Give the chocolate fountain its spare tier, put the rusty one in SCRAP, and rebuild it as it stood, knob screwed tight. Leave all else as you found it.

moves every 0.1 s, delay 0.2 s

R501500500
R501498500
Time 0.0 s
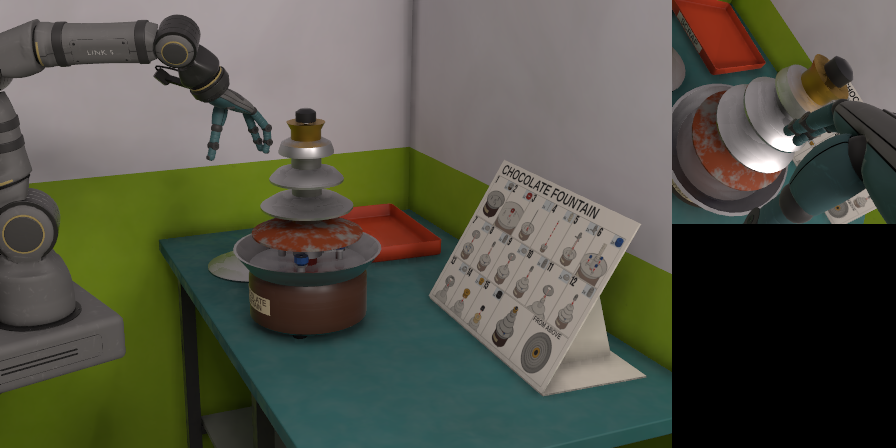C518 R460594627500600500580500561080t513490603i518589604m503590605e363558612

R501492500e500492500
R501483500e500483500
R501474500e500476500
R501470500e501474500
R501470500e500474500
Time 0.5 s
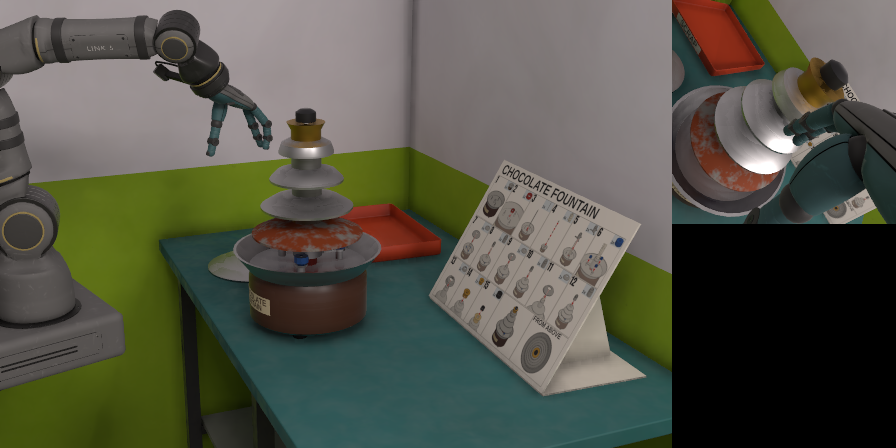C518 R460592627500600500580500561080t513490603i518589604m503590605e363555612

R501473500e500474500
R500474500e500474500
R500475500e500474500
R501475500e500474500
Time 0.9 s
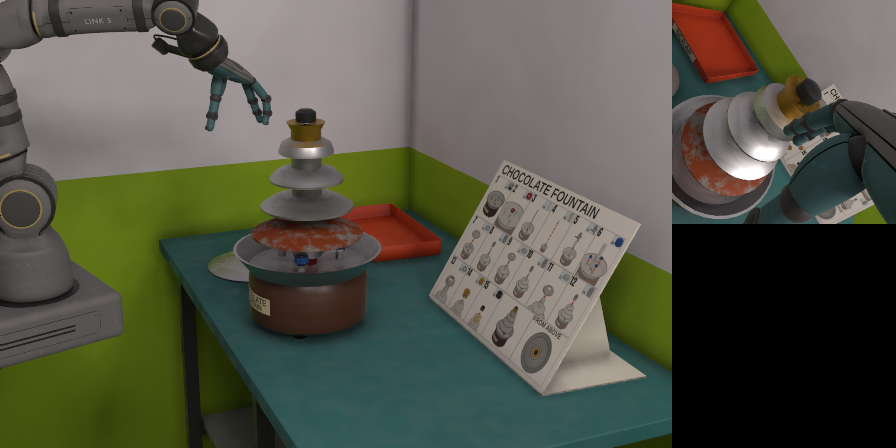C518 R460581627500600500580500561080t513490603i518589604m503590605e364546612

R501480501e499475500
R501488501e499482500
hold
hold
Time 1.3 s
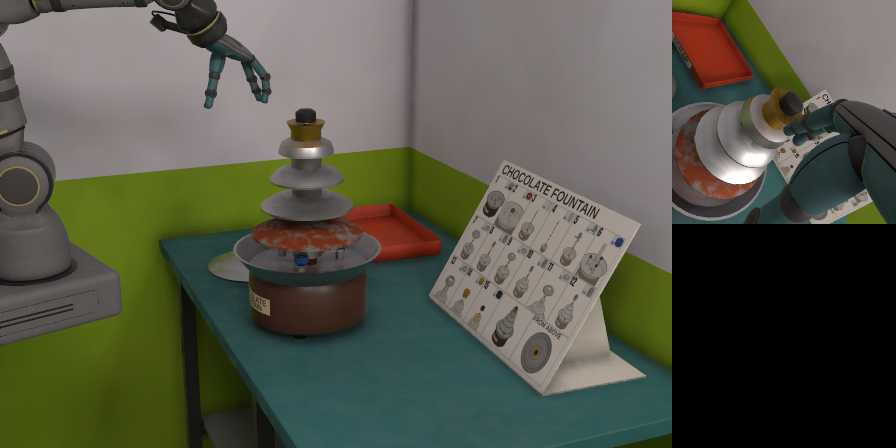C518 R460572627500600500580500561080t513490603i518589604m503590605e363537612

hold
hold
hold
B504504494
B512513479
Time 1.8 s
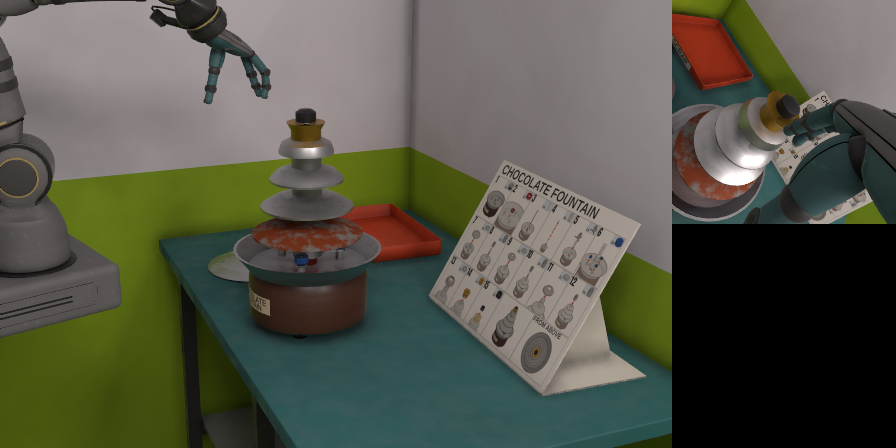C518 R460571627500600500580500561080t513490603i518589604m503590605e363534612

B523524461
B532532447
R501500503 B538537438
B539538436
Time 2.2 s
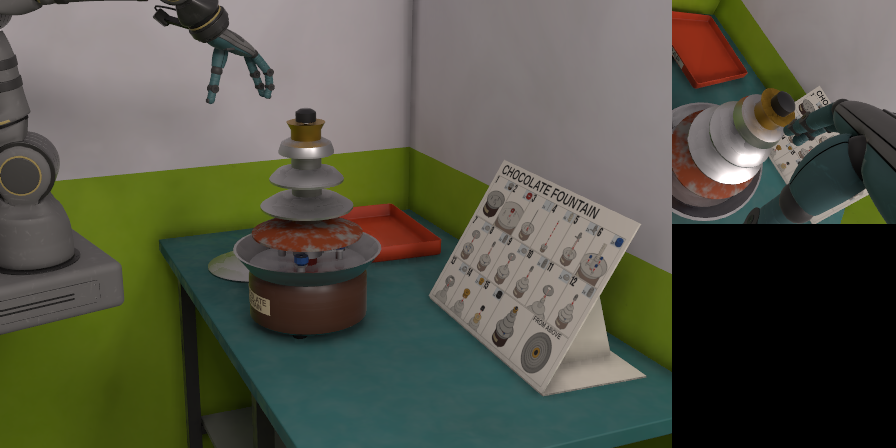C518 R461571628500600500583500556080t513490603i518589604m503590605e364534618

B536535441
B529529452
B519519468
hold
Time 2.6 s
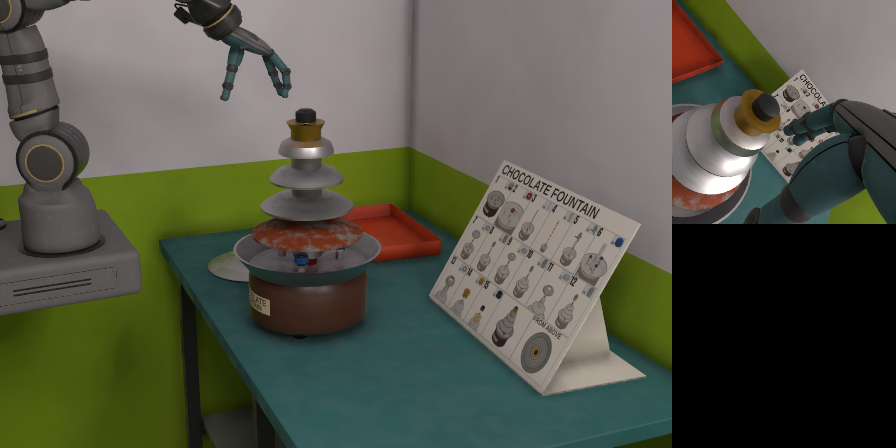C518 R468571632500600500592500540080t513490603i518589604m503590605e370534639

hold
hold
hold
hold
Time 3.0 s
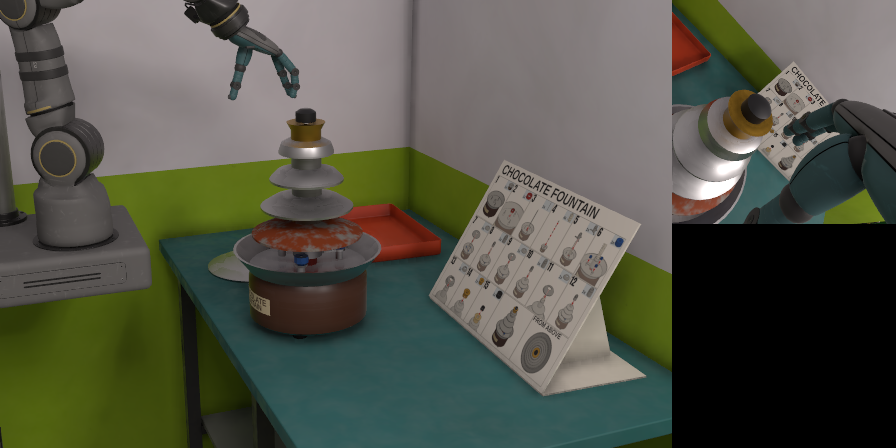C518 R470571632500600500594500535080t513490603i518589604m503590605e373534645

hold
hold
R502500501500505500500
R505501503500510500500
R507502506500518500500
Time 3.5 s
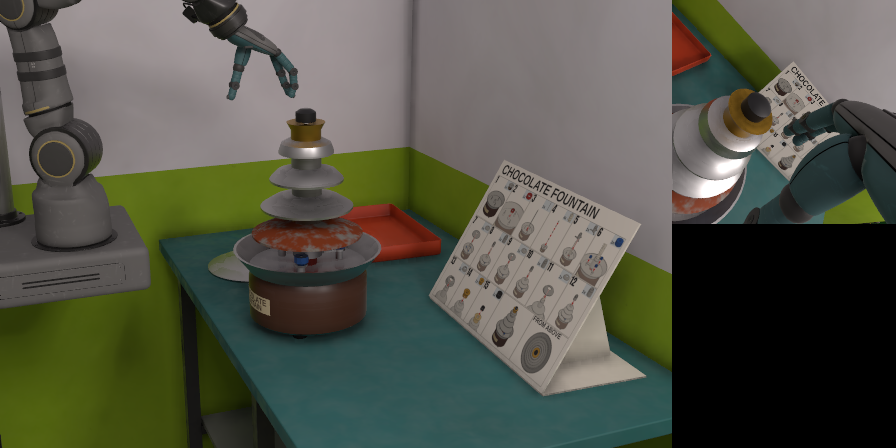C518 R470571632500600500594500535080t513490603i518589604m503590605e373534645

R510502509500524500500
R511503511500529500500
R512503511500531500500
R513503511500533500500
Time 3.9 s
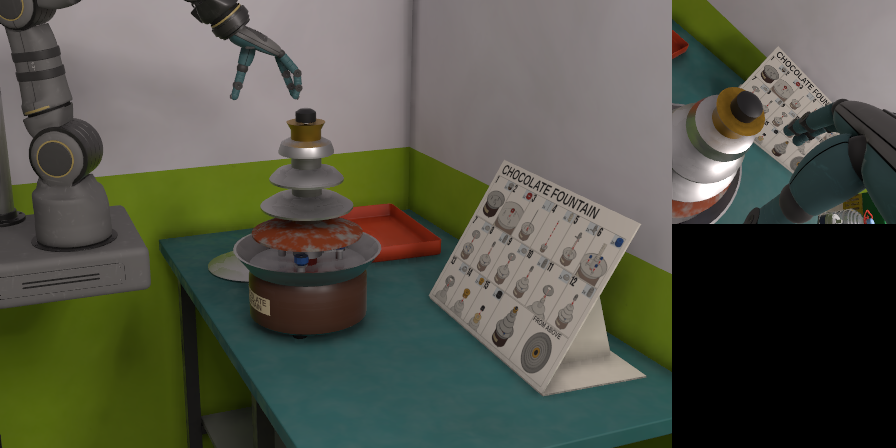C518 R472572634500600500599500517080t513490603i518589604m503590605e371535647

R513503511500533500500
R513503511500534499500
R513503511500533499500
R513503511500534499500
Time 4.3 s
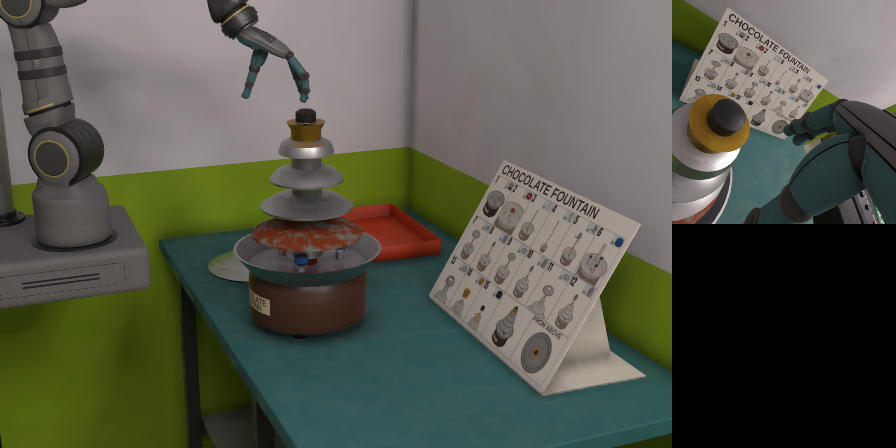C518 R476573638499600500597501477080t513490603i518589604m503590605e373535650

R513503511501534500500
R513503511501534500500
R512504511500533500500
R512504511500533500500
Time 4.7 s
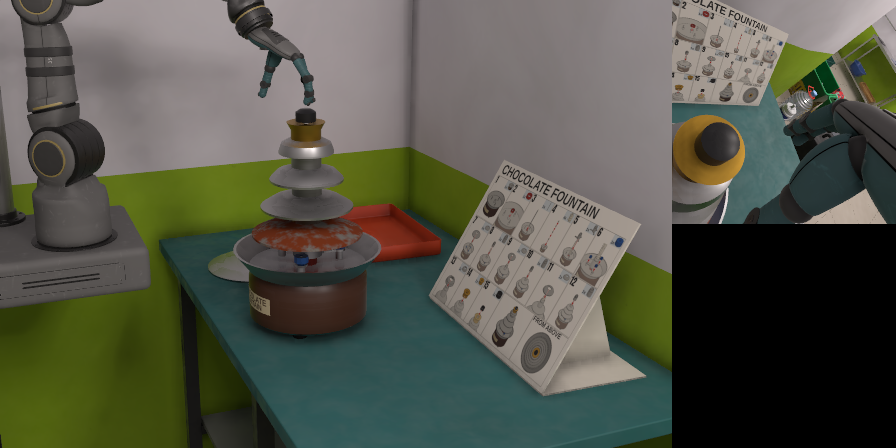C518 R480574642500600500580500440080t513490603i518589604m503590605e380534652

R512504511500533500500
R512503510500532500500
R511503509500529500500
R509502507500522500500
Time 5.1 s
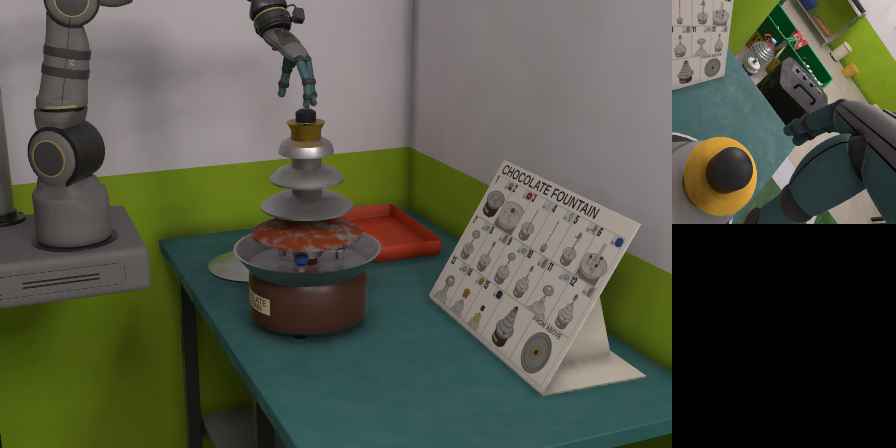C518 R484575646499600500549500413080t513490603i518589604m503590605e393534648

R506502505500516500500
R503501503
hold
hold
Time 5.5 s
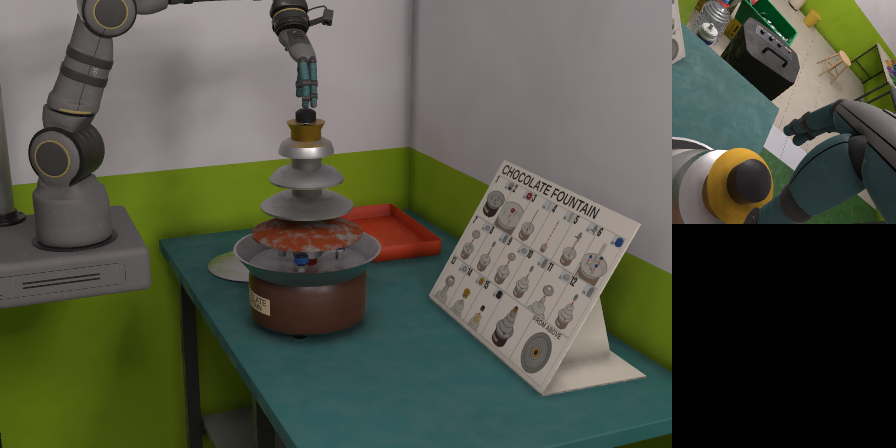C518 R487576649500600500521500402080t513490603i518589604m503590605e406538647

R501500499500500500500
hold
hold
R500500500
Ri501500500m501500500
Ri502500500
Rm502500500
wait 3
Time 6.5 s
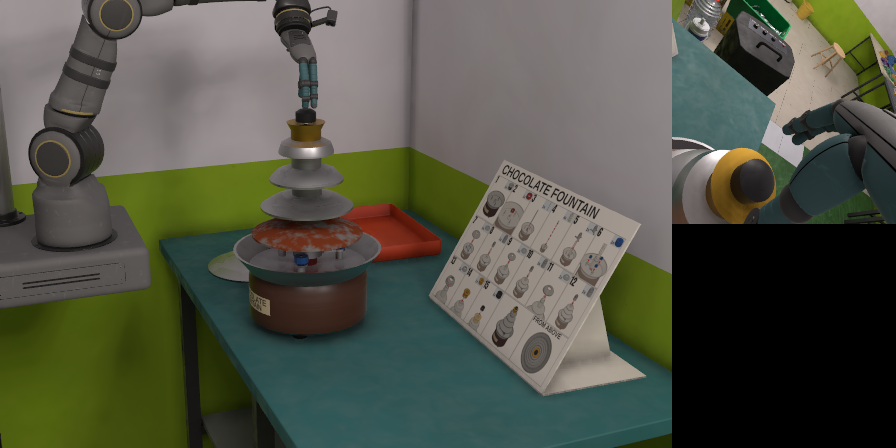C518 R488576649500600500518500402080t513490603i520589604m505590605e408538647

hold
R501511500500511500500t500502501i500495501m500497500
R501521500500520500500t500508501i500489501m500492500
R501522500500520500500t500512501i500486501m500488500
R500514500500512500500t500511501i500488500m500488500
Rt500509500i500489500m500488500
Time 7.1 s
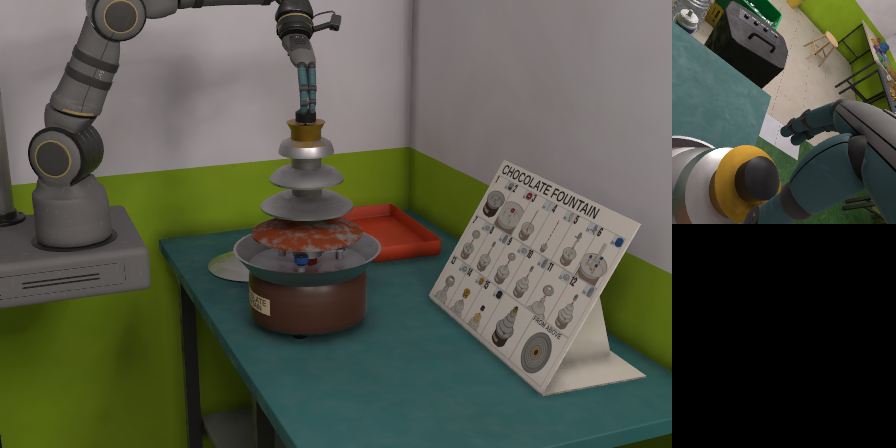C518 R488580649500600500507500400080t513492604i520583605m505586605e411539647

Rt500505499i500496500m500489500
Rt500503498i500496500m500495500
Rt500507499i500497500m500496500
Rt500510500i500494499m500494499
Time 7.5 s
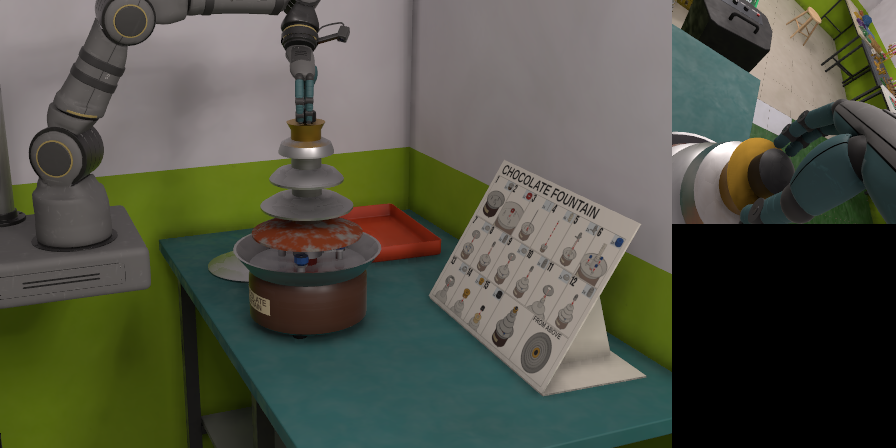C518 R488583649500600500496500400053t513505605i520569606m505571605e413541647

Rt500501500i500499500m500498500
Rt500503500i500499500m500498500
Ri500498500m500498500
R501500500500498500500t500508500i500491500m500492500
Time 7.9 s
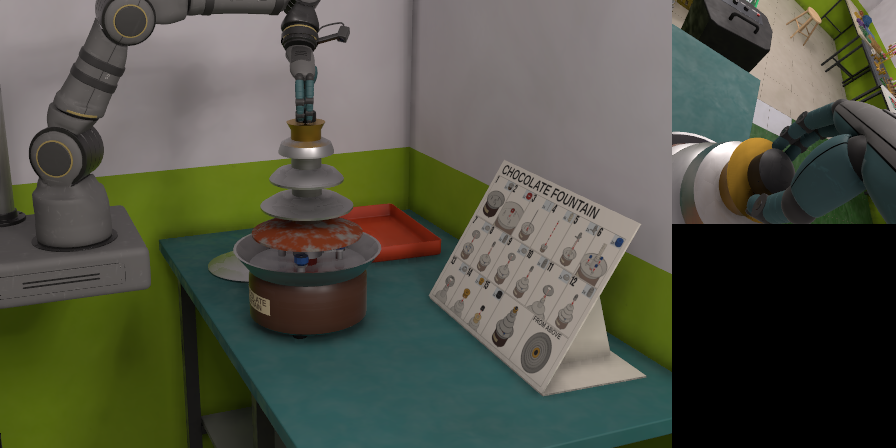C518 R488583649500600500496500400042t513511605i520566605m505566605e413541647

Rt500511500i500495500m500495500
R501500499500497500500t500504500i500495500m500495500
R500500500500496500500t500500499i500498500m500499500
R500500500500493500500t501517496i499490498m500491497
R500500500500489500500t503534487i498482494m499484493
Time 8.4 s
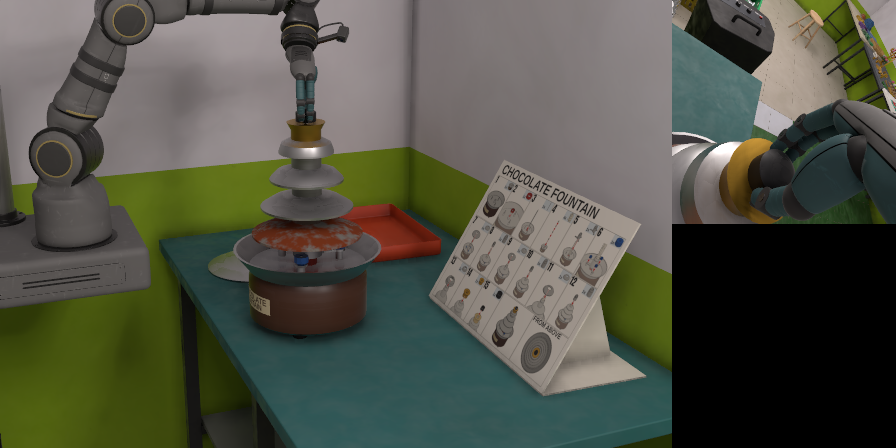C518 R488583649500600500498500400031t513517605i520561606m505561605e413540647

R501500500500481500500t505543478i497476491m499478490
R500500500500472500500
R500499500500458500500t503542478i498476491m499478490
R500499500501445500500t501540479m499479491
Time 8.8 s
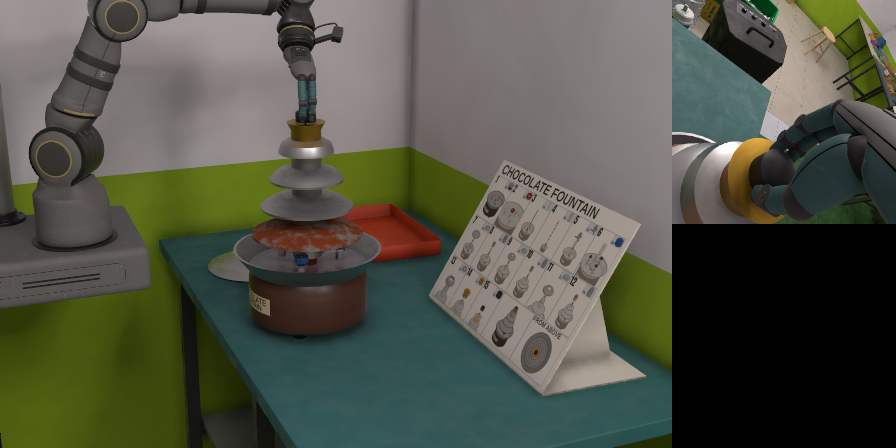C518 R488583649500600500511500401026t515520604i519559605m505559604e409539647

R501499500501437500500t496536483i499478493m501482493
R500499500501434500500t491529487i498482494m505486494
R501499500501436499500t488525490i498485495m504489495
R502499500501438499500t488521493i498487497m503490496
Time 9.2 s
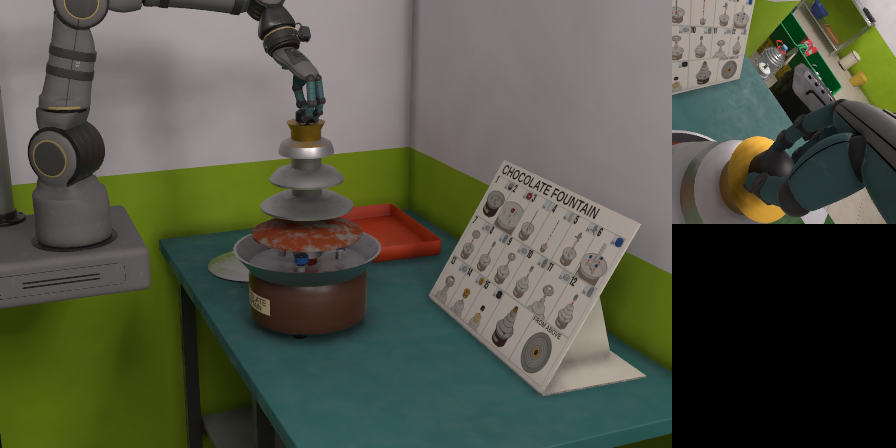C518 R487584649499600500566501425022t523523603i520558605m501555604e392534649

R502499498501439499500t492519494i498489497m501489496
R502499497500439499500t496519494m501488496
R502500497500438500500t498519494i498491497
R502499497500436500500t498518495i498492498
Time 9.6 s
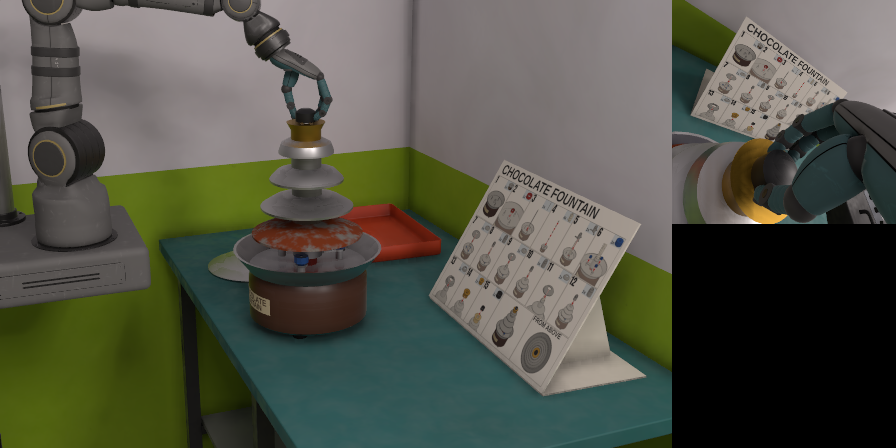C518 R487583650499600500600501493025t511520604i521557605m504560605e383534649

R502499498501434500500t499522493i498490497m500487496
R503499498501433500500t500527490i497487496m500485494
R503500498501433500500t501529489m500484494e558517478
R503500498501433501500i497487496
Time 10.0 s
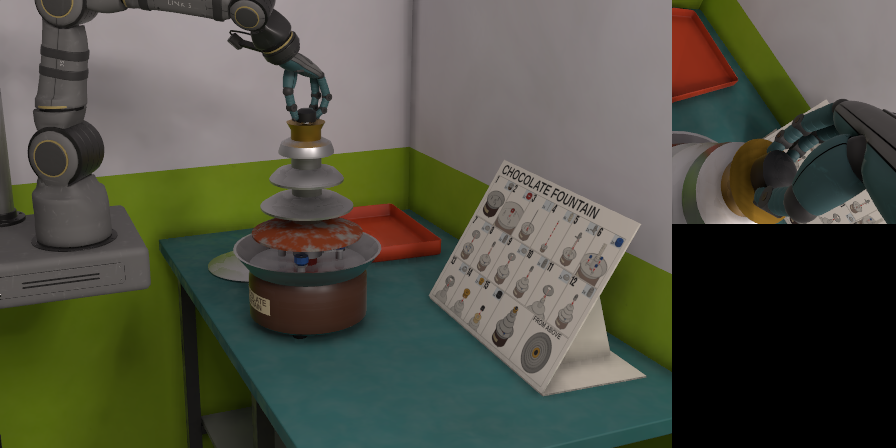C518 R487583650500600499576501565026t511519604i521556605m505559605e393534645

R503499499501433501500
R503500499500433501500
R503500500500448500500t499527490m500485495
R503500500500470501500t499525491i497488496m500486495
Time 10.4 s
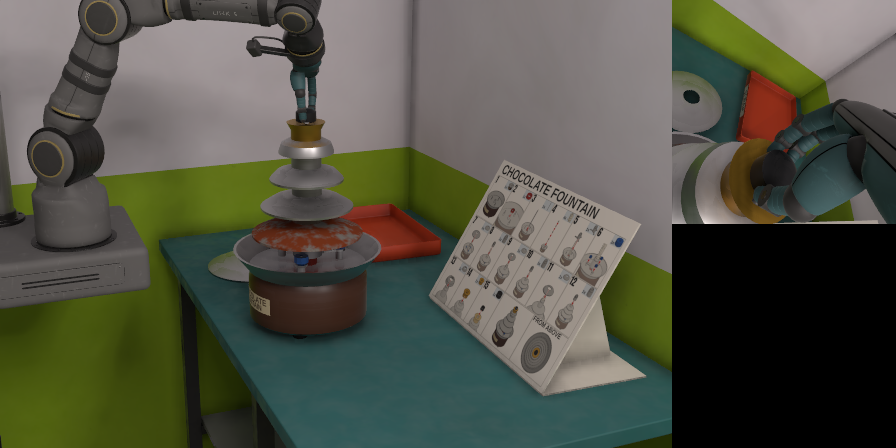C518 R487583649500600500504500600025t513520604i521556605m505559605e413541637

Rt499523492
Rt498522493i497489497m500487496
Rt498521494
Rt498520494i497490497m500488496
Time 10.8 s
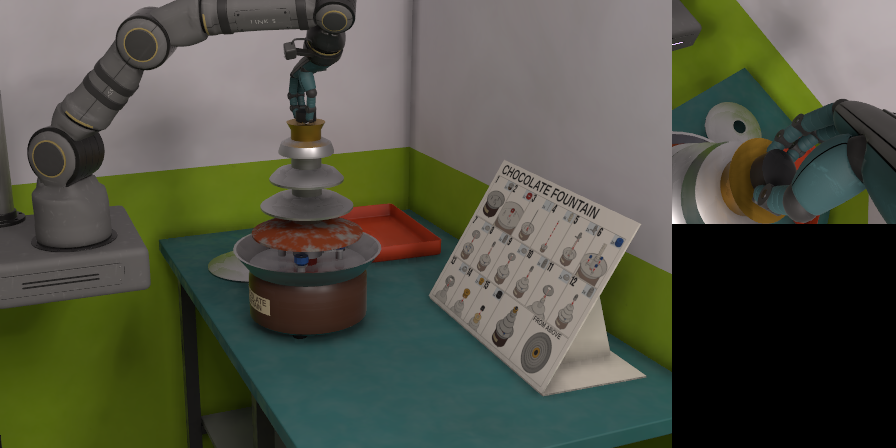C518 R487583649500600501459499591025t513520604i522557605m505560605e425549636

R502500501499503500500t499510498i498495499m500494498
R502500501499509500500t500500499i500499500m500499500
R503500501499523500500t500499500i500501500m500501500
R503500501500541501500t500499500i500501500m500501500
R502500500500555501500t499499500i500502500m500502500
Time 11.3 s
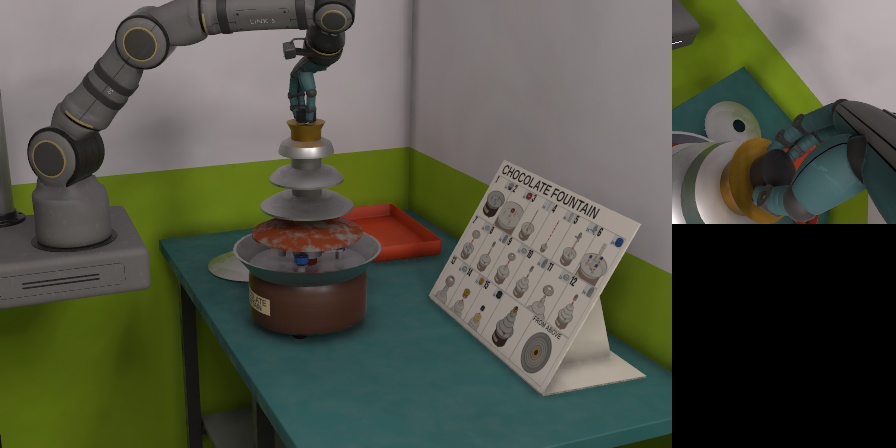C518 R487583649501600500462500592027t513519604i522558606m505560605e424549636

R500499500500562501500t499498500i499502500m500503500
R500499500500563500500t499494500i499506500m500506500
R500499500500563500500t500494500i498506500m500504500
R500500499500563500500t500497500i499504500m500502500
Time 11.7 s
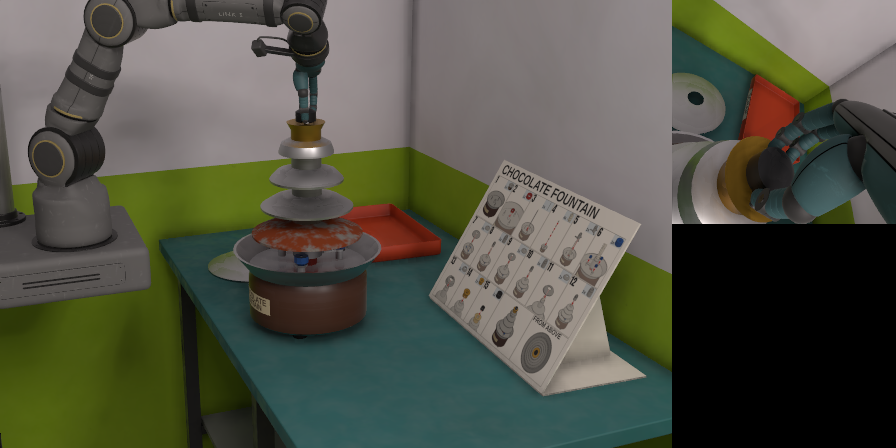C518 R488583649500600500520500598033t513516604i522561606m505563606e409539639

R500500500500563500500
R501499500500562499500t500501500
R501499501500561499500
R502499500500560499500
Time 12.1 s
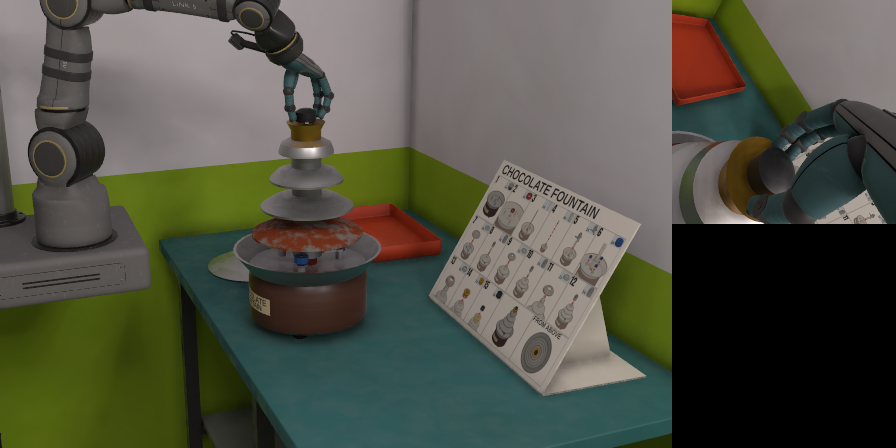C518 R487583649499600500583501555042t512512604i520566606m505567606e391534646

R502499500500560500500
R502499500500560500500
R502500500500562499500
R502500500499563499500
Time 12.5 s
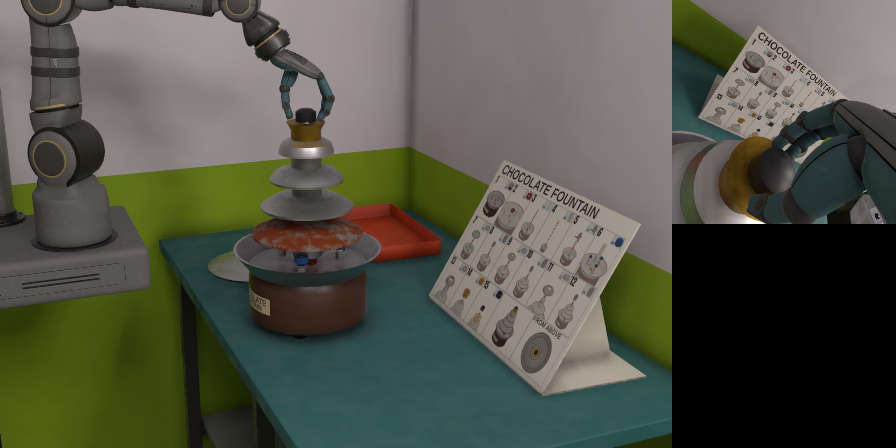C518 R487583649499600500599501484041t512512604i520566606m505567606e383534650

R502499499499564499500
R502499499500564499500
R501499499500564500500
R500500499499554500500
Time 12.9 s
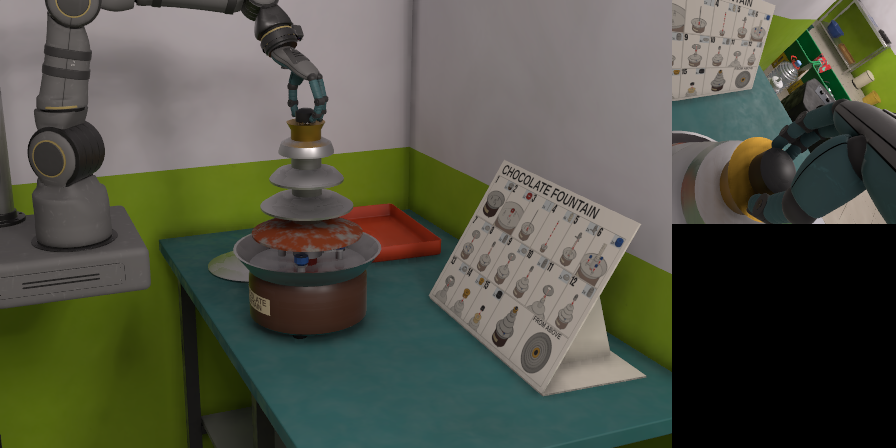C518 R488583650499600500560501420041t512512604i520566606m505567606e394535648

R500501500499533501500
R500501500
R500500500500503500500
R500500499
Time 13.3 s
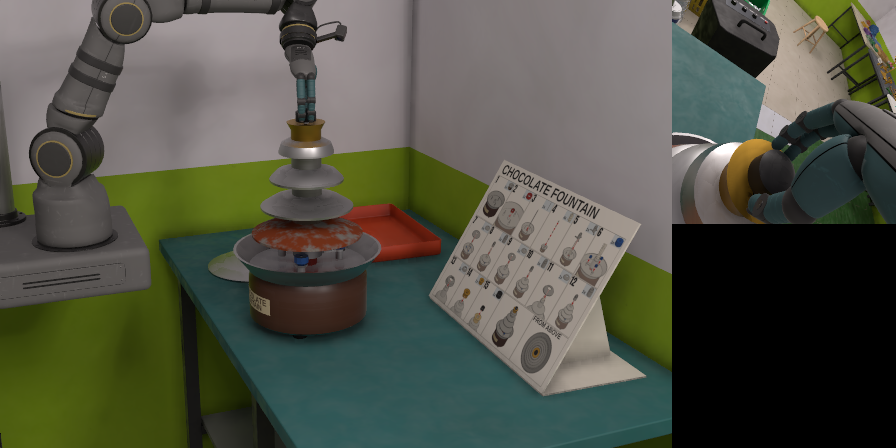C518 R488583649500600500498500400041t512512604i520566606m505567606e412540647

hold
R501500499500499500500t500505500i500494499m500495499
R501500500500498500500
R500500500500495500500t500505500i499494500m500495500
R500500500500491500500t500504500i499496500m500496500
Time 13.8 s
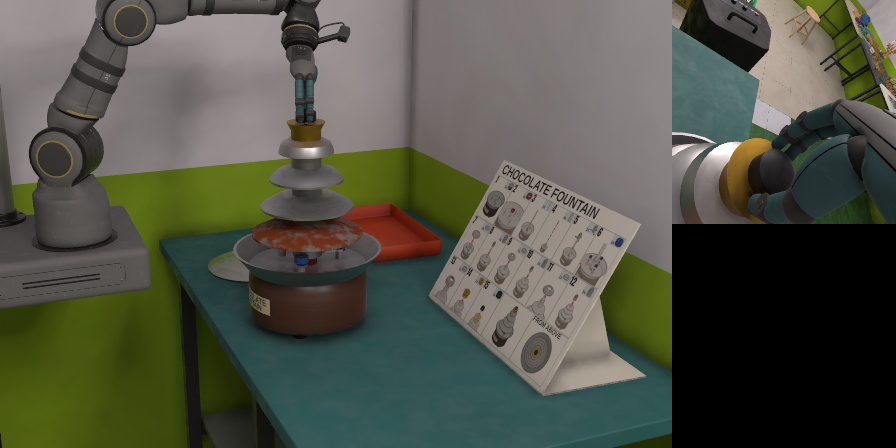C518 R488583649500600500495500400039t513513604i521565606m505566605e413541647

R500500499500480500500t500504500i500501500m500496500
R500500500500462500500t501514497i499493498m500494498
R500500500500447500500t503530490i498485496m500487495
R499500500500440500500t503537483i498481494m500483492
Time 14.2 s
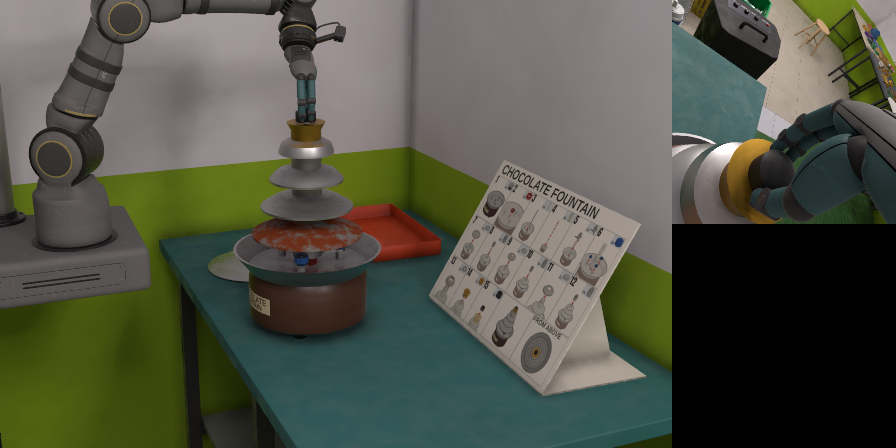C518 R488583649500600500507500400031t513517605i520561605m505561605e410539647

R500499499500438500500t502532486i498484495m500485494
R500499499500437500500t501530488i498484496m499484495
R501499498500437499500t500526491i498486497m499486496
R501499498500439499500t499521493i499488497m500489497
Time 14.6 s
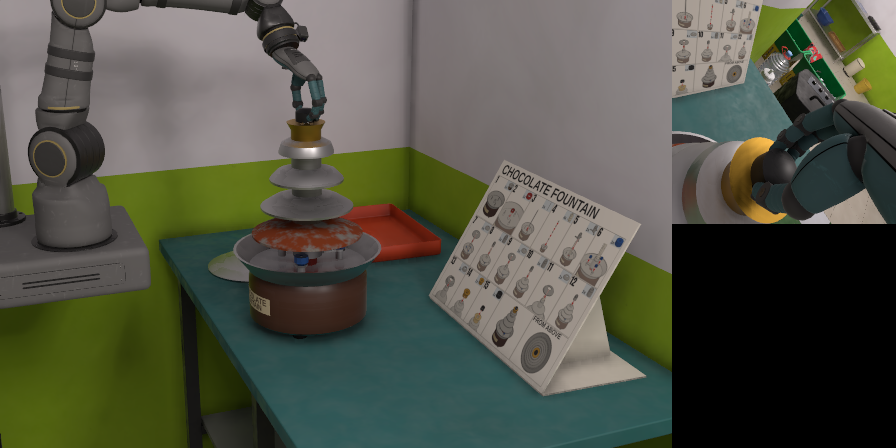C518 R488583650499600500569501427025t515521604i520558605m506560604e392534649

R501499498501440499500t497515496i499492498m501492498
R501499498501439500500t496509498i500495499m501495499
R502500498501438500500t496506498i500496499m500496499
R502500498500437500500t496505499i500497500m500497499
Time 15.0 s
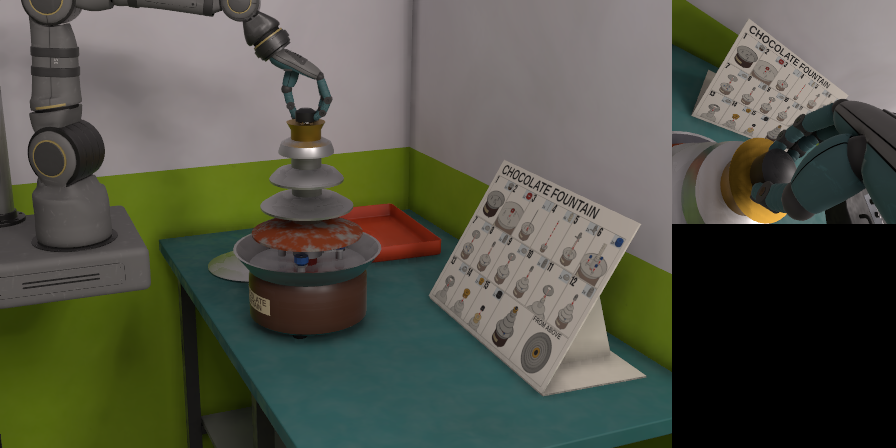C518 R487583650499600500600501495026t515520604i520559605m505560605e383534649

R502499499501436499500t497505499
R502499499501436500500t497510498i499496499m500495498
R502500499501436500500t498514497i499494499m500493498e554515479
R502500499501437500500
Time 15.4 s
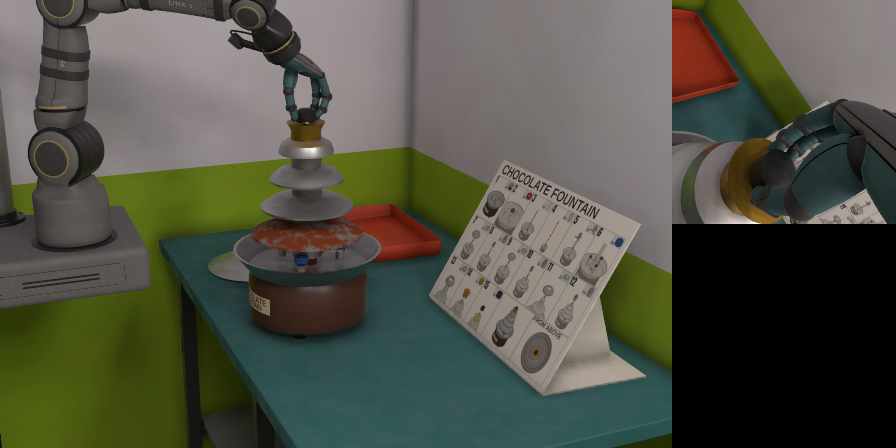C518 R487583650500600499575501566028t513518605i521559606m506560605e393534645

R502500499501437500500i499495499
R502500499500437500500t498512497m500495499
R502500499500445500500t498511498i499496499
R502500500500465501500t497510498
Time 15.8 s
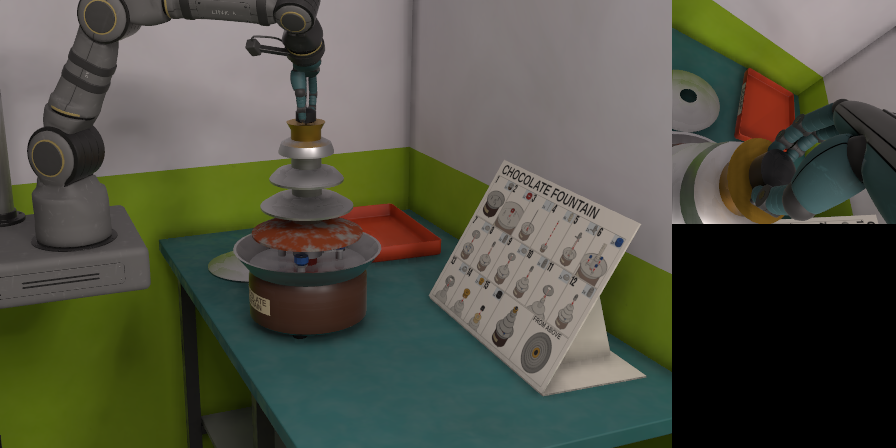C518 R487583649500600500507500600027t514519605i521558606m506560605e412541638

R502500500500484501500t497509498
Rt497508498m499495498
Rt497507498i499496499
hold
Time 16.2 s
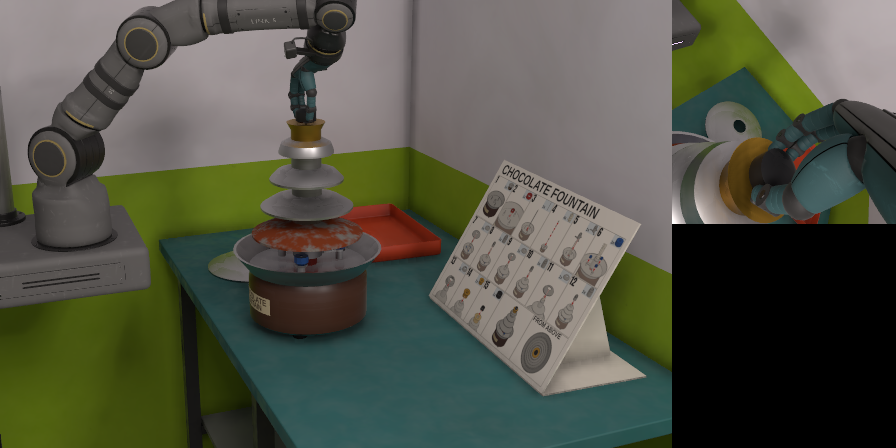C518 R487583649500600500459500591027t514519605i521559606m506560605e425549636

R502500501500502500500t498504499i499498499m500497499
R502500501500507500500t500501500i500499500m500499500
R502500500500518500500t500499500i500501500m500501500
R502500500500536500500t500499500i500501500m500502500
R501499500500552500500t499498500i500502500m500502500
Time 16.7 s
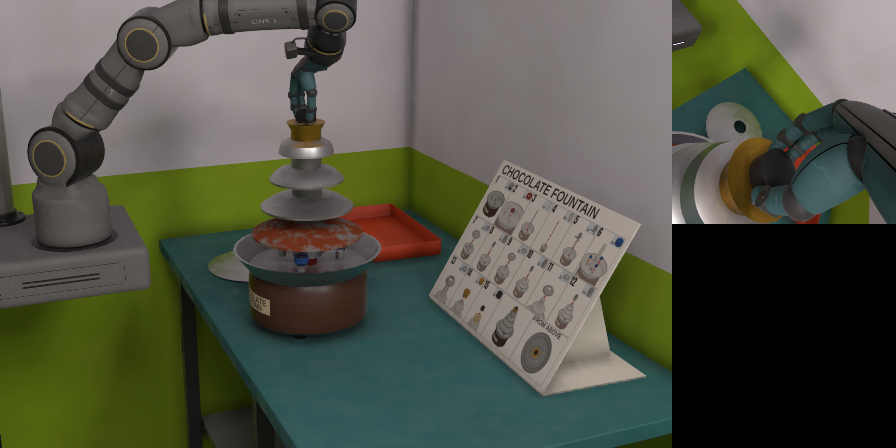C518 R487583649500600500460500592029t514519604i521560605m505561605e424549636

R500499500500561500500t500497500i500502500m500502500
R500499500500563500500t500494500i500505500m500504500
R500499500500563500500t499496500i499504500
R500499500501563500500
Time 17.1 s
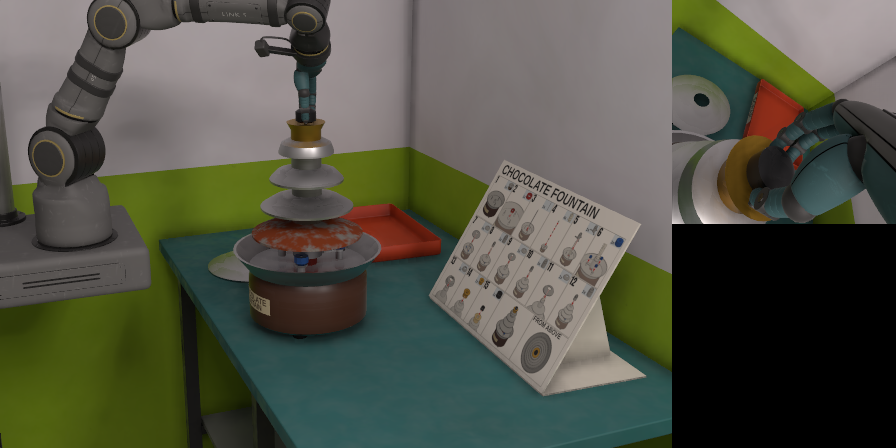C518 R488583649500600500514500599034t514516605i521562605m505563605e411540638

R500499499501563500500
R500499500500562500500
R501499500500561500500
R502499501500560499500
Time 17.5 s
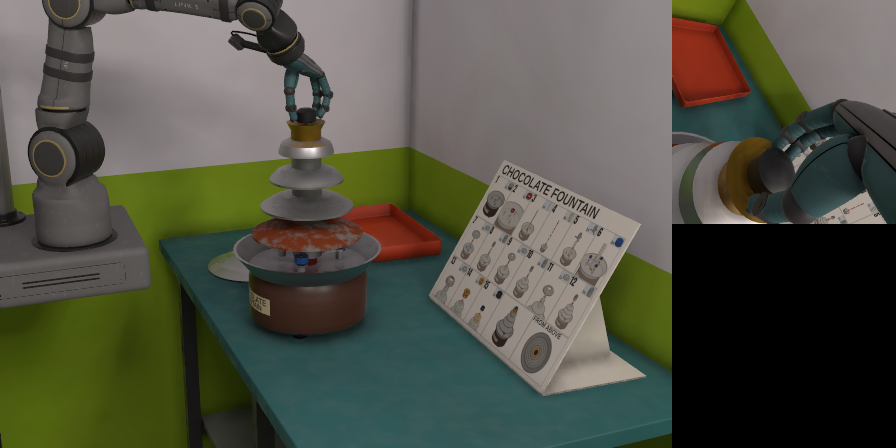C518 R487583649499600500580501560041t513512605i520566605m505566605e392534645

R502500501500560499500
R502500501500560499500
R502499500500561500500
R502499499499563500500
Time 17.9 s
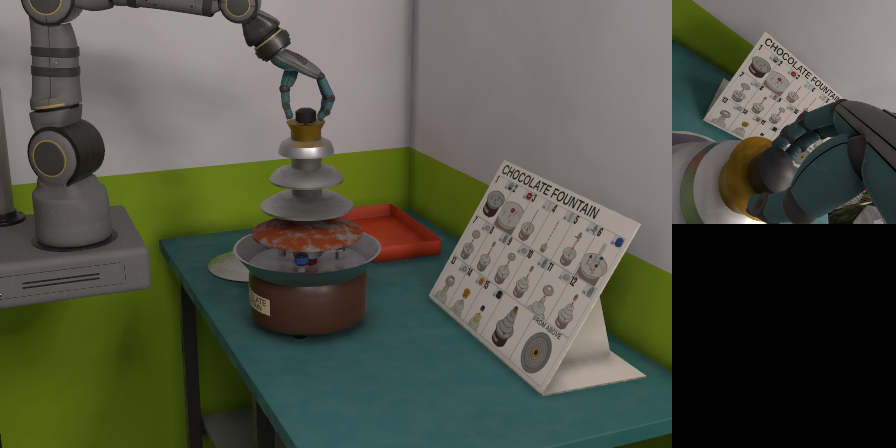C518 R487583649499600500599501489041t513512605i520566605m505566605e383534650

R502499498499564500500
R502499499499564499500
R501499499499564499500
R500500499499559500500
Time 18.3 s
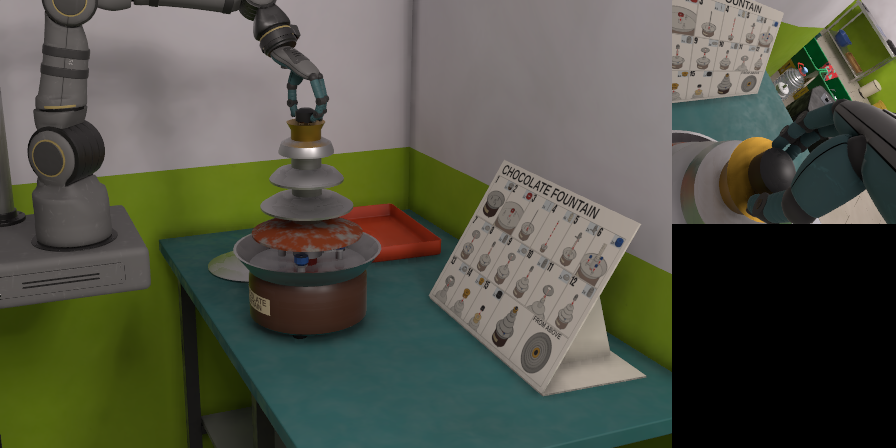C518 R488583649499600501564501424041t513512605i520566605m505566605e393534648

R500501499499540500500
hold
hold
R500500500
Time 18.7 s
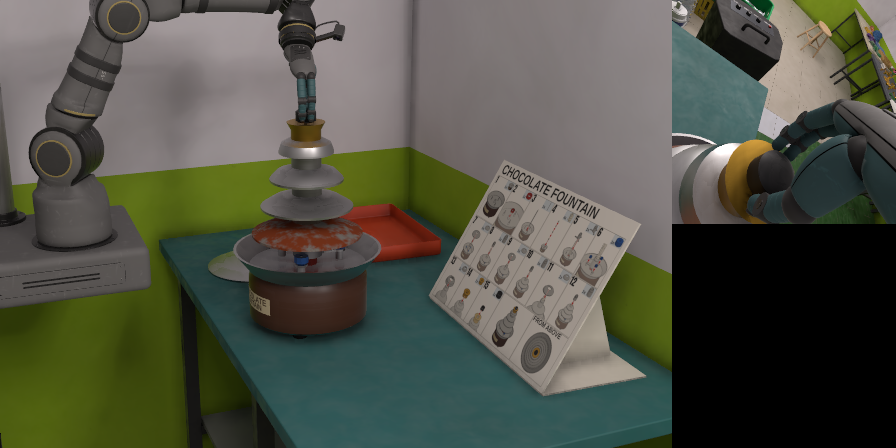C518 R488583649500600500500500400041t513512605i520566605m505566605e412540647

hold
Rt500505500i500496500m500497500
R500500500501499501500t500506500i500495500m500495500
R500500500501497501500t500506500i500495500m500495500
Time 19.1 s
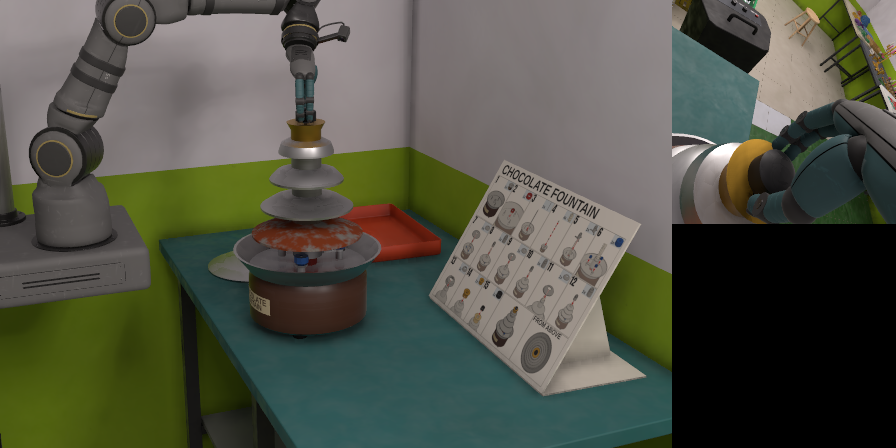C518 R488583649500600500496500400041t513512605i520566605m505566605e413541647

R500500500500492500500t500505500i500495500m500495500
R500500500500484500500t500505499i500498499m500498499
R501500500500467500500t501518495i499492498m500493497
R501500500500451500500t502529490i498486496m500487495
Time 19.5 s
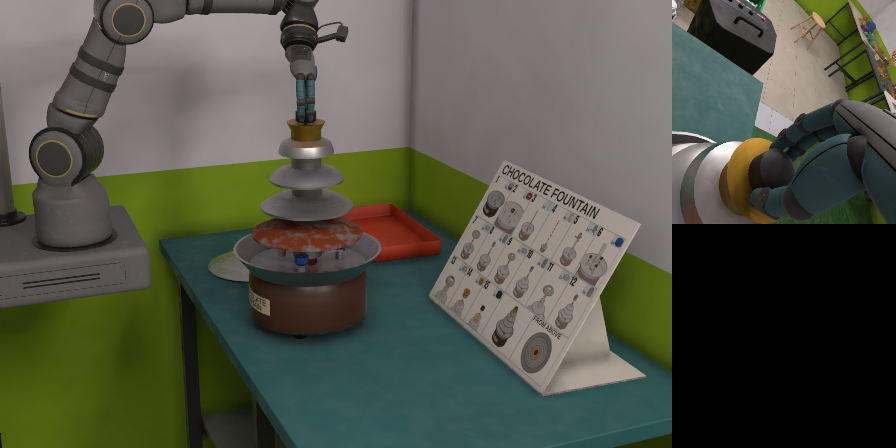C518 R488583649500600500502500400030t513517605i520560606m505561605e412540647

R500500499500441499500t502529489i498485496m499486495
R500500499500438499500t503531488i498484496m499485495
R501500499500438500500t503530488
R501500499500438500500t503528490i498485496m500487496
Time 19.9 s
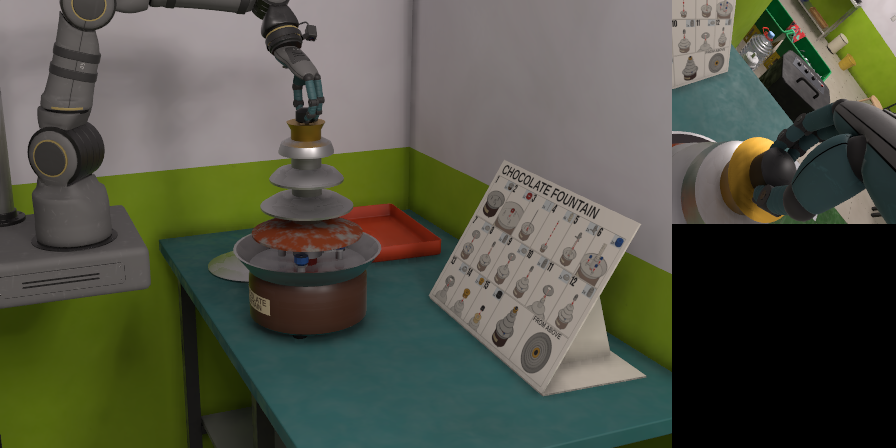C518 R488583650500600500557500418027t513520604i520559605m505560604e398535648

R501500499501438500500t502524492i499487497m501488497
R502500499501438499500t501519494i499489497m501491497
R502500499501437499500t500515496i499491498m501493498
R502500500500437499500t500511498i499493499m500494499
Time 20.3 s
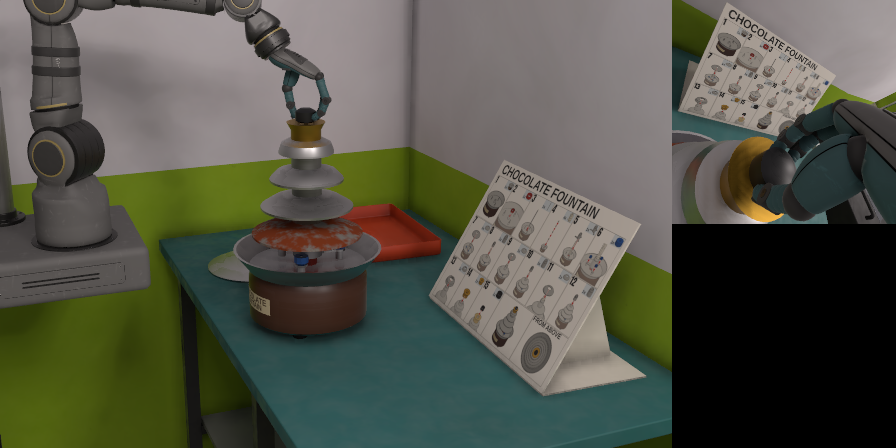C518 R487583650499600500598501481027t513520604i520560605m505560605e384534650

R502500500500437500500t499509498i499495499m500496499
R502500500501437500500
R502500500501436500500t499511498i499494499
R502500500501436500500t499514496i499492498m500494498e554515479
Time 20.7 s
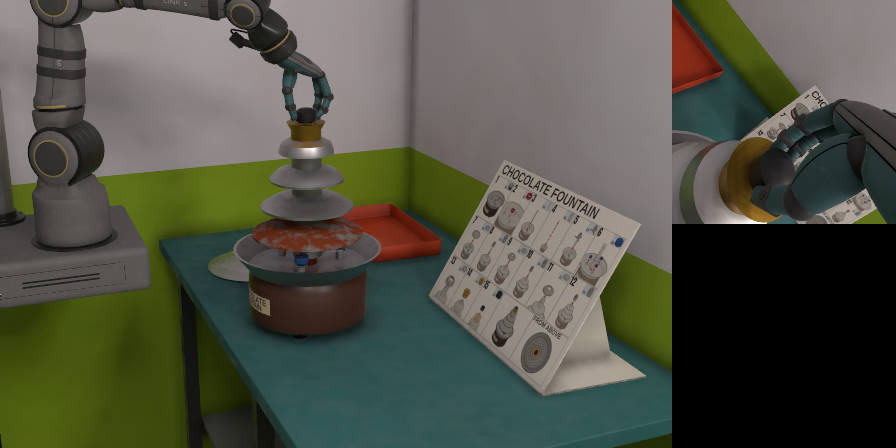C518 R487583649500600499584501555028t513519604i520560605m505560605e388534646

R502500500501436501500t500518495i499491498m500492498
R501500500501436501500
R501500501500436501500t500519495i499490498
R501500501500442501500
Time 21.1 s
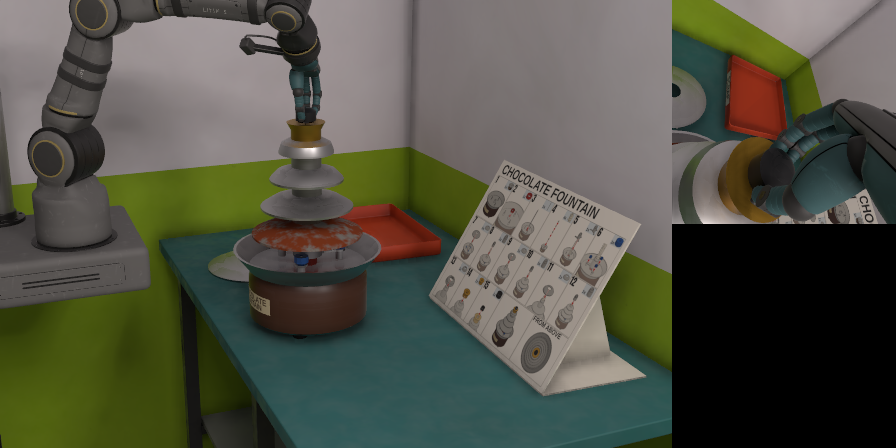C518 R488583649501600500521500598028t514519604i520559605m505560605e406538640

R501500500500461501500
R501500500500481501500t499517496i499491498
hold
Rt498514496i499492498m500494498
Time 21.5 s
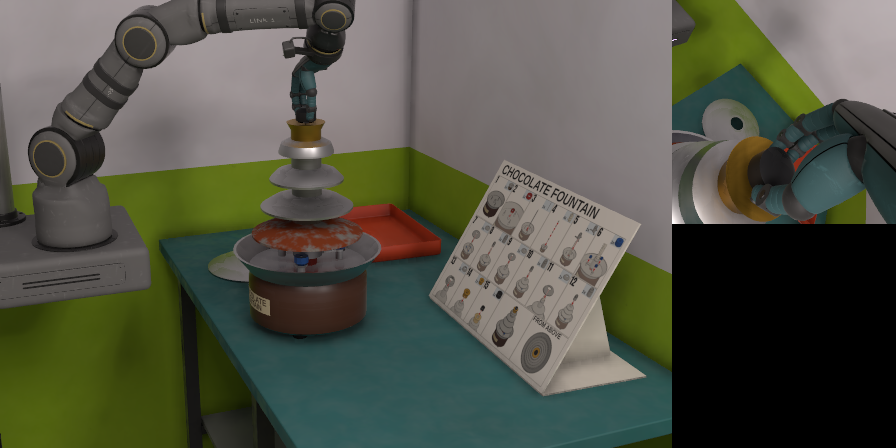C518 R488583649501600500460500592027t514520604i520560605m505560605e424549636

Rt498513497
R500500501500501501500t499509498i499495499m500496499
R501500501500506501500t500503500i500499500m500499500
R501500501500515501500t501500500i500501500m500501500
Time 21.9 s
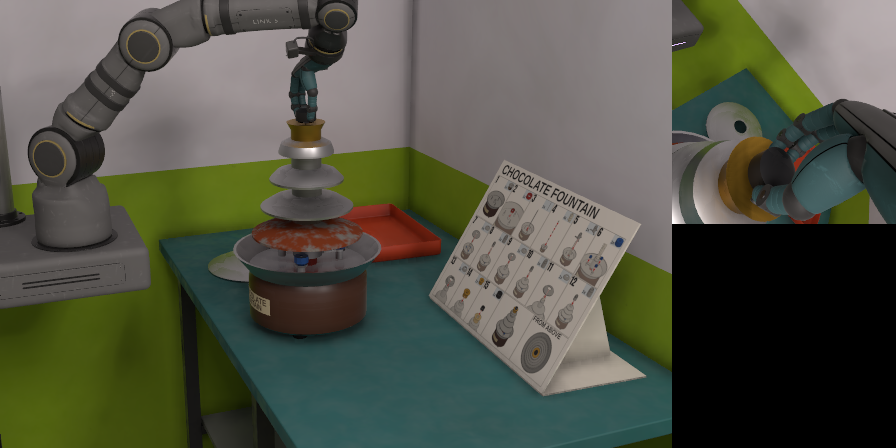C518 R488583649500600500458500591028t513520604i521560605m505560605e425550636

R501500500500532500500t500499500i500502500m500501500
R500500500500549500500t500499500i500502500m500502500
R499499500500559500500t500498500i500502500m500503500
R499499500500562500500t501495500i500505500m500505500
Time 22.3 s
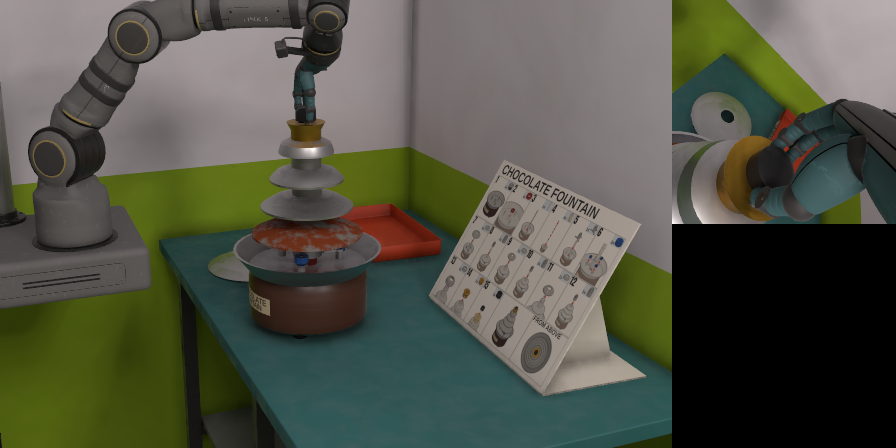C518 R488583649500600500482500598032t513517605i521562606m505561605e421547636

R500499500500563500500t500496500i499504500
R500499500500563500500
R500499499500563500500
R500499500500562500500
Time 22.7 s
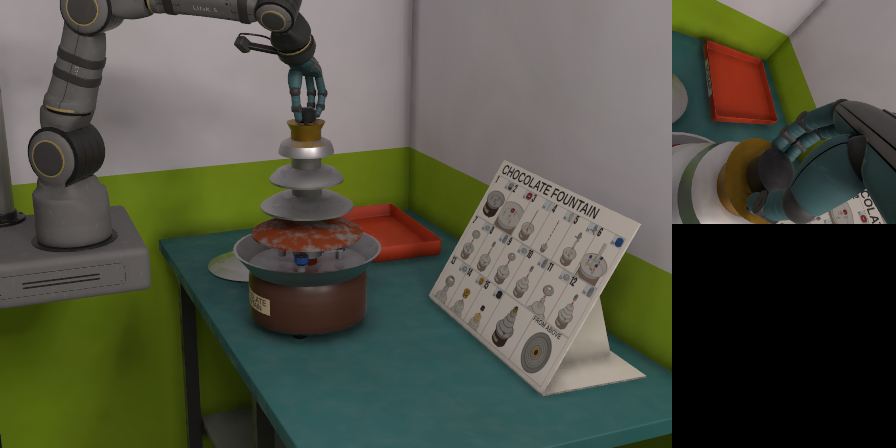C518 R488583650499600500556501583040t513513605i520566606m505566605e402536641

R501500500500561499500
R501499501500560499500
R502499501500560499500
R502499500500560500500
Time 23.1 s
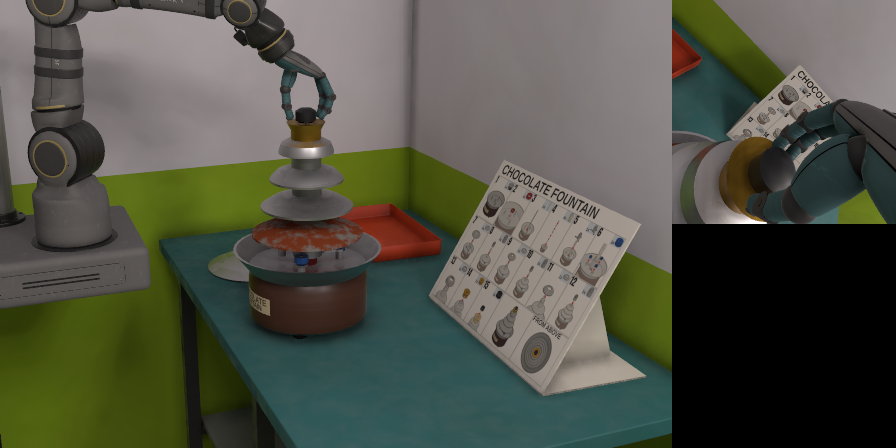C518 R487583649499600500598501521041t513513605i520566606m505566605e386534647

R502500500500562500500
R502500499500563500500
R502499499499564499500
R502499499499564499500
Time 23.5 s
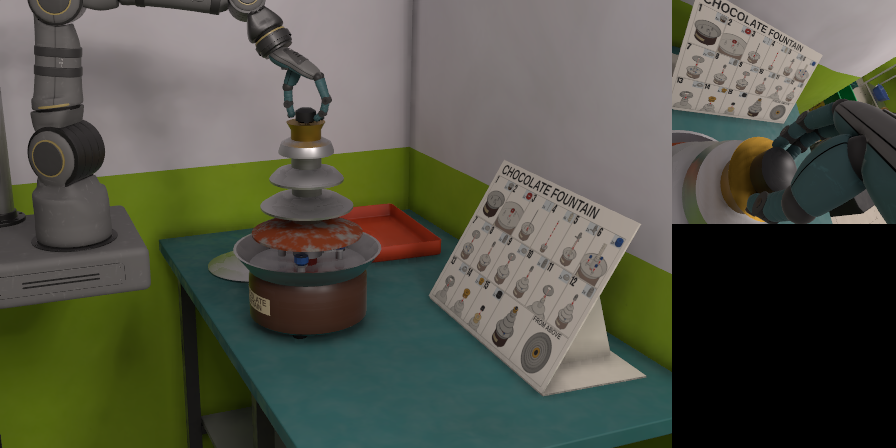C518 R487583650498600501586502449041t513513605i520566606m505566605e385534650

R502499499499564499500
R501500499499561500500
R500501500499544501500
Re524511498
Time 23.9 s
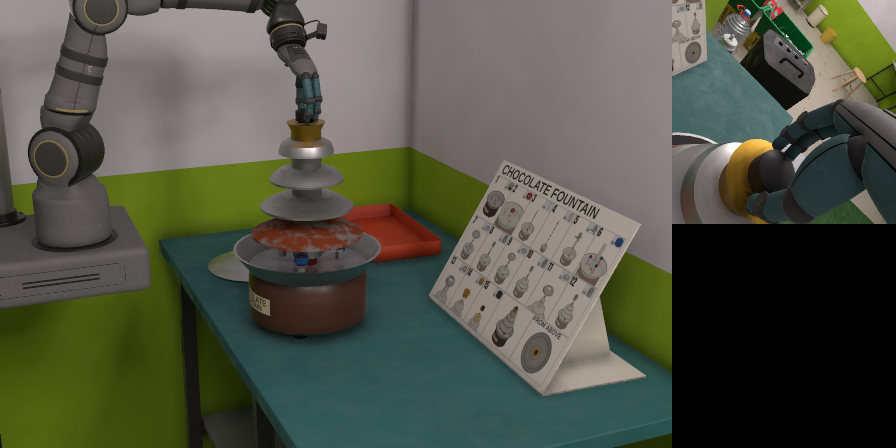C518 R488582650500600501524501403041t513513605i520566606m505566605e402536647

hold
R500500499500501500500
hold
hold
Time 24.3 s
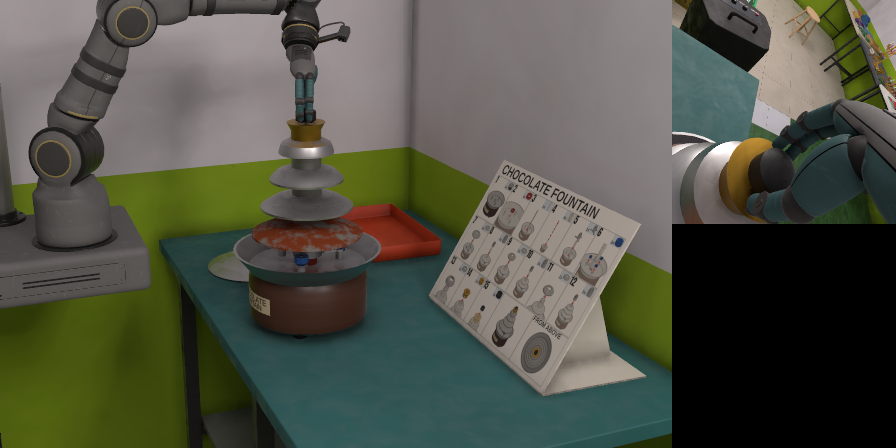C518 R488583650500600500495500400041t513513605i520566606m505566605e414541646

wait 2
R500499500500499500500t499507500i500495500m500495500
R500499500500497500500
R500499500500492500500t500507500i500494500m500495500
R500500499500485500500t500502500i500499500m500499500
R500500499501469500500t501510498i500496499m500496499
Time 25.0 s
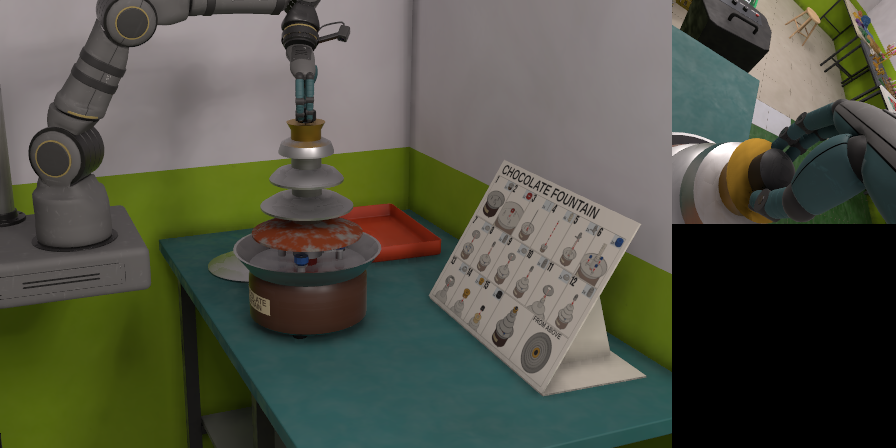C518 R488583650500600500496500400033t513517605i520563606m505563605e414541646

R500500499501453500500t501521494i499490498m500491497
R500500499500442500500t502527491i499488497m500488496
R500500499500438500500t501523492i499490497m500489496
R500500499500437499500t500522493i499490498
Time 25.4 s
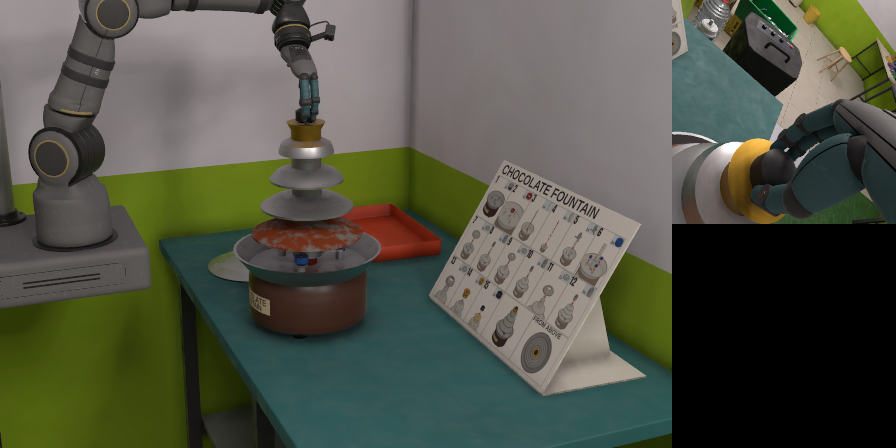C518 R488583650500600501529501404027t514520605i520560605m505561605e404537646

R500500499500437499500t500520494i499491498m500490497
R501499498500437499500t499518494
R501499498500437499500t499516496i499493499m500492498
R502499498501437499500t499514496m500493498
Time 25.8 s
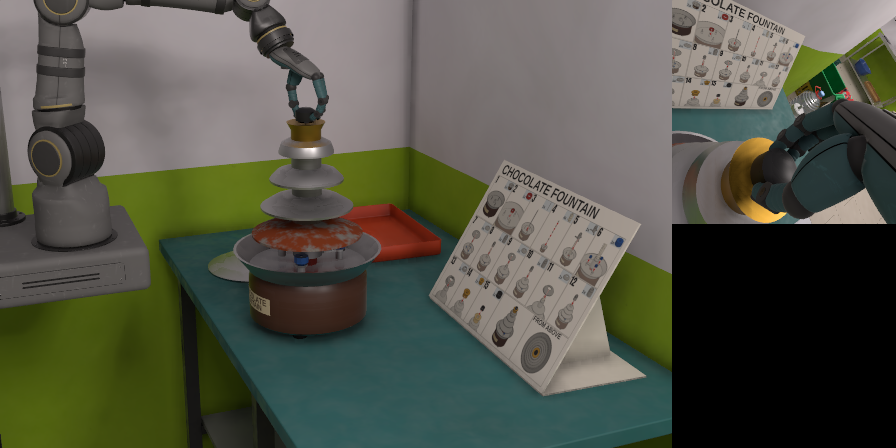C518 R487583650499600500588501452026t514521604i520559605m505560605e386534651

R502499498501437499500t498513497i499494499
R502500499501437499500t498511498i499495499m500494499
R502500499501437499500t498510498
R502500499501437499500t498510498i499496499m500495499
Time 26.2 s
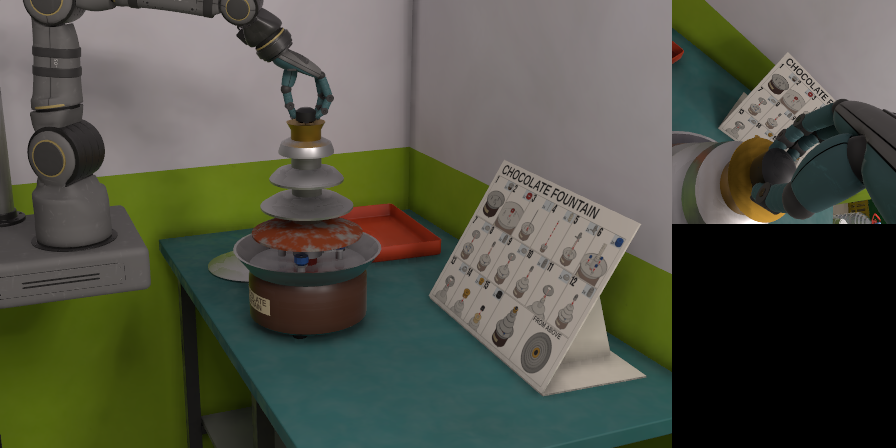C518 R487583650499600500596501527027t514520605i520559605m505560605e386534648

R503500500501436500500t498509498i499497499m500496499
R502500500500436500500t498508498
R502500500500436500500i500498500m500497499
R502500500501437500500t497510498i500497500m500496499
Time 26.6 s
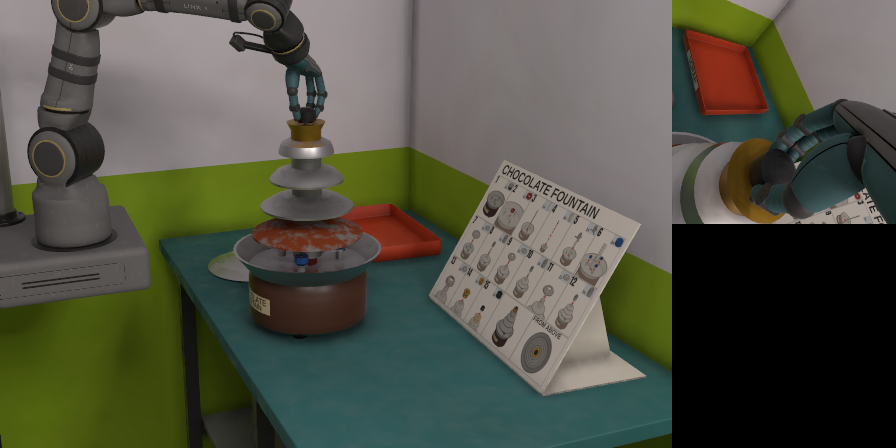C518 R487583649500600500550500587028t514519605i520559605m505560605e401536642

R502500500501441501500t498513497i499495499m500494498
R502500500501459501500
R501500501500479500500i499495499
R501500501t497511497
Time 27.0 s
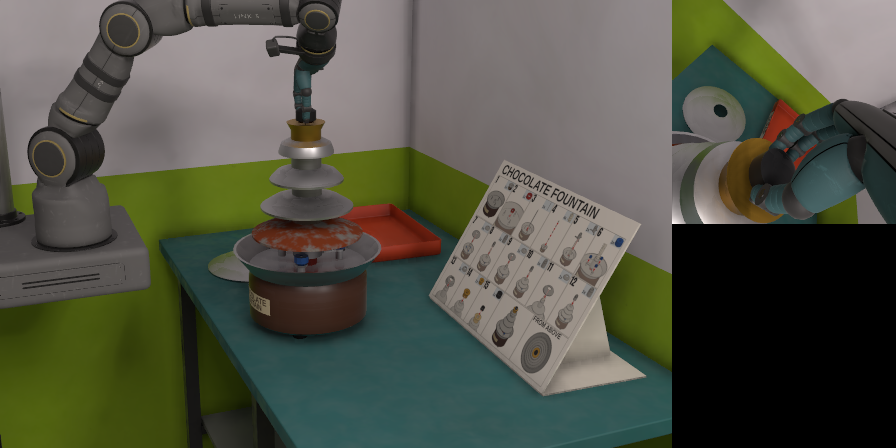C518 R487583649500600500476500597028t514520605i520560605m505560605e420546637

hold
hold
R501500501500505501500t498508498i500496499m500496499
R501500501500513501500t499503500i500499500m500499500
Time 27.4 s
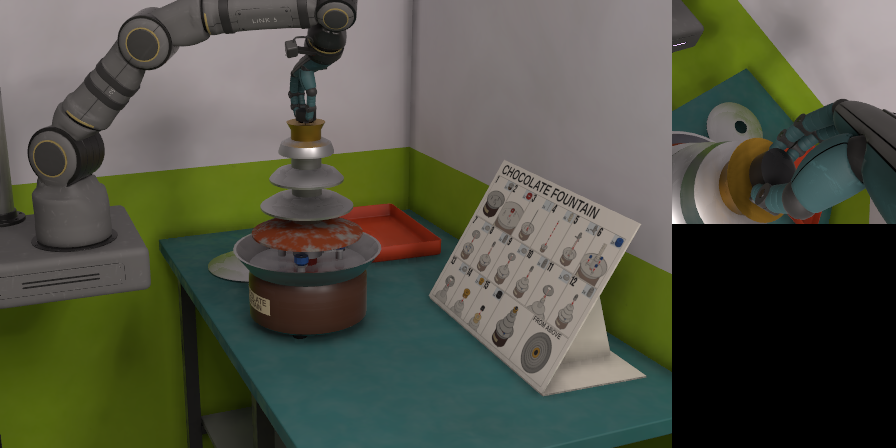C518 R487583649500600500458500591027t514520605i520560605m505560605e425549636

R501500501500531500500t500499500i500501500m500501500
R501499501500548500500i499502500m500501500
R501499501500559500500t501499500i499502500m500502500
R500499500500562500500t501498500i500502500m500503500
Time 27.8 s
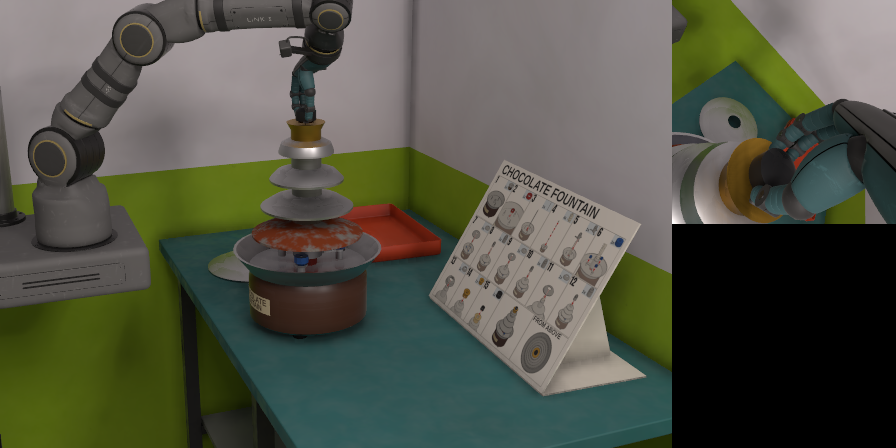C518 R488583649500600500473500596029t514518605i521560605m505561606e421547636

R500499500500563500500t501495500i500505500m500505500
R500499500500563500500t500495500i500504500m500503500
R500499500500563499500t499497500
R500499500500563499500
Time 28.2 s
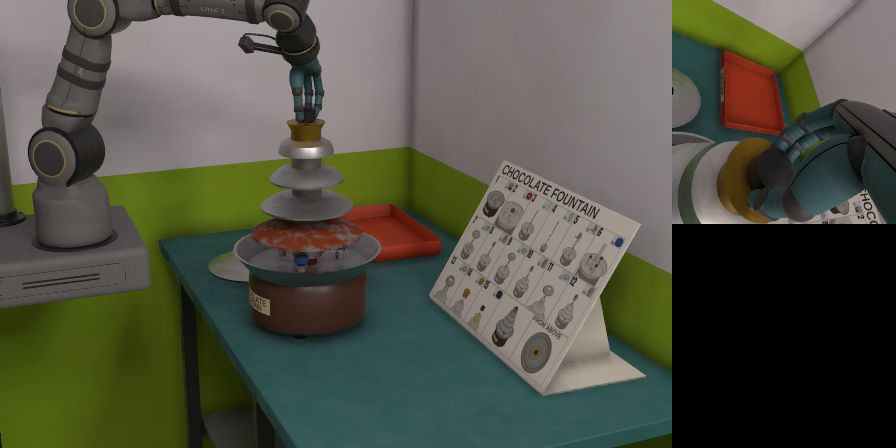C518 R488583649499600500546501589036t514515605i520564605m505564606e403537641

R500499500500563499500t499500500
R501499500500562499500
R502499500500561499500
R502499501500561499500
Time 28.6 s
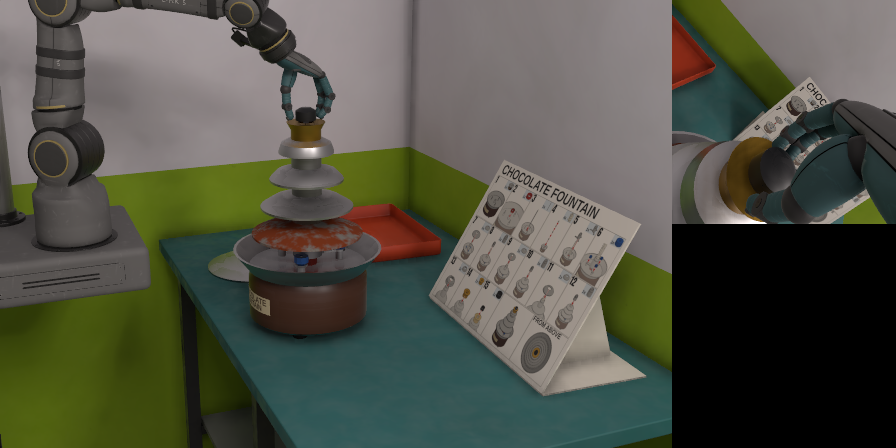C518 R487583649499600500595501530041t513512605i520566605m505566606e386534647

R502499500500562500500
R502499500500563500500
R502499499499563499500
R502499499499563499500e555509488
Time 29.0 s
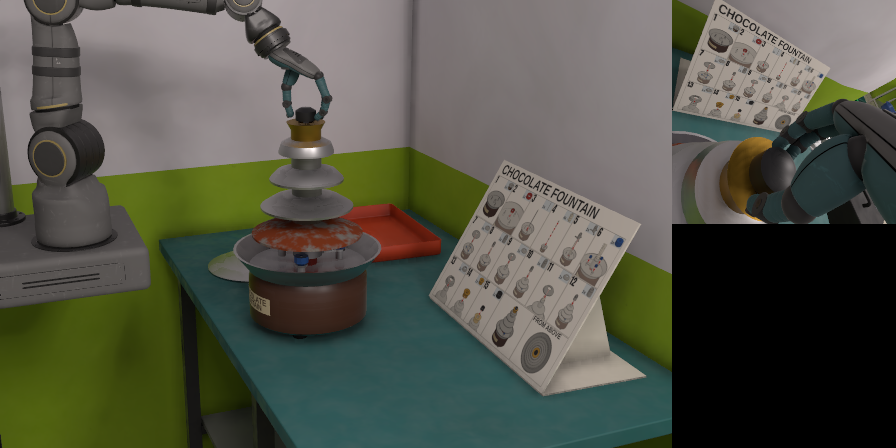C518 R487583650499600501590501457041t513512605i520566605m505566606e385534650

R502499499499564499500
R501500498500562500500
R501501499500544500500
hold
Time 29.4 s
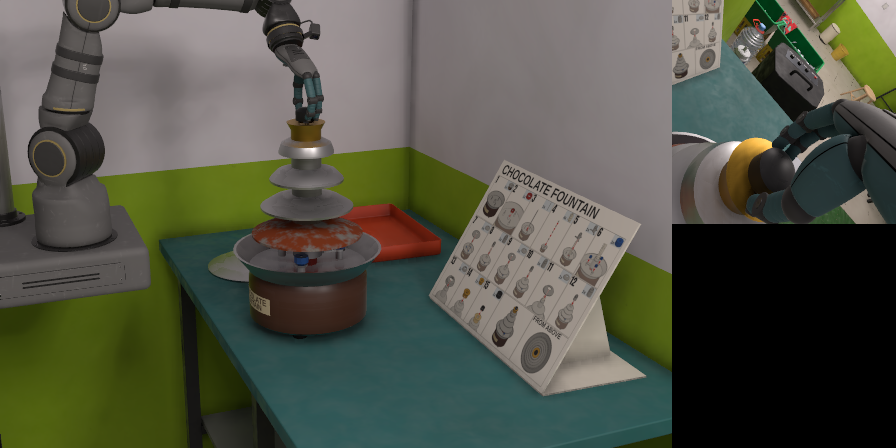C518 R488582650500600500534500406041t513512605i520566605m505566606e402536646

R500500500499507501500
hold
R500500500500500500500
hold
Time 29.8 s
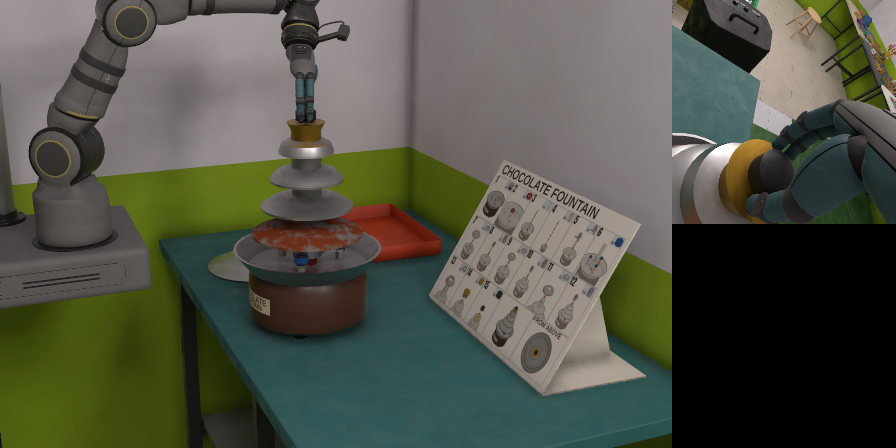C518 R488583649500600500496500400041t513512605i520566605m505566606e414541646

hold
R501500500500499500500t500503500i500498500m500497500
R501500500500497500500t500505500i500495500m500494500
R501500499500492500500t500505500i500495500
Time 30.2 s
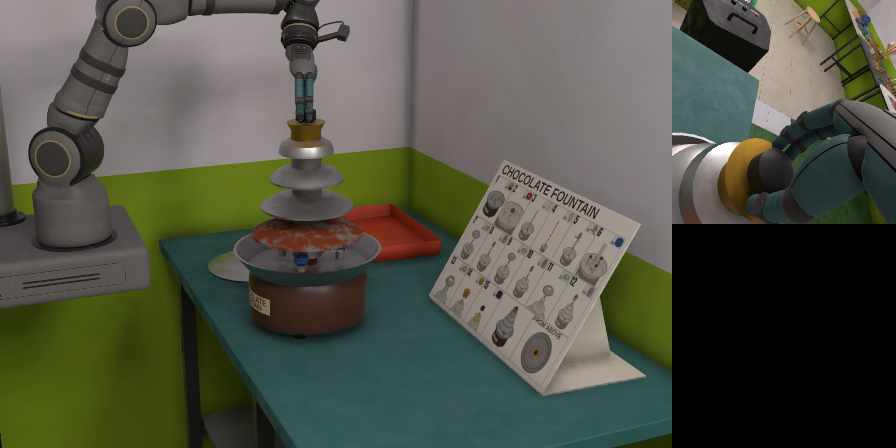C518 R488583649500600500496500400041t513512605i520566605m505566606e414541646

R500500499500485500500t499505500i500495500m500495500
R500500500500469500500t500504499i500498500m500497499
R500500500500453500500t501518495i499492498m500491497
R499499500500442500500t502530489i498486496m499486494
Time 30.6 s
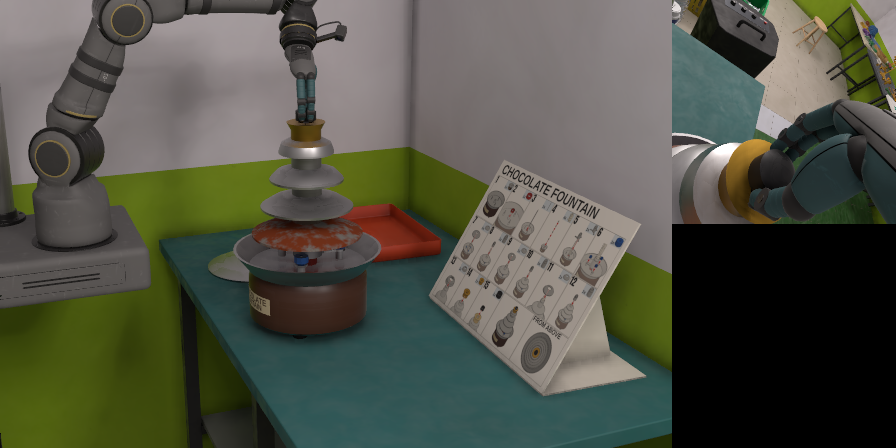C518 R488583649500600500504500400032t513517605i520561605m505561606e411540646

R499499500500439500500t502530489i498486496m499485494
R500499499500438500500t501528490i499486496m500484494
R500499499500438500500t499524492i499487497m500485495
R500499498501437499500t498521493i499489497m500488496
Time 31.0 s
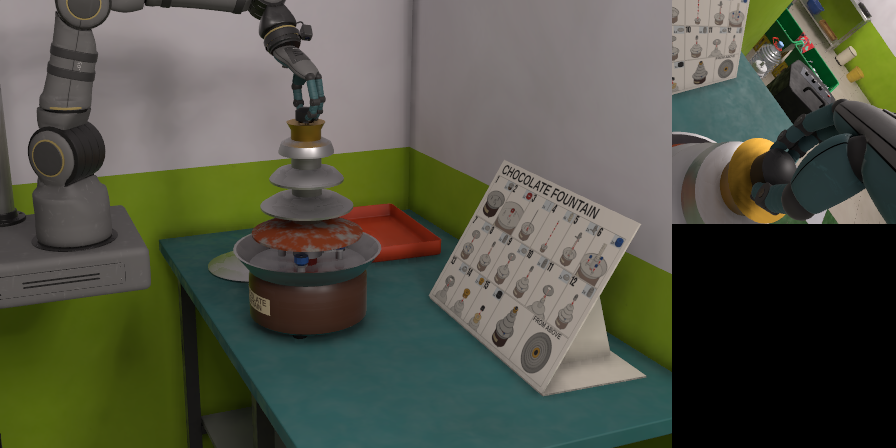C518 R488583650499600500563501423025t515521604i519559605m504559605e393534648

R501499498501437499500t498517495i499492498m500490497
R501499498501437499500t497512497i499494499m501492498
R501499498500438499500t497509498i499495499m501494498
R502499499501437500500t496507498i499496499
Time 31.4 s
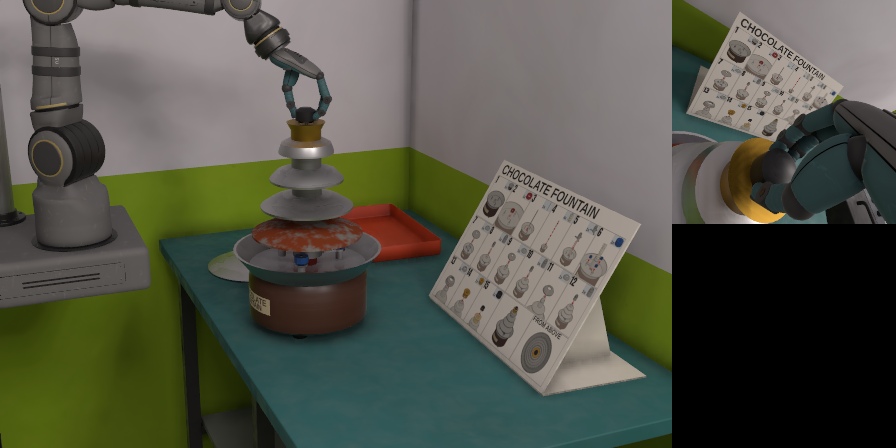C518 R487583650499600500599501489026t515521604i520559605m505559605e383534650

R502499499501437500500t496506499i499497500m500495499
R502499499501436500500t497509498i499496499m500494498
R502499499501437500500t498514497i499494499m499492498
R502499499501437500500
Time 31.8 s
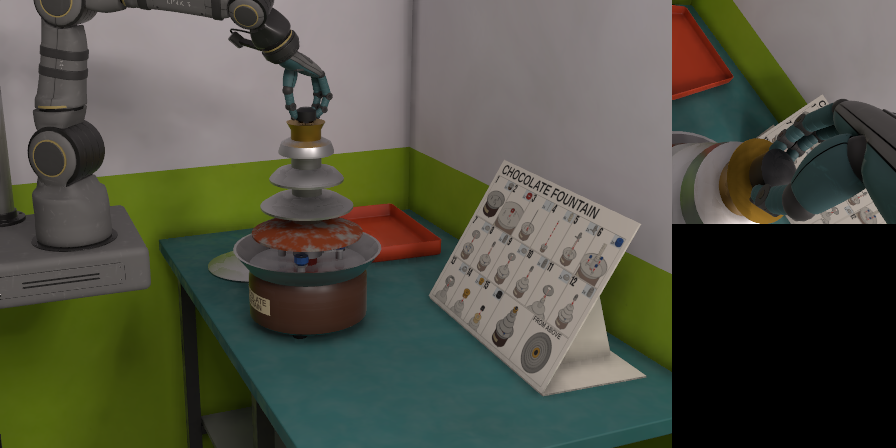C518 R487583650499600499579501561028t514519604i520559605m506560605e392534645

R502499499501437500500t497514497e557526479
R502499500501436500500t497513497
R502499500500440501500t496511497i500495499m500493498
R502500500500458501500t496510498i500496499m500494498
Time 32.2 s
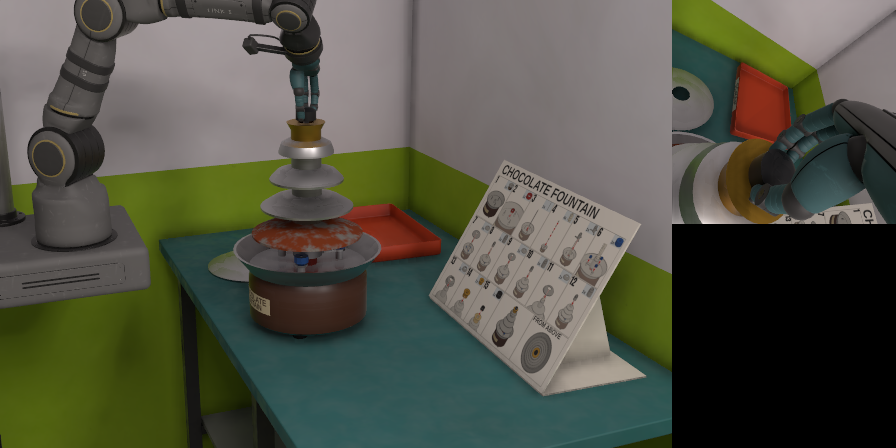C518 R487583649501600500513500599027t515519605i520559605m505559605e410540638

Rt495509498
Rt495508498i499496499m500495498
Rt495507498i499497499
hold
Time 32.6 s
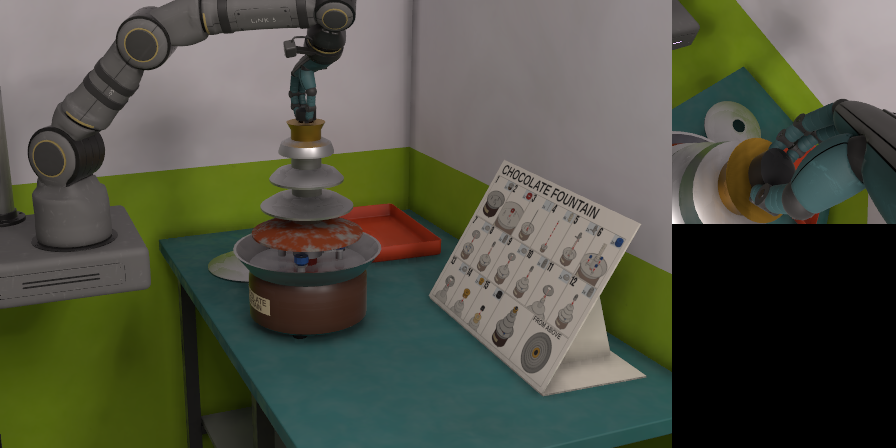C518 R487583649500600500459500591027t514519605i521559605m505560606e425549635

Rt497506499m500495499
R501499501500505500500t499502500i500499500m500498500
R501499501500513500500t500499500i500501500m500501500
R501499501500531501500t500499500m500501500
R501499500500548501500t500498500i500502500m500502500
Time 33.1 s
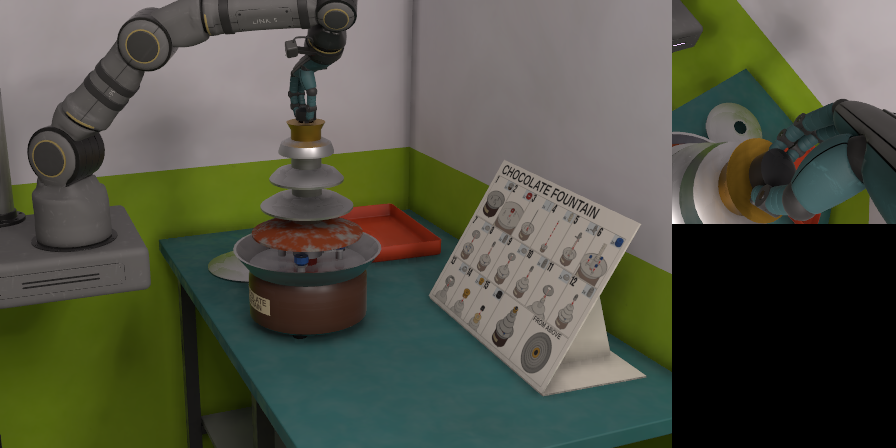C518 R487583649500600500459500591028t514519605i520560605m505560606e425549635

R501499500500559501500t500498500i500502500m500503500
R500499499500563500500t500495500i500505500m500505500
R500499500500563500500
R500499500500563500500t499497500
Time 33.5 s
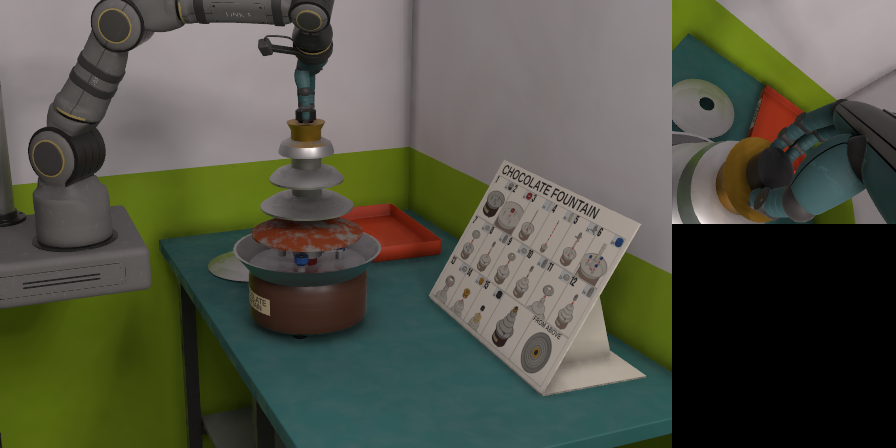C518 R488583649500600500508500600033t514516605i521562605m505563606e412541637

R500499500500562500500
R500500499500563499500t499500499m500500499
R500500500500563499500
R501499500500563499500t500501500
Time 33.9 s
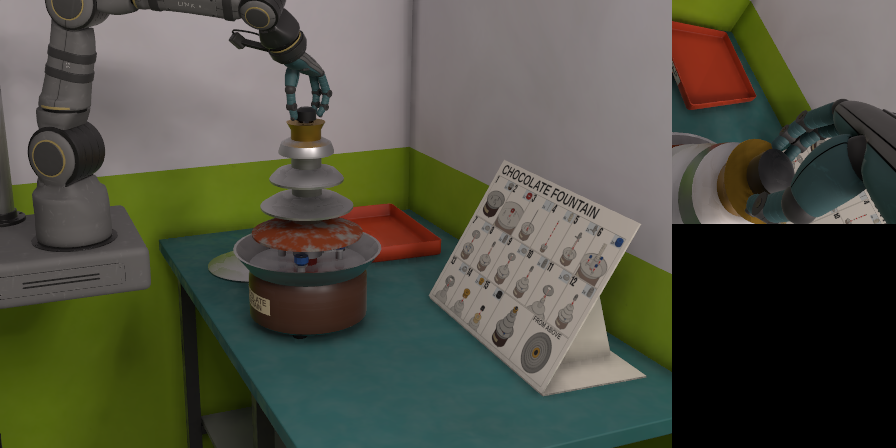C518 R488583649499600500576501565041t513512605i521566605m505566606e393534645

R502499501500562500500
R502499501500562500500
R502499500500563500500
R502499500499564499500
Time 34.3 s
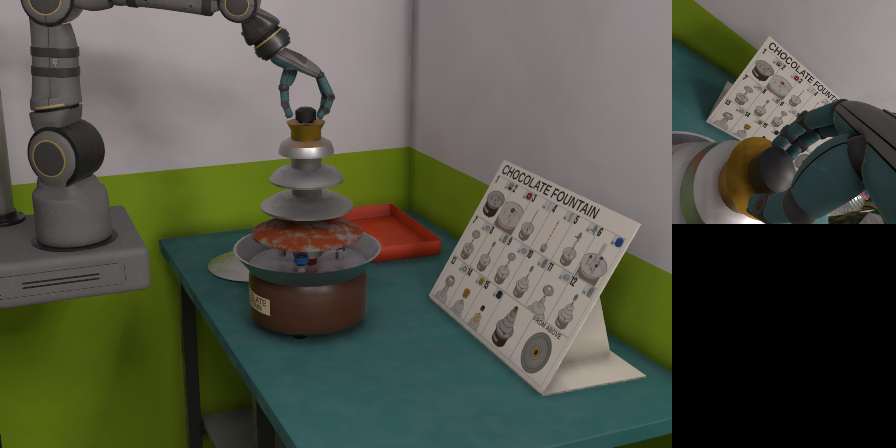C518 R487583649499600500600501493041t513513604i521566605m505566605e383534650

R502499499499564499500
R502499499499564499500
R502500499500564500500
R501500499499560500500e562522494
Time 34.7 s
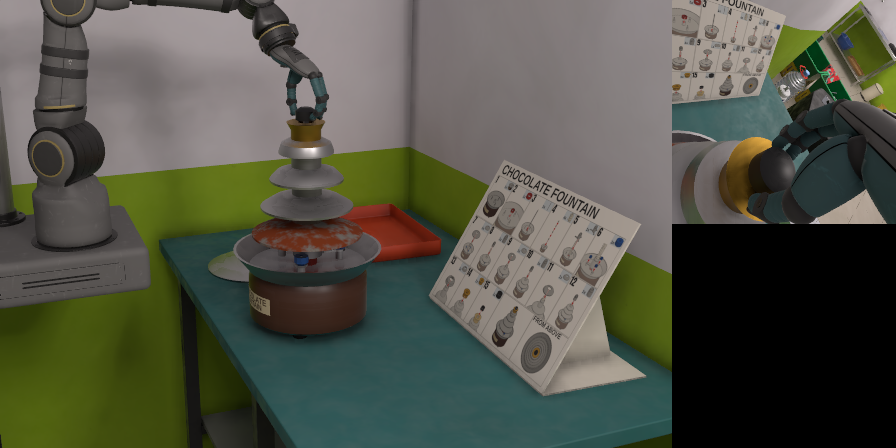C518 R487582650499600501566501425040t513513605i521566605m505566605e392534649

R501501499499542500500
R500501499
R500500500500506500500
hold
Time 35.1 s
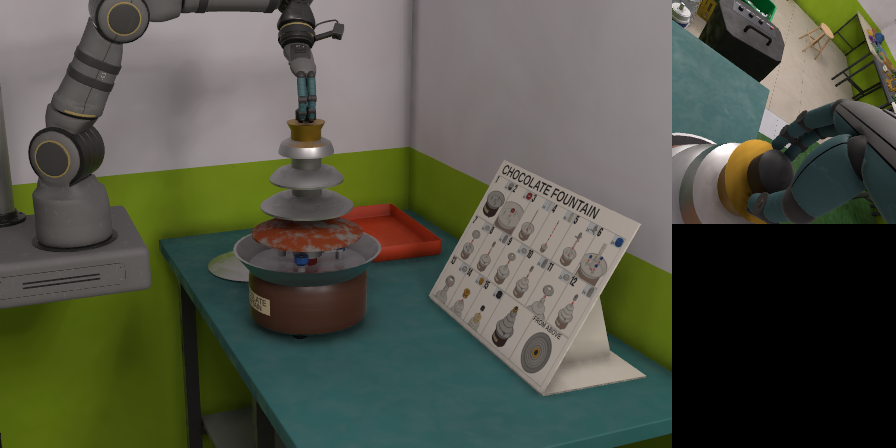C518 R488582649500600500501500400040t513513605i521566605m505566605e412540646

hold
R500501500500499501500t500503500i499497500m500498500
R500501500500497501500t500505500i499495500m500496500
R500501499500492500500i500495500m500496500
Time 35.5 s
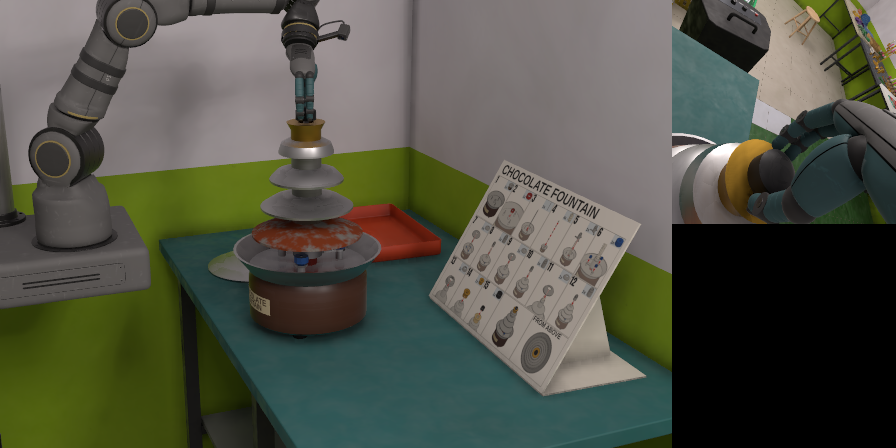C518 R488582649500600500495500400040t513513605i521566605m505566605e414541646

R500500499500485500500t500504500i500495500m500496500
R500500499500469500500t500504500i500496500m500496500
R500499500500454500500t500508498m500497499
R500500500500444500500t502524492i499489497m500490496
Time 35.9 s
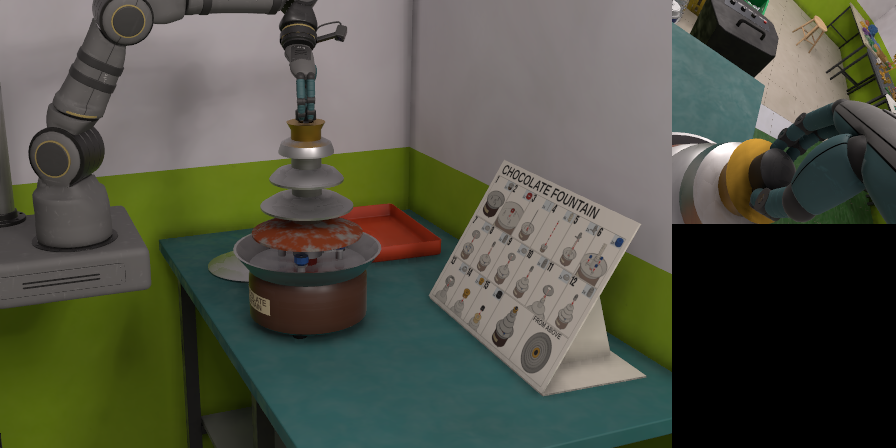C518 R488583649500600500504500400032t513517605i520561605m505562605e411540646

R500500500500440500500t504537484i498482494m499484493
R501500500501439500500t503533486i498483494m499485494
R501499499501439499500t502531488i498482495m500485495
R501499499501439499500t502528489i498483495m500486496
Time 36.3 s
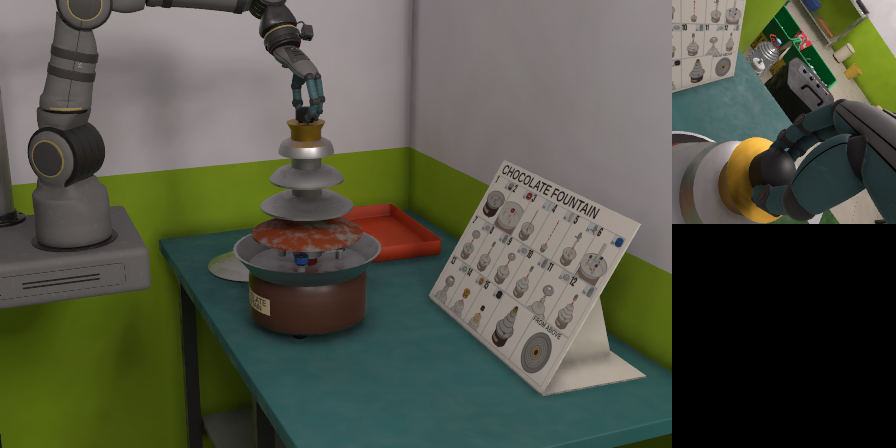C518 R487583650499600500562501421027t514520604i520560605m505560604e394534648

R501499499500440499500t501524492i498486497m500488497
R502499499500439499500t501519494i498489497m500491497
R502499499500439499500t500515496i499491498m501493498
R502499500500439500500t500511498i499493499m501495499
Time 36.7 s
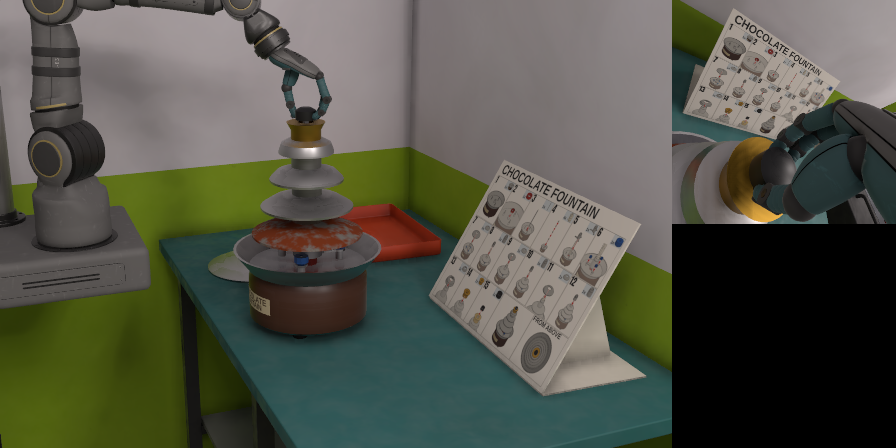C518 R487583649499600500599501485027t513520604i520560605m504560605e383534650

R502499500500438500500t499509498i499494499m501496499
R501499500501438500500m500496499
R501500500501438500500t499511498m500495499
R501500500501438500500t500514497i499492498m500493498
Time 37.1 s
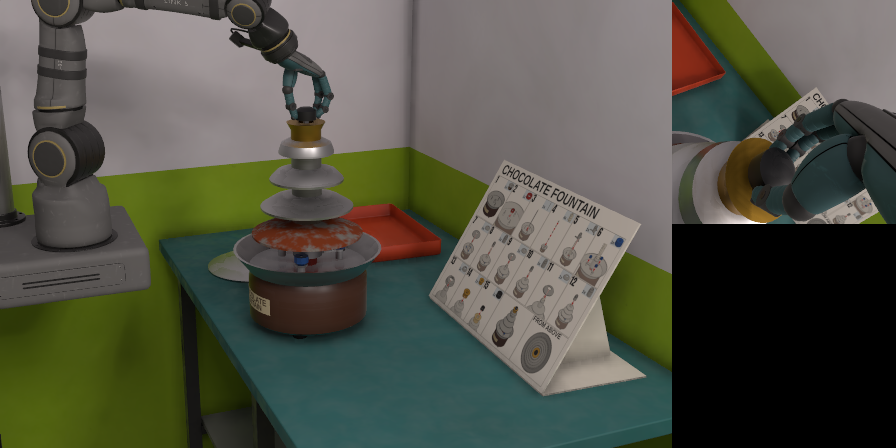C518 R487583649500600499583501556028t513519604i520560605m505560605e391534646

R501501500500440501500t501517496i499490498m500492498
R501500500500453501500e544521483
R501499500500468501500i499491498
R500497500500483501500t501516496m500493498
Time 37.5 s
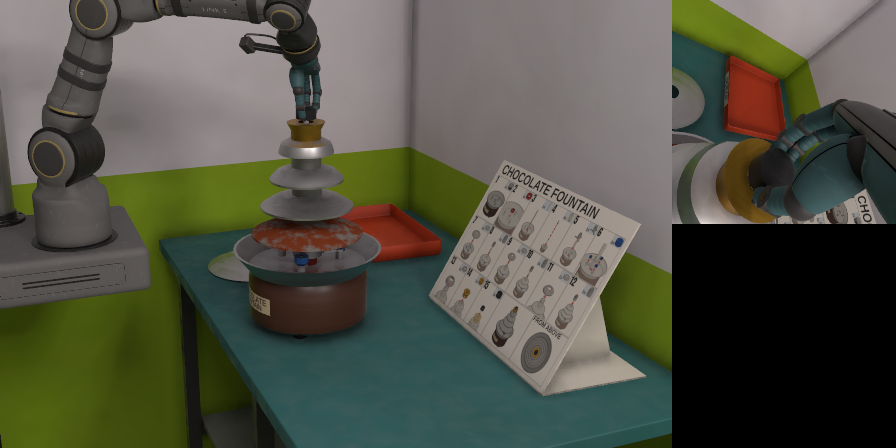C518 R488582649501600500522500598028t512519604i520559605m505560605e408539639

R500496500t501515496i499492498m500494498
Rt501513497i499493498
hold
hold
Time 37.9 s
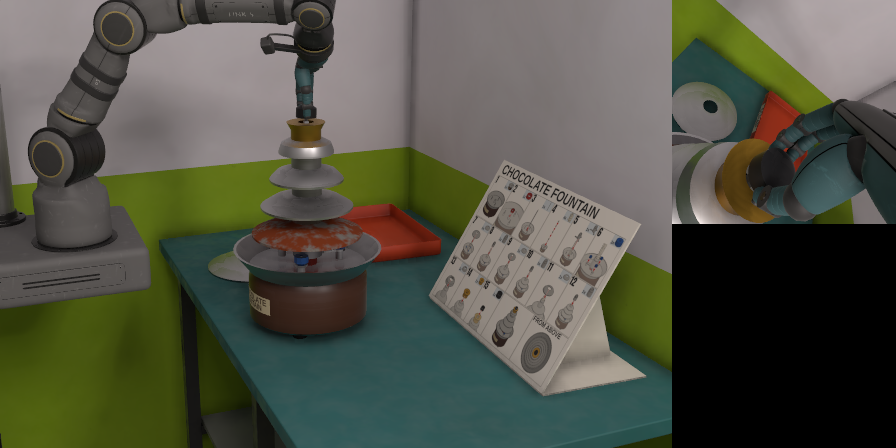C518 R488582649500600500493500600028t512519604i521559605m506560605e416543636

R500489499t502514497
R501480497500501500500
R502481487500505500500t502515496i498492498m500493498
R504492474500511500500
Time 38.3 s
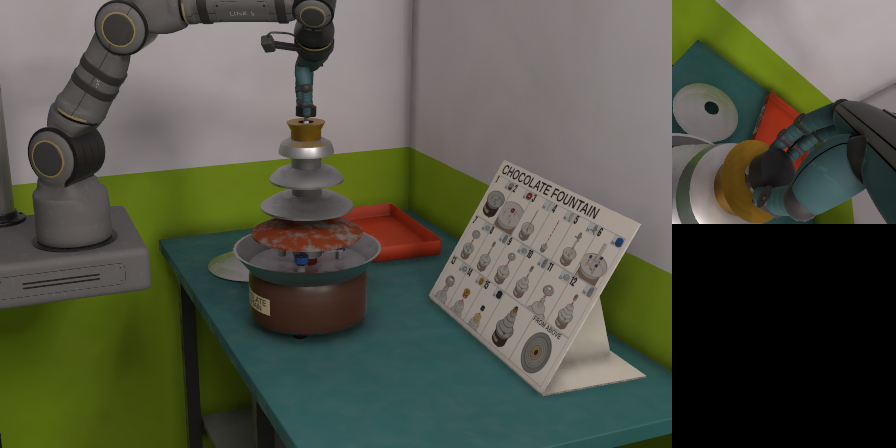C518 R488580649500600500493500600028t512519604i521559605m506560605e416544636

R506506458500518500500
R507518448500523500500t502516496i499491498
R507530445500526500500t502517496m499492498
R507539447500527499500m499492497
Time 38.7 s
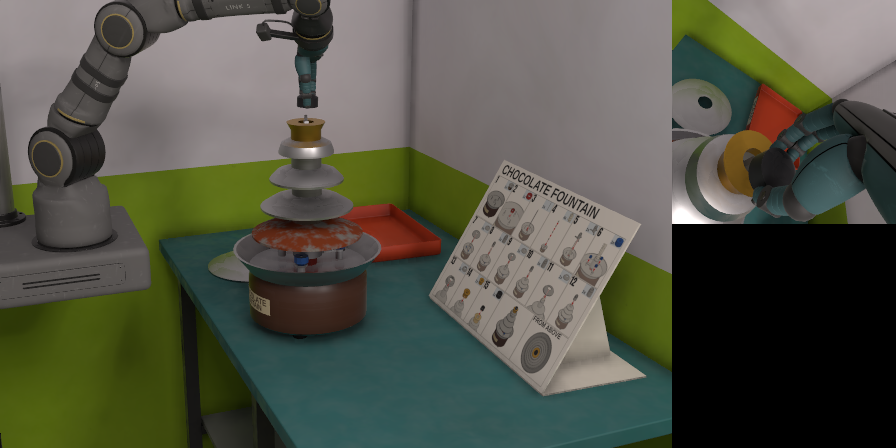C518 R489577641500600500504500600028t513519604i520559605m506560605e416544634

R507545450500527499500
R507548452500527499500
R506549453500527500500
R506549454500527500500
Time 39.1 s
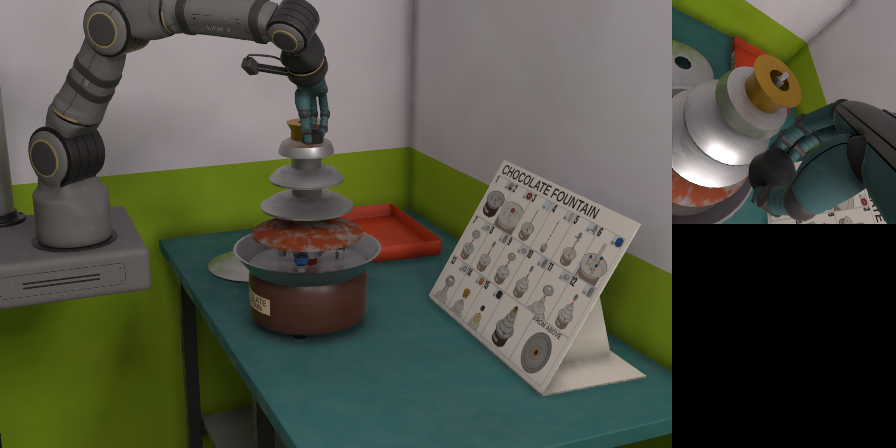C518 R491589622501600501536499593027t513519604i520559605m505560605e414544629

R506548455499528499500
R506548455499528499500
R506548455499527499500
R506549454500527500500
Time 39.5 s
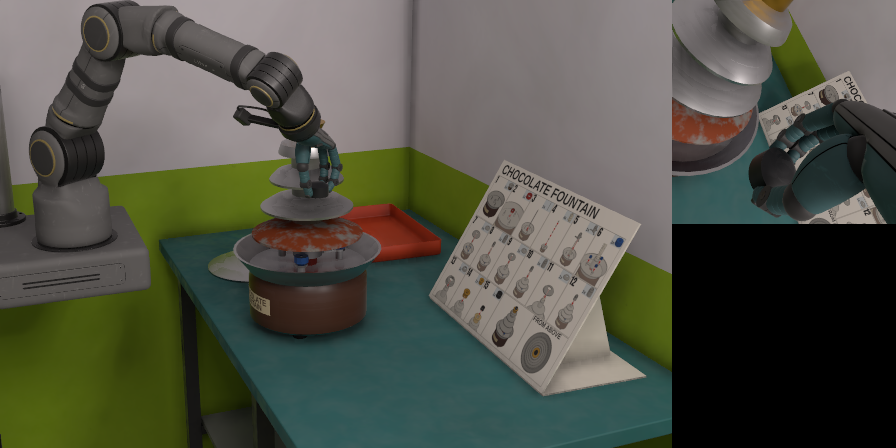C518 R493607605501600501565499576027t513519604i520559605m505560605e414545625

R507549454499527500500
R507548454499527499500
R507548455499527499500
R507548455499527499500
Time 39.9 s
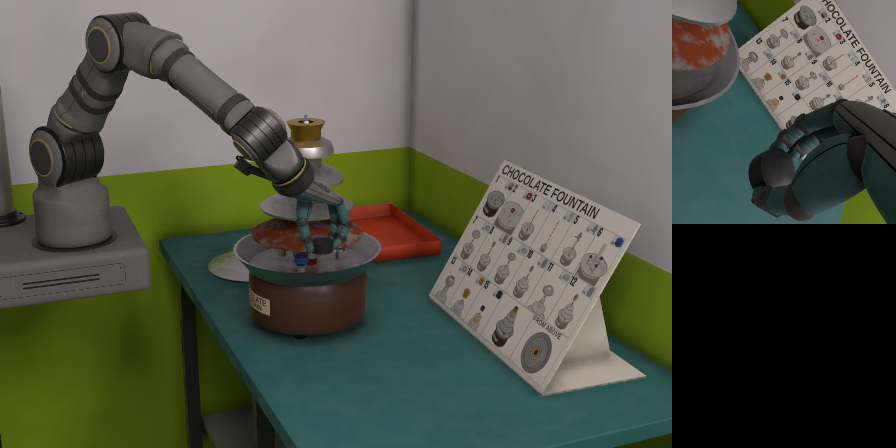C518 R495625589501600500587499549027t513519604i520559605m505560605e417550619

R507549455499527499500
R507549454499527499500
R507548454499527499500
R508548455499527499500
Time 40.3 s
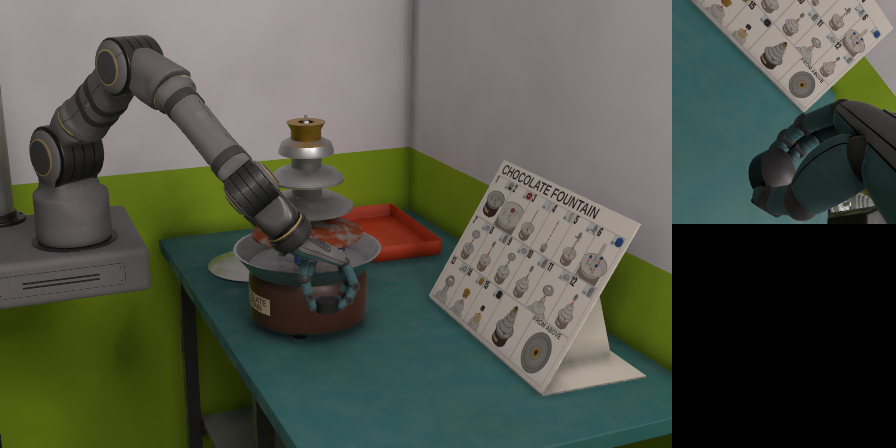C518 R497643572502600499598499518027t513519604i520559605m505560605e422558613

R508546458499526500500
R507543461499524500500
R506540472499518499500
R505536482499511499500
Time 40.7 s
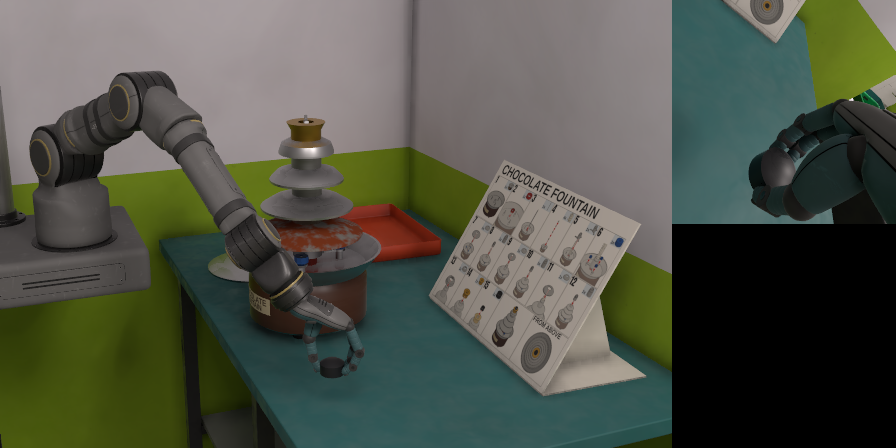C518 R499660555501600498599499485027t513519604i520559605m505560605e427572606

R503529492499505499500
R502520498
R501511500
hold
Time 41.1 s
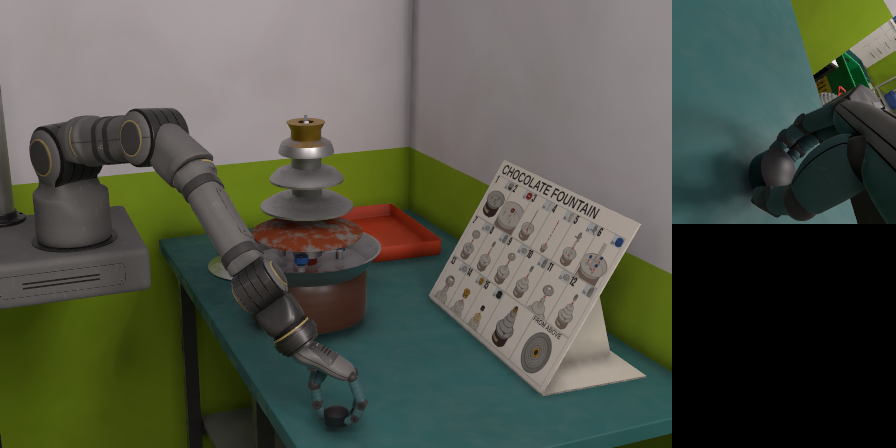C518 R500674547501600497595498468027t513519604i520559605m505560605e430584603

hold
hold
R501501501500499500500t501508498i499495499m500497499
R501501501500498500500t499500500i500499500m500499500
R501501501500497500500t500499500i500501500m500501500
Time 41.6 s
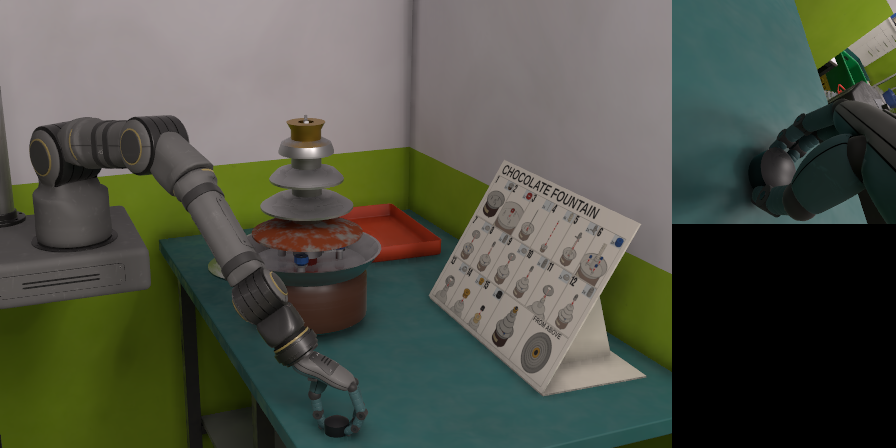C518 R500676547501600497595498467027t513519604i520559605m505560605e430586603

R500501501500496500500t500499500i500502500m500501500
R500501501500496500500t500498500i500502500m500502500
R500500501500497500500t500497500i500502500m500502500
R500492501500501500500t499489500i500508500m500509500
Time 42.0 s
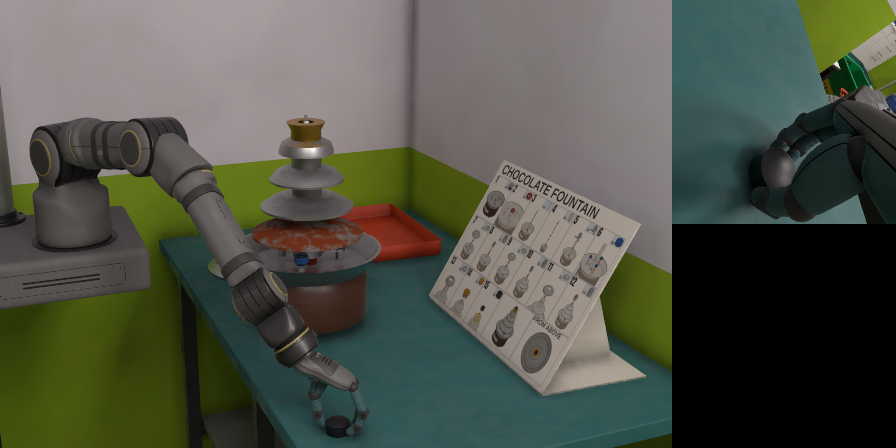C518 R500676547501600497596498471031t513518604i520562605m505562605e430587602

R500482502500504500500t499482500i500513500m500514500
R500467506500503500500t500480500i500516500m501517500
R499457513500499500500t500483500i500517500m501517500
R497452526500493500500t500487499i500514499m500514500
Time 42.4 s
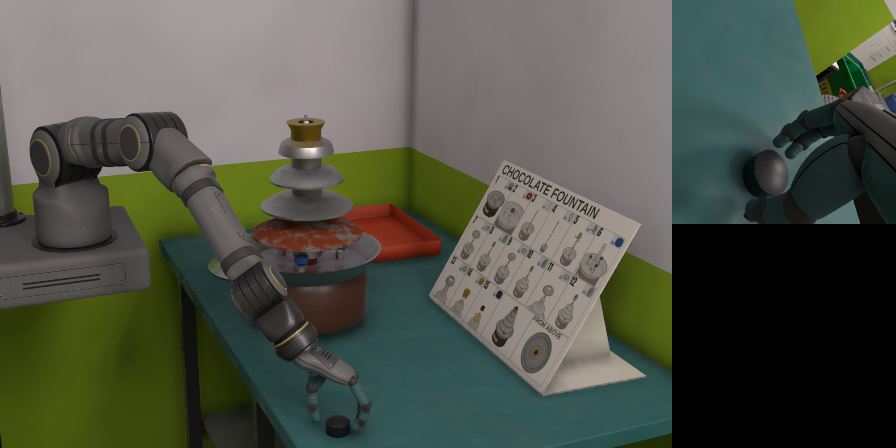C518 R500673547501600497595498469054t512505605i520572606m505573605e430585603

R495451538500488500500m500508500
R494452546501485501500
R493453549501484501500
R494453549501484501500e484460528
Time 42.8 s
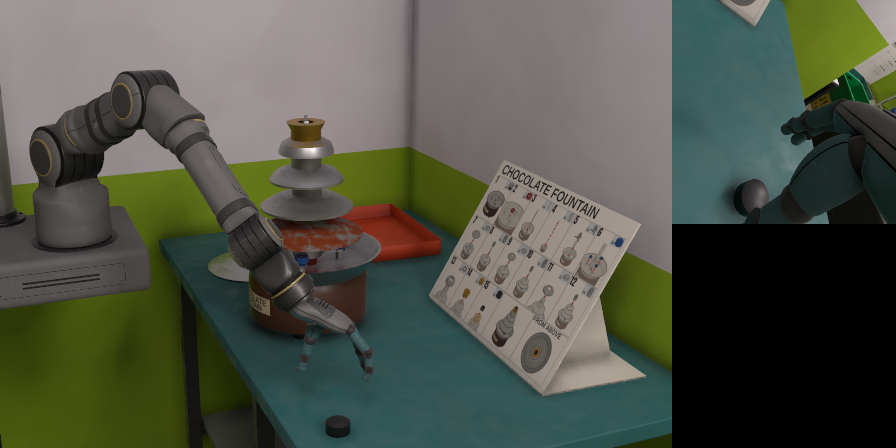C518 R499656557502600497597497478080t513490603i521588605m505589606e427569608

R493453549501484501500
R494453549501484501500
R493453549501484501500
R494452549501484501500
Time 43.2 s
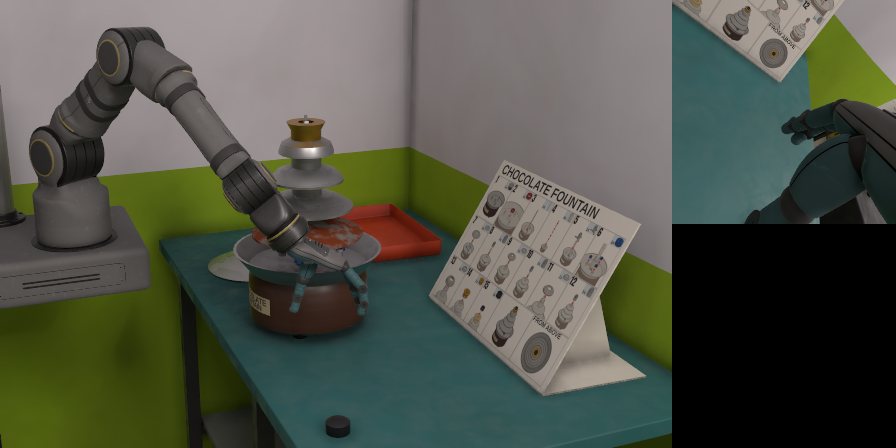C518 R497639574502600498600498497080t513489603i521589604m505589606e421554617

R494452549501484501500
R494452548501484501500
R493453548501484501500
R494453548501484501500
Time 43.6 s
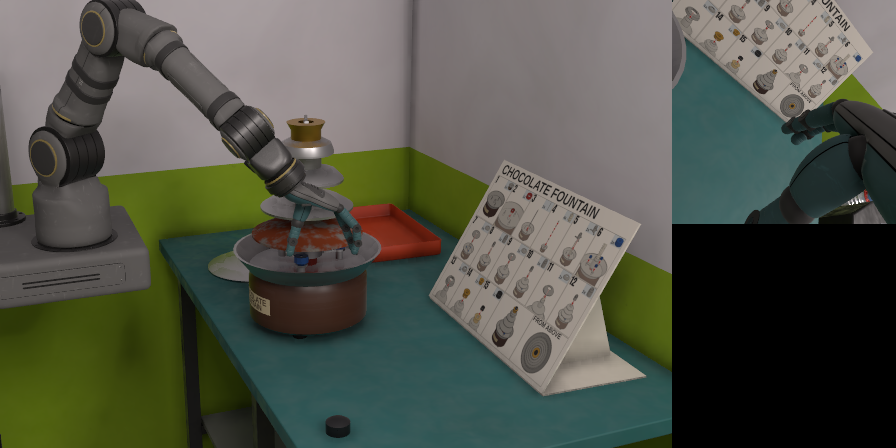C518 R495622591502600498599499516080t513489603i521589604m505589606e413544627

R494453549501484501500
R494453548501484501500
R494453548501484501500
R494453548501484501500
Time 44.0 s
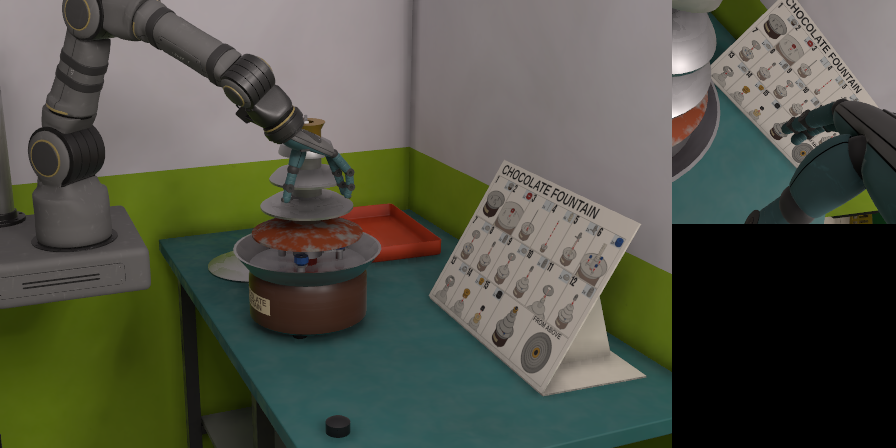C518 R492605609501600499594499535080t513489603i521589604m505589606e404538635

R494454548501484501500
R494456548500484500500
R493461550500485500500
R493474552501486501500
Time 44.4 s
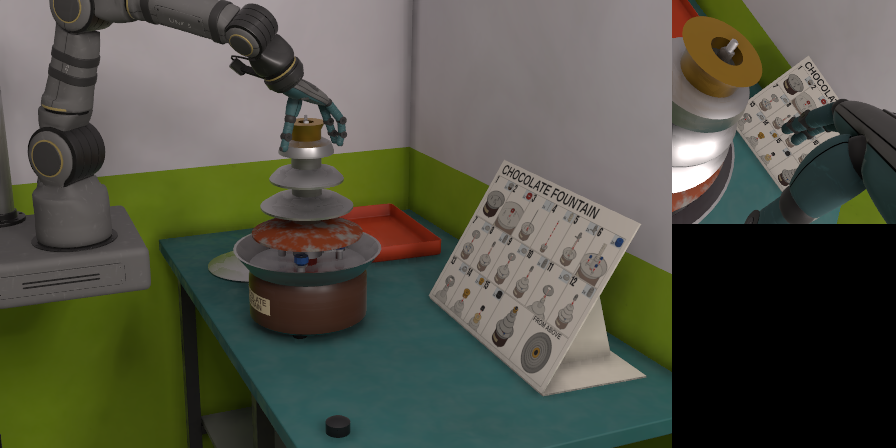C518 R490588626501600500585500553080t513489603i521589604m505589606e398536640

R493488553501487501500
R495501541501490501500
R497509527500493500500
R499518512
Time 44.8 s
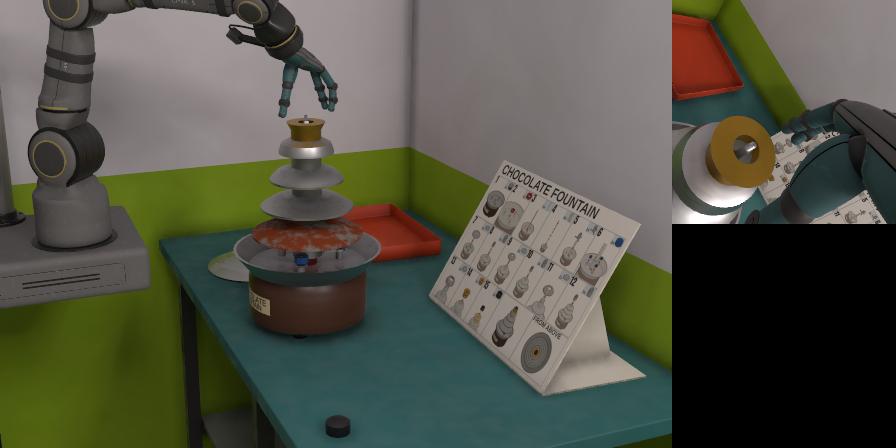C518 R488580645500600500574500567080t513489603i521589604m505589606e395535643

R500524504
R500519500
R501510499
hold
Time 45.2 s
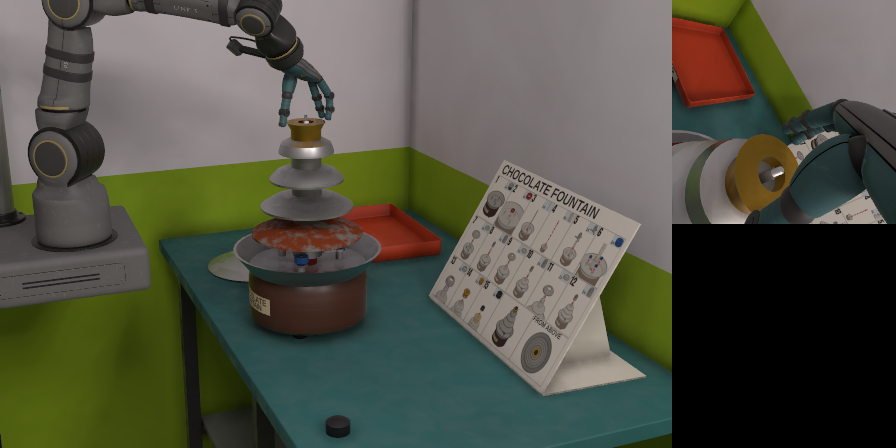C518 R487586649500600500571500570080t513489603i521589604m505589606e394534644

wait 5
R501499500
hold
hold
R501500500
hold
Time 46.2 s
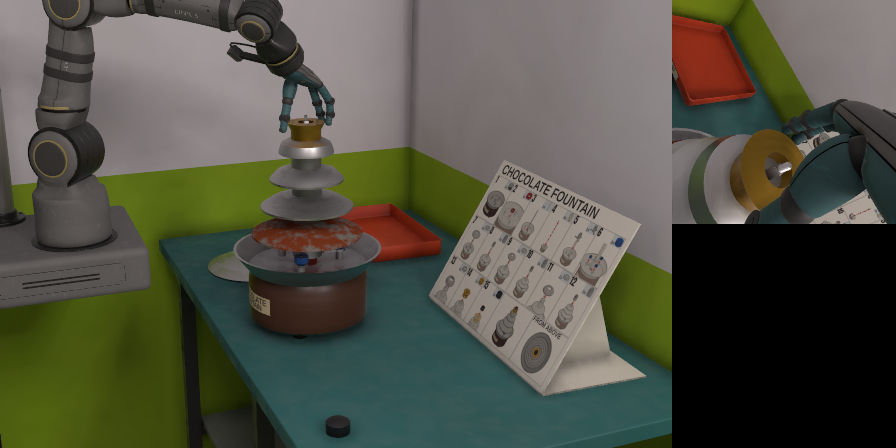C518 R487587649500600500571500570080t513489603i521589604m505589606e394535644

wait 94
R500506500t500508502i499495501m500497500
R500511500t500513502i499489501m500492500
R500510501t500515501i500487501m500489500
R500505500500499500500t500511500i500489500m500489500
R500501500500498500500t500509500i500494500m500489500
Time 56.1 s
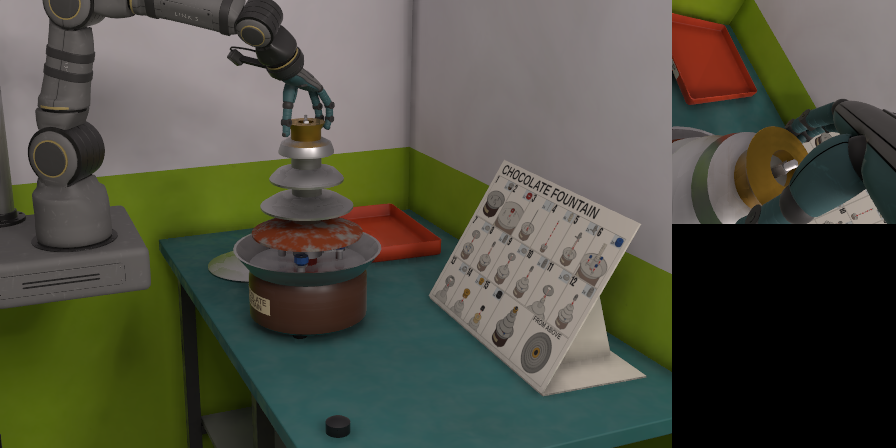C518 R487590649500600500571500570071t513499605i520580606m505584606e394535644

Rt500495500i500504500m500488500
Rt500505500i500498500m500499500
R501500500500499500500t501517499i499491500m500498499
R501500500500498500500t502530496i499486499m500494498
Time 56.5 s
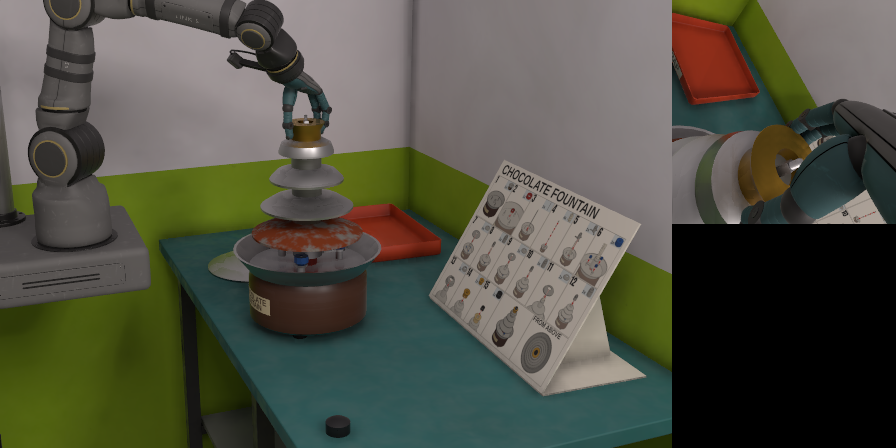C518 R487590649500600500570500571059t512502605i520577606m505571606e394535644

Rt502527496i499486500m500490498
Rt502527495i499483499m500485497
Rt502525495i499483499
hold
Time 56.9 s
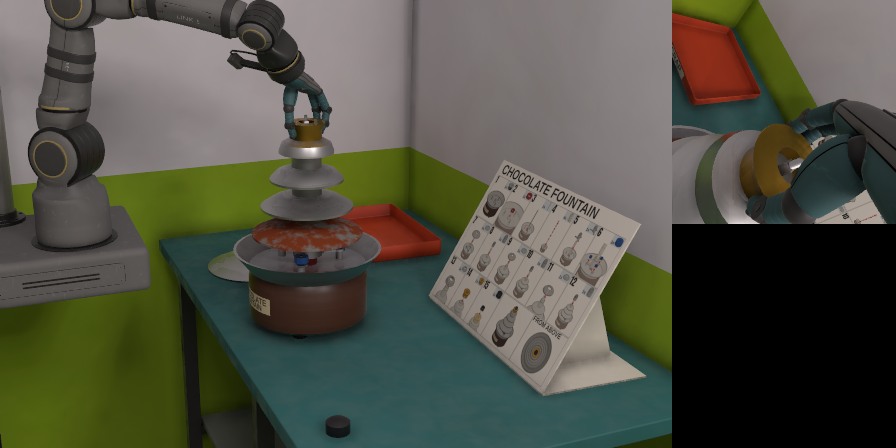C518 R487591649500600500569500572049t513511604i520574605m505572605e395535644

hold
hold
R500489500
R501477500
R502464501
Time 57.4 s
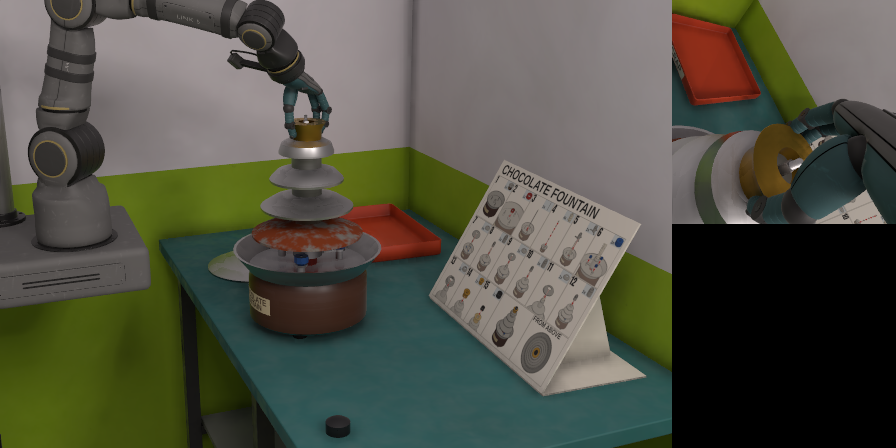C518 R487590649500600500569500572048t513511604i521572605m505571605e395535644

R505458504500502501500
R513467512500507501500
R522483520500513500500
R530506527500519500500
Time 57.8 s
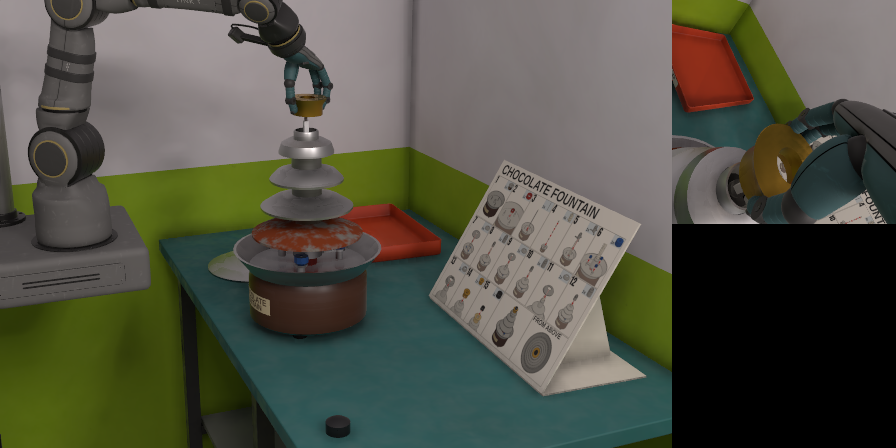C518 R488578650500600500570500571048t513511604i521572605m506571605e395535644

R533523531501523499500
R533538532500526499500
R532546530500527499500
R528553526500528500500
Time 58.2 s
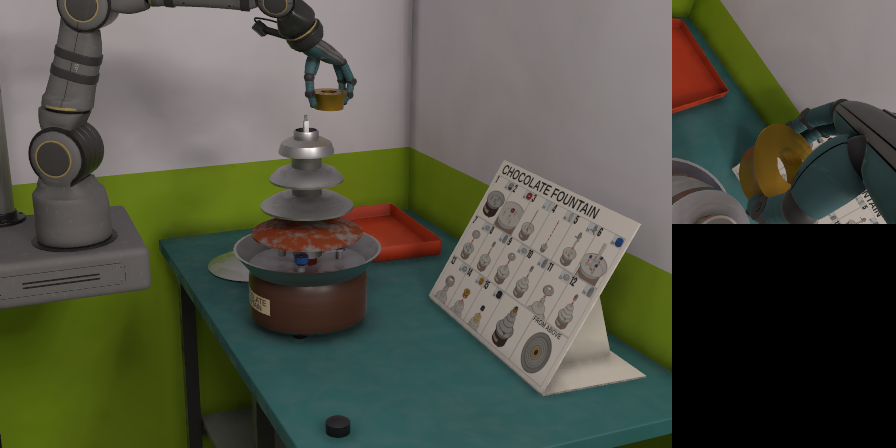C518 R498581660499600500585500553048t513511604i521572605m506571605e399536645

R523557522500528499500
R520561519500528499500
R518561518500528499500
R518562517500528499500
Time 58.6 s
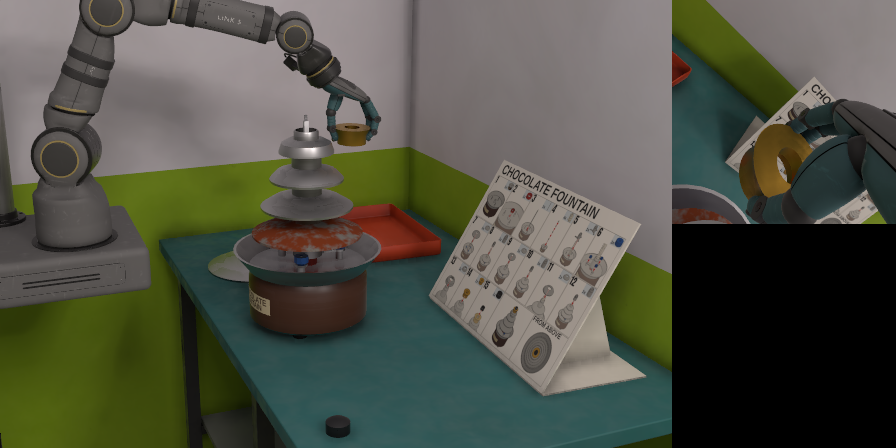C518 R508600669499600500598501521048t513511604i521572605m506571605e406538648

R518562517500528499500
R518562517500528499500
R518562516500528500500
R518562516499528500500
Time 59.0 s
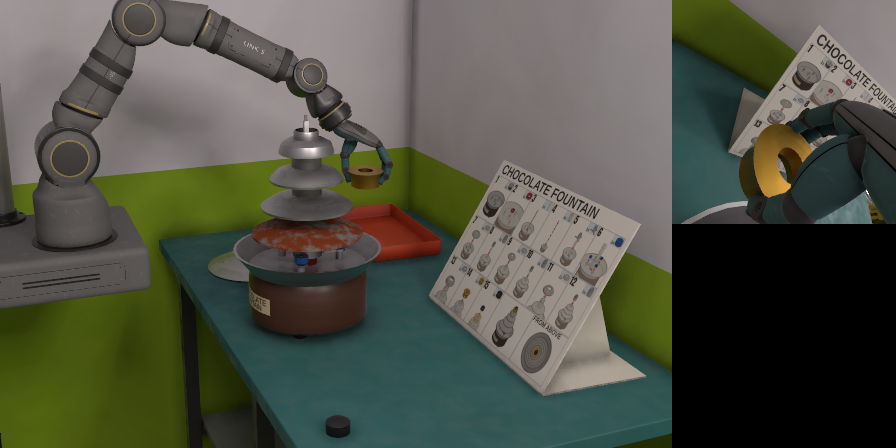C518 R515622675500600500599500487048t513511604i521572605m506571605e416543658

R517562515499528500500
R517562515499528499500
R516562514500528499500
R515558513500526499500
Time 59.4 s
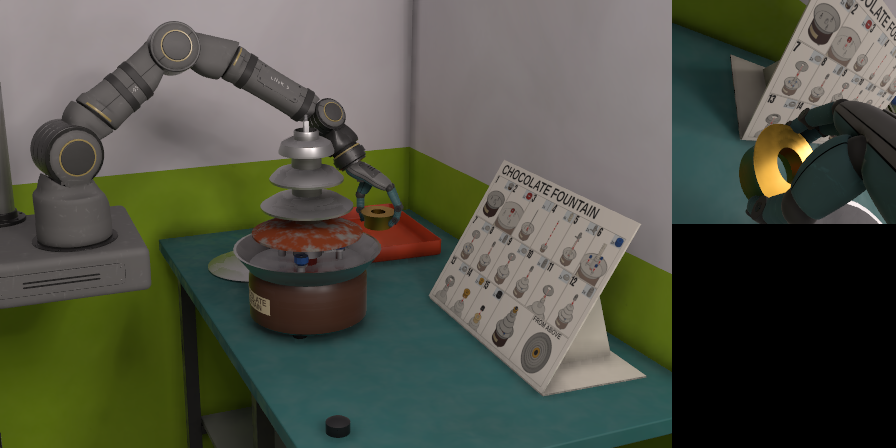C518 R521644681499600500589501454048t513511604i521572605m506571605e427558673

R513553512500523500500
R509546508500517500500
R505540505500510500500
R502530502
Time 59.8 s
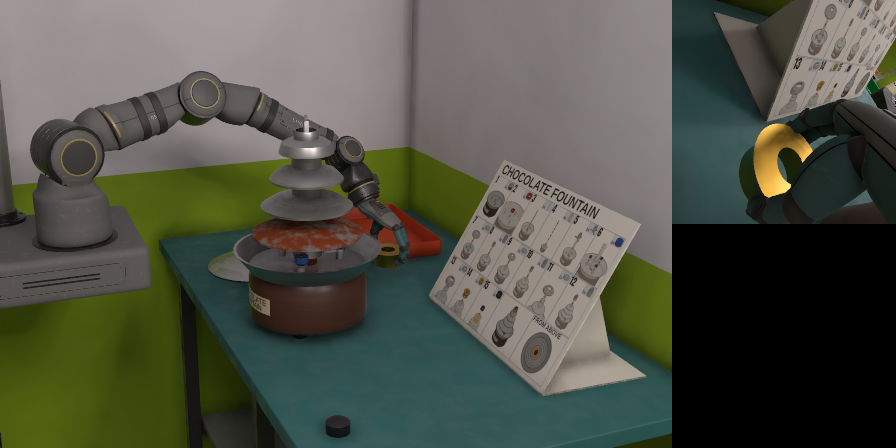C518 R526664686500600500570500428048t513511604i521572605m506571605e437582681

R501521500
R501510500
hold
hold
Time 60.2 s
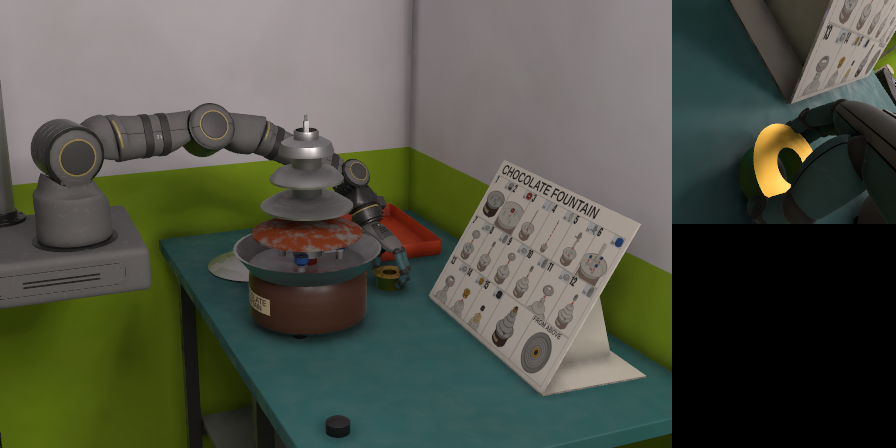C518 R527675687500600500565500424048t513511604i521572605m506571605e440597680

hold
R500501499t501513499i499492500m500493499
R500501499500498500500t500501500i500500501m500499500
R500500499500497500500t500499500i500501500m500501500
R500500499500497500500i500501500m500502500
R500500500500497500500t501500500i500501500m500502500
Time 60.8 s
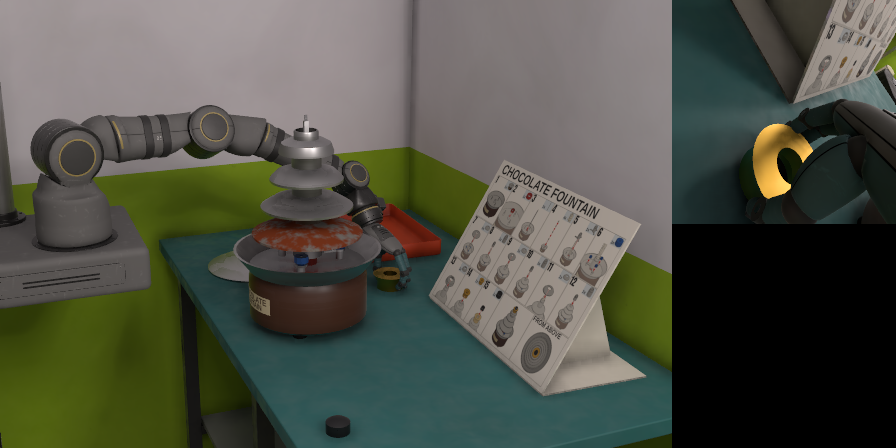C518 R527675687500600500566500425050t513509604i521573605m506571605e440598680

R500500500500497500500t500499500i500502500m500503500
R500499500501496500500t500491500i499507500m500508500
Rt500483500i499514499m500513500
R500494500500502500500t500482499i499513499m500514500
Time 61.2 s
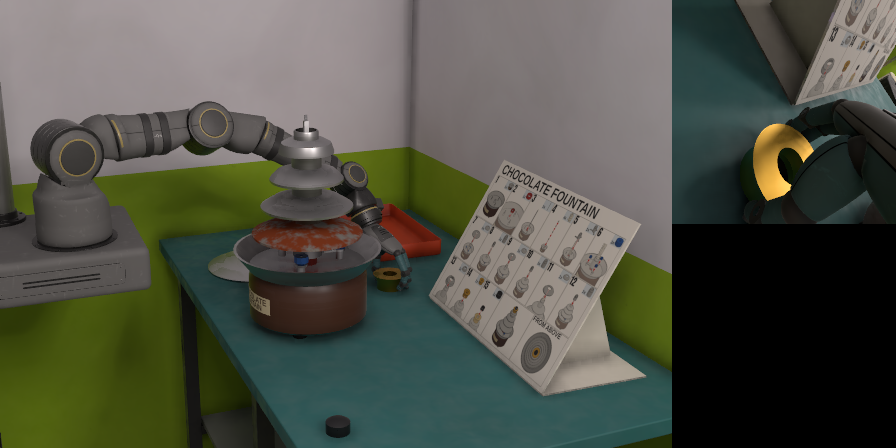C518 R527676687500600499569499428055t513507604i521576605m506574605e439596681

R500489500500506500500t500490499i500506499m500509500
R500480499500507500500
R500472499
R499459497501500499500
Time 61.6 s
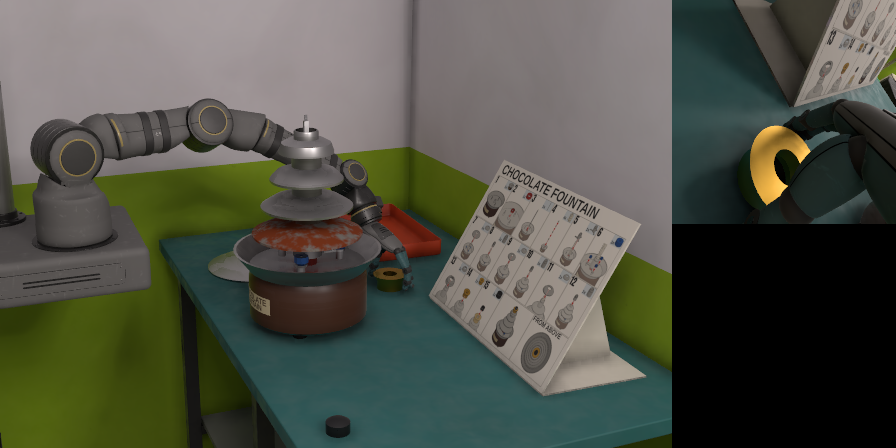C518 R527674687500600500568500427080t513490603i520590604m506589605e439595681

R497449495502496498500
R494441488505490495500t500501500i500503499
R490439483507486493500
R487439480509483492500
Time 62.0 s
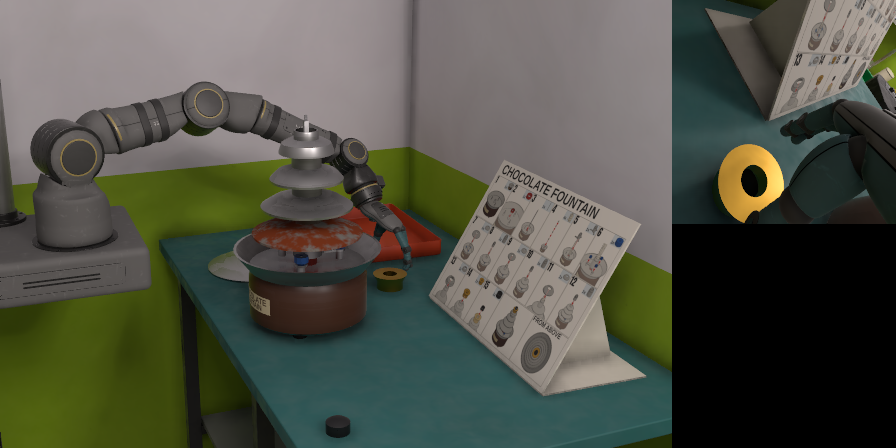C518 R527661686501600501567500426080t513489603i520586605m506589605e437585682

R486439479510482493500
R487440479510482494500
R488439478511482494500
R488440478511482494500
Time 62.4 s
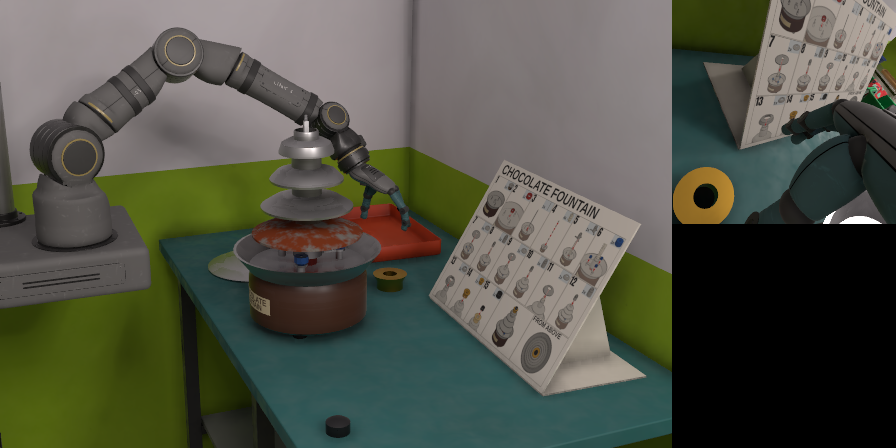C518 R523639681509599512580500440080t513490603i520588605m506589605e427559675

R488440477512482495500
R487441475512482496500
R486442473512481496500
R484443470512481497500
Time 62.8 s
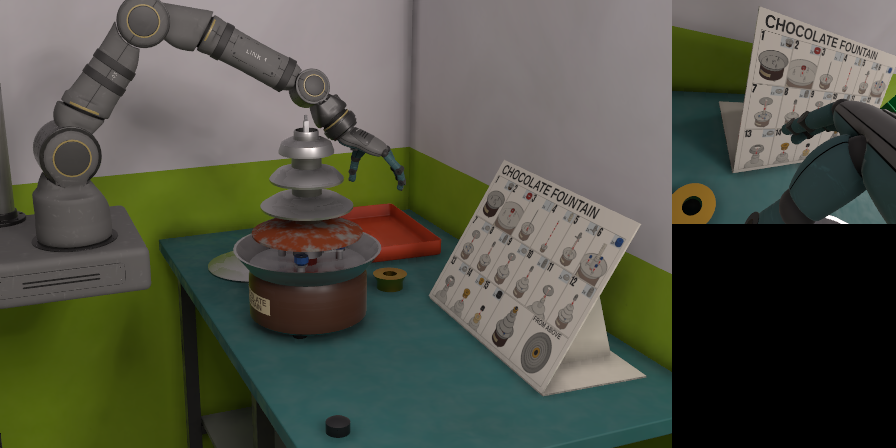C518 R519618673512595528591500460080t513490603i520588605m506589605e417544657

R483445468512481498500
R481448465513481499500
R480452463514481499500
R477459459515480499500
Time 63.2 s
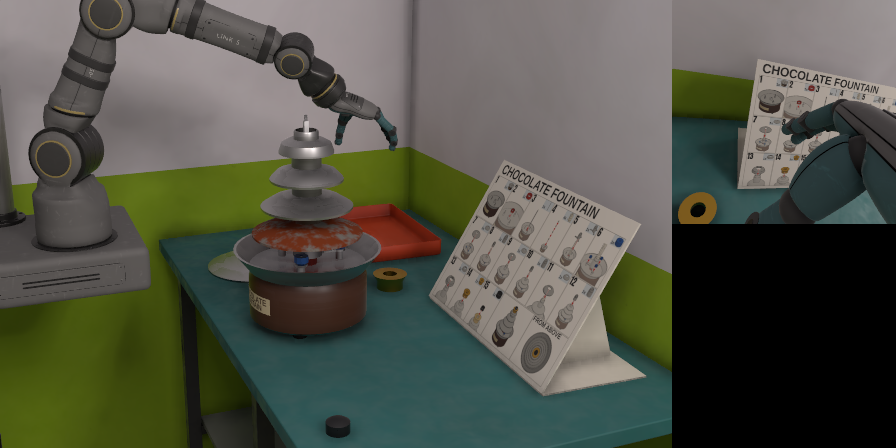C518 R513597663508590543598500481080t513490603i520588605m506590605e407538643

R475467455515480500500
R473481451514481502500
R472493449513482503500
R475501454512484503500
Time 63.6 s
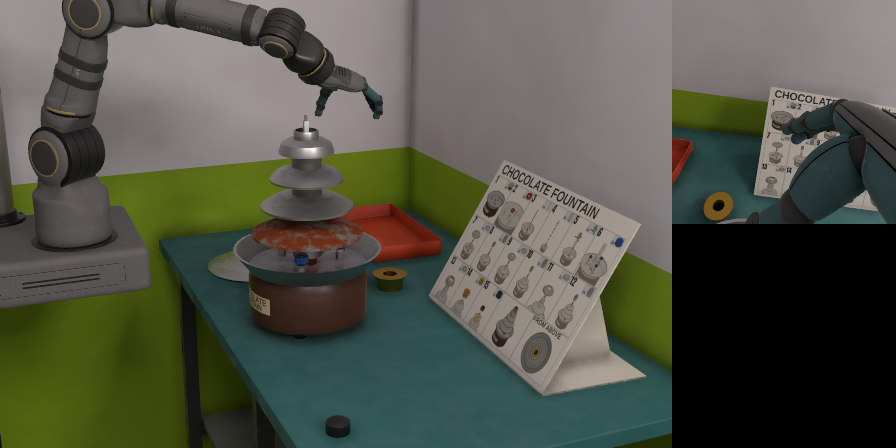C518 R504582650498581558600499505080t513490603i520588605m506590605e404537637

R480504464509487502500
R488503478506492502500
hold
hold
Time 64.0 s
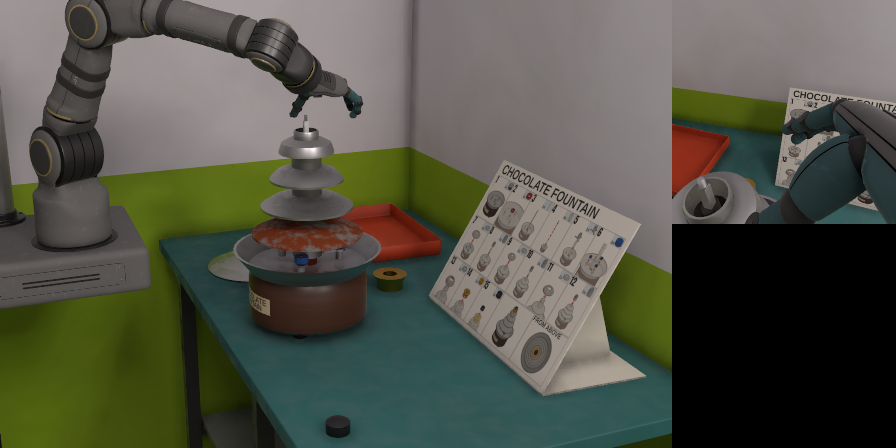C518 R495580634484573567597500524080t513490603i520588605m506590605e407541629

hold
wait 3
Ri499501499m499494500
Ri497501499m498478496
Ri494501499m499453477
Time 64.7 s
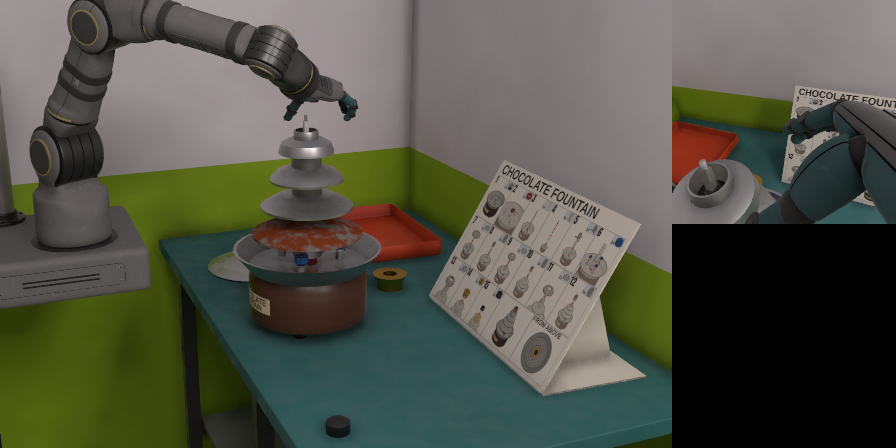C518 R493580632481571568596500527080t513490603i520588605m506590605e408542627

Ri494502499m500456462
Rm503474467
hold
Rm500498494
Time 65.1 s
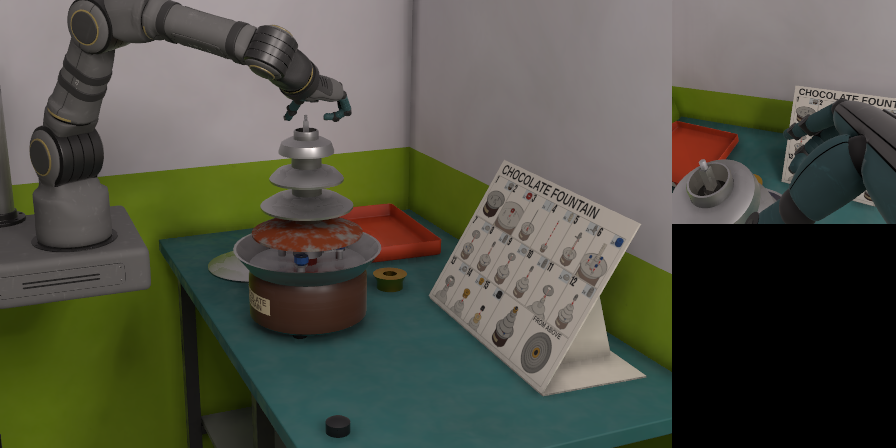C518 R493580632481571568596500527063t513490603i514586605m504544584e408542627

Rm500499495
Rm500500496
hold
hold
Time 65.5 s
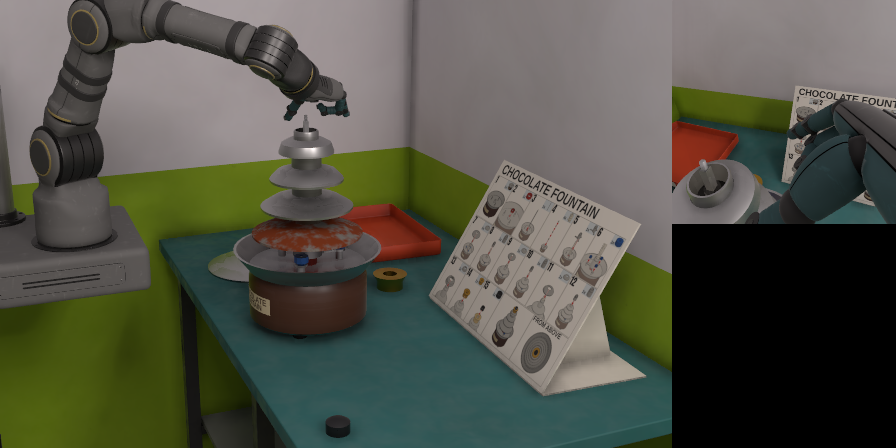C518 R493580632481571568596500527060t513490603i513589604m505536565e408542627

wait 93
R498505509t500509501i500496501
R495511519t500510501i500491501
R493515528t500511502i500493502
R492517530t501524500i501480502m500500498
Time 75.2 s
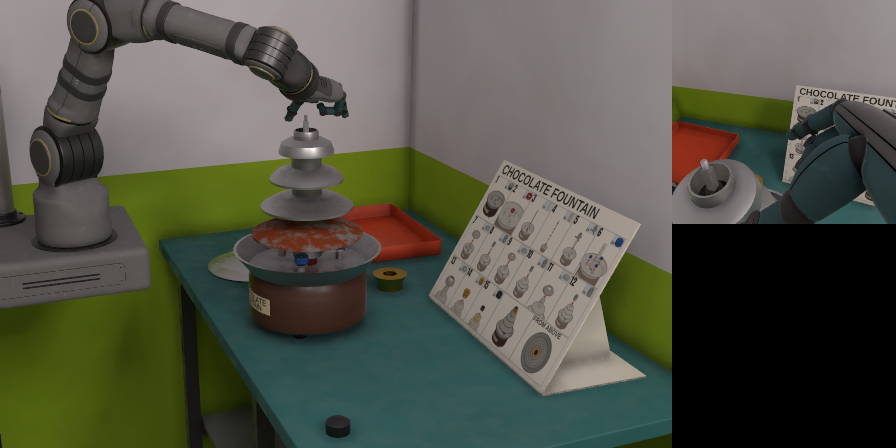C518 R493581633481571568596500527054t513494604i513586605m505537563e408542627

R493516528t500504500i500497500m500500499
R493515524t500512500i500488500m500500498
R494512521t499489499i499507498m500500501
R495511517t500490500i500506499
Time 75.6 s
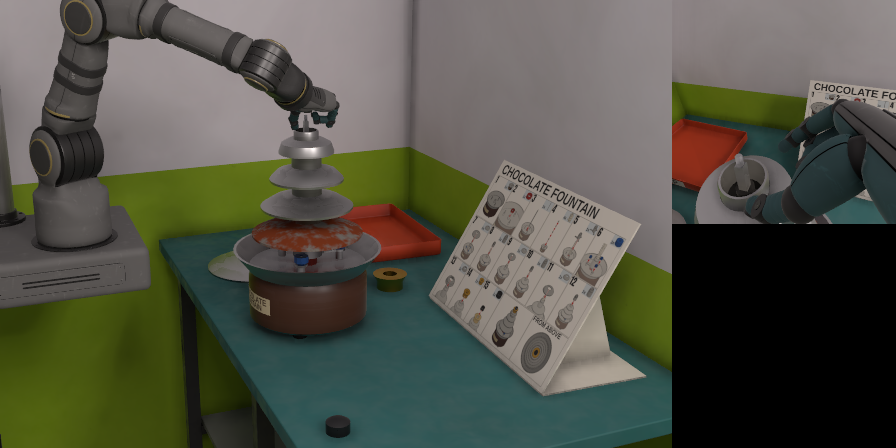C518 R490587643481571568596500527032t513510605i513573607m505537561e404539632

R497507511
hold
hold
hold
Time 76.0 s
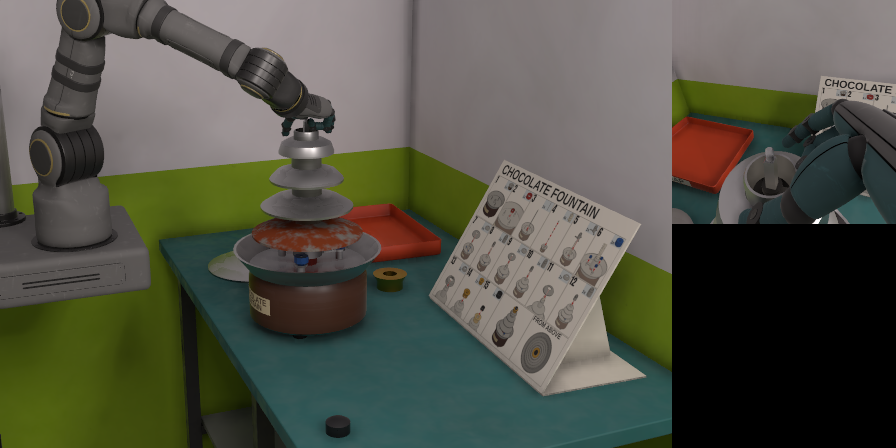C518 R488591649481571568596500527044t513501605i513578606m505537562e402538634

R501501500t500501500i500498500
R501503500t500507500i500492500
Rt500510500i500489500
R501502500500499500500t500510500i500489500
Rt500509500i500490500
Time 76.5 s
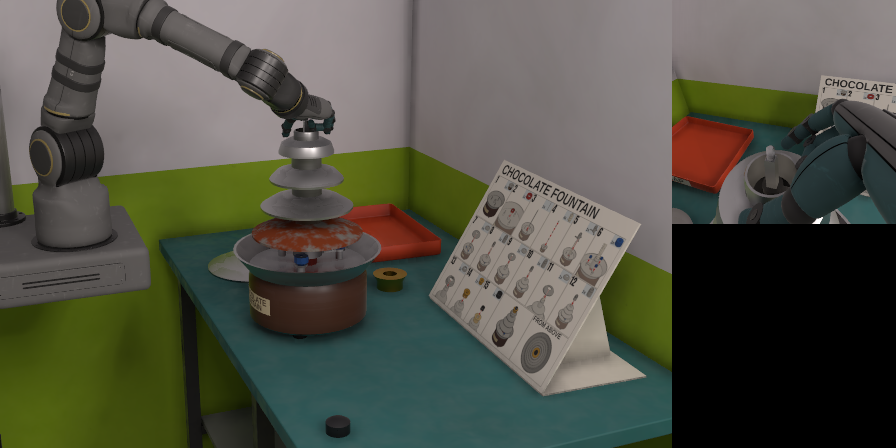C518 R488591649481571568596500527039t513503605i513573606m505537562e402538634

R500500500500498500500t500508500i500495500
Rt500497500i500499500
R501500500500498500500t500503499i501492498m500500499
Rt500511498i501485497m500500497
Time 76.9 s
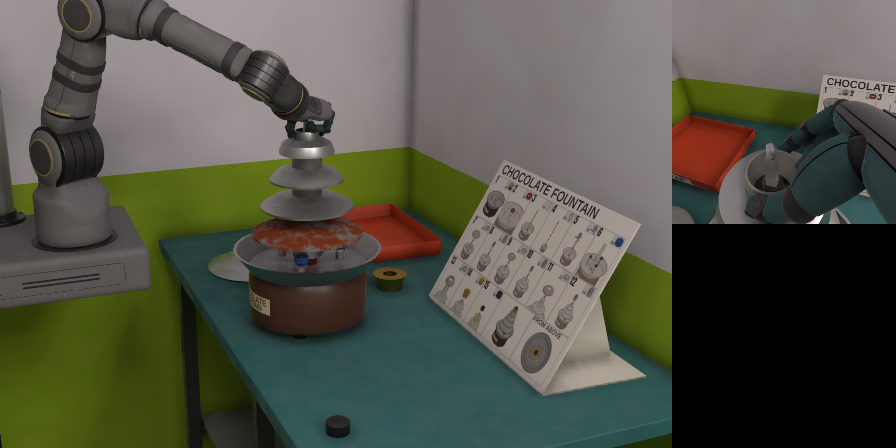C518 R488592649480571568596500529027t513511605i513565606m505537562e403538634

Rt501517497i502482495
Ri502484496m500500497
Rt501520496i502481495m500500497
hold
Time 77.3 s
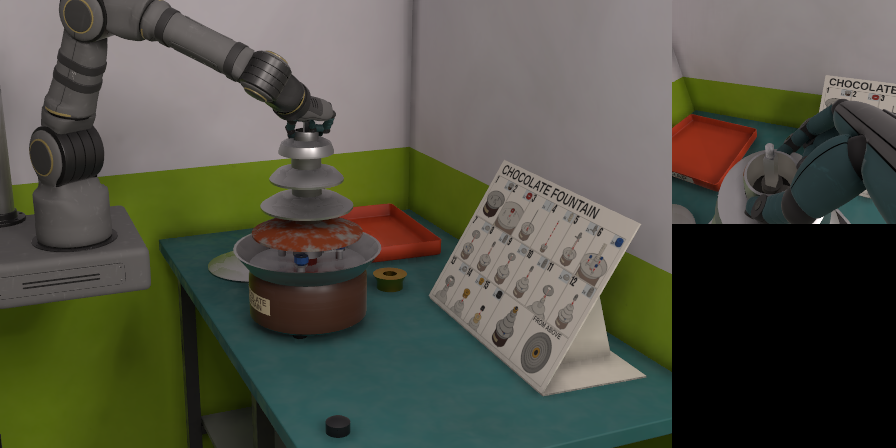C518 R488592649479571567595500530025t513511604i513561605m505537560e404538634

R500498500m500500497
R500489500
R500477500
R500461500m500500498
R501449500
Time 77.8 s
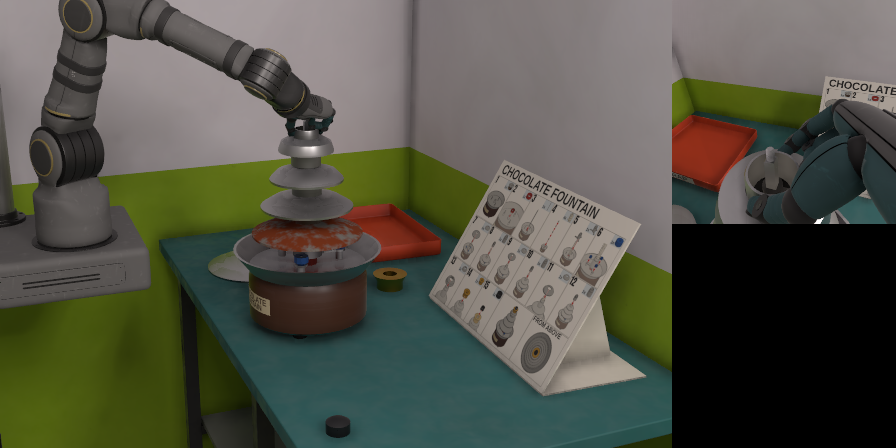C518 R488590649479571567595500530025t513511604i512561605m505537556e403538634

R501442500
R501444499m500501498
R503457492500502500500
R507474484500504500500
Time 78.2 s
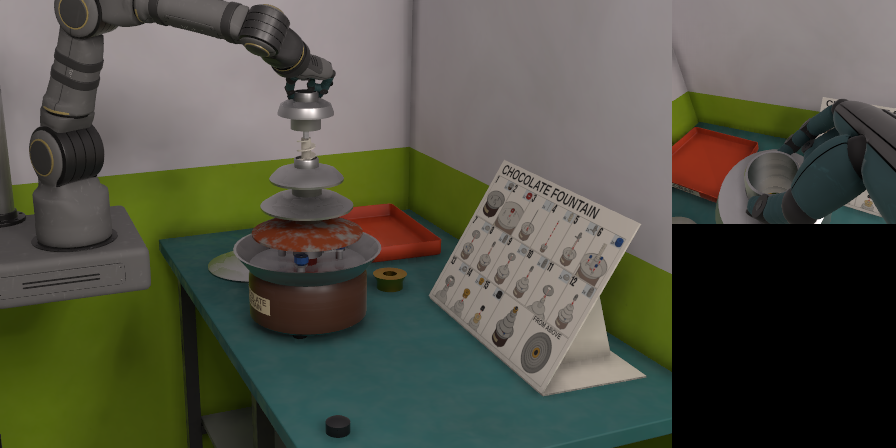C518 R488572649479571567595500530025t513511604i512561605m505537554e401537636

R513496472500507500500
R517513463501509500500
R518529458501511500500
R518539458500512500500e508507482
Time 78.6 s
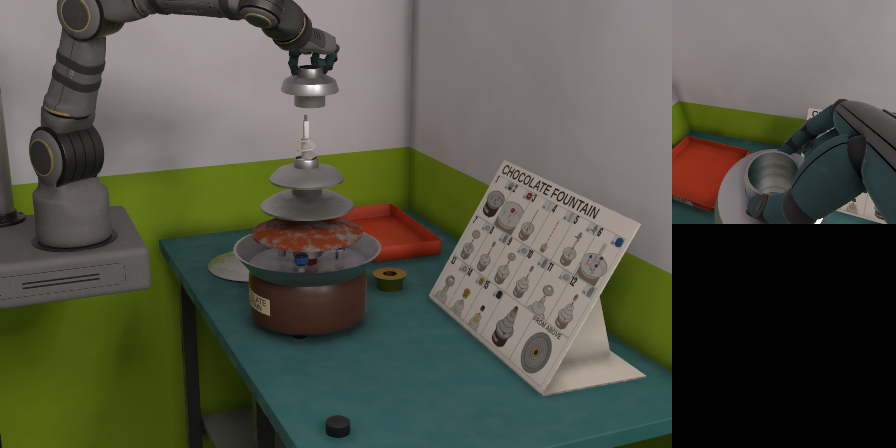C518 R491564642483571568597500524025t513511604i512561605m505538552e403538634

R517546459500513500500
R517548461500514500500
R516549462500514500500
R516549462499514500500
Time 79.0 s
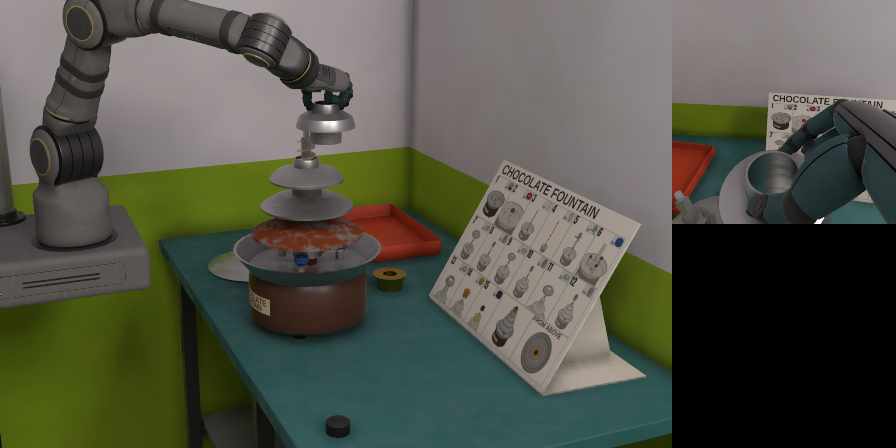C518 R498578627493570571600500510025t513511604i512562605m505538552e406540628

R516549462499513500500
R516549462499513500500
R517548462500513500500
R516548462500514500500
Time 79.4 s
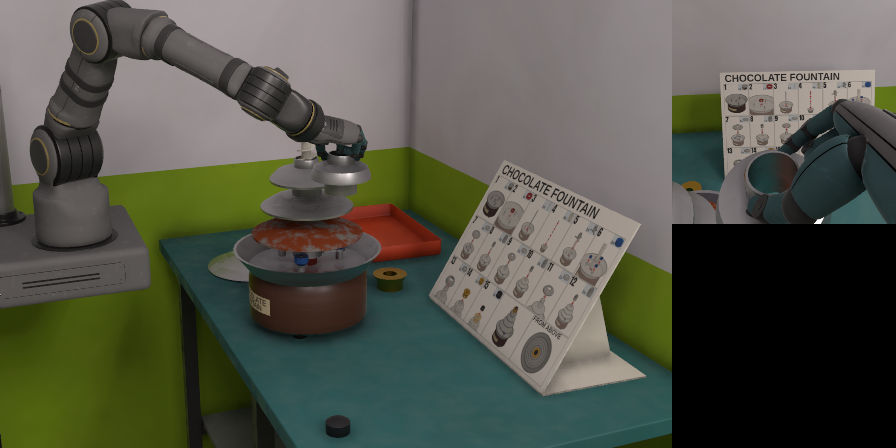C518 R504596613505571571600500493025t513511604i512562605m505538552e411545622

R516548462500514500500
R516548463499514500500
R516548463499513500500
R517548463499513500500
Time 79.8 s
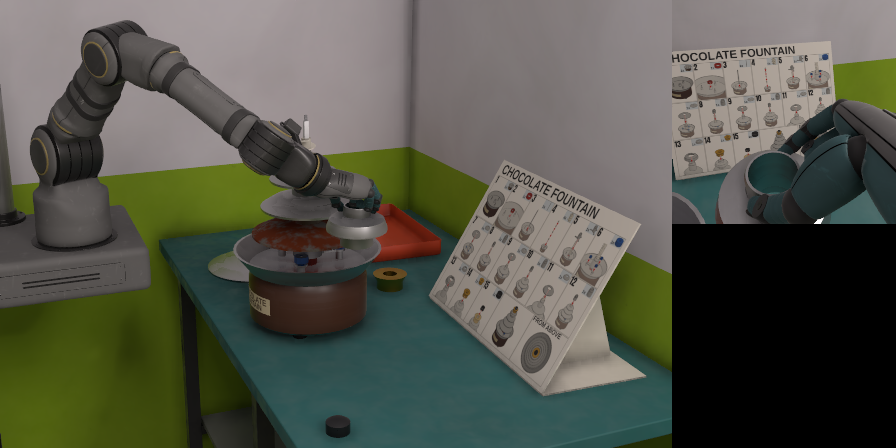C518 R510614600516570569597501477025t513511604i512562605m505538552e416552614

R517548462500513500500
R517548463500514500500
R516548463500514499500
R516548463500514499500
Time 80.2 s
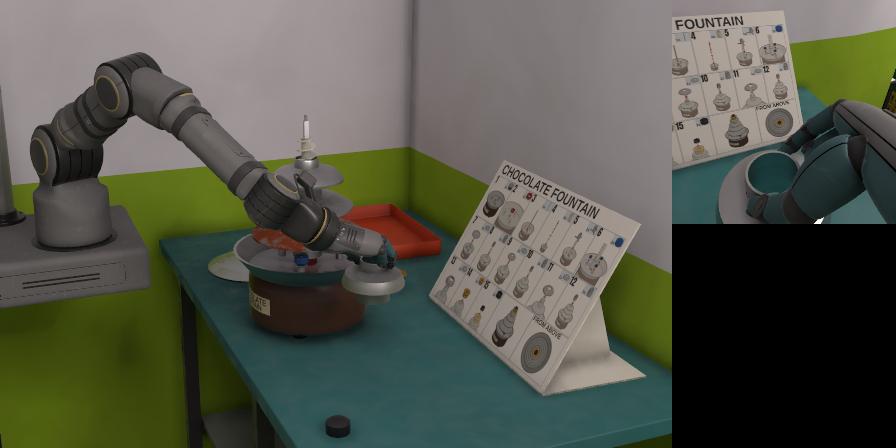C518 R516631586527571566592501462025t513511604i512562605m505538552e422564607

R517548463499513500500
R516547465499513500500
R513543475499510500500
R508538484500507499500
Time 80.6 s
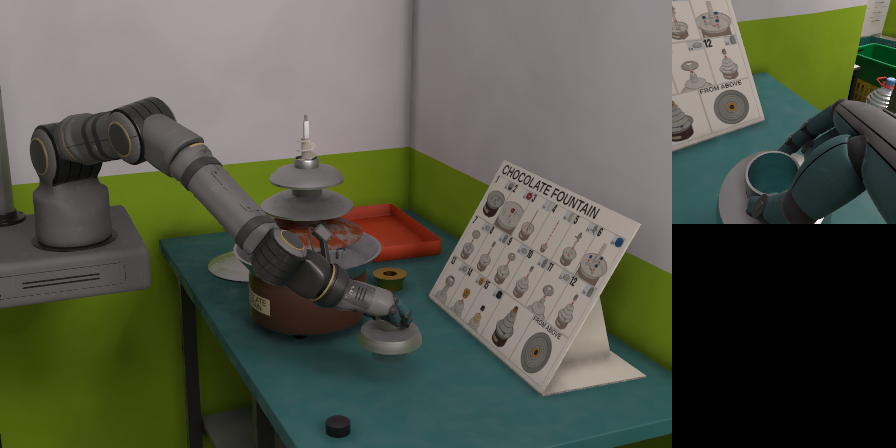C518 R522649572537571560585501447025t513511604i512562605m505538552e427580601

R504528493
R502519498
R501509500
hold
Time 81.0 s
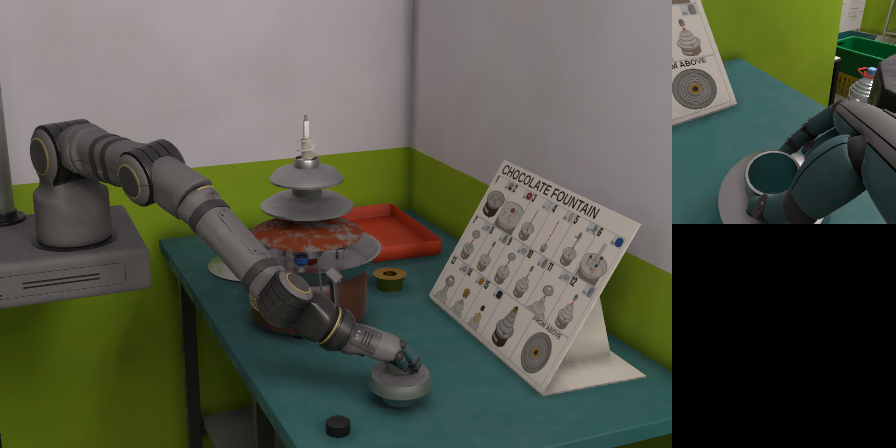C518 R525663566542570557580501441025t512511604i512562605m505538552e429596600

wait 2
R500501501500499500500t500510499i501490498
R500501501500498500500t499500500i500499500
R500501501500497501500t500499500i500501500
R501500501500496501500t500499500i500502500
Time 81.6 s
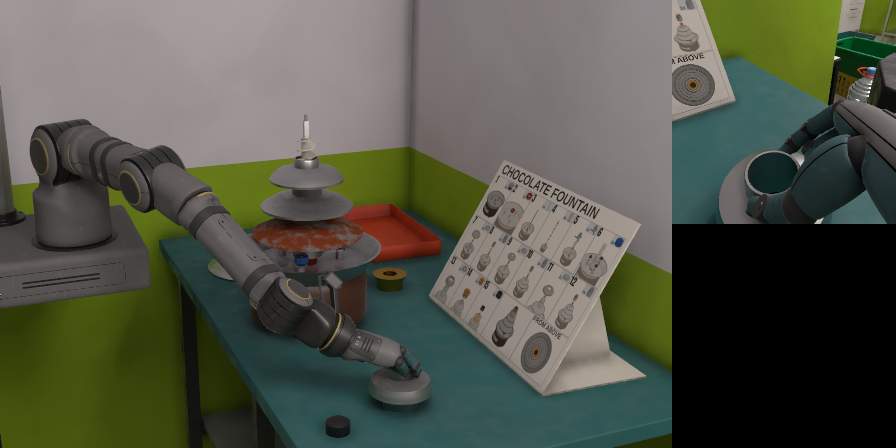C518 R525664566542570557580500441026t513511604i512562605m505538552e430599600

R501501500500496500500t500498500i500502500
R501499500t500498500i500503500
R500494500500501500500t500492500i500511500m500499504
R499485501500505500500t500490500i500518500m500498506
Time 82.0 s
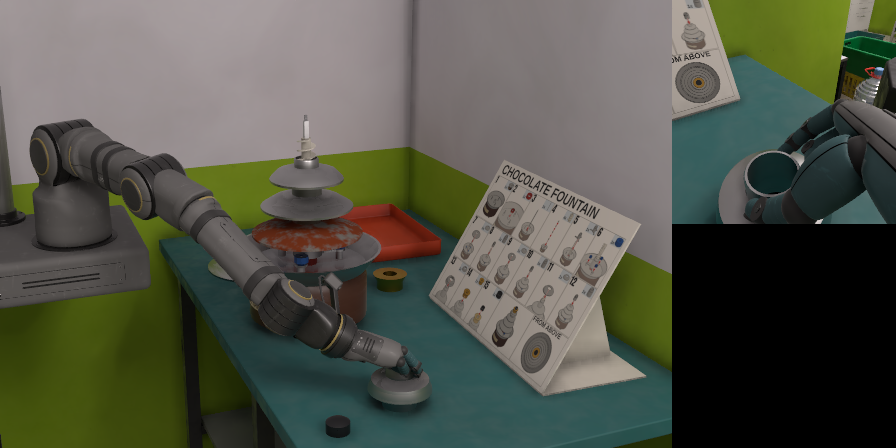C518 R525664566539571559583500444029t513508604i512564605m505538552e430603600

R497472503500504500500t500493500i500514500m500499507
R494462509500499500500t500498500i500505500m500500505
R489458520500492500500m500500504
R484457533500487500500
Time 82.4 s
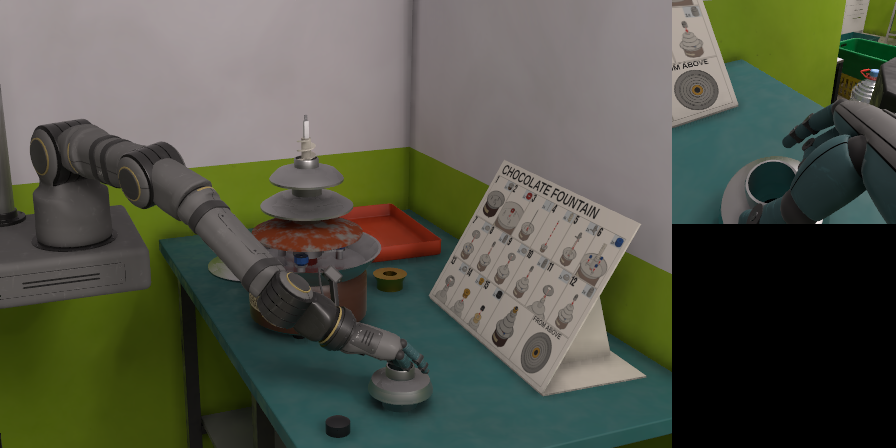C518 R524660566541570558581500441045t513500604i512580605m505536558e429595600

R481457542500483500500
R480457545500482501500
R479457545500481501500
R479458545500481501500
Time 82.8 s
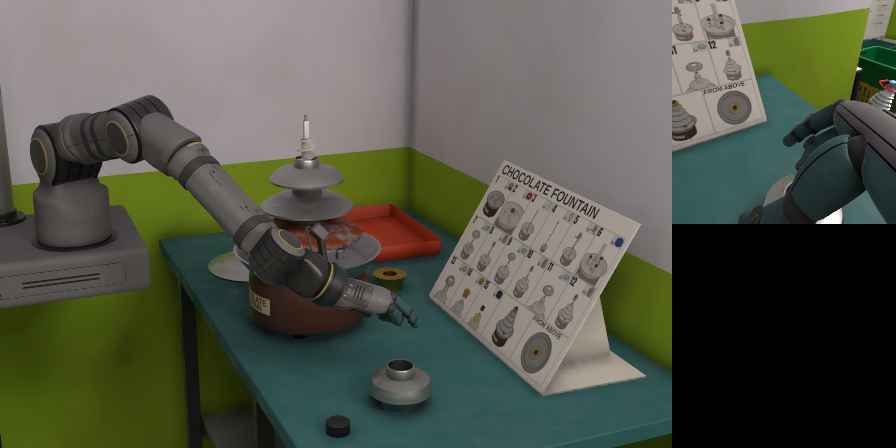C518 R519645576534571562588500452045t513500604i512579605m505536562e425577601

R479458545500481500500
R480458546500481500500
R480457546500481500500
R480457546501481501500
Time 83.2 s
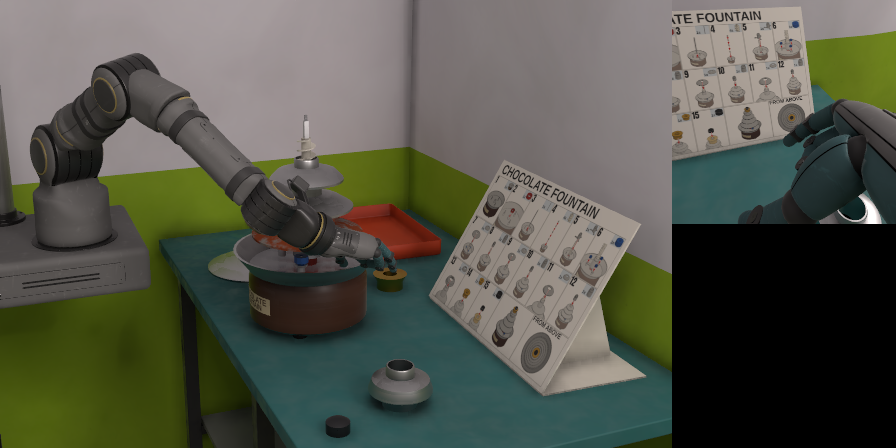C518 R512630592519571568596500473045t513500604i512579605m505536562e420562606

R480457546501481501500
R480457546501481500500
R480457546500481500500
R481458546500482500500
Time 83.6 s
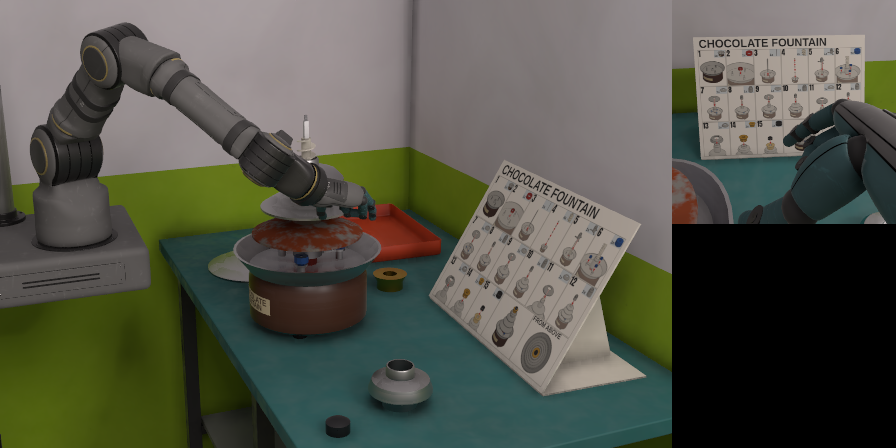C518 R504614609503571570600500495045t513500604i512579605m505536562e415552614

R481462546500483501500
R481470547501484501500
R483486545500489500500
R486503542500494500500
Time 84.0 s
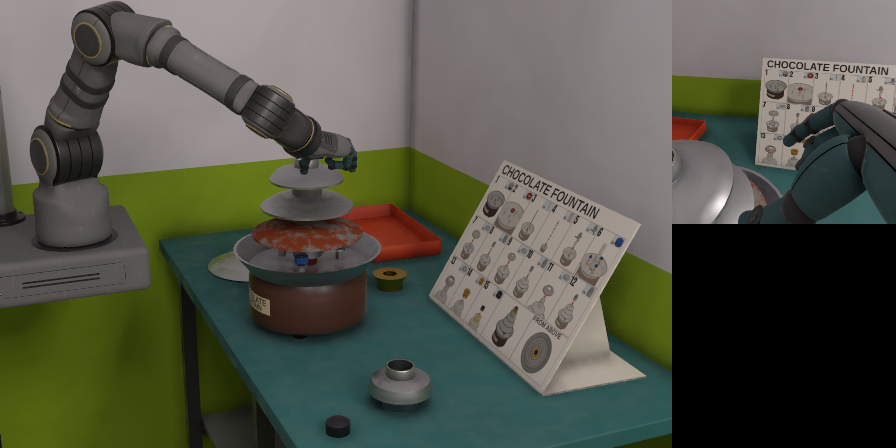C518 R496599625488571569599500517045t513500604i512579605m505536562e411545622

R489513536
R491516531
R493515526
R494513521
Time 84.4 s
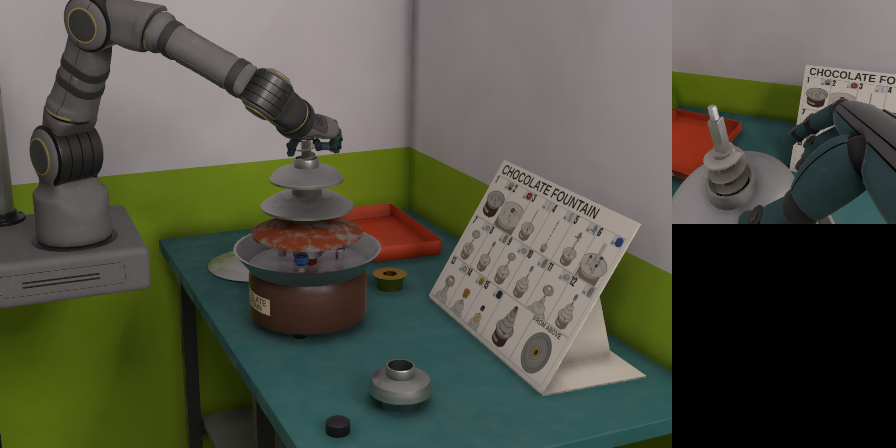C518 R491598640481571568596500527045t513500604i512579605m505536562e407541628

R497509513
hold
hold
R500500500500499500500
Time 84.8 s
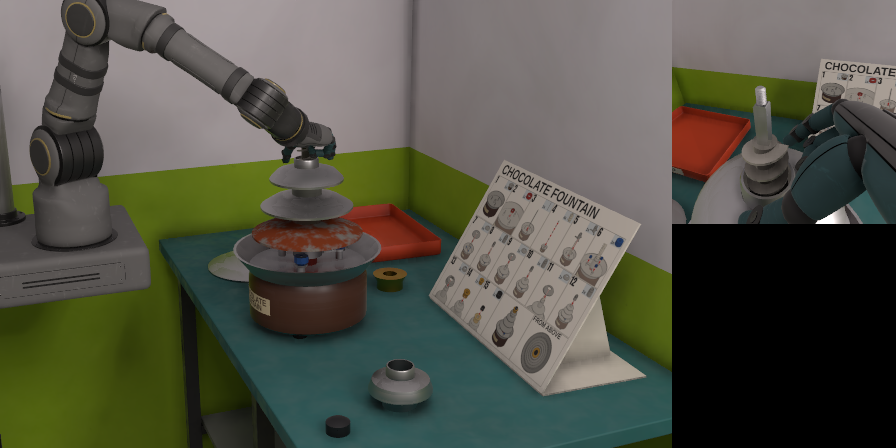C518 R488603648481571568596500527045t513500604i512579605m505536562e405539631

hold
hold
R500502500t500503500i500497500
R500503500t500509500i500491500
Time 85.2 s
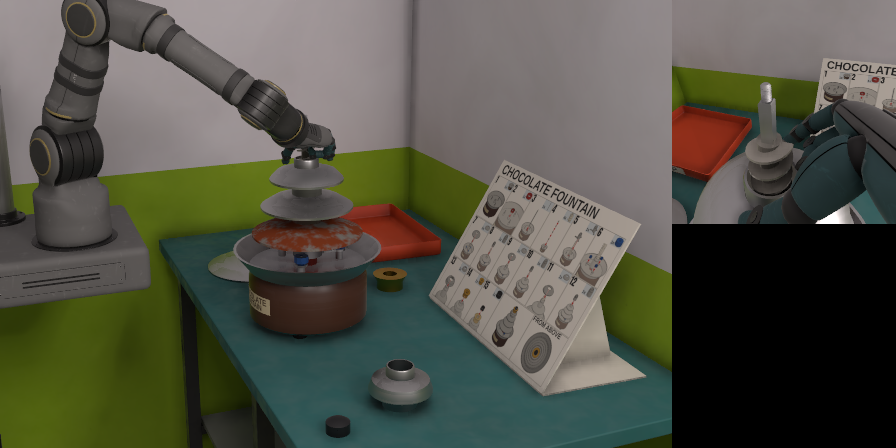C518 R488603649481571568596500527045t513500604i512579605m505536562e405539631

Rt500512500i500488500
R501501501500499500500t500511500i500488500
Rt500510500i500489500
R501500501500498500500t500496500i500495500
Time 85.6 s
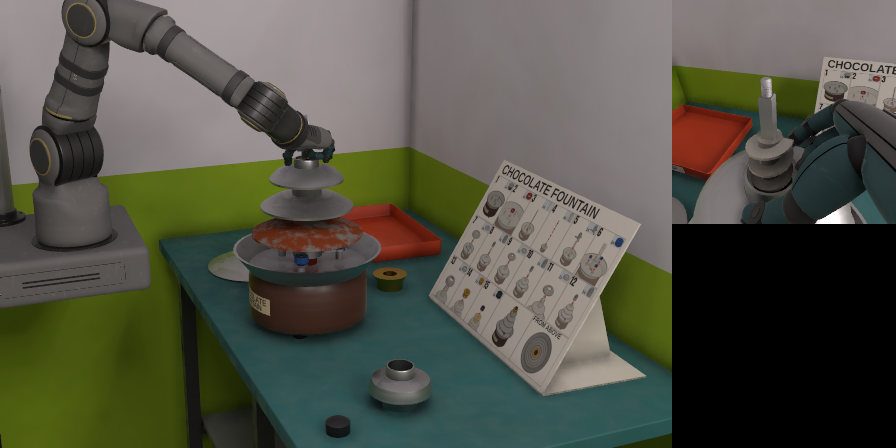C518 R488604649481571568596500528033t513507604i512571605m505536562e405539631

Rt500500499i501497500
R501500500500498500500t501509499i502491499m500500499
Rt501517498i502484497m500500497
Rt501519497i502482495
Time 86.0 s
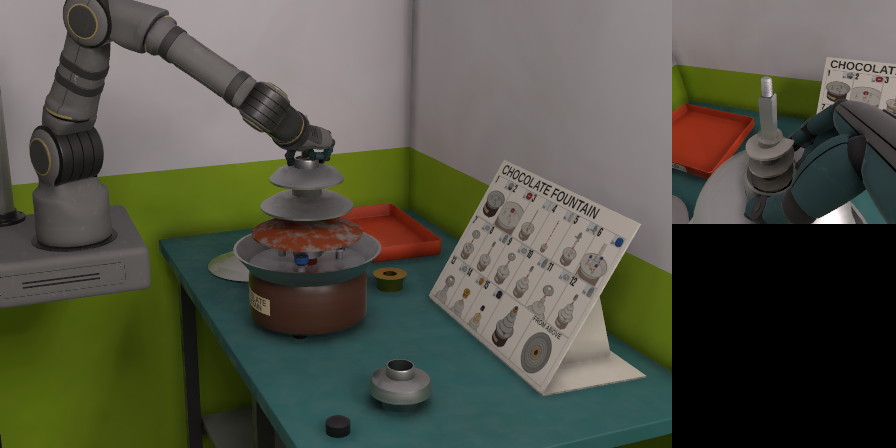C518 R488604649479571567596500529028t513509604i512564605m505536562e406540630

Rt501520496i502479494m500500497
Rt501521496m500500497
Ri502480495
R500498500m500500497
R500489500
R500478500
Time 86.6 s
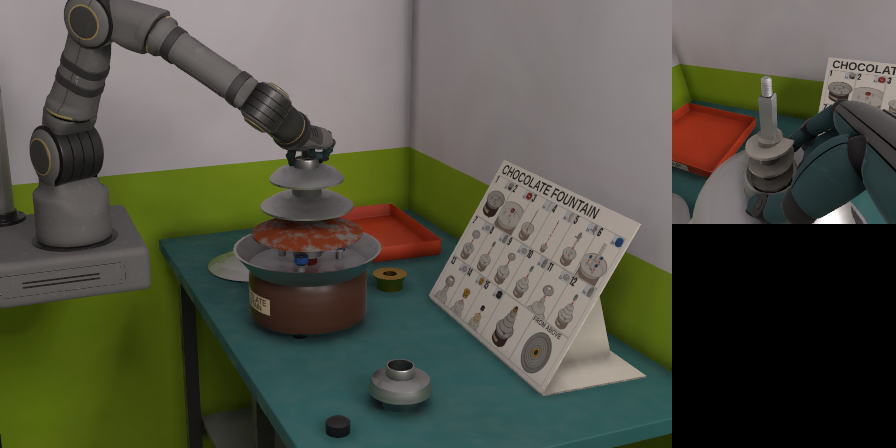C518 R488604649479571567595500530024t513512604i513562605m505536557e406540630

R500467500m500501498
R500460500
R501450500
R501441500
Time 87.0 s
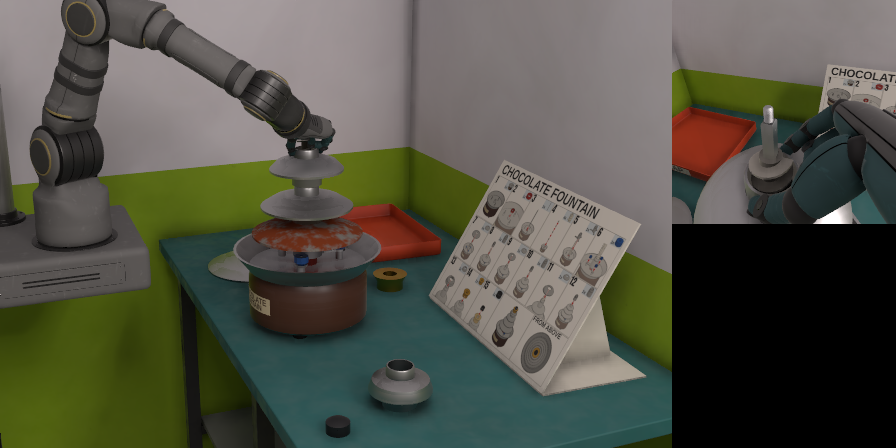C518 R488598649479571567595500530025t512512604i512562605m505536555e405539632

R500435500
R501436499
R506448493501502500500
R514464486501503500500
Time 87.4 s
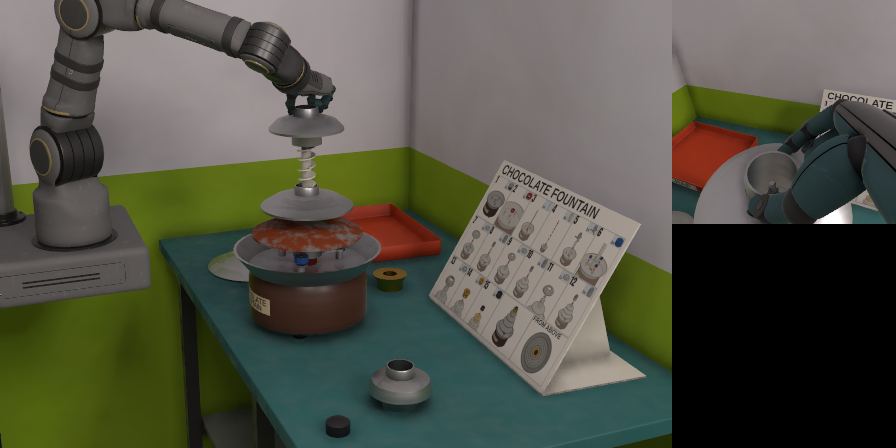C518 R488578649479571567595500530025t512512604i512562605m505537553e401537635

R525489475501506500500
R534510467500509500500
R537530464500511500500
R534542466500512500500
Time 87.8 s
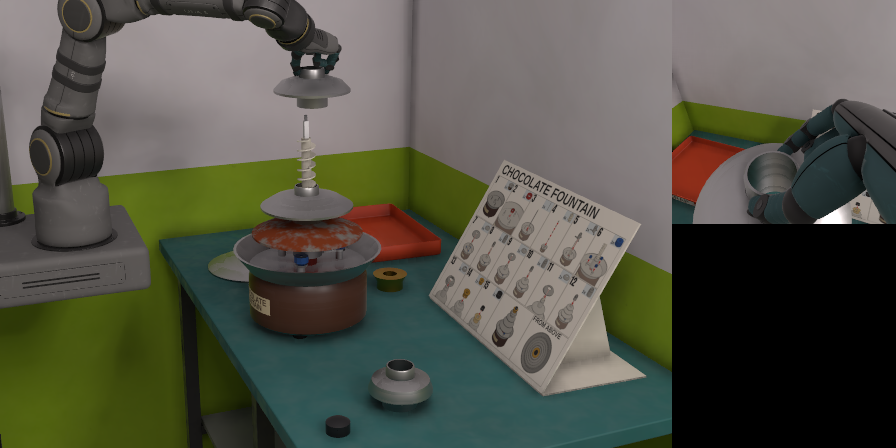C518 R492564645481571568596500527025t512512604i512562605m505537553e404538633

R529551471500512500500
R524556475500512500500
R522559477500512500500
R521560478500512500500
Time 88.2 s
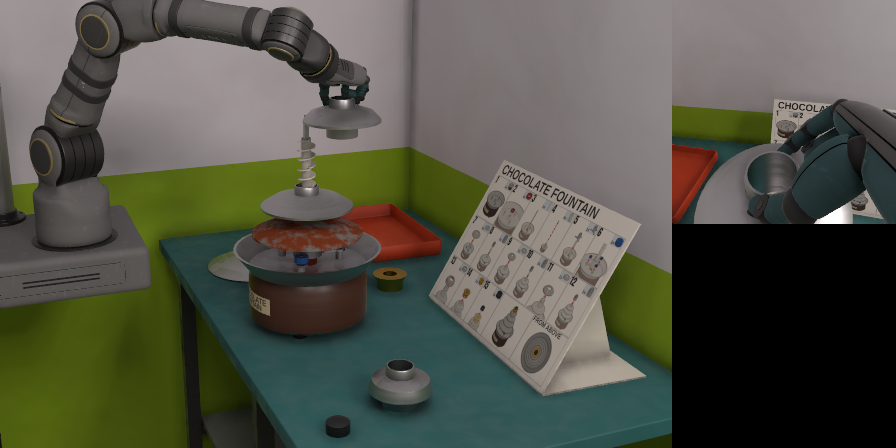C518 R505577632490571570599500514025t512512604i512562605m505537553e412544626

R521560478500512500500t504520497m500501499
R521559478499512500500
R521559478499512500500
R521559478499512500500
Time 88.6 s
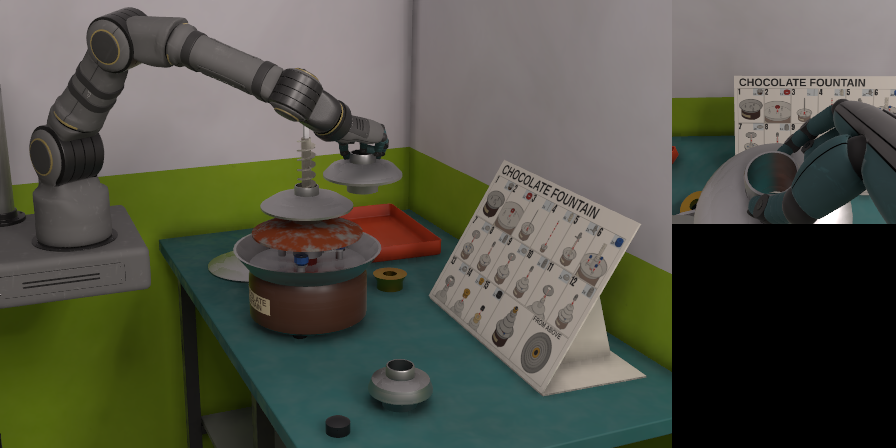C518 R513598624500571571600500499025t512512604i512562605m505537553e417549621

R521560479499512500500t501521496
R520560480500512500500
R519561482500512499500
R517561483500512499500
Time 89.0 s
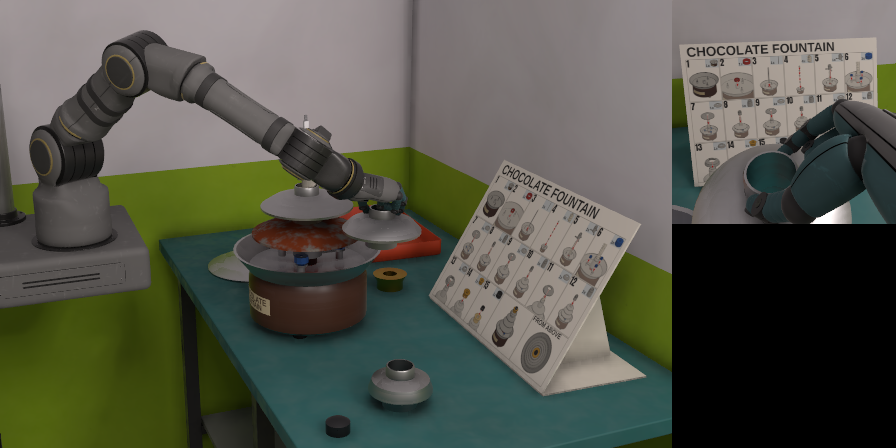C518 R521620616510571570599501485025t514512605i512562605m505538553e424558615

R516562484499512500500
R515561485499511500500
R511557489499509500500
R507549493500506499500
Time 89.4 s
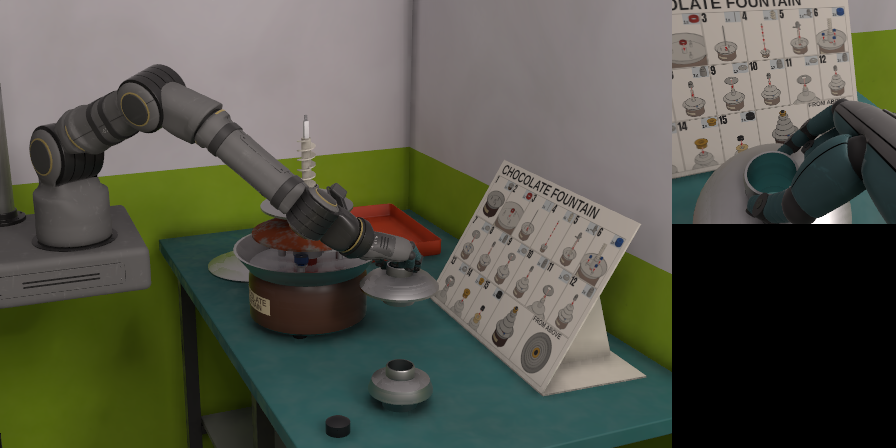C518 R528642609521571568596500471025t513512605i512562605m505538553e430571610

R504535497
R502522499
R501510500
hold
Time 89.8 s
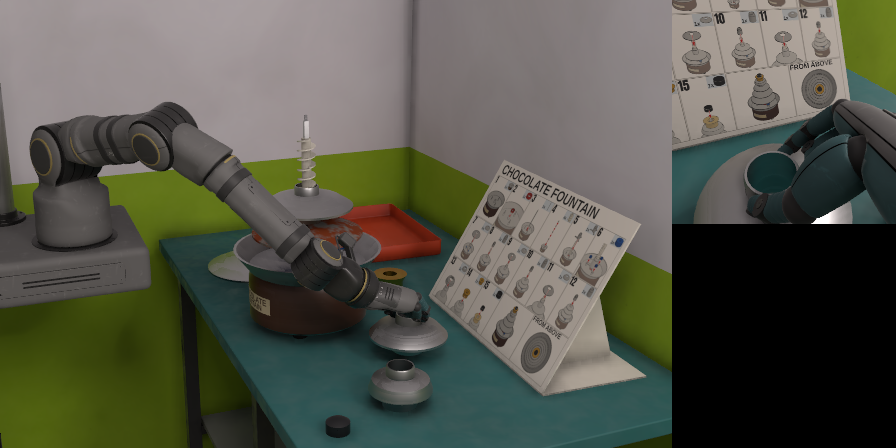C518 R531661606526571565593500463025t513512605i512562605m505538553e434585607

hold
hold
R500500501500499501500t500510499i501490498
R500500501500498501500t499500500i499500500
R500500500500497500500t500499500i500501500
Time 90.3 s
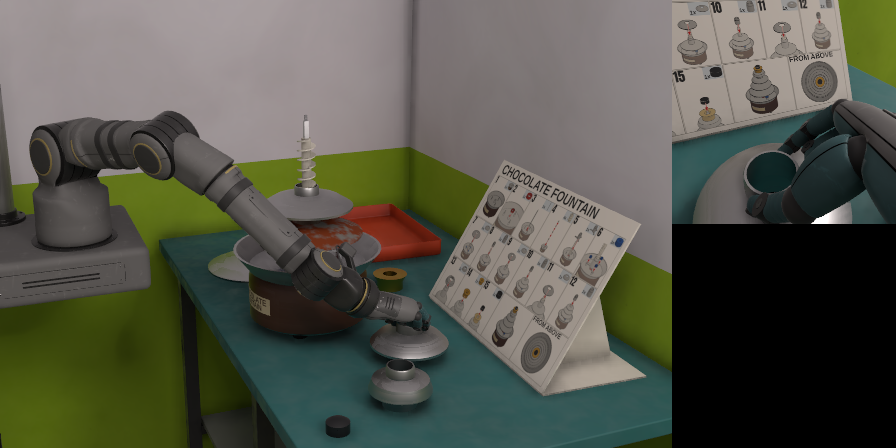C518 R531664606527571565593500462025t513512605i512562605m505538553e434587606

R500501500500497500500t500499500i500501500
R500501500500497500500t500498500i500501500
R501499501t500497500i500502500
R500493500500501500500t500492500i500511500m500499504
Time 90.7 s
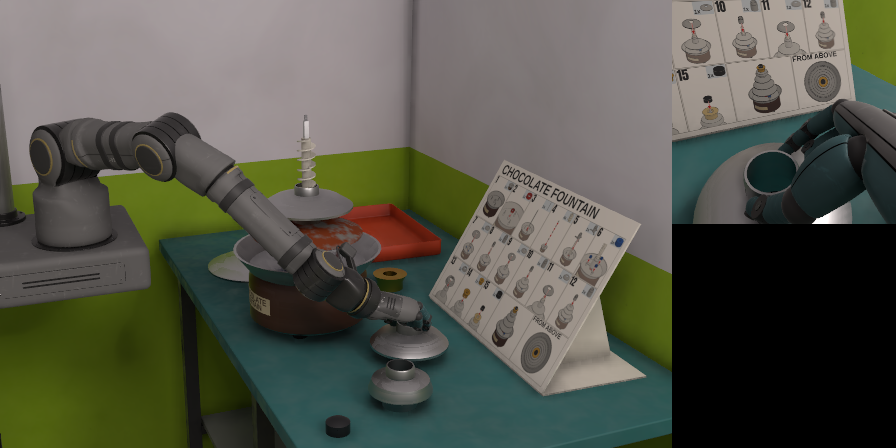C518 R531664606524571566594500465028t513510605i512564605m505538553e435588607

R499485500500504500500t500489499i501518499m500498506
R497473501500503500500t500493500i501512500m500498506
R494463503500498500500i501505500m500500505
R489459510500490500500i500499500m500500504
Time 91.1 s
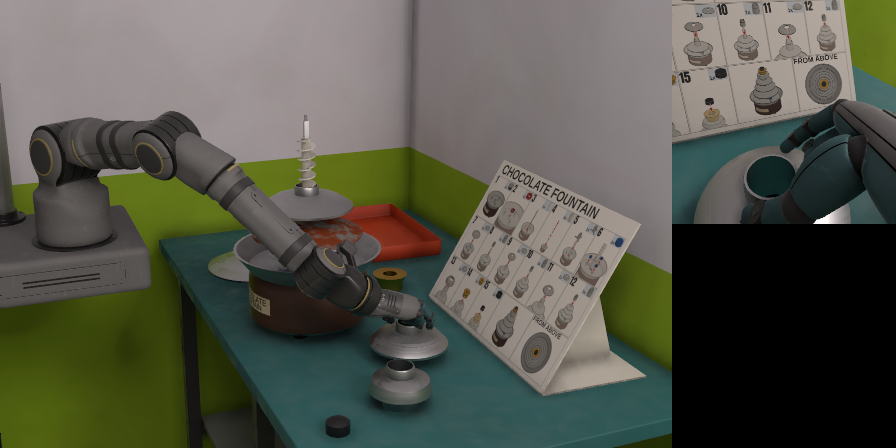C518 R531662606525571566594500465040t513503605i512575605m505537556e434586607

R482459516500482500500
R476458523500476500500
R473455526500472500500
R471452529500470500500
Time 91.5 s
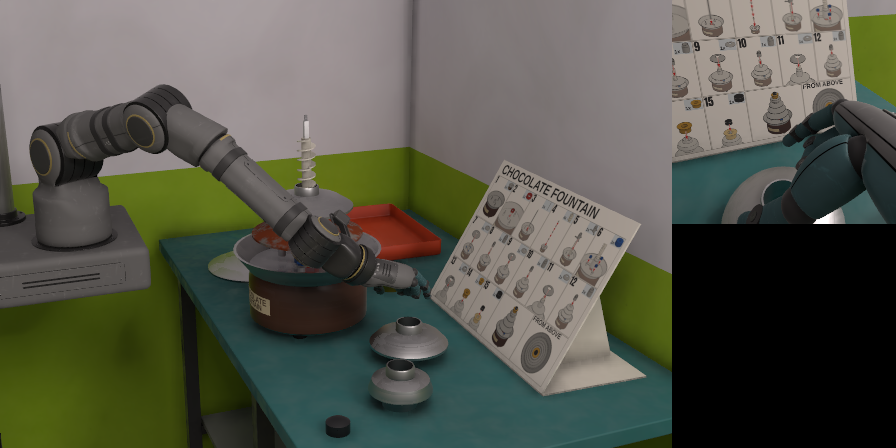C518 R527648609519571568596500473045t513499605i513579605m505536562e431576608

R471451530500470501500
R470451530500470501500
R471451530500469501500
R471451530501469500500
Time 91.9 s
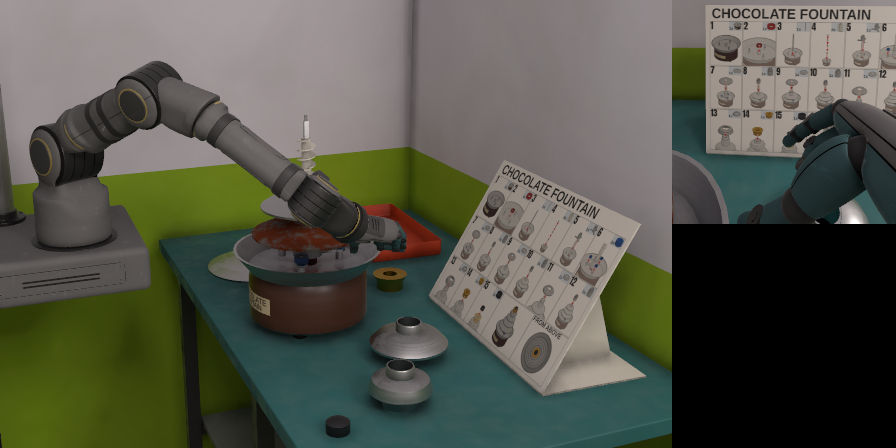C518 R517632619495571570600500508045t513500605i513578605m505536562e428567611

R471453531501470500500
R473460529501474500500
R475471529500479501500
R475489529500486501500
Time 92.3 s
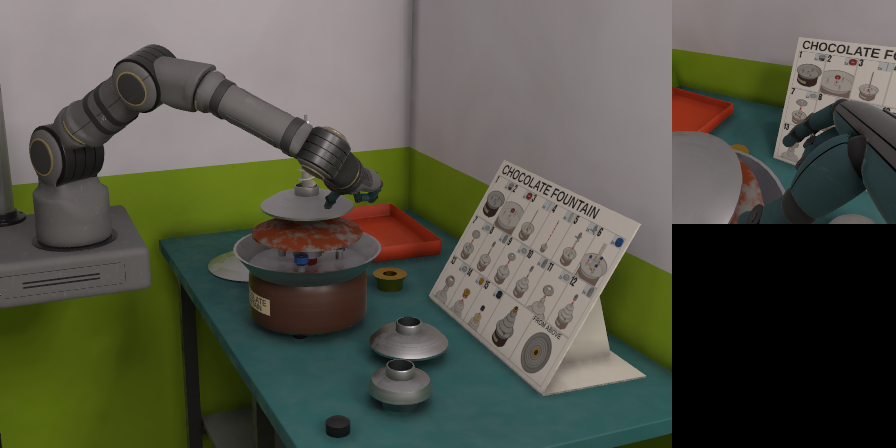C518 R505615629470571563590500543045t513500605i513578605m505536562e427562615

R475505531
R477514529501497500500
R480516525
R484515520
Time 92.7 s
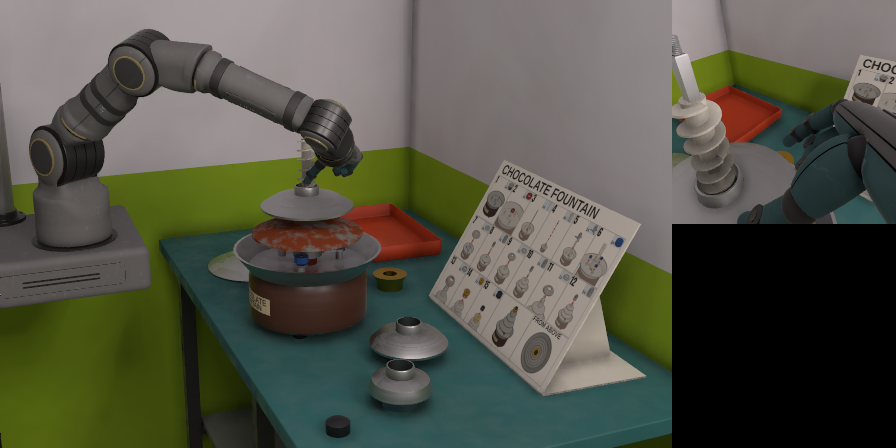C518 R496609640458571556580500560045t513500605i513578605m505536562e424556619

R487513517
R492508511
hold
hold
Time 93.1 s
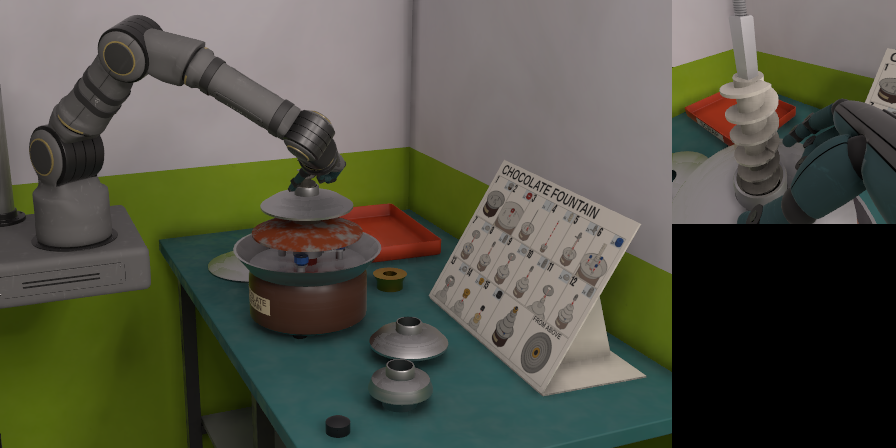C518 R489614648458571556580500561045t513500605i513578605m505536562e421551621

hold
R500502500t500501500i500497500
R500504501t500507500i500491500
Rt500511500i500487500
R501502501499499500500t500510500i500488500
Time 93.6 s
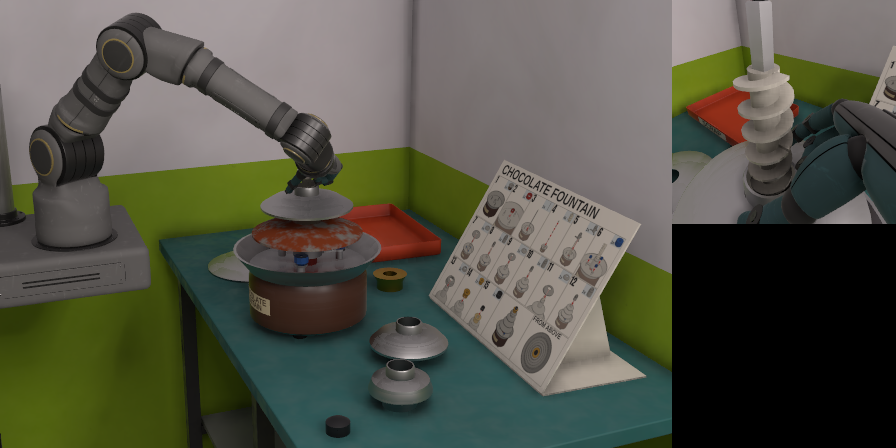C518 R488615649457571556580500561044t513500605i513578605m505536562e420551622

R501500500499498500500t500509500i500495500
R501500500500498500500t500508500i500495500
Rt500499500
R500500501500499500500t500506499i501489498m500500498
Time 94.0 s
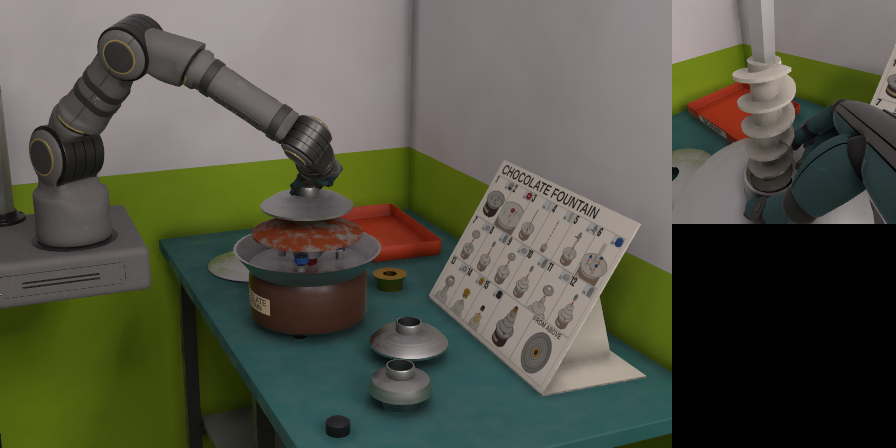C518 R488617649457571555579500561027t513510605i513565605m505536562e421551622

R500500501500499500500t501514498i502483496m500500497
Rt501517497i502483496
Rt501520496i502480495m500500497
hold
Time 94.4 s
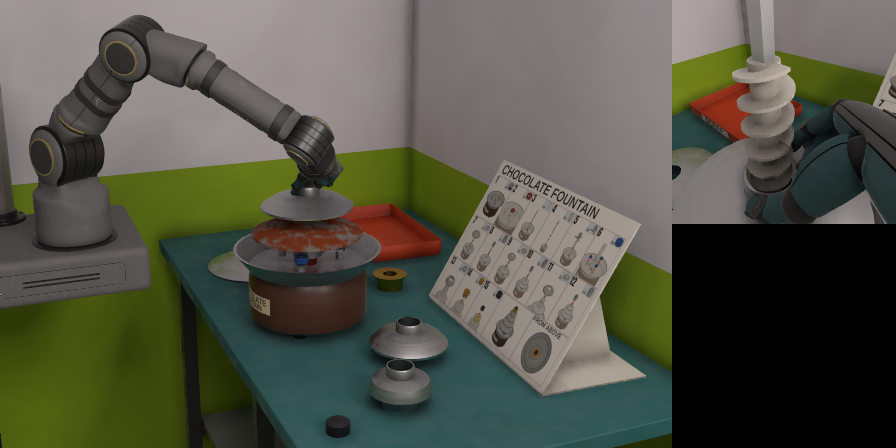C518 R488617649456571555578500563025t513511605i513562605m505536560e421552621

Rm500500497
R500498500
R500489500
R500479500m500500498
R500469500
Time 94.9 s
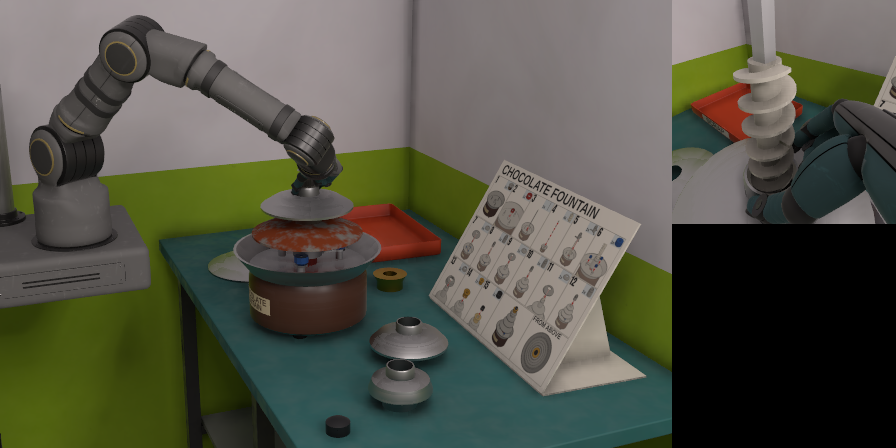C518 R488616649456571555578500563024t512512604i512562605m505536556e421552621

R501464499
R501462499m500501499
R501461500
R500461500
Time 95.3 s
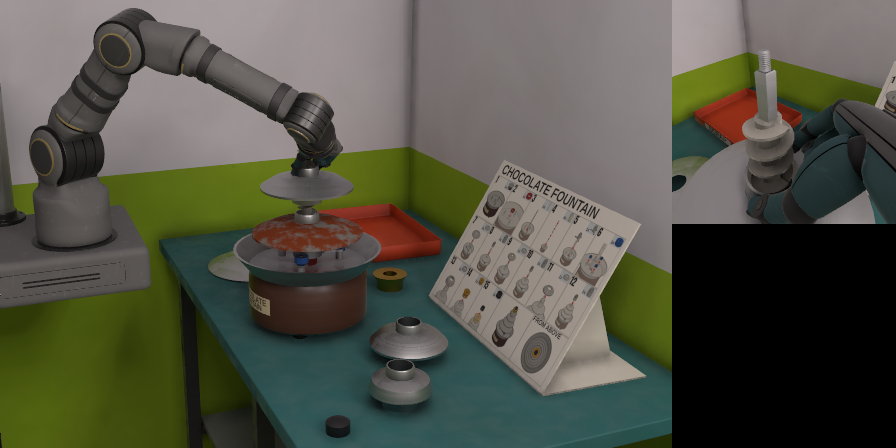C518 R489606649456571555578500563025t512512604i512562605m505536554e419549623

R500459500
R500451500
R500444500
R500438501
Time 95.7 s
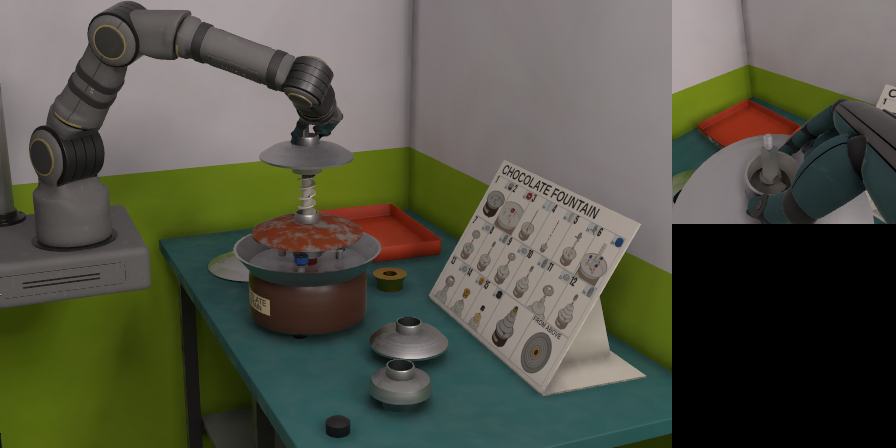C518 R489592649456571555578500563025t512512604i512562605m505537554e416546625

R500438499
R500448493
R499462483500502500500
R499483466501505500500
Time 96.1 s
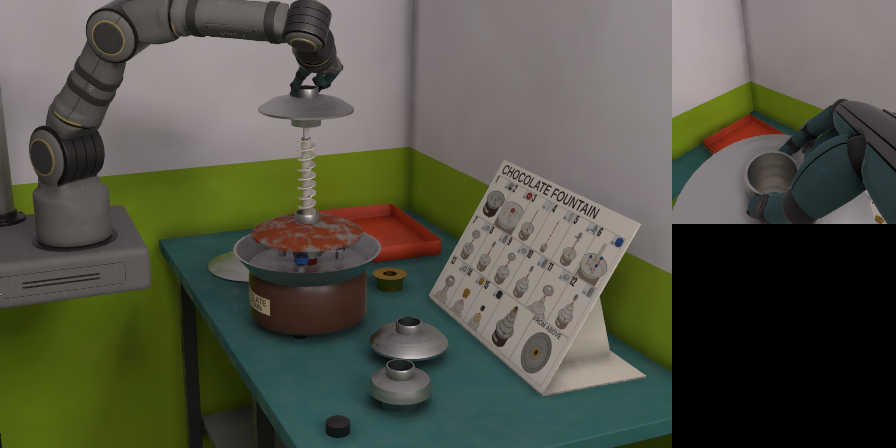C518 R489570649456571555578500563025t512512604i512562605m505537554e415545627

R499501452501507500500
R499516443501509501500
R499526443500509501500
R499537451500509500500
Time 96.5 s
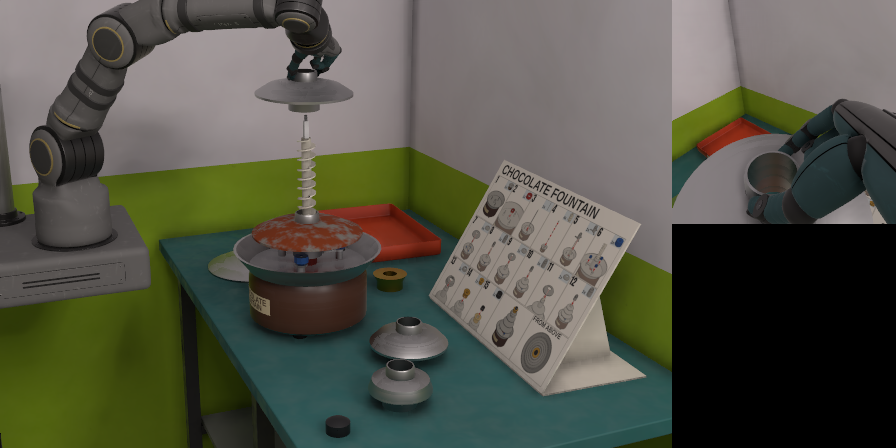C518 R488565636459571558582500558025t512512604i512562605m505537554e416547624

R499546460499509500500
R499552466499509500500
R498555469499509500500
R498556469500509500500
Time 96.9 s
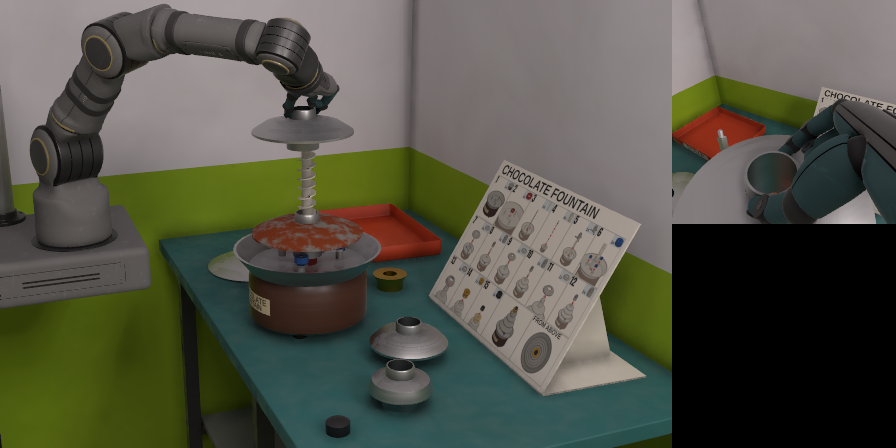C518 R488579619466571562588500548025t512512604i512562605m505537554e416550617

R499556470500509500500
R499556469500509500500
R499556470499509500500
R499556469499509500500e501521479
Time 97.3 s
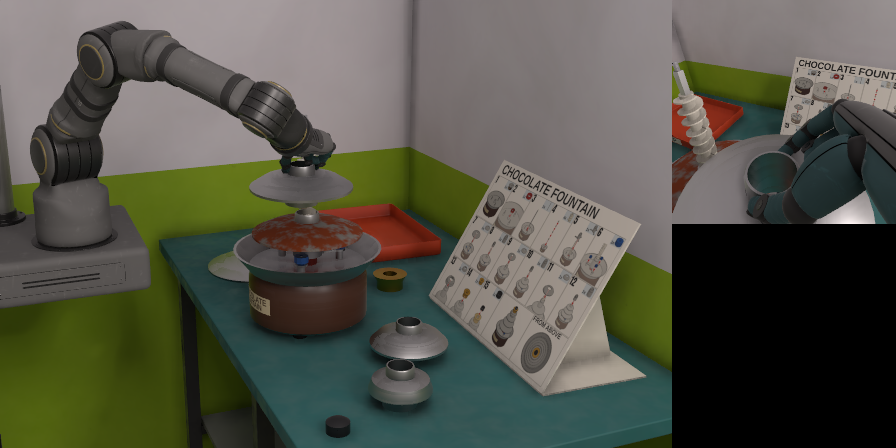C518 R487599608473571566593500538025t512512604i512562605m505537554e415553612

R499556470499509500500
R499556470500509500500
R499556472500509500500
R499558475499510500500
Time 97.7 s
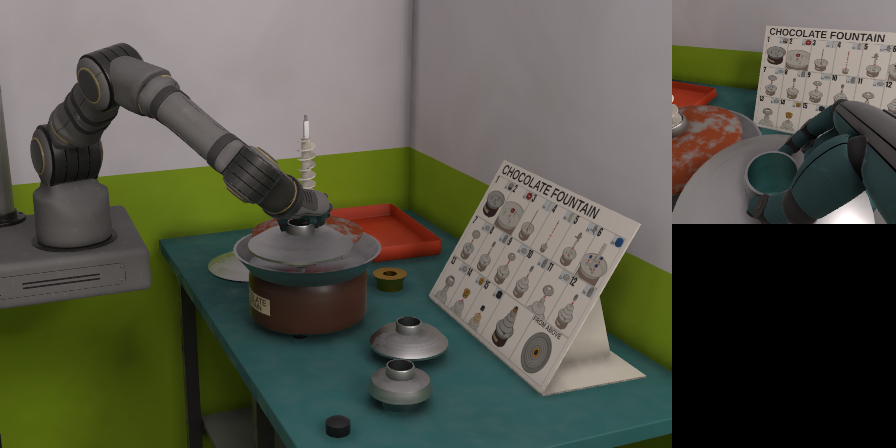C518 R487620597481571568596500527025t512512604i512562605m505537554e416560605

R499559477499510500500
R499560480499510500500
R499559483500509500500
R499554488499507500500
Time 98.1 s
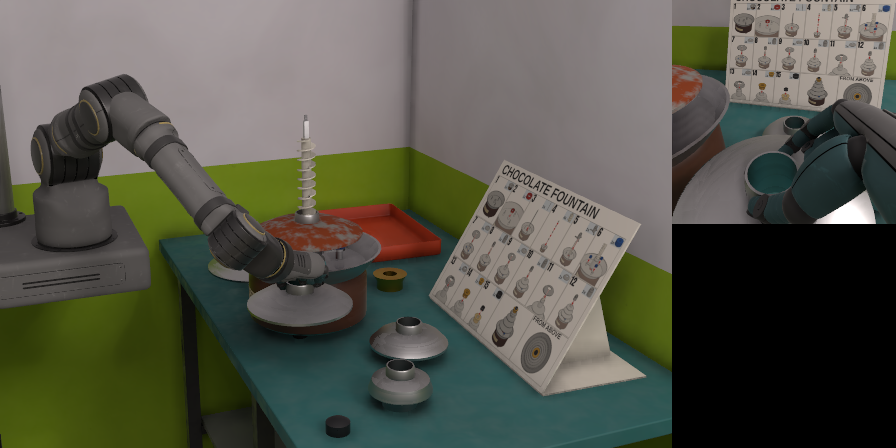C518 R487641588489571570599500516025t512512604i512562605m505537554e417571598

R499545493499504500500
R500532497
R500521499
R500510500
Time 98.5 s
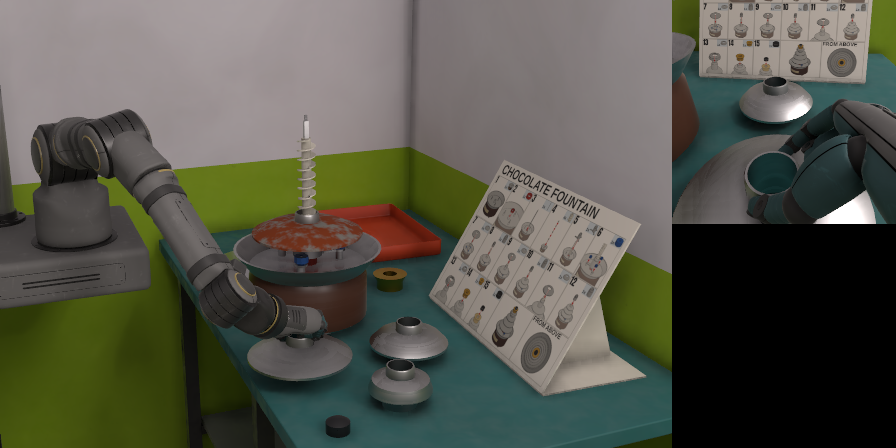C518 R486660584494571570600500508025t512512604i512562605m505537554e418583593

hold
hold
R501501501500499500500t501515498i503485497m500501499
R501501501500498500500t500505500i501495500m500500499
R501501501500497500500t500499500i500501500m500499500
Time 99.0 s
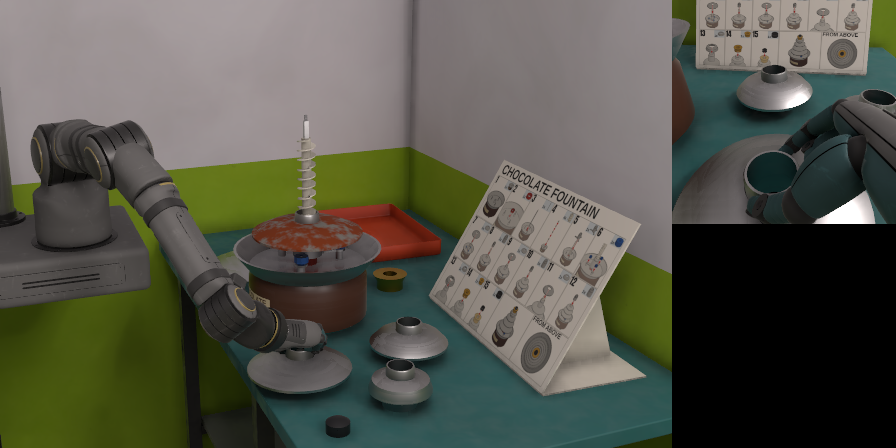C518 R486664584494571570600500508025t513512604i512562605m505537554e419587593

R500500501500497500500i499501500m500499501
R500500501500497500500t499498500i499502500
R500499501t499498500i499502500
R500494501500501501500t499495500i499508500m500500501
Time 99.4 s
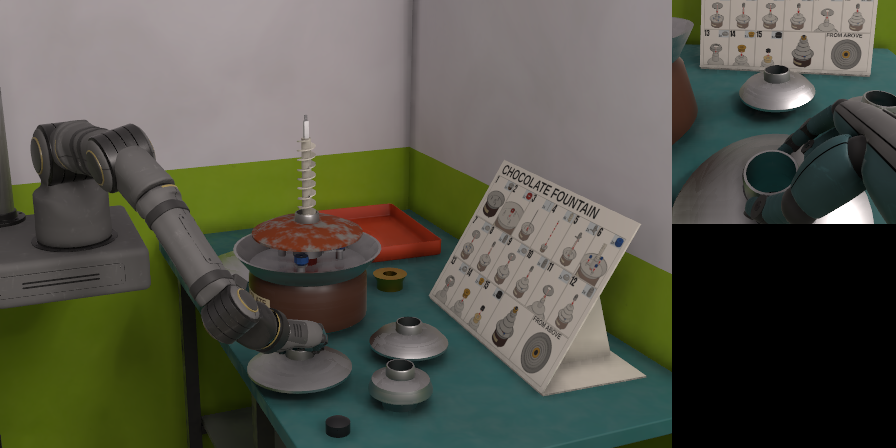C518 R487664584493571570599500511027t513510605i512563605m505537553e420589593

R500486500500504501500t499490500i500515500m500500505
R501476499500505500500t500486500i501518500
R500471499500502500500t500485499i501516499m500500505
R496475503498497501500t501490498i501511498m500500504
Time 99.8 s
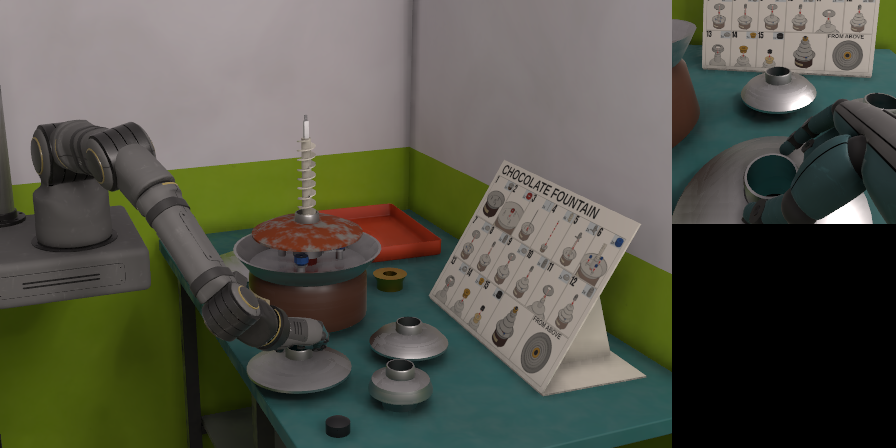C518 R486662584492571570599500511037t512504605i511572606m505537555e419587593

R491481510497491502500m500500503
R482484521494484503500m500500502
R475482530492478503500
R469478538489473504500
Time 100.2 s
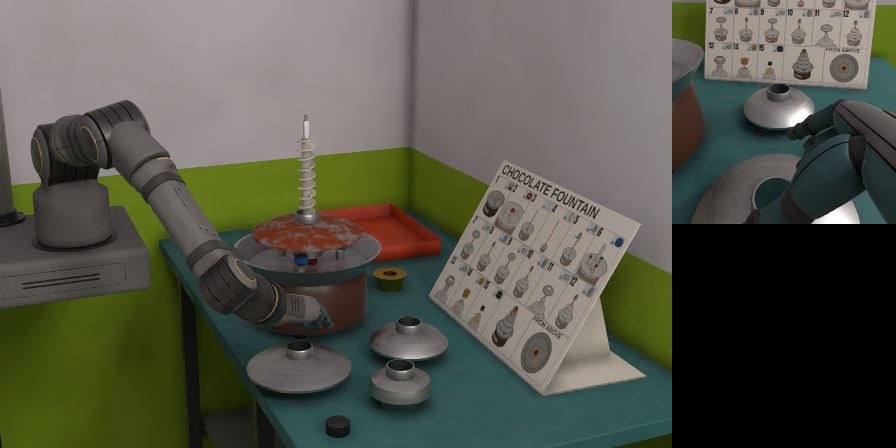C518 R485653584491572569599501512059t513490603i512588604m505536561e418579594

R467475543487470504500
R466473546486468503500
R466472548486467502500
R468471550486467502500
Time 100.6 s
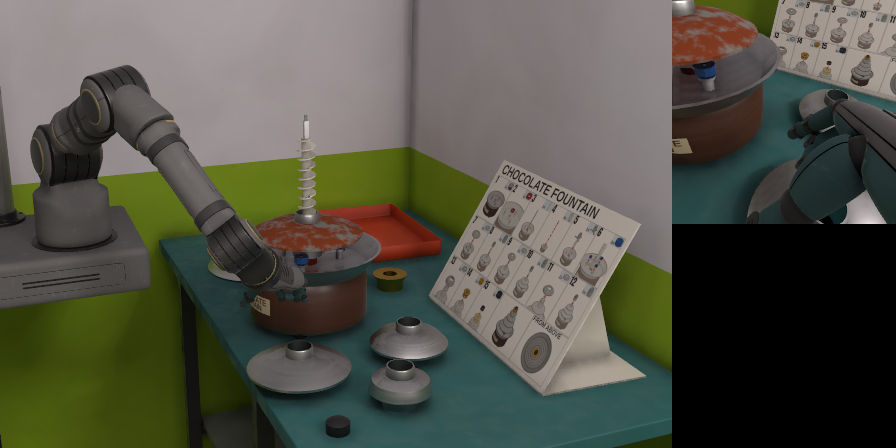C518 R474647596469579553591509540061t513489603i512589604m505536562e417565602

R470471551486468501500
R474470553485468500500
R479470555485468499500
R486470557485468498500
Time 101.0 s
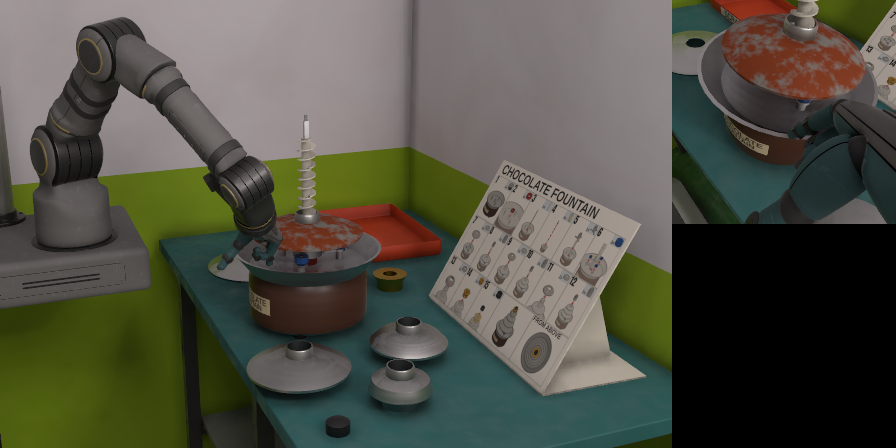C518 R462637612452585522569520570061t513489603i513589604m505536562e413549616

R494470558485468496500
R503470558485469495500
R511472559486469494500
R518477559486469492500
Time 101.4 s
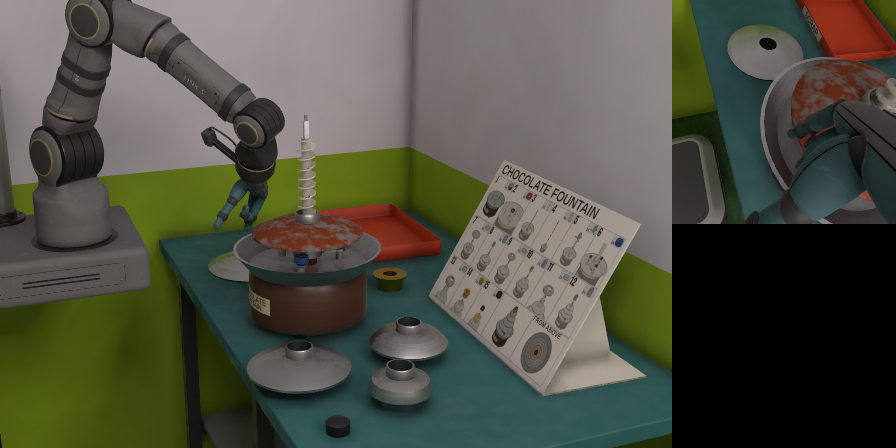C518 R457626631453587486538534586061t513489603i513589604m505536562e406539633

R523484559487470491500
R527494558488470489500
R530503557489471489500
R531509554490472488500
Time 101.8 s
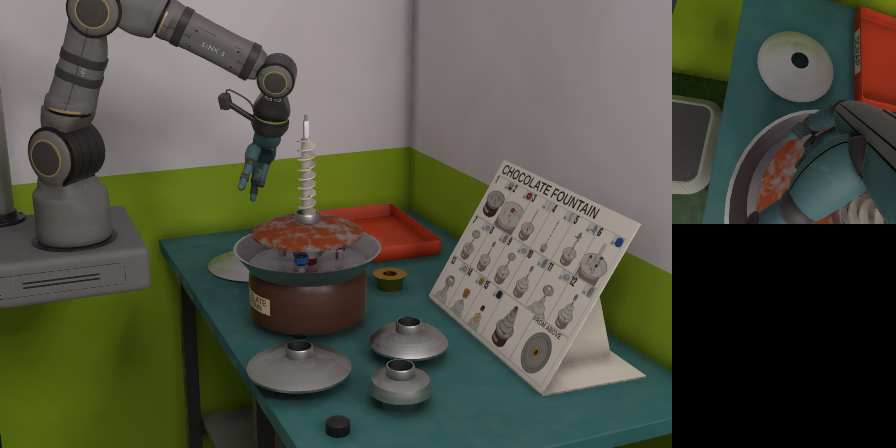C518 R463617651473585455508548587061t513489603i513589604m505536562e404537642

R530512550491475488500
R524511539494480490500
R517508528496486492500
R510504515498492495500
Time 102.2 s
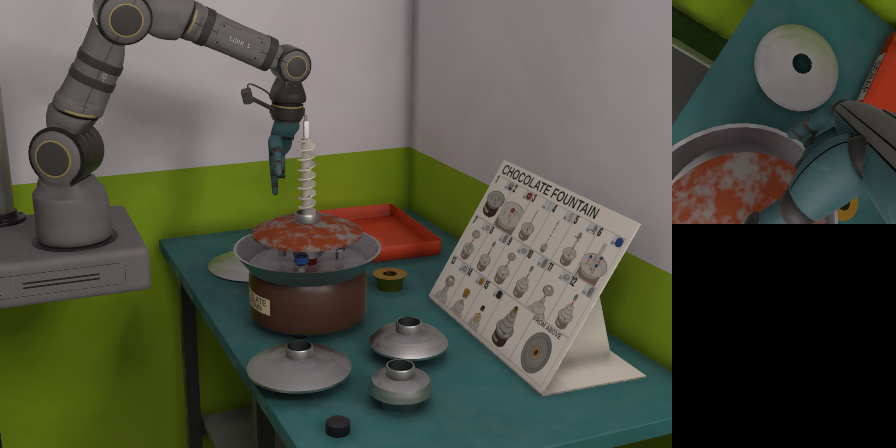C518 R475619670503580440486560579061t513489603i513589604m505536562e413541647

hold
hold
R500500499
hold
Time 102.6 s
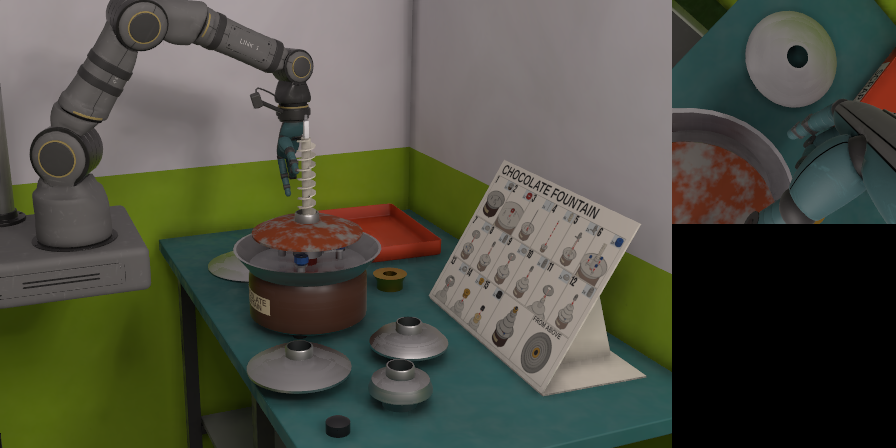C518 R480621678516576438480564574061t513489603i513589604m505536562e417543649

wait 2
Rt500499500i501501500m500500501
Rt500494498i502507497m499503511
Rt499487493i503514492m498523530
Rt500484489i504517489m498555532
Rt498486489i503516488m499567516
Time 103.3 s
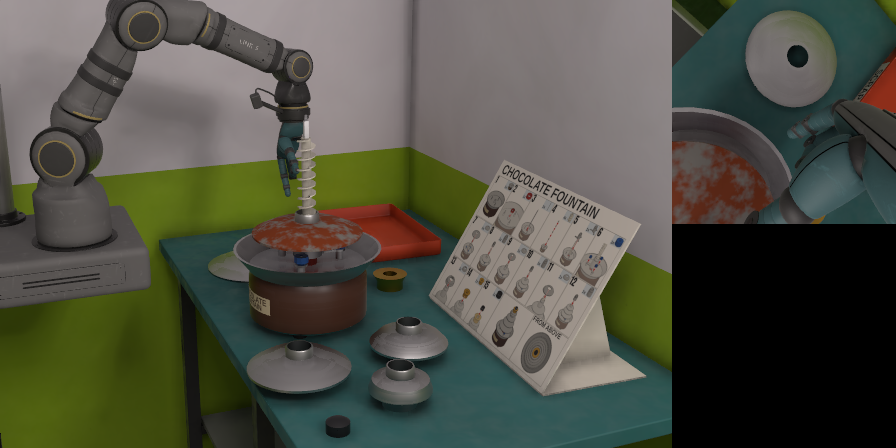C518 R480622678517577438480564574064t513487602i513591603m505537565e417543649

Rt498492492m500549500
Ri501505494m501525493
Rm500510495
Rt502499499
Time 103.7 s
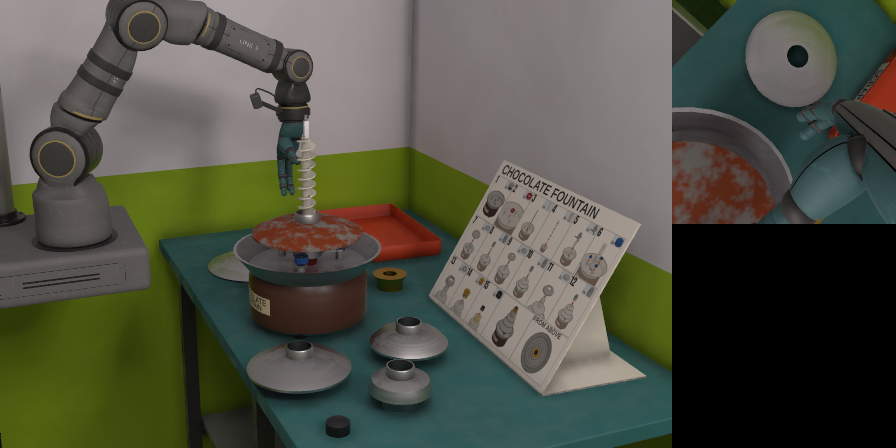C518 R480622678517577438480564574080t511470591i517608593m503601596e417543649

R500500500500499500500t502505505i500492506m500494505
R500500500500498500500t502510508i500487509m500489509
R500500499500497500500t501511508i500487509m500488509
R500499499500497500500t500508506i500488508m500488508
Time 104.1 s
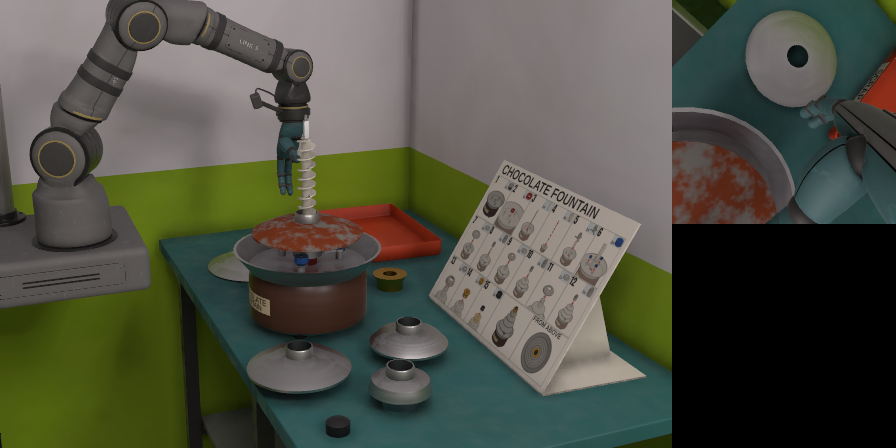C518 R480622678517577438480564574080t512470590i517609591m503609592e417543649

R500499499500497500500t500505503i500490506m500488506
R500500500500497500500t500503502i500488505m500488504
R501506497499498500500t500505502i500487503m500488502
R503517493497501499500t500506504m500489501
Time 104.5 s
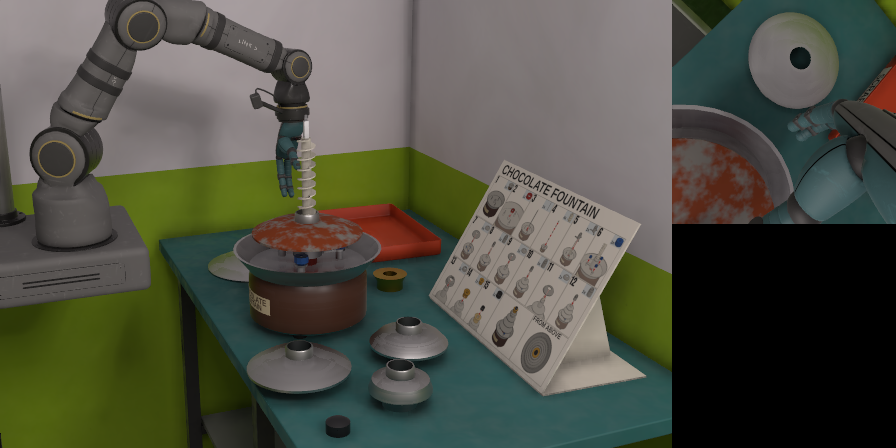C518 R480621678519576438477564573080t513481599i517593602m503593603e417543649

R504527489494503498500t500508503i500492500m500488500
R504532487492505498500t500510503i500489500m500488500
R505528486491504497500t500511502i500488500m500489500
R505521485489502497500t500512501i500494500m500495500
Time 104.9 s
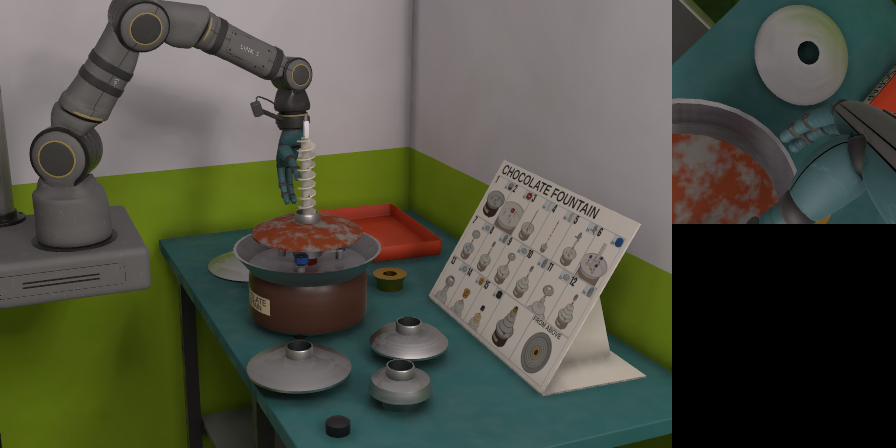C518 R480626675520574436478567571078t513488602i517579605m503578605e419544650

R504514485487500496500t500514501i500496500m500497500
R503508487484500495500t500513500
R503504489483500495500t500510500i500491499m500495499
R503502492482500495500t500499500i501499500m500499500
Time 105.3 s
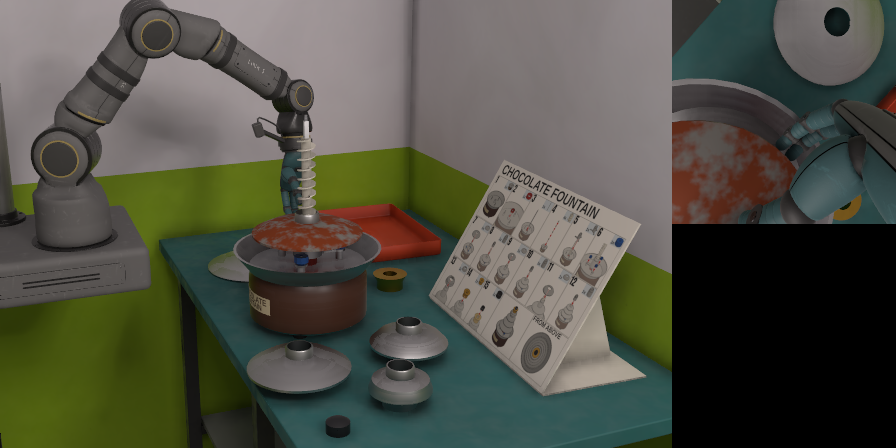C518 R482635670520564426483577562054t513502605i517569605m504569605e422547652

R503502494482500495500t500501500i500501500
R502503494482500494500i500504501
R502502494482500494500
R502502493482500495500i500501500
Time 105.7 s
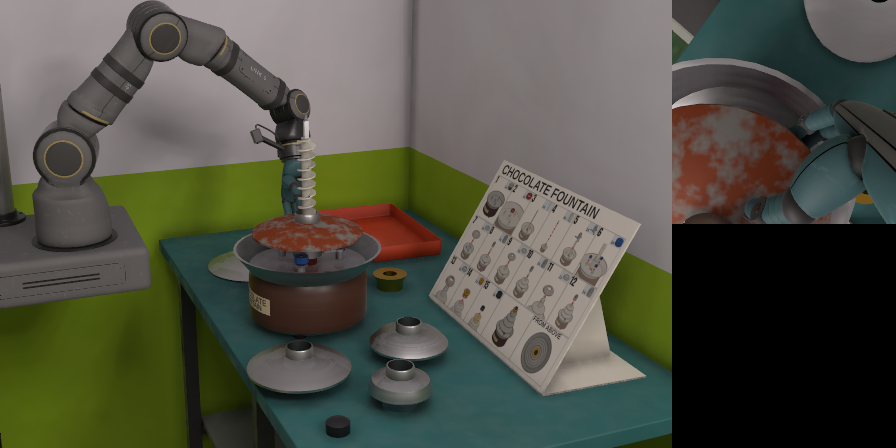C518 R483635666523545414488589544045t513509605i518566605m504567605e424549657

R502502492481500495500
R502501491481500495500
R502500492482500495500
R502498493482500495500
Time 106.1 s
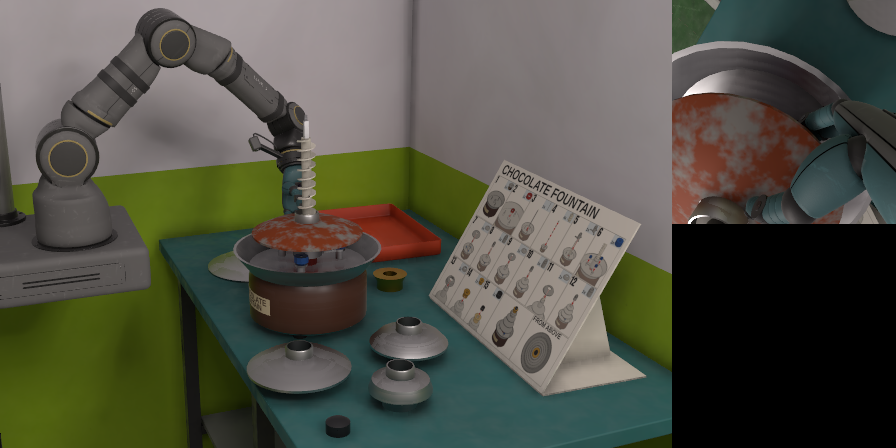C518 R484636664525523406494597522044t513510605i517568605m504567605e427553663

R502497494483500495500
R501495496485500496500e506512510
R501496498489500497500
hold
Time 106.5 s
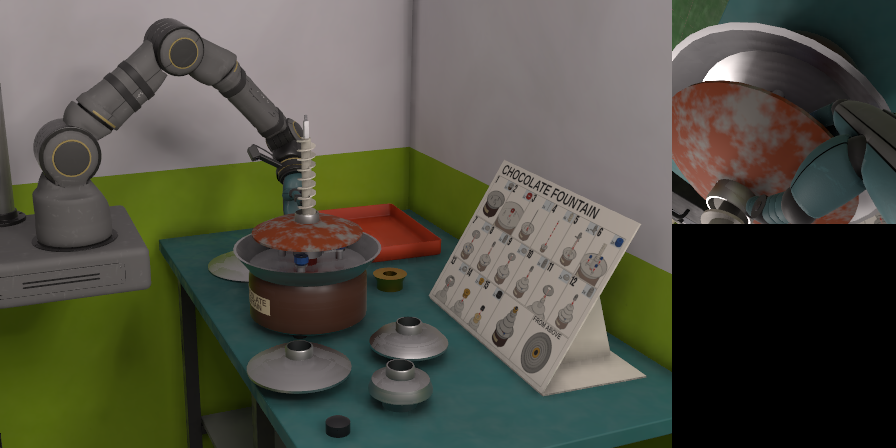C518 R484634661526500403500600500044t513511605i517568605m504567605e429558669

R500499499
hold
hold
hold
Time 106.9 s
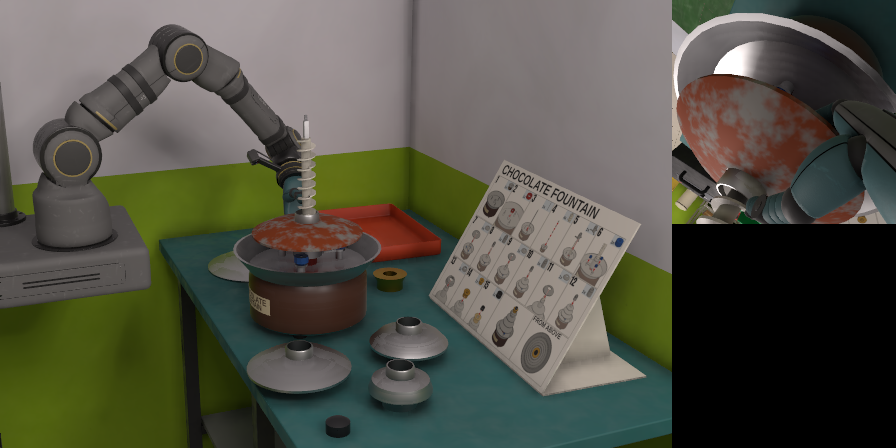C518 R484633660526490404503599490044t513511605i517568605m504567605e430560671

Rt500505500i500495500m500495500
hold
Rt500505500i500495500m500495500
Rt500505500i500495500m500495500
Rt500504500i500495500m500495500
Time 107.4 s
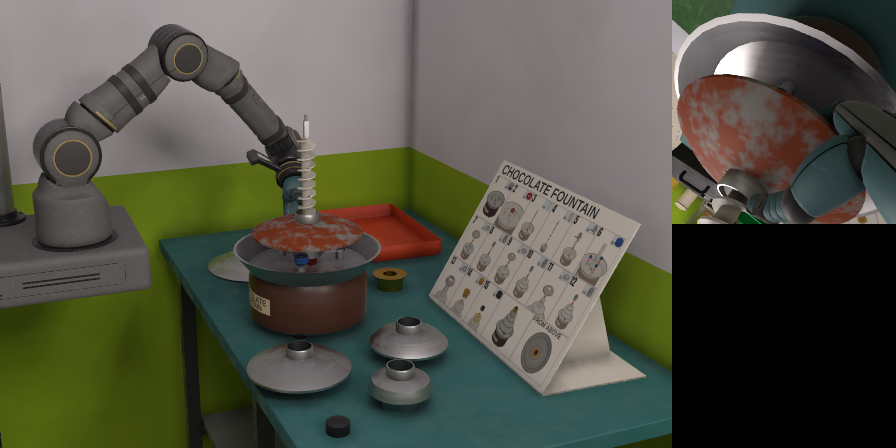C518 R484633660526490404503599490038t513514605i517564605m504564605e430560671

Rt500504500i500495500m500495500
Rt500505500i500495500m500495500
Rt500505500i500495500m500495500
Rt500505500i500495500m500495500
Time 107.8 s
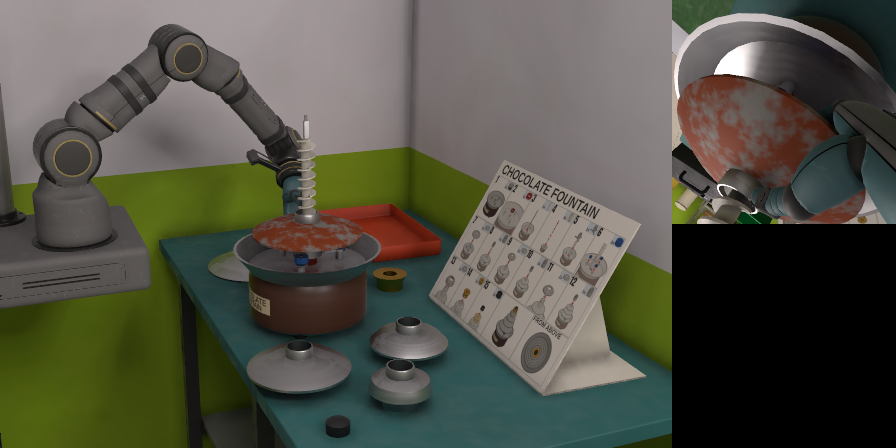C518 R484633660526490404503599490027t513518605i517558605m504558605e430560671

Rt500505500i500495500m500495500
Rt500505500i500495500m500495500
Rt500505500i500495500m500494500
Rt499505500i500495500m500494500
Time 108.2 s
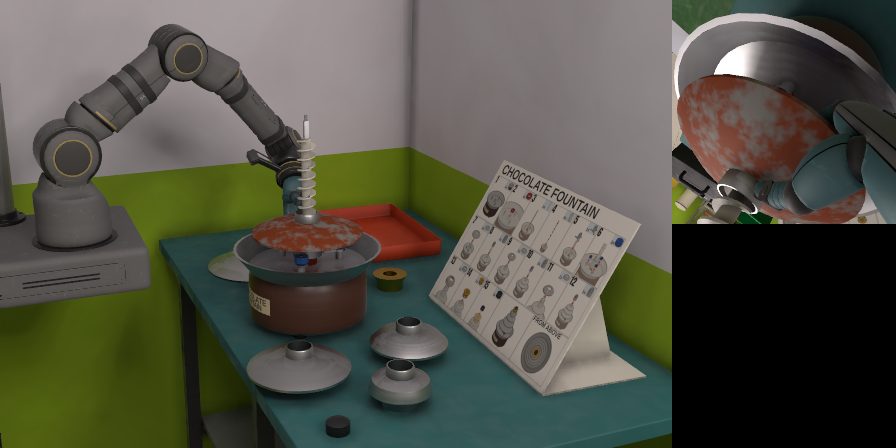C518 R484633660526490404503599490015t513524605i517552605m504552606e430560671

Rt499505500i500494500m500494500
Rt500506500i500494500m500495500
Rt500506500m500499500
R501500499498500499500t501508497i500494497m500496497
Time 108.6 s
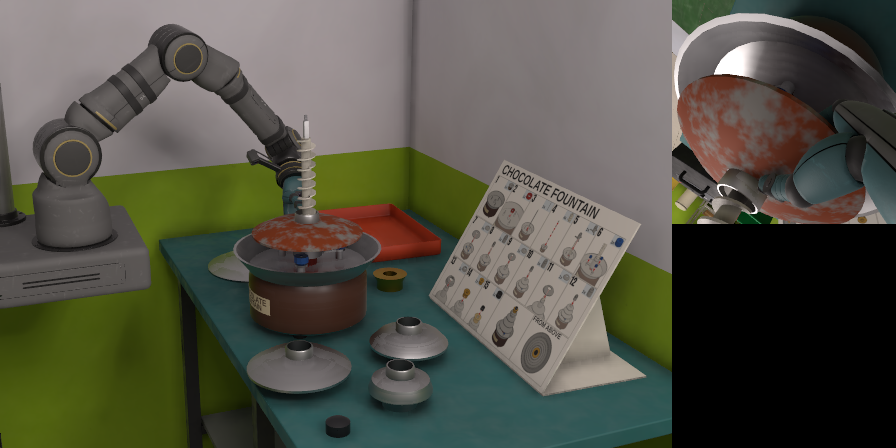C518 R484633660526490404503599490003t513530605i517546606m504545606e430560671

R501500499494500498500t503525487i499483491m501490494
R501501499490500497500t506538475i497474484m501484491
R500501498488500497500t507541470i497471481m501483490
R500499498489500497500t507540471
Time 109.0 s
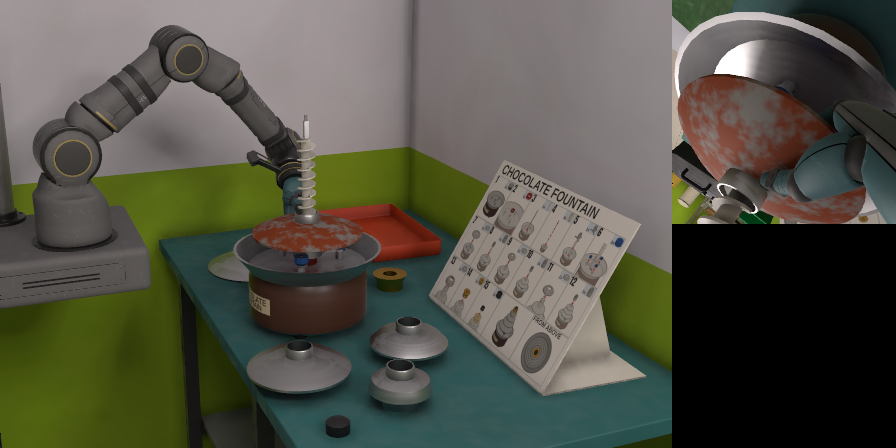C518 R484633660526487404504599487000t513533605i517543605m504544605e430561671

R500494498493500498500
R500488499496500499500
R500483499
R500484499
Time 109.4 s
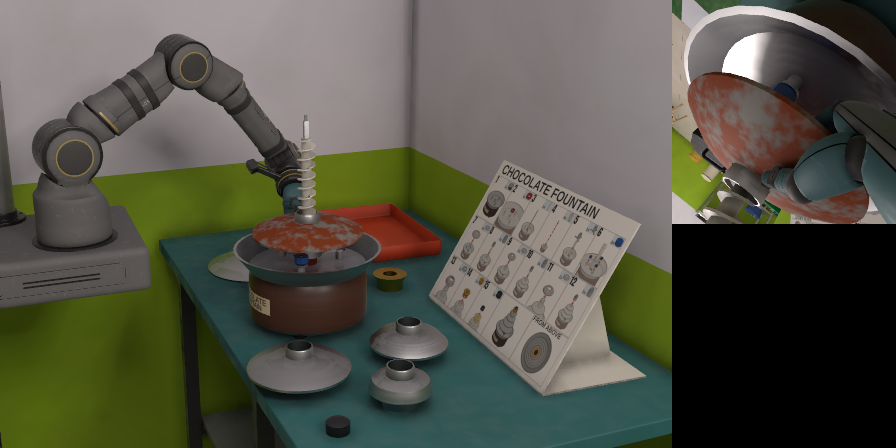C518 R484633660525474407507597475000t513534604i518542605m503543605e431564675

R500489499
hold
hold
hold
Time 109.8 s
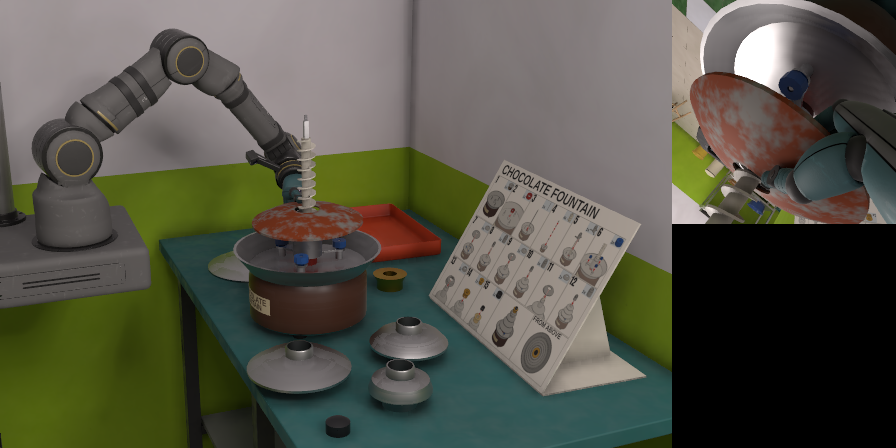C518 R484628660525473407507596474000t513533604i518542605m503543605e430562674

R500489501498500501500
R499476502498500502500
R499459502498500502500
R499447500
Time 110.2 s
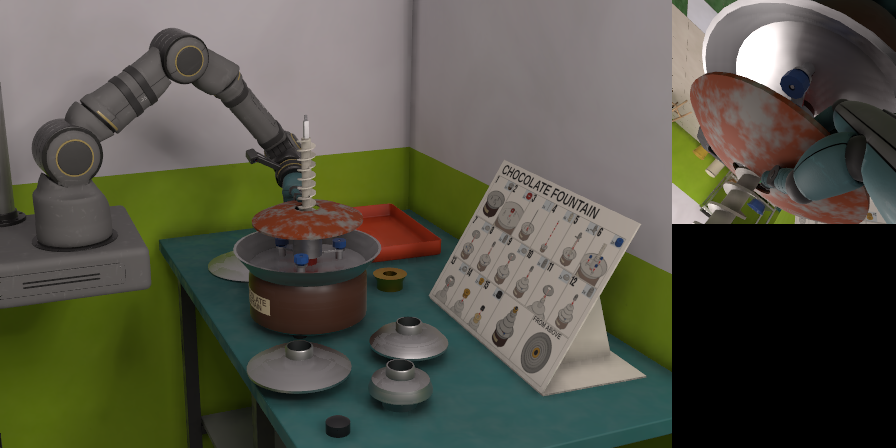C518 R484627660525473407506596473000t513533604i518542605m503543605e430561674

R500439499
R500436499
R500434499
R500434500
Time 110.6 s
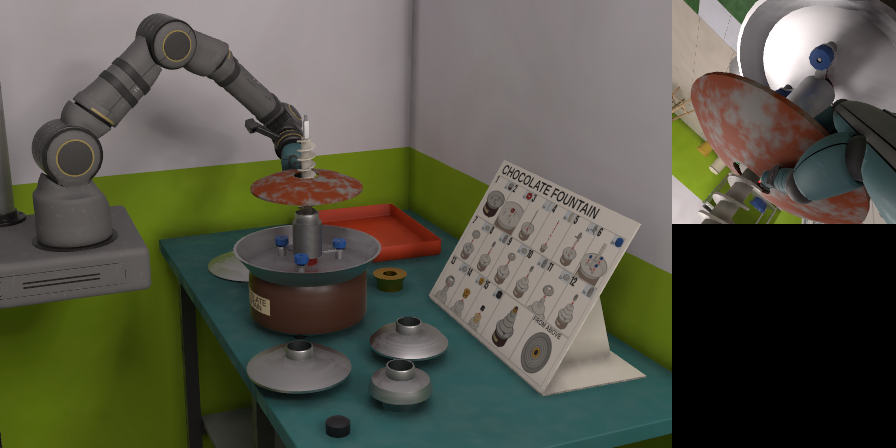C518 R484610661526472408505596472000t513533604i518542605m503543605e424554671

R501434502499499500500
R502437506500497500500
R505448518501492500500
R508461531503487501500
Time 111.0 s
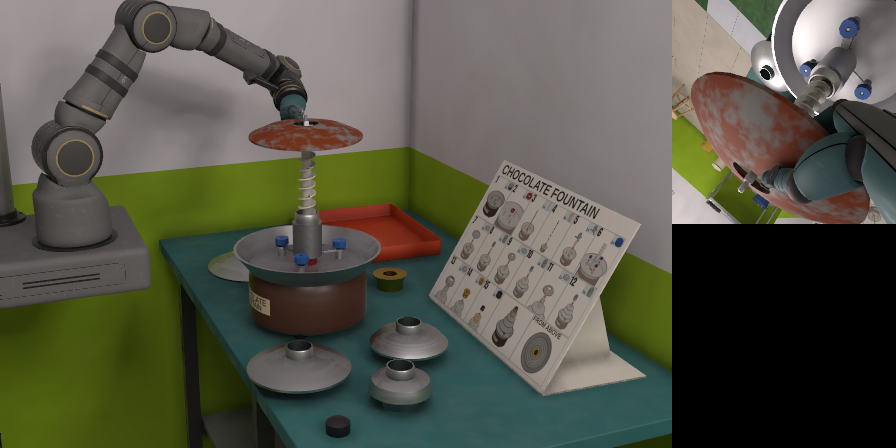C518 R484586661526472408505596472000t513533604i518542605m503542605e416546667

R510476544504483502500
R512487549505480503500
R512500549505479503500
R512510545505479503500
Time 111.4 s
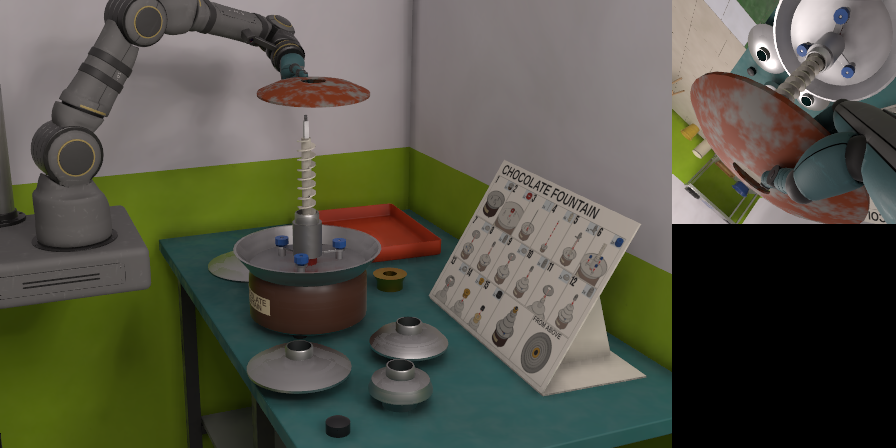C518 R487571671539476411507597477000t513533604i518542605m503542605e413544667

R511523542505479503500
R510532539505479504500
R509537537505478504500
R509538537504478505500
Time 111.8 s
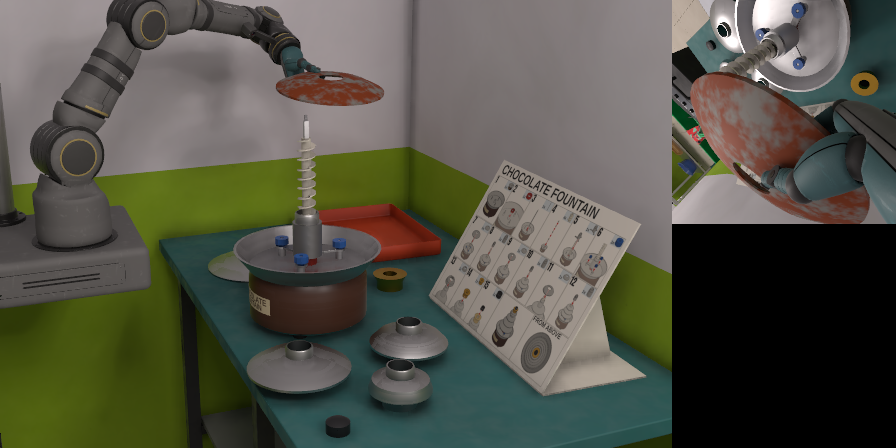C518 R492574688561484422508599485000t513533604i518542605m503542605e413546671

R509539536504478505500e507505502
R510539536504478506500
R510539536504478506500
R510538536503478506500
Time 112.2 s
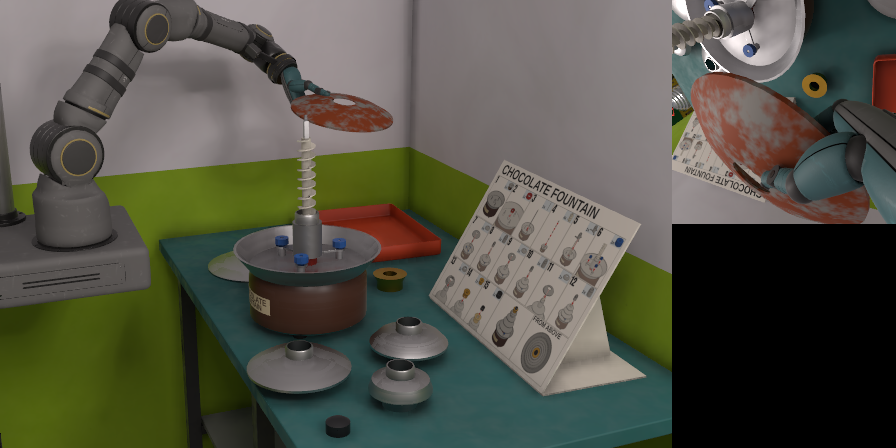C518 R496588703580492441505600492000t513533604i518542605m503542605e414548673

R510538536503478506500
R511539536503478506500
R511539536502478507500
R511538536501478507500
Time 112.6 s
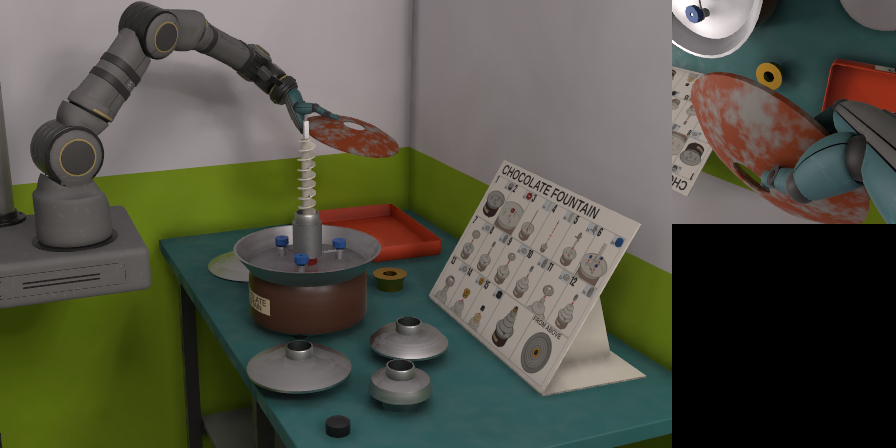C518 R500602717593500464499600497000t513533604i518542605m503542605e418551674

R511538535501478507500
R512538535501478506500
R512538535500478506500t506541470
R512538536500478506500
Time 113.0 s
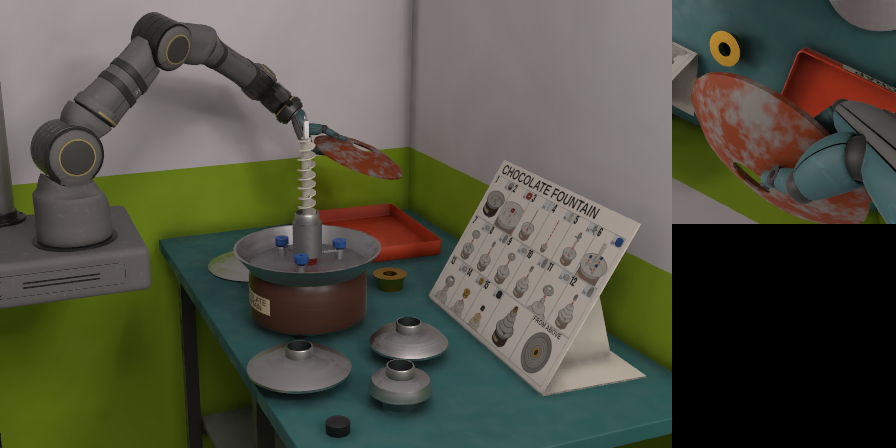C518 R504616731599509491490600498000t513533604i518542605m503542605e423556677

R513538536499478507500
R512537534499478506500
R511531529499481505500
R509524521499486504500
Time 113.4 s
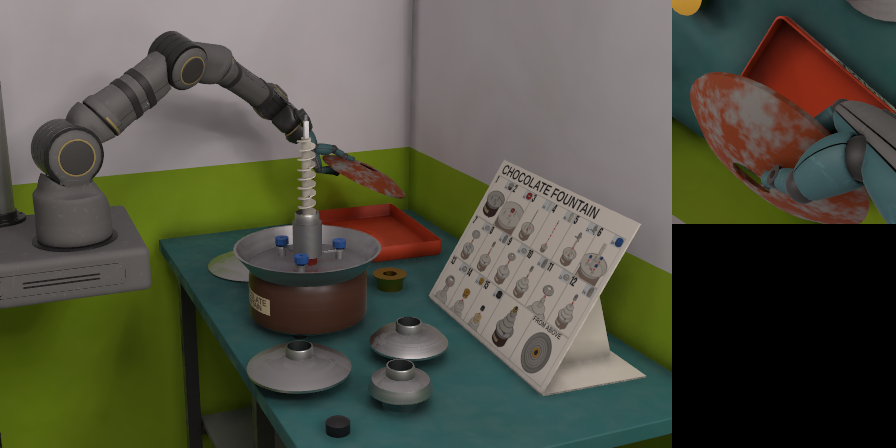C518 R509631745597518517483598494000t513533604i518542605m503542605e429566680

R506513512500492502500
hold
R501500500
hold
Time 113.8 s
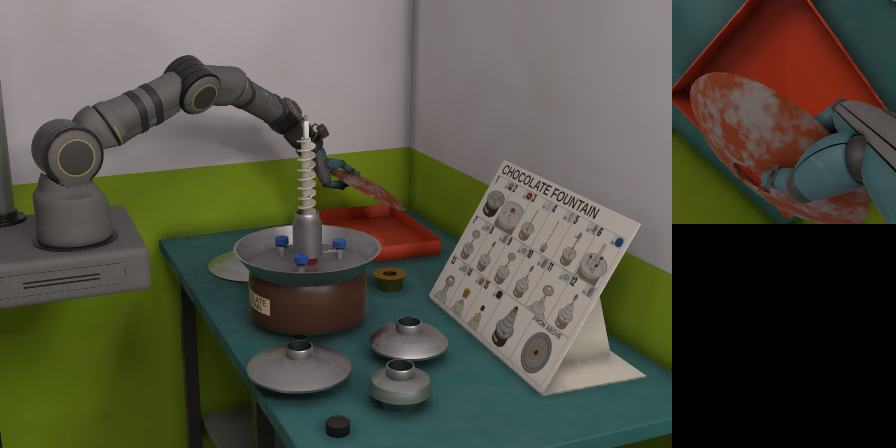C518 R512641755591524535479597489000t513533604i518542605m503542605e434577683

hold
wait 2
R499498499
hold
hold
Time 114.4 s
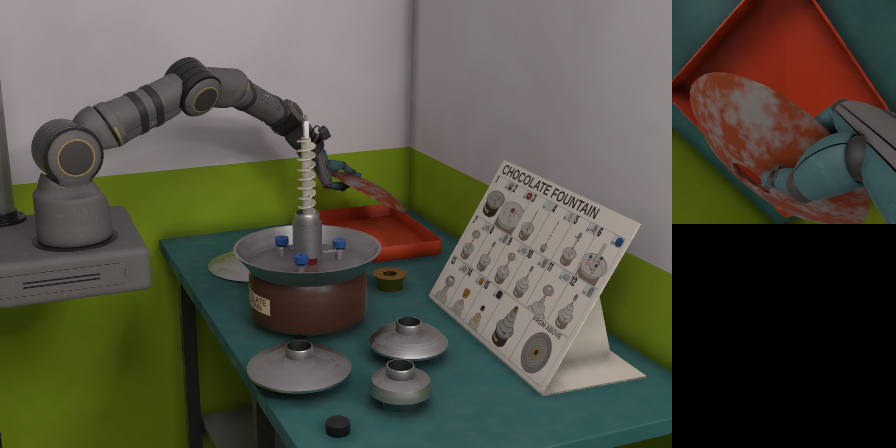C518 R512641755591523535479597489000t513533604i518542605m503542605e434577683

R500498499
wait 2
R501511498500499500500
R502524498
R502533498
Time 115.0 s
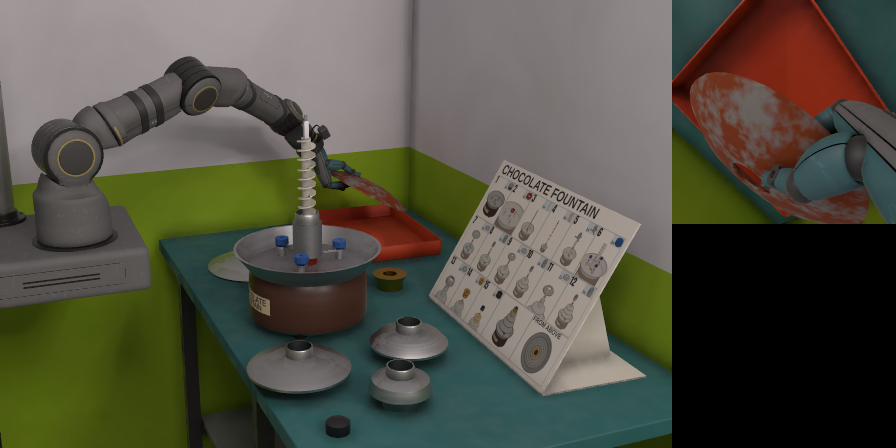C518 R512641755591523535479597489000t513533604i518542605m503542605e434577682

R501533499500500500500
R500527499
R499519499
R499509499
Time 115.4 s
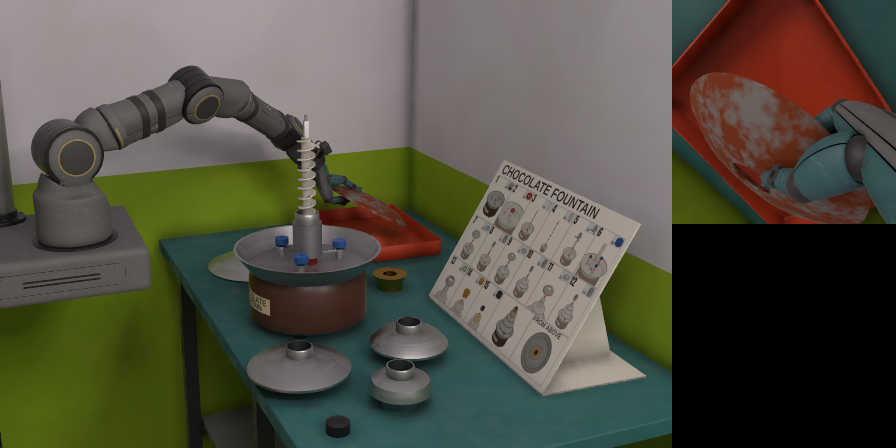C518 R512651755590524536479597489000t513533604i518542605m503542605e434582684

hold
hold
hold
R500499499500500501500t503533480i498478487m501488493
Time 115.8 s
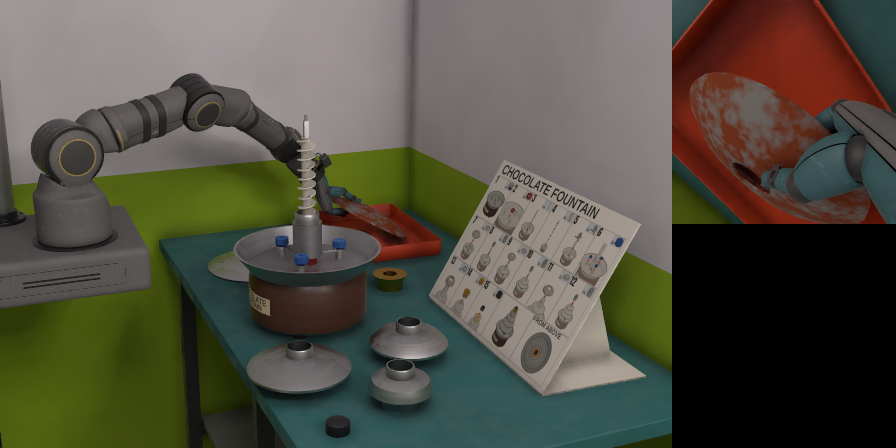C518 R512656755590524536479597488000t513533604i518542605m503542605e435585685

Rt500513495i499492497m501496498
R498498498500500502500t500499500i500501500m499500500
R497498498500501502500t500499500i500501500m499501500
R495498497500501504500t500499500i500501500m499502500
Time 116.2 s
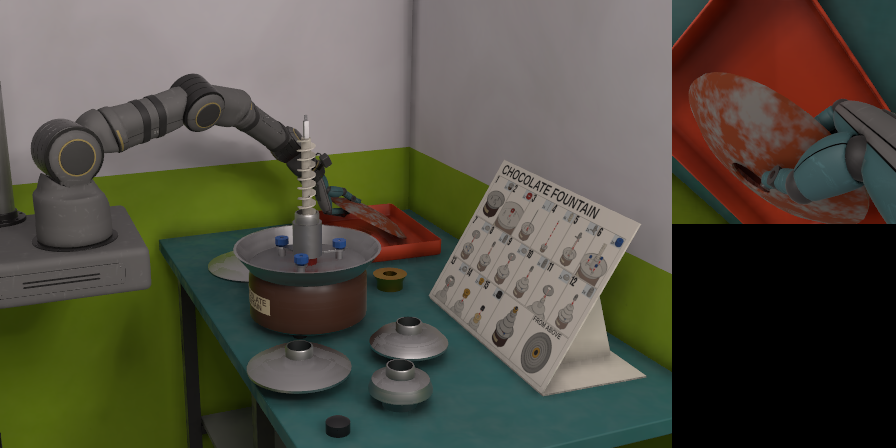C518 R512656755590525536478597488000t513533604i517543605m504543605e435585685

R494498497500501504500t500498499i500501499m500502499
R494498497500501505500t500495500i500504499m500506499
R494498497499501505500t500490500i500511499m500512499
R494499497499501506500t500486500i500518498m500517498
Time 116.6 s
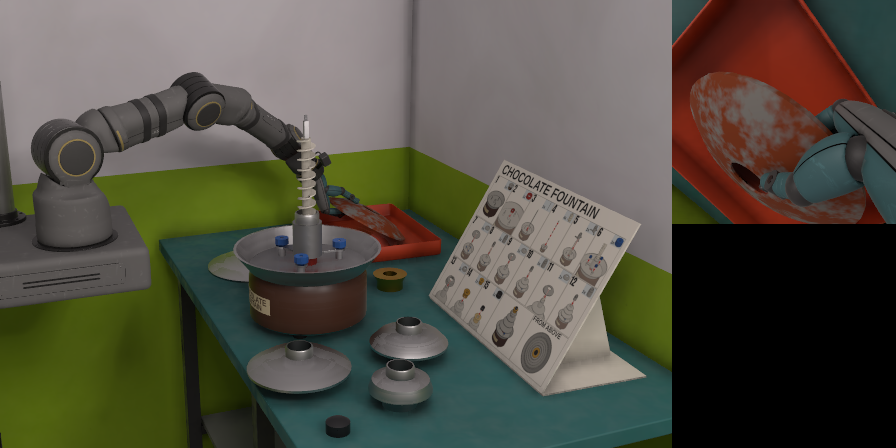C518 R510656754589528535474596488003t513531604i518546606m503546606e435584684

R495500497498500507500t500484500i500522497m501521498
R495501497498500507500t500482500i500526497m501517500
R496502497497500507500t500482500i499526496m500515501
R496501497497500507500t500482500i499526496m500514501
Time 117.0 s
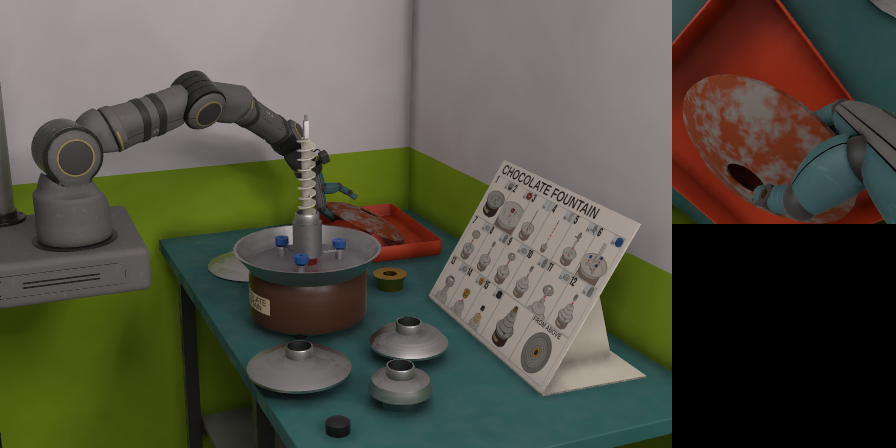C518 R508656753587535534468594488034t513517604i518564604m503564604e436584683

R497501498498500507500t500482498i499523494m500516501
R497501498498500506500t500482495i500520491m500518497
R498500498498500504500t500483492i501506496m500519492
Rt501483490i501502496m500519487
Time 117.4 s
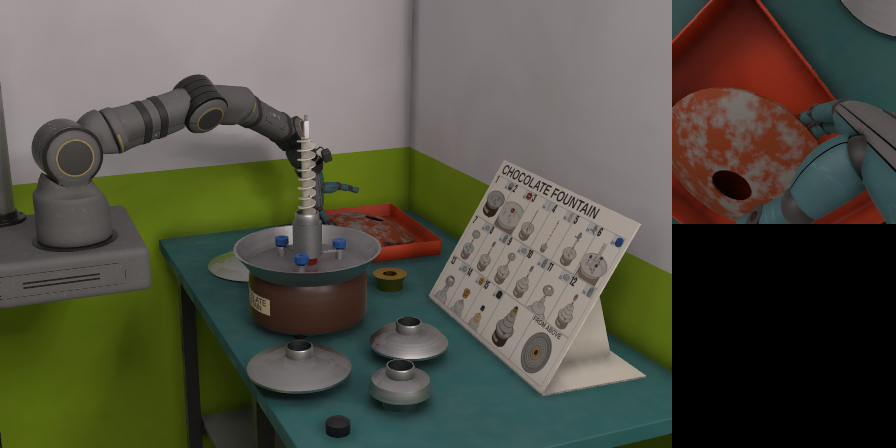C518 R507657752584543532459590485080t512495604i517599599m503585605e437585683

Rt500485489i501503496m500518485
Ri500505495m500516484
Rt500495495i500503497m500508492
hold
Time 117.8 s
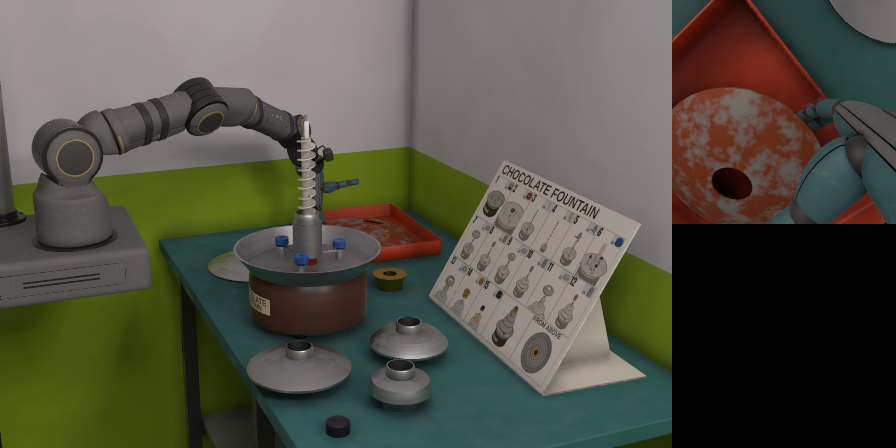C518 R506658752582547532456588483080t513474594i518608592m503609593e437586683

Rm500500501
R499499499m500499501
R497490498i500499500m501498502
R495480497m501498502
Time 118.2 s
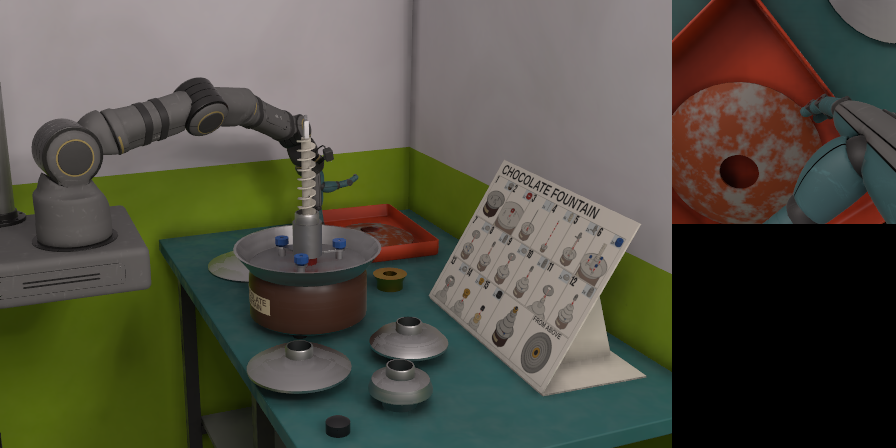C518 R506657752582547532456588483080t513469589i518611589m503615586e437587683

R492470494500500501500m500497503
R487470490500501502500m500497503e500472485
R479478481499502504500e501469479
R471490472497503507500
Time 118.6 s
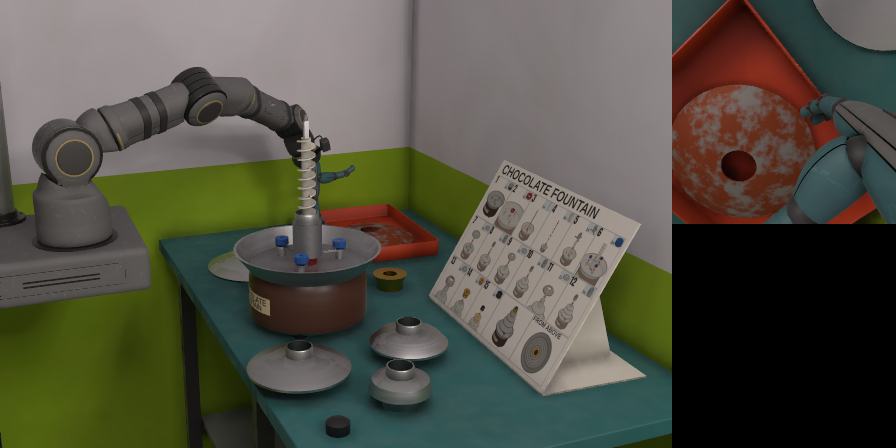C518 R504651751582547532456588483080t513469589i518610589m504613589e436581681

R464501464496503509500
R461506460496504511500
R460508459496504511500
R460508459496504511500
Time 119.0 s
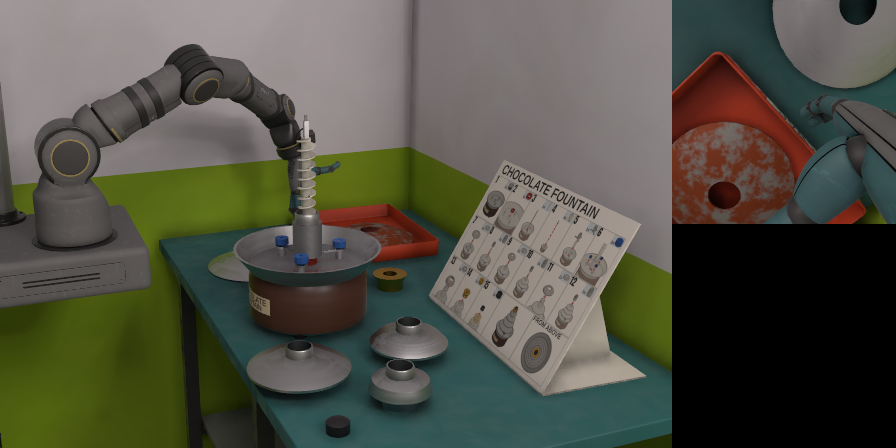C518 R493648741579555527448584482080t513469589i518610589m504611590e436570673

R462509460497504511500
R464509463497504511500
R472510471498503509500
R481510481498502506500
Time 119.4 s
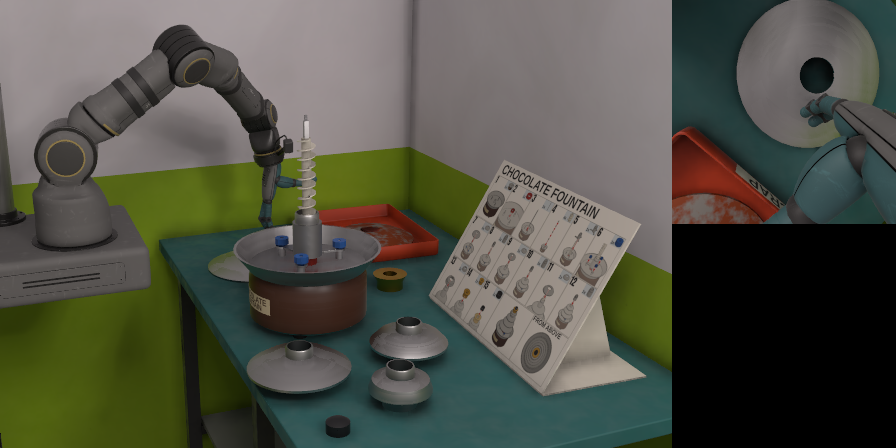C518 R478651727572566521437576482080t513469589i518610589m504611590e434560664

R491507490
R497503496
hold
hold
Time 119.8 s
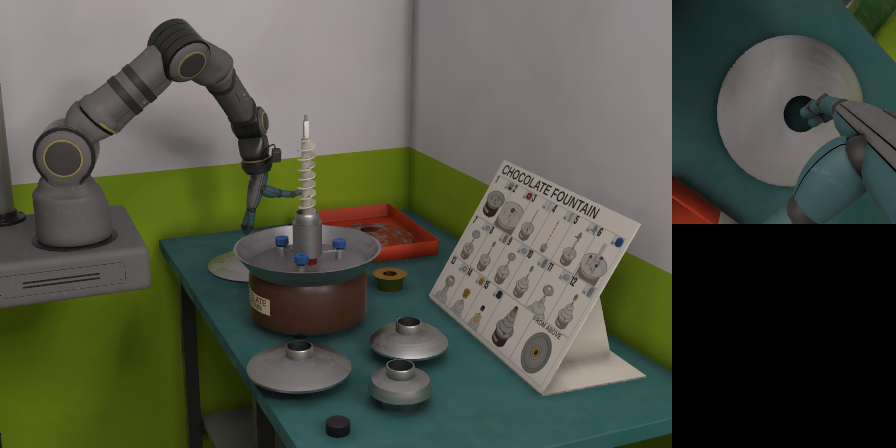C518 R472654720568571519432571482080t513469589i518610589m504611590e432557660

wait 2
R500510500
R500520500
R499527501
R496525502
R485517506
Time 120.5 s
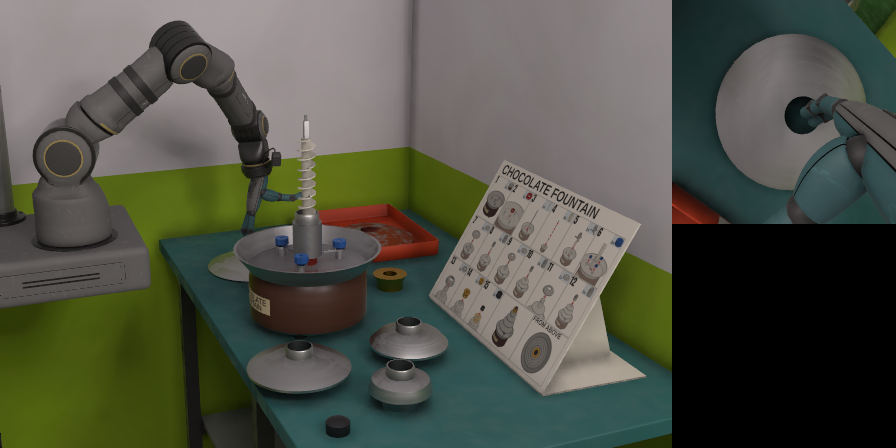C518 R471657720568571518432571482080t513469589i518610589m504611590e433559661

R474508512
R464502516
R459500518m499501499
R458499518
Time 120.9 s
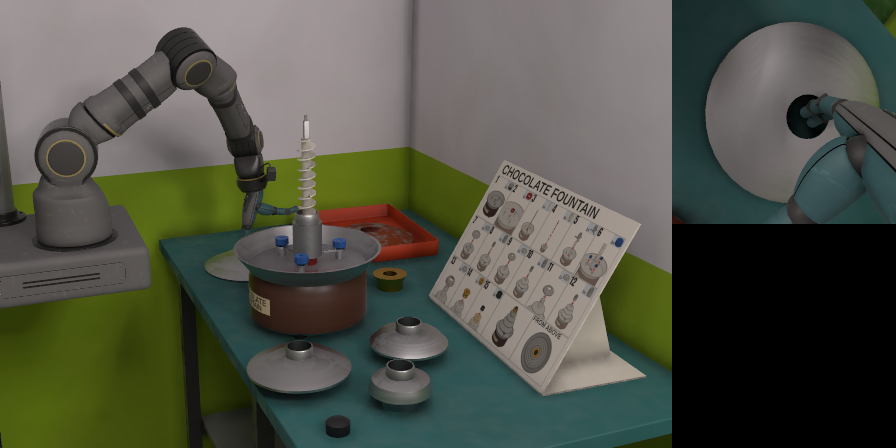C518 R467664722568571518432571482080t513469589i518610589m505610591e434561665

R458500518m498501499
R458500518
R458499519m498502499e489500517
R458499519
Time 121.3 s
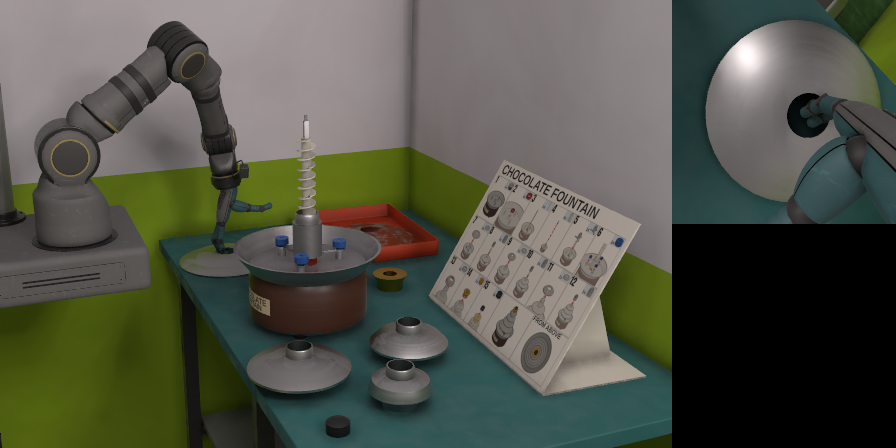C518 R453664729568571518432571481080t513469589i518610589m504610591e430559671

R458499519
R459500518
R461499517
R472494512
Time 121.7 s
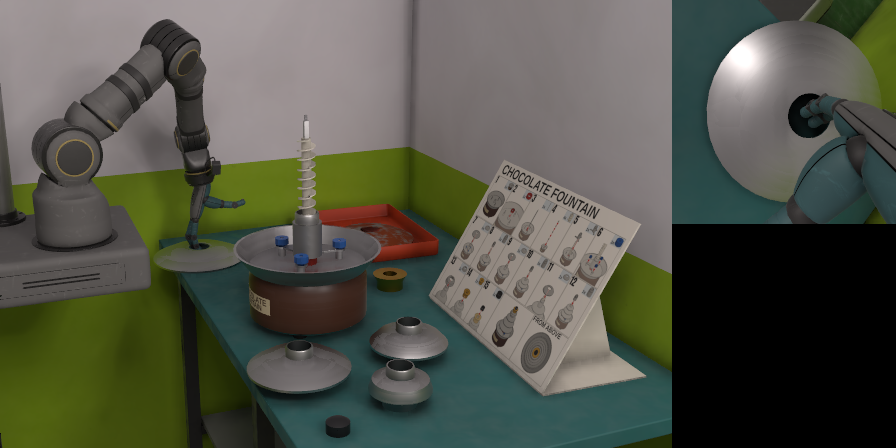C518 R438664736568571518432571481080t513469589i518610589m503610591e425559678

R484488507m499502500
R497480501m500501500
R503478498
R504483497m501499500
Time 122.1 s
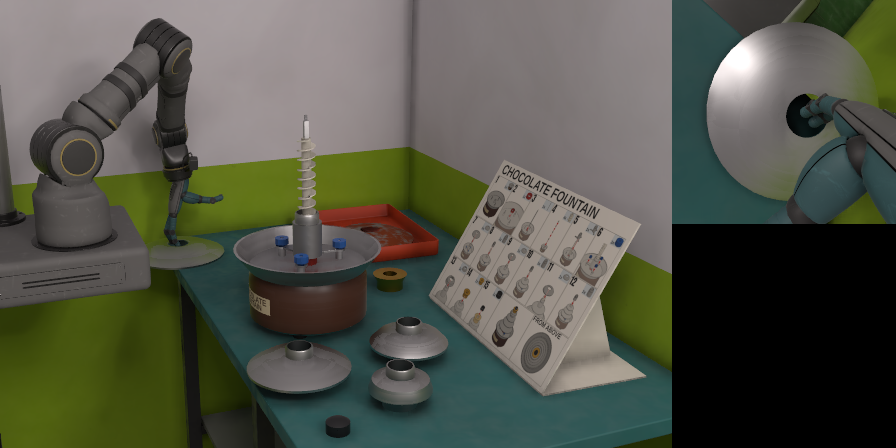C518 R426663741568571518432571481080t513469589i518610589m503611590e421559682

hold
hold
hold
hold
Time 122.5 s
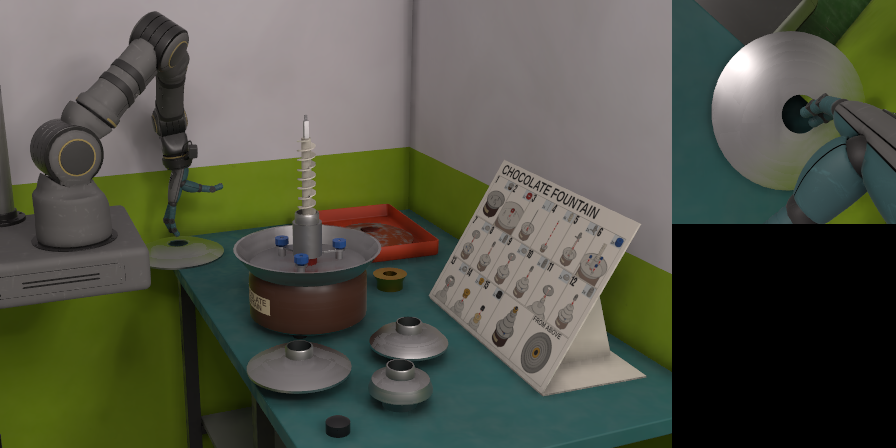C518 R427657741568571518432571482080t513469589i518610589m503611591e420556679

hold
R501499500
R502500500
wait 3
R488498495501500498500t500502502i500498503m500497503
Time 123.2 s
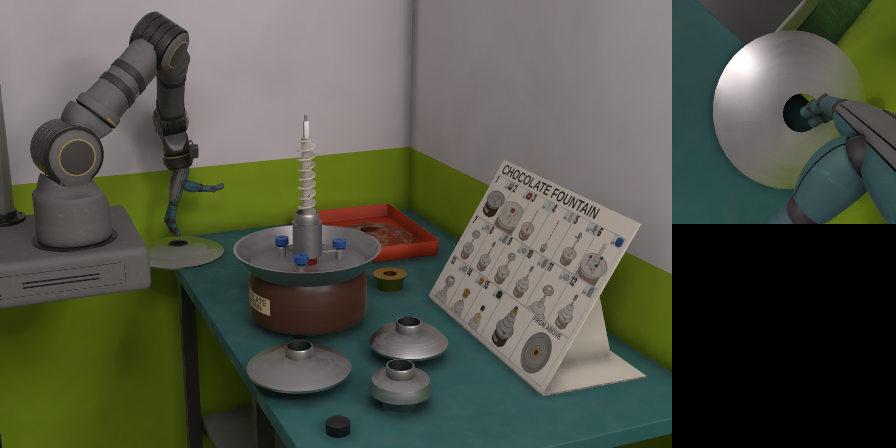C518 R427657741568571518432571482080t513469589i518610589m503611591e421556679

R474497491501500496500t500508506i500492507m500491507
R457496486502500493500t500511509i500489509m500488509
R447496483503500491500t500510507i500487509m500487509
R442496481503500490500i500488508m500488508
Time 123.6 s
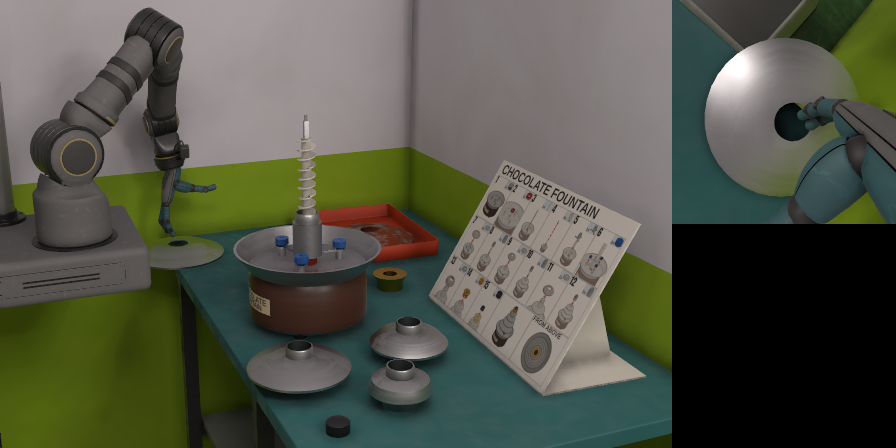C518 R422656739571568519434573482080t513473593i518605594m503606595e418554680

R441497481503500490500t500504502i500487506m500487505
R442501482503500489500t500504502i500486504m500487503e466498516
R446507483504500487500t500505503i500488502m500488501e467507523
R455518486504501484500t500507504i500492501m500489501
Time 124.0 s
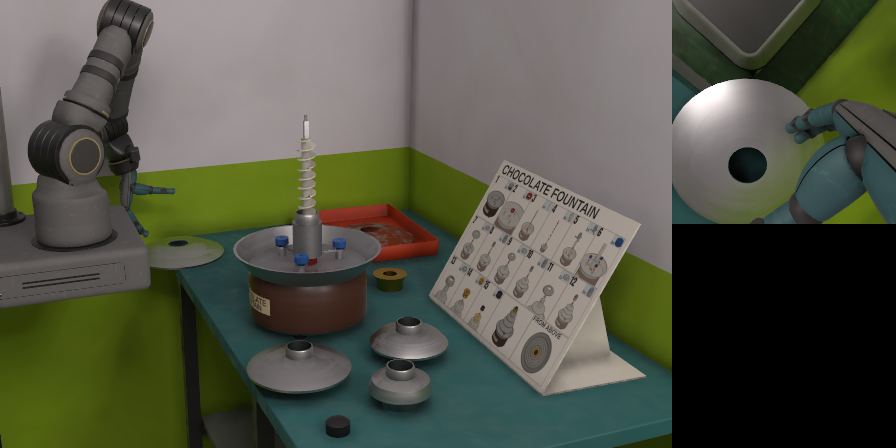C518 R401655733579558522444581485080t513482599i518589604m503590604e405549682

R466529489505501481500t500507503i500490500m500488500
R475536492506500479500t500510503i500487500m500488500
R482538494507500479500t500511502i500494500m500495500
R496537498507500480500t500512501i500495500m500495500
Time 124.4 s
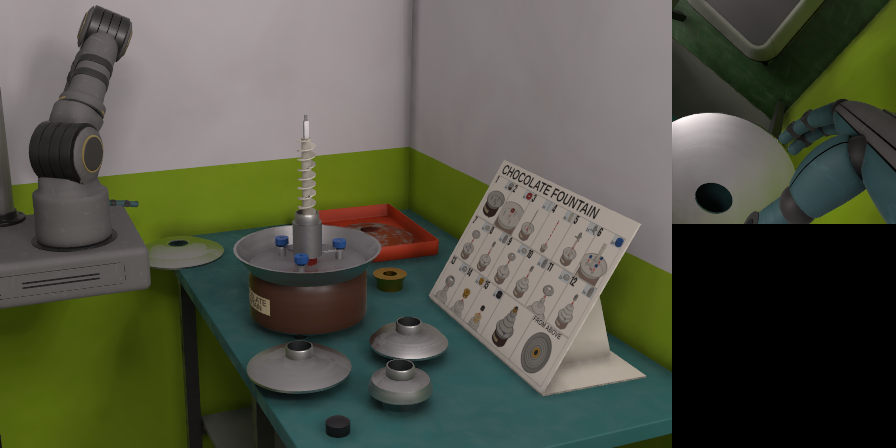C518 R386661729589539523462592489072t513490603i518575605m504574605e393554693

R511534502506500481500t500512500
R526524507505500483500t500511500i500497500
R535513509504499485500t500502500i500497500m500498500
R539503510504499487500t501516499i500487499m500493499
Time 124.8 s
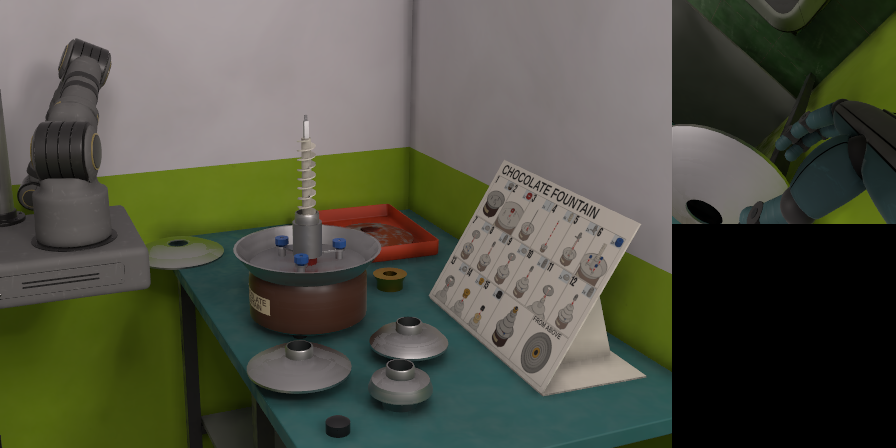C518 R386674729596513525487599497051t513505605i518569605m504568605e379570706

R536499509503500488500t500503500i500500501m499500500
R529497507503500490500t500503500i500501500m500501500
R522497505502500492500t499497500i500506500m500503500
R513497503502500495500m500502500
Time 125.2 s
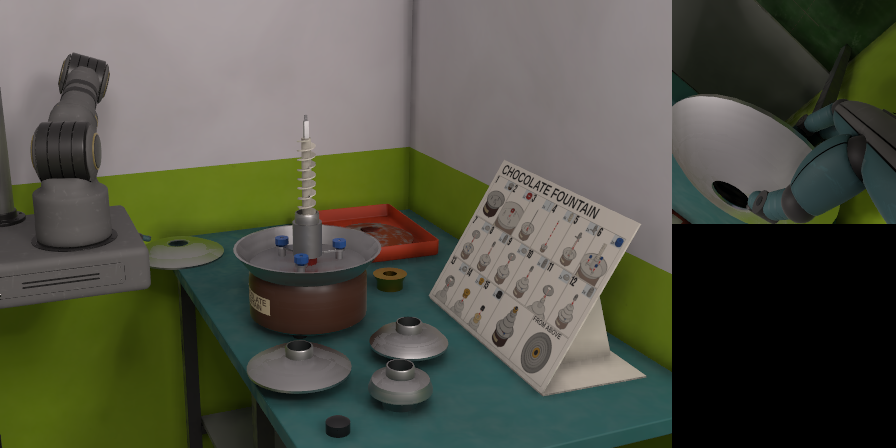C518 R398675732597496526504600501038t513514605i518563605m503565605e377577708

Rm500501500
R502499500
hold
hold
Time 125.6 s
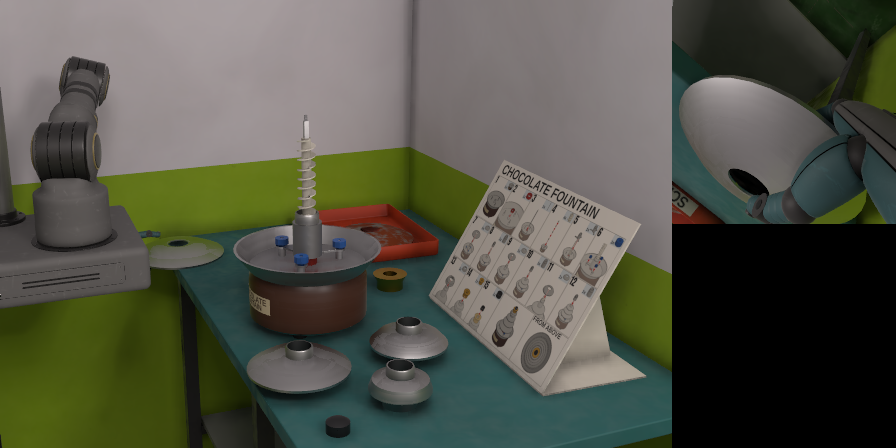C518 R403674733596489526510599503043t513512605i518567605m503567605e377579709

Rt500505500i500495500m500495500
hold
Rt500505500i500495500m500495500
Rt500505500i500495500m500495500
Rt500505500i500496500m500495500
Rt500505500i500496500m500495500
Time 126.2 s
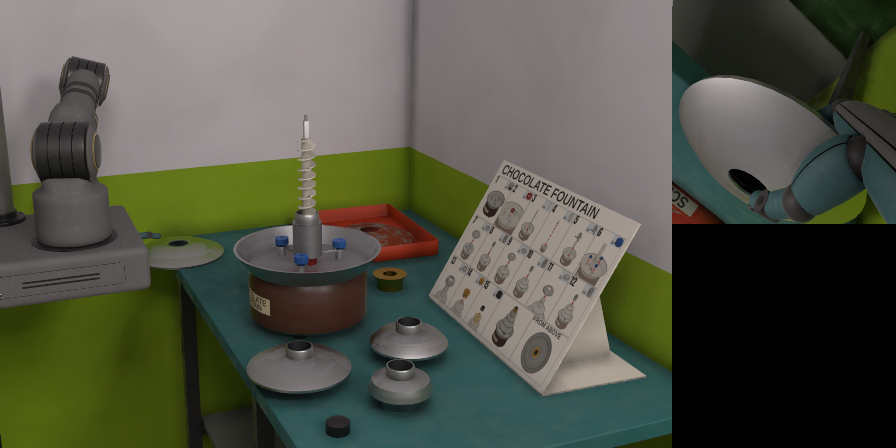C518 R403674733596490526510599503034t513516605i518563605m503563605e377579709

Rt500505500i500496500m500495500
Rt500505500i500496500m500495500
Rt500505500i500496500m500495500
Rt500505500i500496500m500495500
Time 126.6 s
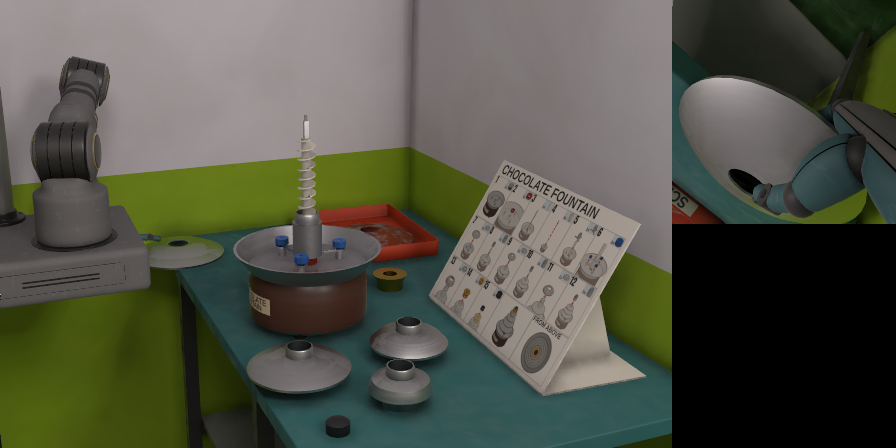C518 R403674733596490526510599503023t513521605i518557605m503557605e377579709

Rt500505500i500496500m500495500
Rt500505500i500495500m500495500
Rt500506500i500495500m500495500
Rt500506500i500495500m500495500
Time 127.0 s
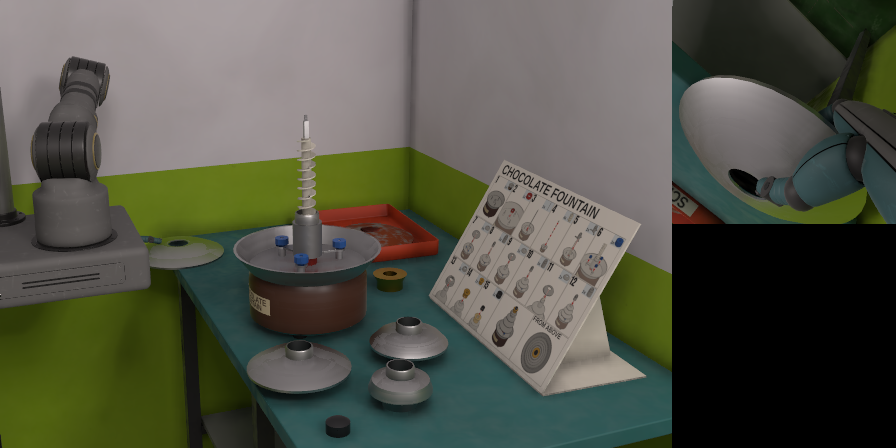C518 R403674733596490526510599503011t513527605i517552605m503550605e377579709

Rt500506500i500495500m500495500
Ri500495500m500499500
Rt500503499m500498499
Rt502520491i499489495m501493496
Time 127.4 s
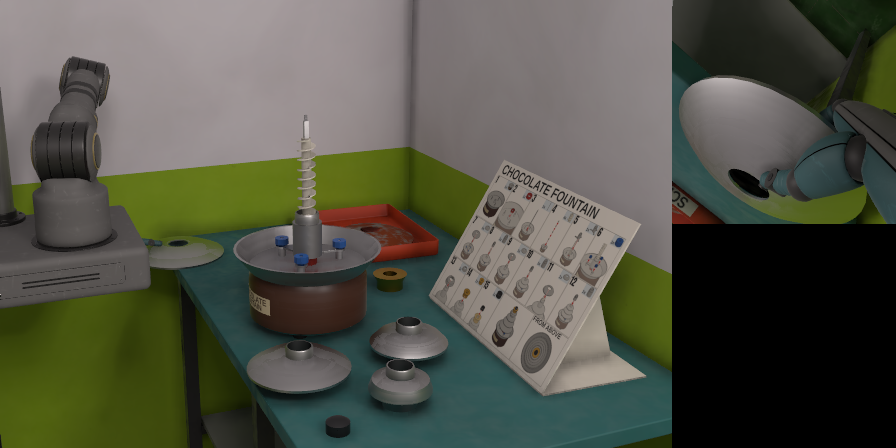C518 R403674733596490526510599503001t513533605i518547605m503546606e377579709

Rt505535480i498479488m501487493
Rt507543468i498473481m501483490
R501500499500500498500
R501501500501500494500
R502502500503500490500m501483490
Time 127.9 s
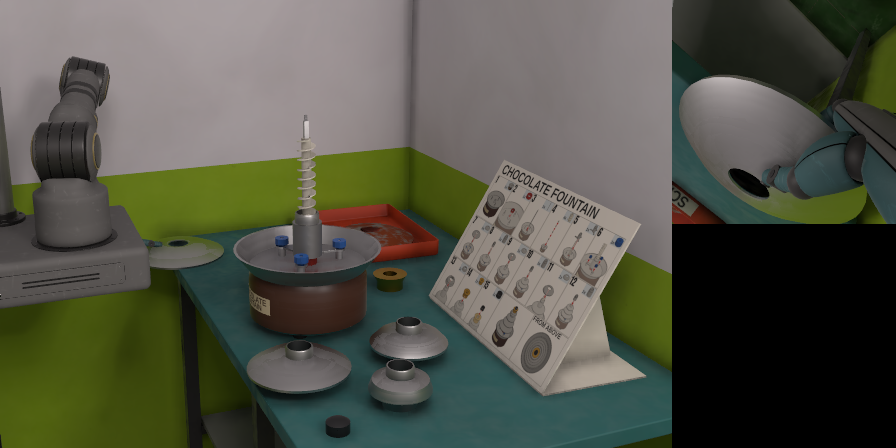C518 R403674733596489526510599503000t513535605i518544605m504545605e377579709

R502502500504500488500
R502499500503500490500
R501494500502500493500
R501487500
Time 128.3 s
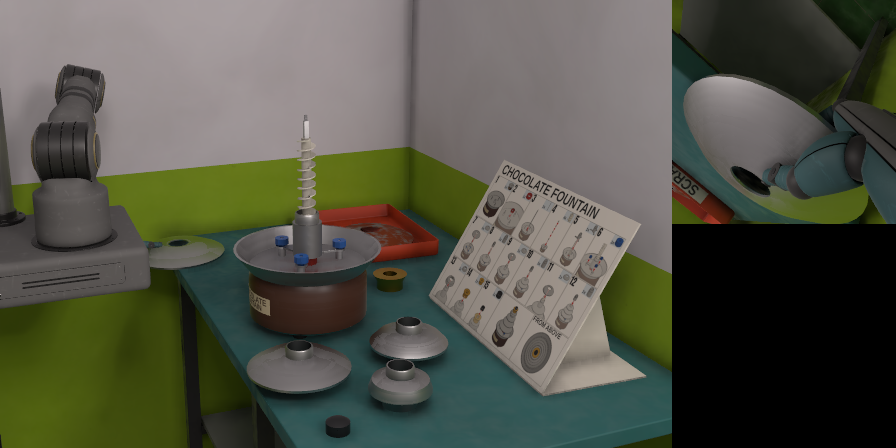C518 R403674734594479525520598505000t513535604i518544605m503545605e374584710

R501482499
R501484499
R502490499
hold
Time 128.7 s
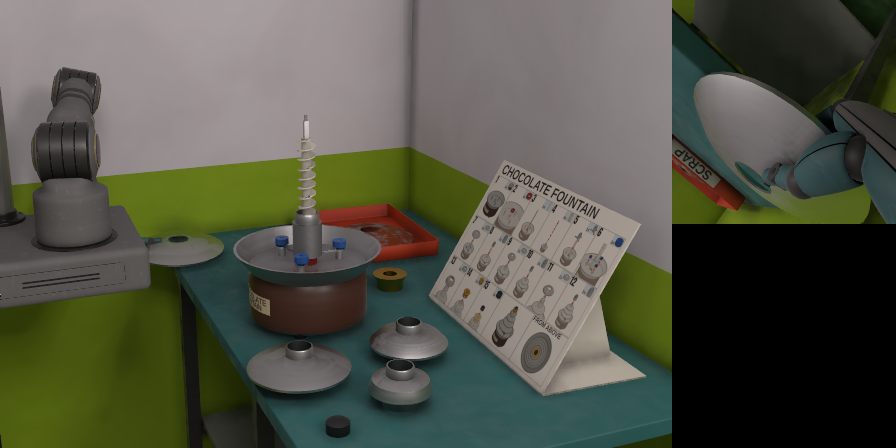C518 R403671734593473525526596507000t513535604i518544605m503544605e373583709

R501498500
hold
R501499500501500499500
R501499499
hold
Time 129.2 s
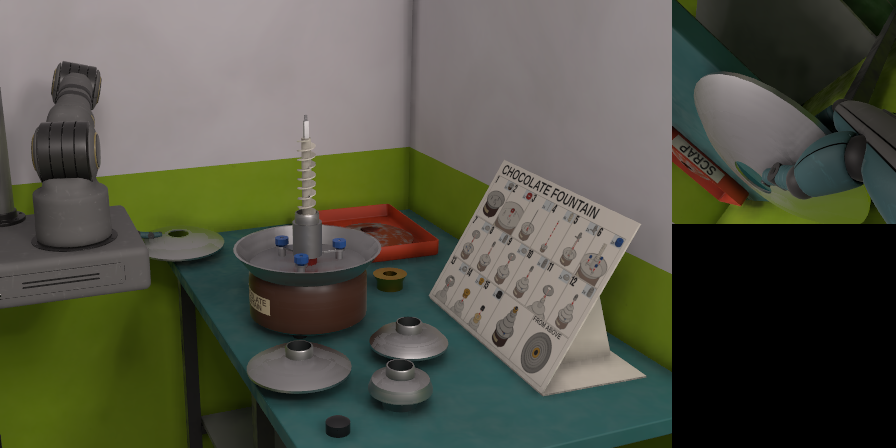C518 R403668734593473525526596507000t513535604i518544605m503544605e373581709

hold
R503490498500501500500
R506480495500503500500
R514468488500508500500
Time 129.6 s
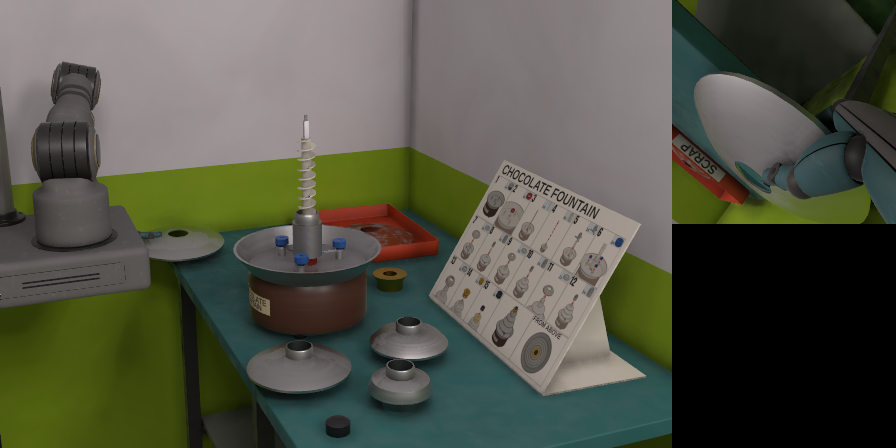C518 R403668733593472525527596507000t513535604i518544605m503544605e373581709

R522461481500513499500e521467489
R529454477500517499500e525462485
R532451475499519499500
R533450474499520499500
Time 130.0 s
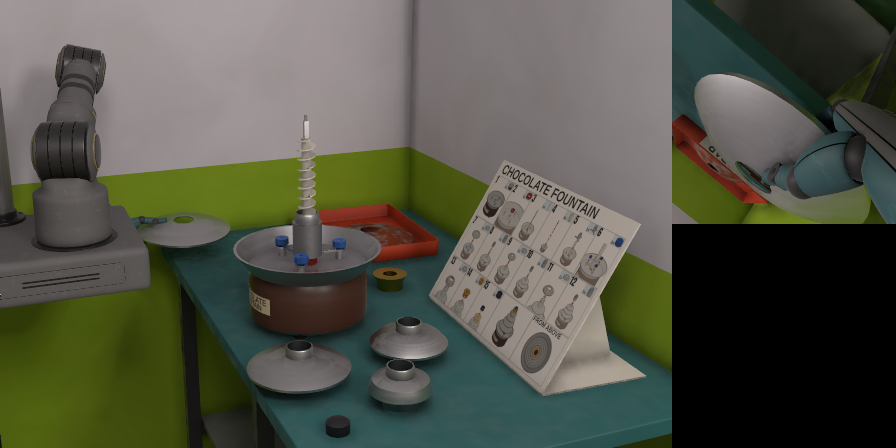C518 R408657729595473515527596504000t513535604i518544605m503544605e377573706

R533450473499520499500
R533449473500520499500
R533449473500520500500
R533449473500520500500
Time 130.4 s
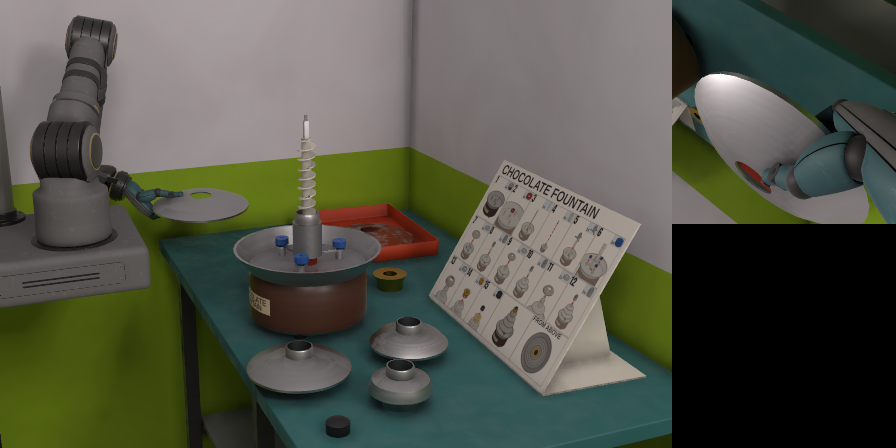C518 R420639719596472492528596496000t513535604i518544605m503544605e385558698

R533450473499520499500
R533450473499520499500
R533450473499520499500
R534450473500520500500
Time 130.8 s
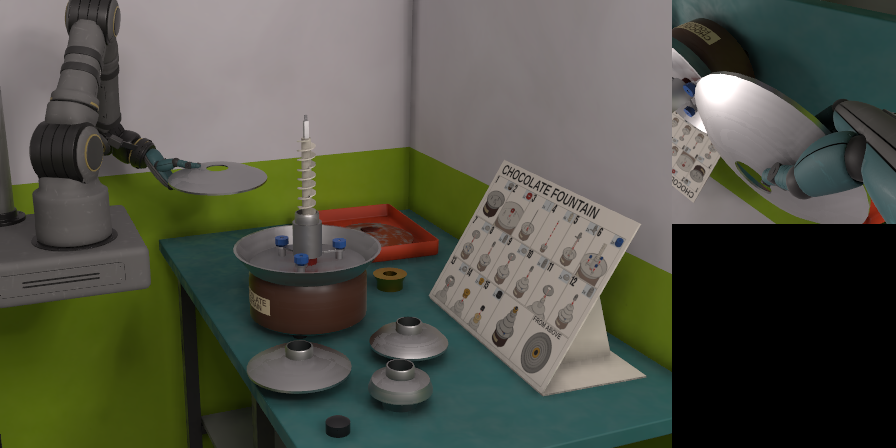C518 R431621708591472469526596489000t513535604i518544605m503544605e390546685

R534450473500520500500
R534450473499519499500
R534450473499519499500
R534450473499519499500
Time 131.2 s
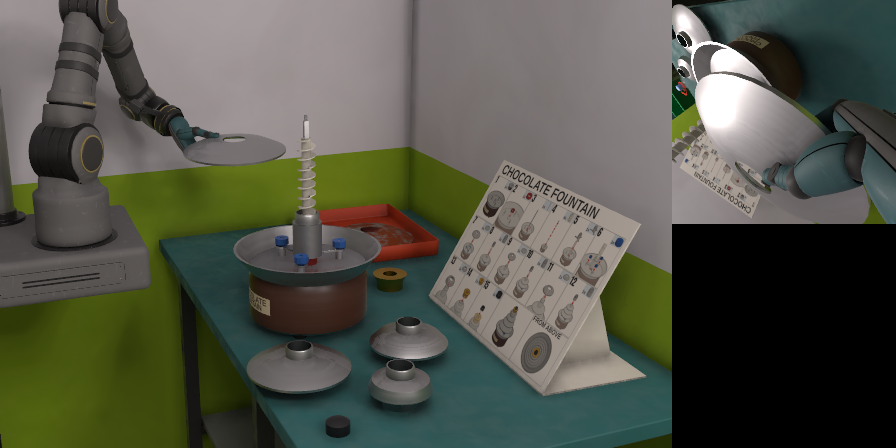C518 R443603698581473448521596483000t513535604i518544605m503544605e392539673

R534450472499520500500
R535451472499520500500
R537454470499520500500
R541461467499520500500
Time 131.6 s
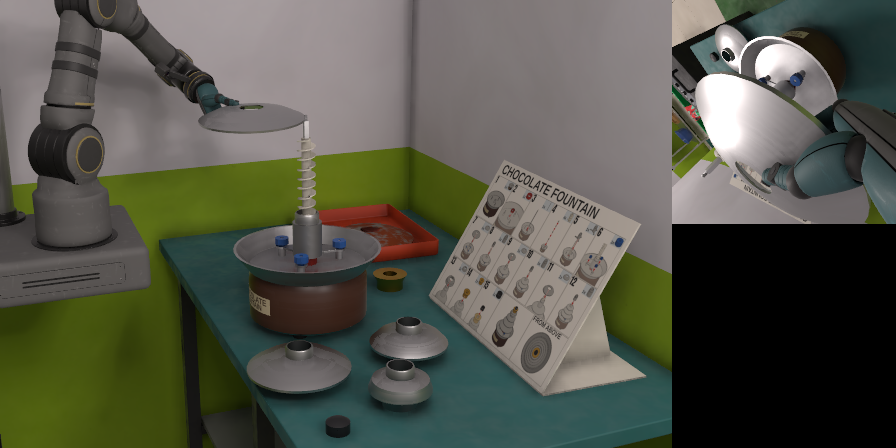C518 R454585687566472430516596478000t513535604i518544605m503544605e393537665

R544470463499520500500
R548483460499520500500
R549493459499519499500
R545500463499517500500
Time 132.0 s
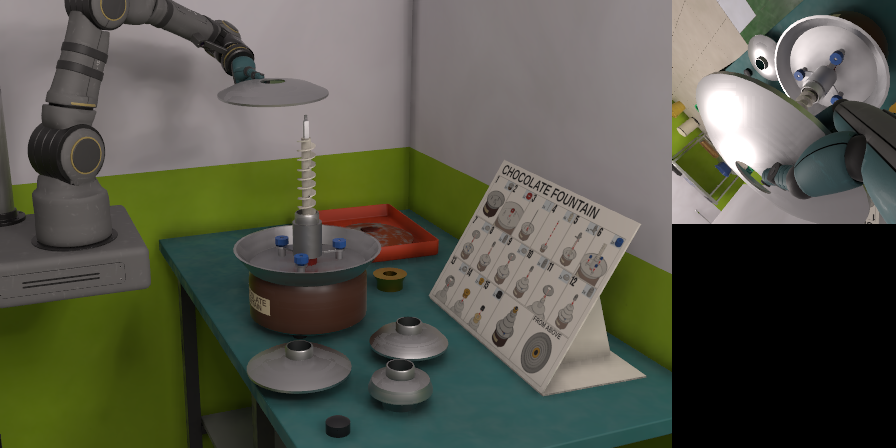C518 R468572675546473416509596474000t513535604i518544605m503544605e397537665

R537504469499513500500
R523513480499508500500
R511523490
R503534497
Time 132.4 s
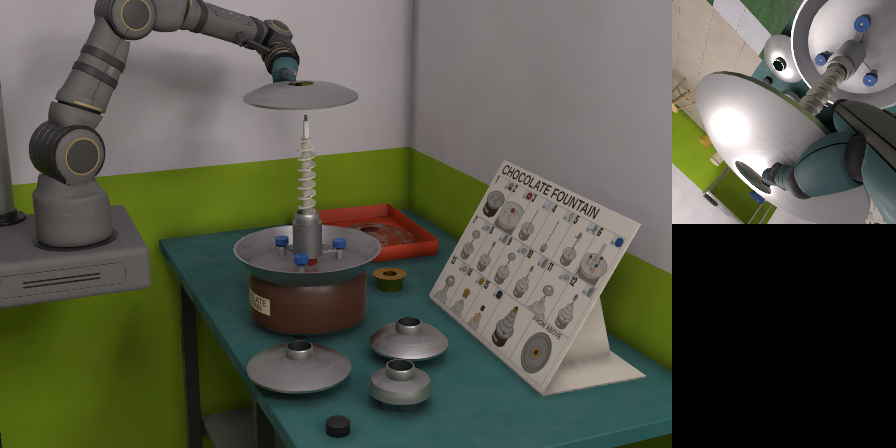C518 R483572662528472408503596472000t513535604i518544605m503544605e408542669

R501539499
R500539500
R500534500
R500522500
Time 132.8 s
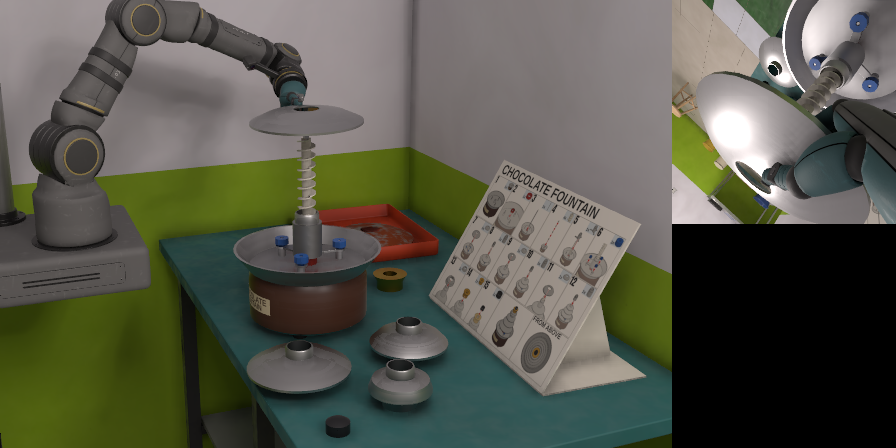C518 R484584660526471408503596471000t513535604i518544605m503544605e412545671

R500510499
hold
Rt506541470i498473483
hold
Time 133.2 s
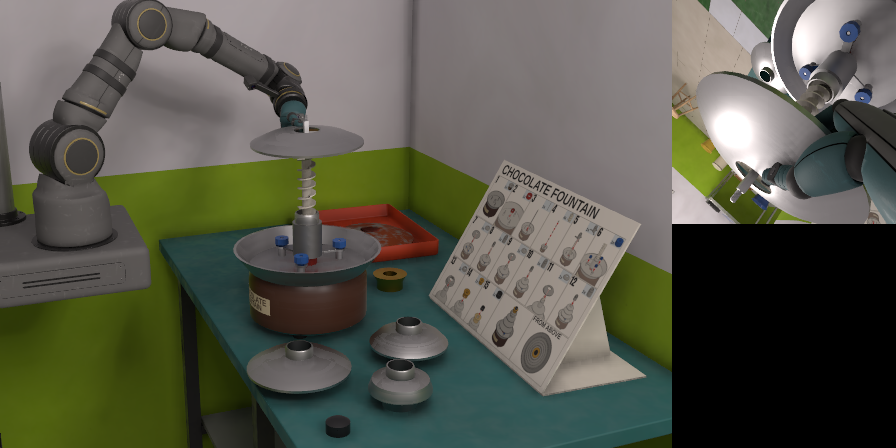C518 R484592660526471408503596471000t514535604i518544605m503544605e414547673

R500501499
R500510499499500501500
R500522499498500501500
R500534499
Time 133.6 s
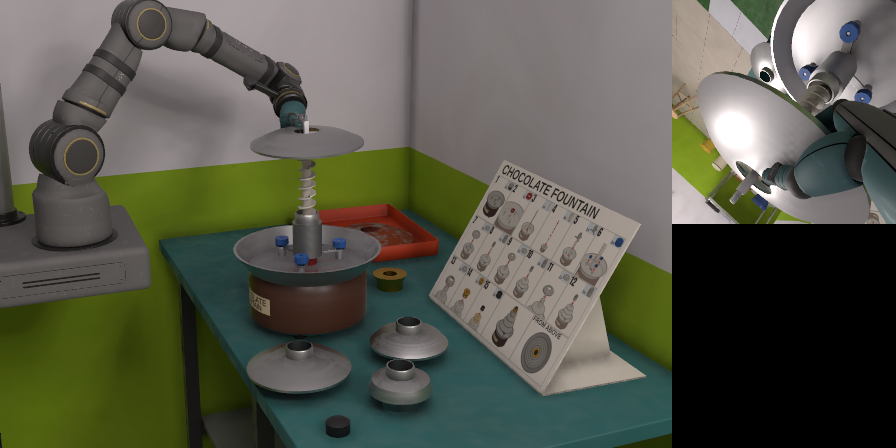C518 R484592660527472408503596471000t513535604i517545605m503544605e414547673

R500542499499500501500
R500547499
R500549499
R500550500
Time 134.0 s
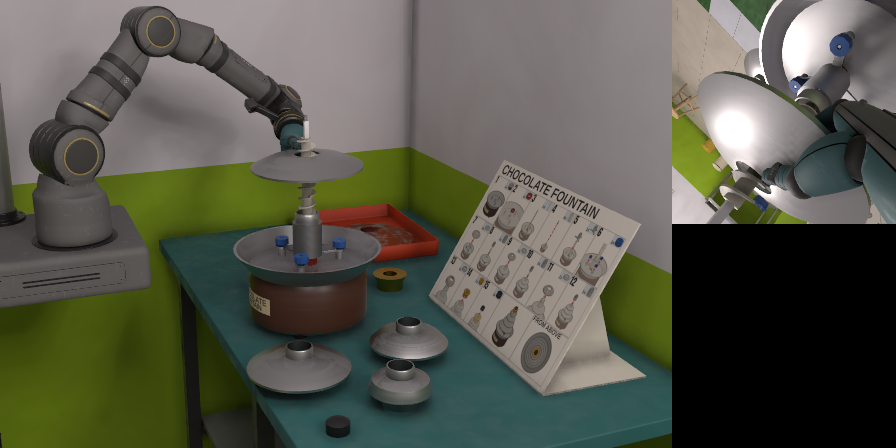C518 R484605660527470408502595470000t513535604i517545605m503544605e417551676

R500548500
R500540499
R500530499
R500521499
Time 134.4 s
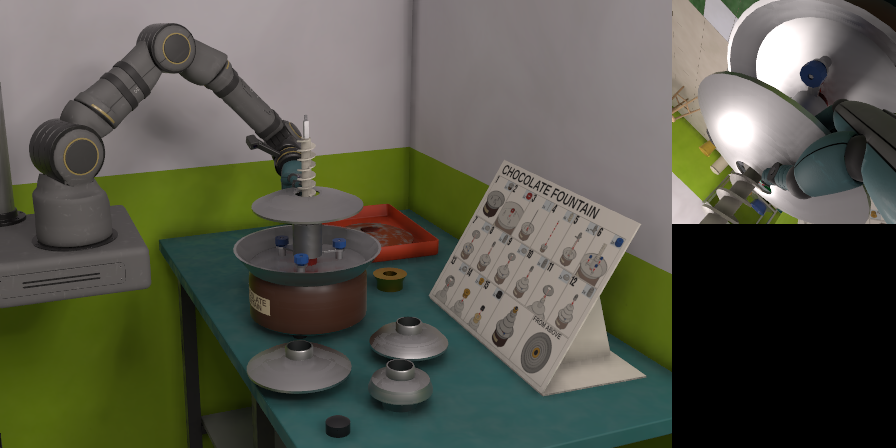C518 R484623660527470408502595470000t513535604i517545605m503544605e423559680

R500516499
R500513499
R500511499
R500507499
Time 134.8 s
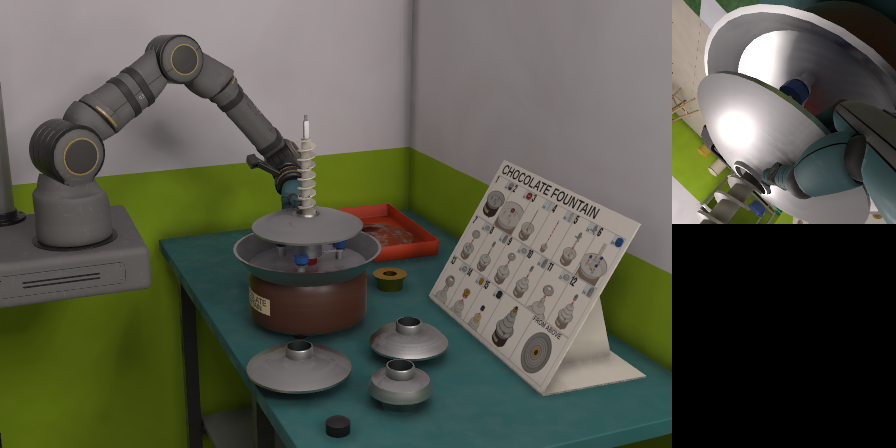C518 R484631660527471408502595470000t514535604i517545605m503544605e426564683

hold
hold
R500500500500501500500t503534480i498479489m501487493
R501500500501502500500t500513495i500492497m500496498
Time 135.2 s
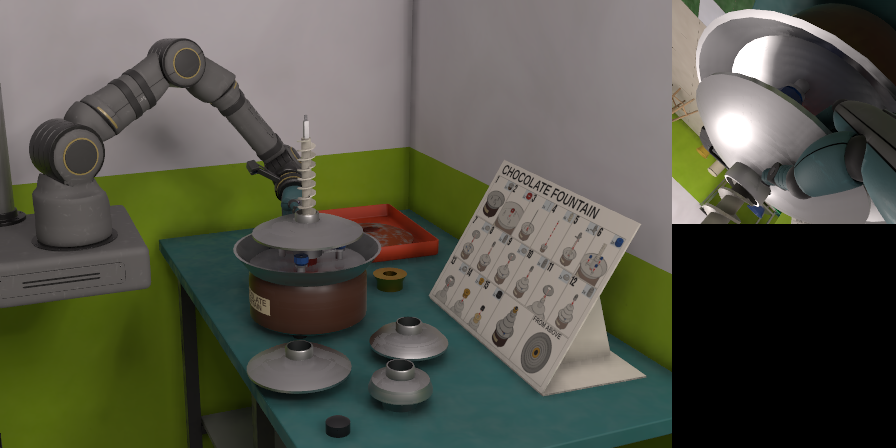C518 R484633660527471408502595470000t513535604i517544605m503544605e427566683

R501500500504502500500t500499500i500501500m500501500
R501498500508501499500
R501497500512500499500t500499500i499502500m500502500
R501497500514499499500i500502500m500502500
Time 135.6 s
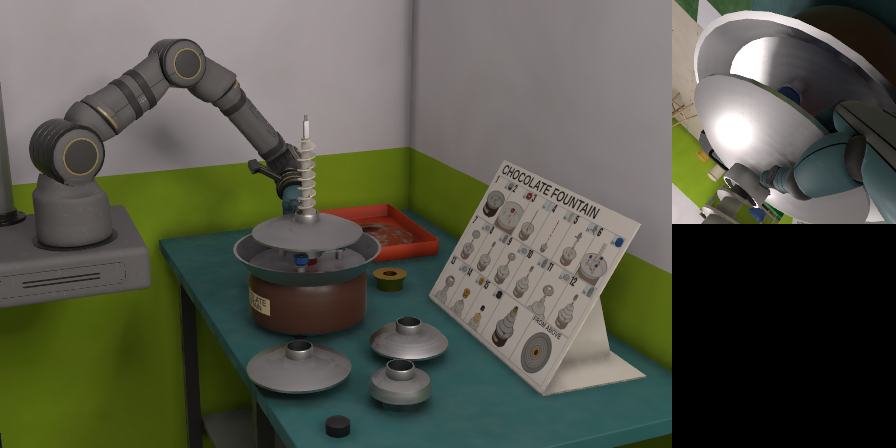C518 R484633660525473407501596473000t514532605i518545605m503545605e427566683

R501499500514499500500t500495500i500506500m500506500
R500501501514499501500t499488499i500512500m500511500
R500502502515500503500t499484499i500516500m500515500
R499503504517500504500t499483499i500517500m500516500
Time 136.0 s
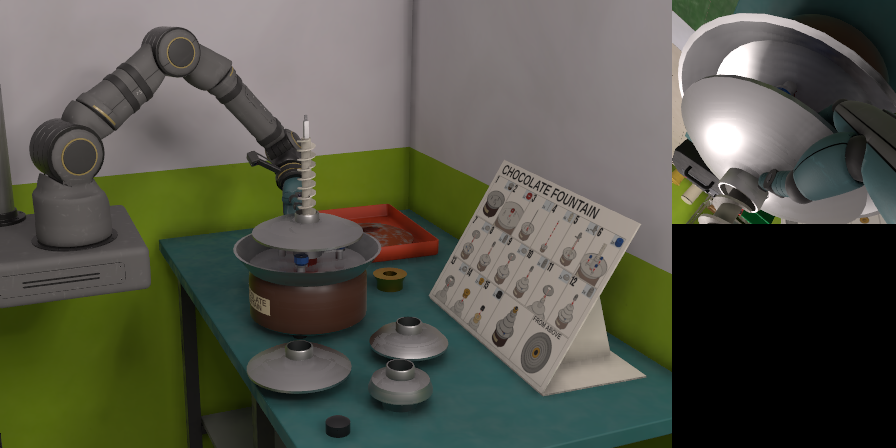C518 R484633660526488404502599489007t514530605i518550605m503549605e425560679

R499502504518500505500i500511500
R498501506519500505500t500494500i500504500
R498499508519500505500
R498498508519500506500
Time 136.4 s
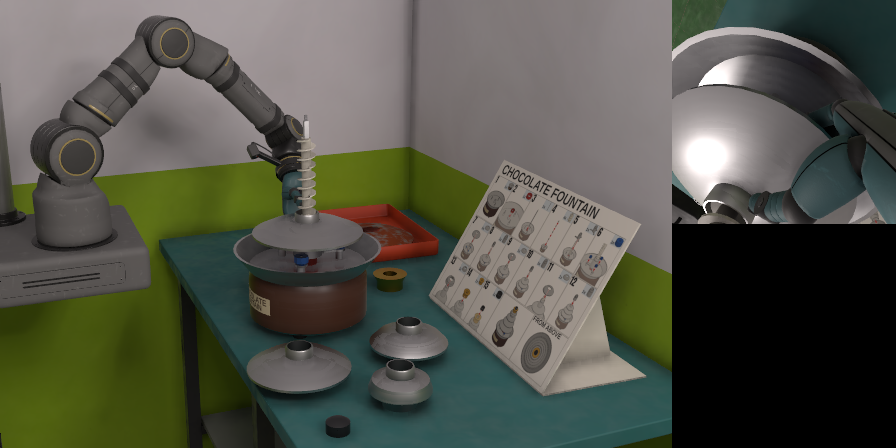C518 R484635662526510404498600509042t512512604i518568605m503566605e424555674

R499497507519500506500
R499497506519500506500
R498497506519500505500
R498497505519500505500
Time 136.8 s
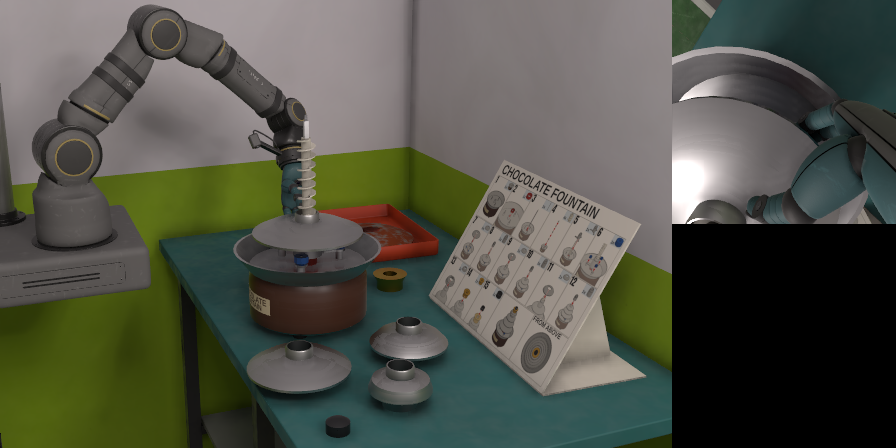C518 R483635665525534409491594533044t512511604i518567605m503567605e422550668

R498497507519500505500
R498496509519500506500
R497492513518500505500
R496486515517500505500
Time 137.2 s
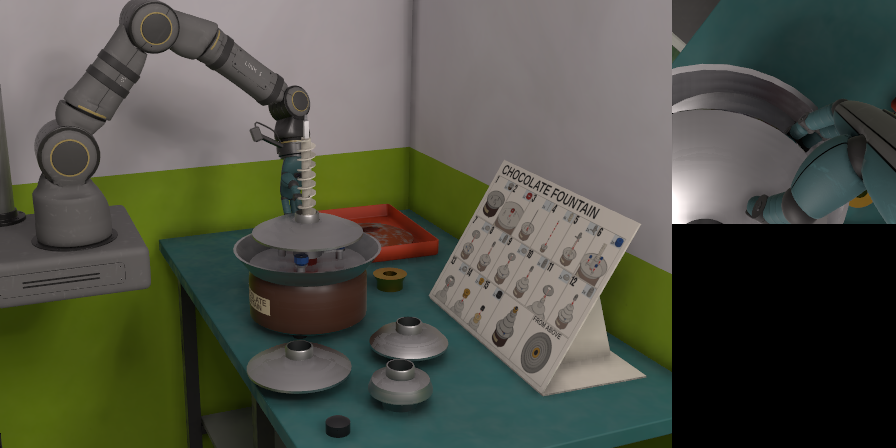C518 R482635668522556420485583554044t512511604i518567605m503567605e420546661

R496474517515500504500
R495463515513501504500
R493464508510503504500
R490472496507507505500
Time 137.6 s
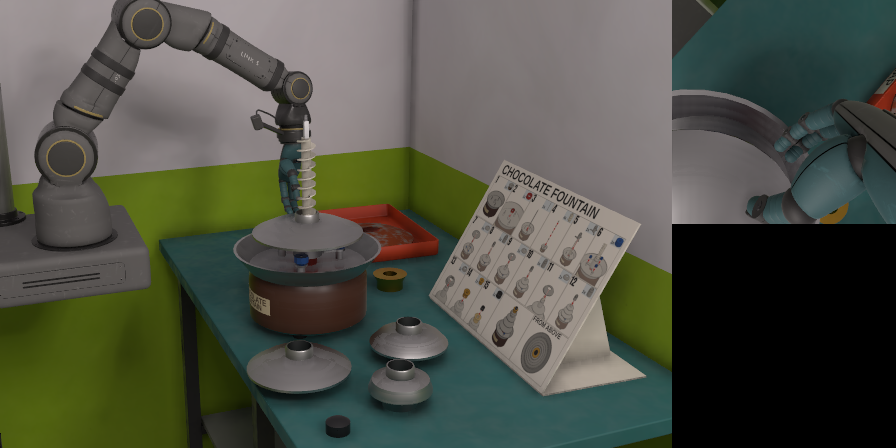C518 R481629674519572433481569569044t512511604i518567605m503567605e418544657

R484481479506513507500
R478485463507519510500
R472487450509525512500
R469490444511529513500
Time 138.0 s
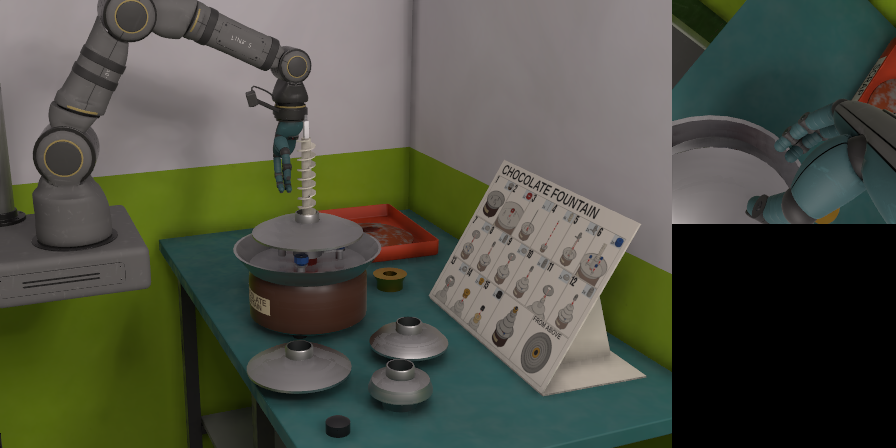C518 R476620672507579439485561578044t512511604i518567605m503567605e412540653

R469496440512531513500
R472504439513531512500
R476514438514531510500
R481521438514532509500
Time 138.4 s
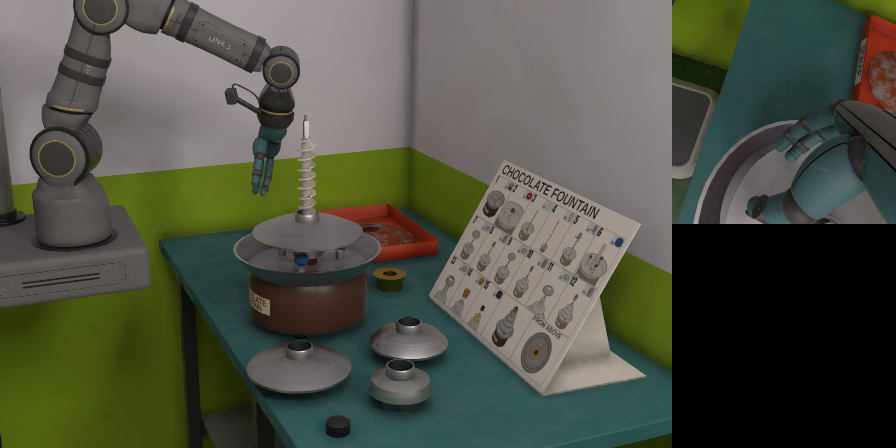C518 R463617652475585454506548587044t512511604i518567605m503567605e404537647

R488526438515532508500
R497528438515532506500
R508529439515532505500
R517529440515532503500
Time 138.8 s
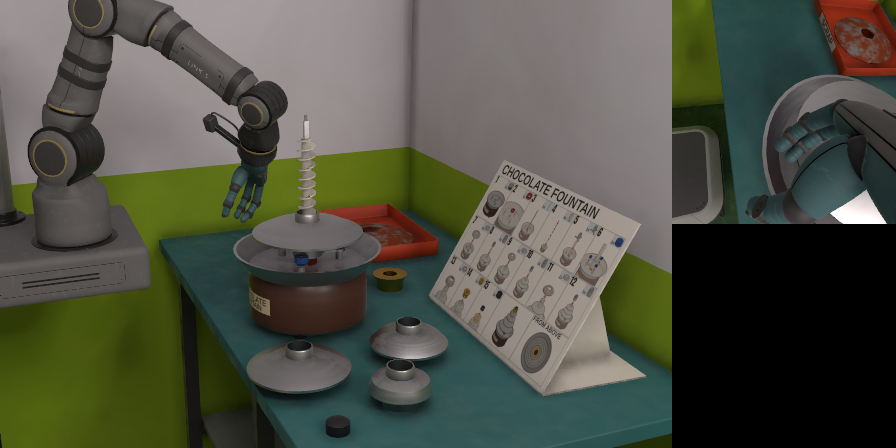C518 R456625631453587485537534587044t512511604i518567605m503567605e406538640

R524530443515532502500
R529531445514532500500
R533532449514532499500
R536532453514532498500
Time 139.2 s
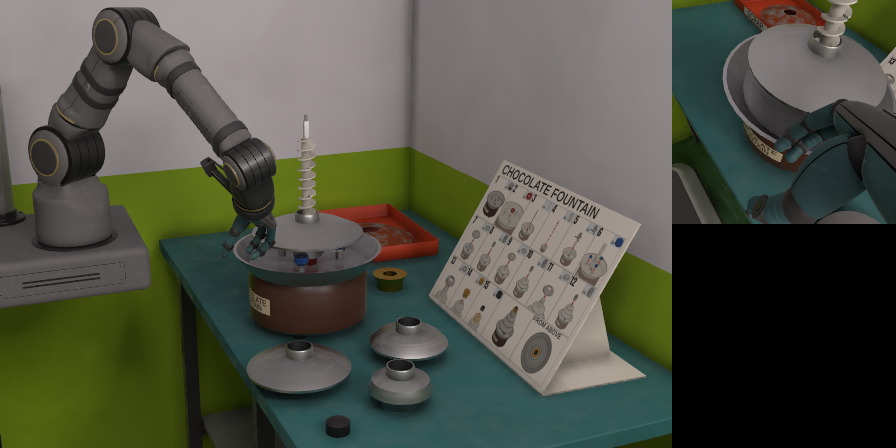C518 R462635611451584522568521571044t512511604i518567605m503567605e418547626

R537533456514533497500
R537532458514533496500
R535529462512531496500
R531526467510527496500
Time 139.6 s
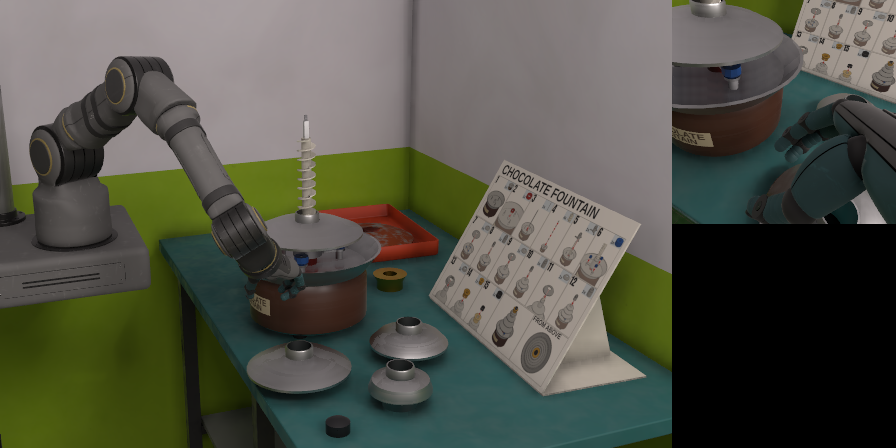C518 R474647595468578553591509541044t512511604i518567605m503567605e425564609

R523522477507520496500
R516519486505513497500
R509512494502507498500
hold
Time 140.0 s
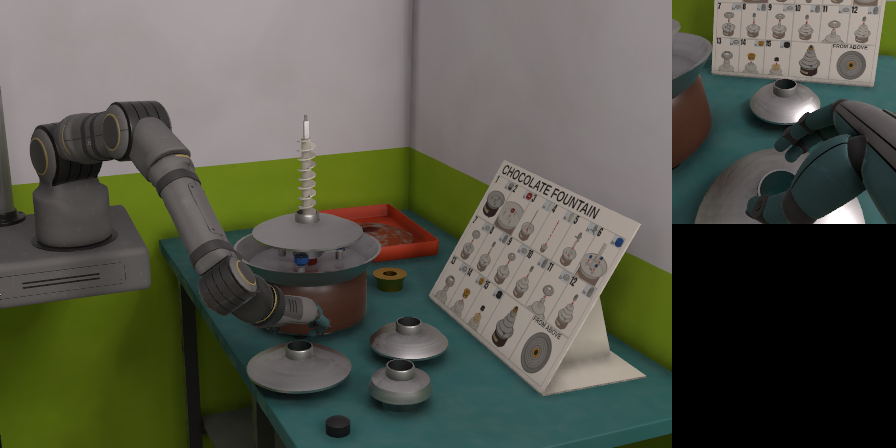C518 R485656584491572569599501512043t512511604i518567605m503567605e425580599

hold
hold
hold
hold
hold
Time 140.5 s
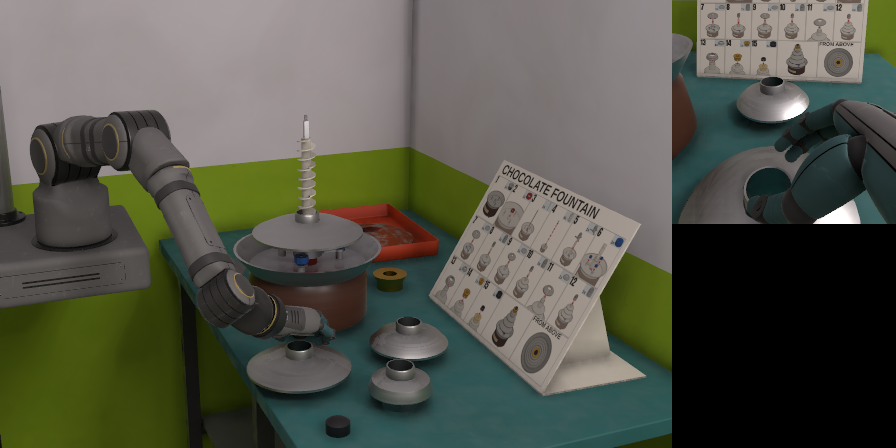C518 R486658583495571570600500508043t512511604i518567605m503567605e425583598

hold
R500500501
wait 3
Rt500499500i500502500
Rt500495501i499507501m500491496
Rt500487501i497514501m501478484
Rt500482499i496518499m501472468
Rt500484498i496514497m501481465
Ri498507498m501491475
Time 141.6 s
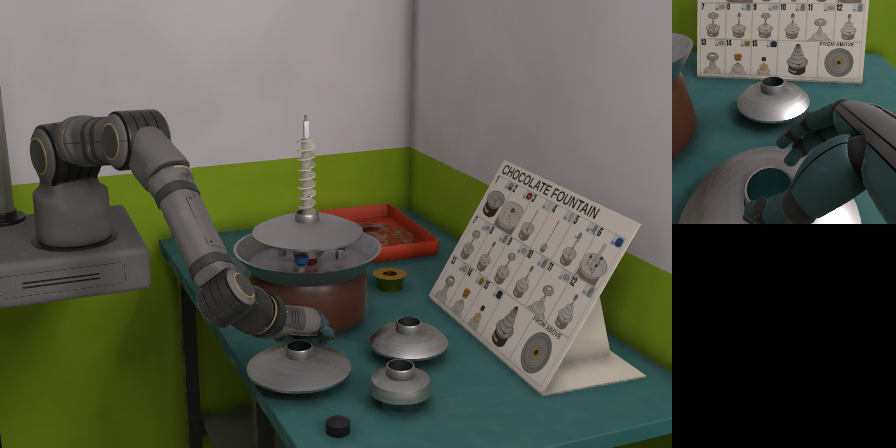C518 R486658583494571570600500508048t512505605i517575606m504557600e425583598

hold
Rm501499495
Rm500500498
R501504502t500505501i499495501
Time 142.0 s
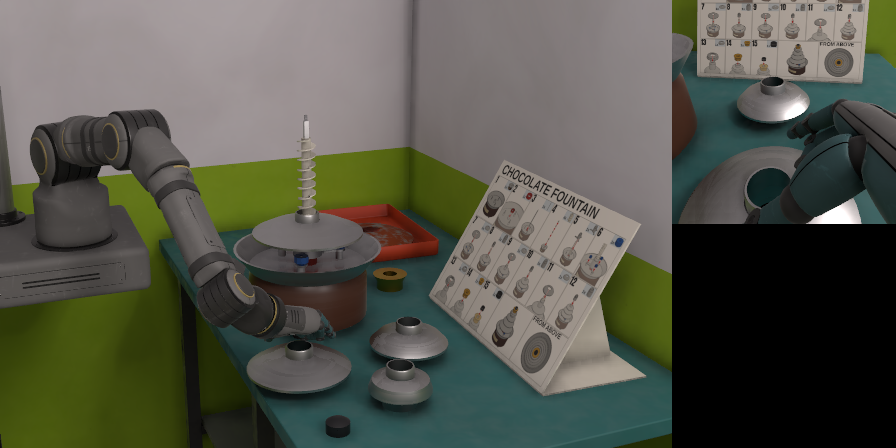C518 R486658583494571570600500508060t512490603i513589604m505537564e425583598

R500513503t500511501i499489501
R500518504t500513501i500489501
R500515503t500512500i500488500
R500508502t500511500i500488500
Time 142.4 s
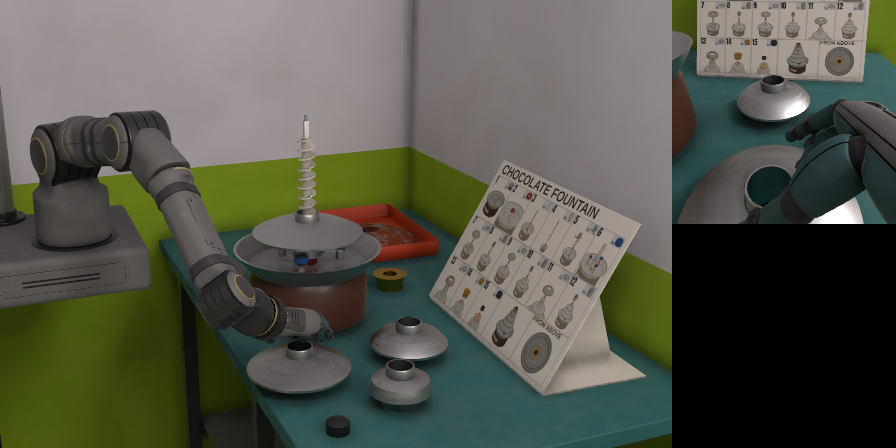C518 R486660583494571570600500508052t512495604i512583605m505537562e425584598

R500503501500499500500t500512500i500488500
Rt500504500i500495500
R501500500500499500500t501505500i501496500m500500499
R501499500500499500500t501511499i501491499m500500497
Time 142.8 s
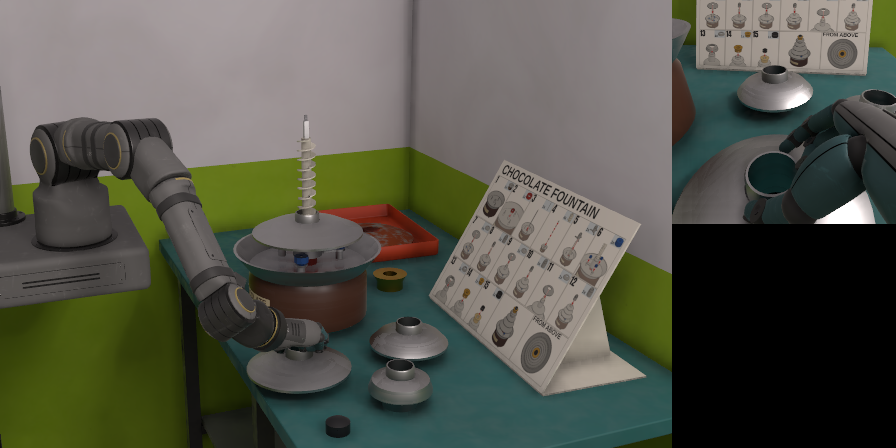C518 R486664584494571570600500508030t512510605i512568605m505537562e425586597

R501499500500498500500t501518497i502484497
Rt501517497i502484497m500500497
R500500501500498500500t501520496i502480496m500500497
hold
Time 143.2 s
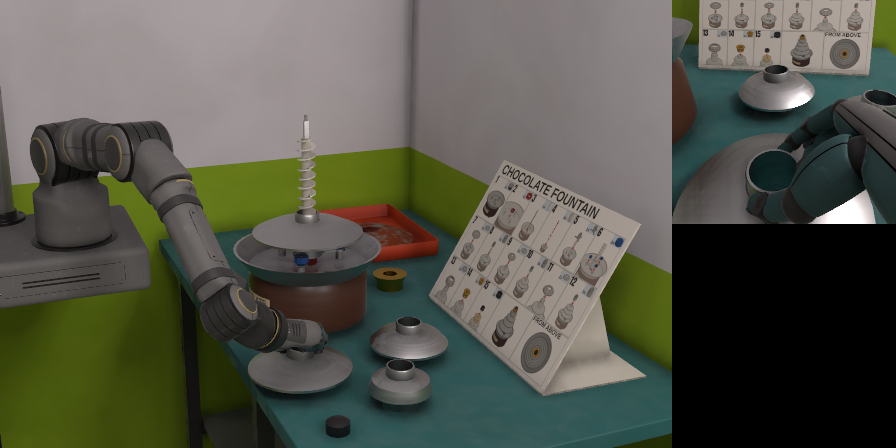C518 R486664584493571570600500510024t513513605i513564605m505537560e425587597

Rm500500497
hold
hold
Rt502520496m500500498
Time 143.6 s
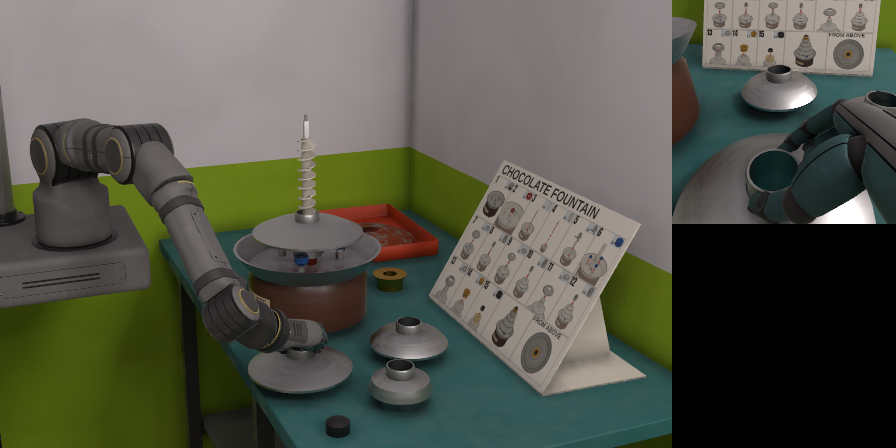C518 R486664584492571570599500512024t513514605i513564606m505537556e425588597

hold
R500500500
Ri502481495m500501499
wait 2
R500489500
R500476501
R501458506500497500500
R501446511500494500500
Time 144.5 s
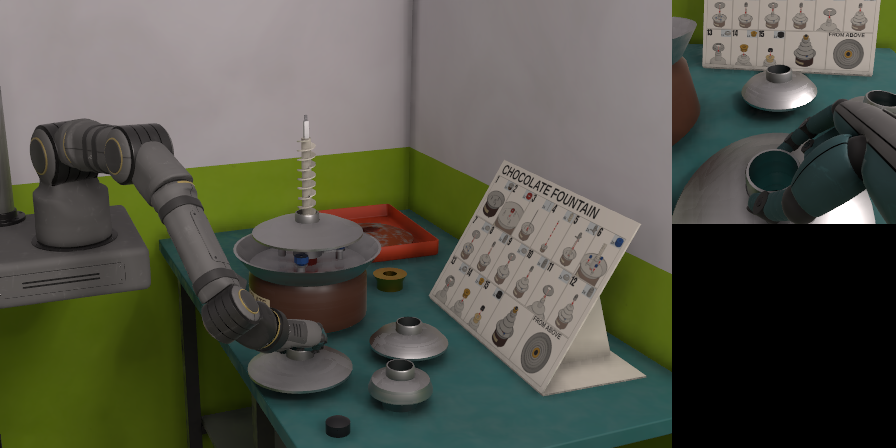C518 R486663584492571570599500512024t513514605i513564605m505538553e425588597

R501438516500492500500
R501435519500492500500
R501435522500492500500
R502437524500492500500
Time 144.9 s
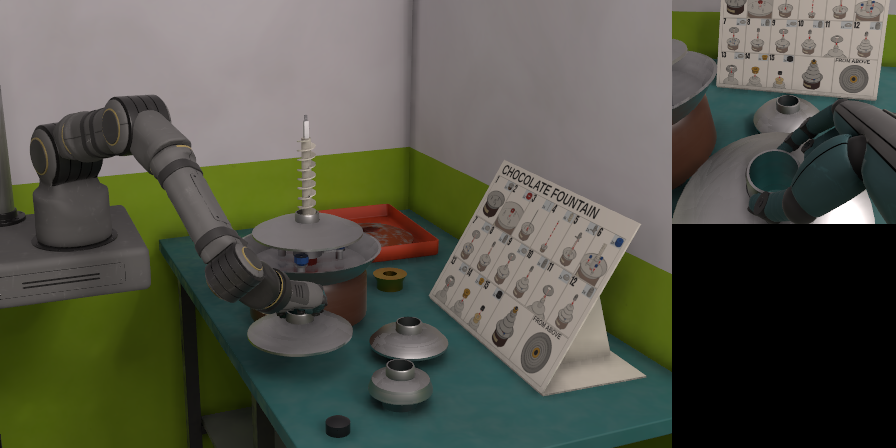C518 R486646587488571569599500517024t512514605i513564605m505538553e424576601

R502438527501491500500
R502440530501491500500
R501440532500491500500
R501441532500492500500
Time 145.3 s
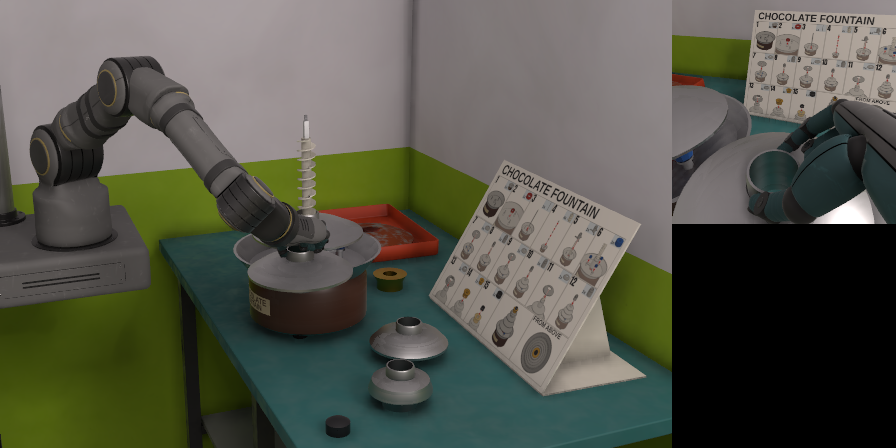C518 R487624595481571568596500527024t512514605i513564605m505538553e422563608

R501440532500492500500
R502440532501492500500
R502440532501491500500t504520496m500500499
R502441532501491500500
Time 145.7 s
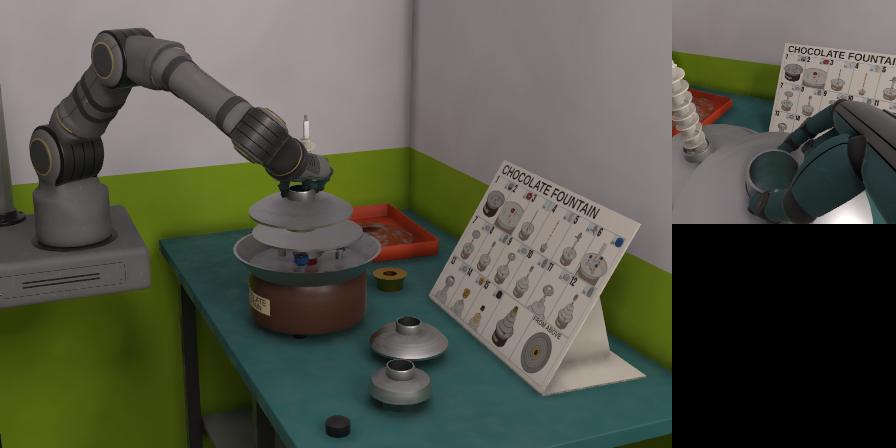C518 R487603606475571565593500536024t512514605i513564605m505538553e419553615

R501442532500491500500
R501443534500492500500
R501450541501492500500
R502459549501492500500
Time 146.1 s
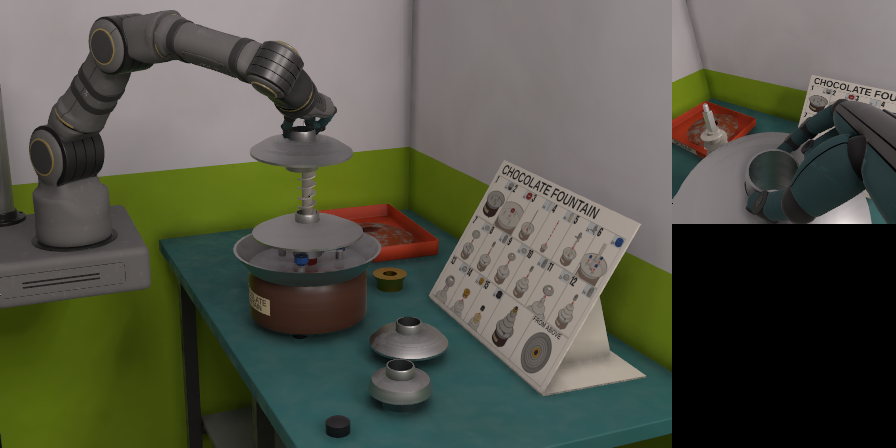C518 R487581617467571562589500547024t514513605i513563605m505538552e417549621

R502470556501492500500
R502478558500492500500
R502487550500494500500
R501496538500495500500
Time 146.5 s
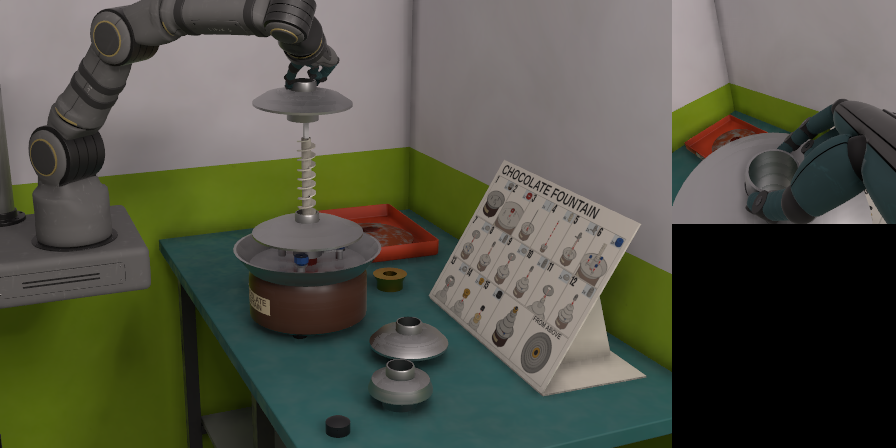C518 R488566634461571559583500555024t514513605i513563605m505538552e417546627

R501511521
R501524509
R501531501
R500530499
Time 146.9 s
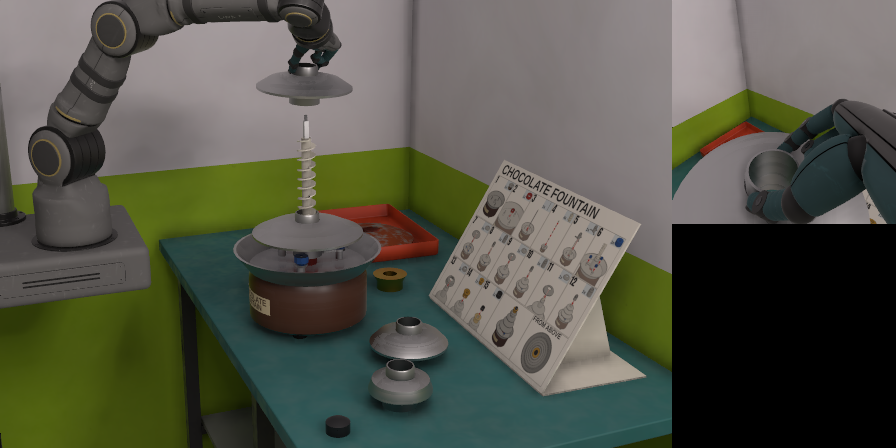C518 R488564649457571556579500561024t514513605i513563605m505538552e416544632

R500521499
R500510500
hold
hold
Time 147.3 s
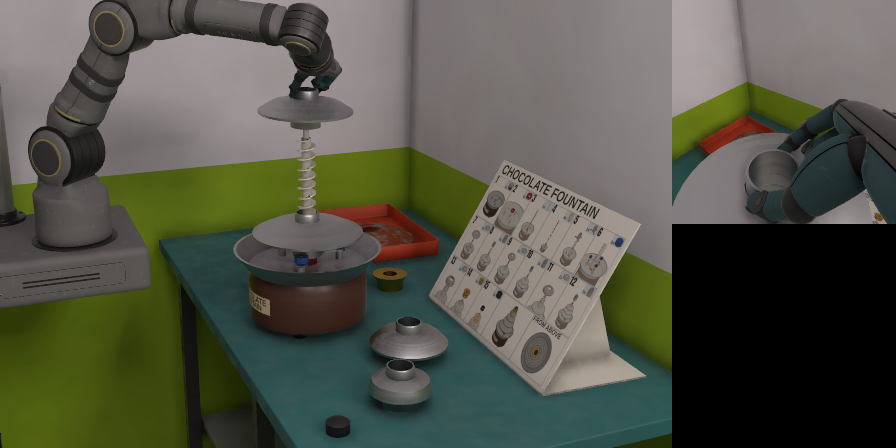C518 R488575649457571556579500561024t514513605i513563605m505538552e415543632

hold
R500510499499500499500
R500522499
R500535499499500498500t501521496
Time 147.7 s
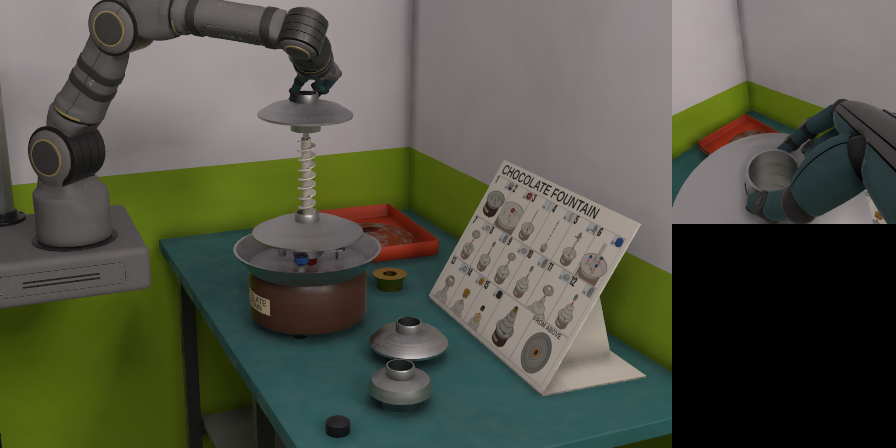C518 R488575649457571556579500561024t514513605i513563605m505538552e415543632

R500542499499500499500
R500546499
R500548500
R500549500
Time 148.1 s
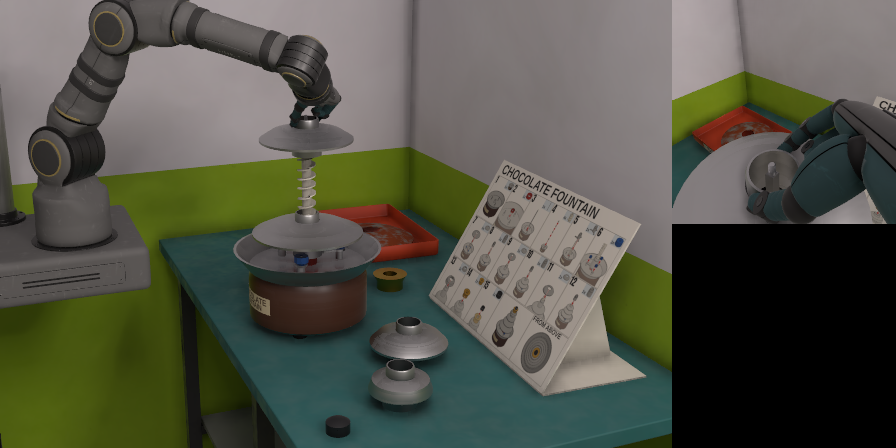C518 R488588649459572555579499561024t513514605i513563605m505538552e415543632

R500548500
R500540500e511508499
R500530500
R500520500
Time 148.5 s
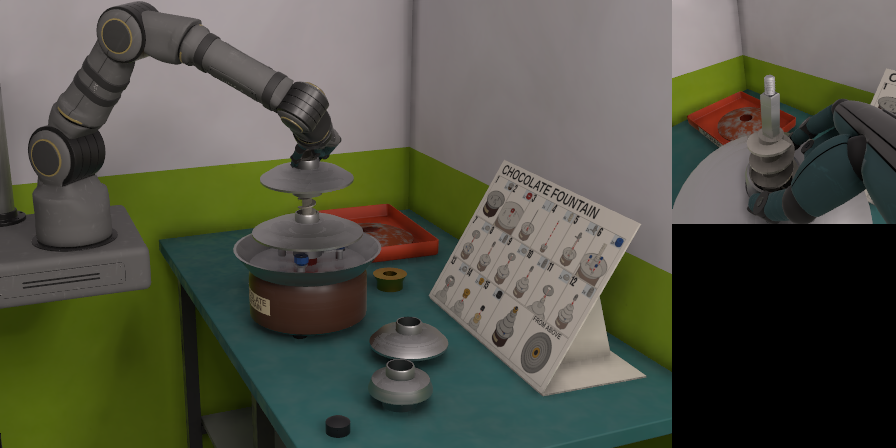C518 R488606649459572555579499561024t513514605i513564605m505538552e419546630

R500515500
R500513500
R500511500
R500507500
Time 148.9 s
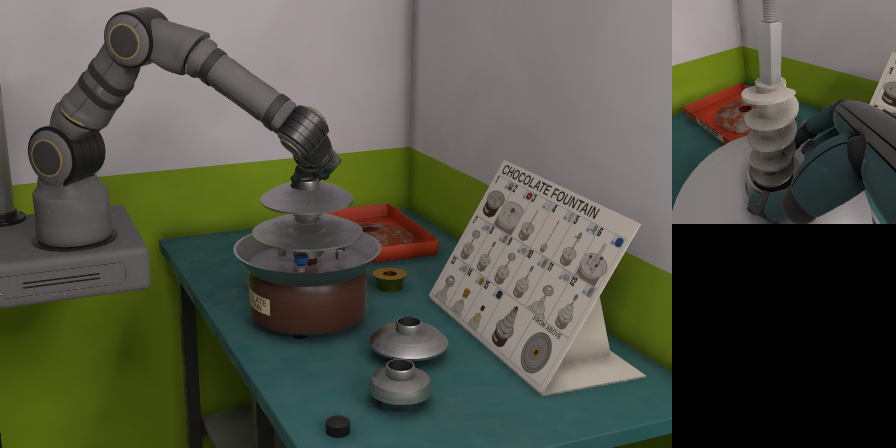C518 R488614649459573555579499561024t513514605i513564605m505538552e422548630

hold
hold
hold
R500500500500501500500t501510498i500490498
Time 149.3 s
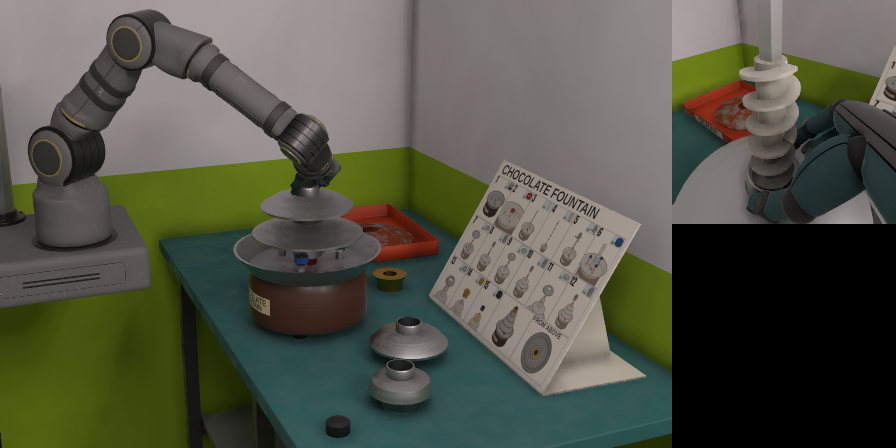C518 R488616649459573555579499561024t513514605i513564605m505538552e423549630

R500500500500502500500t499500500i500499500
R500500500500503500500t500499500i500501500
R500500500500504500500t500499500i501501500
R500500500500504500500t500498500i500502500
R501499499t500497500i500502500
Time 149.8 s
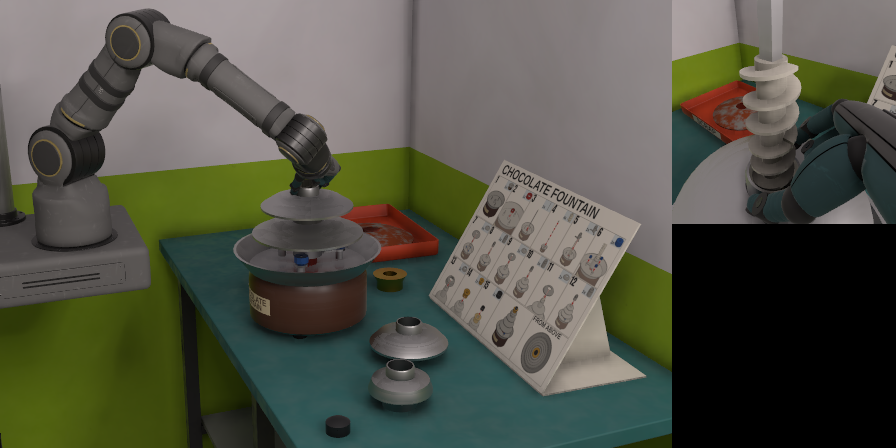C518 R488617649460573556580499559026t513512605i513565605m505538552e422549630

R505495495500500500500t500491500i500508500m500499504
R509490490500498500500t500489500i500512500m500500505
R512486485500496500500m500500506
R515483482500496500500m500500505
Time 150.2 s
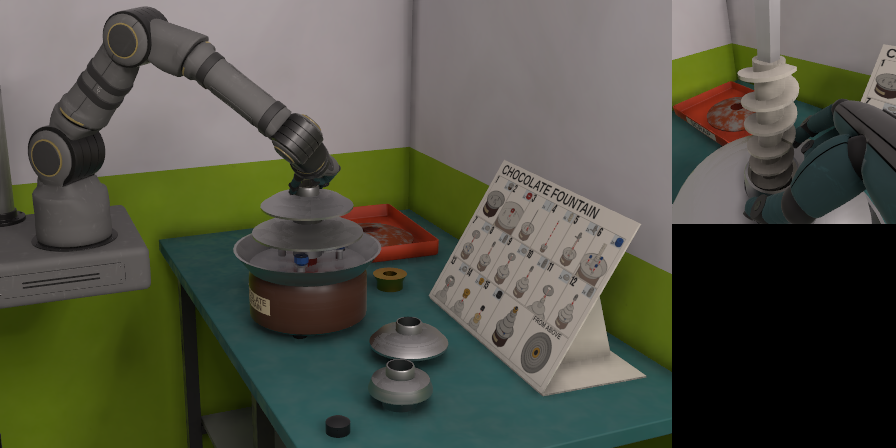C518 R488616648462573557582499557032t513508605i513569605m505537553e421548630

R520481475m500500504
R525482470500501500500m500500503
R527495468500507500500
R526511471500513500500
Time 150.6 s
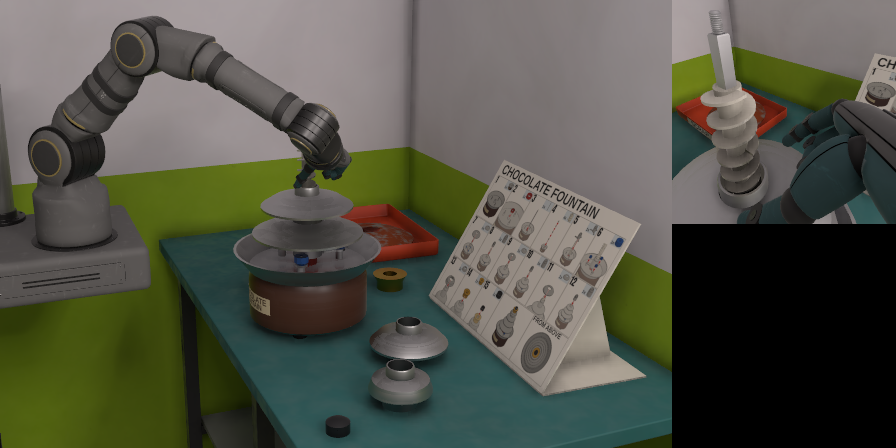C518 R493610642459573555580499560045t513500605i513579605m505537560e425552627

R526528473501520500500
R527540472501525500500
R528547471501528500500
R529549471500529500500
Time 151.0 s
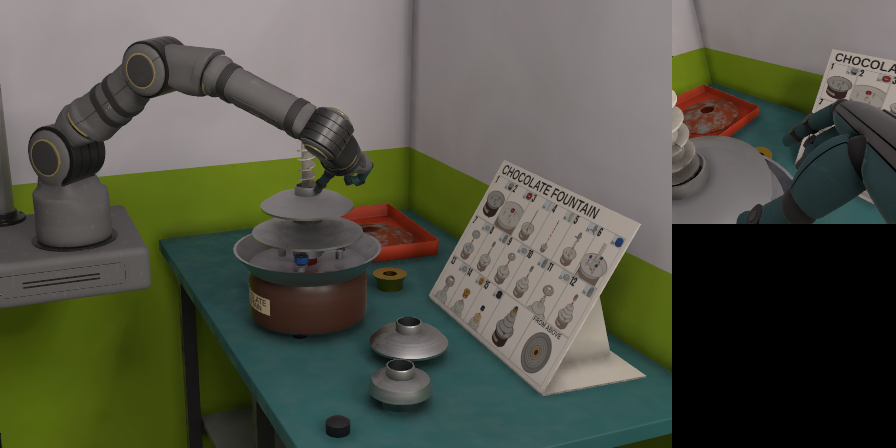C518 R503612631467572560587499549046t513499605i513579605m505537562e430560622

R529550471500530500500
R529550471500530500500
R529550472500530500500
R529549472500530500500
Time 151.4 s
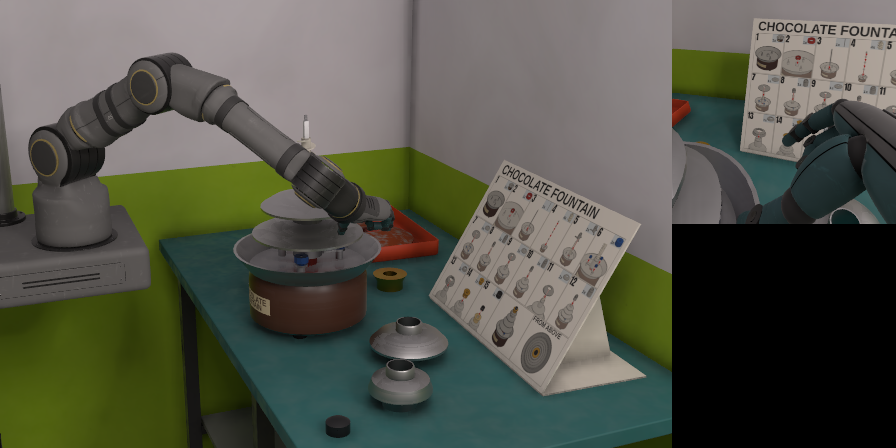C518 R514629621489572569599499516046t513499605i513579605m505537562e432566618

R527546474500528500500
R524543477500526500500
R518535483500519500500
R512528490500513500500
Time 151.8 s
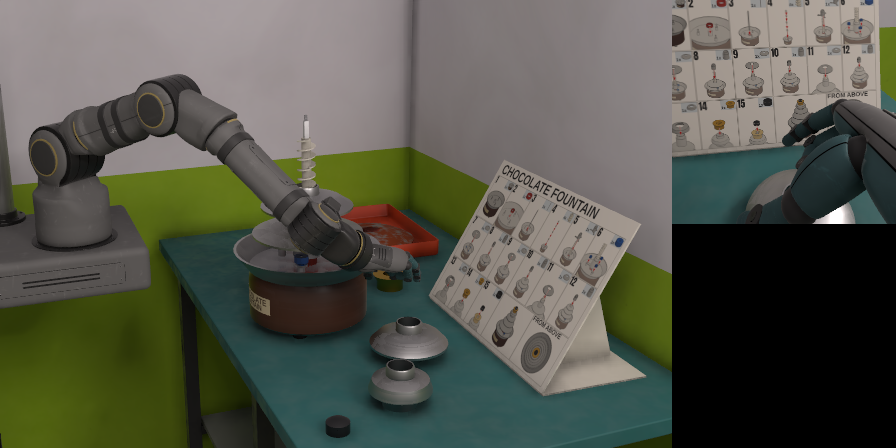C518 R525647611514571569598500481046t513499605i513579605m505537562e435574615

R506517495
hold
R501501500
hold
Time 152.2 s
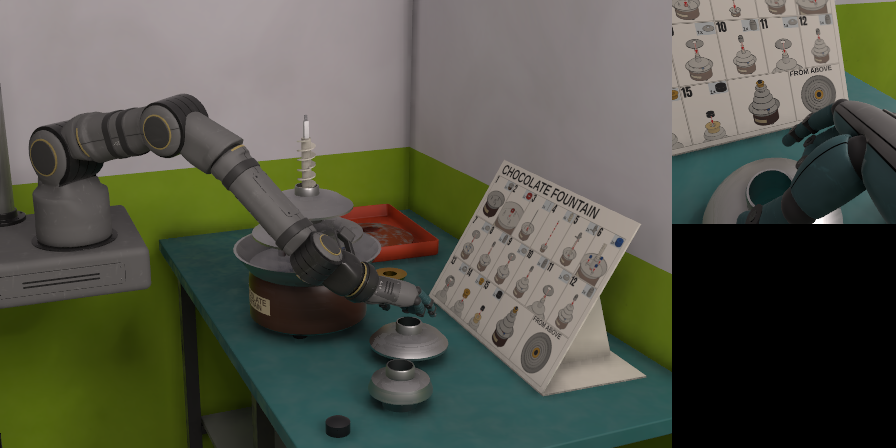C518 R530658606526571566593500463046t513499605i513579605m505537562e437581613

hold
R500509502t499505500i499494500
R500517503t499510500i499489500
R500518503t500511500i500488500
R501511502t500509500i500489500
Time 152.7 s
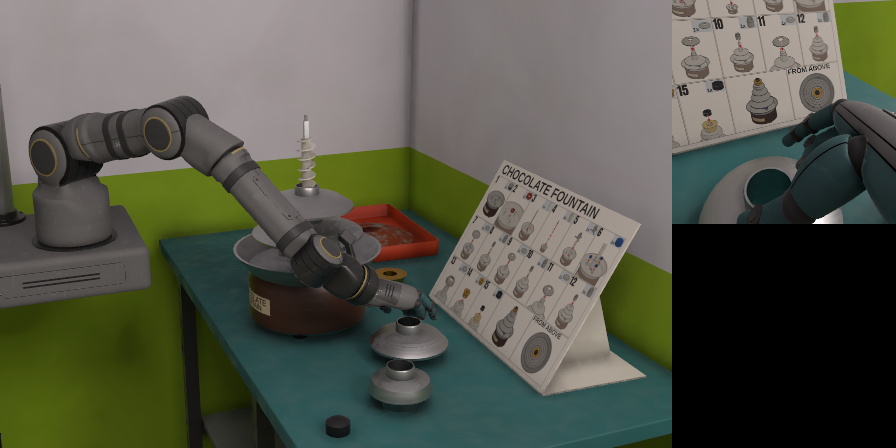C518 R531659606526571565593500463044t513500605i513577605m505537562e437582613

Rt500508500i500495500
R500502500500499500500t500503500i500495500
Ri501494499
R500500500500499500500t501509498i502486497m500500498
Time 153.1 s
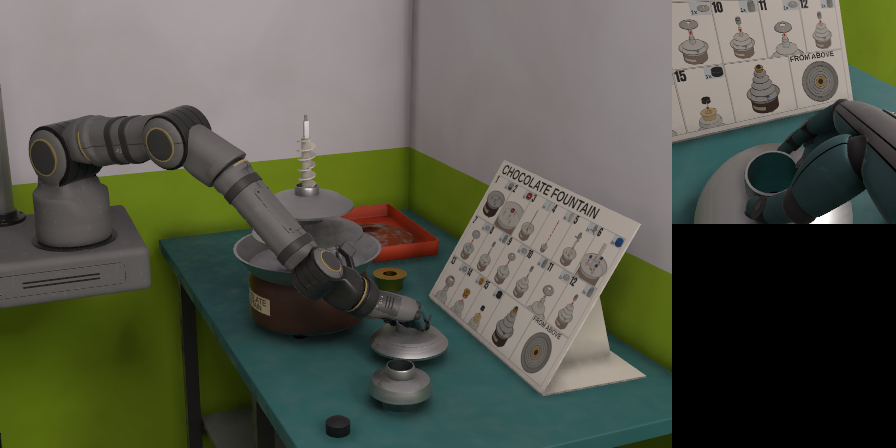C518 R531664606526571565593500463027t513511605i512565605m505537562e438585613

R500500500500499500500t500516497i502481495m500500497
Ri502483496
Rt501520496i502481495m500500497
hold
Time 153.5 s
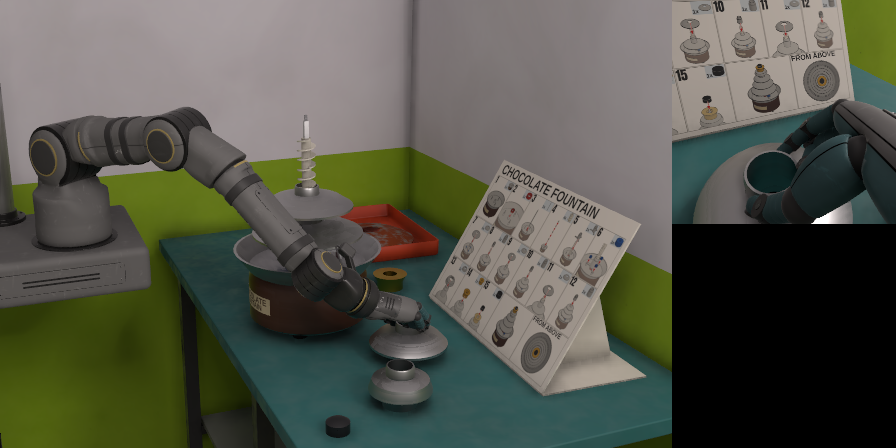C518 R531664606526571566593500464025t513511604i513562605m505537560e438586612

Rm500500497
R501498501t501519497
R500489501
R500477502m500500498
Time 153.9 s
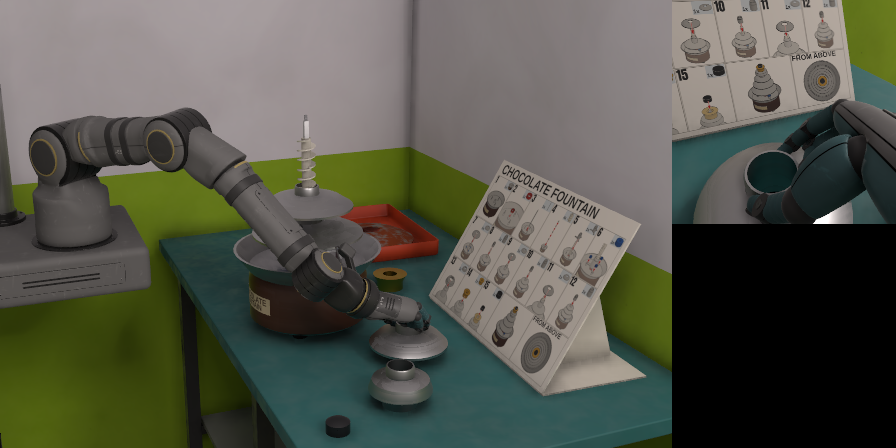C518 R531664606525571566593500464025t513512604i513562605m505537556e438586612

R496461504500497500500
R492449508500494500500
R488442511500491500500m500501498
R487439514500490500500e488461515
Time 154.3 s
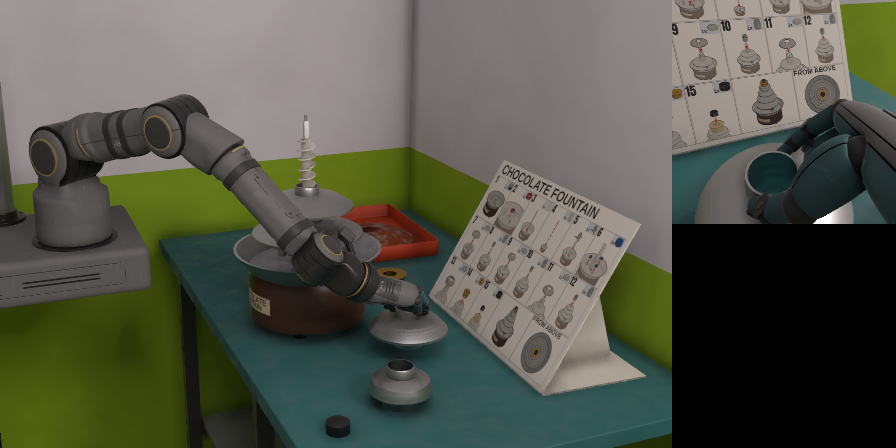C518 R530655607524571566594500466025t512512604i513562605m505537554e437581613

R485438515500489500500
R484438517500489500500
R482439518500490500500
R481441519500490500500
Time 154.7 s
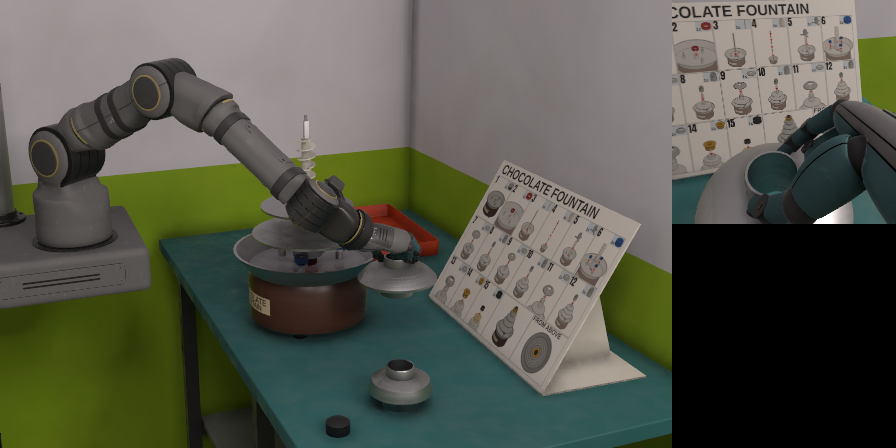C518 R525634612516571569597500477025t512512604i513562605m505538553e433567618

R480441520500489500500
R480441520500489501500
R480442521501489501500
R480442521501490500500
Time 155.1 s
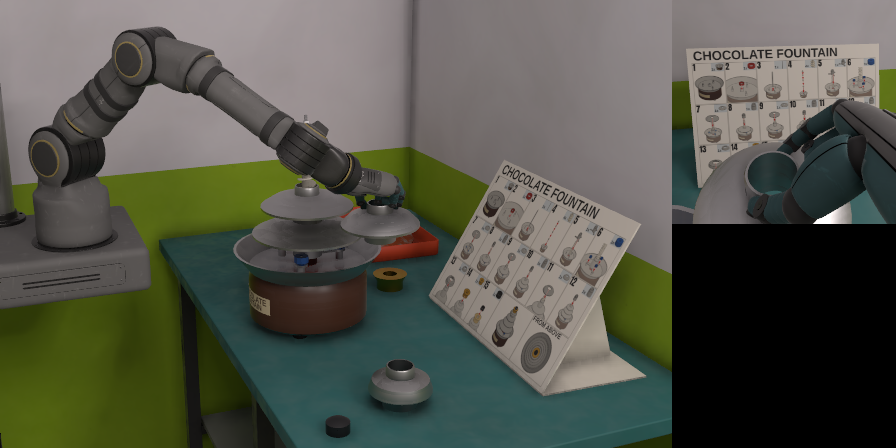C518 R518613619508571570599499490026t512512604i513562605m505538553e426555623

R479442522501490500500
R479442522500489500500
R480442521500489500500
R479443521500489500500
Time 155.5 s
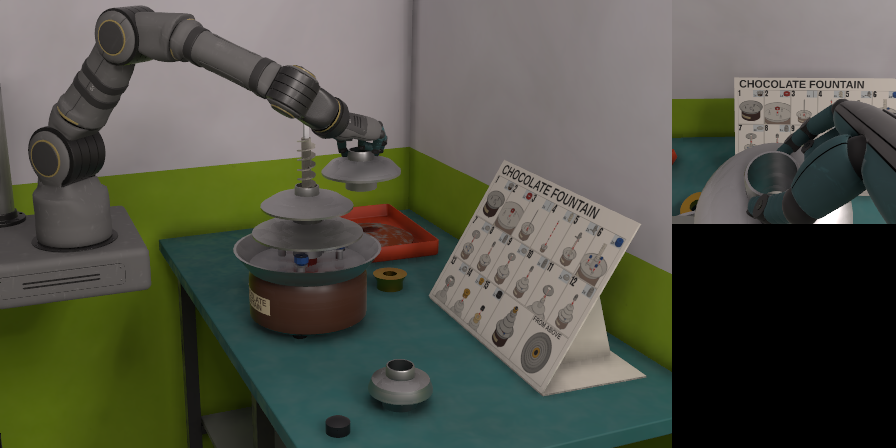C518 R510592627499571571600500502026t512512604i513562605m505538553e418547628

R476446524500490500500t503520497i502481496
R472451529501490500500
R467461534501490500500
R465472535501490501500
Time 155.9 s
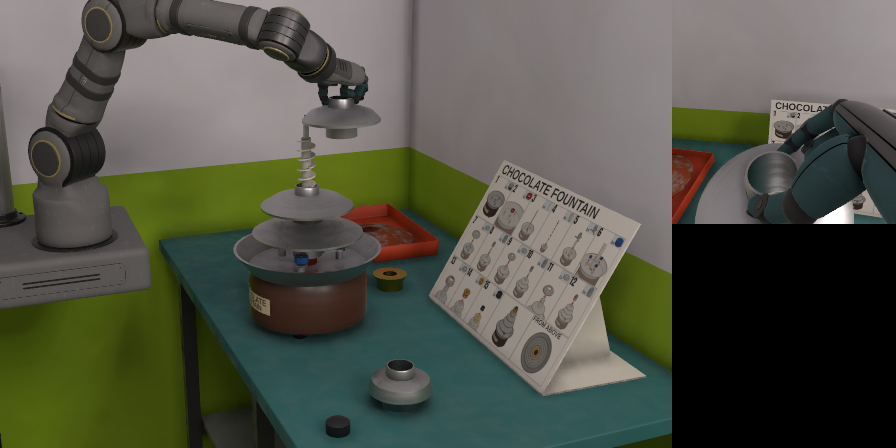C518 R502572635490571569599500515025t512512605i512562605m505538553e413542632

R470484530500492501500
R478496522500494500500
R488512512
R495524505
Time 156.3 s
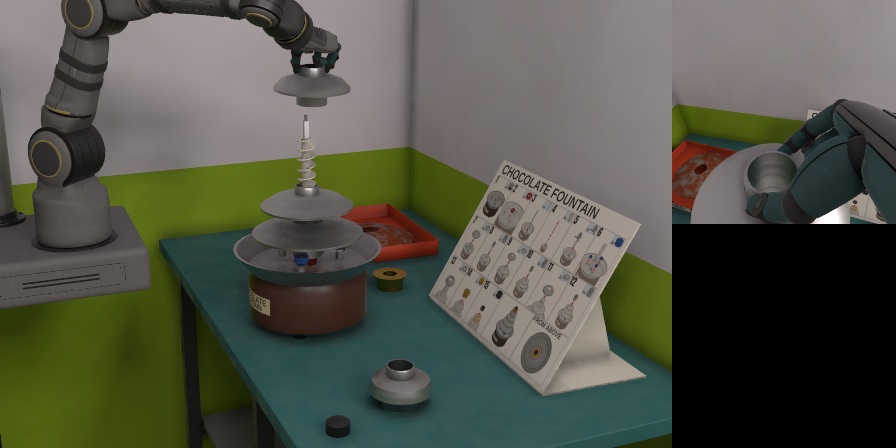C518 R490563647482571568597500525025t513512605i512562605m505538553e404538637

R500531501
R501530500
R501521500
R500510500
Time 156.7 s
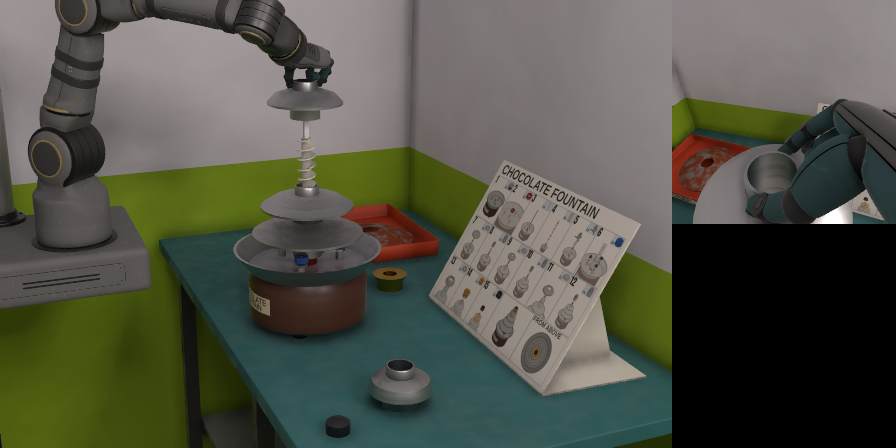C518 R488571649481571568596499527025t513512605i512562605m505538553e401536639

hold
hold
hold
hold
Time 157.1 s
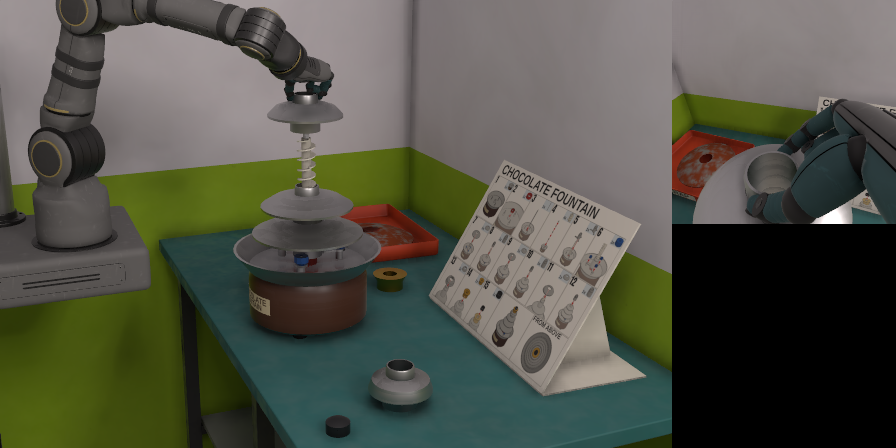C518 R488575649481571568596499527025t513512605i512562605m505538553e401537639

hold
R501499499
hold
hold
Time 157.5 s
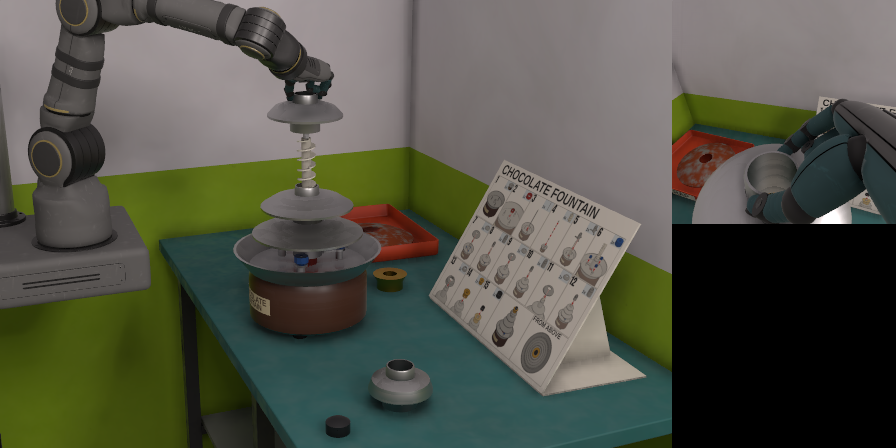C518 R488575649481571568596500527025t513512605i512562605m505538553e401537639

hold
hold
R501509500
R501521500500500499500
R501533500
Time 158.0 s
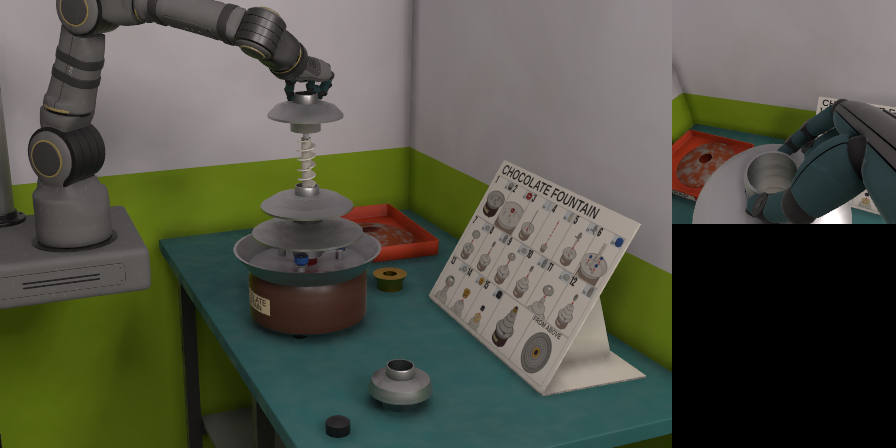C518 R488575649481571568596500527025t513512605i512562605m505538553e401537639

R500539500t501519497i503480495
R500542500
R500542500
R501535500
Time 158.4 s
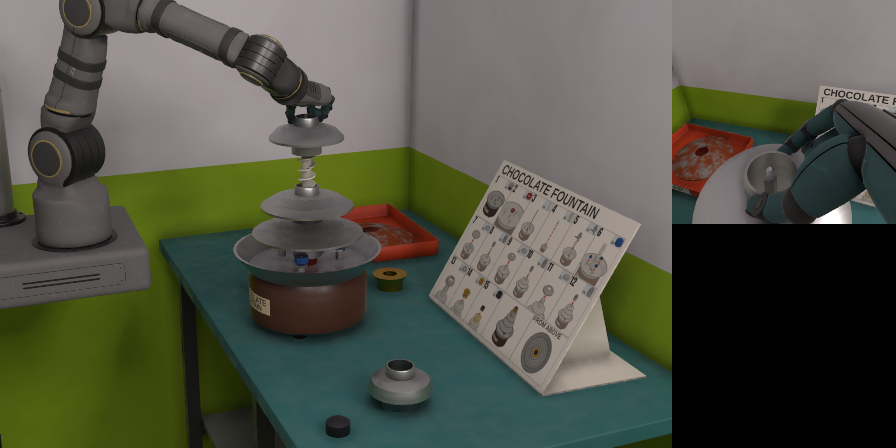C518 R488587649482571568596499527025t513512605i512562605m505538553e403537638

R500525500
R500517500
R500513500
R501512500
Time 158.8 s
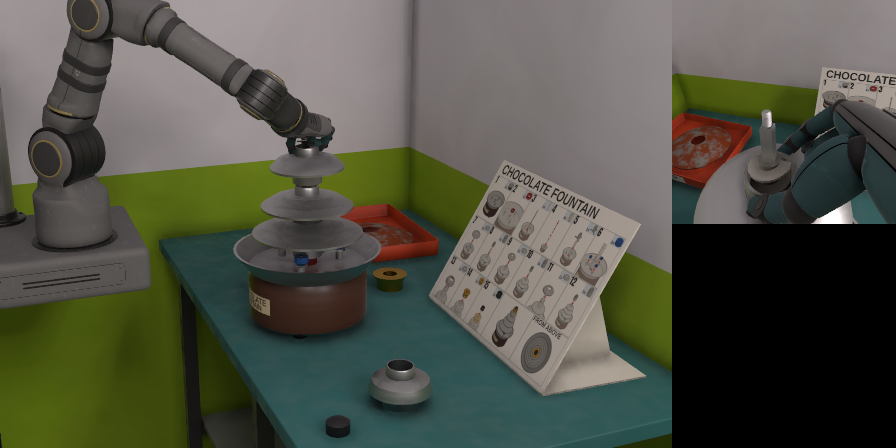C518 R488599649482571568596499528026t512512605i513562605m505538553e406538636

R501510500
R500507500
hold
hold
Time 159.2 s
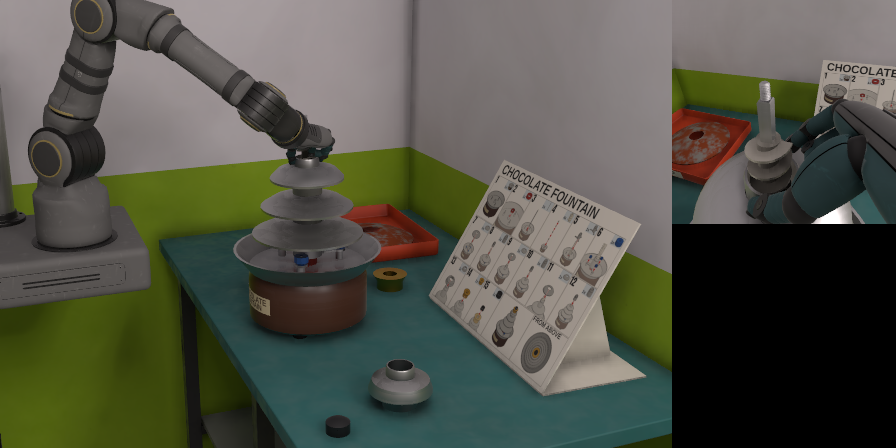C518 R488604649481571568596499528026t512512605i513562605m505538553e407539636

hold
R501500500500501500500t501515498i502485497
R501500500500502499500t500505499i500495499
R500500500500503499500t500499500i500501500
R500500500500503500500t500499500i500501500
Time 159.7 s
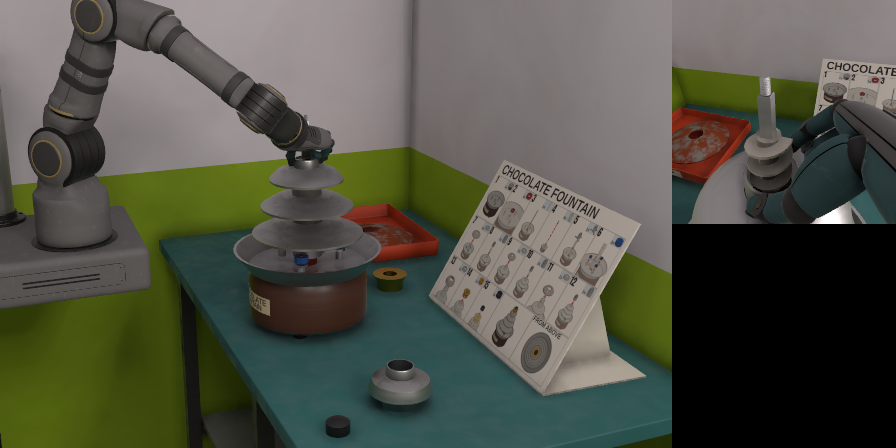C518 R488604649482571568596499527026t513511605i513562606m505538553e408539636

R500500500500503500500t500498500i500502500
R501499499500503500500t500498500i500502500
R502495494500501500500t500495500i500507500m500500501
R504490488500498500500t500491500i500511500m500499505
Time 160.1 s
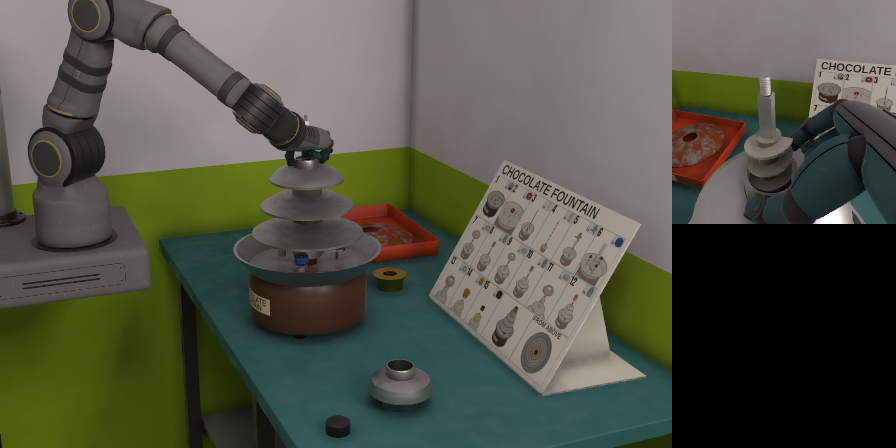C518 R488604649485571569597498523029t513509605i513564606m505538553e406539636

R506486482500496500500t500490500i500512500m500500505
R508484477500496500500t500495500m500500505
R511481469m500500505
R513483461500500500500m500499504
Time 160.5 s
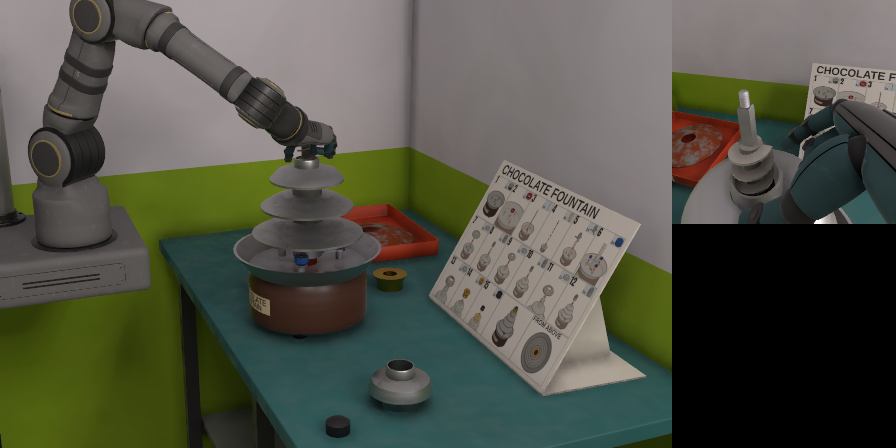C518 R490600644484571568597498525044t513500605i512576606m505538557e407539635

R516496456500505500500m500499503
R518514454500510501500
R520529455500515501500
R520538455500517500500
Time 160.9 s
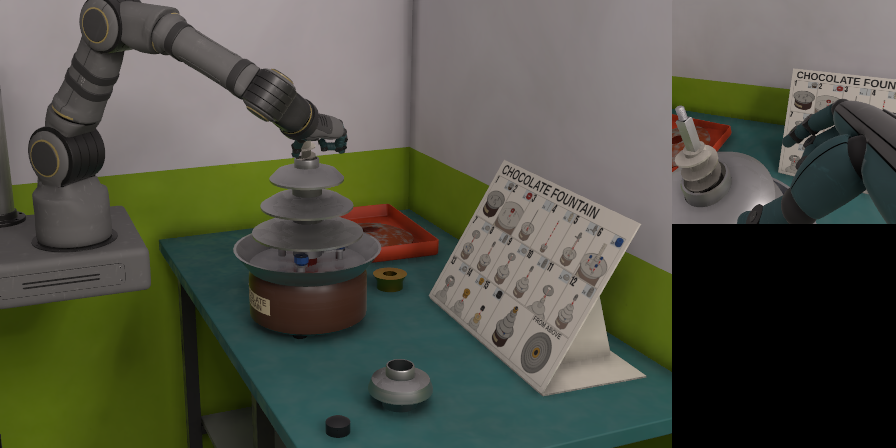C518 R494596630485571569597498524045t513500605i512578606m505537562e412543630

R520541456500518500500
R519543455500518500500
R520543456499518500500
R520543456499518500500
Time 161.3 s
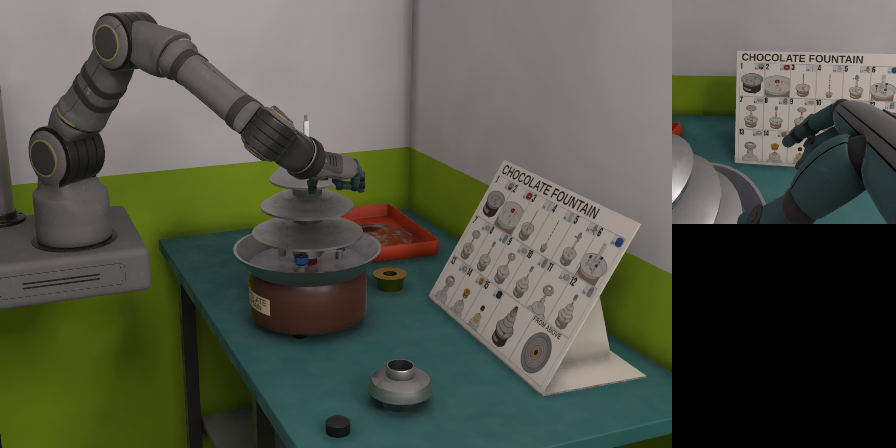C518 R502610614498571571600499503045t513500605i512578606m505536562e418549623

R520542456500518500500
R520542456500518500500
R520543456500519500500
R520543457499519500500
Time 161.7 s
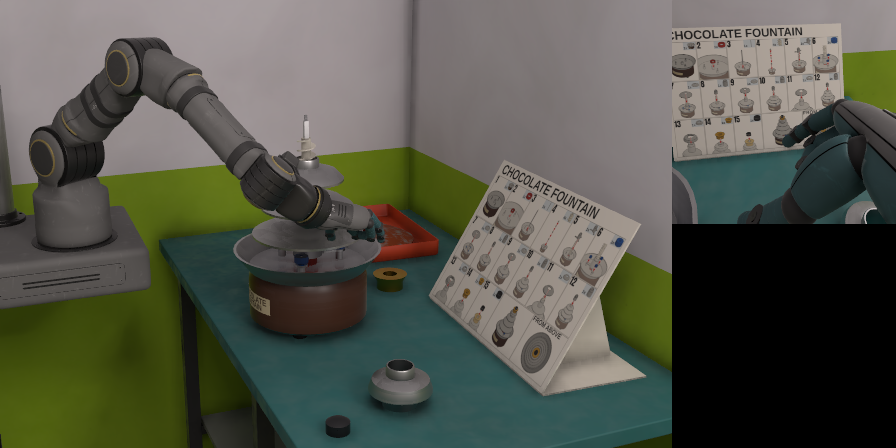C518 R509625598513571570598499482045t513500605i512578606m505536562e424558616

R520542457499519500500
R520542457500518500500
R520542457500518500500
R520541459500518500500
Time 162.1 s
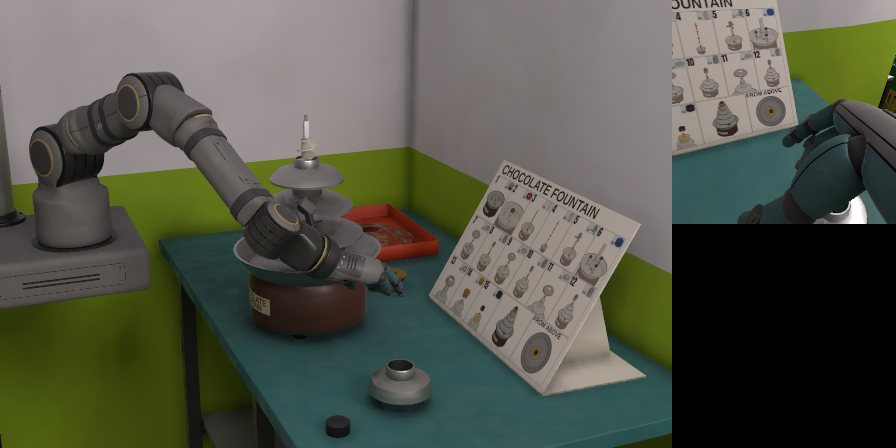C518 R516640582528571565592500460045t513500605i512578606m505536562e429570609

R516536467499515500500
R511529477499510500500
R506518489
hold
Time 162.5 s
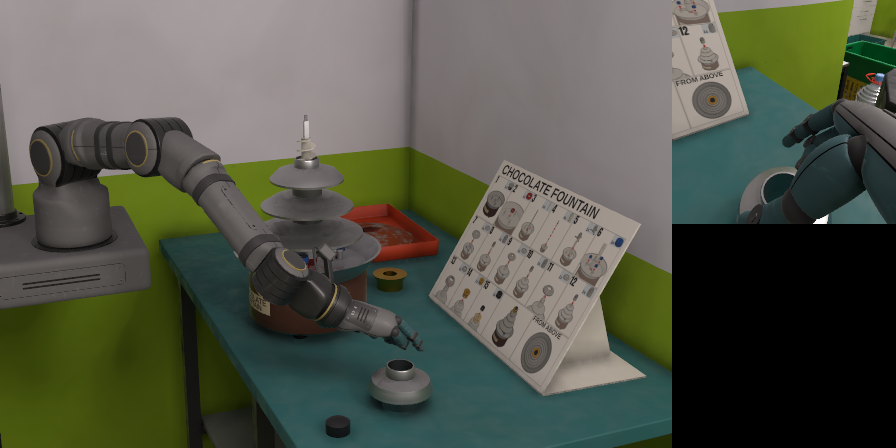C518 R523655568540571558582500443045t513500605i512578606m505536562e432587604

R502501500500501499500
hold
hold
R501509501t500502500i500499500
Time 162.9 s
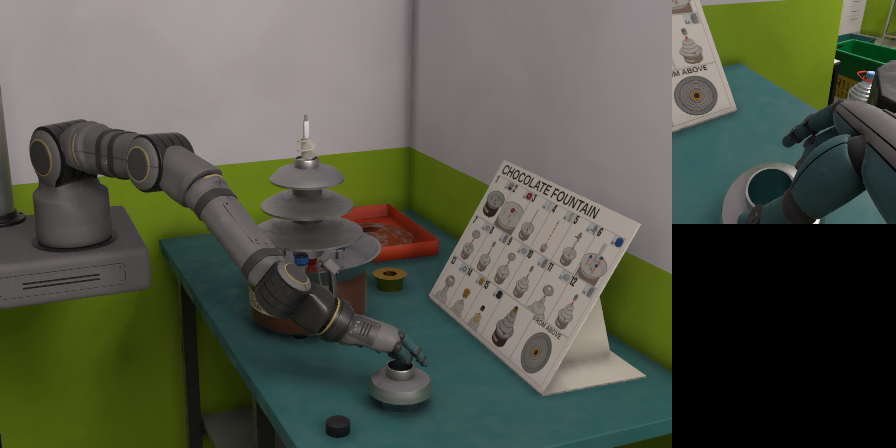C518 R524658566542571557581500441045t513500605i512578606m505536562e432593603

R501517502t500507500i500493500
R501518502t500511500i500490500
R500511501t500510500i500490500
R500505501t500509500i500490500
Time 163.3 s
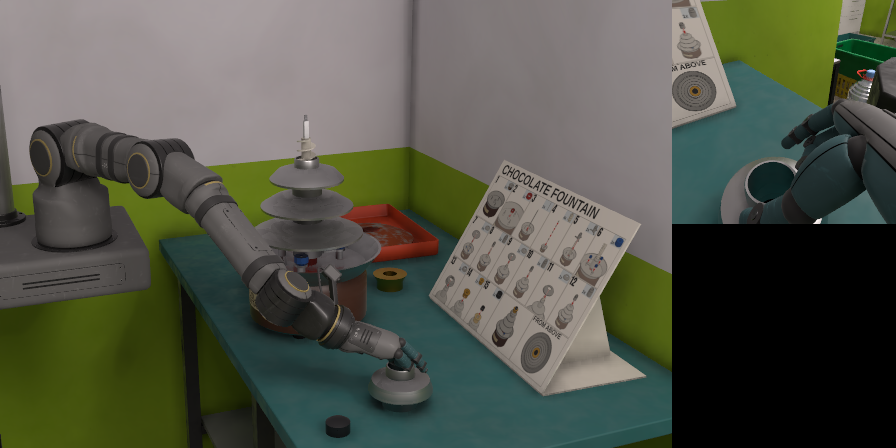C518 R524662566542571557580500441039t513504605i512574606m505536562e432595603

R500501501500499500500t500508500i500496500
Rt500495500i500494500
R501500500500498501500t500503500i501492499
Rt501511498i502485497m500500497
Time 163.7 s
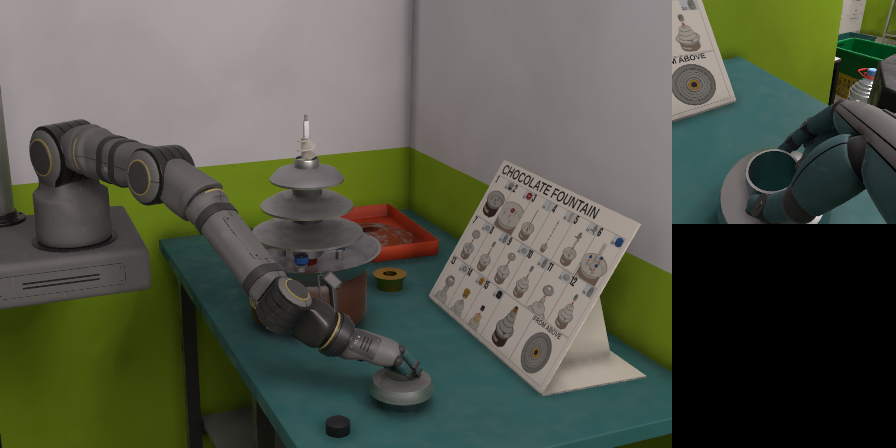C518 R524664566542571557581500441026t513512605i512566606m505536562e432598603

Rt501521496i502483495
R500499501
Rt501522495i502481495m500500497
Rt501521496
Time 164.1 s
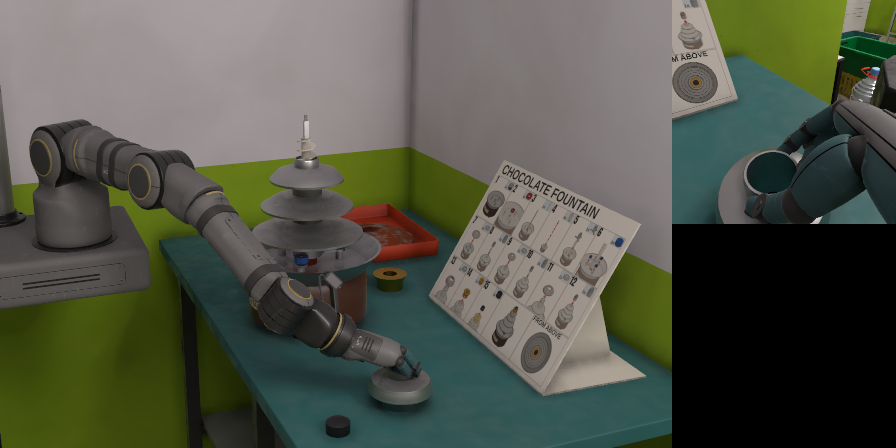C518 R524664566540571558582500442025t513512605i513562605m505537560e432600603

R500497500t501520496m500500497
R500489500
R499477502m500500497
R495466511500497500500
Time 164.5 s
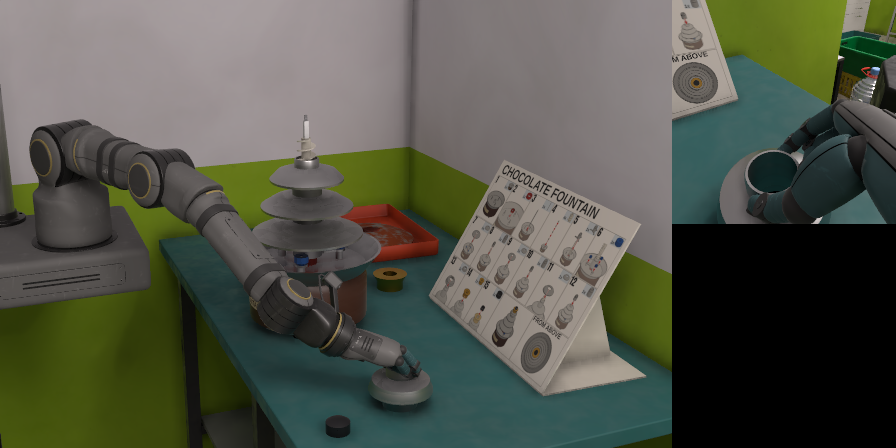C518 R524664566540571558582500442024t512512604i513562605m505537556e432599603

R491459522500493500500
R487454531500489500500t502520496m500501498
R485451536500488500500
R483448538500487500500
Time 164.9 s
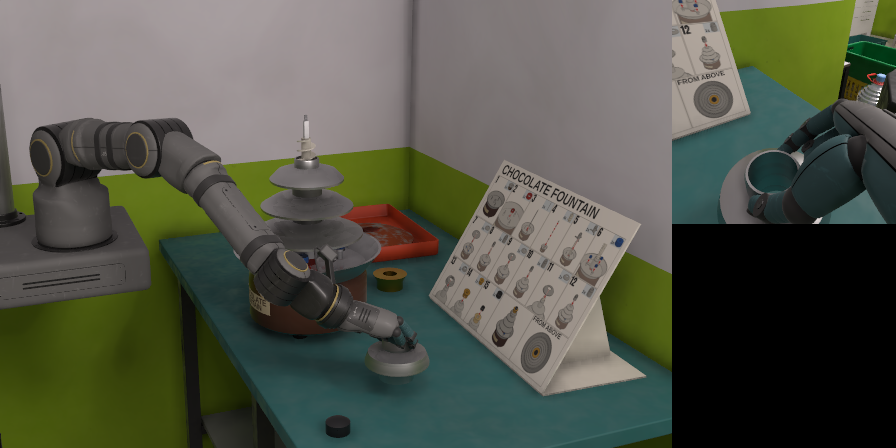C518 R522652571538571559584500446024t512512604i513562605m505537554e432587604

R483448539500487500500e489452522
R483448540500486500500
R483448540500486500500
R483448539500486501500
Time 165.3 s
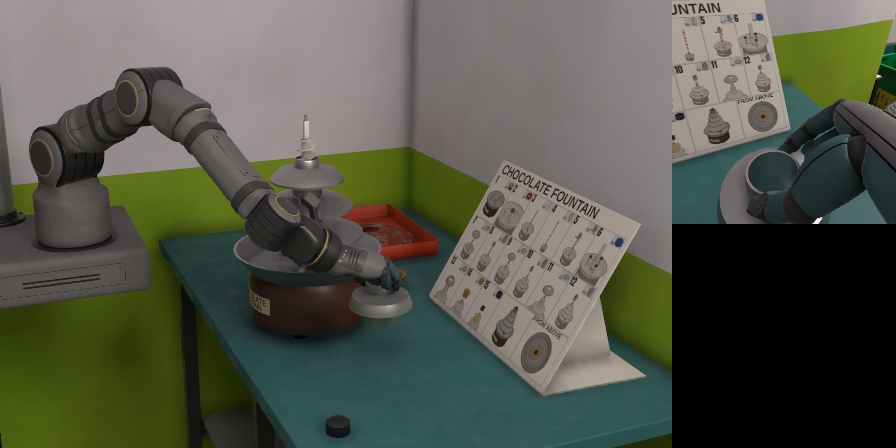C518 R516634585529571564591500460025t512512604i513562605m505538553e428568610

R483448539500487501500
R484448539501487501500
R483448539501486500500
R483448539501486500500
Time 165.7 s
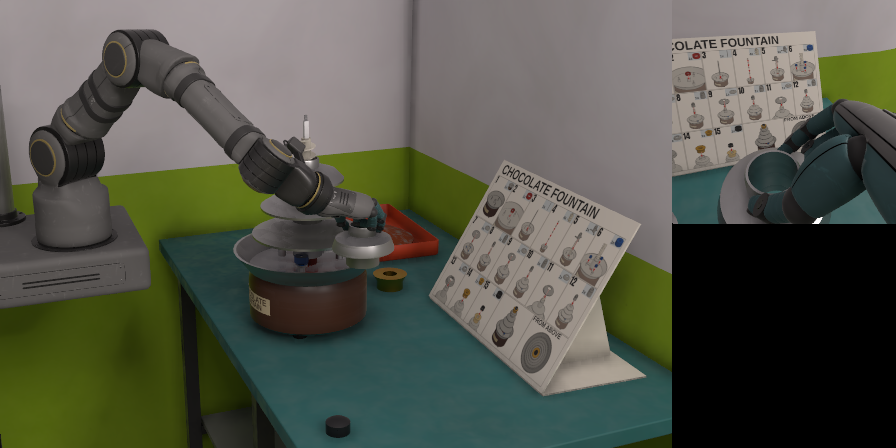C518 R510616599518571568597500475025t512512604i513562605m505538553e423555618

R483448540500486500500
R484447540500487501500
R484447540500487501500
R484448539500487500500t503520496
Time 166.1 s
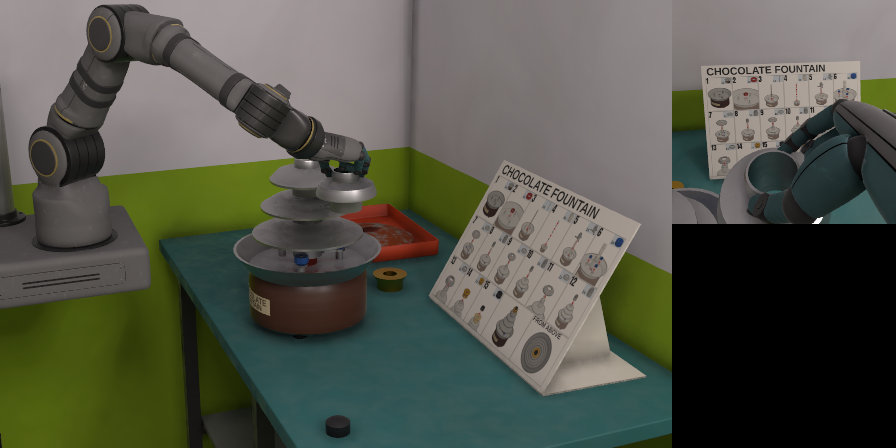C518 R504597613506571570600500491025t512512604i513562605m505538553e416546626

R484449539501487500500
R483449539501487500500
R483451541500487500500
R482456542500487500500
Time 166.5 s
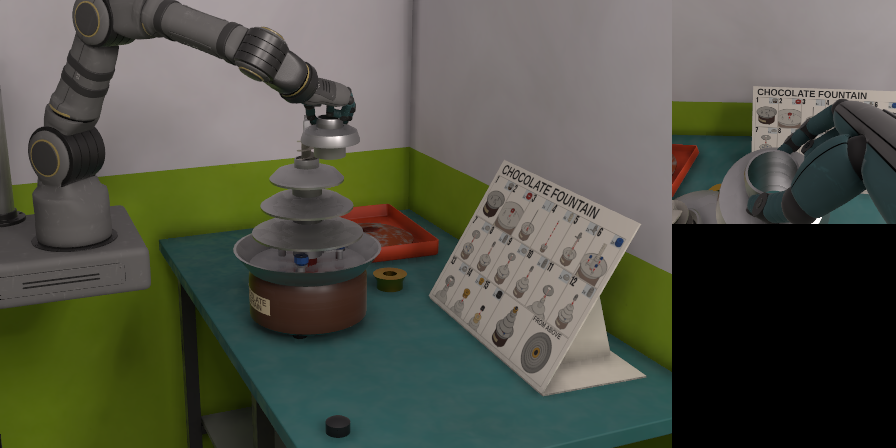C518 R498579627495571570600500507025t513512604i513562605m505538553e409541632

R483464543500488500500
R484478538501490501500
R488492531500492501500
R492510518
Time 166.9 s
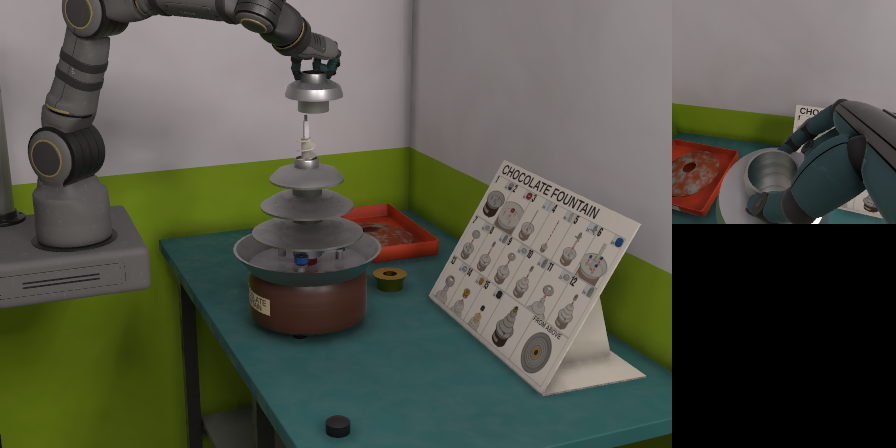C518 R491564642484571568598500522025t513512604i513562605m505538553e404538637

R497524508500498500500
R500532502
R501532500
R501522499
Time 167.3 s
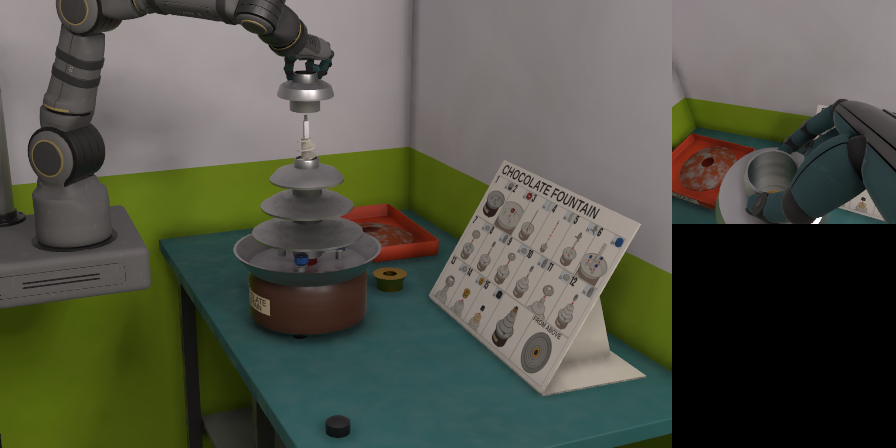C518 R488568649480571567596501527025t513512604i513562605m505538553e401536639

hold
hold
hold
hold
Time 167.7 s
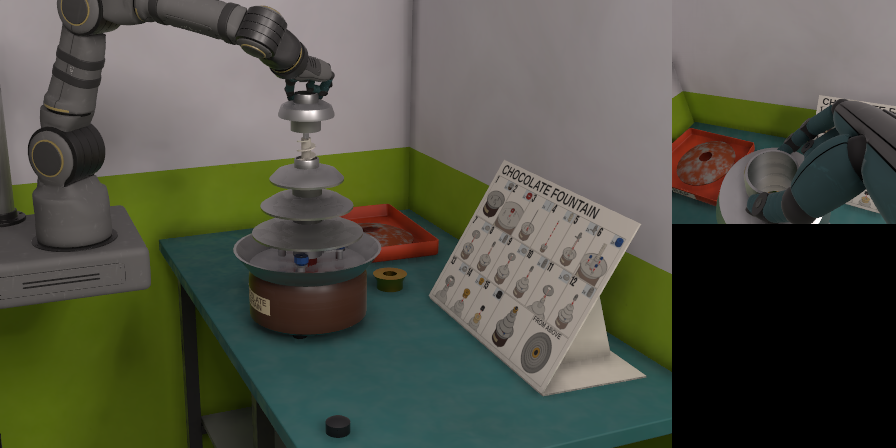C518 R488575649480571567596500527025t513512604i513562605m505538553e401537639

R500513501500500499500
R500525501
R500532501499500499500
R501528500
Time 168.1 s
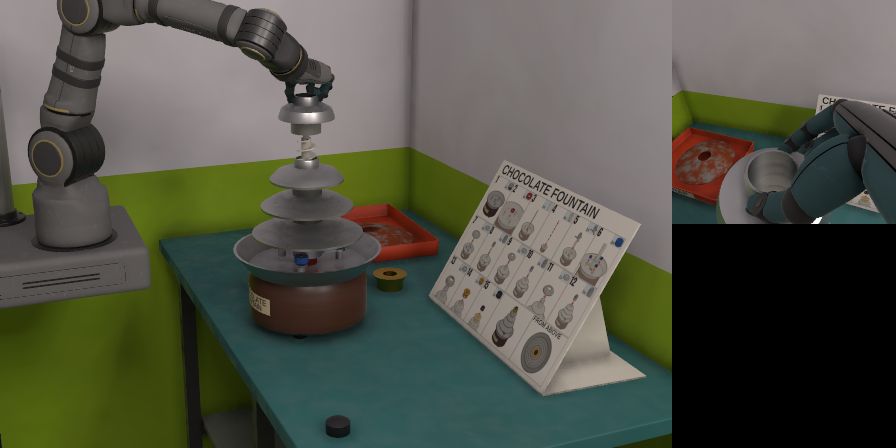C518 R488578649481571567596500528025t513512604i513562605m505538553e401537639

R501522500
R500517500
R500514500
R500512500
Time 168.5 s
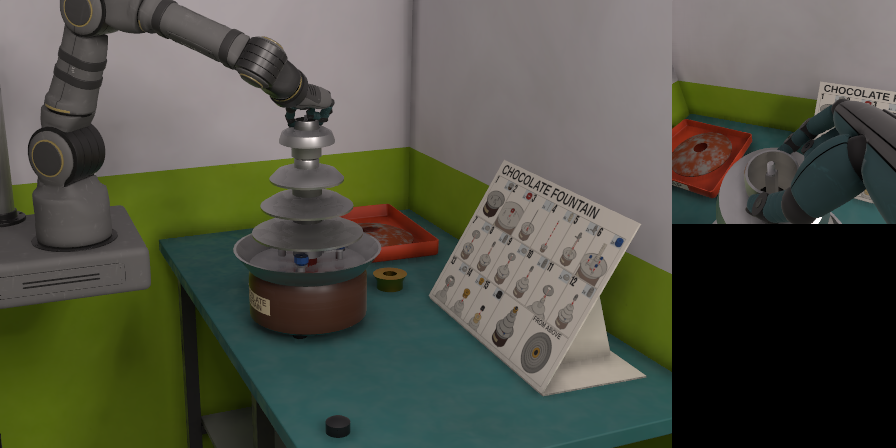C518 R488588649481572567596500527025t513512604i513562605m505538553e403537639

R501508499
hold
hold
R500500500
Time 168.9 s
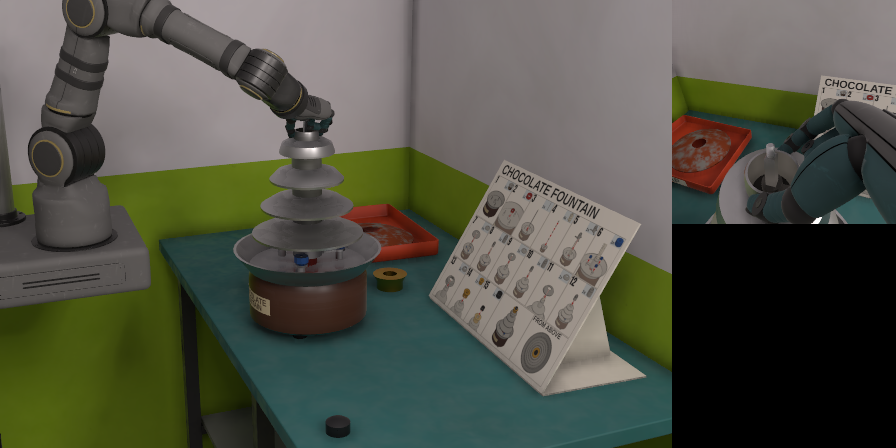C518 R488592649481572567596499527025t513512604i513562605m505538553e404537638

hold
Rt501515498i502485497
R500500500500501500500t500505499i500495499
R500500500500502500500t500499500i500501500
R500500500500503500500t500499500i500501500
R500500500500503500500t500498500i500502500
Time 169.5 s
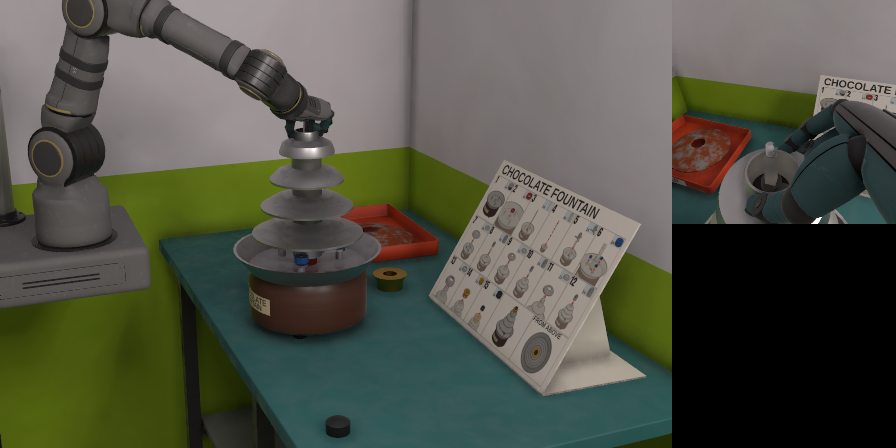C518 R488592649482572567596499527026t514511604i513563605m505538553e404537638

R501500500500503500500t500498500i500502500
R501499499500503500500t500495500i500506500m500500502
R502495494500501500500t500491500i500511500m500499505
R504490488500498500500t499487500i500515500m500498506
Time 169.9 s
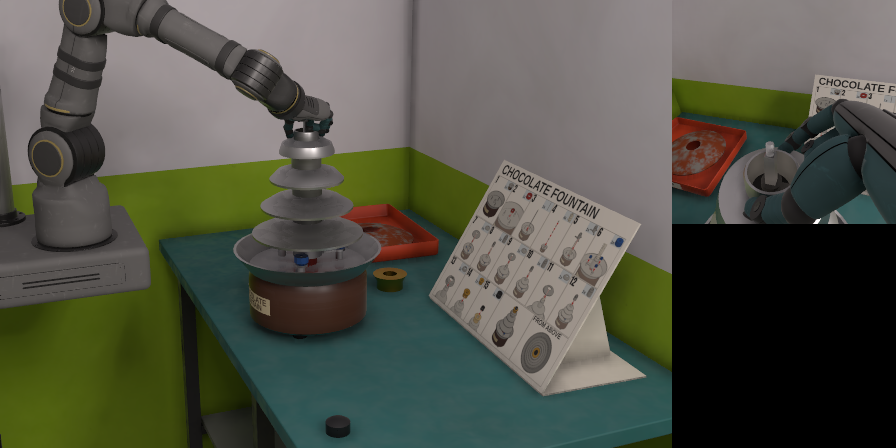C518 R488592649484572568597499523030t514509604i513566605m505538553e402537639

R507485481500496500500t499485499i500517499m500499506
R509482477500495500500t499488498i500513498m500500505
R511479472
R514478472499500500500
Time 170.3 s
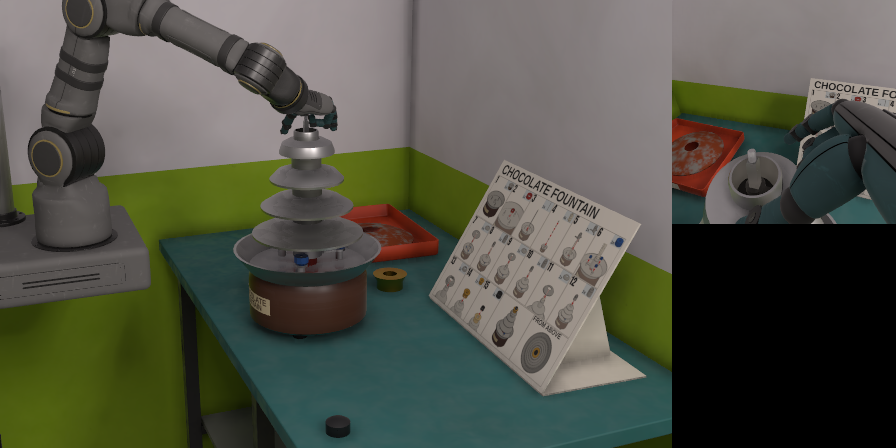C518 R490588644483572567597499525054t513493604i513585605m505536560e404537637

R518479488497505499500t500499500
R522482510494510499500
R526485533492513498500
R529490545490515498500
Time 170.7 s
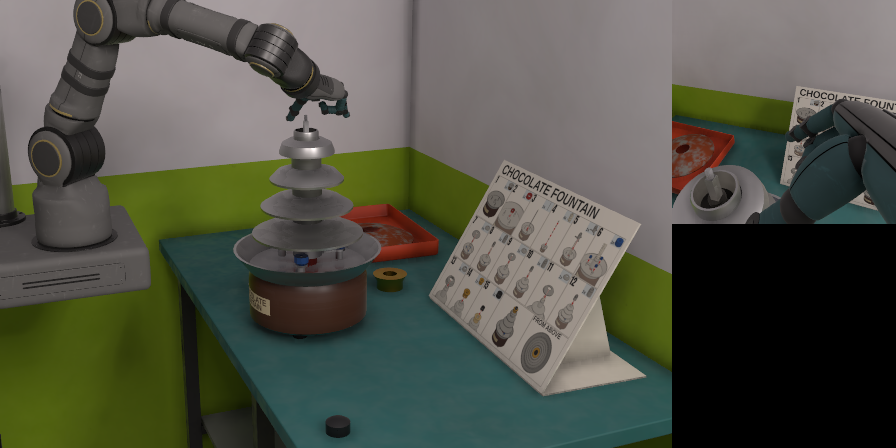C518 R495581637484574566597500524059t512489603i513586605m505536562e409540634

R528504547489516498500
R525520543489516499500
R522536539489517499500
R521546537488518500500
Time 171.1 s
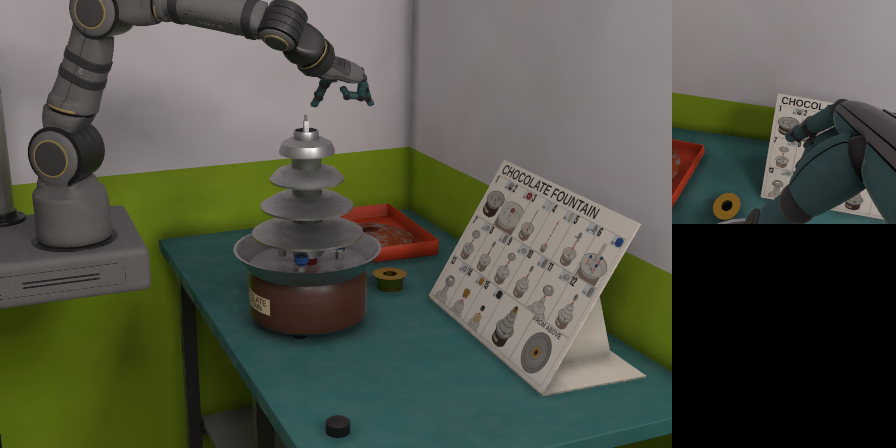C518 R505579651497581558600500506059t512489603i513586605m505536562e406538640

R520552536488519501500
R519556534488519502500
R518558532488518502500
R517560529488518503500
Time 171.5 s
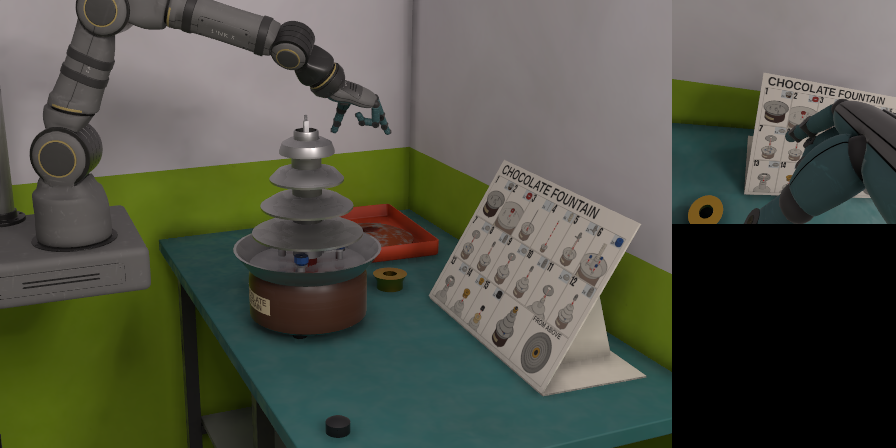C518 R513596664507589545599500484059t512489603i513586605m505536562e407538646

R515561527488518504500
R514562524488518504500
R513563521488518504500
R512563519488518505500
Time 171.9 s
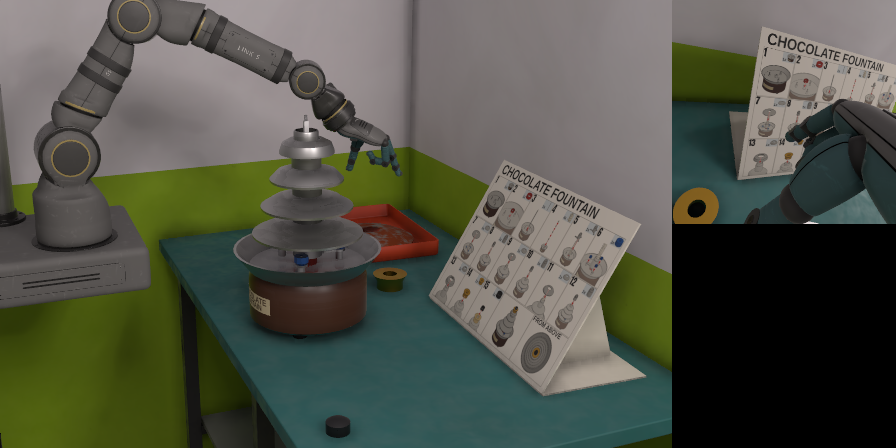C518 R519617674511595530593501463059t512489603i513586605m505536562e415543657

R511564518488519506500
R512564518489519507500
R512564518489518507500
R512562518490517507500
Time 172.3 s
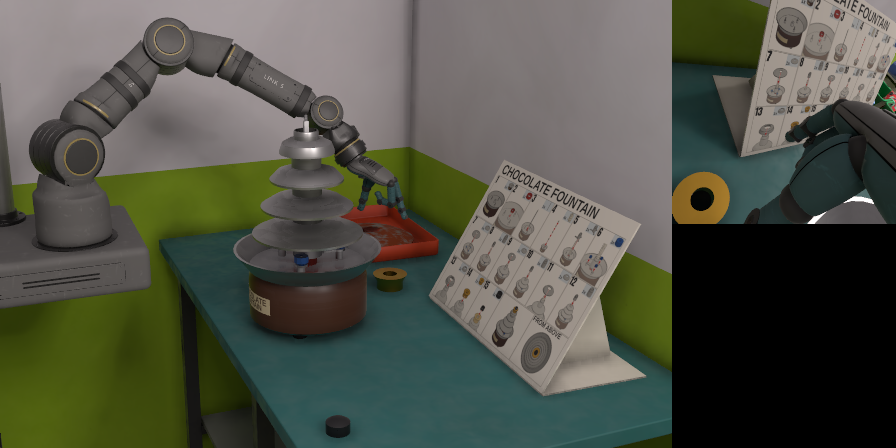C518 R524640680509599514582500443059t512489603i513586605m505536562e424558677

R509554515492515507500
R507542511495512505500
R504524506498507503500
R502510502
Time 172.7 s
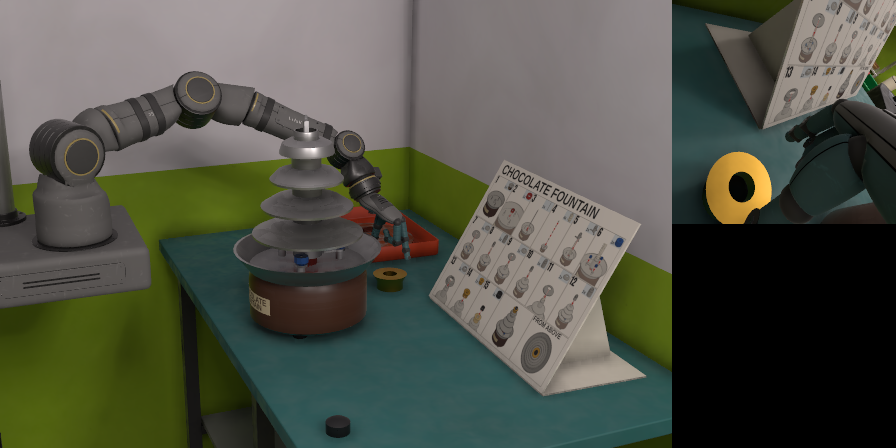C518 R528661686502600501568500427059t512489603i513586605m505536562e434584686

hold
hold
R500499500
hold
Ri501504499m500500504
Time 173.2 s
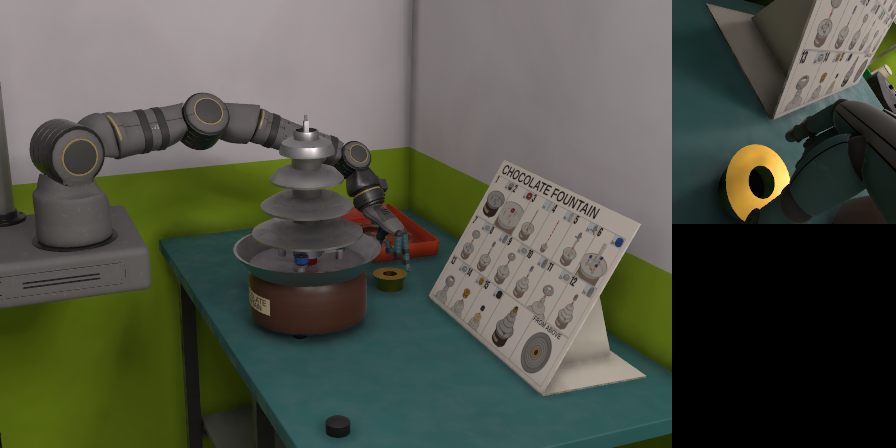C518 R528665687500600500565500424059t512489603i513586605m505536562e437594684

Ri504504499m499503519
Ri506503499m499521536
Ri506501500m500542536
Rm501543523
Rm501532506
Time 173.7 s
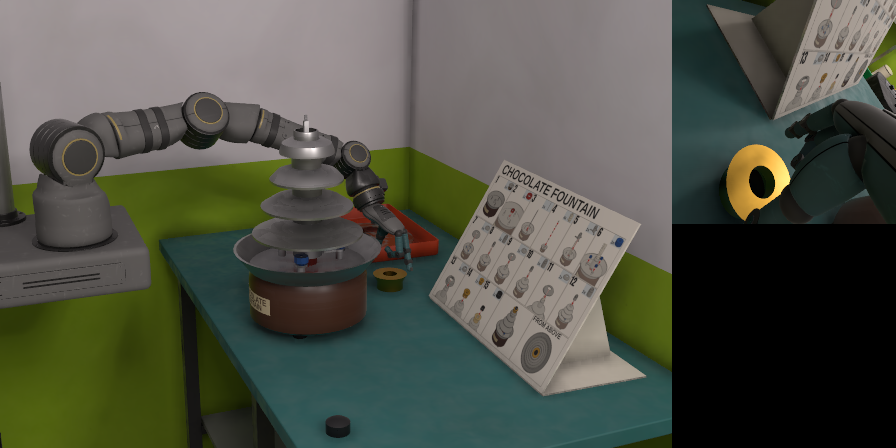C518 R528665687500600500565500424062t512489603i516588604m504540583e437593684

Rm501518501
hold
R500501499
R499507499
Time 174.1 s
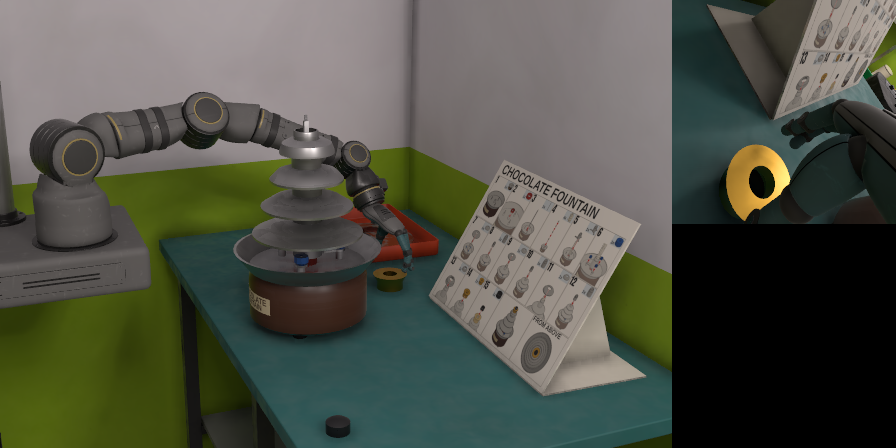C518 R528665687500600500565500424080t512489603i520588605m505586605e437593684

R498515498
R499519498
R499519498
R500512499
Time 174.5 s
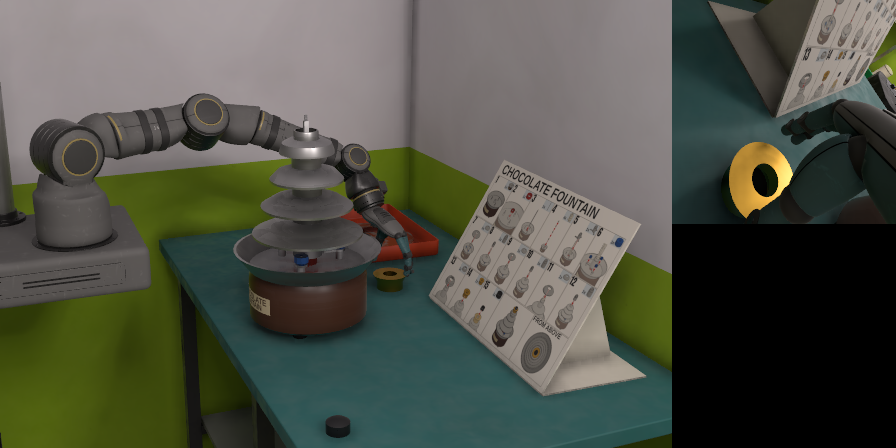C518 R528668687500600500565500424080t512489603i520588605m505589606e437594684

R500506500
R500501500
hold
hold
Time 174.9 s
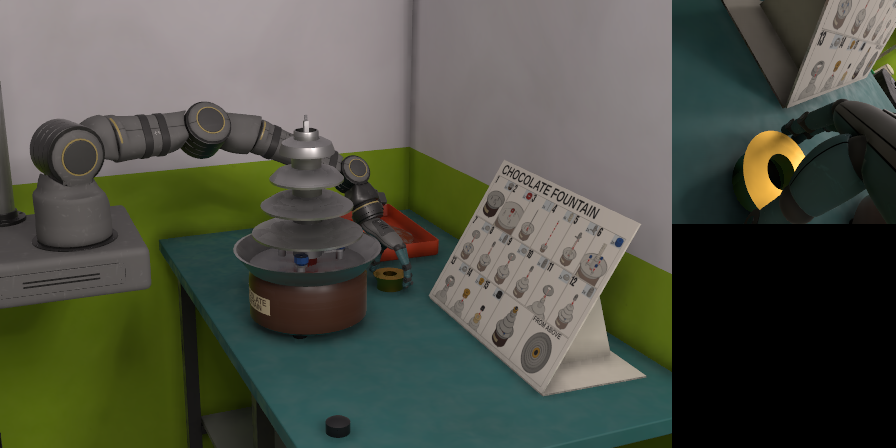C518 R528673687500600500565500424080t512489603i520588605m505589606e438598683

R500504500t500503501i500497501m500498500
R500508499t500508501i500492500m500492499
R500508499500499500500t500511501i500489500m500489500
Rt500512500i500490499m500488500
R500501500500498500500t500511500i500490500m500488500
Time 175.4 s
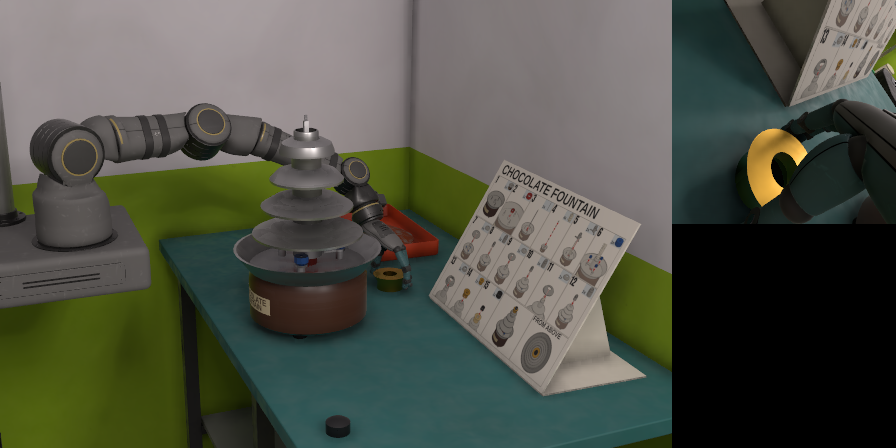C518 R528674687500600500565500424080t513493604i520584606m505586605e438599683

Rt500512500m500488500
R500499500500498500500t500502500i500499500m500501500
Rt501511500i500495500m500499500
R500500499500498500500t501521498i499490499m500494498
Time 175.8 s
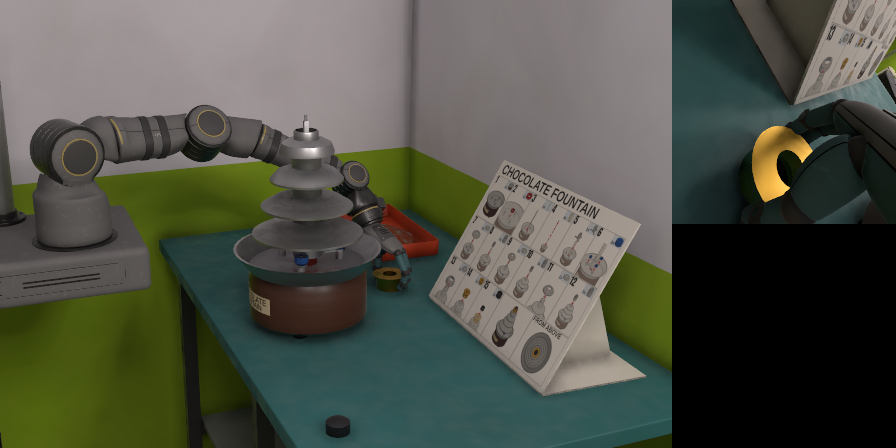C518 R528675687500600500567500425054t512505604i520572605m505571605e438599683

Rt502528496i499485499m500488498
Rt502525496
Rt502526495i499483498m500486497
hold
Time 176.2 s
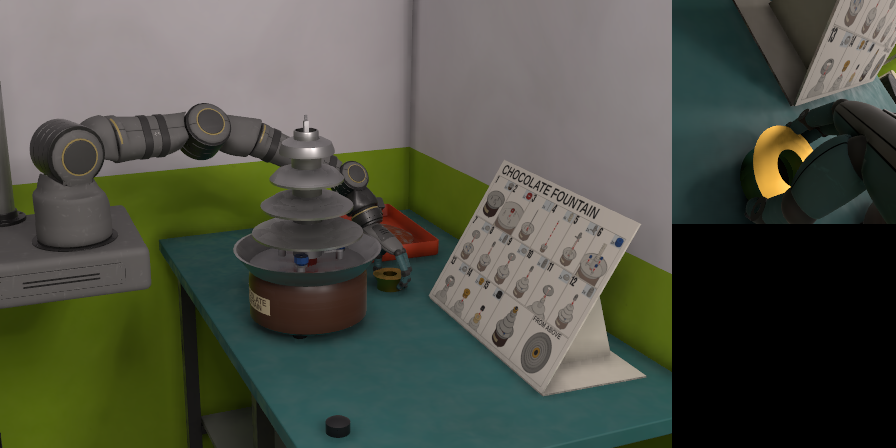C518 R528675687500600500568500427048t513510604i520571605m505571605e438598684

hold
hold
hold
R500488499500499500500
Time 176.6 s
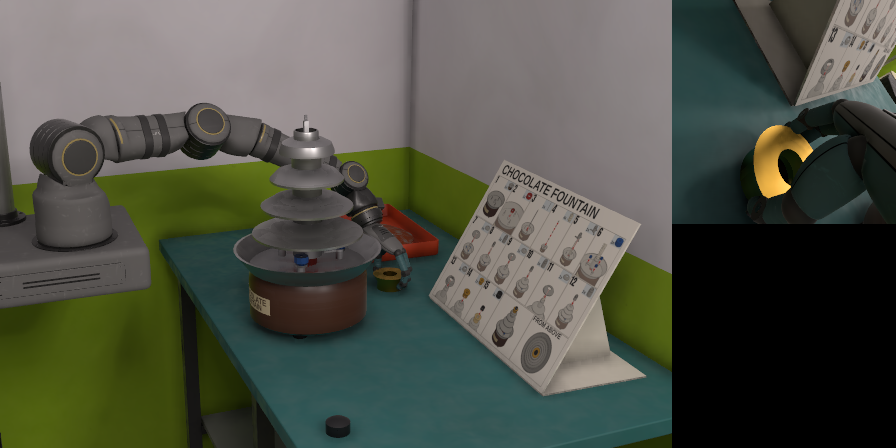C518 R528675687500600500568500427047t512511604i521570604m506571605e438598684

R499476498500498500500
R496462495500492500500
R492454492500486500500
R488448489500480500500
R486445487500478500500
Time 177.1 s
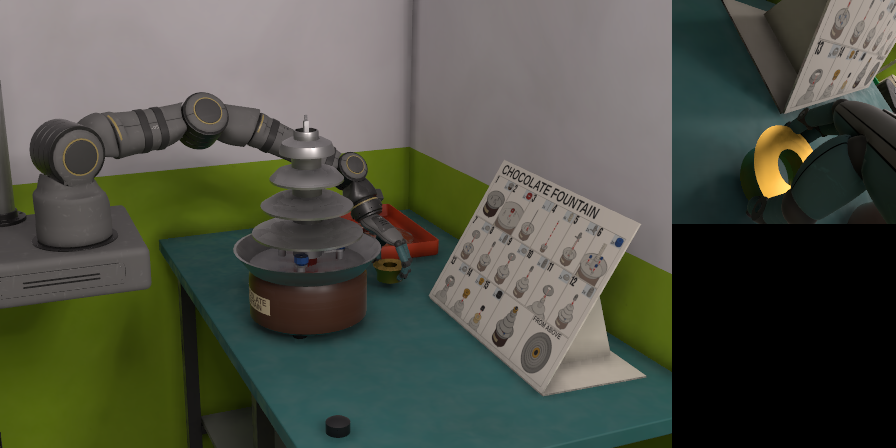C518 R527669686500600500571500429047t512511604i521570604m506571605e436591685

R485444486500477500500
R485444486500477500500
R485444485500477501500t503526495i498484499m499486497
R484444485500477501500
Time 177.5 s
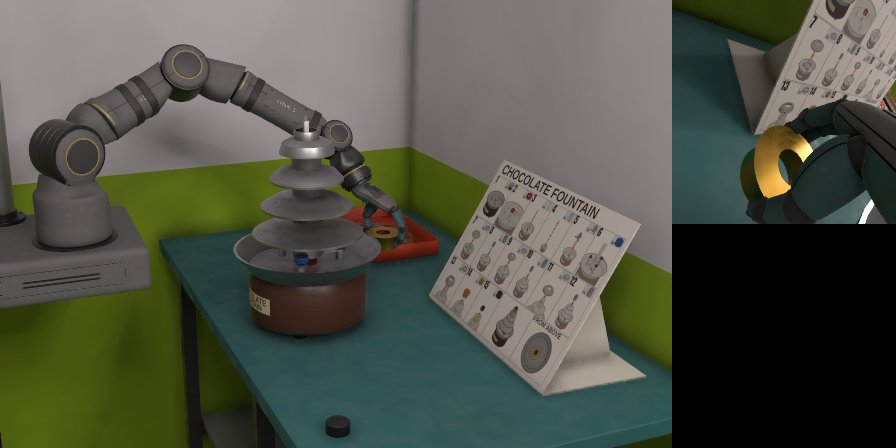C518 R523650682501600500587500450047t512511604i521570604m506571605e428568683

R484444484500477500500
R484444484500477500500
R484444484499477500500
R484444484499477500500
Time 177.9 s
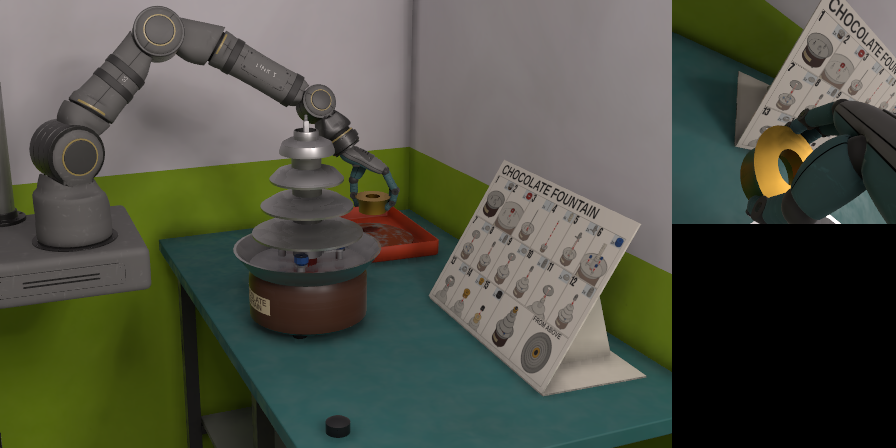C518 R517630677500600500597500477047t513511604i521571605m505571605e420550670

R484444484500477501500
R484444484500476501500
R484444484500476501500
R483445483501476500500
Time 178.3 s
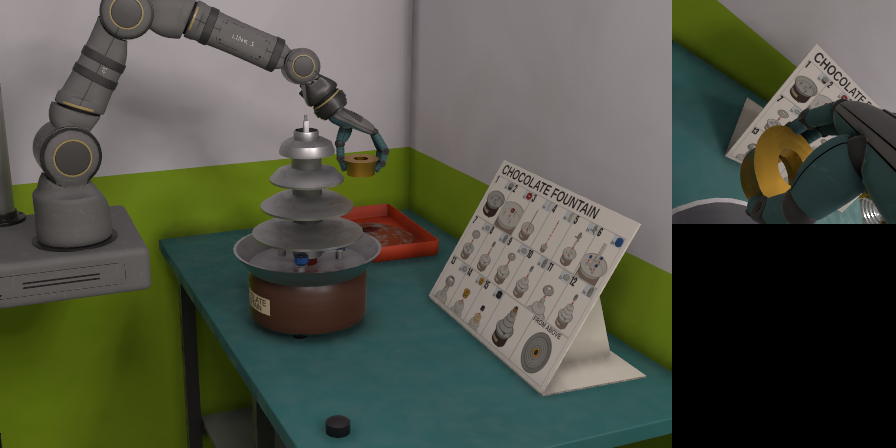C518 R511610672501600500600499506047t513511604i520571605m505571605e410540656

R480447480501477500500
R476451477501477501500
R473455474500477501500
R470460472500476501500
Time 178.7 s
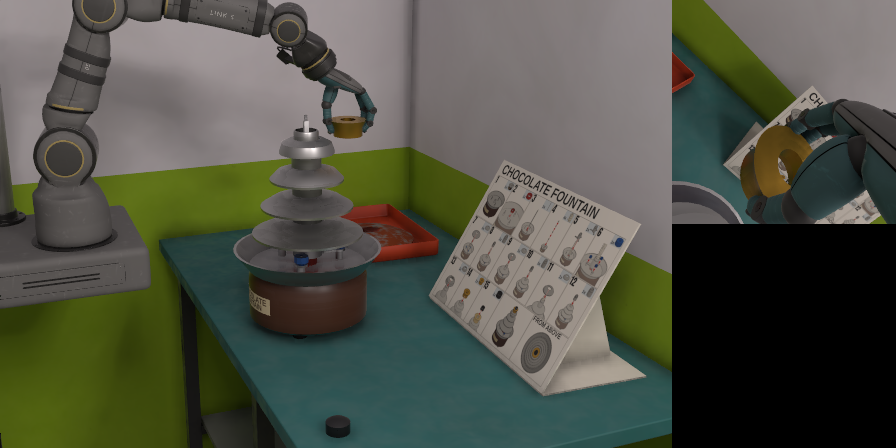C518 R504591666501600500594499534047t513511604i520571605m505571605e402536649

R469471470500478501500
R469483470501480501500
R476498476501486501500
R485508485501492501500
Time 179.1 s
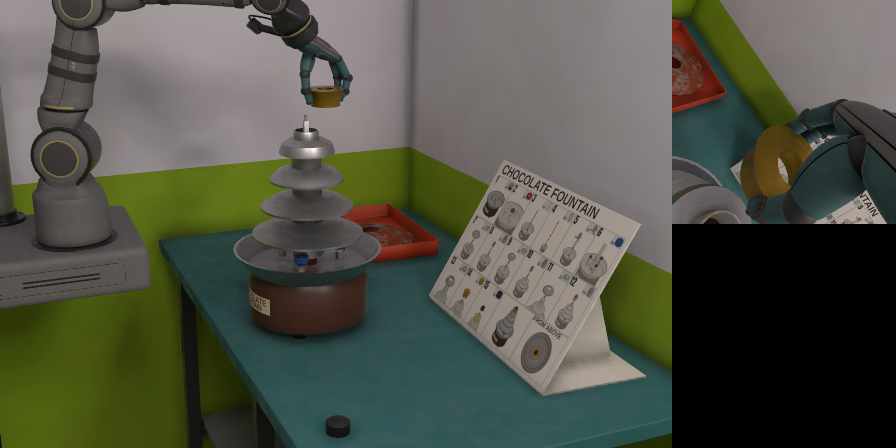C518 R494576656501600499580500560047t513511604i520571605m505571605e396535646

R494519493500496501500
R499524498
R500520499
hold
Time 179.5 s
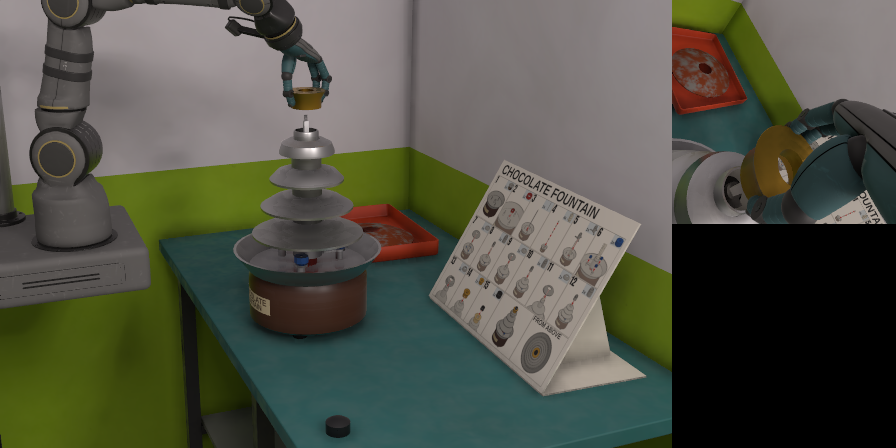C518 R487578650501600500572499570047t513511604i520571605m505571605e393534645

hold
hold
R501505500
R501511500501501499500
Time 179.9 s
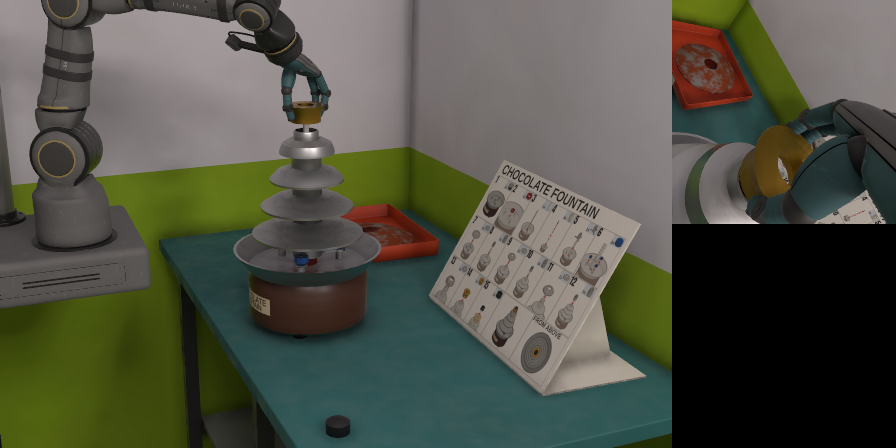C518 R487583649500600500571500570047t513511604i520571605m505571605e393534645

R501514500
R500514500
R500513500
R500512500
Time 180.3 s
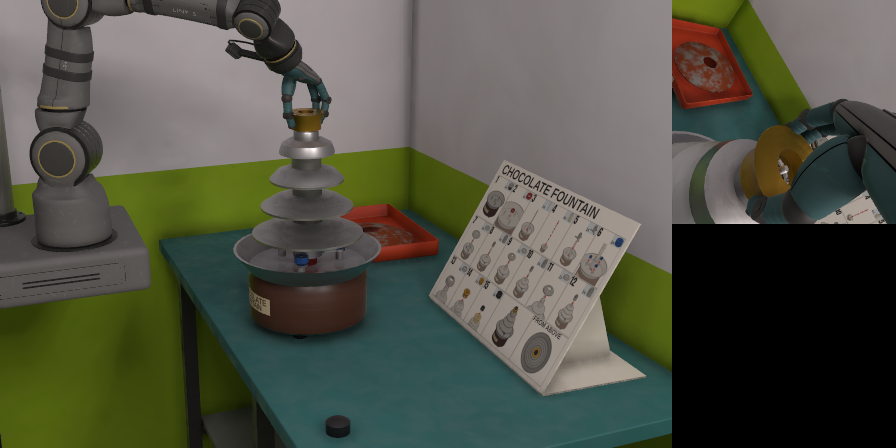C518 R487587649501600501572499570047t513511604i520571605m505571605e393534645

R501508500
hold
hold
hold
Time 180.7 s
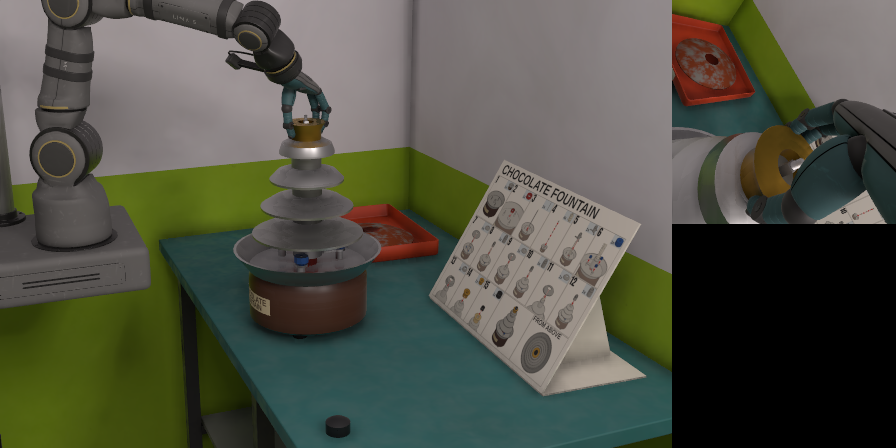C518 R487591650501600501572498570047t513511604i520571605m505571605e393534645

Rt502513499i499491500m500493499
R501500499500502500500t500501500i500499500m500499500
R501500499500503500500t500499500i500501500m500501500
R500500500500503500500i500501500m500502500
R500500500500503500500t500499500i500502500m500502500
R500500500500503500500t500499500i500502500m500503500
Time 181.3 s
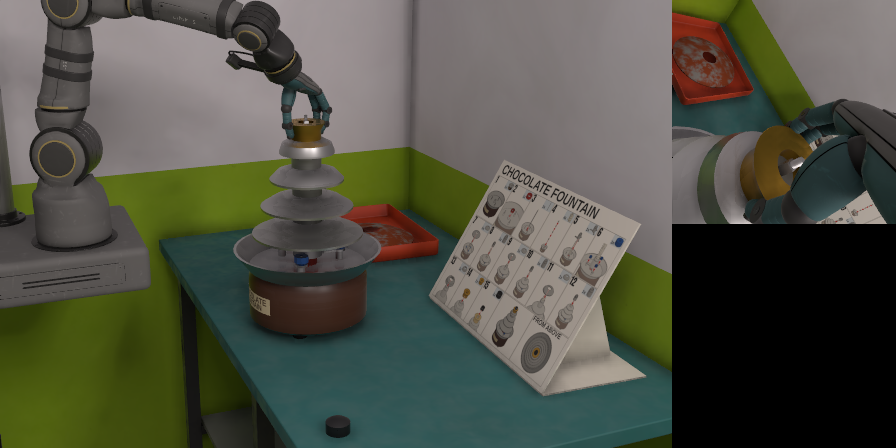C518 R487591649501600501573499568052t513508604i521573605m505572605e393534645

R501500500500503500500t500491500i499507500m500508500
R501499500500502500500t500487500i499511500m500509500
R501495500500498500500t500490500i499508500m500506500
R500488500500494500500t500496500i500501500m500502500
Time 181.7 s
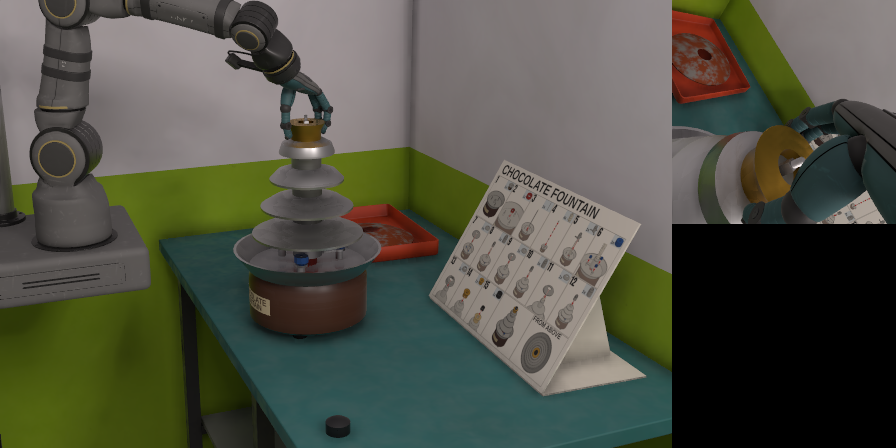C518 R487591649501600501576499565062t513503604i520578605m506578605e392534645

R500479500500494500500
R501471499500496500500
R501468496500499500500
R502470490500502500500
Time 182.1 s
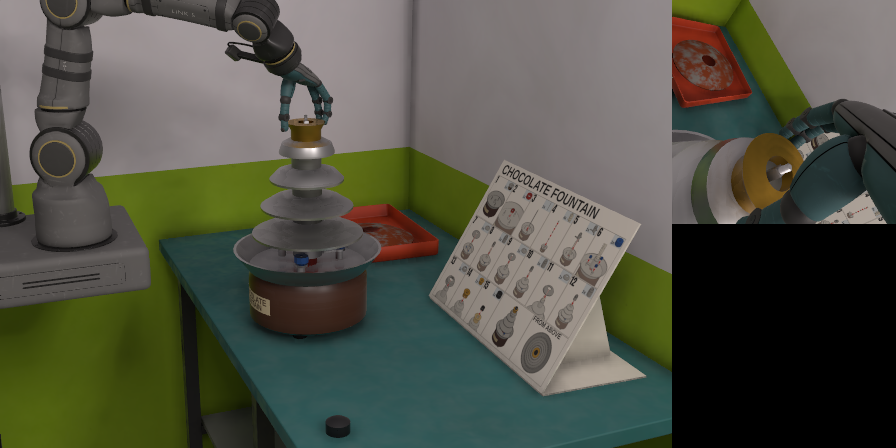C518 R487586649501600501572499569073t513496604i520582605m506582605e393534645

R504485475500506500500
R507503460500510500500
R508521449500513500500
R509532447500515500500
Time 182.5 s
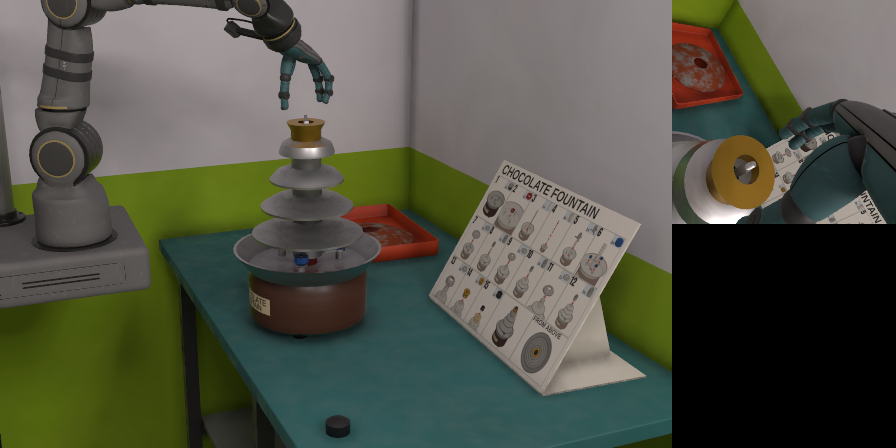C518 R487577644501600500575499567073t513496604i520582605m506582605e393534644

R508541448500515501500
R508545451500515500500
R507548452500515500500
R507548453499515500500
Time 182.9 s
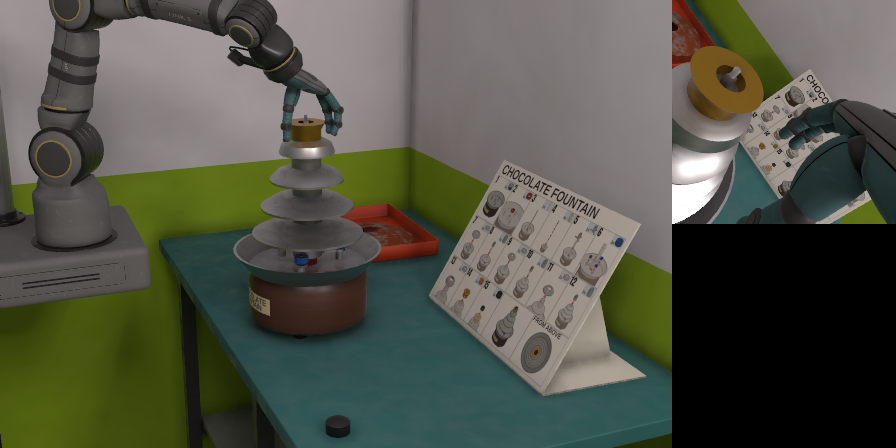C518 R490589625501600501585499552073t513496604i520582605m506582605e398535642

R507548452499516500500
R507548453499516500500
R507547453500516500500
R507547453500515500500
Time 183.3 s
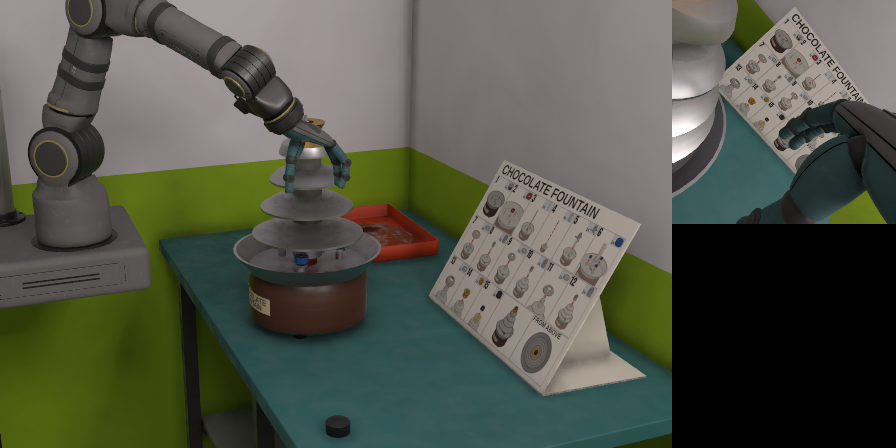C518 R492606608501600500594499535073t513496604i520582605m506582605e405538638

R507548453500515500500
R507548453499515500500
R507548453499515500500
R507547453499515500500
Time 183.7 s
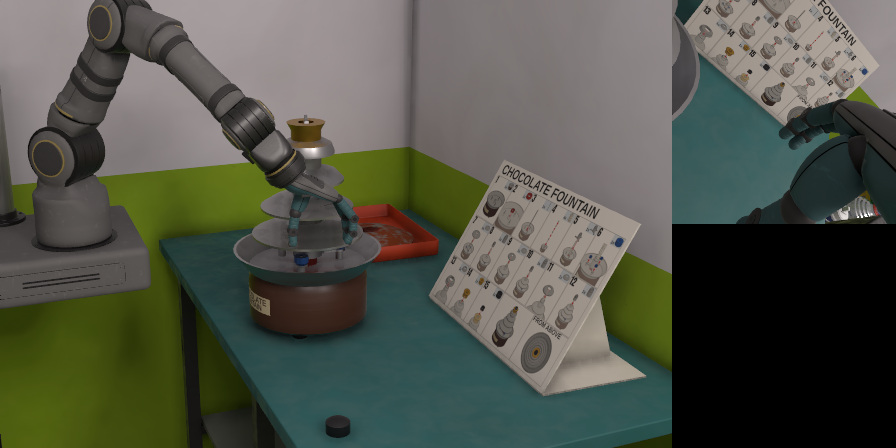C518 R494624591501600501599499517073t513496604i520582605m506582605e415543632

R508547454500516500500
R508547454500516500500
R508548454500516500500
R508548454499515500500
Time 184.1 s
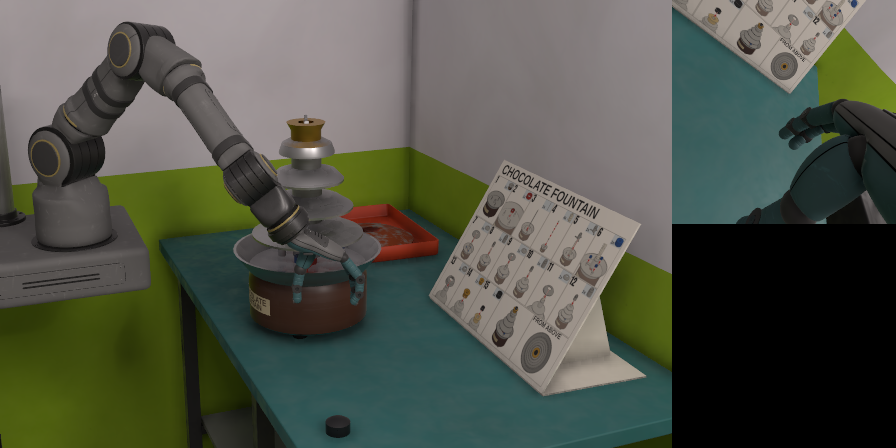C518 R497641574500600500600500498073t513496604i520582605m506582605e424553623

R508547454499515500500
R508545455499515499500
R507539462499513499500
R506530470499510499500
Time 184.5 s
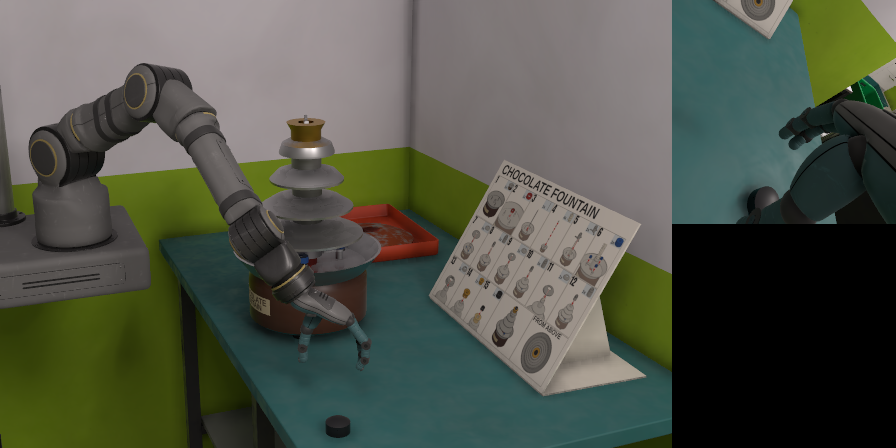C518 R499658557499600500598501479073t513496604i520582605m506582605e431568613

R504517483
hold
R502501499
R501500501500500500500
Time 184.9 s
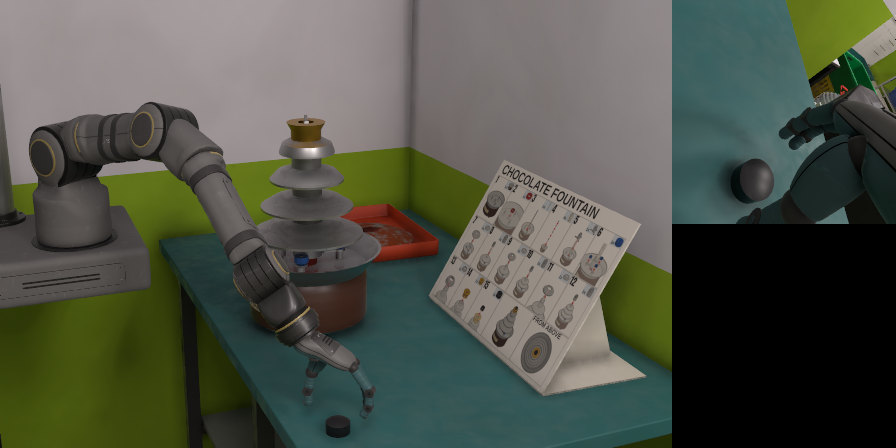C518 R500669547500600500595500468073t513496604i520582605m506582605e433583608

hold
hold
R501511500t500505500i500495500m500497500
R501521500t500511500i500490500m500491500
R501522500t500514500i500486500m500488500
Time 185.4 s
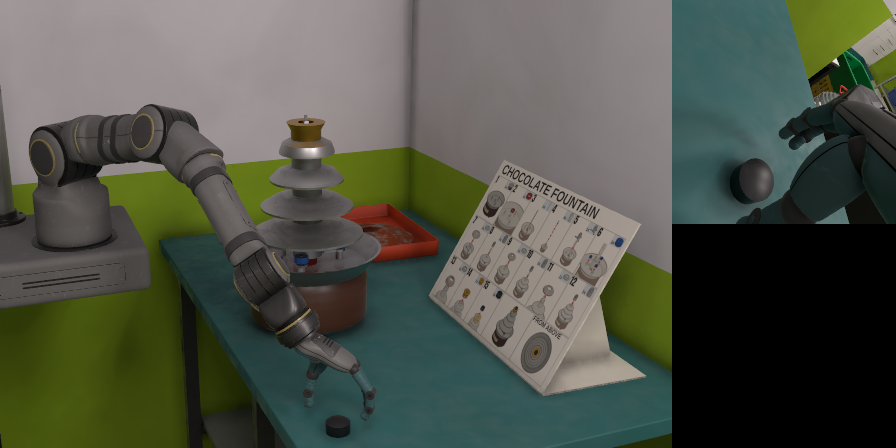C518 R501669547500600500595500468073t513496604i520582605m506582605e434583607

R501513500t500514500i500486500m500488500
Rt500513500i500487500m500488500
R500502500500499500500t500511500i500495500m500488500
R500500500t500503500i500496500m500495500
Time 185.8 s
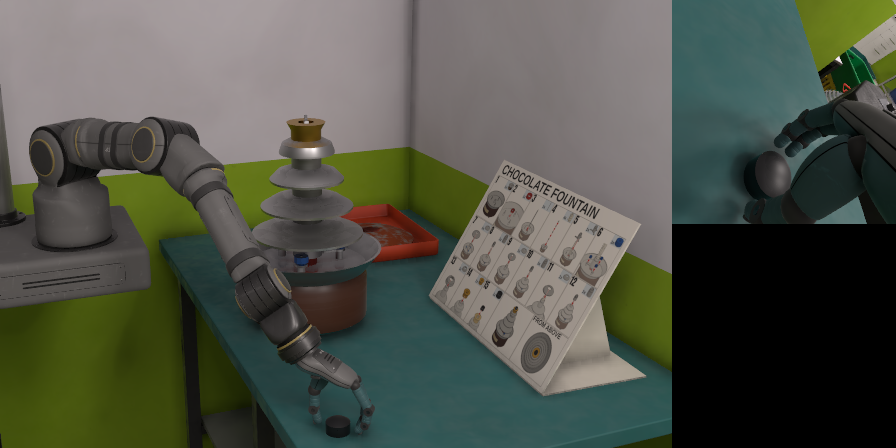C518 R501675547500600500595500468046t513510604i520568605m506570605e434588606

Rt500498500i500497500m500496500
R500499501500499500500t501514497i499492499m500493498
Rt503533488i498485496m499485494
Rt504535486i498485495m499485493
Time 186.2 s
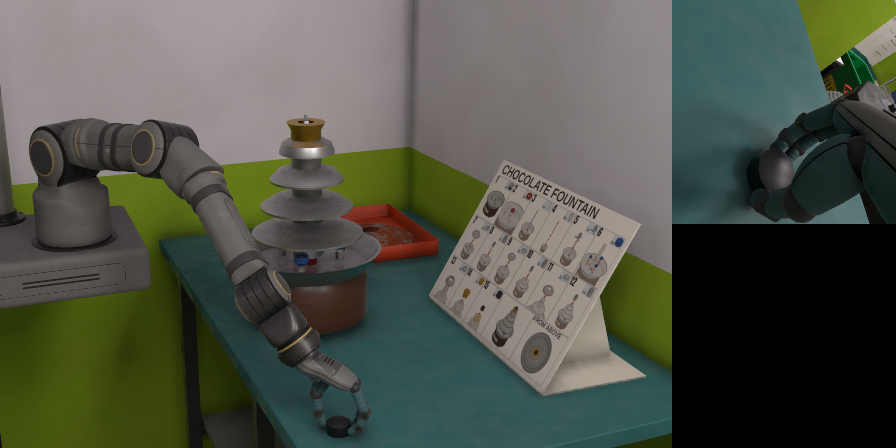C518 R501676547500600500595500469032t513516604i520560605m506561605e434589606

Rt503526491i499488496m499489495
Rt502522493i499489497m500490496
R501498500t502517495i499490498m500492497
R501490501t501515496i499492498m500493498
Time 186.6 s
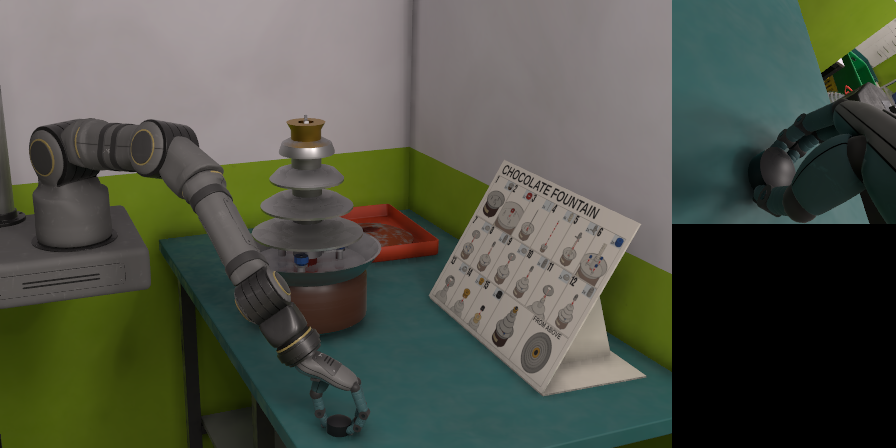C518 R501676547500600500595500469026t513520604i520560605m505560605e434589605

R500480503500498500500t501512497i499493498m500494498e502486507
R498471512500493500500t501511498i499493499e500474509
R496467521500488500500t501511498i499494499m500495499
R495461533500482500500t501513497i499493499m500494498
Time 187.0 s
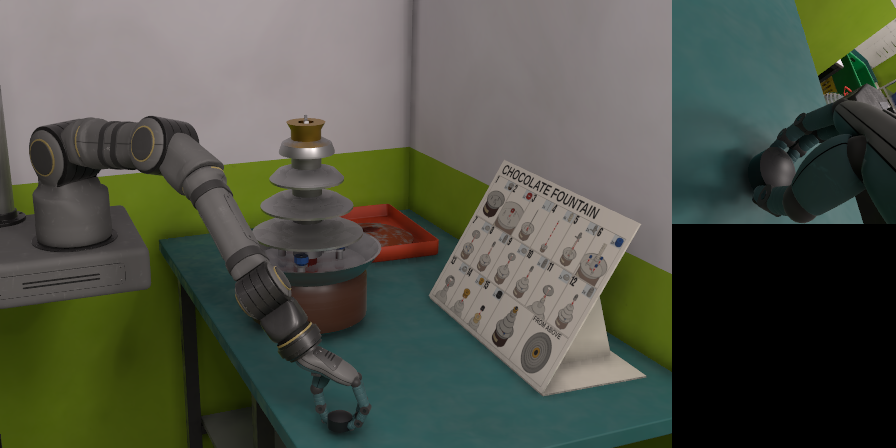C518 R501673547500600500595500470027t513520604i520560605m505560605e434587606

R495456540500477500500t501516496i499492498m500493498
R494452544500474500500t502518495i499491498m500492497
R494452545500473501500t502521494i499489498m500490497
R494452546500473501500
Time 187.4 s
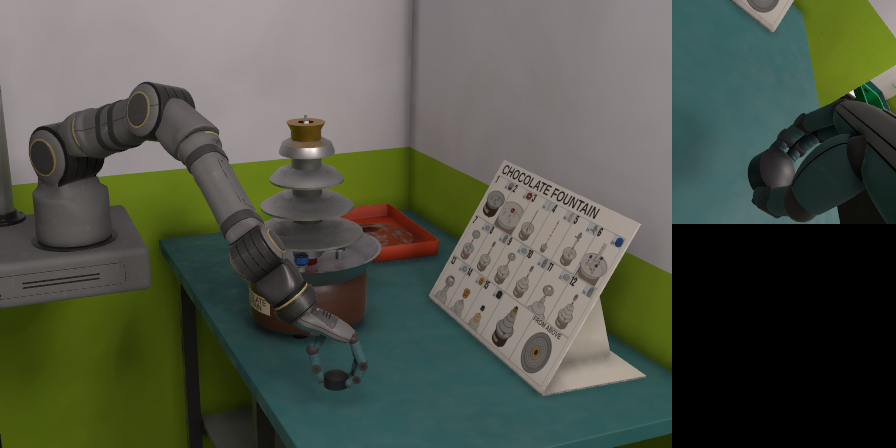C518 R500659557501600500599499489028t512519604i520560605m505560605e432573611

R494452546500473501500t502523493i498486497m500487497
R493451545501474501500t502522493m500488496
R493451545501474501500t502521494i498488497m500489497
R494451545501474501500t502518495i499490497m500491497
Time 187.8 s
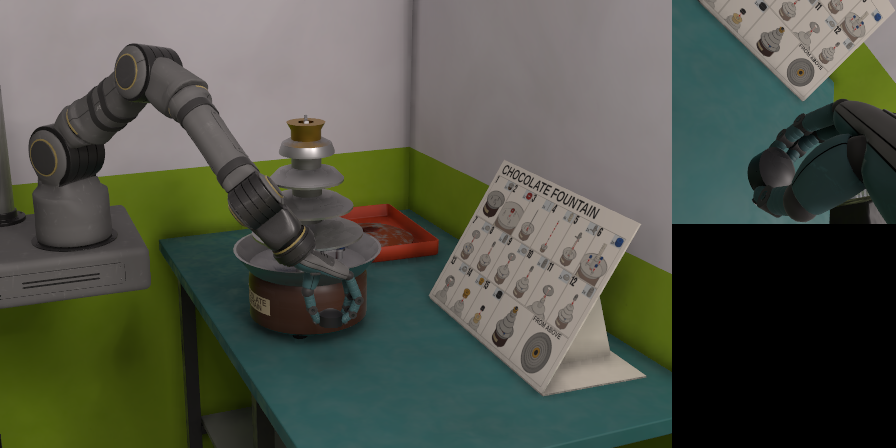C518 R498642573501600499598500522027t512520604i520559605m505559605e427559617

R494452546500473500500t502515497i499492498m500493498
R494451545500473500500t501513497i499493498m500494498
R494451545500473501500t501511498i499494499
R494451545501473501500t501510498m500495499
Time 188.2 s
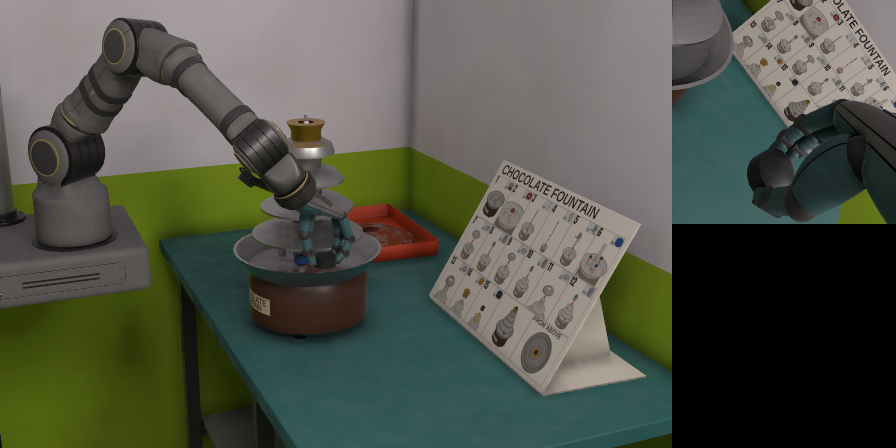C518 R495625589501600500586500552027t512519604i520559605m505559605e421551624

R494452545501474501500
R494452545500474501500
R494452545500474501500
R494451545500473501500
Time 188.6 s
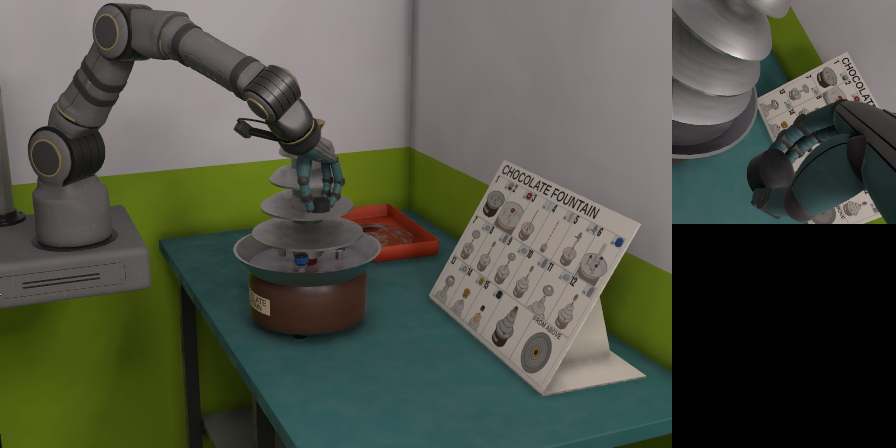C518 R493607605501600500564500577028t512518604i520559605m505559606e417545629

R494452545501473500500
R494454546501474500500
R494458549500474500500t502510498
R493466553500474501500
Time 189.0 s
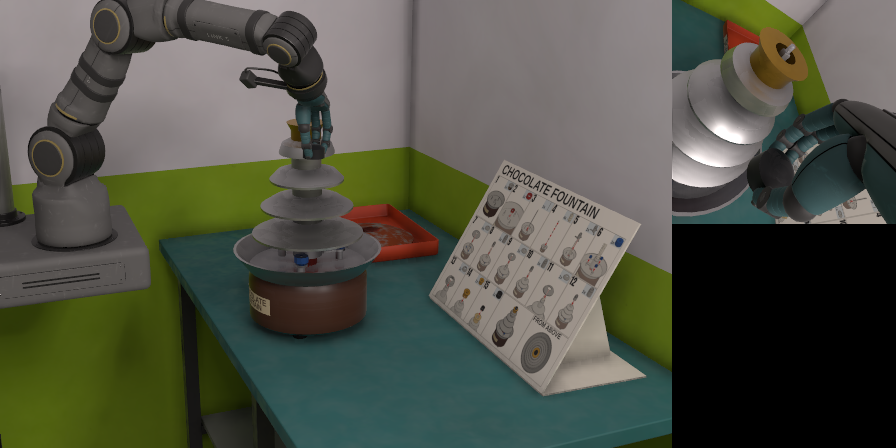C518 R491590621500600499536500593028t512518604i520559605m505559606e416544633

R493474554500475501500
R494485547501480500500t501510498
R495493536501485500500t501509498m500496498
R497498521t500507499i499496499m500497499
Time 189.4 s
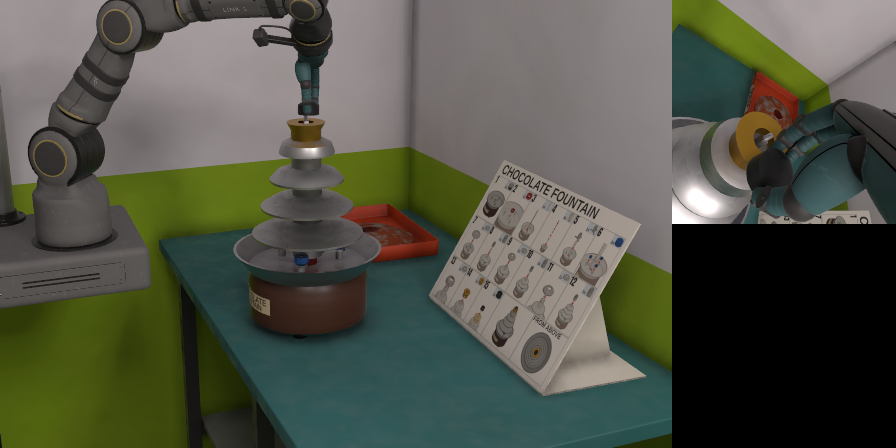C518 R489577640500600499504501600028t513518604i520559605m505559606e418544637

R499500509500496500500t500508499
Rt501510498i499495499m500496499
Rt501511498i499494499m500495499
hold
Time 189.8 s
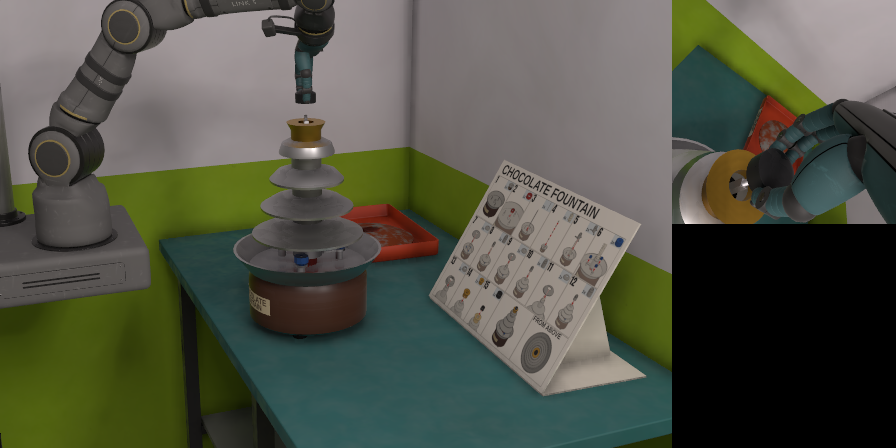C518 R488575650500600500491500600029t513518604i520559605m505559605e418544639

R500501500
R500507500501500500500
R500514499502500499500
R500516499t501509498m500496498
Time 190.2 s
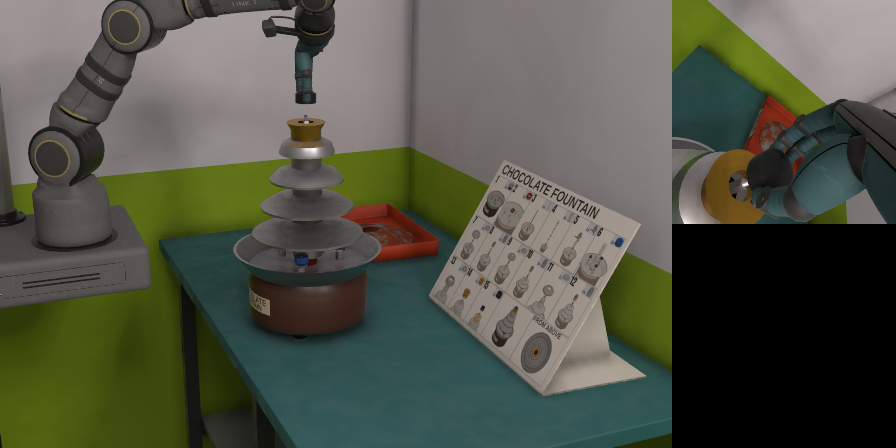C518 R488575650500600500490500600028t513518604i520559606m505559606e418544639

R500513499i499495499
R500510500m500496499
R500509500t501510498m500496499
R500506500t501512498i499494499m500495499
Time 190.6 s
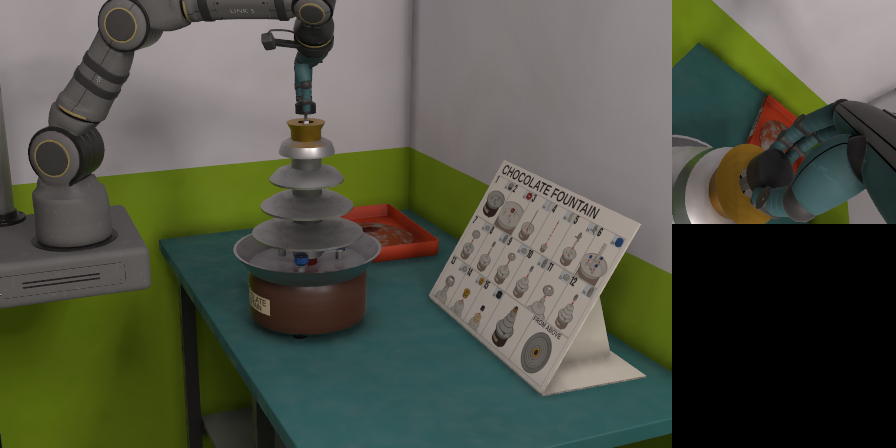C518 R488580649501600502490499599028t513518604i520559606m505559605e417543639

hold
hold
R501500500500517500500t501511498
R501500500500534500500
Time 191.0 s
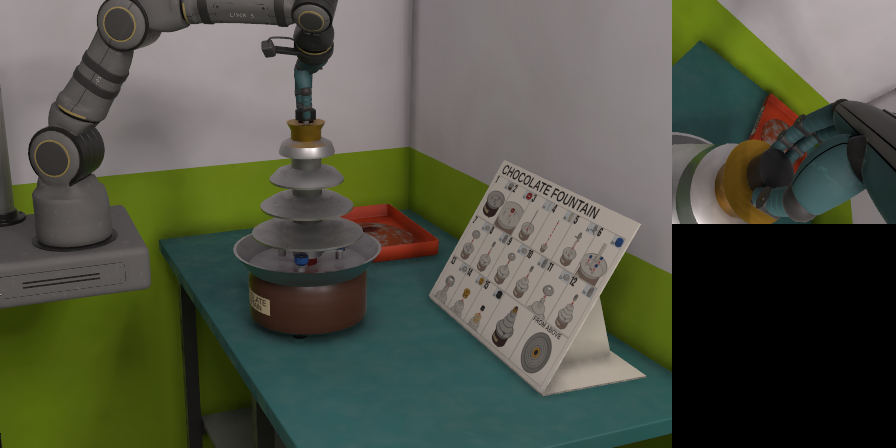C518 R487583649501600502490499599028t513518604i520559606m505559605e417543639

R500500500500551500500t501510498
R500500501500559500500t501508499i499495499m500496499
R501500500500564500500
R501500500500564500500t501509498
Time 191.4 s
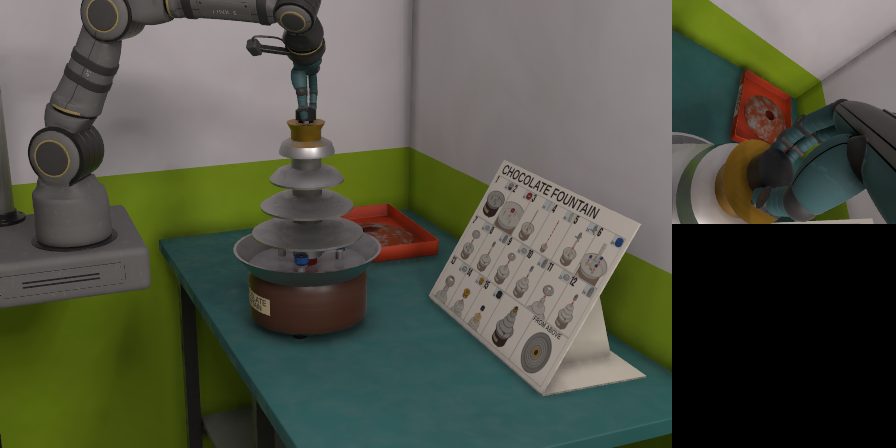C518 R488583649502600501524499597028t512518604i520559606m506559605e408538641

R501500499500563500500t502511498
R501500500500562499500t502512498i499494499m500495499
R501500500500561499500i499494498m500495498
R501500500500560499500
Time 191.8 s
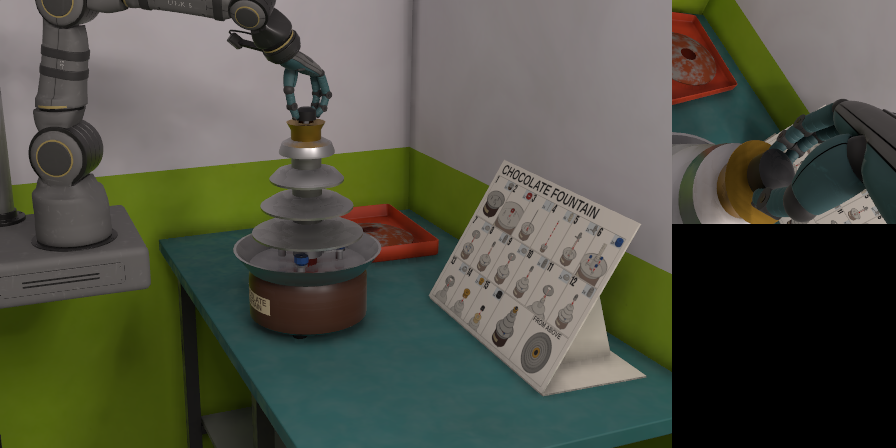C518 R488583649501600500586499551028t512518604i520559606m506559605e389534646

R502500500500561500500
R502500500499563500500t502512497m500494498
R502500500499564500500t503515496i499491498m500492498
R502500499499565499500t503516496
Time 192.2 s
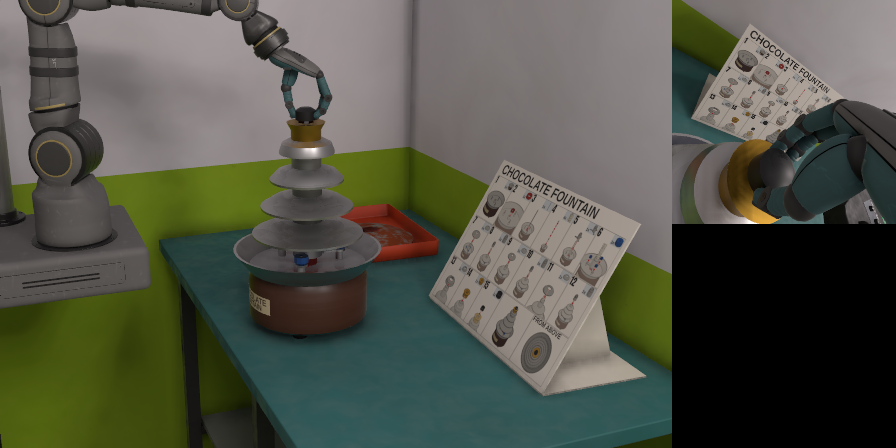C518 R487583649501600499598499479028t512519604i520559605m506560605e383533649

R502500499499566500500t504518496i499490498m499491498
R502500499499566500500
R502500499499566501500t503517496i499491498m500492498
R501500499499565501500t503515496i499492498m500493498
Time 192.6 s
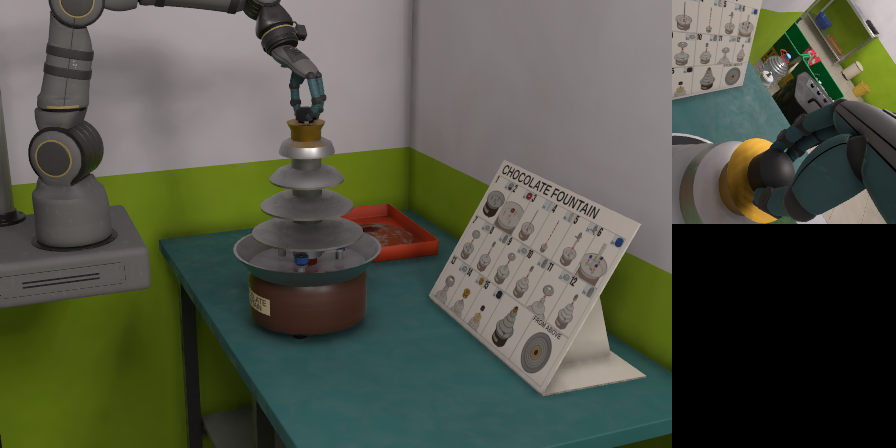C518 R488583649500600499554499416027t512519604i520559605m506559605e396535648

R501500499499550501500t503512497i499494498m500495498
R500500499499528501500t504510498i499495499
hold
Rt505513497i499493499
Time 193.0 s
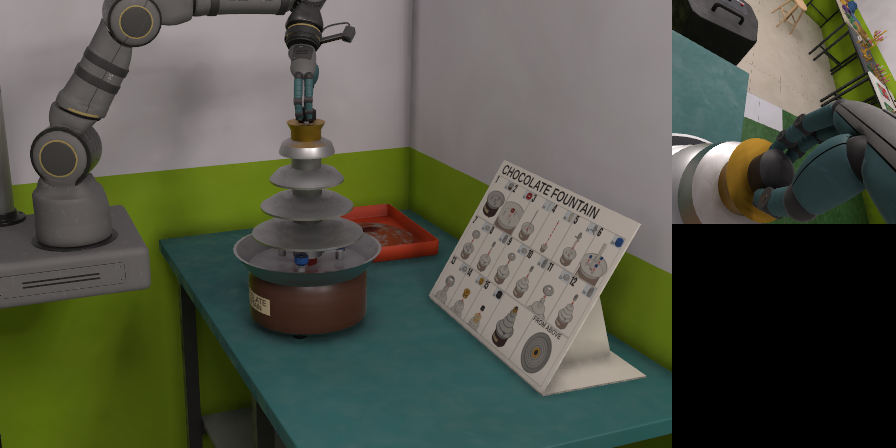C518 R488583649499600499481498402027t511518604i520558605m505559605e417543650

Rt503512498i499494499
Rt502510498i499495499m500496499
R501500499501496500500t501504499i500498499m500498499
R501500500502490499500t500499500i500501500m500501500
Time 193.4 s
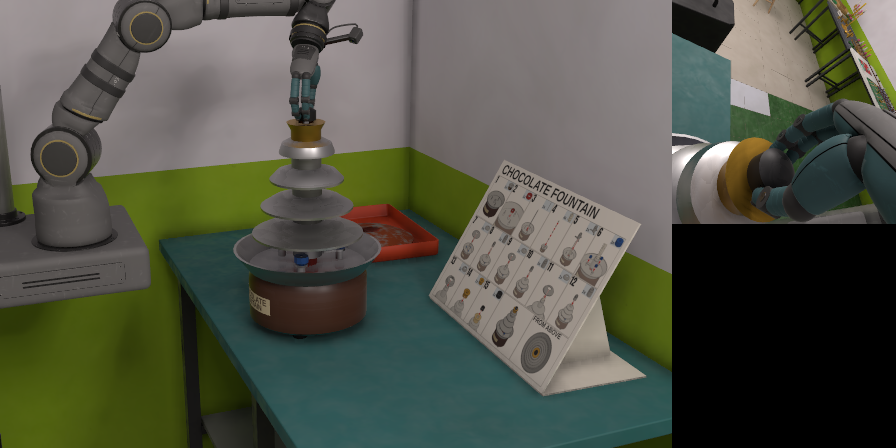C518 R487583649499600498472498404028t513518604i520559605m505559605e419544651

R501499500502475498500
R501499500501458499500t500499500i500502500m500502500
R500499500500445500500t500498500i500502500m500502500
R500500500500440500500t500496500i500504500m500504500
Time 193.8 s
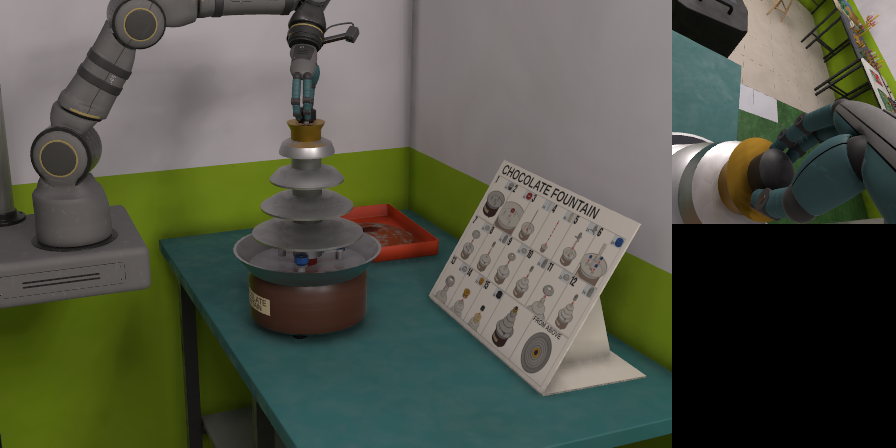C518 R488583649500600500484500401031t512517604i520560605m505560605e415542650

R499500500500440500500t500496500i500505500m500505500
R500500500500439500500
R501499500500439499500t500499500i500502500
R501499500500439499500
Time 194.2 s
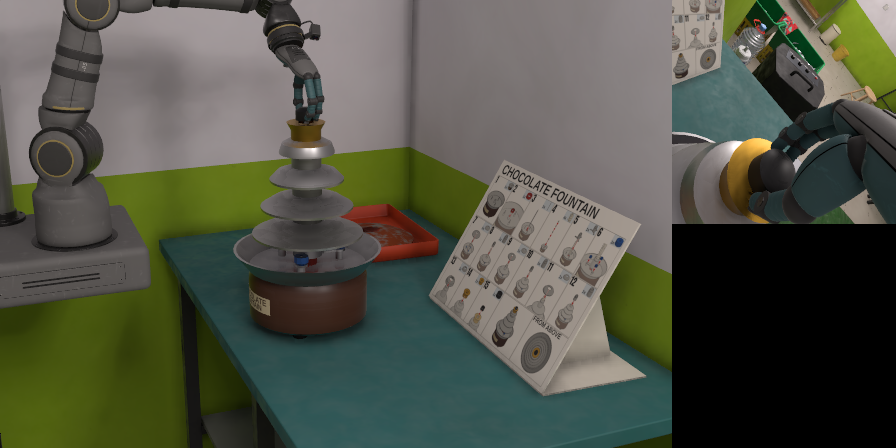C518 R488583649499600500552501415038t512513604i520564605m505565605e396535648

R501498499500439499500
R502498499500439499500
R502499499500439499500
R502499499500439500500
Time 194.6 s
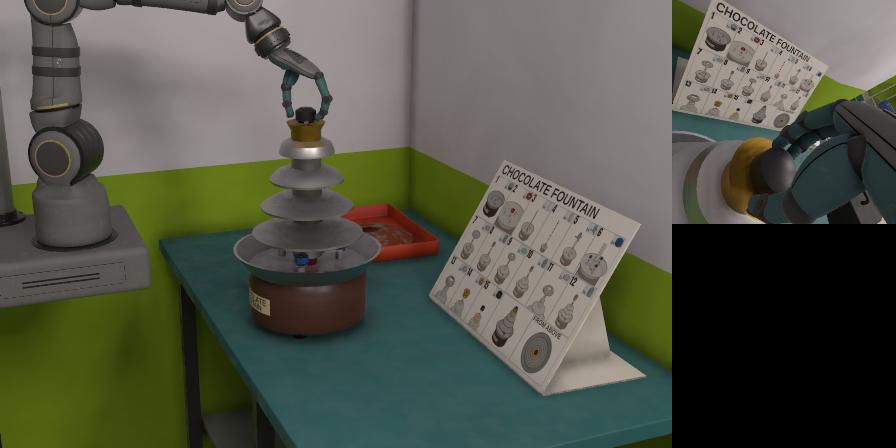C518 R487583650499600500596501474041t512512604i520566605m505567605e383533649

R502499500500438500500
R502499500501438500500
R502500500501438499500
R502500500501438499500
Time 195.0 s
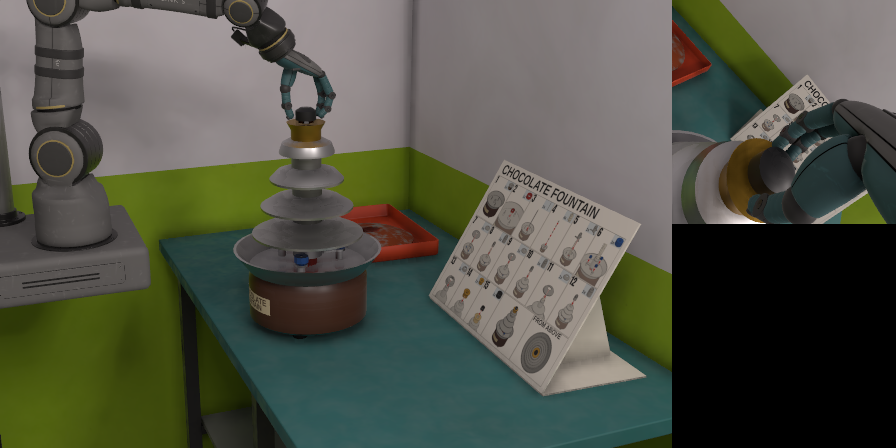C518 R487583649499600499589501546041t512512604i520566605m505567605e389534646

R501500501500438500500
R501501500500439500500
R500501500500454500500
R500501499501474500500
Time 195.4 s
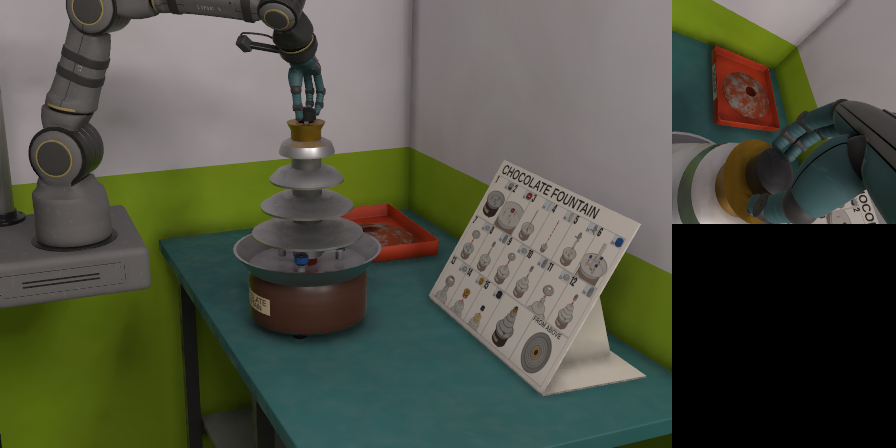C518 R488582649500600500531500595041t512512604i520566605m505567605e407538642

hold
hold
hold
R500500501499502501500t500502500i500499500m500499500
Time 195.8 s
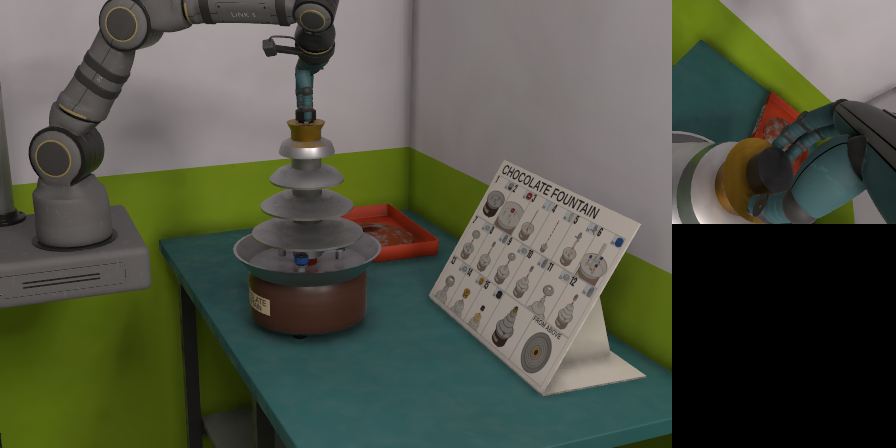C518 R488583649501600500490500599041t512512604i520566605m505567605e417543640

R500500501499503501500t500506500i500495500m500495500
R500500501500508500500
R500500500500515500500t500505500i500495500m501495500
R500499500500531500500t500502500i500498500
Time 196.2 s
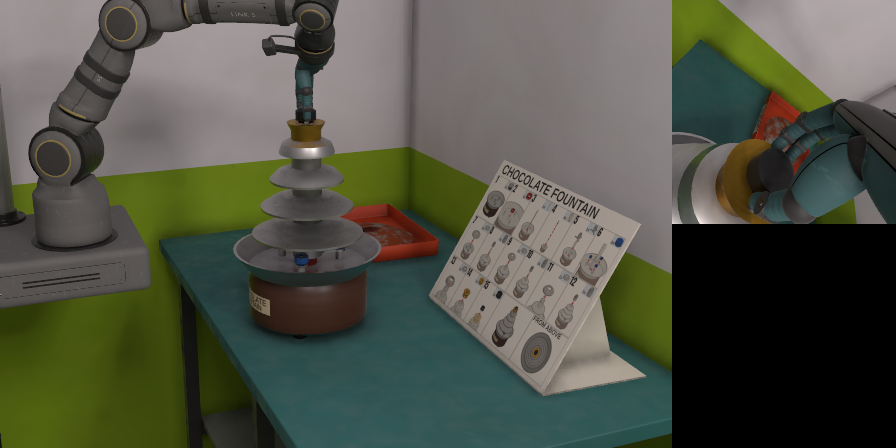C518 R488583649500600500492500600035t512515605i520563605m505564605e417543640

R500499500500546500500t501512498i499495499m500495499
R500499500500556500500t503527492i498488497m499488496
R499499500500560500500t505535485i498483494m499485493
R500499501500561500500t505531487i498484495m499487494
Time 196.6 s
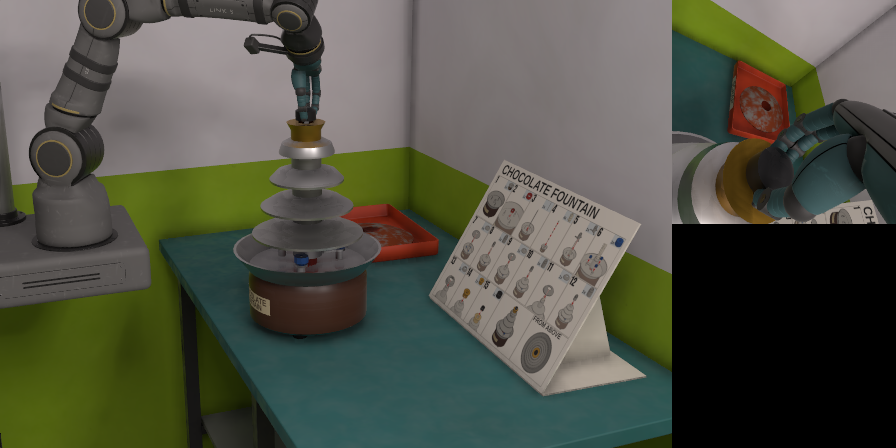C518 R488583649500600500533501594028t511519604i520560605m505559605e409539642

R500499501500561499500t505528490m500487496
R500499501500561499500t506524492i499487497m500489496
R500499501500561499500t505520494i499489498m500491498
R501499502500560499500t505515496i499492498m500494498
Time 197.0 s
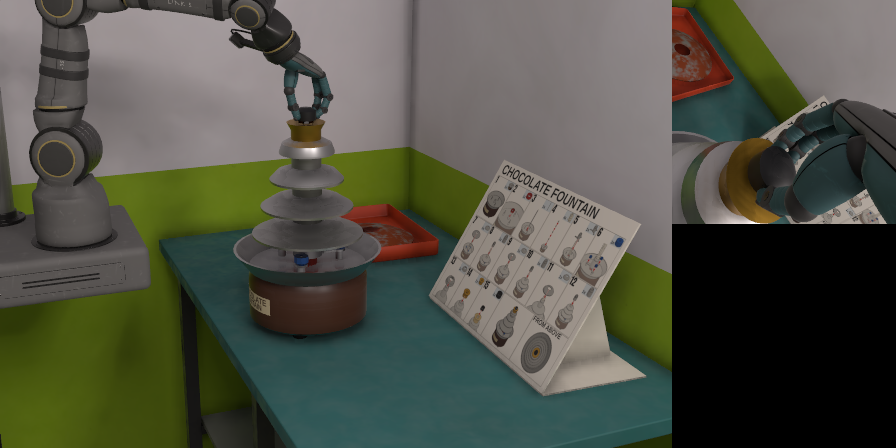C518 R487583649499600500589501546025t510521604i520559605m505558605e391534645

R501499502499560499500t504511498i499493499m500495499
R502499502499561500500t504507499i499495499m500497499
R502499501499562500500t504506499
R502499501500562499500t504505499i499496499m500497499
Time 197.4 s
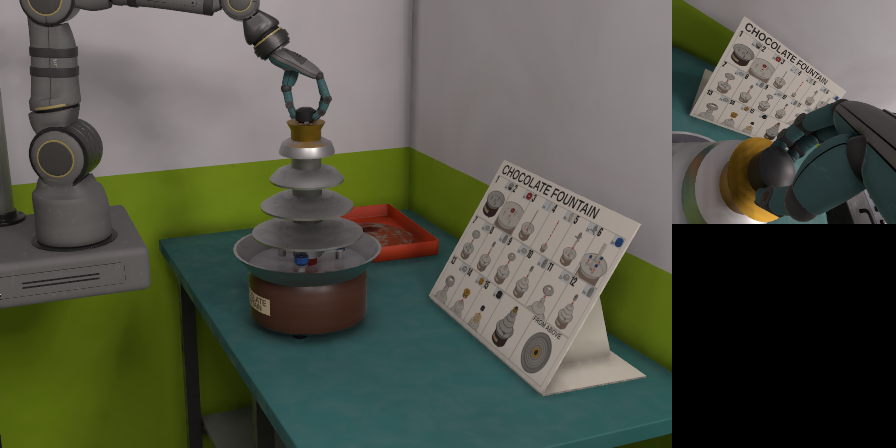C518 R487583649499600500597501474027t510520604i520560605m505559605e383533648

R502499501499562499500t504509498i499494499m500496499
R502499501499561500500t504513498i499492499m500495499
R502499501499561500500t504517496i499491498m500493498
R502499500499561500500i499491498e560523503
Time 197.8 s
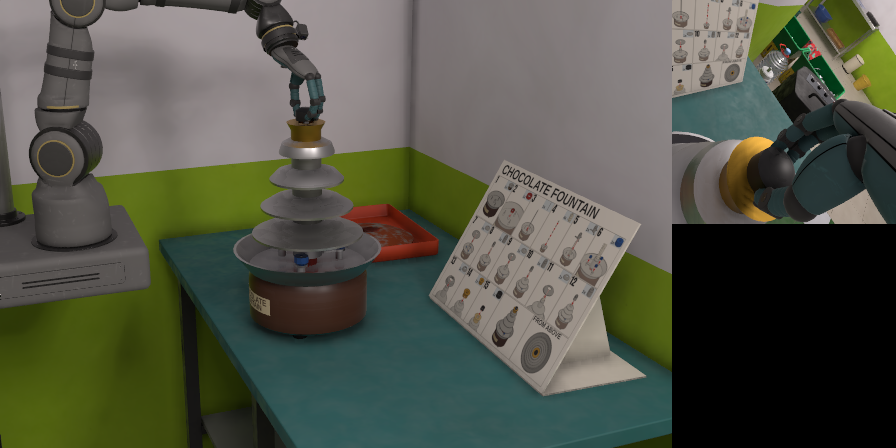C518 R487583649500600501552501415028t511519604i520560605m505559605e393534649

R502499500499558500500t505515496i499492498m500494498
R501499500500541501500t505512497i499493498m500495498
R501499500500521501500t505511498i499494499m500496499
Rt505509498
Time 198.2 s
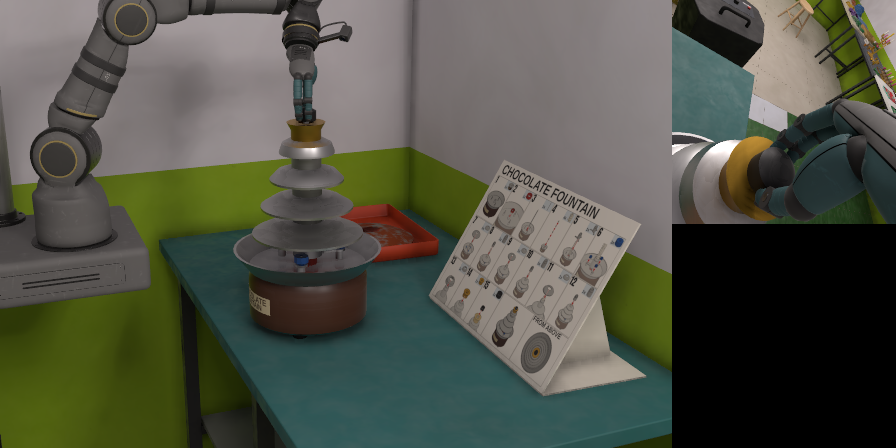C518 R487583650500600500483500402027t510520604i520559605m505559605e413541650

Rt505510498
Rt504510498
R502499499500499500500t503507499i499495499m500497499
R502499499500495500500t501503500i500498500m500499500
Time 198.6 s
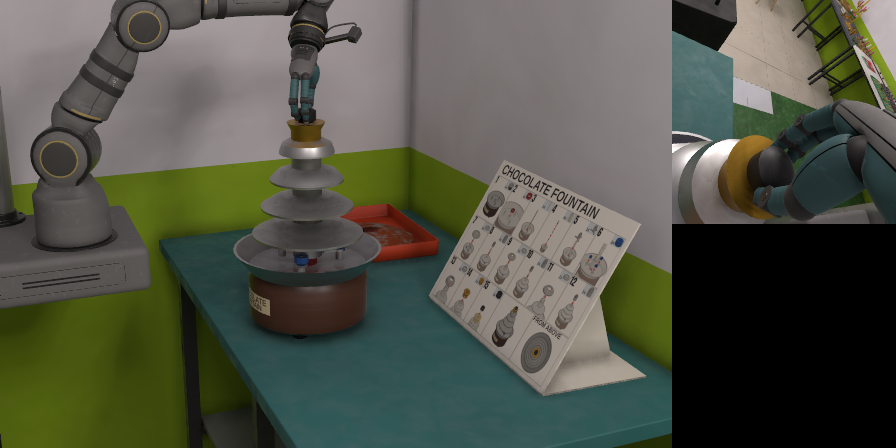C518 R487583650500600500472500404027t512519604i520560606m505559605e418544650

R502500499500487500500t500499500i500501500m500501500
R501500499500470500500t500499500i500501500m500502500
R501500499500453500500t500498500i500502500m500502500
R500499500500443500500t500498500i500503500m500502500
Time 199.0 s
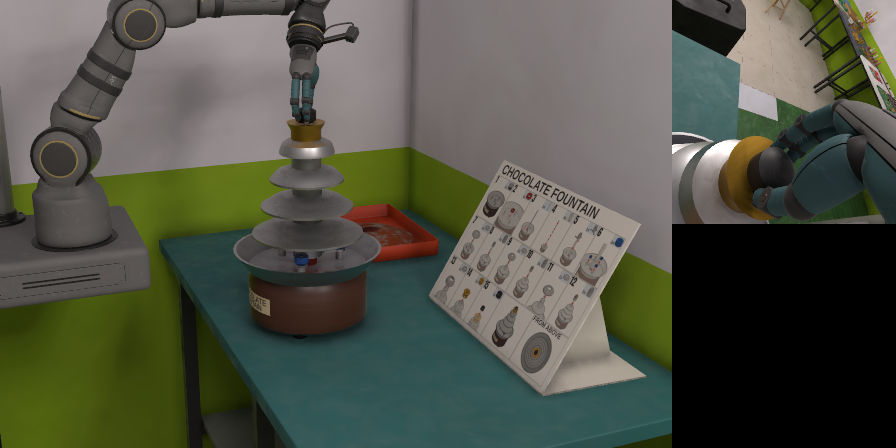C518 R488583650500600500482500402030t511518605i520561606m505560605e417543650

R500499500500440500500t500495500i500505500m500505500
R500499500500439500500
R500499500500439500500t501497500m501503500
R501499500500439499500
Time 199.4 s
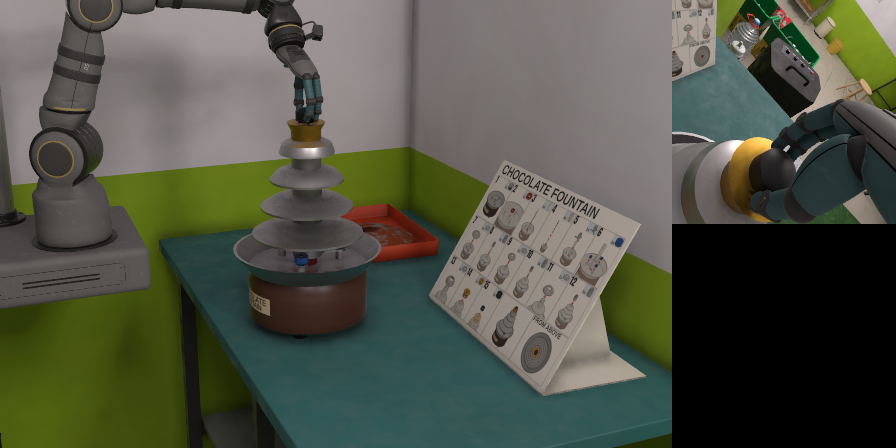C518 R488583650500600500548500412038t511514605i520565606m505565606e400536648

R501499499501439499500
R502499499501439499500
R502499499500439499500
R502499499500439499500
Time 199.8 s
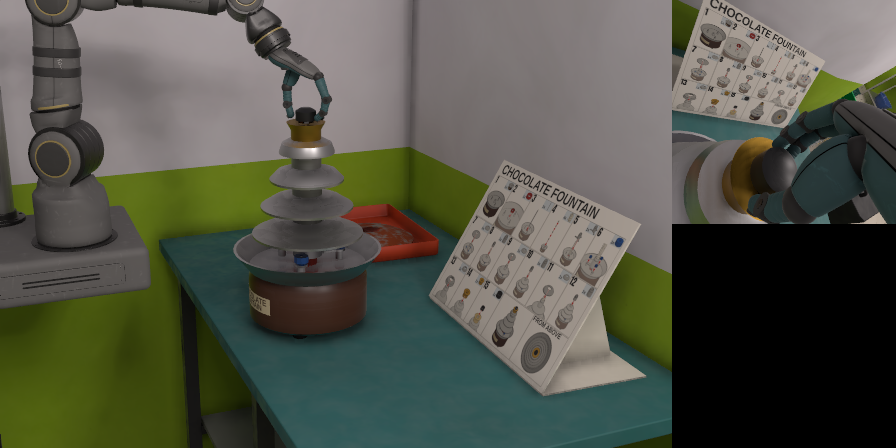C518 R487583650499600500595501470041t512513605i520567606m506566606e384534649

R502499499500438499500i500499500
R502499500500438499500
R502499501500438499500
R502500501500438500500
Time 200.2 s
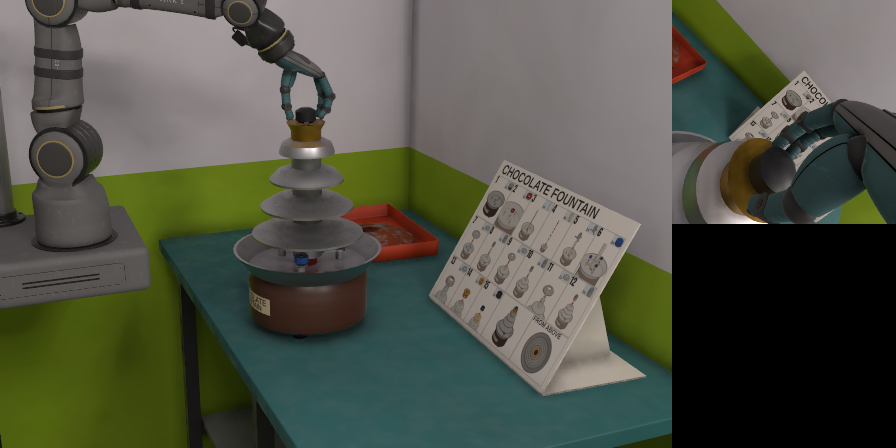C518 R487583649499600500590501543041t512512605i520566606m506566606e386534646

R501500500500438500500
R501500500500438500500
R501500500501442500500
R500501500501460501500
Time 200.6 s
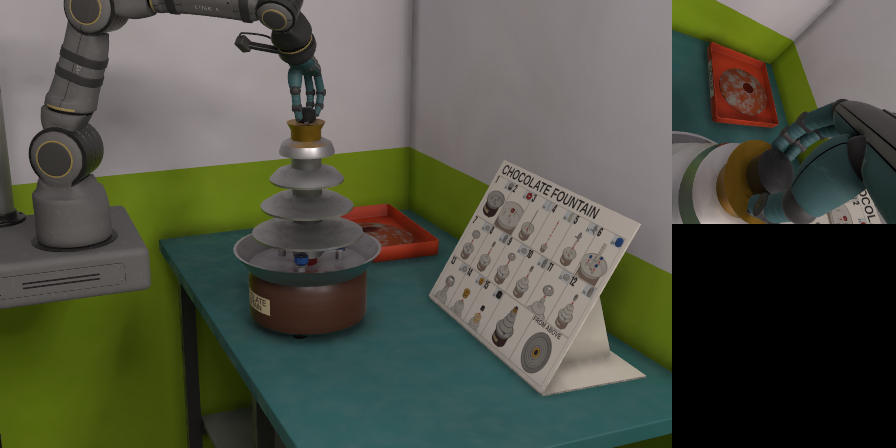C518 R488583649500600499535501594041t512512605i520566606m506566606e403537643

R500501499500480501500
hold
hold
hold
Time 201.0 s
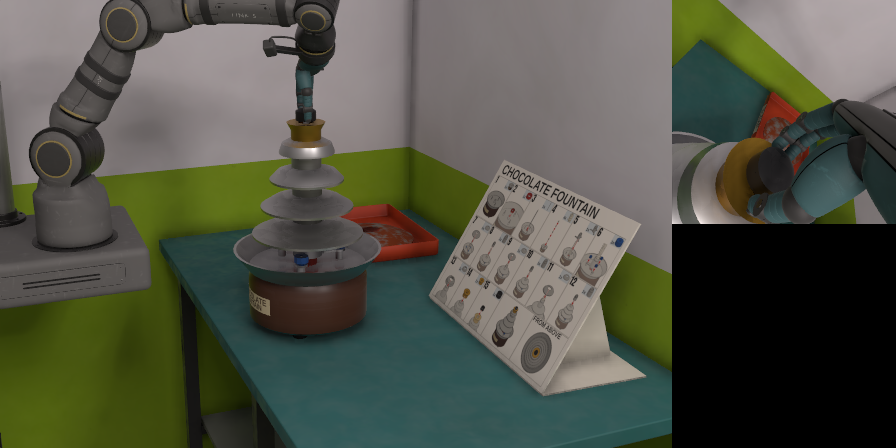C518 R488583649500600500490500600041t512512605i520566606m506566606e417543640

R500500501500502500500t500503500i500496500m500497500
R500500501500503500500t500505500i500494500m500494500
R500499500500508500500t500505500i500494500
R501499500500514500500t500505500i500496500m500495500
R500499500500530500500t501506499i500496499m500497499
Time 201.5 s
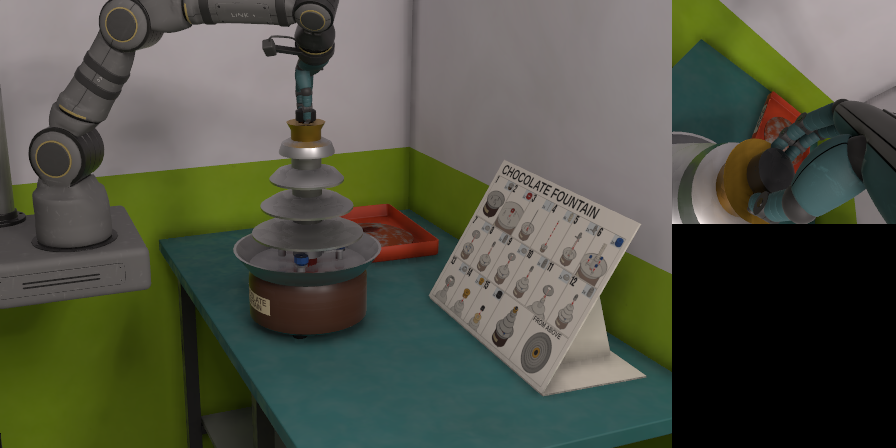C518 R488583650500600500492500600036t512514605i520563606m506564606e417543640

R500500500500546500500t502520494i499489497m499491496
R500499500500557500500t504531488i498484495m499486494
R499499500500560499500t504527491i498486496m499489496
R500499500500561499500t505525492i498485496m500489497
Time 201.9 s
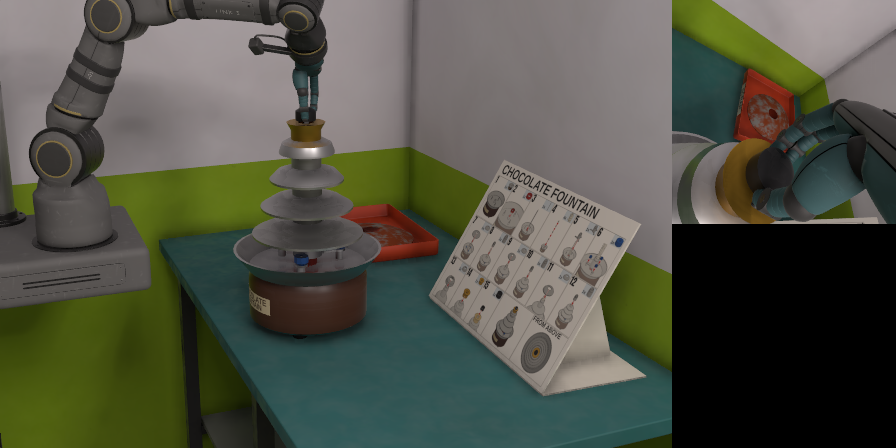C518 R488583649500600499524501597028t511519604i520559605m505559605e409539642

R500499501500561499500t505522493i498486496m500490497
R500499501500561500500t505518495i498489497m500492498
R500499501500561500500t505513497i498492498m500495499
R500499501500561499500t505509498i499493499m500497499
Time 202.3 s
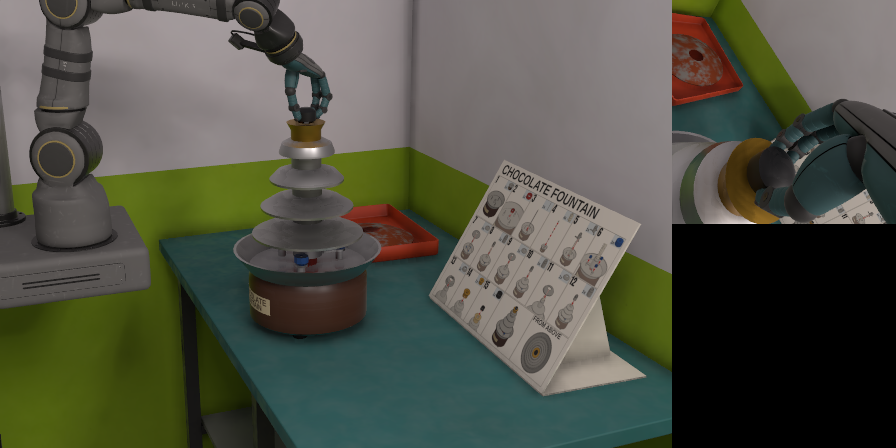C518 R488583649499600500584501555026t510520604i521559605m505558605e391534645

R501499502500561499500t504507499i499494499m500498499
R501499502499561499500t503506499i499494499
R501499502499561500500t504509498i499492498m500496499
R501499501499562500500t504513497i499491498m500494499
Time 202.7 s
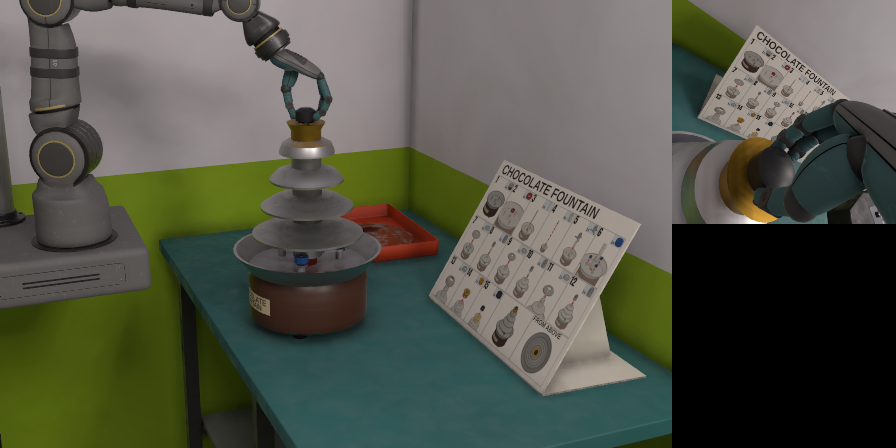C518 R487583649499600501599501483027t512519604i520560606m505559605e383534648

R502499501499562499500t504515497i499490498
R502499501499562499500i498489497m500493498
R502499501499561500500m500494498e558516501
R502499501500561500500t504514497i499491498m501495499
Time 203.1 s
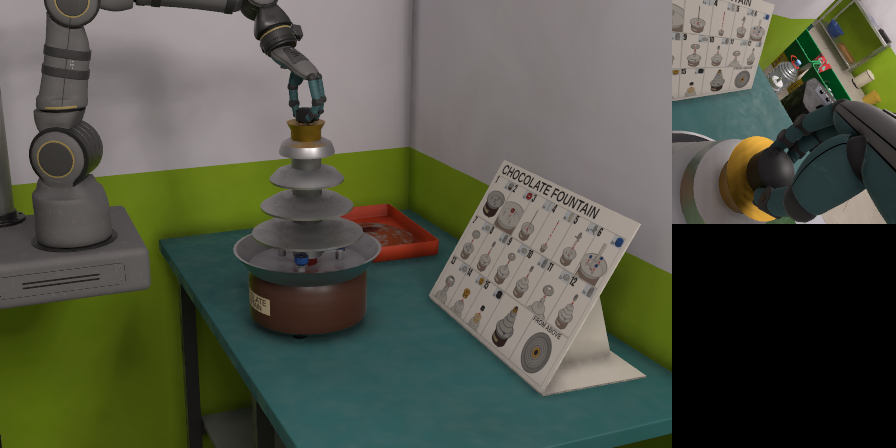C518 R487583649500600501560501420027t512519604i520559605m505558605e394534649

R502499501500558500500t505512497i499492498
R501499501500541500500m500496499
Rt505510498i499493499
R501499500500506501500t505509499m500496499
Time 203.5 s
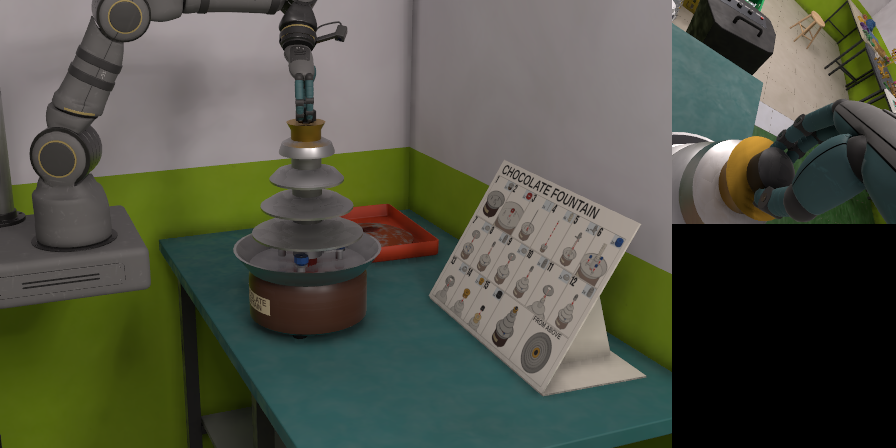C518 R487583649501600500490500401027t511519604i520559605m505559605e413541650

Rt504509498i499492498
hold
R502499500500499500500t503506499i499495499m500498499
R502499500500495500500t501502500i500498500m500499500
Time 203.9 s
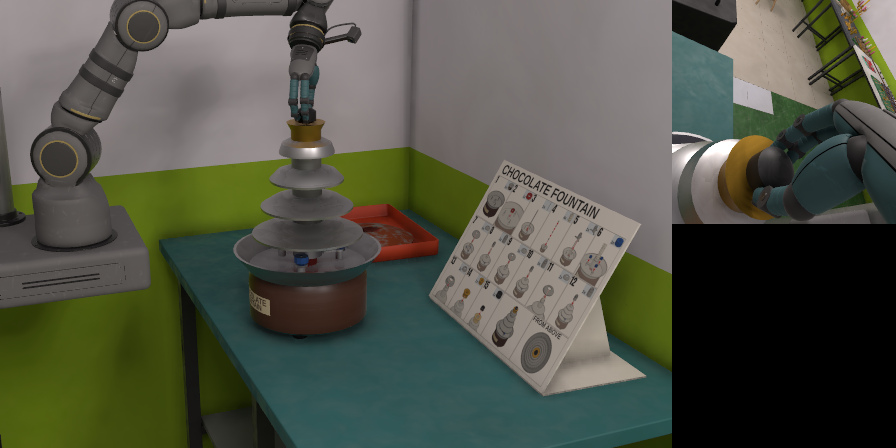C518 R487583650500600500472500404028t512519604i520560606m505559605e418544650

R502499500500487500500t500499500i500501500m500501500
R502500500501470500500t500499500i500501500m500501500
R502500499501453500500t500498500i500502500m500502500
R501499500500442500500t500498500i500502500m500502500
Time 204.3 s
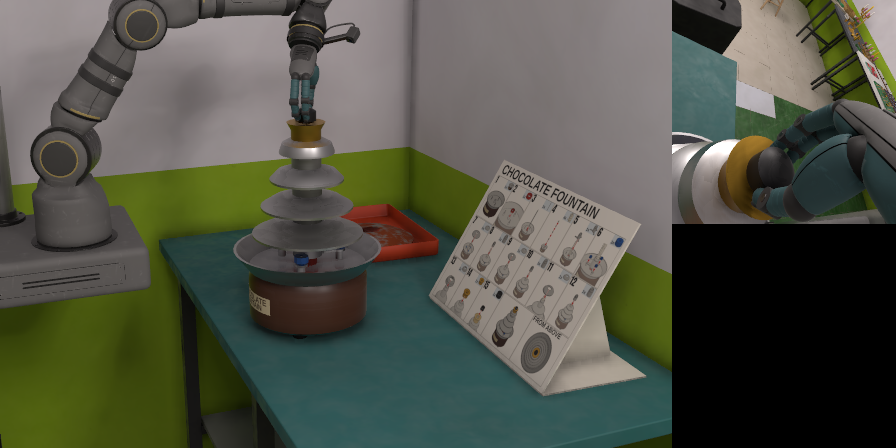C518 R487583650500600500478500402029t512518605i520561606m505559606e417543650

R500499500500439500500t500494500i500506500m500505500
R500499500500439500500t501496500i500505500
R500500499500439499500i500503500m501503500
R501500500500439499500
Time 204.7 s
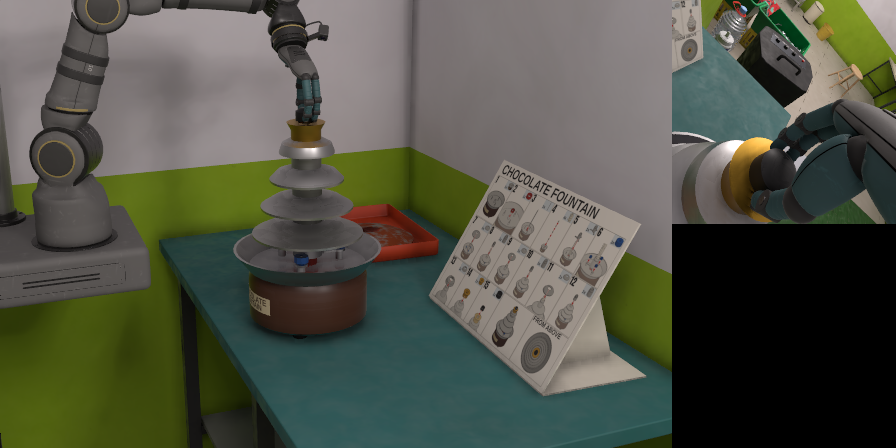C518 R488583650500600500540501408036t512515605i520564606m505563606e400536649

R501499500500439499500i500499500
R502498499500439499500
R502498499500439499500
R502499499500439499500
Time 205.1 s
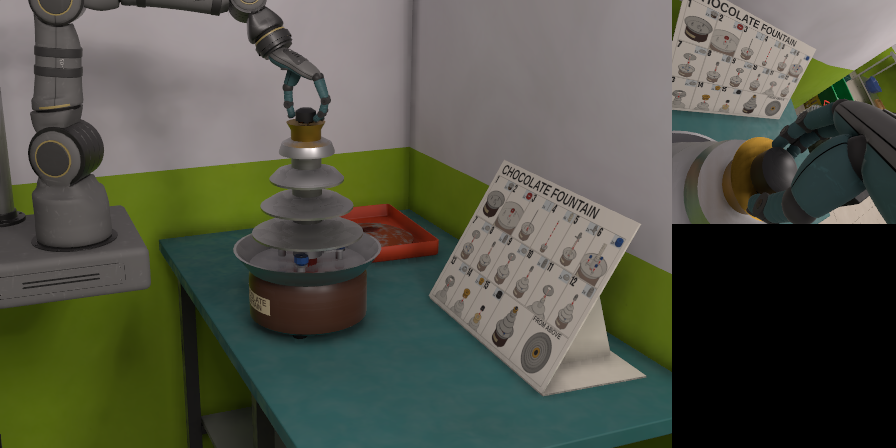C518 R487583650499600500592501461041t513512605i520567606m506566606e385534649

R502499500500439499500
R502499500500438500500
R502499500500438500500
R502500501501438500500
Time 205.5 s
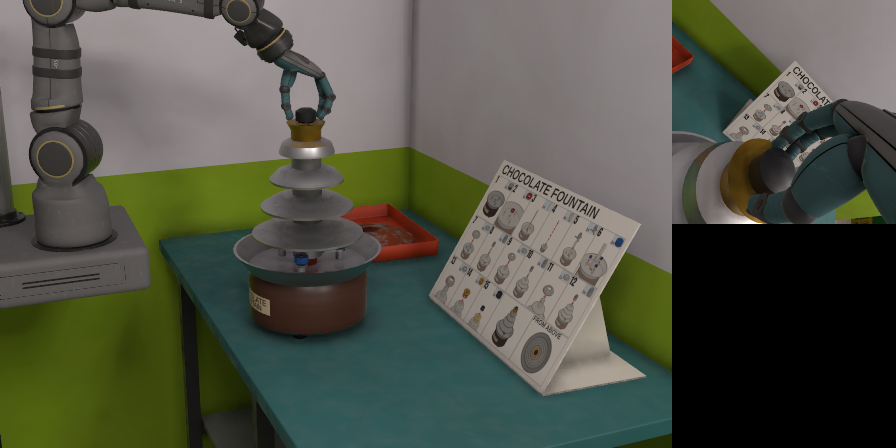C518 R487583649499600499594501534041t513512605i520566606m506566606e386534646

R501500501501438500500
R501501500501438500500
R500501499500442500500
R500501499500460500500
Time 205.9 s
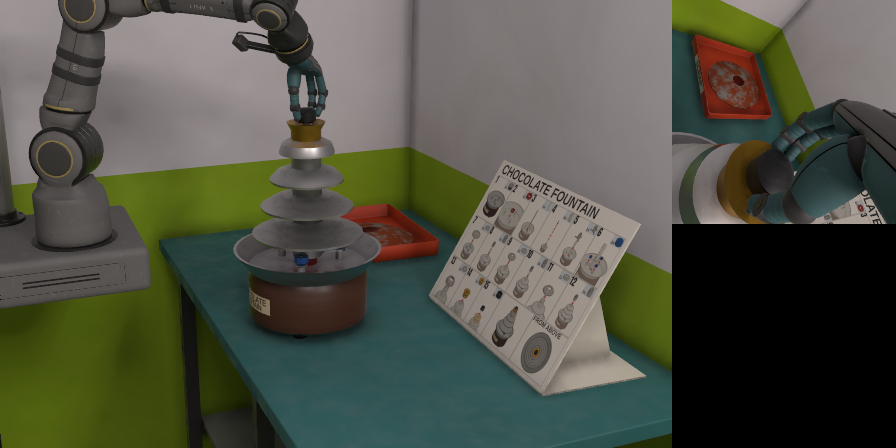C518 R488583650500600500544501590041t513512605i520566606m506566606e403537643

R500500500500480500500
hold
hold
R500500500
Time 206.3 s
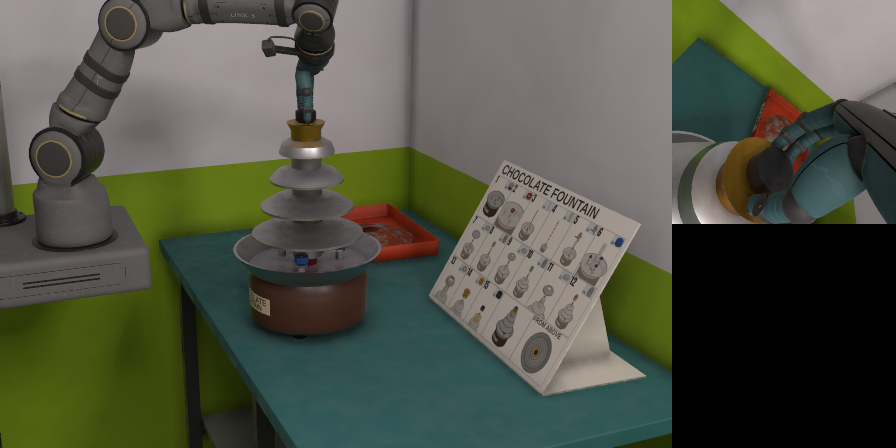C518 R488583649500600500491500600041t513512605i520566606m506566606e417543640

Rt500503500i500496500m500496500
R500500500500502500500t500505500i500494500m500494500
R500500500500503500500t500505500i500493500m500494500
R500500500500508500500t500505500m500496500
R500500500500514500500t500504500m500499500
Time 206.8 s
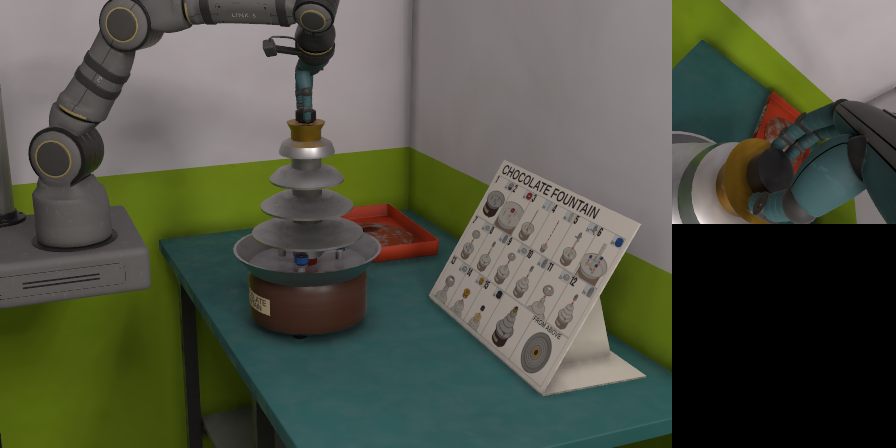C518 R488583649500600500491500600035t513514605i520563606m506563606e417543640

R500499499500530500500t501512498i499492498m500493498
R500499500500546500500t503524493i498486496m499487495
R500499500500557500500t504526491i498485495m499487494
R500499500500560500500t503520494i498488496m499490496
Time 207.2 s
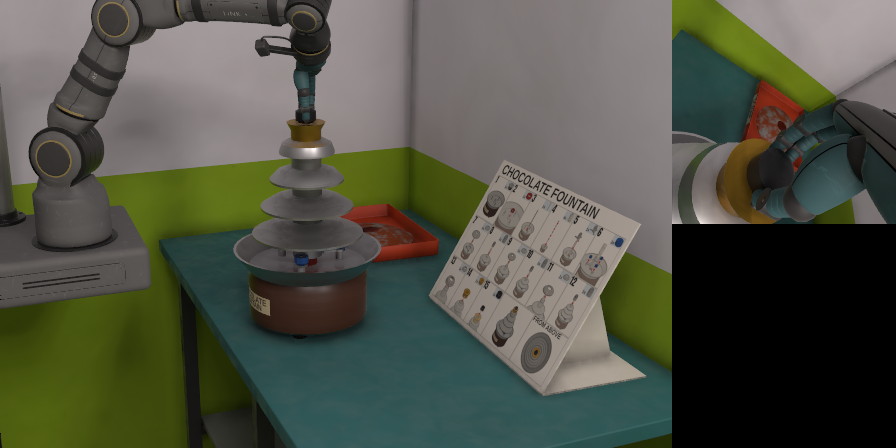C518 R488583650500600500508500600029t512518605i520559606m506560606e413541641

R500499500500561500500t503516496i499490498m500493498
R500499500500561499500t503514497i499492498m500494498
R500499500500561499500t504512497i499493498m500495498
R500499500500560499500t504510498i498494499m500496499
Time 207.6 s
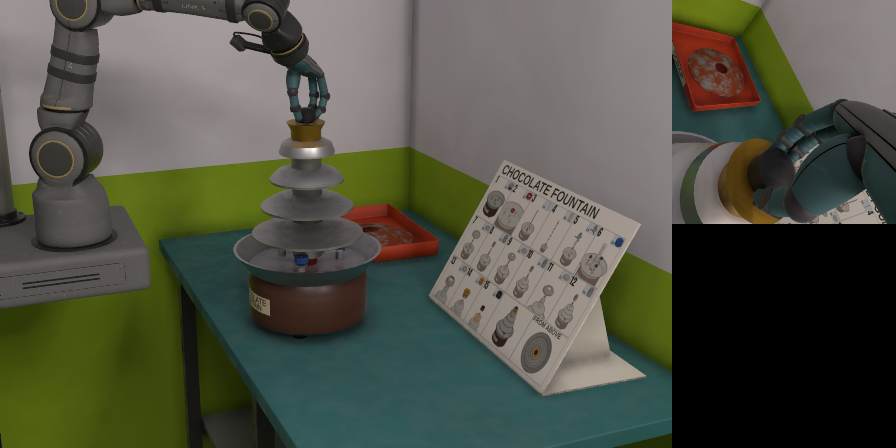C518 R488583649499600500572501569027t511519604i520558605m505558605e395535645

R500499501500560500500t503508499m500496499
R501499501500560500500t503510498i499492498
R501499501499561500500m500495498
R501499501499562499500
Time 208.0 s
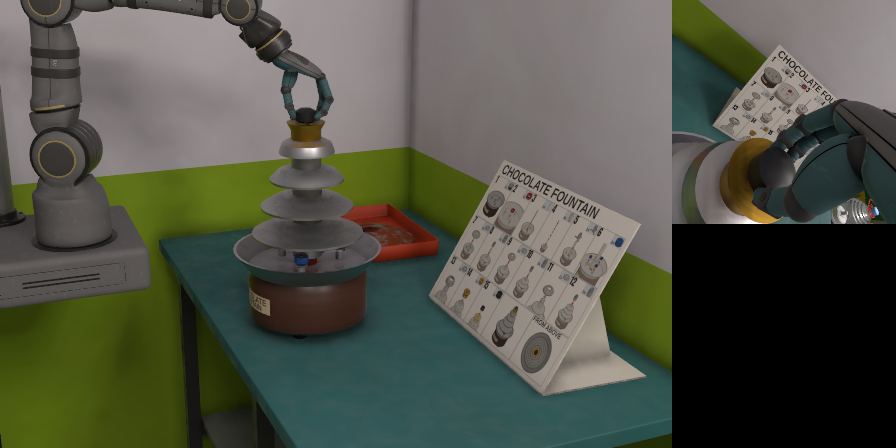C518 R487583649499600501600501501028t512519604i520559606m505559605e383534647

R501499501499562499500
R501499501499561500500t503512497i498491498m500494498
R501499501499561500500t504513497
R502499500499562501500m500493498e559516501
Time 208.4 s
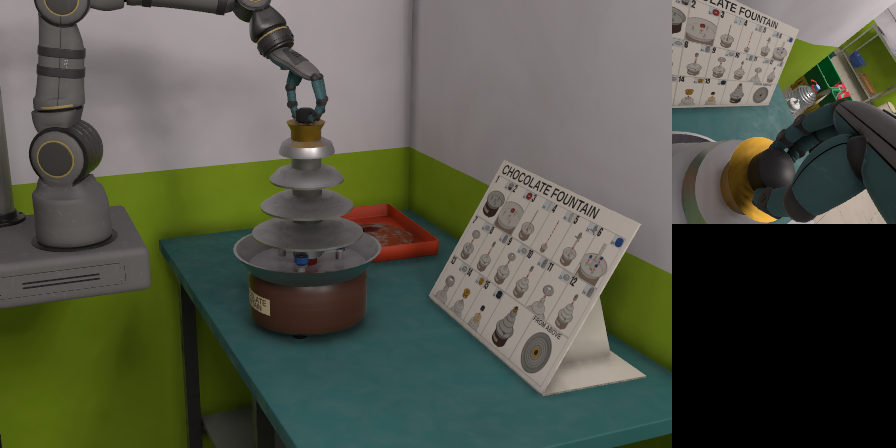C518 R487583649500600501574501432027t512519604i521559605m505559605e389534649

R501498500499562501500t504514497i499490498
R501499500499558501500
R501499501499540500500
R501499500499520500500
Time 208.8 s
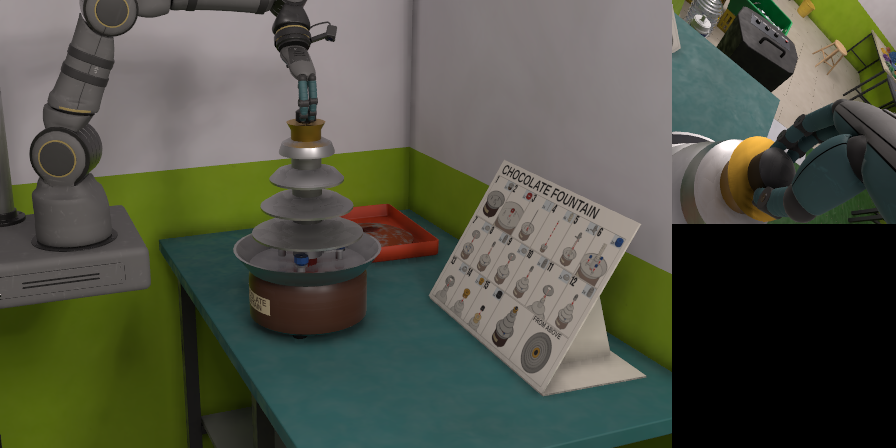C518 R487583649500600501507501400027t512519604i520559605m505559605e409538649

Rt504512497i499492498m500495498
Rt504511498
Rt504510498i499493498m500495499
Rt503507499i499495499m500497499
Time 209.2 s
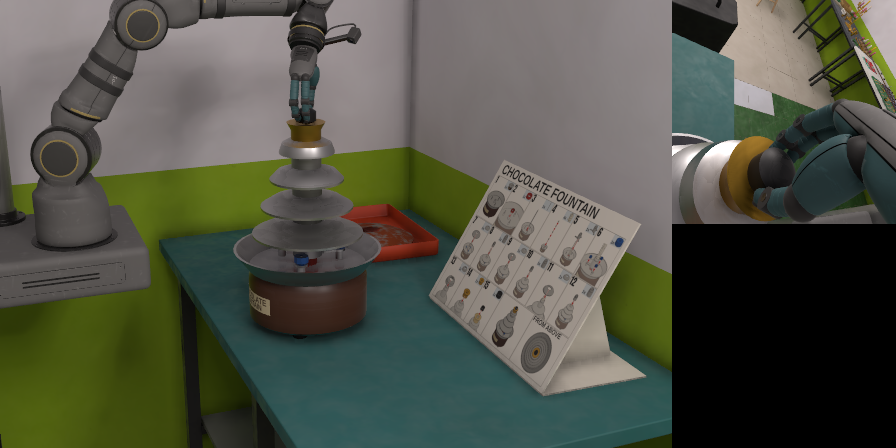C518 R487583649501600499472500404027t512519604i520559606m505559605e418543651

R501499500501495501500t501503500i500498500m500499500
R501499500501487501500t500499500i500501500m500501500
R501499500500470501500t500499500i500501500
R501499500500454500500t500498500i500501500m500502500
R501499500500443500500t500498500i500502500m500502500
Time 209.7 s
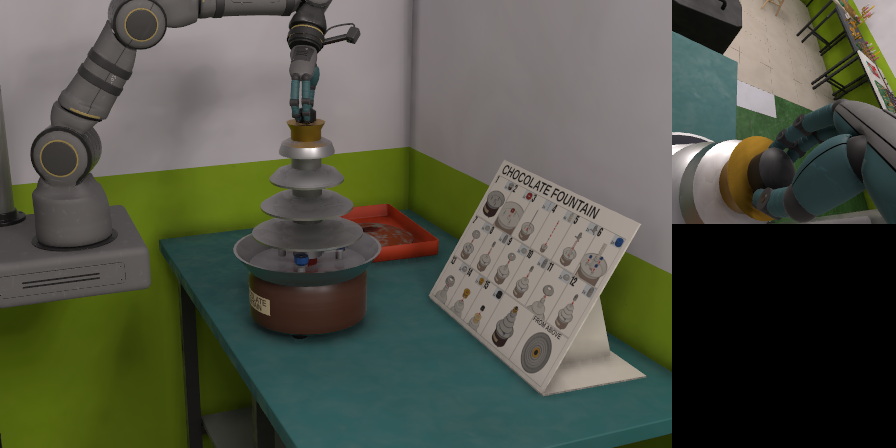C518 R488583649500600500478500402030t511518604i521560606m505560605e417542650

R500499500500439500500t500495500i500507500m500505500
R500500500500438500500t501496500i500506500
R500500500500439500500i500503500
R501499500500439500500t501499500
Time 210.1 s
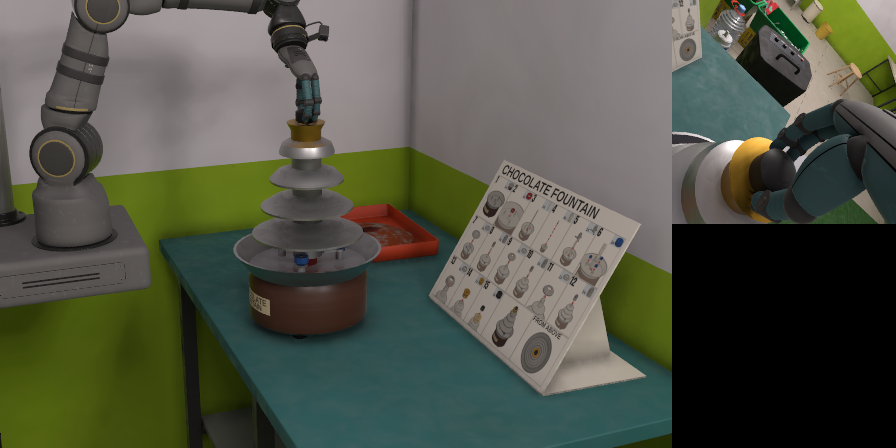C518 R488583650500600500540500408036t511515604i521563606m505563605e400535649

R501499499500439499500m501500500
R502499499500439499500
R502499498500439499500
R502498499500439499500
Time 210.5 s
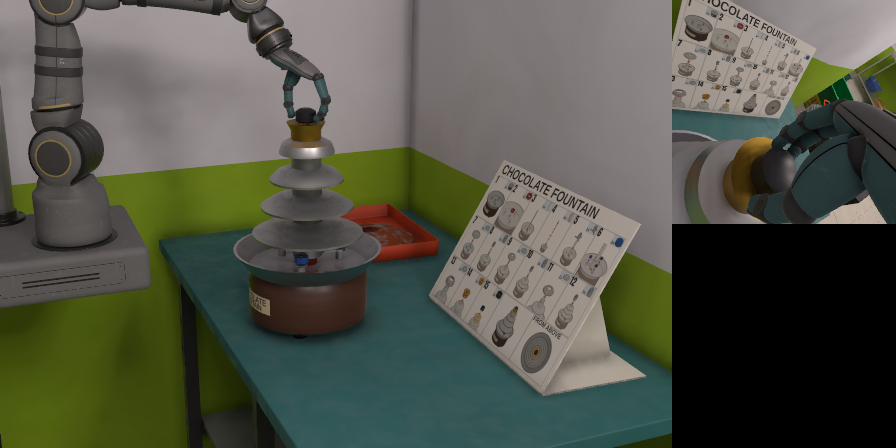C518 R487583650499600500592501461041t512512604i521567606m505566605e385533649

R502499499500439499500
R502499500501438499500
R502499501501438500500
R502500501501438500500
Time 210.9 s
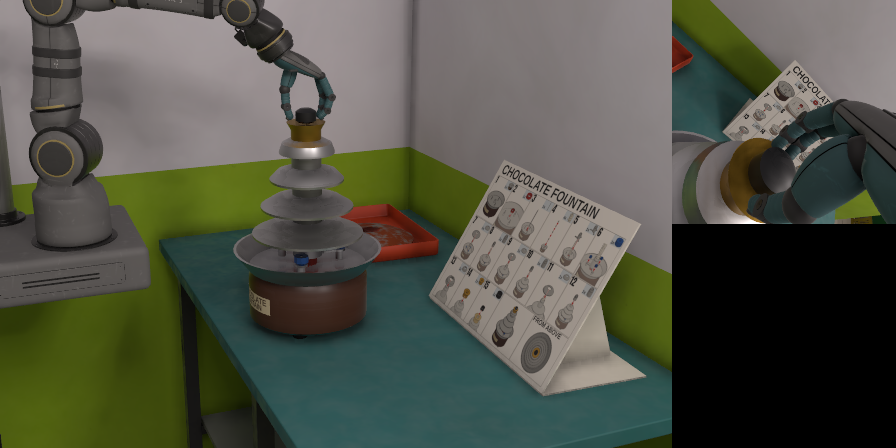C518 R487583649499600499594501534041t512512604i521567606m506566605e386533646

R501500501500438500500
R501501500500438500500
R500500500500442500500e552525486
R500501499501460500500
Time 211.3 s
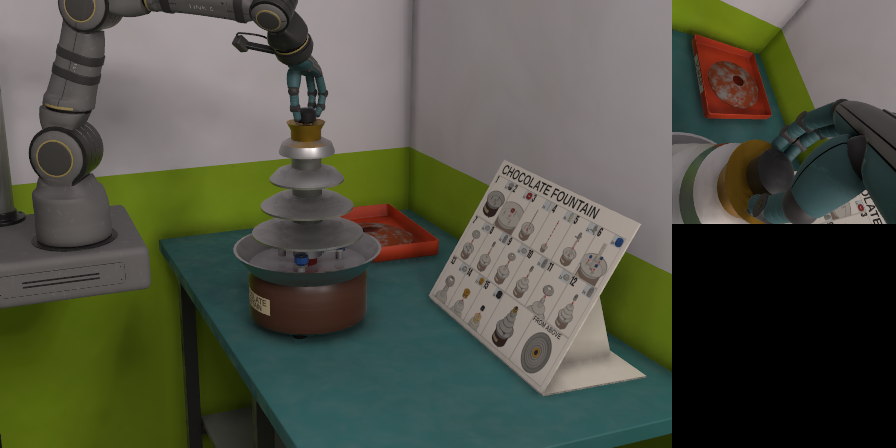C518 R488583649500600500544501590041t512512604i521567606m506566605e403536643

R500500499501480500500
hold
hold
hold
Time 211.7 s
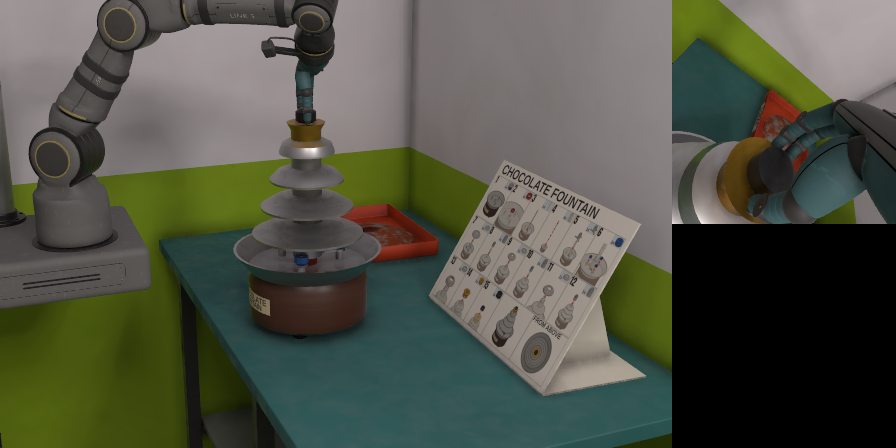C518 R488583649500600500491500600041t512512604i521567606m506566605e417543639

R500500500500502500500t500503500i499496500m500497500
R500500500500503500500t500505500i499493500m500494500
R500500500500508500500
R501500500500515500500t500505500i500495500m500495500
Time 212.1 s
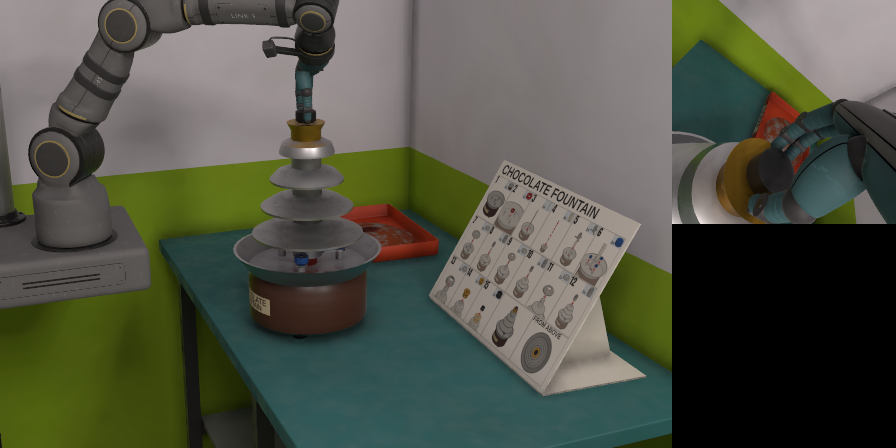C518 R488583649500600500491500600038t512513604i520564606m506564605e417543639

R501499500500531500500t500504500m500499500
R500499500500546500500t501505499i500495499m499497499
R499499499500556500500t502518496i499489497m499491497
R499499500500560500500t504528491i498484495m499486495
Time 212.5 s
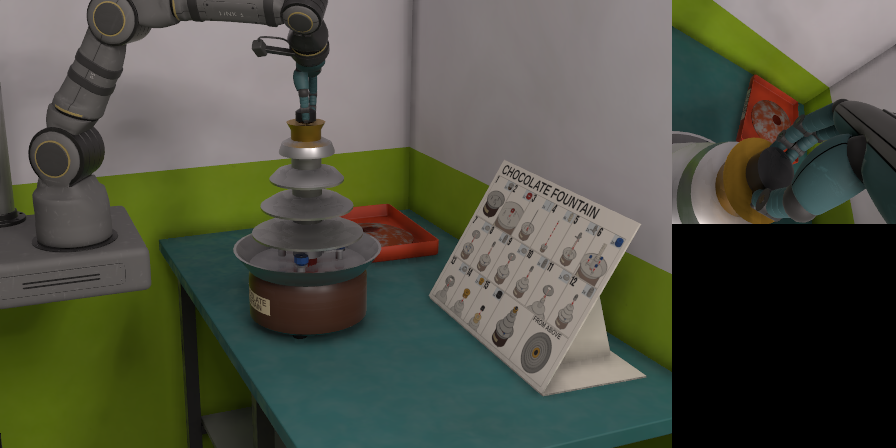C518 R488583649500600500517500599030t512517605i520560606m506560606e412541640

R500499500500561500500t505524493i498486496m500490496
R500499500500561500500t505521494m500491497
R500499500500560500500t505517496i498489497m500493498
R500499501500560499500t504513497i499491498m500495499
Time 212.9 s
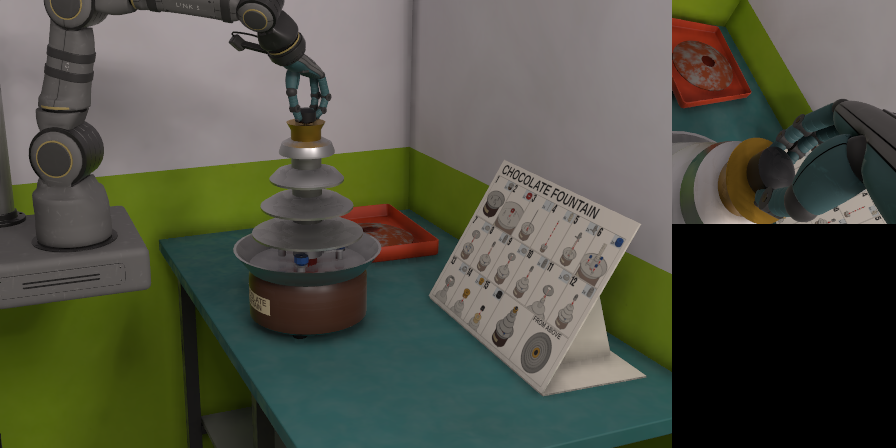C518 R488583649499600500579501562026t511519604i520558606m505557605e394535645

R500499501500560499500t504509498i499492498m500496499
R500499502499561499500t504507499i499493499m500497499
R501499502499561500500t504505499i499494499m500498499
R501499501499561500500
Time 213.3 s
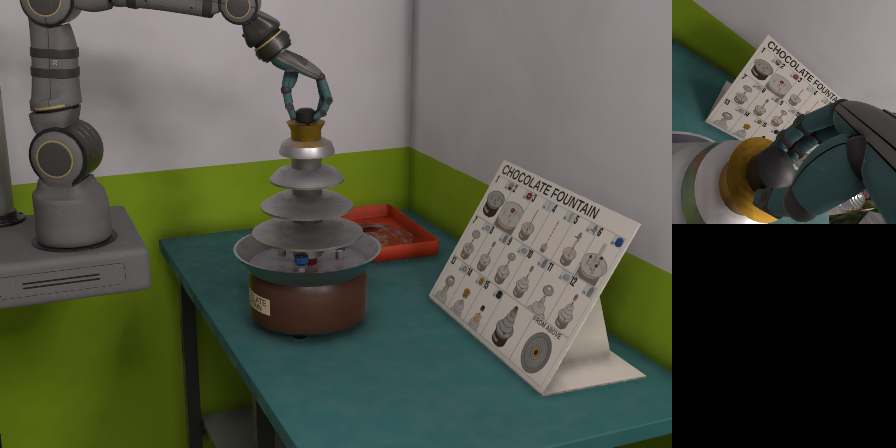C518 R487583649499600501600501492027t511519604i521559606m505558605e383534647

R501499501499561500500t504505500
R502499501499562499500t504507499
R502499501499562500500t504509498i498492498m500496499
R502499501499562500500t504509498
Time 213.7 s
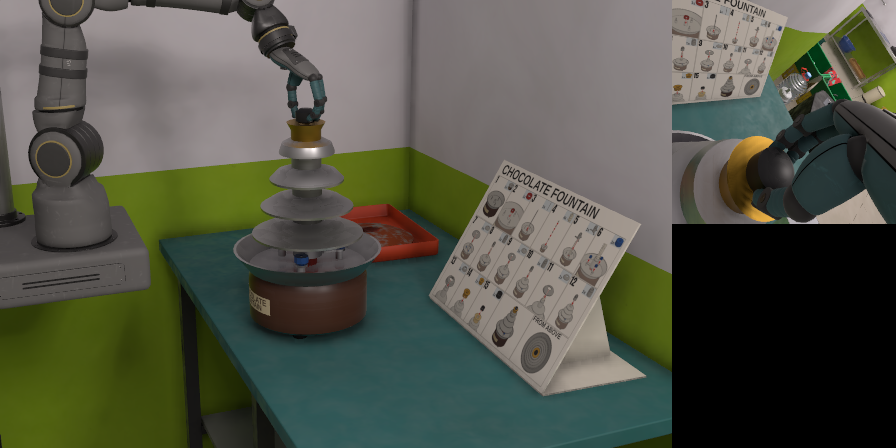C518 R487583649499600501567501426028t512518605i521559606m505558605e389534649

R502499501499561500500
R502499501499558500500t504510498
R501499501499540500500t504511498
R502499500500521501500i499492498m500496499
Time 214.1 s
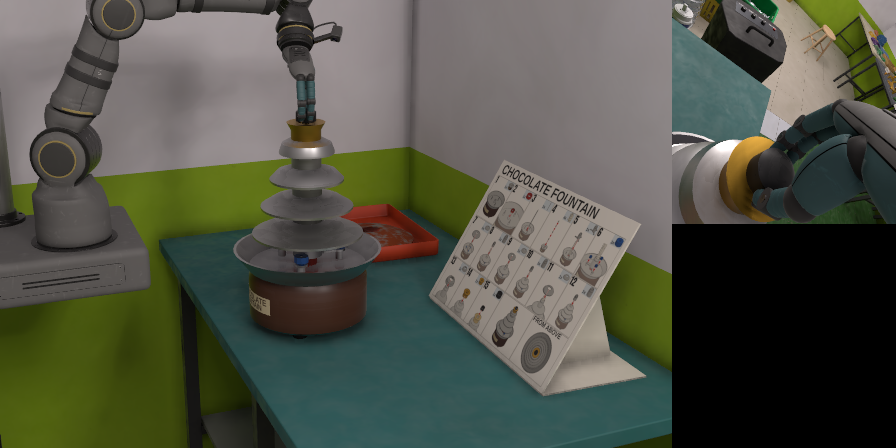C518 R487583649501600500498500400028t512518604i520558606m505558605e409539649

R501499500t505511498
hold
hold
R502499500500494500500t502505499i500496499m500498499
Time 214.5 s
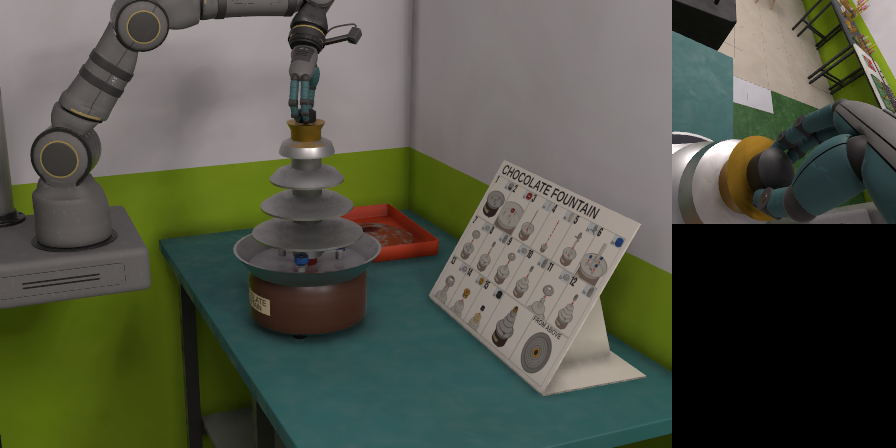C518 R487583649500600500472500404027t511518604i520559606m505558605e418544651

R502500500500486500500t499500500i500499500m500501500
R502500500500469500500t500499500i500501500
R502500500500454500500t500498500i500501500m500502500
R501499500500443500500t500498500i500502500m500502500
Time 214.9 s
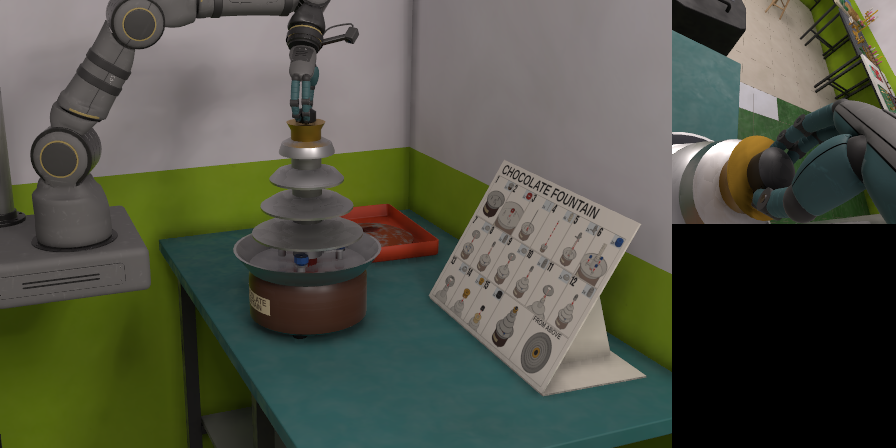C518 R487583649501600500481500402029t511517604i520560606m505559605e417543650

R500499500500439500500t500497500i500503500m500502500
R500499500500438500500t501495500i500506500m501506500
R500499500500439500500t501497500m501505500
R501499500500439500500i500503499
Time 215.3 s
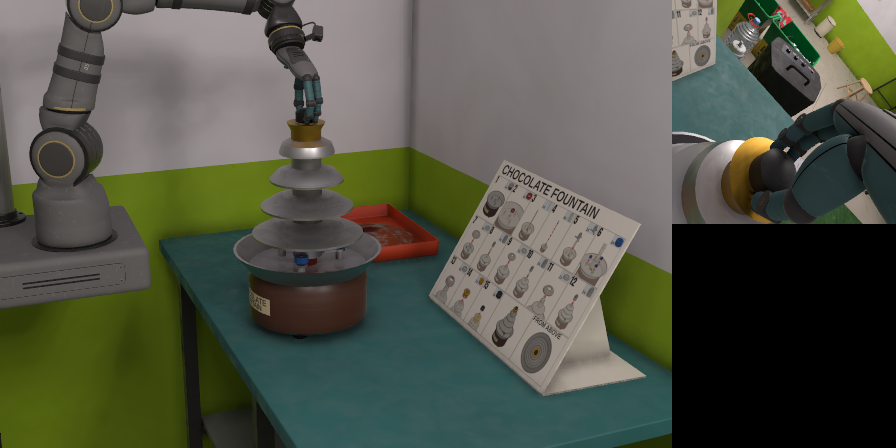C518 R488583650500600501548501412035t511515604i520563606m505562605e400536649

R501499499500439499500
R502499499500439499500
R502499499500439499500
R502499499500439499500
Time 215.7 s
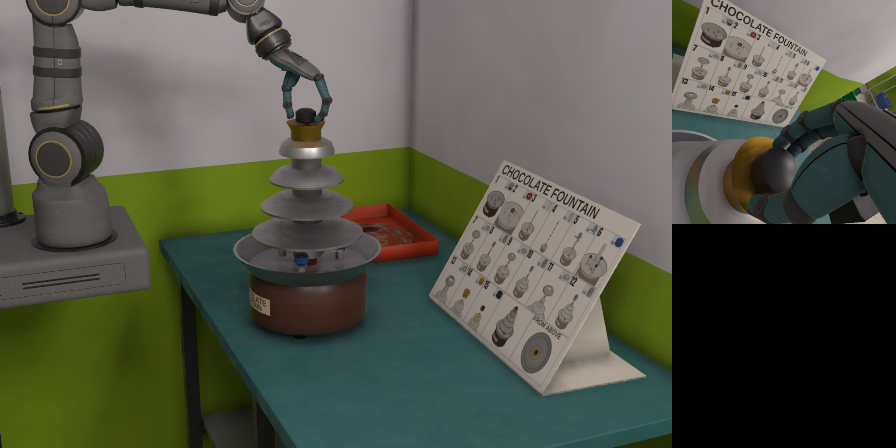C518 R487584650499600500595501470041t512512604i520567605m505566605e385534649

R502499499500439499500i500499500
R502499500501438499500
R502499501501438499500
R502500501500438499500
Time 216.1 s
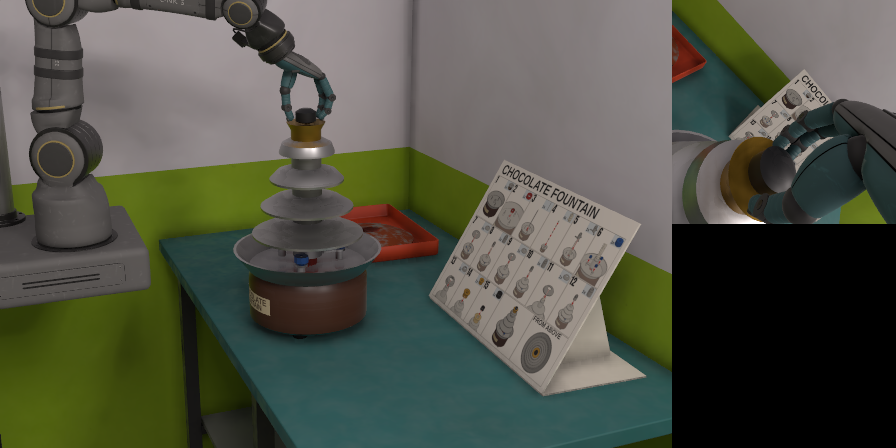C518 R487583649499600499591501543041t512512604i520566605m505566605e386534646

R501500500500438500500
R501500500500438500500e556520486
R501501500500442500500
R500501499501460500500
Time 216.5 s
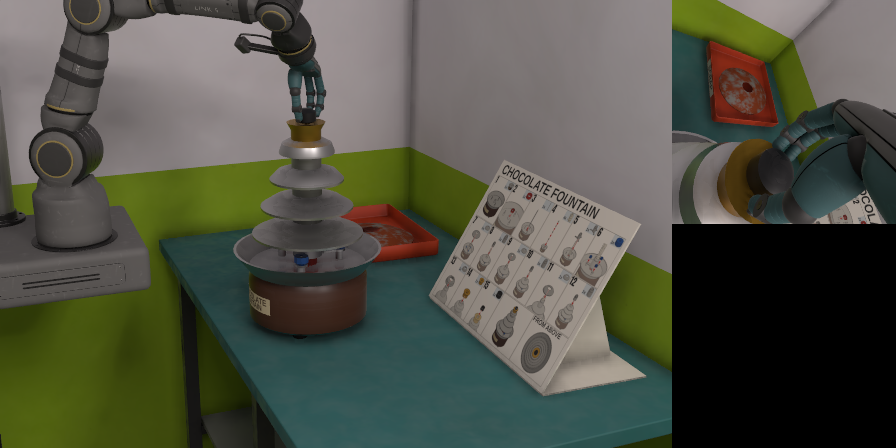C518 R488583649500600499535501594041t512512604i520566605m505566605e403537643

hold
hold
R500499500500499500500
hold
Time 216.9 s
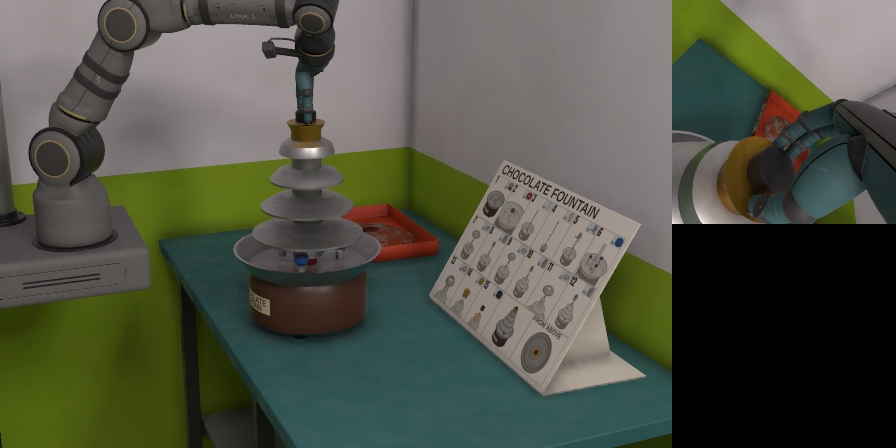C518 R488583649500600500491500600041t512512604i520566605m505566605e417543639

hold
R500500501500501501500t501503500i500498500m500497500
R500500501500503501500t501509500i500492500m500491500
R500500501500503500500t501505499i500498500m500498499
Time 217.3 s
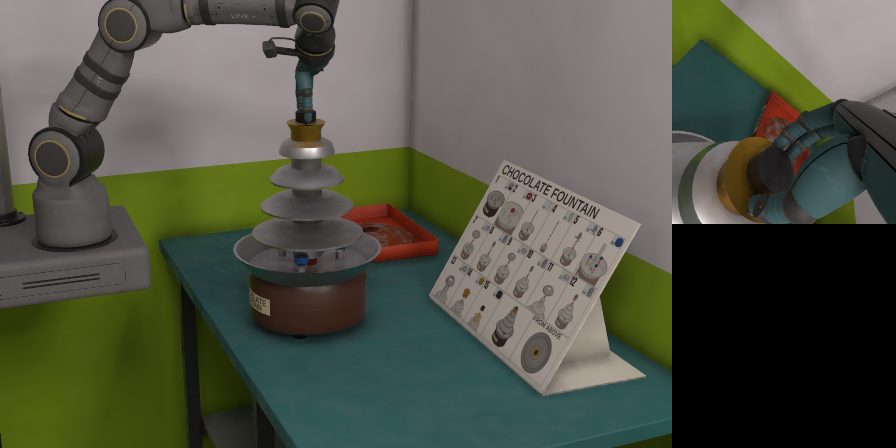C518 R488583649500600500491500600041t512512604i520566605m505566605e417543639

R500500500500504500500t501519496i499491499m500492498
R500499500500508500500t500499500i500497500m500496500
R500499500500513500500t500499500i500500501m500500501
R500499500500522500500t502518495i499492498m499493497
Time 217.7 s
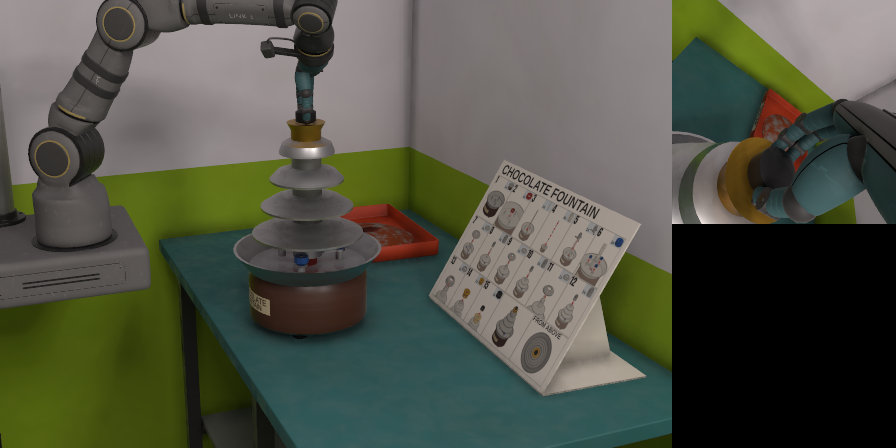C518 R488583649500600500495500600028t513519604i520560605m506560605e416543639

R500500500500530500500t505536486i498484495m499485494
R500499500500542500500t507543478i498478492m499480491
R500499501499552500500
R500499501500558500500t507542477i497477491m500480491
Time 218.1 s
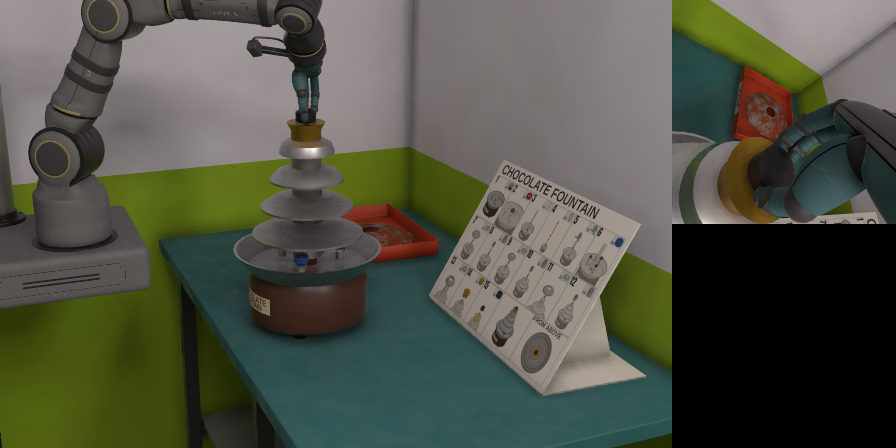C518 R488584649500600500524500597026t512520604i520559605m505558604e410540641

R500499501500560500500t507540479i496478492m500481492
R500499501500560500500t508536483i495481493m499483493
R500499501500560500500t509532487i495484495m498485494
R500499501500560500500t509528490i496486496m499487495
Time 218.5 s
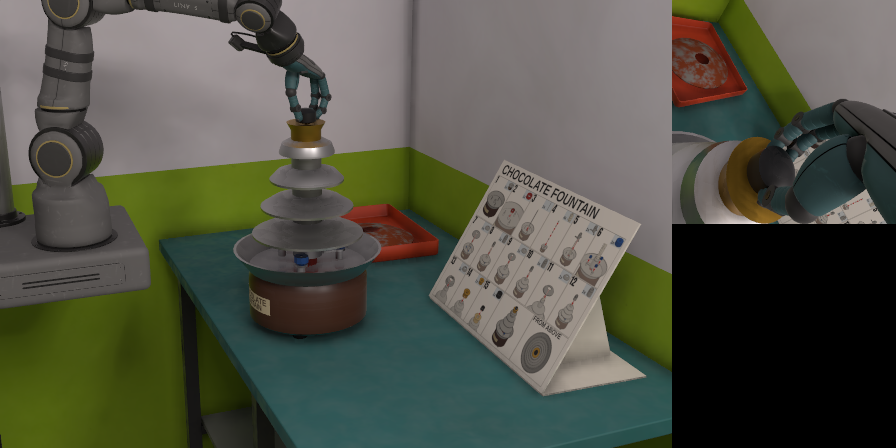C518 R488584649499600500581500558024t509521604i523558605m506558604e394534645

R501499501499560499500t508526491i498487496m500489496
R501499502499561500500t506524492i498487497
R502499502499559499500m500490497
R502499501499550499500
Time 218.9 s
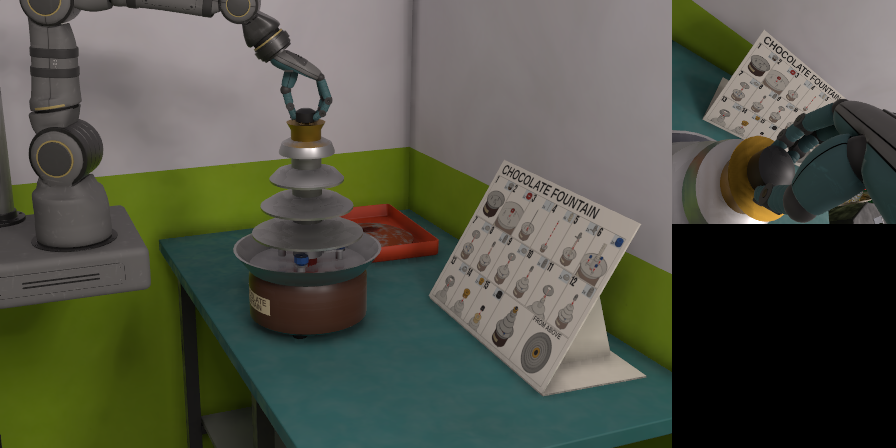C518 R487584649499600500599501488026t513520604i520560605m505558604e383534648

R502499501499539499500
R502499501500528500500
R502499501500521500500
R502499501500512500500
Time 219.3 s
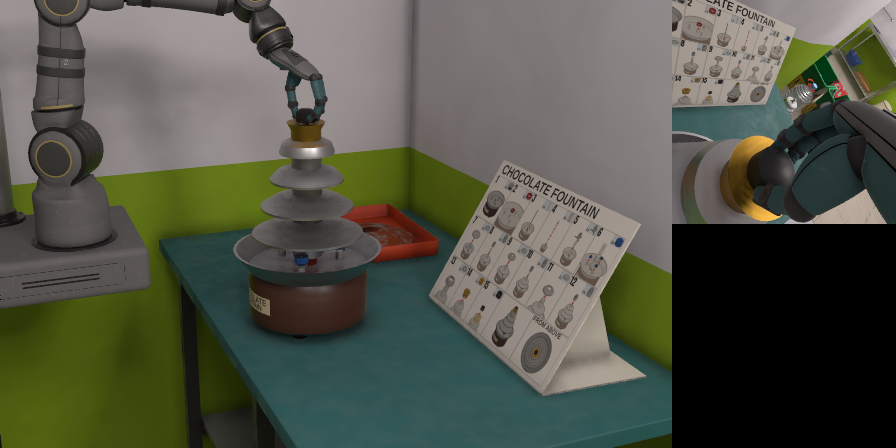C518 R487583649500600500576500435026t512520604i520559605m505558605e388534649

hold
hold
hold
R502499500500513500500
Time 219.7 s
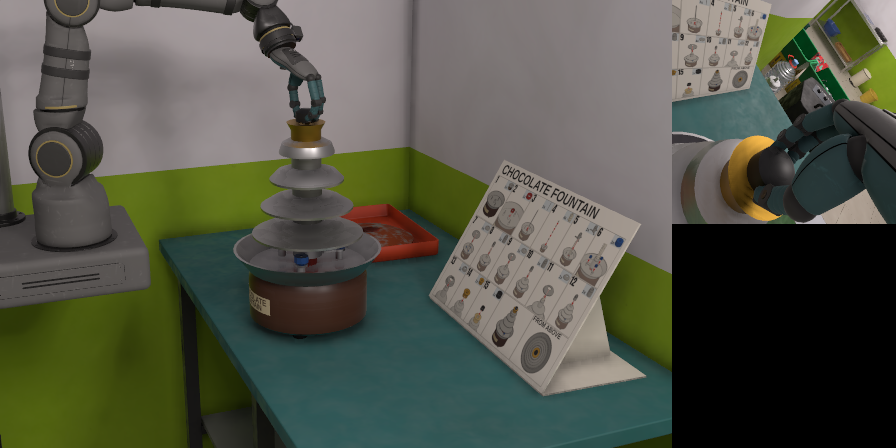C518 R487583649500600500566500425026t512520604i520559605m505558605e391534649

R502500500500525500500
R502500501500535500500
R502500501500534501500
R503500500500524501500
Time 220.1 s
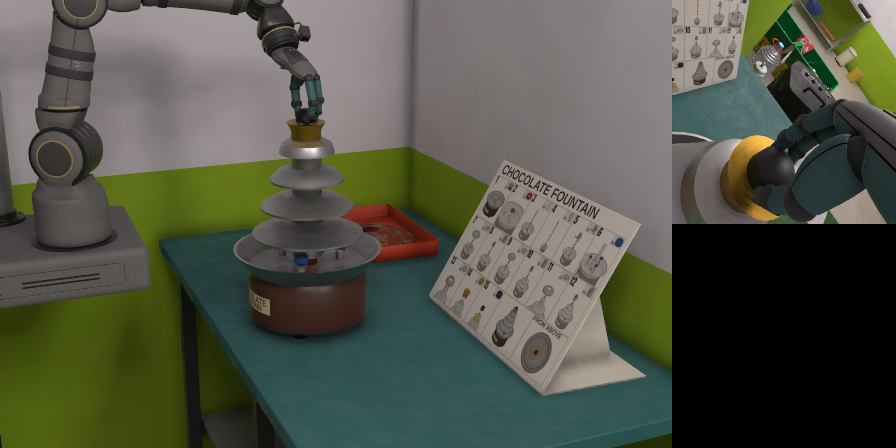C518 R487583649501600500551500414026t513520604i520559605m505558605e394535649

hold
R502499500500504500500
hold
Rt507523493
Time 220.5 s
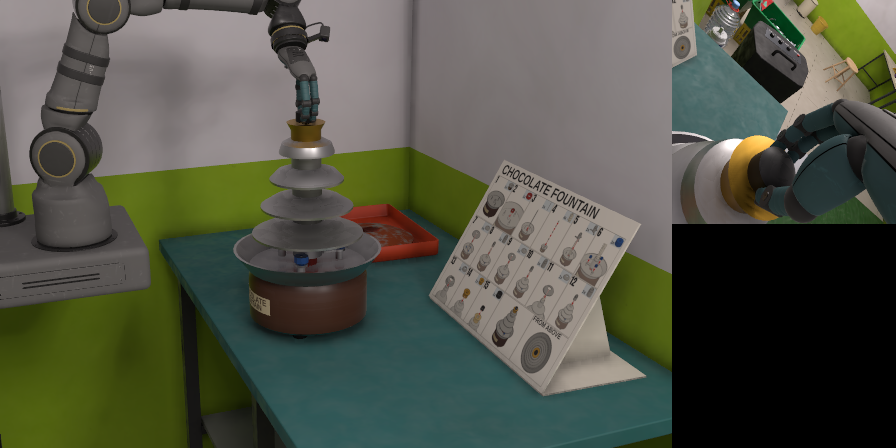C518 R487583649500600500527500404026t511520604i520559605m505558605e403537649

R502500500500503500500
R502500500500514500500
R502500500500525501500
R502500500500522501500
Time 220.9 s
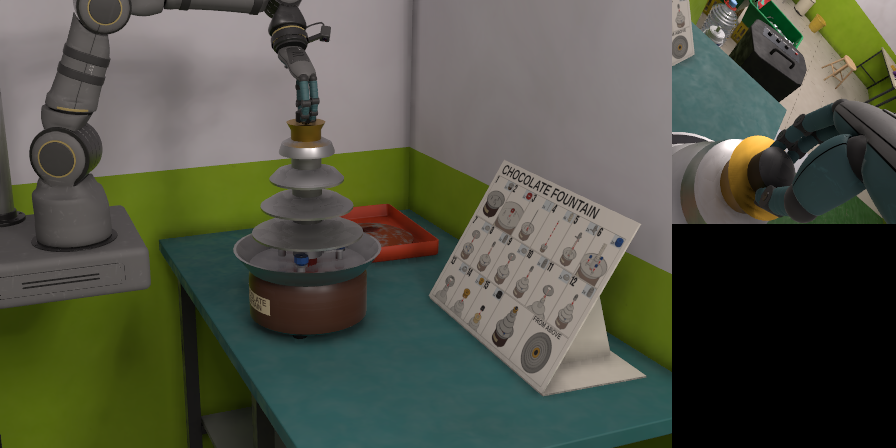C518 R487583649501600500525500403026t511520604i520559605m505558605e403537649

Rt509523493
R501500500500504500500
Rt511523493
Rt511523493m500490497
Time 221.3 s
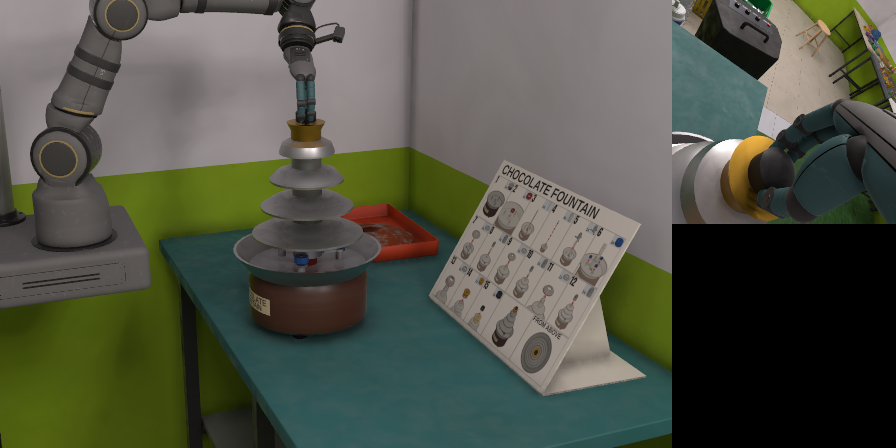C518 R487583650500600500503500400026t509520604i520559605m505559605e410539650

R501500500500502500500t512523493
R501500500500509500500
R501500500500515500500
R502500500500514501500
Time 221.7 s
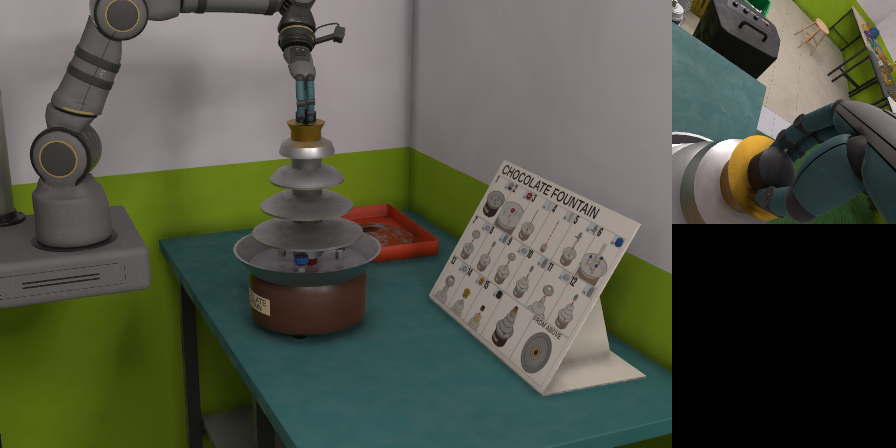C518 R487583650500600500502500400026t510520604i521559605m505559605e410539650

hold
hold
Rt512522493
hold
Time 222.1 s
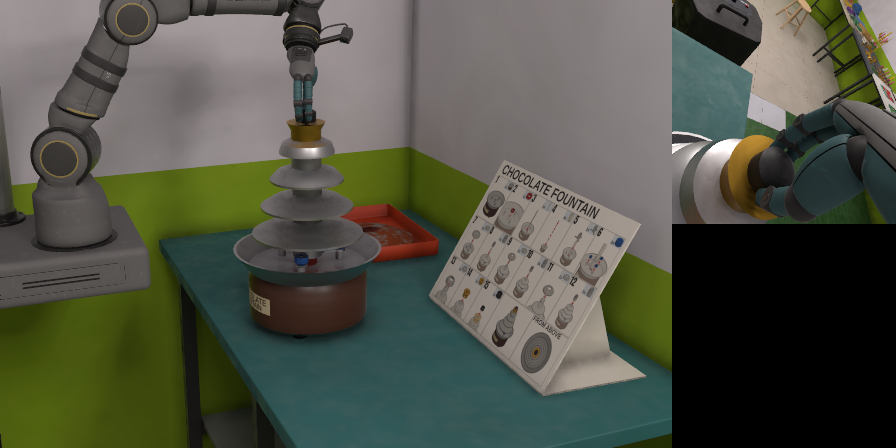C518 R487583650500600500489500401026t510520604i521559605m505559605e414541650

Rt510517496i498491498m500493498
R501500499500502500500t503506499i499497499m500497499
R501500499500503500500t500499500i500501500m500501500
R501500499500504500500t500499500i500501500m500501500
R501500500500504500500t501499500i500502500m500502500
R501500500500504500500t501498500i500502500m500502500
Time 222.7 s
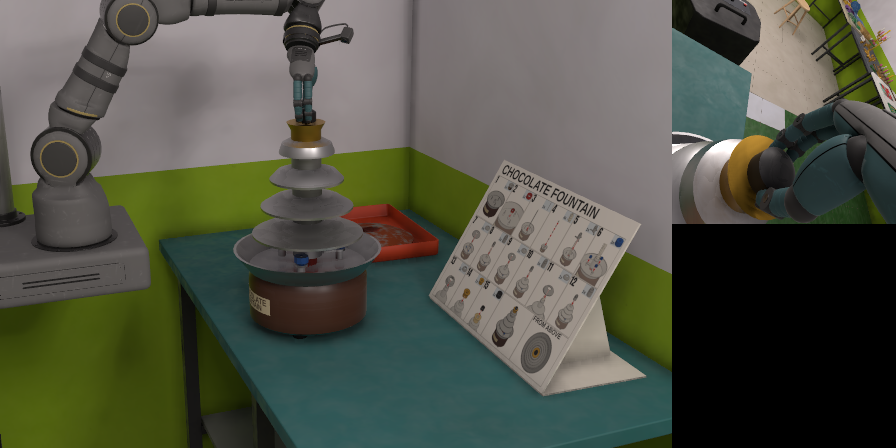C518 R487583650500600500488500401028t509519604i521560605m506560605e414541650

R501499500t502494500i500505500m500506500
R501493499501500500500t503491500i499507500m500507500
R500487499500498500500t503494500i499505500m500505500
R500484499500496500500t502498500
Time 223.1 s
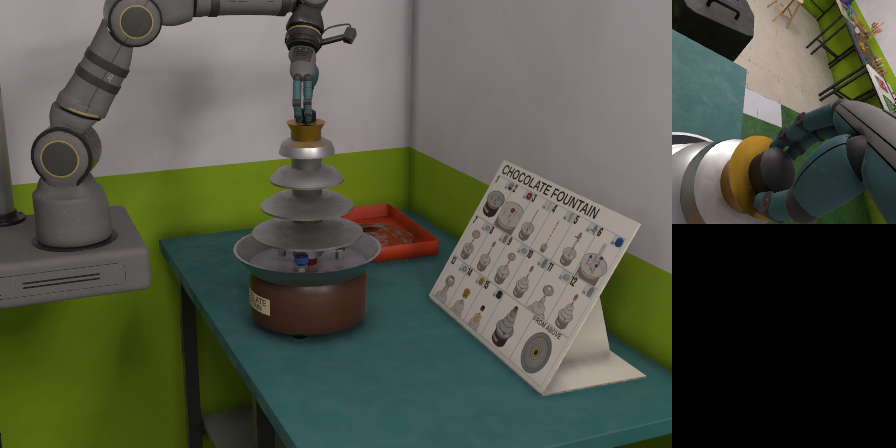C518 R488583650500600499483500401035t510515604i521563606m506563605e415542651

R500485500500496500500
R500490500
R500495500
R500498500500499500500
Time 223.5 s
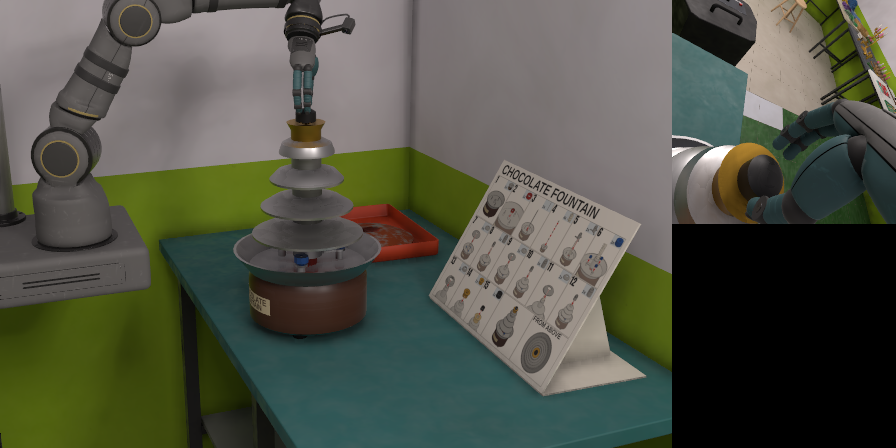C518 R488579649500600500487500401045t512510604i520568606m506568605e415542651

hold
hold
R500490499t500498500i500503500m500502500
R498479498t500492500i500508500m500508500
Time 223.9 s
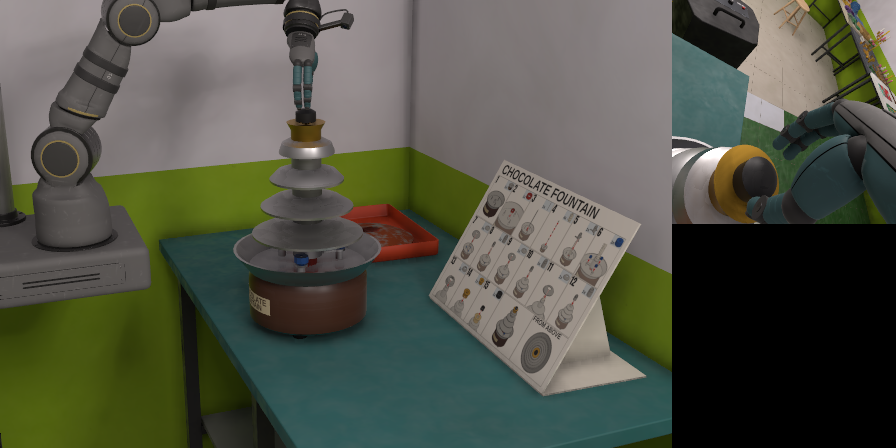C518 R487577650500600500488500401045t512510604i520568606m506568605e414541651

R494467497t500487500i500513500m500513500
R490463496t500484500i500516500m500516500
R489465496t501486499m500514500e497499507
R491470496i500508499e496499515
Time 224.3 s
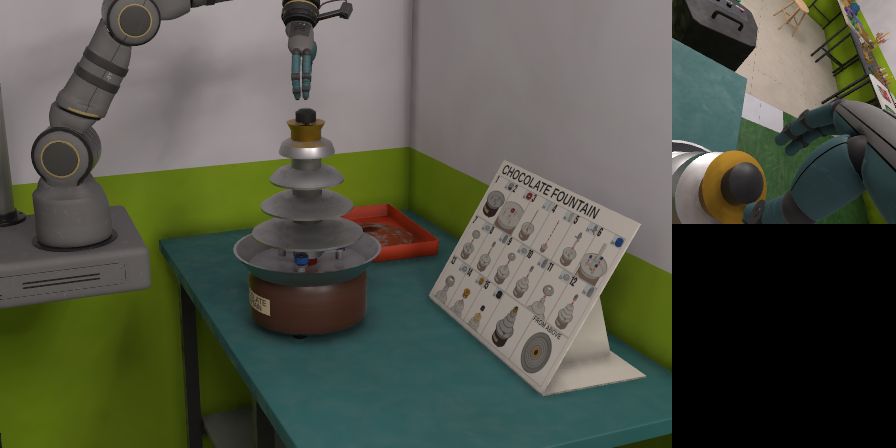C518 R487571649500600500488500401059t512504604i520576606m506575606e414541651

R492474496e496500523
R493476496e497502526
R493479496500501501500t500499500e499505527
R494480497500501500500e501507526
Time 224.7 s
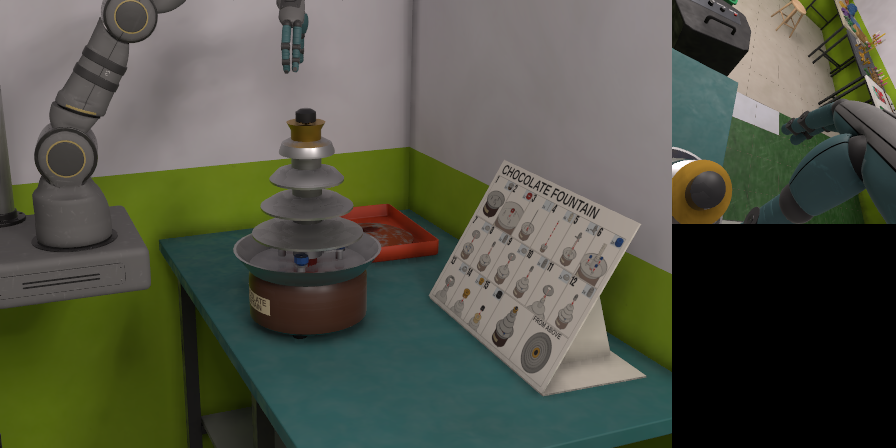C518 R483560648500600500488500401080t513490603i520588605m506589606e413541655

R496486498e501505518
R498492498499500499500e500503509
hold
hold
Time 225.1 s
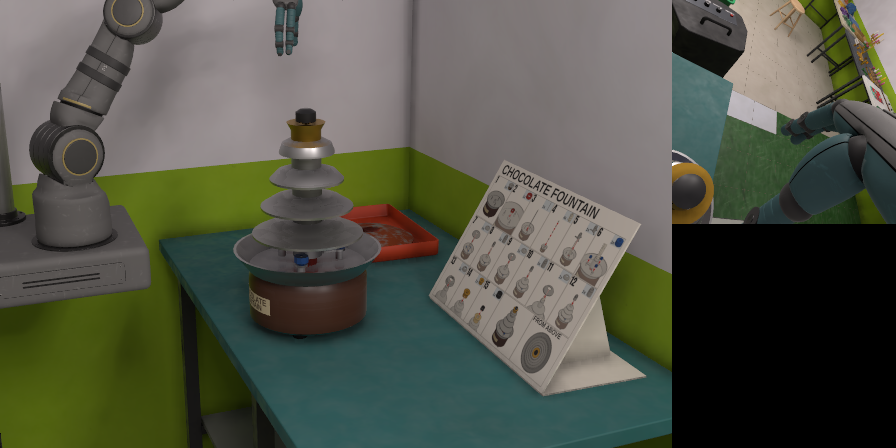C518 R481553647500600501488501401080t513489603i520587605m506589606e413543664

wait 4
R500500499
hold
hold
R501500499
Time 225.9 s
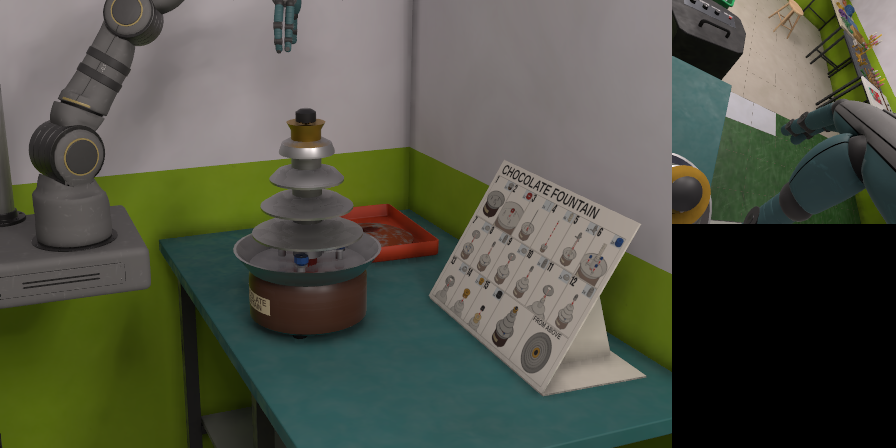C518 R481552647500600500488500401080t513489603i520587605m506589606e413543665

hold
hold
hold
hold
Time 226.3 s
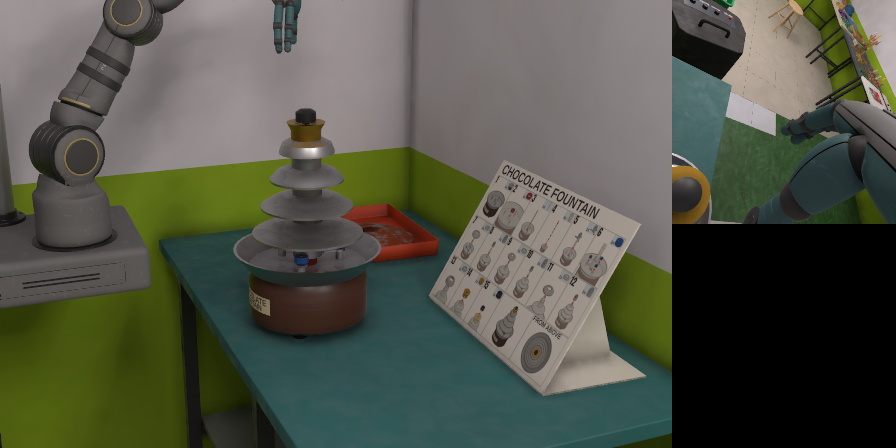C518 R481552647500600500488500401080t513489603i520587605m506589606e413543665

hold
hold
hold
hold
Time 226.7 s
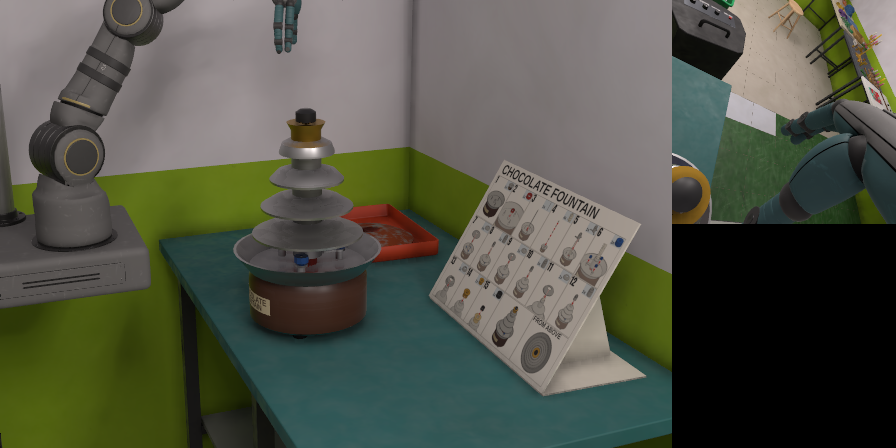C518 R481552647500600500488500401080t513489603i520587605m506589606e413543665

done
